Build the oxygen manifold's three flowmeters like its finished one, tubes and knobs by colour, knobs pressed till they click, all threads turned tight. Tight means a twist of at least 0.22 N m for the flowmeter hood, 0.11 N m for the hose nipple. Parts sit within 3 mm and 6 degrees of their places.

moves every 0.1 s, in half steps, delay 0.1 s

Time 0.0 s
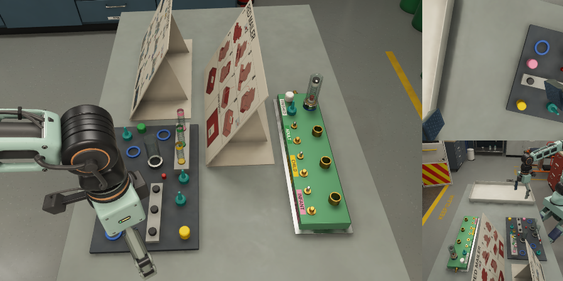C550 R458654323499600500450500586138e377561299

hold
R500496500
R500488500e500488500
R500478500e500476500
R500468500e500464500
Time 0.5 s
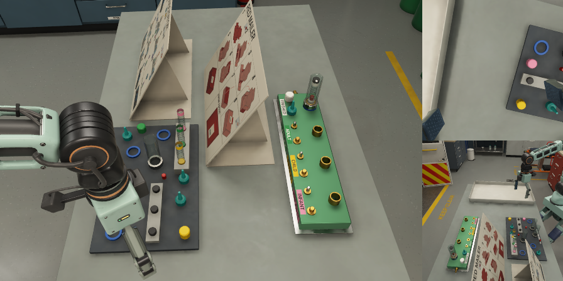C550 R458652323499600500450500586138e377561299

R500458500e500460500
R500448500e498458500
R500450500e498460500
R500458500e500460500
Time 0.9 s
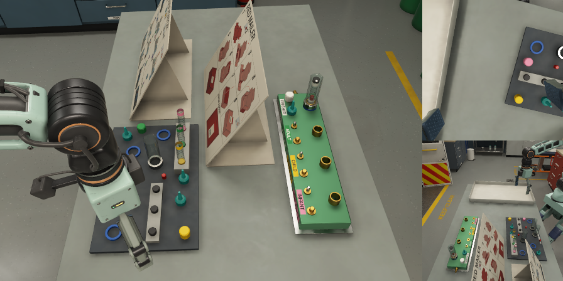C550 R458642323499600500450500586138e377552299

R500460500e500460500
R500464500e502460500
R500462500e500460500
R500460500e500460500
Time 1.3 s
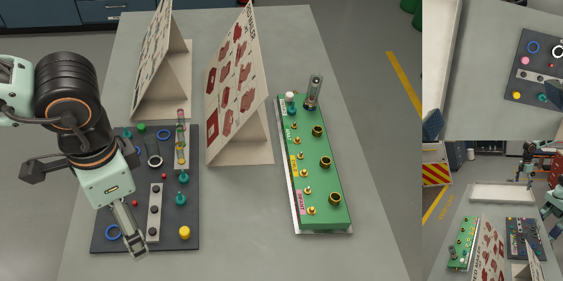C550 R458633323499600500450500586138e377543299

R500460500e500460500
R500462500e500460500
R500460500e500460500
R500460500e500460500
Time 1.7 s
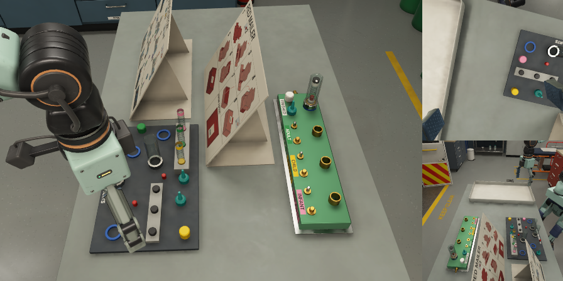C550 R458624323499600500450500586138e377535299

R500462500e500460500
R500462500e500460500
R500460500e500460500
R500462500e500460500
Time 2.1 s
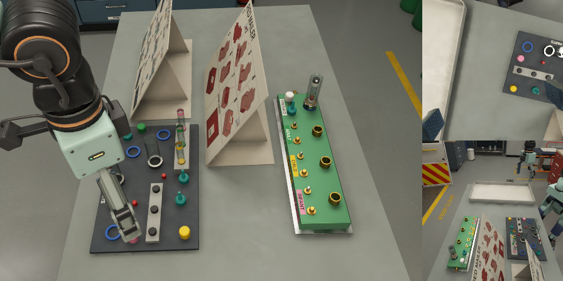C550 R458615323499600500450500586138e377526299

R500460500e500458500
R500466500e502458500
R500476500e504464500
R500488500e502480500
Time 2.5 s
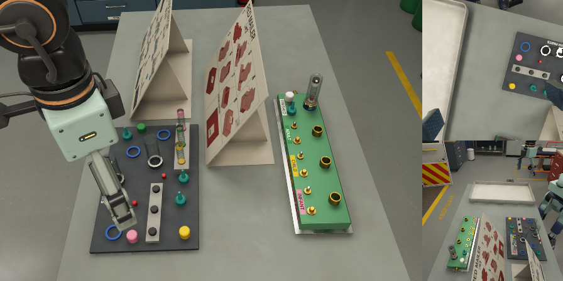C550 R458607323499600500450500586138e377517299

hold
hold
B500500499
B503503492
B508509479
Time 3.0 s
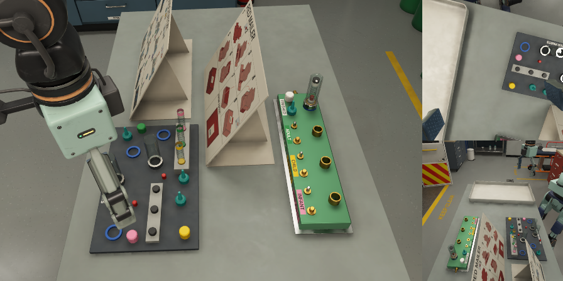C550 R458607323499600500450500586138e377514299

B514515464
B520519451
B524523440
B527526433
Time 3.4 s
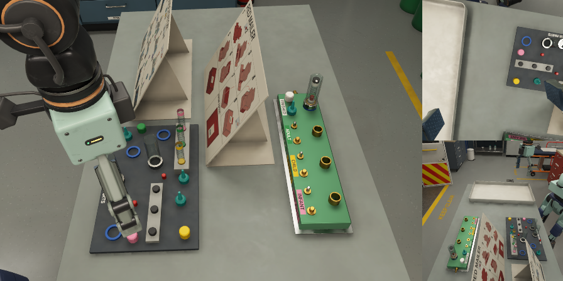C550 R462607321499600500457500590138e380514305

B528527430
B529527429
B527526432
B525524438
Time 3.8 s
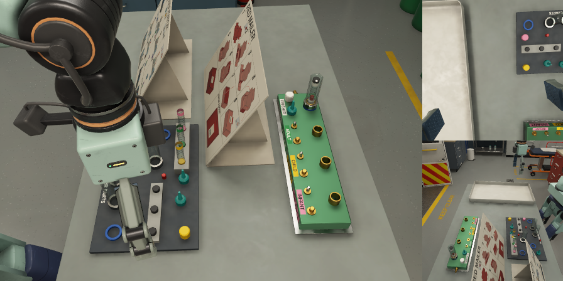C550 R472607313499600500479500598138e388514315

B520520448
B516515459
B510510474
B504504489
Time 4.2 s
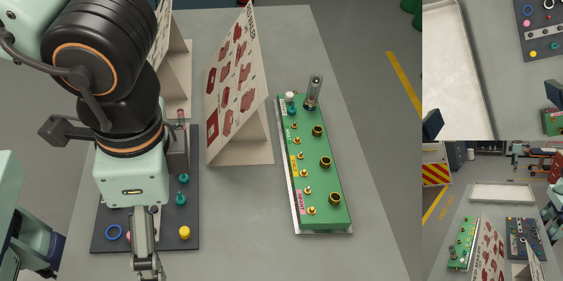C550 R478607306499600500495500600138e395514322

hold
hold
hold
hold
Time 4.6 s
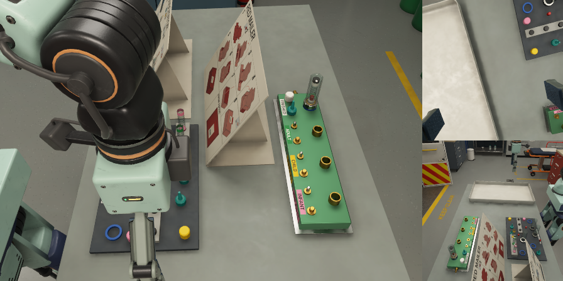C550 R478607305499600500497500600138e396514323

hold
hold
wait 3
Re503500510
hold
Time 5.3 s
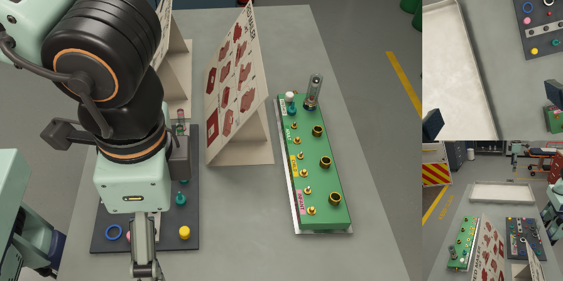C550 R479607305499600500497500600138e396514323

hold
Re503500510
hold
hold
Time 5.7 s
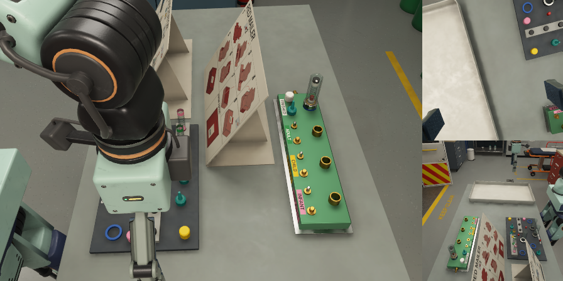C550 R479607305499600500497500600138e397514325

Re503502510
hold
Re503500514
R498498502500500500460
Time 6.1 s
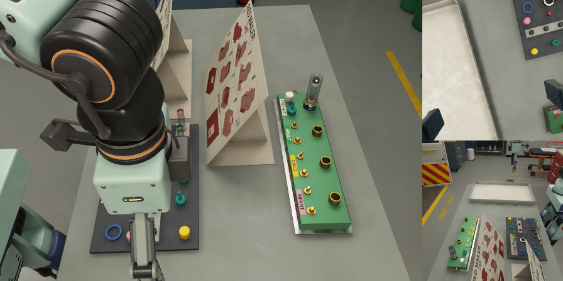C550 R479607305499600500497500600138e397514327

R492492519500500500460
R484490539500502500460
R476508568500504498460
R468530589500508498460
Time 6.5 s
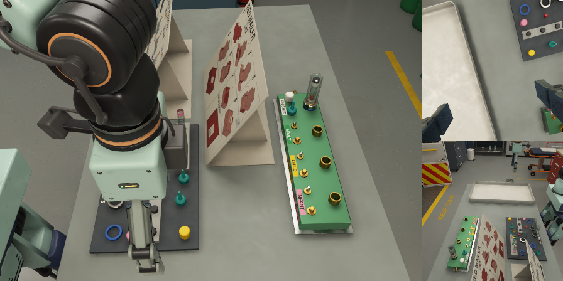C550 R477605310499600500498500600112e394514327

R463544597500512496460
R463548595501514494500
R466550593501516494500
R466552593501518494500
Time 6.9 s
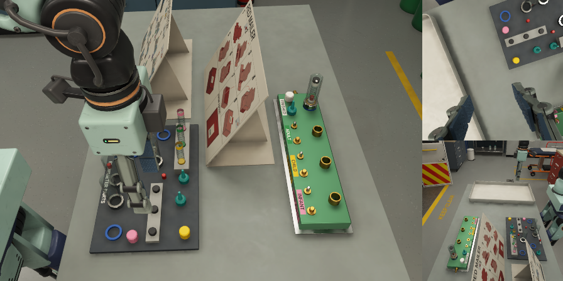C550 R469614329503600499506501600058e385513324

R466554593501520492500
R466554591501522492500
R466554589501522492500
R466556591501522492500
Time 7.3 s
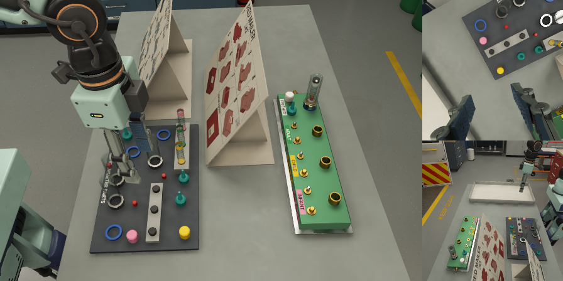C550 R462626349508600497520501598058e384513325

R466556591499524490500
R466558589499524492500
R468560588499524492500
R468560589499524492500e529514577
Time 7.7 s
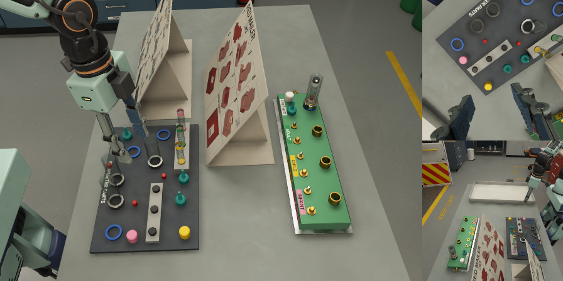C550 R454638369514599493537501593058e390514333

R466560589499522492500e520520590
R466562587499522492500e513528598
R468564584499522494500e511536601
R469568582499520494500
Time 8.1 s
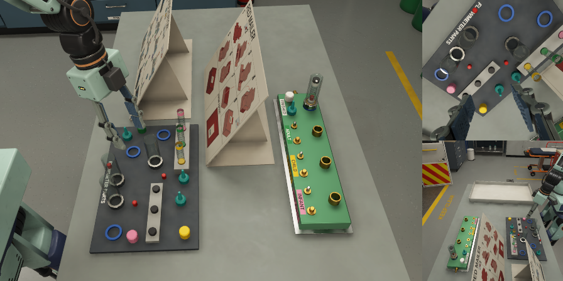C550 R447652388519597487552501585058e395518353

R469572580496518496500
R471576574498516496500
R476584566498514496500
R479588550498510496500
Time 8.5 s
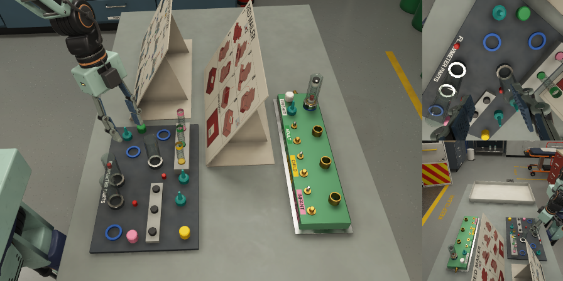C550 R440668405521596481564501577058e395530376

R487588533
R494576518
R499552506
R500532502
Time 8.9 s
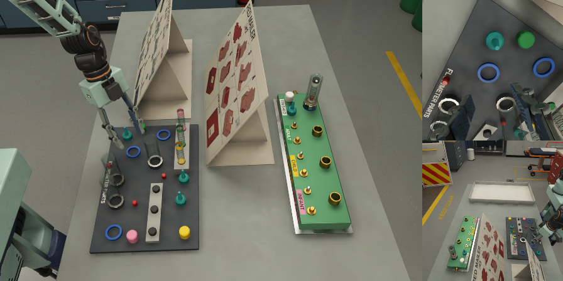C550 R437686413522595479568501574058e395544393

R500512500
hold
hold
R500500500
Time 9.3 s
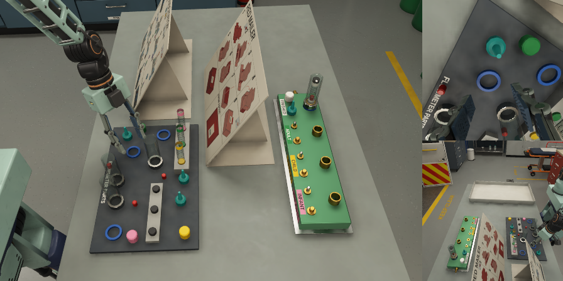C550 R437690414522595480567500574058e395546395

R500504498
R500516496
R501528494
R500534496
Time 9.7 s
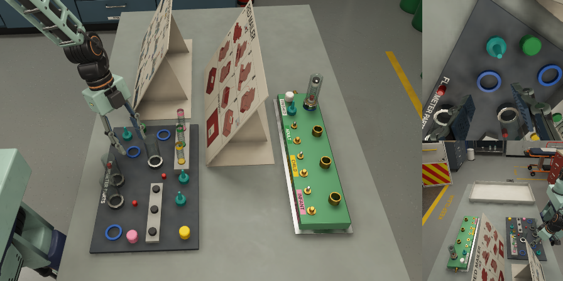C550 R437692413522595480567500574058e395547396

R500532498
R500522500
R500510502
R500504500
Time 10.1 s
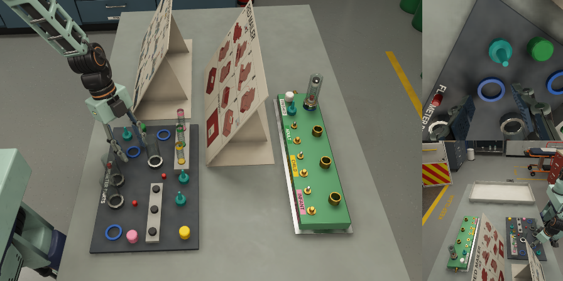C550 R437698413522595480567500574058e396552399

hold
hold
R500498500500500500478
hold
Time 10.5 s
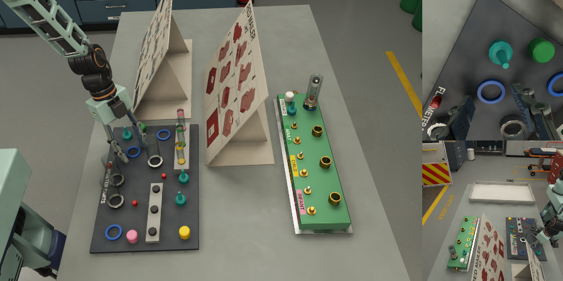C550 R437699413522595480567500574058e396553399

hold
hold
hold
hold
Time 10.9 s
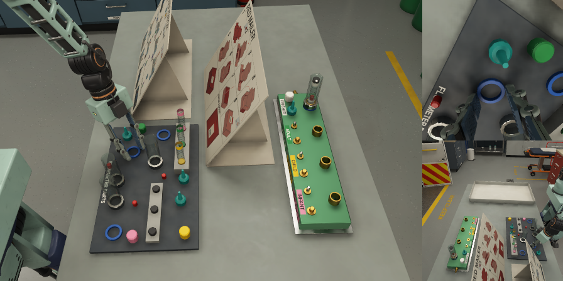C550 R437698413522595480567500574040e396552399

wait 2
R500478500
R500452498
R500422496500498500500
R503402494500494500500
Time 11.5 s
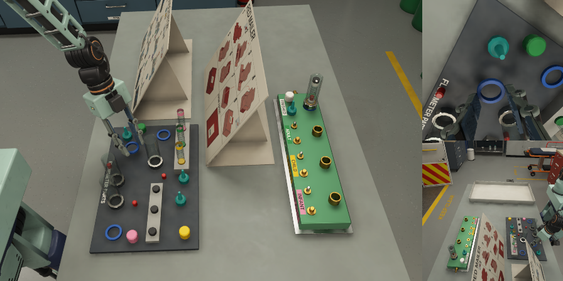C550 R437691412522595480567500574040e395548396

R509394491500488500500
R516396481498482502500
R529404472498478500500
R543412466498476500500
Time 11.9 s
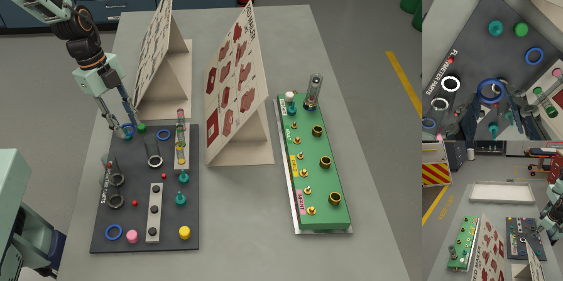C550 R440669410524596483559500581040e393533381

R560430457498476500500
R577448453498474500500
R587468450498470500500
R593482450500470498500
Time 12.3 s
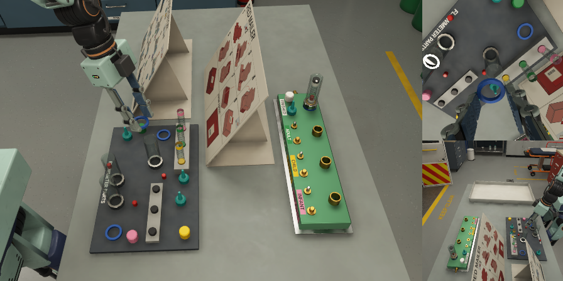C550 R454655400526596488542500591040e396523365

R596492454500468498500
R596500456498466498500
R598508459498466498500
R600510459500466498500
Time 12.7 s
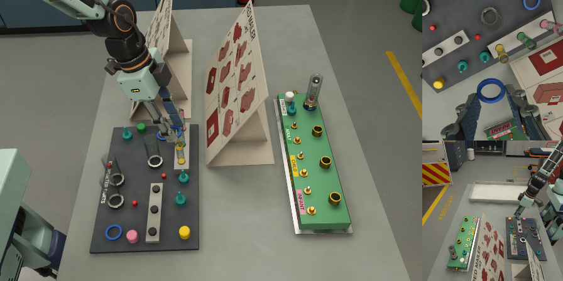C550 R475654390529596494518500598040e405522358

R600512461500466500500
R598516463500466500500
R600518465500466498500
R600520465500466498500
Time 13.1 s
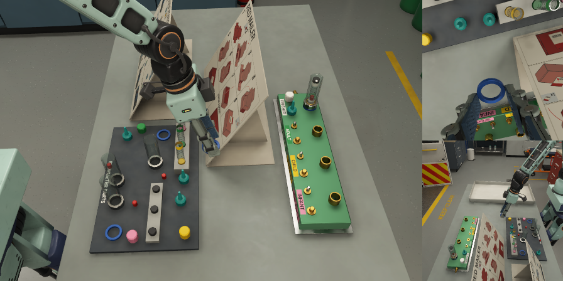C550 R494656383529596501496500600040e420526353

R601520467500466498500
R601522469500468498500
R601524471500470500500
R599526473500470500500
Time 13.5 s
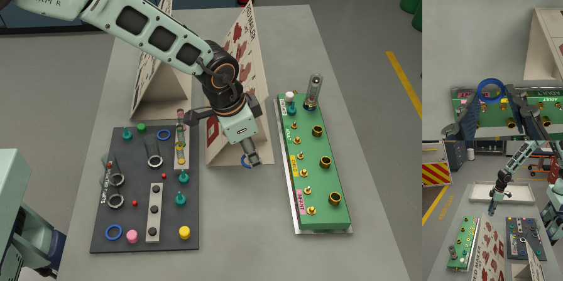C550 R519661375527596509468500595040e438535343

R599528475502472498500
R601528475502474498500
R600530477500476498500
R600534481500478498500
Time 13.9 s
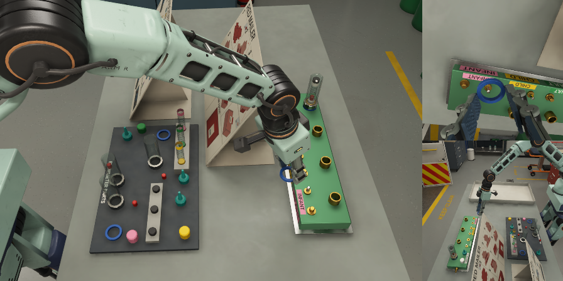C550 R538667371524596514451499587040e454550333

R598538485500484496500
R593540488500488496500
R579544493
R560546497
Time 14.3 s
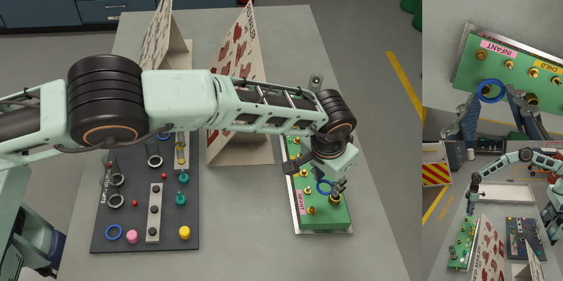C550 R562676367522596518440499580040e466574330

R536538501
R516526503
R506512503
hold
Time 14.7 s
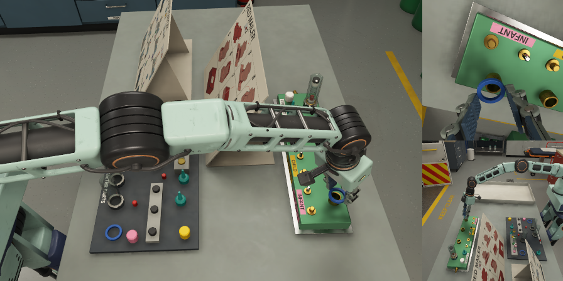C550 R568683366523596518440500580040e470591333

hold
hold
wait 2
R500504504
R499508506
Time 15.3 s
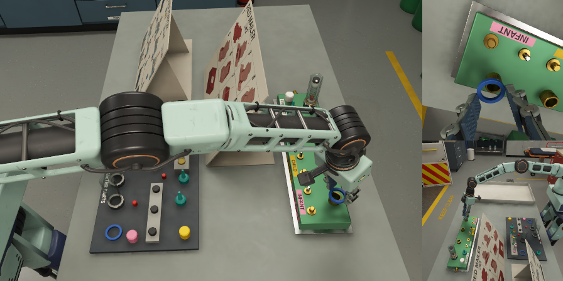C550 R568683367524595518440500580040e470592334

R499510508
R499508508
R500510504
R500510500
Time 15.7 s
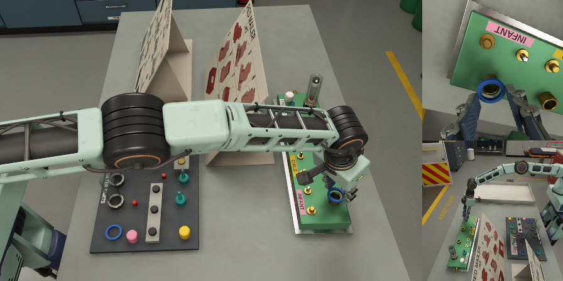C550 R568685368524595518440500580040e470593335

R500510500
R500508500
R500508500
R500510500
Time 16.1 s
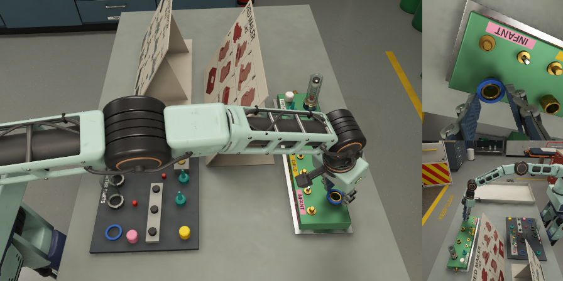C550 R568687368524595518440500580040e470595335

R500510500
R500510500
R500510500
R500510500
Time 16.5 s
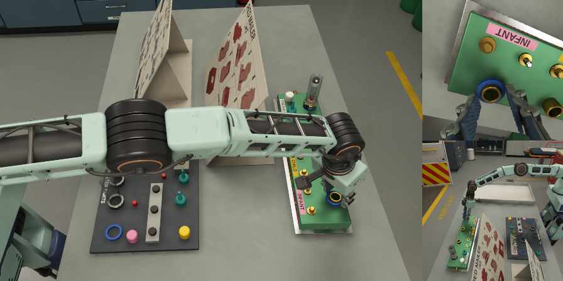C550 R568690368524596518440500580040e470596335

R500510500
R500508500
hold
R500502500
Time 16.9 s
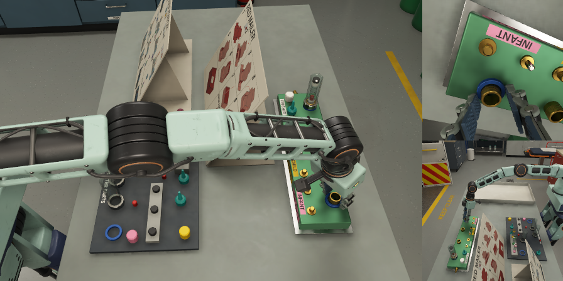C550 R568691368524595518440500580040e471598335

hold
hold
R500502500500500500512
hold
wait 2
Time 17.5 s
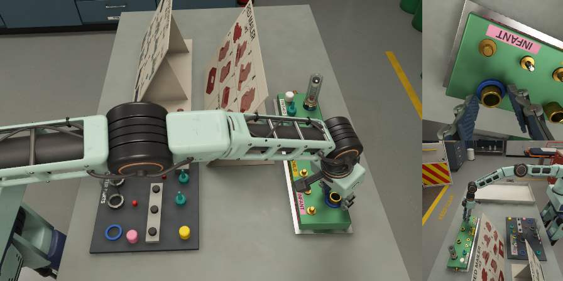C550 R568692368524595518440500580051e471598335

hold
hold
R502488500
R500466500
R488450499
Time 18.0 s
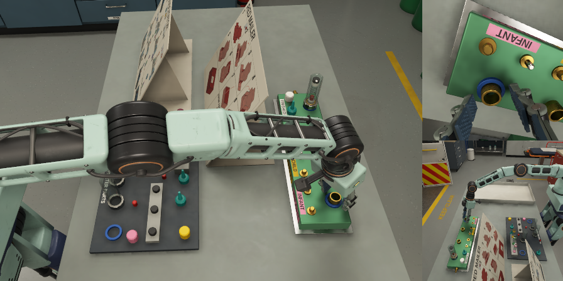C550 R568690368524595518440500580052e471597335

R463448493
R441452489500500502506
R420458491e467386465
R402464497e457386470
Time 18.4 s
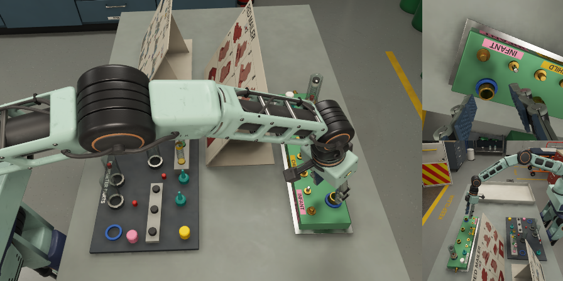C550 R559679366524595518440500580056e468578331

R393470504e451396482
R391474508
R392478516
R392480522
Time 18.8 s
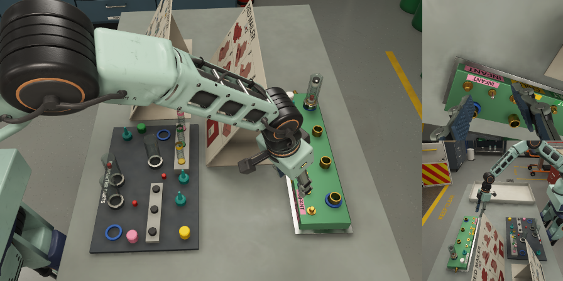C550 R536672367525595518440500580058e457555326

R393480533500500502500
R396482537500502502500
R400482541500506500500
R402484545502510500500
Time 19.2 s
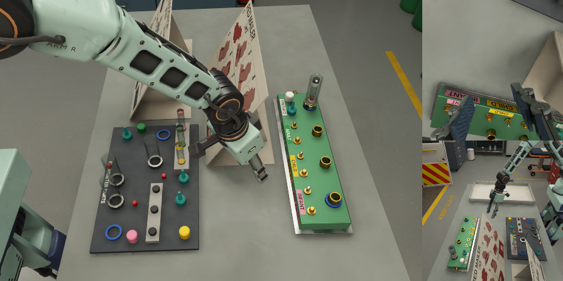C550 R513668374525595518441500581058e444539331

R403486554502512500500
R406488558502514498500
R412490562502516498500
R414492567502516498500
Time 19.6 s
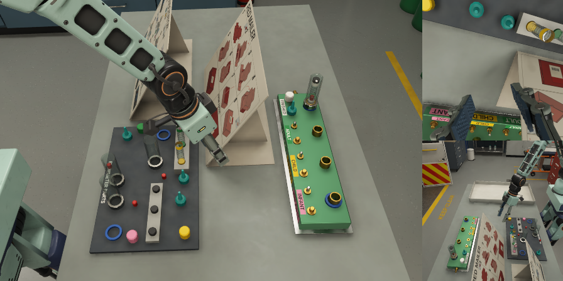C550 R492664386529594517450500586058e430529343

R417496571502516496500
R421502577500516496500e427496578
R424508584500516496500e431506578
R428516586502516496500
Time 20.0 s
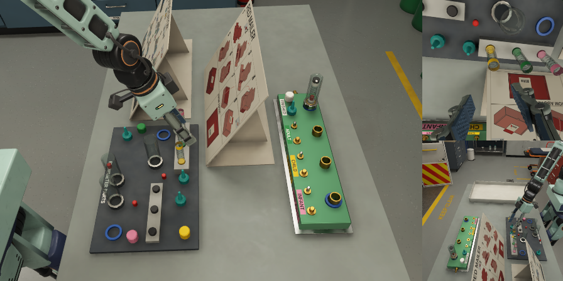C550 R475664401534593514461500592058e413526360

R434528588502516496500
R442542587502516496500
R455560580502512498500
R466578569500510498500
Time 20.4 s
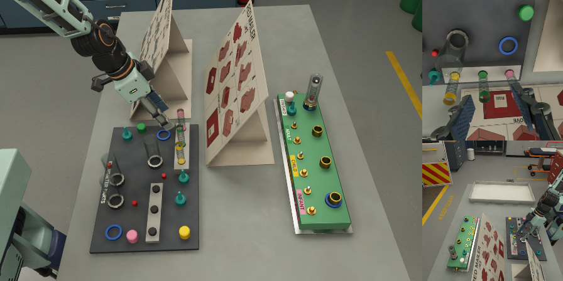C550 R463670417538592511471500596058e398532379

R478584548500508498500
R487580529
R495560512
R498540504
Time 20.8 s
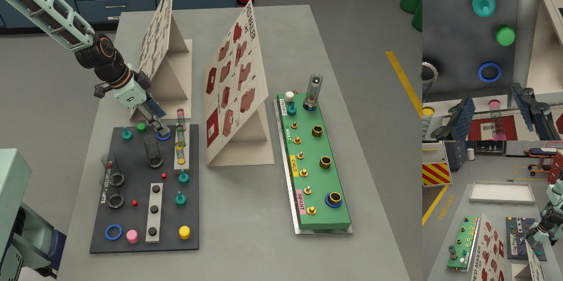C550 R457689428540591508477501597058e392548396

R500520502
hold
R500500498
hold
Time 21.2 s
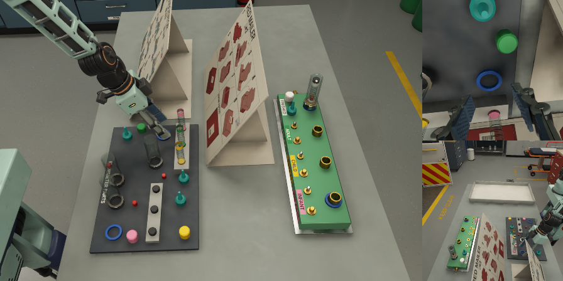C550 R457693429539591509477500597058e392552400

hold
R500508500
R500518500
R500524500
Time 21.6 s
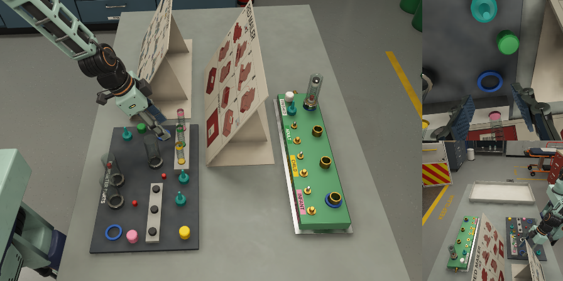C550 R457693428539591509477500597058e393553400

R500526500
R500520500
R500512500
hold
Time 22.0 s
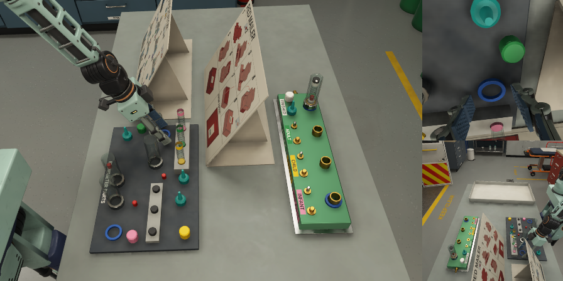C550 R457699428539591509477500597058e393557403

hold
R500500500500500500478
hold
hold
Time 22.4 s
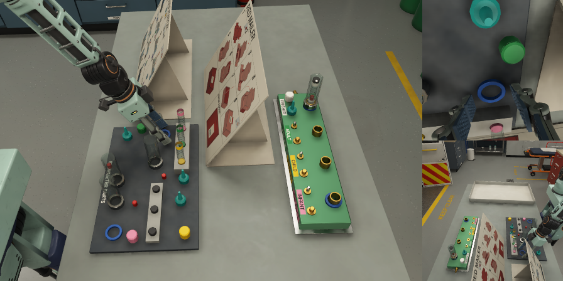C550 R457699428539591509477500597051e393557403

hold
hold
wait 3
R500476498
R502450496
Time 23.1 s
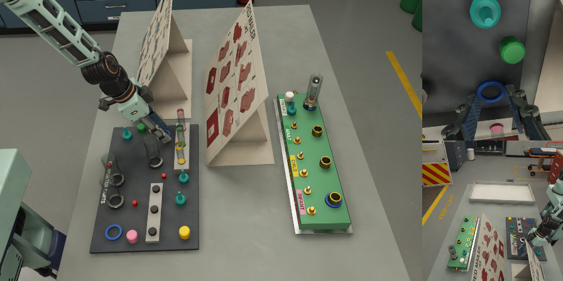C550 R457699428539591509477500597039e393557403

R507422489
R512404477500500500500
R519396470500498500500
R527400462500496500500
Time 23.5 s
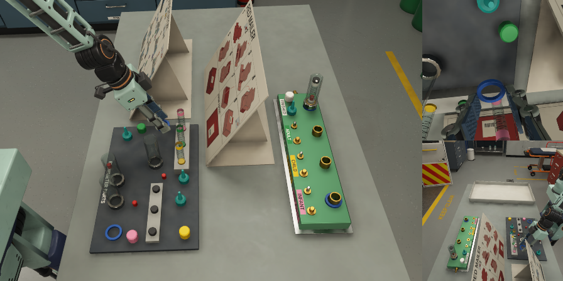C550 R459683426539591510477500597039e393544393

R536406457500494500500
R542410454498494500500
R549416450498494500500
R555420449500494500500
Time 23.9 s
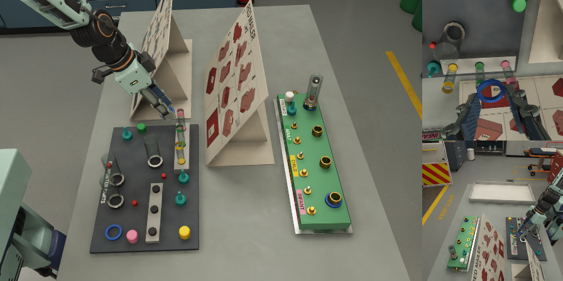C550 R466662417539591512472500596039e397529374

R561426447500494500500
R567428448498492500500
R573436450498492500500
R579442449500492500500
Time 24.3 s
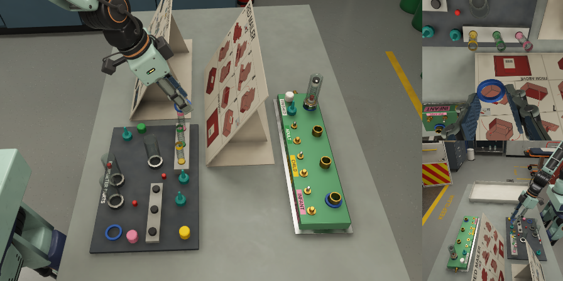C550 R479645406538591513467500594039e403521356

R585448449500492500500
R587454452500492500500
R592464456500490498500
R598472461500490498500
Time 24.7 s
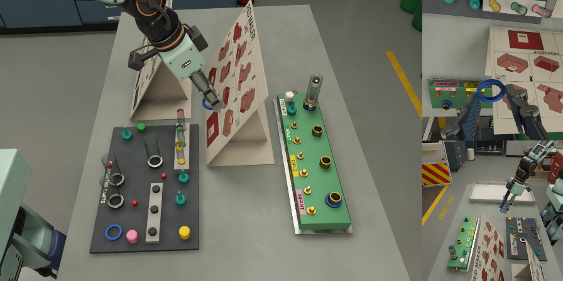C550 R497633395537592516462500592039e409520346

R604480465500492498500
R603488469500492498500
R605500475500490498500
R606510481500492498500
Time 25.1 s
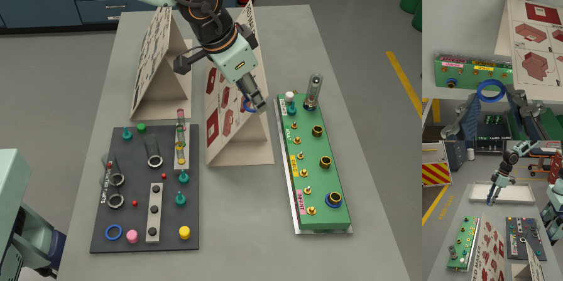C550 R519629388536592518455500589039e422525343

R605524489500492498500
R603536497500492498500
R594552504500492498500
R587564514500494498500
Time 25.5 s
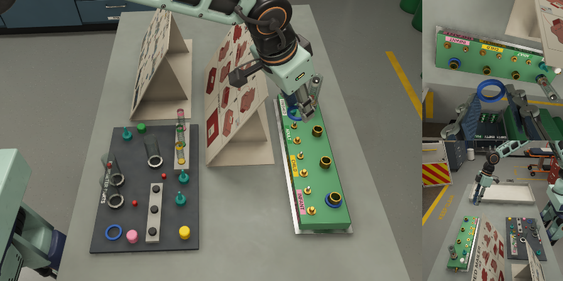C550 R542633385534592521449500586039e441538343

R577576519500494496500
R566584524500494496500
R554590527500494498500
R543598530500494498500
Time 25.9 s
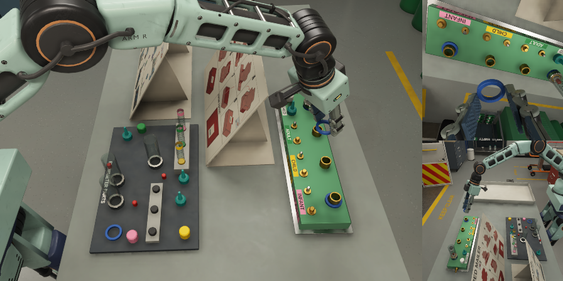C550 R557647388533592522445500584039e456558346

R532604529
R522602526500498498500
R513592517
R507580513
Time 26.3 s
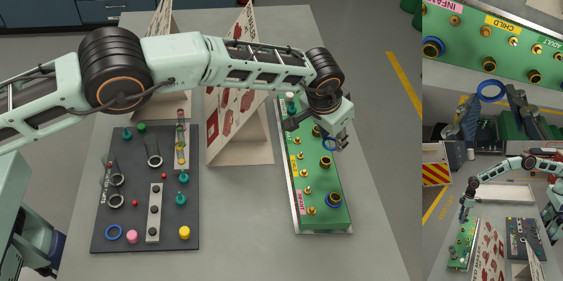C550 R567671394532592523442500582039e465580350

R501556508
R500534504
R500516502
hold
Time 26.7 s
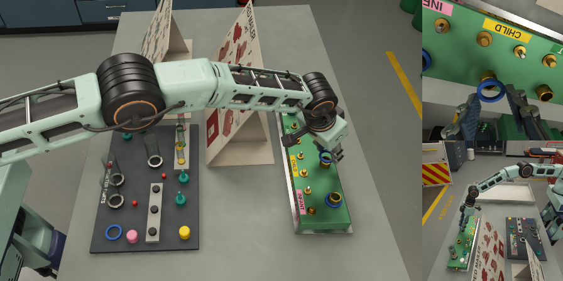C550 R568684395533592523442500582039e467590351

hold
hold
hold
R500502498
R498506496
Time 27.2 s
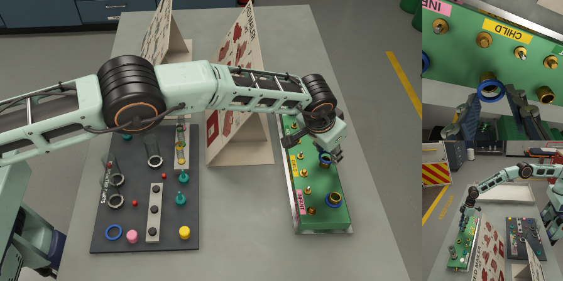C550 R568685395533591523442500582039e467591352

R498508496
R500508500
R500510500
R500510500
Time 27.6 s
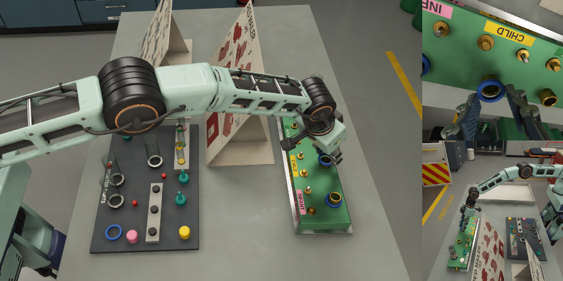C550 R567686395533592523442500582039e467591351

R500510500
R500510500
R500510500
R500510500
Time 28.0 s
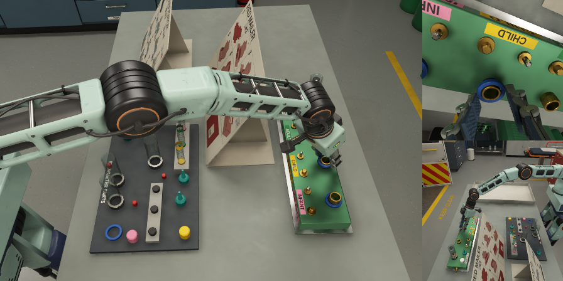C550 R567689395533591523442500582039e467593351

R500510500
R500510500
R500508500
R500508500
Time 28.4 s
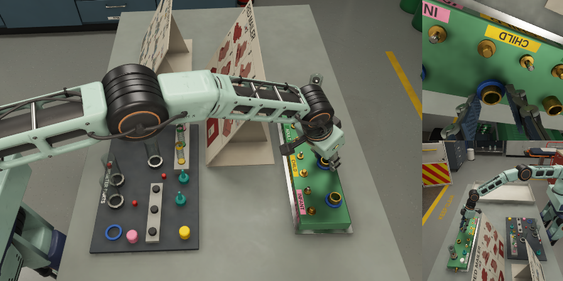C550 R567691395533592523442500582039e467595351

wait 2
R500500500
hold
R500500500500500500512
hold
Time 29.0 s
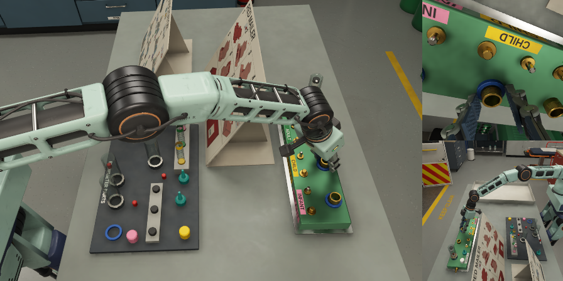C550 R567692395533591523442500582039e467596351

hold
hold
R500496500
R500478500
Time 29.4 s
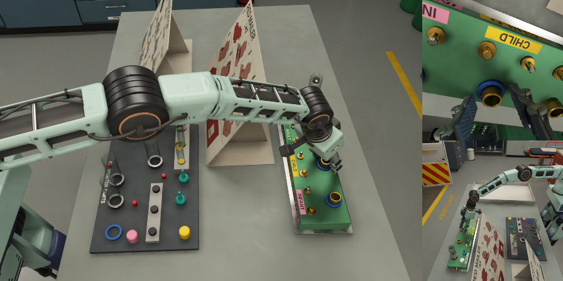C550 R567692395533591523442500582052e467596351

R500454500
R498424500
R496404500500500500494
R492394501500498502500
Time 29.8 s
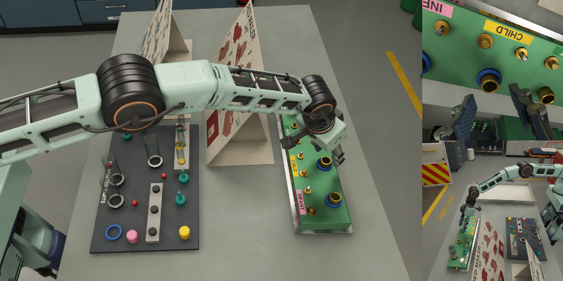C550 R567682395533591523442500582052e466588351

R488396503498498504500
R484396505498496504500
R479398506497496506500
R471398507497496506500
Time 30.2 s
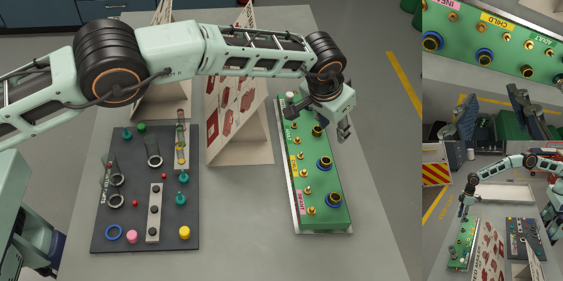C550 R565659395532592523441500581046e463573350

R463402509495494506500
R451408512495494506500
R440416515495494508500
R426430517495494508500
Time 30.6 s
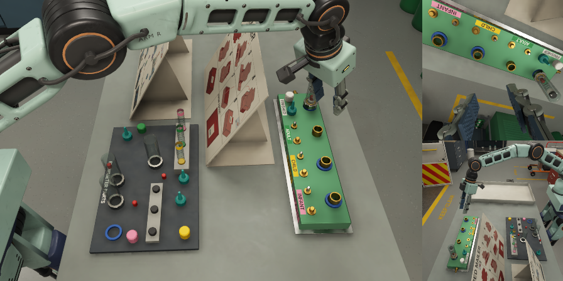C550 R557637397528594522438500578046e457561350

R418442521493494507500
R408458524493494507500
R402474523495494508500
R397490525495494508500
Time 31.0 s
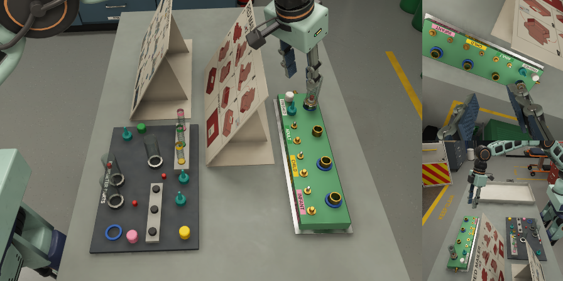C550 R539624402522596519434500575046e445545351

R397500525493494507500
R399512527493492507500
R399520525493492509500
R402528523493494509500
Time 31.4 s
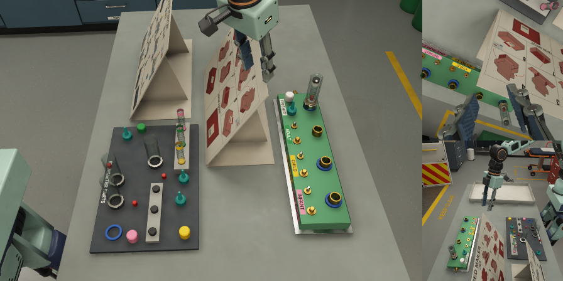C550 R517624407517597516431501572046e432534351

R401534525493494507500
R403538525493492507500
R408540524493492507500
R408546522493494507500
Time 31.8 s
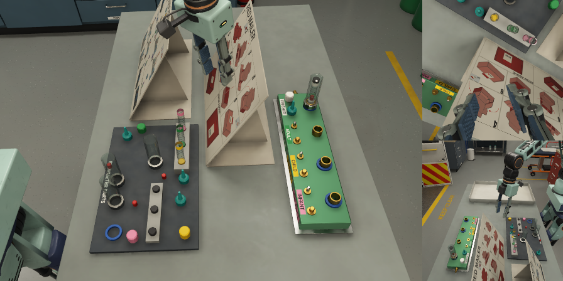C550 R495631412512599512427501568046e424529353

R410548522493494507500
R410552522493494507500
R412556522493494505500
R416558523495494506500
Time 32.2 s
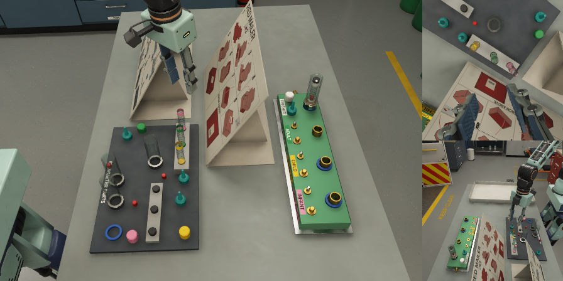C550 R475642417506600507424500565046e419527356

R416560521495494506500
R418564521495496506500
R418566521496496504500
R422568519496496504500
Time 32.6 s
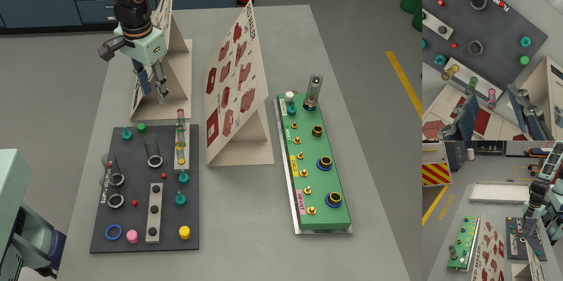C550 R456655421503600503421500562046e417529363

R426572517496496504500
R430578518
R436578516500498502500
R447574511
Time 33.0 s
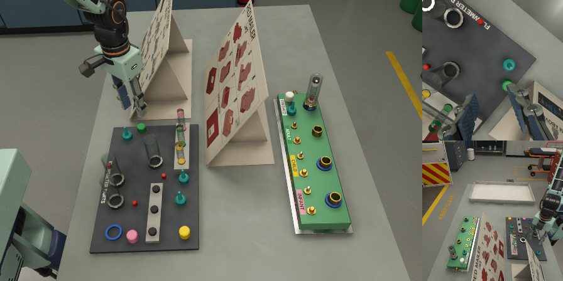C550 R440671425501600500420501560046e415534373

R463564509
R479548506
R490530503
R498514502
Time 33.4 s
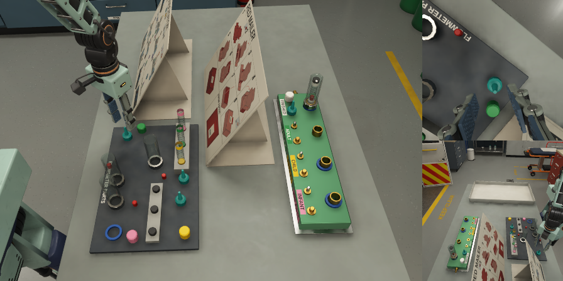C550 R431685427500600500419500559046e415541382

hold
hold
hold
R498512500
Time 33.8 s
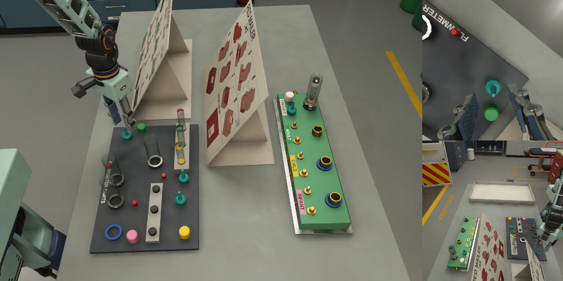C550 R431687427500600500419500559046e415542383

R498524500
R500536502
R500540502
R500540500
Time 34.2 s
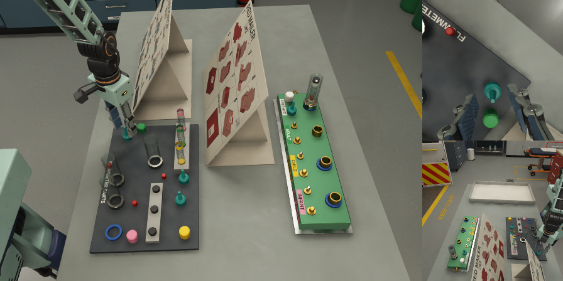C550 R430693427500600500419500559046e416545386

R500532500
R500520500
R500510500
hold
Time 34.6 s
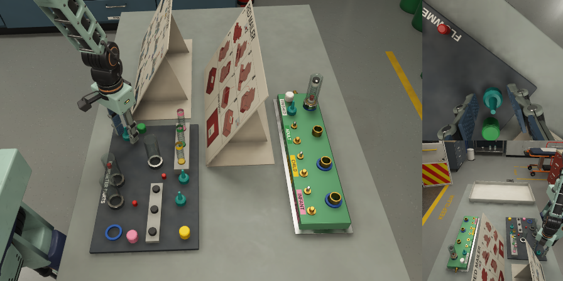C550 R430699427500600500419500559046e418550389

hold
R500500500500500500478
hold
hold
hold
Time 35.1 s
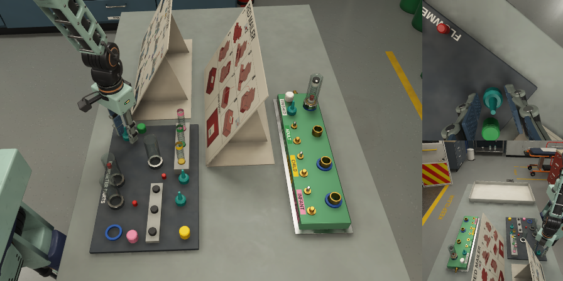C550 R431699427500600500419500559033e418551389

hold
hold
R500500500500500500496
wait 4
R500478498
R502452496
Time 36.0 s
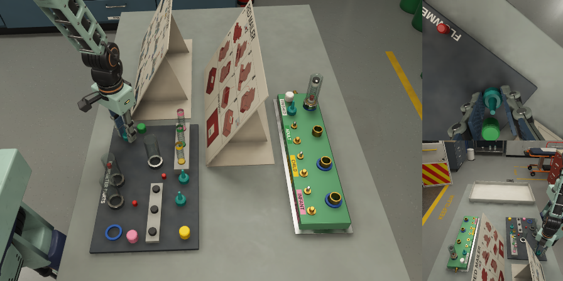C550 R431699427500600500419500559027e418551389

R509424489
R518408480
R533408467
R546418456
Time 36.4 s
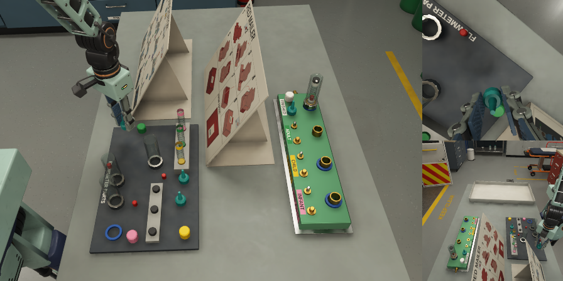C550 R433681424501600501419500559027e416540380

R559434445
R567448442498502502500
R576458439
R582468437
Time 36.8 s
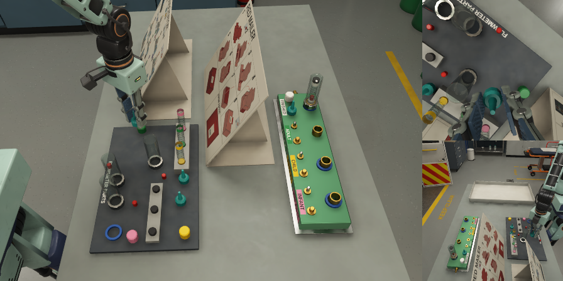C550 R447667412500600500420500560027e418531365

R584476439
R586484441
R588490442500502498500
R590494440
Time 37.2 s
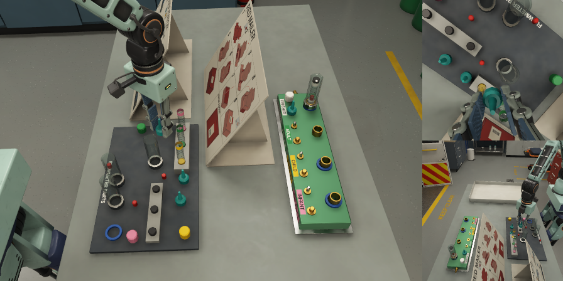C550 R465663399499600500420499560027e423529356

R592498442
R591500446
R593504448498502498500
R593506450
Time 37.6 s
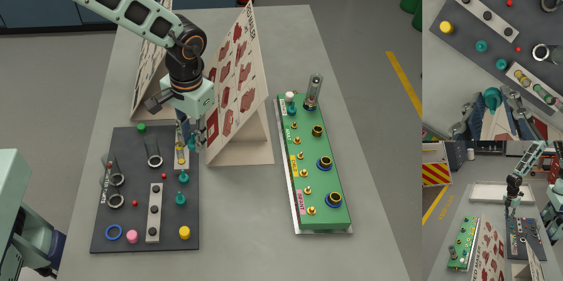C550 R483662388499600501420499560027e432532349

R593510452
R592512454
R594516454
R594518456500502498500
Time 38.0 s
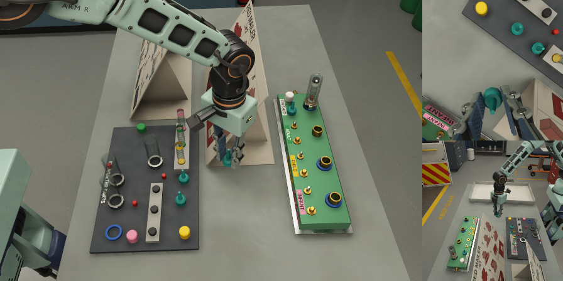C550 R506664377499600500421500561027e442540345

R594522460
R596524462
R596528464
R595532466
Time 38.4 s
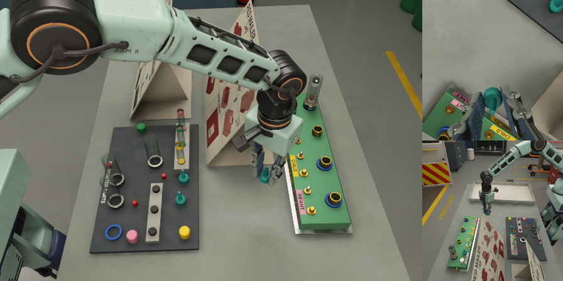C550 R527669368499600500421499562027e454553342

R593538472
R591544476
R576550481
R557550489
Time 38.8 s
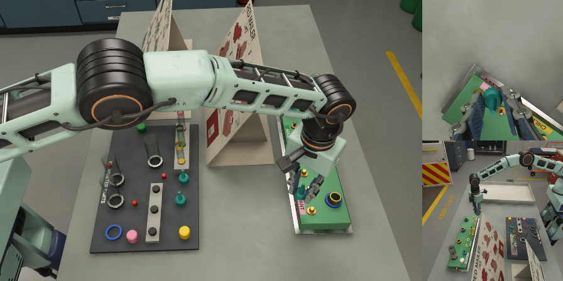C550 R547678362499600500421499562027e466576341

R534540497
R516528501
R506512501
hold
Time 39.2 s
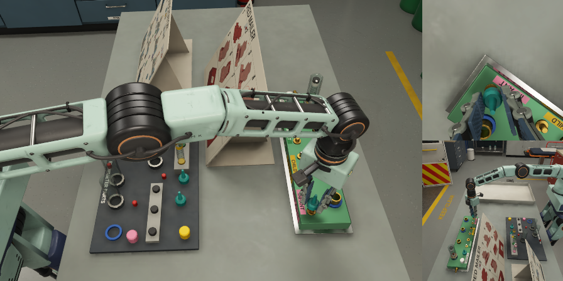C550 R553686361500600500421500562027e469595342

R500500500
hold
hold
R500504498
R500508498
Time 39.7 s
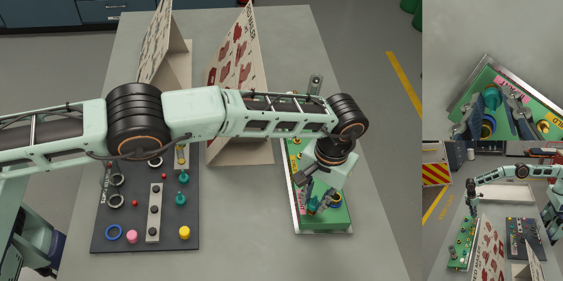C550 R553686361500600500421500562027e469596342

R500510498
R500510500
R500510500
R502510500
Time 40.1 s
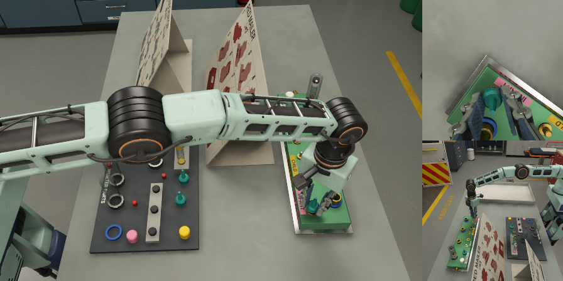C550 R553688361500600500421500562027e470597342

R502508500
R500508500
R500506500
hold
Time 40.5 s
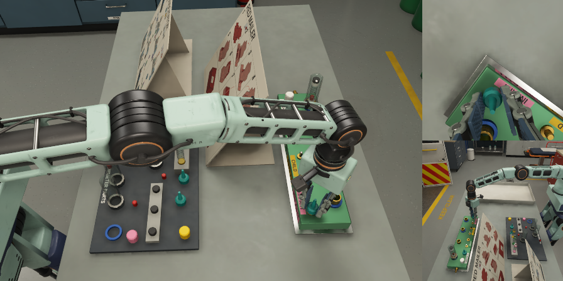C550 R553690361500600500421500562027e470599342

R500500500
hold
hold
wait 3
R500500500500532500500
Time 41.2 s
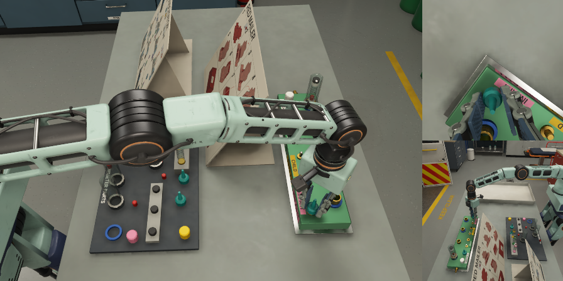C550 R553690361500600500421500562027e470599342

R500502500500564500500
R500502500500588500500
R500502500500602500500
R500502500502608500500
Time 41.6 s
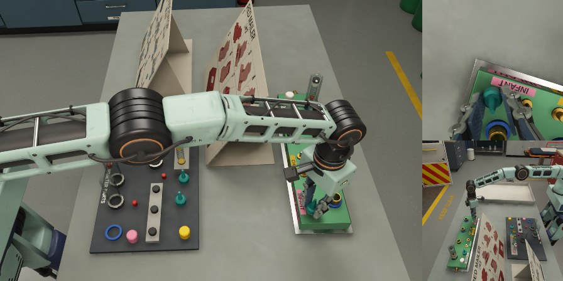C550 R553690361500600500454500589027e469599343

R500502500502612500500
R500502502502612502500
R500500502502612502500
R500500502502610500500
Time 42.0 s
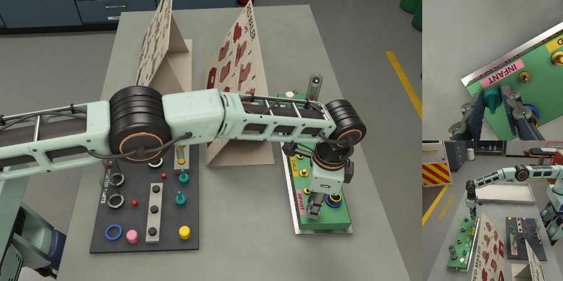C550 R553690360500600500535500594027e469600344

R500500502500610500500
R500500502500610500500
R500500502502612500500
R500500502502612500500
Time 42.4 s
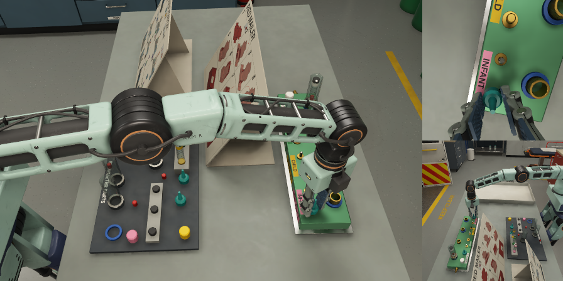C550 R553690360500600500593500537027e469600345

R500500502500612500500
R500500502500610500500
R500500504500608500500
R500500504500596500500
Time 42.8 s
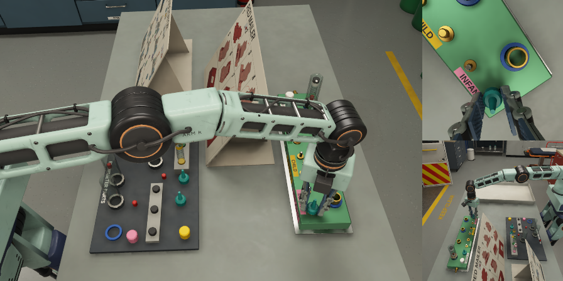C550 R553690360500600500590500456027e469600346

R500500502500576500500
R500500502502544498500
hold
R500500504500502500500
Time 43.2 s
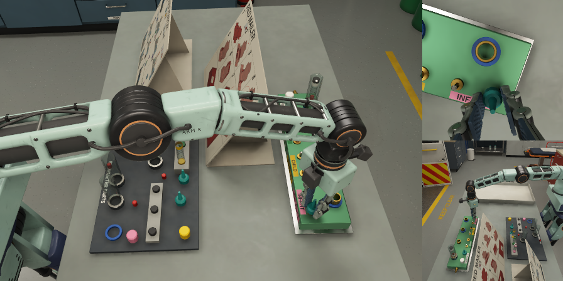C550 R553690360500600500554500416027e469599347

hold
hold
R500500500500500500500
hold
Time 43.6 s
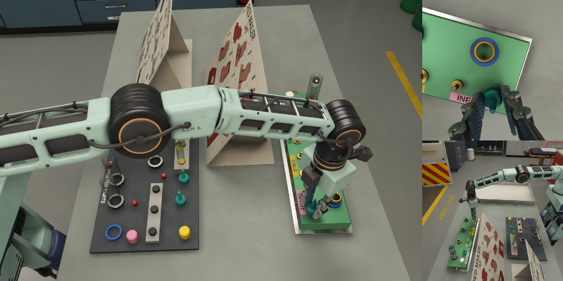C550 R553690360500600500551500414027e469600347

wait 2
R500500502500500500510
R500500502500500500509
hold
R500500498
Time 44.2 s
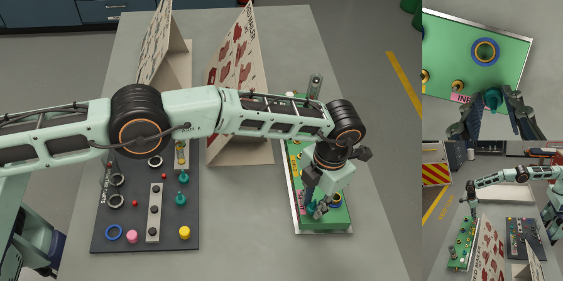C550 R553690361500600500551500414036e469600347

R500500498500496500500
R500500498500474500500
R502500498500444500500
R502500498500416500500
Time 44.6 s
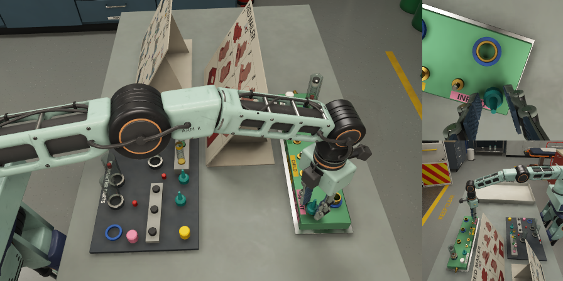C550 R553690360500600500558500418036e469600347

R500500498500400500500
R500500500500392500500
R500500500498388500500
R500500500498388500500
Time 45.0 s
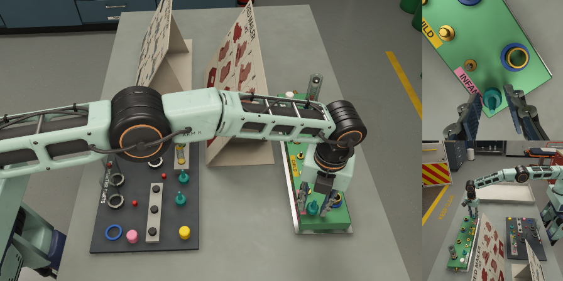C550 R553690360500600500597500477036e469600345

R500500500500388500500
R500500500500386500500
R498500500500388500500
R500500500500388500500
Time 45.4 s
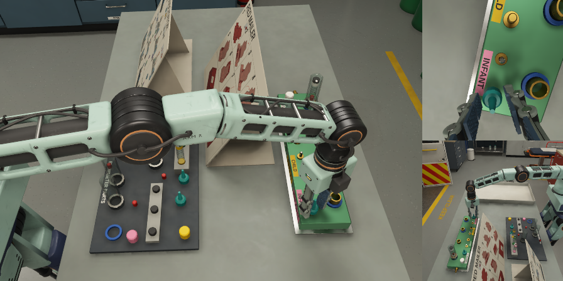C550 R553690360500600500582500558036e469600345

R500500500500388500500
R500502500498386500500
R500500500498388500500
R500500500500388500500
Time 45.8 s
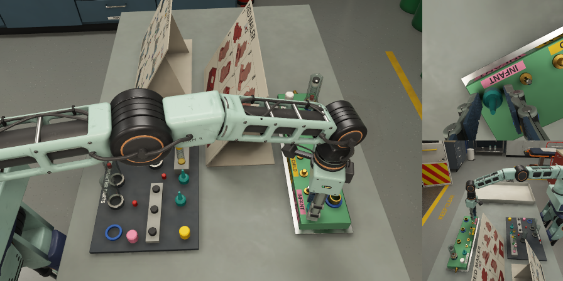C550 R553690360500600500510500600036e469600344

R500500500500388500500
R500500500500388500500
R500500502498388500500
R500500500498388500500
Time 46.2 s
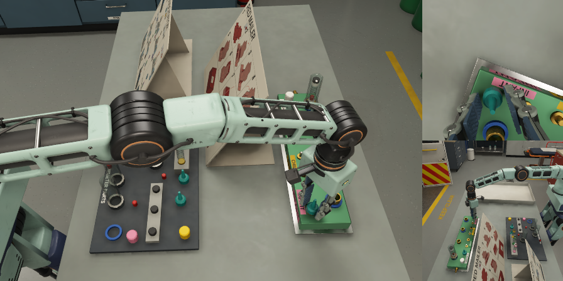C550 R553690361500600500432500573036e470600342

R500500500500388500500
R500500498500388500500
R498500500500388500500
R500500500500388500500
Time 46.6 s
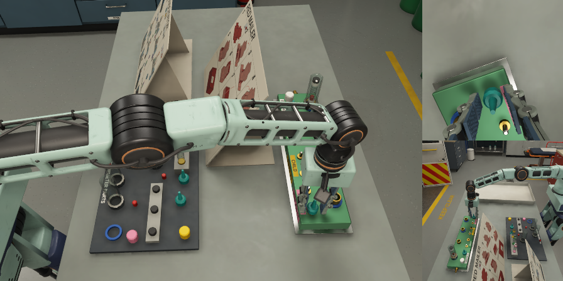C550 R553690360500600500400500497036e470601341

R500500500498390500500
R500500500498402500500
R500500500500418500500
R500500498500450500500
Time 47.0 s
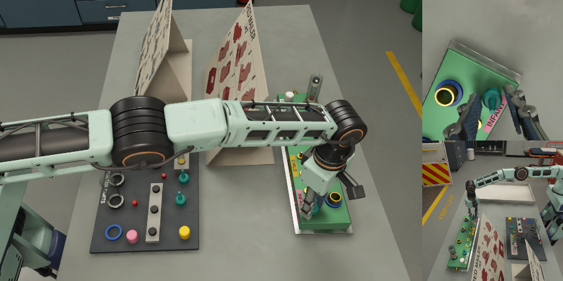C550 R553690361500600500427499431036e470601341

R500500500500482500487
hold
hold
hold
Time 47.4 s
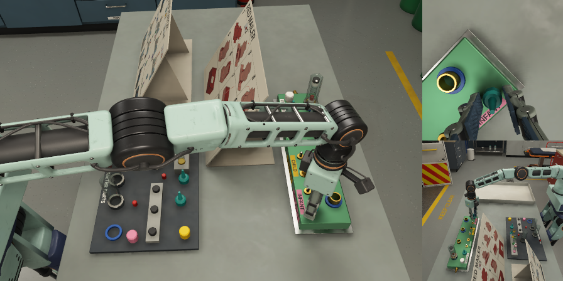C550 R553690361500600500452500412030e470601341

R500502500500502500500
R500502500500524500500
R500502500500554500500
R500502500502584500500
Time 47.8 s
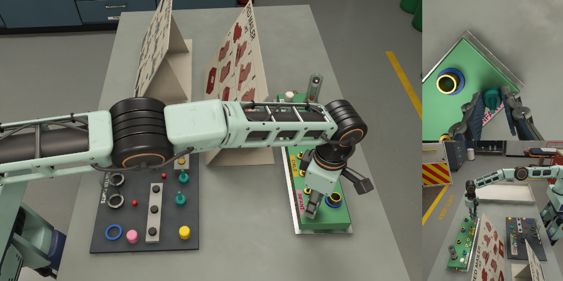C550 R553690361500600500445500416026e470601341

R500502500502602500500
R500502500500610500500
R500502500500612500500
R500502500500614500500
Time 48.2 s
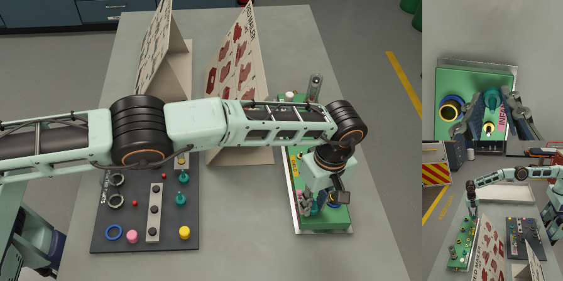C550 R553690361500600500404500473026e470601341

R500502500500614500500
R500502500500612500500
R500500500502612500500
R500500500502614500500
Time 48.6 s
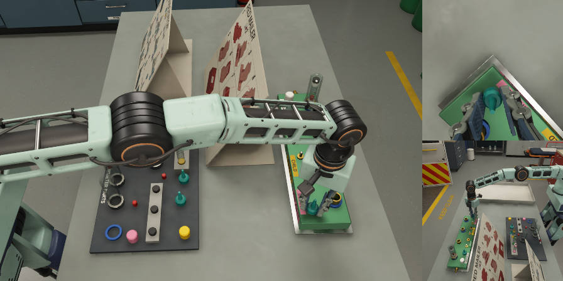C550 R553690361500600500416500554026e470600342

R500500500500612500500
R500500500500612500500
R500500500502612500500
R500500500502614500500
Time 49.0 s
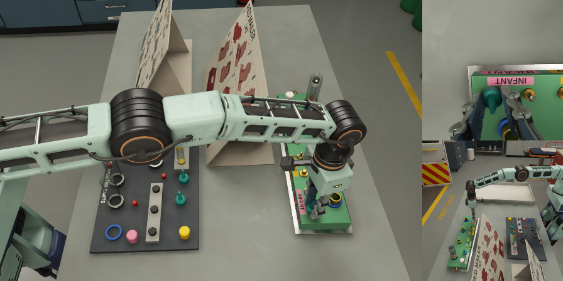C550 R553690360500600500485500599026e469599343

R500500500500612500500
R500500500502612500500
R500500500502612500500
R500500500502614500500
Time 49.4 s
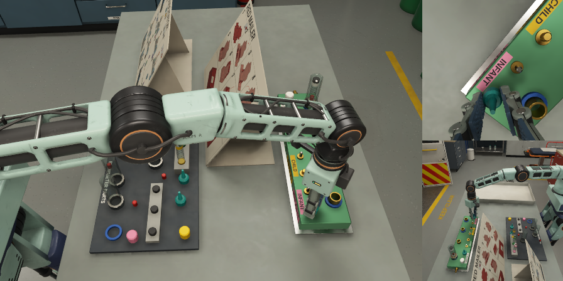C550 R553690360500600500565500576026e469599345

R500500500500614500500
R500500500500612500500
R500500500502612500500
R500500500502614500500
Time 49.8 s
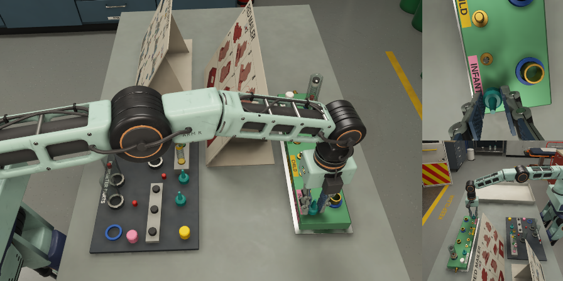C550 R553690360500600500600500501026e469600346

R500500500500612500500
R500500500500600500500
R500500500500582500500
R500500500500550500500
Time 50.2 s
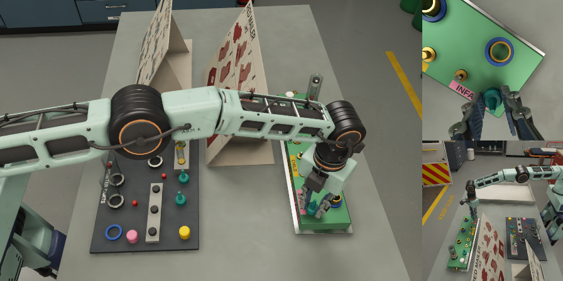C550 R553690360500600500570500428026e469600347

R500500500500518500500
hold
hold
R500500500500500500510
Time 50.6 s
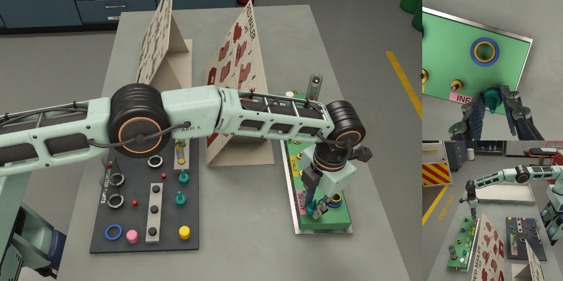C550 R553690360500600500552500414026e469600347

hold
hold
hold
R500500498500488500500
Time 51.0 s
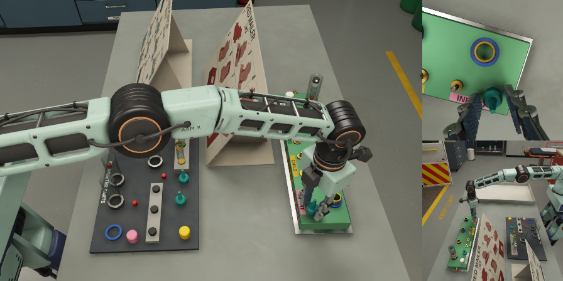C550 R553690360500600500552500414036e469600347

R500500498500460500500
R500500500500430500500
R500500500498408500500
R500502500498394500500
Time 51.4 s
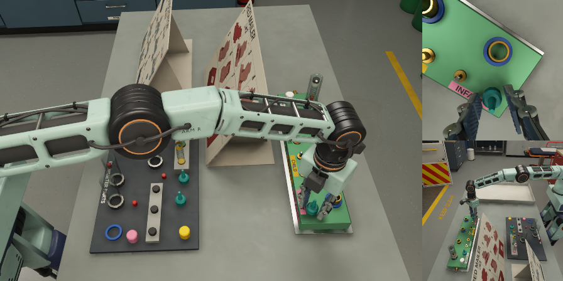C550 R553690360500600500580500439036e469600346

R500500500500388500500
R500500500500388500500
R500500500500388500500
R500500500498388500500
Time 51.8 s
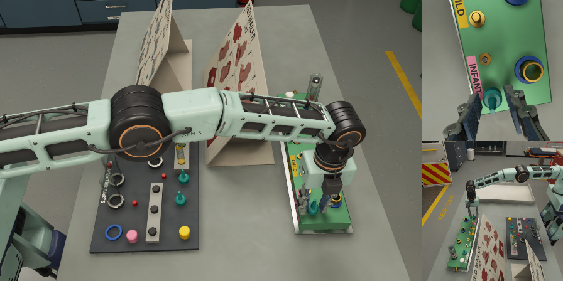C550 R553690360500600500598500519036e469600345

R500500500498386500500
R500500502500386500500
R500500500500388500500
R500500500500390500500
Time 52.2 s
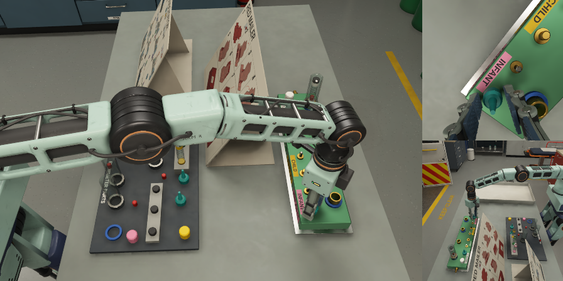C550 R553691360500600500550500587036e469600344

R500500500498388500500
R500500500498388500500
R500500500500388500500
R500500500500386500500
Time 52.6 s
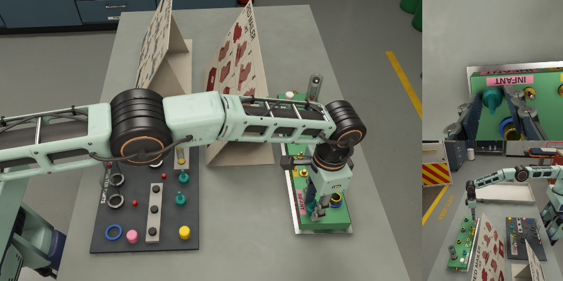C550 R553690361500600500479500598036e469600343

R500500500498388500500
R500500500498388500500
R500500500500388500500
R500500500500386500500
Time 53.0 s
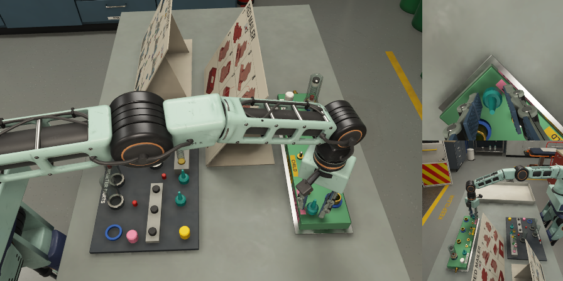C550 R553690361500600500413500549036e470600342

R500500500500386500500
R500500500498388500500
R500500500498388500500
R500500500500394500500
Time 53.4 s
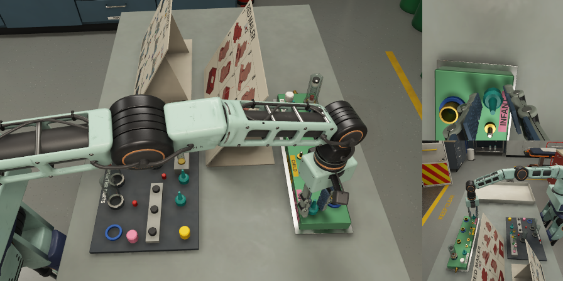C550 R553690361500600500410500456036e470601341

R500500500500410500500
R500500498500434500500
R500500500500466500500
R500502500500490500487
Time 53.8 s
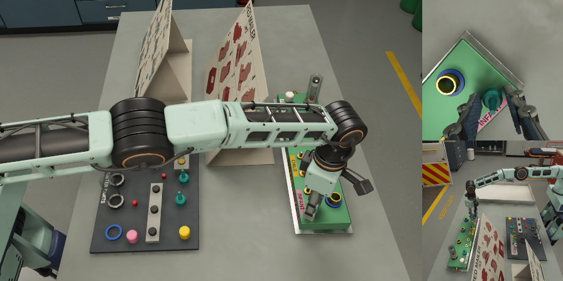C550 R553690360500600500451500413036e470601341

hold
hold
hold
R500500500500512500500
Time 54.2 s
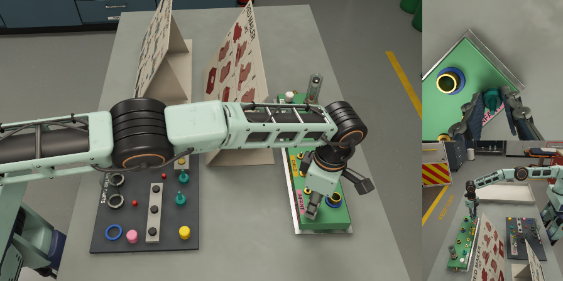C550 R553691361500600500452500412027e470601341

R500500500500540500500
R500500500500570500500
R500500500500594500500
R500500500500606500500
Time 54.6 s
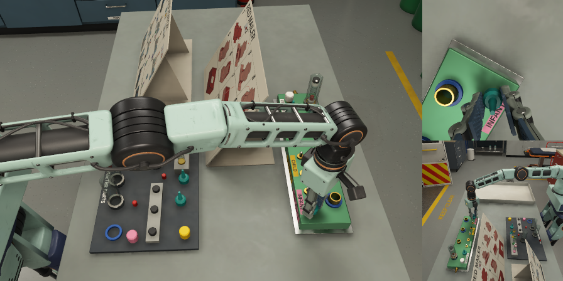C550 R553691361500600500423500436027e470601341

R500500500500612500500
R500500500502612500500
R500500502502612500500
R500500502500612500500
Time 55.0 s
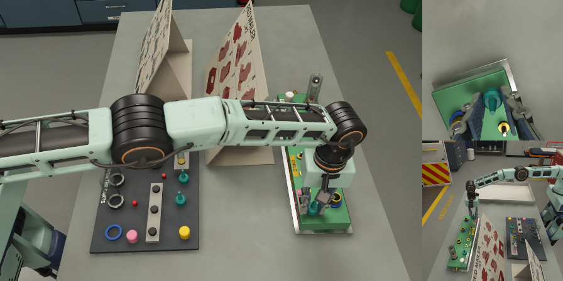C550 R553691360500600500401500516027e470601342

R500500502500612500500
R500500500500612500500
R502500500502612500500
R502498500502612500500
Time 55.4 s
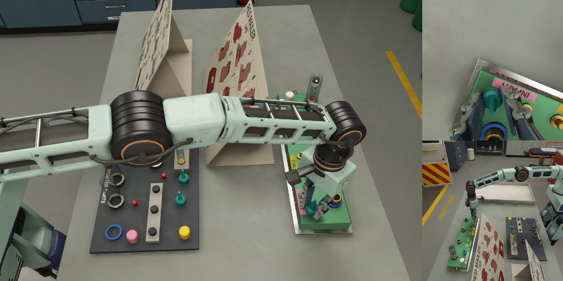C550 R553691360500600500446500584027e470600343

R502498500500612500500
R500498500500612500500
R500498500500614498500
R500498500500612498500
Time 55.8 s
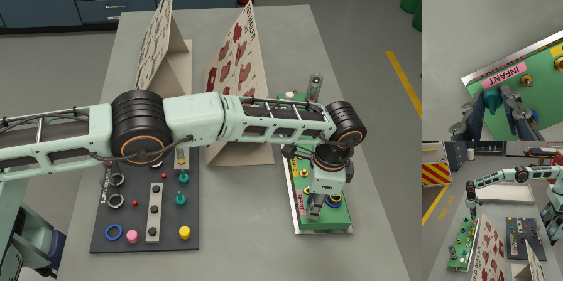C550 R553691360500600500528500596027e469601344

R502498498502614500500
R502498498502614500500
R500498498500612500500
R500498498500612500500
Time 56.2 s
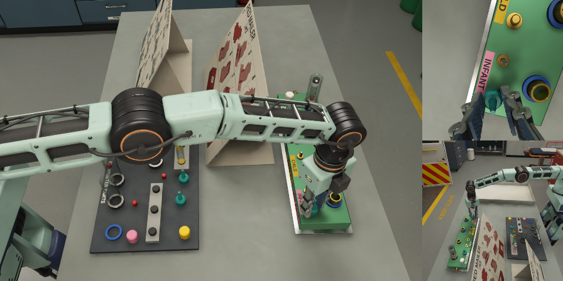C550 R553691360500600500591500542026e469601345

R500498498500612500500
R500498498500612500500
R500500498500612500500
R500498498500606500500
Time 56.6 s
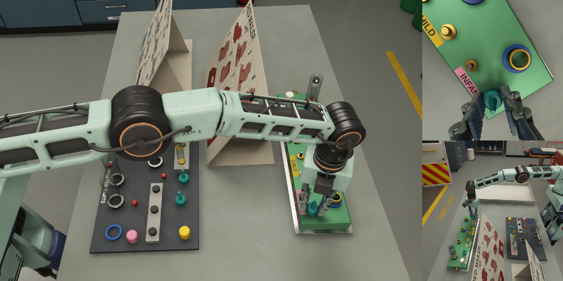C550 R553691360500600500595500469026e469600346

R500498498500590500500
R500498498500568500500
R500498498500534500500
hold
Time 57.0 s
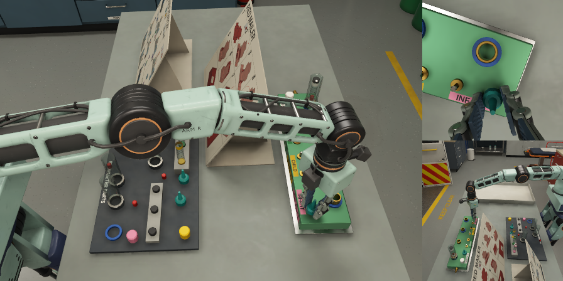C550 R553691360500600500553500415026e469600347

hold
R500498498500500500510
hold
hold
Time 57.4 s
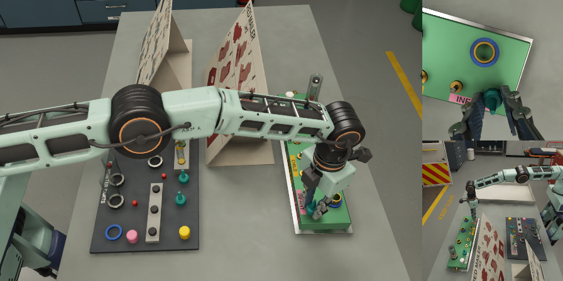C550 R553691360500600500551500414027e469600347

hold
R498502502500496500500
R498502502500474500500
R500500502500446500500
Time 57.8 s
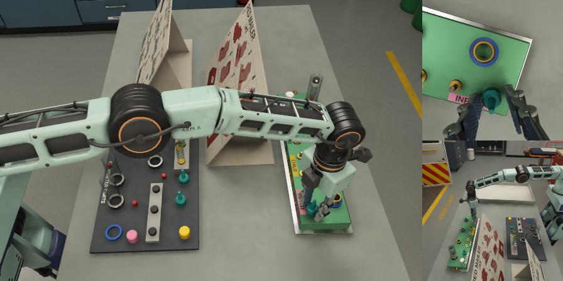C550 R553691360500600500552500415037e469600347

R500500500500418500500
R500500500498398500500
R500500502498390500500
R500500502500388500500
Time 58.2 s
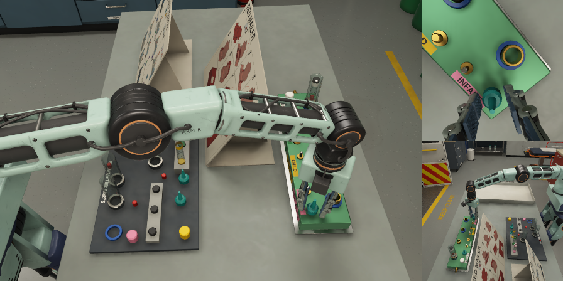C550 R553691360500600500594500466037e469599346

R500502500500386500500
R500500498498388500500
R498500500498388500500
R500500500500388500500
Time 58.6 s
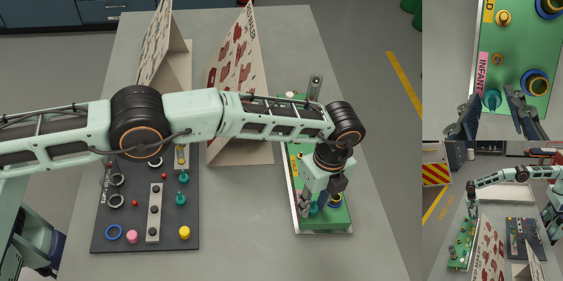C550 R553691360500600500587500549037e469600345

R500500500500388500500
R500500500498388500500
R500500500498388500500
R500500500498388500500
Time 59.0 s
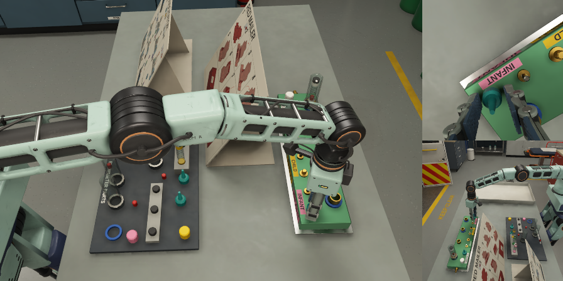C550 R553691361500600500521500598037e469599344

R500502498500388500500
R500500500500388500500
R498500500498388500500
R500498502498386500500
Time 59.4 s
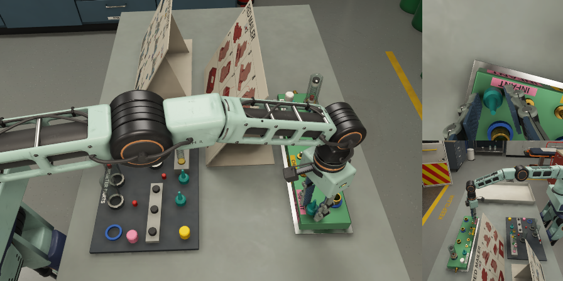C550 R553691360500600500440500580037e470600343

R500500500498386500500
R500502498500388500500
R500498500500390500500
R500500500498388500500
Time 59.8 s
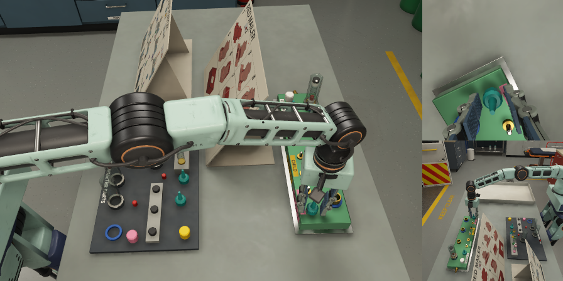C550 R553691360500600500400500508037e470600342

R500500500498388500500
R500500500500388500500
R500500500500400500500
R500500500500418500500
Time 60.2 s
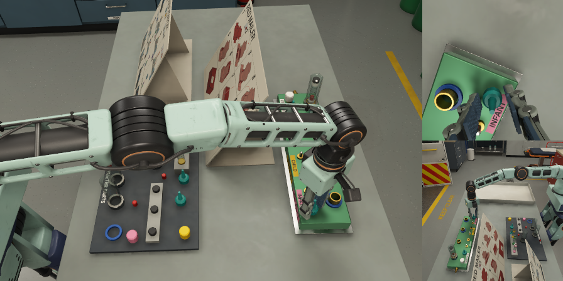C550 R553691361500600500427500431037e470600341

R500500500500450500500
R502500500500482500484
hold
hold
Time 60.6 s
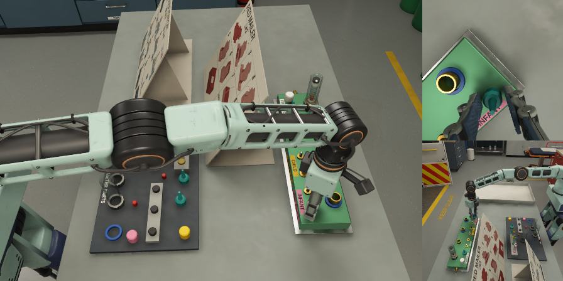C550 R553691361500600500452500412032e470601340

hold
hold
R500500500500500500492
hold
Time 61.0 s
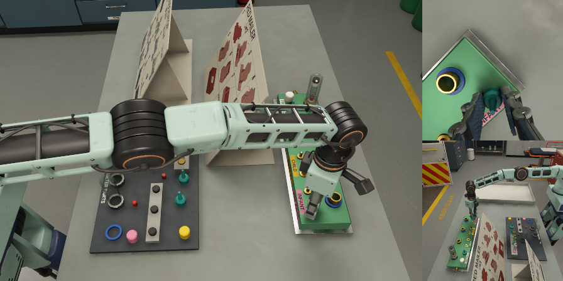C550 R553691361500600500452500412027e470602341

hold
R498500500500530500500
R498500500500564500500
R498500500500586500500
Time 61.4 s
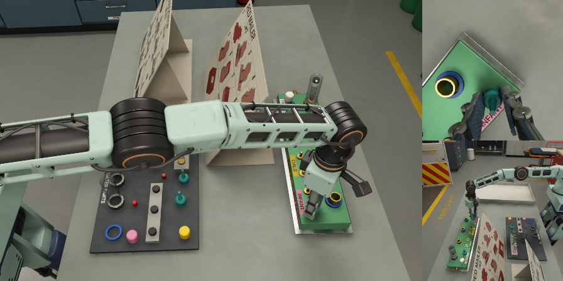C550 R553691361500600500439500421027e470601340

R500500500500602500500
R500500500502610500500
R500500500502610500500
R500500502500608500500
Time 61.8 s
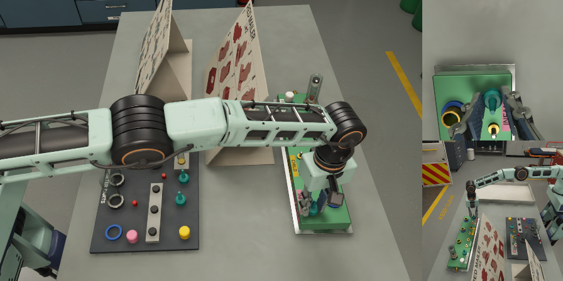C550 R553691360500600500401500486027e470601341

R500500502500610500500
R500500502500610500500
R500500500502608500500
R500500500502608500500
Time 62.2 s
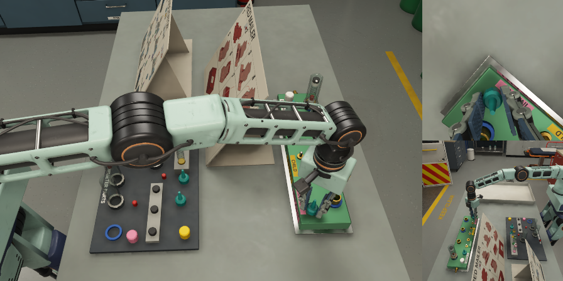C550 R553691360500600500423500563027e470601343

R500500500500610500500
R500500500500610500500
R500500500502610500500
R500500500502610500500
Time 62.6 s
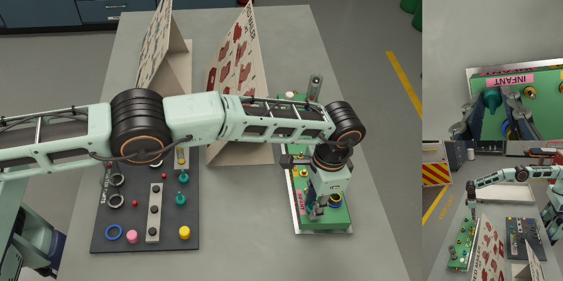C550 R553691360500600500494500600027e469600344

R500500500502610500500
R500500500502610500500
R500500500502610500500
R500500500502610500500
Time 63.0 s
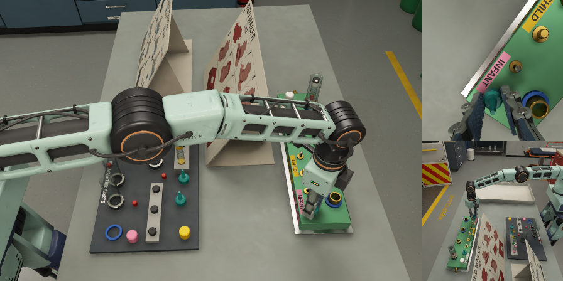C550 R553691360500600500570501571027e469600345

R500500500502610498500
R500500500500610498500
R500500500500608500500
R500500500502596500500
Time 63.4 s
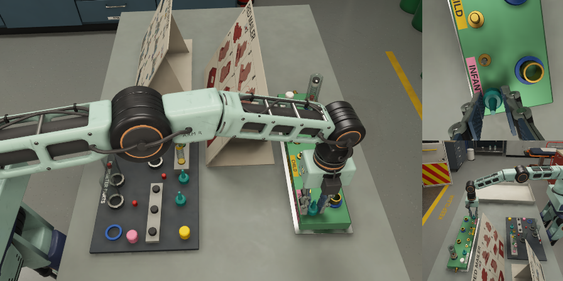C550 R553691360500600500600500496027e469600346

R500500500502584500500
R500500500500570500500
R500500500500558500500
R498500500500542500500
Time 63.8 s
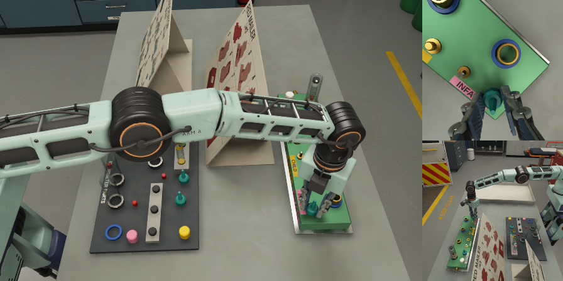C550 R553691360500600500581500441027e469601346

R498500500500526500500
R500500500500514500500
hold
hold
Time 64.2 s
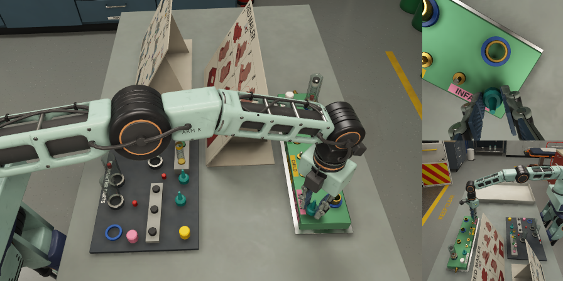C550 R553691360500600500570500428027e469600347

R500500500500502500512
hold
R500500500500500500500
hold
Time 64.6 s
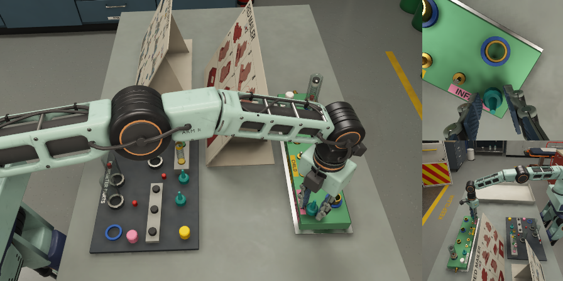C550 R553691360500600500569500428039e469601347

hold
hold
R500478500
R498452500
R488428499
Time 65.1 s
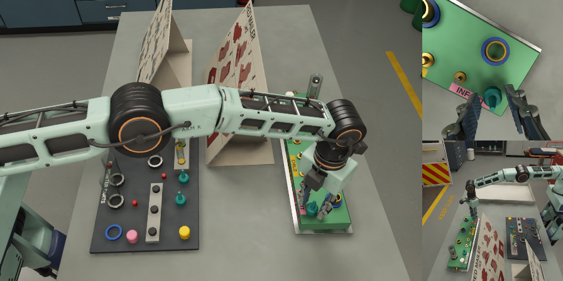C550 R553690360500600500570500428039e469599347

R474420496500498500500
R452440494500486500500
R432468492500474500500
R419488491502464500505e459392490
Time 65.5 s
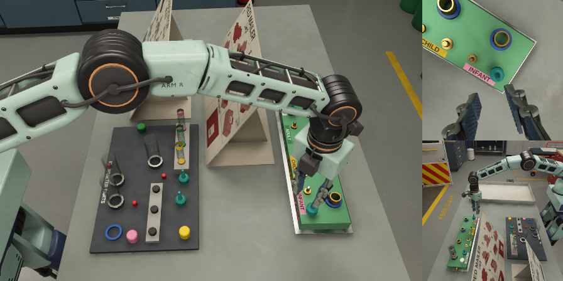C550 R545674359501600500575500433039e464577349

R407494488502448500500
R401500487504436500500
R403504487504432500500
R409506488504430500500
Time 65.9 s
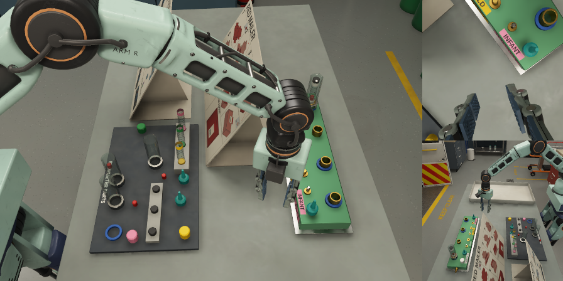C550 R525673357502600504595499469044e454554345

R415506488504430502500
R419506491504430502500
R420508491504428502500
R422508491504430504500
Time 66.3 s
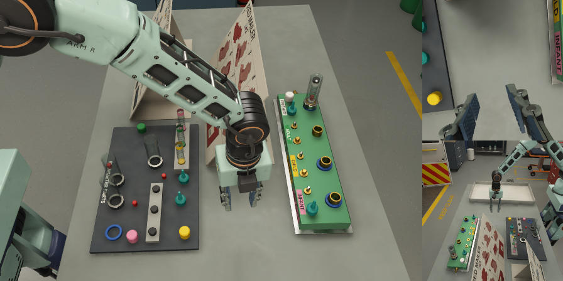C550 R507674355500600507597499522044e447543337

R422508491504430504500
R422508491504430504500
R423508489504430504500
R421510489503430506500e489490469
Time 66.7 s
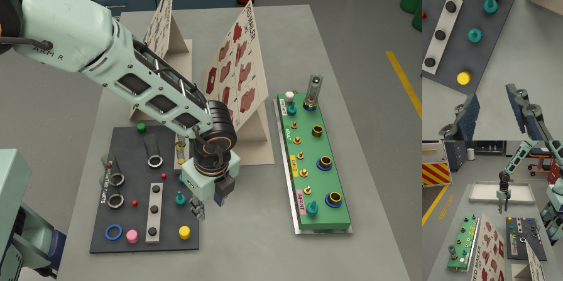C550 R492675353494599508577499564044e443538330

R419512491501430506500e490490473
R413514490501430506500e489490483
R409516490501432506500e489490493
R405520487499436506500e490492499
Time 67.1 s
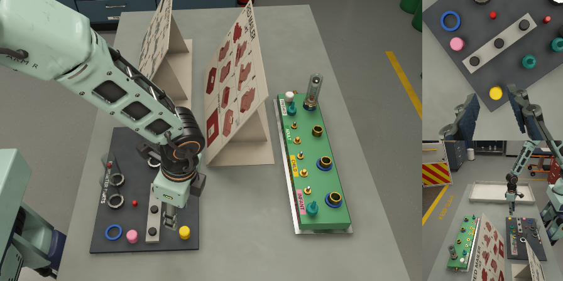C550 R471678350486599504527500596044e440535325

R403526489499440506500
R411534490500454504500
R428540492500476502500
R450540494500492502500
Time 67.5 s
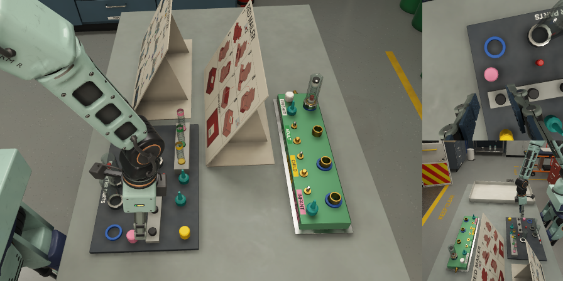C550 R451685348483599498488500599044e439534326

R476534498
R492522499
R498510500
hold
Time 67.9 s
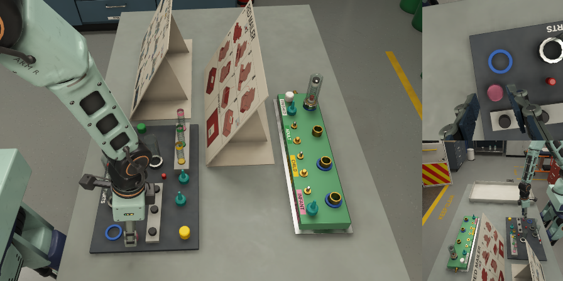C550 R446691347482598498486500599044e443538330

R500500500
hold
R498506502
R496516504
R495524506
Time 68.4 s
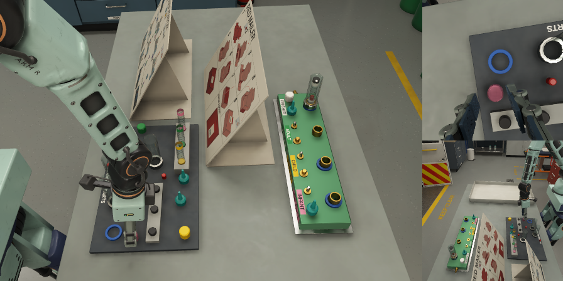C550 R446692347482598498486500599044e443538330

R498528504
R500526502
R502516500
R500506500
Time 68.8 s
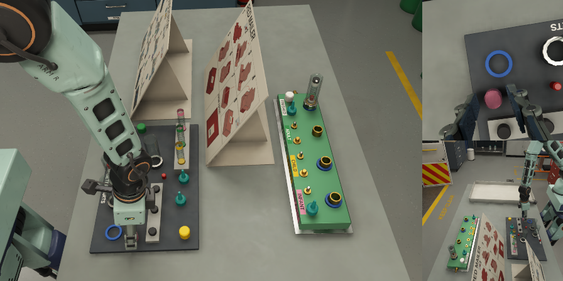C550 R445697348482598498486500599044e447543334

hold
R500500500
R500500500500500500477
hold
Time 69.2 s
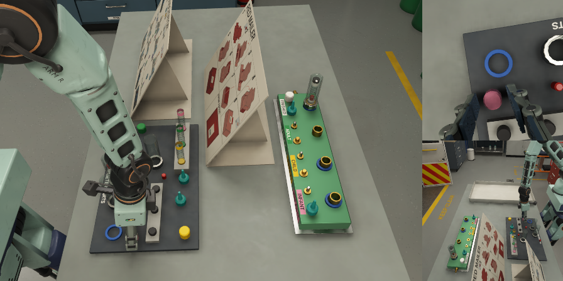C550 R445698348482598498486500599044e448543334

hold
hold
hold
hold
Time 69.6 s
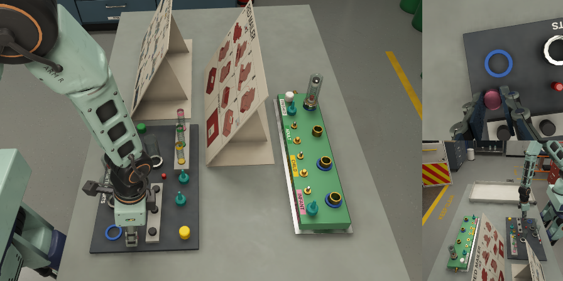C550 R445698348482598498486500599024e448543334

R500500500500500500496
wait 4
R504476500
R510450503500498500500
R530432507500486500500
R555426513500474502500
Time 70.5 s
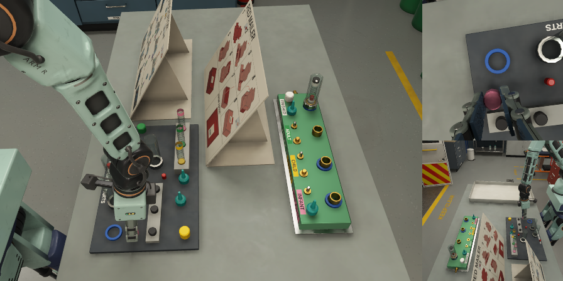C550 R447691348483598497484500599024e444539332

R579436519500462502500
R594452523500450500500
R600470523500442500500
R606478526500436500500
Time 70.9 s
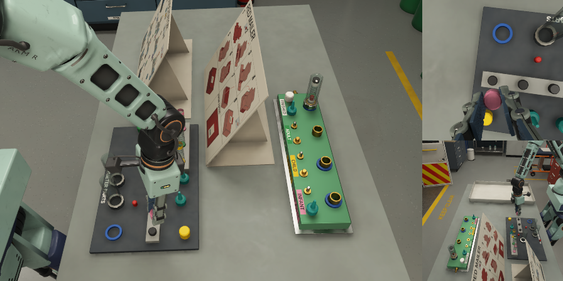C550 R465678353484598492454500589024e440535327

R604484525498434500500
R606486526500430498500e538540501
R606490526500426498500e538544499
R604494523500426498500
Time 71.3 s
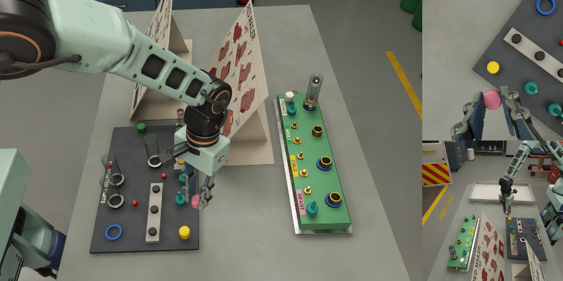C550 R488675358489598485416499554024e448543327

R604496525500426498500
R606498528500426496500
R606500526500428496500
R606500526500432498500
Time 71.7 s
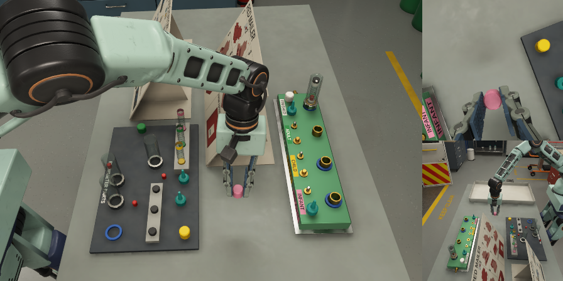C550 R511674364499598482400499501024e456554329

R608504526500436498500
R608508528500440498500
R606514528500448498500
R604518527502458496500
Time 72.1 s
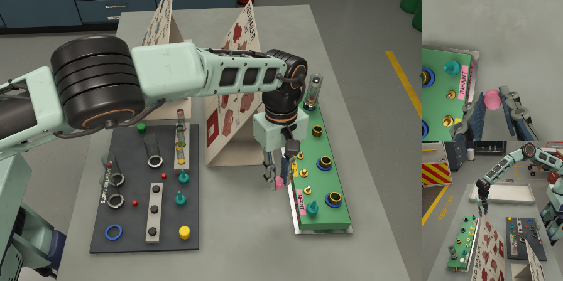C550 R535675370506598483410498456024e464569333

R588530524502474496500
R567538518500488496500
R539536512
R518528506
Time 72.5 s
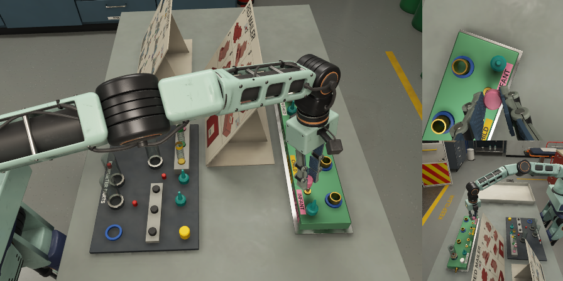C550 R551681374509599486419499442024e469591344

R506514503
hold
hold
hold
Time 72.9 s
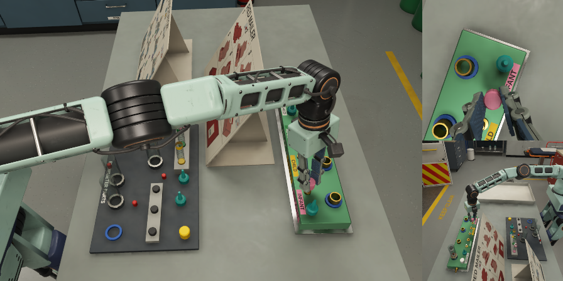C550 R553684375510598486419500442024e468596347

hold
R500504500
R502508502
R502510502
R500508502
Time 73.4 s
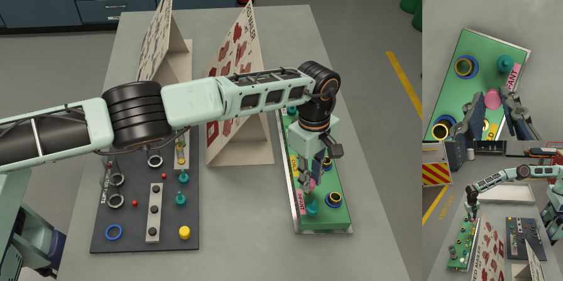C550 R553685375510598486419500442024e468597347

R500508500
R500510500
R500510500
R500508500
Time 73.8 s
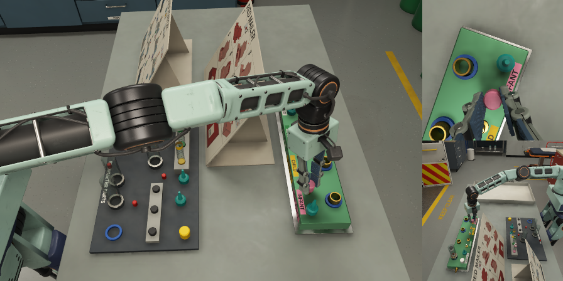C550 R553687375510598486419500442024e468599348

R500508500
R500510500
R500510500
R500508500
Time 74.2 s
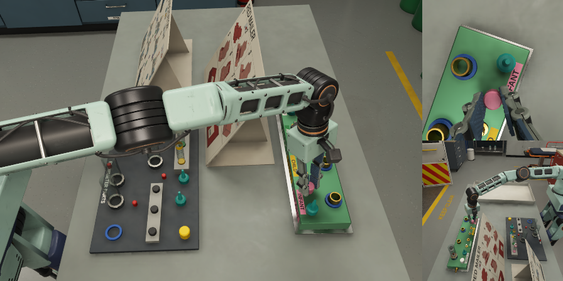C550 R553689375510598486419500442024e468600348

hold
R500504500
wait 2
R500510500500500500490
R498516500
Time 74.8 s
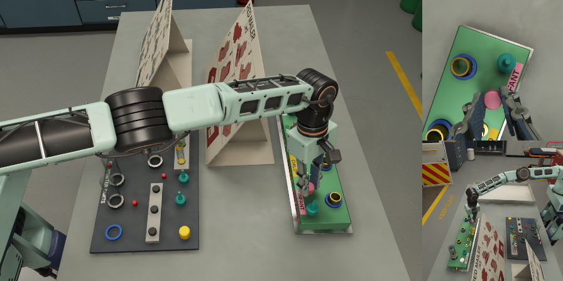C550 R553689375511598486419500442024e468601348

R498524500
R498530500
R498536500
R496540500
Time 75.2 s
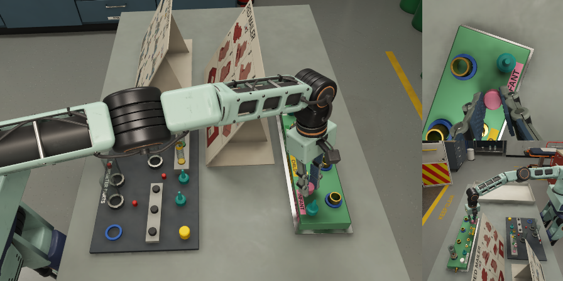C550 R553689375511598486419501442023e468601348

R496542500
hold
hold
R504506500500500500500
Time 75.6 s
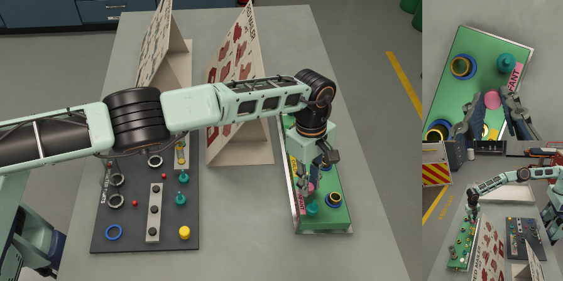C550 R553690375512598486419501442023e468601349

hold
R504506500500500500500
hold
R500502500
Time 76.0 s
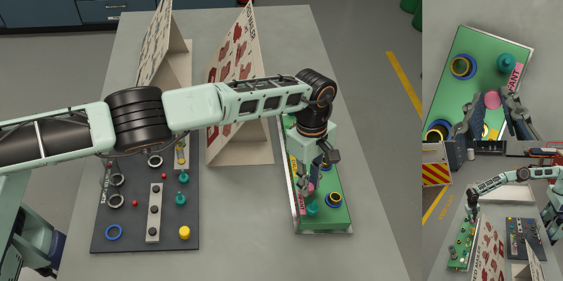C550 R553690375511598485419500442023e468601348

hold
hold
hold
R500502500500500500513
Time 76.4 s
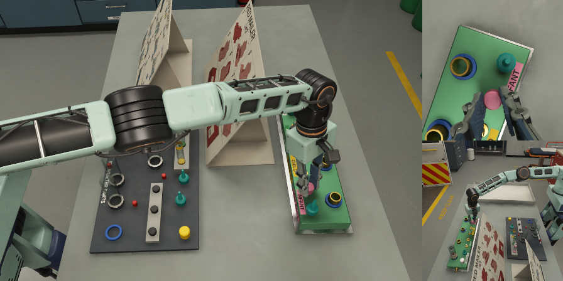C550 R553690375511598485419501442023e468600348

hold
R502500500
hold
hold
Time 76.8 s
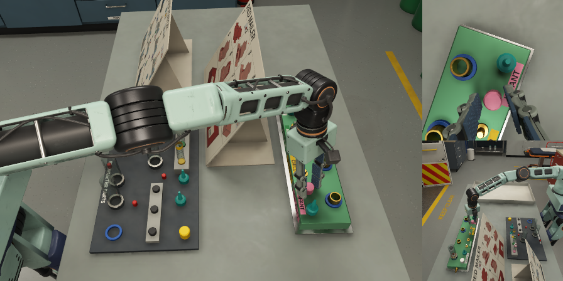C550 R553690375511598485419501442037e468600348

R498496500500498502500
R492484497
R480454494
R465430491502502500500
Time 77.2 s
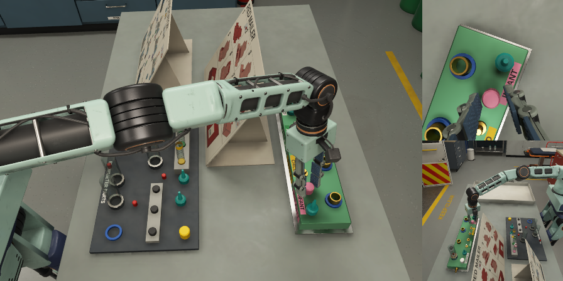C550 R552687375510598485419500441037e469598347

R435434488504510502500
R410456492508518505500
R400470499509522507500
R397474507511526509500
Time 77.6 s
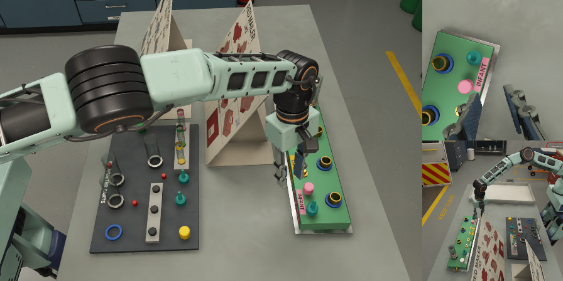C550 R536675373509599488414501449037e466574336

R398478517511530509500e471436465
R402480523513532509500
R407482532513534507500
R412484538516534505500
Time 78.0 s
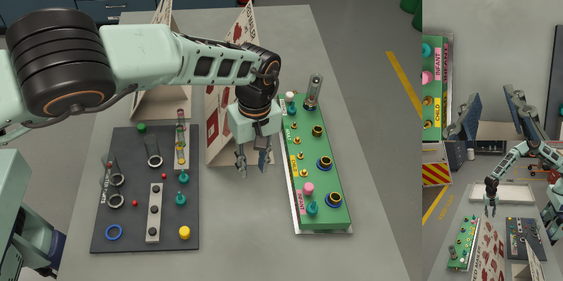C550 R517670375503600495406501466037e459557328

R416484545516532505500
R421486549516532505500
R427488558516532503500
R430488564516532503500
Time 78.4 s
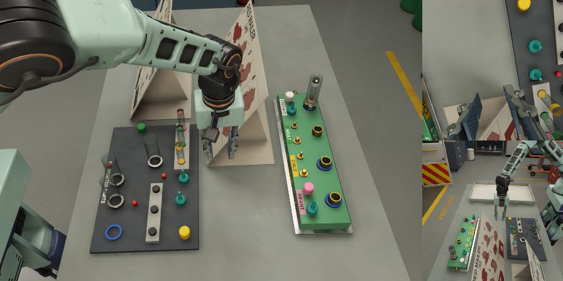C550 R497667386500600507400501494037e451546327

R431488570514532501500
R435490577514532499500
R440494585514530499500
R448496590512528499500
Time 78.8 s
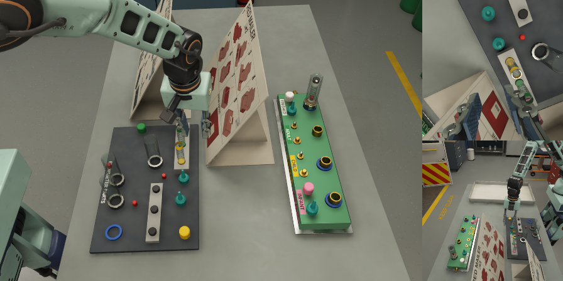C550 R482664402504598517402501519037e444539333

R457502595510524499500
R466510593510520499500
R475520582506512499500
R484528565502506498500
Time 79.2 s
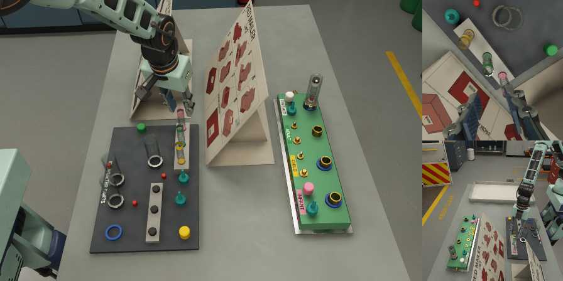C550 R473666422509597523407500535037e439537346

R492528539
R499522516
R502512502
hold
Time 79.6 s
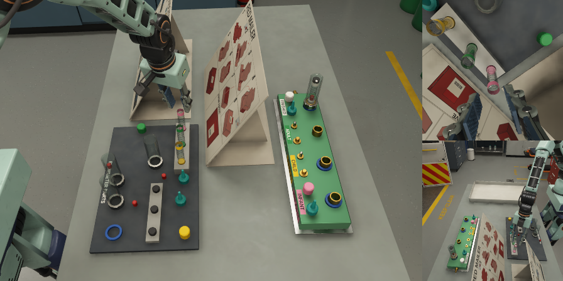C550 R471671429509597523407500537037e439541356

hold
hold
R498510502
R498520504
R500530504
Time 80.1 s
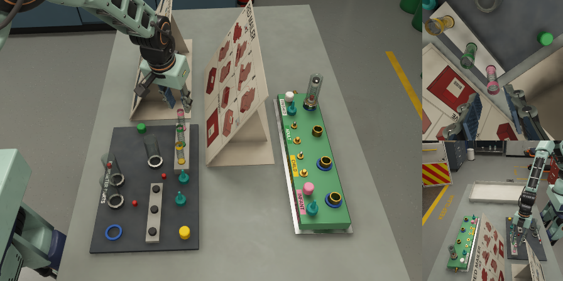C550 R471672429510597524407500537037e440542356

R500534502
R498532502
R498526498
R500516500
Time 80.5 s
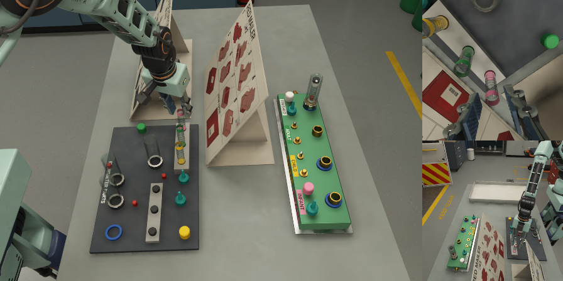C550 R471679430509597523407500537037e441545360

R500508500
hold
hold
R500500500500500500479
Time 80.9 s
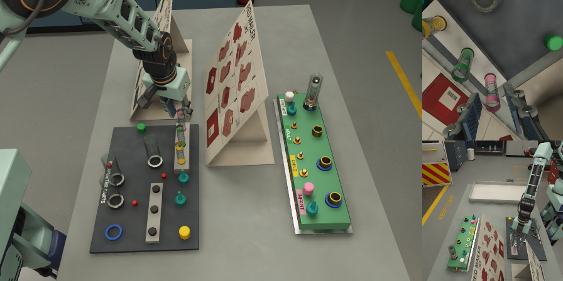C550 R471681430509597524407500537037e442547361

hold
hold
hold
hold
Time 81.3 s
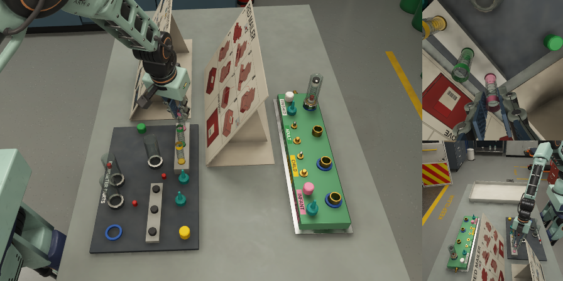C550 R471681430509597524407500537018e442547361

hold
R500478500500500500497
R500452498
R501424492
R503408486e481458444
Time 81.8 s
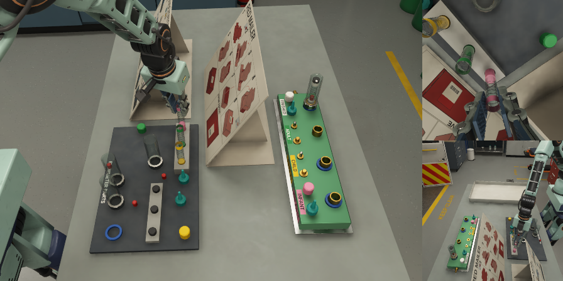C550 R471674429510597524407500537018e440544359

R509404471500504500500e473454437
R514412451500510502500
R522428436500512502500
R533444423500514500500
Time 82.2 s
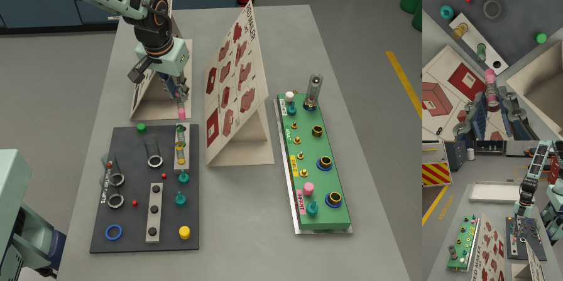C550 R473654421511597523409500541018e434534346

R542460415500516500500
R550472416500516500500
R558486417500518502500
R566492418500520502500
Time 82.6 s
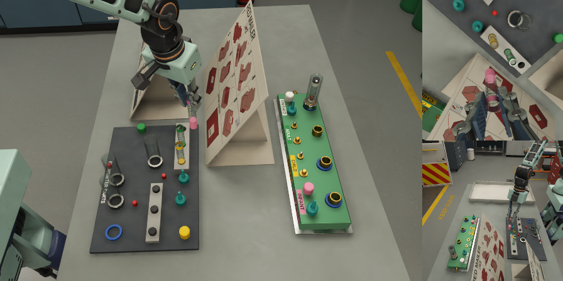C550 R483646403514597522415500552018e428527334

R571498420500520500500
R573502426500520500500
R578506433498522500500
R584510435498522500500
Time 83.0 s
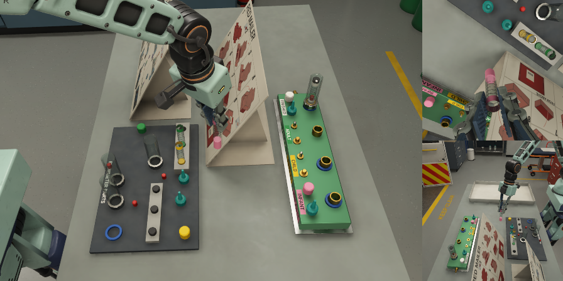C550 R499646386516597520424499565018e431528327

R585512443500520498500
R589514448500520498500
R593516452498520500500
R594518458498520500500
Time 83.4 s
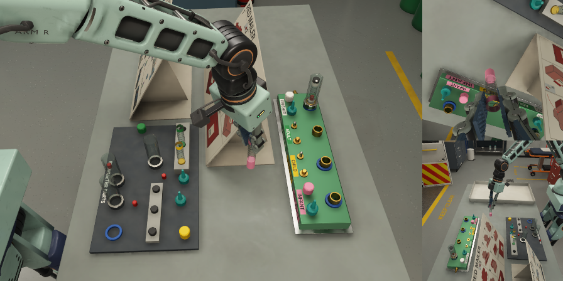C550 R518649374519597517435499576018e439535324

R595520466500520498500
R597520473500518498500
R598522479500516498500
R598526487500514498500
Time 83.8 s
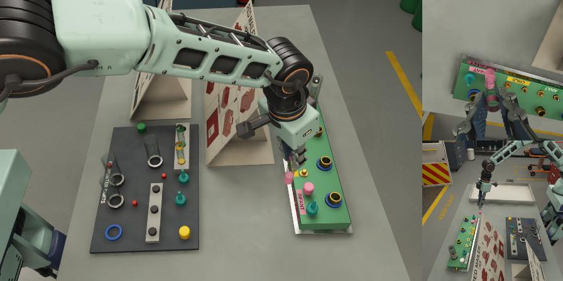C550 R539653367520597514446499584018e451547325

R597532495500512498500
R596536501498510498500
R580538505498506496500
R561540510500502496500
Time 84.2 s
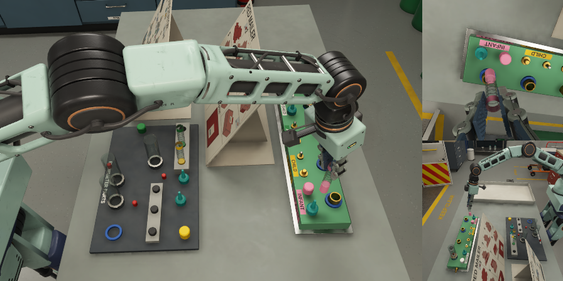C550 R560660366521597512453499588018e463567330

R537534507
R518526506
R506512503
R502502500
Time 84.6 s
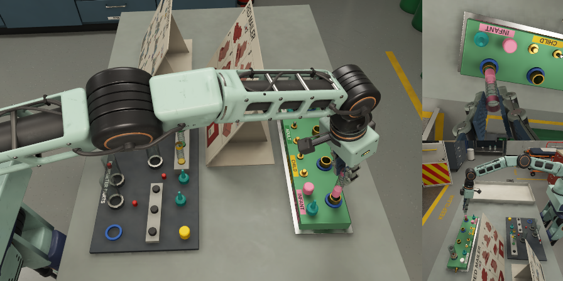C550 R567667367522597512453500588018e468583335

hold
hold
R500500500
R500504500
R500506500
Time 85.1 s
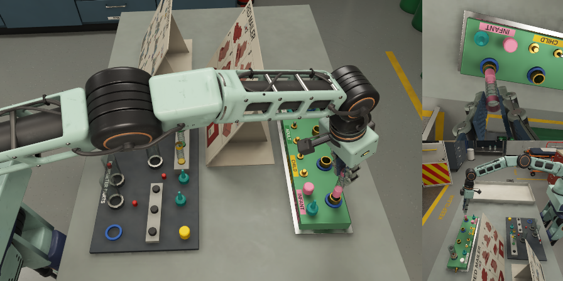C550 R567667367523597512453500589018e468583335

R500510500
R500510500
R500510500
R500508500
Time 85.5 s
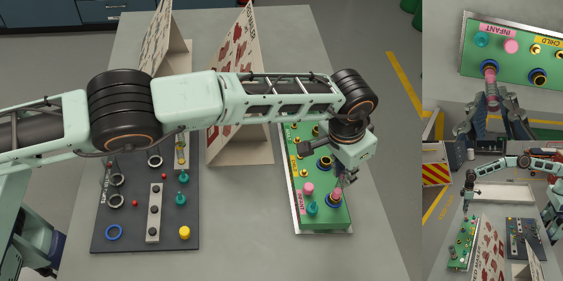C550 R567669367523597512453500589018e468584335

R500508500
R500510500
R500510500
R500510500
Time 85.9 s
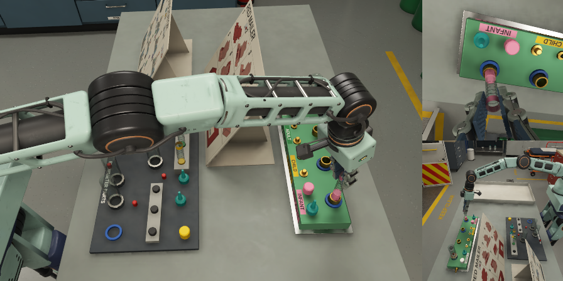C550 R567671367523597512454500589018e469584335

R500510500
R500510500
R500510500
R500508500
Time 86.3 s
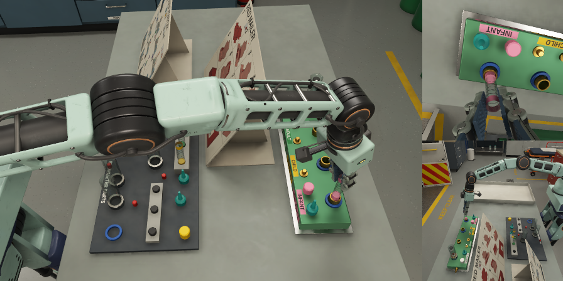C550 R567673367523597512453500589018e469586335

hold
hold
R500502500500500500512
hold
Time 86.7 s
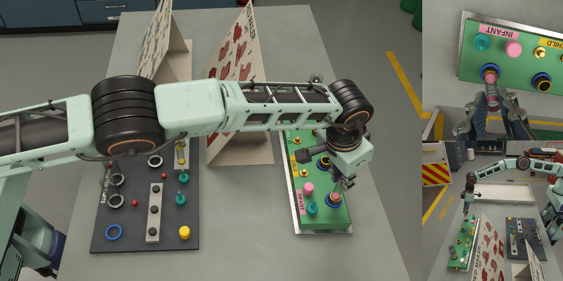C550 R567674367523597512453500589018e469586335

hold
hold
R500486500
R500464500
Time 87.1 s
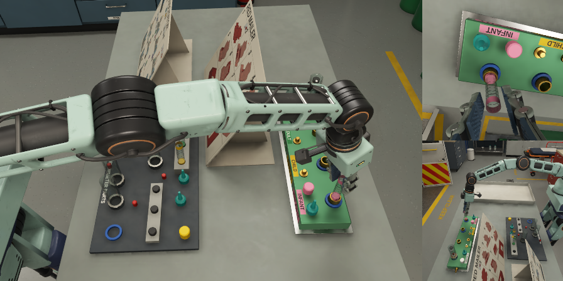C550 R567674367523597512453500589030e469586335

R488444505
R461434511e478414480
R434436516500504500500
R414448520500508500500
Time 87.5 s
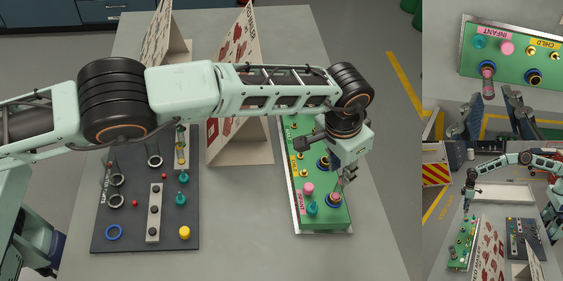C550 R563664368523597512454500589030e466575333

R400464523500514502500
R397474525500518502500
R395478525500520502500
R395478525500522504500
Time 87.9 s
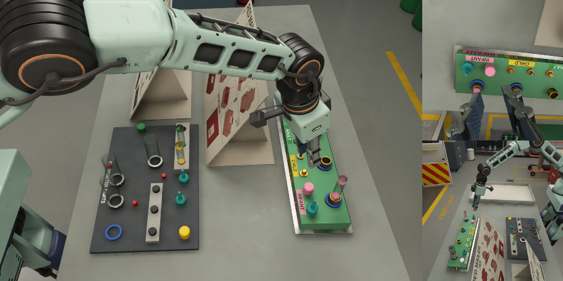C550 R543654373525596510463500593030e453550332

R395480525500524504500
R397482525500526502500
R395482525500526502500
R395484525500528504500
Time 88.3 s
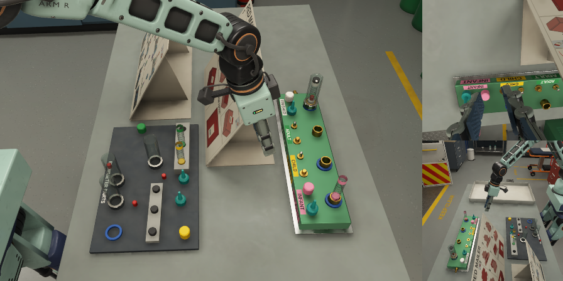C550 R520650378526596505480500598030e438534338

R395484525500530504500
R395486525500532502500
R395486525500532502500
R395488525500532502500
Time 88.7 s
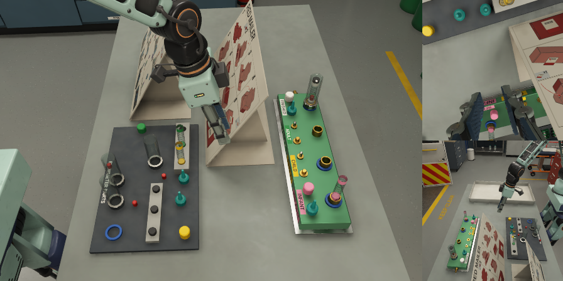C550 R500646382526596500500500600030e421525344

R395492525500532502500
R395494527500532502500
R395496527500532502500
R395498525500532504500
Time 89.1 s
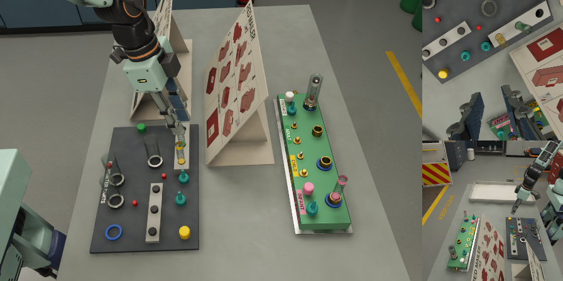C550 R474644388526596494527499596030e407520347

R393502525500532504500
R395508525500530502500
R397520525500528502500
R399530525500528502500
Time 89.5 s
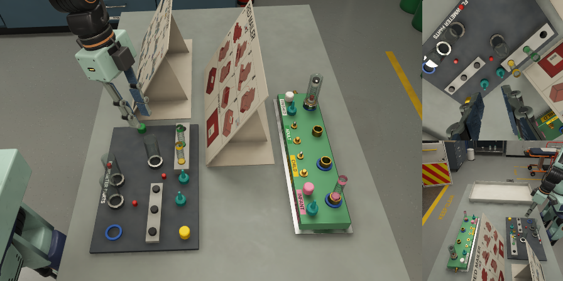C550 R451644393523597488548500588030e399518348

R406546524500526502500e503510532
R416564521500526502500
R436580516502524502500
R453594512502520502500
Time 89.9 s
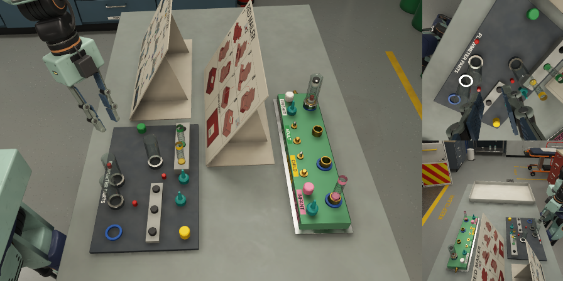C550 R430654398520596483565500576030e399520356

R469604507502518502500
R482606504500514500500
R492600503500508500500
R496588502
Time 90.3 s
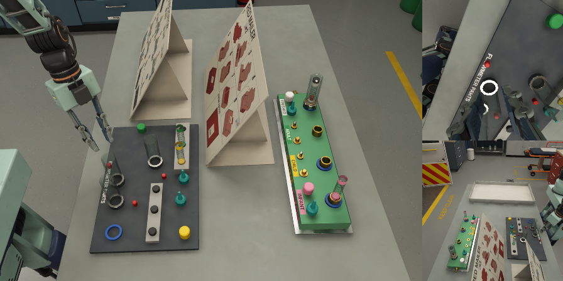C550 R423676400517596480575500567030e403530374

R498564500
R498542500
R500524500
R502508500502500500500
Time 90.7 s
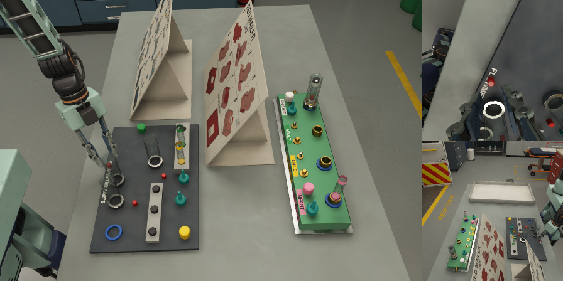C550 R422691400517596480575501566030e404540386

hold
hold
hold
R498510500e489506511
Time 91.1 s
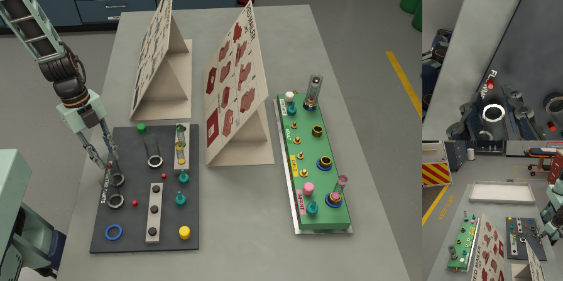C550 R422692400517597481575500566030e404541387

R498518500e486514519
R500522502e488518521
R502520502
R500514500
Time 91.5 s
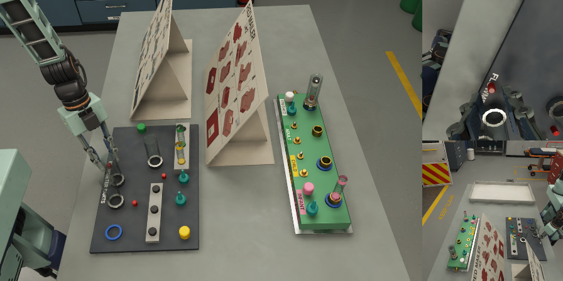C550 R422694400517597481575500566030e402543390

R500506502
R500502500
hold
R500500500500500500479
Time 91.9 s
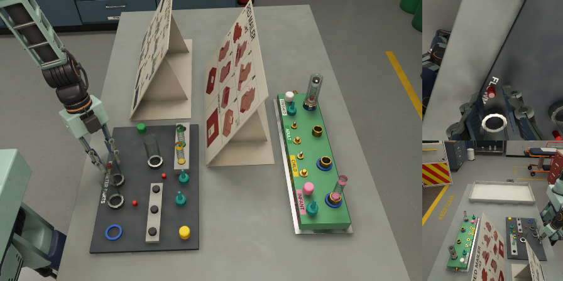C550 R422697400517597481575500566030e401545392

R500500500
hold
hold
hold
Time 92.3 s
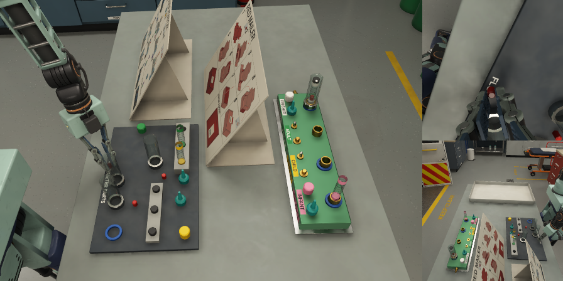C550 R422697400517597481575500566011e401545392

hold
R500478500500500500497
R500450500
R500422500500498500500
R502402498500496500500
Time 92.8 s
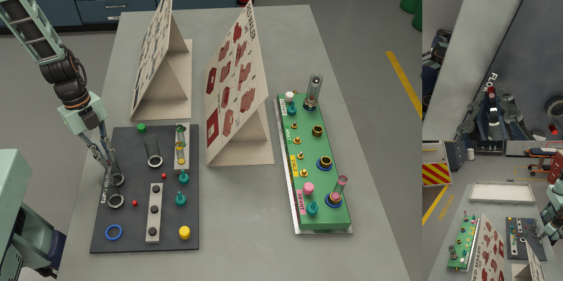C550 R422692400517597481575500566011e401541388

R504392498500492500500
R506392497498488500500
R512392497498484500500
R518396496498482500500
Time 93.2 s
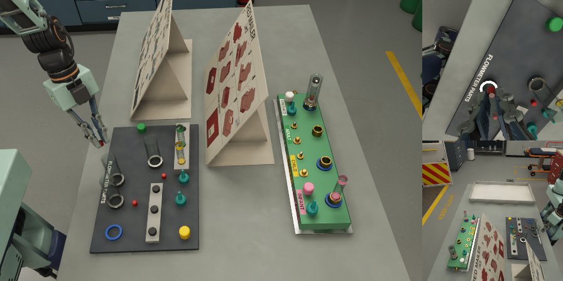C550 R423669400518597482571499570011e398526369

R529398495498480500500
R539400491500480502500
R557412487500478500500
R574426483498476500500
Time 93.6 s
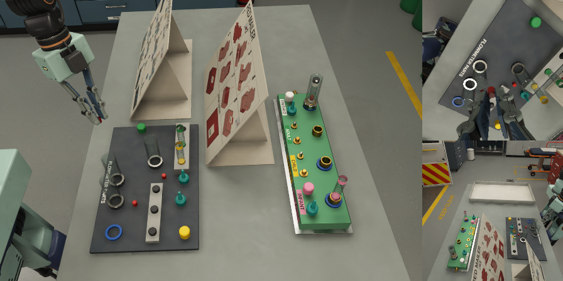C550 R429647399520597485560500580011e393517350

R588444482498476500500
R598460479498476500500
R602474477498474498500
R604486477500472498500
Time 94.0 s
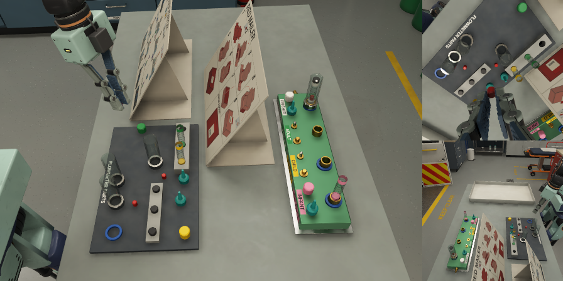C550 R447634395522597489545500589011e393516342

R607496475500472498500
R607502473498472498500
R605508475498472498500
R606512477500472498500
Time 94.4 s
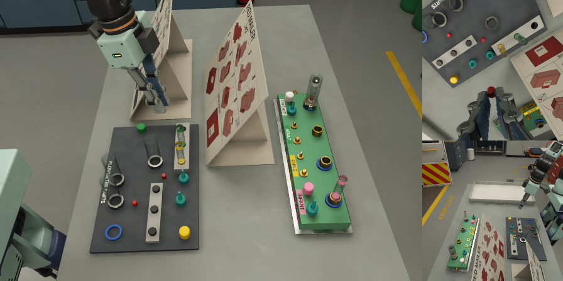C550 R470633389524597493525500597011e400517343

R605514475500474498500
R605516475500474498500
R602518477500474498500
R602520477500474498500
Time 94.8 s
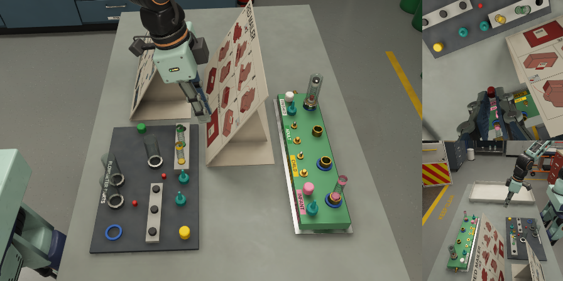C550 R493636384525597498506500600011e413521345

R600522477500474498500
R600524477500474498500
R602526477500476498500
R602526477500478498500
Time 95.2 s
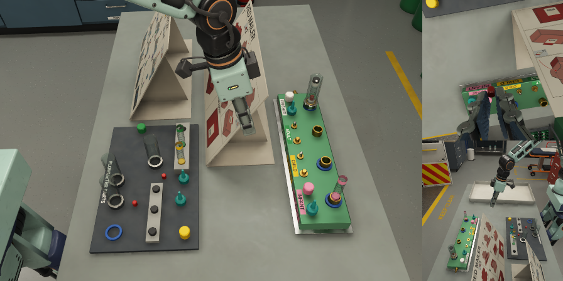C550 R516640380525597503486500599011e429530344

R600528477500480498500
R600530477500482498500
R598532479502482498500
R596534479502484498500
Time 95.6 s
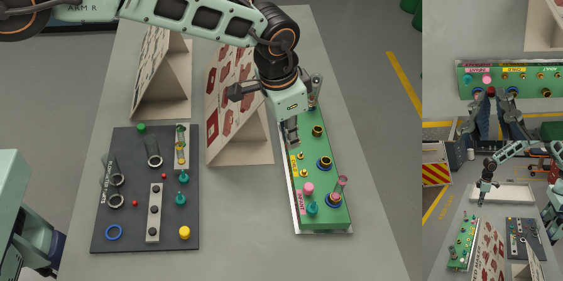C550 R535646375524597506472500596011e447543341

R596538479500488498500
R594544480500492498500
R580548485
R559546487
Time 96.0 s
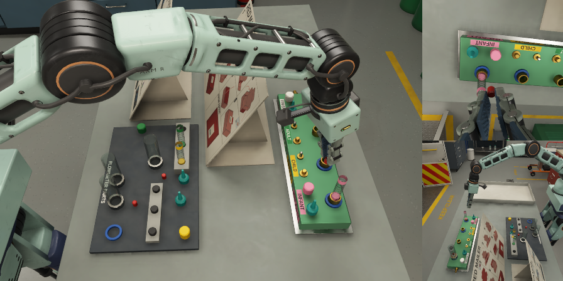C550 R559655370522597510462499592011e462566339

R535536493
R516526499
R506512501
hold
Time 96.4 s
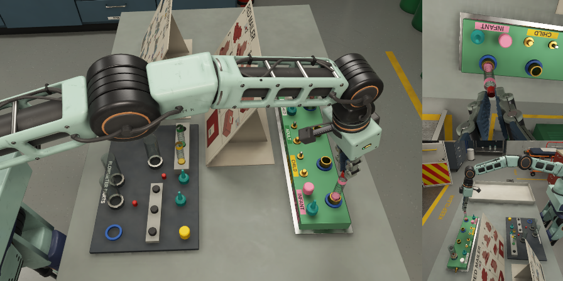C550 R568663368523597510462499592011e467582340

R500500500498500498500
hold
R500500502
hold
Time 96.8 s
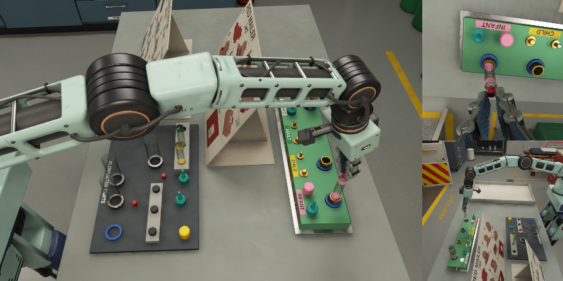C550 R568664368524597510461500592011e467581340

R500504500
R500506500
R500510500
R500510500
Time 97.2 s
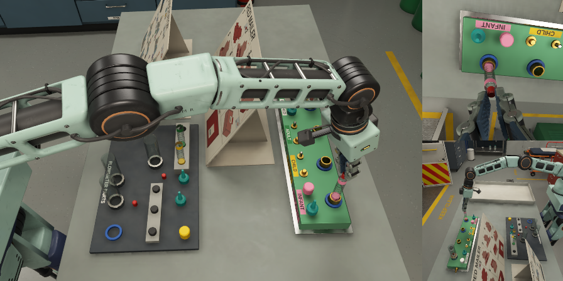C550 R568665368524597510462500592011e467582340

R500510500
R500508500
R500506500
hold
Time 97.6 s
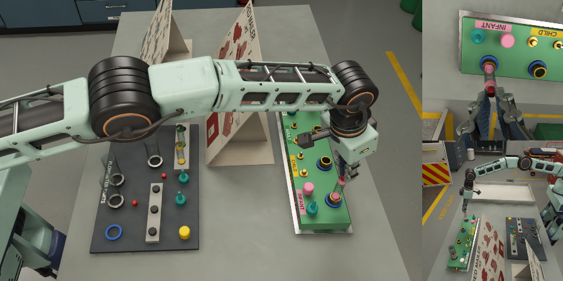C550 R568667368524597510461500592011e468583340

hold
hold
R500500500500500500512
hold
hold
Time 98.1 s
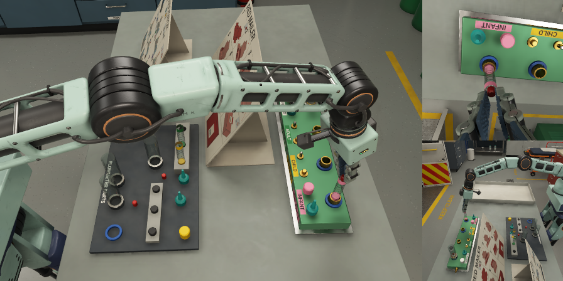C550 R568667368524597510462500592016e468583340

hold
R494490501
R484472503
R461466505502504500500
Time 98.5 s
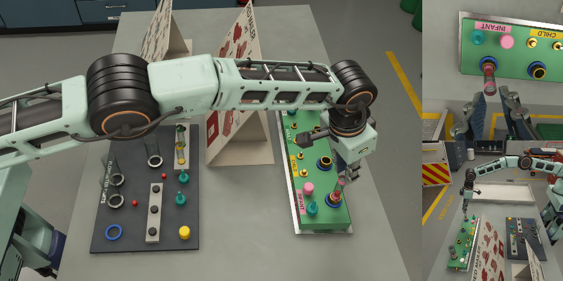C550 R567665368524597510461500592023e467582340

R433480508502514500500
R411494510500520500515
R403502511500528502500
R401510511500534502500
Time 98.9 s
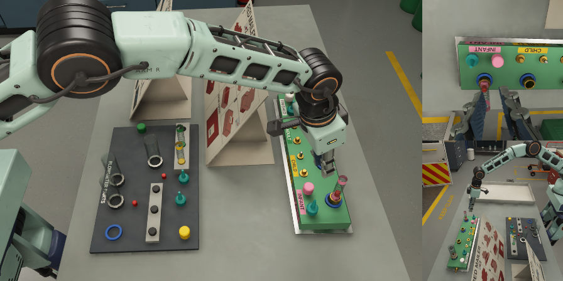C550 R552661370526596508472500596025e459561340

R407514510500538502500
R413514508500538504500
R419516507500538504500
R423516507500538502500
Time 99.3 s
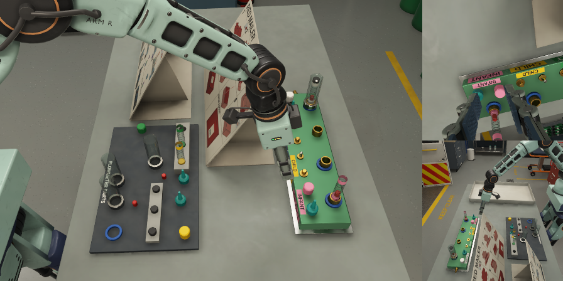C550 R534664371527596501497499600038e447546347

R427514510500536502500
R429514510500536502500
R431516508500538502500
R429516508498538502500
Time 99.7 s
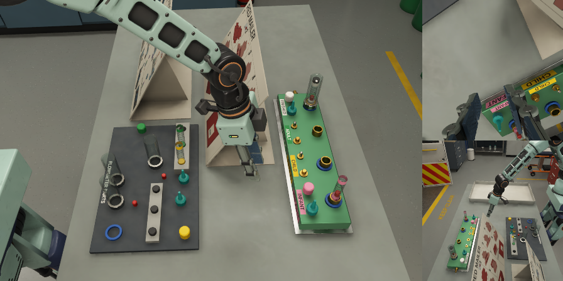C550 R516667373525597493528499596038e438541357

R431516508498538502500
R429516508500538502500
R429516508500538500500
R427518508500538500500
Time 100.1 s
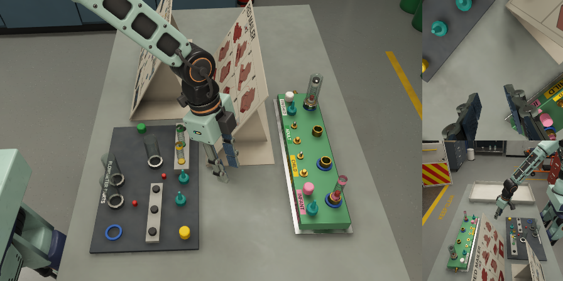C550 R500671374522597486555500584038e429539366

R423520509500538502500
R421522509500536502500
R417526509500538502500e465502531
R411530510500538502500e465504531
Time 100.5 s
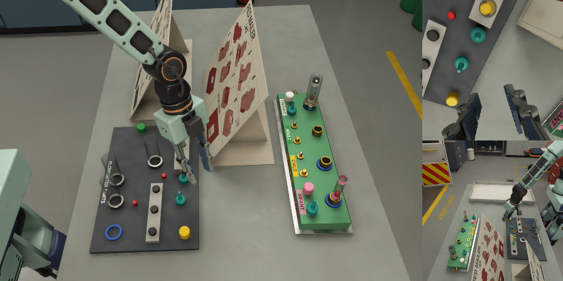C550 R483675376517597481576499565038e420538374

R405536512500536502500e463508537
R405542512500530500500e465512537
R421548509500518500500
R443548507500508502500
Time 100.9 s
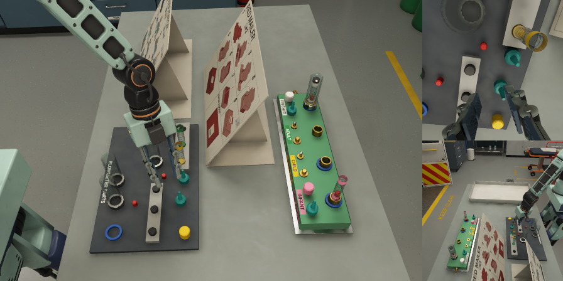C550 R463683378512597477590499544038e412540382

R468540503
R486530503
R496514502
hold
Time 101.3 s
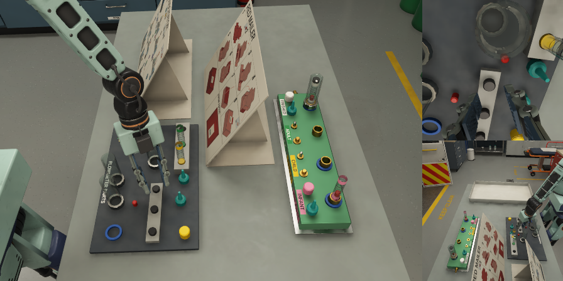C550 R457691379511597477591500542038e411545387

hold
R498508500
R496516500
R498520500
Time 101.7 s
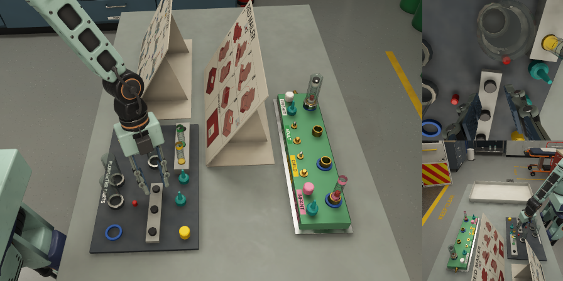C550 R457692379511597477591500543038e412545387

R500518502
R500514502
R500506500
hold
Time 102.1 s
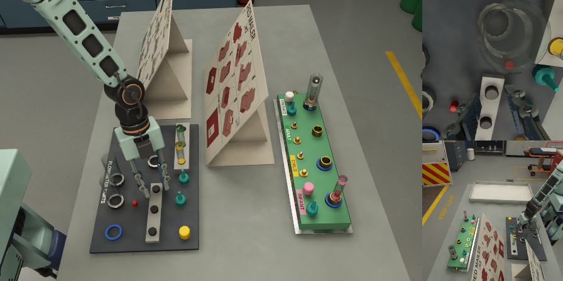C550 R456696379511597477591500542038e413548389

R500500500
R500500500500500500477
hold
hold
hold
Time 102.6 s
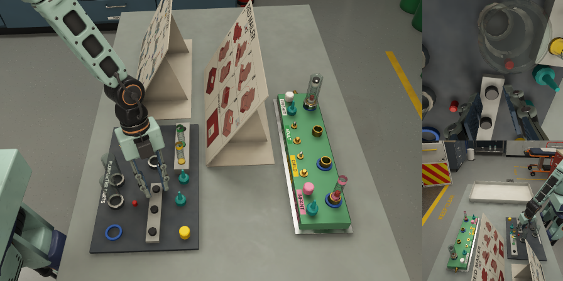C550 R456696379511597477591500542030e413548389

hold
hold
R500500500500500500495
hold
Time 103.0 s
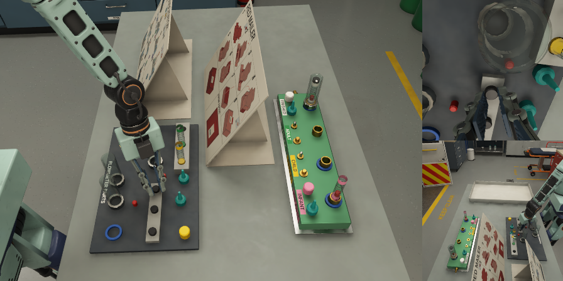C550 R457696379511597477591500542018e413548389

hold
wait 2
R504478500
R512454499
R541440496500492500500
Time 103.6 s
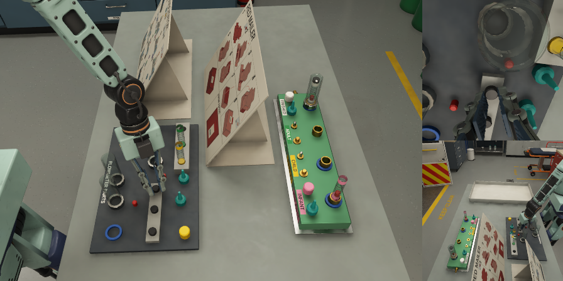C550 R457694379511597477591500543018e413547389

R573438490500484500500
R595444488500474500500
R600454487498466500500
R601460489498460498500
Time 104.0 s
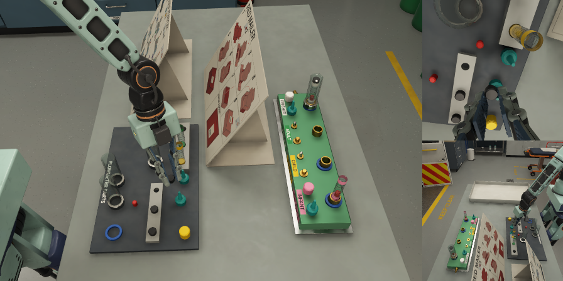C550 R471681378513597479585500553018e416540380

R605462489500454498500
R604464487500450498500
R604466487500446498500
R603468489500444498500
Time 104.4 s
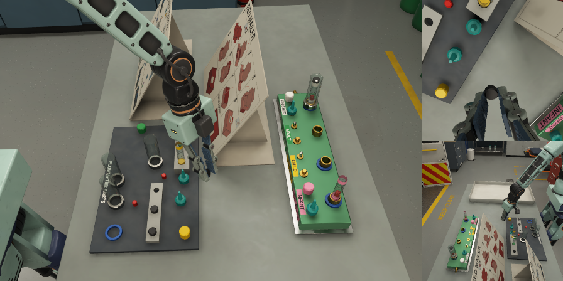C550 R493673375520597484562500578018e425538370

R606470487500444500500
R606470487500444500500
R606470487500444498500
R605472489502446498500
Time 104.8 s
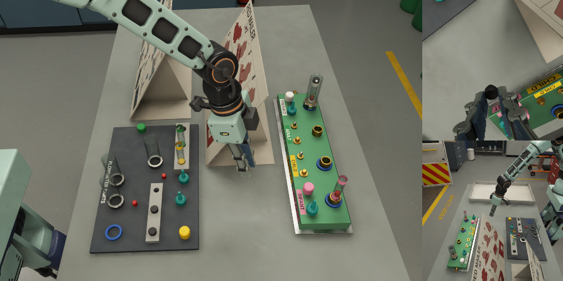C550 R516666373524597493525501597018e437540357

R605474489502448498500
R608476488500450498500
R607478490500454498500
R607482490500460498500
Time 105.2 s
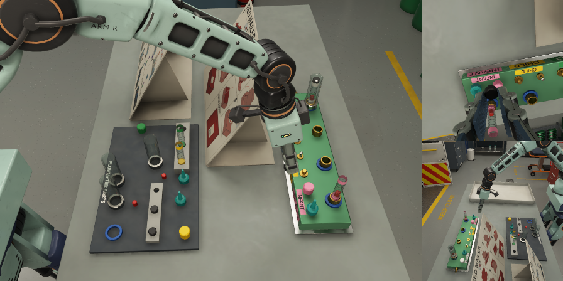C550 R540660371525597504486500599018e450549343

R608490488500468498500
R593504490500480498500
R575516493
R547522496500498496500
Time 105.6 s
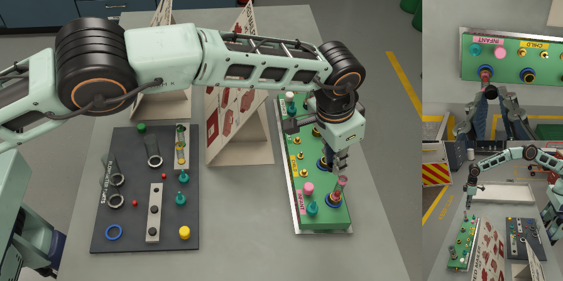C550 R562659368522597510462499593018e464571339

R522520500
R508510501
R502502500
hold
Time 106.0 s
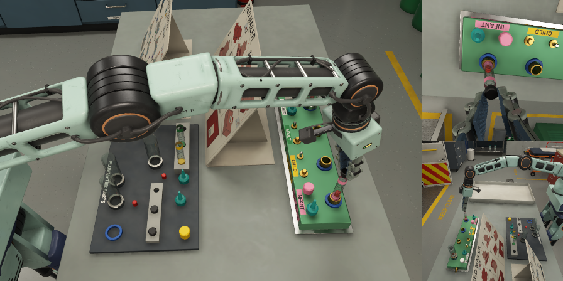C550 R568663368523597510461500592018e467582340

hold
R500500500
R500504500
R500508500
R500510500
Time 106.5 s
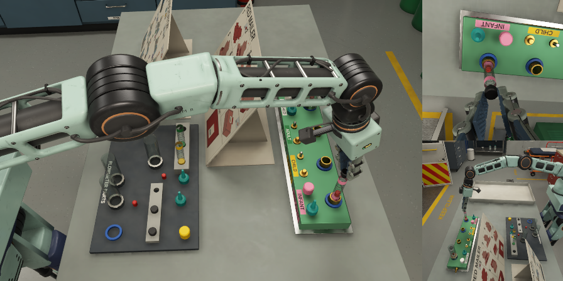C550 R568663368524597510461500592018e467582340

R500510500
R500510500
R500510500
hold
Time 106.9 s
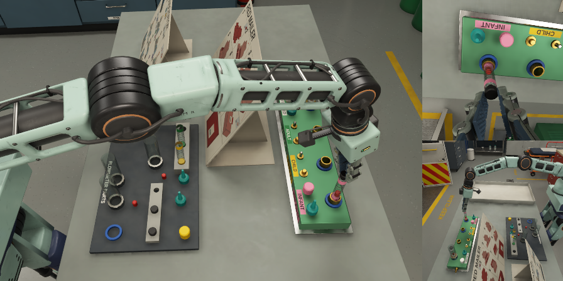C550 R568665368524597510461500592018e468583340

hold
hold
R500508500500500500490
R500514500
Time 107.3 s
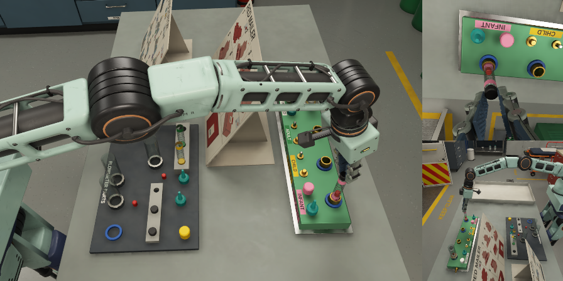C550 R568666368524597510461500592018e468583340

R498520500
R498522498
R498524498
R498530498
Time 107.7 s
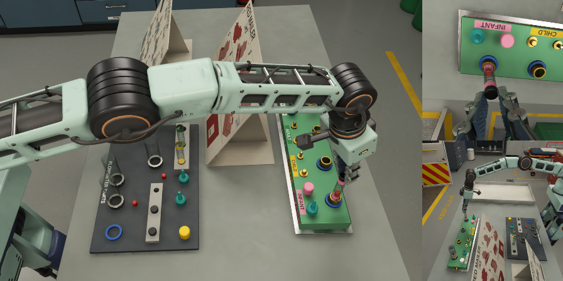C550 R568667368525596510461500592018e468583340

hold
hold
R498536500
R498540500
R496542500
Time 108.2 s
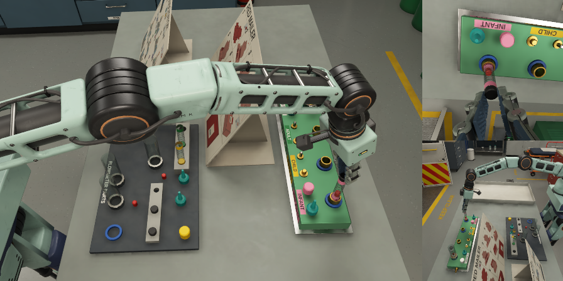C550 R568667368525596511461500592018e468583340

hold
hold
R506506501500500500500
hold
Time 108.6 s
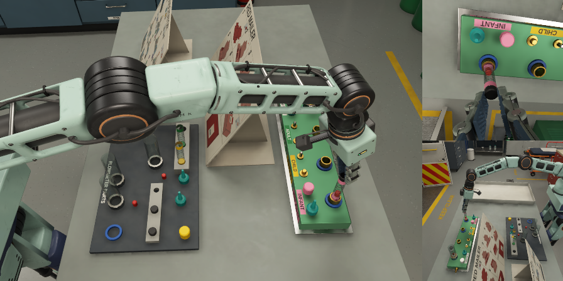C550 R568667368526596511461500592018e468583340

hold
hold
hold
R502502500
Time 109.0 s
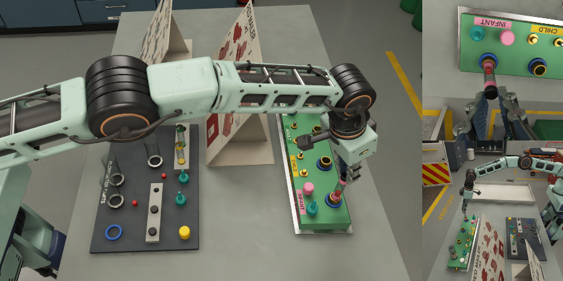C550 R569667368526596511462500592018e467582340

hold
hold
hold
hold
R500500500
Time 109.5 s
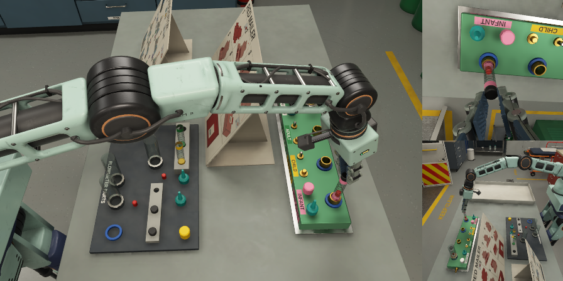C550 R569667368526596511461500592018e468582340

hold
hold
hold
R500500500500500500513
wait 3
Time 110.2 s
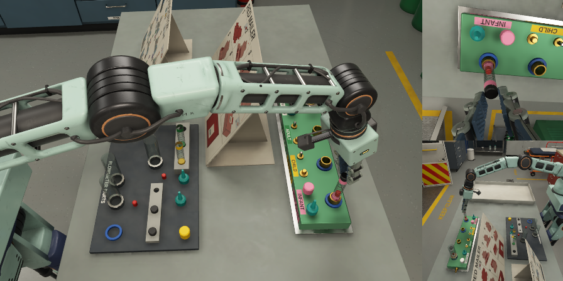C550 R569667368526596511461500592025e467582340

R500500500500500502500
R494498499500500504500
R482490500498500504500
R462462503
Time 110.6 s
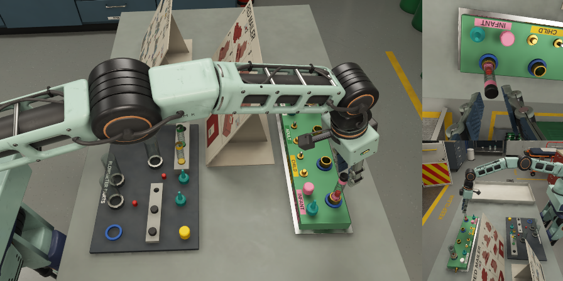C550 R569667368524596510461500592031e468583340

R437444508500496500525
R415454512502486500500
R400478515500476500500
R394492515500470500500
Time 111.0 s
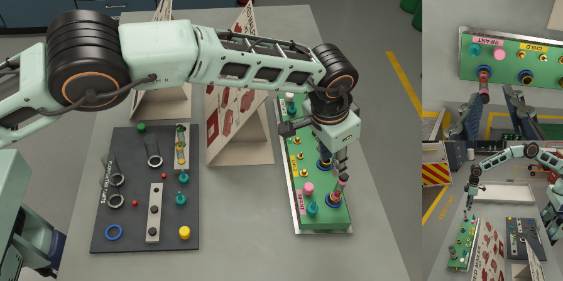C550 R556658369524596511457500590039e460561337

R392494516500468500500
R396496515500466502500
R402498513502464502500
R406500514502462502500
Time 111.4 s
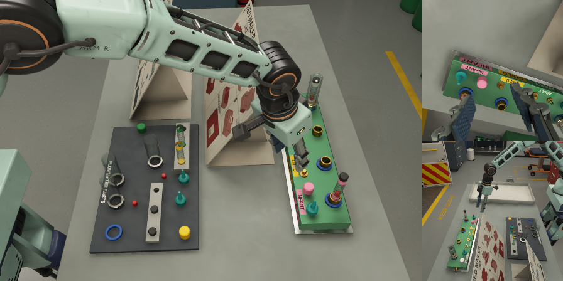C550 R533656373523596517437501578056e448544331

R411500512502462502500
R414502514502464502500
R417502513502464502500
R419502513500464500500
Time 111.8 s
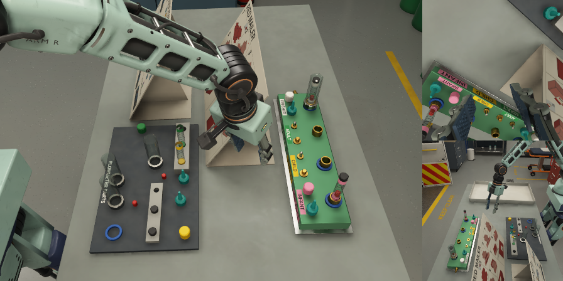C550 R513655375517596524418500557056e440535325

R419502513500464500500
R421502513502464502500
R419502513502462502500
R419502513502462500500
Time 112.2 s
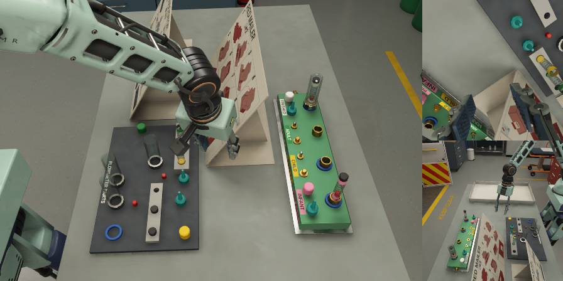C550 R495656378510595528406501533056e434531320

R417504513502464502500
R415504512502464502500
R413504512502464502500
R406506514502464502500
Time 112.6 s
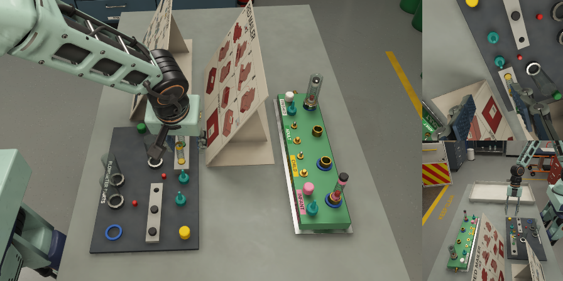C550 R477656381502595531400501505056e430528316

R402508515502464502500
R398510517502466500500
R396512517502468500500
R394518515502472502500
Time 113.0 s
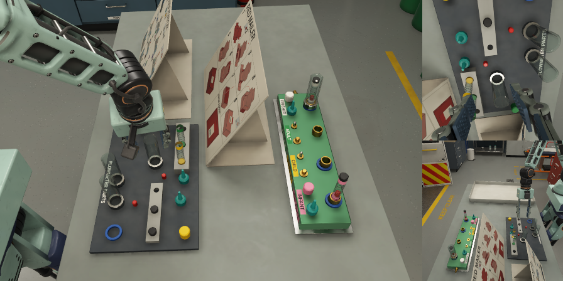C550 R455658384494595531402501479056e426526314

R400524515502478502500
R419530513502488502500
R439534509
R465532505
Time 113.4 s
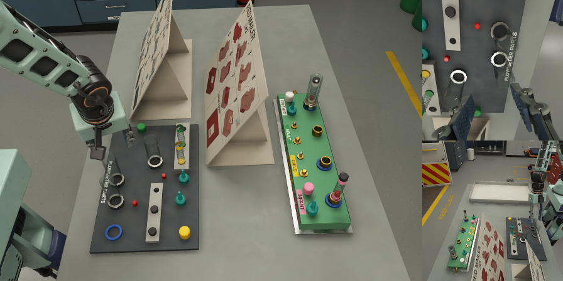C550 R434663386488594531407501463056e424525318

R486524503
R496514500
hold
hold
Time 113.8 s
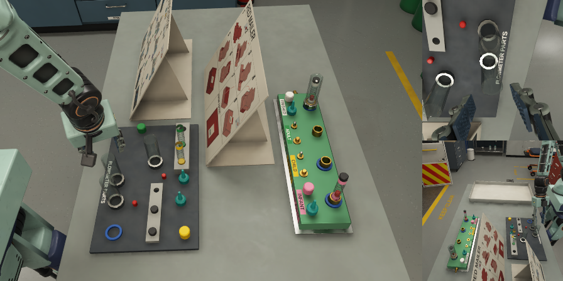C550 R430668387488594531407500463056e428527322

hold
hold
R500510502
R498522502
R496532504
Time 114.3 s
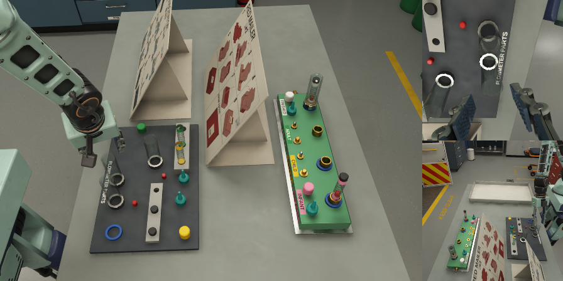C550 R430669387488594531407500463056e429527322

R498536502
R500534500
R500528500
R500518500
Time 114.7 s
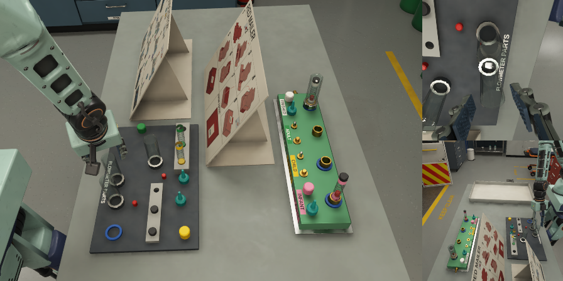C550 R429675388487594531407500463056e435531327

R500508500
hold
hold
R500500500498500500474
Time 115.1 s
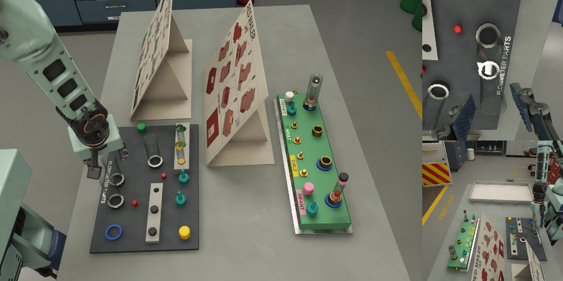C550 R429679388488594531407500463056e437533330

hold
R500500500500500500500
hold
hold
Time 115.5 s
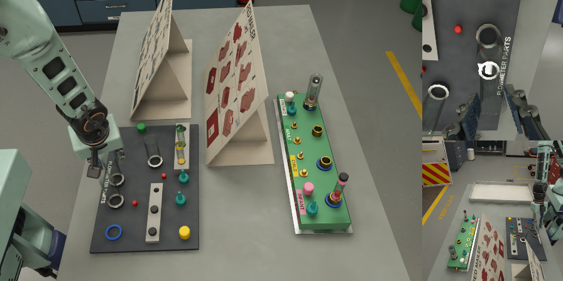C550 R429679388488594531407500463034e436533330

hold
R500500500500500500495
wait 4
R508480499
R522458496
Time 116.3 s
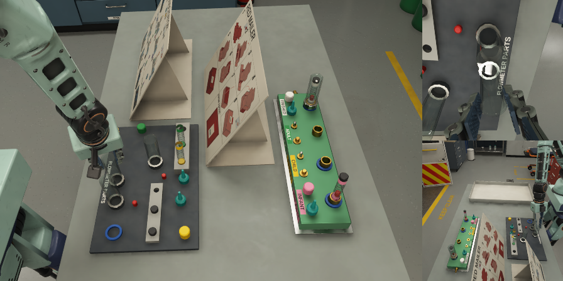C550 R429679388488594531407500463034e437533330

R553448491500504500500
R583448487502510500500
R598452485502516502500
R604458483500520500500
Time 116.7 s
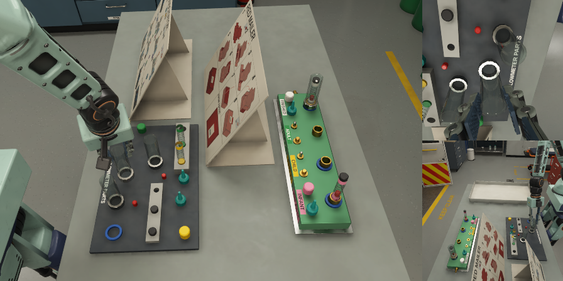C550 R440669386489594531406500466034e431529319

R602462485500524498500
R604464485500526498500
R606466483500530500500
R606468483500532500500
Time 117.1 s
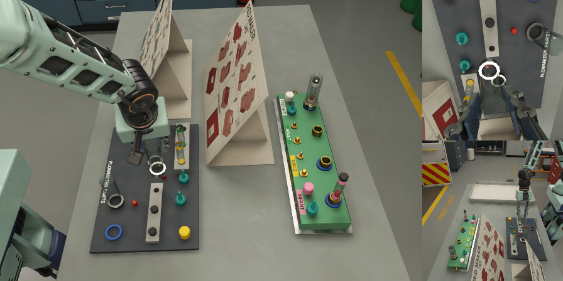C550 R462660383494594533401500483034e430529313

R606470483500532498500
R604470483500532498500
R606470483500534498500
R606472483500534498500
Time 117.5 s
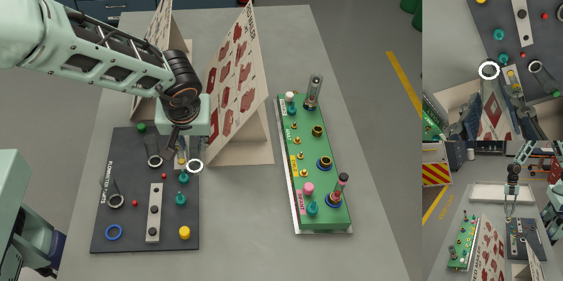C550 R486653379502594533400499507034e433531312

R606472483500534500500
R606472483500534500500
R606472483500534498500
R604474483500532498500
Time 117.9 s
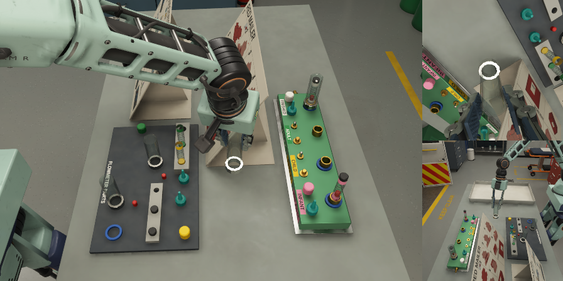C550 R509647376510594532405499533034e438535315

R604476483500530498500
R608476484500530498500
R606478483498526498500
R606480483498524498500
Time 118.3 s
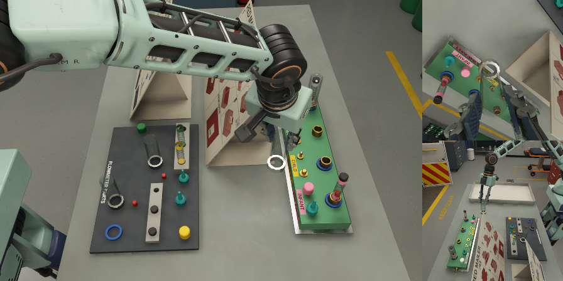C550 R533641372517594529416499554034e446542320

R610484484500522498500
R608490484500518498500
R594502484500510496500
R575514489
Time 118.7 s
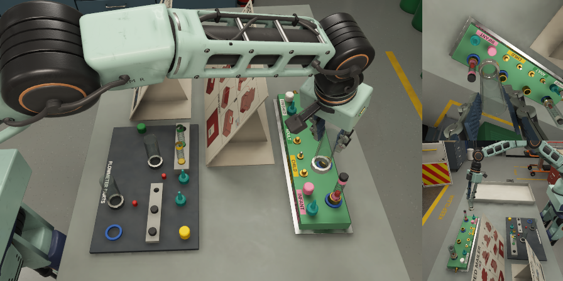C550 R556638368520595525425499566034e459558327

R547520492
R522522498
R508512499
hold
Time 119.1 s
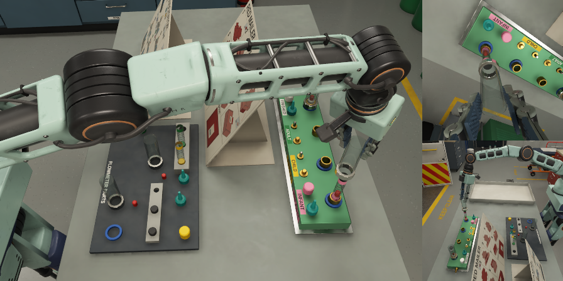C550 R567643367522594525426500567034e466573331

hold
hold
R500502500
R498506500
R498520500
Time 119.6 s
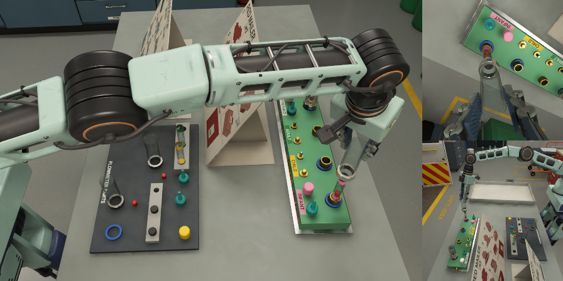C550 R567643367523594525426500567034e466573331

R500534500
R500556500
R502568500
R500568500
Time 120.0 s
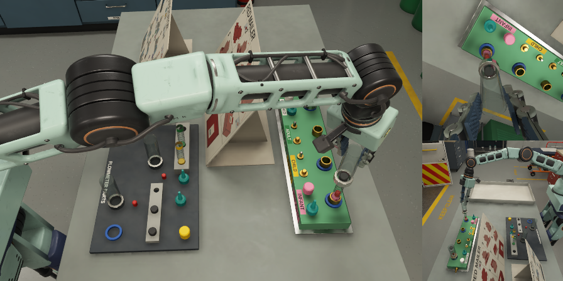C550 R567651367522594525426500567034e466574330

R500558500
R500540500
R500524500
hold
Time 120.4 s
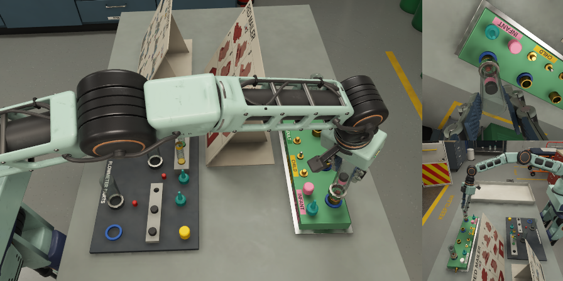C550 R567663367522594525426500567034e468579329

hold
hold
R500500500
hold
R500504500
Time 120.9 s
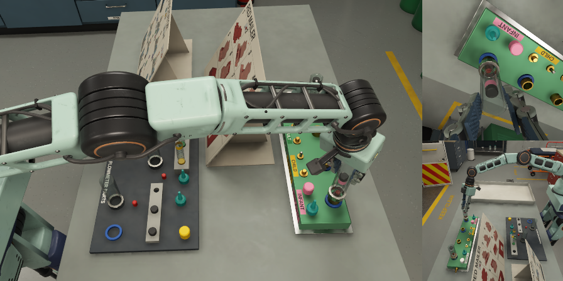C550 R567665367523594525426500567034e468580329

R502508500
R502512500
R500510500
R500510500
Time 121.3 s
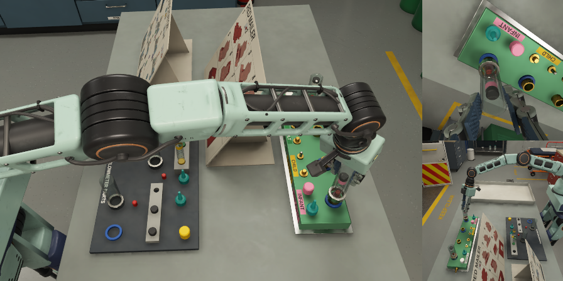C550 R567666367522594525426500567034e468581330

R500510500
R500510500
R498510500
R500508500
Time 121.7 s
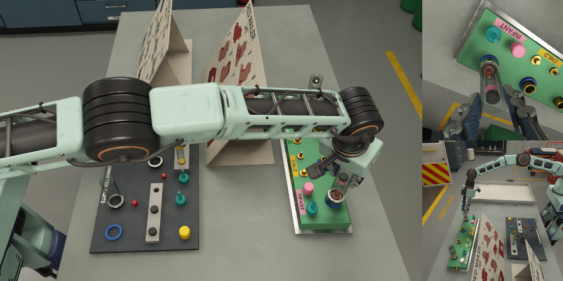C550 R567668367522594525426500567034e468582330

hold
R500500500
hold
hold
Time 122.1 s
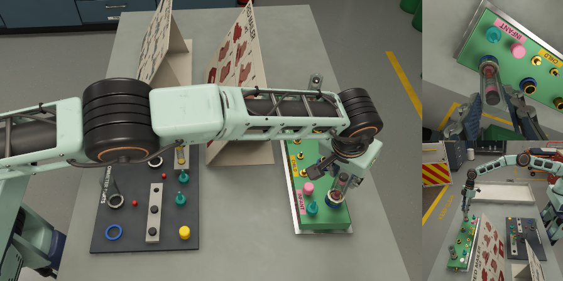C550 R567669367523594525426500567034e468582330

hold
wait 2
R500500500500530500500
R498500502500564500500
R498500504500590502500
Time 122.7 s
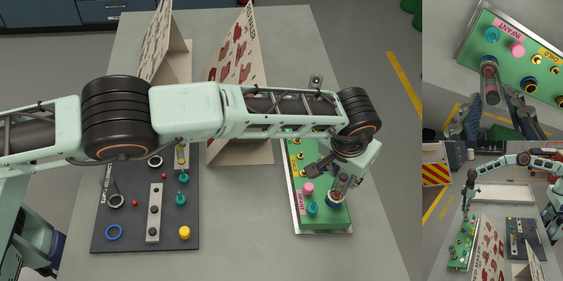C550 R567669367525594523433500574034e468579330

R497500506500604502500
R497500506500610502500
R499500506502610500500
R499500506502596500500
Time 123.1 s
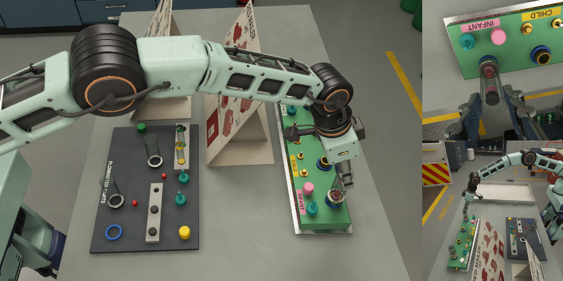C550 R567669367533594499501501600034e464574347

R499500506502578500500
R497500506502544498500
hold
R498500504502502500500
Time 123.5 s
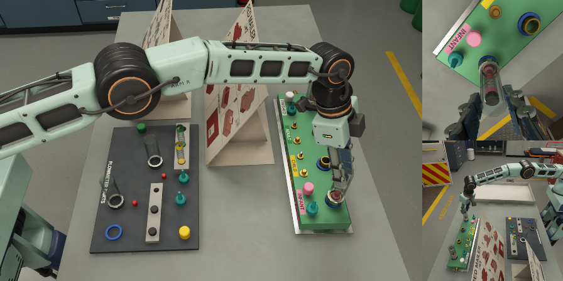C550 R567669368528594481554501584034e464588356

hold
hold
R498500504502498500510
hold
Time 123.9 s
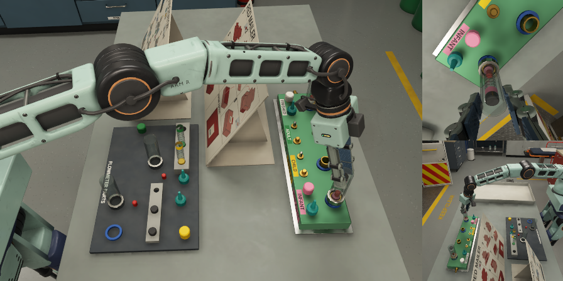C550 R567669368528594481555501583034e464588357

hold
hold
R500500498500496500500
R500500498500476500500
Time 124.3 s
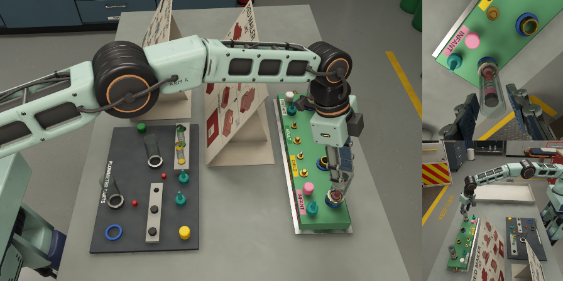C550 R567669368528594482555500584044e464587357

R500500498500450500500
R500498496500430500500
R501498494500416500500
R501500494500410500500
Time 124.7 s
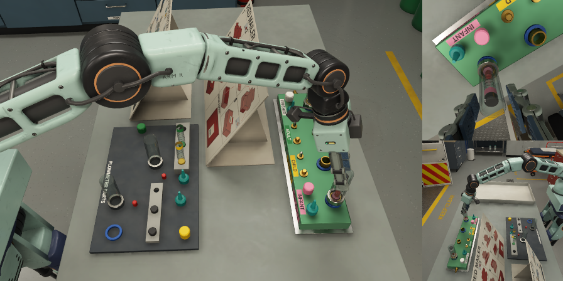C550 R567669368533594492524500597044e463577352

R500500496500410500500
R500500496500408502500
R502500496500410502500
R502502496500420500500
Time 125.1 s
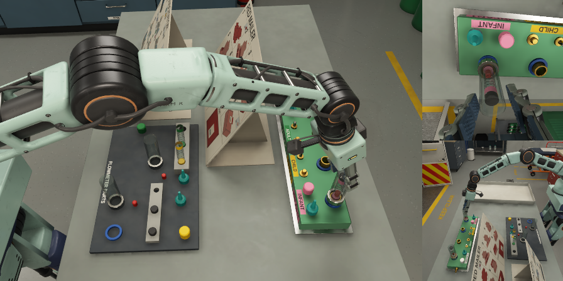C550 R567669368530594514457500590044e466574336

R500502496500438498500
R500500498500464500500
R500500500500488500486
R500502502
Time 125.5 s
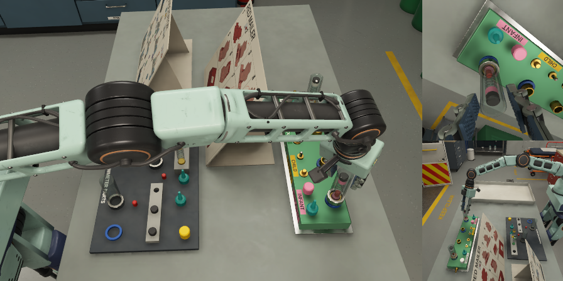C550 R567669367521594526422500562044e469584330

hold
hold
hold
hold
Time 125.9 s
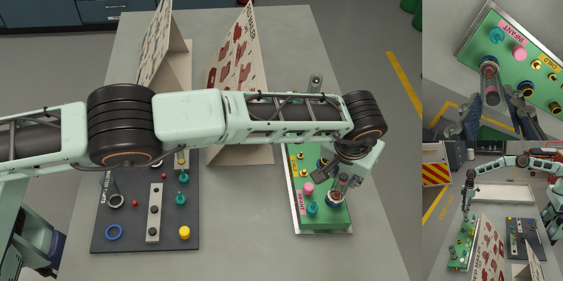C550 R567669367521594526421500561034e469584330

R498500500500504500495
R498500502500526500500
R498500502500550500500
R500500504500570502500
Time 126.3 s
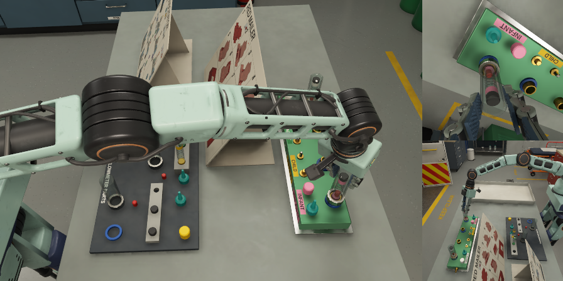C550 R567669367524594523430500571034e468581330

R500500504500584502500
R499500506502590500500
R499500506502592500500
R499500506502592500500
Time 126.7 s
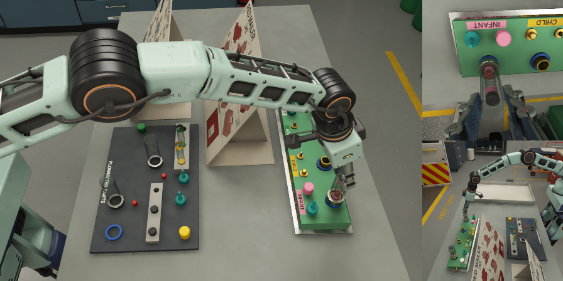C550 R567669367533594504486500599034e464573341

R501500506502588500500
R501500506502578500500
R501500506502562498510
R500500504502534498500
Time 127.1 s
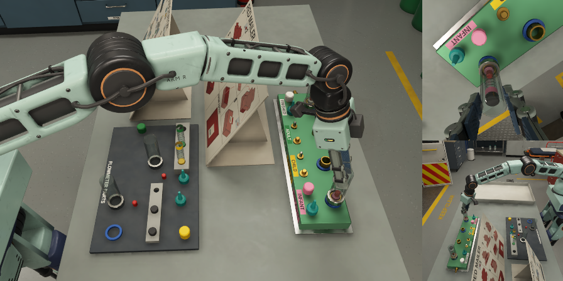C550 R567669368529594484546501589034e464583355

R500500504502512498500
hold
R500502498500496500500
R500500498500474500500
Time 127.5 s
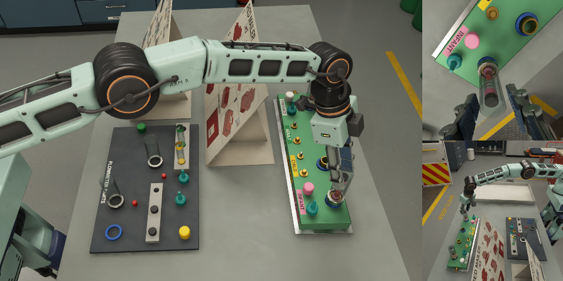C550 R567669368528594482555500584044e464588357

R500498498500450500500
R500496496500430500500
R501500494500416500500
R500500496500410500500
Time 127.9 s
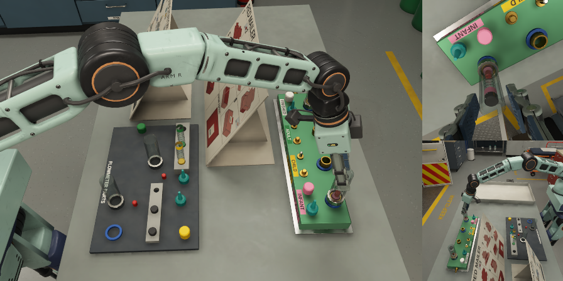C550 R567669368532594492524500597044e463577352

R500500496500408500500
R500500496500408500500
R501500494500410500500
R502500496500422500500
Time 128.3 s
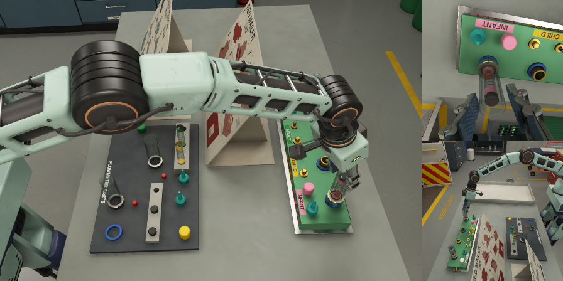C550 R567669367530594514457500590044e465574337

R502502496500438500500
R500502498500464500500
R500502498500488500486
hold
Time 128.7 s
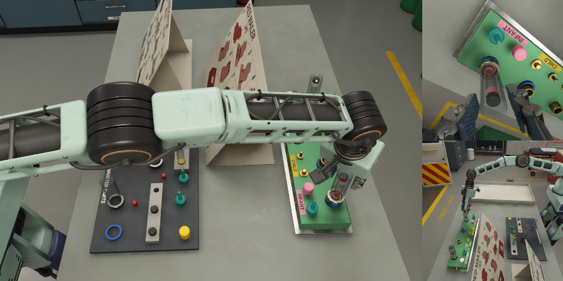C550 R567669367521594526421500562044e469584330

hold
R500500502
R500500502500504500500
R500500502500524500495
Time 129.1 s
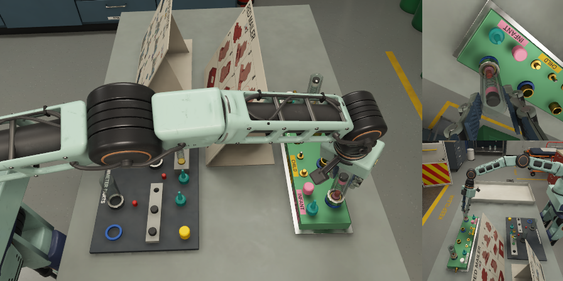C550 R567669367521594526421500562034e469584330

R500500504500550500500
R500500504500572500500
R499500506500584502500
R499500506502588502500
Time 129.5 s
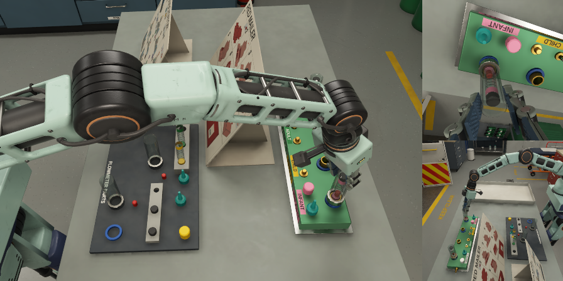C550 R567669367530594515453500588034e466575334

R501500506502592500500
R501500506502592500500
R501500506502588500500
R501500506502578498500
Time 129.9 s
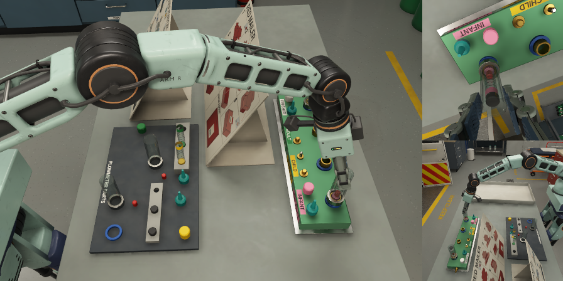C550 R567669368532595493520501598034e463575350

R502500504500562498500
R502500504500536498500
hold
hold
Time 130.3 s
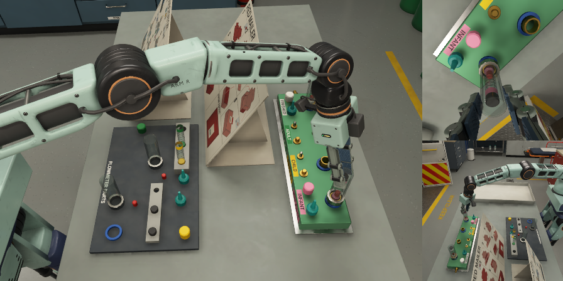C550 R567669368527594481555501583034e464589357

hold
R500500502502500500510
hold
hold
hold
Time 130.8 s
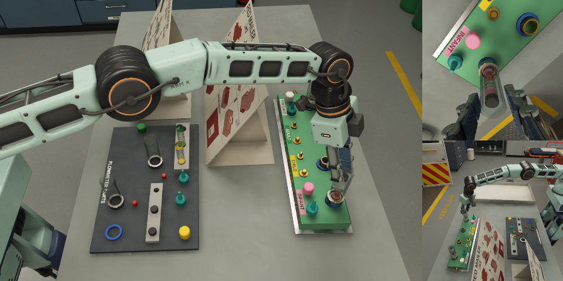C550 R567669368527594481555500583044e464589357

R502500498500486500500
R502500498500462500500
R500498496500438498500
R499498494500422500500
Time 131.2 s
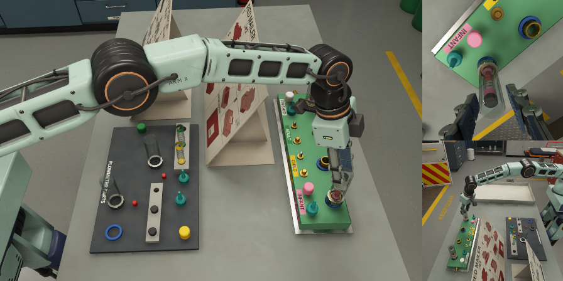C550 R567669368529594484548500588044e464584356

R499498494500414500500e505452426
R500500496500410500500
R500500496500408500500
R500500496500408500500
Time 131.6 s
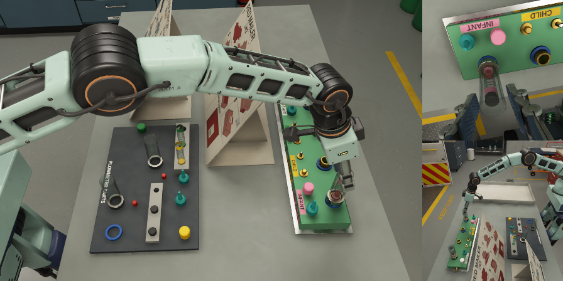C550 R567669367533594506482500598044e464573342

R502502496500416500500
R502502496500428500500
R500502498500450500500
hold
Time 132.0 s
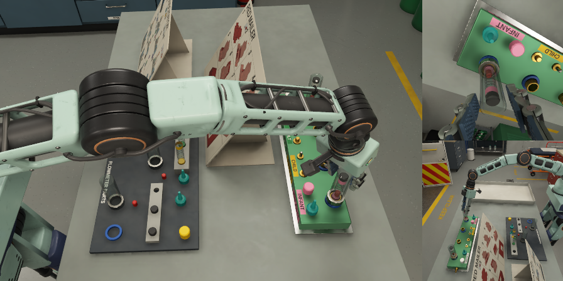C550 R567669367523594524428500569044e468581330

R500500500500494500486
hold
hold
hold
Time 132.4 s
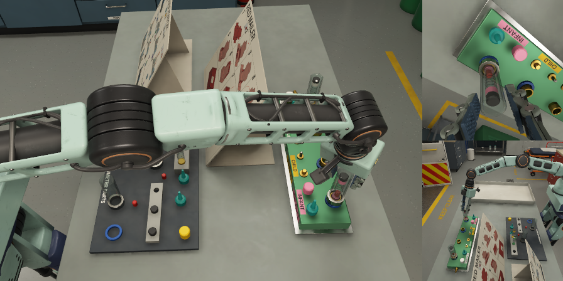C550 R567669367521594527421500561036e469585329

hold
hold
R498500500500514500495
R498500502500538500500
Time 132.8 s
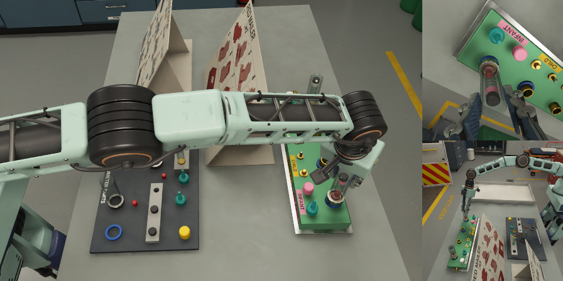C550 R567669367521594526422500562034e469584329

R498500504500562502500
R500500504500580502500
R500500504502588502500
R499500506502592500500
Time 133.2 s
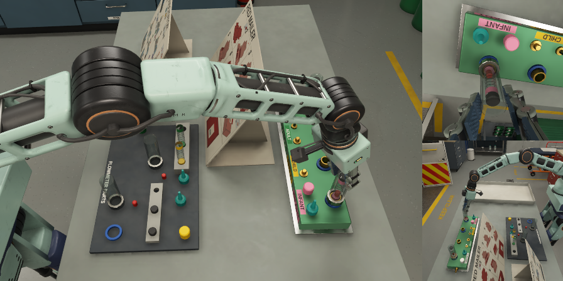C550 R567669367531594513461500592034e466575335

R501500506502590500500
R501500506502590500500
R501500506502584500500
R502500504502572498500
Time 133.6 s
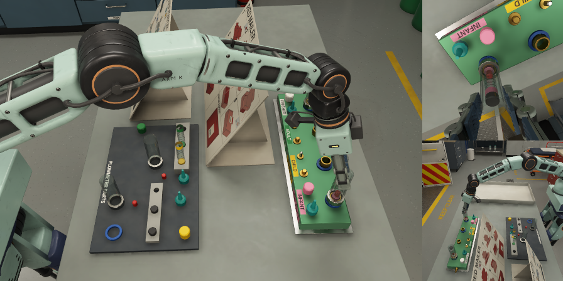C550 R567669368531594490528501596034e463577351

R502500504502548498510
R502500502502522498500
hold
hold
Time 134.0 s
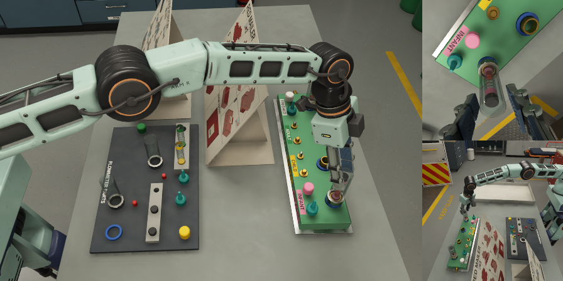C550 R567669368528594481555500583044e465589356

R500500500500486500500
R500500500500462500500
R500498496500438500500
R499498494500422500500
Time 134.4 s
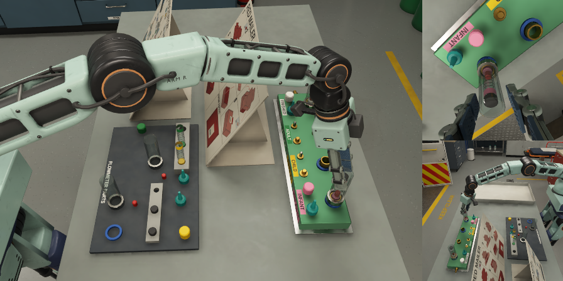C550 R567669368531594487538500592044e464583355

R498500496500412500500
R500500498500408500500
R500500496500408500500
R500500496500408500500
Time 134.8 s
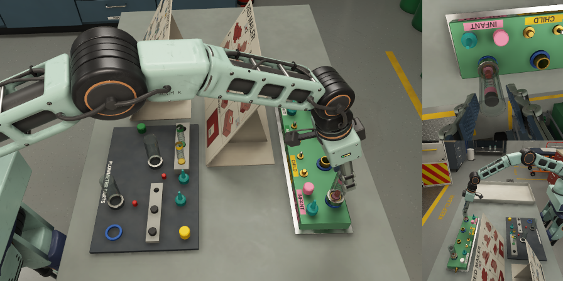C550 R567669368532594509473500596044e464573343

R500500496500416500500
R502502496500428500500
R500502496500452500500
R500502498500478500500
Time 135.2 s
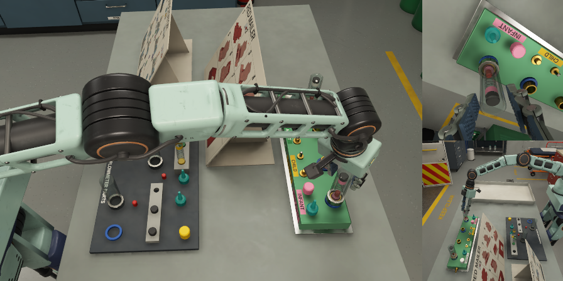C550 R567669367522594525424500566044e468581330

R500500500500494500486
hold
hold
hold
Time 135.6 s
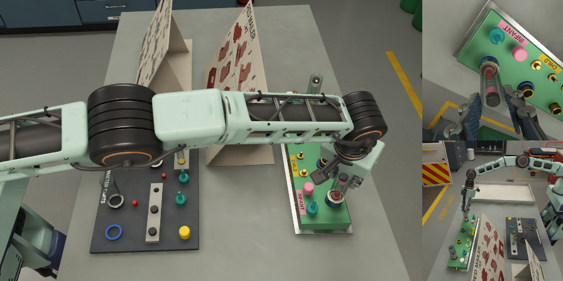C550 R567669367520594526421500561034e469585330

hold
R500500502500500500495
R500500502500514500500
R500500502500538500500
R500500504500560500500
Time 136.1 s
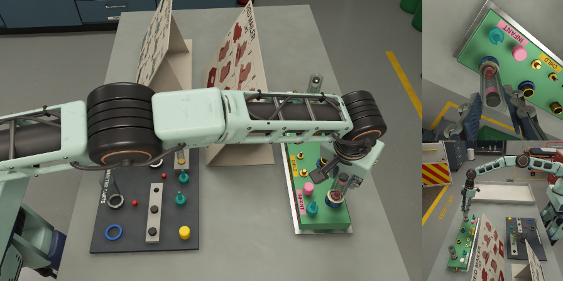C550 R567669367521594526422500562034e469583330

R500500504500578500500
R499500506500588500500
R501500506502590502500
R501500506502592502500
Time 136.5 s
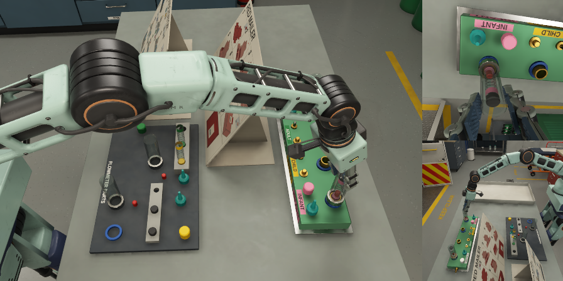C550 R567669367532594510469500595034e465573339

R501500506502592500500
R503500506502584498500
R504500504500570498500
R502500504502548498500
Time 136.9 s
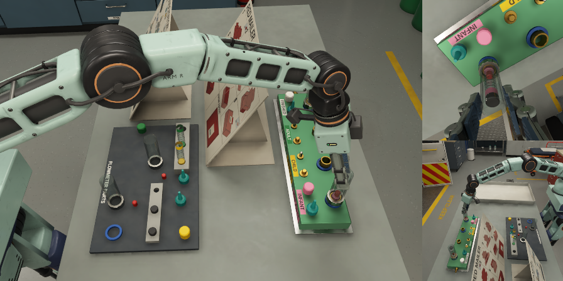C550 R567669368531594490528501596034e463580354

R502500502502522498500
hold
hold
hold
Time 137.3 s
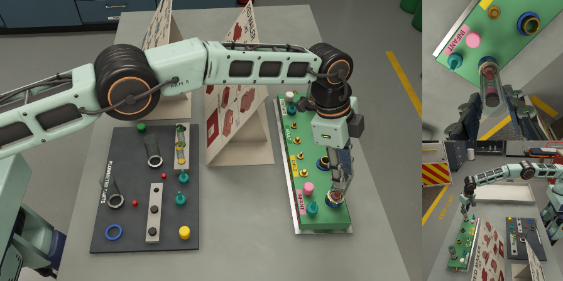C550 R567669368528594481555500584034e464589357

hold
R502500504
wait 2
R504500504500500500510
hold
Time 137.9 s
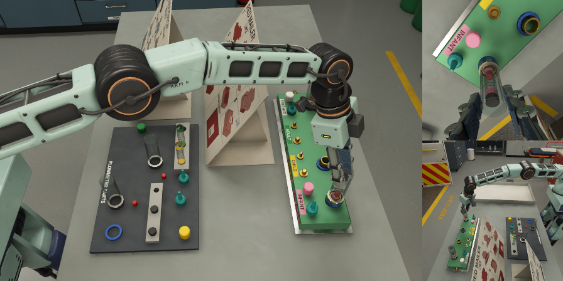C550 R567669368528594481555501584034e464589357

hold
R502500504502500498500
hold
hold
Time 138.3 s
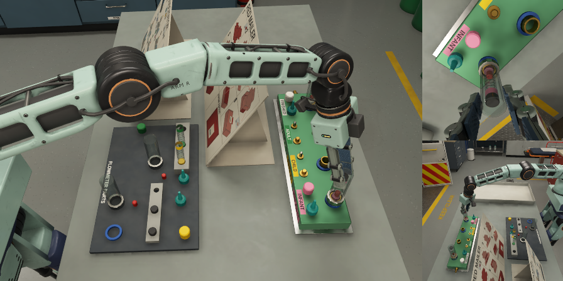C550 R567669368528594481555501583034e465590357

R502500502
hold
R500500498500496500500
R500500498500476500500
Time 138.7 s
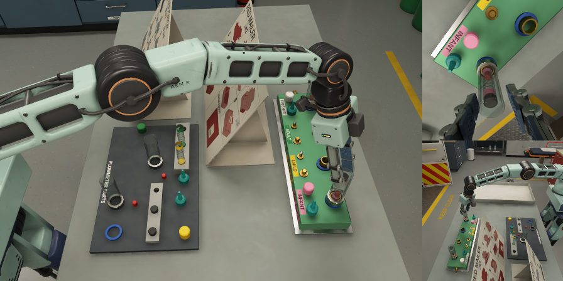C550 R567669369528594482555500584044e465589357

R500498496500450500500
R499498494500428500500
R499500494500416500500
R500500496500410500500
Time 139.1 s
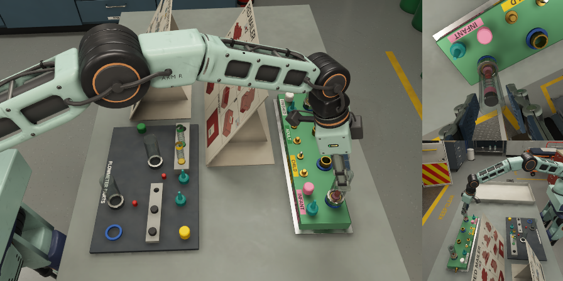C550 R567669368533594495515500599044e463578352

R500500496500410500500
R500500496500408500500
R500500496500410500500
R502500496500422500500
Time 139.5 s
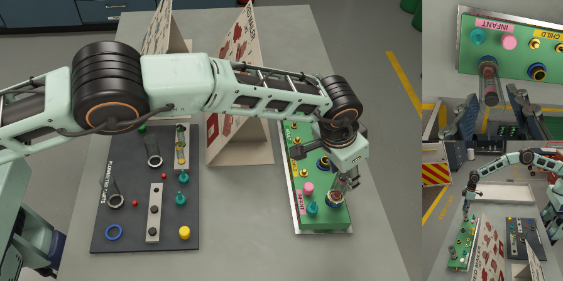C550 R567669367529594517450500586044e466574337

R500502498500438500500
R500502500500464500500
R500502500500488500486
hold
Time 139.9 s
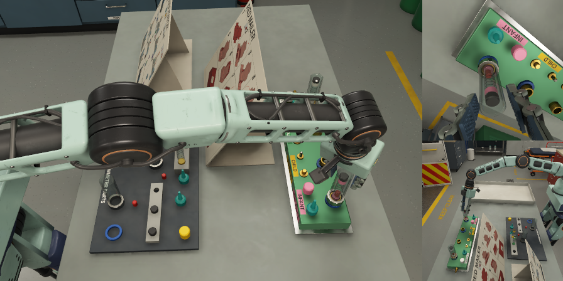C550 R567669367520594527421500561044e469584330

R500500500500500500500
hold
R500500502500504500500
R500500502500526500495
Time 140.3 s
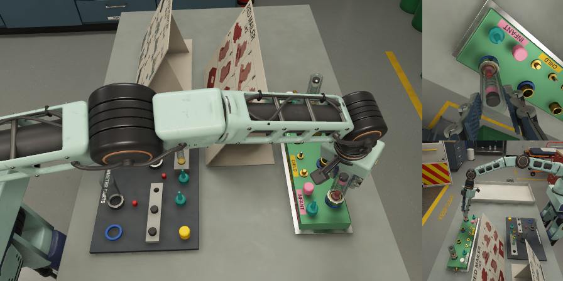C550 R567669367521594526421500562034e469585330

R498500502500550500500
R500500504500570500500
R500500504500584502500
R499500506500590502500
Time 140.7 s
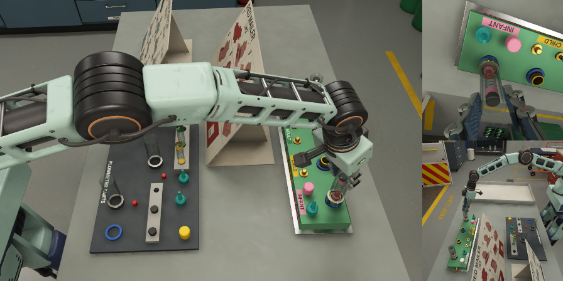C550 R567670367530594516453500588034e466576334

R499500506502592500500
R501500506502592500500
R501500506502588500500
R501500506502578500500
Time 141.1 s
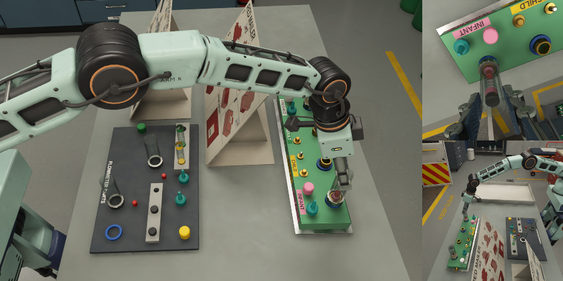C550 R567670368532594493520501598034e463576350

R501500506502562498510
R502500504502534498500
R500500504500512498500
R500500500
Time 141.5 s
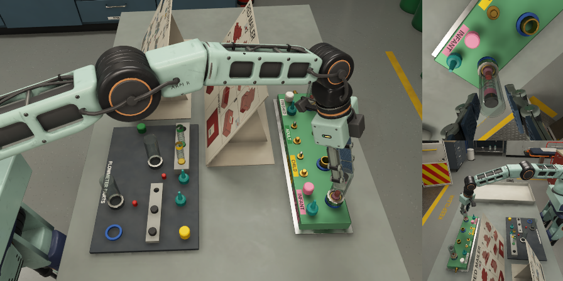C550 R567670368528594482555500584044e465589357

R502500500500494500500
R502500498500474500500
R500498498500450500500
R498496498500428500500
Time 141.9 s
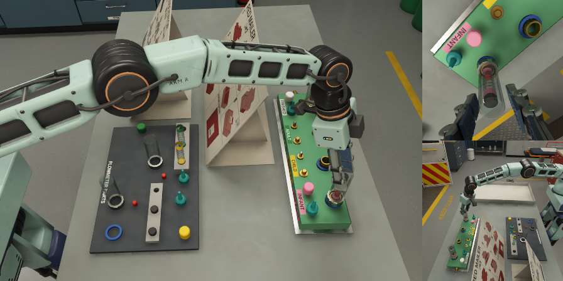C550 R568670368530594485543501590044e464586356

R498500496500416500500e502440436
R498502496500412500500
R500500496500408500500
R500498496500408502500
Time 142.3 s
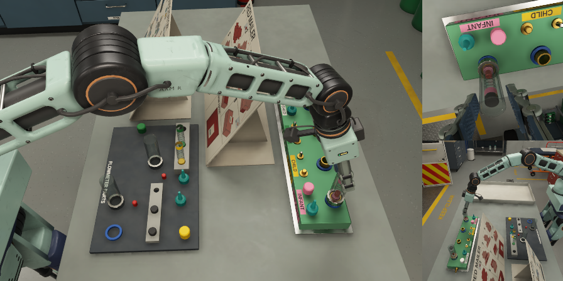C550 R567670368533594506481501598044e464573345

R500500496500412502500
R502502496500422500500
R502502496502438500500
R500502498500464500500
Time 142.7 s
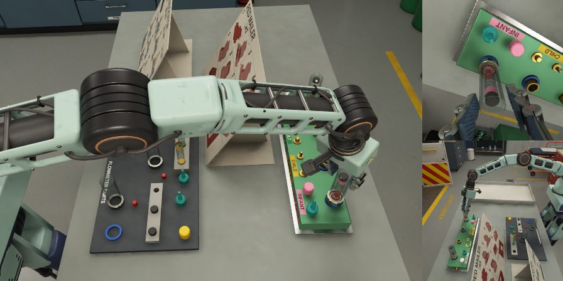C550 R567669367523594524428500570044e468580331

R500502500500486500486
hold
hold
hold
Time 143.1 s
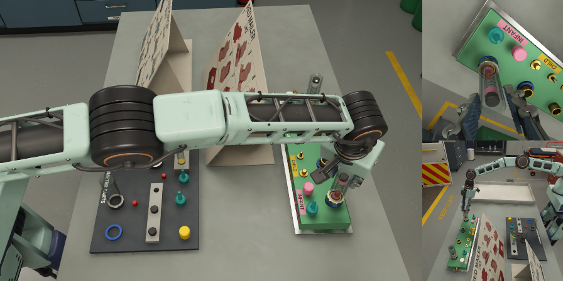C550 R567669367520594526421500561034e469586330

R498500500
hold
R498500500500506500495
R498500502500526500500
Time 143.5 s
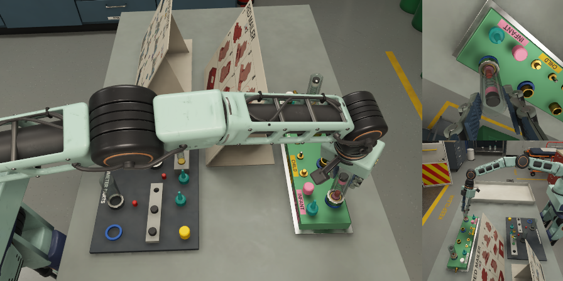C550 R567669367521594526421500562034e469585330

R498500502500550500500
R498500504500570500500
R498500504500584502500
R499500506502590502500
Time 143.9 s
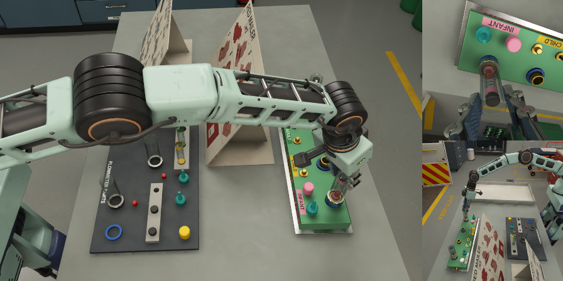C550 R567670367530594516453500588034e467576333

R499500506502592502500
R499500506502592500500
R501500506502590500500
R501500506502576500500
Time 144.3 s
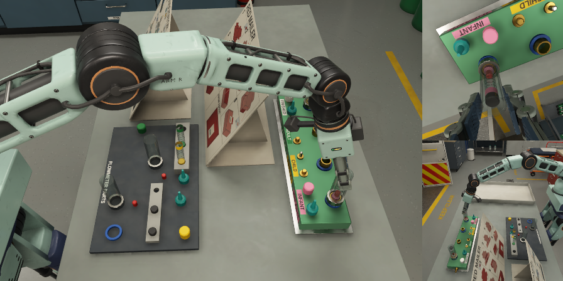C550 R567670368532594492521501598034e463576350

R501500506502560498500
R500500504502536498500
hold
R500498504
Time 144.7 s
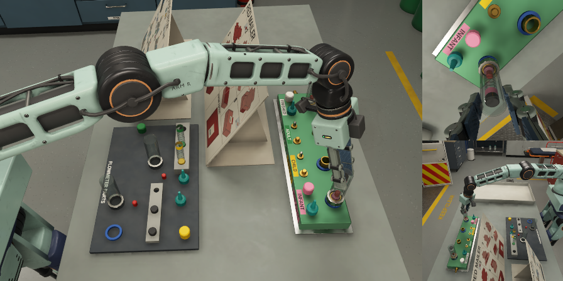C550 R567670368527594481555501583034e465589356

hold
R500498504502500500510
hold
hold
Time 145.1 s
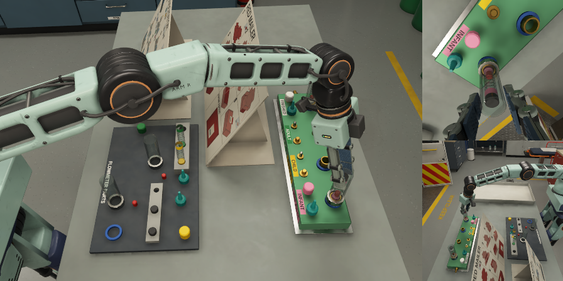C550 R567670368527594481555500583041e465590356

hold
R502502500500496500500
R502500500500474500500
R500500498500450500500
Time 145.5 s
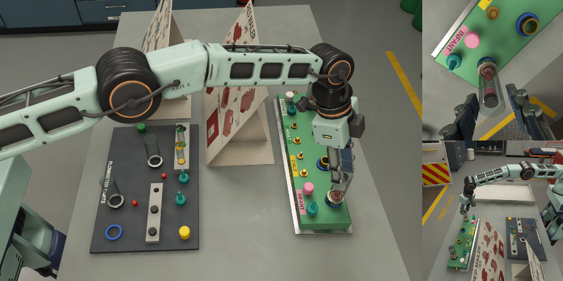C550 R568670368528594483552500585044e465590356

R498498496500430498500
R498500496500416498500
R500498496500410500500
R500498496500408500500
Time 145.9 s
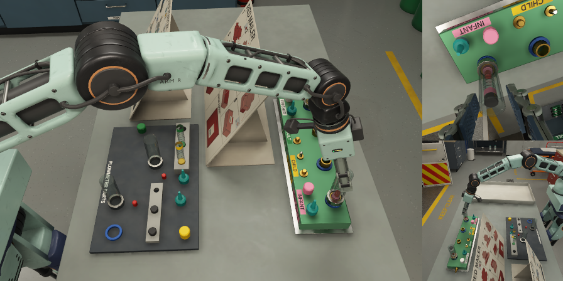C550 R567670368534594500499500600044e463575349

R500500496500408500500
R500502496498410500500
R500502496500420500500
R500502498500438500500
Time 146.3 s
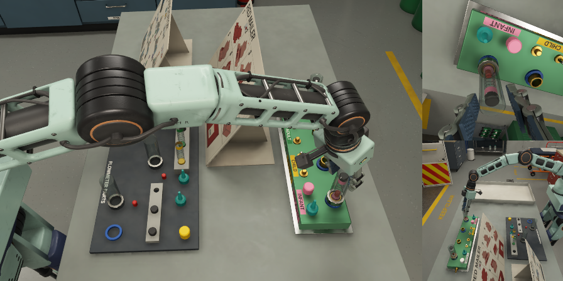C550 R567670367526594521437500577044e467577334

R500500498500464500500
R500500500500488500486
R500500500
hold
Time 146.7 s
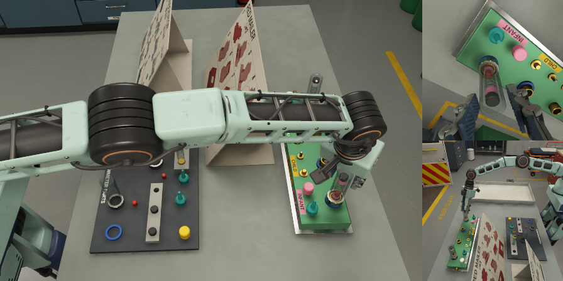C550 R567669367521594527421500561041e469585330

hold
hold
hold
R500502500500504500495
R500500502500526500500
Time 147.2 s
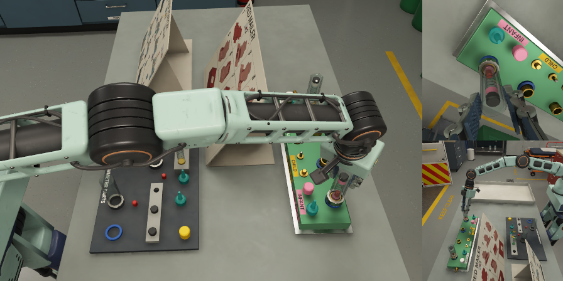C550 R567669367521594526421500561034e469584330

R500500502500550502500
R500500504500570502500
R500500504500584500500
R499500506502590500500
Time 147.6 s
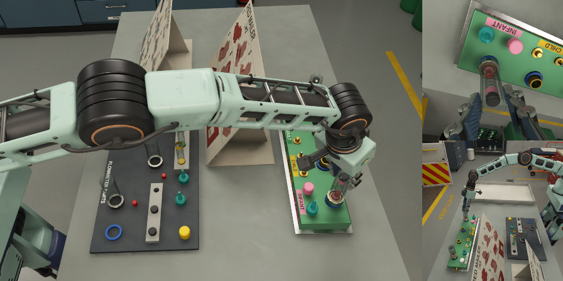C550 R567670367528594518446500584034e467577334

R501500506502590500500
R501500506502590500500
R503500506502590500500
R503500506502578500500
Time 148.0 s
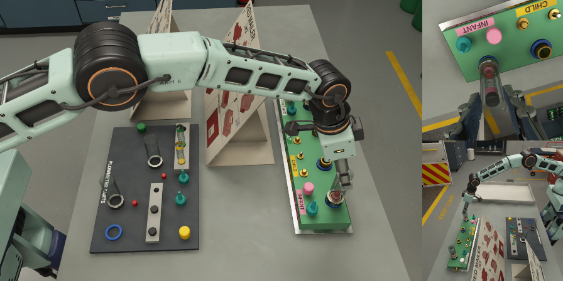C550 R567670367533594495511501599034e463576350

R504500504502562498510
R504500504502536498500
hold
hold
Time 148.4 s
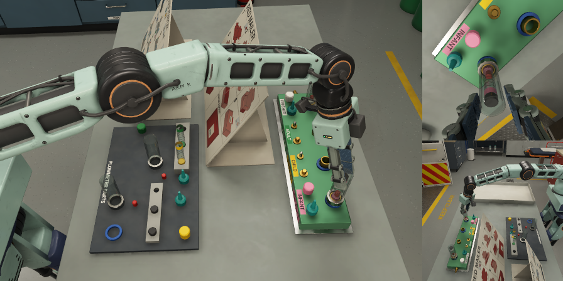C550 R568670368527594482555500584043e465591356

R500500500500494498500
R500500500500474500500
R498498500500450500500
R498498496500430500500
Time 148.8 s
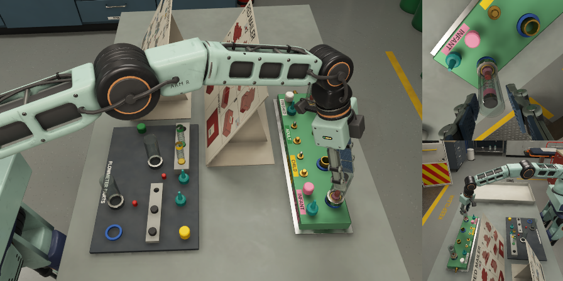C550 R568670368529594484548500588044e464587356

R498500496500416500500
R498500496500410500500
R500500496500408500500
R500500496500410500500
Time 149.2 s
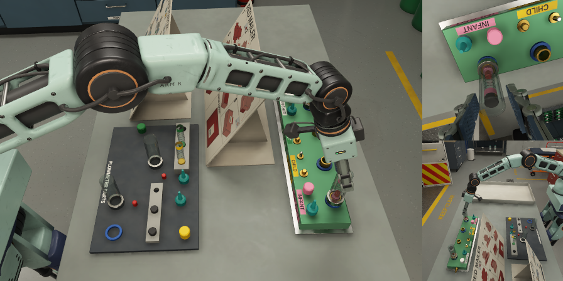C550 R567670368533594503490500599044e464574345

R500502496500410500500
R500500496500422500500
R500500496500438500500
R500502500500464500500
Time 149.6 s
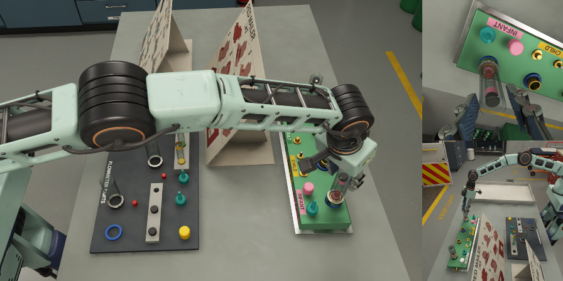C550 R567670367524594522432500573044e468580332

R500502500500488500486
hold
R500500500
hold
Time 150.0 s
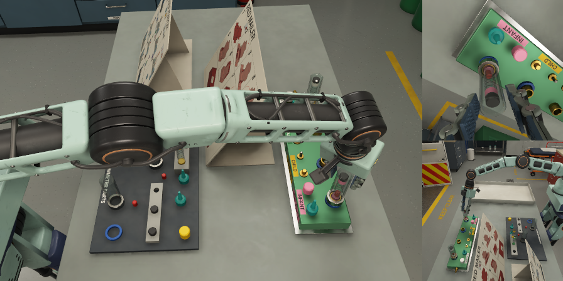C550 R567670367520594526421500561039e469585331

hold
hold
R500502502500504500495
R500502502500524500500
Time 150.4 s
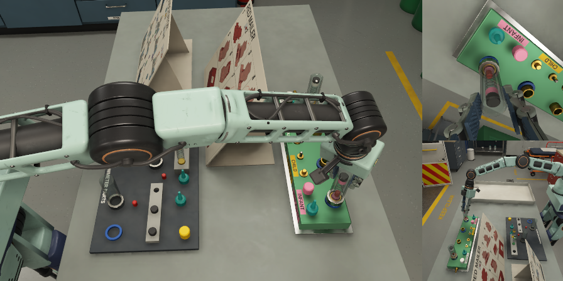C550 R567670367521594526421500562034e469585331

R500502504500550500500
R500502504500572500500
R499500506502584502500
R501500506502588502500
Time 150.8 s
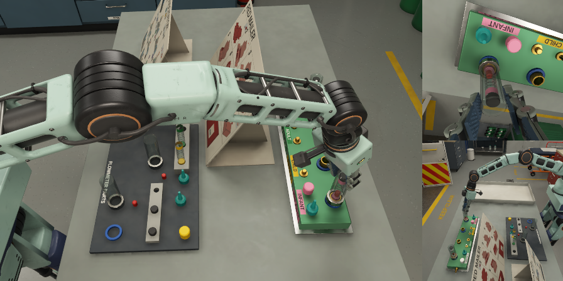C550 R567670367530594515453500588034e466576335

R501500506502590500500
R503500506500592500500
R503500506500588500500
R503500506500576498500
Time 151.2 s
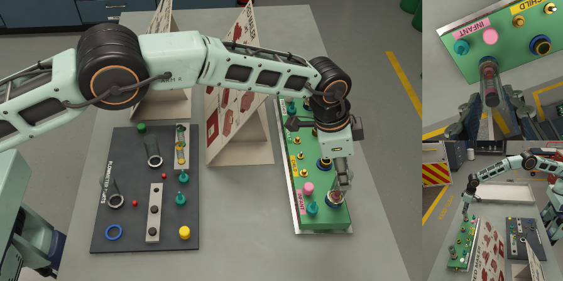C550 R567670368532595493520501598034e463576350

R504500504502562498500
R504500504502536498500
hold
hold
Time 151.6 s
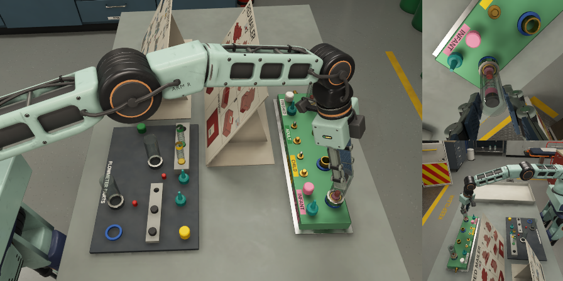C550 R567670368527594481555501584034e465590357

R502500504500500498510
hold
hold
hold
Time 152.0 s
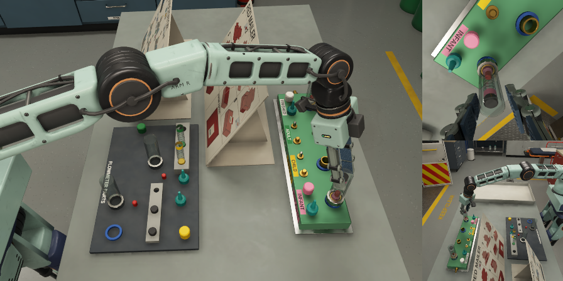C550 R567670368528594481555500584044e465590357

R502500498500496500500
R500500498500476500500
R498500498500450500500
R498498496500428500500
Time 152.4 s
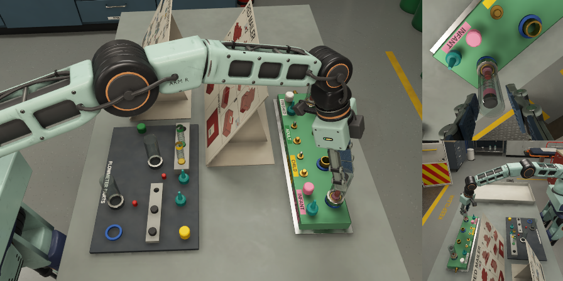C550 R568670368530594485544500590044e464587357

R498500496500416500500e504442434
R498500496500410500500
R500498496500408500500
R500500496500408502500
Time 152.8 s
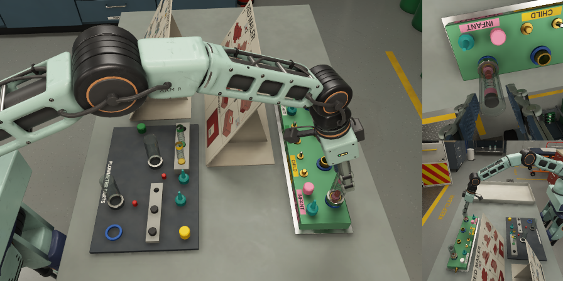C550 R567670368533594506482500598044e464574344

R500502496500410502500
R502502496500422500500
R500500498500438500500
R500500498500466500500
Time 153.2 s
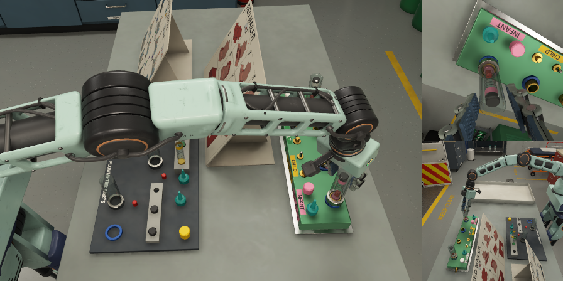C550 R567670367523594524428500569044e468581331

R500502498500488500486
hold
hold
hold
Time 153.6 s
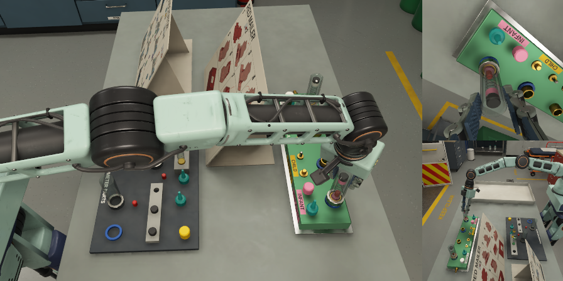C550 R567670367520594526421500561034e469586330

R500500502500506500500
R500500502500526500495
R500500504500550500500
R500500504500570500500
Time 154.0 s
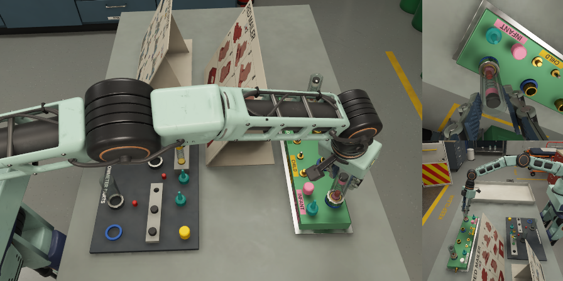C550 R567670367522594524426500568034e469583330

R499500506500584500500
R501498506502590500500
R501498506502590500500
R503498506502590500500
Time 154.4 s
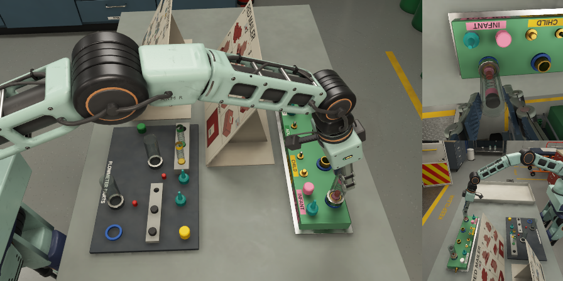C550 R567670367533594505486500599034e465574341

R503498506500590500500
R503498506500580498500
R504498504500562498510
R504498504500534498500
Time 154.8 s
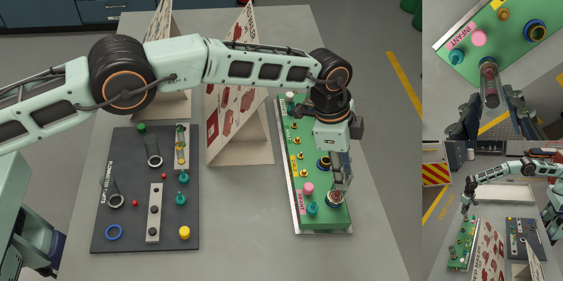C550 R567670368529594484546501589034e464583355

hold
R500500500500502498500
R500502500500496500500
R502500500500474500500
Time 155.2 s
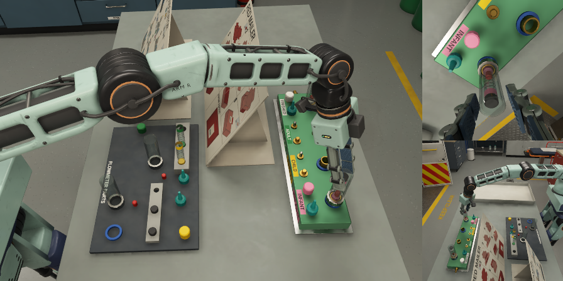C550 R567670368528594481555500584044e465590356

R500500498500450500500
R498498496500430500500
R498500496500416500500
R498500496500410500500
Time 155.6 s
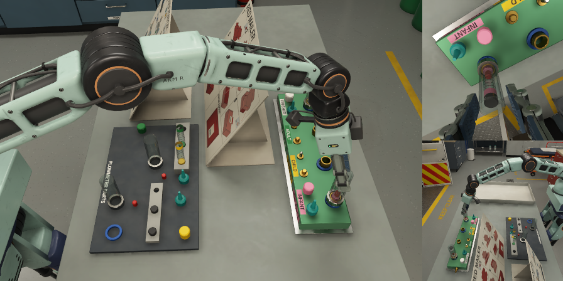C550 R567670368533594494516501599044e464579353

R498498496500408500500
R500500498500408500500
R500502496500410502500
R502502496500420500500
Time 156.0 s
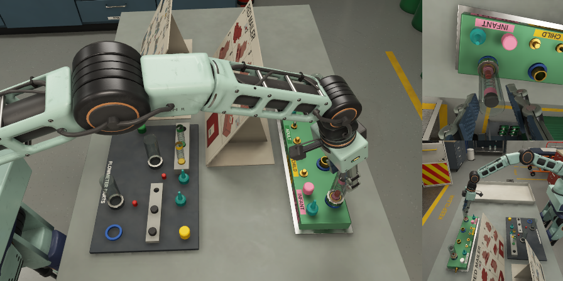C550 R567670368529594516449501586044e466575337

R502500496502438500500
R500500498502466500500
R500502500500488500486
hold
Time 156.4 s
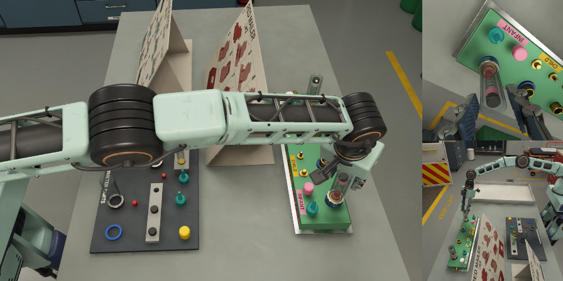C550 R567670367521594527421500562044e469585330

hold
hold
R498500500500506500500
R498500502500526500495
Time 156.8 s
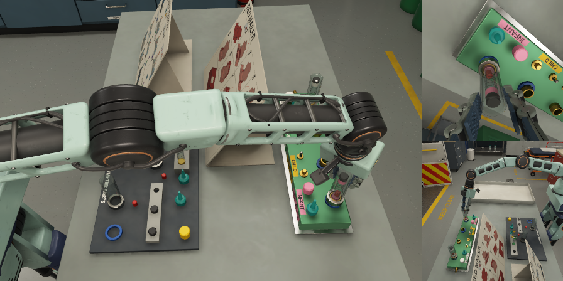C550 R567670367521594526421500562034e469585330

R498500502500550500500
R500500504500570500500
R500500504500584502500
R500500504500590502500
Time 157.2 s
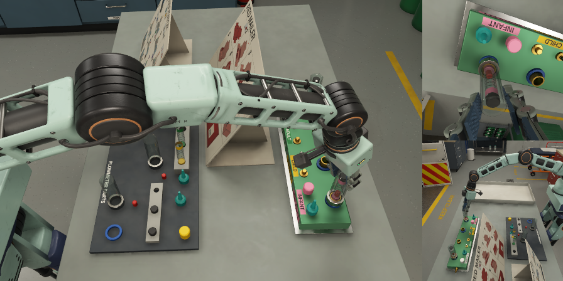C550 R567670367530594516453500588034e467577334

R499500506502592500500
R501500506502592500500
R501500506500590500500
R501500506500578500500
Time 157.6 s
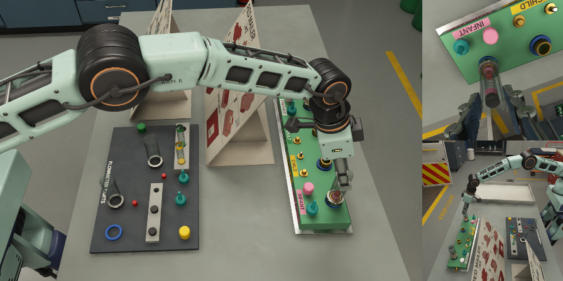C550 R567670368532595493520500598034e464576350

R501500506500562498500
R502500504502536498500
hold
hold
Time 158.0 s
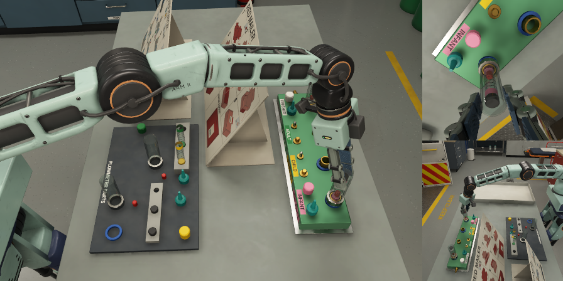C550 R567670368527594481555501584034e465590356

hold
R502500504500500498510
hold
hold
R500500500502500500500
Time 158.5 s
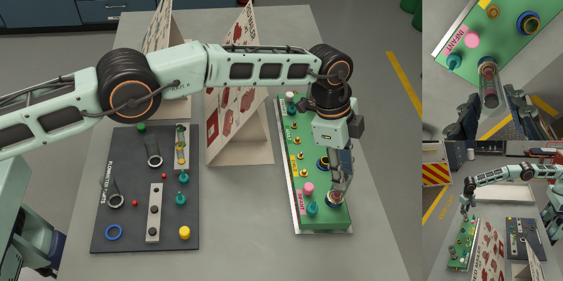C550 R567670368528594481555500583042e465590357

R500500498502486500500
R500500498500462500500
R500498498500440500500
R498498496500422500500
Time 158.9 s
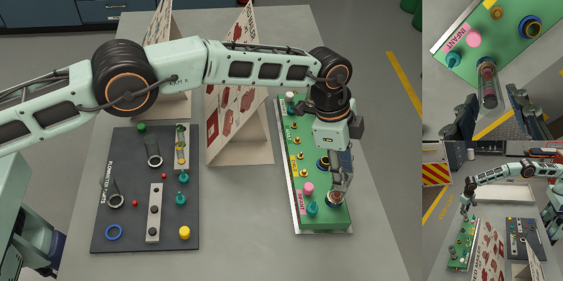C550 R568670368530594486543500590044e464584356

R499498494500412500500
R498498496500408500500
R500500498500408500500
R500502496498408500500
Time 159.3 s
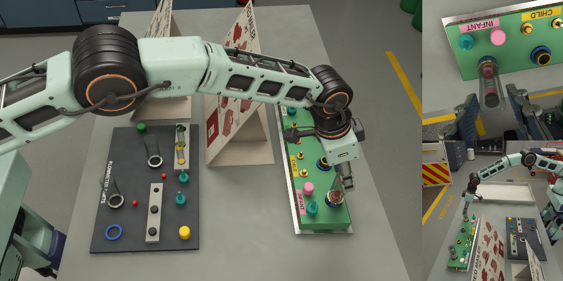C550 R567670368533594506482500598044e464574343

R501502494500416500500
R500500496500430500500
R500500498500450500500
hold
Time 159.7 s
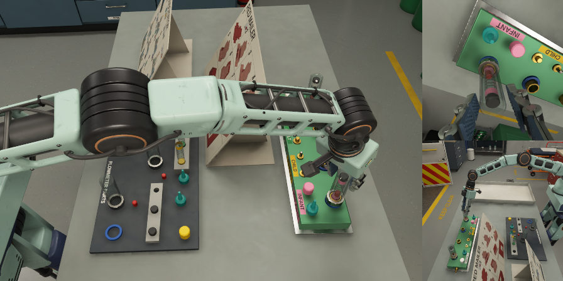C550 R567670367523594524428500569044e468581331

R500502500500494500486
R500500500500500500500
hold
hold
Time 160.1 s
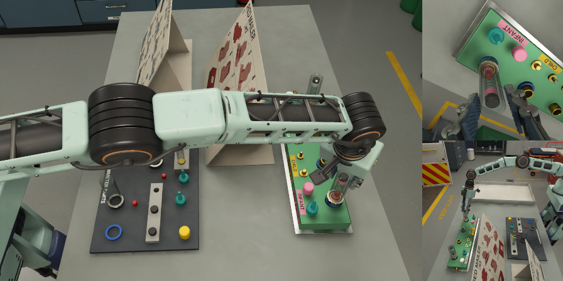C550 R567670367521594526421500561035e469585330

hold
R500500500500500500495
R500500502500514500500
R500500502500538500500
R500500504500560500500
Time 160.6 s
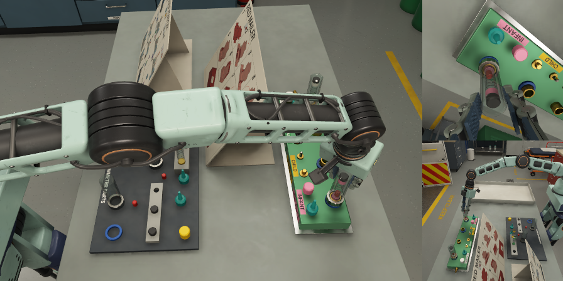C550 R567670367522594525424500565034e469583331

R500500504500578500500
R499500506500586500500
R501500506502590502500
R501500506502592500500
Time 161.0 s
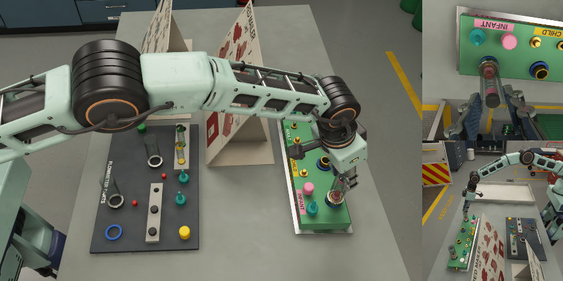C550 R567670367532594510469500595034e465574340

R503500506502592500500
R503500506500584500500
R503500506500570498500
R504500504500548498510
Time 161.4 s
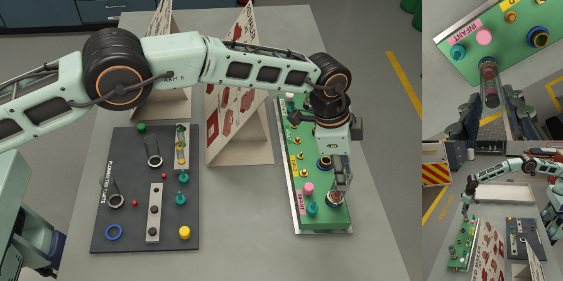C550 R567670368530595488535501594034e464582354

R504500504502522498500
hold
hold
R500500500500486500500
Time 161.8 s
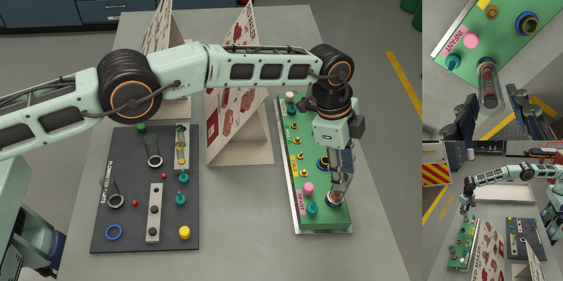C550 R568670368528594482555500583044e465591357

R500500500498462500500
R498498498498438500500
R498498496500422500500
R499500494500412500500
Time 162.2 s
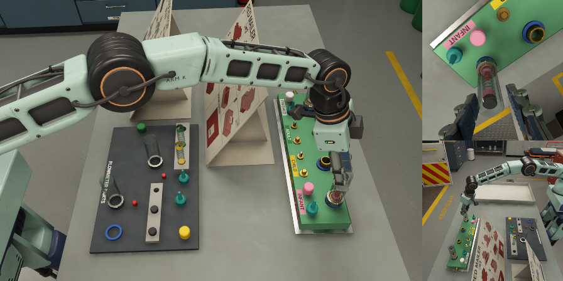C550 R567670368532594489531501595044e463581355

R499500494500408500500
R500500496500410500500
R500500496500410500500
R500500496500416502500
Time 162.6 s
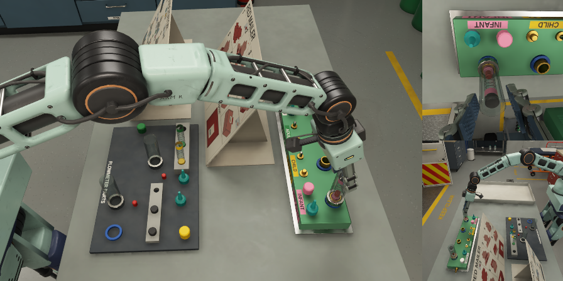C550 R567670368532594511465500594044e465574339

R500500496500428500500
R500502498500450500500
R500502500500478500500
R500500502500496500483
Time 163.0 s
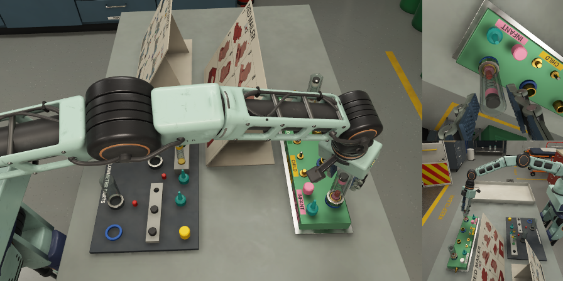C550 R567670367521594526422500563044e469584331

R500500500500500500500
hold
hold
hold
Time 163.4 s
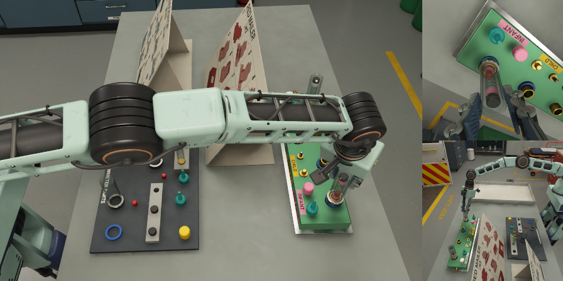C550 R567670367521594526421500561034e469585331

R498502500500500500492
R500502502500516500500
R500502502500542500500
R500502504500568500500
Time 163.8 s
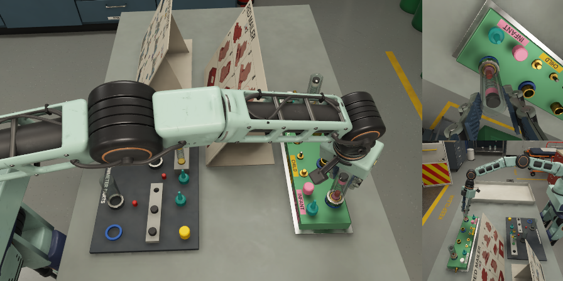C550 R567670367521594526422500562033e469583331

R500502504500588500500
R499502506500592502500
R501502506502584502500
R501500506502572500500
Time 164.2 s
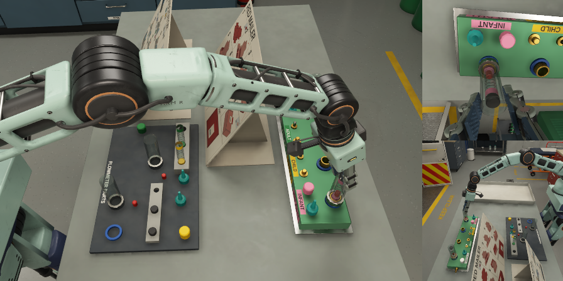C550 R567670367532594508474500597033e465574342

R501500506500558500500
R502500504500544500500
R502500504500530500500
R502500504500518500500
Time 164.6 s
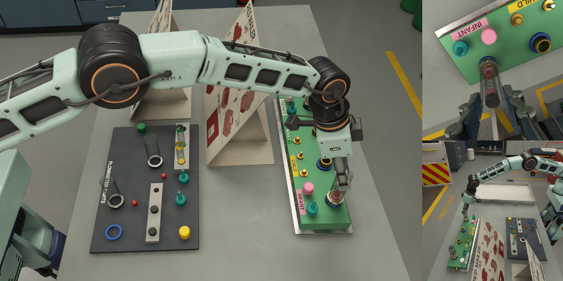C550 R567670368532594493520500598033e463577352

hold
hold
hold
R502500504500510498500
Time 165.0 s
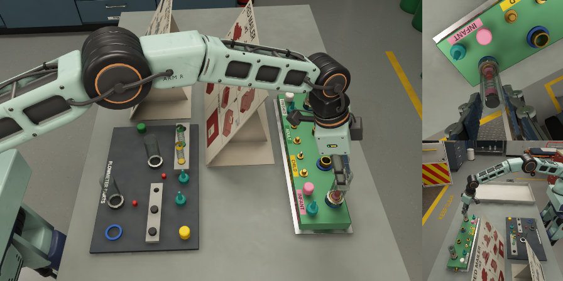C550 R567670368532594490528501596033e463579354

R502500504500518498500
R502500504502518500500
R504500504502512500500
hold
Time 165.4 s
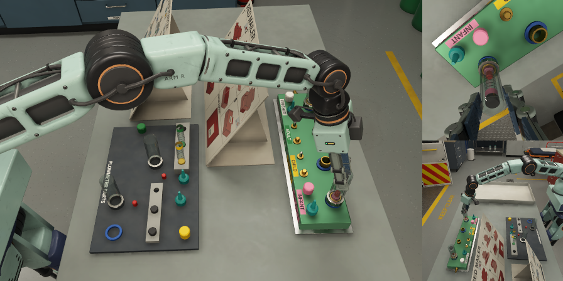C550 R567670368531594487538501593033e463582355

hold
hold
R500500500500500500500
hold
hold
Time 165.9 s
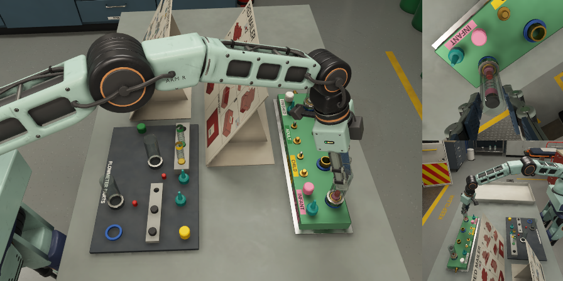C550 R567670368530594486540501592033e464583356

hold
R500500500500500500510
hold
hold
hold
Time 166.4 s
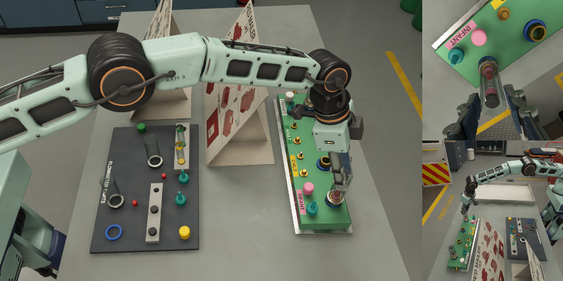C550 R567670368530594486540501592042e464583356

R502500500500488500500
R502500500500460500500
R500500498500430500500
R498500498500406500500
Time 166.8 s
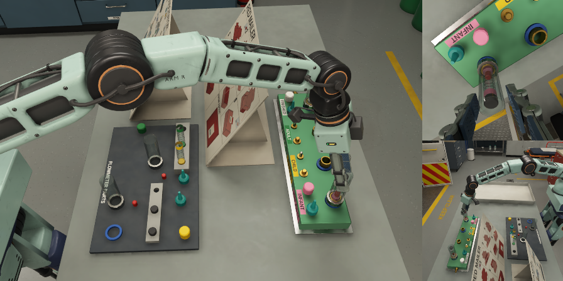C550 R567670368532594490527501596044e463580354

R500500496500390500500
R500500496500386500500
R500500496502392500500
R502500498502406500500
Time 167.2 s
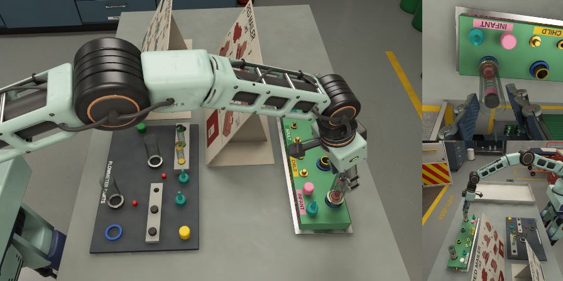C550 R567670368529594515453501588044e466576337

R502500496500432500500
R500502498500466500500
R498502500500490500483
hold
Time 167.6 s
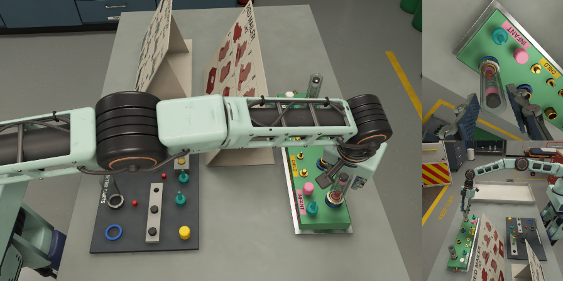C550 R568670367518594528416500554044e470590331

hold
hold
R500500502
hold
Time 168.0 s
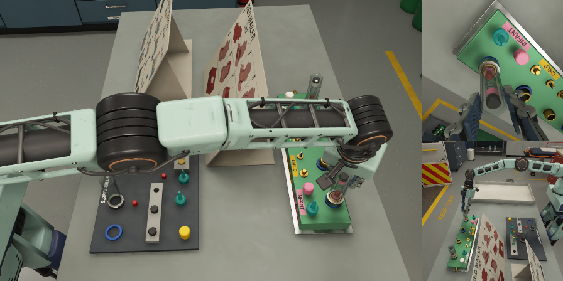C550 R567670367518594528415500553034e470590331

R500500502500506500500
R500500502500520500500
R500500502500528500500
R500500502500526500500
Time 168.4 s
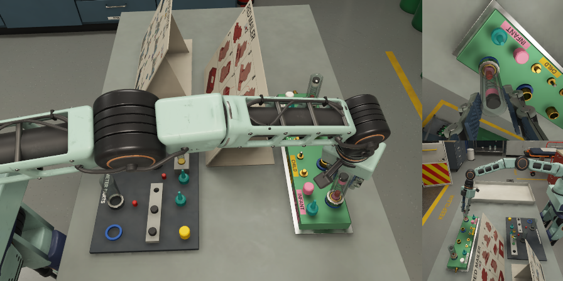C550 R567670367520594527419500558034e469587331

R500500502500518500500
R498500500500510500490
R498500500
hold
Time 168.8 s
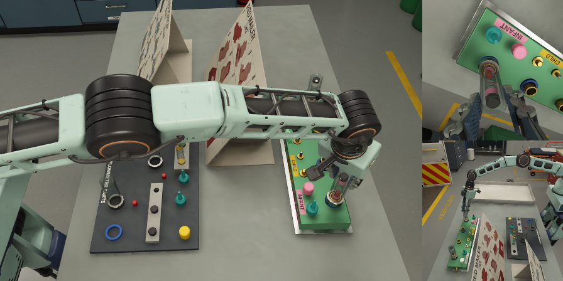C550 R567670367523594524426500568034e468582331

hold
hold
hold
R500500500500500500500
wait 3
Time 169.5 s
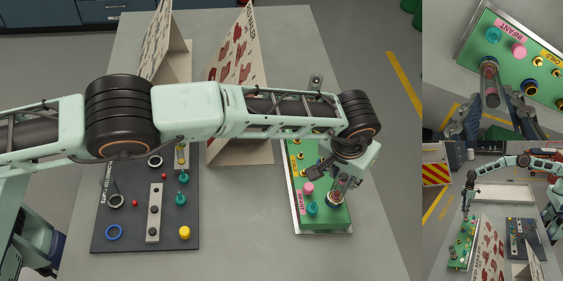C550 R567670367523594524427500568034e468582331

R500500500500500500512
hold
hold
hold
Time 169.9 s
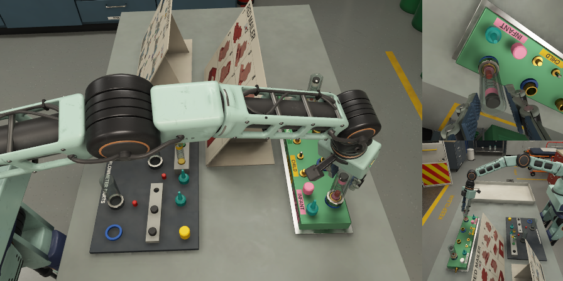C550 R567670367523594524427500568045e468582331

R500494500
R498474500500502500500
R494452501
R476432504500502500500
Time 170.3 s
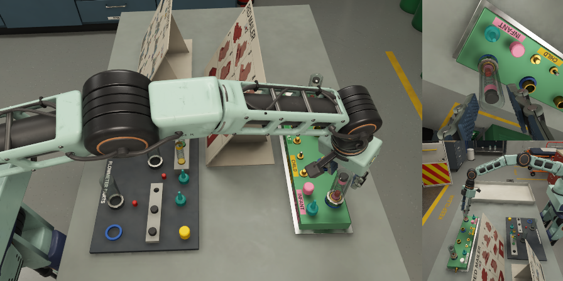C550 R567668367523594524427500568046e468581331

R449426509500500502497
R424438517500494502497
R409456524498488502500
R403474529498484504500
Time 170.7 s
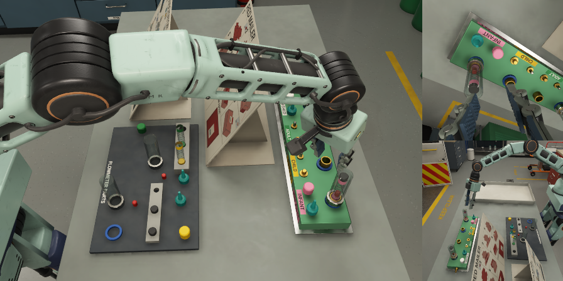C550 R554653370522594524426500567043e461562329

R398482535497482506500
R398490537495482506500
R400494539495480506500
R402498543495476506500
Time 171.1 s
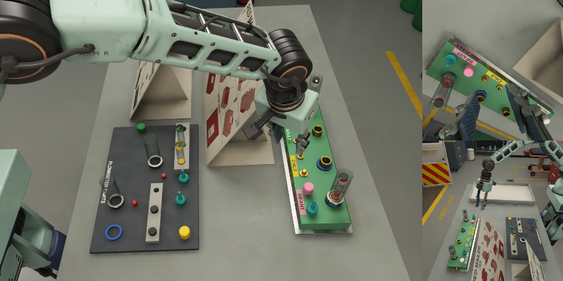C550 R532649377517595524418501557043e449545328

R402504545493474505500
R402508545494474503500
R403512548494474503500
R405514548493476505500
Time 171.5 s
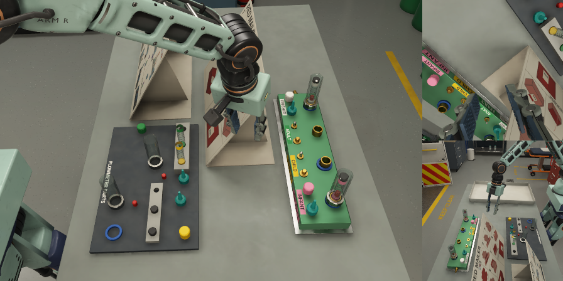C550 R511650387511597523408501540043e441536331

R407518550494474503500
R409522550494474503500
R409524552494474503500
R411528554494474503500
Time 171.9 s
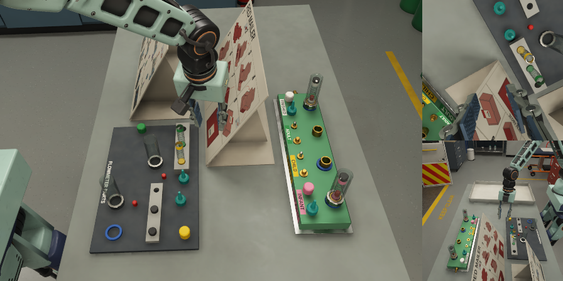C550 R490654398505598519402501521043e436533336

R411532556494474501500
R415534557494476501500
R417538557494476501500
R421542555496478502500
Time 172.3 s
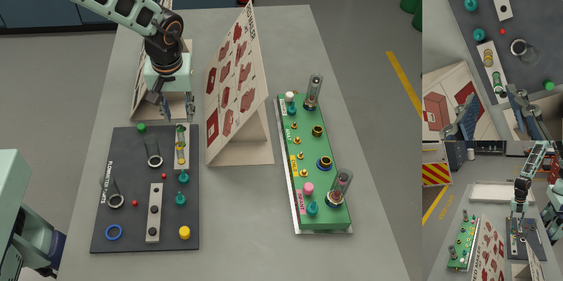C550 R471661410501599515400500502043e433533345

R423546557496480500500
R425550558496482500500
R427554558496482500500
R433560556496486500500
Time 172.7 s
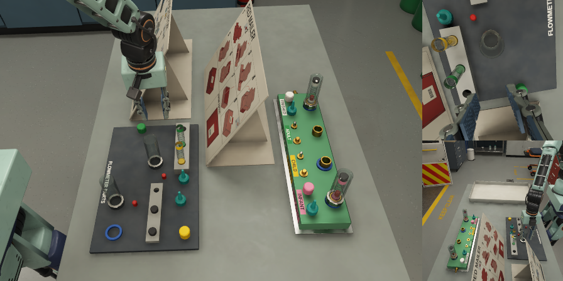C550 R454672422499599511401500487043e433537357

R439564555498490500500
R452564546500494500500
R469558533
R482542518
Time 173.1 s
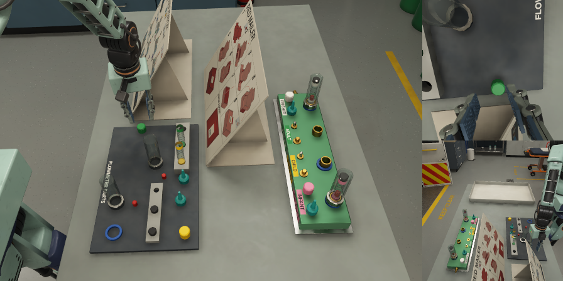C550 R442686432498600509402500480043e431545373

R493528507
R498512502
R500504500
hold
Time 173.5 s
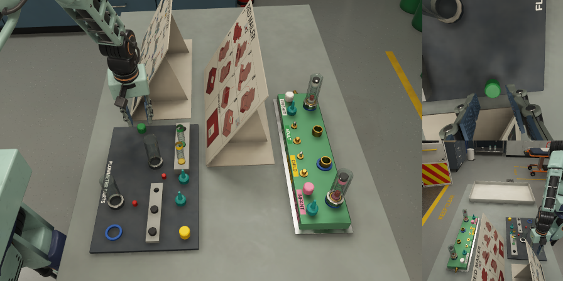C550 R441691434498599510402500481043e431550378

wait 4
R498498498
hold
hold
hold
R500514500
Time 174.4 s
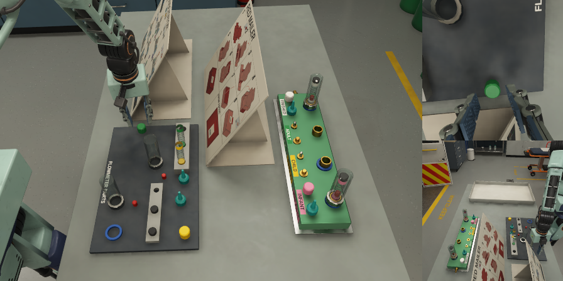C550 R440691434498599510402500481043e431549378

R500526502
R500534502
R500532500
R500522500
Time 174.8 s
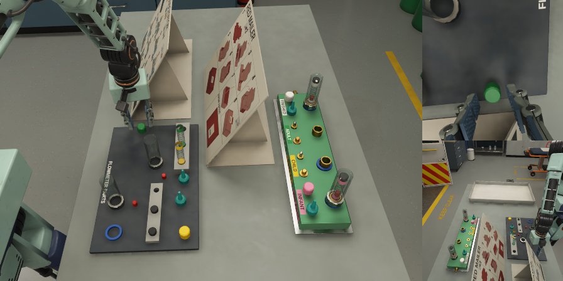C550 R440695434498600510402500481043e432552380

R500510500
hold
R500500500
hold
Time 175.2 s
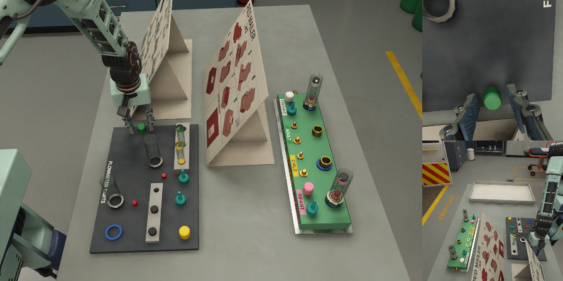C550 R440698434498599510402500481043e432554381

R500500500500500500478
R500500500
hold
hold
hold
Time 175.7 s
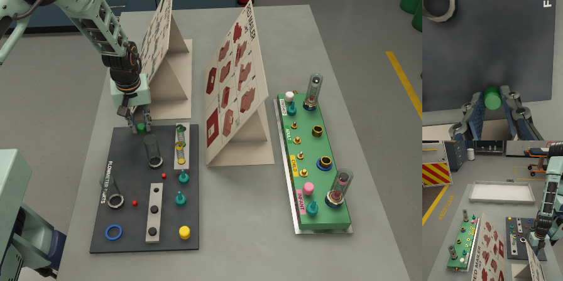C550 R440698434498599510402500481025e432554381

hold
R500500500500500500495
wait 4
R502478498
R507452495
R518430480
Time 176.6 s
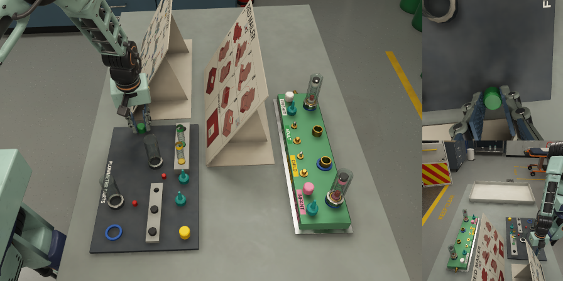C550 R440698434498600510402500481025e432553381

R529418464
R540418453
R547426446
R554434441
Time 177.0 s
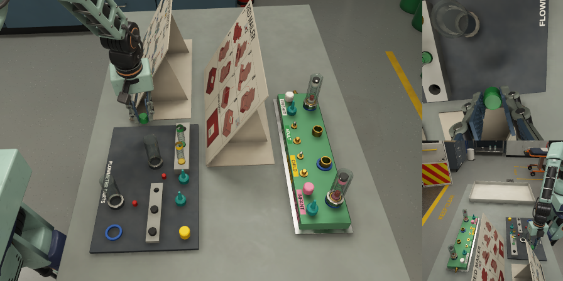C550 R446680427499599510402501481025e432542367

R556440437
R558442435
R560444433
R560446433
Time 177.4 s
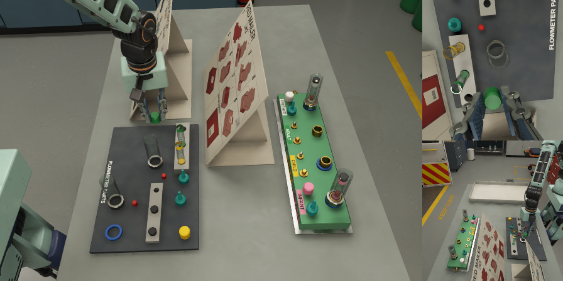C550 R459666414498599510402500481025e432534351

R560448433
R562450431
R562452431498502500500
R562452431
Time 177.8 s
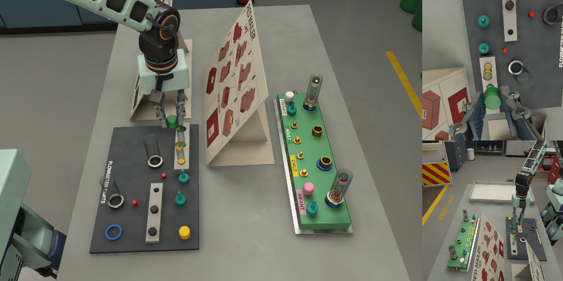C550 R472654399498599510402500480025e431530339

R562452431
R562454431
R563454429
R563456429
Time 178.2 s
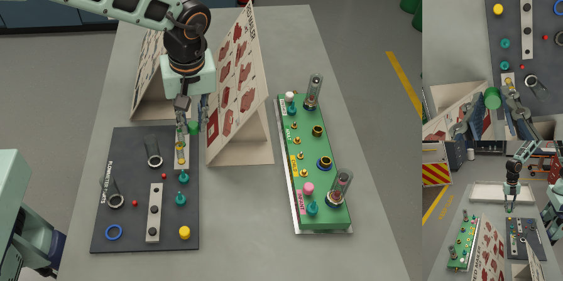C550 R486644384498599510402500481025e430528330

R563456429
R563456429
R563456429
R563458429500502500500
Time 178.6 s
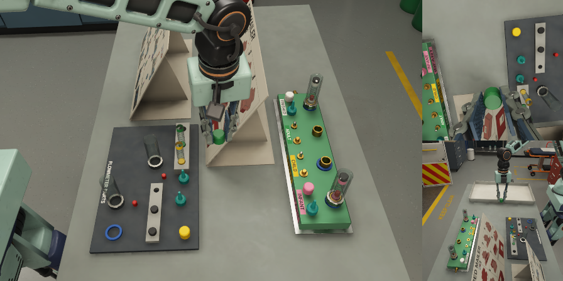C550 R500634368498599510402500481025e431528323

R563460427
R563460429
R563460429
R565462427
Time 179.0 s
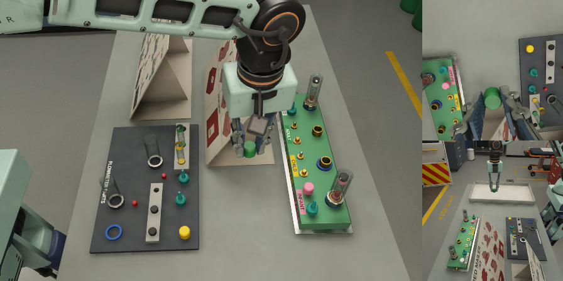C550 R514624353498599510402499482025e435532318

R567466426
R567470426
R565474427
R558486435
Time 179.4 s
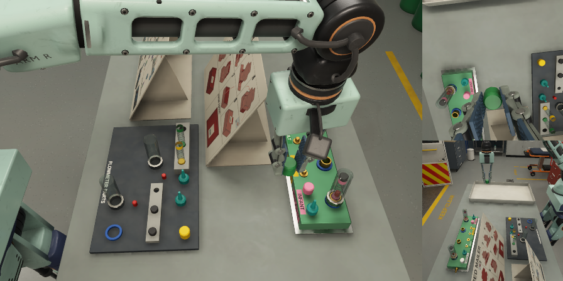C550 R527617339498599510402499482025e444540314

R549500446
R531514469
R513518487
R504512496
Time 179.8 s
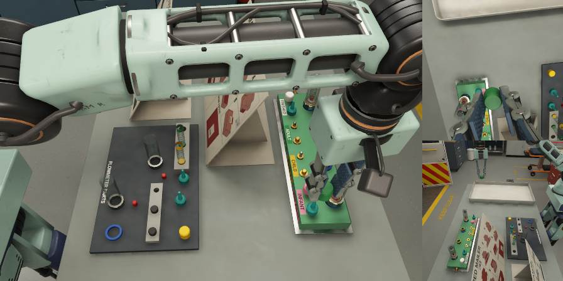C550 R539616325497599511402499482025e453551312

hold
hold
hold
hold
B500503500
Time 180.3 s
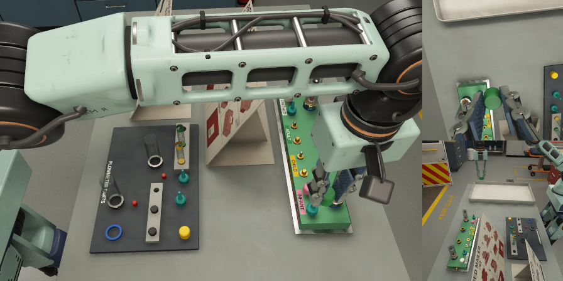C550 R539617325498599510402500482025e453551312

B500507500
B500510500
B500513500
B500516500
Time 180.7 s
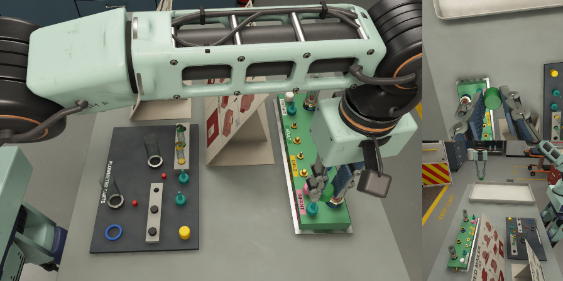C550 R539617327498599510402500482025e453551314

B500519500
B500521500
B500524500
B500527500
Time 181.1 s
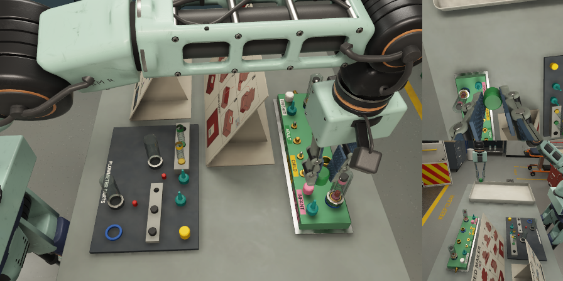C550 R539617335498599510402500482025e453551322

B500529500
B500531500
B500533500
B500535500
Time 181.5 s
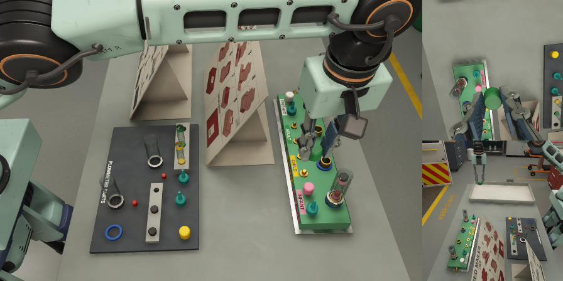C550 R538617348498599510402500482025e452551335

B500536501
B500537501
B500538500
B500539500
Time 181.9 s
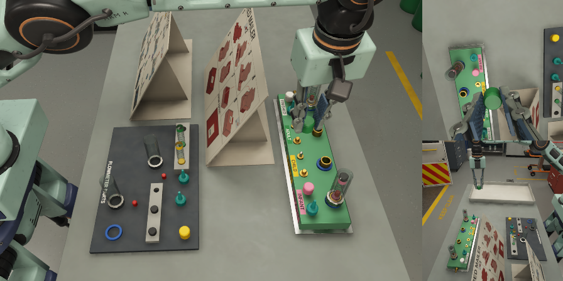C550 R538617364498599510402500482025e452551351

B500538500
B500539500
B500539500
B500539500
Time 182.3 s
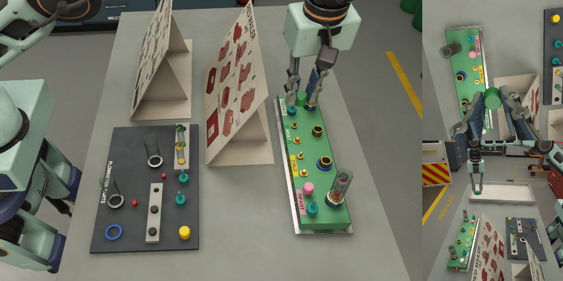C550 R537617381498599510402500482025e451551368

B500537500
B500536500
B501535500
B501533500
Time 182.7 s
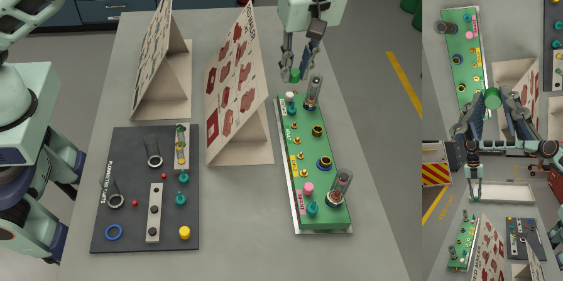C550 R537617397498599510402500482025e451551384

B500532500
B499529500
B500527500
B500525501
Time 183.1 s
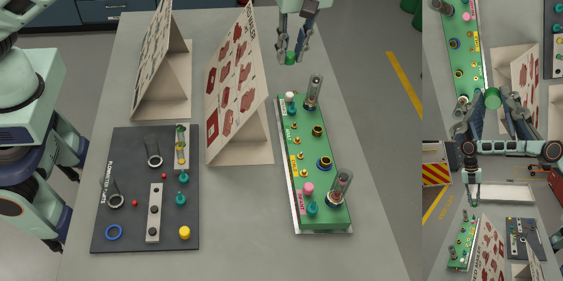C550 R536617412498599510402500482025e450551398

B500523501
B500520500
B500516500
B500513500
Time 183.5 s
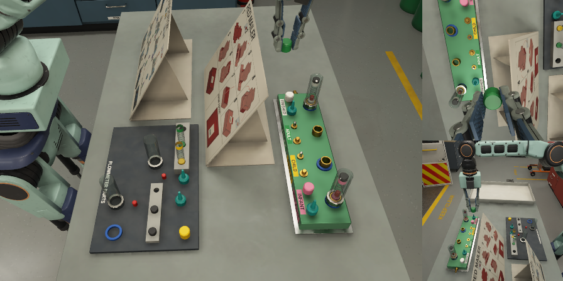C550 R536617422498599510402500482025e450551409

B500510500
B500507500
B500504500
hold
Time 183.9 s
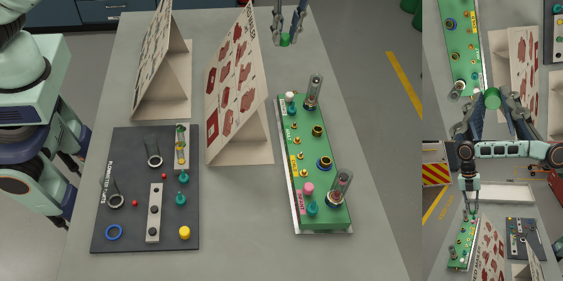C550 R536617427498599510402500482025e450551413

hold
hold
R508516501
R516536501
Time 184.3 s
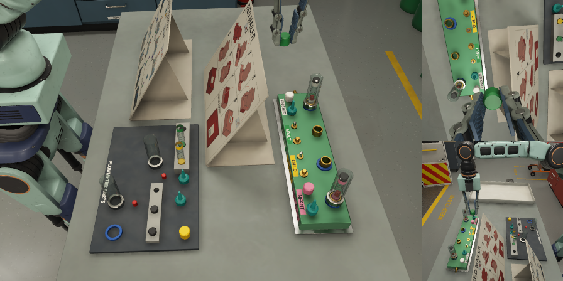C550 R536617427498599510402500482025e450551413

R526564504
R530584505
R530594505500500498500
R530592505
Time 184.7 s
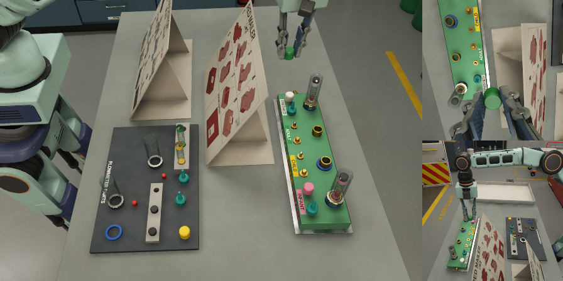C550 R541630427497599510402499482025e455559414

R528592502
R528596502
R526594502
R524594504
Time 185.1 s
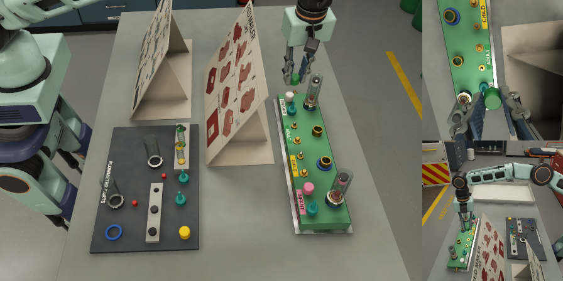C550 R547651428498599510402500482025e461572415

R520594504
R516594501
R512584501
R508570501
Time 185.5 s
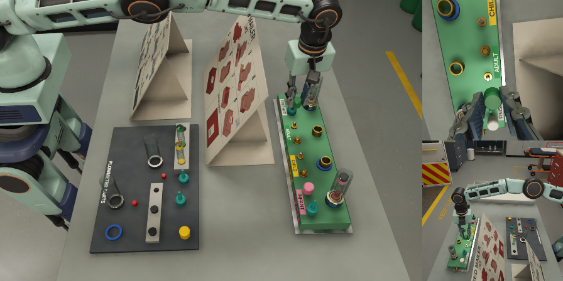C550 R551672429498599510402500482025e466587418

R504550500
R502530500
R500512500
hold
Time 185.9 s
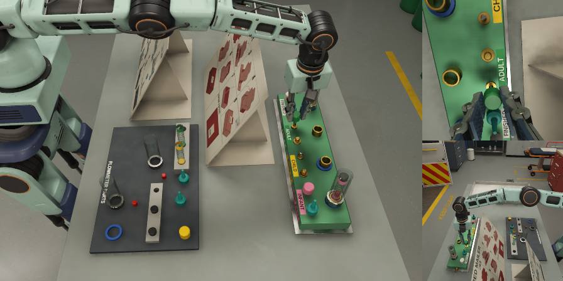C550 R552683429498599510402500482025e467596419

hold
R500500500
R502504500
R502508500
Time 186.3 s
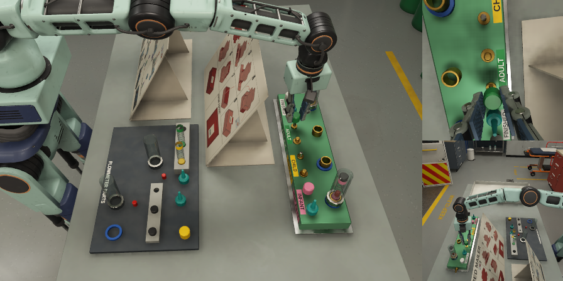C550 R552684429499599510402500482025e467596419

R502510500
R502508500
R500510500
R500510500
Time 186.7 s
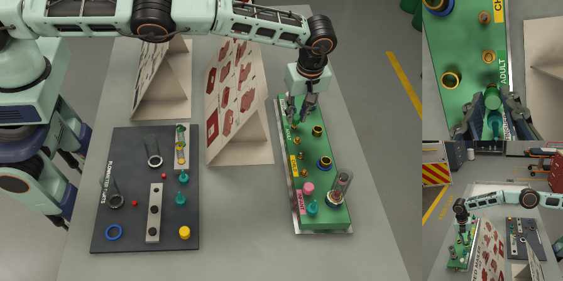C550 R552686429498599510402500482025e468599420

R500510500
R500510500
R500508498
R500508498
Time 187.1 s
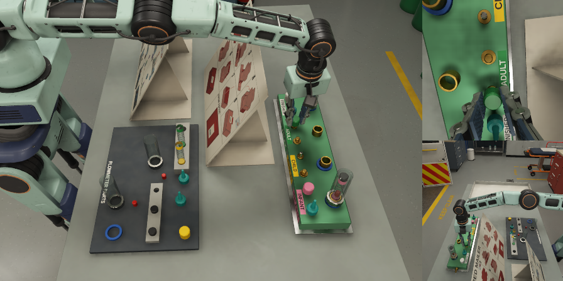C550 R552688429498599510402500482025e468600420

R500508500
R500510500
hold
hold
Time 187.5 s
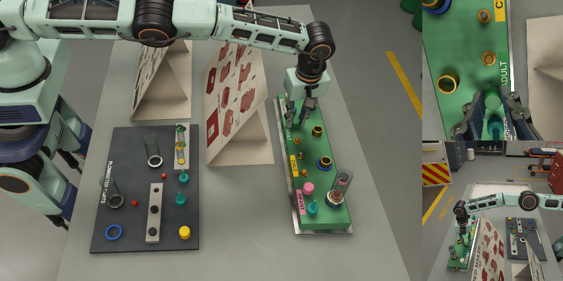C550 R553690429498599510402500482025e468602420

hold
R500508498500500500490
R498514498
R498520500
R498526500
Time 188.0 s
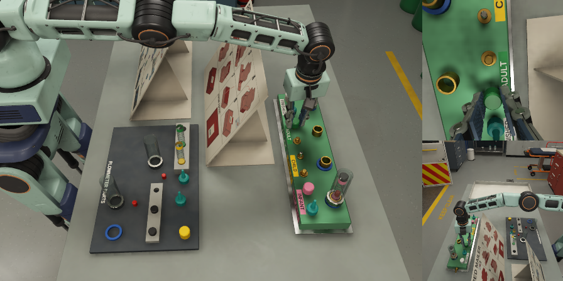C550 R553690429499599511402501482024e468602420

R498532500
R496538500
hold
hold
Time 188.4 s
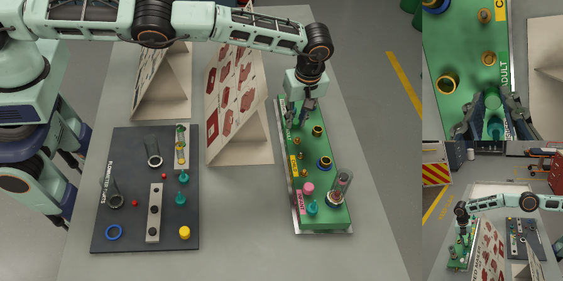C550 R552690429499599511402501482024e468603420

hold
R504504500500500500500
hold
hold
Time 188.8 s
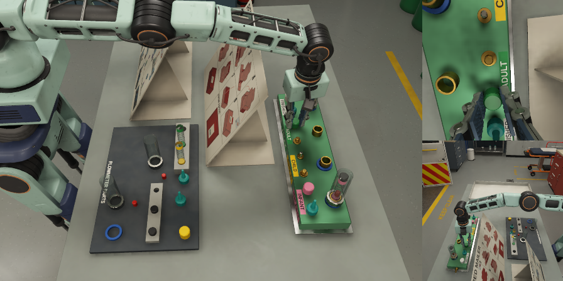C550 R553690429499599511402501482024e468602420

hold
R500500500500500500500
hold
hold
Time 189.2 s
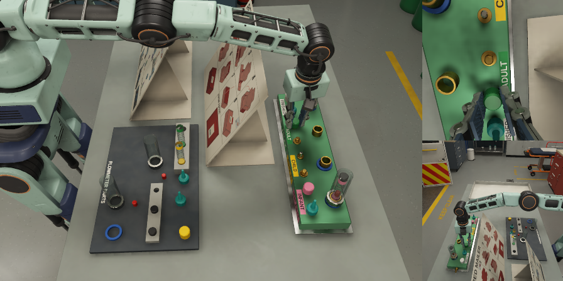C550 R553690429499599511402501482024e468601420

hold
R500500500500500500512
hold
hold
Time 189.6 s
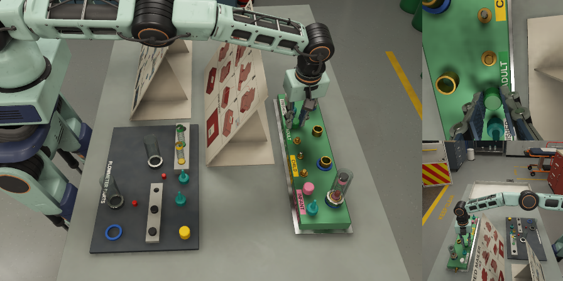C550 R552690429499599511402501482027e468601420

hold
hold
R498494500498500502500
R498480500
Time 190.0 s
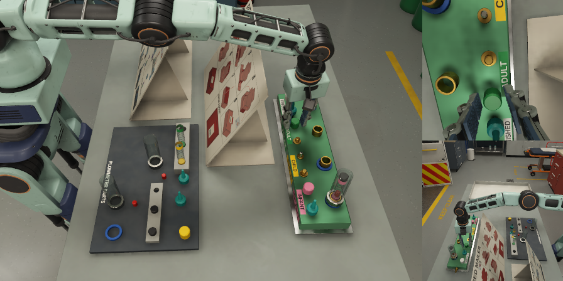C550 R552690429499599511402501482036e468601420

R498444500
R498408498500500500522
R496390496502502500500
R494392495502504500500
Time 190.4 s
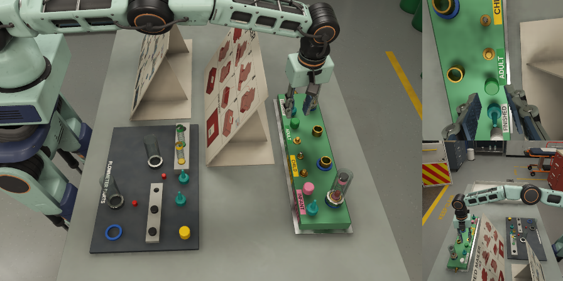C550 R552675429499600510402500482043e467593419

R495394493502506500500
R491396489502508502500
R489396485502510502500
R486396481502510502500
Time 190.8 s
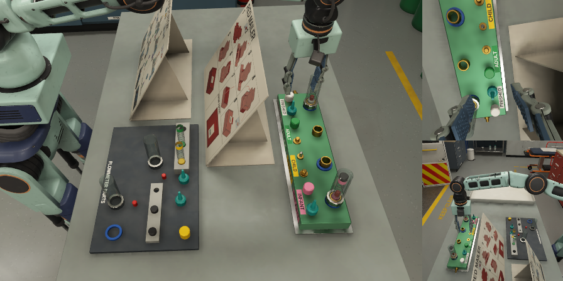C550 R551652427499599511401500487058e464580418

R478400476502510500500
R471404467504512500500
R460412454504512502500
R451428445504514502500
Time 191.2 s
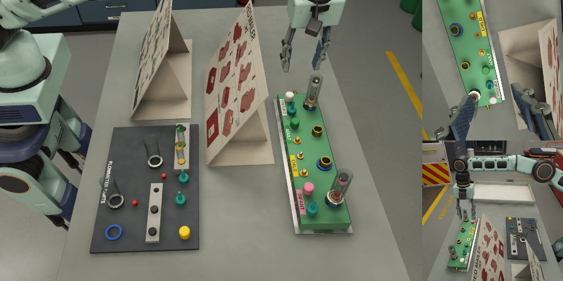C550 R546630421500599513400501496058e459567414

R439448436502514500500
R430466431502514500500
R424488429504514500500
R422506429504516500500
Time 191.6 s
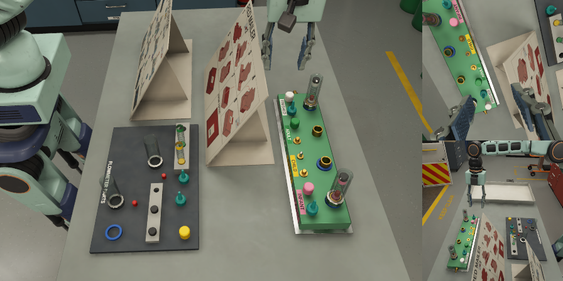C550 R532620407502599515400501506058e445549404

R422518431504516502500
R422526435504514502500
R421534437502514500500
R421538439502516500500
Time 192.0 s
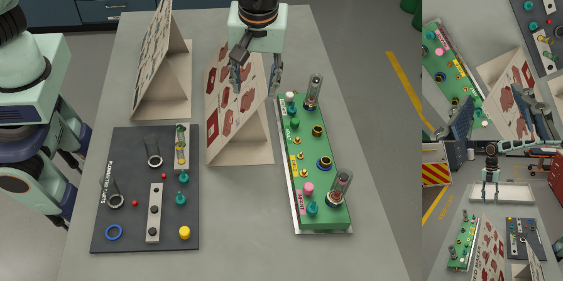C550 R515625392504598518402500518058e430537396

R421542441504516500500
R423546445504516500500
R421550445502516500500
R420550447502514500500
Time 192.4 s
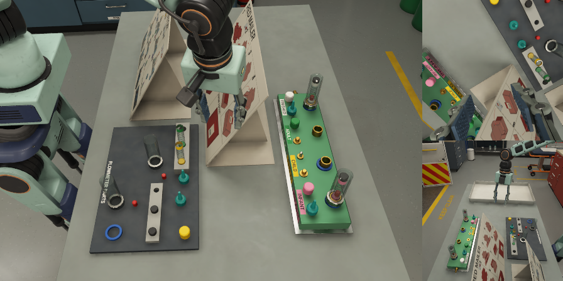C550 R497635379507598519405500530058e418531392

R424550451502514500500
R422554453502514500500
R420556455502514500500
R420556455502514500500
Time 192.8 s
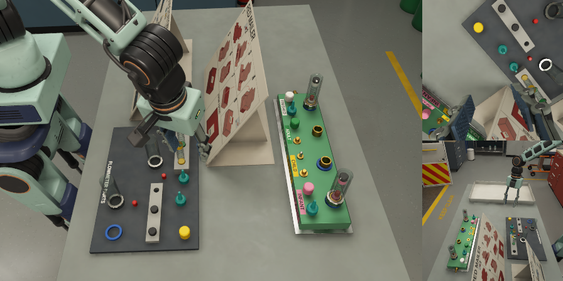C550 R480646368509597520409500541058e410529389

R424558457502512500500e469508467
R421560459502512500500
R421560463502510500500
R419562465500510500500
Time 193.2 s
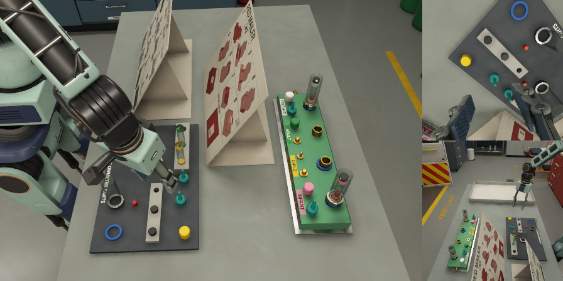C550 R463659359512597521413500549058e403530382

R420562469500510500500
R418564473500508500500
R420568479500506500500
R425570485500504500500
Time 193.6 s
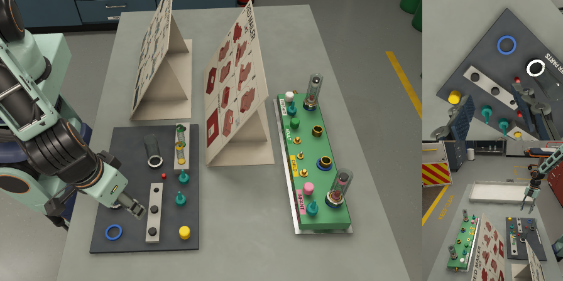C550 R445673353514597521416500555058e397534373

R438566494
R454558500
R476544502
R492530501
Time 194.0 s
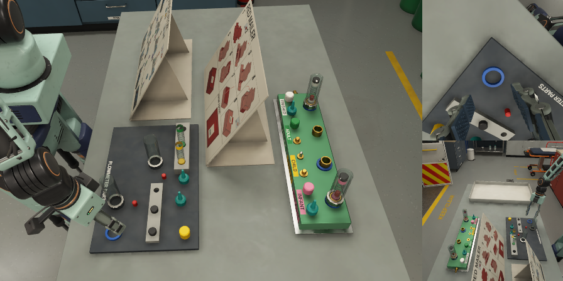C550 R433687352515597521417500556058e392541364

R498514502
hold
hold
hold
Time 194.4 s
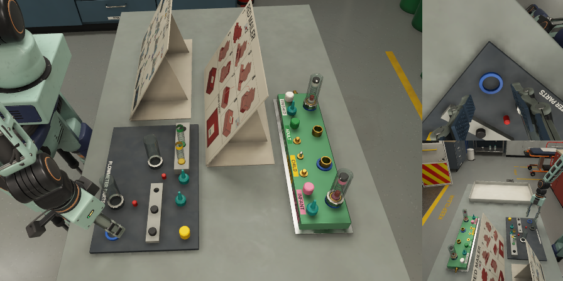C550 R432689352514597521417500556058e392543362

R504508504
R505518507
R505526507
R504530504
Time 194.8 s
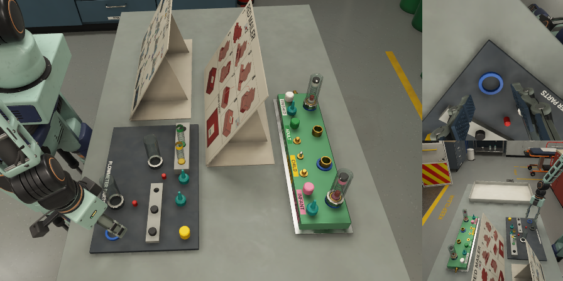C550 R433692353514597521417500556058e393544361

R502530502
R500524500
R500514500
R500506500
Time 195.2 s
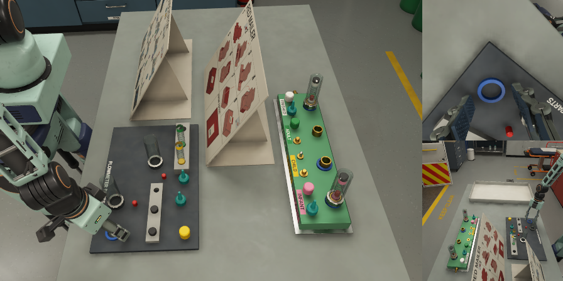C550 R434697353514597521417500556058e395549358

hold
hold
R500500500500500500478
hold
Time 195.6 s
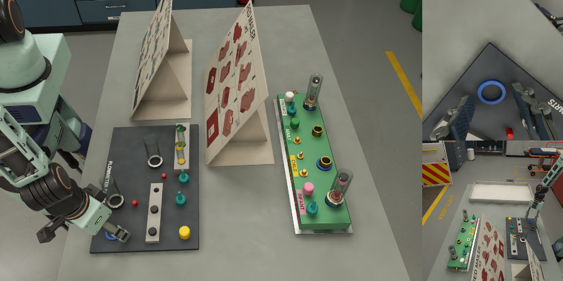C550 R434698353514597521417500556058e395550357

hold
hold
hold
hold
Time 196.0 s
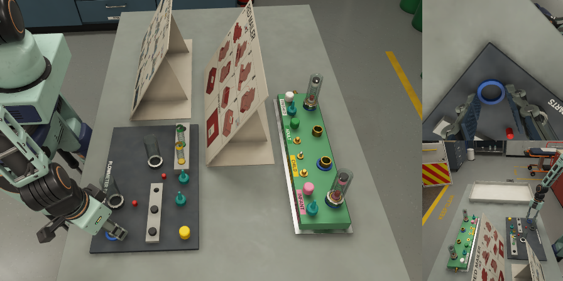C550 R434698353514597521417500556040e395550357

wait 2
R510482497
R525460492
R554448485500502500500
R578446481502506500500
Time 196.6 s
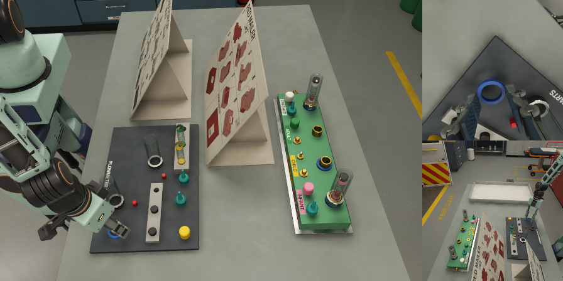C550 R437693352514597521417500556040e396547360

R592448482502512500500
R596454486500516500500
R597456491498520500500
R599458497500522498500
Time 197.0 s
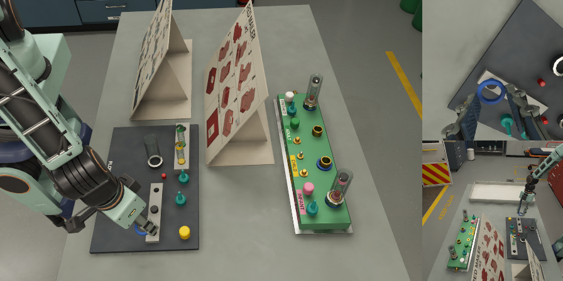C550 R457682349516597520423499564040e404544366

R600460503500524498500
R602460507500526498500
R601462513500528500500
R603464517500530498500e554498543
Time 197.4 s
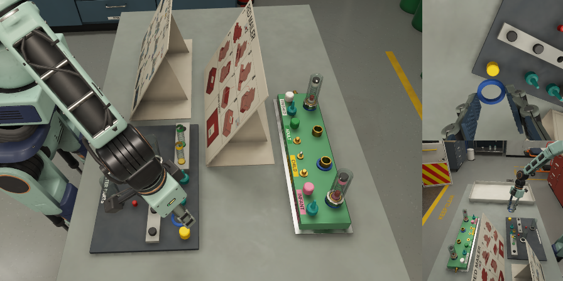C550 R480673349519597517436499577040e414543372

R600466523500530498500e552500545
R600466527498532498500
R597468533498532500500
R595470539500532500500
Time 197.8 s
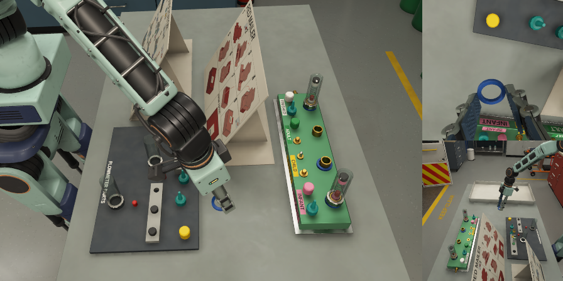C550 R501665355523597511456500590040e426543382

R594474545500532500500
R594476547500532498500
R592476552500534498500
R587478556500534498500
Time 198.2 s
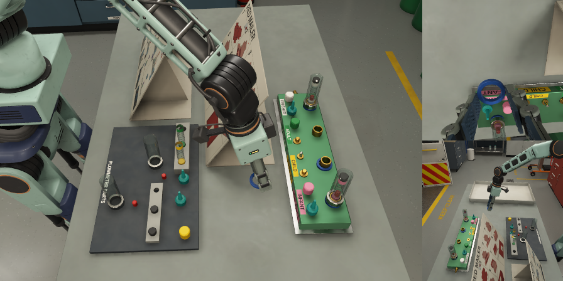C550 R522660364525597506480500598040e437545393

R585482562500532498500
R582486568500532500500
R580490571500532500500
R577494577498530498500
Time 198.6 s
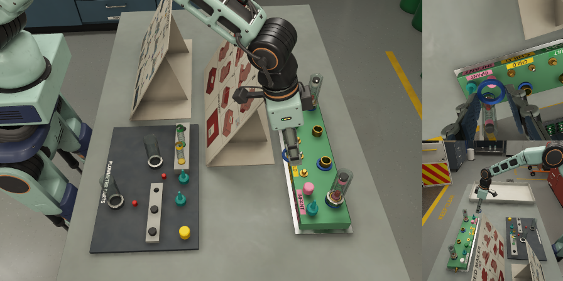C550 R538656376525597500501499600040e447551406

R571500581498528498500
R567506582500526498500
R563516586500526498500
R556524589500524500500
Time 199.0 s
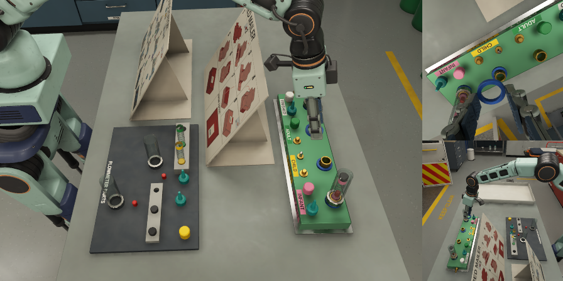C550 R556656396525597493525500597040e456561419

R550534589500522498500
R543548584502520498500
R534564573500514498500
R524576564500510498500
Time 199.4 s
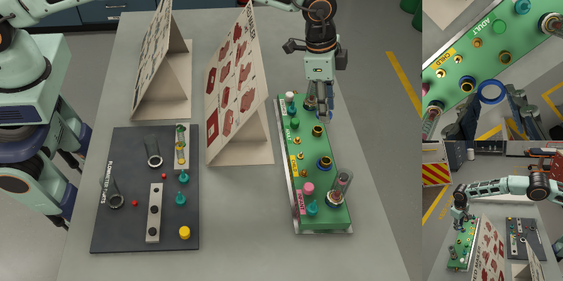C550 R566665415523597489541500591040e464577430

R514578545
R508572525
R505552510502500500500
R502532504
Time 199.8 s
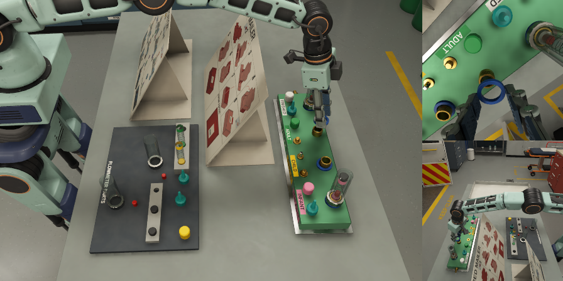C550 R569681424523597488544500590040e467593434

R500514500
hold
R500502500
hold
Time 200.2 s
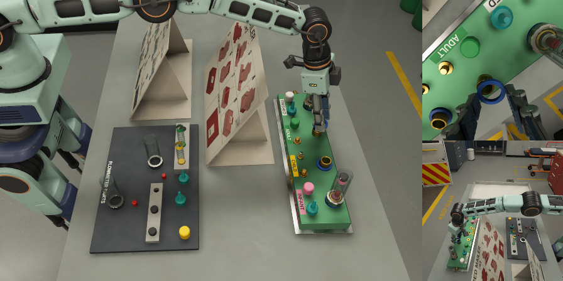C550 R569684424523597489544500590040e467597434

hold
hold
R496498496
R493500491
R495500491
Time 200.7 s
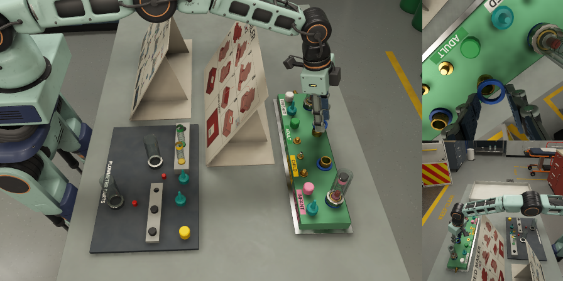C550 R569684423523597489544500590040e467596434

R497500494
hold
hold
hold
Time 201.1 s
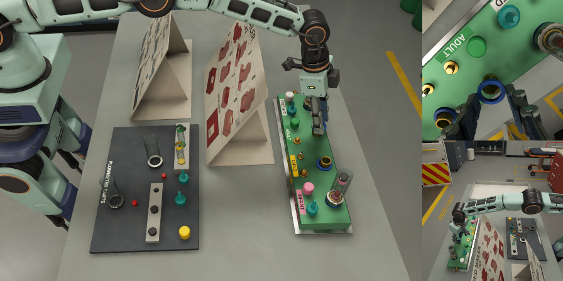C550 R568684422523597489544500590040e467593434

R500502500
R500506500
R500510500
R500512500
R500510500
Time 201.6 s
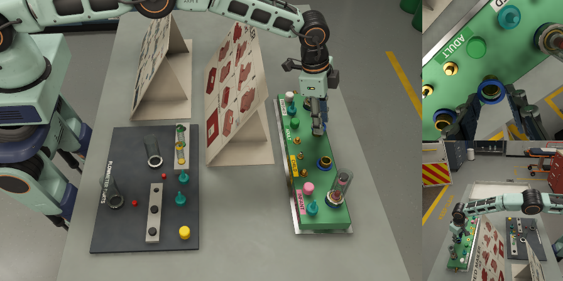C550 R568685422523597489544500590040e467594434

R500508500
R500508500
R500510500
R500510500
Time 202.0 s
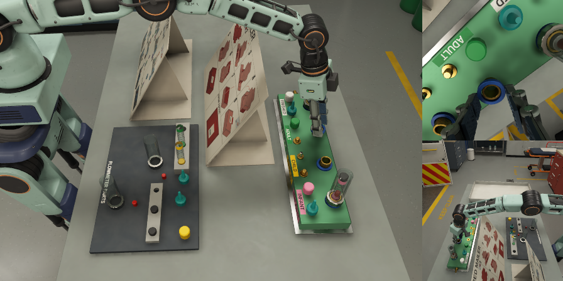C550 R568688422523597489544500590040e467596434

R500510500
R500510500
R500510500
R500508500
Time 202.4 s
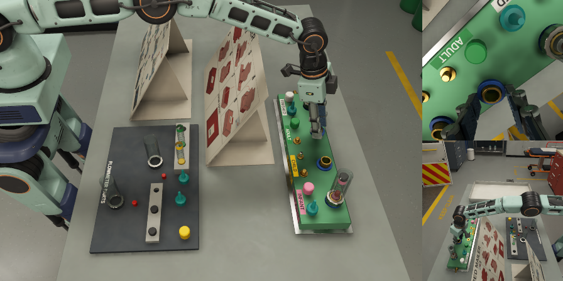C550 R568690422523597489544500590040e468598433

R502508500
R502508500
R500504500
hold
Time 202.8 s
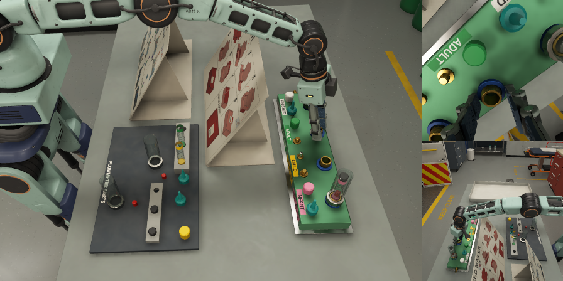C550 R568692422523597489544500590040e468599433

hold
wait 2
R498504500
hold
hold
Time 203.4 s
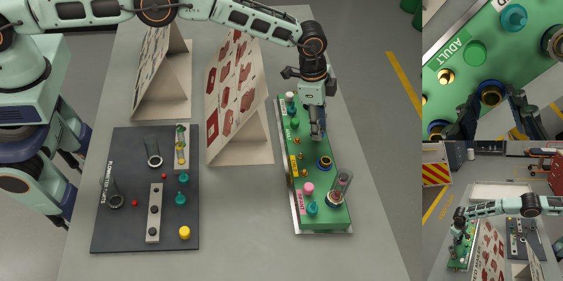C550 R568692422523597489544500590040e468599433

hold
R500504500500500500512
hold
hold
hold
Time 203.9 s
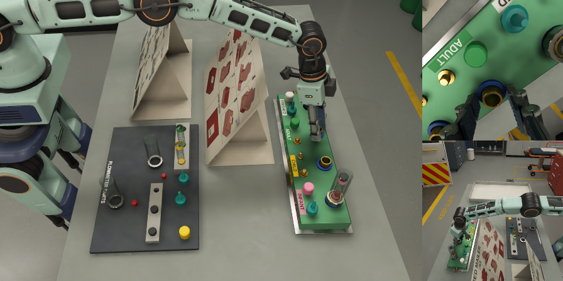C550 R568692422523597489544500590046e468599434

R500500500
hold
R500488500
R500466500
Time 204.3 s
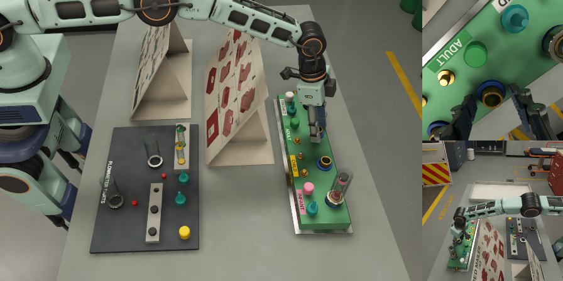C550 R568692422523597489544500590052e468599434

R499438494
R494416479502502502500
R483408460502504504494
R473416443503506506500
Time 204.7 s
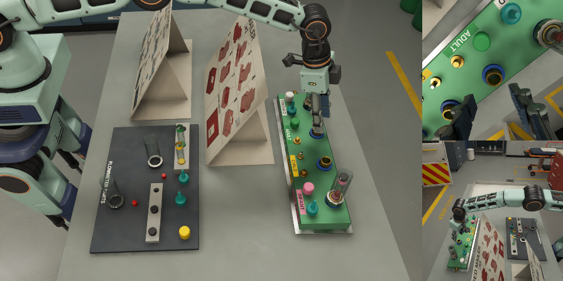C550 R567677419522597489545500589052e467589433

R464430433503508508500
R455440424503508508500
R445450423505510510500
R437460424507510511500
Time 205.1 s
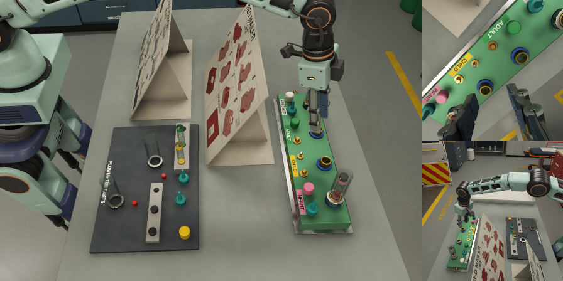C550 R558662404517598491550500587046e463574427

R428472425505510510500
R422478429505510510500
R418486434505510510500
R413496440507510511500
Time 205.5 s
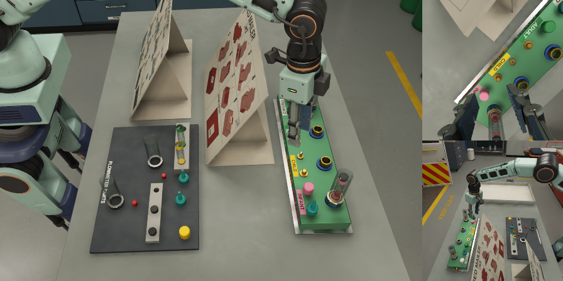C550 R542656388509599495556499583046e457562419

R408504448507510511500e472458481
R404508451505508510500
R403516459503506508500
R401522465503506506500
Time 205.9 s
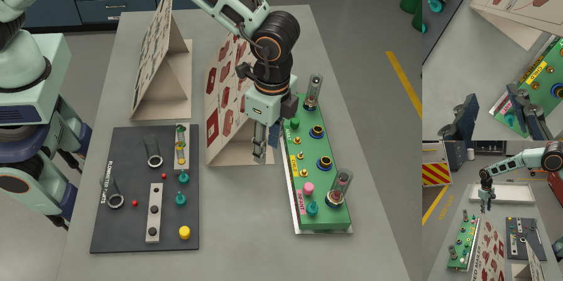C550 R521657377502600499561500579046e450551414

R402528475
R403534481
R405542487
R404548493
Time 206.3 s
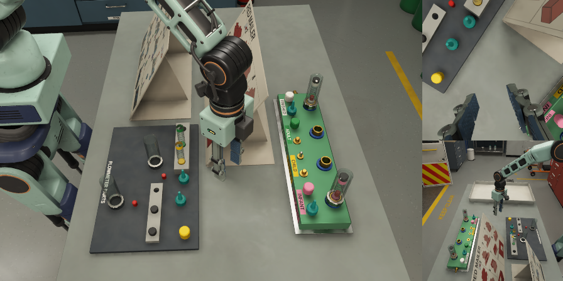C550 R500664372501600500563499578046e442542411

R407554502
R413558508
R427562512500502502500
R443560511
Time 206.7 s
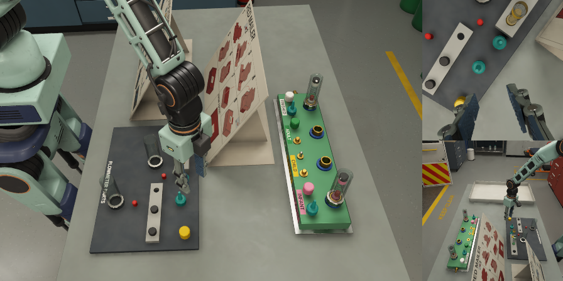C550 R480676372501600500563499578046e437538408

R461552511
R479538506
R494522503
R498510502
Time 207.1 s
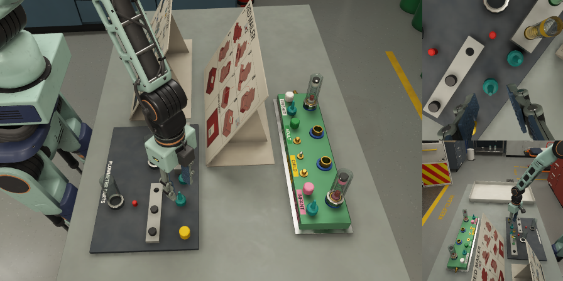C550 R473686374500600500563500577046e439541405

hold
hold
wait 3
R502498498
hold
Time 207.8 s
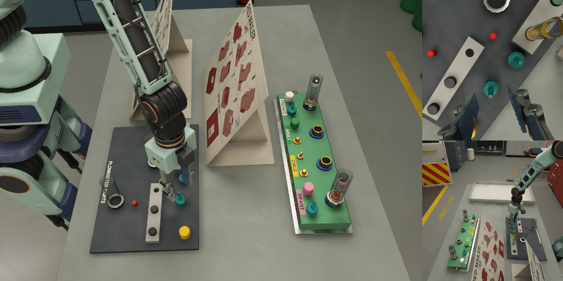C550 R473687374500600500563500577046e439542405

hold
hold
R498512500
R496524498
R496536498
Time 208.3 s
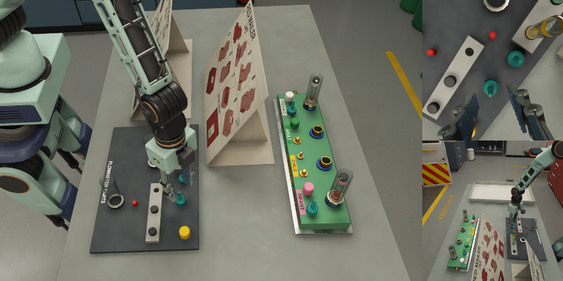C550 R473688374500600500563500577046e440542404

R498542500
R500540500
R498532500
R500520500
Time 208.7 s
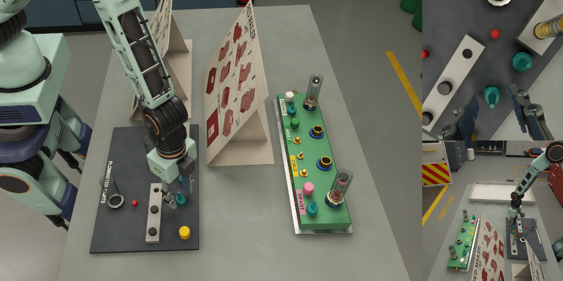C550 R472696374500600500563500577046e443548401

R500508500
hold
hold
R500500500500500500478
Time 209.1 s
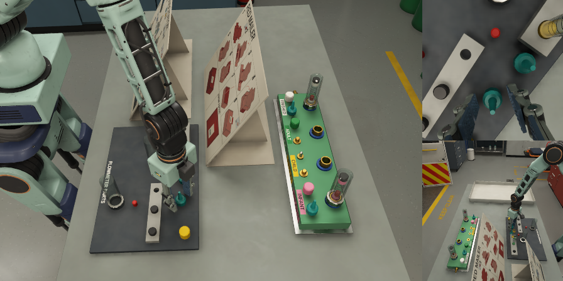C550 R472699374500600500563500577046e444550400

hold
hold
hold
hold
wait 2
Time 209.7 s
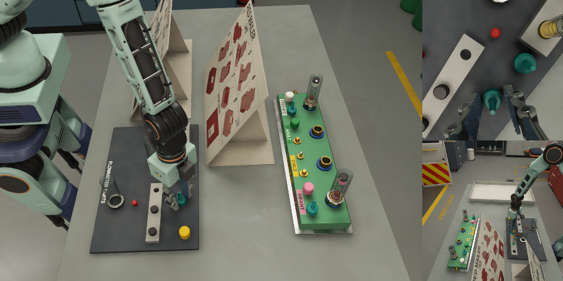C550 R472699374500600500563500577028e444550400

hold
hold
R500500500500500500497
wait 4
R508480497
R519456492
R543438488
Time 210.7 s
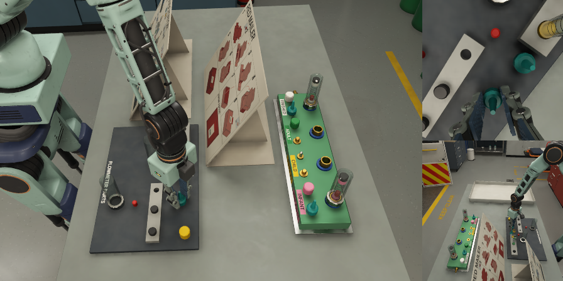C550 R473697373500600500563500577026e444549400

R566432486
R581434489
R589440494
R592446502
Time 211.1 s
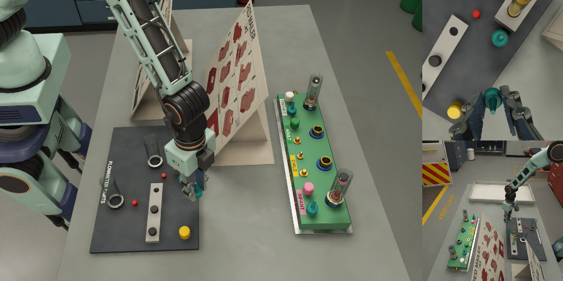C550 R486683371500600500563500577026e443545406

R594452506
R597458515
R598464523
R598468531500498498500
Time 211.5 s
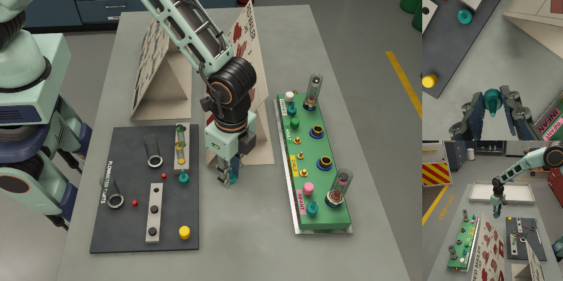C550 R507672372499600500564500577026e448550410

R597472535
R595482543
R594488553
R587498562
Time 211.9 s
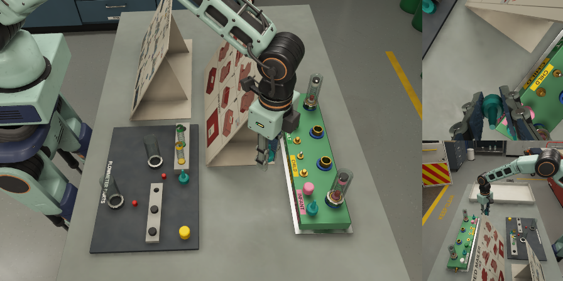C550 R528666380499600500563500578025e455560413

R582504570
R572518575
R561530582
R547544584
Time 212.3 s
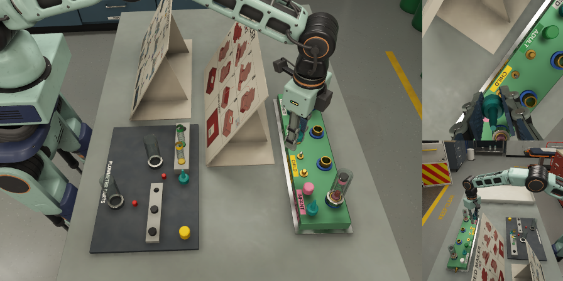C550 R545667395499600500563501578024e463577417

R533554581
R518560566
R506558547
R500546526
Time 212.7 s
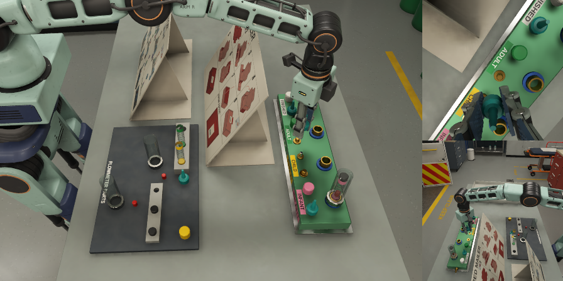C550 R552679412499600500563501578024e467592423

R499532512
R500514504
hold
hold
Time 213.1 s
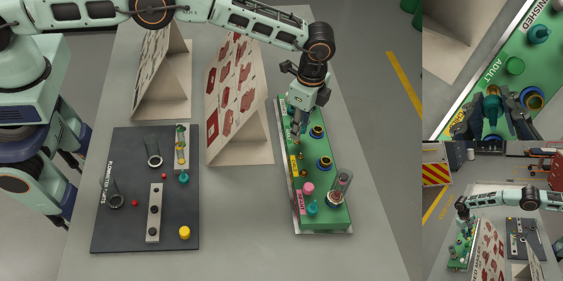C550 R552686415500600500563500578024e468595425

hold
R501478494
R499454486
R495430463
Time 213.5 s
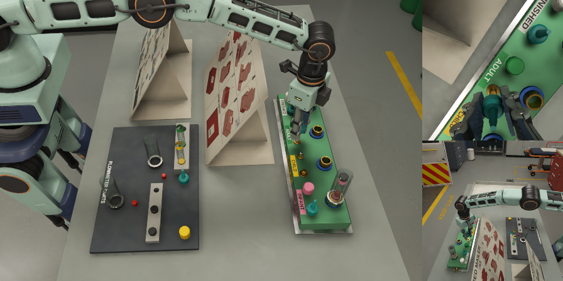C550 R552684415500600500563500578024e467594425

R487424441
R479430422
R470446413
R460464406
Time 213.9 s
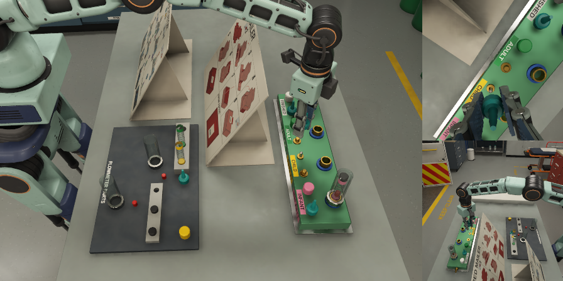C550 R550669404500600500563500578024e465582420

R452484407
R446510413e480460472
R443532419
R444556433
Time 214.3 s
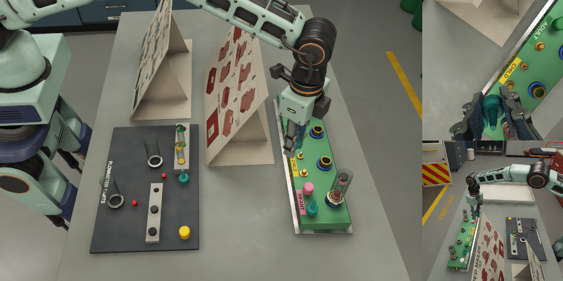C550 R540665384501600500563499578024e460571413

R448574449
R457592468
R468598481
R479592492
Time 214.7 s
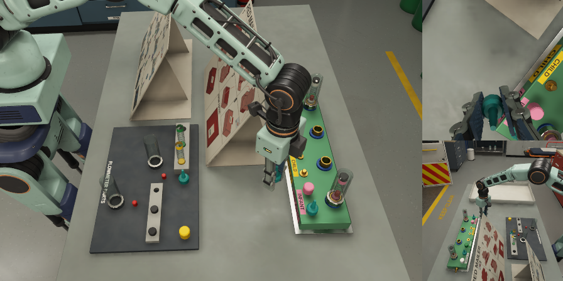C550 R529681372500600501563499578024e459570407

R488576497
R494554499
R498534500
R500514500
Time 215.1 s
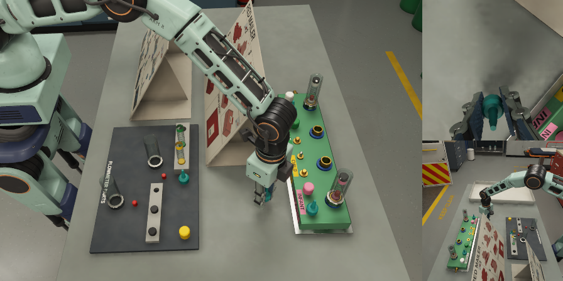C550 R525698371500600500563500578024e461578405

hold
hold
R500504500
R500510500
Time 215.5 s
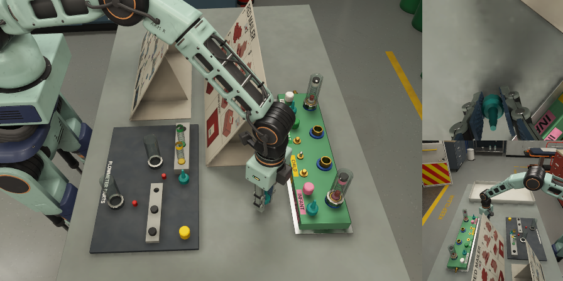C550 R525700371500600500563500578024e462580405

R500510500
R502506500500500500506
hold
R500502500
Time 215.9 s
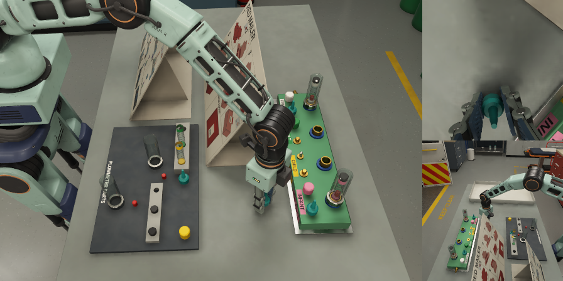C550 R525702371500600500563500578030e462581405

hold
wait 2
R500498500500500500493
hold
R500500500
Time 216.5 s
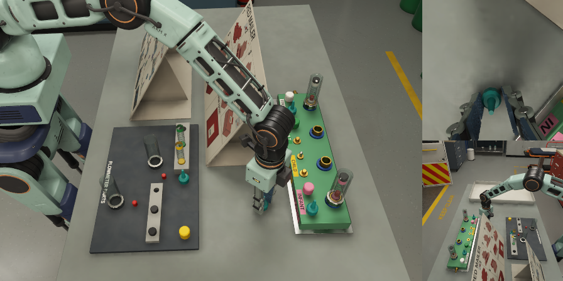C550 R525702371500600500563500578030e462581405

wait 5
R500502500
hold
hold
R500478500
R500452500
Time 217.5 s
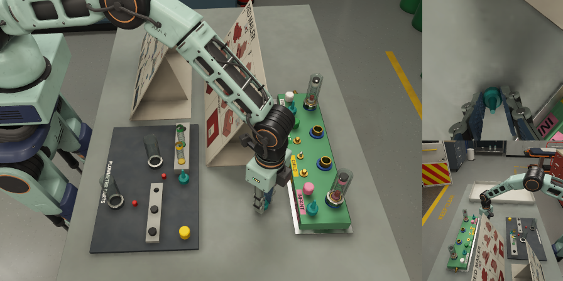C550 R525702371500600500563500578026e462581405

R506418501
R512402505
R523396512
R536402523
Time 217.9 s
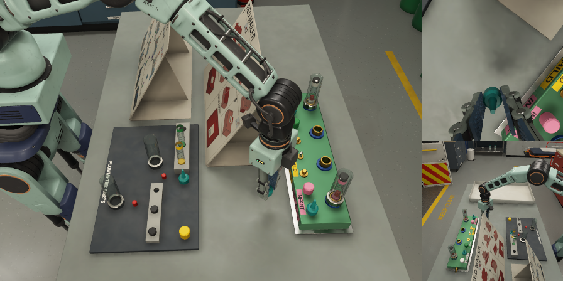C550 R527683371500600500563500578026e459571406

R550420543
R561444564
R565470580
R562492588
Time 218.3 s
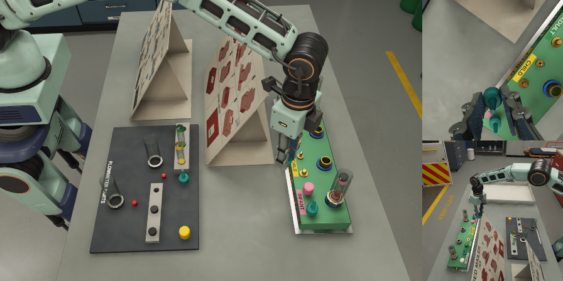C550 R539667382500600500563500578026e460570411

R556510593
R550524595
R540540592
R528554587
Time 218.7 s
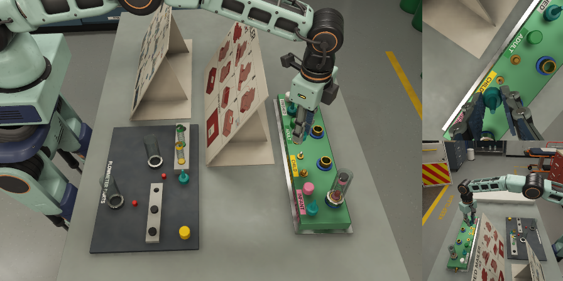C550 R549669400500600500563501578026e465583419

R514562566
R504562543
R500550520
R497534508
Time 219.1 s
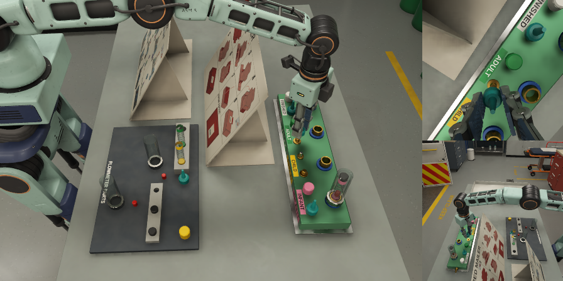C550 R553683415500600500563501578026e467594425

R500516500
R500504500
hold
hold
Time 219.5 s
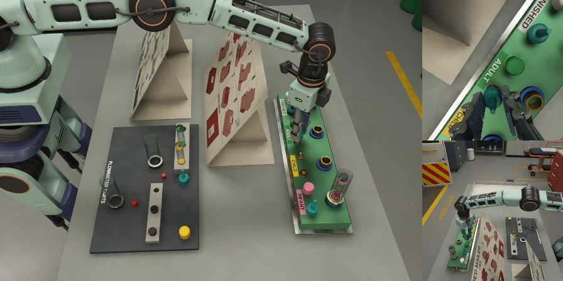C550 R552686415500600500563500578026e468596425

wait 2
R500504498
R500506498
R500508500
R500510500
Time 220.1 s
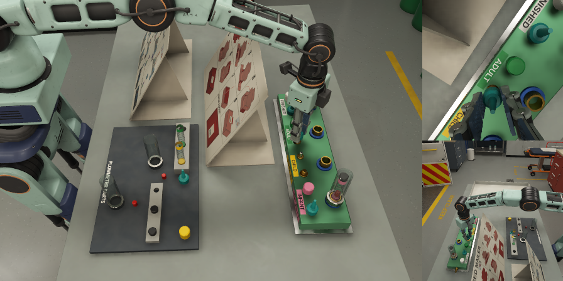C550 R552687415500600500563500578026e468596425

R500512500
R500510500
R500508500
R500508500
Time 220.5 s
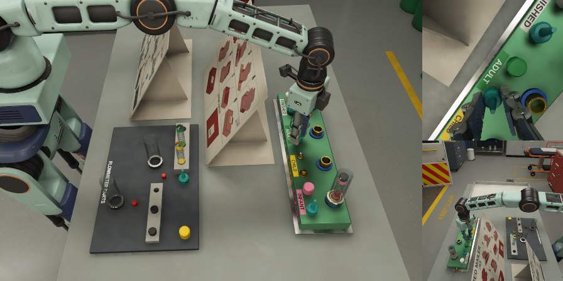C550 R552689415500600500563500578026e468598425

R500506500
hold
hold
R500506500500530500500
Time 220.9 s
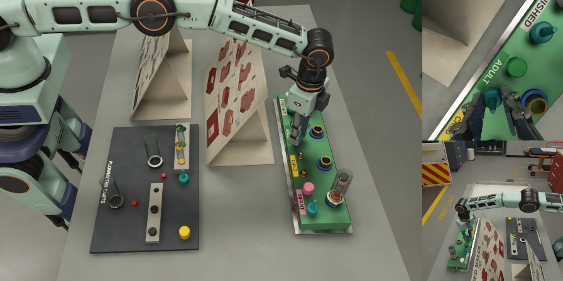C550 R553690415500600500563500578026e468599425

R500506500500562500500
R500506500502586500500
R500506500502602500500
R500506500500608500500
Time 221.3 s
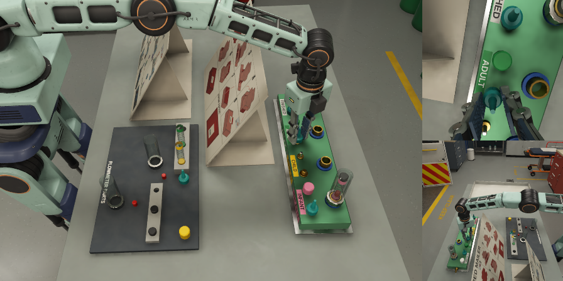C550 R553690415500600500592500538026e468599425

R500506500500610500500
R500506500502612500500
R500506500502610500500
R500506502500610500500
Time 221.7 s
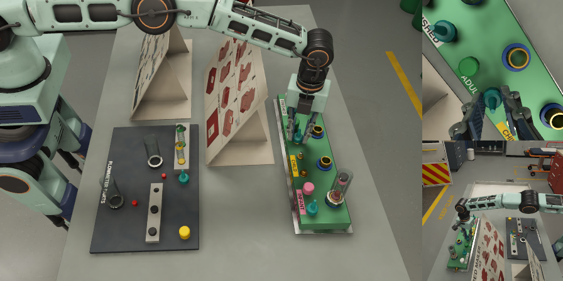C550 R552690415500600500591500458026e468600426

R500506502500608500500
R500506502500596500500
R500506502502574500500
R500506502502544500500
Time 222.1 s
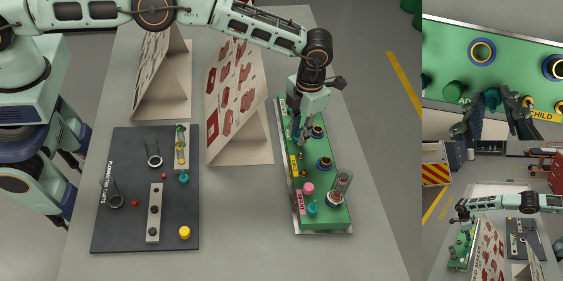C550 R552690415500600500539500408026e468599428

hold
hold
hold
R500500500
hold
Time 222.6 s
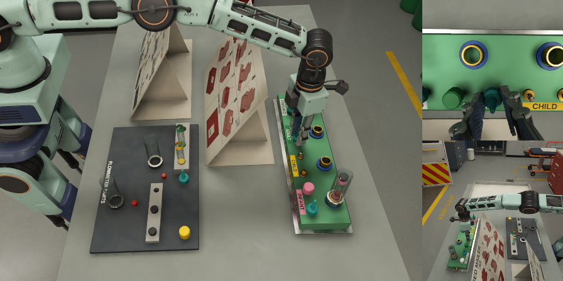C550 R552690415500600500527500404026e468599428

hold
hold
R500502500500500500511
hold
hold
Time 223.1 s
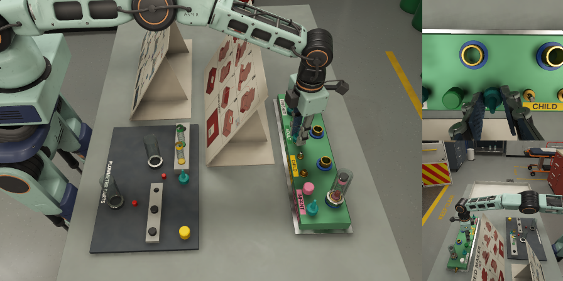C550 R552690415500600500527500404029e468599428

hold
R500500500500490500500
R500502500500464500500
R500502500500436500500
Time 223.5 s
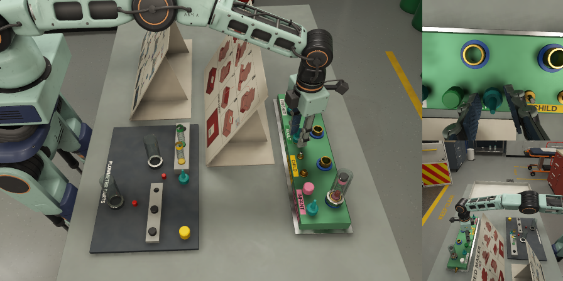C550 R552690415500600500534500406037e468599428

R500502500498414500500
R500500500498400500500
R500500500500398500500
R500500500500396500500
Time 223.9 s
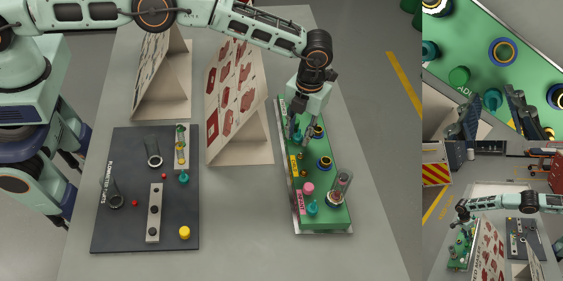C550 R552691415500600500585500447037e468599427

R500500500500396500500
R500500500498396500500
R500500498498396500500
R500500500500402500500
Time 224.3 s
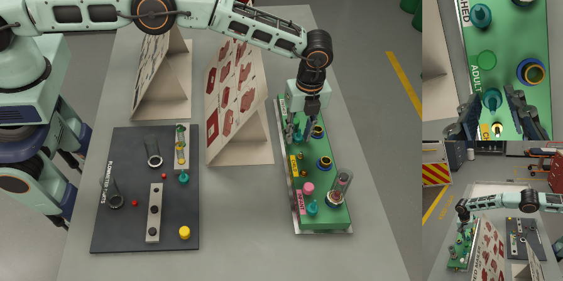C550 R552691415500600500599500513037e468599426

R500500500500416500500
R500500500500438500500
R500500502500468500500
R500500500500492500487
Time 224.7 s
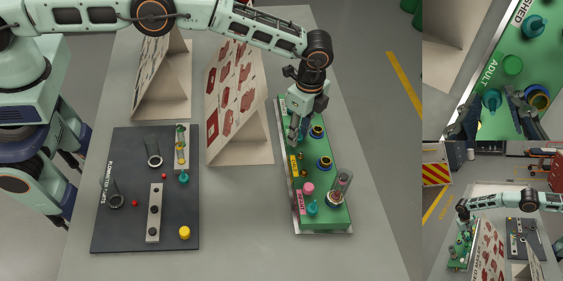C550 R553691415500600500570499571037e468598424

hold
hold
hold
R500500500
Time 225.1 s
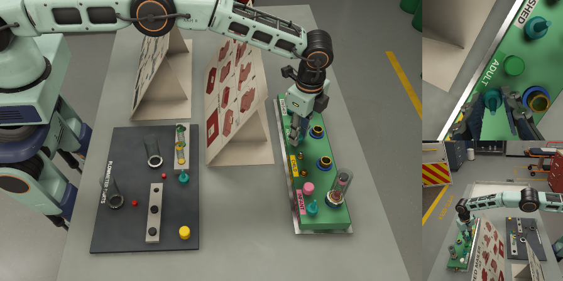C550 R552691415500600500570499571027e468598424

hold
R500500500500510500496
R500500500500536500500
R500500500500564500500
R500500500500586500500
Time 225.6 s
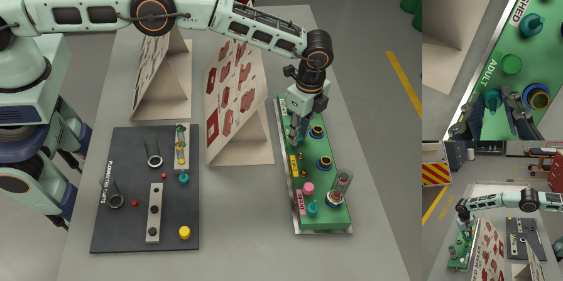C550 R552691415500600500578500562027e468598425

R500500500500600500500
R500500500502604500500
R500500500502604500500
R500500500502604500500
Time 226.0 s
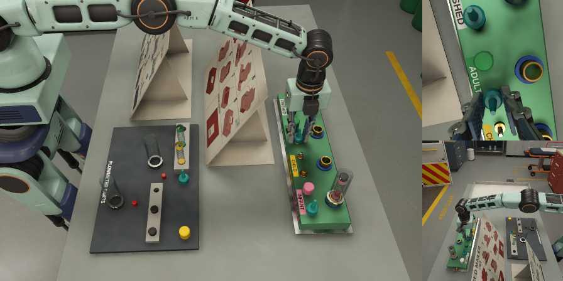C550 R552691415500600500600500496027e468599426

R500500500500604500500
R500500500500606500500
R500500500502600500500
R500500500502584500500
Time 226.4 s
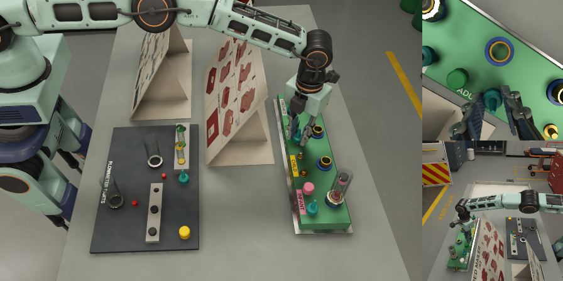C550 R552691415500600500567500426027e468599427

R500500500500562502510
R500500500500530502509
hold
hold
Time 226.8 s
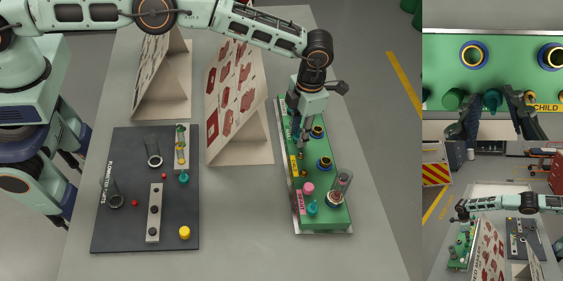C550 R553691415500600500528500404035e468601427

R498500500500490500500
R500500500500464500500
R500500500500436500500
R500500500500412500500
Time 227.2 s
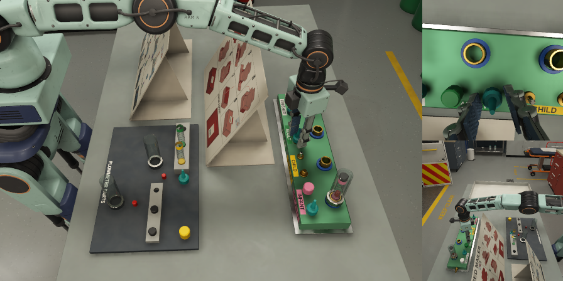C550 R552691415500600500533500406036e468600427

R500500500500400500500
R500500500500396500500
R500500500500396500500
R500500500500396500500
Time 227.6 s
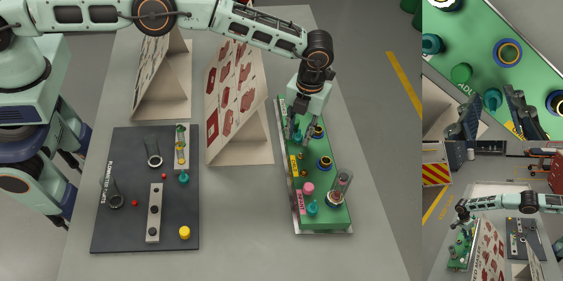C550 R552691415500600500590500456036e468600426

R500500500500396498500
R500500500500396498500
R500498500498402500500
R502500500498416500500
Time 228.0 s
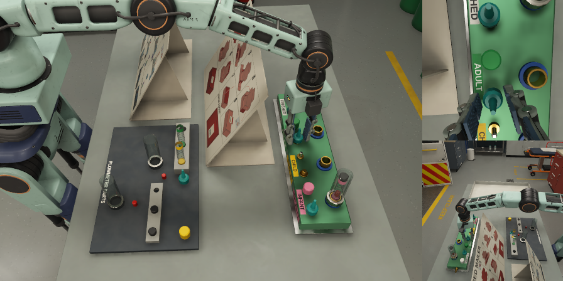C550 R552691415500600501595499532036e468598425

R500500500500438500500
R498500500500468500500
R500500500500492500487
hold
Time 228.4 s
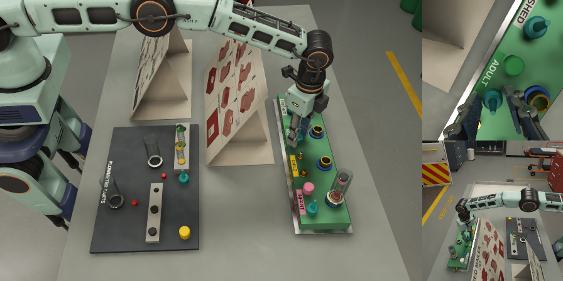C550 R552691415500600500570500571036e468598424

hold
R500500500500500500500
R500500500500510500500
R500500500500536500500
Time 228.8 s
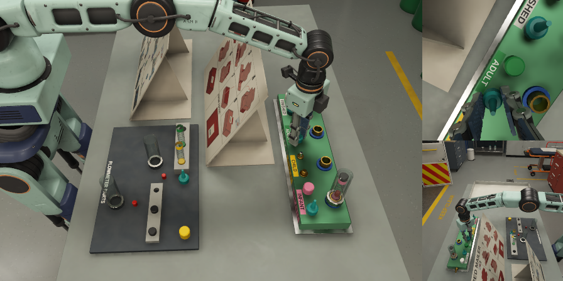C550 R552691415500600500570500571026e468599424

R500500500500564500500
R500500500500586500500
R500500500500600500500
R500500500502604500500
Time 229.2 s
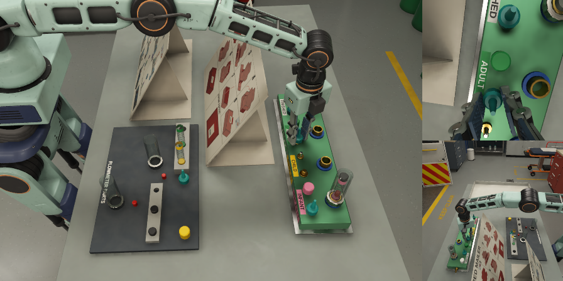C550 R552691415500600500594500535026e468599425

R500500500502604500500
R500500500500604500500
R500500500500604500500
R500500500500604500500
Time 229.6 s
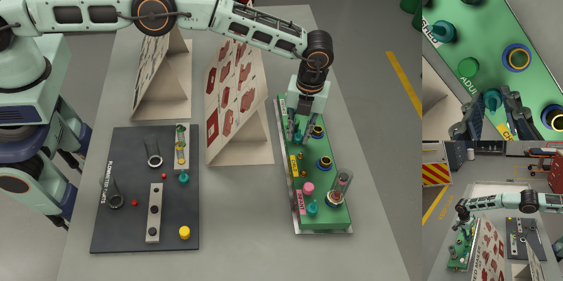C550 R552691415500600500591500458026e468600426

R498500500500598500500
R498500500500586500500
R498500500500562500500
R500500500500532500500
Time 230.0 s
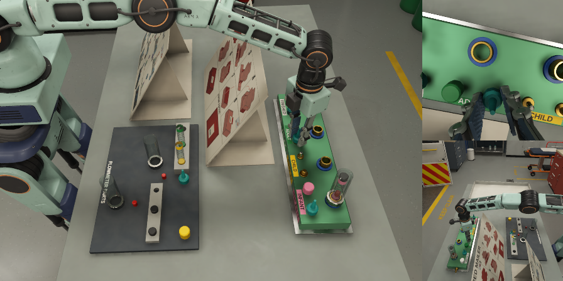C550 R552691415500600500540500408026e468599427

hold
hold
R500500500500500500510
hold
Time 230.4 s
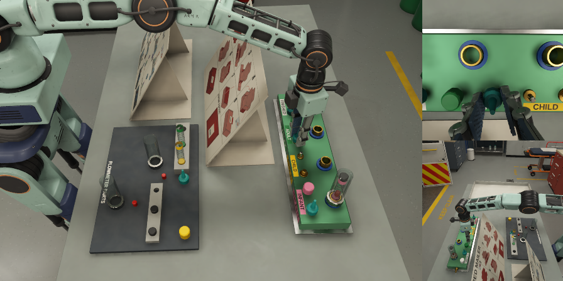C550 R552691415500600500527500404026e468599427

hold
hold
R500500500500498500500
R500500500500476500500
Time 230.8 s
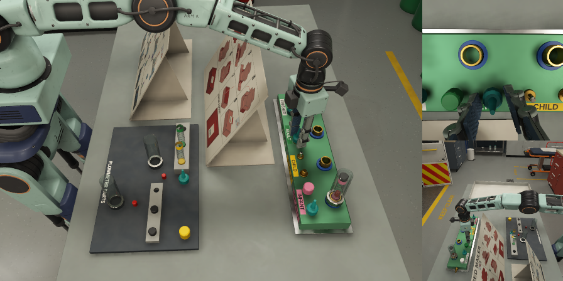C550 R552691415500600500527500404036e468599427

R500500500500448500500
R500500500500424500500
R500500500500406500500
R500500500500398500500
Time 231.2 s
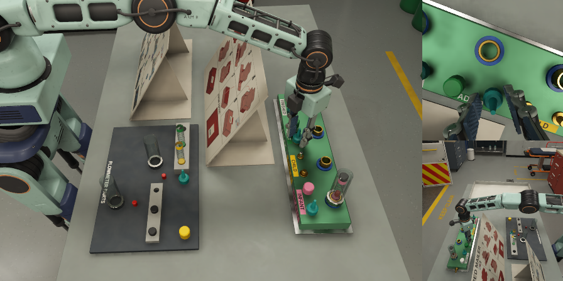C550 R552691415500600500566500425036e468599427

R500500500500396500500
R500500500498396500500
R500500500498396500500
R500500500500396500500
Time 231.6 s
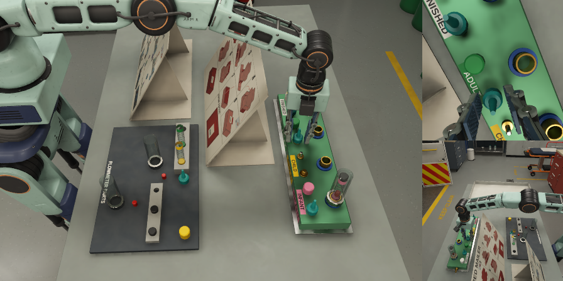C550 R552691415500600500600500493036e468599425

R500500500500396500500
R500500500500408500500
R500498500498426500500
R500500498498454500500
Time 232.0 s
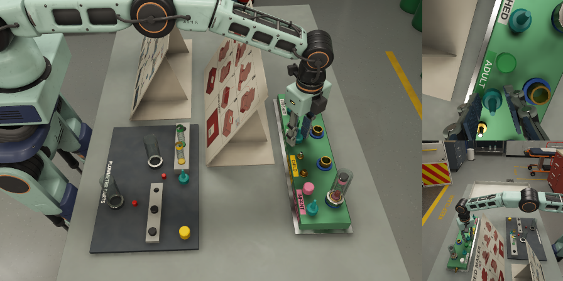C550 R552691415500600500579500561036e468599424

R500500500500482500487
R500500500
hold
hold
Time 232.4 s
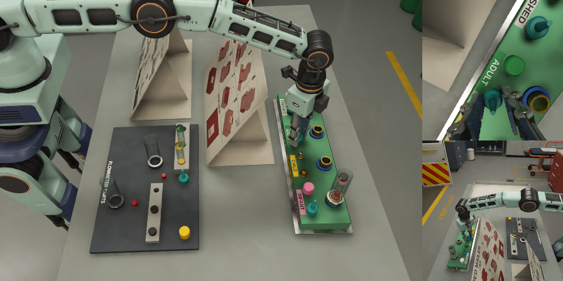C550 R553691415500600500570500572027e468598424

R500500500500502500500
R500500500500524500500
R500500500500552500500
R500500500502576500500
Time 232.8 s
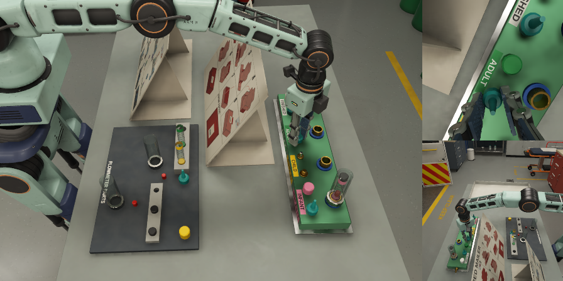C550 R553691415500600500578500562027e468599424

R500500500502594500500
R500500500500602500500
R500500500500604500500e501502514
R500500500500604500500
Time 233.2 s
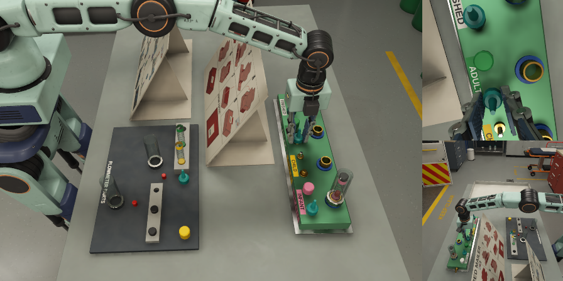C550 R552691415500600500600500496027e468599425

R500500500500604500500
R500500500500604500500
R500500500502602500500
R500500500502592500500
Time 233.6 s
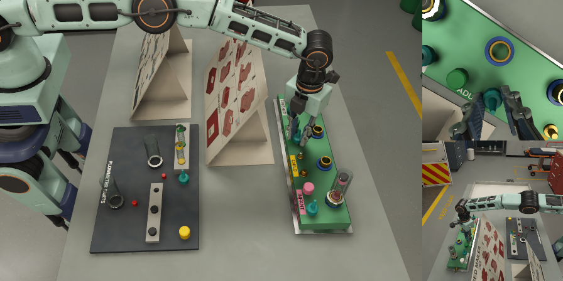C550 R552691415500600500568500426027e468600427

R500500500500576500510
R500500500500548500500
hold
R500500500
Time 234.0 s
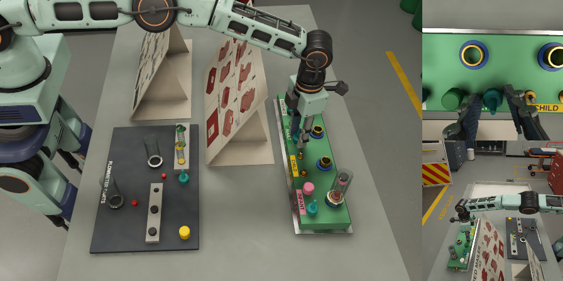C550 R552691415500600500527500404037e468600428

R500500500500498500500
R500500500500476500500
R500500500500448500500
R500500500500424500500
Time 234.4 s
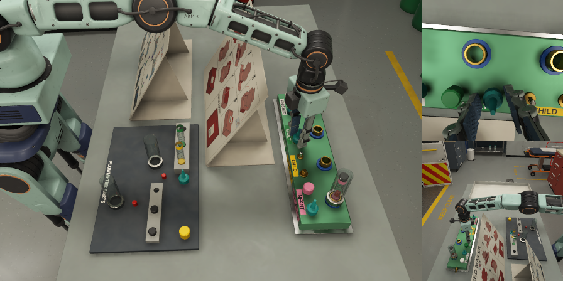C550 R552691415500600500534500406037e468600427

R500500500498406500500
R500500500498398500500
R500500500500396500500
R500500500500396500500
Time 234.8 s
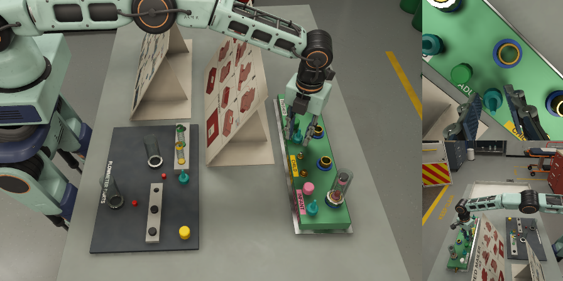C550 R552691415500600500589500455037e468599427

R500500500500396500500
R500500500498396500500
R498502500498396500500
R500500500500408500500
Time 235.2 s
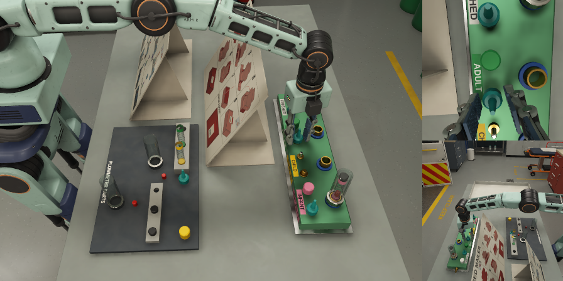C550 R553691415500600500595500533037e468599425

R500498500500426500500
R500500500500454500500
R500500500500482500487
hold
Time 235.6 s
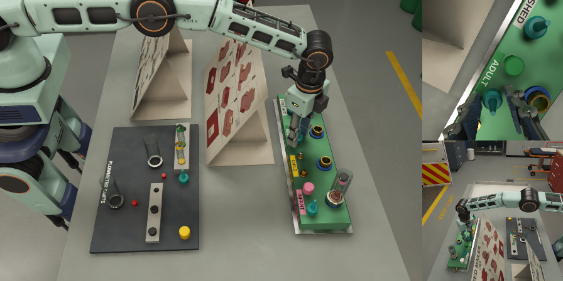C550 R552691416500600500570499571037e468598424

hold
hold
R500500500500504500500
R500500500500524500500
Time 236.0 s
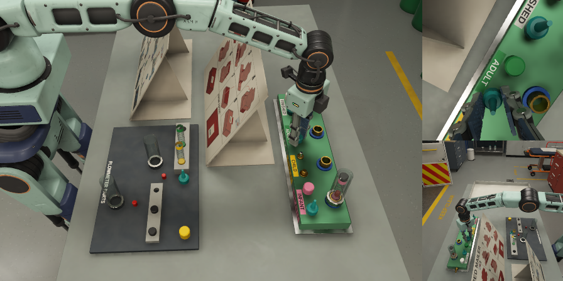C550 R552691415500600500570500572027e468599424

R500500500500550500496
R500500500500576500500
R500500500500594500500
R500500500502602500500
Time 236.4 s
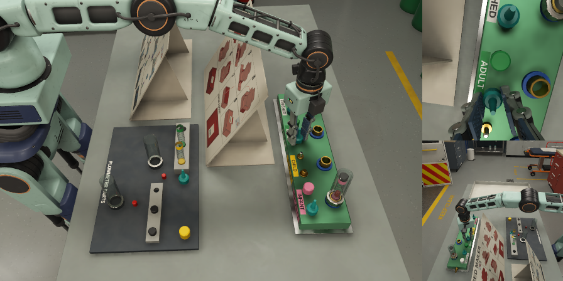C550 R552691415500600500594500535027e468599425

R500500500502606500500
R500500500500604500500
R500500500500604500500
R500500500500604500500
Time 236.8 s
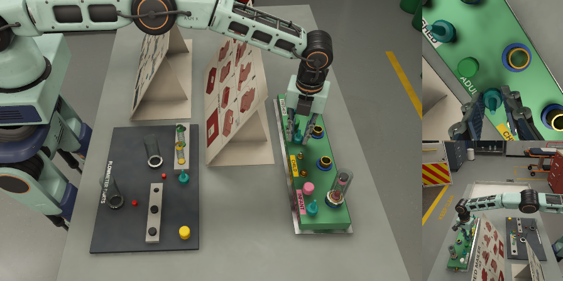C550 R552691415500600500591500458027e468599426

R500500500502602500500
R500500500502592500500
R500500500500576500500
R500500500500548500500
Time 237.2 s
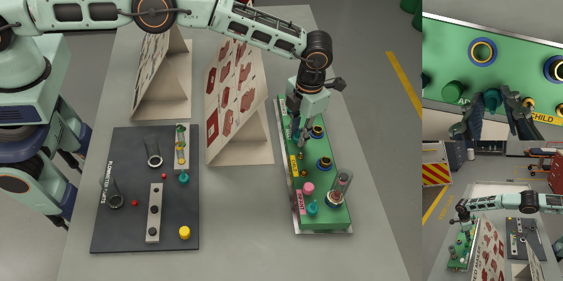C550 R552691415500600500540500409027e468600427

hold
hold
R500500500500500500510
hold
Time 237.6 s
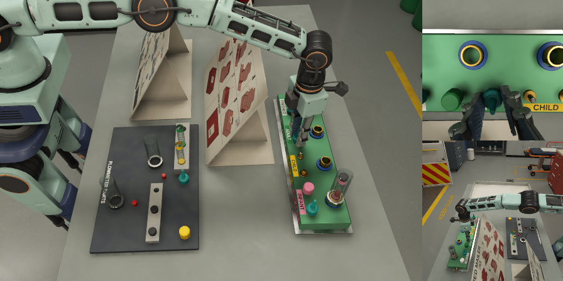C550 R552691415500600500527500404027e468599427

hold
hold
R500500500500498500500
R500500500500476500500
R500500500500448500500
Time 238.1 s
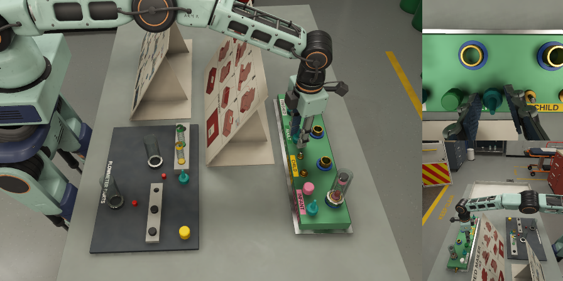C550 R552691415500600500527500404037e468599427

R500500500498424500500
R500500500498406500500
R500500502500398502500
R500500500500396502500
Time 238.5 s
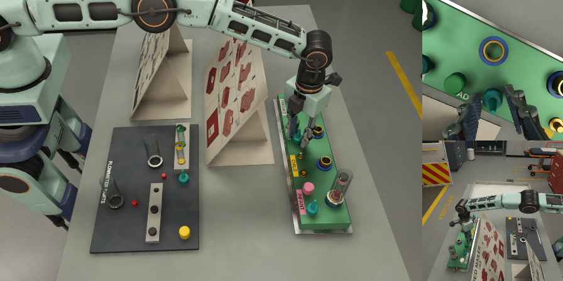C550 R552691415500600500573500431037e468599427

R500502498500396500500
R500500500500396498500
R500500500500396500500
R500500500498396500500
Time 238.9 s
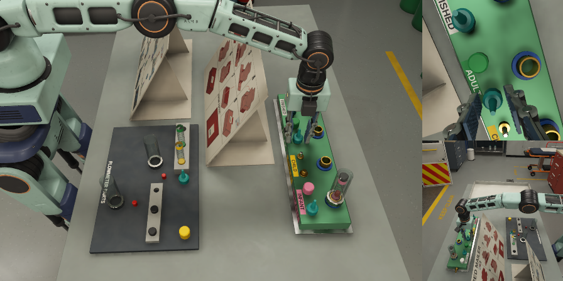C550 R552691415500600500600500503037e468599425

R500502500498408500500
R500498500500424500500
R500500500500454500500
R500500498500484500487
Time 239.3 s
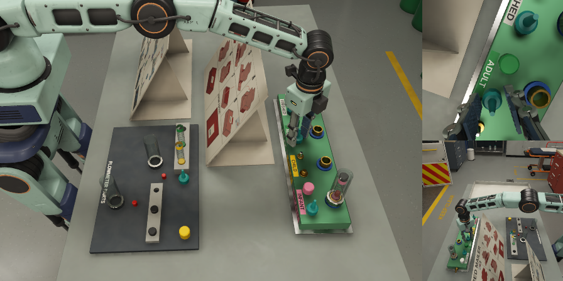C550 R553691416500600500579500562037e468599424

hold
hold
hold
R500500500500502500500
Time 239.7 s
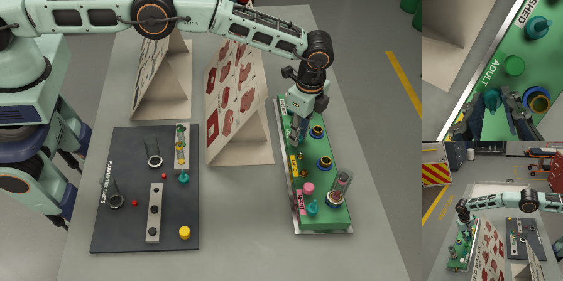C550 R553691415500600500570500572026e468599424

R500500500500524500500
R500500500500552500497
R500500500500576500500
R500500500500594500500
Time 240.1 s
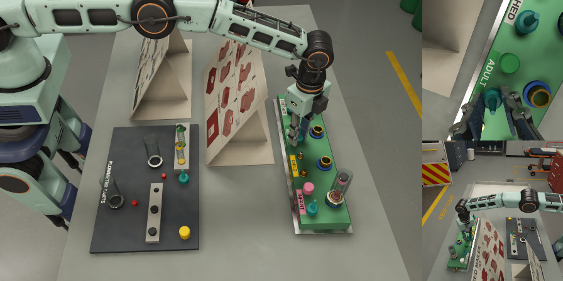C550 R553691415500600500582500557026e468599424

R500500500502602500500
R500500500502604500500
R500500502500606500500
R500500502500604500500
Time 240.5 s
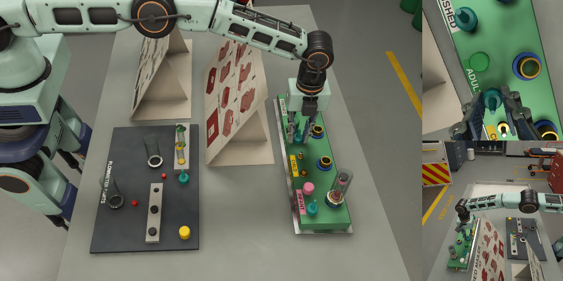C550 R552691415500600500599500486026e468600425

R500500502500604500500
R500500500500602500500
R500500500502592500500
R500500500502576500510
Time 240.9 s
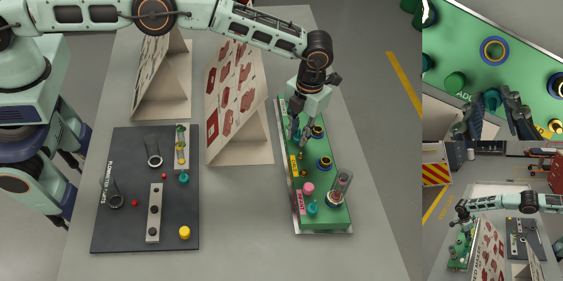C550 R552691415500600500560500420026e468600426

R500500502500546500500
R500500502500518500500
R500500500
R500500498500498500500
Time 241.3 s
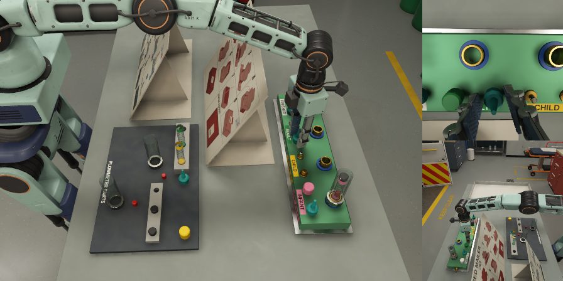C550 R552691416500600500527500404036e468600427

R500500498500476500500
R500500500500448500500e497500508
R500500500500422500500
R500500502498406500500
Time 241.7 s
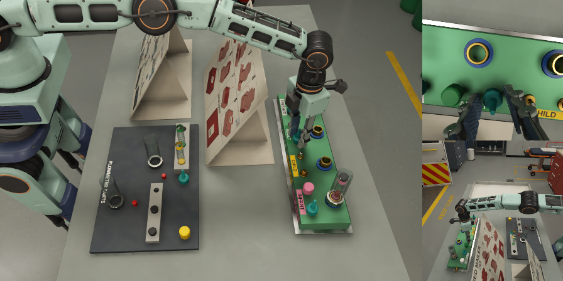C550 R552691415500600500545500410036e468600427

R500500498498398500500
R500500500500396500500
R500500500500396500500
R500500500500396500500
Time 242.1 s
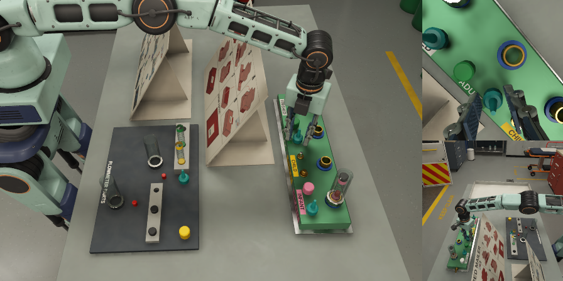C550 R552691415500600500593500464036e468600427

R500500498500396500500
R500500498500398500500
R500500500498408500500
R500500502498424500500
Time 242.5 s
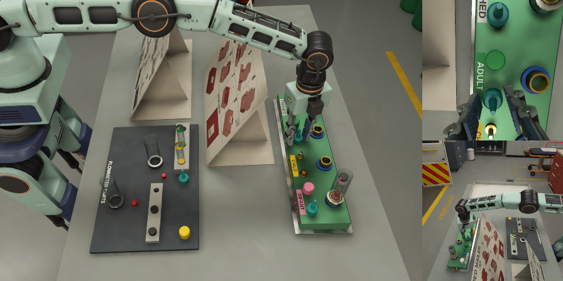C550 R552691415500600500591500541036e468600425

R500500502500454500500
R500500498500482500487
hold
hold
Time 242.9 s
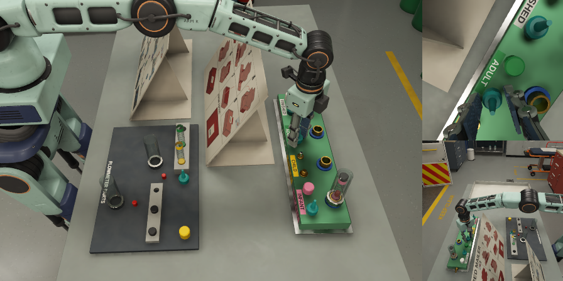C550 R553691415500600500570500572036e468599425

hold
R500500500500502500500
R500500500500524500500
R500500502502552500500
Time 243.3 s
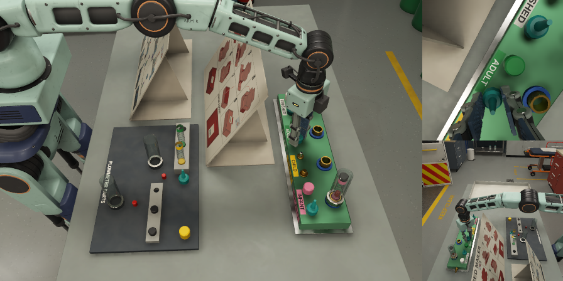C550 R553691415500600500570500571027e468599425

R500500502502576500500
R500502502502594500500
R500502502500600500500
R500502502500604500500
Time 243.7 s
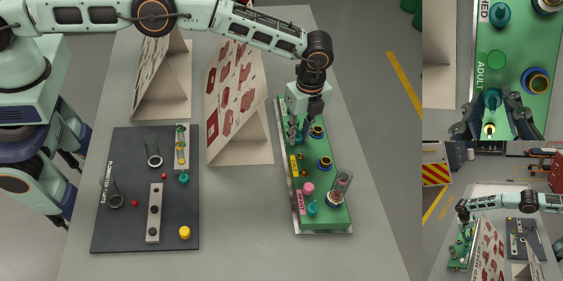C550 R553691415500600500597500525027e468600425

R500502502502604500500
R500502502502606500500
R500502502502604500500
R500502502500604500500
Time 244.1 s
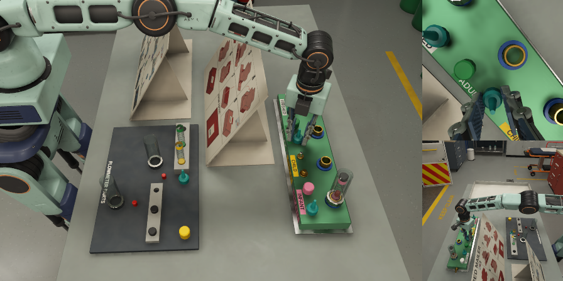C550 R552691415500600500586500449027e468601426

R500502502500592500500
R500502502500576500500
R500502502500546500500
R500502500502518500500
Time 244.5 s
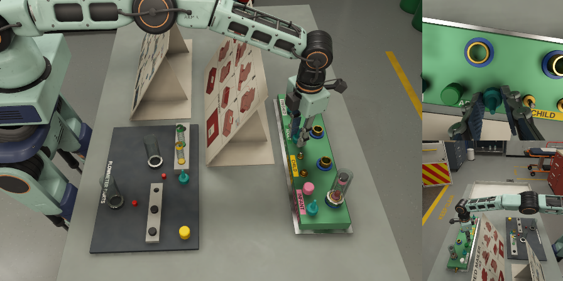C550 R552691415500600500534500406027e468600427

hold
hold
R500502502500500500510
R500502502500500500509
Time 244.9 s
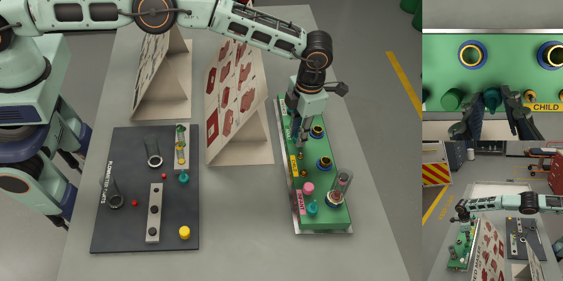C550 R552691415500600500527500404027e468601427

R502500500
hold
R500500498500490500500
R498500500500466500500
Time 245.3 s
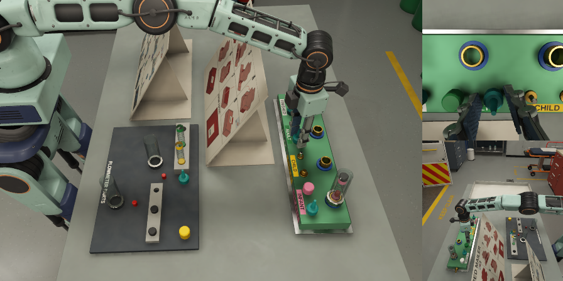C550 R553691415500600500527500404036e468601427

R500500500500440500500
R500498498500418500500
R500500498500408500500
R500500500500406500500
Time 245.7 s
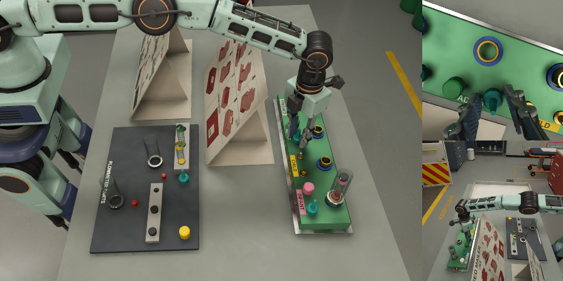C550 R552691415500600500556500417036e468601427

R502500500500406500500
R500500500498404500500
R500500500498408500500
R500498502500422500500
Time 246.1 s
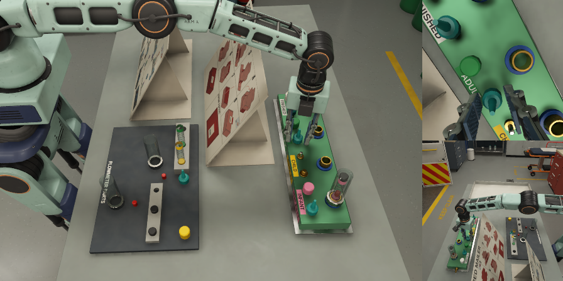C550 R552691415500600500599500484036e468601426

R500500498500442500500
R500500498500472500500
R500500500500492500487
hold
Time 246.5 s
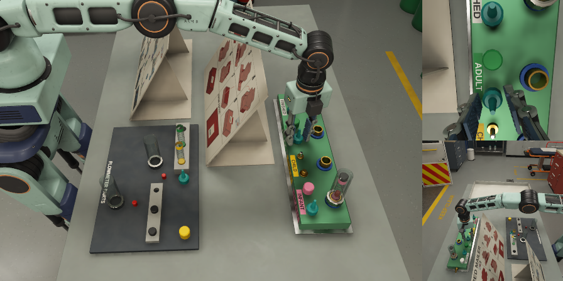C550 R553691415500600500596500527036e468600425

hold
hold
hold
hold
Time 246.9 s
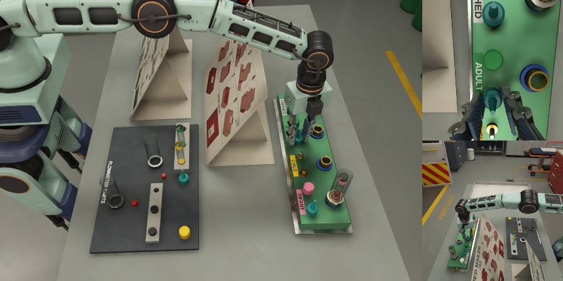C550 R553691415500600500596500527027e468600425

R500500502500512500500
R500500502500536500500
R500500502502558500500
R500500502502578500500
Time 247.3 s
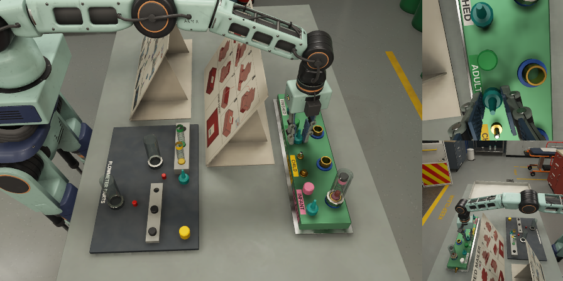C550 R553691415500600500600500510027e468600425

R500500502500592500500
R500500502500596500500
R500500502502596500500
R500500502502598500500
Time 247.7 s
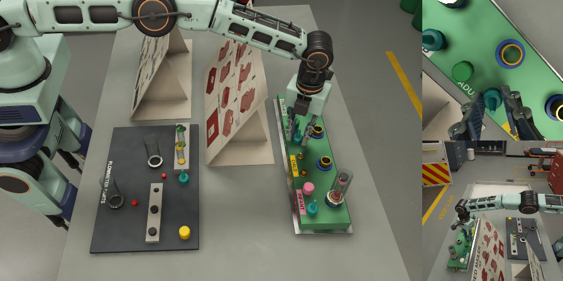C550 R552691415500600500583500445027e468600426

R500500502500592500500
R500500502500578500500
R500500500500556500510
R500500500500528500509
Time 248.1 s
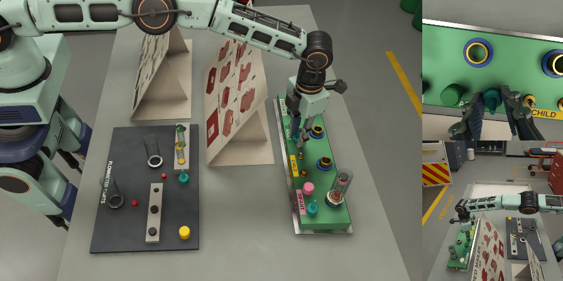C550 R552691415500600500534500406027e468600427

hold
hold
R500500500500490500500
R500500500500466500500
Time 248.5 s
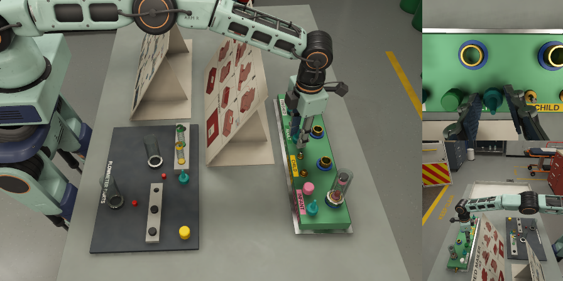C550 R552691415500600500528500404036e468601427

R500500500500440500500
R500500498500420500500
R500500498500408500500
R502500500500404500500
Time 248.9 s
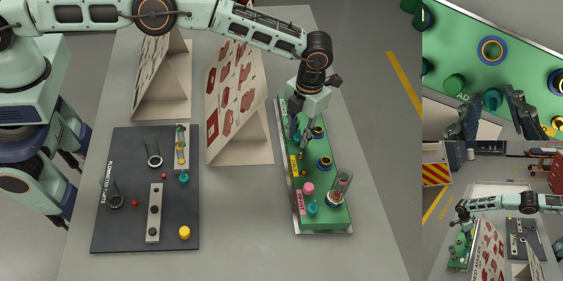C550 R552691415500600500563500422036e468600426

R502500500500404500500
R500500500500404500500
R498500500500410500500
R500500500500422500500
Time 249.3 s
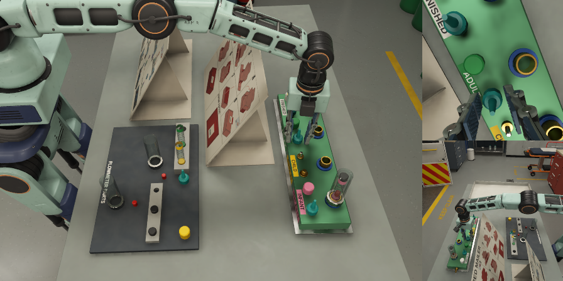C550 R553691415500600500599500484036e468601425

R500500500498442500500
R500500500500470500500
R500498500500492500487
hold
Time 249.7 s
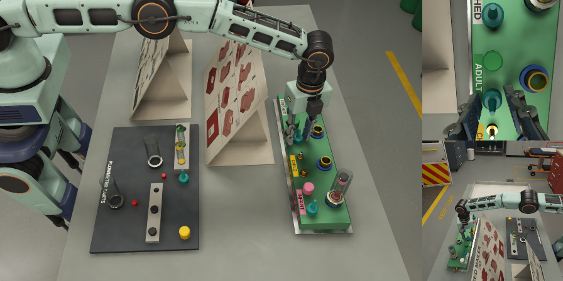C550 R553691415500600500596500527036e468600425

hold
hold
hold
hold
R500500500500510500500
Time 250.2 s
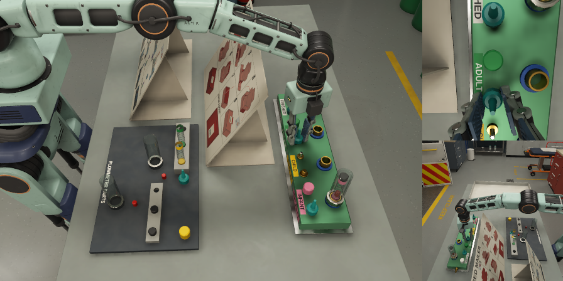C550 R553691415500600500596500527027e468601425

R500500500500534500500
R500500500500560500500
R500500500500580500500
R500500500500592498500
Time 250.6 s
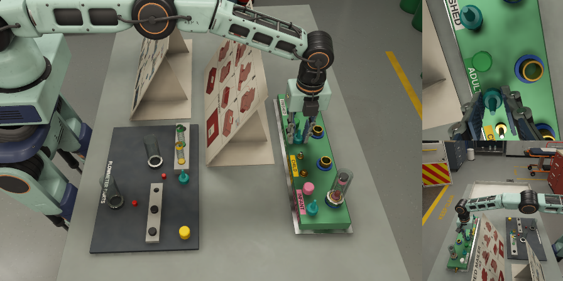C550 R553691415500600500600500495027e468601425

R500500500500594498500
R500500500502596500500
R500500500502596500500
R500500500500592500500
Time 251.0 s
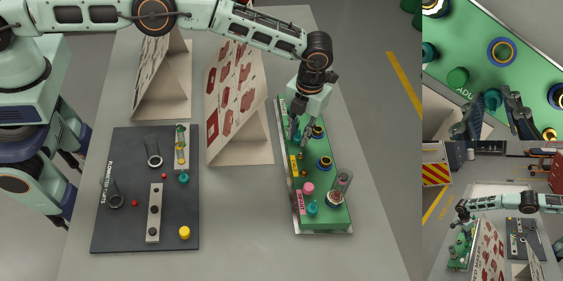C550 R552691415500600500571500430027e468600426

R500500500500578500500
R500500500500558500500
R500500500500528500500
R500500500500508500500
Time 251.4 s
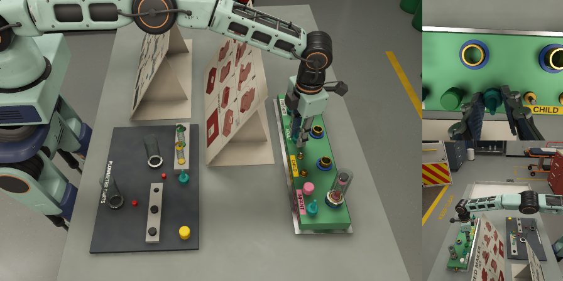C550 R552691415500600500530500405027e468600427

hold
hold
R500500500500500500510
R500500500500500500509
hold
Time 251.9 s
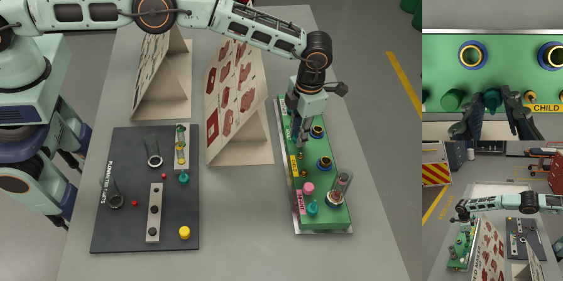C550 R552691415500600500527500404027e468600427

hold
R500500500500490500500
R500500500500466500500
R500500500500440500500
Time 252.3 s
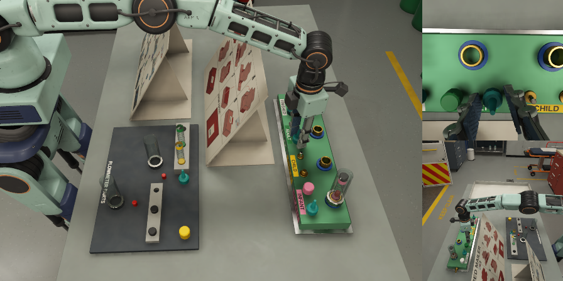C550 R552691415500600500530500404036e468600427

R500500500500420500500
R500500500500410500500
R500500500498406500500
R500500500498404500500
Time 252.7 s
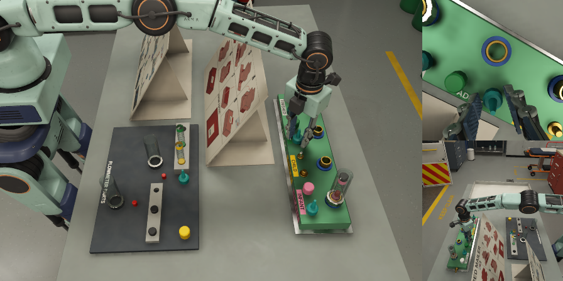C550 R552692415500600500570500428036e468600426

R500500500500404500500
R500500500500408500500
R500500500500422500500e500502502
R500500500500442500500
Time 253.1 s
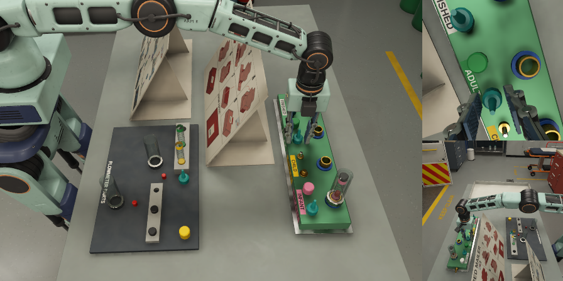C550 R553691415500600500600500501036e468599425

R498502500500470502500
R500500500500494500484
hold
hold
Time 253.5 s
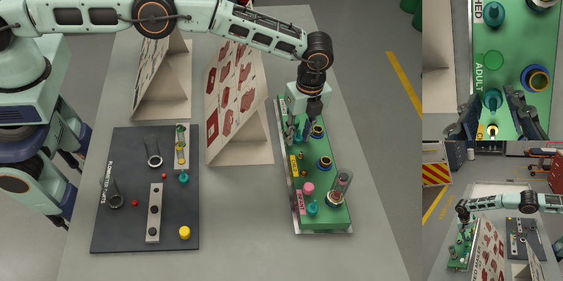C550 R552692415500600500596500527036e468600425

hold
hold
R500500500500500500492
R500500500500510500500
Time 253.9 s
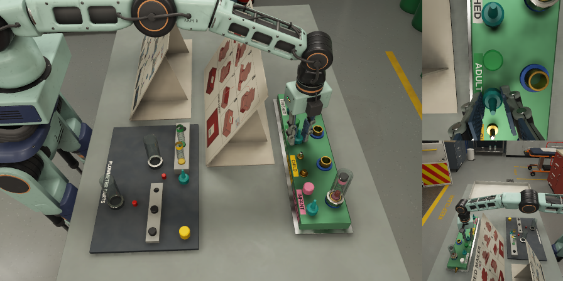C550 R552691415500600500596500527027e468600425

R500500500500532500500
R500500500500556500500
R500500500500578500500
R500500500500586500500
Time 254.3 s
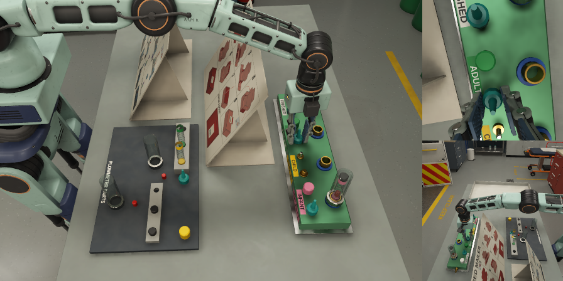C550 R552692415500600500600500504027e468600426

R500500500500580500500
R500500500502568500500
R500500500502556500500
R500500500500544500500
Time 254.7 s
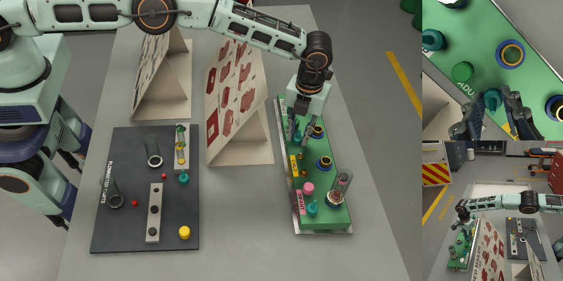C550 R552692415500600500585500447027e468600427

R500500502500530500500
R500500500500518500500
hold
hold
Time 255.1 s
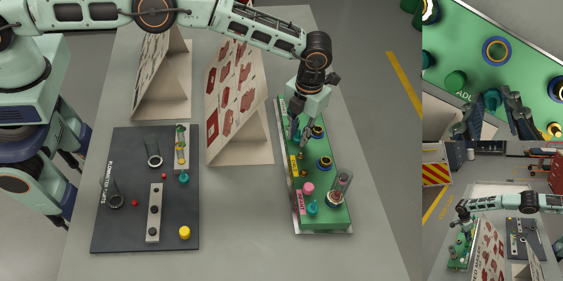C550 R552692415500600500570500428027e468600427

hold
R500500500500510500500
R500500500500518500500
hold
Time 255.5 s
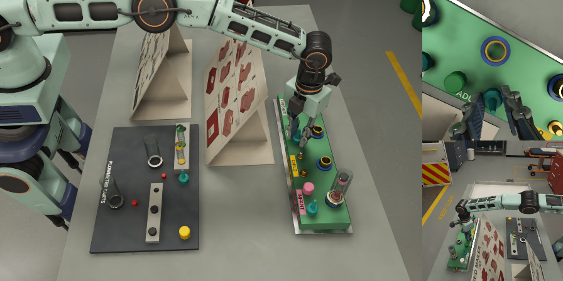C550 R552692415500600500567499426027e468599427

R500500500502506500500
hold
hold
R500500502500508502500
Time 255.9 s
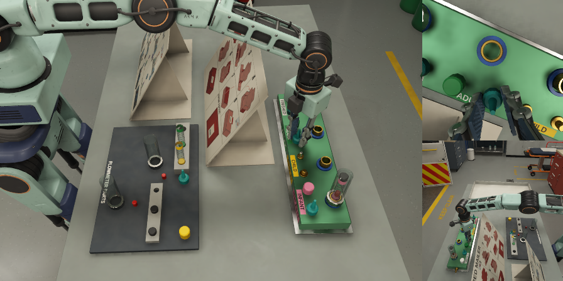C550 R552692415501600500563500422027e468599427

R500500502500516502500
R500500500500512500500
hold
R500500500502502500500
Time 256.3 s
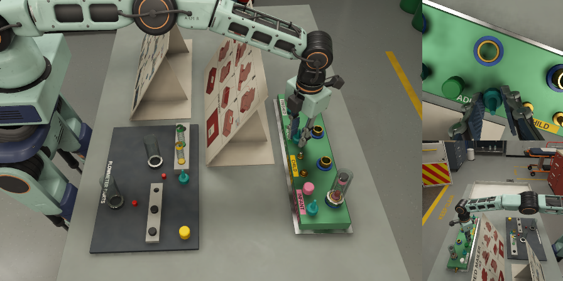C550 R552692415500600500557500418027e468601427

hold
hold
R500500502500502500512
hold
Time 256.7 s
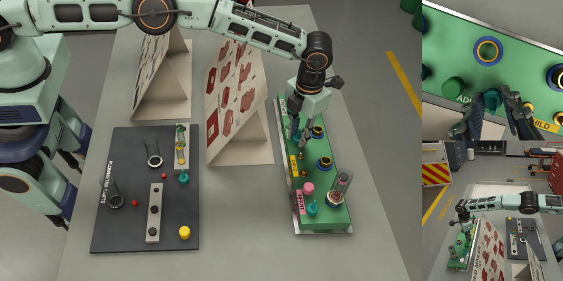C550 R552692415500600500557500418027e468601427

hold
hold
R500496498
R500478498
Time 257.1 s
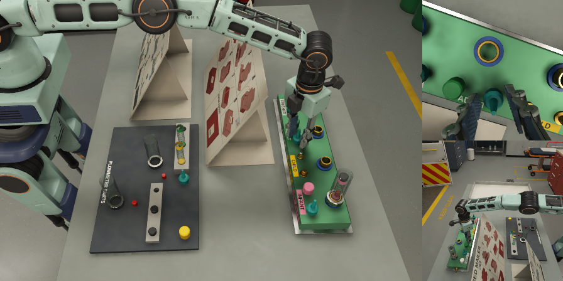C550 R552692416500600500556500417039e468600427

R500452500
R498422500
R498400500
R496390500500498502500
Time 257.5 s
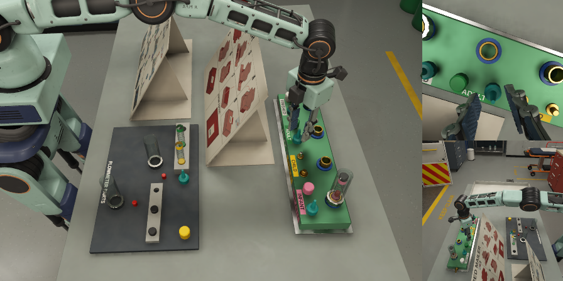C550 R552682415500600500556500417039e467593428

R494392499498494504500
R492394499498492504500
R488394501498490504500
R482394500498490504500
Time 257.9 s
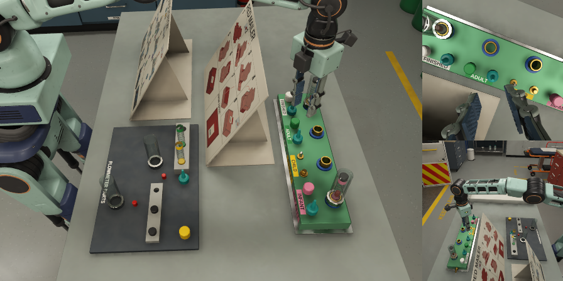C550 R552658415499600499559500420039e465582428

R474396500497488506500
R462400501495486506500
R450406500495486506500
R432424502495488506500
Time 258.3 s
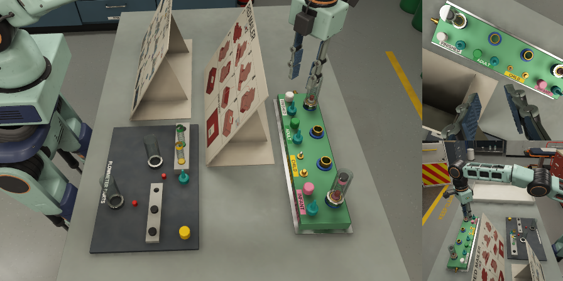C550 R546635415496600497567500425039e462570429

R417448503495488506500
R405476504495486506500e423398547
R397500503493484505500
R395524503493484505500
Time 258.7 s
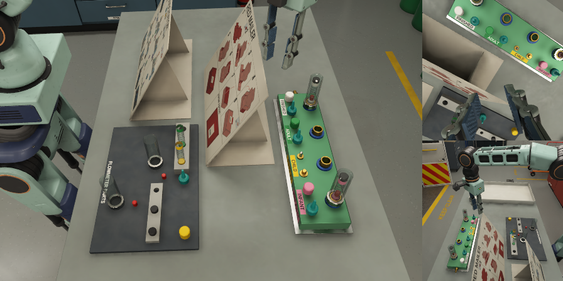C550 R529623416494600493574500433039e447547438

R400538501493486505500
R401550501495486508500
R405556504495486508500
R409562504493486505500
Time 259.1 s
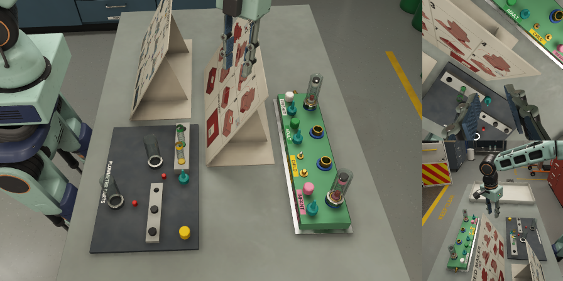C550 R506630416492599488581499442039e431533443

R413566502494488503500
R419570503496490504500
R424574501496490504500
R430580502498490504500
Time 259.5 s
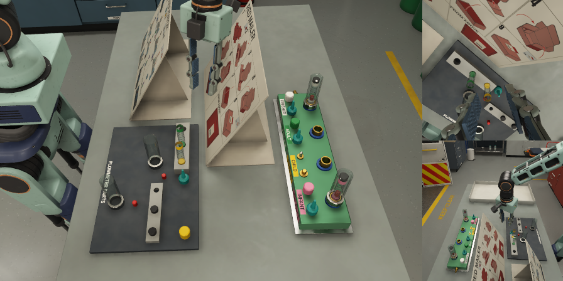C550 R489643417491598483586499449039e422527445

R438584502498492504500
R454582502
R470574501
R486554501500500500500
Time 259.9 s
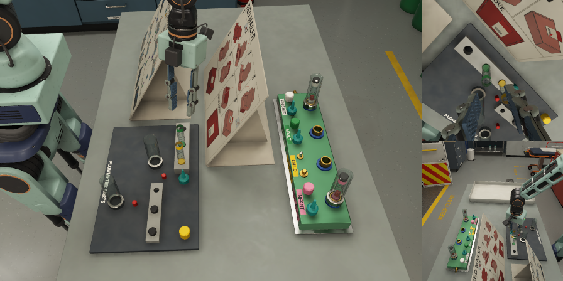C550 R474662417490598481589500455039e424529447

R496536500
R498518500
hold
hold
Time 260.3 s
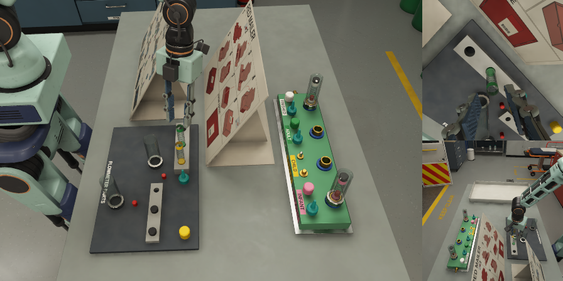C550 R472671417490598480589500455039e429533449

hold
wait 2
R500510498
R500520498
R500530498
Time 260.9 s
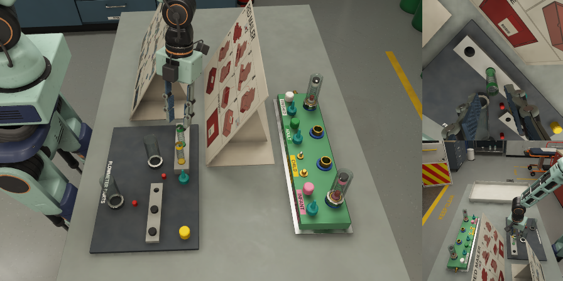C550 R472671417490598481589500455039e430533449

R500534498
R500532498
R500524500
R500516500
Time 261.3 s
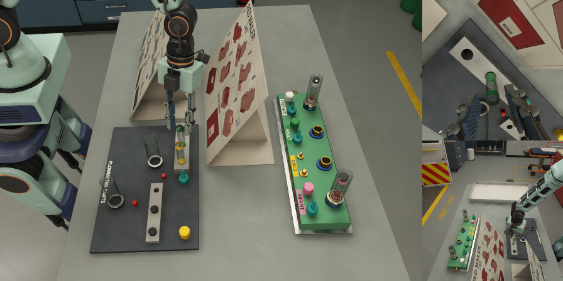C550 R472679417490598480589500455039e434537449

R500508500
hold
hold
R500500500500500500477
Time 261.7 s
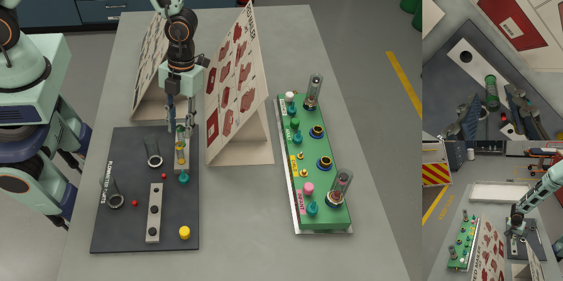C550 R472681417490598481589500455039e436538449

hold
hold
hold
hold
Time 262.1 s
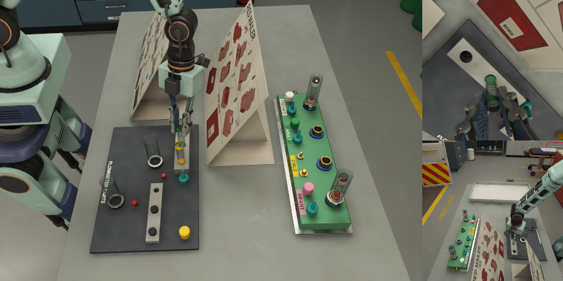C550 R472681417490598481589500455018e436538449

hold
R500476500500500500497
R500450498
R507422489500500500497
R516408475500496500497
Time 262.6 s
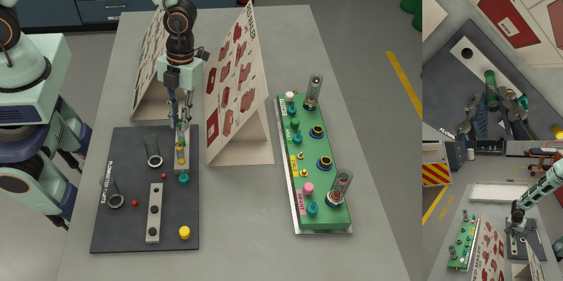C550 R472674416490598481589500455018e432535449

R532408461500488500500
R545416448500480502500
R559426441498472502500
R568434440498468500500
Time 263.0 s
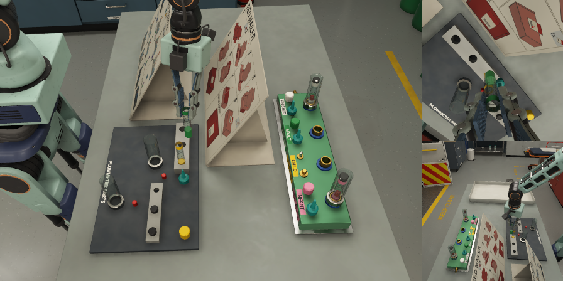C550 R480654407493598480594500466018e424528443

R573444444500464500500
R575450450500464500500
R578458457498464500500
R580462463498462500500
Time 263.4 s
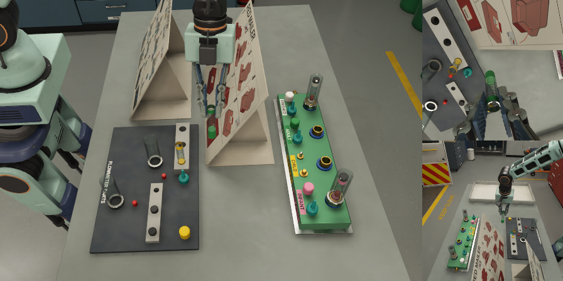C550 R496642396498598479600500492018e426528436

R581470471500462500500
R580474477500462498500
R582478483498464498500
R583480489498464498500
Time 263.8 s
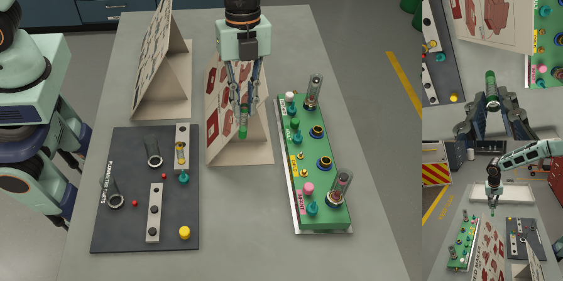C550 R514636390504598479598501520018e433533431

R585488498500462498500
R586492504500462498500
R585498512500462498500
R586504522500464498500
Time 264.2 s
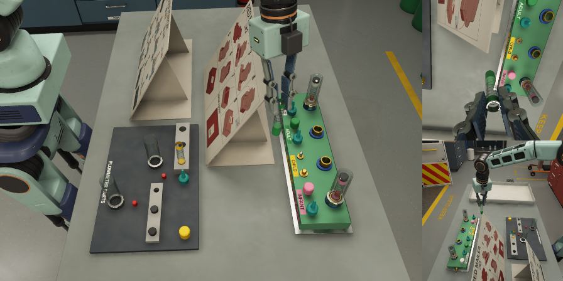C550 R530633389509598481590500544018e443541426

R586512532498464498500
R581520541498462498500
R578530551500462498500
R573538561500464498500
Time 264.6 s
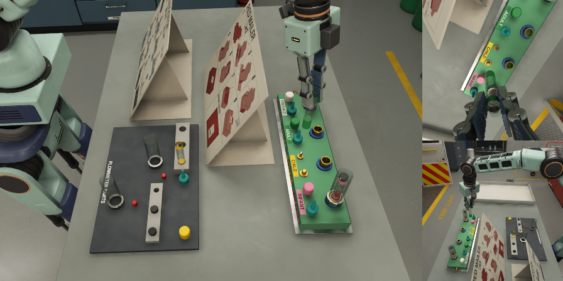C550 R551637397515598484572501570018e453555424

R564550570500466498500
R554558575500468498500
R540570572500472498500
R528578565500478498500
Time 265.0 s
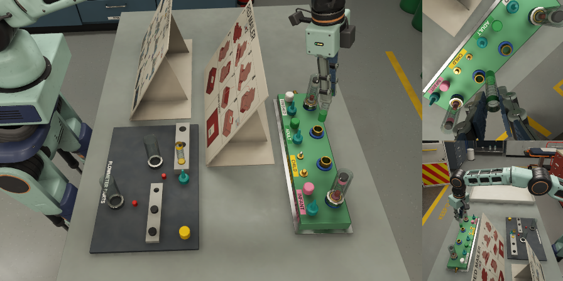C550 R563648412518598489552500586018e463573426

R518576550500488498500
R509568533500496498500
R505550516
R501532506
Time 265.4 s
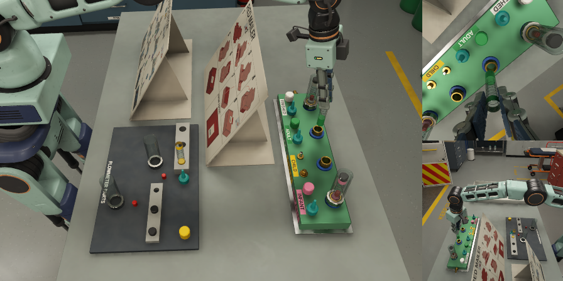C550 R567664422519598490545500589018e466584430

R500514500
R498506500
hold
hold
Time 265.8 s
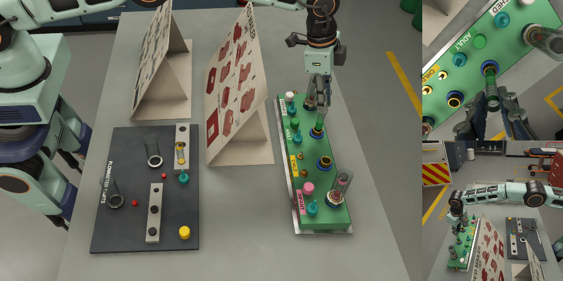C550 R567667423520598490545500589018e466585431

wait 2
R500500500
R502504502
R502506502
R500510502
R500510500
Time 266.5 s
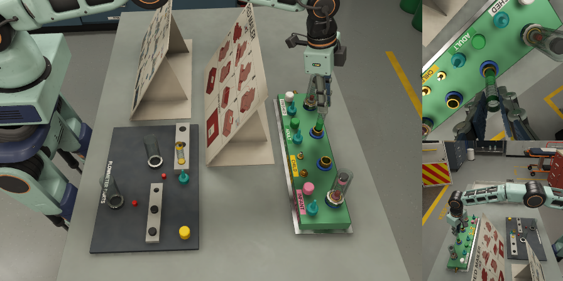C550 R567668423520598490545500589018e466586431

R500510500
R500508500
R500508500
R500508500
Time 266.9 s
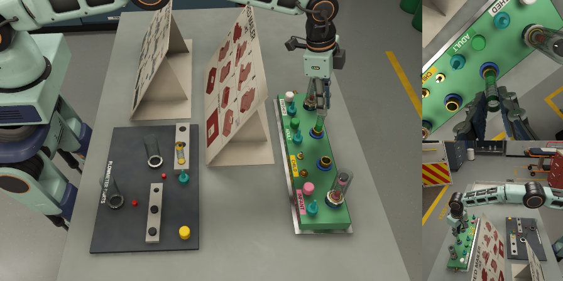C550 R567670423520598490545500589018e466587431

R500510500
R500510500
R500510500
R500510500
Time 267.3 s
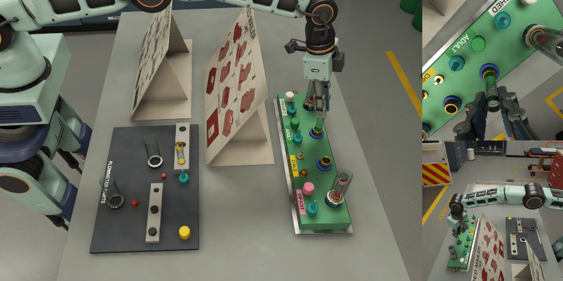C550 R567672423520598490545500589018e467588431

R500510500
R500508500
hold
hold
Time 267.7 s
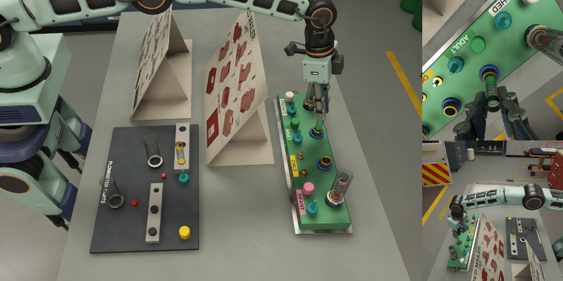C550 R567674423520597490545500589018e467589431

R500502500500500502511
hold
hold
hold
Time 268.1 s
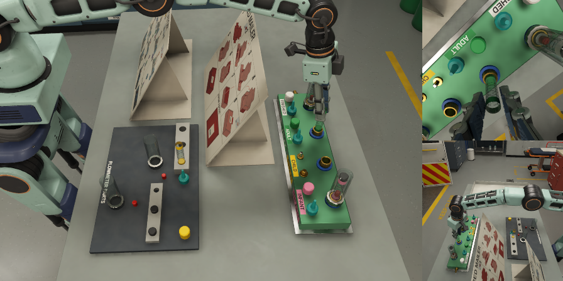C550 R567675423519598490545500589030e467590431

R500486500
R500466500
R495442488
R487426465
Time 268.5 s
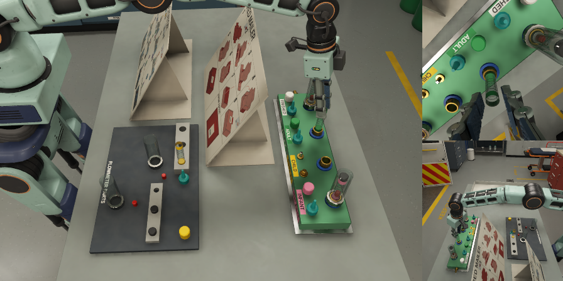C550 R567669423519598490545500589029e467589431

R477426442500500500508
R466438427
R457450420
R447456417
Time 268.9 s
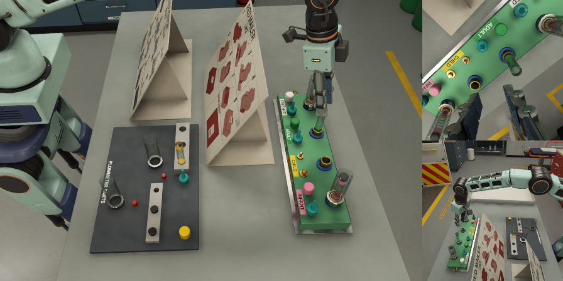C550 R562656412520598490545500589036e462572426

R439462420
R432468426
R424474431500496500500
R417478438498486500500
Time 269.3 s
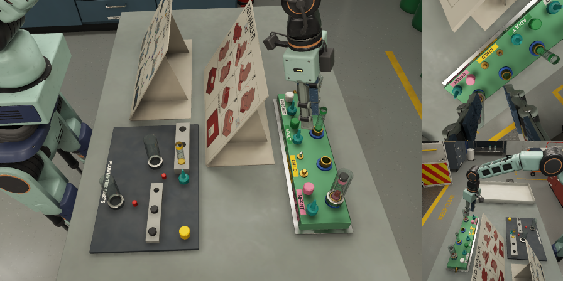C550 R547647392520597491544500590037e453555418

R410484448498476500500
R407492458498470498500
R408500470498466498500
R411504482500464498500
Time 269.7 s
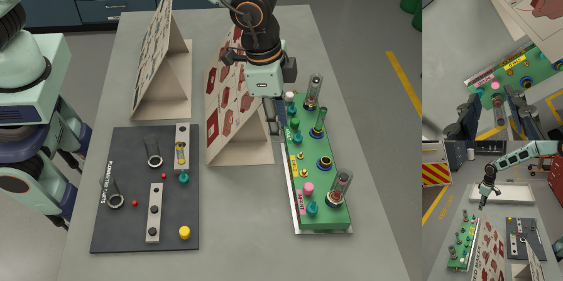C550 R528644381524597493526500596037e438539411

R416508493500464498500
R422512499500464498500
R423516507500464498500
R427520512500464498500
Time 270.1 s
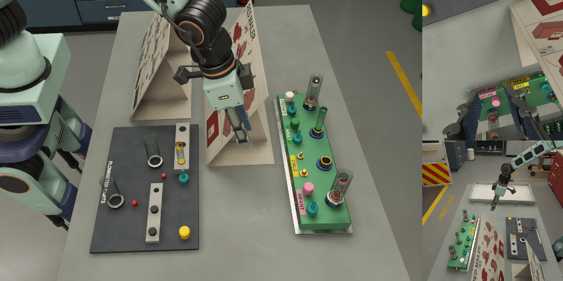C550 R509646380528596500499500600037e424529405

R426524517500464498500
R428526524500464498500
R427530530500464498500
R427536536502464498500
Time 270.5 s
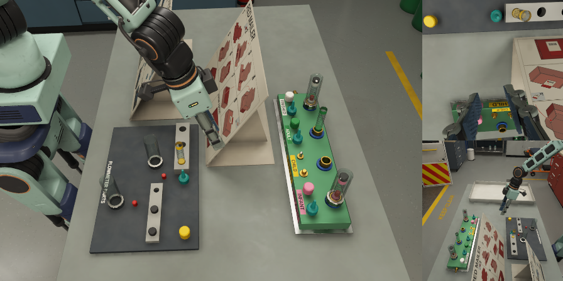C550 R493651385529595508472501596037e413525401

R428542542502464498500
R427550550502466496500
R435554548502474498500
R448554542502484500500
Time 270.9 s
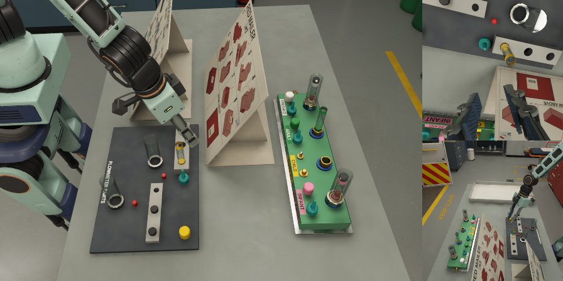C550 R479660393529594516451500587037e407524395

R467548531502492500500
R482536518
R493522507
hold
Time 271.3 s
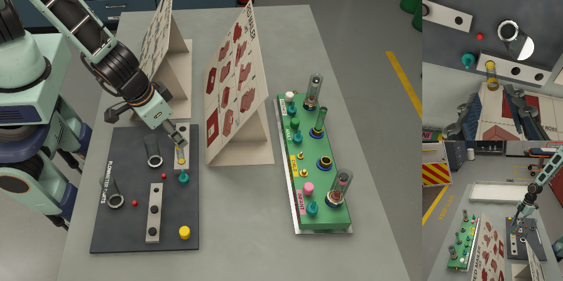C550 R471670400528594519444500583037e408528389

hold
hold
hold
R502510502
R502520504
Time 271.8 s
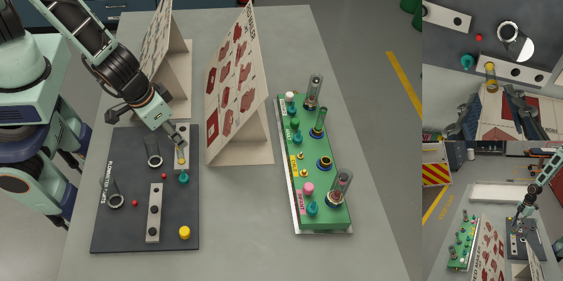C550 R471671400528594519444500583037e408528388

R502530504
R500536502
R500534500
R500526500
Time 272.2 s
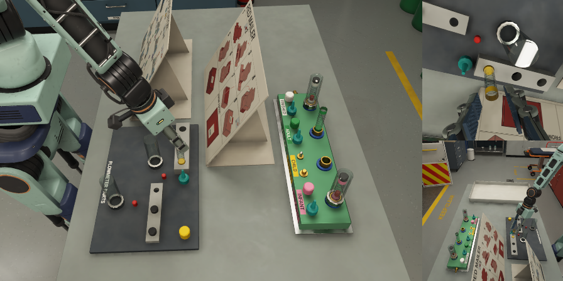C550 R471677401528594519444500583037e413532384

R498516500
R498508500
R500502500
hold
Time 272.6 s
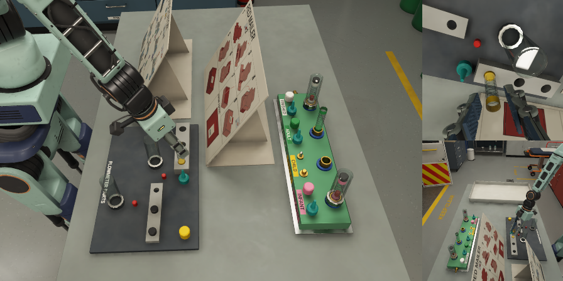C550 R471681401528594519444500583037e415535382

hold
R500500500500500500478
hold
hold
hold
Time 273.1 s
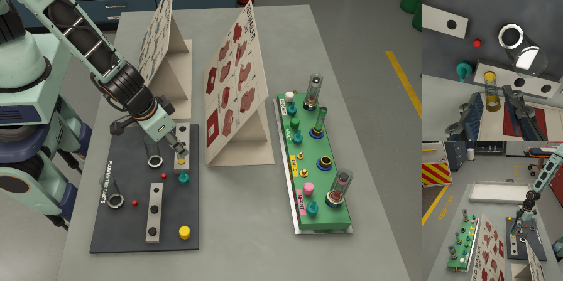C550 R471681401528594519444500583027e415535382

hold
hold
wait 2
R500476500
R502450496
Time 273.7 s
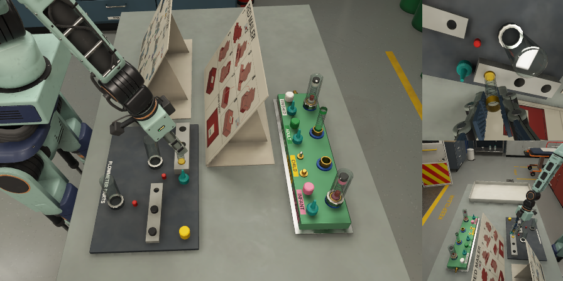C550 R471680401528594519444500583018e415535382

R516432479
R536426461
R557436447
R572450440
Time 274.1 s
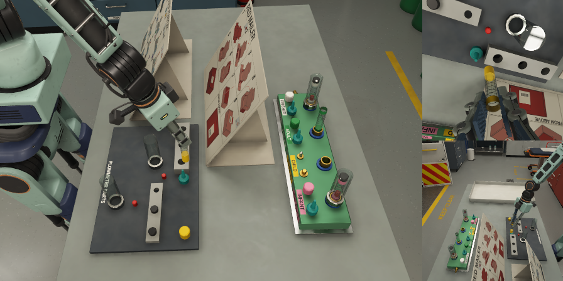C550 R476666395528594519444500583018e408528389

R583462443500498500500
R589466446
R594472454
R600476465
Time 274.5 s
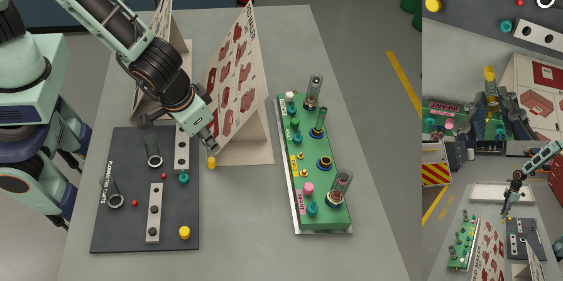C550 R495657383527594520443499582018e414530389

R603482473
R604486479
R609488490498500498500
R611492498
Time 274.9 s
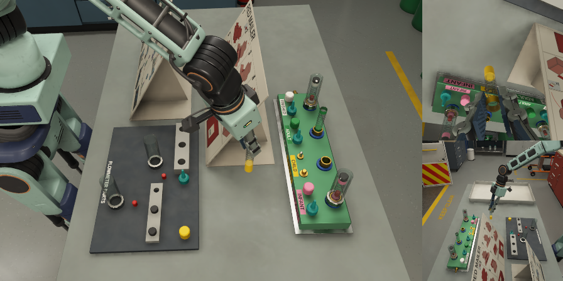C550 R518653378527594520443499582018e426539387

R608498510
R607504518
R606510528500498498500
R601514535
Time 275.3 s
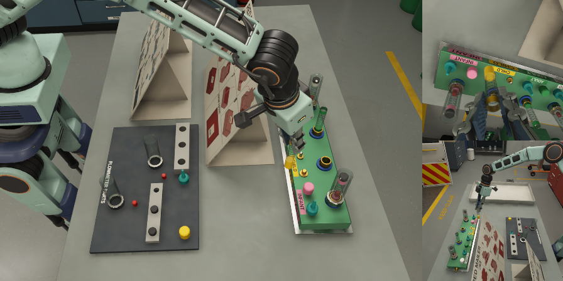C550 R541654380526595520443499582018e442554389

R597524541
R592530548
R572538547
R553542537
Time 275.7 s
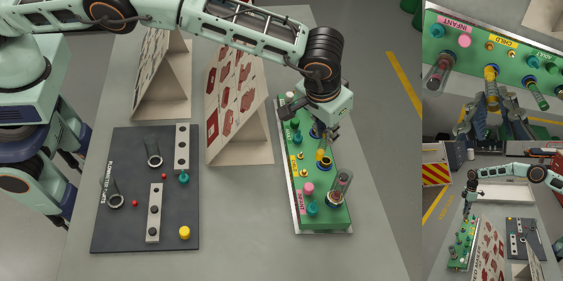C550 R561660390526595520442498581018e458576396

R530536523
R515526509
R506510501
R502504500
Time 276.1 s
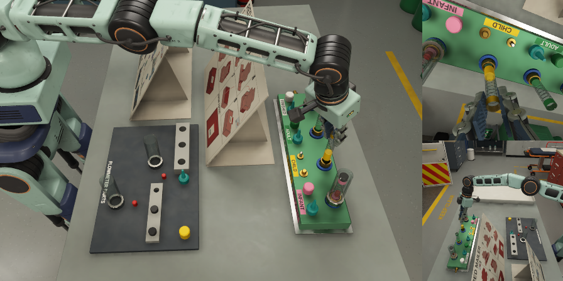C550 R567667394526594520442499582018e463591401

R500500500500500498500
R500500500
hold
hold
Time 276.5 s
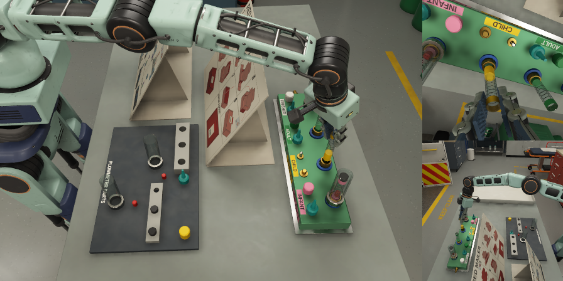C550 R567667395527594520442500582018e463590401

R500502502
R500506502
R502508500
R502510500
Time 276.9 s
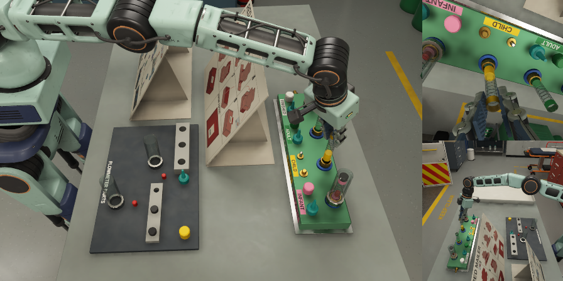C550 R567668395527594520442500582018e463590401

R500510500
R500508500
R500508500
R500510500
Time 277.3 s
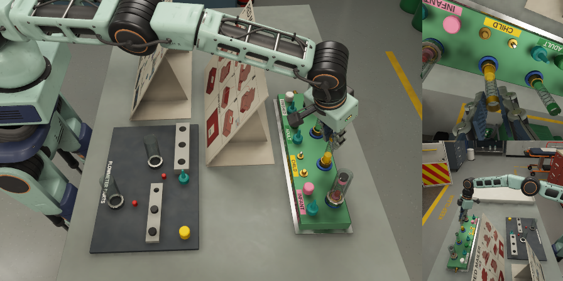C550 R567670395527594520442500582018e463592401

R500510500
R500510500
R500510500
R500510500
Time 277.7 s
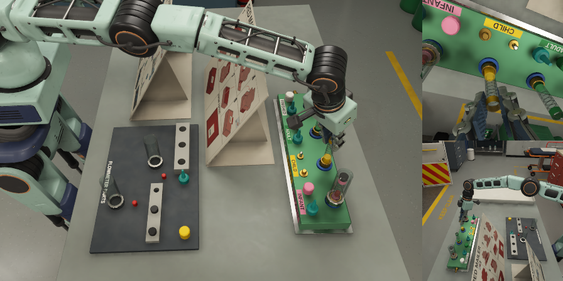C550 R567672395527594520442500582018e463593401

R500510500
R500508500
hold
R500502500
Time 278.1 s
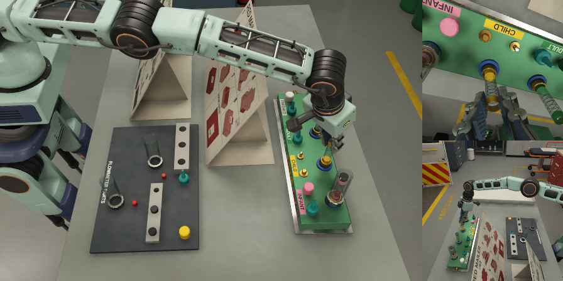C550 R567674395527594520442500582018e463594401

hold
hold
R500502500500500500511
hold
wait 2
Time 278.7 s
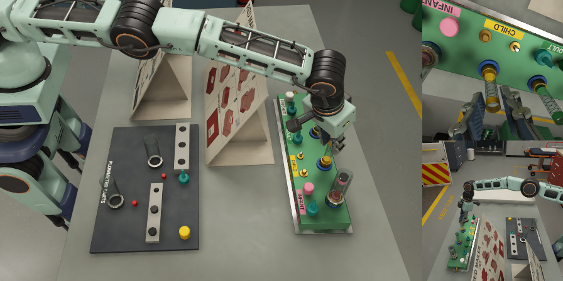C550 R567674395527594520442500582030e463594401

R500486500
R500466500
R487450493
R464442479
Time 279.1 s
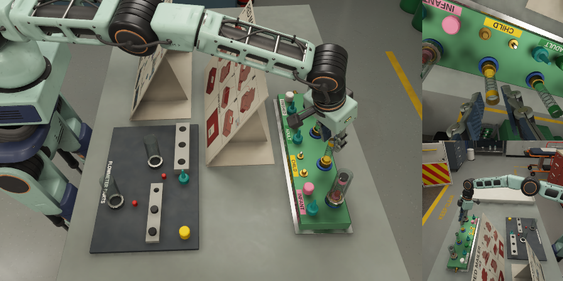C550 R567670395527594520442500582029e463592401

R439454468498496502500
R417478464498492502500
R405502467500488504500
R398512469499486506500
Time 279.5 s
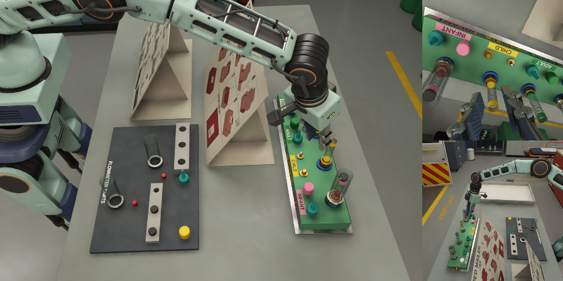C550 R552662388527594519439501579029e454570394

R400516475497484506500
R399518479495484506500
R399518483497482506500
R397520485497480506500
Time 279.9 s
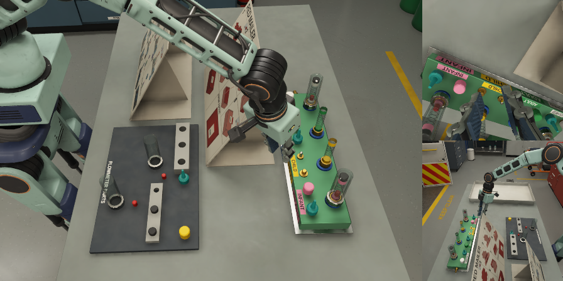C550 R530665383522596520430501572029e443556387

R397522487495480506500
R400522493495482506500
R400522497495482506500
R400524497495480506500
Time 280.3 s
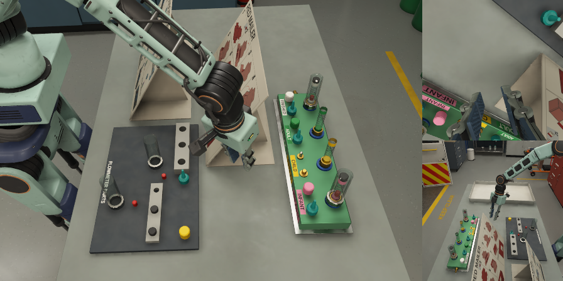C550 R508670380516597519421501561029e432547383

R400526501495480506500
R401526507498482504500
R403526511498484504500
R402528515496484504500
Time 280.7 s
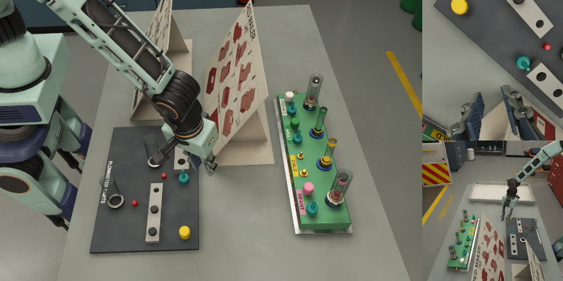C550 R486676381511598519413501549029e423541381

R406534522496486504500
R409538530498488504500
R423544531498492504500
R445548531
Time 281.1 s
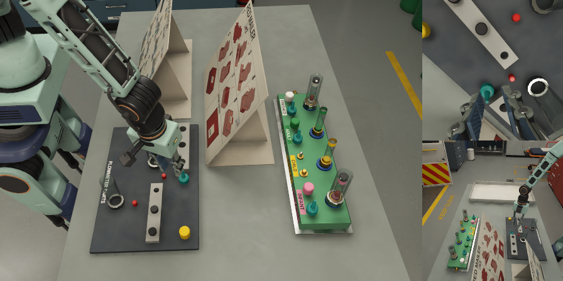C550 R465683386508598517408500540029e418538381

R467546527500498502500
R485536515
R497522506
hold
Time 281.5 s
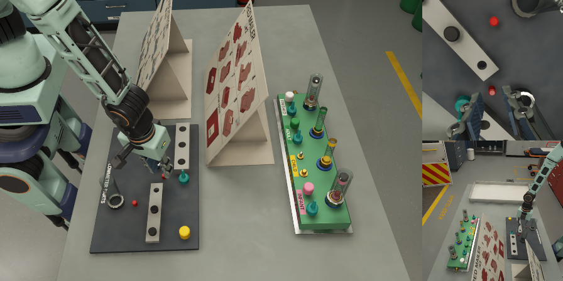C550 R459691391507598517408500539029e422541380

hold
hold
hold
R500508500
R502518498
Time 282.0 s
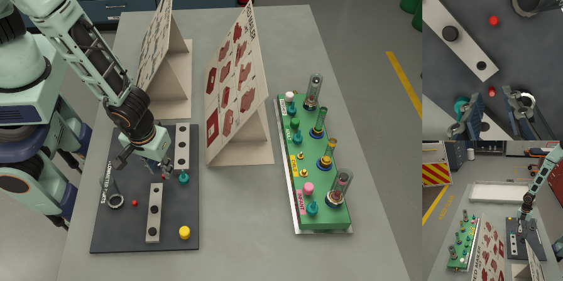C550 R459692391507598517408500539029e423542379

R502522500
R502520500
R500514500
R500508500
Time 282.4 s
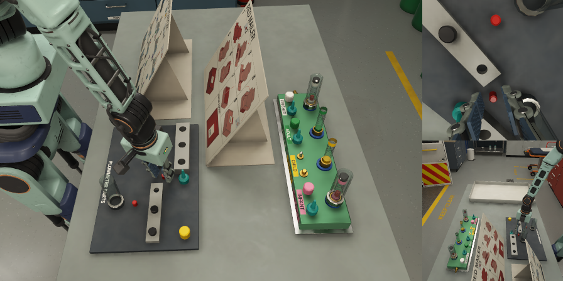C550 R460697391507598517408500539029e425545378

hold
hold
R498500500500500500480
hold
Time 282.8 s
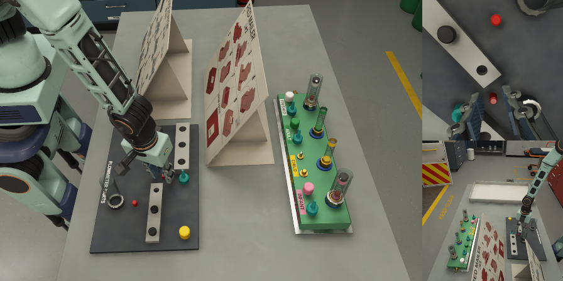C550 R460698391507598517408500539029e426546378

R500500500
hold
hold
hold
R500500500500500500497
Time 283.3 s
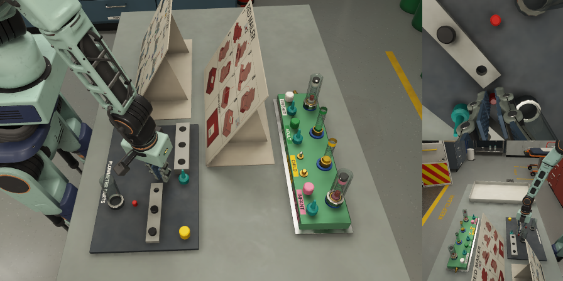C550 R460698391507598517408500539011e426546378

hold
hold
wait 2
R502476496
R509452491
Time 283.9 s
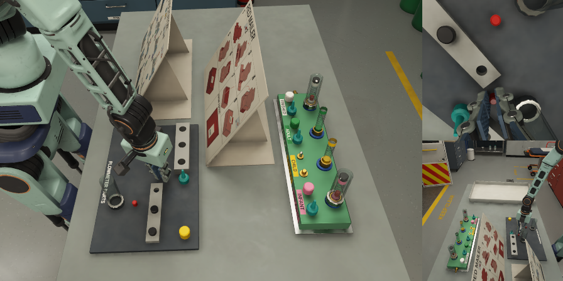C550 R460698391507598517408500539011e426546378

R528432478500506500500
R549422466500510500500
R566424458500516500500
R578434457500522500500
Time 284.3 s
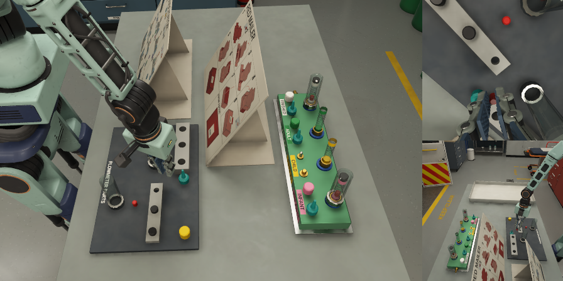C550 R465684386508598516409500542011e419538381

R588444462502526500500
R591450466502528500500
R593454470500530498500
R598456479498532498500
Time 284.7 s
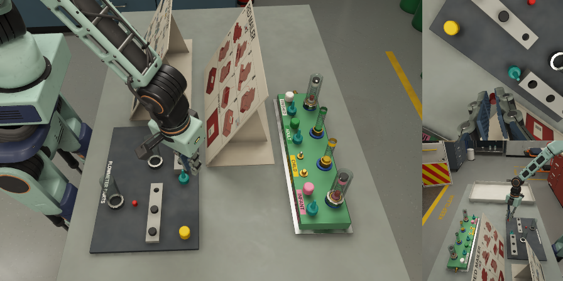C550 R484671378510598515419499559011e421537384

R604460487498534498500
R603464495500536500500
R604468505500536500500
R605470515500536498500
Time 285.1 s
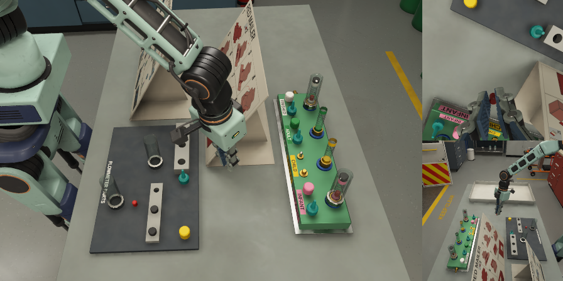C550 R506662375513598512437499577011e430541389

R604476525498536498500
R603478533498536498500
R598482545500536498500
R594486555500534498500
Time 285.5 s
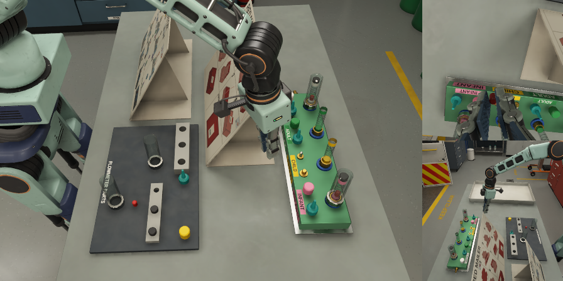C550 R529656380516598507460500592011e442548397

R589492564500532498500
R584496574500532498500
R575502579500528498500
R569506584498524498500
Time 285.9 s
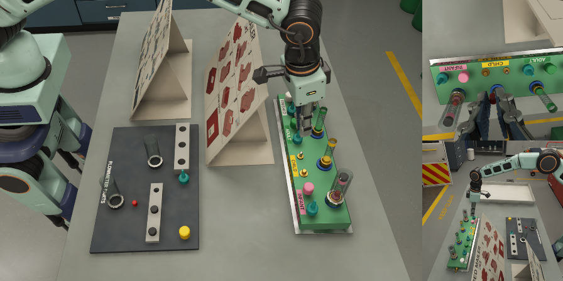C550 R548654393517598503485499599011e454560408

R562514590498522498500
R552522591500518498500
R539528580500510500500
R528532565
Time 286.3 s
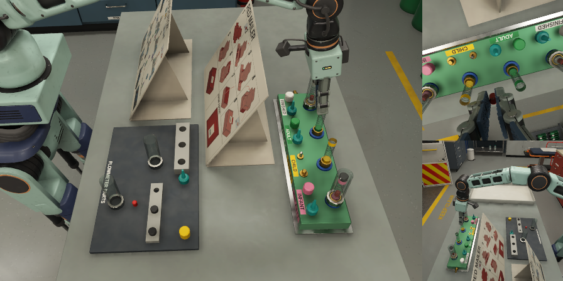C550 R562657413518598499501500600011e463574420

R517532540
R506526519502500498500
R503514506
hold
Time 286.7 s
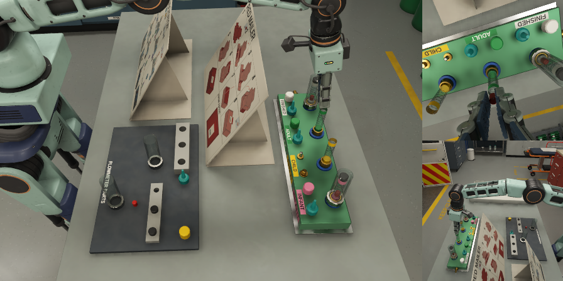C550 R566664422517598499503500600011e466585425

hold
hold
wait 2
R500502500
R500506500
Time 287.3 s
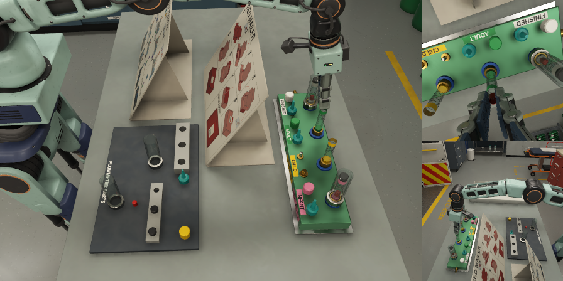C550 R566664423518598500503500600011e466585425

R500508500
R500510500
R500510500
R500510500
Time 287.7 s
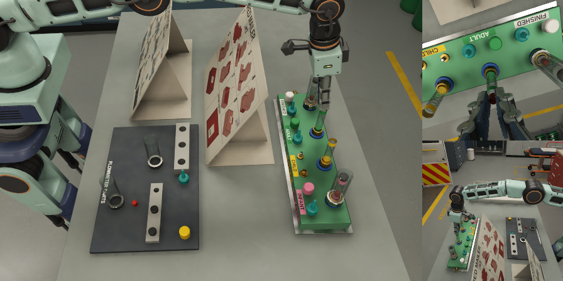C550 R566666423518598500503500600011e466586425

R500508500
hold
hold
hold
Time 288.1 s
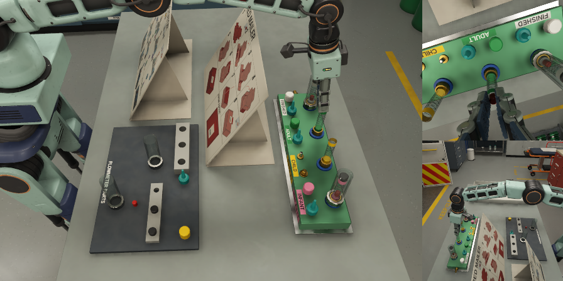C550 R566667423518598500503500600011e466587425

hold
R500498500500500500512
hold
hold
hold
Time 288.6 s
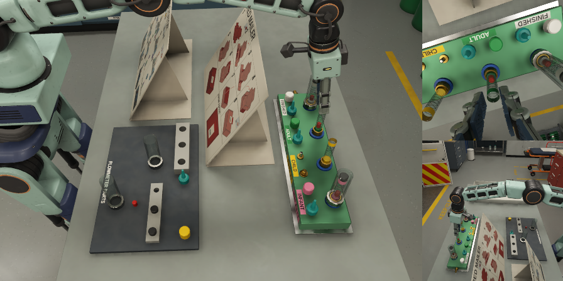C550 R566667423518598500503500600023e466586425

hold
hold
R497484488
R491468471500502500500
R477462442500510500500
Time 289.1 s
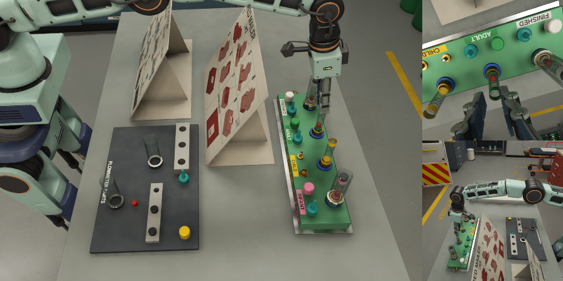C550 R565665421518598500503500600023e466585425

R465470417500518500507
R454478404500530500500
R446488405500540500500
R438494410498550500500
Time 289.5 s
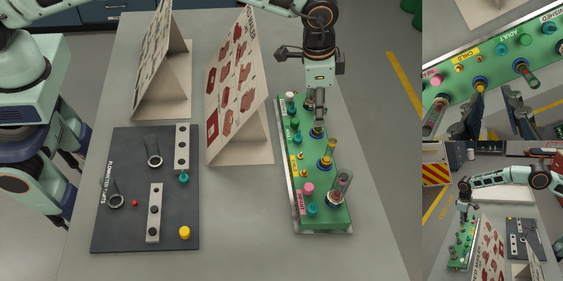C550 R557659403518598497520500598030e461571418

R431498414498556500500
R429500421500560500500
R423504423500564500500
R416510430500566500500
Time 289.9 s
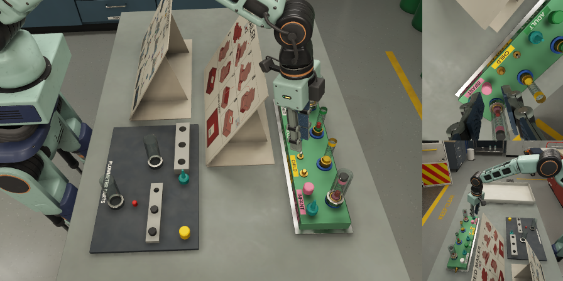C550 R542659385516598489559500580030e454557415

R411512436498568500500
R409514444498572500500
R406516451500572502500
R403520457500572502500
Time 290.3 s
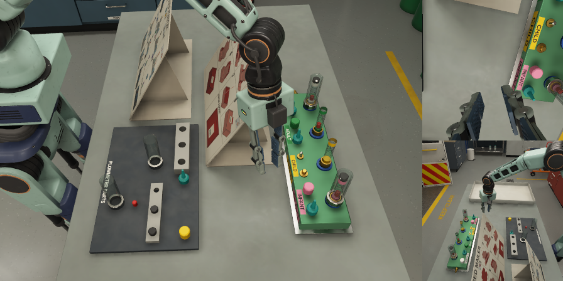C550 R522662371509598482592499539030e449549417

R401522465498574502500
R398522473498572502500
R397526481500570502500
R397528487500570500500
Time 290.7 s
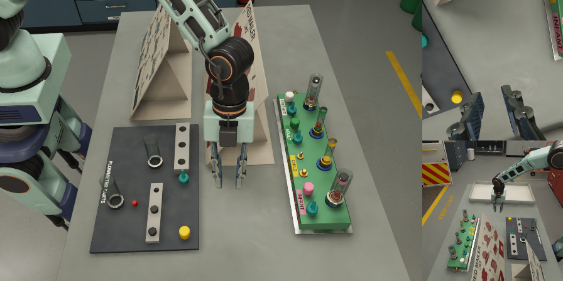C550 R500666364497598480599500485030e447546421

R398530493498566500500
R396532501500562502500
R399534507500558502500
R398536513500554502500
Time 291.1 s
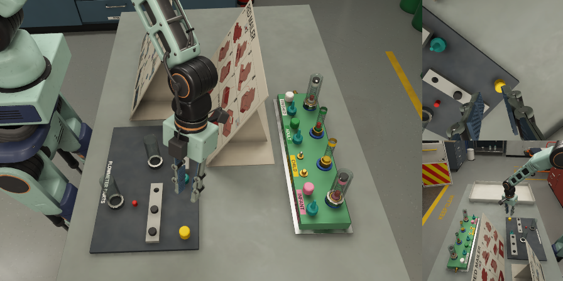C550 R477673363488598483580499440030e445544424

R402540521500550502500
R405544528500542502500
R409548532500532502500
R425548529500518502500
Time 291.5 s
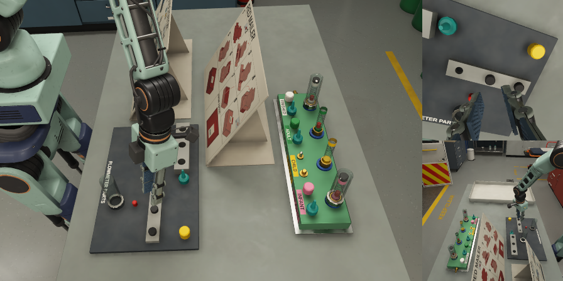C550 R458681367483598487556499417030e445544424

R444546525
R468538517
R485526511
R496514504
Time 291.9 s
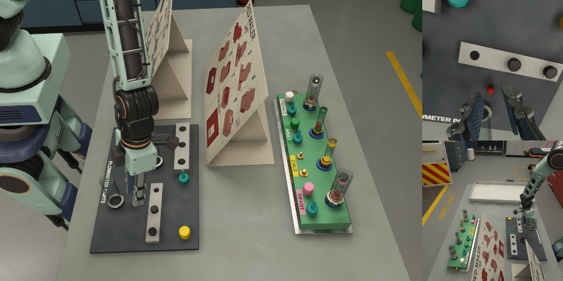C550 R445691373481598489550499413030e447546422

hold
hold
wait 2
R500508500
R498518500
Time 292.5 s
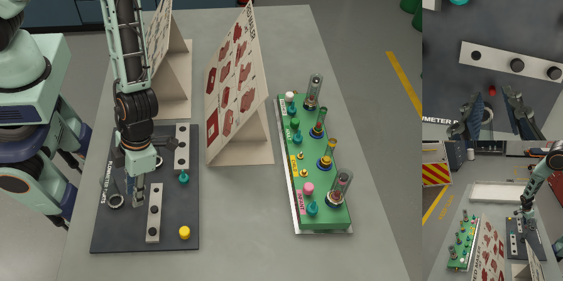C550 R445693373481598489550500413030e447547421

R498522500
R500522498
R500516500
hold
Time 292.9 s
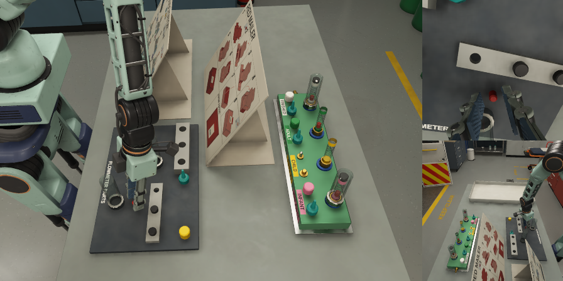C550 R444697373481597489550500413030e450550419

R500502500
R500500500500500500479
hold
hold
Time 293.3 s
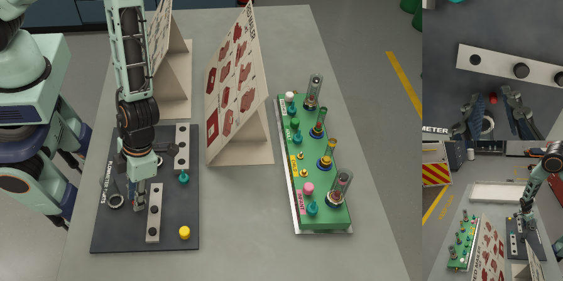C550 R445698373481597489550500413023e450551418

hold
hold
hold
R506480497
R519458494500498500500
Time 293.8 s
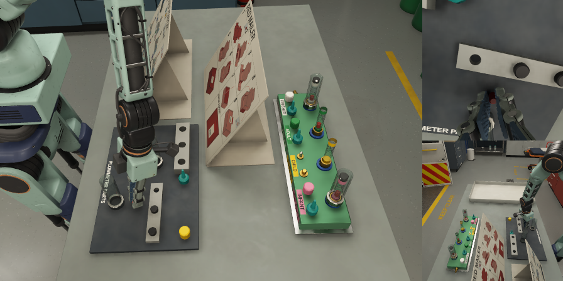C550 R445698373481597489550500413011e450550418

R545444490500490500500
R568440486500482500500
R584440485500470500500
R587446488500458500500
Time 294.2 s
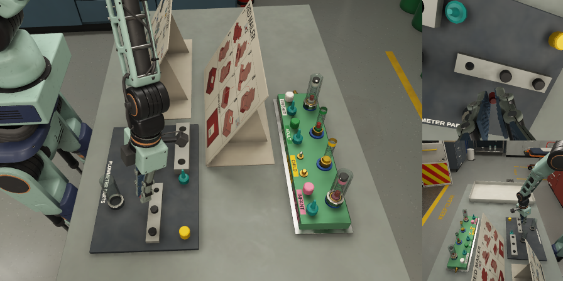C550 R454687371482598488556500417011e447545424

R591452492500450500500
R593456496500446500500
R596460501500442500500
R596462505500440500500
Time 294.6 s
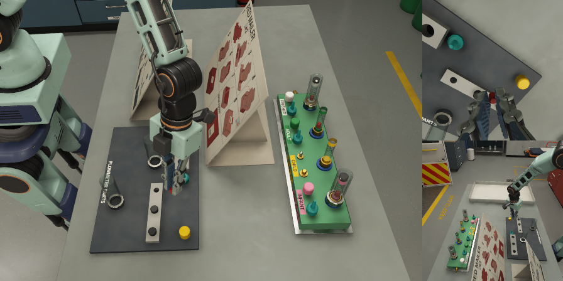C550 R473676369487598482582500442011e444543428

R596464505498436500500
R598466509498434500500
R599468513500430498500
R599470515500430498500
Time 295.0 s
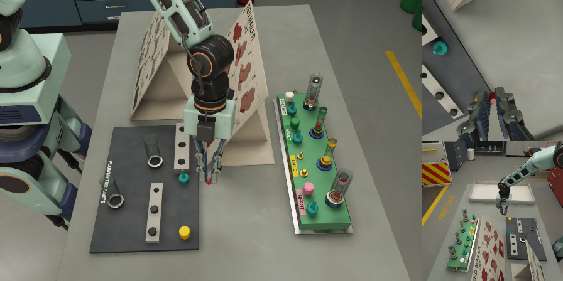C550 R492668370495597478598501481011e444543427

R599470517500430498500
R599474521500432500500
R596476525500434500500
R598480527500434498500
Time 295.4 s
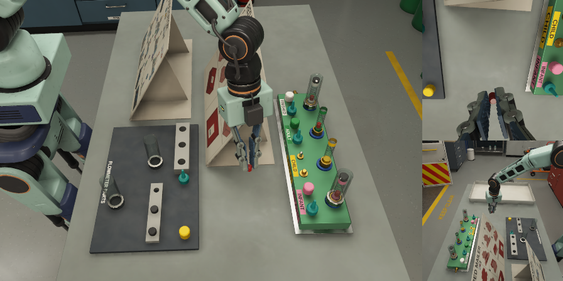C550 R514662373507598479594500533011e446545422

R598482531500438498500
R595486535500442500500
R595490539500446498500
R593494540500452498500
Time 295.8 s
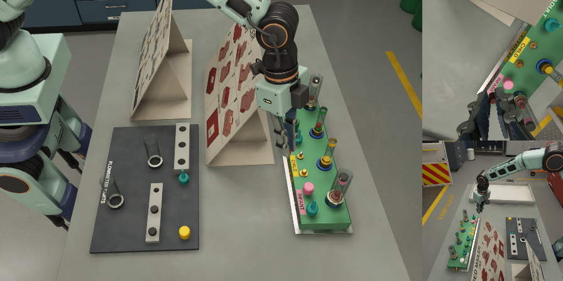C550 R538657381516598486564501577011e451552416

R592500544500458498500
R590510550500464498500
R574522547500480498500
R557530537
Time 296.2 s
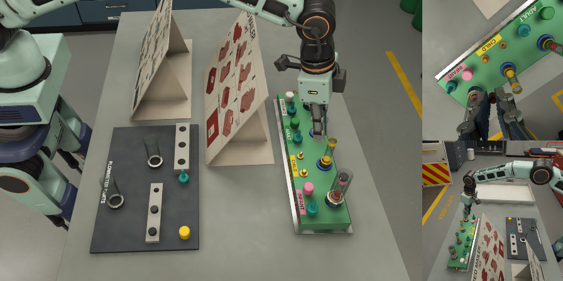C550 R558657390519598492536500593011e460570414

R534530523
R515524509
R506510503
hold
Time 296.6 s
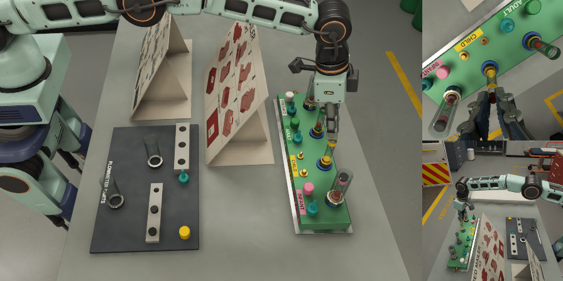C550 R566664396520598493534500594011e465586415

hold
hold
hold
hold
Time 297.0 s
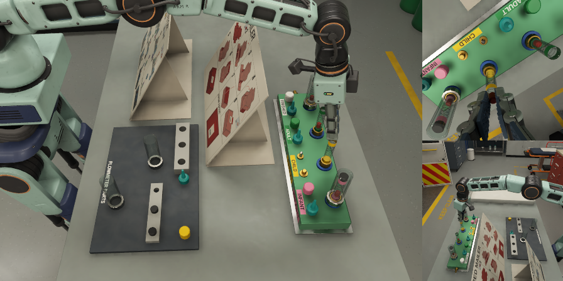C550 R566664396520598493534500594011e465586415

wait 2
R500500498
R500504498
R500510498
R500512500
R502510500
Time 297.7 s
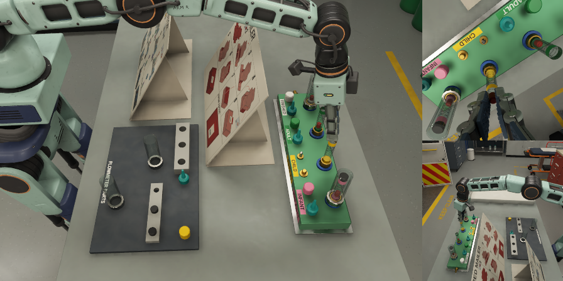C550 R566665396520598493534500594011e465587415

R500508500
R500506500
R500504500
hold
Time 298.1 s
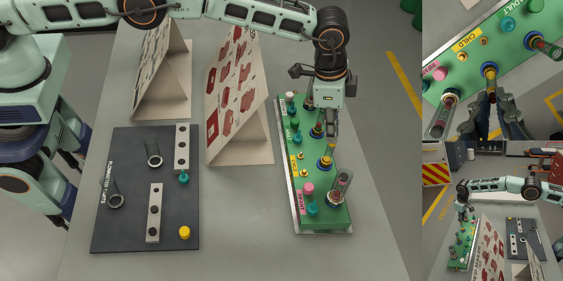C550 R566667396521598493534500594011e466588415

hold
hold
R500500500500500500512
hold
hold
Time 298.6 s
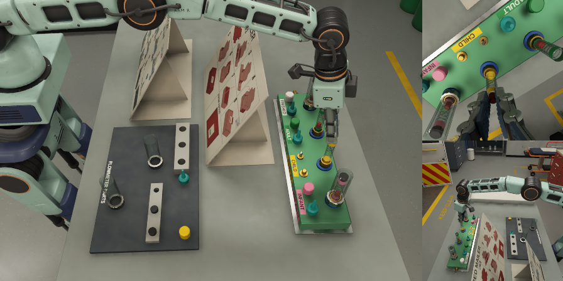C550 R566667396521598493534500594011e466588415

hold
hold
hold
R498490496
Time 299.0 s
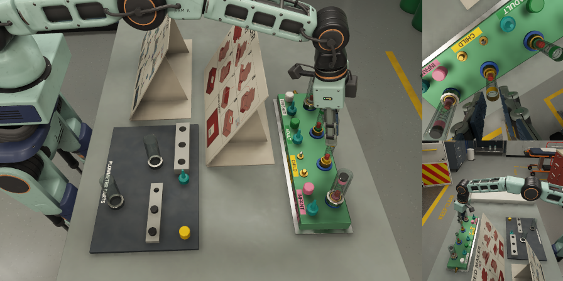C550 R566667396521598493534500594023e466588415

R495470490
R480464472500498500500
R458474452500494500500
R437488440500488500515
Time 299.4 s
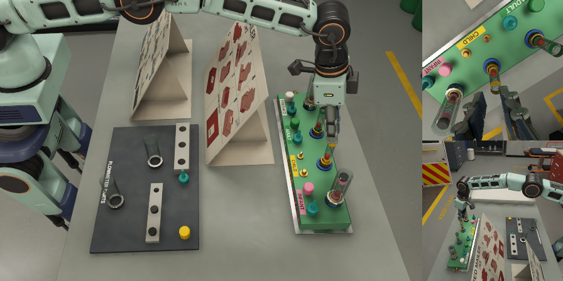C550 R564662393521598493533500594023e464582414

R421498443500484500500
R412506448500480500500
R408514454500478502500
R407518462500476502500
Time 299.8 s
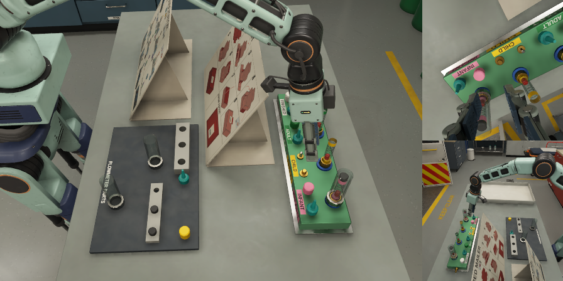C550 R548661381522597495522500598038e454561407

R405518465500474502500
R403518467500472502500
R402520469500472502500
R402522473502470502500
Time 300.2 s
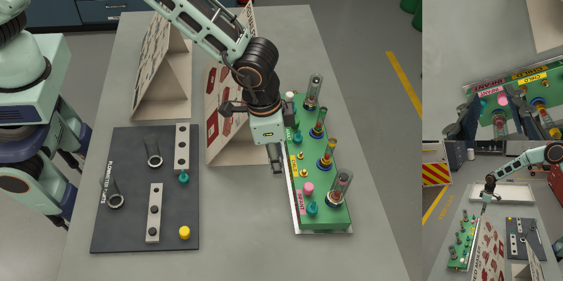C550 R528665373523597499502501600038e443548398

R402522477502470502500
R401522479500470502500
R403522483500472502500
R403524485500472502500
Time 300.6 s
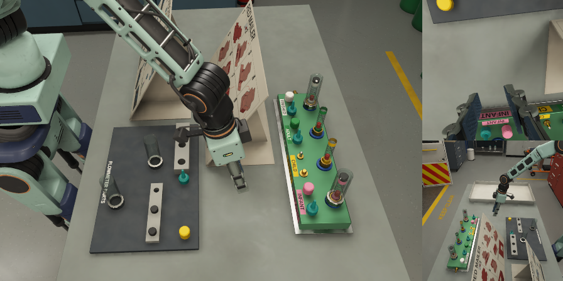C550 R506670367522597504480500598038e431542388

R401526487500472502500
R400528491500474502500
R404528495500478502500
R402532497500480502500
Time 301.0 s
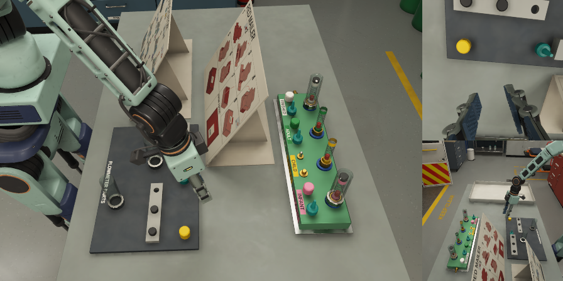C550 R484675365521597508460501592038e419539380

R403536501502482502500
R413540504502486500500
R427546508500492502500
R449542509
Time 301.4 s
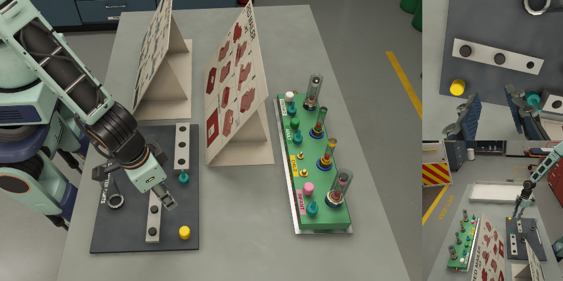C550 R464683365519597511448500585038e409539373

R473534506
R490524501
hold
R500502500500500500500
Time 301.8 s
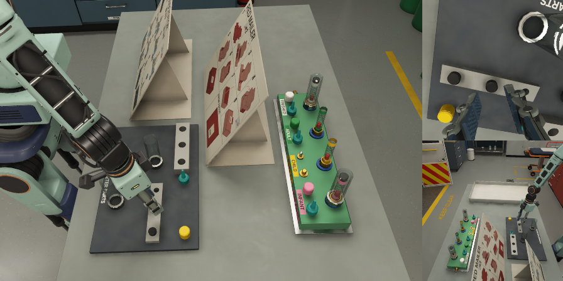C550 R457690366518598511447500585038e409542369

hold
hold
R502508502
R504518504
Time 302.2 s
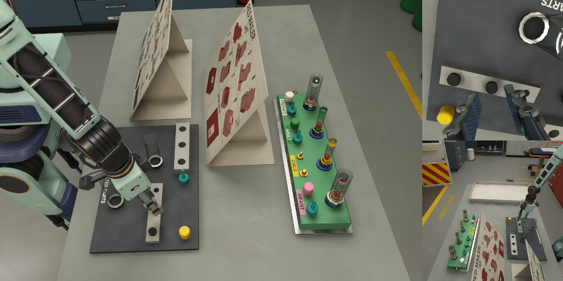C550 R457691366519598511447500585038e409542369

R504522502
R502520500
R500514498
R500506498
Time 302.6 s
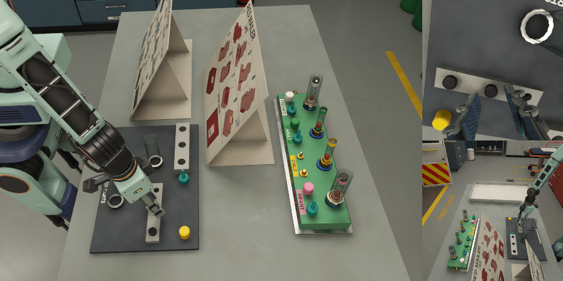C550 R457695367518598512447500585038e411546367

R500502500
R500500502500500500476
hold
R500500500
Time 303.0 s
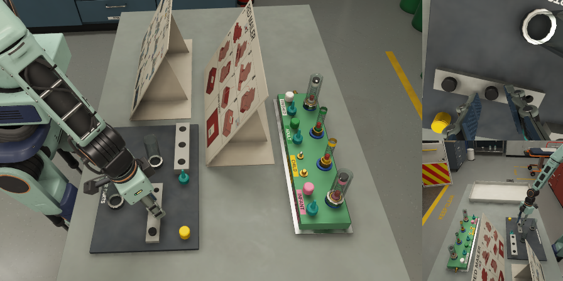C550 R457696367518598511447500585037e412546367

hold
hold
hold
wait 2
R502480498
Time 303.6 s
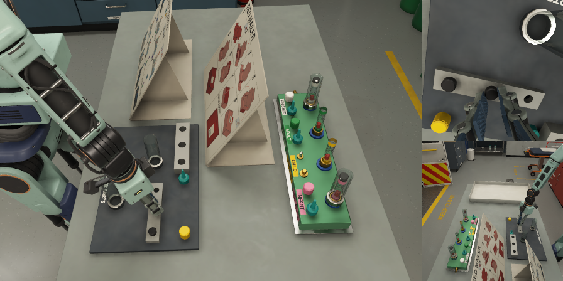C550 R457696367518598512447500585018e412546367

R513458493
R542448482
R573450472500502500500
R591458470502506500500
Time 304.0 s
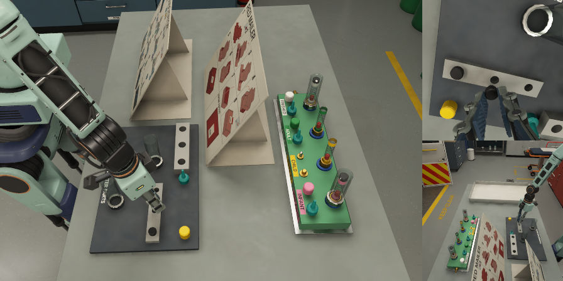C550 R459690366519598511447500585018e410542370

R595464474500510500500
R598466483500512498500
R601468489500512498500
R601470495498514498500
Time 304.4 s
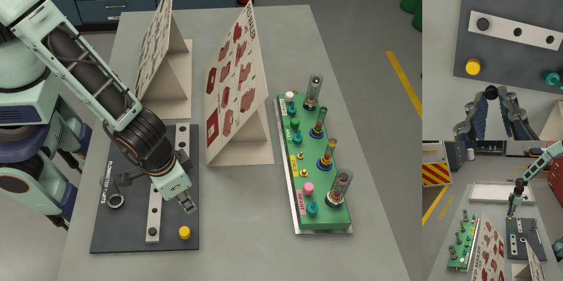C550 R482680359519598511453499588018e418543374

R602470501498514500500
R599472511500514500500
R599472517500516498500
R598472525498516498500
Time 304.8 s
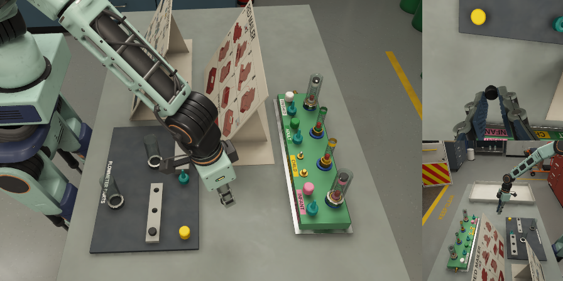C550 R504673360519598509462499592018e429547380

R598472531498516498500
R595474539500518498500
R592474544500518498500
R588474552500516500500
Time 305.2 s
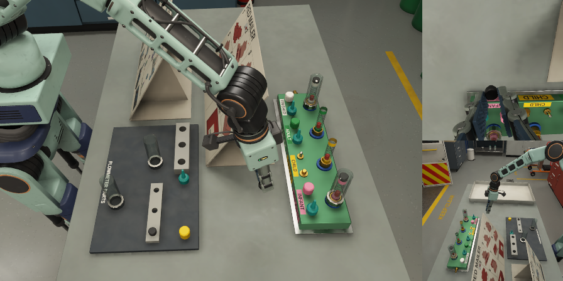C550 R525667366521598506474499597018e441553388

R585474560500516500500
R579478563498516498500
R574480569498514498500
R569480576500514498500
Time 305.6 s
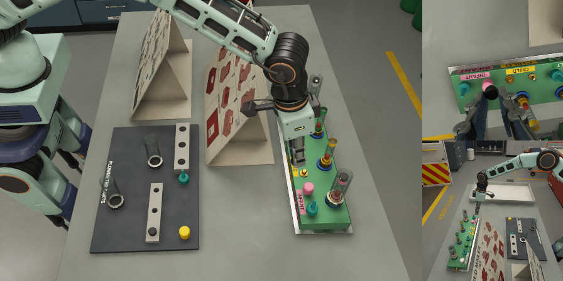C550 R544662379521598503487500599018e451560398

R565482582500514498500
R559486586500512498500
R552490589500510500500
R546496594500510500500
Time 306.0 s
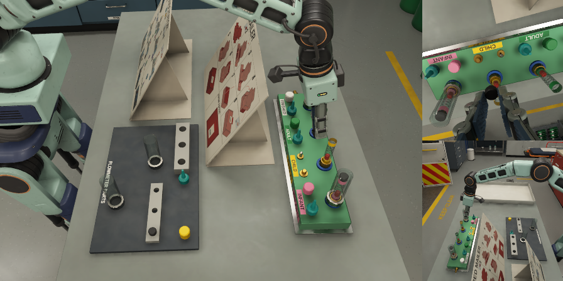C550 R558658396522598501497500600018e459568410

R540502596500508498500
R530510587500504498500
R520518568
R510522541
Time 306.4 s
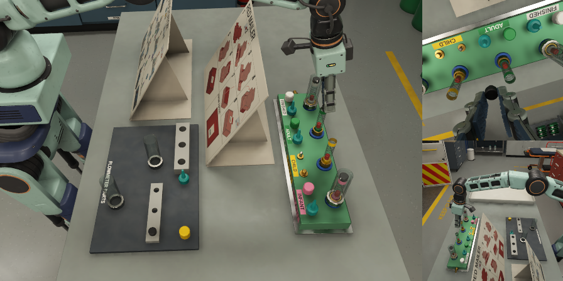C550 R566658416522598499503501600018e464578422

R504522520
R501512506
hold
hold
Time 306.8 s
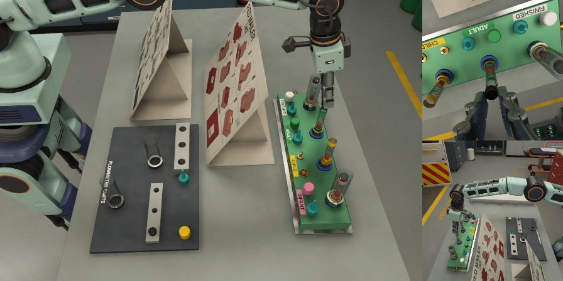C550 R568663422522598499503500600018e465582425

R500500500
R500502500
R500506502
R500508502
R500510500
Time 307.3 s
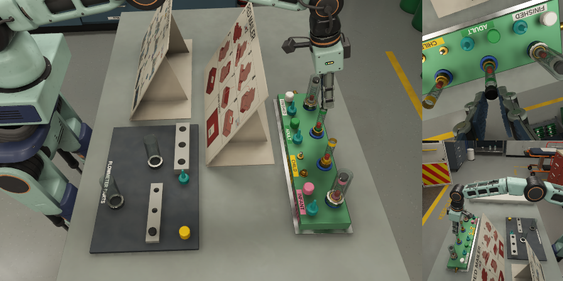C550 R568663423522598499503500600018e465582425

R500510500
R500512500
R500510500
hold
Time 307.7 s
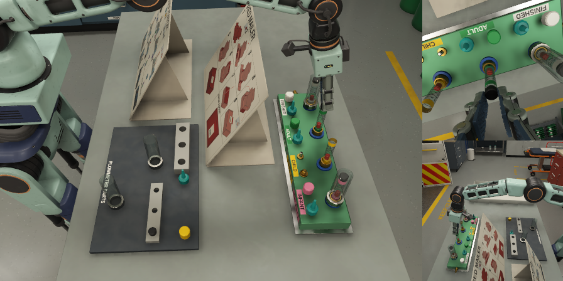C550 R568665423522598499503500600018e466583425

R500504500
hold
hold
R500510500500500500490
R500516500
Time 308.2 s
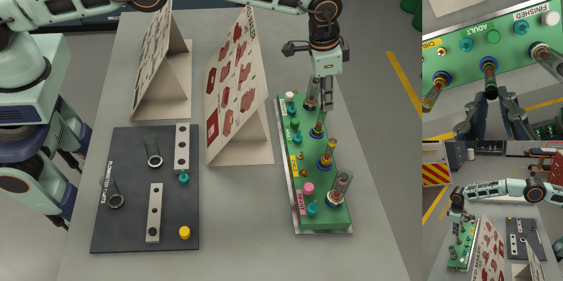C550 R568665423522597499503500600018e466584425

R498520500
R496524500
R498528500
R496532500
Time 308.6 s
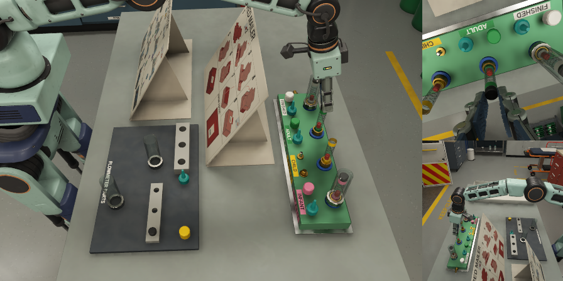C550 R568667423523597499503500600018e466583425

R496532500
hold
R498532500
hold
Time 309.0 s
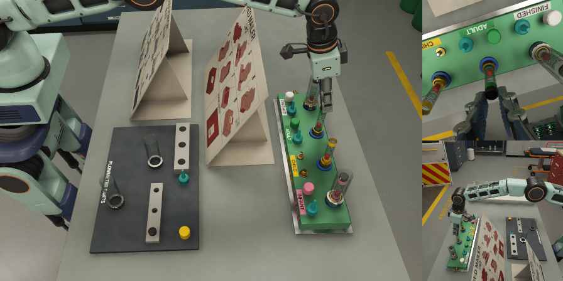C550 R568667423524597499503500600018e465583425

hold
R498536500
R498540500
R496542500
hold
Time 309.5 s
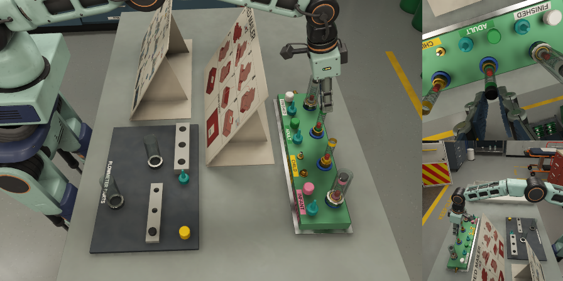C550 R568667423524597499503500600018e466584425

hold
hold
R506506501500500500500
hold
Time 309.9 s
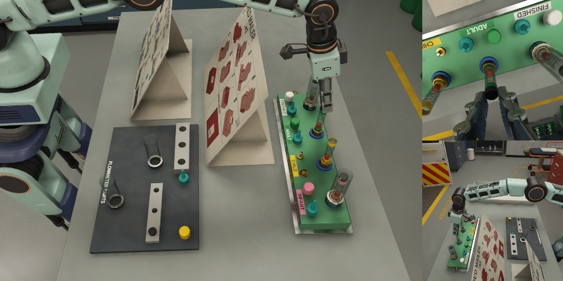C550 R568667423524597499503500600018e466583425

hold
R498508500
hold
hold
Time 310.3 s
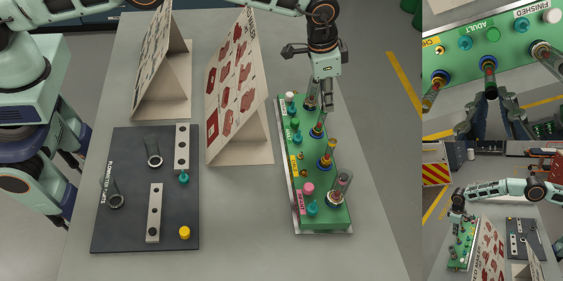C550 R568667423525597499503500600018e465582425

R502502500500500500500
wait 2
R500502500
R500500500
hold
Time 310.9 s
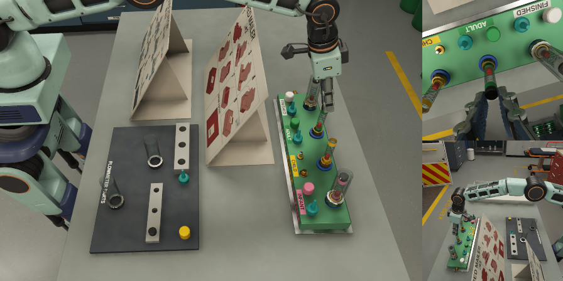C550 R569667423525597499503500600018e465582425

hold
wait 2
R500500500500500500513
hold
hold
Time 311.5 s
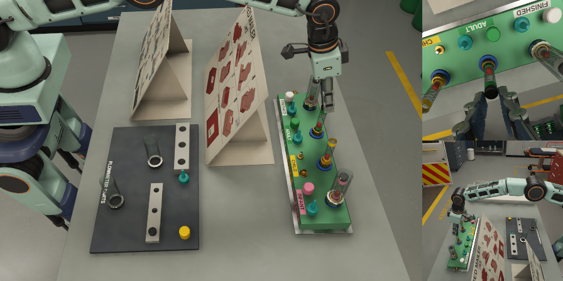C550 R569667423524597499503500600025e465582425

hold
R498500500500500504500
R494498499501500506500
R493476491
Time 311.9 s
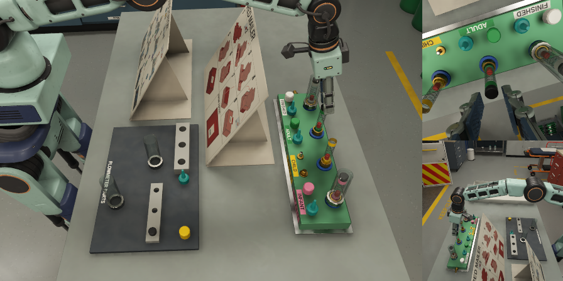C550 R568666423523597499503500600031e466583425

R496434478
R490416453500498500525
R481434426500496500500
R468456411500492500500
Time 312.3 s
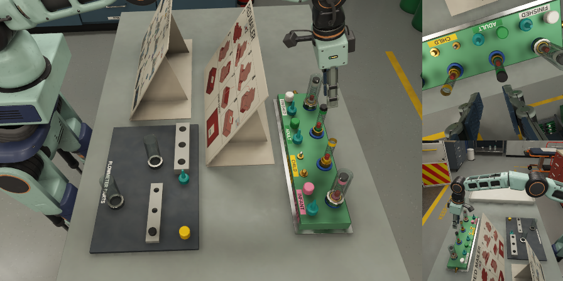C550 R566653415522597500502500600038e464578422

R454470408500490500500
R442480410500490500500
R431490416500488500500
R423496423498488500500
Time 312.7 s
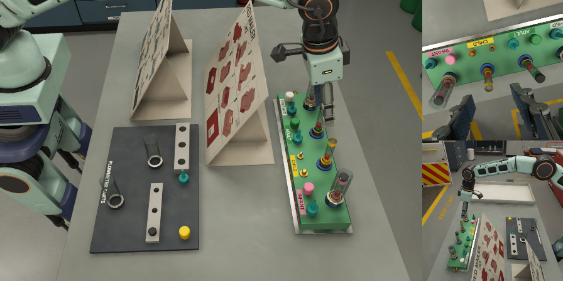C550 R556647396523597502494500600056e457563411

R418498430498488500500
R411502436500486500500
R407504441502484502500
R404506447500484502500
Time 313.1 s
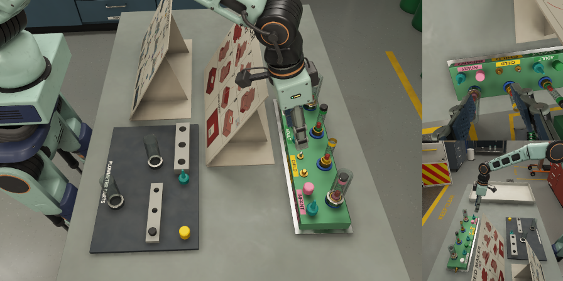C550 R537647381523597504484500599056e444548401

R402508453500484500500
R399508459500484500500
R399510463500484500500
R396512469500484502500
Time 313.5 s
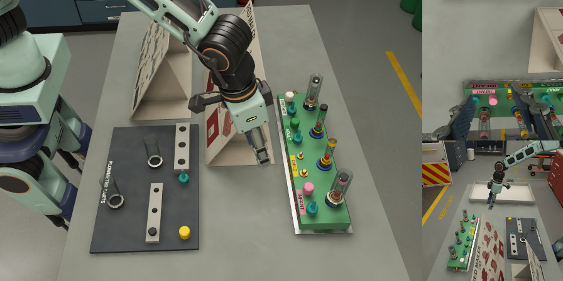C550 R515649371524597506472501596056e430538394

R394512472502484502500
R394512478502484500500
R393512482500484500500
R393514488500486502500
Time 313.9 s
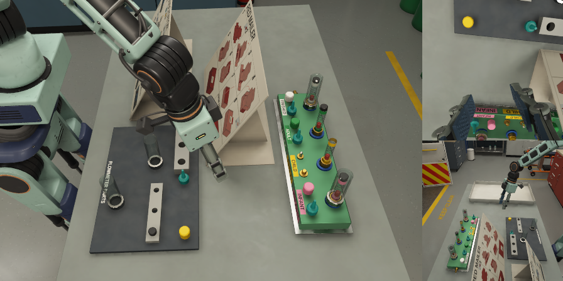C550 R492652365523597510460501592056e416531390

R392516492502486502500
R392516498502486500500
R391516502500486500500
R393518508500488502500
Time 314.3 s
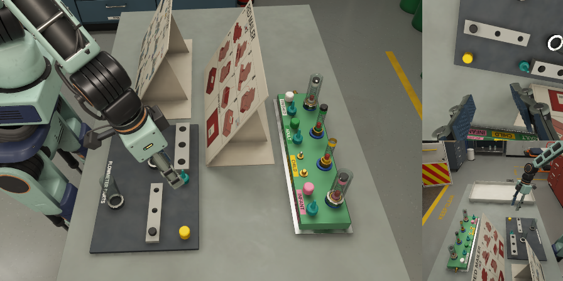C550 R468655364523597512451501587056e402526389

R394520513502490502500
R396522517502490502500
R400526523500492502500
R409532528
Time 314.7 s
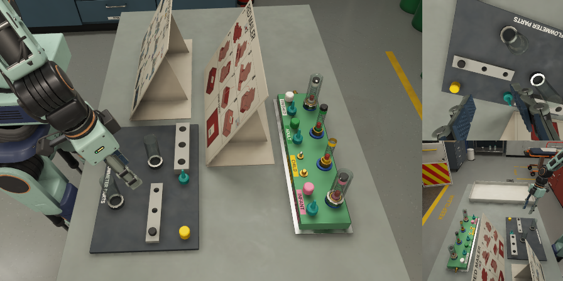C550 R445659367522597514444500583056e391522392

R423534527500498500500
R448532521
R473530514
R490520505
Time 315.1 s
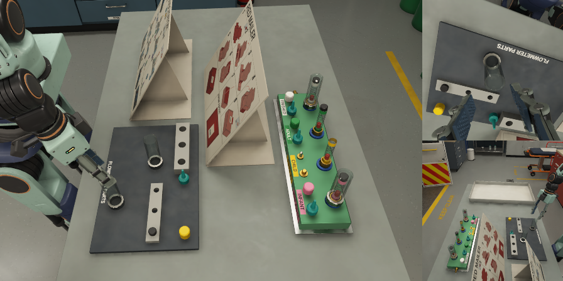C550 R431666373522596514443501582056e385521391

R496508502
hold
hold
hold
R502510500
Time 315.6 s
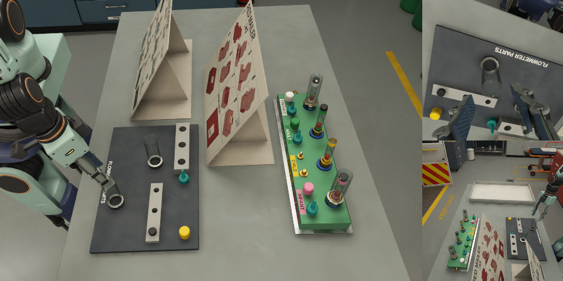C550 R430668373522597515443500582056e385522389

R502522502
R502532502
R502538502
R500536500
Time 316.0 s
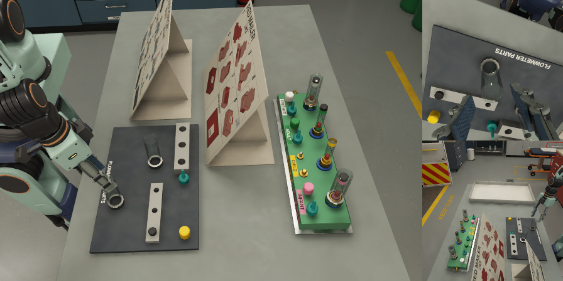C550 R430672373521597515443500582056e386525385

R500528500
R500516500
R500508500
hold
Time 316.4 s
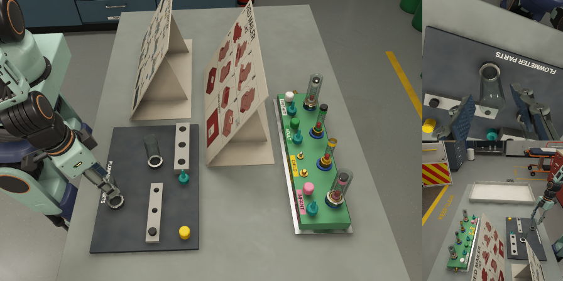C550 R431678374522597515443500582056e388529378

hold
R500500500500500502474
hold
R500500500500500500500
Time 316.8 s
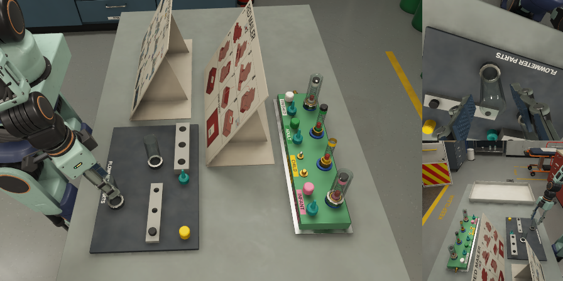C550 R430679373521597515443500582054e388529378

hold
hold
hold
R500500500500500500495
hold
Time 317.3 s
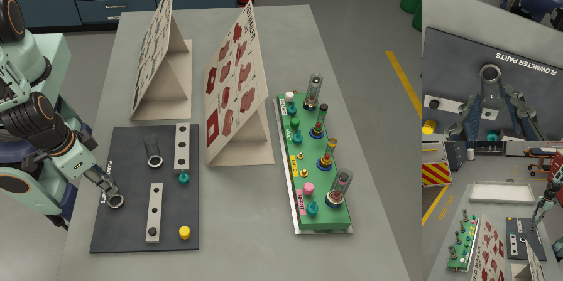C550 R430679373521597515443500582034e388529378

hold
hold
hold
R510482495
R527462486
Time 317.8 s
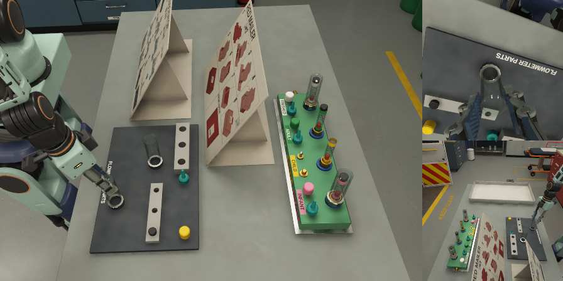C550 R431678373521597515443500582034e388529378

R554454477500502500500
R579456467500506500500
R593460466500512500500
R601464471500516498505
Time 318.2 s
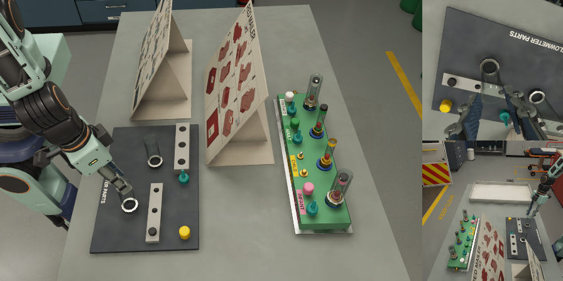C550 R444669368521597514445500584035e393526385

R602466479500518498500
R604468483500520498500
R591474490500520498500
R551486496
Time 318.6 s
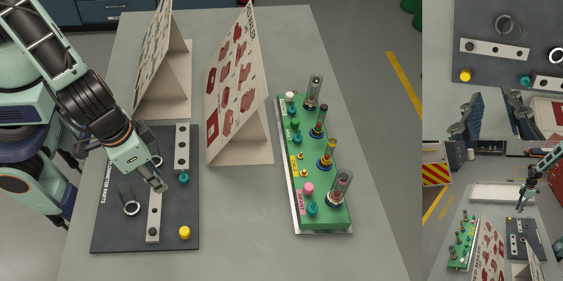C550 R466662363523597511458499591030e403527388

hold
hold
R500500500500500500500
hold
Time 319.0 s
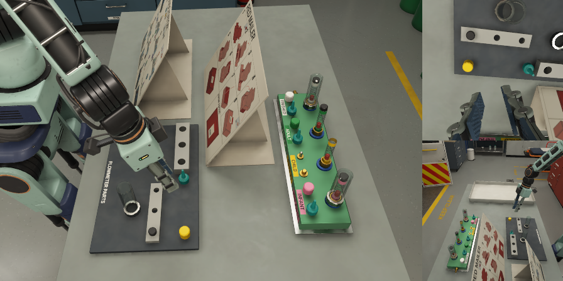C550 R470661363524597511461500592030e406527389

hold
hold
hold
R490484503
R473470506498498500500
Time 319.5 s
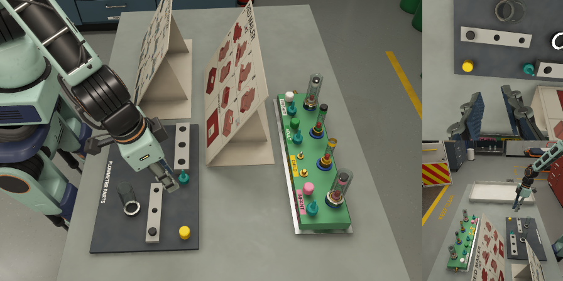C550 R470661363523597511461499592030e406527389

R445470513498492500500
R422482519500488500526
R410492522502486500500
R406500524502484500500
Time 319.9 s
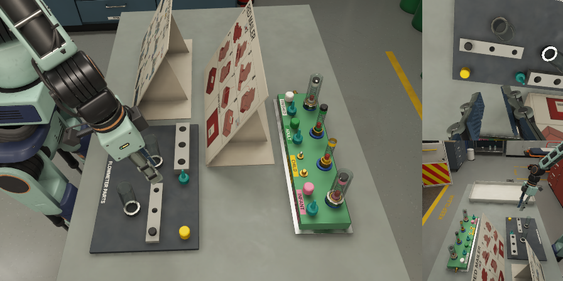C550 R459655366523597511456501590031e398522395

R406510524500482500500
R412518520500484502500
R426528517502488502500
R447534513
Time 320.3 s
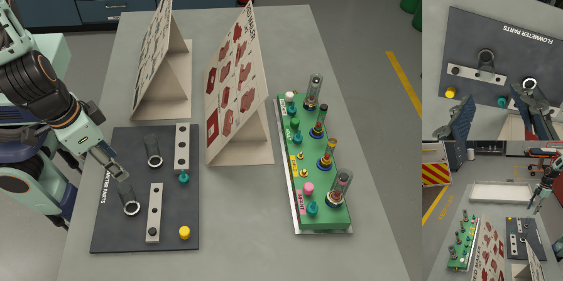C550 R439657371522597514446501584056e389519399

R469532507500496502500
R486524503
R496514500
hold
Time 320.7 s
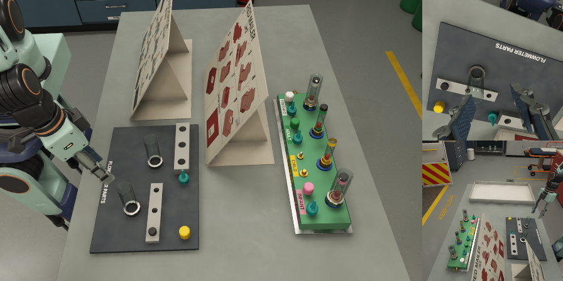C550 R431663372521597515443500582056e387520395

hold
hold
R517498493500506500500
R531496487500510500500
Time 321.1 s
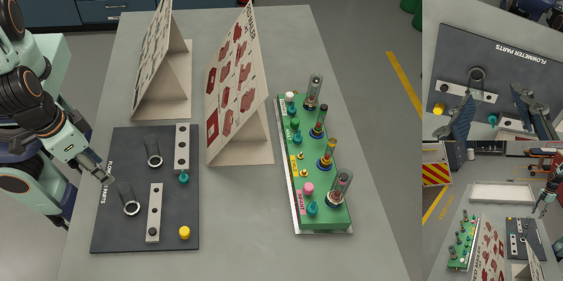C550 R431664372521597515443500582056e388520395

R542506482500514500500
R544518480500518500500
R531524485500514500500
R515520493500508498500
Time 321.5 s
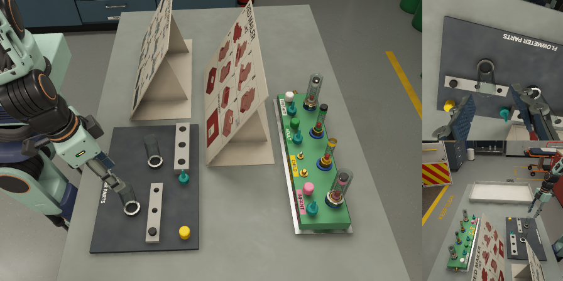C550 R439665369522597513452500587056e392522391

R504512498
hold
hold
hold
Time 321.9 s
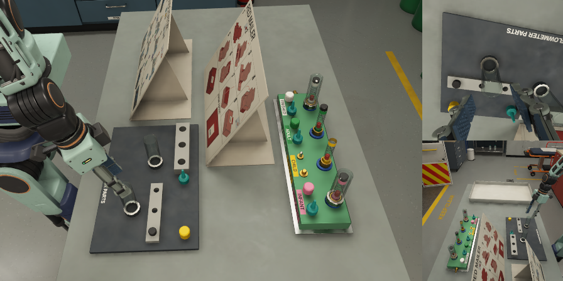C550 R441668368523597512455500589056e393524388

R500510500
R502522502
R502532502
R502536502
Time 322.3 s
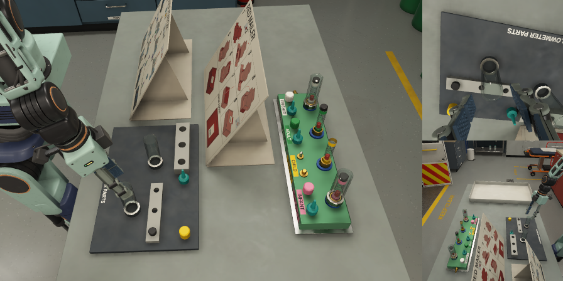C550 R441672368523597512455500589056e394525386

R500532502
R500526500
R500518500
R500508500
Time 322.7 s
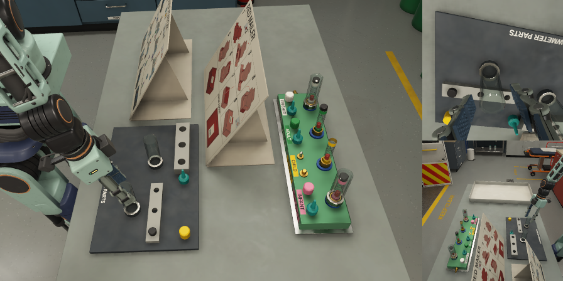C550 R442678368523597512455500589056e396530379

hold
R498500500
R500500500500500502474
R500500500
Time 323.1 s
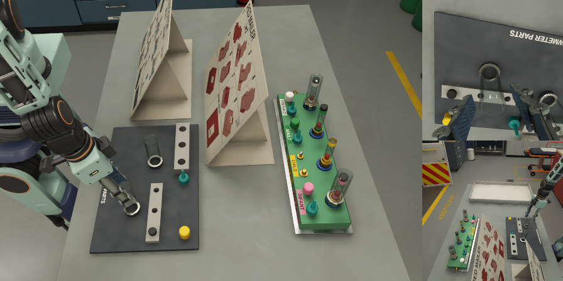C550 R441679368523597512455500589056e396530378

hold
hold
hold
hold
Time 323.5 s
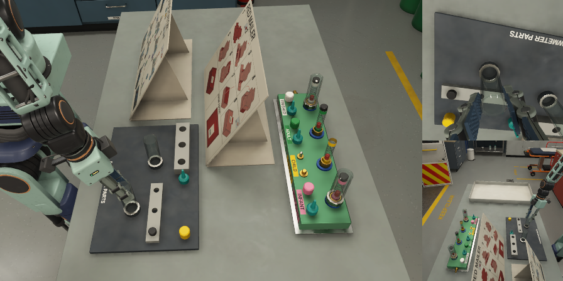C550 R441679368522597512455500589034e397530379

R500500500500500500495
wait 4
R502476498
R506450497
R521424492500502500500
R538410483500504498500
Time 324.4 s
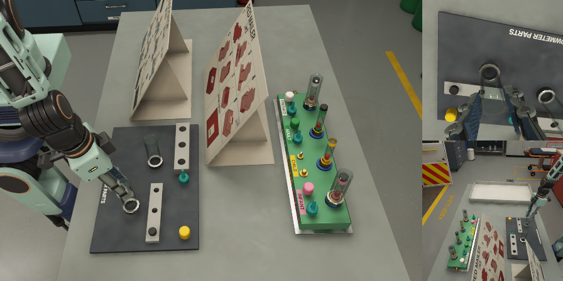C550 R442673368522597512455500589034e396527384

R556412477500508500500
R573424474500512500500
R589436476500516500500
R596446479500518498500
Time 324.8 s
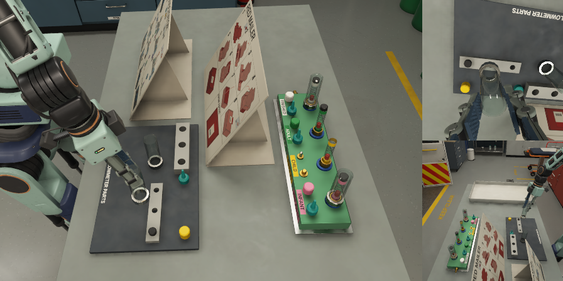C550 R453655363523597510460500592034e396521396

R600456485500520498500
R603462489500522498500
R607468496500522498500
R608472504500522498500
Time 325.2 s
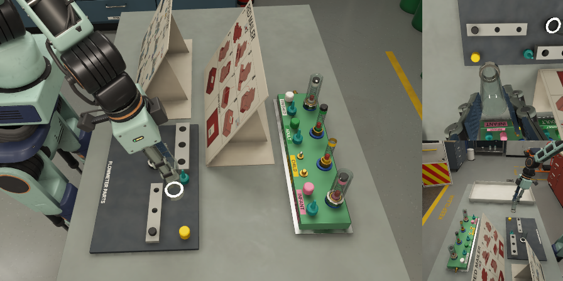C550 R475645360524597507474500597034e404523397

R607476512500524498500
R609478518498524498500
R606482524498524498500
R606484530500526498500
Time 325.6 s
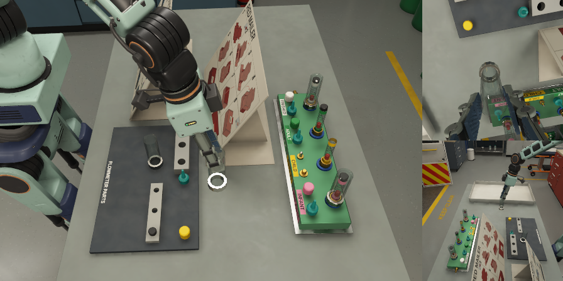C550 R496640361525597503489499599034e416527399

R603486537500526498500
R600486545500524498500
R598488553500524498500
R593490559500524498500
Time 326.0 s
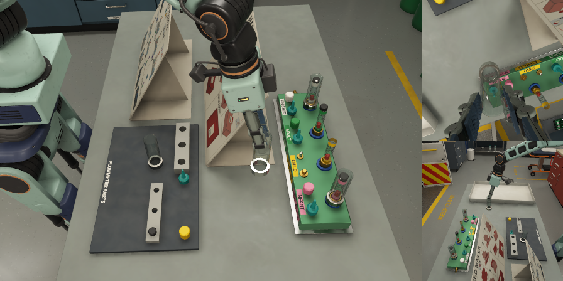C550 R522636370525597498511500599034e430534403

R589494564498522498500
R586494570498520498500
R580496575500520498500
R575498581502520498500
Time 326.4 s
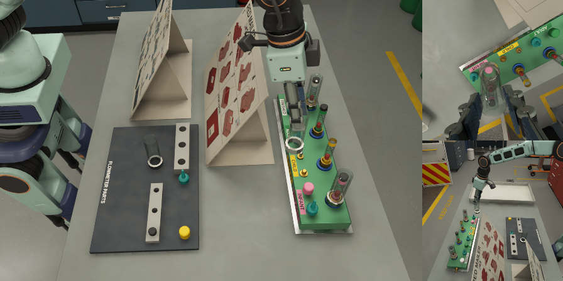C550 R541634383524597493527501596034e443543412

R569502584500518500500
R564504590500514500500
R558510594500512498500
R550514595500510498500
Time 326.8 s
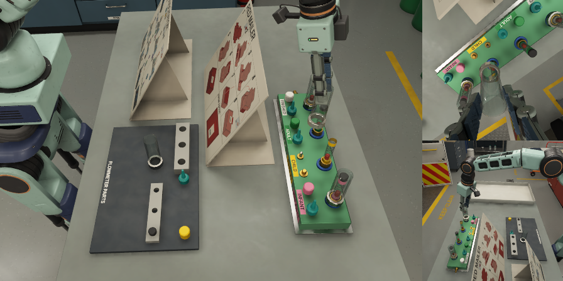C550 R557635402522597490540501591034e455557422

R539522584
R528528567
R516526542
R506522521
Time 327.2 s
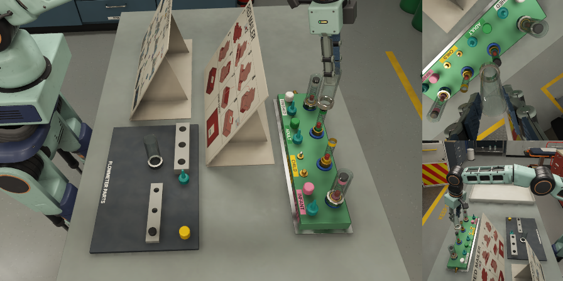C550 R565639419522597488545501589034e462572430

R501512506
hold
hold
hold
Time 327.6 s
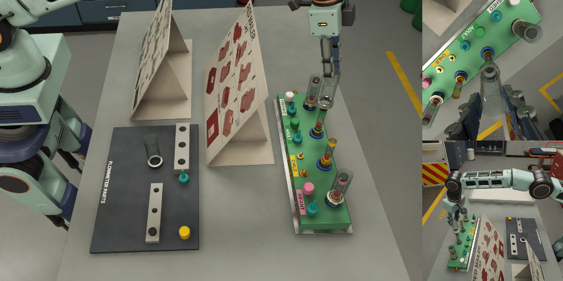C550 R566642423523597488544500590034e463574431

R500506500
R500512500
R500524500
R500536500
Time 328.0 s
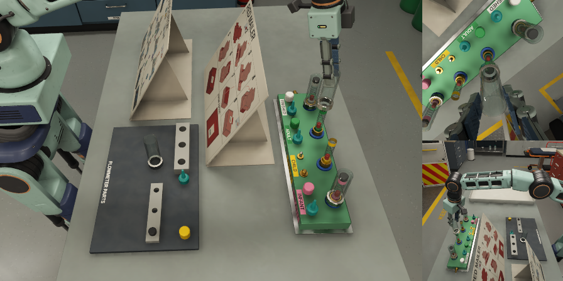C550 R566644423523597489544500590034e463574431

R502554500
R500568500
R500568500
R500558500500500498500
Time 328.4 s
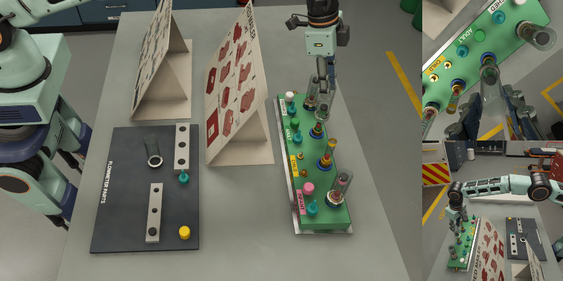C550 R566655423522597488544500590034e464576432

R500540500
R500524500
R500508500
R500502500
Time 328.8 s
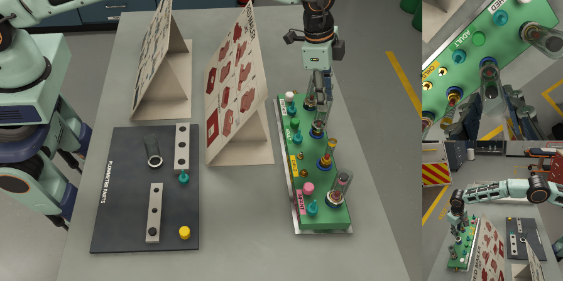C550 R566665423523597489544500590034e464579432

hold
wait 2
R500504500
R500508500
R500510500
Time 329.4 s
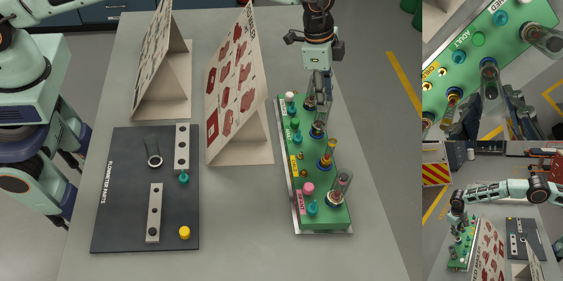C550 R567665423523597489544500590034e464579432

R500510500
R500510500
R500510500
R500510500
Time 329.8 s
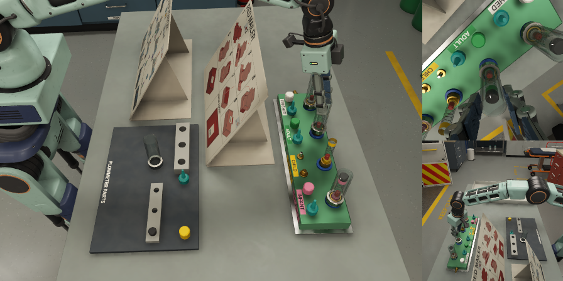C550 R567668423523597489544500590034e465580432

R500510500
R500500500
hold
hold
hold
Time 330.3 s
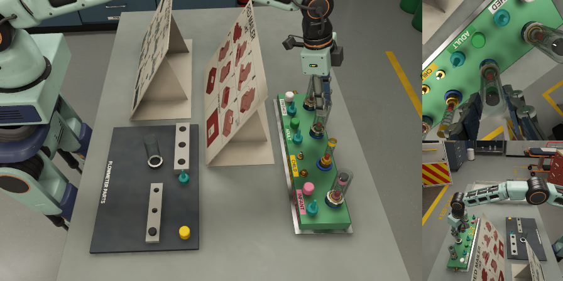C550 R567669423523597488544500590034e465581432

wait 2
R500500502500506500500
R500500502500530500500
R500500502500550500500
R500500502500536500500
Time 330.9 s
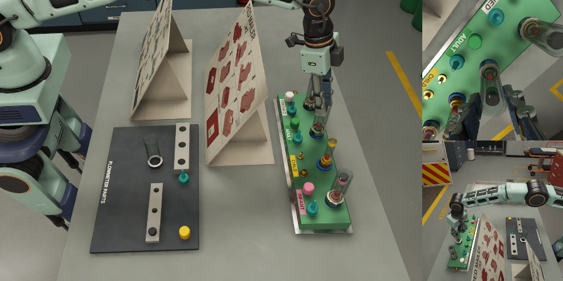C550 R567669423521597485557500582034e465583433

R500500502500514500500
hold
hold
R498500502500500500510
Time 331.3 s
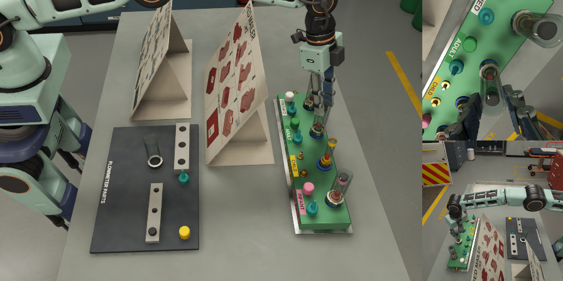C550 R567669423519597482566500575034e466588435

hold
hold
hold
R500500498500494500500
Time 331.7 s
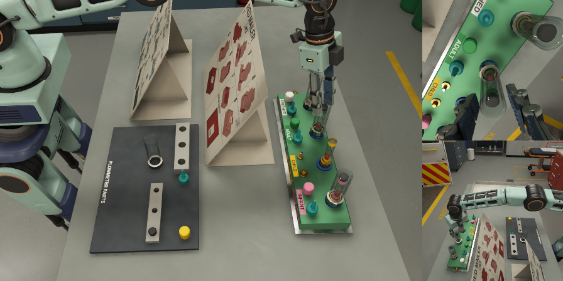C550 R567669423519597482566500575044e466588435

R500500496500470500500
R500500496500442500500
R499498494500416500500
R498500496500400500500
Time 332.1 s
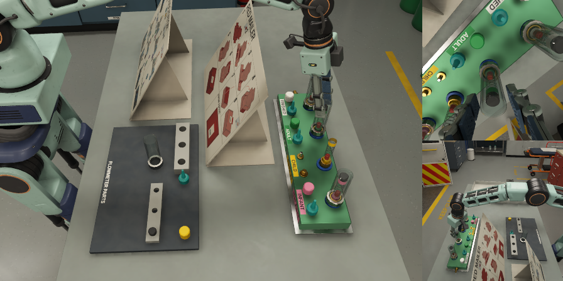C550 R566669423524597489540500592044e465582433

R500500496500394500500
R500500496500394500500
R500500496500406500500
R500500496500424500500
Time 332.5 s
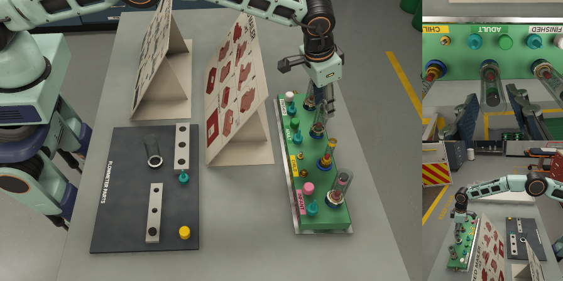C550 R566669422524597509464500593044e464579420

R500500498500458500500
R500502500500486500486
hold
hold
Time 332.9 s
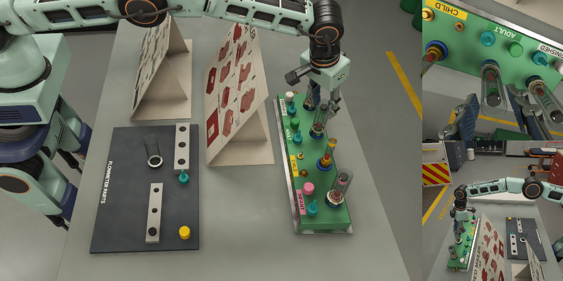C550 R566669422521597516440500580042e465586416

hold
hold
hold
R500498500500506500495
R502498500500530500500
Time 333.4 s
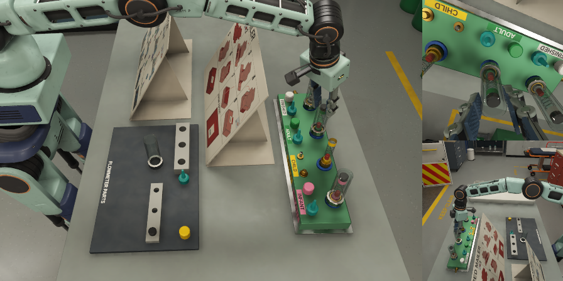C550 R566669422521597516440500580034e465586416

R502498502500560500500
R502498504500586500500
R502500504500602500500
R502500504502608500500
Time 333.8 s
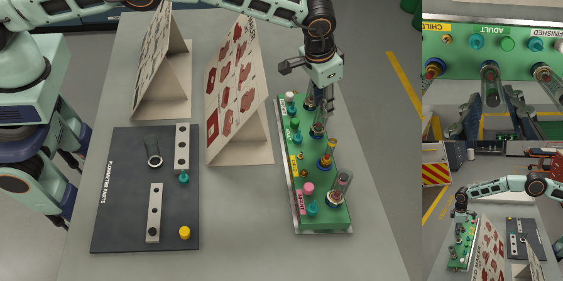C550 R566669422525597506477500597034e464579421

R504498502502606500500
R504498502500594498500
R502498502500574498510
R502498500500542498500
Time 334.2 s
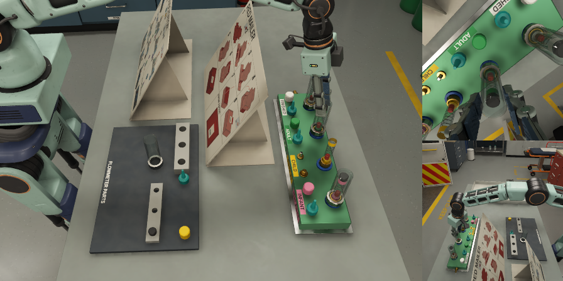C550 R566669423521597487551501586034e465583433

R500498500500514498500
hold
R500502500500494500500
R502502498500470500500
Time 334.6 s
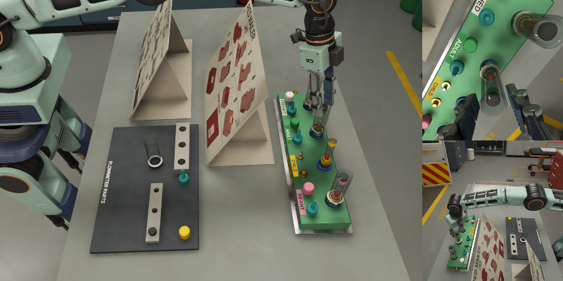C550 R566669423519597483566500575044e466587435

R500500496500442500500
R498498496500416500500
R498500496500398500500
R500500496500392500500
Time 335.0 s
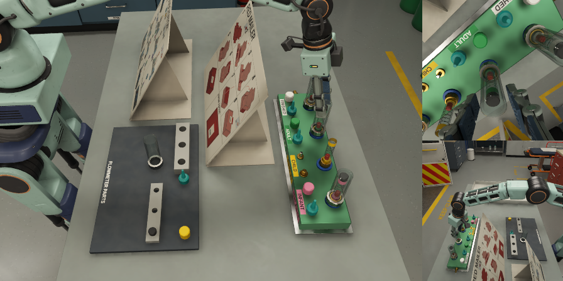C550 R566669423524597489541500591044e464579430

R500500496500394500500
R500502496500408500500
R500500496500428500500
R500500498500458500500
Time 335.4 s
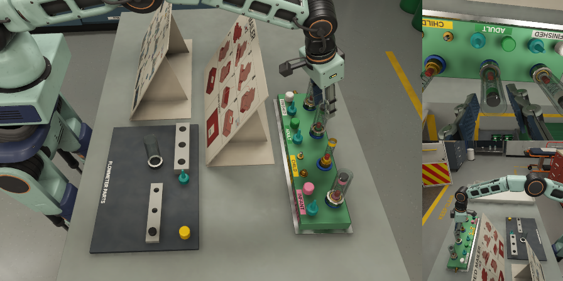C550 R567669422523597511457500590044e465582418

R500500500500484500486
hold
R500500500
hold
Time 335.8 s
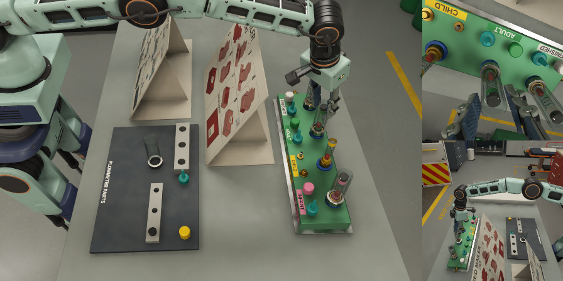C550 R566669422521597516440500580035e466587416

R500500500500506500500
R500500500500530500495
R500500502500560500500
R502500504500586500500
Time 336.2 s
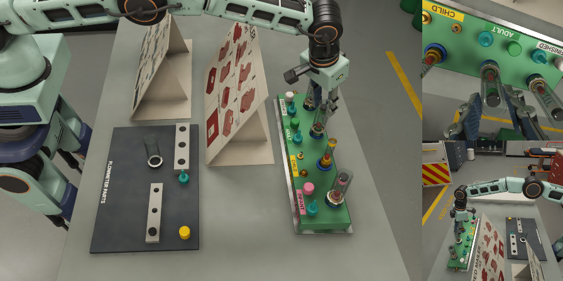C550 R566669422522597514448500586034e465584417

R502500504500600502500
R502500504500608502500
R502500502500606500500
R502500502500594498500
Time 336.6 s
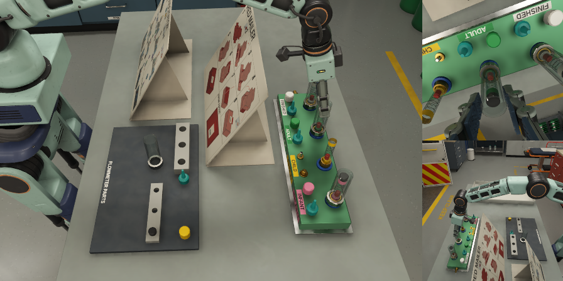C550 R566669423525597495517500599034e464578428

R502500502500574498500
R502500500500542498500
hold
hold
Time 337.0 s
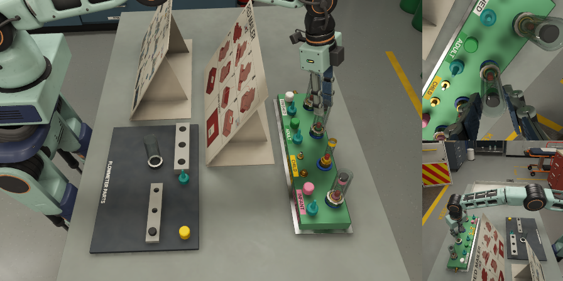C550 R567669423519597483565501576034e466588435

hold
R500500500500500500510
hold
hold
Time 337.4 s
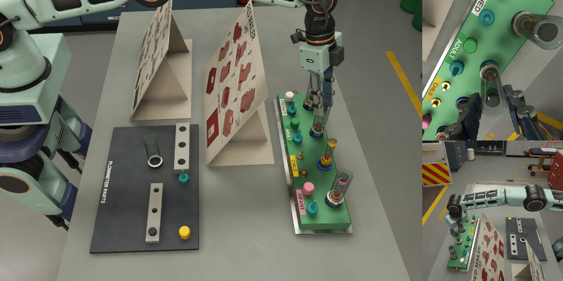C550 R567669423519597482566501575034e466588435

hold
R502500500502484500500
R500500498502456500500
R498500496500428500500
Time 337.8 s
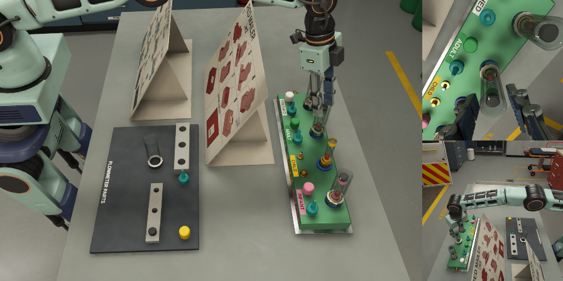C550 R567669423520597484563500578044e466587434

R498500496500406500500
R500500496500396500500
R501500494500390500500
R500498496500398500500
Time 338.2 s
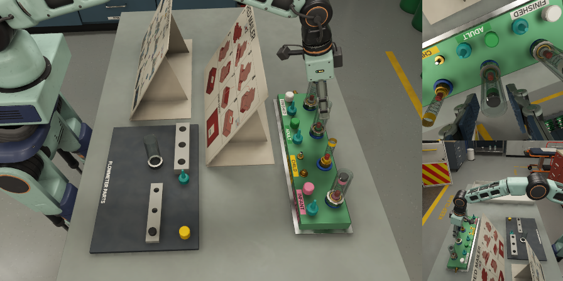C550 R566669422525597499502500600044e464578425

R500500496500416500500
R500502498500442500500
R500502500500472500500
R500500500500494500486
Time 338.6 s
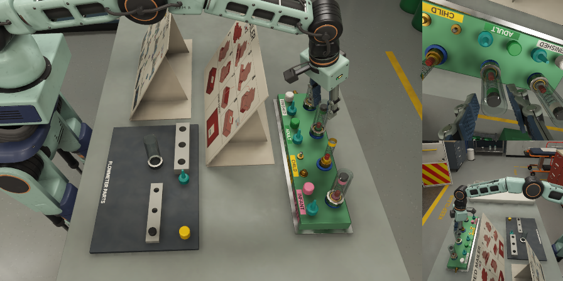C550 R567669422521597515443500582044e466586416

hold
hold
hold
hold
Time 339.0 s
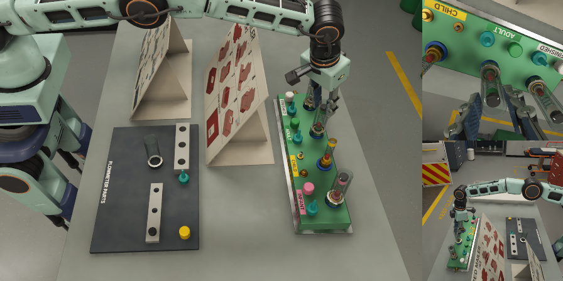C550 R566669422520597515441500581034e466587416

hold
R500500500500516500495
R500500502500544500500
R500500502500572500500
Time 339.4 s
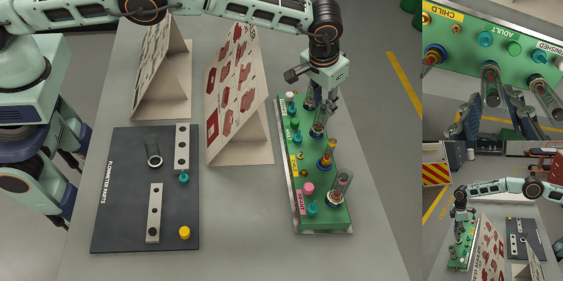C550 R566669422522597513449500586034e465585417

R502500504500594500500
R502500504500606500500
R502500504500608500500
R502500502500600500500
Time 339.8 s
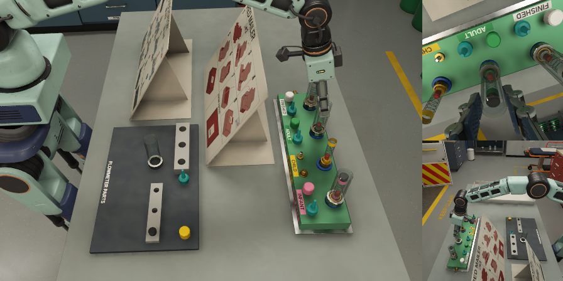C550 R566669423525597495517500598034e464577426

R502500502500586500500
R502500502500560498510
R502500500500526498500
hold
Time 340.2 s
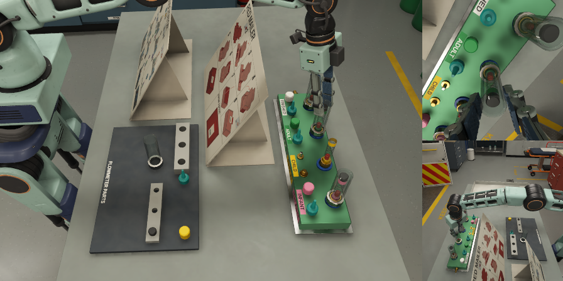C550 R567669423519597483566501575038e466588435

hold
R500502500500484500500
R500500500500456500500
R498500496500428500500
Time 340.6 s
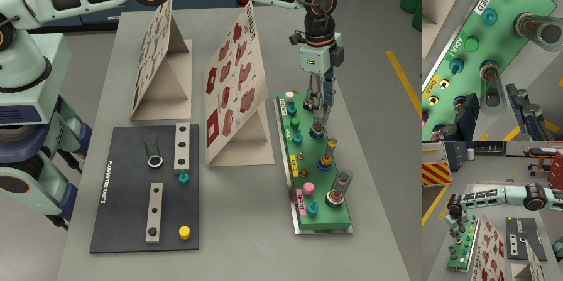C550 R567669423520597484559501581044e466587434

R498498496500406500500
R498500496500396500500
R500500496500392500500
R500500496500400500500
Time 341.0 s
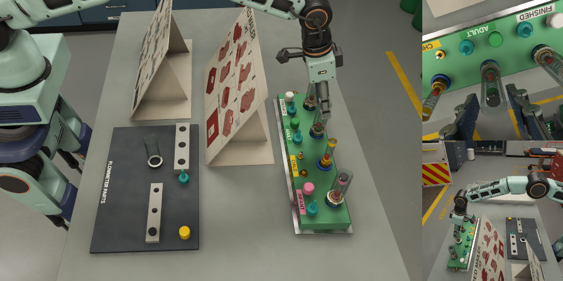C550 R566669422526597502492500600044e464577426

R500500496500414500500
R500500498500442500500
R500502498500474500500
R500500500500494500486
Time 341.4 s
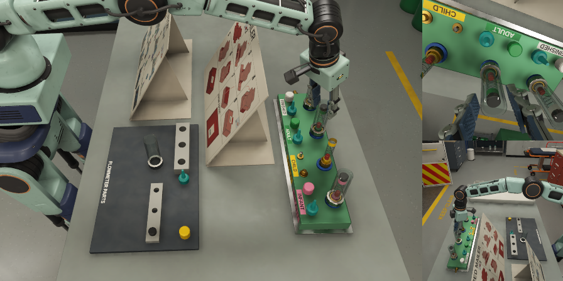C550 R567669422521597515442500581044e465585416

hold
hold
R500500500500500500500
hold
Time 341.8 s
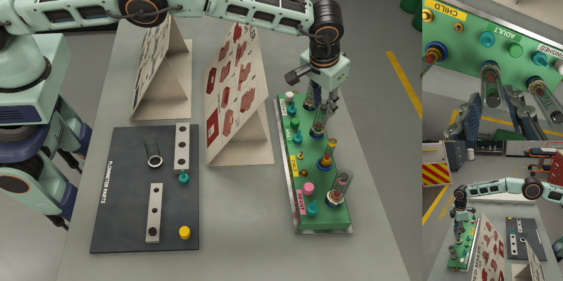C550 R566669422521597515441500581034e466586416

hold
R502500500500516500495
R502500502500544500500
R502500502500572500500
R502500504500594500500
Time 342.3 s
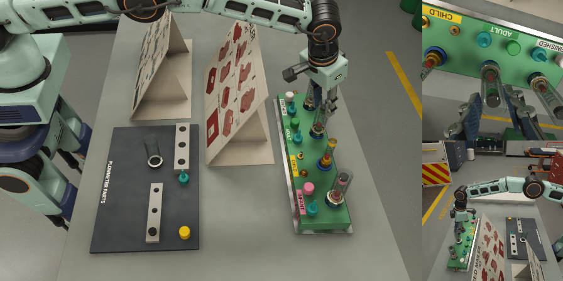C550 R566669422523597512454500589034e465583418

R502502504500606500500
R504502504502610500500
R504500502502602498500
R504500502500584498500
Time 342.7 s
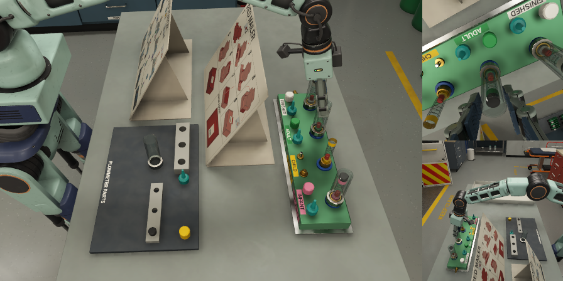C550 R566669423524597493528500596034e465579430

R502500500500558498500
R502500500500526498500
hold
hold
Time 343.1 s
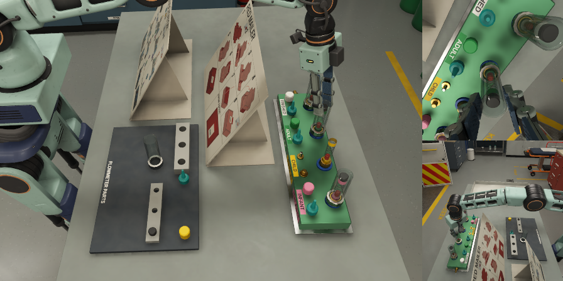C550 R566669423519597483566501575034e466588435

R500500498500500500510
hold
hold
hold
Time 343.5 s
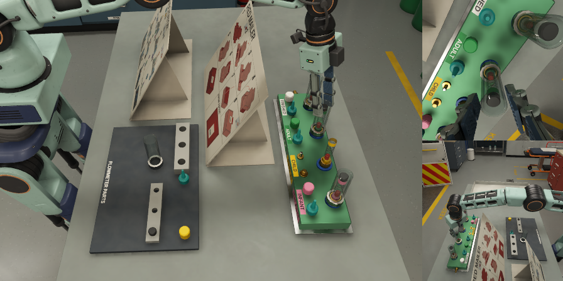C550 R566669423519597482567501575044e466588435

R502500502500494500500
R500500500500470500500
R500500496500442500500
R498498496500416500500
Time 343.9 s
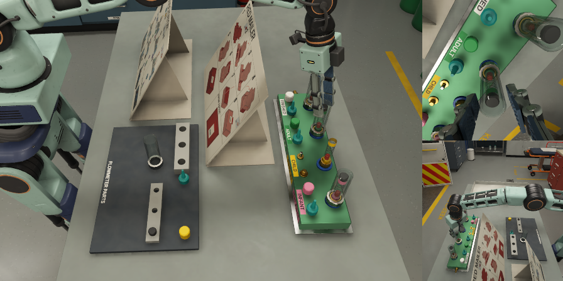C550 R567669423520597484559501581044e466586434

R498500496500398500500
R500500496500392500500
R501500494500394500500
R500502496500406500500
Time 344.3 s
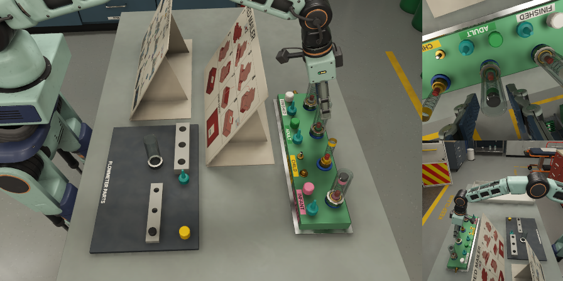C550 R566669422526597502492500600044e464578424

R500500498500426500500
R500500498500458500500
R500502498500486500486
hold
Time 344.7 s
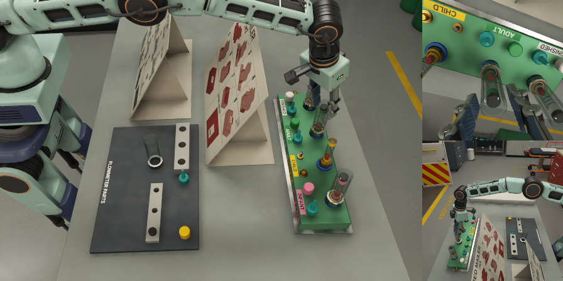C550 R567669422521597515441500581044e465586416

hold
hold
hold
hold
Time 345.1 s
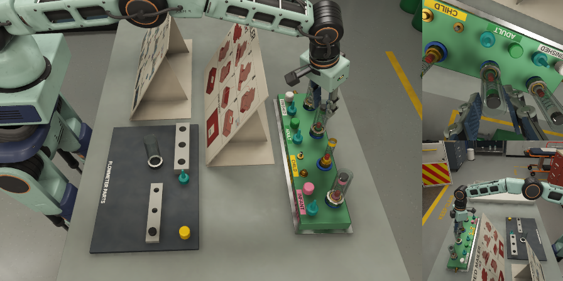C550 R566669422521597515441500580034e466587416

R502498500500506500495
R502498500500530500500
R502498502500558500500
R502498502500584500500
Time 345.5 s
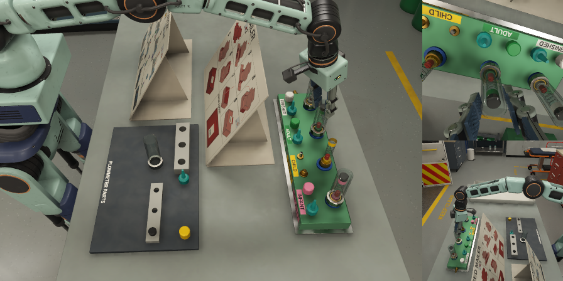C550 R566669422522597513448500586034e465584417

R502498504500602500500
R504498504500610498500
R504498502500606498500
R504498502500594498500
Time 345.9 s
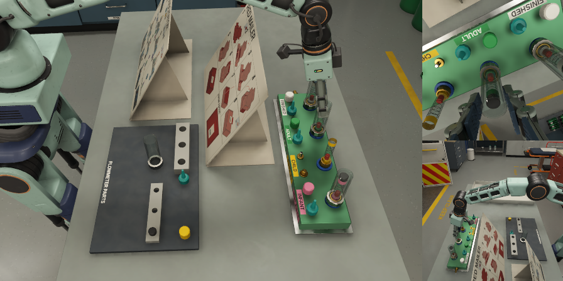C550 R566669423524597493527500596034e464578428

R504498500500576498510
R502498500500544498500
hold
hold
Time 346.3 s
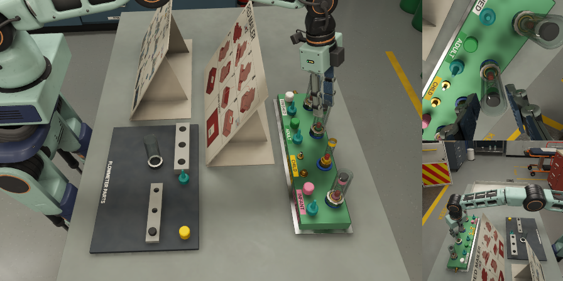C550 R567669423519597483566500575044e466588434

R502502500500496500500
R500502500500470500500
R498500496500440500500
R498498496500416500500
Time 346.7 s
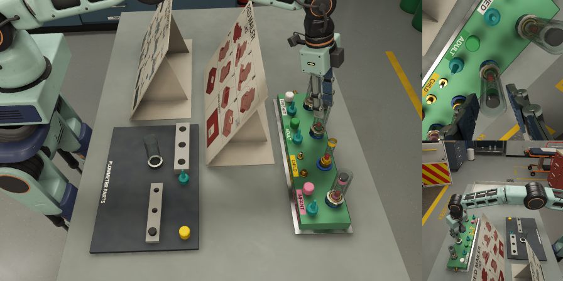C550 R567670423521597486554500584044e466586434

R500500496500400500500
R500500496500394500500
R500498496500394500500
R500500496500406500500
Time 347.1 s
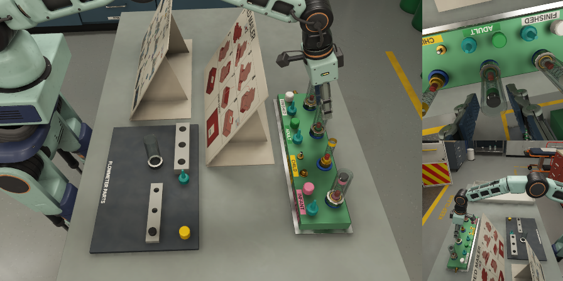C550 R566669422525597504482500598044e464578424

R500502496500424500500
R500502498500458500500
R500500500500486500486
hold
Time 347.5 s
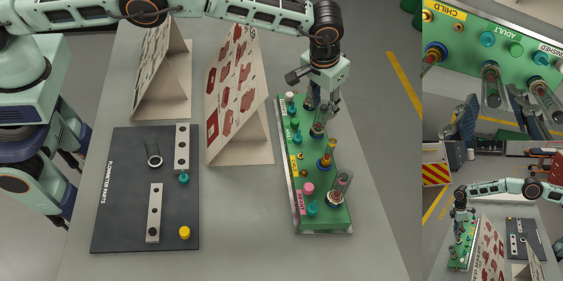C550 R567669422521597515441500581044e466587416

hold
hold
R500500500500506500500
R500500500500530500495
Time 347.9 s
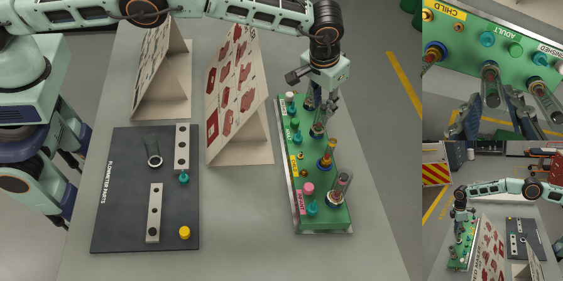C550 R566669422521597515441500581034e466587416

R500500502500558500500
R500500502500584500500
R502500502500602500500
R502500502502606500500
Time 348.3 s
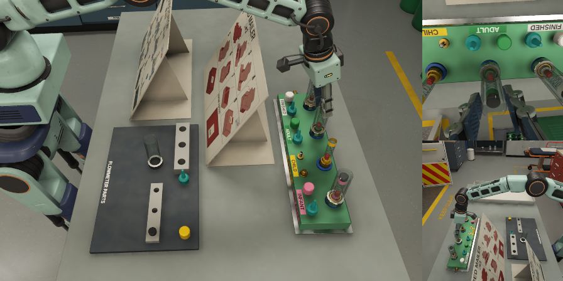C550 R566669422526597503487500599034e464578421

R502500502502606500500
R504500502502592500500
R502500502500572498500
R502500500500542498500
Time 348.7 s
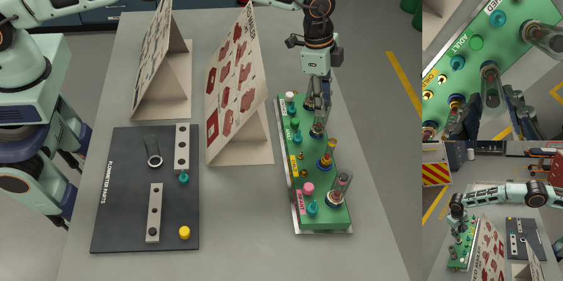C550 R566669423520597485557501582034e465584433

hold
hold
hold
R500500500500500498510
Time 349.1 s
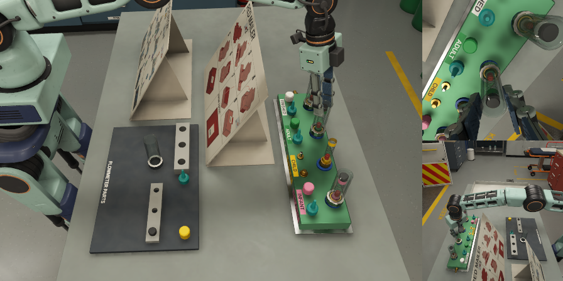C550 R567669423519597483566501575034e466589435

hold
hold
hold
R500500500500484500500
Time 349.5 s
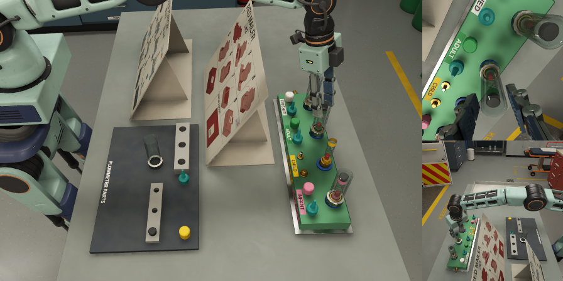C550 R567669423520596482566500575044e466587435

R500500498500456500500
R500500496500428502500
R498500496500406502500
R498500496500396500500
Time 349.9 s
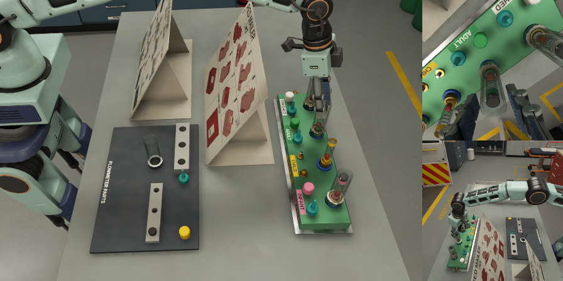C550 R566670423524597491532501595044e465581432

R500498496500390500500
R500500496500398500500
R500502496500416500500
R500500498500442500500
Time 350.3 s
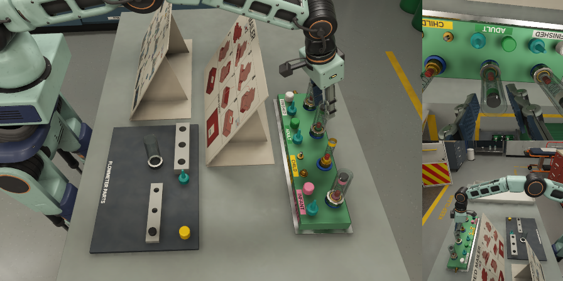C550 R566669422523597511457500590044e465581419

R500500498500474500500
R500502500500494500486
hold
R500500500500500500500
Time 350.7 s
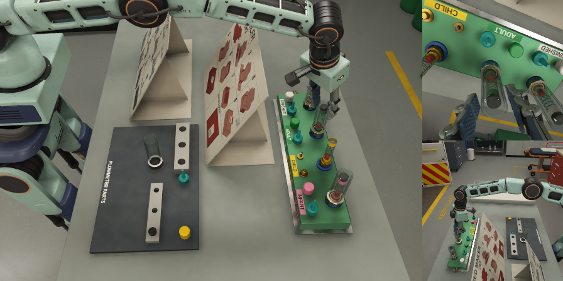C550 R566669422521597515441500581043e466587416

hold
hold
R500500500500500500495
R500500500500516500500
R500500500500544500500
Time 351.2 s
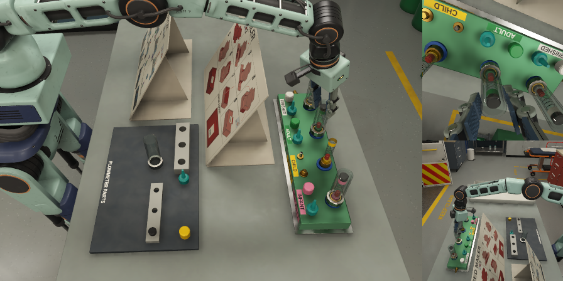C550 R566669422521597515441500581034e466587416

R502500502500574500500
R502500504500594500500
R502500504500604500500
R502500502502608500500
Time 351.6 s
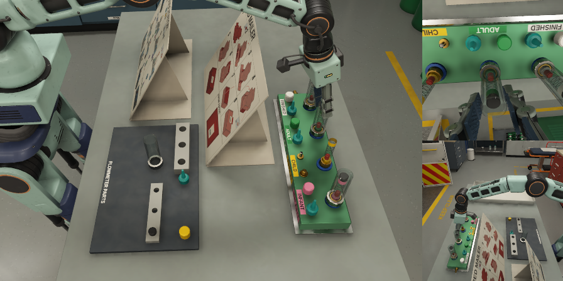C550 R566670422525597503487500599034e464578423

R504500502502600500500
R504500502500584498500
R502500502500560498510
R502500500500526498500
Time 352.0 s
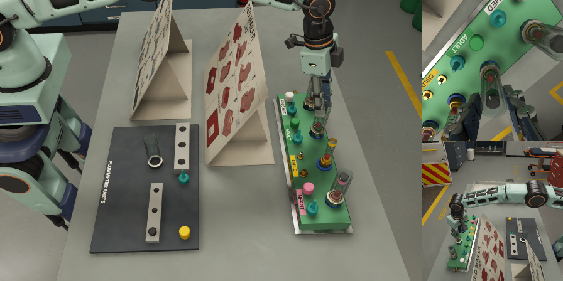C550 R566670423520597485557501582034e466585434

hold
hold
R500500500500484500500
R500500498500456500500
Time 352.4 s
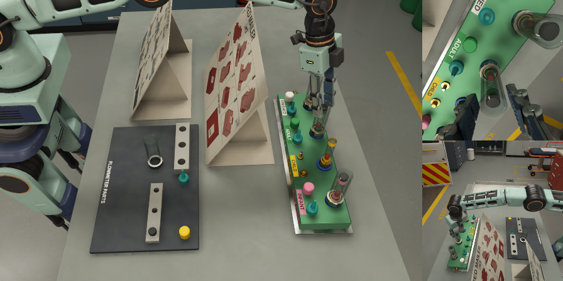C550 R567670423519597482566500575044e466588435

R498498496500428500500
R498498496500406500500
R498500496500394500500
R500502496500390500500
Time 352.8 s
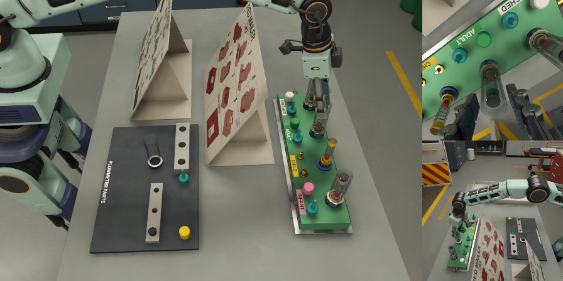C550 R566669423525597494523500597044e464578429

R500500496500400500500
R500500496500416502500
R500500498500442500500
R500502500500472500500
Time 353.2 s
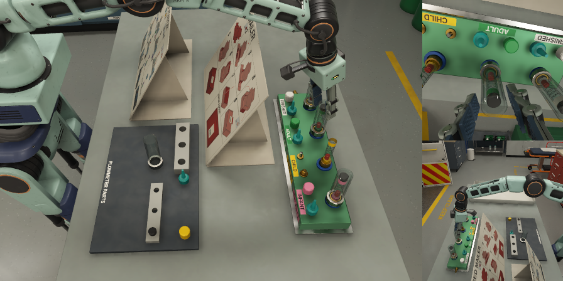C550 R567669422522597513451500587044e465584417

R500500500500494500486
hold
hold
hold
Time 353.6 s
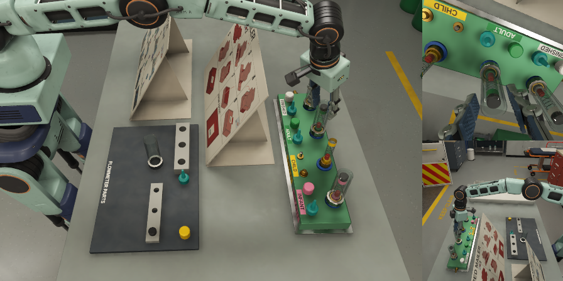C550 R567670422521597515441500581044e466587416

hold
hold
hold
hold
hold
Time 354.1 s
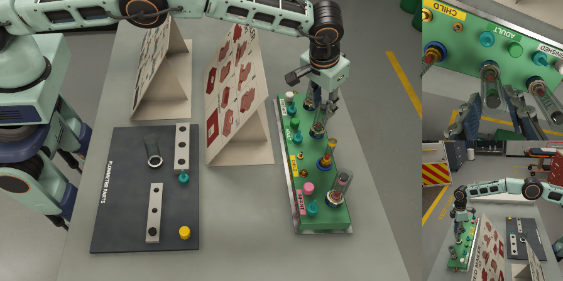C550 R567669422521597515441500581034e466587416

R500500498500500500495
R500500500500516500500
R500500500500544500500
R500500502500572500500
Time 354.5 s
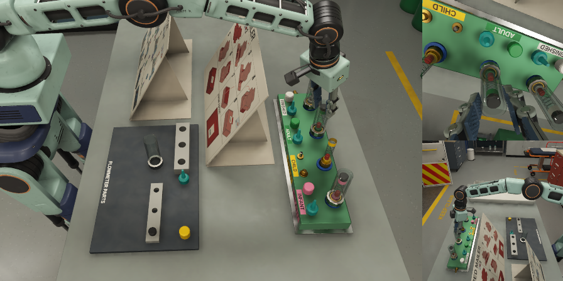C550 R567669422521597515442500582034e465585417

R502500502500594500500
R502500504500606500500
R502500502500608500500
R502500502502598500500
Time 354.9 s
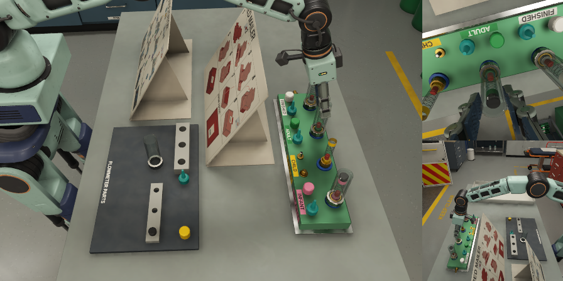C550 R566670423526597498508500600034e464578426

R502500502500584500500
R502500502500558498500
R500500500500528498500
R500500500
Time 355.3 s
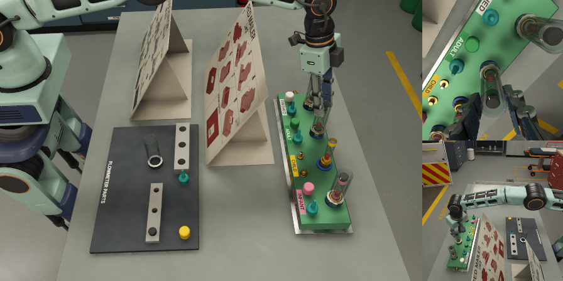C550 R567670423519597483564501577034e466587435

hold
hold
R500500500502500500510
hold
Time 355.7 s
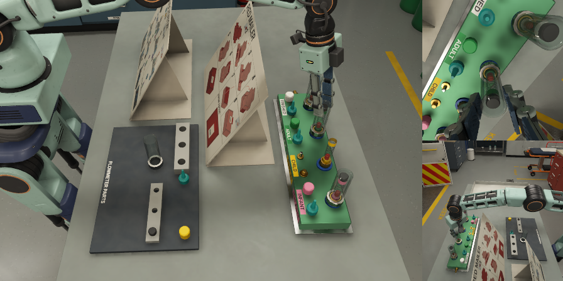C550 R567670423519597482566501575034e466589435

hold
hold
R500500500500484500500
R500500498500456500500
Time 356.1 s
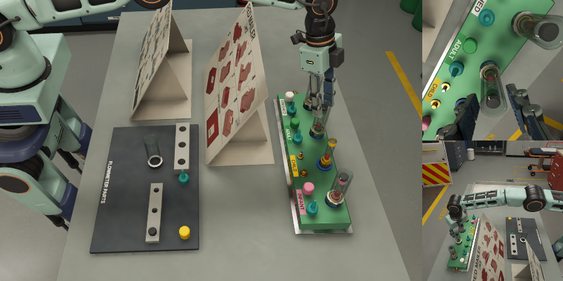C550 R567670423519597483565500576044e466589434

R500498496500428500500
R500498496500406500500
R500500496500396500500
R499500494500390500500
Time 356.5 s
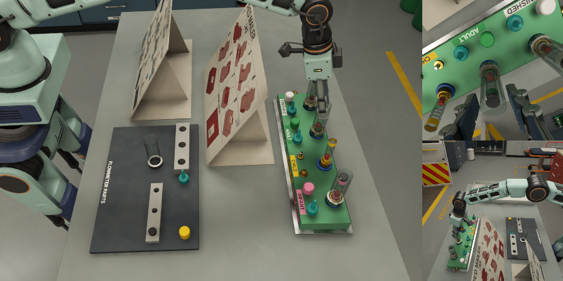C550 R567670423524597494523500597044e465579429

R500500496500398498500
R500500496500414498500
R500502498500442500500
R500502498500474500500
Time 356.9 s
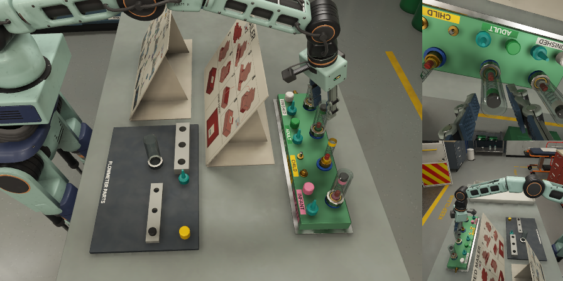C550 R567669422523597513451500587044e465583417

R500502500500494500486
hold
hold
hold
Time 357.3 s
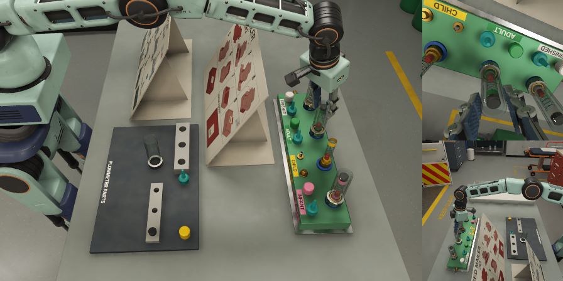C550 R566670422521597516440500580034e466587416

hold
R500500500500500500495
R500500500500516500500
R502500502500546500500
R502500502500574500500
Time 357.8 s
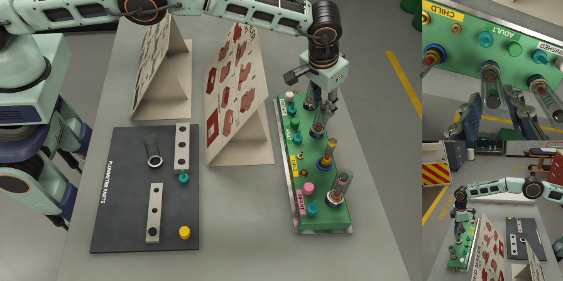C550 R566670422522597514448500586034e465585416

R502500504500594500500
R502500504500604500500
R502500502500608500500
R504500502502600500500
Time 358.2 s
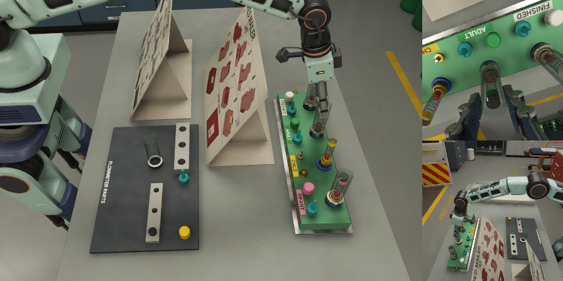C550 R566670423525597495517500599034e464577426

R504500502500586500500
R502500502500558498510
R502500500500526498500
hold
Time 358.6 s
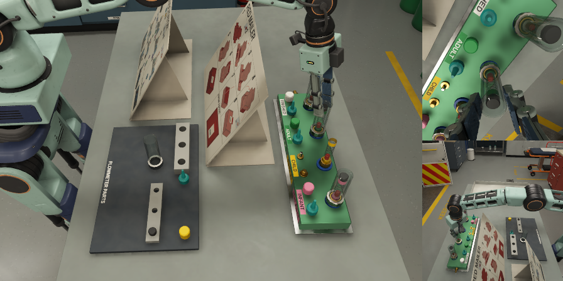C550 R567670423519597483566500575037e466588435

hold
R500500500500484500500
R500500498500456500500
R498498496500428500500
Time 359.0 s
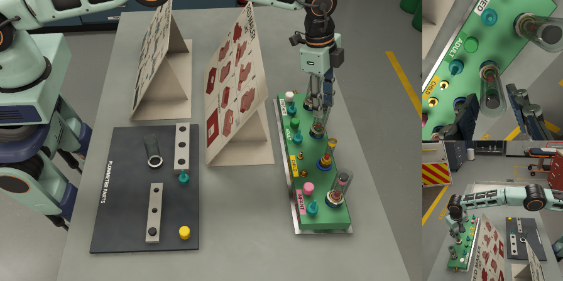C550 R567670423520597485559501581044e466588434

R498498496500406500500
R500500496500394500500
R500502496500392500500
R500500496500400500500
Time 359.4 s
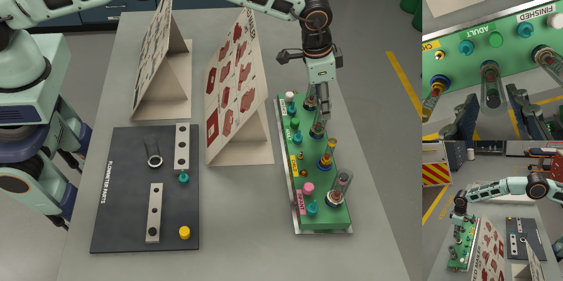C550 R566670422525597502492500600044e464578426

R500498496500414500500
R500500498500440500500
R500502498500474500500
R500502500500494500486
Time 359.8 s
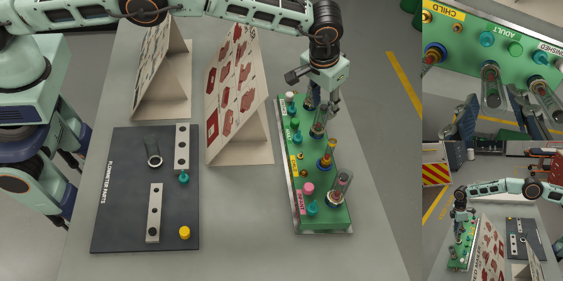C550 R567670422521597515441500581044e466586417

R500500500
hold
hold
hold
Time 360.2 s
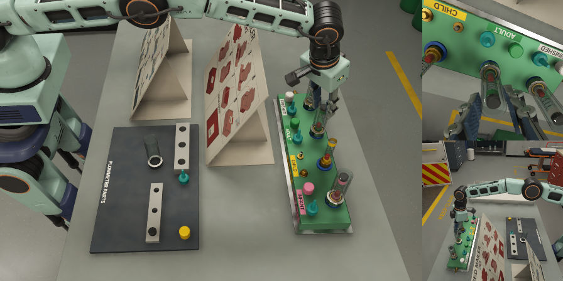C550 R566670422520597515441500580034e466587416

R500500498500500500495
R500500500500516500500
R500500500500544500500
R502500502500572500500
R502500504500594500500
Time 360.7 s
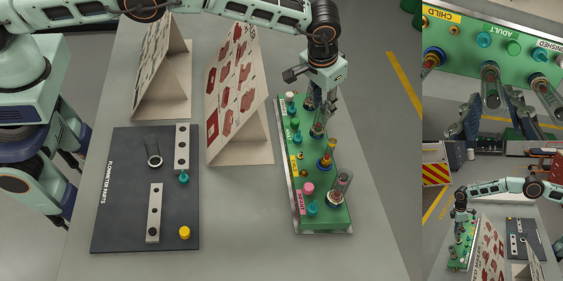C550 R566670422523597512454500589034e465583418

R502500504500606500500
R502500502500608500500
R502500502500600500500
R504500502500586498500
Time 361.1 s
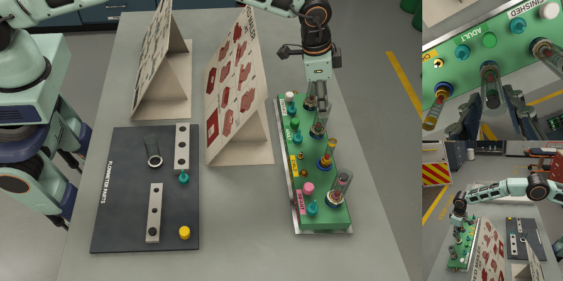C550 R566670423524597493527500596034e465579430

R502500502500558498500
R502500500500526498500
hold
hold
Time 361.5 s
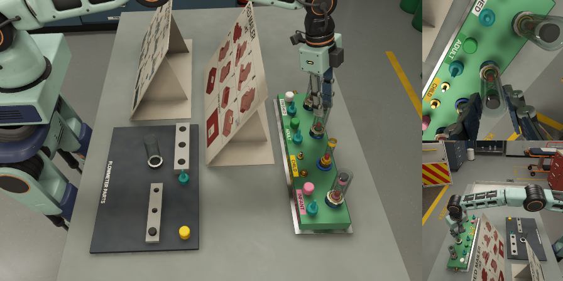C550 R567670423519597483566500575034e466588435

R500500500500500500510
hold
hold
hold
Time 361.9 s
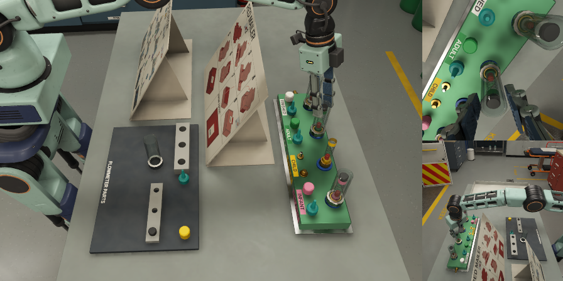C550 R567670423519597482567501575044e466589435

R500500500500494500500
R500500498500470500500
R500500496500442500500
R498498496500416500500
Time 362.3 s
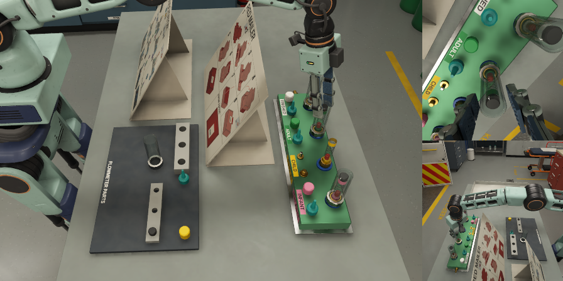C550 R567670423520597484559501581044e466586434

R498500496500400500500
R500500496500392500500
R500500496500394500500
R500500496500408500500
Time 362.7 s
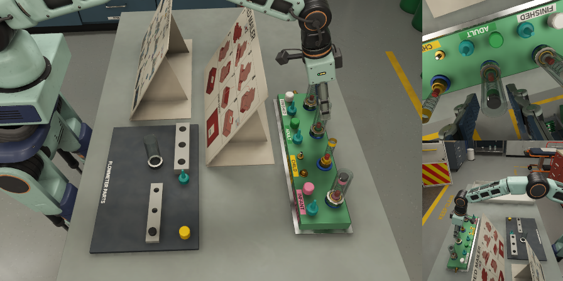C550 R566670422526597502491500600044e464578424

R502500498500426500500
R500502498500458500500
R500502500500486500486
hold
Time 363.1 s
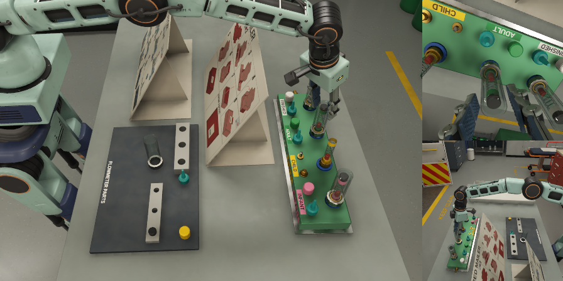C550 R567670422521597515443500582044e466586416

hold
hold
R500500498500506500500
R500500500500530500495
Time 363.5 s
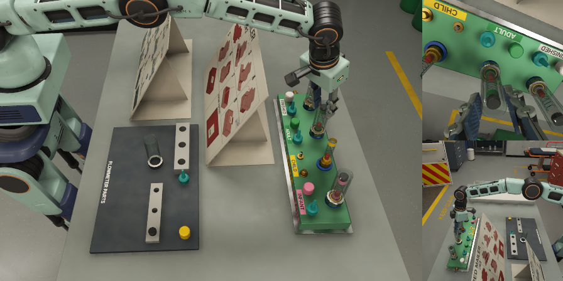C550 R566670422521597515441500580034e466587416

R500500502500560500500
R502500502500584500500
R502500502500600500500
R502500502502608500500
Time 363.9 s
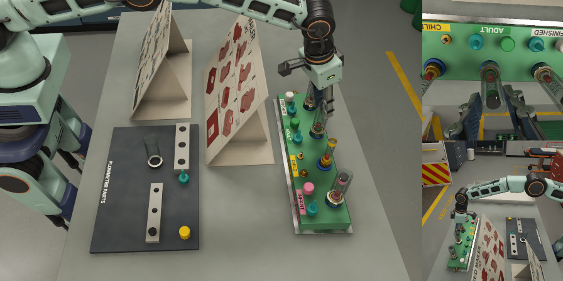C550 R566670422525597506477500597034e464579421

R502500502502606500500
R504500502500592500500
R502500502500574500510
R502500502500542498500
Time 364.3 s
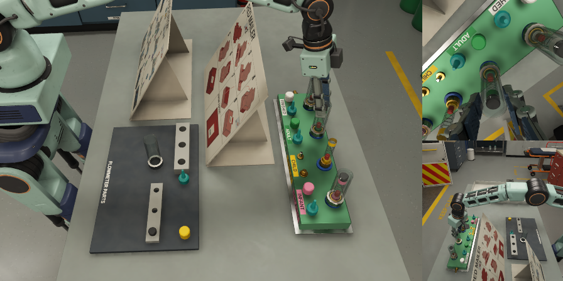C550 R566670423521597487551500586034e466584433

hold
hold
R500500500500494500500
R500500498500470500500
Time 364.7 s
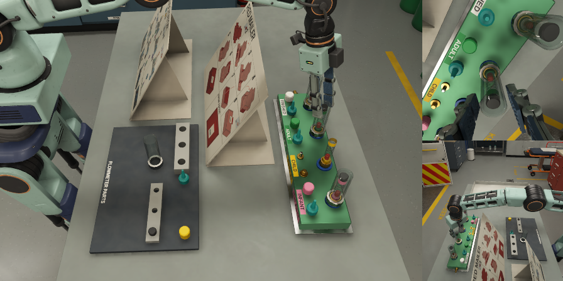C550 R567670423519597483566500575044e466588435

R500500496500442500500
R498498496500416500500
R498500496500398500500
R500500496500392500500
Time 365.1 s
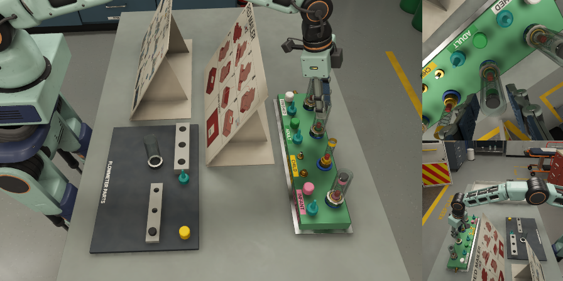C550 R566670423524597492532500595044e465580431

R500500496500394500500
R500500496500406500500
R500500496500428500500
R500502498500458500500
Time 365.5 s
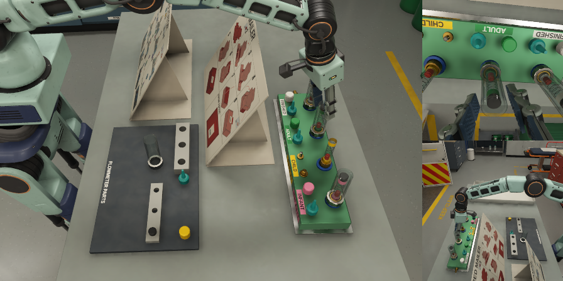C550 R566670422524597509464500593044e465582418

R500502500500486500486
hold
hold
hold
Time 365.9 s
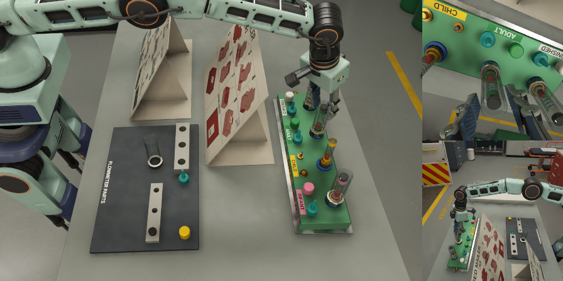C550 R566670422521597516441500580037e466587416

hold
hold
R500500500500506500495
R502500500500530500500
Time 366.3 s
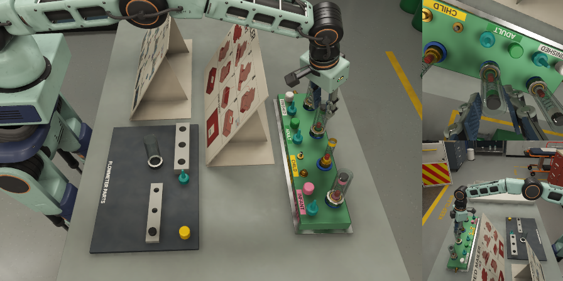C550 R566670422521597515441500581034e466587416

R502500502500558500500
R502500502500584500500
R502500504500602500500
R502500504500608500500
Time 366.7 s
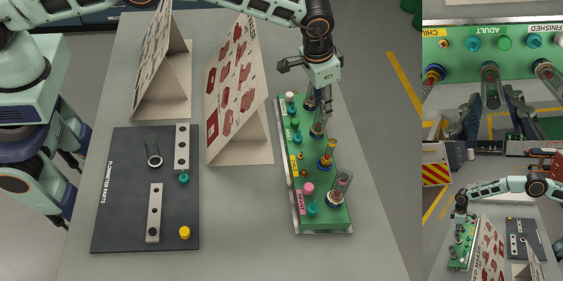C550 R566670422525597504486500599034e464579421

R504500502500608500500
R504500502500594500500
R504500502500572498500
R502500500500542498500
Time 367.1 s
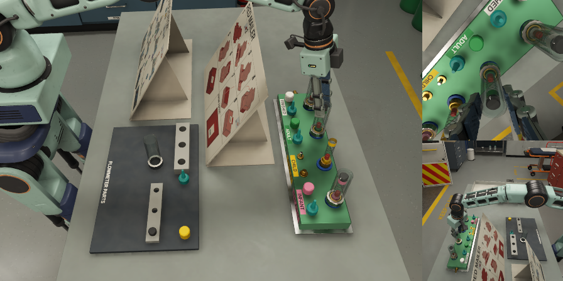C550 R566670423521597487551500586034e466584433

hold
R502500500500502498500
hold
hold
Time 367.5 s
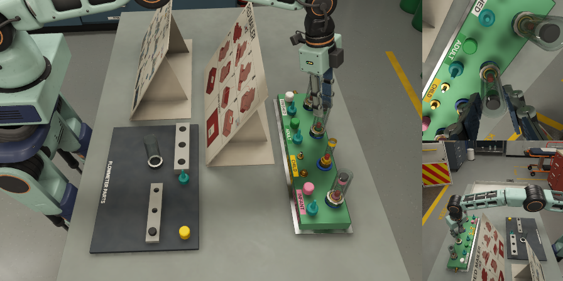C550 R567670423519597483566500575034e466589435

hold
hold
R500500500500500500510
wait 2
R500500500
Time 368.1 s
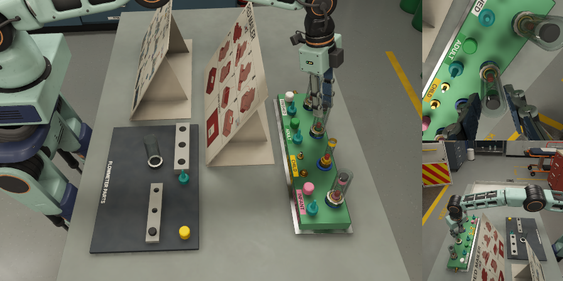C550 R567670423519597483566500575037e466589435

R500500498500484500500
R500500496500456500500
R500500496500428500500
R498500496500406500500
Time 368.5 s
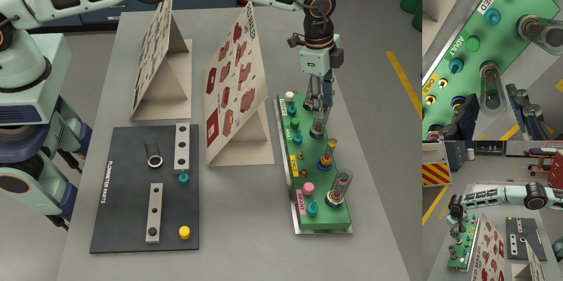C550 R567670423521597486554500584044e466584434

R498500496500394500500
R500498496500392500500
R500500496500400500500
R500502496500416500500
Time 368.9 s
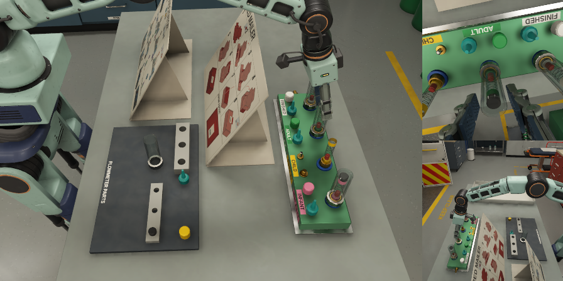C550 R566670422525597505481500598044e464579422

R500502498500442500500
R500500500500474500500
R500500500500494500486
hold
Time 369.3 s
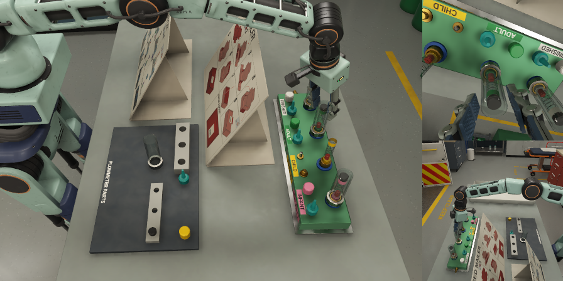C550 R567670422521597515441500581044e466587416

hold
hold
hold
R500500498500500500495
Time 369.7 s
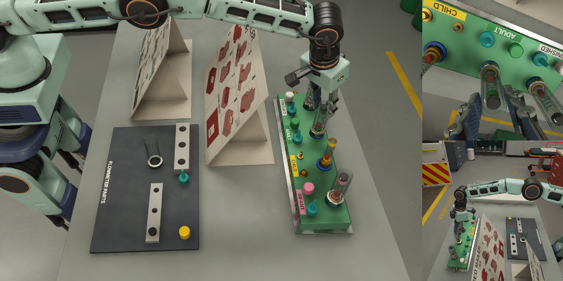C550 R566670422521597516441500580034e466587416

R500500500500516500500
R500500500500544500500
R502500502500574500500
R502500502500594500500
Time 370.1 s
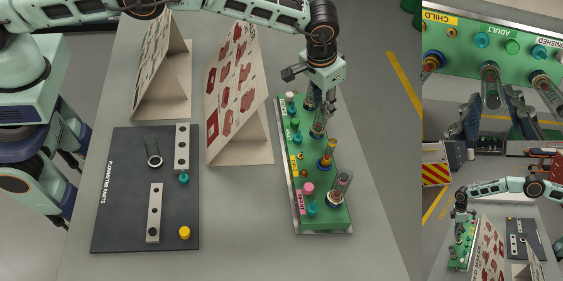C550 R566670422524597510460500592034e465583418

R502500502500604500500
R502500502500608500500
R504500502500600500500
R504500502500586500500
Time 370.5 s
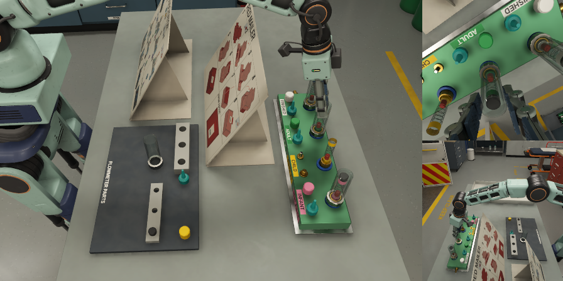C550 R566670423524597491536500593034e464579430

R502500502500558498510
R502500500500526498500
hold
hold
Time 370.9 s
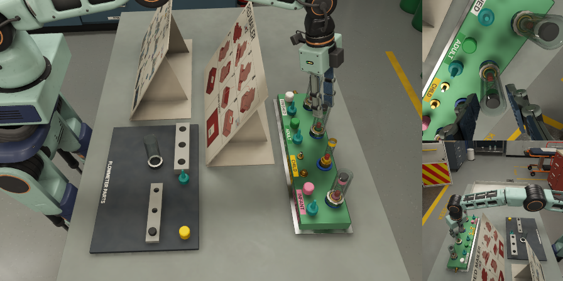C550 R567670423519597483566500575043e466588435

R500500500500484500500
R500500498500456500500
R498500496500428500500
R498500496500406500500
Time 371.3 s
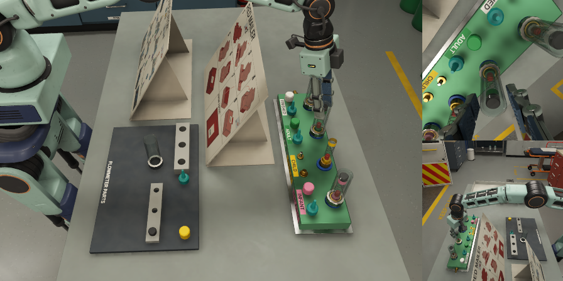C550 R567670423522597488548500588044e466584434

R498498496498396500500
R500500496498392500500
R500500498500400500500
R500502496500416500500
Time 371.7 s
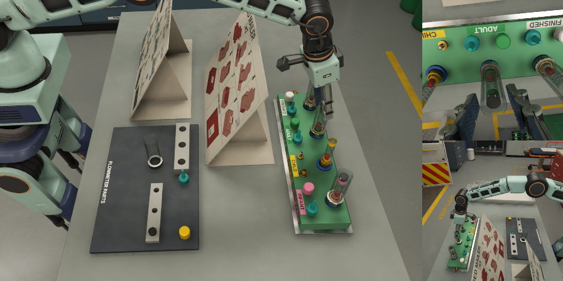C550 R566670422525597506473501596044e464579422

R500500498500442500500
R500500498500472500500
R500500500500494500483
R500500500
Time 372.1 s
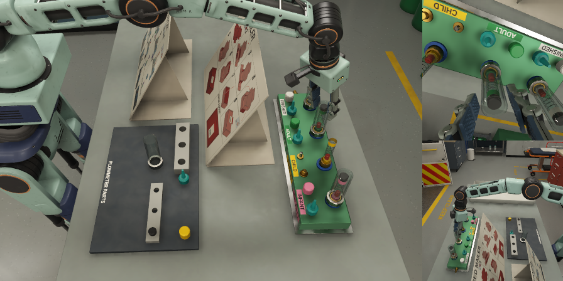C550 R567670422521597515441500581044e466586416

hold
hold
hold
R500500498500500500492
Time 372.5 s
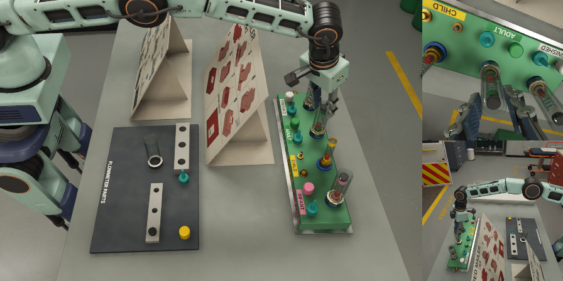C550 R566670422521597515441500581034e466587416

R500500500500514500500
R500500500500538500500
R500500502500560500500
R502500502500576500500
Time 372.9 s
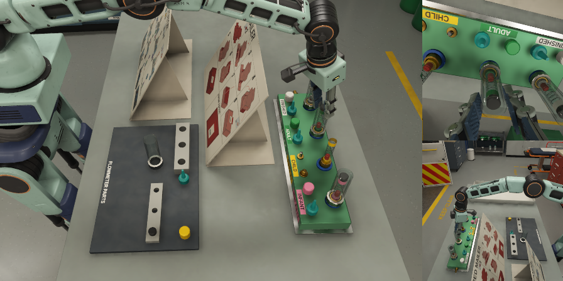C550 R566670422524597511458500591033e465583417

R502500502500582500500
R502500502500576500500
R502500500500562500500
R502500500502552500500
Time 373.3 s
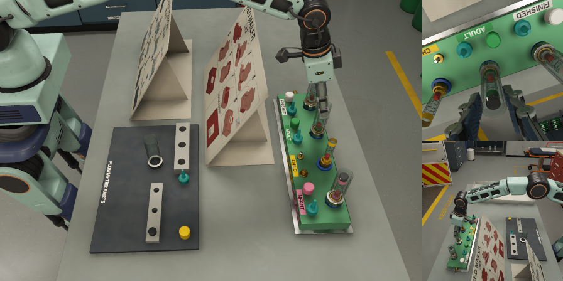C550 R566670423526597496514500599033e464577427

R502500500500538500500
R502500500500526500500
R502500498500516500500
R502500498
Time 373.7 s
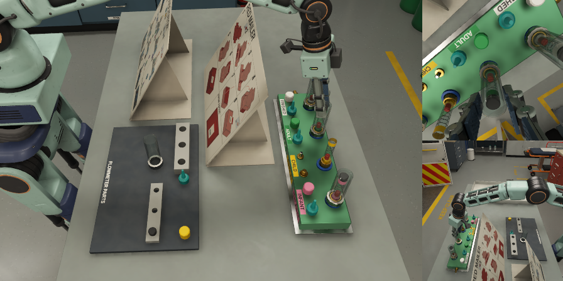C550 R566670423524597489539500592033e465580432

hold
hold
R502500498500510500500
R502500500500518500500
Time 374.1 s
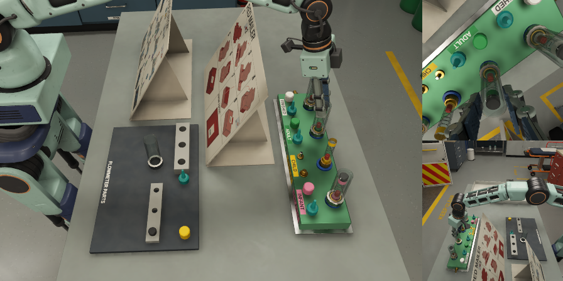C550 R566670423523597489542500591033e465581432

R502500500500518500500
R502500498500512500500
hold
hold
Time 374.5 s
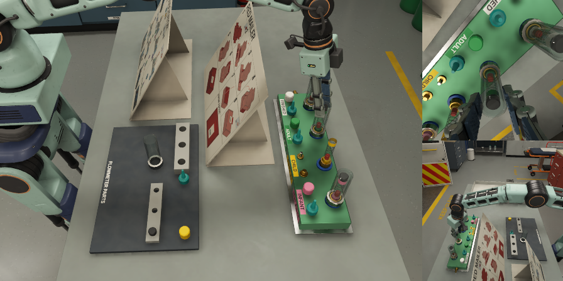C550 R566670423522597486552501585033e465584434

hold
R500500500500500500500
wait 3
R500500500500500500510
hold
hold
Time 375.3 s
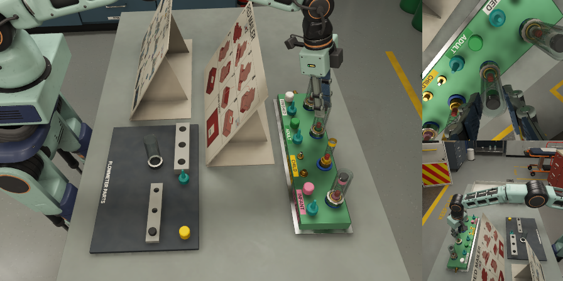C550 R566670423522597486553501585036e465584434

hold
R500500500500490500500
R500500498500466500500
R500500496500440500500
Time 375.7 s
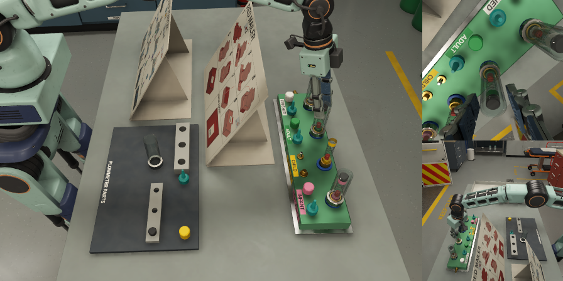C550 R566670423522597487550501587044e465583434

R501500494500418500500
R500500496500408500500
R500500496500404500500
R500500496500406500500
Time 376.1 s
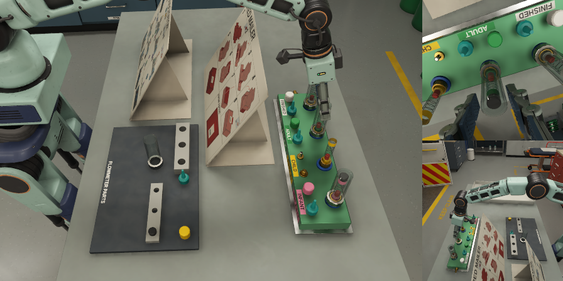C550 R567670422526597501496500600044e464578425

R500500496500420500500
R500502498500442500500
R500502500500470500500
R500502500500492500483
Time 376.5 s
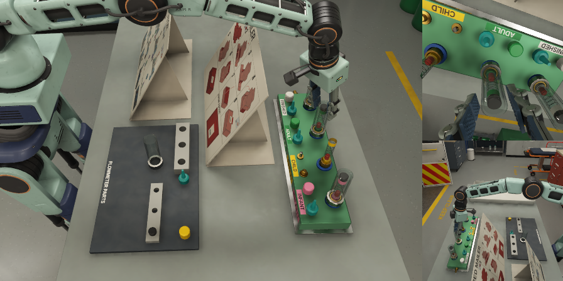C550 R567670422521597515441500581044e466587416

R500500500
hold
hold
hold
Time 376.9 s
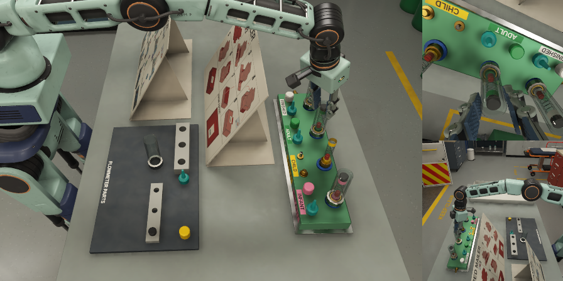C550 R567670422520597516438500578034e466588416

hold
R500500498500506500492
R500500500500520500500
R500500500500530500500
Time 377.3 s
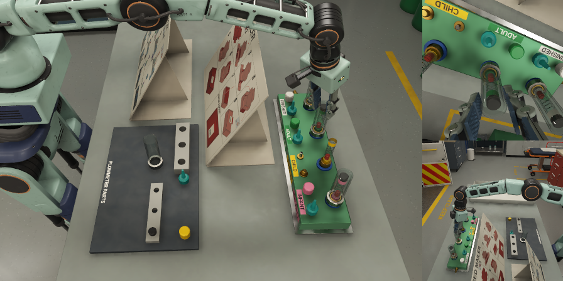C550 R567670422520597516439500579034e466588416

R500500500500526500500
R500500498500516500500
hold
R500500498500504500500
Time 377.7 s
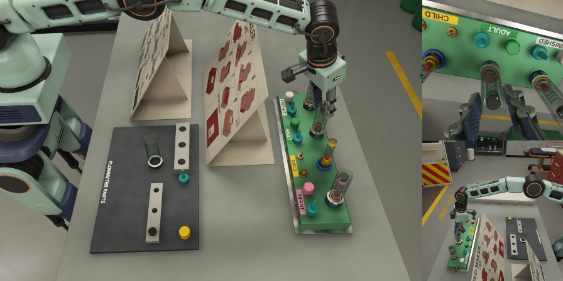C550 R566670422523597512453500588034e465583417

hold
hold
R500500498500512500500
R500500498500518500500
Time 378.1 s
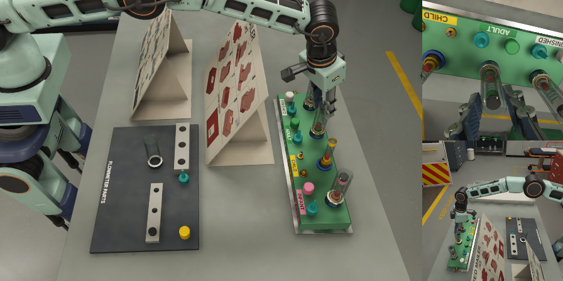C550 R566670422523597512454500589034e465583418

R500500498500514500500
hold
hold
R500500498498504500512
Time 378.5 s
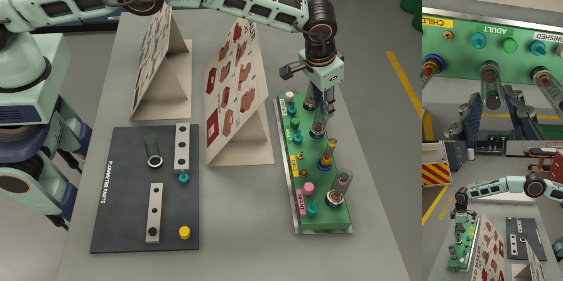C550 R566670422524597511461500592033e465581418

hold
R500500498500502500500
hold
R500496502
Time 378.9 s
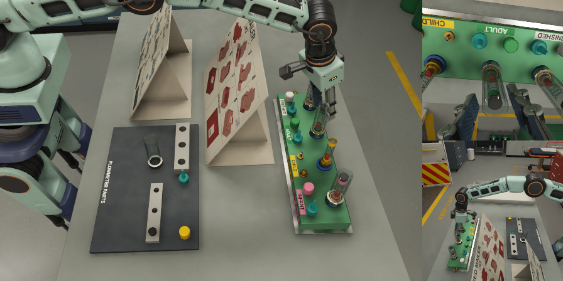C550 R566670422524597510462500592046e465581418

R500478502
R500454502
R490426501
R478408502500502502500
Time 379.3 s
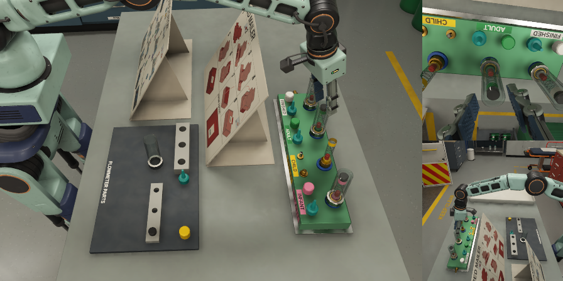C550 R566663422524597510462500593046e464579419

R462404501500504504500
R450412502498506504500
R438418500497510506500
R429424504497510508500
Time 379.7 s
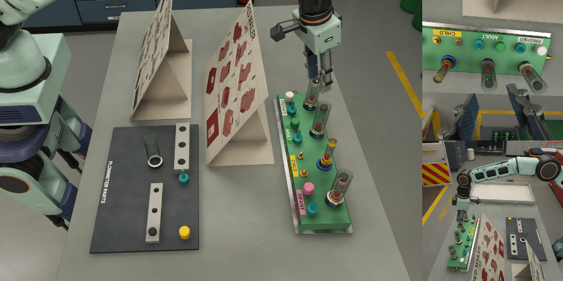C550 R557643422523597508466501594046e457561419

R423432503499512510500
R417438503499512510500
R411448502497514510500
R405456504497514510500
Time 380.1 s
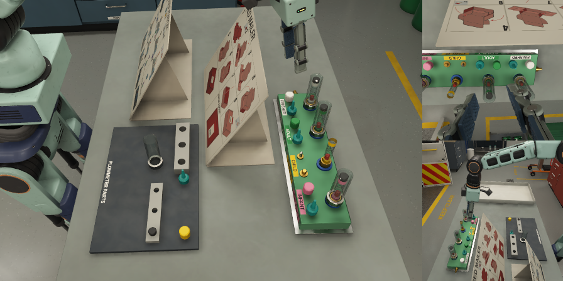C550 R540629423518598505474500597046e444542421

R401470503499514512500
R397482503499514512500
R397496505499516512500
R397508505499514512500
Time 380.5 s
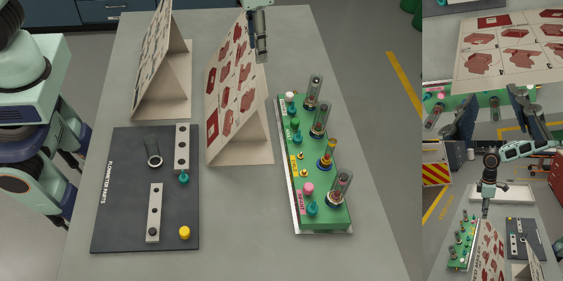C550 R518623423512599502485500599046e428529424

R399526503499514512500
R403538503499514512500
R411550504501512510500
R417562503501510508500
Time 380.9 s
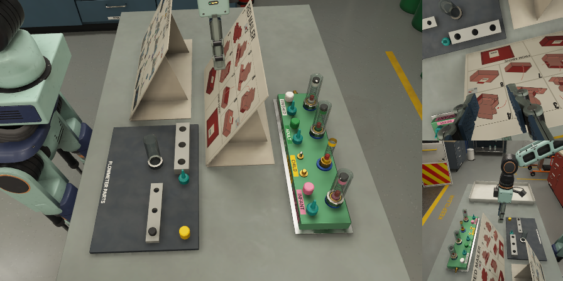C550 R496629424505600500496500600046e415521426

R426574501499510508500
R438578502499508506500
R454574502500504504500
R470566499
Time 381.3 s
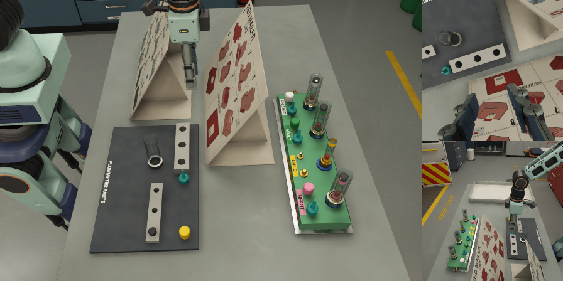C550 R481645425501600500502500600046e411520426

R484550501
R492532501
R498514500
hold
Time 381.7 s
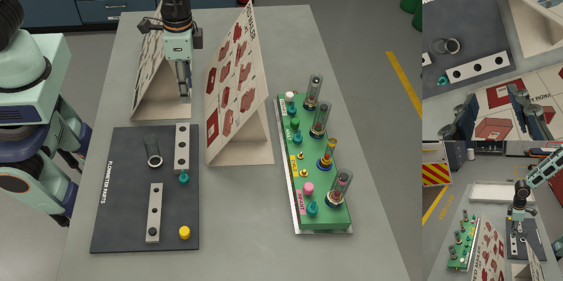C550 R478654425500600500503500600046e415522426

hold
R500500500
hold
B500496500
B500489500
B500482500
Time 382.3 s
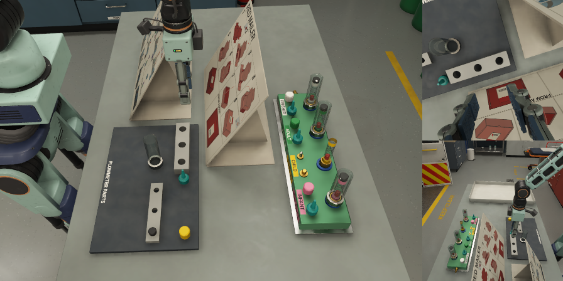C550 R477654424500600500503500600046e416522426

B500476499
B500471499
B500468499
B500467499
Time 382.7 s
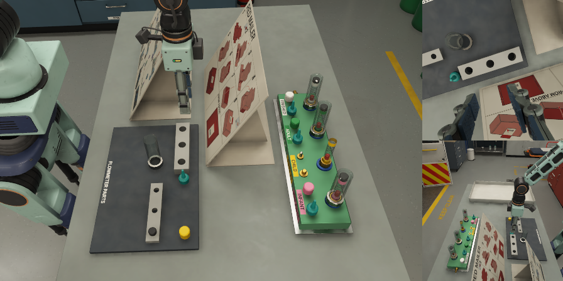C550 R478654414500600500503500600046e416522416

B500468499
B500471500
B500475500
B501481500
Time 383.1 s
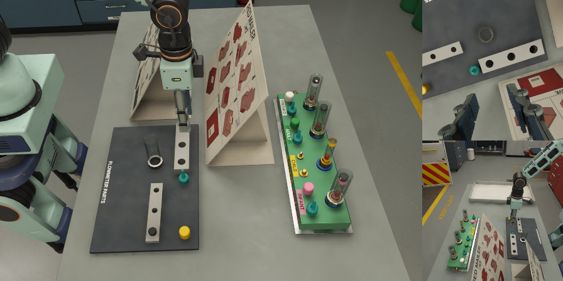C550 R478654400500600500503500600046e417522402

B501487499
hold
hold
hold
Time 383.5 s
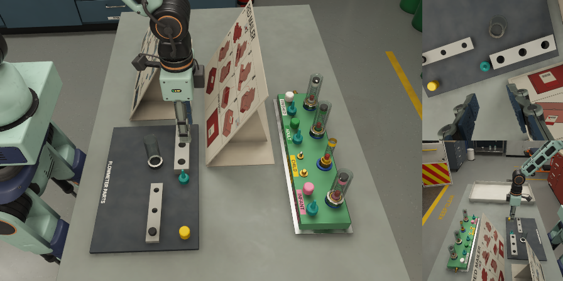C550 R479654393500600500503500600046e417522395

hold
hold
hold
hold
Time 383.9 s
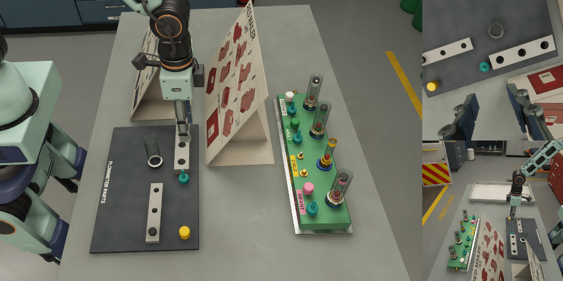C550 R479654394500600500503500600046e417522396

R496516496500510500500
R493532491500526500500
R493542491500548500500
R493544491500564500500
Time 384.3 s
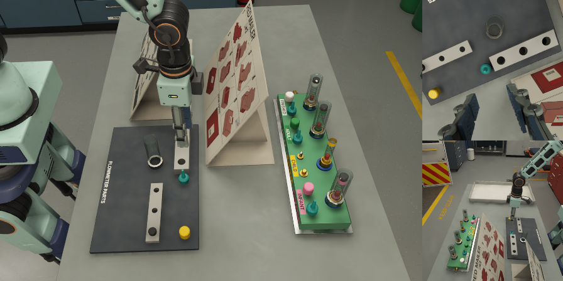C550 R478659393500600500517500599046e419523396

R491542491500572500500
R491540491502574500500
R495538491502574498500
R495536491500574498500
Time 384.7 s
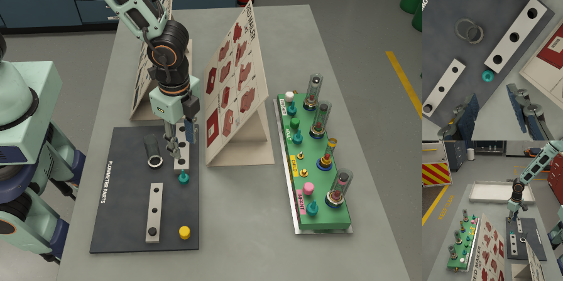C550 R476668391500600500566500575046e425526398

R493538493500574500500
R493540493500574500500
R495542491500564500500
R495540491500552500500
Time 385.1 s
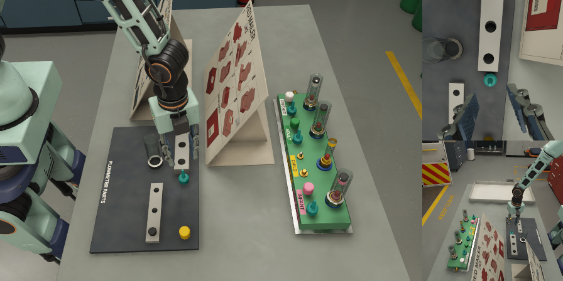C550 R475677389500600500596500529046e431530402

R494534495500532500500
R496526498
R498514498500502500500
hold
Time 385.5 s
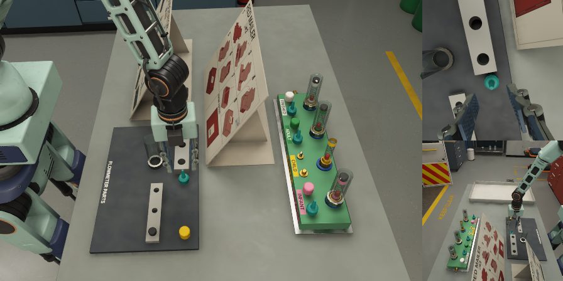C550 R474684388500600500600500510046e437535402

hold
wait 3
R500502502
hold
hold
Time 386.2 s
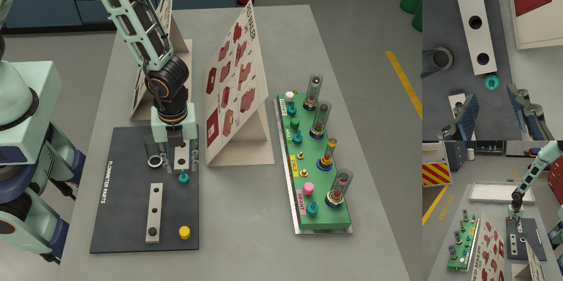C550 R474684388500600500600500510046e437535402

hold
R500514500
R500530498
R502544498
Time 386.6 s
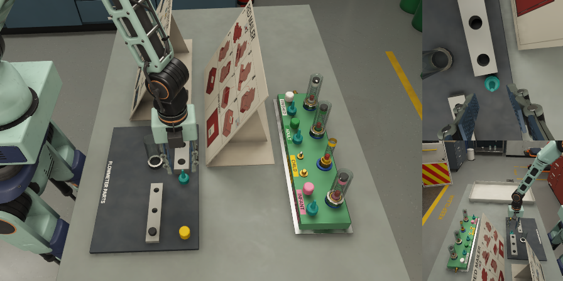C550 R473686388499600500600501510046e438536402

R500552498
R500550500
R500540498
R500524500500500498500
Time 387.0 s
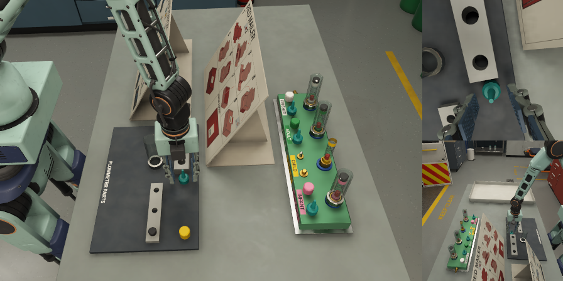C550 R474696388499600500600501510046e446543400

R500510500
hold
R500500500
R500500500500500500478
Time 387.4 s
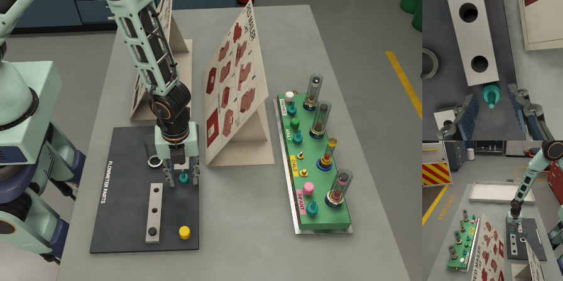C550 R474699388500600500600500510046e448545398

hold
hold
hold
hold
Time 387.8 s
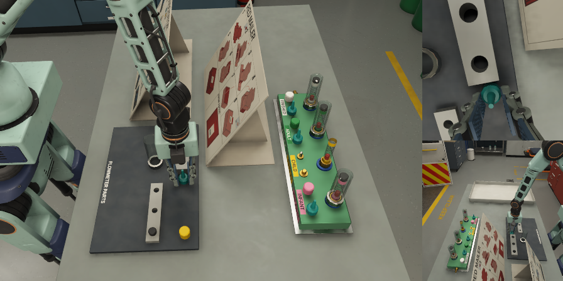C550 R474699388500600500600500510026e448545398

hold
R507480495500500500497
R517460487500496500500
R544452476500478500500
R569454464500456500500
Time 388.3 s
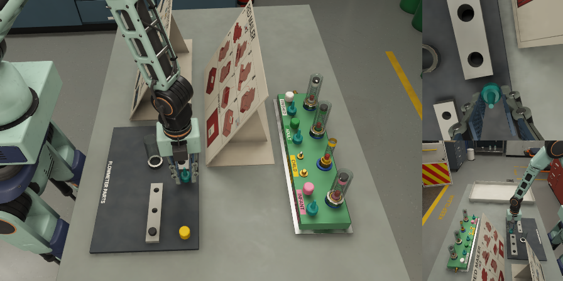C550 R476693386500600500599500513026e445543399

R582462463500442500500
R579470471498434500500
R574476479498430500500
R574478483498428500500
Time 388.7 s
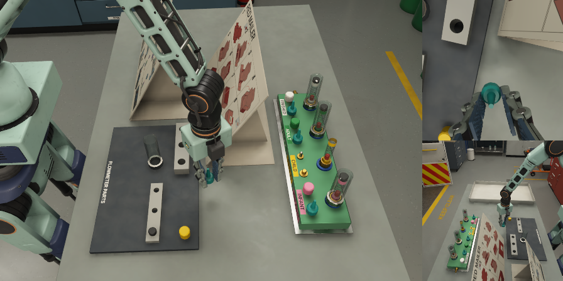C550 R494685379500600500583500555026e445543394

R570482486500430500500
R567484490500432500500
R567486494500430500500
R567486496500430500500
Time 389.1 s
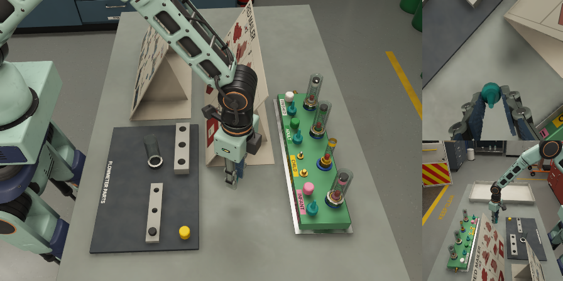C550 R509681376500600500543500590026e449547388

R566486498500430498500
R566488502500430498500
R568488506500430498500
R570488508500430500500
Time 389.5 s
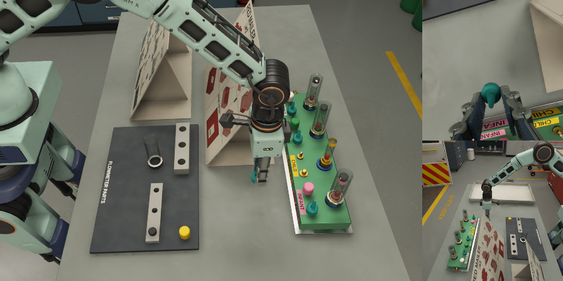C550 R524678376500600500491500600026e453555383

R573490511498430500500
R579492519498430498500
R586496532500434498500
R587504540500438498500
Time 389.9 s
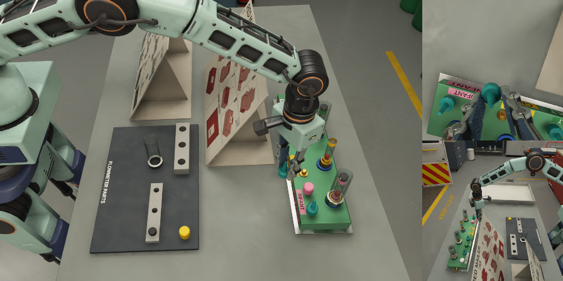C550 R540676380499600500442500581026e460567381

R569522542500456498500
R545534540500476498500
R524534526
R511526511
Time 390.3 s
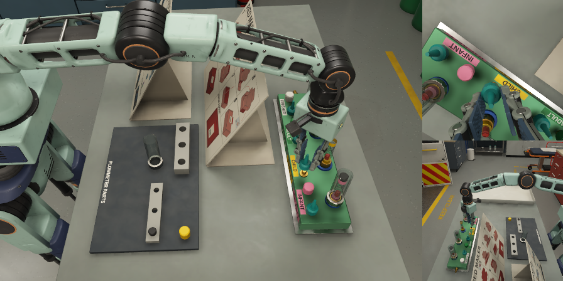C550 R553681388499600500421499562026e468590388

R504514502
hold
R500500500
hold
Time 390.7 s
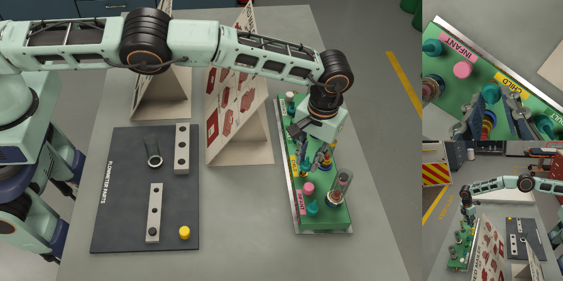C550 R554684389500600500421500562026e468594389

hold
R502504500
R502510502
R500512504
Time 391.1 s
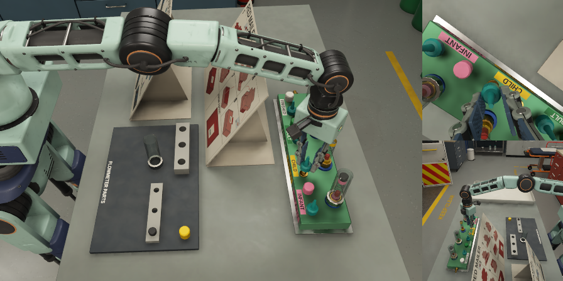C550 R554685389500600500422500562026e468594389

R500510502
R502510502
R502512502
R500510500
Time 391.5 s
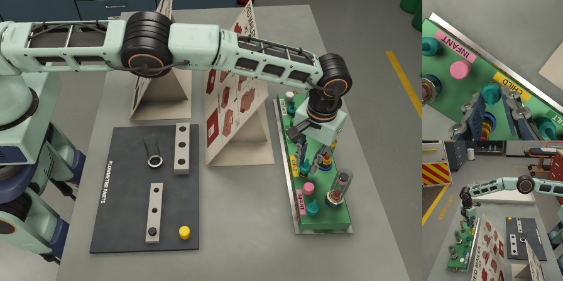C550 R554687390500600500422500562026e469596390

R500508500
R500510500
R500510500
R500508500
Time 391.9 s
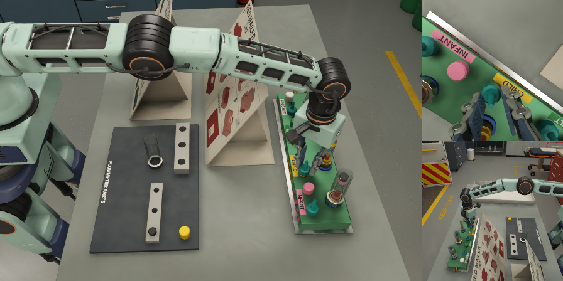C550 R554689390500600500422500562026e469598390

hold
hold
R502504498500526500500
R502504498500556500500
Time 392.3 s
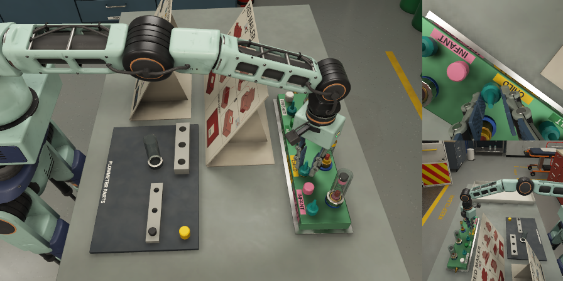C550 R554690390500600500423500564026e469598390

R502504496500578500500
R502504496500590500500
R502504496500584500500
R500504496500568500500
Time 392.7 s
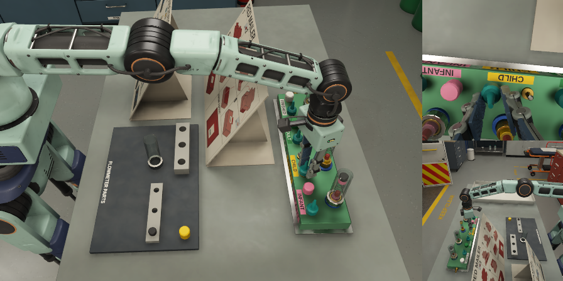C550 R555690389500600500471500596026e469600391

R500504498500540500500
hold
hold
R500504500500500500510
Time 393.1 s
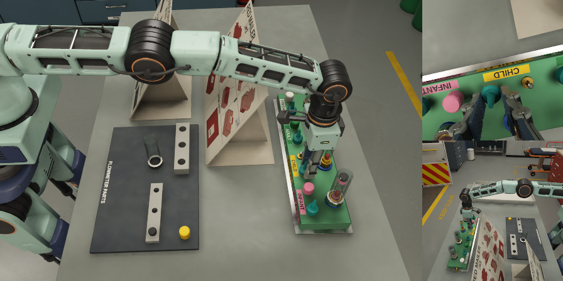C550 R555690388500600500495500600026e469601391

hold
hold
hold
R498498500500496500500
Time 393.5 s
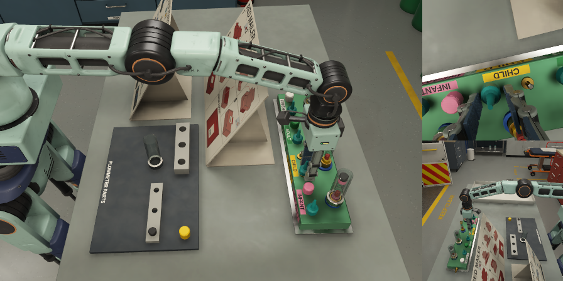C550 R555690388500600500495500600036e469601391

R494498499500470500500
R488500499500442500500
R490500499500416500500
R498500500500398500500
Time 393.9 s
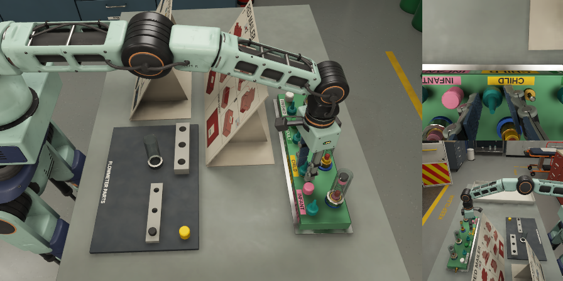C550 R553690388500600500473500596036e469597390

R500500500500392500500
R500500500498392500500
R500500500498392500500
R500500500500390500500
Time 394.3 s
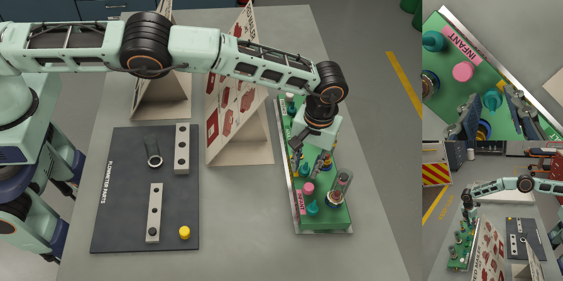C550 R553690388500600500408500539036e468595388

R500500500500390502500
R498500500498390500500
R500502500498390500500
R500500498500392500500
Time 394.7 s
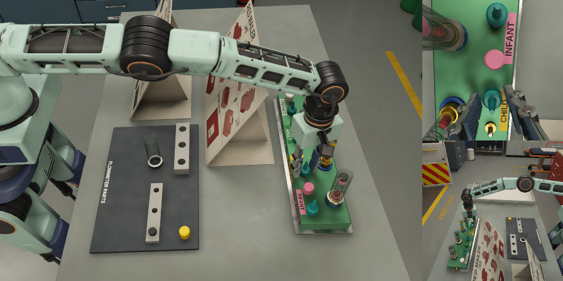C550 R553690388500600500409500458036e468596387

R500502500500406500500
R500500500500426500500
R500498500500458500500
R500500500500486500487
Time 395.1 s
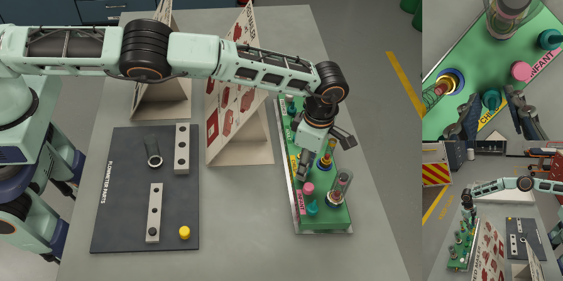C550 R553690388500600500452500412036e468597385

hold
hold
hold
R500500498500504500500
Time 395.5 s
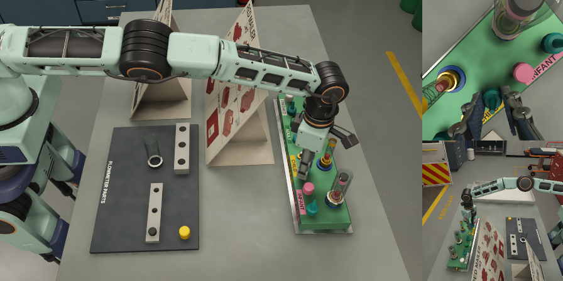C550 R553690388500600500454500411027e468597385

R500500498500530500500
R500500498500560500500
R500500500500586500500
R500500500500602500500
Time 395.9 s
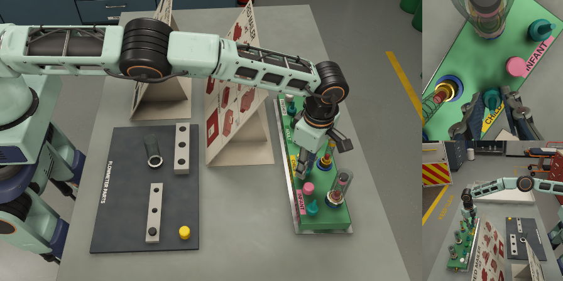C550 R553690388500600500429500430027e468597386

R500500500500608500500
R500500498500610500500
R500500498500608500500
R500500498500608500500
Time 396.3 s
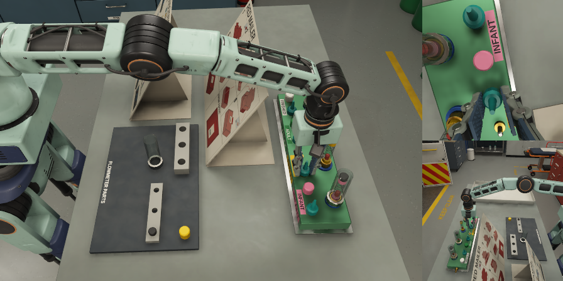C550 R553690388500600500400500504027e468596388

R500500500500610500500
R500500502500610500500
R500500502500610498500
R502500502502606498500e502496500
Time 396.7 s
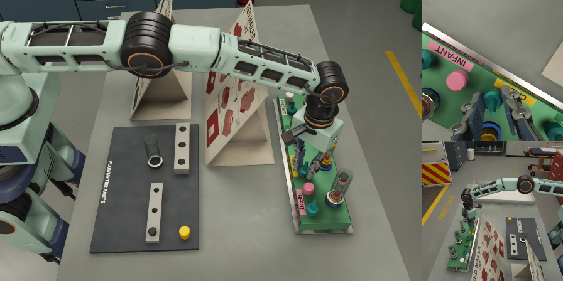C550 R553690388500600500435500576026e468596389

R502500500502594500500
R502500500500574500500
R502500500500544500500
hold
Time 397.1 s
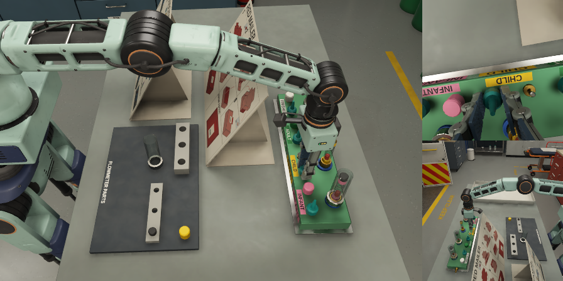C550 R553690388500600500493500600026e469596390

hold
hold
R502500500500498500510
hold
hold
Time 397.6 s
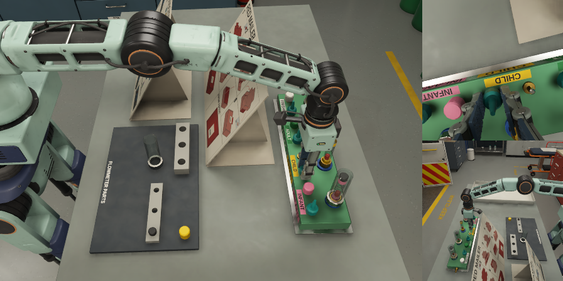C550 R553690388499600500496500600026e469596390

hold
R498500500500484500500
R498500500500456500500
R500500500500426500500
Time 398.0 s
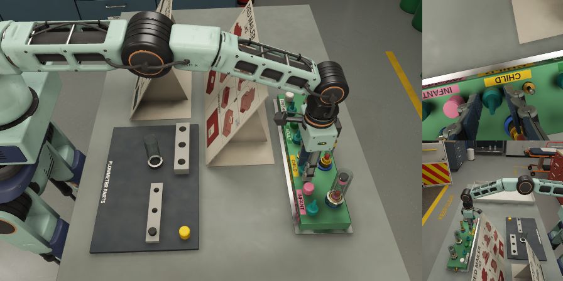C550 R553690388500600500491500600036e469596390

R500500500500404500500
R500500500498394500500
R500500500498392500500
R500500500500390500500
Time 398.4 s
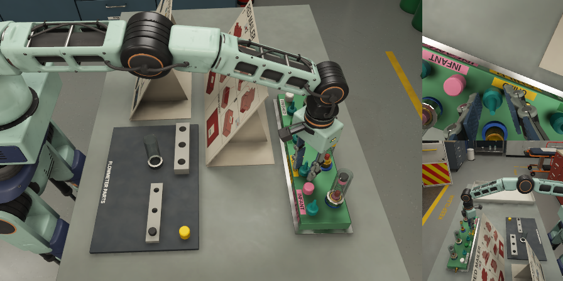C550 R553690388500600500431500573036e468596389

R500500500500390500500
R500500500500390500500
R500500500498390500500
R500502498498392500500
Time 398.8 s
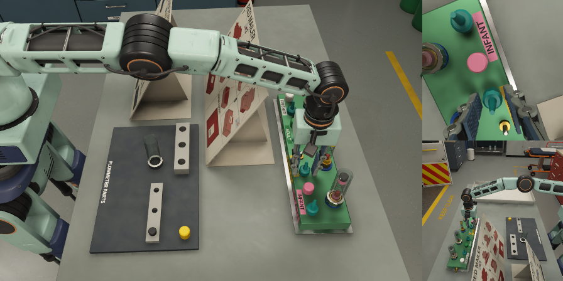C550 R553690389500600500400500498036e468596387

R500500500500390500500
R500500500500398502500
R500500500500414500500
R500500500500442500500
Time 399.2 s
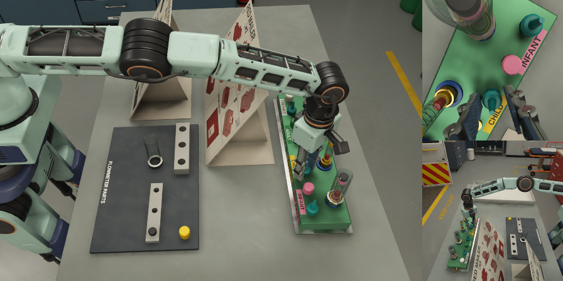C550 R553690388500600500432500426036e468597386

R500498500500474500500
R500500500500494500487
hold
hold
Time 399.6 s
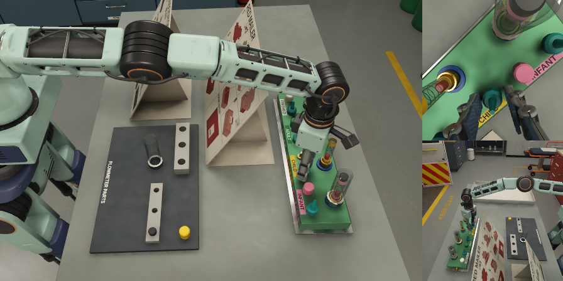C550 R553690388500600500454500411036e468597385

hold
hold
hold
R500500500500516500500
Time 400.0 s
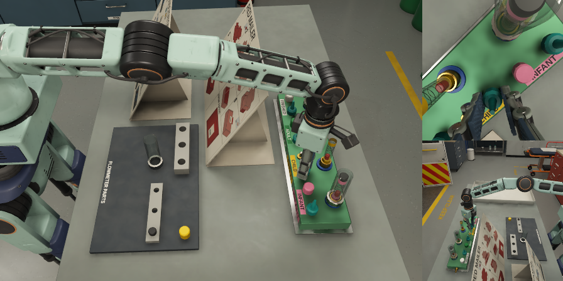C550 R553690388500600500454500411027e468597385

R500500500500546500500
R500500500500574500500
R500500500500594500500
R500500500500606500500
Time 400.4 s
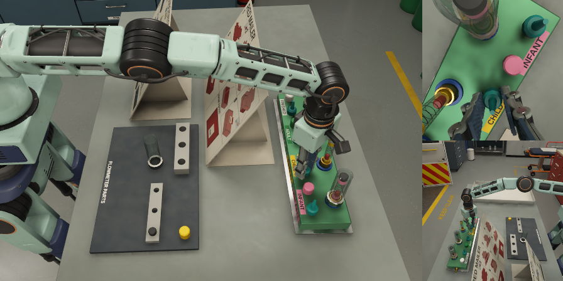C550 R553690388500600500423500437027e468597386

R500500500500610500500
R500500500500608500500
R500500500500610500500
R500500500500610500500
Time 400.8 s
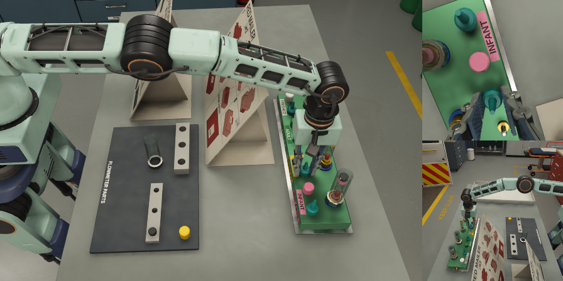C550 R553690388500600500401500514027e468596388

R500500500500608498500
R500500500500610498500
R500500500502612500500
R500500500500602500500e500502502
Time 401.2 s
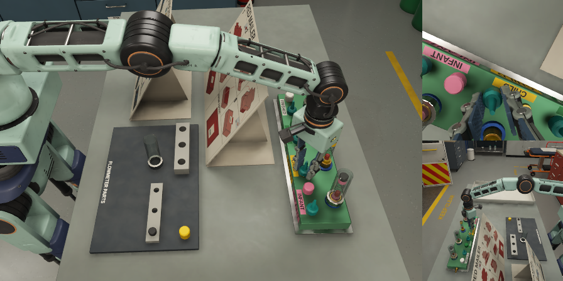C550 R553691388500600500444500583027e468595389

R500500500500584500500
R498500500502558500500
R498500500500526500500
hold
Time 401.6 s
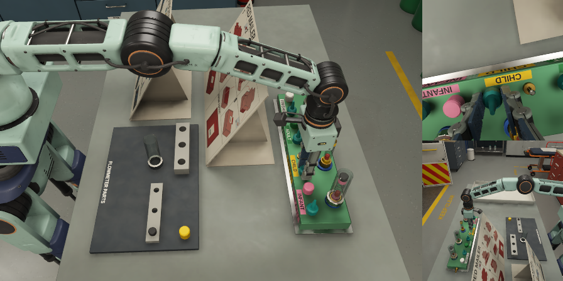C550 R553691388500600500495500600027e469596390

hold
R500500500500500500510
R500500500500500500509
hold
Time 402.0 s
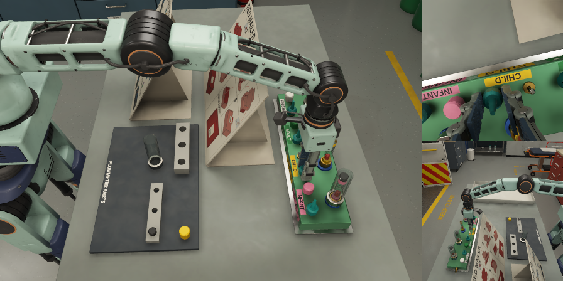C550 R553691388500600500496500600034e469595390

hold
R500500502500496500500
R500500502500470500500
R500500500500440500500
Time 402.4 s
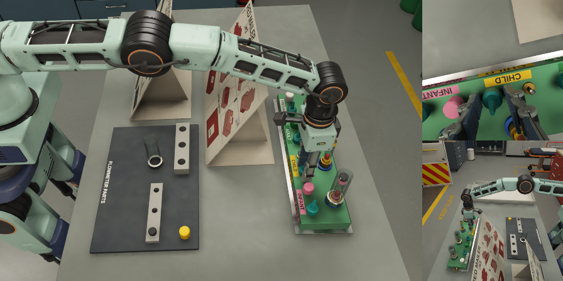C550 R553691388500600500491500600036e469595390

R500500498500414500500
R500500498500398500500
R500500498498392500500
R500500500498392500500
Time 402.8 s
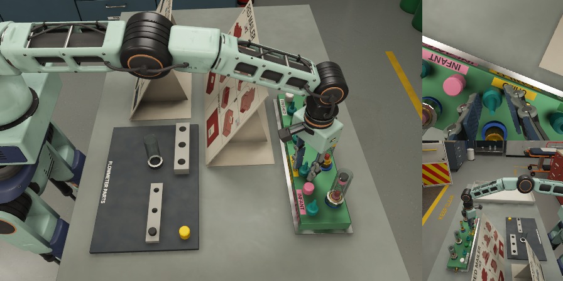C550 R553691388500600500431500573036e468596389

R500500502500390500500
R500500500500390500500
R500500498498390500500
R500500498498390500500
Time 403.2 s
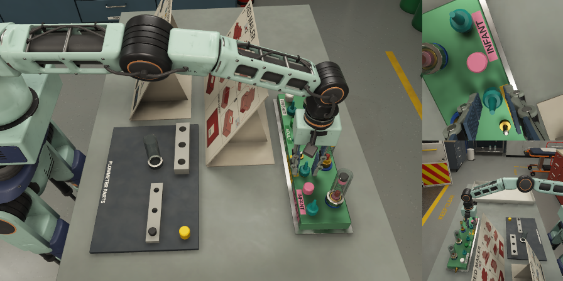C550 R553690388500600500400500498036e468596387

R500500500498392500500
R500500500500394500500
R500500500500406502500
R500502500500424500500
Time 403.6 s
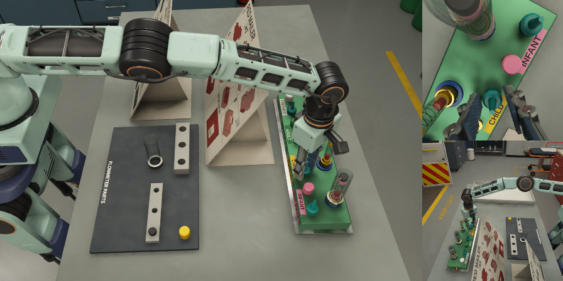C550 R553690388500600500432500427036e468596385

R500502502500458500500
R500498498500486500487
hold
hold
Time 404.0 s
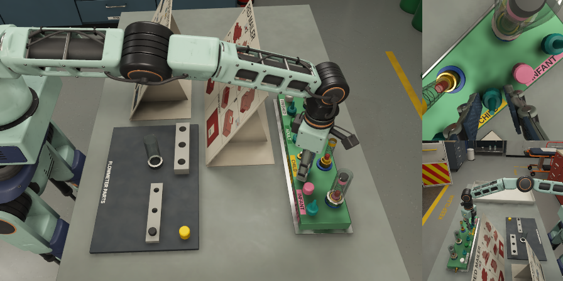C550 R553691388500600500455500411033e468598385

hold
R500500500498506500500
R500500500500530500500
R500500500500560500500
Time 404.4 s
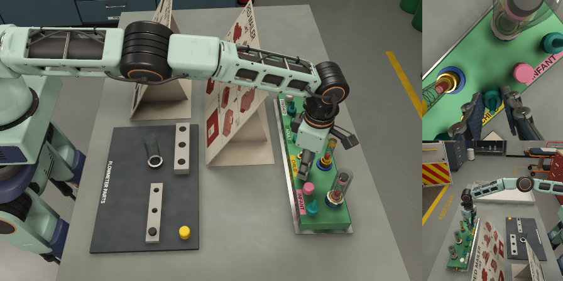C550 R553691388500600500453500412027e468598385

R500500500500586500500
R500500500500600500500
R500500500500606500500
R500500500500610500500
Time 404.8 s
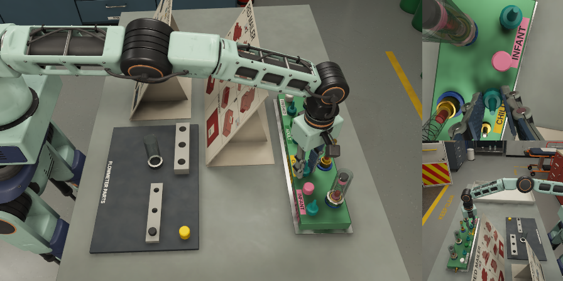C550 R553691388500600500407500463027e468597386

R500500500500610500500
R500500500500610498500
R500500500500610498500
R500500500502608500500
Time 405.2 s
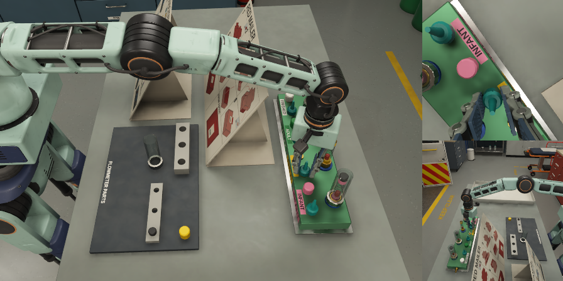C550 R553691388500600500410500544027e468596388

R500500500502608500500
R500500500500608500500
R500500500500594500500
R500498500500574500500
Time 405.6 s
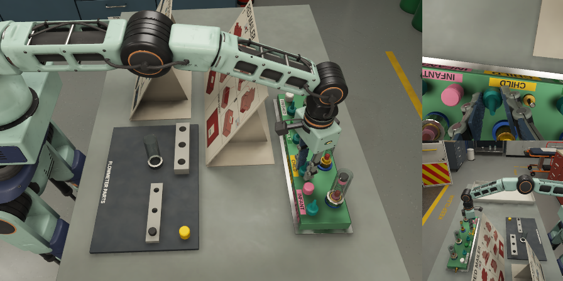C550 R553691388500600500470500595027e469596390

R500498500500542500500
hold
R500498500500502500500
hold
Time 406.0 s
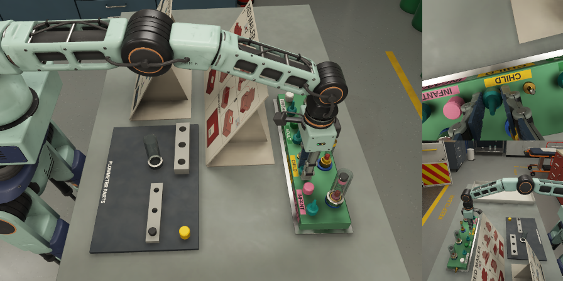C550 R553691388500600500496500600027e469596391

R500498500500500500510
hold
hold
hold
R500502500500494500500
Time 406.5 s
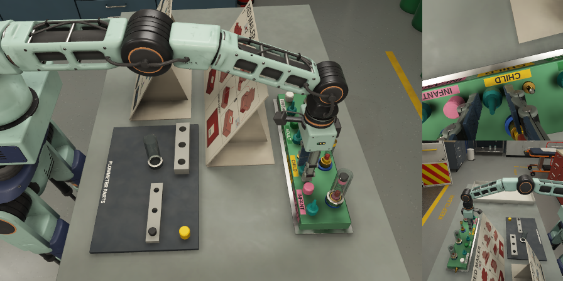C550 R553690388500600500496500600037e469596391

R500502500500470500500
R500500500500442500500
R500500500500414500500
R500500500500398500500
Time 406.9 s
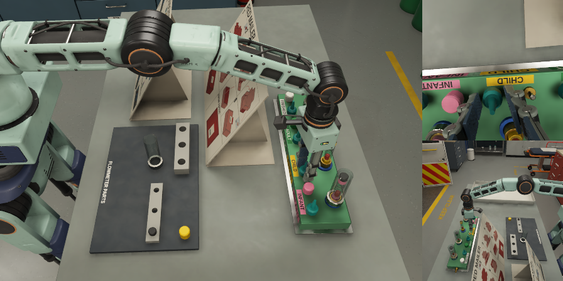C550 R553691388500600500473500596037e469596390

R500500502500392500500
R500500500498390500500
R500500498498390500500
R500500498500390500500
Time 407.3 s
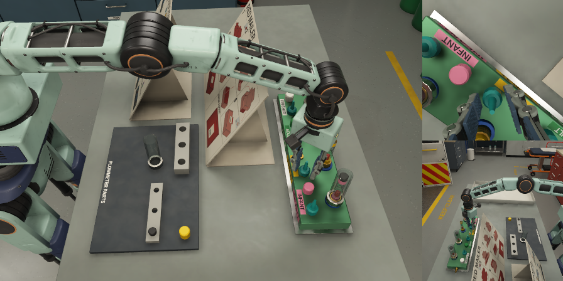C550 R553691388500600500412500548037e468596389

R500500500500392500500e499506484
R498502502498390500500
R500502500498392500500
R502500500500394500500
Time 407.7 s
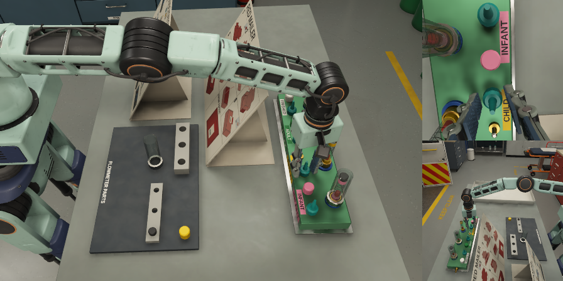C550 R553691388500600500403500477037e468596386

R500500498500406500500
R500500498498426500500
R500498500500458500500
R500500502500486500487
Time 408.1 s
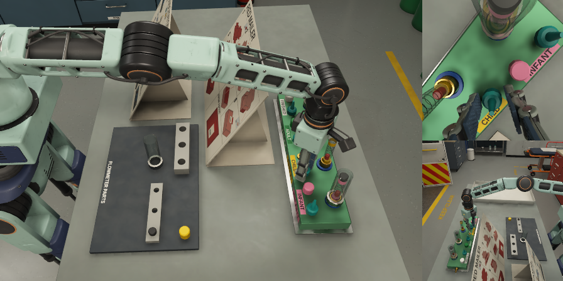C550 R553691388500600500449500414037e468597385

hold
hold
hold
R500498500500506500500
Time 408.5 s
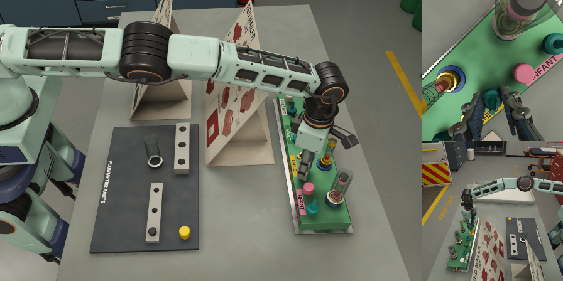C550 R553691388500600500454500411026e468597385

R500498500500530500500
R500500500500560500497
R500500500500586500500
R500498500502602500500
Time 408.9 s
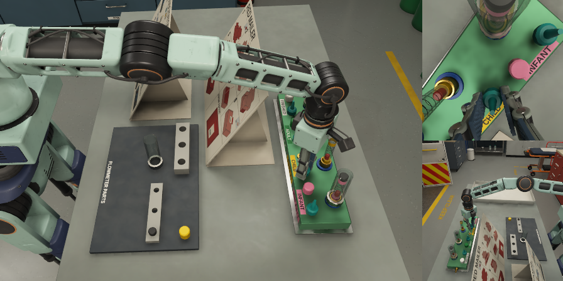C550 R553691388500600500435500424026e468597385

R500498500502608500500
R500498500500610500500
R500498500500610500500
R500498500500610498500
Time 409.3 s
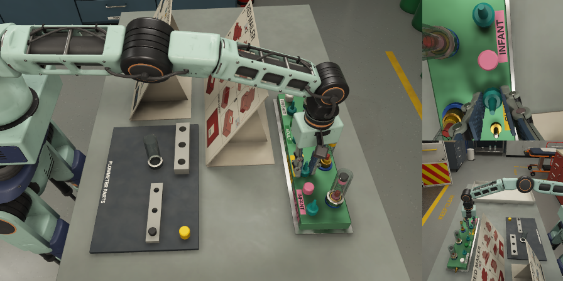C550 R553691388500600500400500493026e468597387

R500498500500610498500
R500498500500610500500
R500498500502610500500
R500498500502606500500
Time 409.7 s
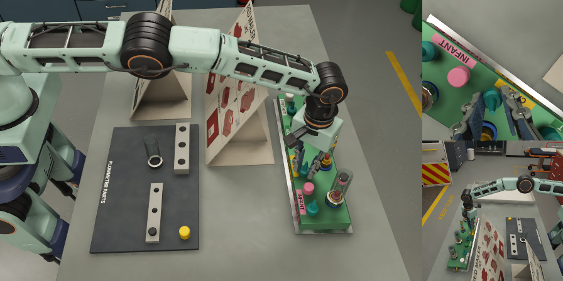C550 R553691388500600500428500569026e468596389

R500498500500594500500
R500498500500574500500
R500498500500542500500
R500498502500514500500
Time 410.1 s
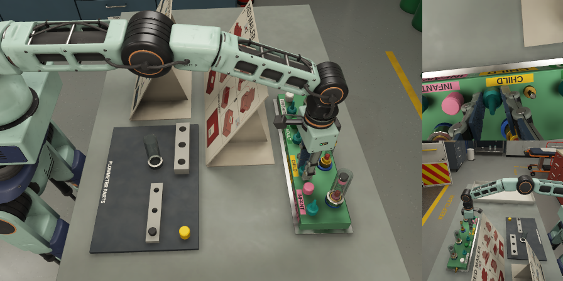C550 R553691388500600500489500599026e469596390

hold
hold
R500498500500500500510
hold
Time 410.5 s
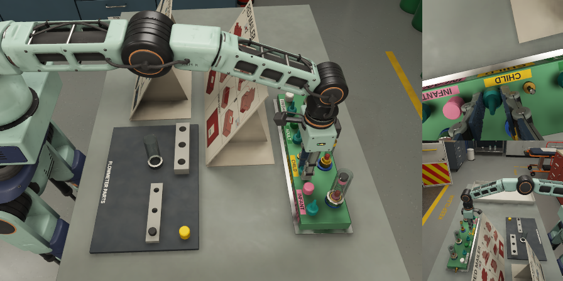C550 R553691388500600500496500600026e469596391

hold
hold
R498502500500482500500
R498502500500454500500
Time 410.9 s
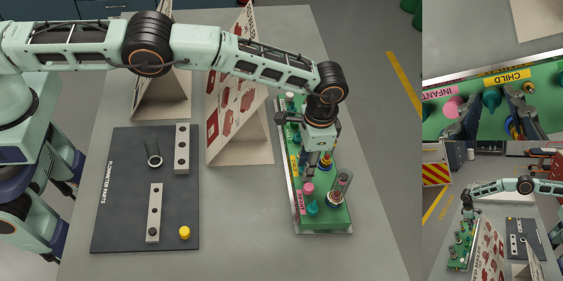C550 R553691388500600500494500600036e469596391

R500500498500428500500
R500500500500406500500
R500500500500394500500
R500500500498390500500
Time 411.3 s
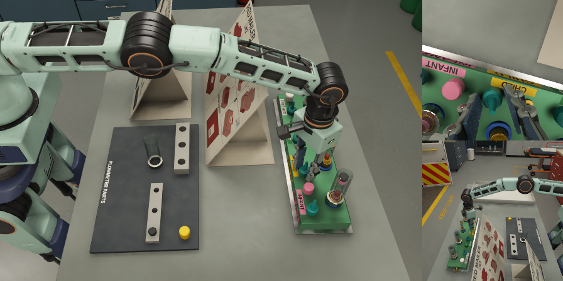C550 R553691388500600500439500579036e468596389

R500500498498390500500
R500500500500390500500
R500502500500392500500
R500502500498390500500
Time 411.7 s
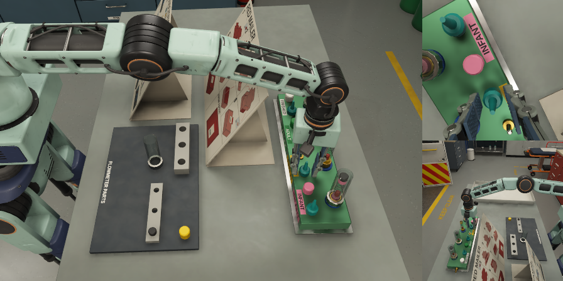C550 R553691388500600500400500508036e468596388

R500500500498390500500
R500500500500392500500
R500500500500400500500
R500500500498414500500
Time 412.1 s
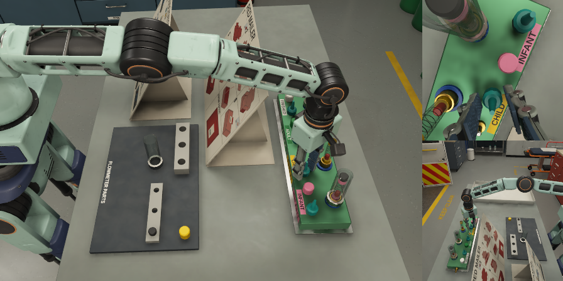C550 R553691388500600500426500433036e468597386

R500500500500442500500
R500500500500474500500
R500500500500494500487
hold
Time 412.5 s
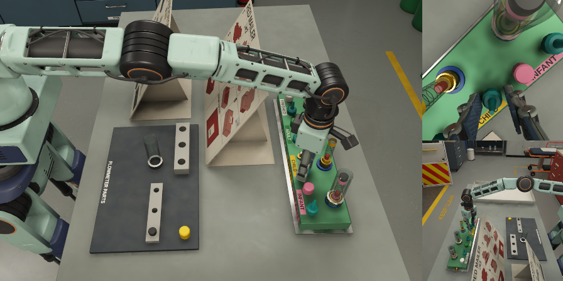C550 R553691388500600500454500411036e468597385

hold
hold
hold
hold
R500500500500516500500
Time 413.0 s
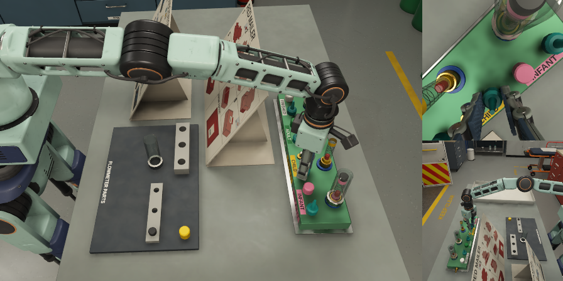C550 R553691388500600500454500411027e468597385

R500500500500544500500
R500500500500574500500
R500500500500594500500e500500502
R500500500500606500500
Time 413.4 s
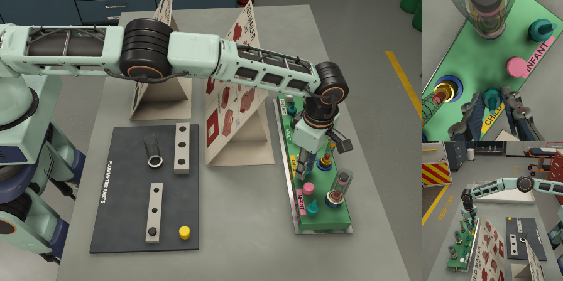C550 R553691388500600500429500430027e468597386

R500500500502610500500
R500500500502610500500
R500500500500610500500
R500500500500610500500
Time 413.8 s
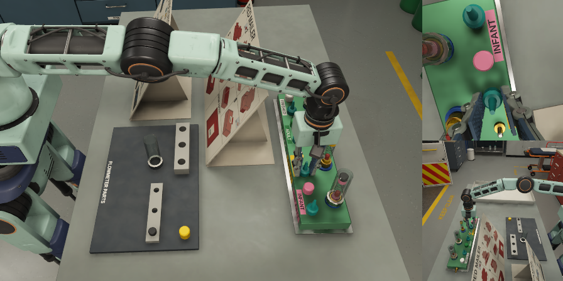C550 R553691388500600500400500504027e468597387

R500500500500610500500
R500500500500610500500
R500500500500610500500
R500500500500600498500
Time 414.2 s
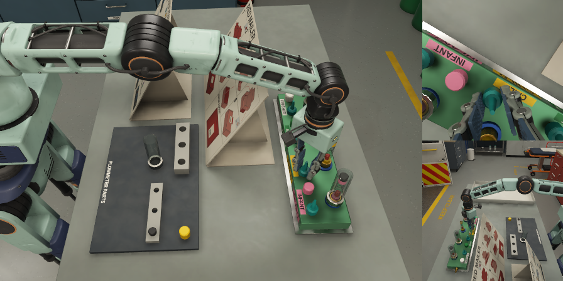C550 R553691388500600500436500577027e469597389

R498500500500586498500
R498500500500560500500
R500498500500526502500
hold
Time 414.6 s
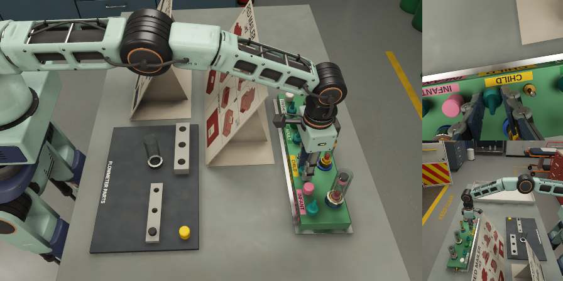C550 R553691388501600500489500599027e468595390

hold
hold
hold
R498498500
hold
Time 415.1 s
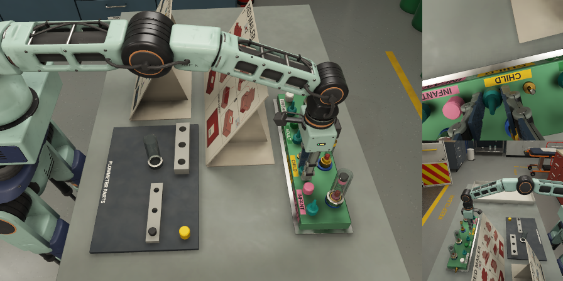C550 R553691388500600500495500600027e469596390

hold
R498498500500500500510
R498498500500500500509
hold
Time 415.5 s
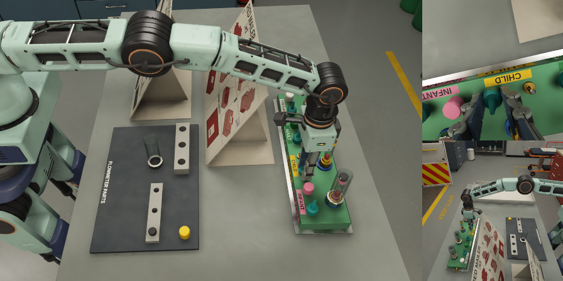C550 R553691388500600500495500600029e469596390

R500498500
R500500500500496500500
R500500500500470500500
R502500500500440500500
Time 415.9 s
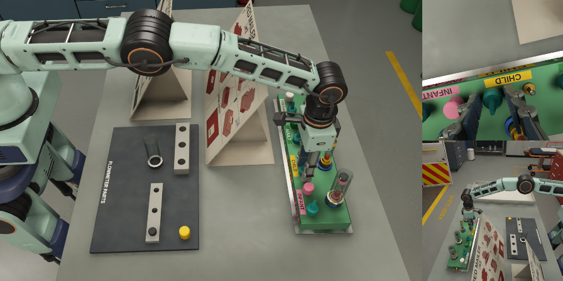C550 R552691388500600500491500600036e469595390

R502500500500416500500
R500500500500398500500
R498500500500392500500
R500500500498392500500
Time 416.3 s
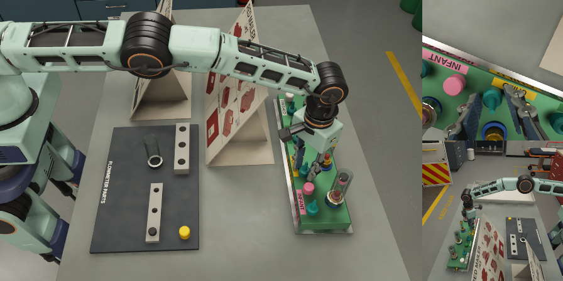C550 R553691388500600500431500572036e468596389

R500500500498390500500
R500502500500390500500
R500502500500390500500
R500500500498390500500
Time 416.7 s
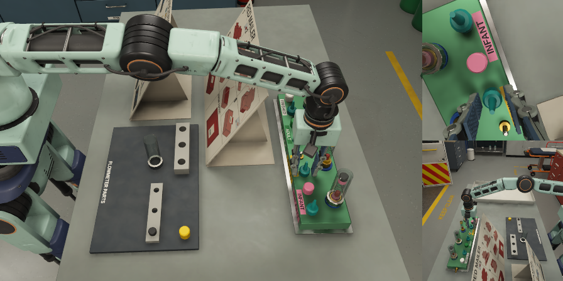C550 R553691388500600500400500498036e468596387

R498500500498392500500
R500500500500394500500
R500500500500406500500
R500500500498426500500
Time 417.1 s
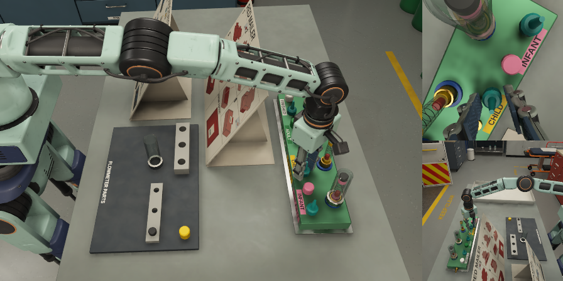C550 R553691388500600500432500427036e468596386

R502498500500458500500
R500500500500486500487
R500502498
hold
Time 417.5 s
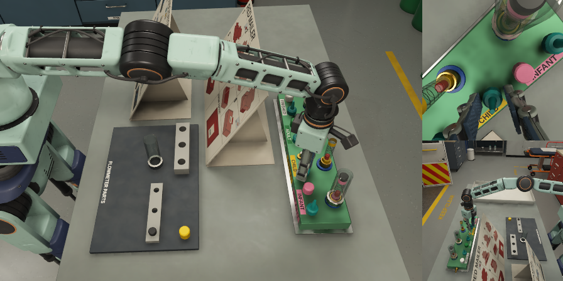C550 R553691389500600500454500411034e468597385

hold
R500500500500506500500
R500500500500530500500
R500500500500560500500
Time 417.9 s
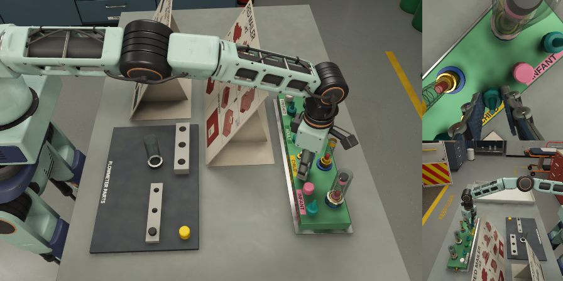C550 R553691388500600500450500413027e468597385

R500500500500586500500
R500500500500602500500
R500500500502608500500
R500500500502610500500
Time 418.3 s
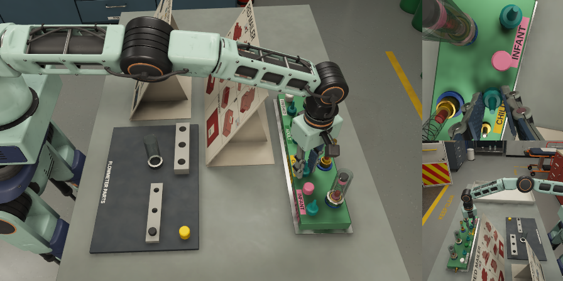C550 R553691388500600500407500463027e468597387

R500500500500608500500e498498500
R500500500500610500500
R500500500500610500500
R500500500500610500500
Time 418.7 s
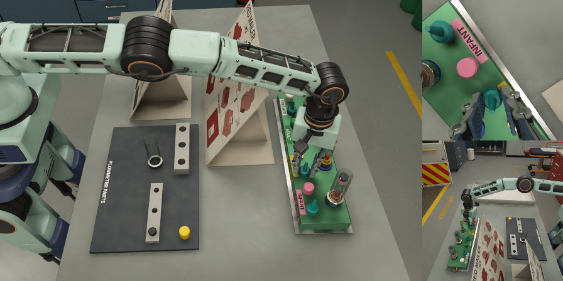C550 R553691388500600500410500544027e468597387

R500500500500610500500
R498498500500608500500
R498498500502592500500
R498498500502574500500
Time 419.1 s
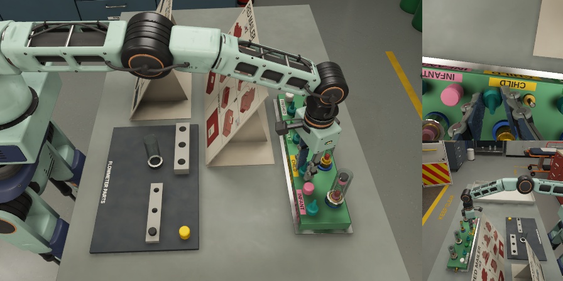C550 R553691388500600500470500595027e469596389

R500498500500542500500
R500498500500514500500
hold
hold
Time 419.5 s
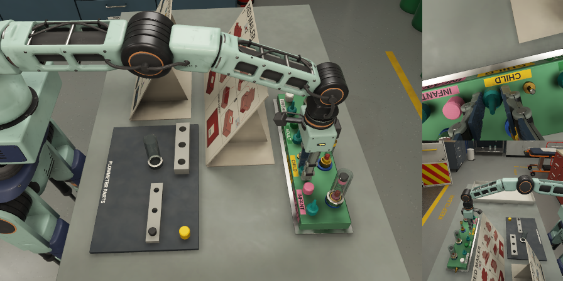C550 R553691388500600500496500600027e469596390

R498498500500500500510
hold
R500500500
hold
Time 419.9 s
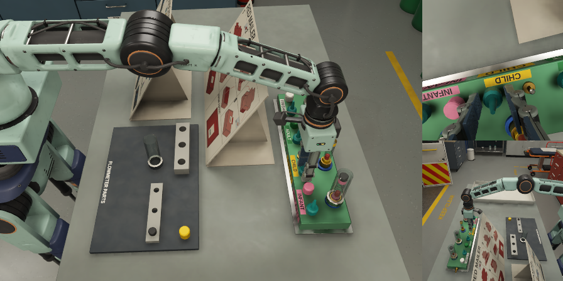C550 R553691388500600500496500600037e469595390

R500502502500484500500
R500500500500454500500
R500500500498426500500
R500502500498406500500
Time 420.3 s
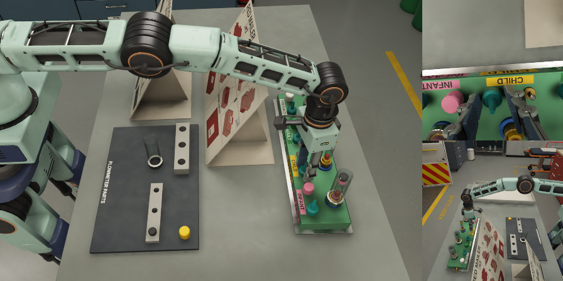C550 R553691388500600500473500596037e469596389

R500500500500394500500
R498500498500390500500
R498500500500390500500
R500500502500392500500
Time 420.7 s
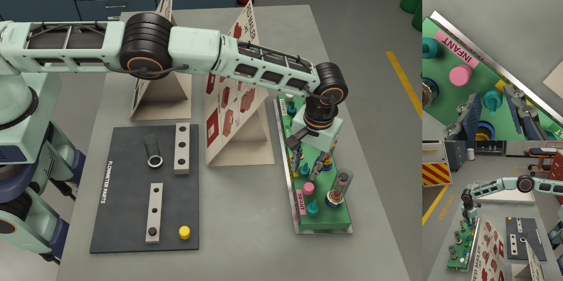C550 R553691388500600500412500548037e468596388

R502500500498390500500
R500500498498390500500
R500500500498390500500
R500500500500390500500
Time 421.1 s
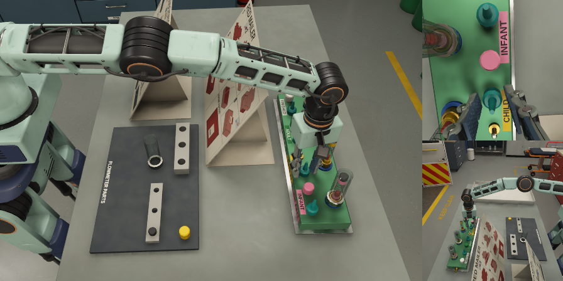C550 R553691388500600500405500468037e468596386

R500500500500400500500
R500500498500414500500
R500500500498442500500
R500500500500472500500
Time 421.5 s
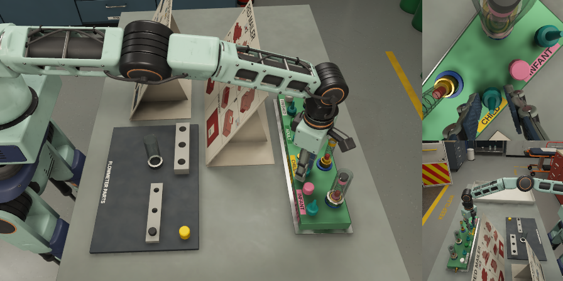C550 R553691388500600500448500414037e468597385

R500500500500494500484
hold
hold
hold
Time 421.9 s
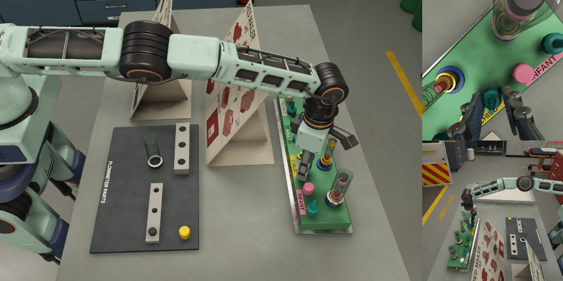C550 R553691389500600500454500411026e468597385

hold
hold
R500500500500516500494
R500500500500542500500
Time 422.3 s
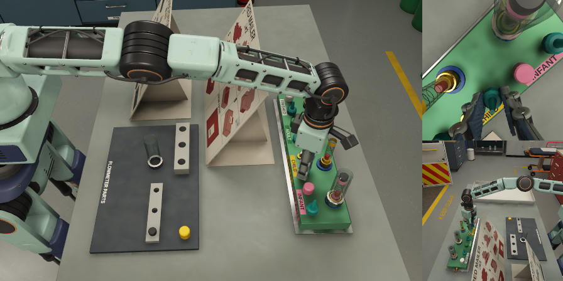C550 R553691388500600500452500412026e468597385

R500500500500570500500
R500500500500590500500
R500500500500602500500
R500500500502604500500
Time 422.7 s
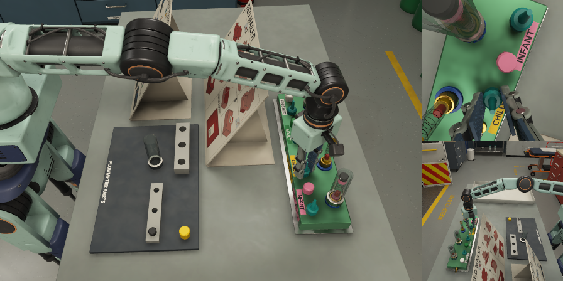C550 R553691389500600500413500451025e468597386

R500500500502606500500
R500500500500604500500
R500500500500604500500
R500500500500606500500
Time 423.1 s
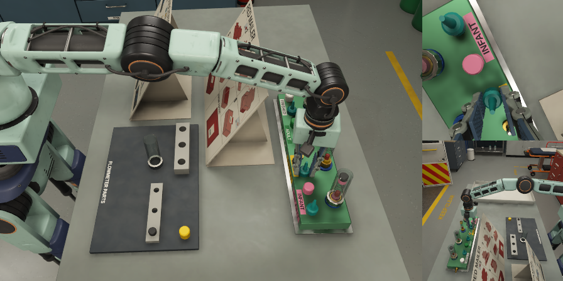C550 R553691388500600500404500528025e469597388

R498500500500600500500
R498500500500588498500
R498498500500574500500
R498498500500560500500
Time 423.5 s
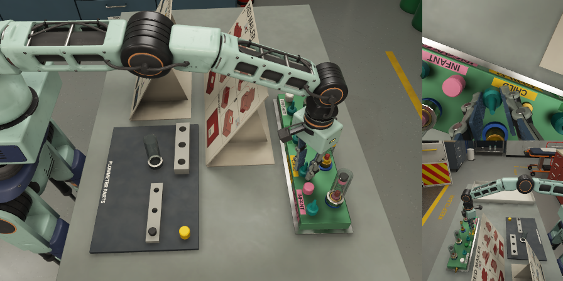C550 R553691388500600500446500584025e469596389

R498498500500546500500
R498498500500532500500
R498498500500518500500
R498498500500508500500
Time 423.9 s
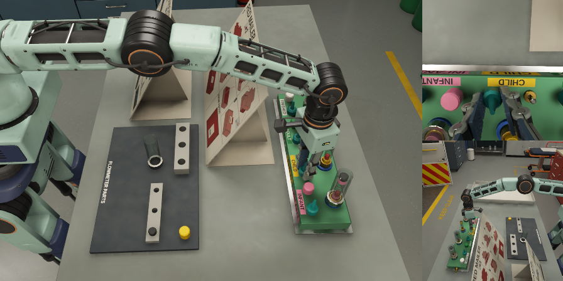C550 R553691388500600500472500596025e469595390

hold
hold
R500500500
hold
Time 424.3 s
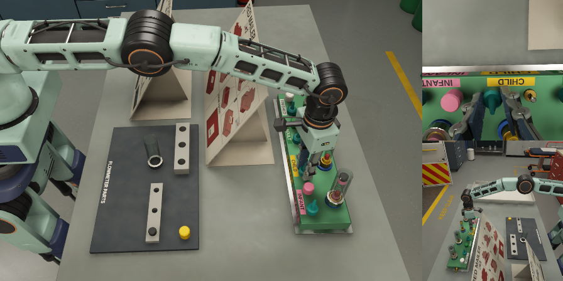C550 R553691388500600500475500597025e469595390

hold
hold
R500500500500500500513
hold
hold
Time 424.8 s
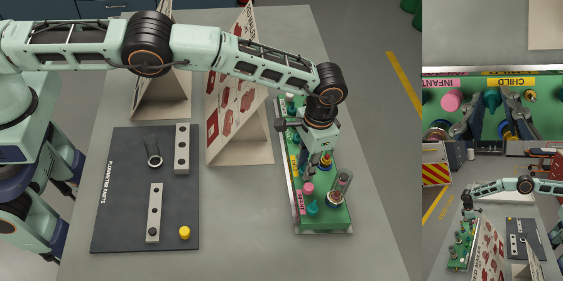C550 R553691388500600500475500597028e469596390

hold
R500492500
R498470502
R496446498
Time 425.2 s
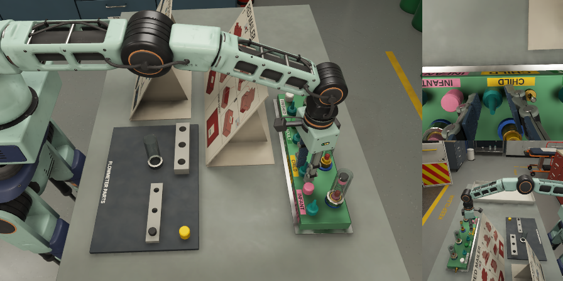C550 R553691388500600500475500597039e469595390

R491422491
R476424478500502500500
R452446456500510500500
R429474439500516502505
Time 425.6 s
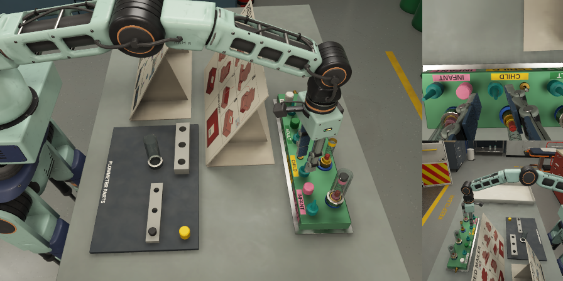C550 R550676386501600500476501597039e466580388

R419490439502520502500
R415500442502524500500
R411506444500528502500
R410508450500530502500
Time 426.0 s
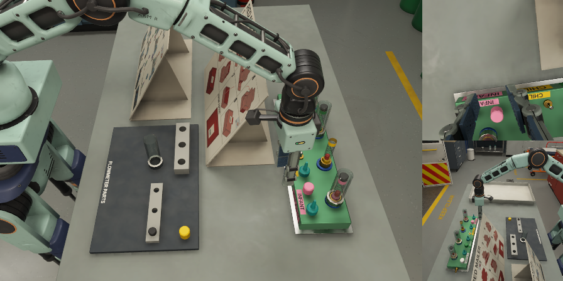C550 R534673373501600500490500600044e456560380

R410510454500530502500
R408510454500530502500
R407512458500530502500
R405516459500530502500
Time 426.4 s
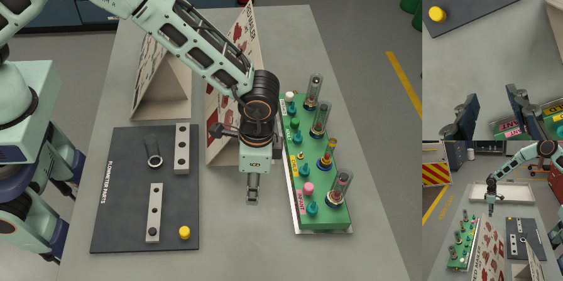C550 R514675362501600500513500599044e447548376

R405520465502528502500
R405522467502526502500
R408528474500522500500
R414536478500518502500
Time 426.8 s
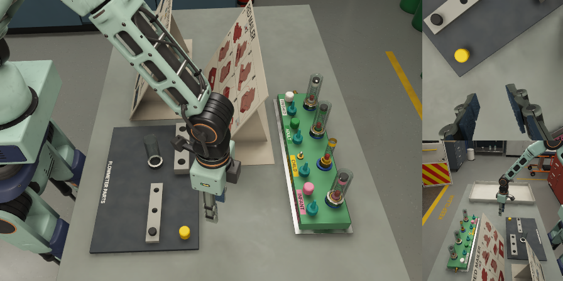C550 R493679354501600500534500594044e440541373

R429542484500512502500
R453544492
R474536498
R492524501
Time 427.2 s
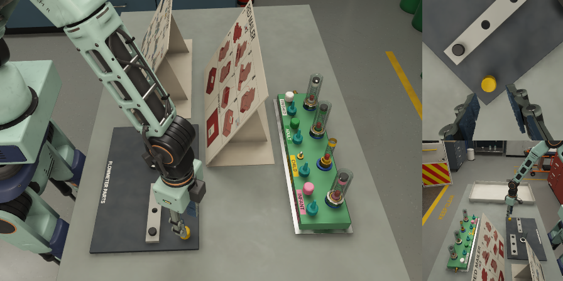C550 R477688351500600500543500590044e438541369

hold
R500502500
hold
hold
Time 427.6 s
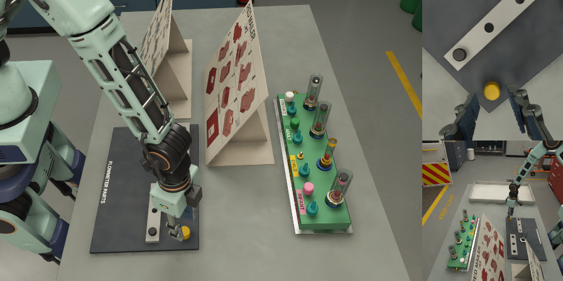C550 R476691351500600500543500590044e439543368

hold
hold
R502502498
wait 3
R498512502
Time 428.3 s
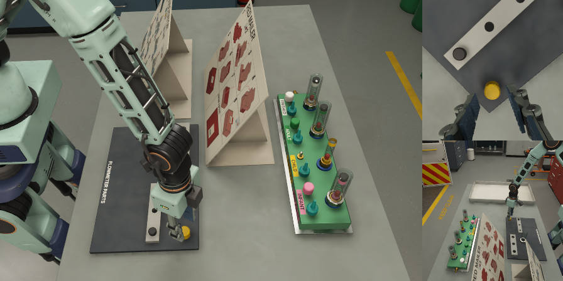C550 R476691351500600500543500590044e440543368

R498526502
R498532500
R500530500
R500520500
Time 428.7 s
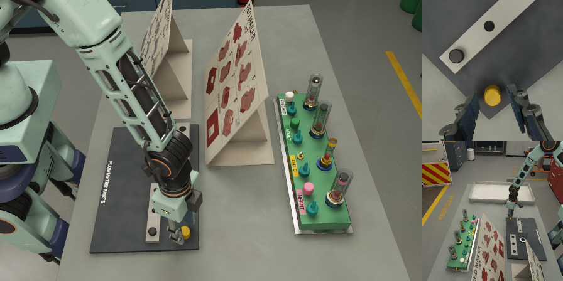C550 R476696351500600500543500590044e442546367

R500510500
R500504500
hold
hold
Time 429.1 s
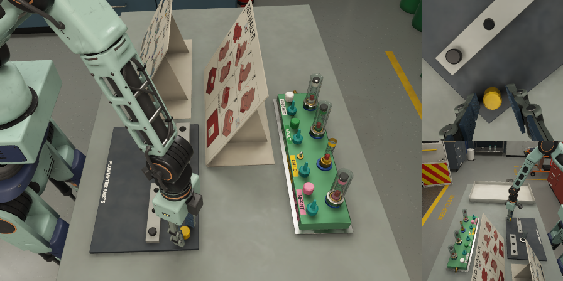C550 R476698351500600500543500590044e444548366

R500500500500502500477
hold
R500500500500500500500
hold
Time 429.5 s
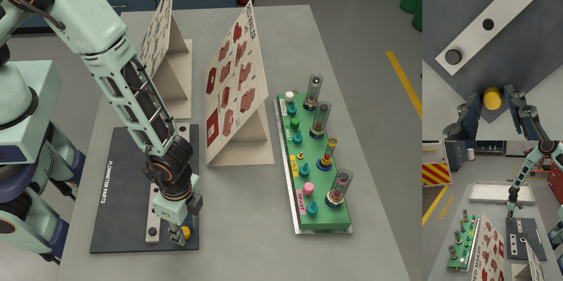C550 R476698351500600500543500590031e444548366

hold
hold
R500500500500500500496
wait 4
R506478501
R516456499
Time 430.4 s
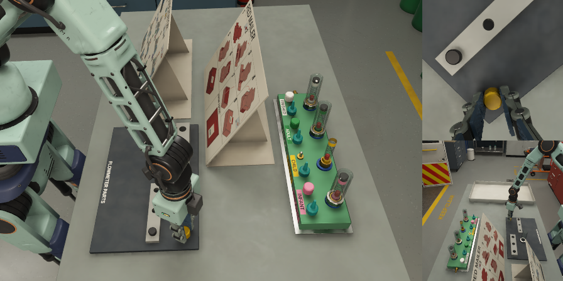C550 R476698351500600500543500590024e444548366

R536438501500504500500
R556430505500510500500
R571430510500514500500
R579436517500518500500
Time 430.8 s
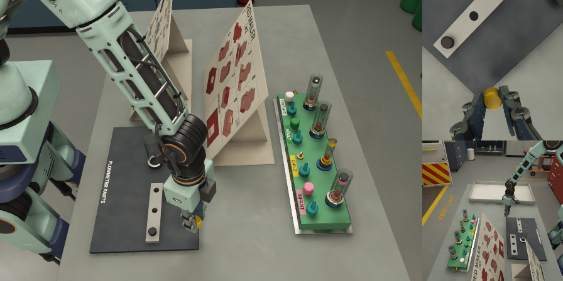C550 R486684352500600500548500588024e440542371

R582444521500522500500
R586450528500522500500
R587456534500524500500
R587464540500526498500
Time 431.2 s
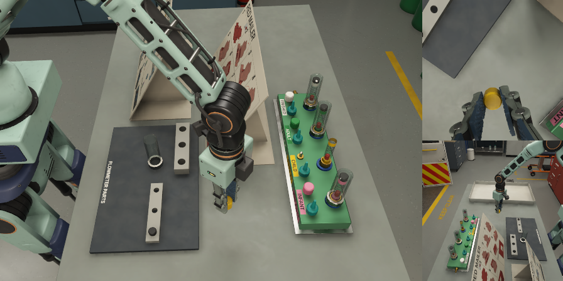C550 R501673356500600500559500581025e443542378

R586470546500526498500
R584478550500526498500
R581484555500526498500
R581492561500526498500
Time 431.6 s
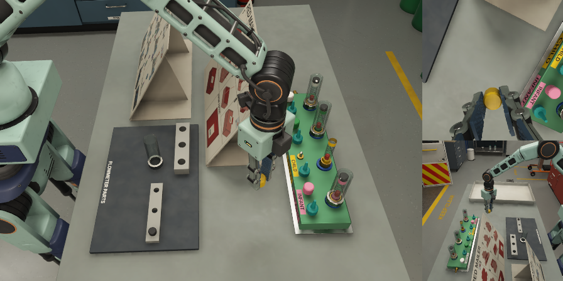C550 R520666366500600500574500567024e450548386

R578500565500526500500
R574508569500524500500
R570518573500522498500
R563528576500522498500
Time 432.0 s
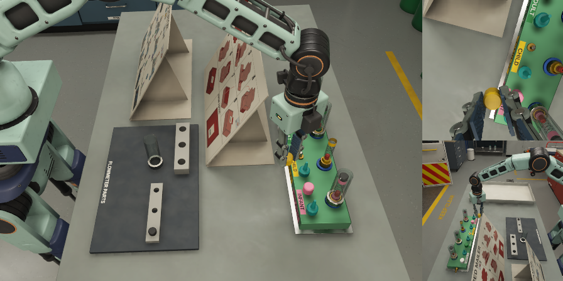C550 R539666382499600500587501549024e459561394

R556540575500518498500
R548548571500514498500
R535554557502510496500
R522556542
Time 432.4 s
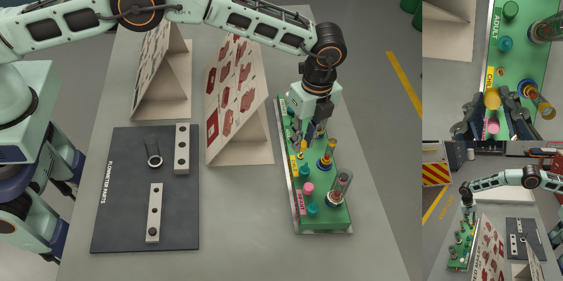C550 R550676398499600499593501538024e466580401

R512542523500500498500
R505528510
R502514504
hold
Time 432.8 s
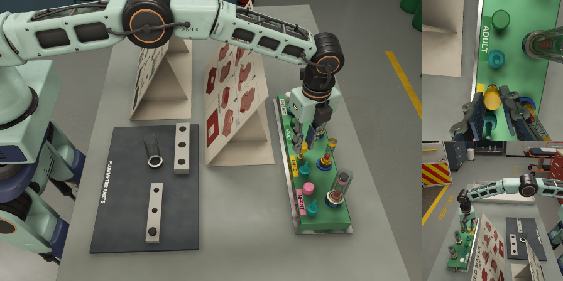C550 R553684402500600499593500537024e468590403

hold
hold
R500502498
R498504496
R498508496
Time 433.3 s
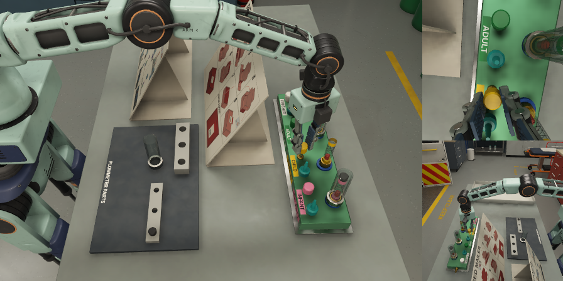C550 R553685402500600500593500537024e468590403

R500508500
R500510500
R500510500
R500508500
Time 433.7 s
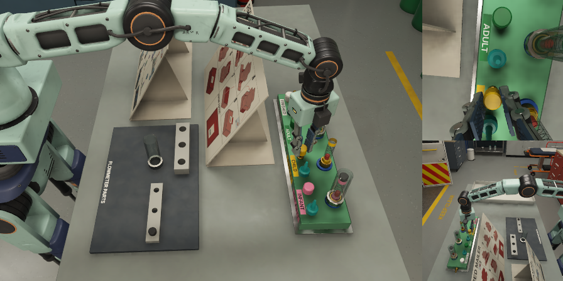C550 R552687402500600500593500537024e468591403

R500508500
R500508500
R500510500
R500510500
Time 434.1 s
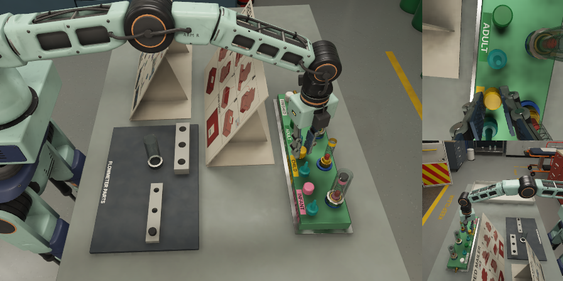C550 R552688402500600500593500537024e468592403

R500510500
R500506500
R500504500
hold
hold
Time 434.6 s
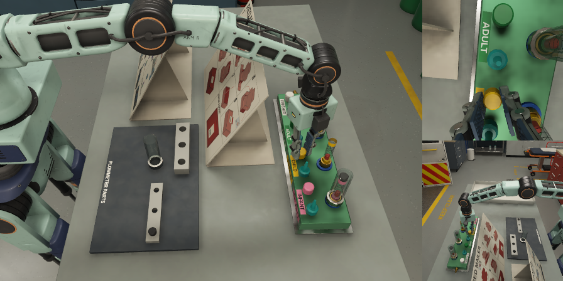C550 R553690402500600500593500537024e469594403

R500510500500500500490
R500516500
R498522500
R498528500
R498534500
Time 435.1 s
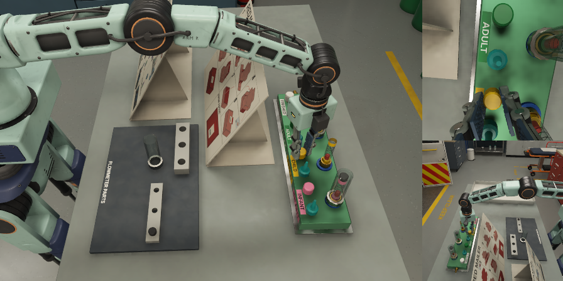C550 R553690402501600500593499537024e469594403

R498538500
hold
hold
hold
R504506500
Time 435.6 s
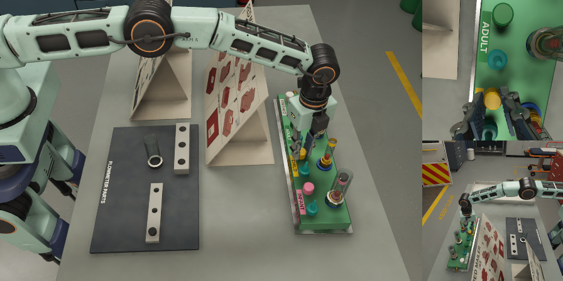C550 R553690402501600500593499537023e469595403

hold
hold
hold
R502502500
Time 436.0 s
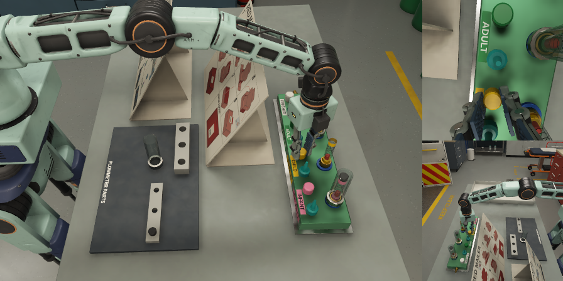C550 R553690402500600500593500537023e469595403

hold
hold
hold
R500500500
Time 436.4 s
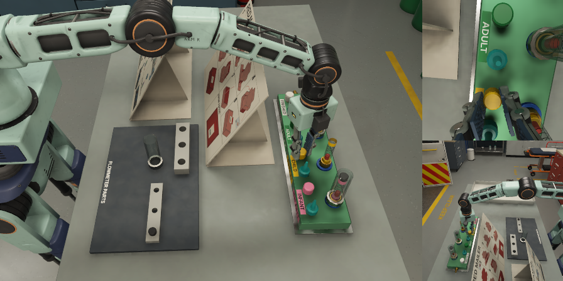C550 R553690402500600500593500537023e469595403

hold
hold
hold
R500500500500500500513
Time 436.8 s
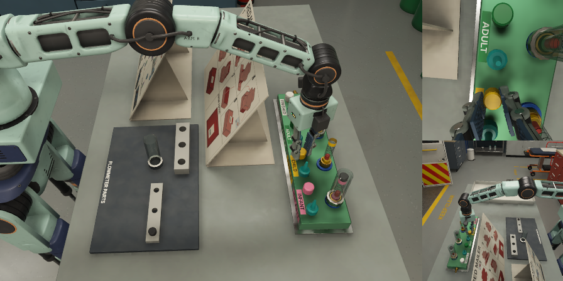C550 R553690402500600500593500537023e469594403

hold
hold
hold
hold
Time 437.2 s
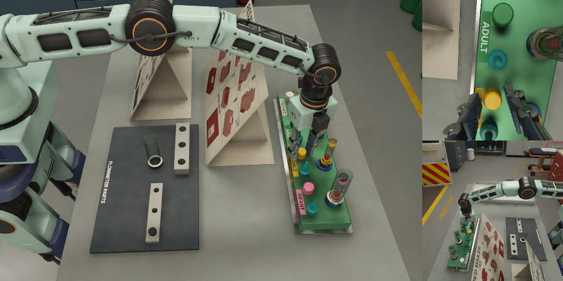C550 R553690402500600500593500537037e469594403

R500496500
R498486498
R497456484
R495428463500502500500
R486426434498508500500
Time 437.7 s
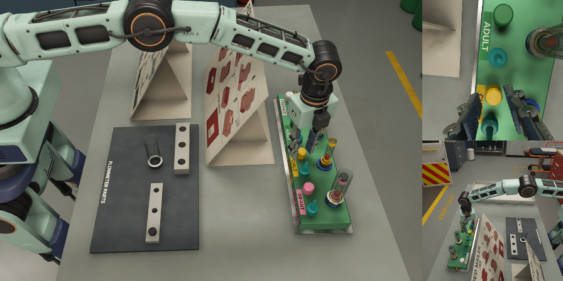C550 R552686400500600500593500537037e468590403

R469448415498514500500
R452466409496518500500
R438476410494522499500
R427484419494526499500
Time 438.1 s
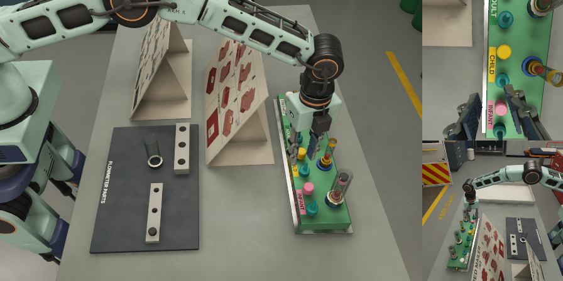C550 R548674386501600499595500530037e464573397

R418490424494528499500
R412494430492530501500
R407498439492532501500
R404504447492532501500
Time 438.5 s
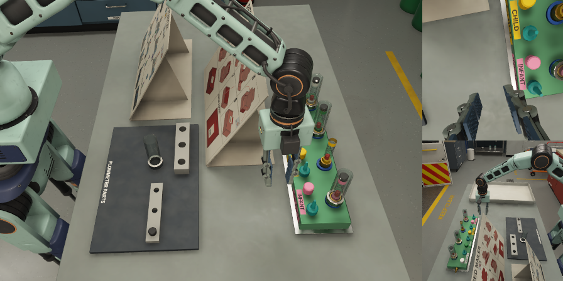C550 R529671367501600493600499507037e456556395

R402506451492532503500
R399508457492530503500
R397512463492530503500
R394516468492530503500
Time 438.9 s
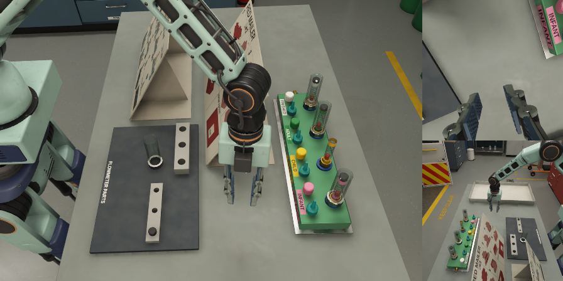C550 R507672356499599487599499483037e449546396

R396518473494530503500
R393522480494528503500
R393526486494524503500
R394534495496522504500
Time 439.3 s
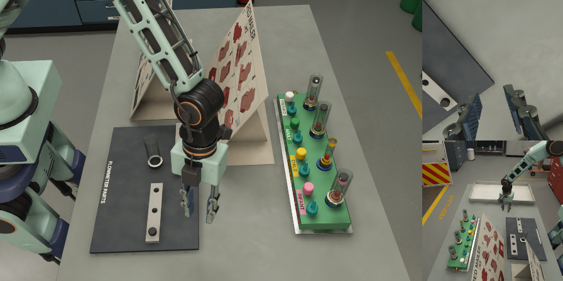C550 R484676350494598483592499462037e444540398

R400540501498518504500
R415544504498512504500
R435546510
R461542509
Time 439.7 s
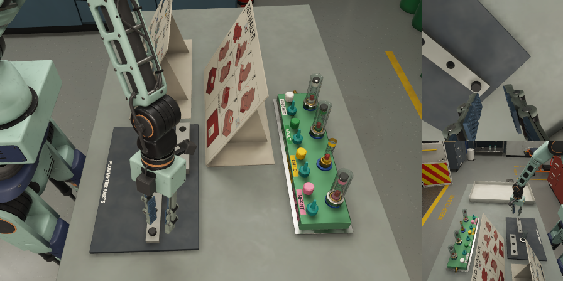C550 R462684350490598481587499450037e443539398

R482530504
R494516501
hold
hold
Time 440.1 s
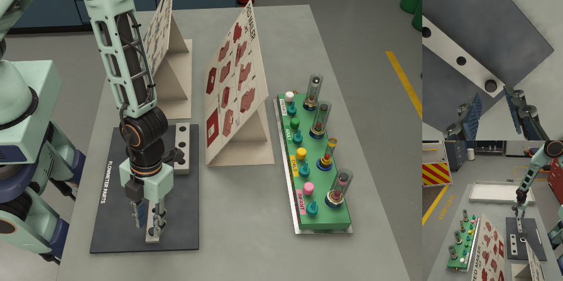C550 R457691351489598481586500450037e446542396

hold
R502508500
R500518500
R500522500
R500522500
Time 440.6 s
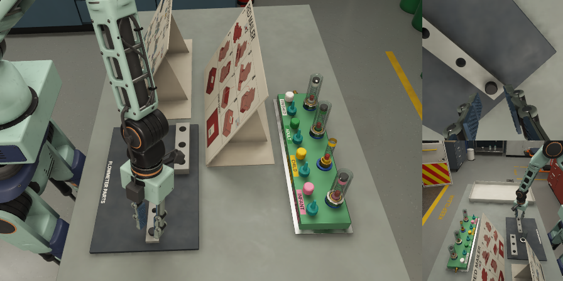C550 R457693351489598481586500450037e447544395

R500514500
R500506500
hold
hold
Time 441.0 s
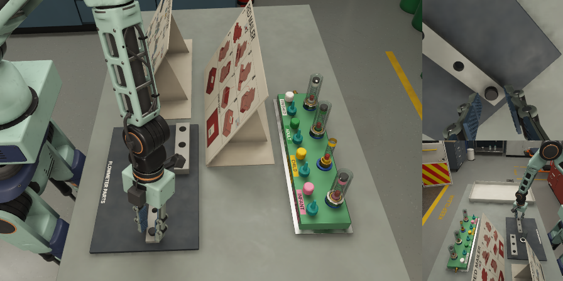C550 R457696351489598481586500450037e449546394

R500500500500500500478
hold
hold
hold
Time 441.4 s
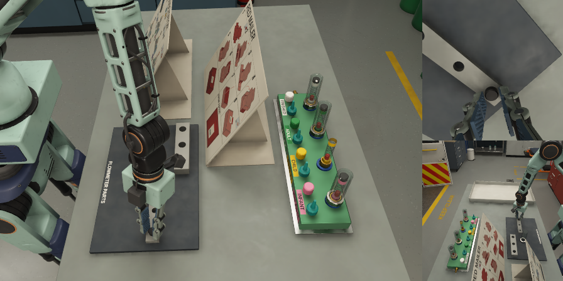C550 R457696351489598481586500450019e449546394

hold
hold
R498500500500500500495
hold
R500500500
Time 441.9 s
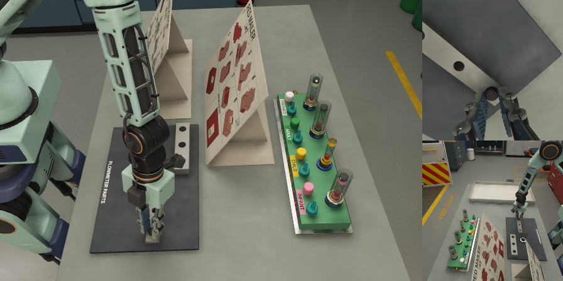C550 R457696351489598481586500450018e449546394

hold
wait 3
R502478500
R512456501
R540442506500494500500
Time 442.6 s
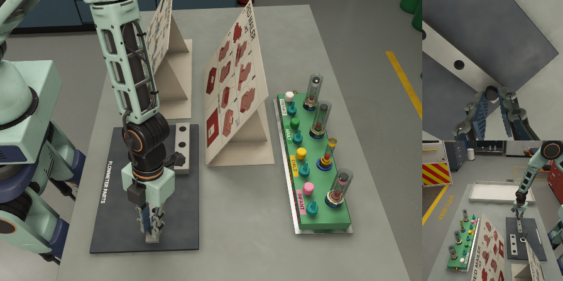C550 R457693351489598481586500450018e448545395

R571442512500486502500
R589448518500478502500
R597456521498468500500
R598462523498460500500
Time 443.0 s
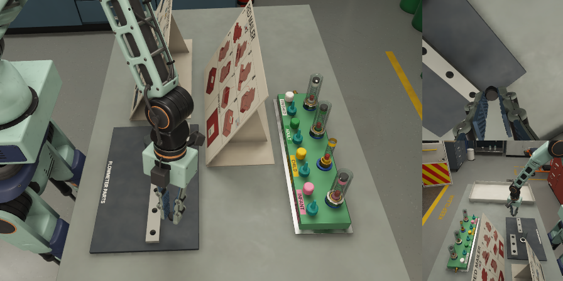C550 R473681354491598480592500461018e444540402

R598466527500456500500e498498504
R598468529500452498500
R596468531500450498500
R595470533500448500500
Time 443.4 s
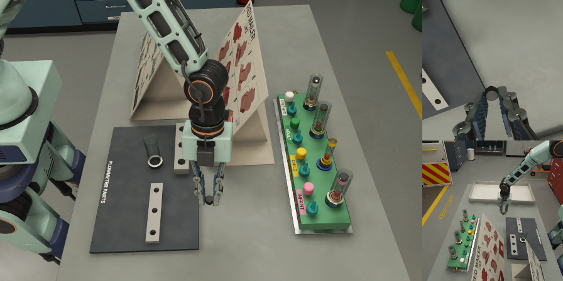C550 R494673360499598478600500495018e443540404

R597470533500446500500
R597472535500444498500
R595472539500444498500
R595474539500446498500
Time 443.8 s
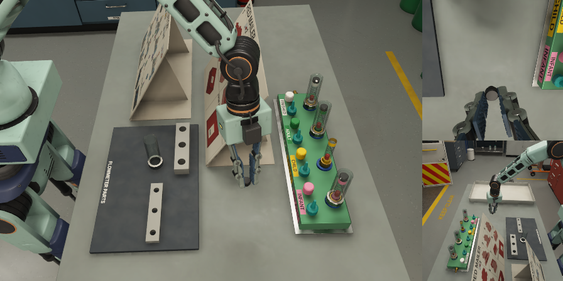C550 R516667367507598479593501536018e445542403

R595474541500446498500
R593476542500448500500
R592478544500452500500
R594480547502456498500
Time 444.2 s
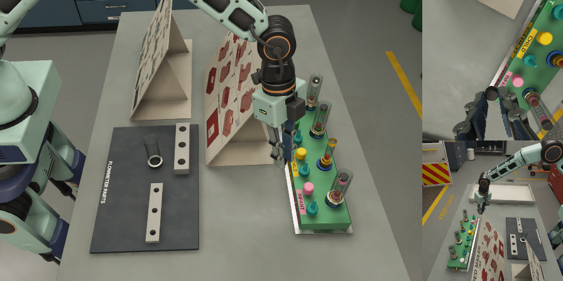C550 R536661377514598484572501570018e450548400

R594482549502458498500
R592486550500464498500
R590494552500470498500
R578506549500482498500
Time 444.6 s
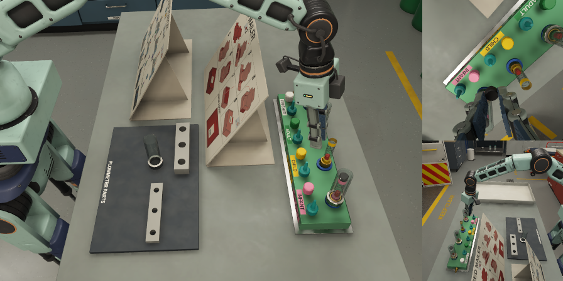C550 R556658387518598489548501588018e459561398

R561516540
R536522525500498496500
R517520512
R506510503
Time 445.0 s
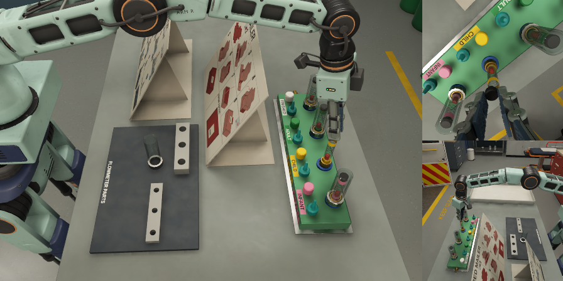C550 R567662395519598490543500590018e466581400

R502504500
hold
hold
R502502500
R502504502
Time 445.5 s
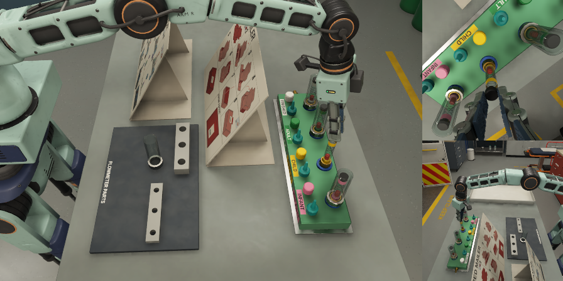C550 R568663395520598491543500590018e467582400

R500508502
R500510500
R500510500
R500510500
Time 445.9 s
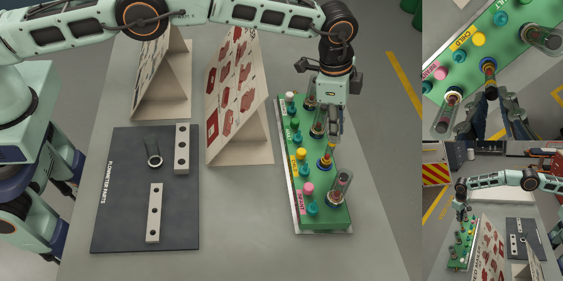C550 R568664395520598491543500590018e467584401

R500506500
hold
R500502500
hold
hold
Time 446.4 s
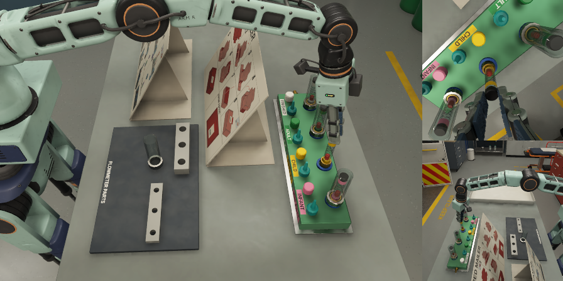C550 R568665395520598491543500590018e467584401

R500508500500500500490
R500514500
R500520500
R500524500
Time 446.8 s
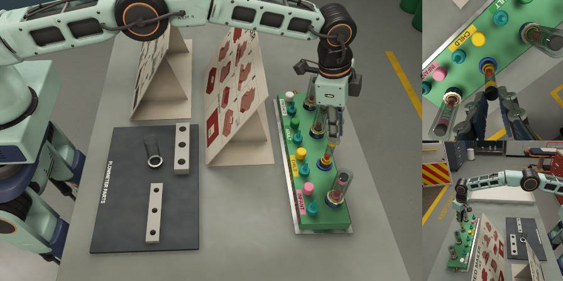C550 R568666395520597491543500590018e467584401

R498528500
R496532500
R496530500
hold
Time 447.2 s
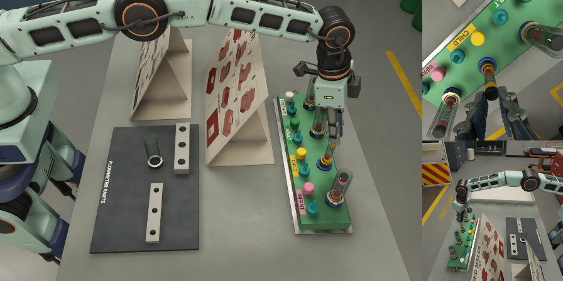C550 R568667395521597491543499590018e467584401

hold
R496534500
R496540500
hold
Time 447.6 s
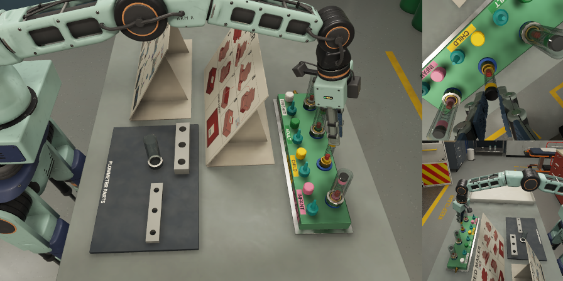C550 R568667395522597491543499590018e467584401

hold
R506506501500500500500
hold
hold
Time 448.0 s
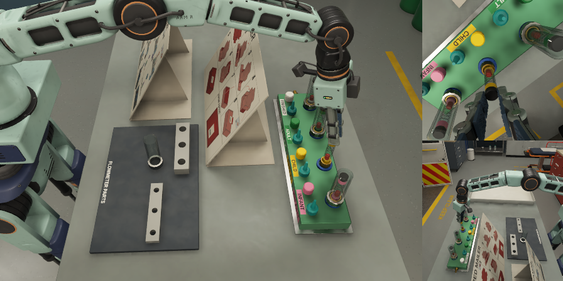C550 R568667395522597491543499590018e467583401

hold
hold
hold
R502502500
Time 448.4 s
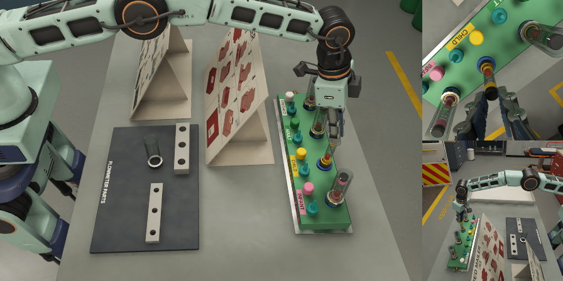C550 R569667395522597491543499590018e467583401

hold
hold
R500502500
R500500500
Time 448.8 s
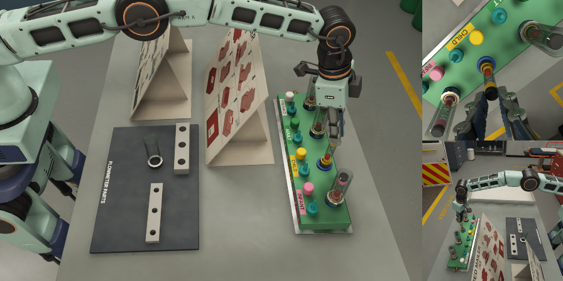C550 R569667395522597491543499590018e467584401

hold
hold
hold
R500500500500500500513
hold
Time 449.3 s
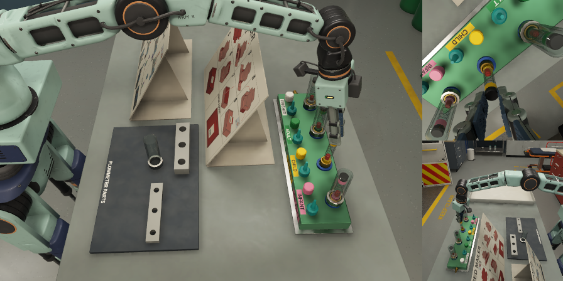C550 R569667395522597491543499590018e467583401

hold
hold
R500500500500500502500
R496496500500500504500
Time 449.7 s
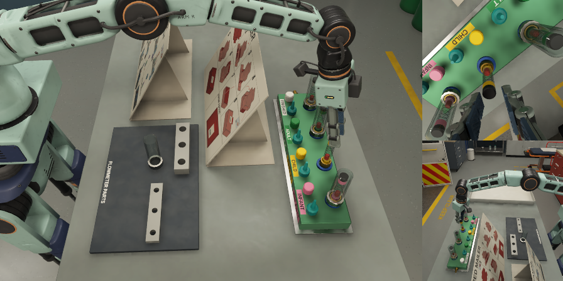C550 R569666395522597491543499590031e467583401

R486488495
R466466477500502502500
R443448461500504500525
R422454451500508498500
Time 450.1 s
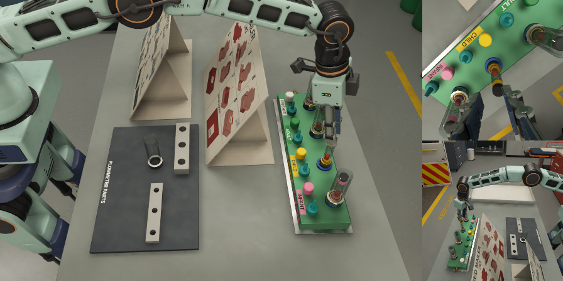C550 R564662392520598490544500590031e465577400

R406474451500512500500
R397490457500516500500
R395496464498518500500
R390496472498520502500
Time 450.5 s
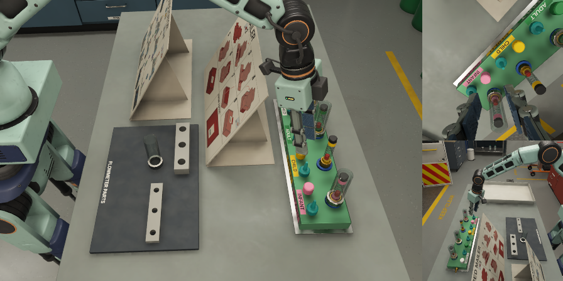C550 R543656382521597488553499585044e452550398

R389498480500522502500
R389502488498522502500
R388502496498524502500
R389502504498524502500
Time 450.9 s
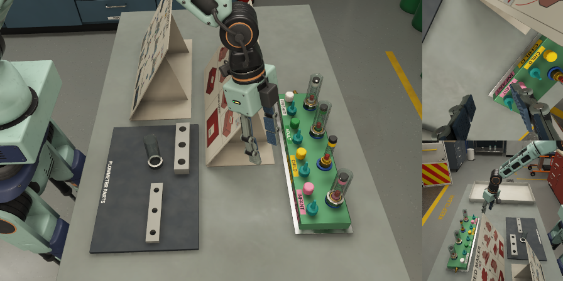C550 R519655378520597484565499576056e438535400

R389504510498524500500
R390506516498524500500
R389506524498524502500
R395508531498522502500
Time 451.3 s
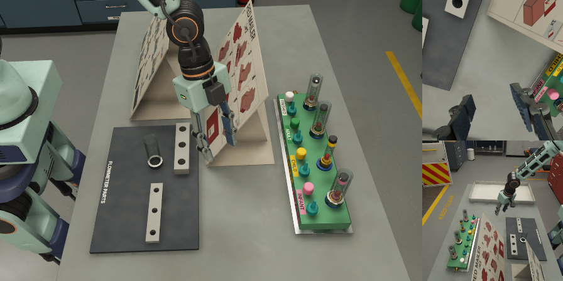C550 R495656381518596479578499562056e424526406

R396510539498522502500
R399512547498520502500
R405514554498518502500
R408520560498516502500
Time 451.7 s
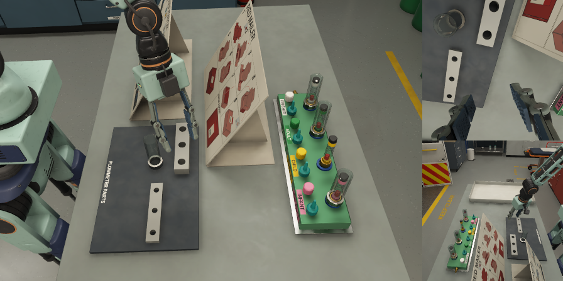C550 R475658388515596476586499551056e412520413

R416526563498514500500
R433532558500508500500
R452534548
R473532530
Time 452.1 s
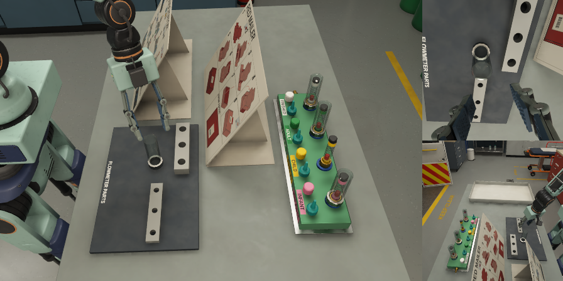C550 R455664402514595473590499543056e404520422

R489526515
R495514506
hold
R500500500
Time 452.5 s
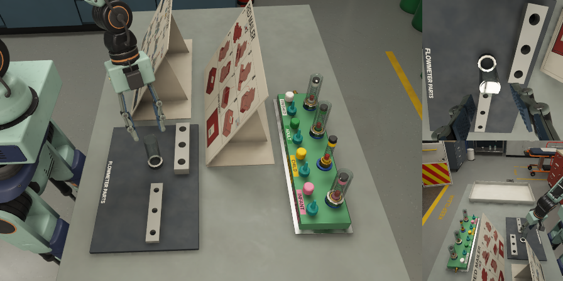C550 R453668405513595473591500542056e406522428

hold
R500502500
R498512498
R498522498
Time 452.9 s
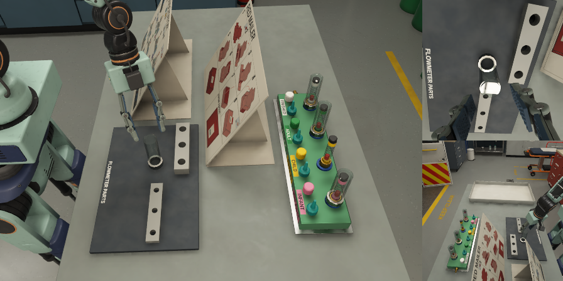C550 R453669405513596473590500543056e406522427

R498532498
R500536498
R500534500
R500528500
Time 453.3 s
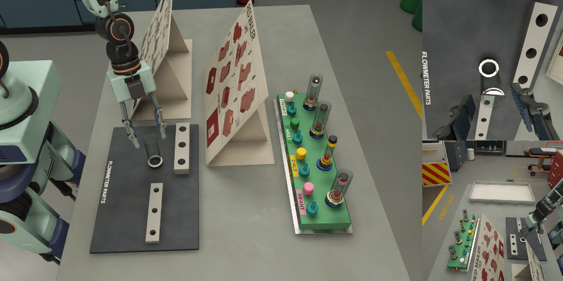C550 R453676404513595473591500543056e412527432

R500516500
R500506500
hold
R500500500
R500500500500500500474
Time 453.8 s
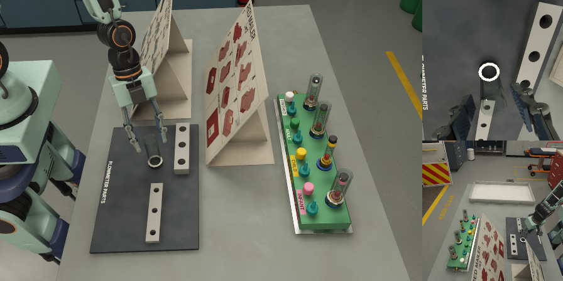C550 R453679404513596473591500543056e415530435

hold
hold
hold
hold
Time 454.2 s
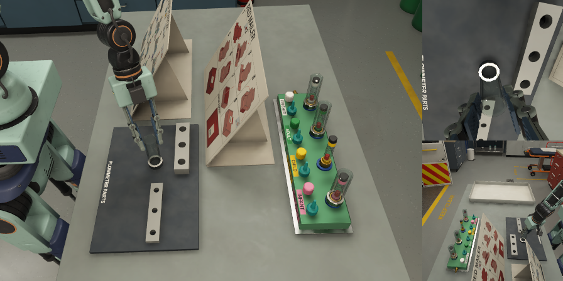C550 R453679404513595473591500543034e415530435

hold
R500500500500500500495
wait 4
R502478496
R507454491
R518436476500494500500
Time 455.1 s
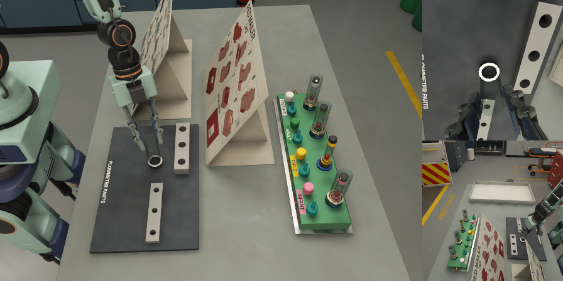C550 R453677404513595473590500543034e414528434

R538426459500484500500
R555430449498474500500
R565442444498468500500
R575452446498462500500
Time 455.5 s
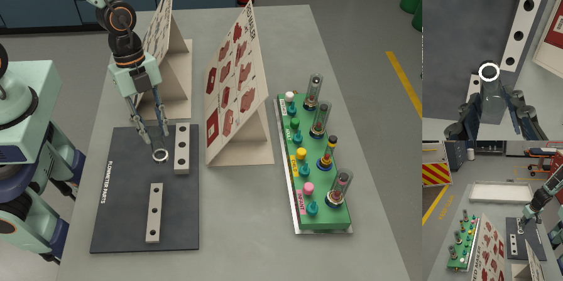C550 R460662396516596476585499553034e406519418

R583458449498458500500
R586462454498454500500
R590466460498450500500
R592468464500446498500
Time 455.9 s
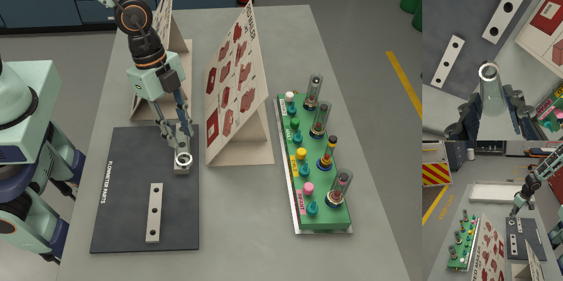C550 R478653386522596481565500576034e407518406

R593470468500446498500
R597472475498444498500
R600474483498444498500
R600476487500444498500
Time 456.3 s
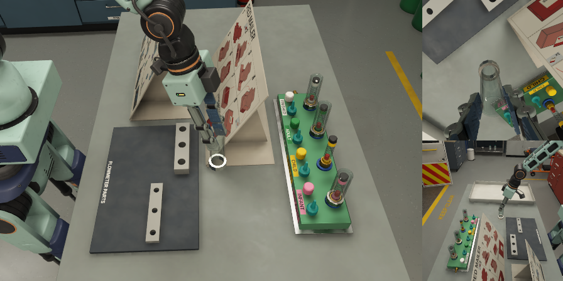C550 R499646379528596491529500596034e415520396

R601476493500444498500
R602478499500444498500
R600480507500448498500
R601482513498450498500
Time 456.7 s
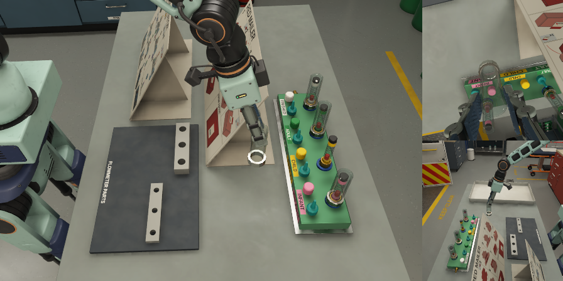C550 R521641378529596504488500599034e427528385

R601484519498454498500
R600486527500458498500
R600490531500462498500
R595494537500466496500
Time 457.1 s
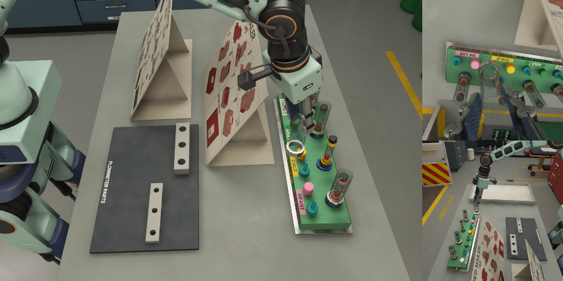C550 R543638382525596514454499589034e443542380

R590500544500472496500
R576510543498484496500
R561520540
R540520526
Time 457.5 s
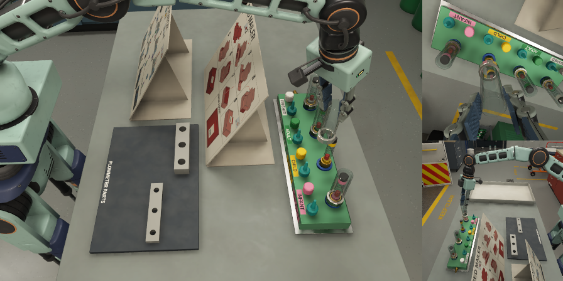C550 R561639391521596519436499577034e459564383

R519520512
R506512503
hold
hold
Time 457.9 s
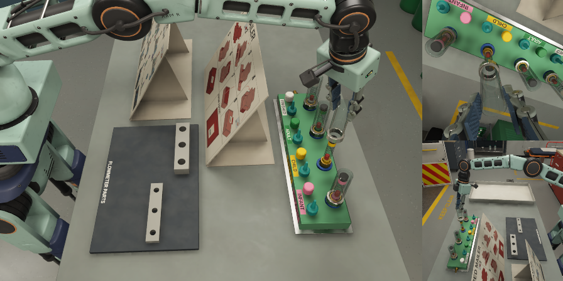C550 R567643394523596518436500577034e463573386

hold
hold
R500502502
R500508502
R500520502
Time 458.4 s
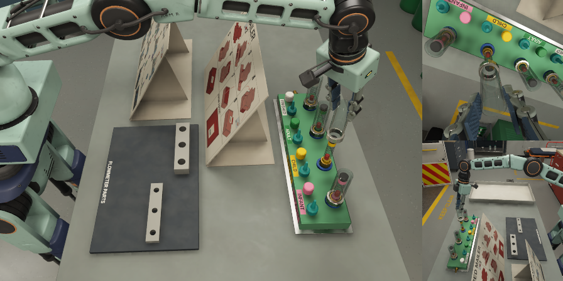C550 R567643395523596518437500577034e463572386

R500534500
R500554500
R500568500
R500570500
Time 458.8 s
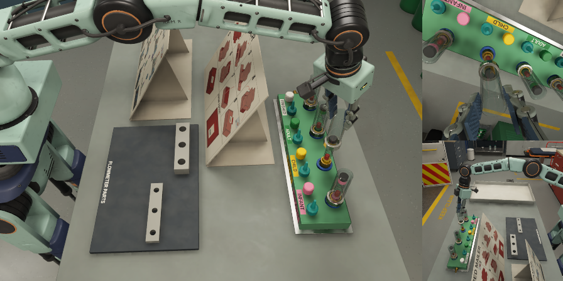C550 R567652395523596519437500577034e463574385

R500558498
R500540500
R500524500
hold
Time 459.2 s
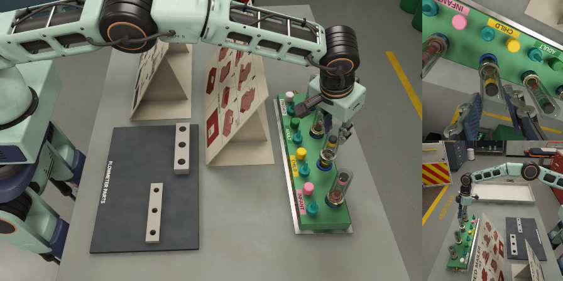C550 R567664395523595519437500577034e465578385

hold
hold
R500500500
hold
R500506500
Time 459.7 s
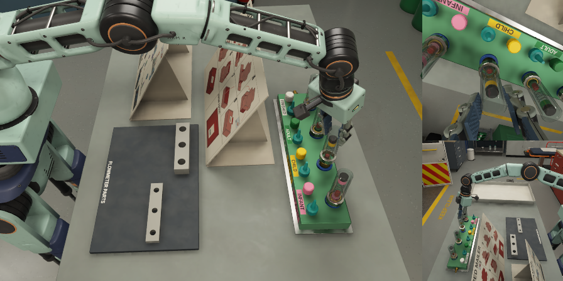C550 R567665395523596518437500577034e465579385

R500510500
R500510500
R500510500
R500510500
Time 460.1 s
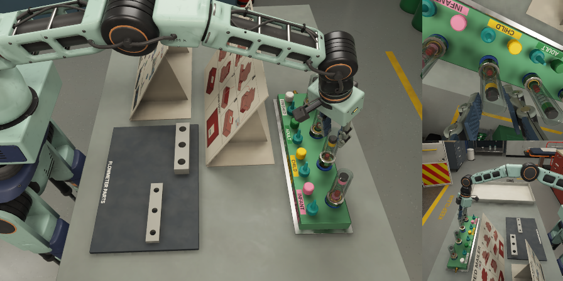C550 R567666395523596519437500577034e465580385

R500510500
R500510500
R500510500
hold
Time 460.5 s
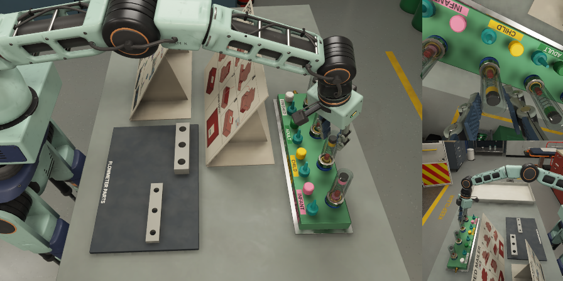C550 R567669395523595519437500577034e465581385

R500500500
hold
hold
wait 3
R500500502500528500500
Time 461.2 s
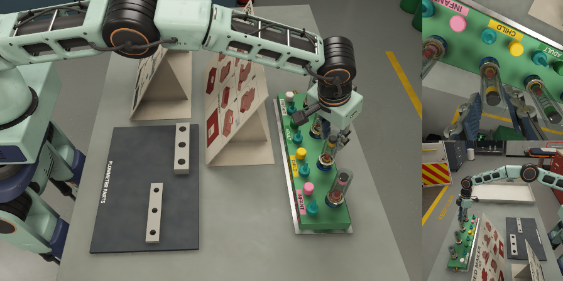C550 R567669395523595519437500577034e465581385

R500500504500556500500
R500500504502576502500
R499500506502590502500
R499500506502598500500
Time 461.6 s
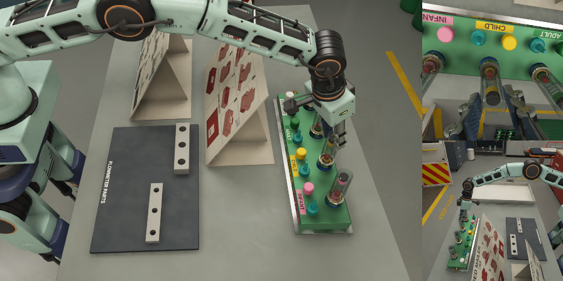C550 R567669395528596509468500595034e464574390

R501500506502598500500
R501500506502598500500
R501500506502596500500
R501500506502584498500
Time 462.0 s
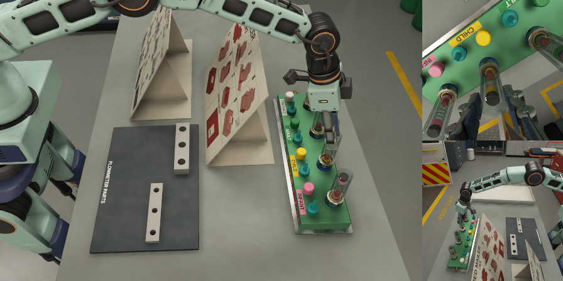C550 R567669395526596487540501591034e464575406

R501500506500566498500
R501500506502538498500
R500500504502512498500
hold
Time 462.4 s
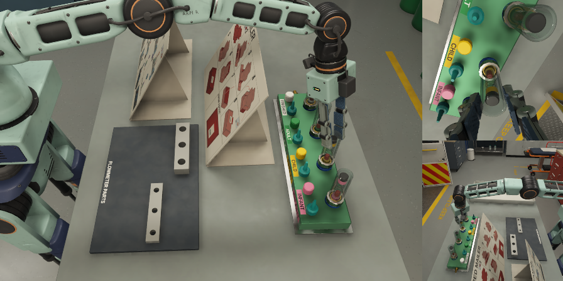C550 R567669396518595476579501561034e467590409

hold
R500500500500500500500
hold
hold
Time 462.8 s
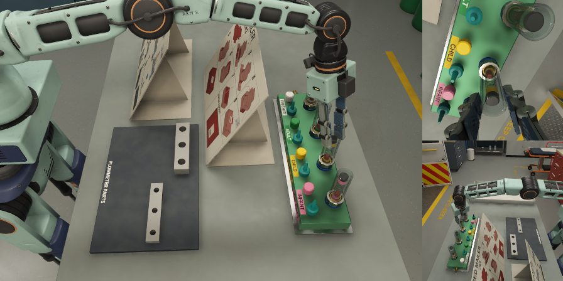C550 R567669396518595475579501561034e467590410

hold
R500500502500500500510
hold
R500500500
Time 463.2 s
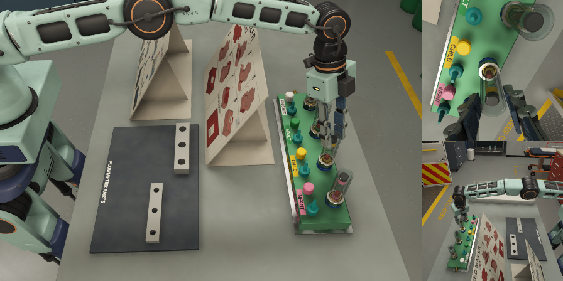C550 R567669396518595475579501561040e467591410

hold
R500500498500498500500
R500500498502474500500
R500500500502446500500
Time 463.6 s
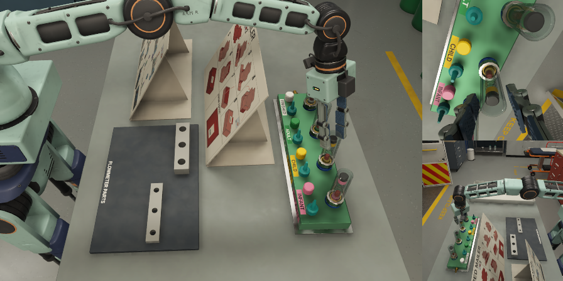C550 R567669396519595476577501563044e467590410

R498498498502420500500
R498498498500402500500
R498498496500394500500
R498500496500392500500
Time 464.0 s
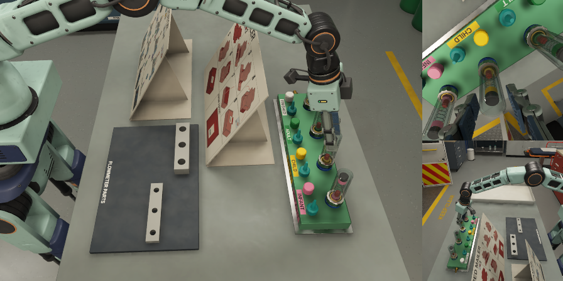C550 R567669396529596493525500597044e464574404

R500500496500390500500
R500500496500392500500
R501500494500404500500
R500502496500422500500
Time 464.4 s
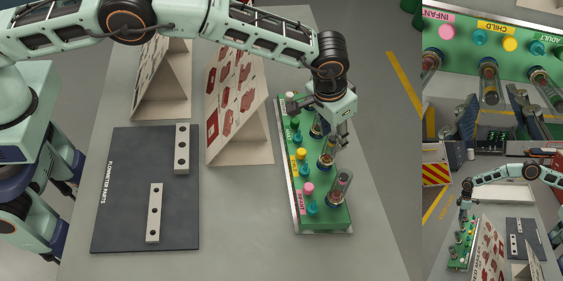C550 R567669395526596513455500589044e464576387

R500502500500452500500
R500502500500480500486
hold
hold
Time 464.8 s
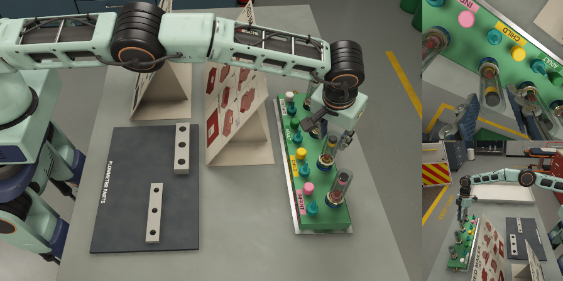C550 R567669395519596523424500565039e467588384

hold
R500500502500504500500
R500500502500524500495
R500500502500552500500
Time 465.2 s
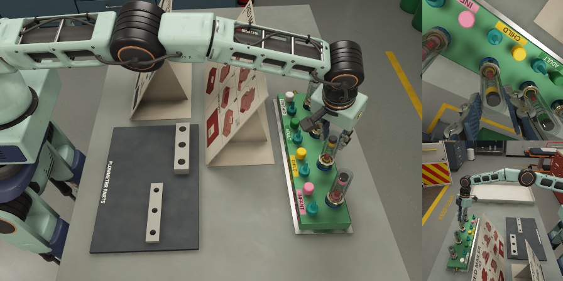C550 R567669395520596522426500568034e467588384

R500500504500580500500
R499500506500598500500
R501500506502606500500
R501500506502608502500
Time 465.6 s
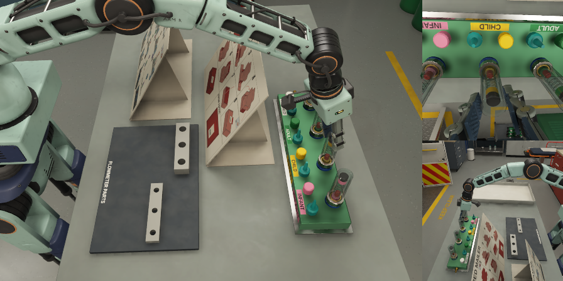C550 R567669395530595505481500598034e464573390

R504500504502608502500
R504500504502608500500
R504500504502596498500
R504500504500578498510
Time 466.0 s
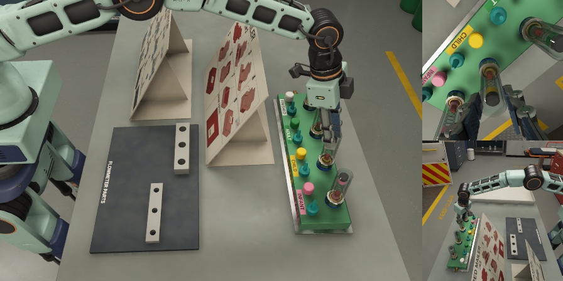C550 R567669395523596483558501582034e465578407

R504500504500548498500
hold
R500500498502504498500
R500500498502498498500
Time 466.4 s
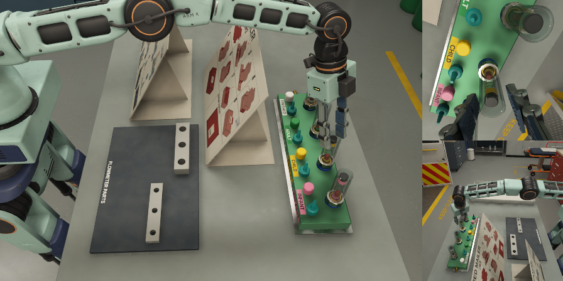C550 R567669396518596476579500561044e468591409

R502500498500476500500
R500500500498446500500
R498498498500420500500
R496498496500402500500
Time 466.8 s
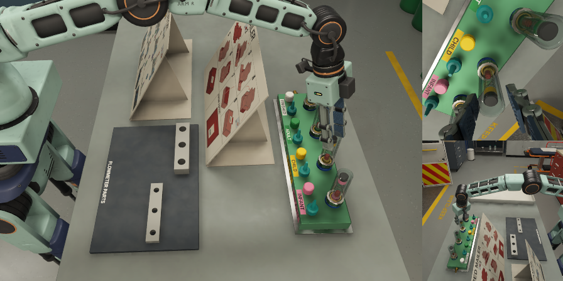C550 R567669396524596482560500580044e466583409

R499500494500392500500
R498500496500390500500
R500500498500392500500
R500500496500392500500
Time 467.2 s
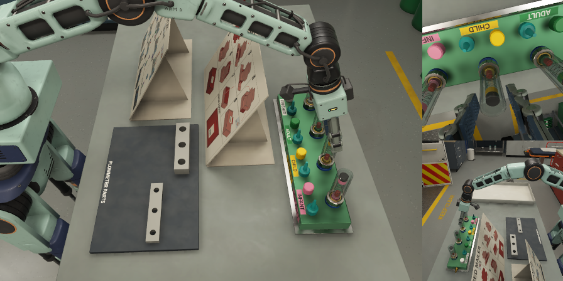C550 R567669395529596505484500599044e464572396

R500500496498404500500
R500502496500420500500
R500502500500452500500
R500502498500482500486
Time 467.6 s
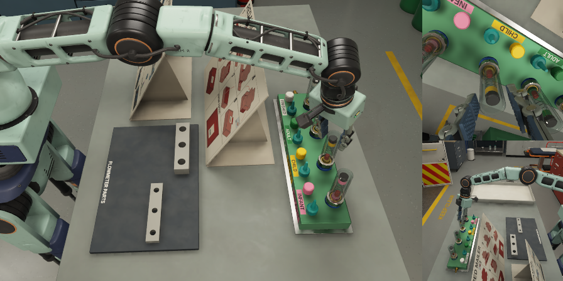C550 R567669395521596521430500571044e466585384

hold
hold
hold
R500502502500502500500
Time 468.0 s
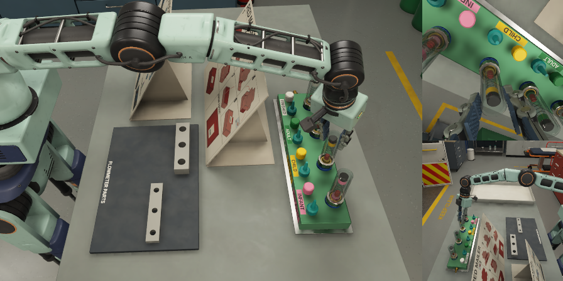C550 R567669394519596522424500565034e467588384

R500502502500524500500
R500500502500554500495
R500502504500580500500
R500500504502598500500
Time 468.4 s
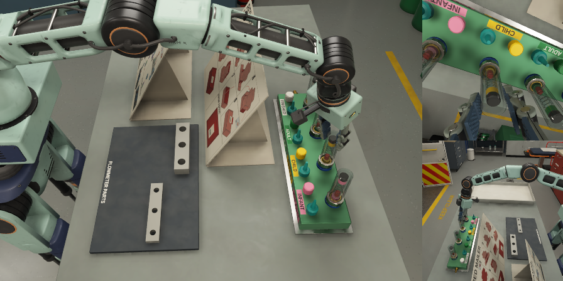C550 R567669395525595516445500584034e465581385

R501500506502606500500
R501500506502608502500
R503500506502608502500
R504500504502608500500
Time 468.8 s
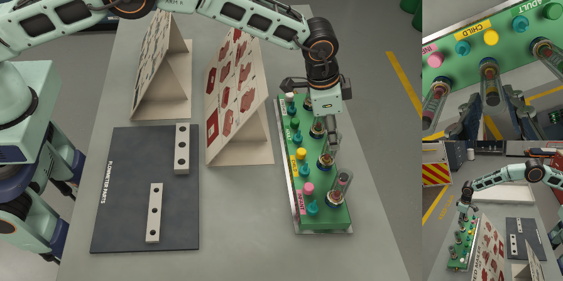C550 R567669395529596493522501598034e464572400

R504500504502596498500
R504500504502578498500
R504500504502546498500
R502500502500518498500
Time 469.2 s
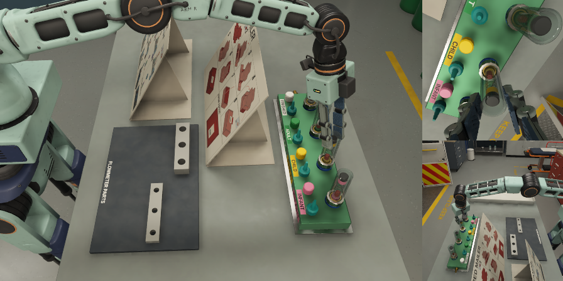C550 R567669396519596478574501567034e467587409

hold
hold
R502500502502500500510
hold
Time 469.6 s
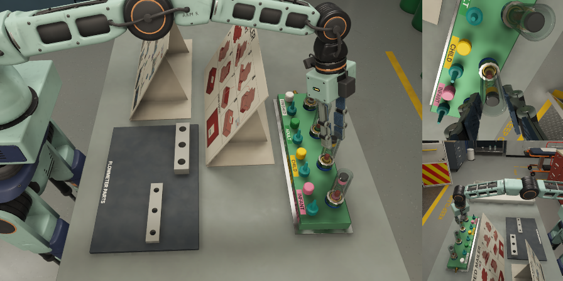C550 R567669396518595476579501561034e468591409

hold
hold
R500500498500490500500
R500500498500462500500
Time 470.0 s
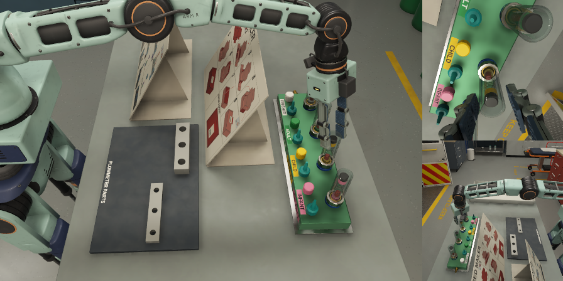C550 R567669396518596477578500562044e468591409

R498500496500432498500
R496498496500410498500
R496498496500398500500
R498500496498392500500
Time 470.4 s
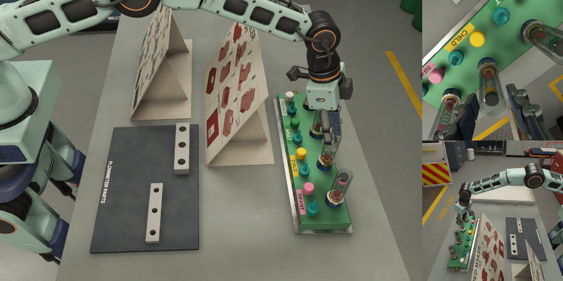C550 R567669396528596490534500594044e465576406

R500502496498392500500
R500500496500390500500
R500500496500398502500
R500500496500412500500
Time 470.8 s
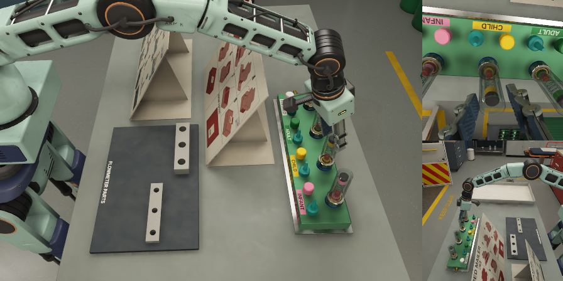C550 R567669395526596513455500589044e464574389

R500502498500434500500
R500502498500466500500
R500502500500492500486
hold
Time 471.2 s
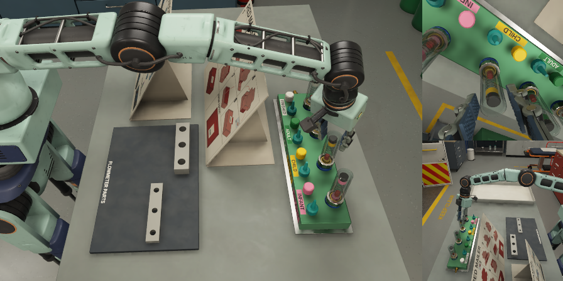C550 R567669395519596523424500565044e467588384

hold
R500502500500500500500
hold
hold
R500502502500510500495
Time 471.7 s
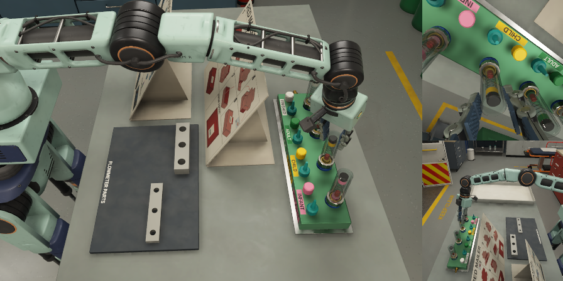C550 R567669395520595522424500566034e467588384

R500502502500538500500
R500502502500568500500
R500502504500590502500
R500502504502602502500
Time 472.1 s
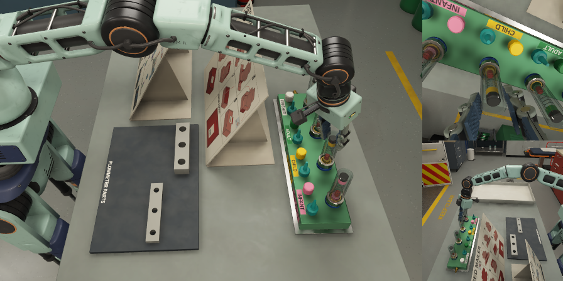C550 R567669395526595516446500584034e465578386

R502502504502606500500
R502502504502608500500
R504502504502608500500
R504502504502604500500
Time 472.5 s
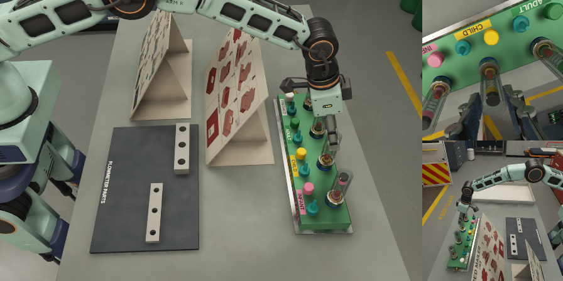C550 R567669395529595493521501598034e464573402

R506502503502588498500
R504502502502564498510
R502502502502534498500
hold
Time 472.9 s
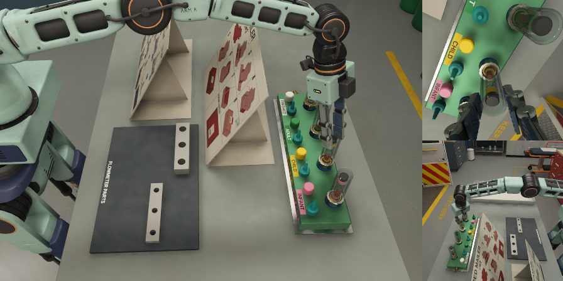C550 R567669396518596477576501564035e467590409

R502498500500500498500
R502498500500488498500
R502500498500462500500
R498498498500432500500
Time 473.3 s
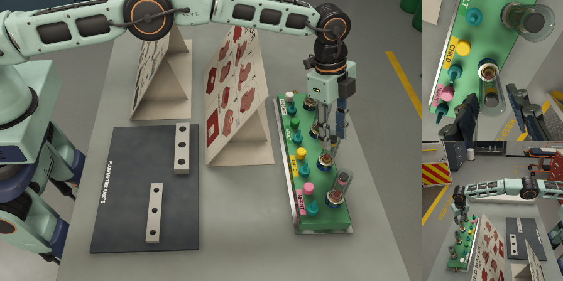C550 R567669396519596477577500564044e467589409

R496500496500410500500
R496498498500396500500
R498500496500392500500
R500500496500390500500
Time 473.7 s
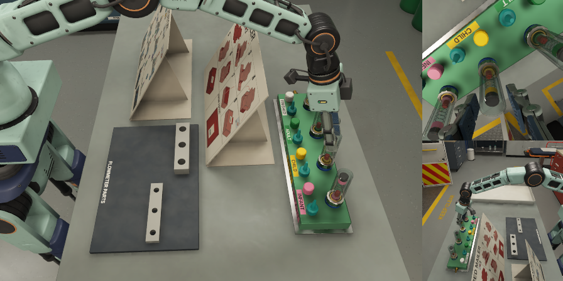C550 R567669395528596493525500597044e464574402

R500500496500390500500
R500500496500396500500
R500502496500412500500
R500502498500434500500
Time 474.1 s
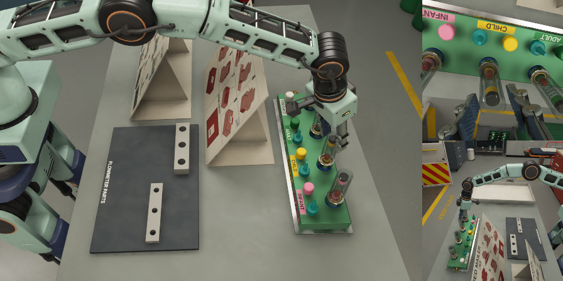C550 R567669395526596513455500589044e465578386

R500502500500466500500
R500502500500492500486
R500500500
hold
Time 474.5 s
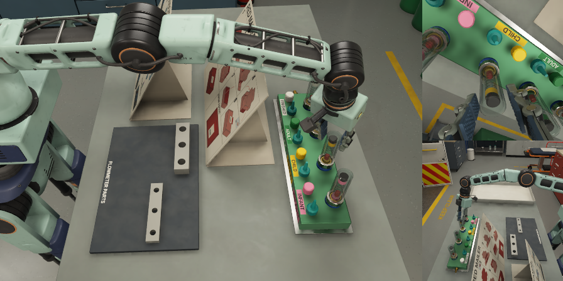C550 R567669395519596523424500565042e467589384

R498500500500500500500
R500500502500510500500
R500500502500538500495
R498500502500568500500
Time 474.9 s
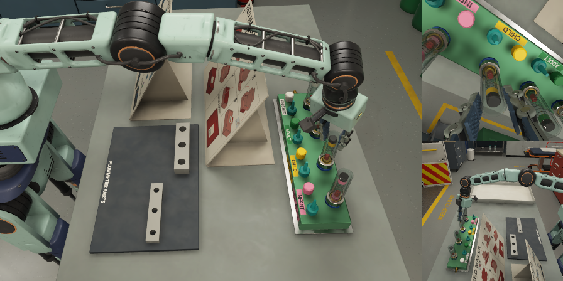C550 R567669395520596522426500568034e467587384

R500500504500590500500
R500500504500602502500
R502500504502608502500
R502500504502610500500
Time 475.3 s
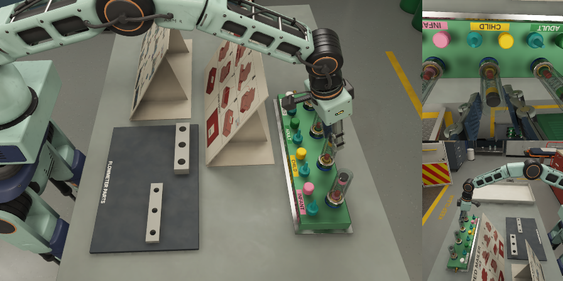C550 R567669395529595505480500598034e464573393

R504500504502608500500
R504500504502602498500
R504500504502588498500
R504500502502564498500
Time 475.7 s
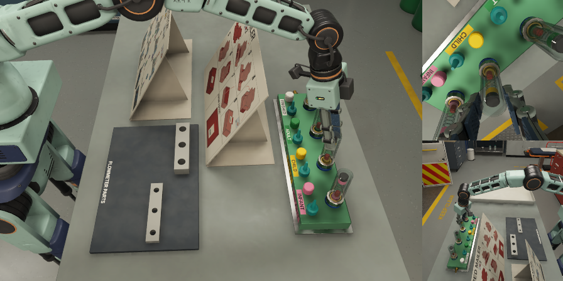C550 R567669395523596483557501582034e466580408

R502500502502532498500
hold
hold
R502500502500500498510
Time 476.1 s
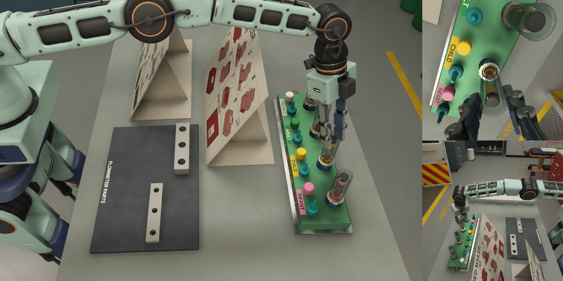C550 R567669395517596476579501561034e468592409

hold
hold
hold
R500500498502498500500
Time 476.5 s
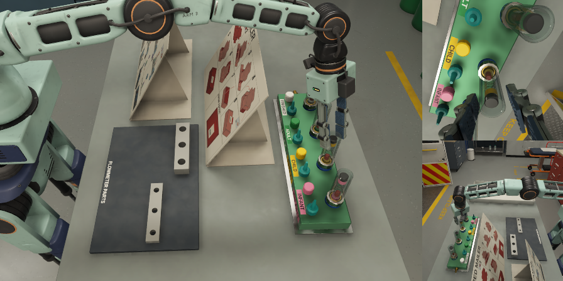C550 R567669396518595476579500561044e468591409

R500500498500476500500
R500500496500448500500
R498498498500422500500
R496498496500402500500
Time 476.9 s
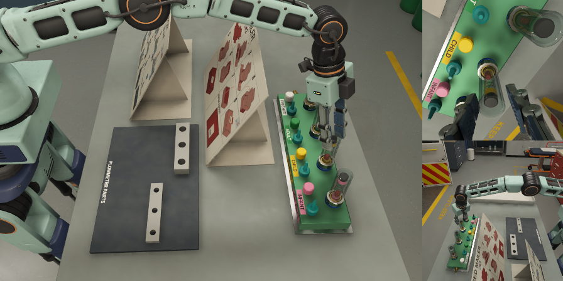C550 R568670396521596479570500571044e466583409

R498500496500394500500
R498500496498392500500
R498500496498390500500
R500498498500390500500
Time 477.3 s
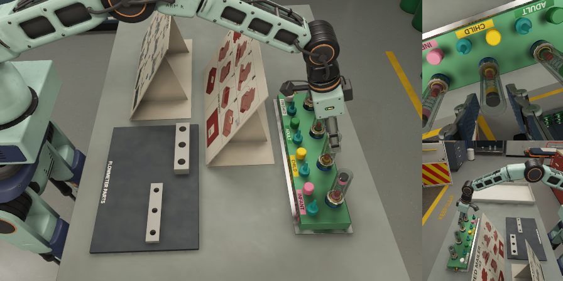C550 R567670395529596501495500600044e464572396

R500500496500404500500
R500502496500422500500
R500502498500450500500
R500502500500482500486
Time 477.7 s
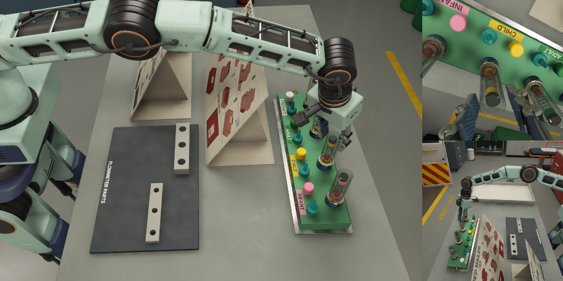C550 R567669395521596520430500571044e466584384

R500500500
R500500500500500500500
hold
R498500500500502500500
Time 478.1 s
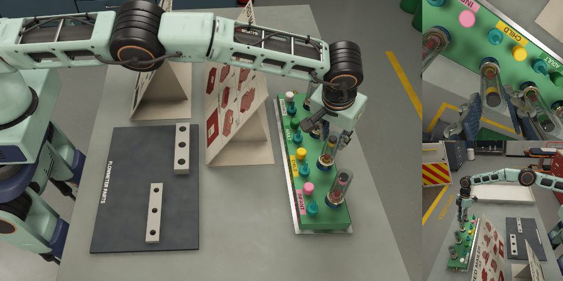C550 R567669395520595522424500565034e467588384

R500500502500524500495
R500500502502554502500
R500502504502580502500
R500502504500598502500
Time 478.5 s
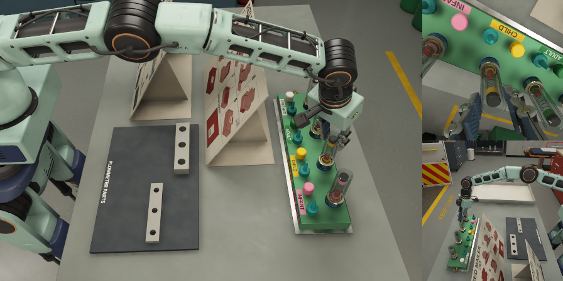C550 R567669395524595518439500579034e465581385

R500502504502606500500
R502502504502608500500
R504502504502610500500
R504500504502608500500
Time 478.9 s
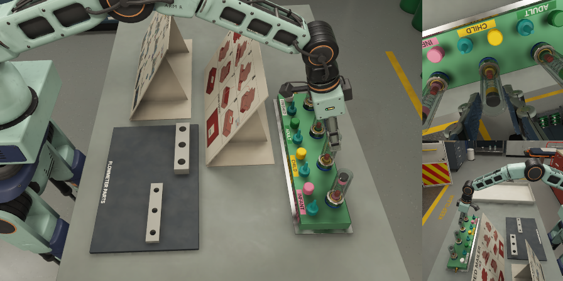C550 R567669395530595496512501599034e464572399

R504500504502594500500
R506500503502578498510
R504500502500548498500
R502502502500518498500
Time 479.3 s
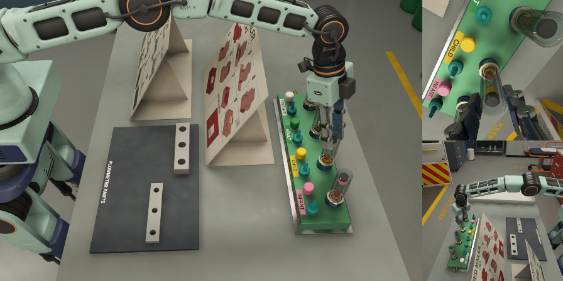C550 R567669395519596478574501567035e467588409

hold
R502500500502498498500
R502500500500476500500
R500498498500446500500
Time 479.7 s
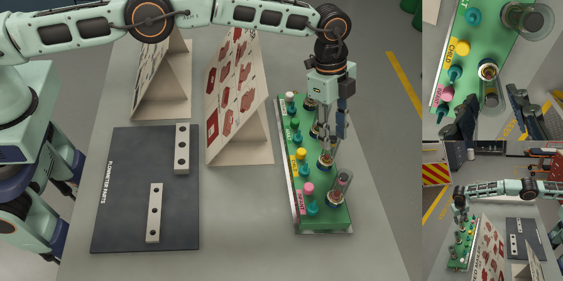C550 R567670396518596477579500561044e468591409

R496498498500420500500
R496498496500402500500
R498500496500394500500
R498500496500392500500
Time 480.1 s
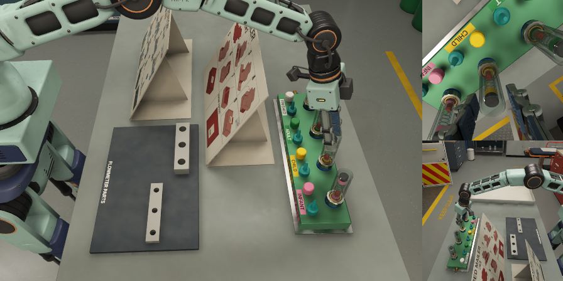C550 R567669395527596490534500594044e464575404

R498500496500392500500
R500500496500392500500
R500502496500404500500
R500502498500422500500
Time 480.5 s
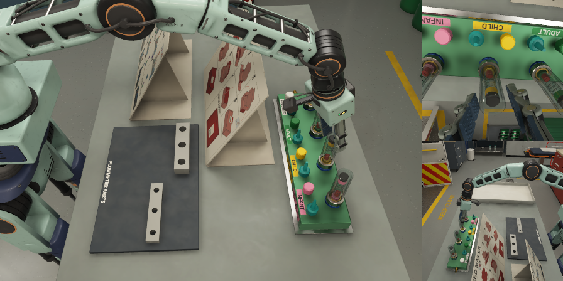C550 R567669395526596513455500589044e465577388

R500502498500450500500
R500502498500482500486
hold
hold
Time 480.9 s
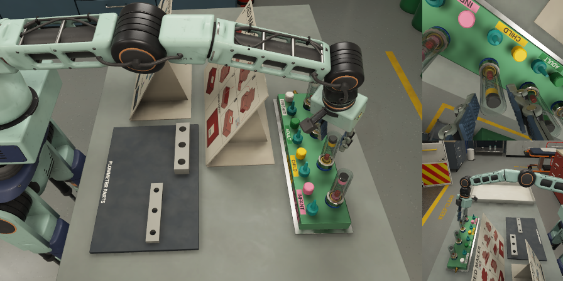C550 R567670395519596523424500565044e467589384

hold
R500500502500502500500
R500500502500524500500
R500500502500552500495
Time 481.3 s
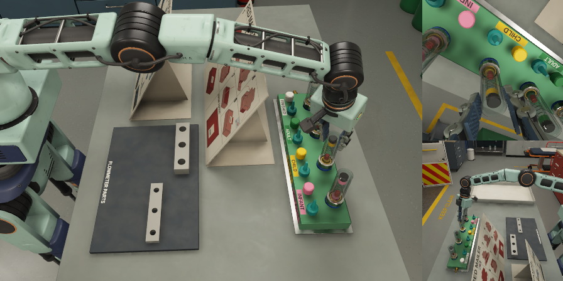C550 R567670395519596522425500566034e467588384

R500500504500580500500
R500500504500598500500
R502500504502606500500
R504500504502608500500
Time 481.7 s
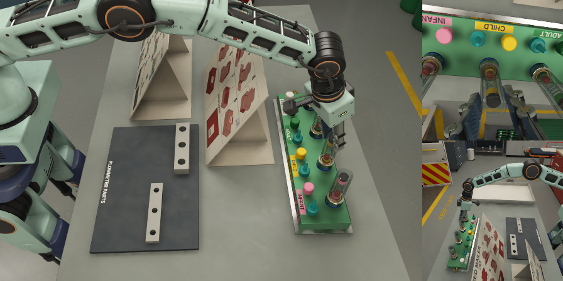C550 R567670395529595508471500596034e464574390

R504500504502610500500
R506500505502608500500
R506500503502596498500
R506500503500578498500
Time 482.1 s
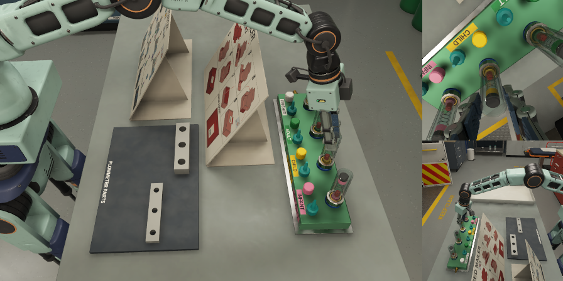C550 R567670395526596487541501591034e465578407

R504500502500548498500
R504500500500518498500
hold
R502500500502500498500
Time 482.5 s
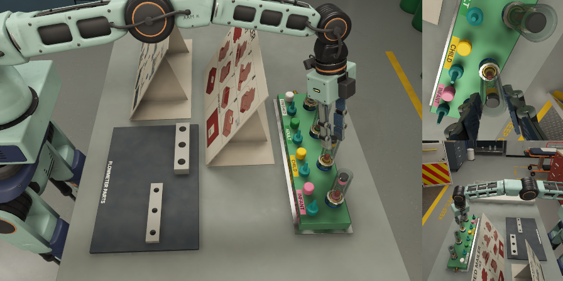C550 R567670396517596476579501561034e468593409

hold
hold
R504500500500500498510
hold
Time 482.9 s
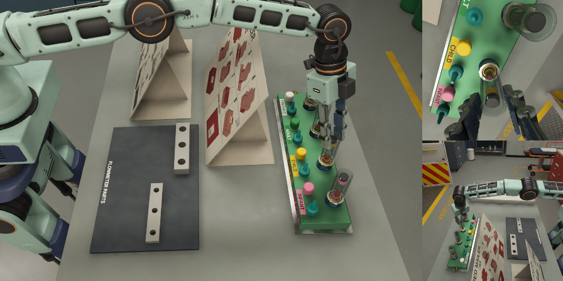C550 R567670396517596477579501561034e468592409

hold
hold
R500500500500498500500
R500500500500476500500
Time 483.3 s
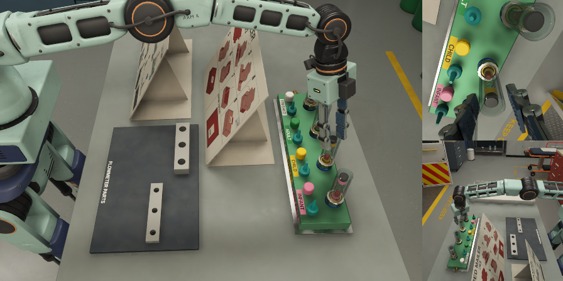C550 R568670396518595476579500561044e468592409

R500498500500448500500
R496498498500420500500
R496500496500402500500
R498500496500394500500
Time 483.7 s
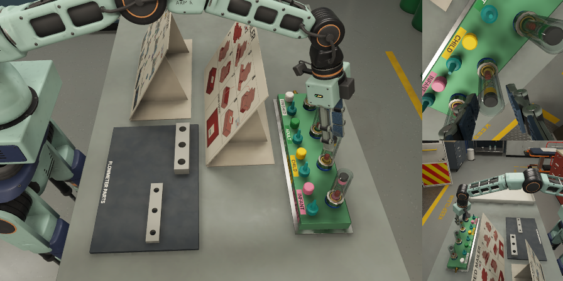C550 R567670396525596484552500585044e465579407

R498500496500392500500
R498500496500390500500
R500500496500392500500
R500500496500404500500
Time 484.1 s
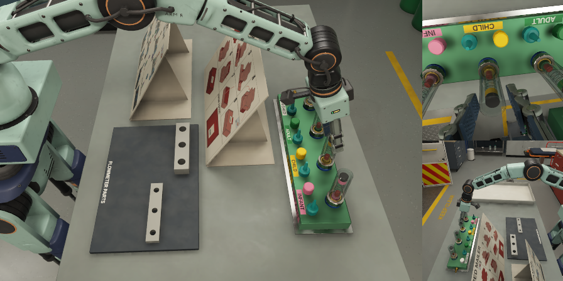C550 R567670395528596508473500596044e464574391

R500502498500420500500
R500502498500452500500
R500502500500482500486
hold
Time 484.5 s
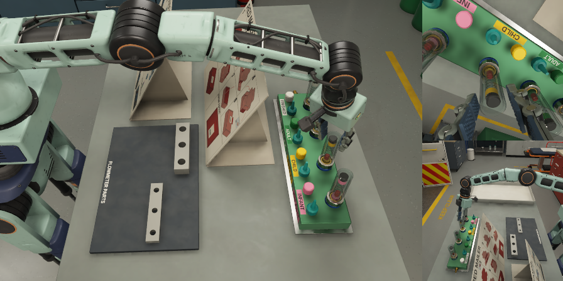C550 R567670395519595522425500567044e467588384

hold
hold
R498500500500502500500
R500500502500524500500
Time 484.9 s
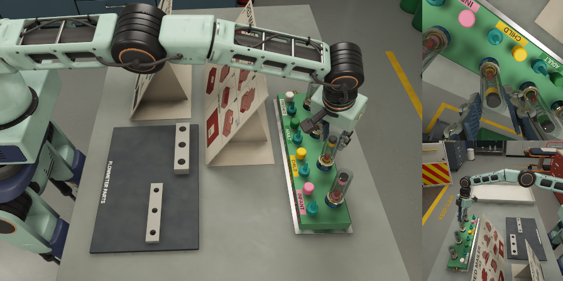C550 R567670395519595523424500565034e467589384

R500500502500554500495
R500500502500582500500
R500500504500598502500
R502500504502606502500
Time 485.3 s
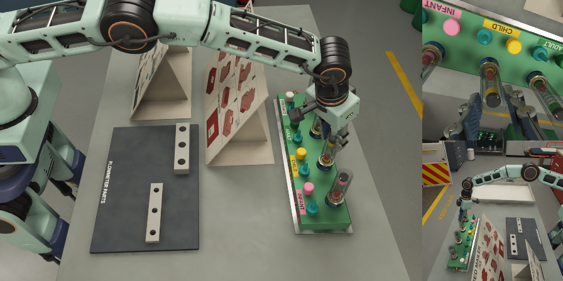C550 R567670395527595514453500588034e465577387

R502500504502610500500
R504500504500608500500
R504500504500608500500
R504500504500596498500
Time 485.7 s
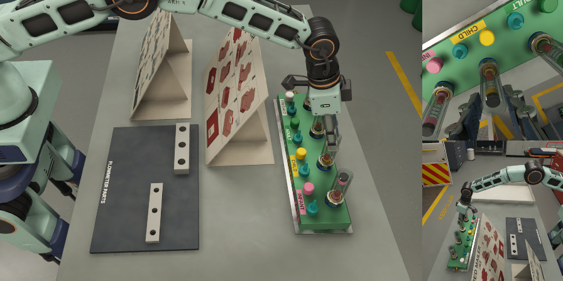C550 R567670395527596491531500595034e464575403

R506500505500578498510
R504500502500548498500
hold
hold
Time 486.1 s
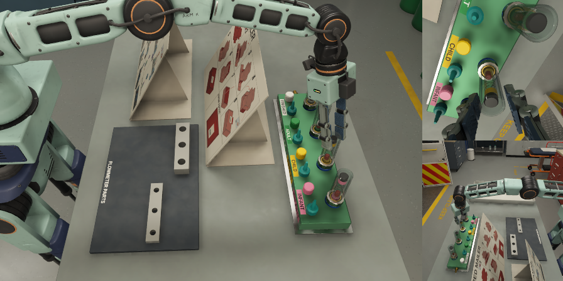C550 R568670396518595477579500562043e468591409

hold
R502500500500476500500
R500500500500446500500
R496498498500420500500
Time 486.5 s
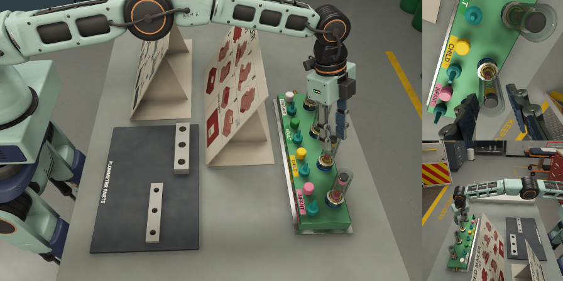C550 R568670396520595478575500566044e467589409

R496498496500402500500
R498500496500394500500
R498500496500390500500
R498500498500390500500
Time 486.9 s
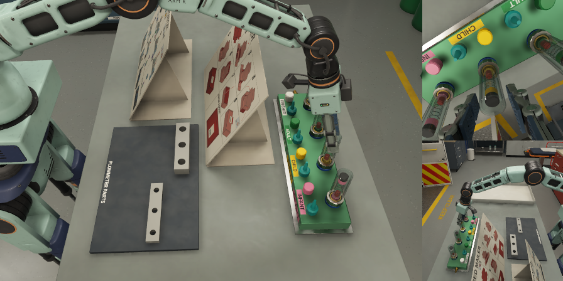C550 R567670395529595496515500599044e464573400

R498500496500392500500
R500500496498404500500
R502502496500422500500
R500502500500450500500
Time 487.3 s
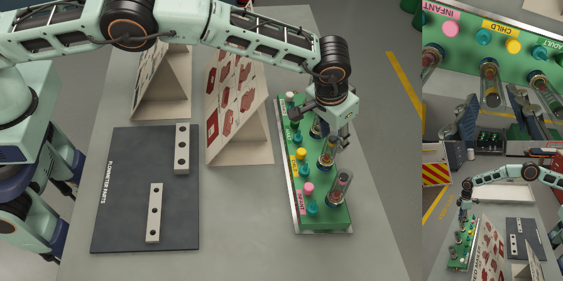C550 R567670395525595516447500585044e465580385

R498502500500482500486
R500500500
hold
R500502500
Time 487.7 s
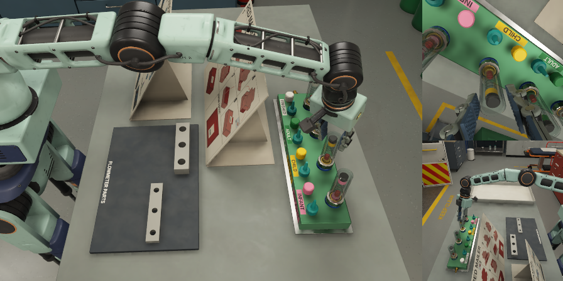C550 R567670395520595523424500565037e467588384

hold
hold
R500502500500502500495
R500502502500524500500
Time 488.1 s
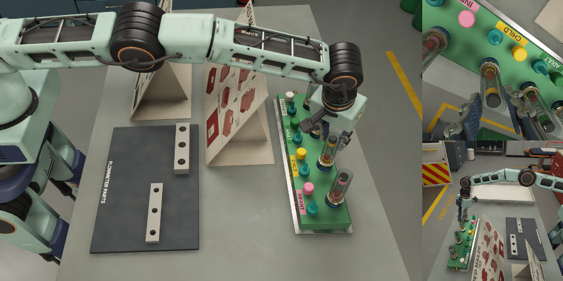C550 R567670395520595522425500566034e467588384

R500502502500552500500
R500502504500580502500
R500502504500598502500
R502502504502606500500
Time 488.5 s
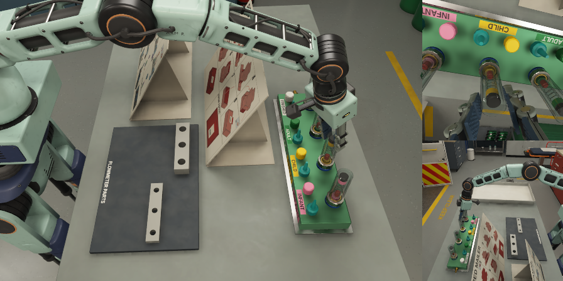C550 R567670395526595514453500588034e465577387

R502502504502608500500
R504502504502606500500
R506500505502608500500
R506500505500596500500
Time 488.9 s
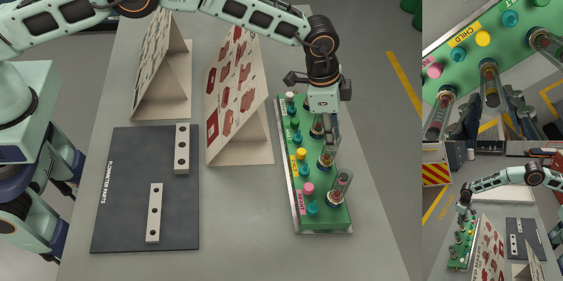C550 R567670395527596488541500591034e464574403

R506500503500578500500
R504500502500548498500
hold
hold
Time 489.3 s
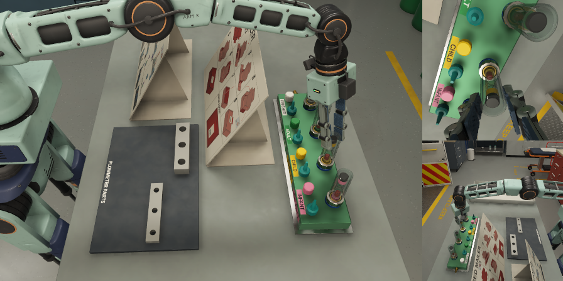C550 R567670395518596476579501561034e468591409

hold
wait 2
R504500502
hold
hold
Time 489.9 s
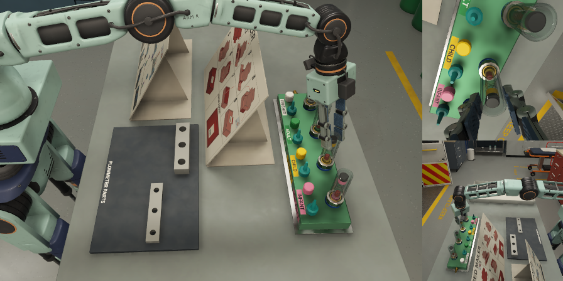C550 R567670395518596476579501561034e468592409

R500500500500500500500
hold
hold
hold
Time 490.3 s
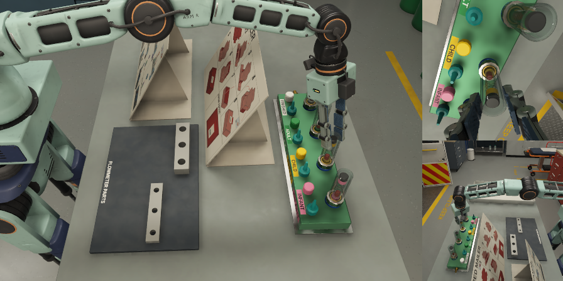C550 R567670395518596476579501561034e468592409

R500500500500500500510
hold
hold
hold
R502500500500494500500
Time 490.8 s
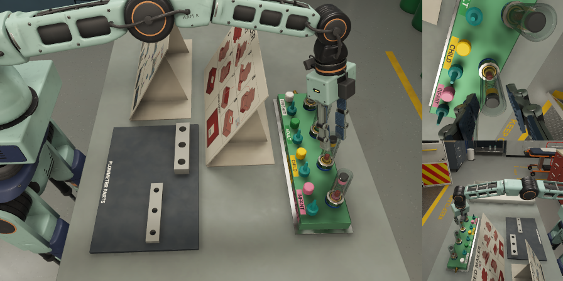C550 R567670396518596476579501561044e468592409

R502500500500472500500
R500500500500450498500
R498500498500426500500
R498500496500404500500
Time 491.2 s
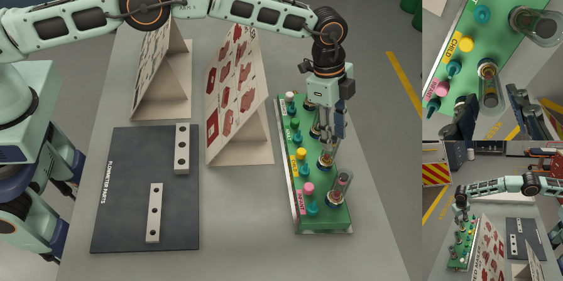C550 R568670396521596479569500572044e466583409

R498500496500394500500
R498498496500392500500
R500500498500392500500
R500500496500394500500
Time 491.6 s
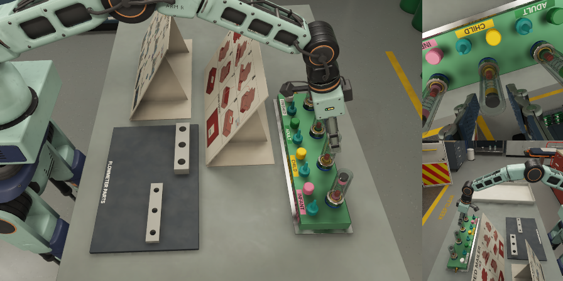C550 R567670395530596502494500600044e464573396

R500500496500404500500
R502500496500420500500
R500504498500452500500
R498504500500482500486
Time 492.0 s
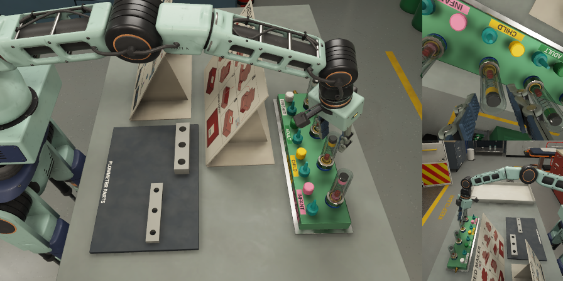C550 R567670395521595521430500571044e467586384

hold
hold
hold
R500500502500502500500
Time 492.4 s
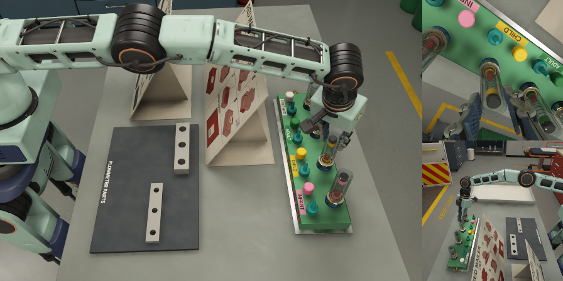C550 R567670395519595523424500565034e467589384

R502500502500524500495
R500500502500552500500
R502500504500580500500
R502500504500598500500
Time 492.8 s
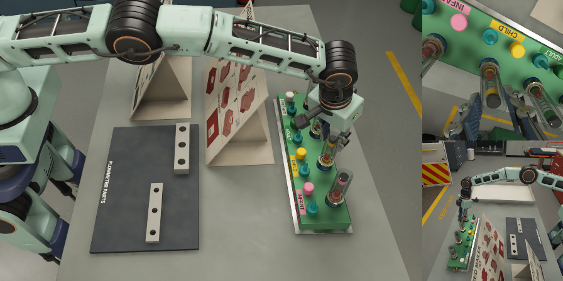C550 R567670395523595518438500579034e466582385

R502500504500606500500
R504500504502608500500
R504500504502608500500
R504500504502608500500
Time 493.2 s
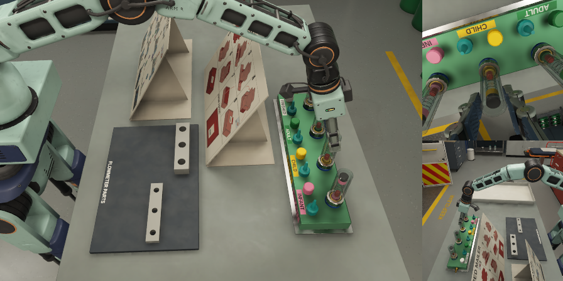C550 R567670395529596497512500599034e464573399

R506500505500596500500
R506500505500578498510
R504500504500546498500
R500502502500518498500
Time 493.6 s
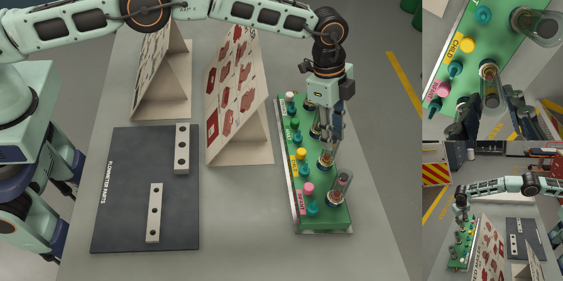C550 R567670395519596478574500567037e467588409

hold
R502498500500498500500
R502500500500474500500
R500500498500446500500
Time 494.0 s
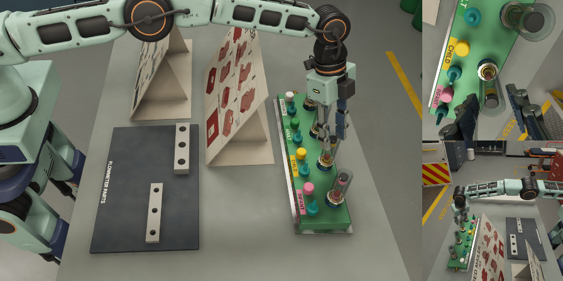C550 R568670396518596477579500561044e468592409

R496496500500420500500
R496500496498402500500
R498500496498394500500
R498500496500390500500
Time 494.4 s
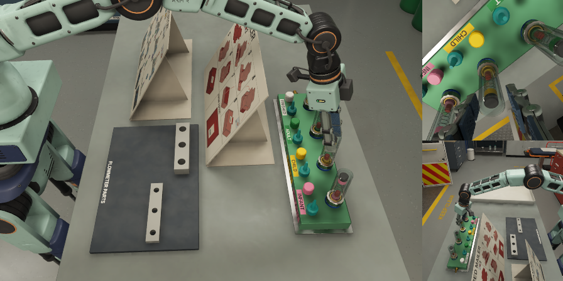C550 R567670395528596490535500594044e465575404

R500500496500392500500
R500500496500392500500
R502500498500404500500
R502502496500422500500
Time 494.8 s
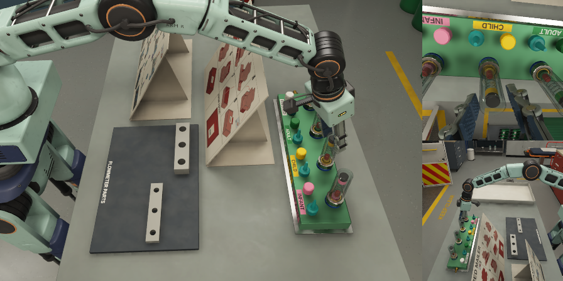C550 R567670395527596513455500589044e465577388

R500502498500450500500
R498502500500480500483
hold
hold
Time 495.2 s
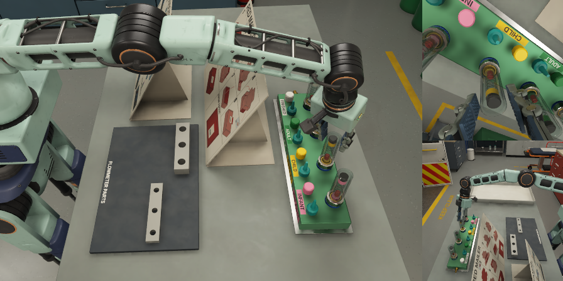C550 R567670395519595523424500565042e467589384

hold
hold
R500500500500500500492
R500500500500502500500
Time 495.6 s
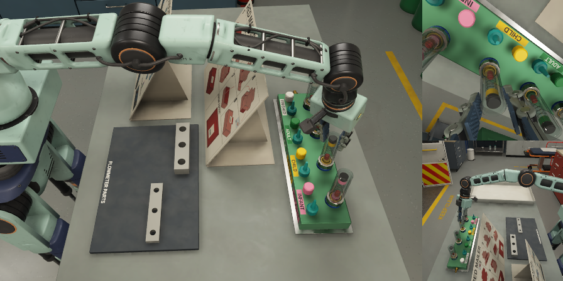C550 R567670395520595522424500565034e467589384

R500500500500522500500
R500500502500546500500
R500500502500570500500
R500500504500586500500
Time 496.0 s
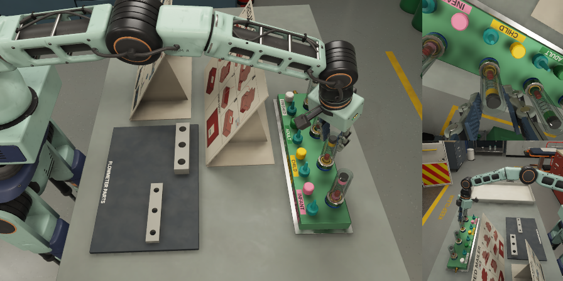C550 R567670395523595519437500577033e466582385

R502500504502592502500
R502500504502592502500
R502500504502586500500
R502500504500576500500
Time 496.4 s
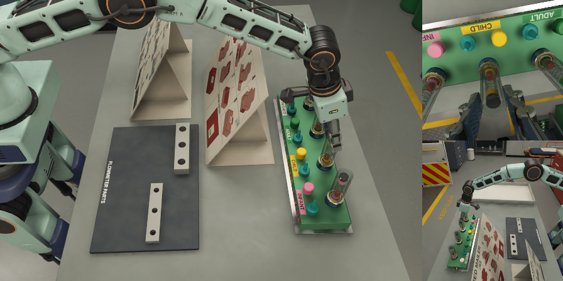C550 R567670395529596500499500600033e464573396

R504498504500562500500
R504498504500550500500
R502498502500538500500
R502498502500524498500
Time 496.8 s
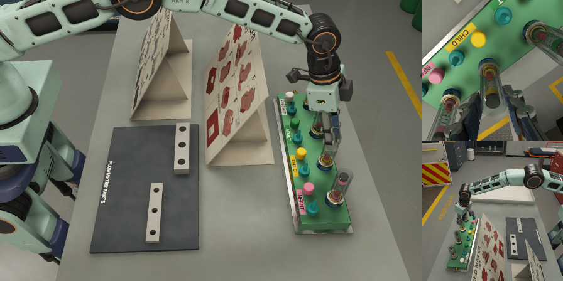C550 R567670395526596486547500588033e465578406

R502498502500512498500
hold
hold
R502498502500510500500
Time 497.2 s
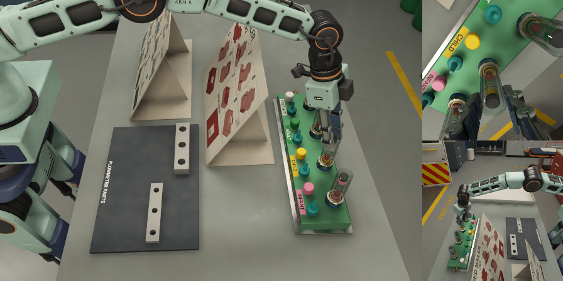C550 R567670395524596483557500582033e466580408

R502498504500518500500
R502498504500518500500
R502500502500512498500
R502500502500506498500
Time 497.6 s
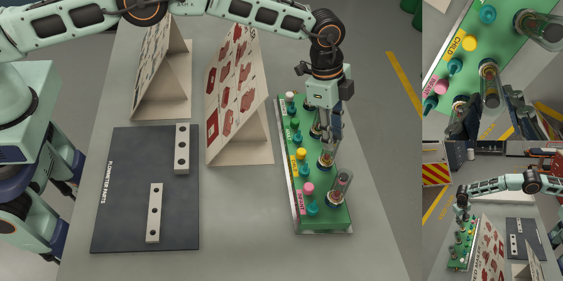C550 R567670395522596480565501576033e466583409

hold
hold
R502498502502500500510
hold
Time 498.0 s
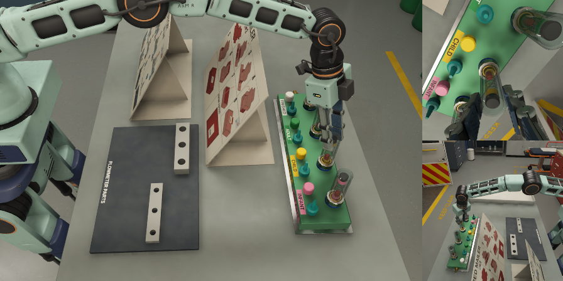C550 R567670395522595480567500574033e466584409

R502500502
hold
R500502500500496500500
R498500498500474500500
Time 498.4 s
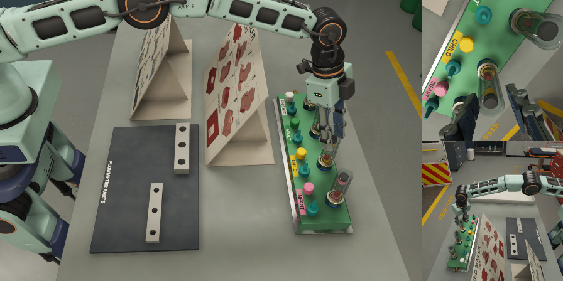C550 R568670396522596480567500574044e466584409

R498500498500448500500
R498498496500424500500
R498500496498412500500
R500500496500406500500
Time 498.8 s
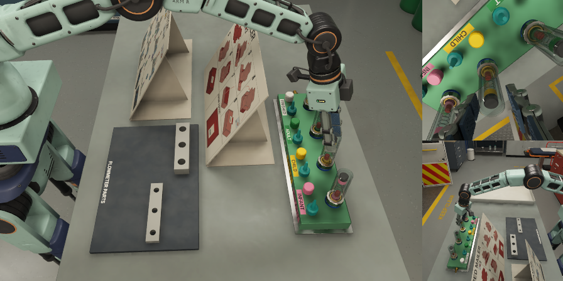C550 R567670396527596489536500593044e465576404

R500500498500404500500
R500500496500404500500
R500500498500404500500
R500500496500416500500
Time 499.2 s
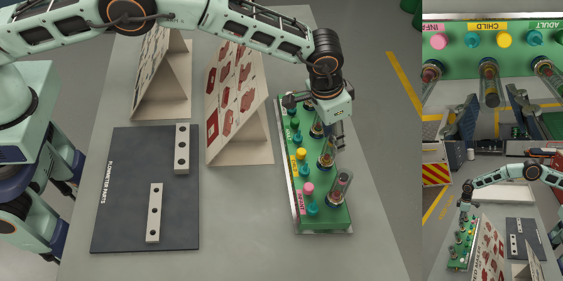C550 R567670395528596510466500594044e465575390

R500502496500434500500
R500502500500462500500
R500502500500488500483
hold
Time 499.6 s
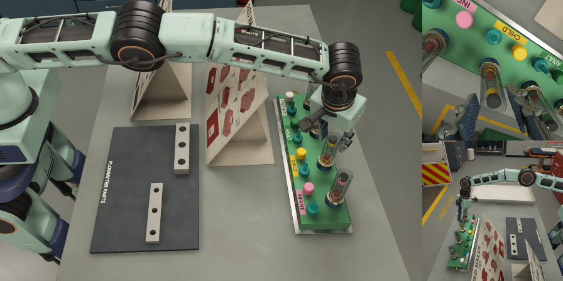C550 R567670395520596522426500567044e467588384

hold
hold
R500500500
hold
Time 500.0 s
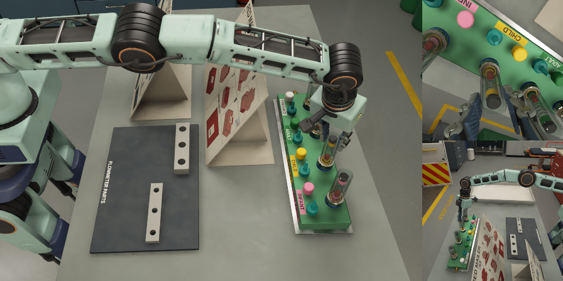C550 R567670395520596522426500567034e467589384

R500500500500504500492
R500500500500516500500
R500500502500528500500
R500500502500526500500
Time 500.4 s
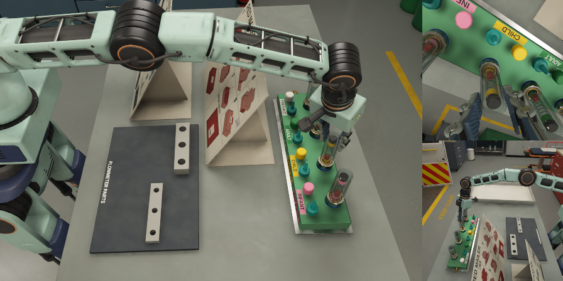C550 R567670395521596521429500571033e467586384

R500500500500518500500
R500500500500510500500
hold
hold
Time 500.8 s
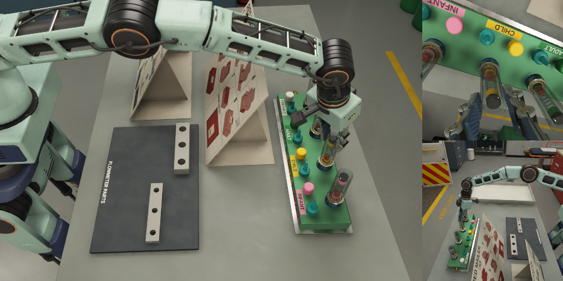C550 R567670395524596518440500580033e466581385

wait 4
R498500500
hold
hold
R498500500500516500500
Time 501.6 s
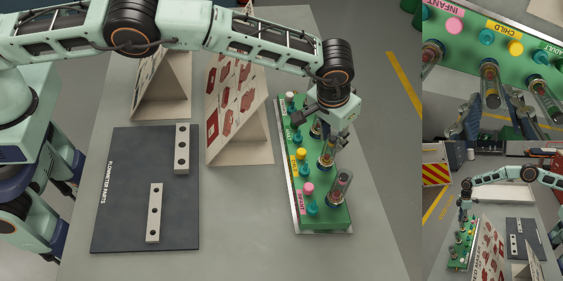C550 R567670395524596518441500580033e466581385

R498500500500530500500
R498500500500528500500
R500500500500518500500
R500500500500510500500
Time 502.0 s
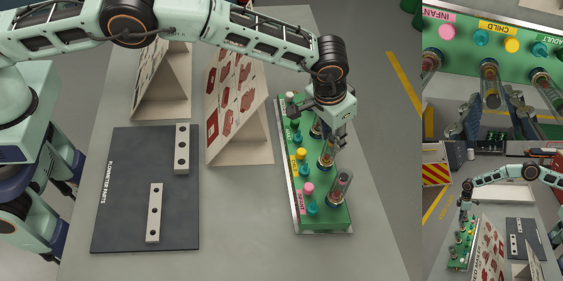C550 R567670395526596513455500589033e465577387

R500500500500506500500
hold
hold
R498500500500502500512
hold
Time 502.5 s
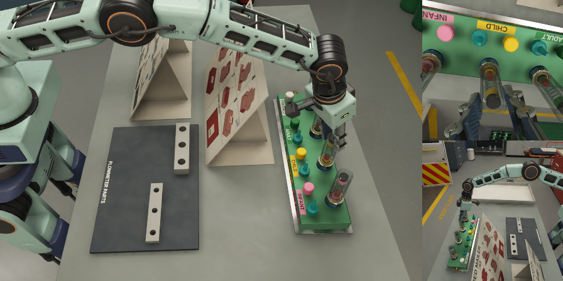C550 R567670395527596513457500590033e465577387

hold
R502498500
R502488500
R500470500
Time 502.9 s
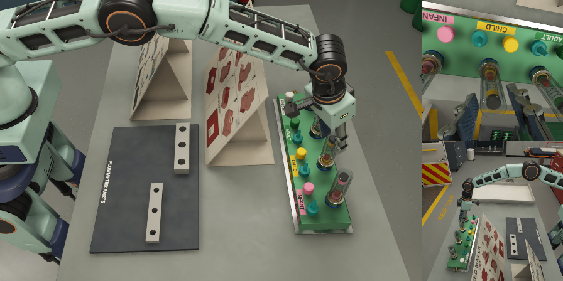C550 R567670395527596513457500590046e465576387

R494446497500502500500
R485426493500504502500
R470420481500508504500
R452428472497514508500
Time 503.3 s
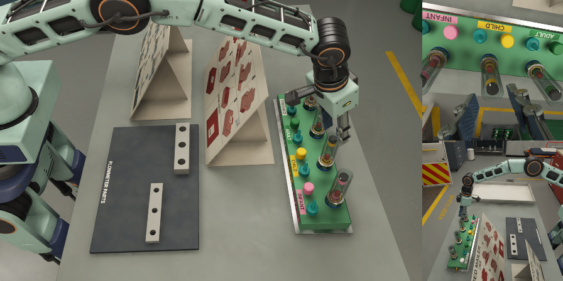C550 R565659394527596512459500591046e462569387

R439436464497520510534
R433442462497524512500
R431446462497526514500
R429448460497526516500
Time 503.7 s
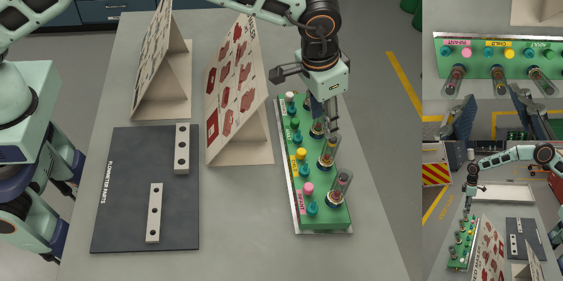C550 R553645387522597507472500596057e453553387

R429452460497524514500
R428456457499524514500
R431468460499520512500
R439486464499512508500
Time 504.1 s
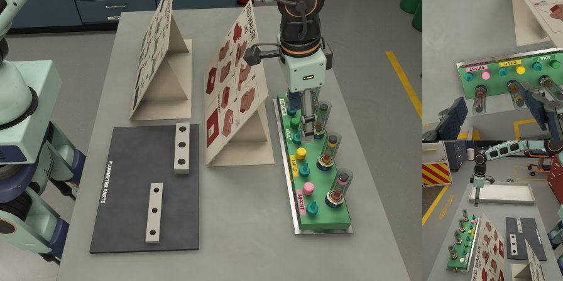C550 R538634378514599501490500600080e444541387

R456504476499506506500
R479516486
R494518495
hold
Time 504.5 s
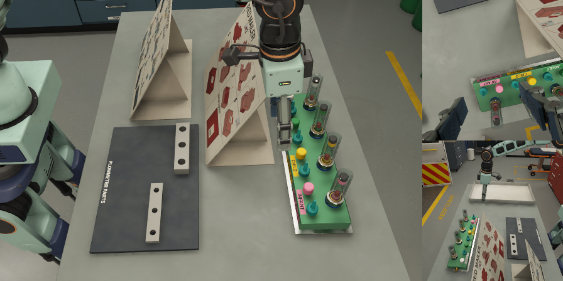C550 R528633373510599500497500600080e439537386

hold
hold
hold
hold
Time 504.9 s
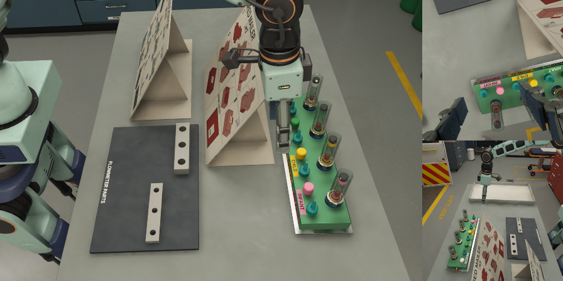C550 R528635372510600500496500600080e439537386

hold
hold
hold
hold
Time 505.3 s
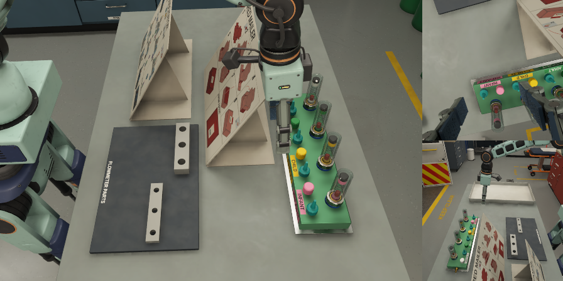C550 R528635372510600500496500600080e439537386

hold
hold
hold
hold
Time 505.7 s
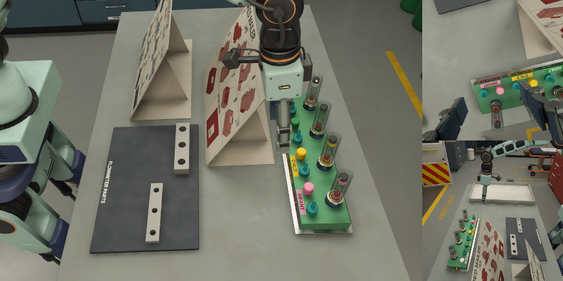C550 R528635372510600500496500600080e439537386

done
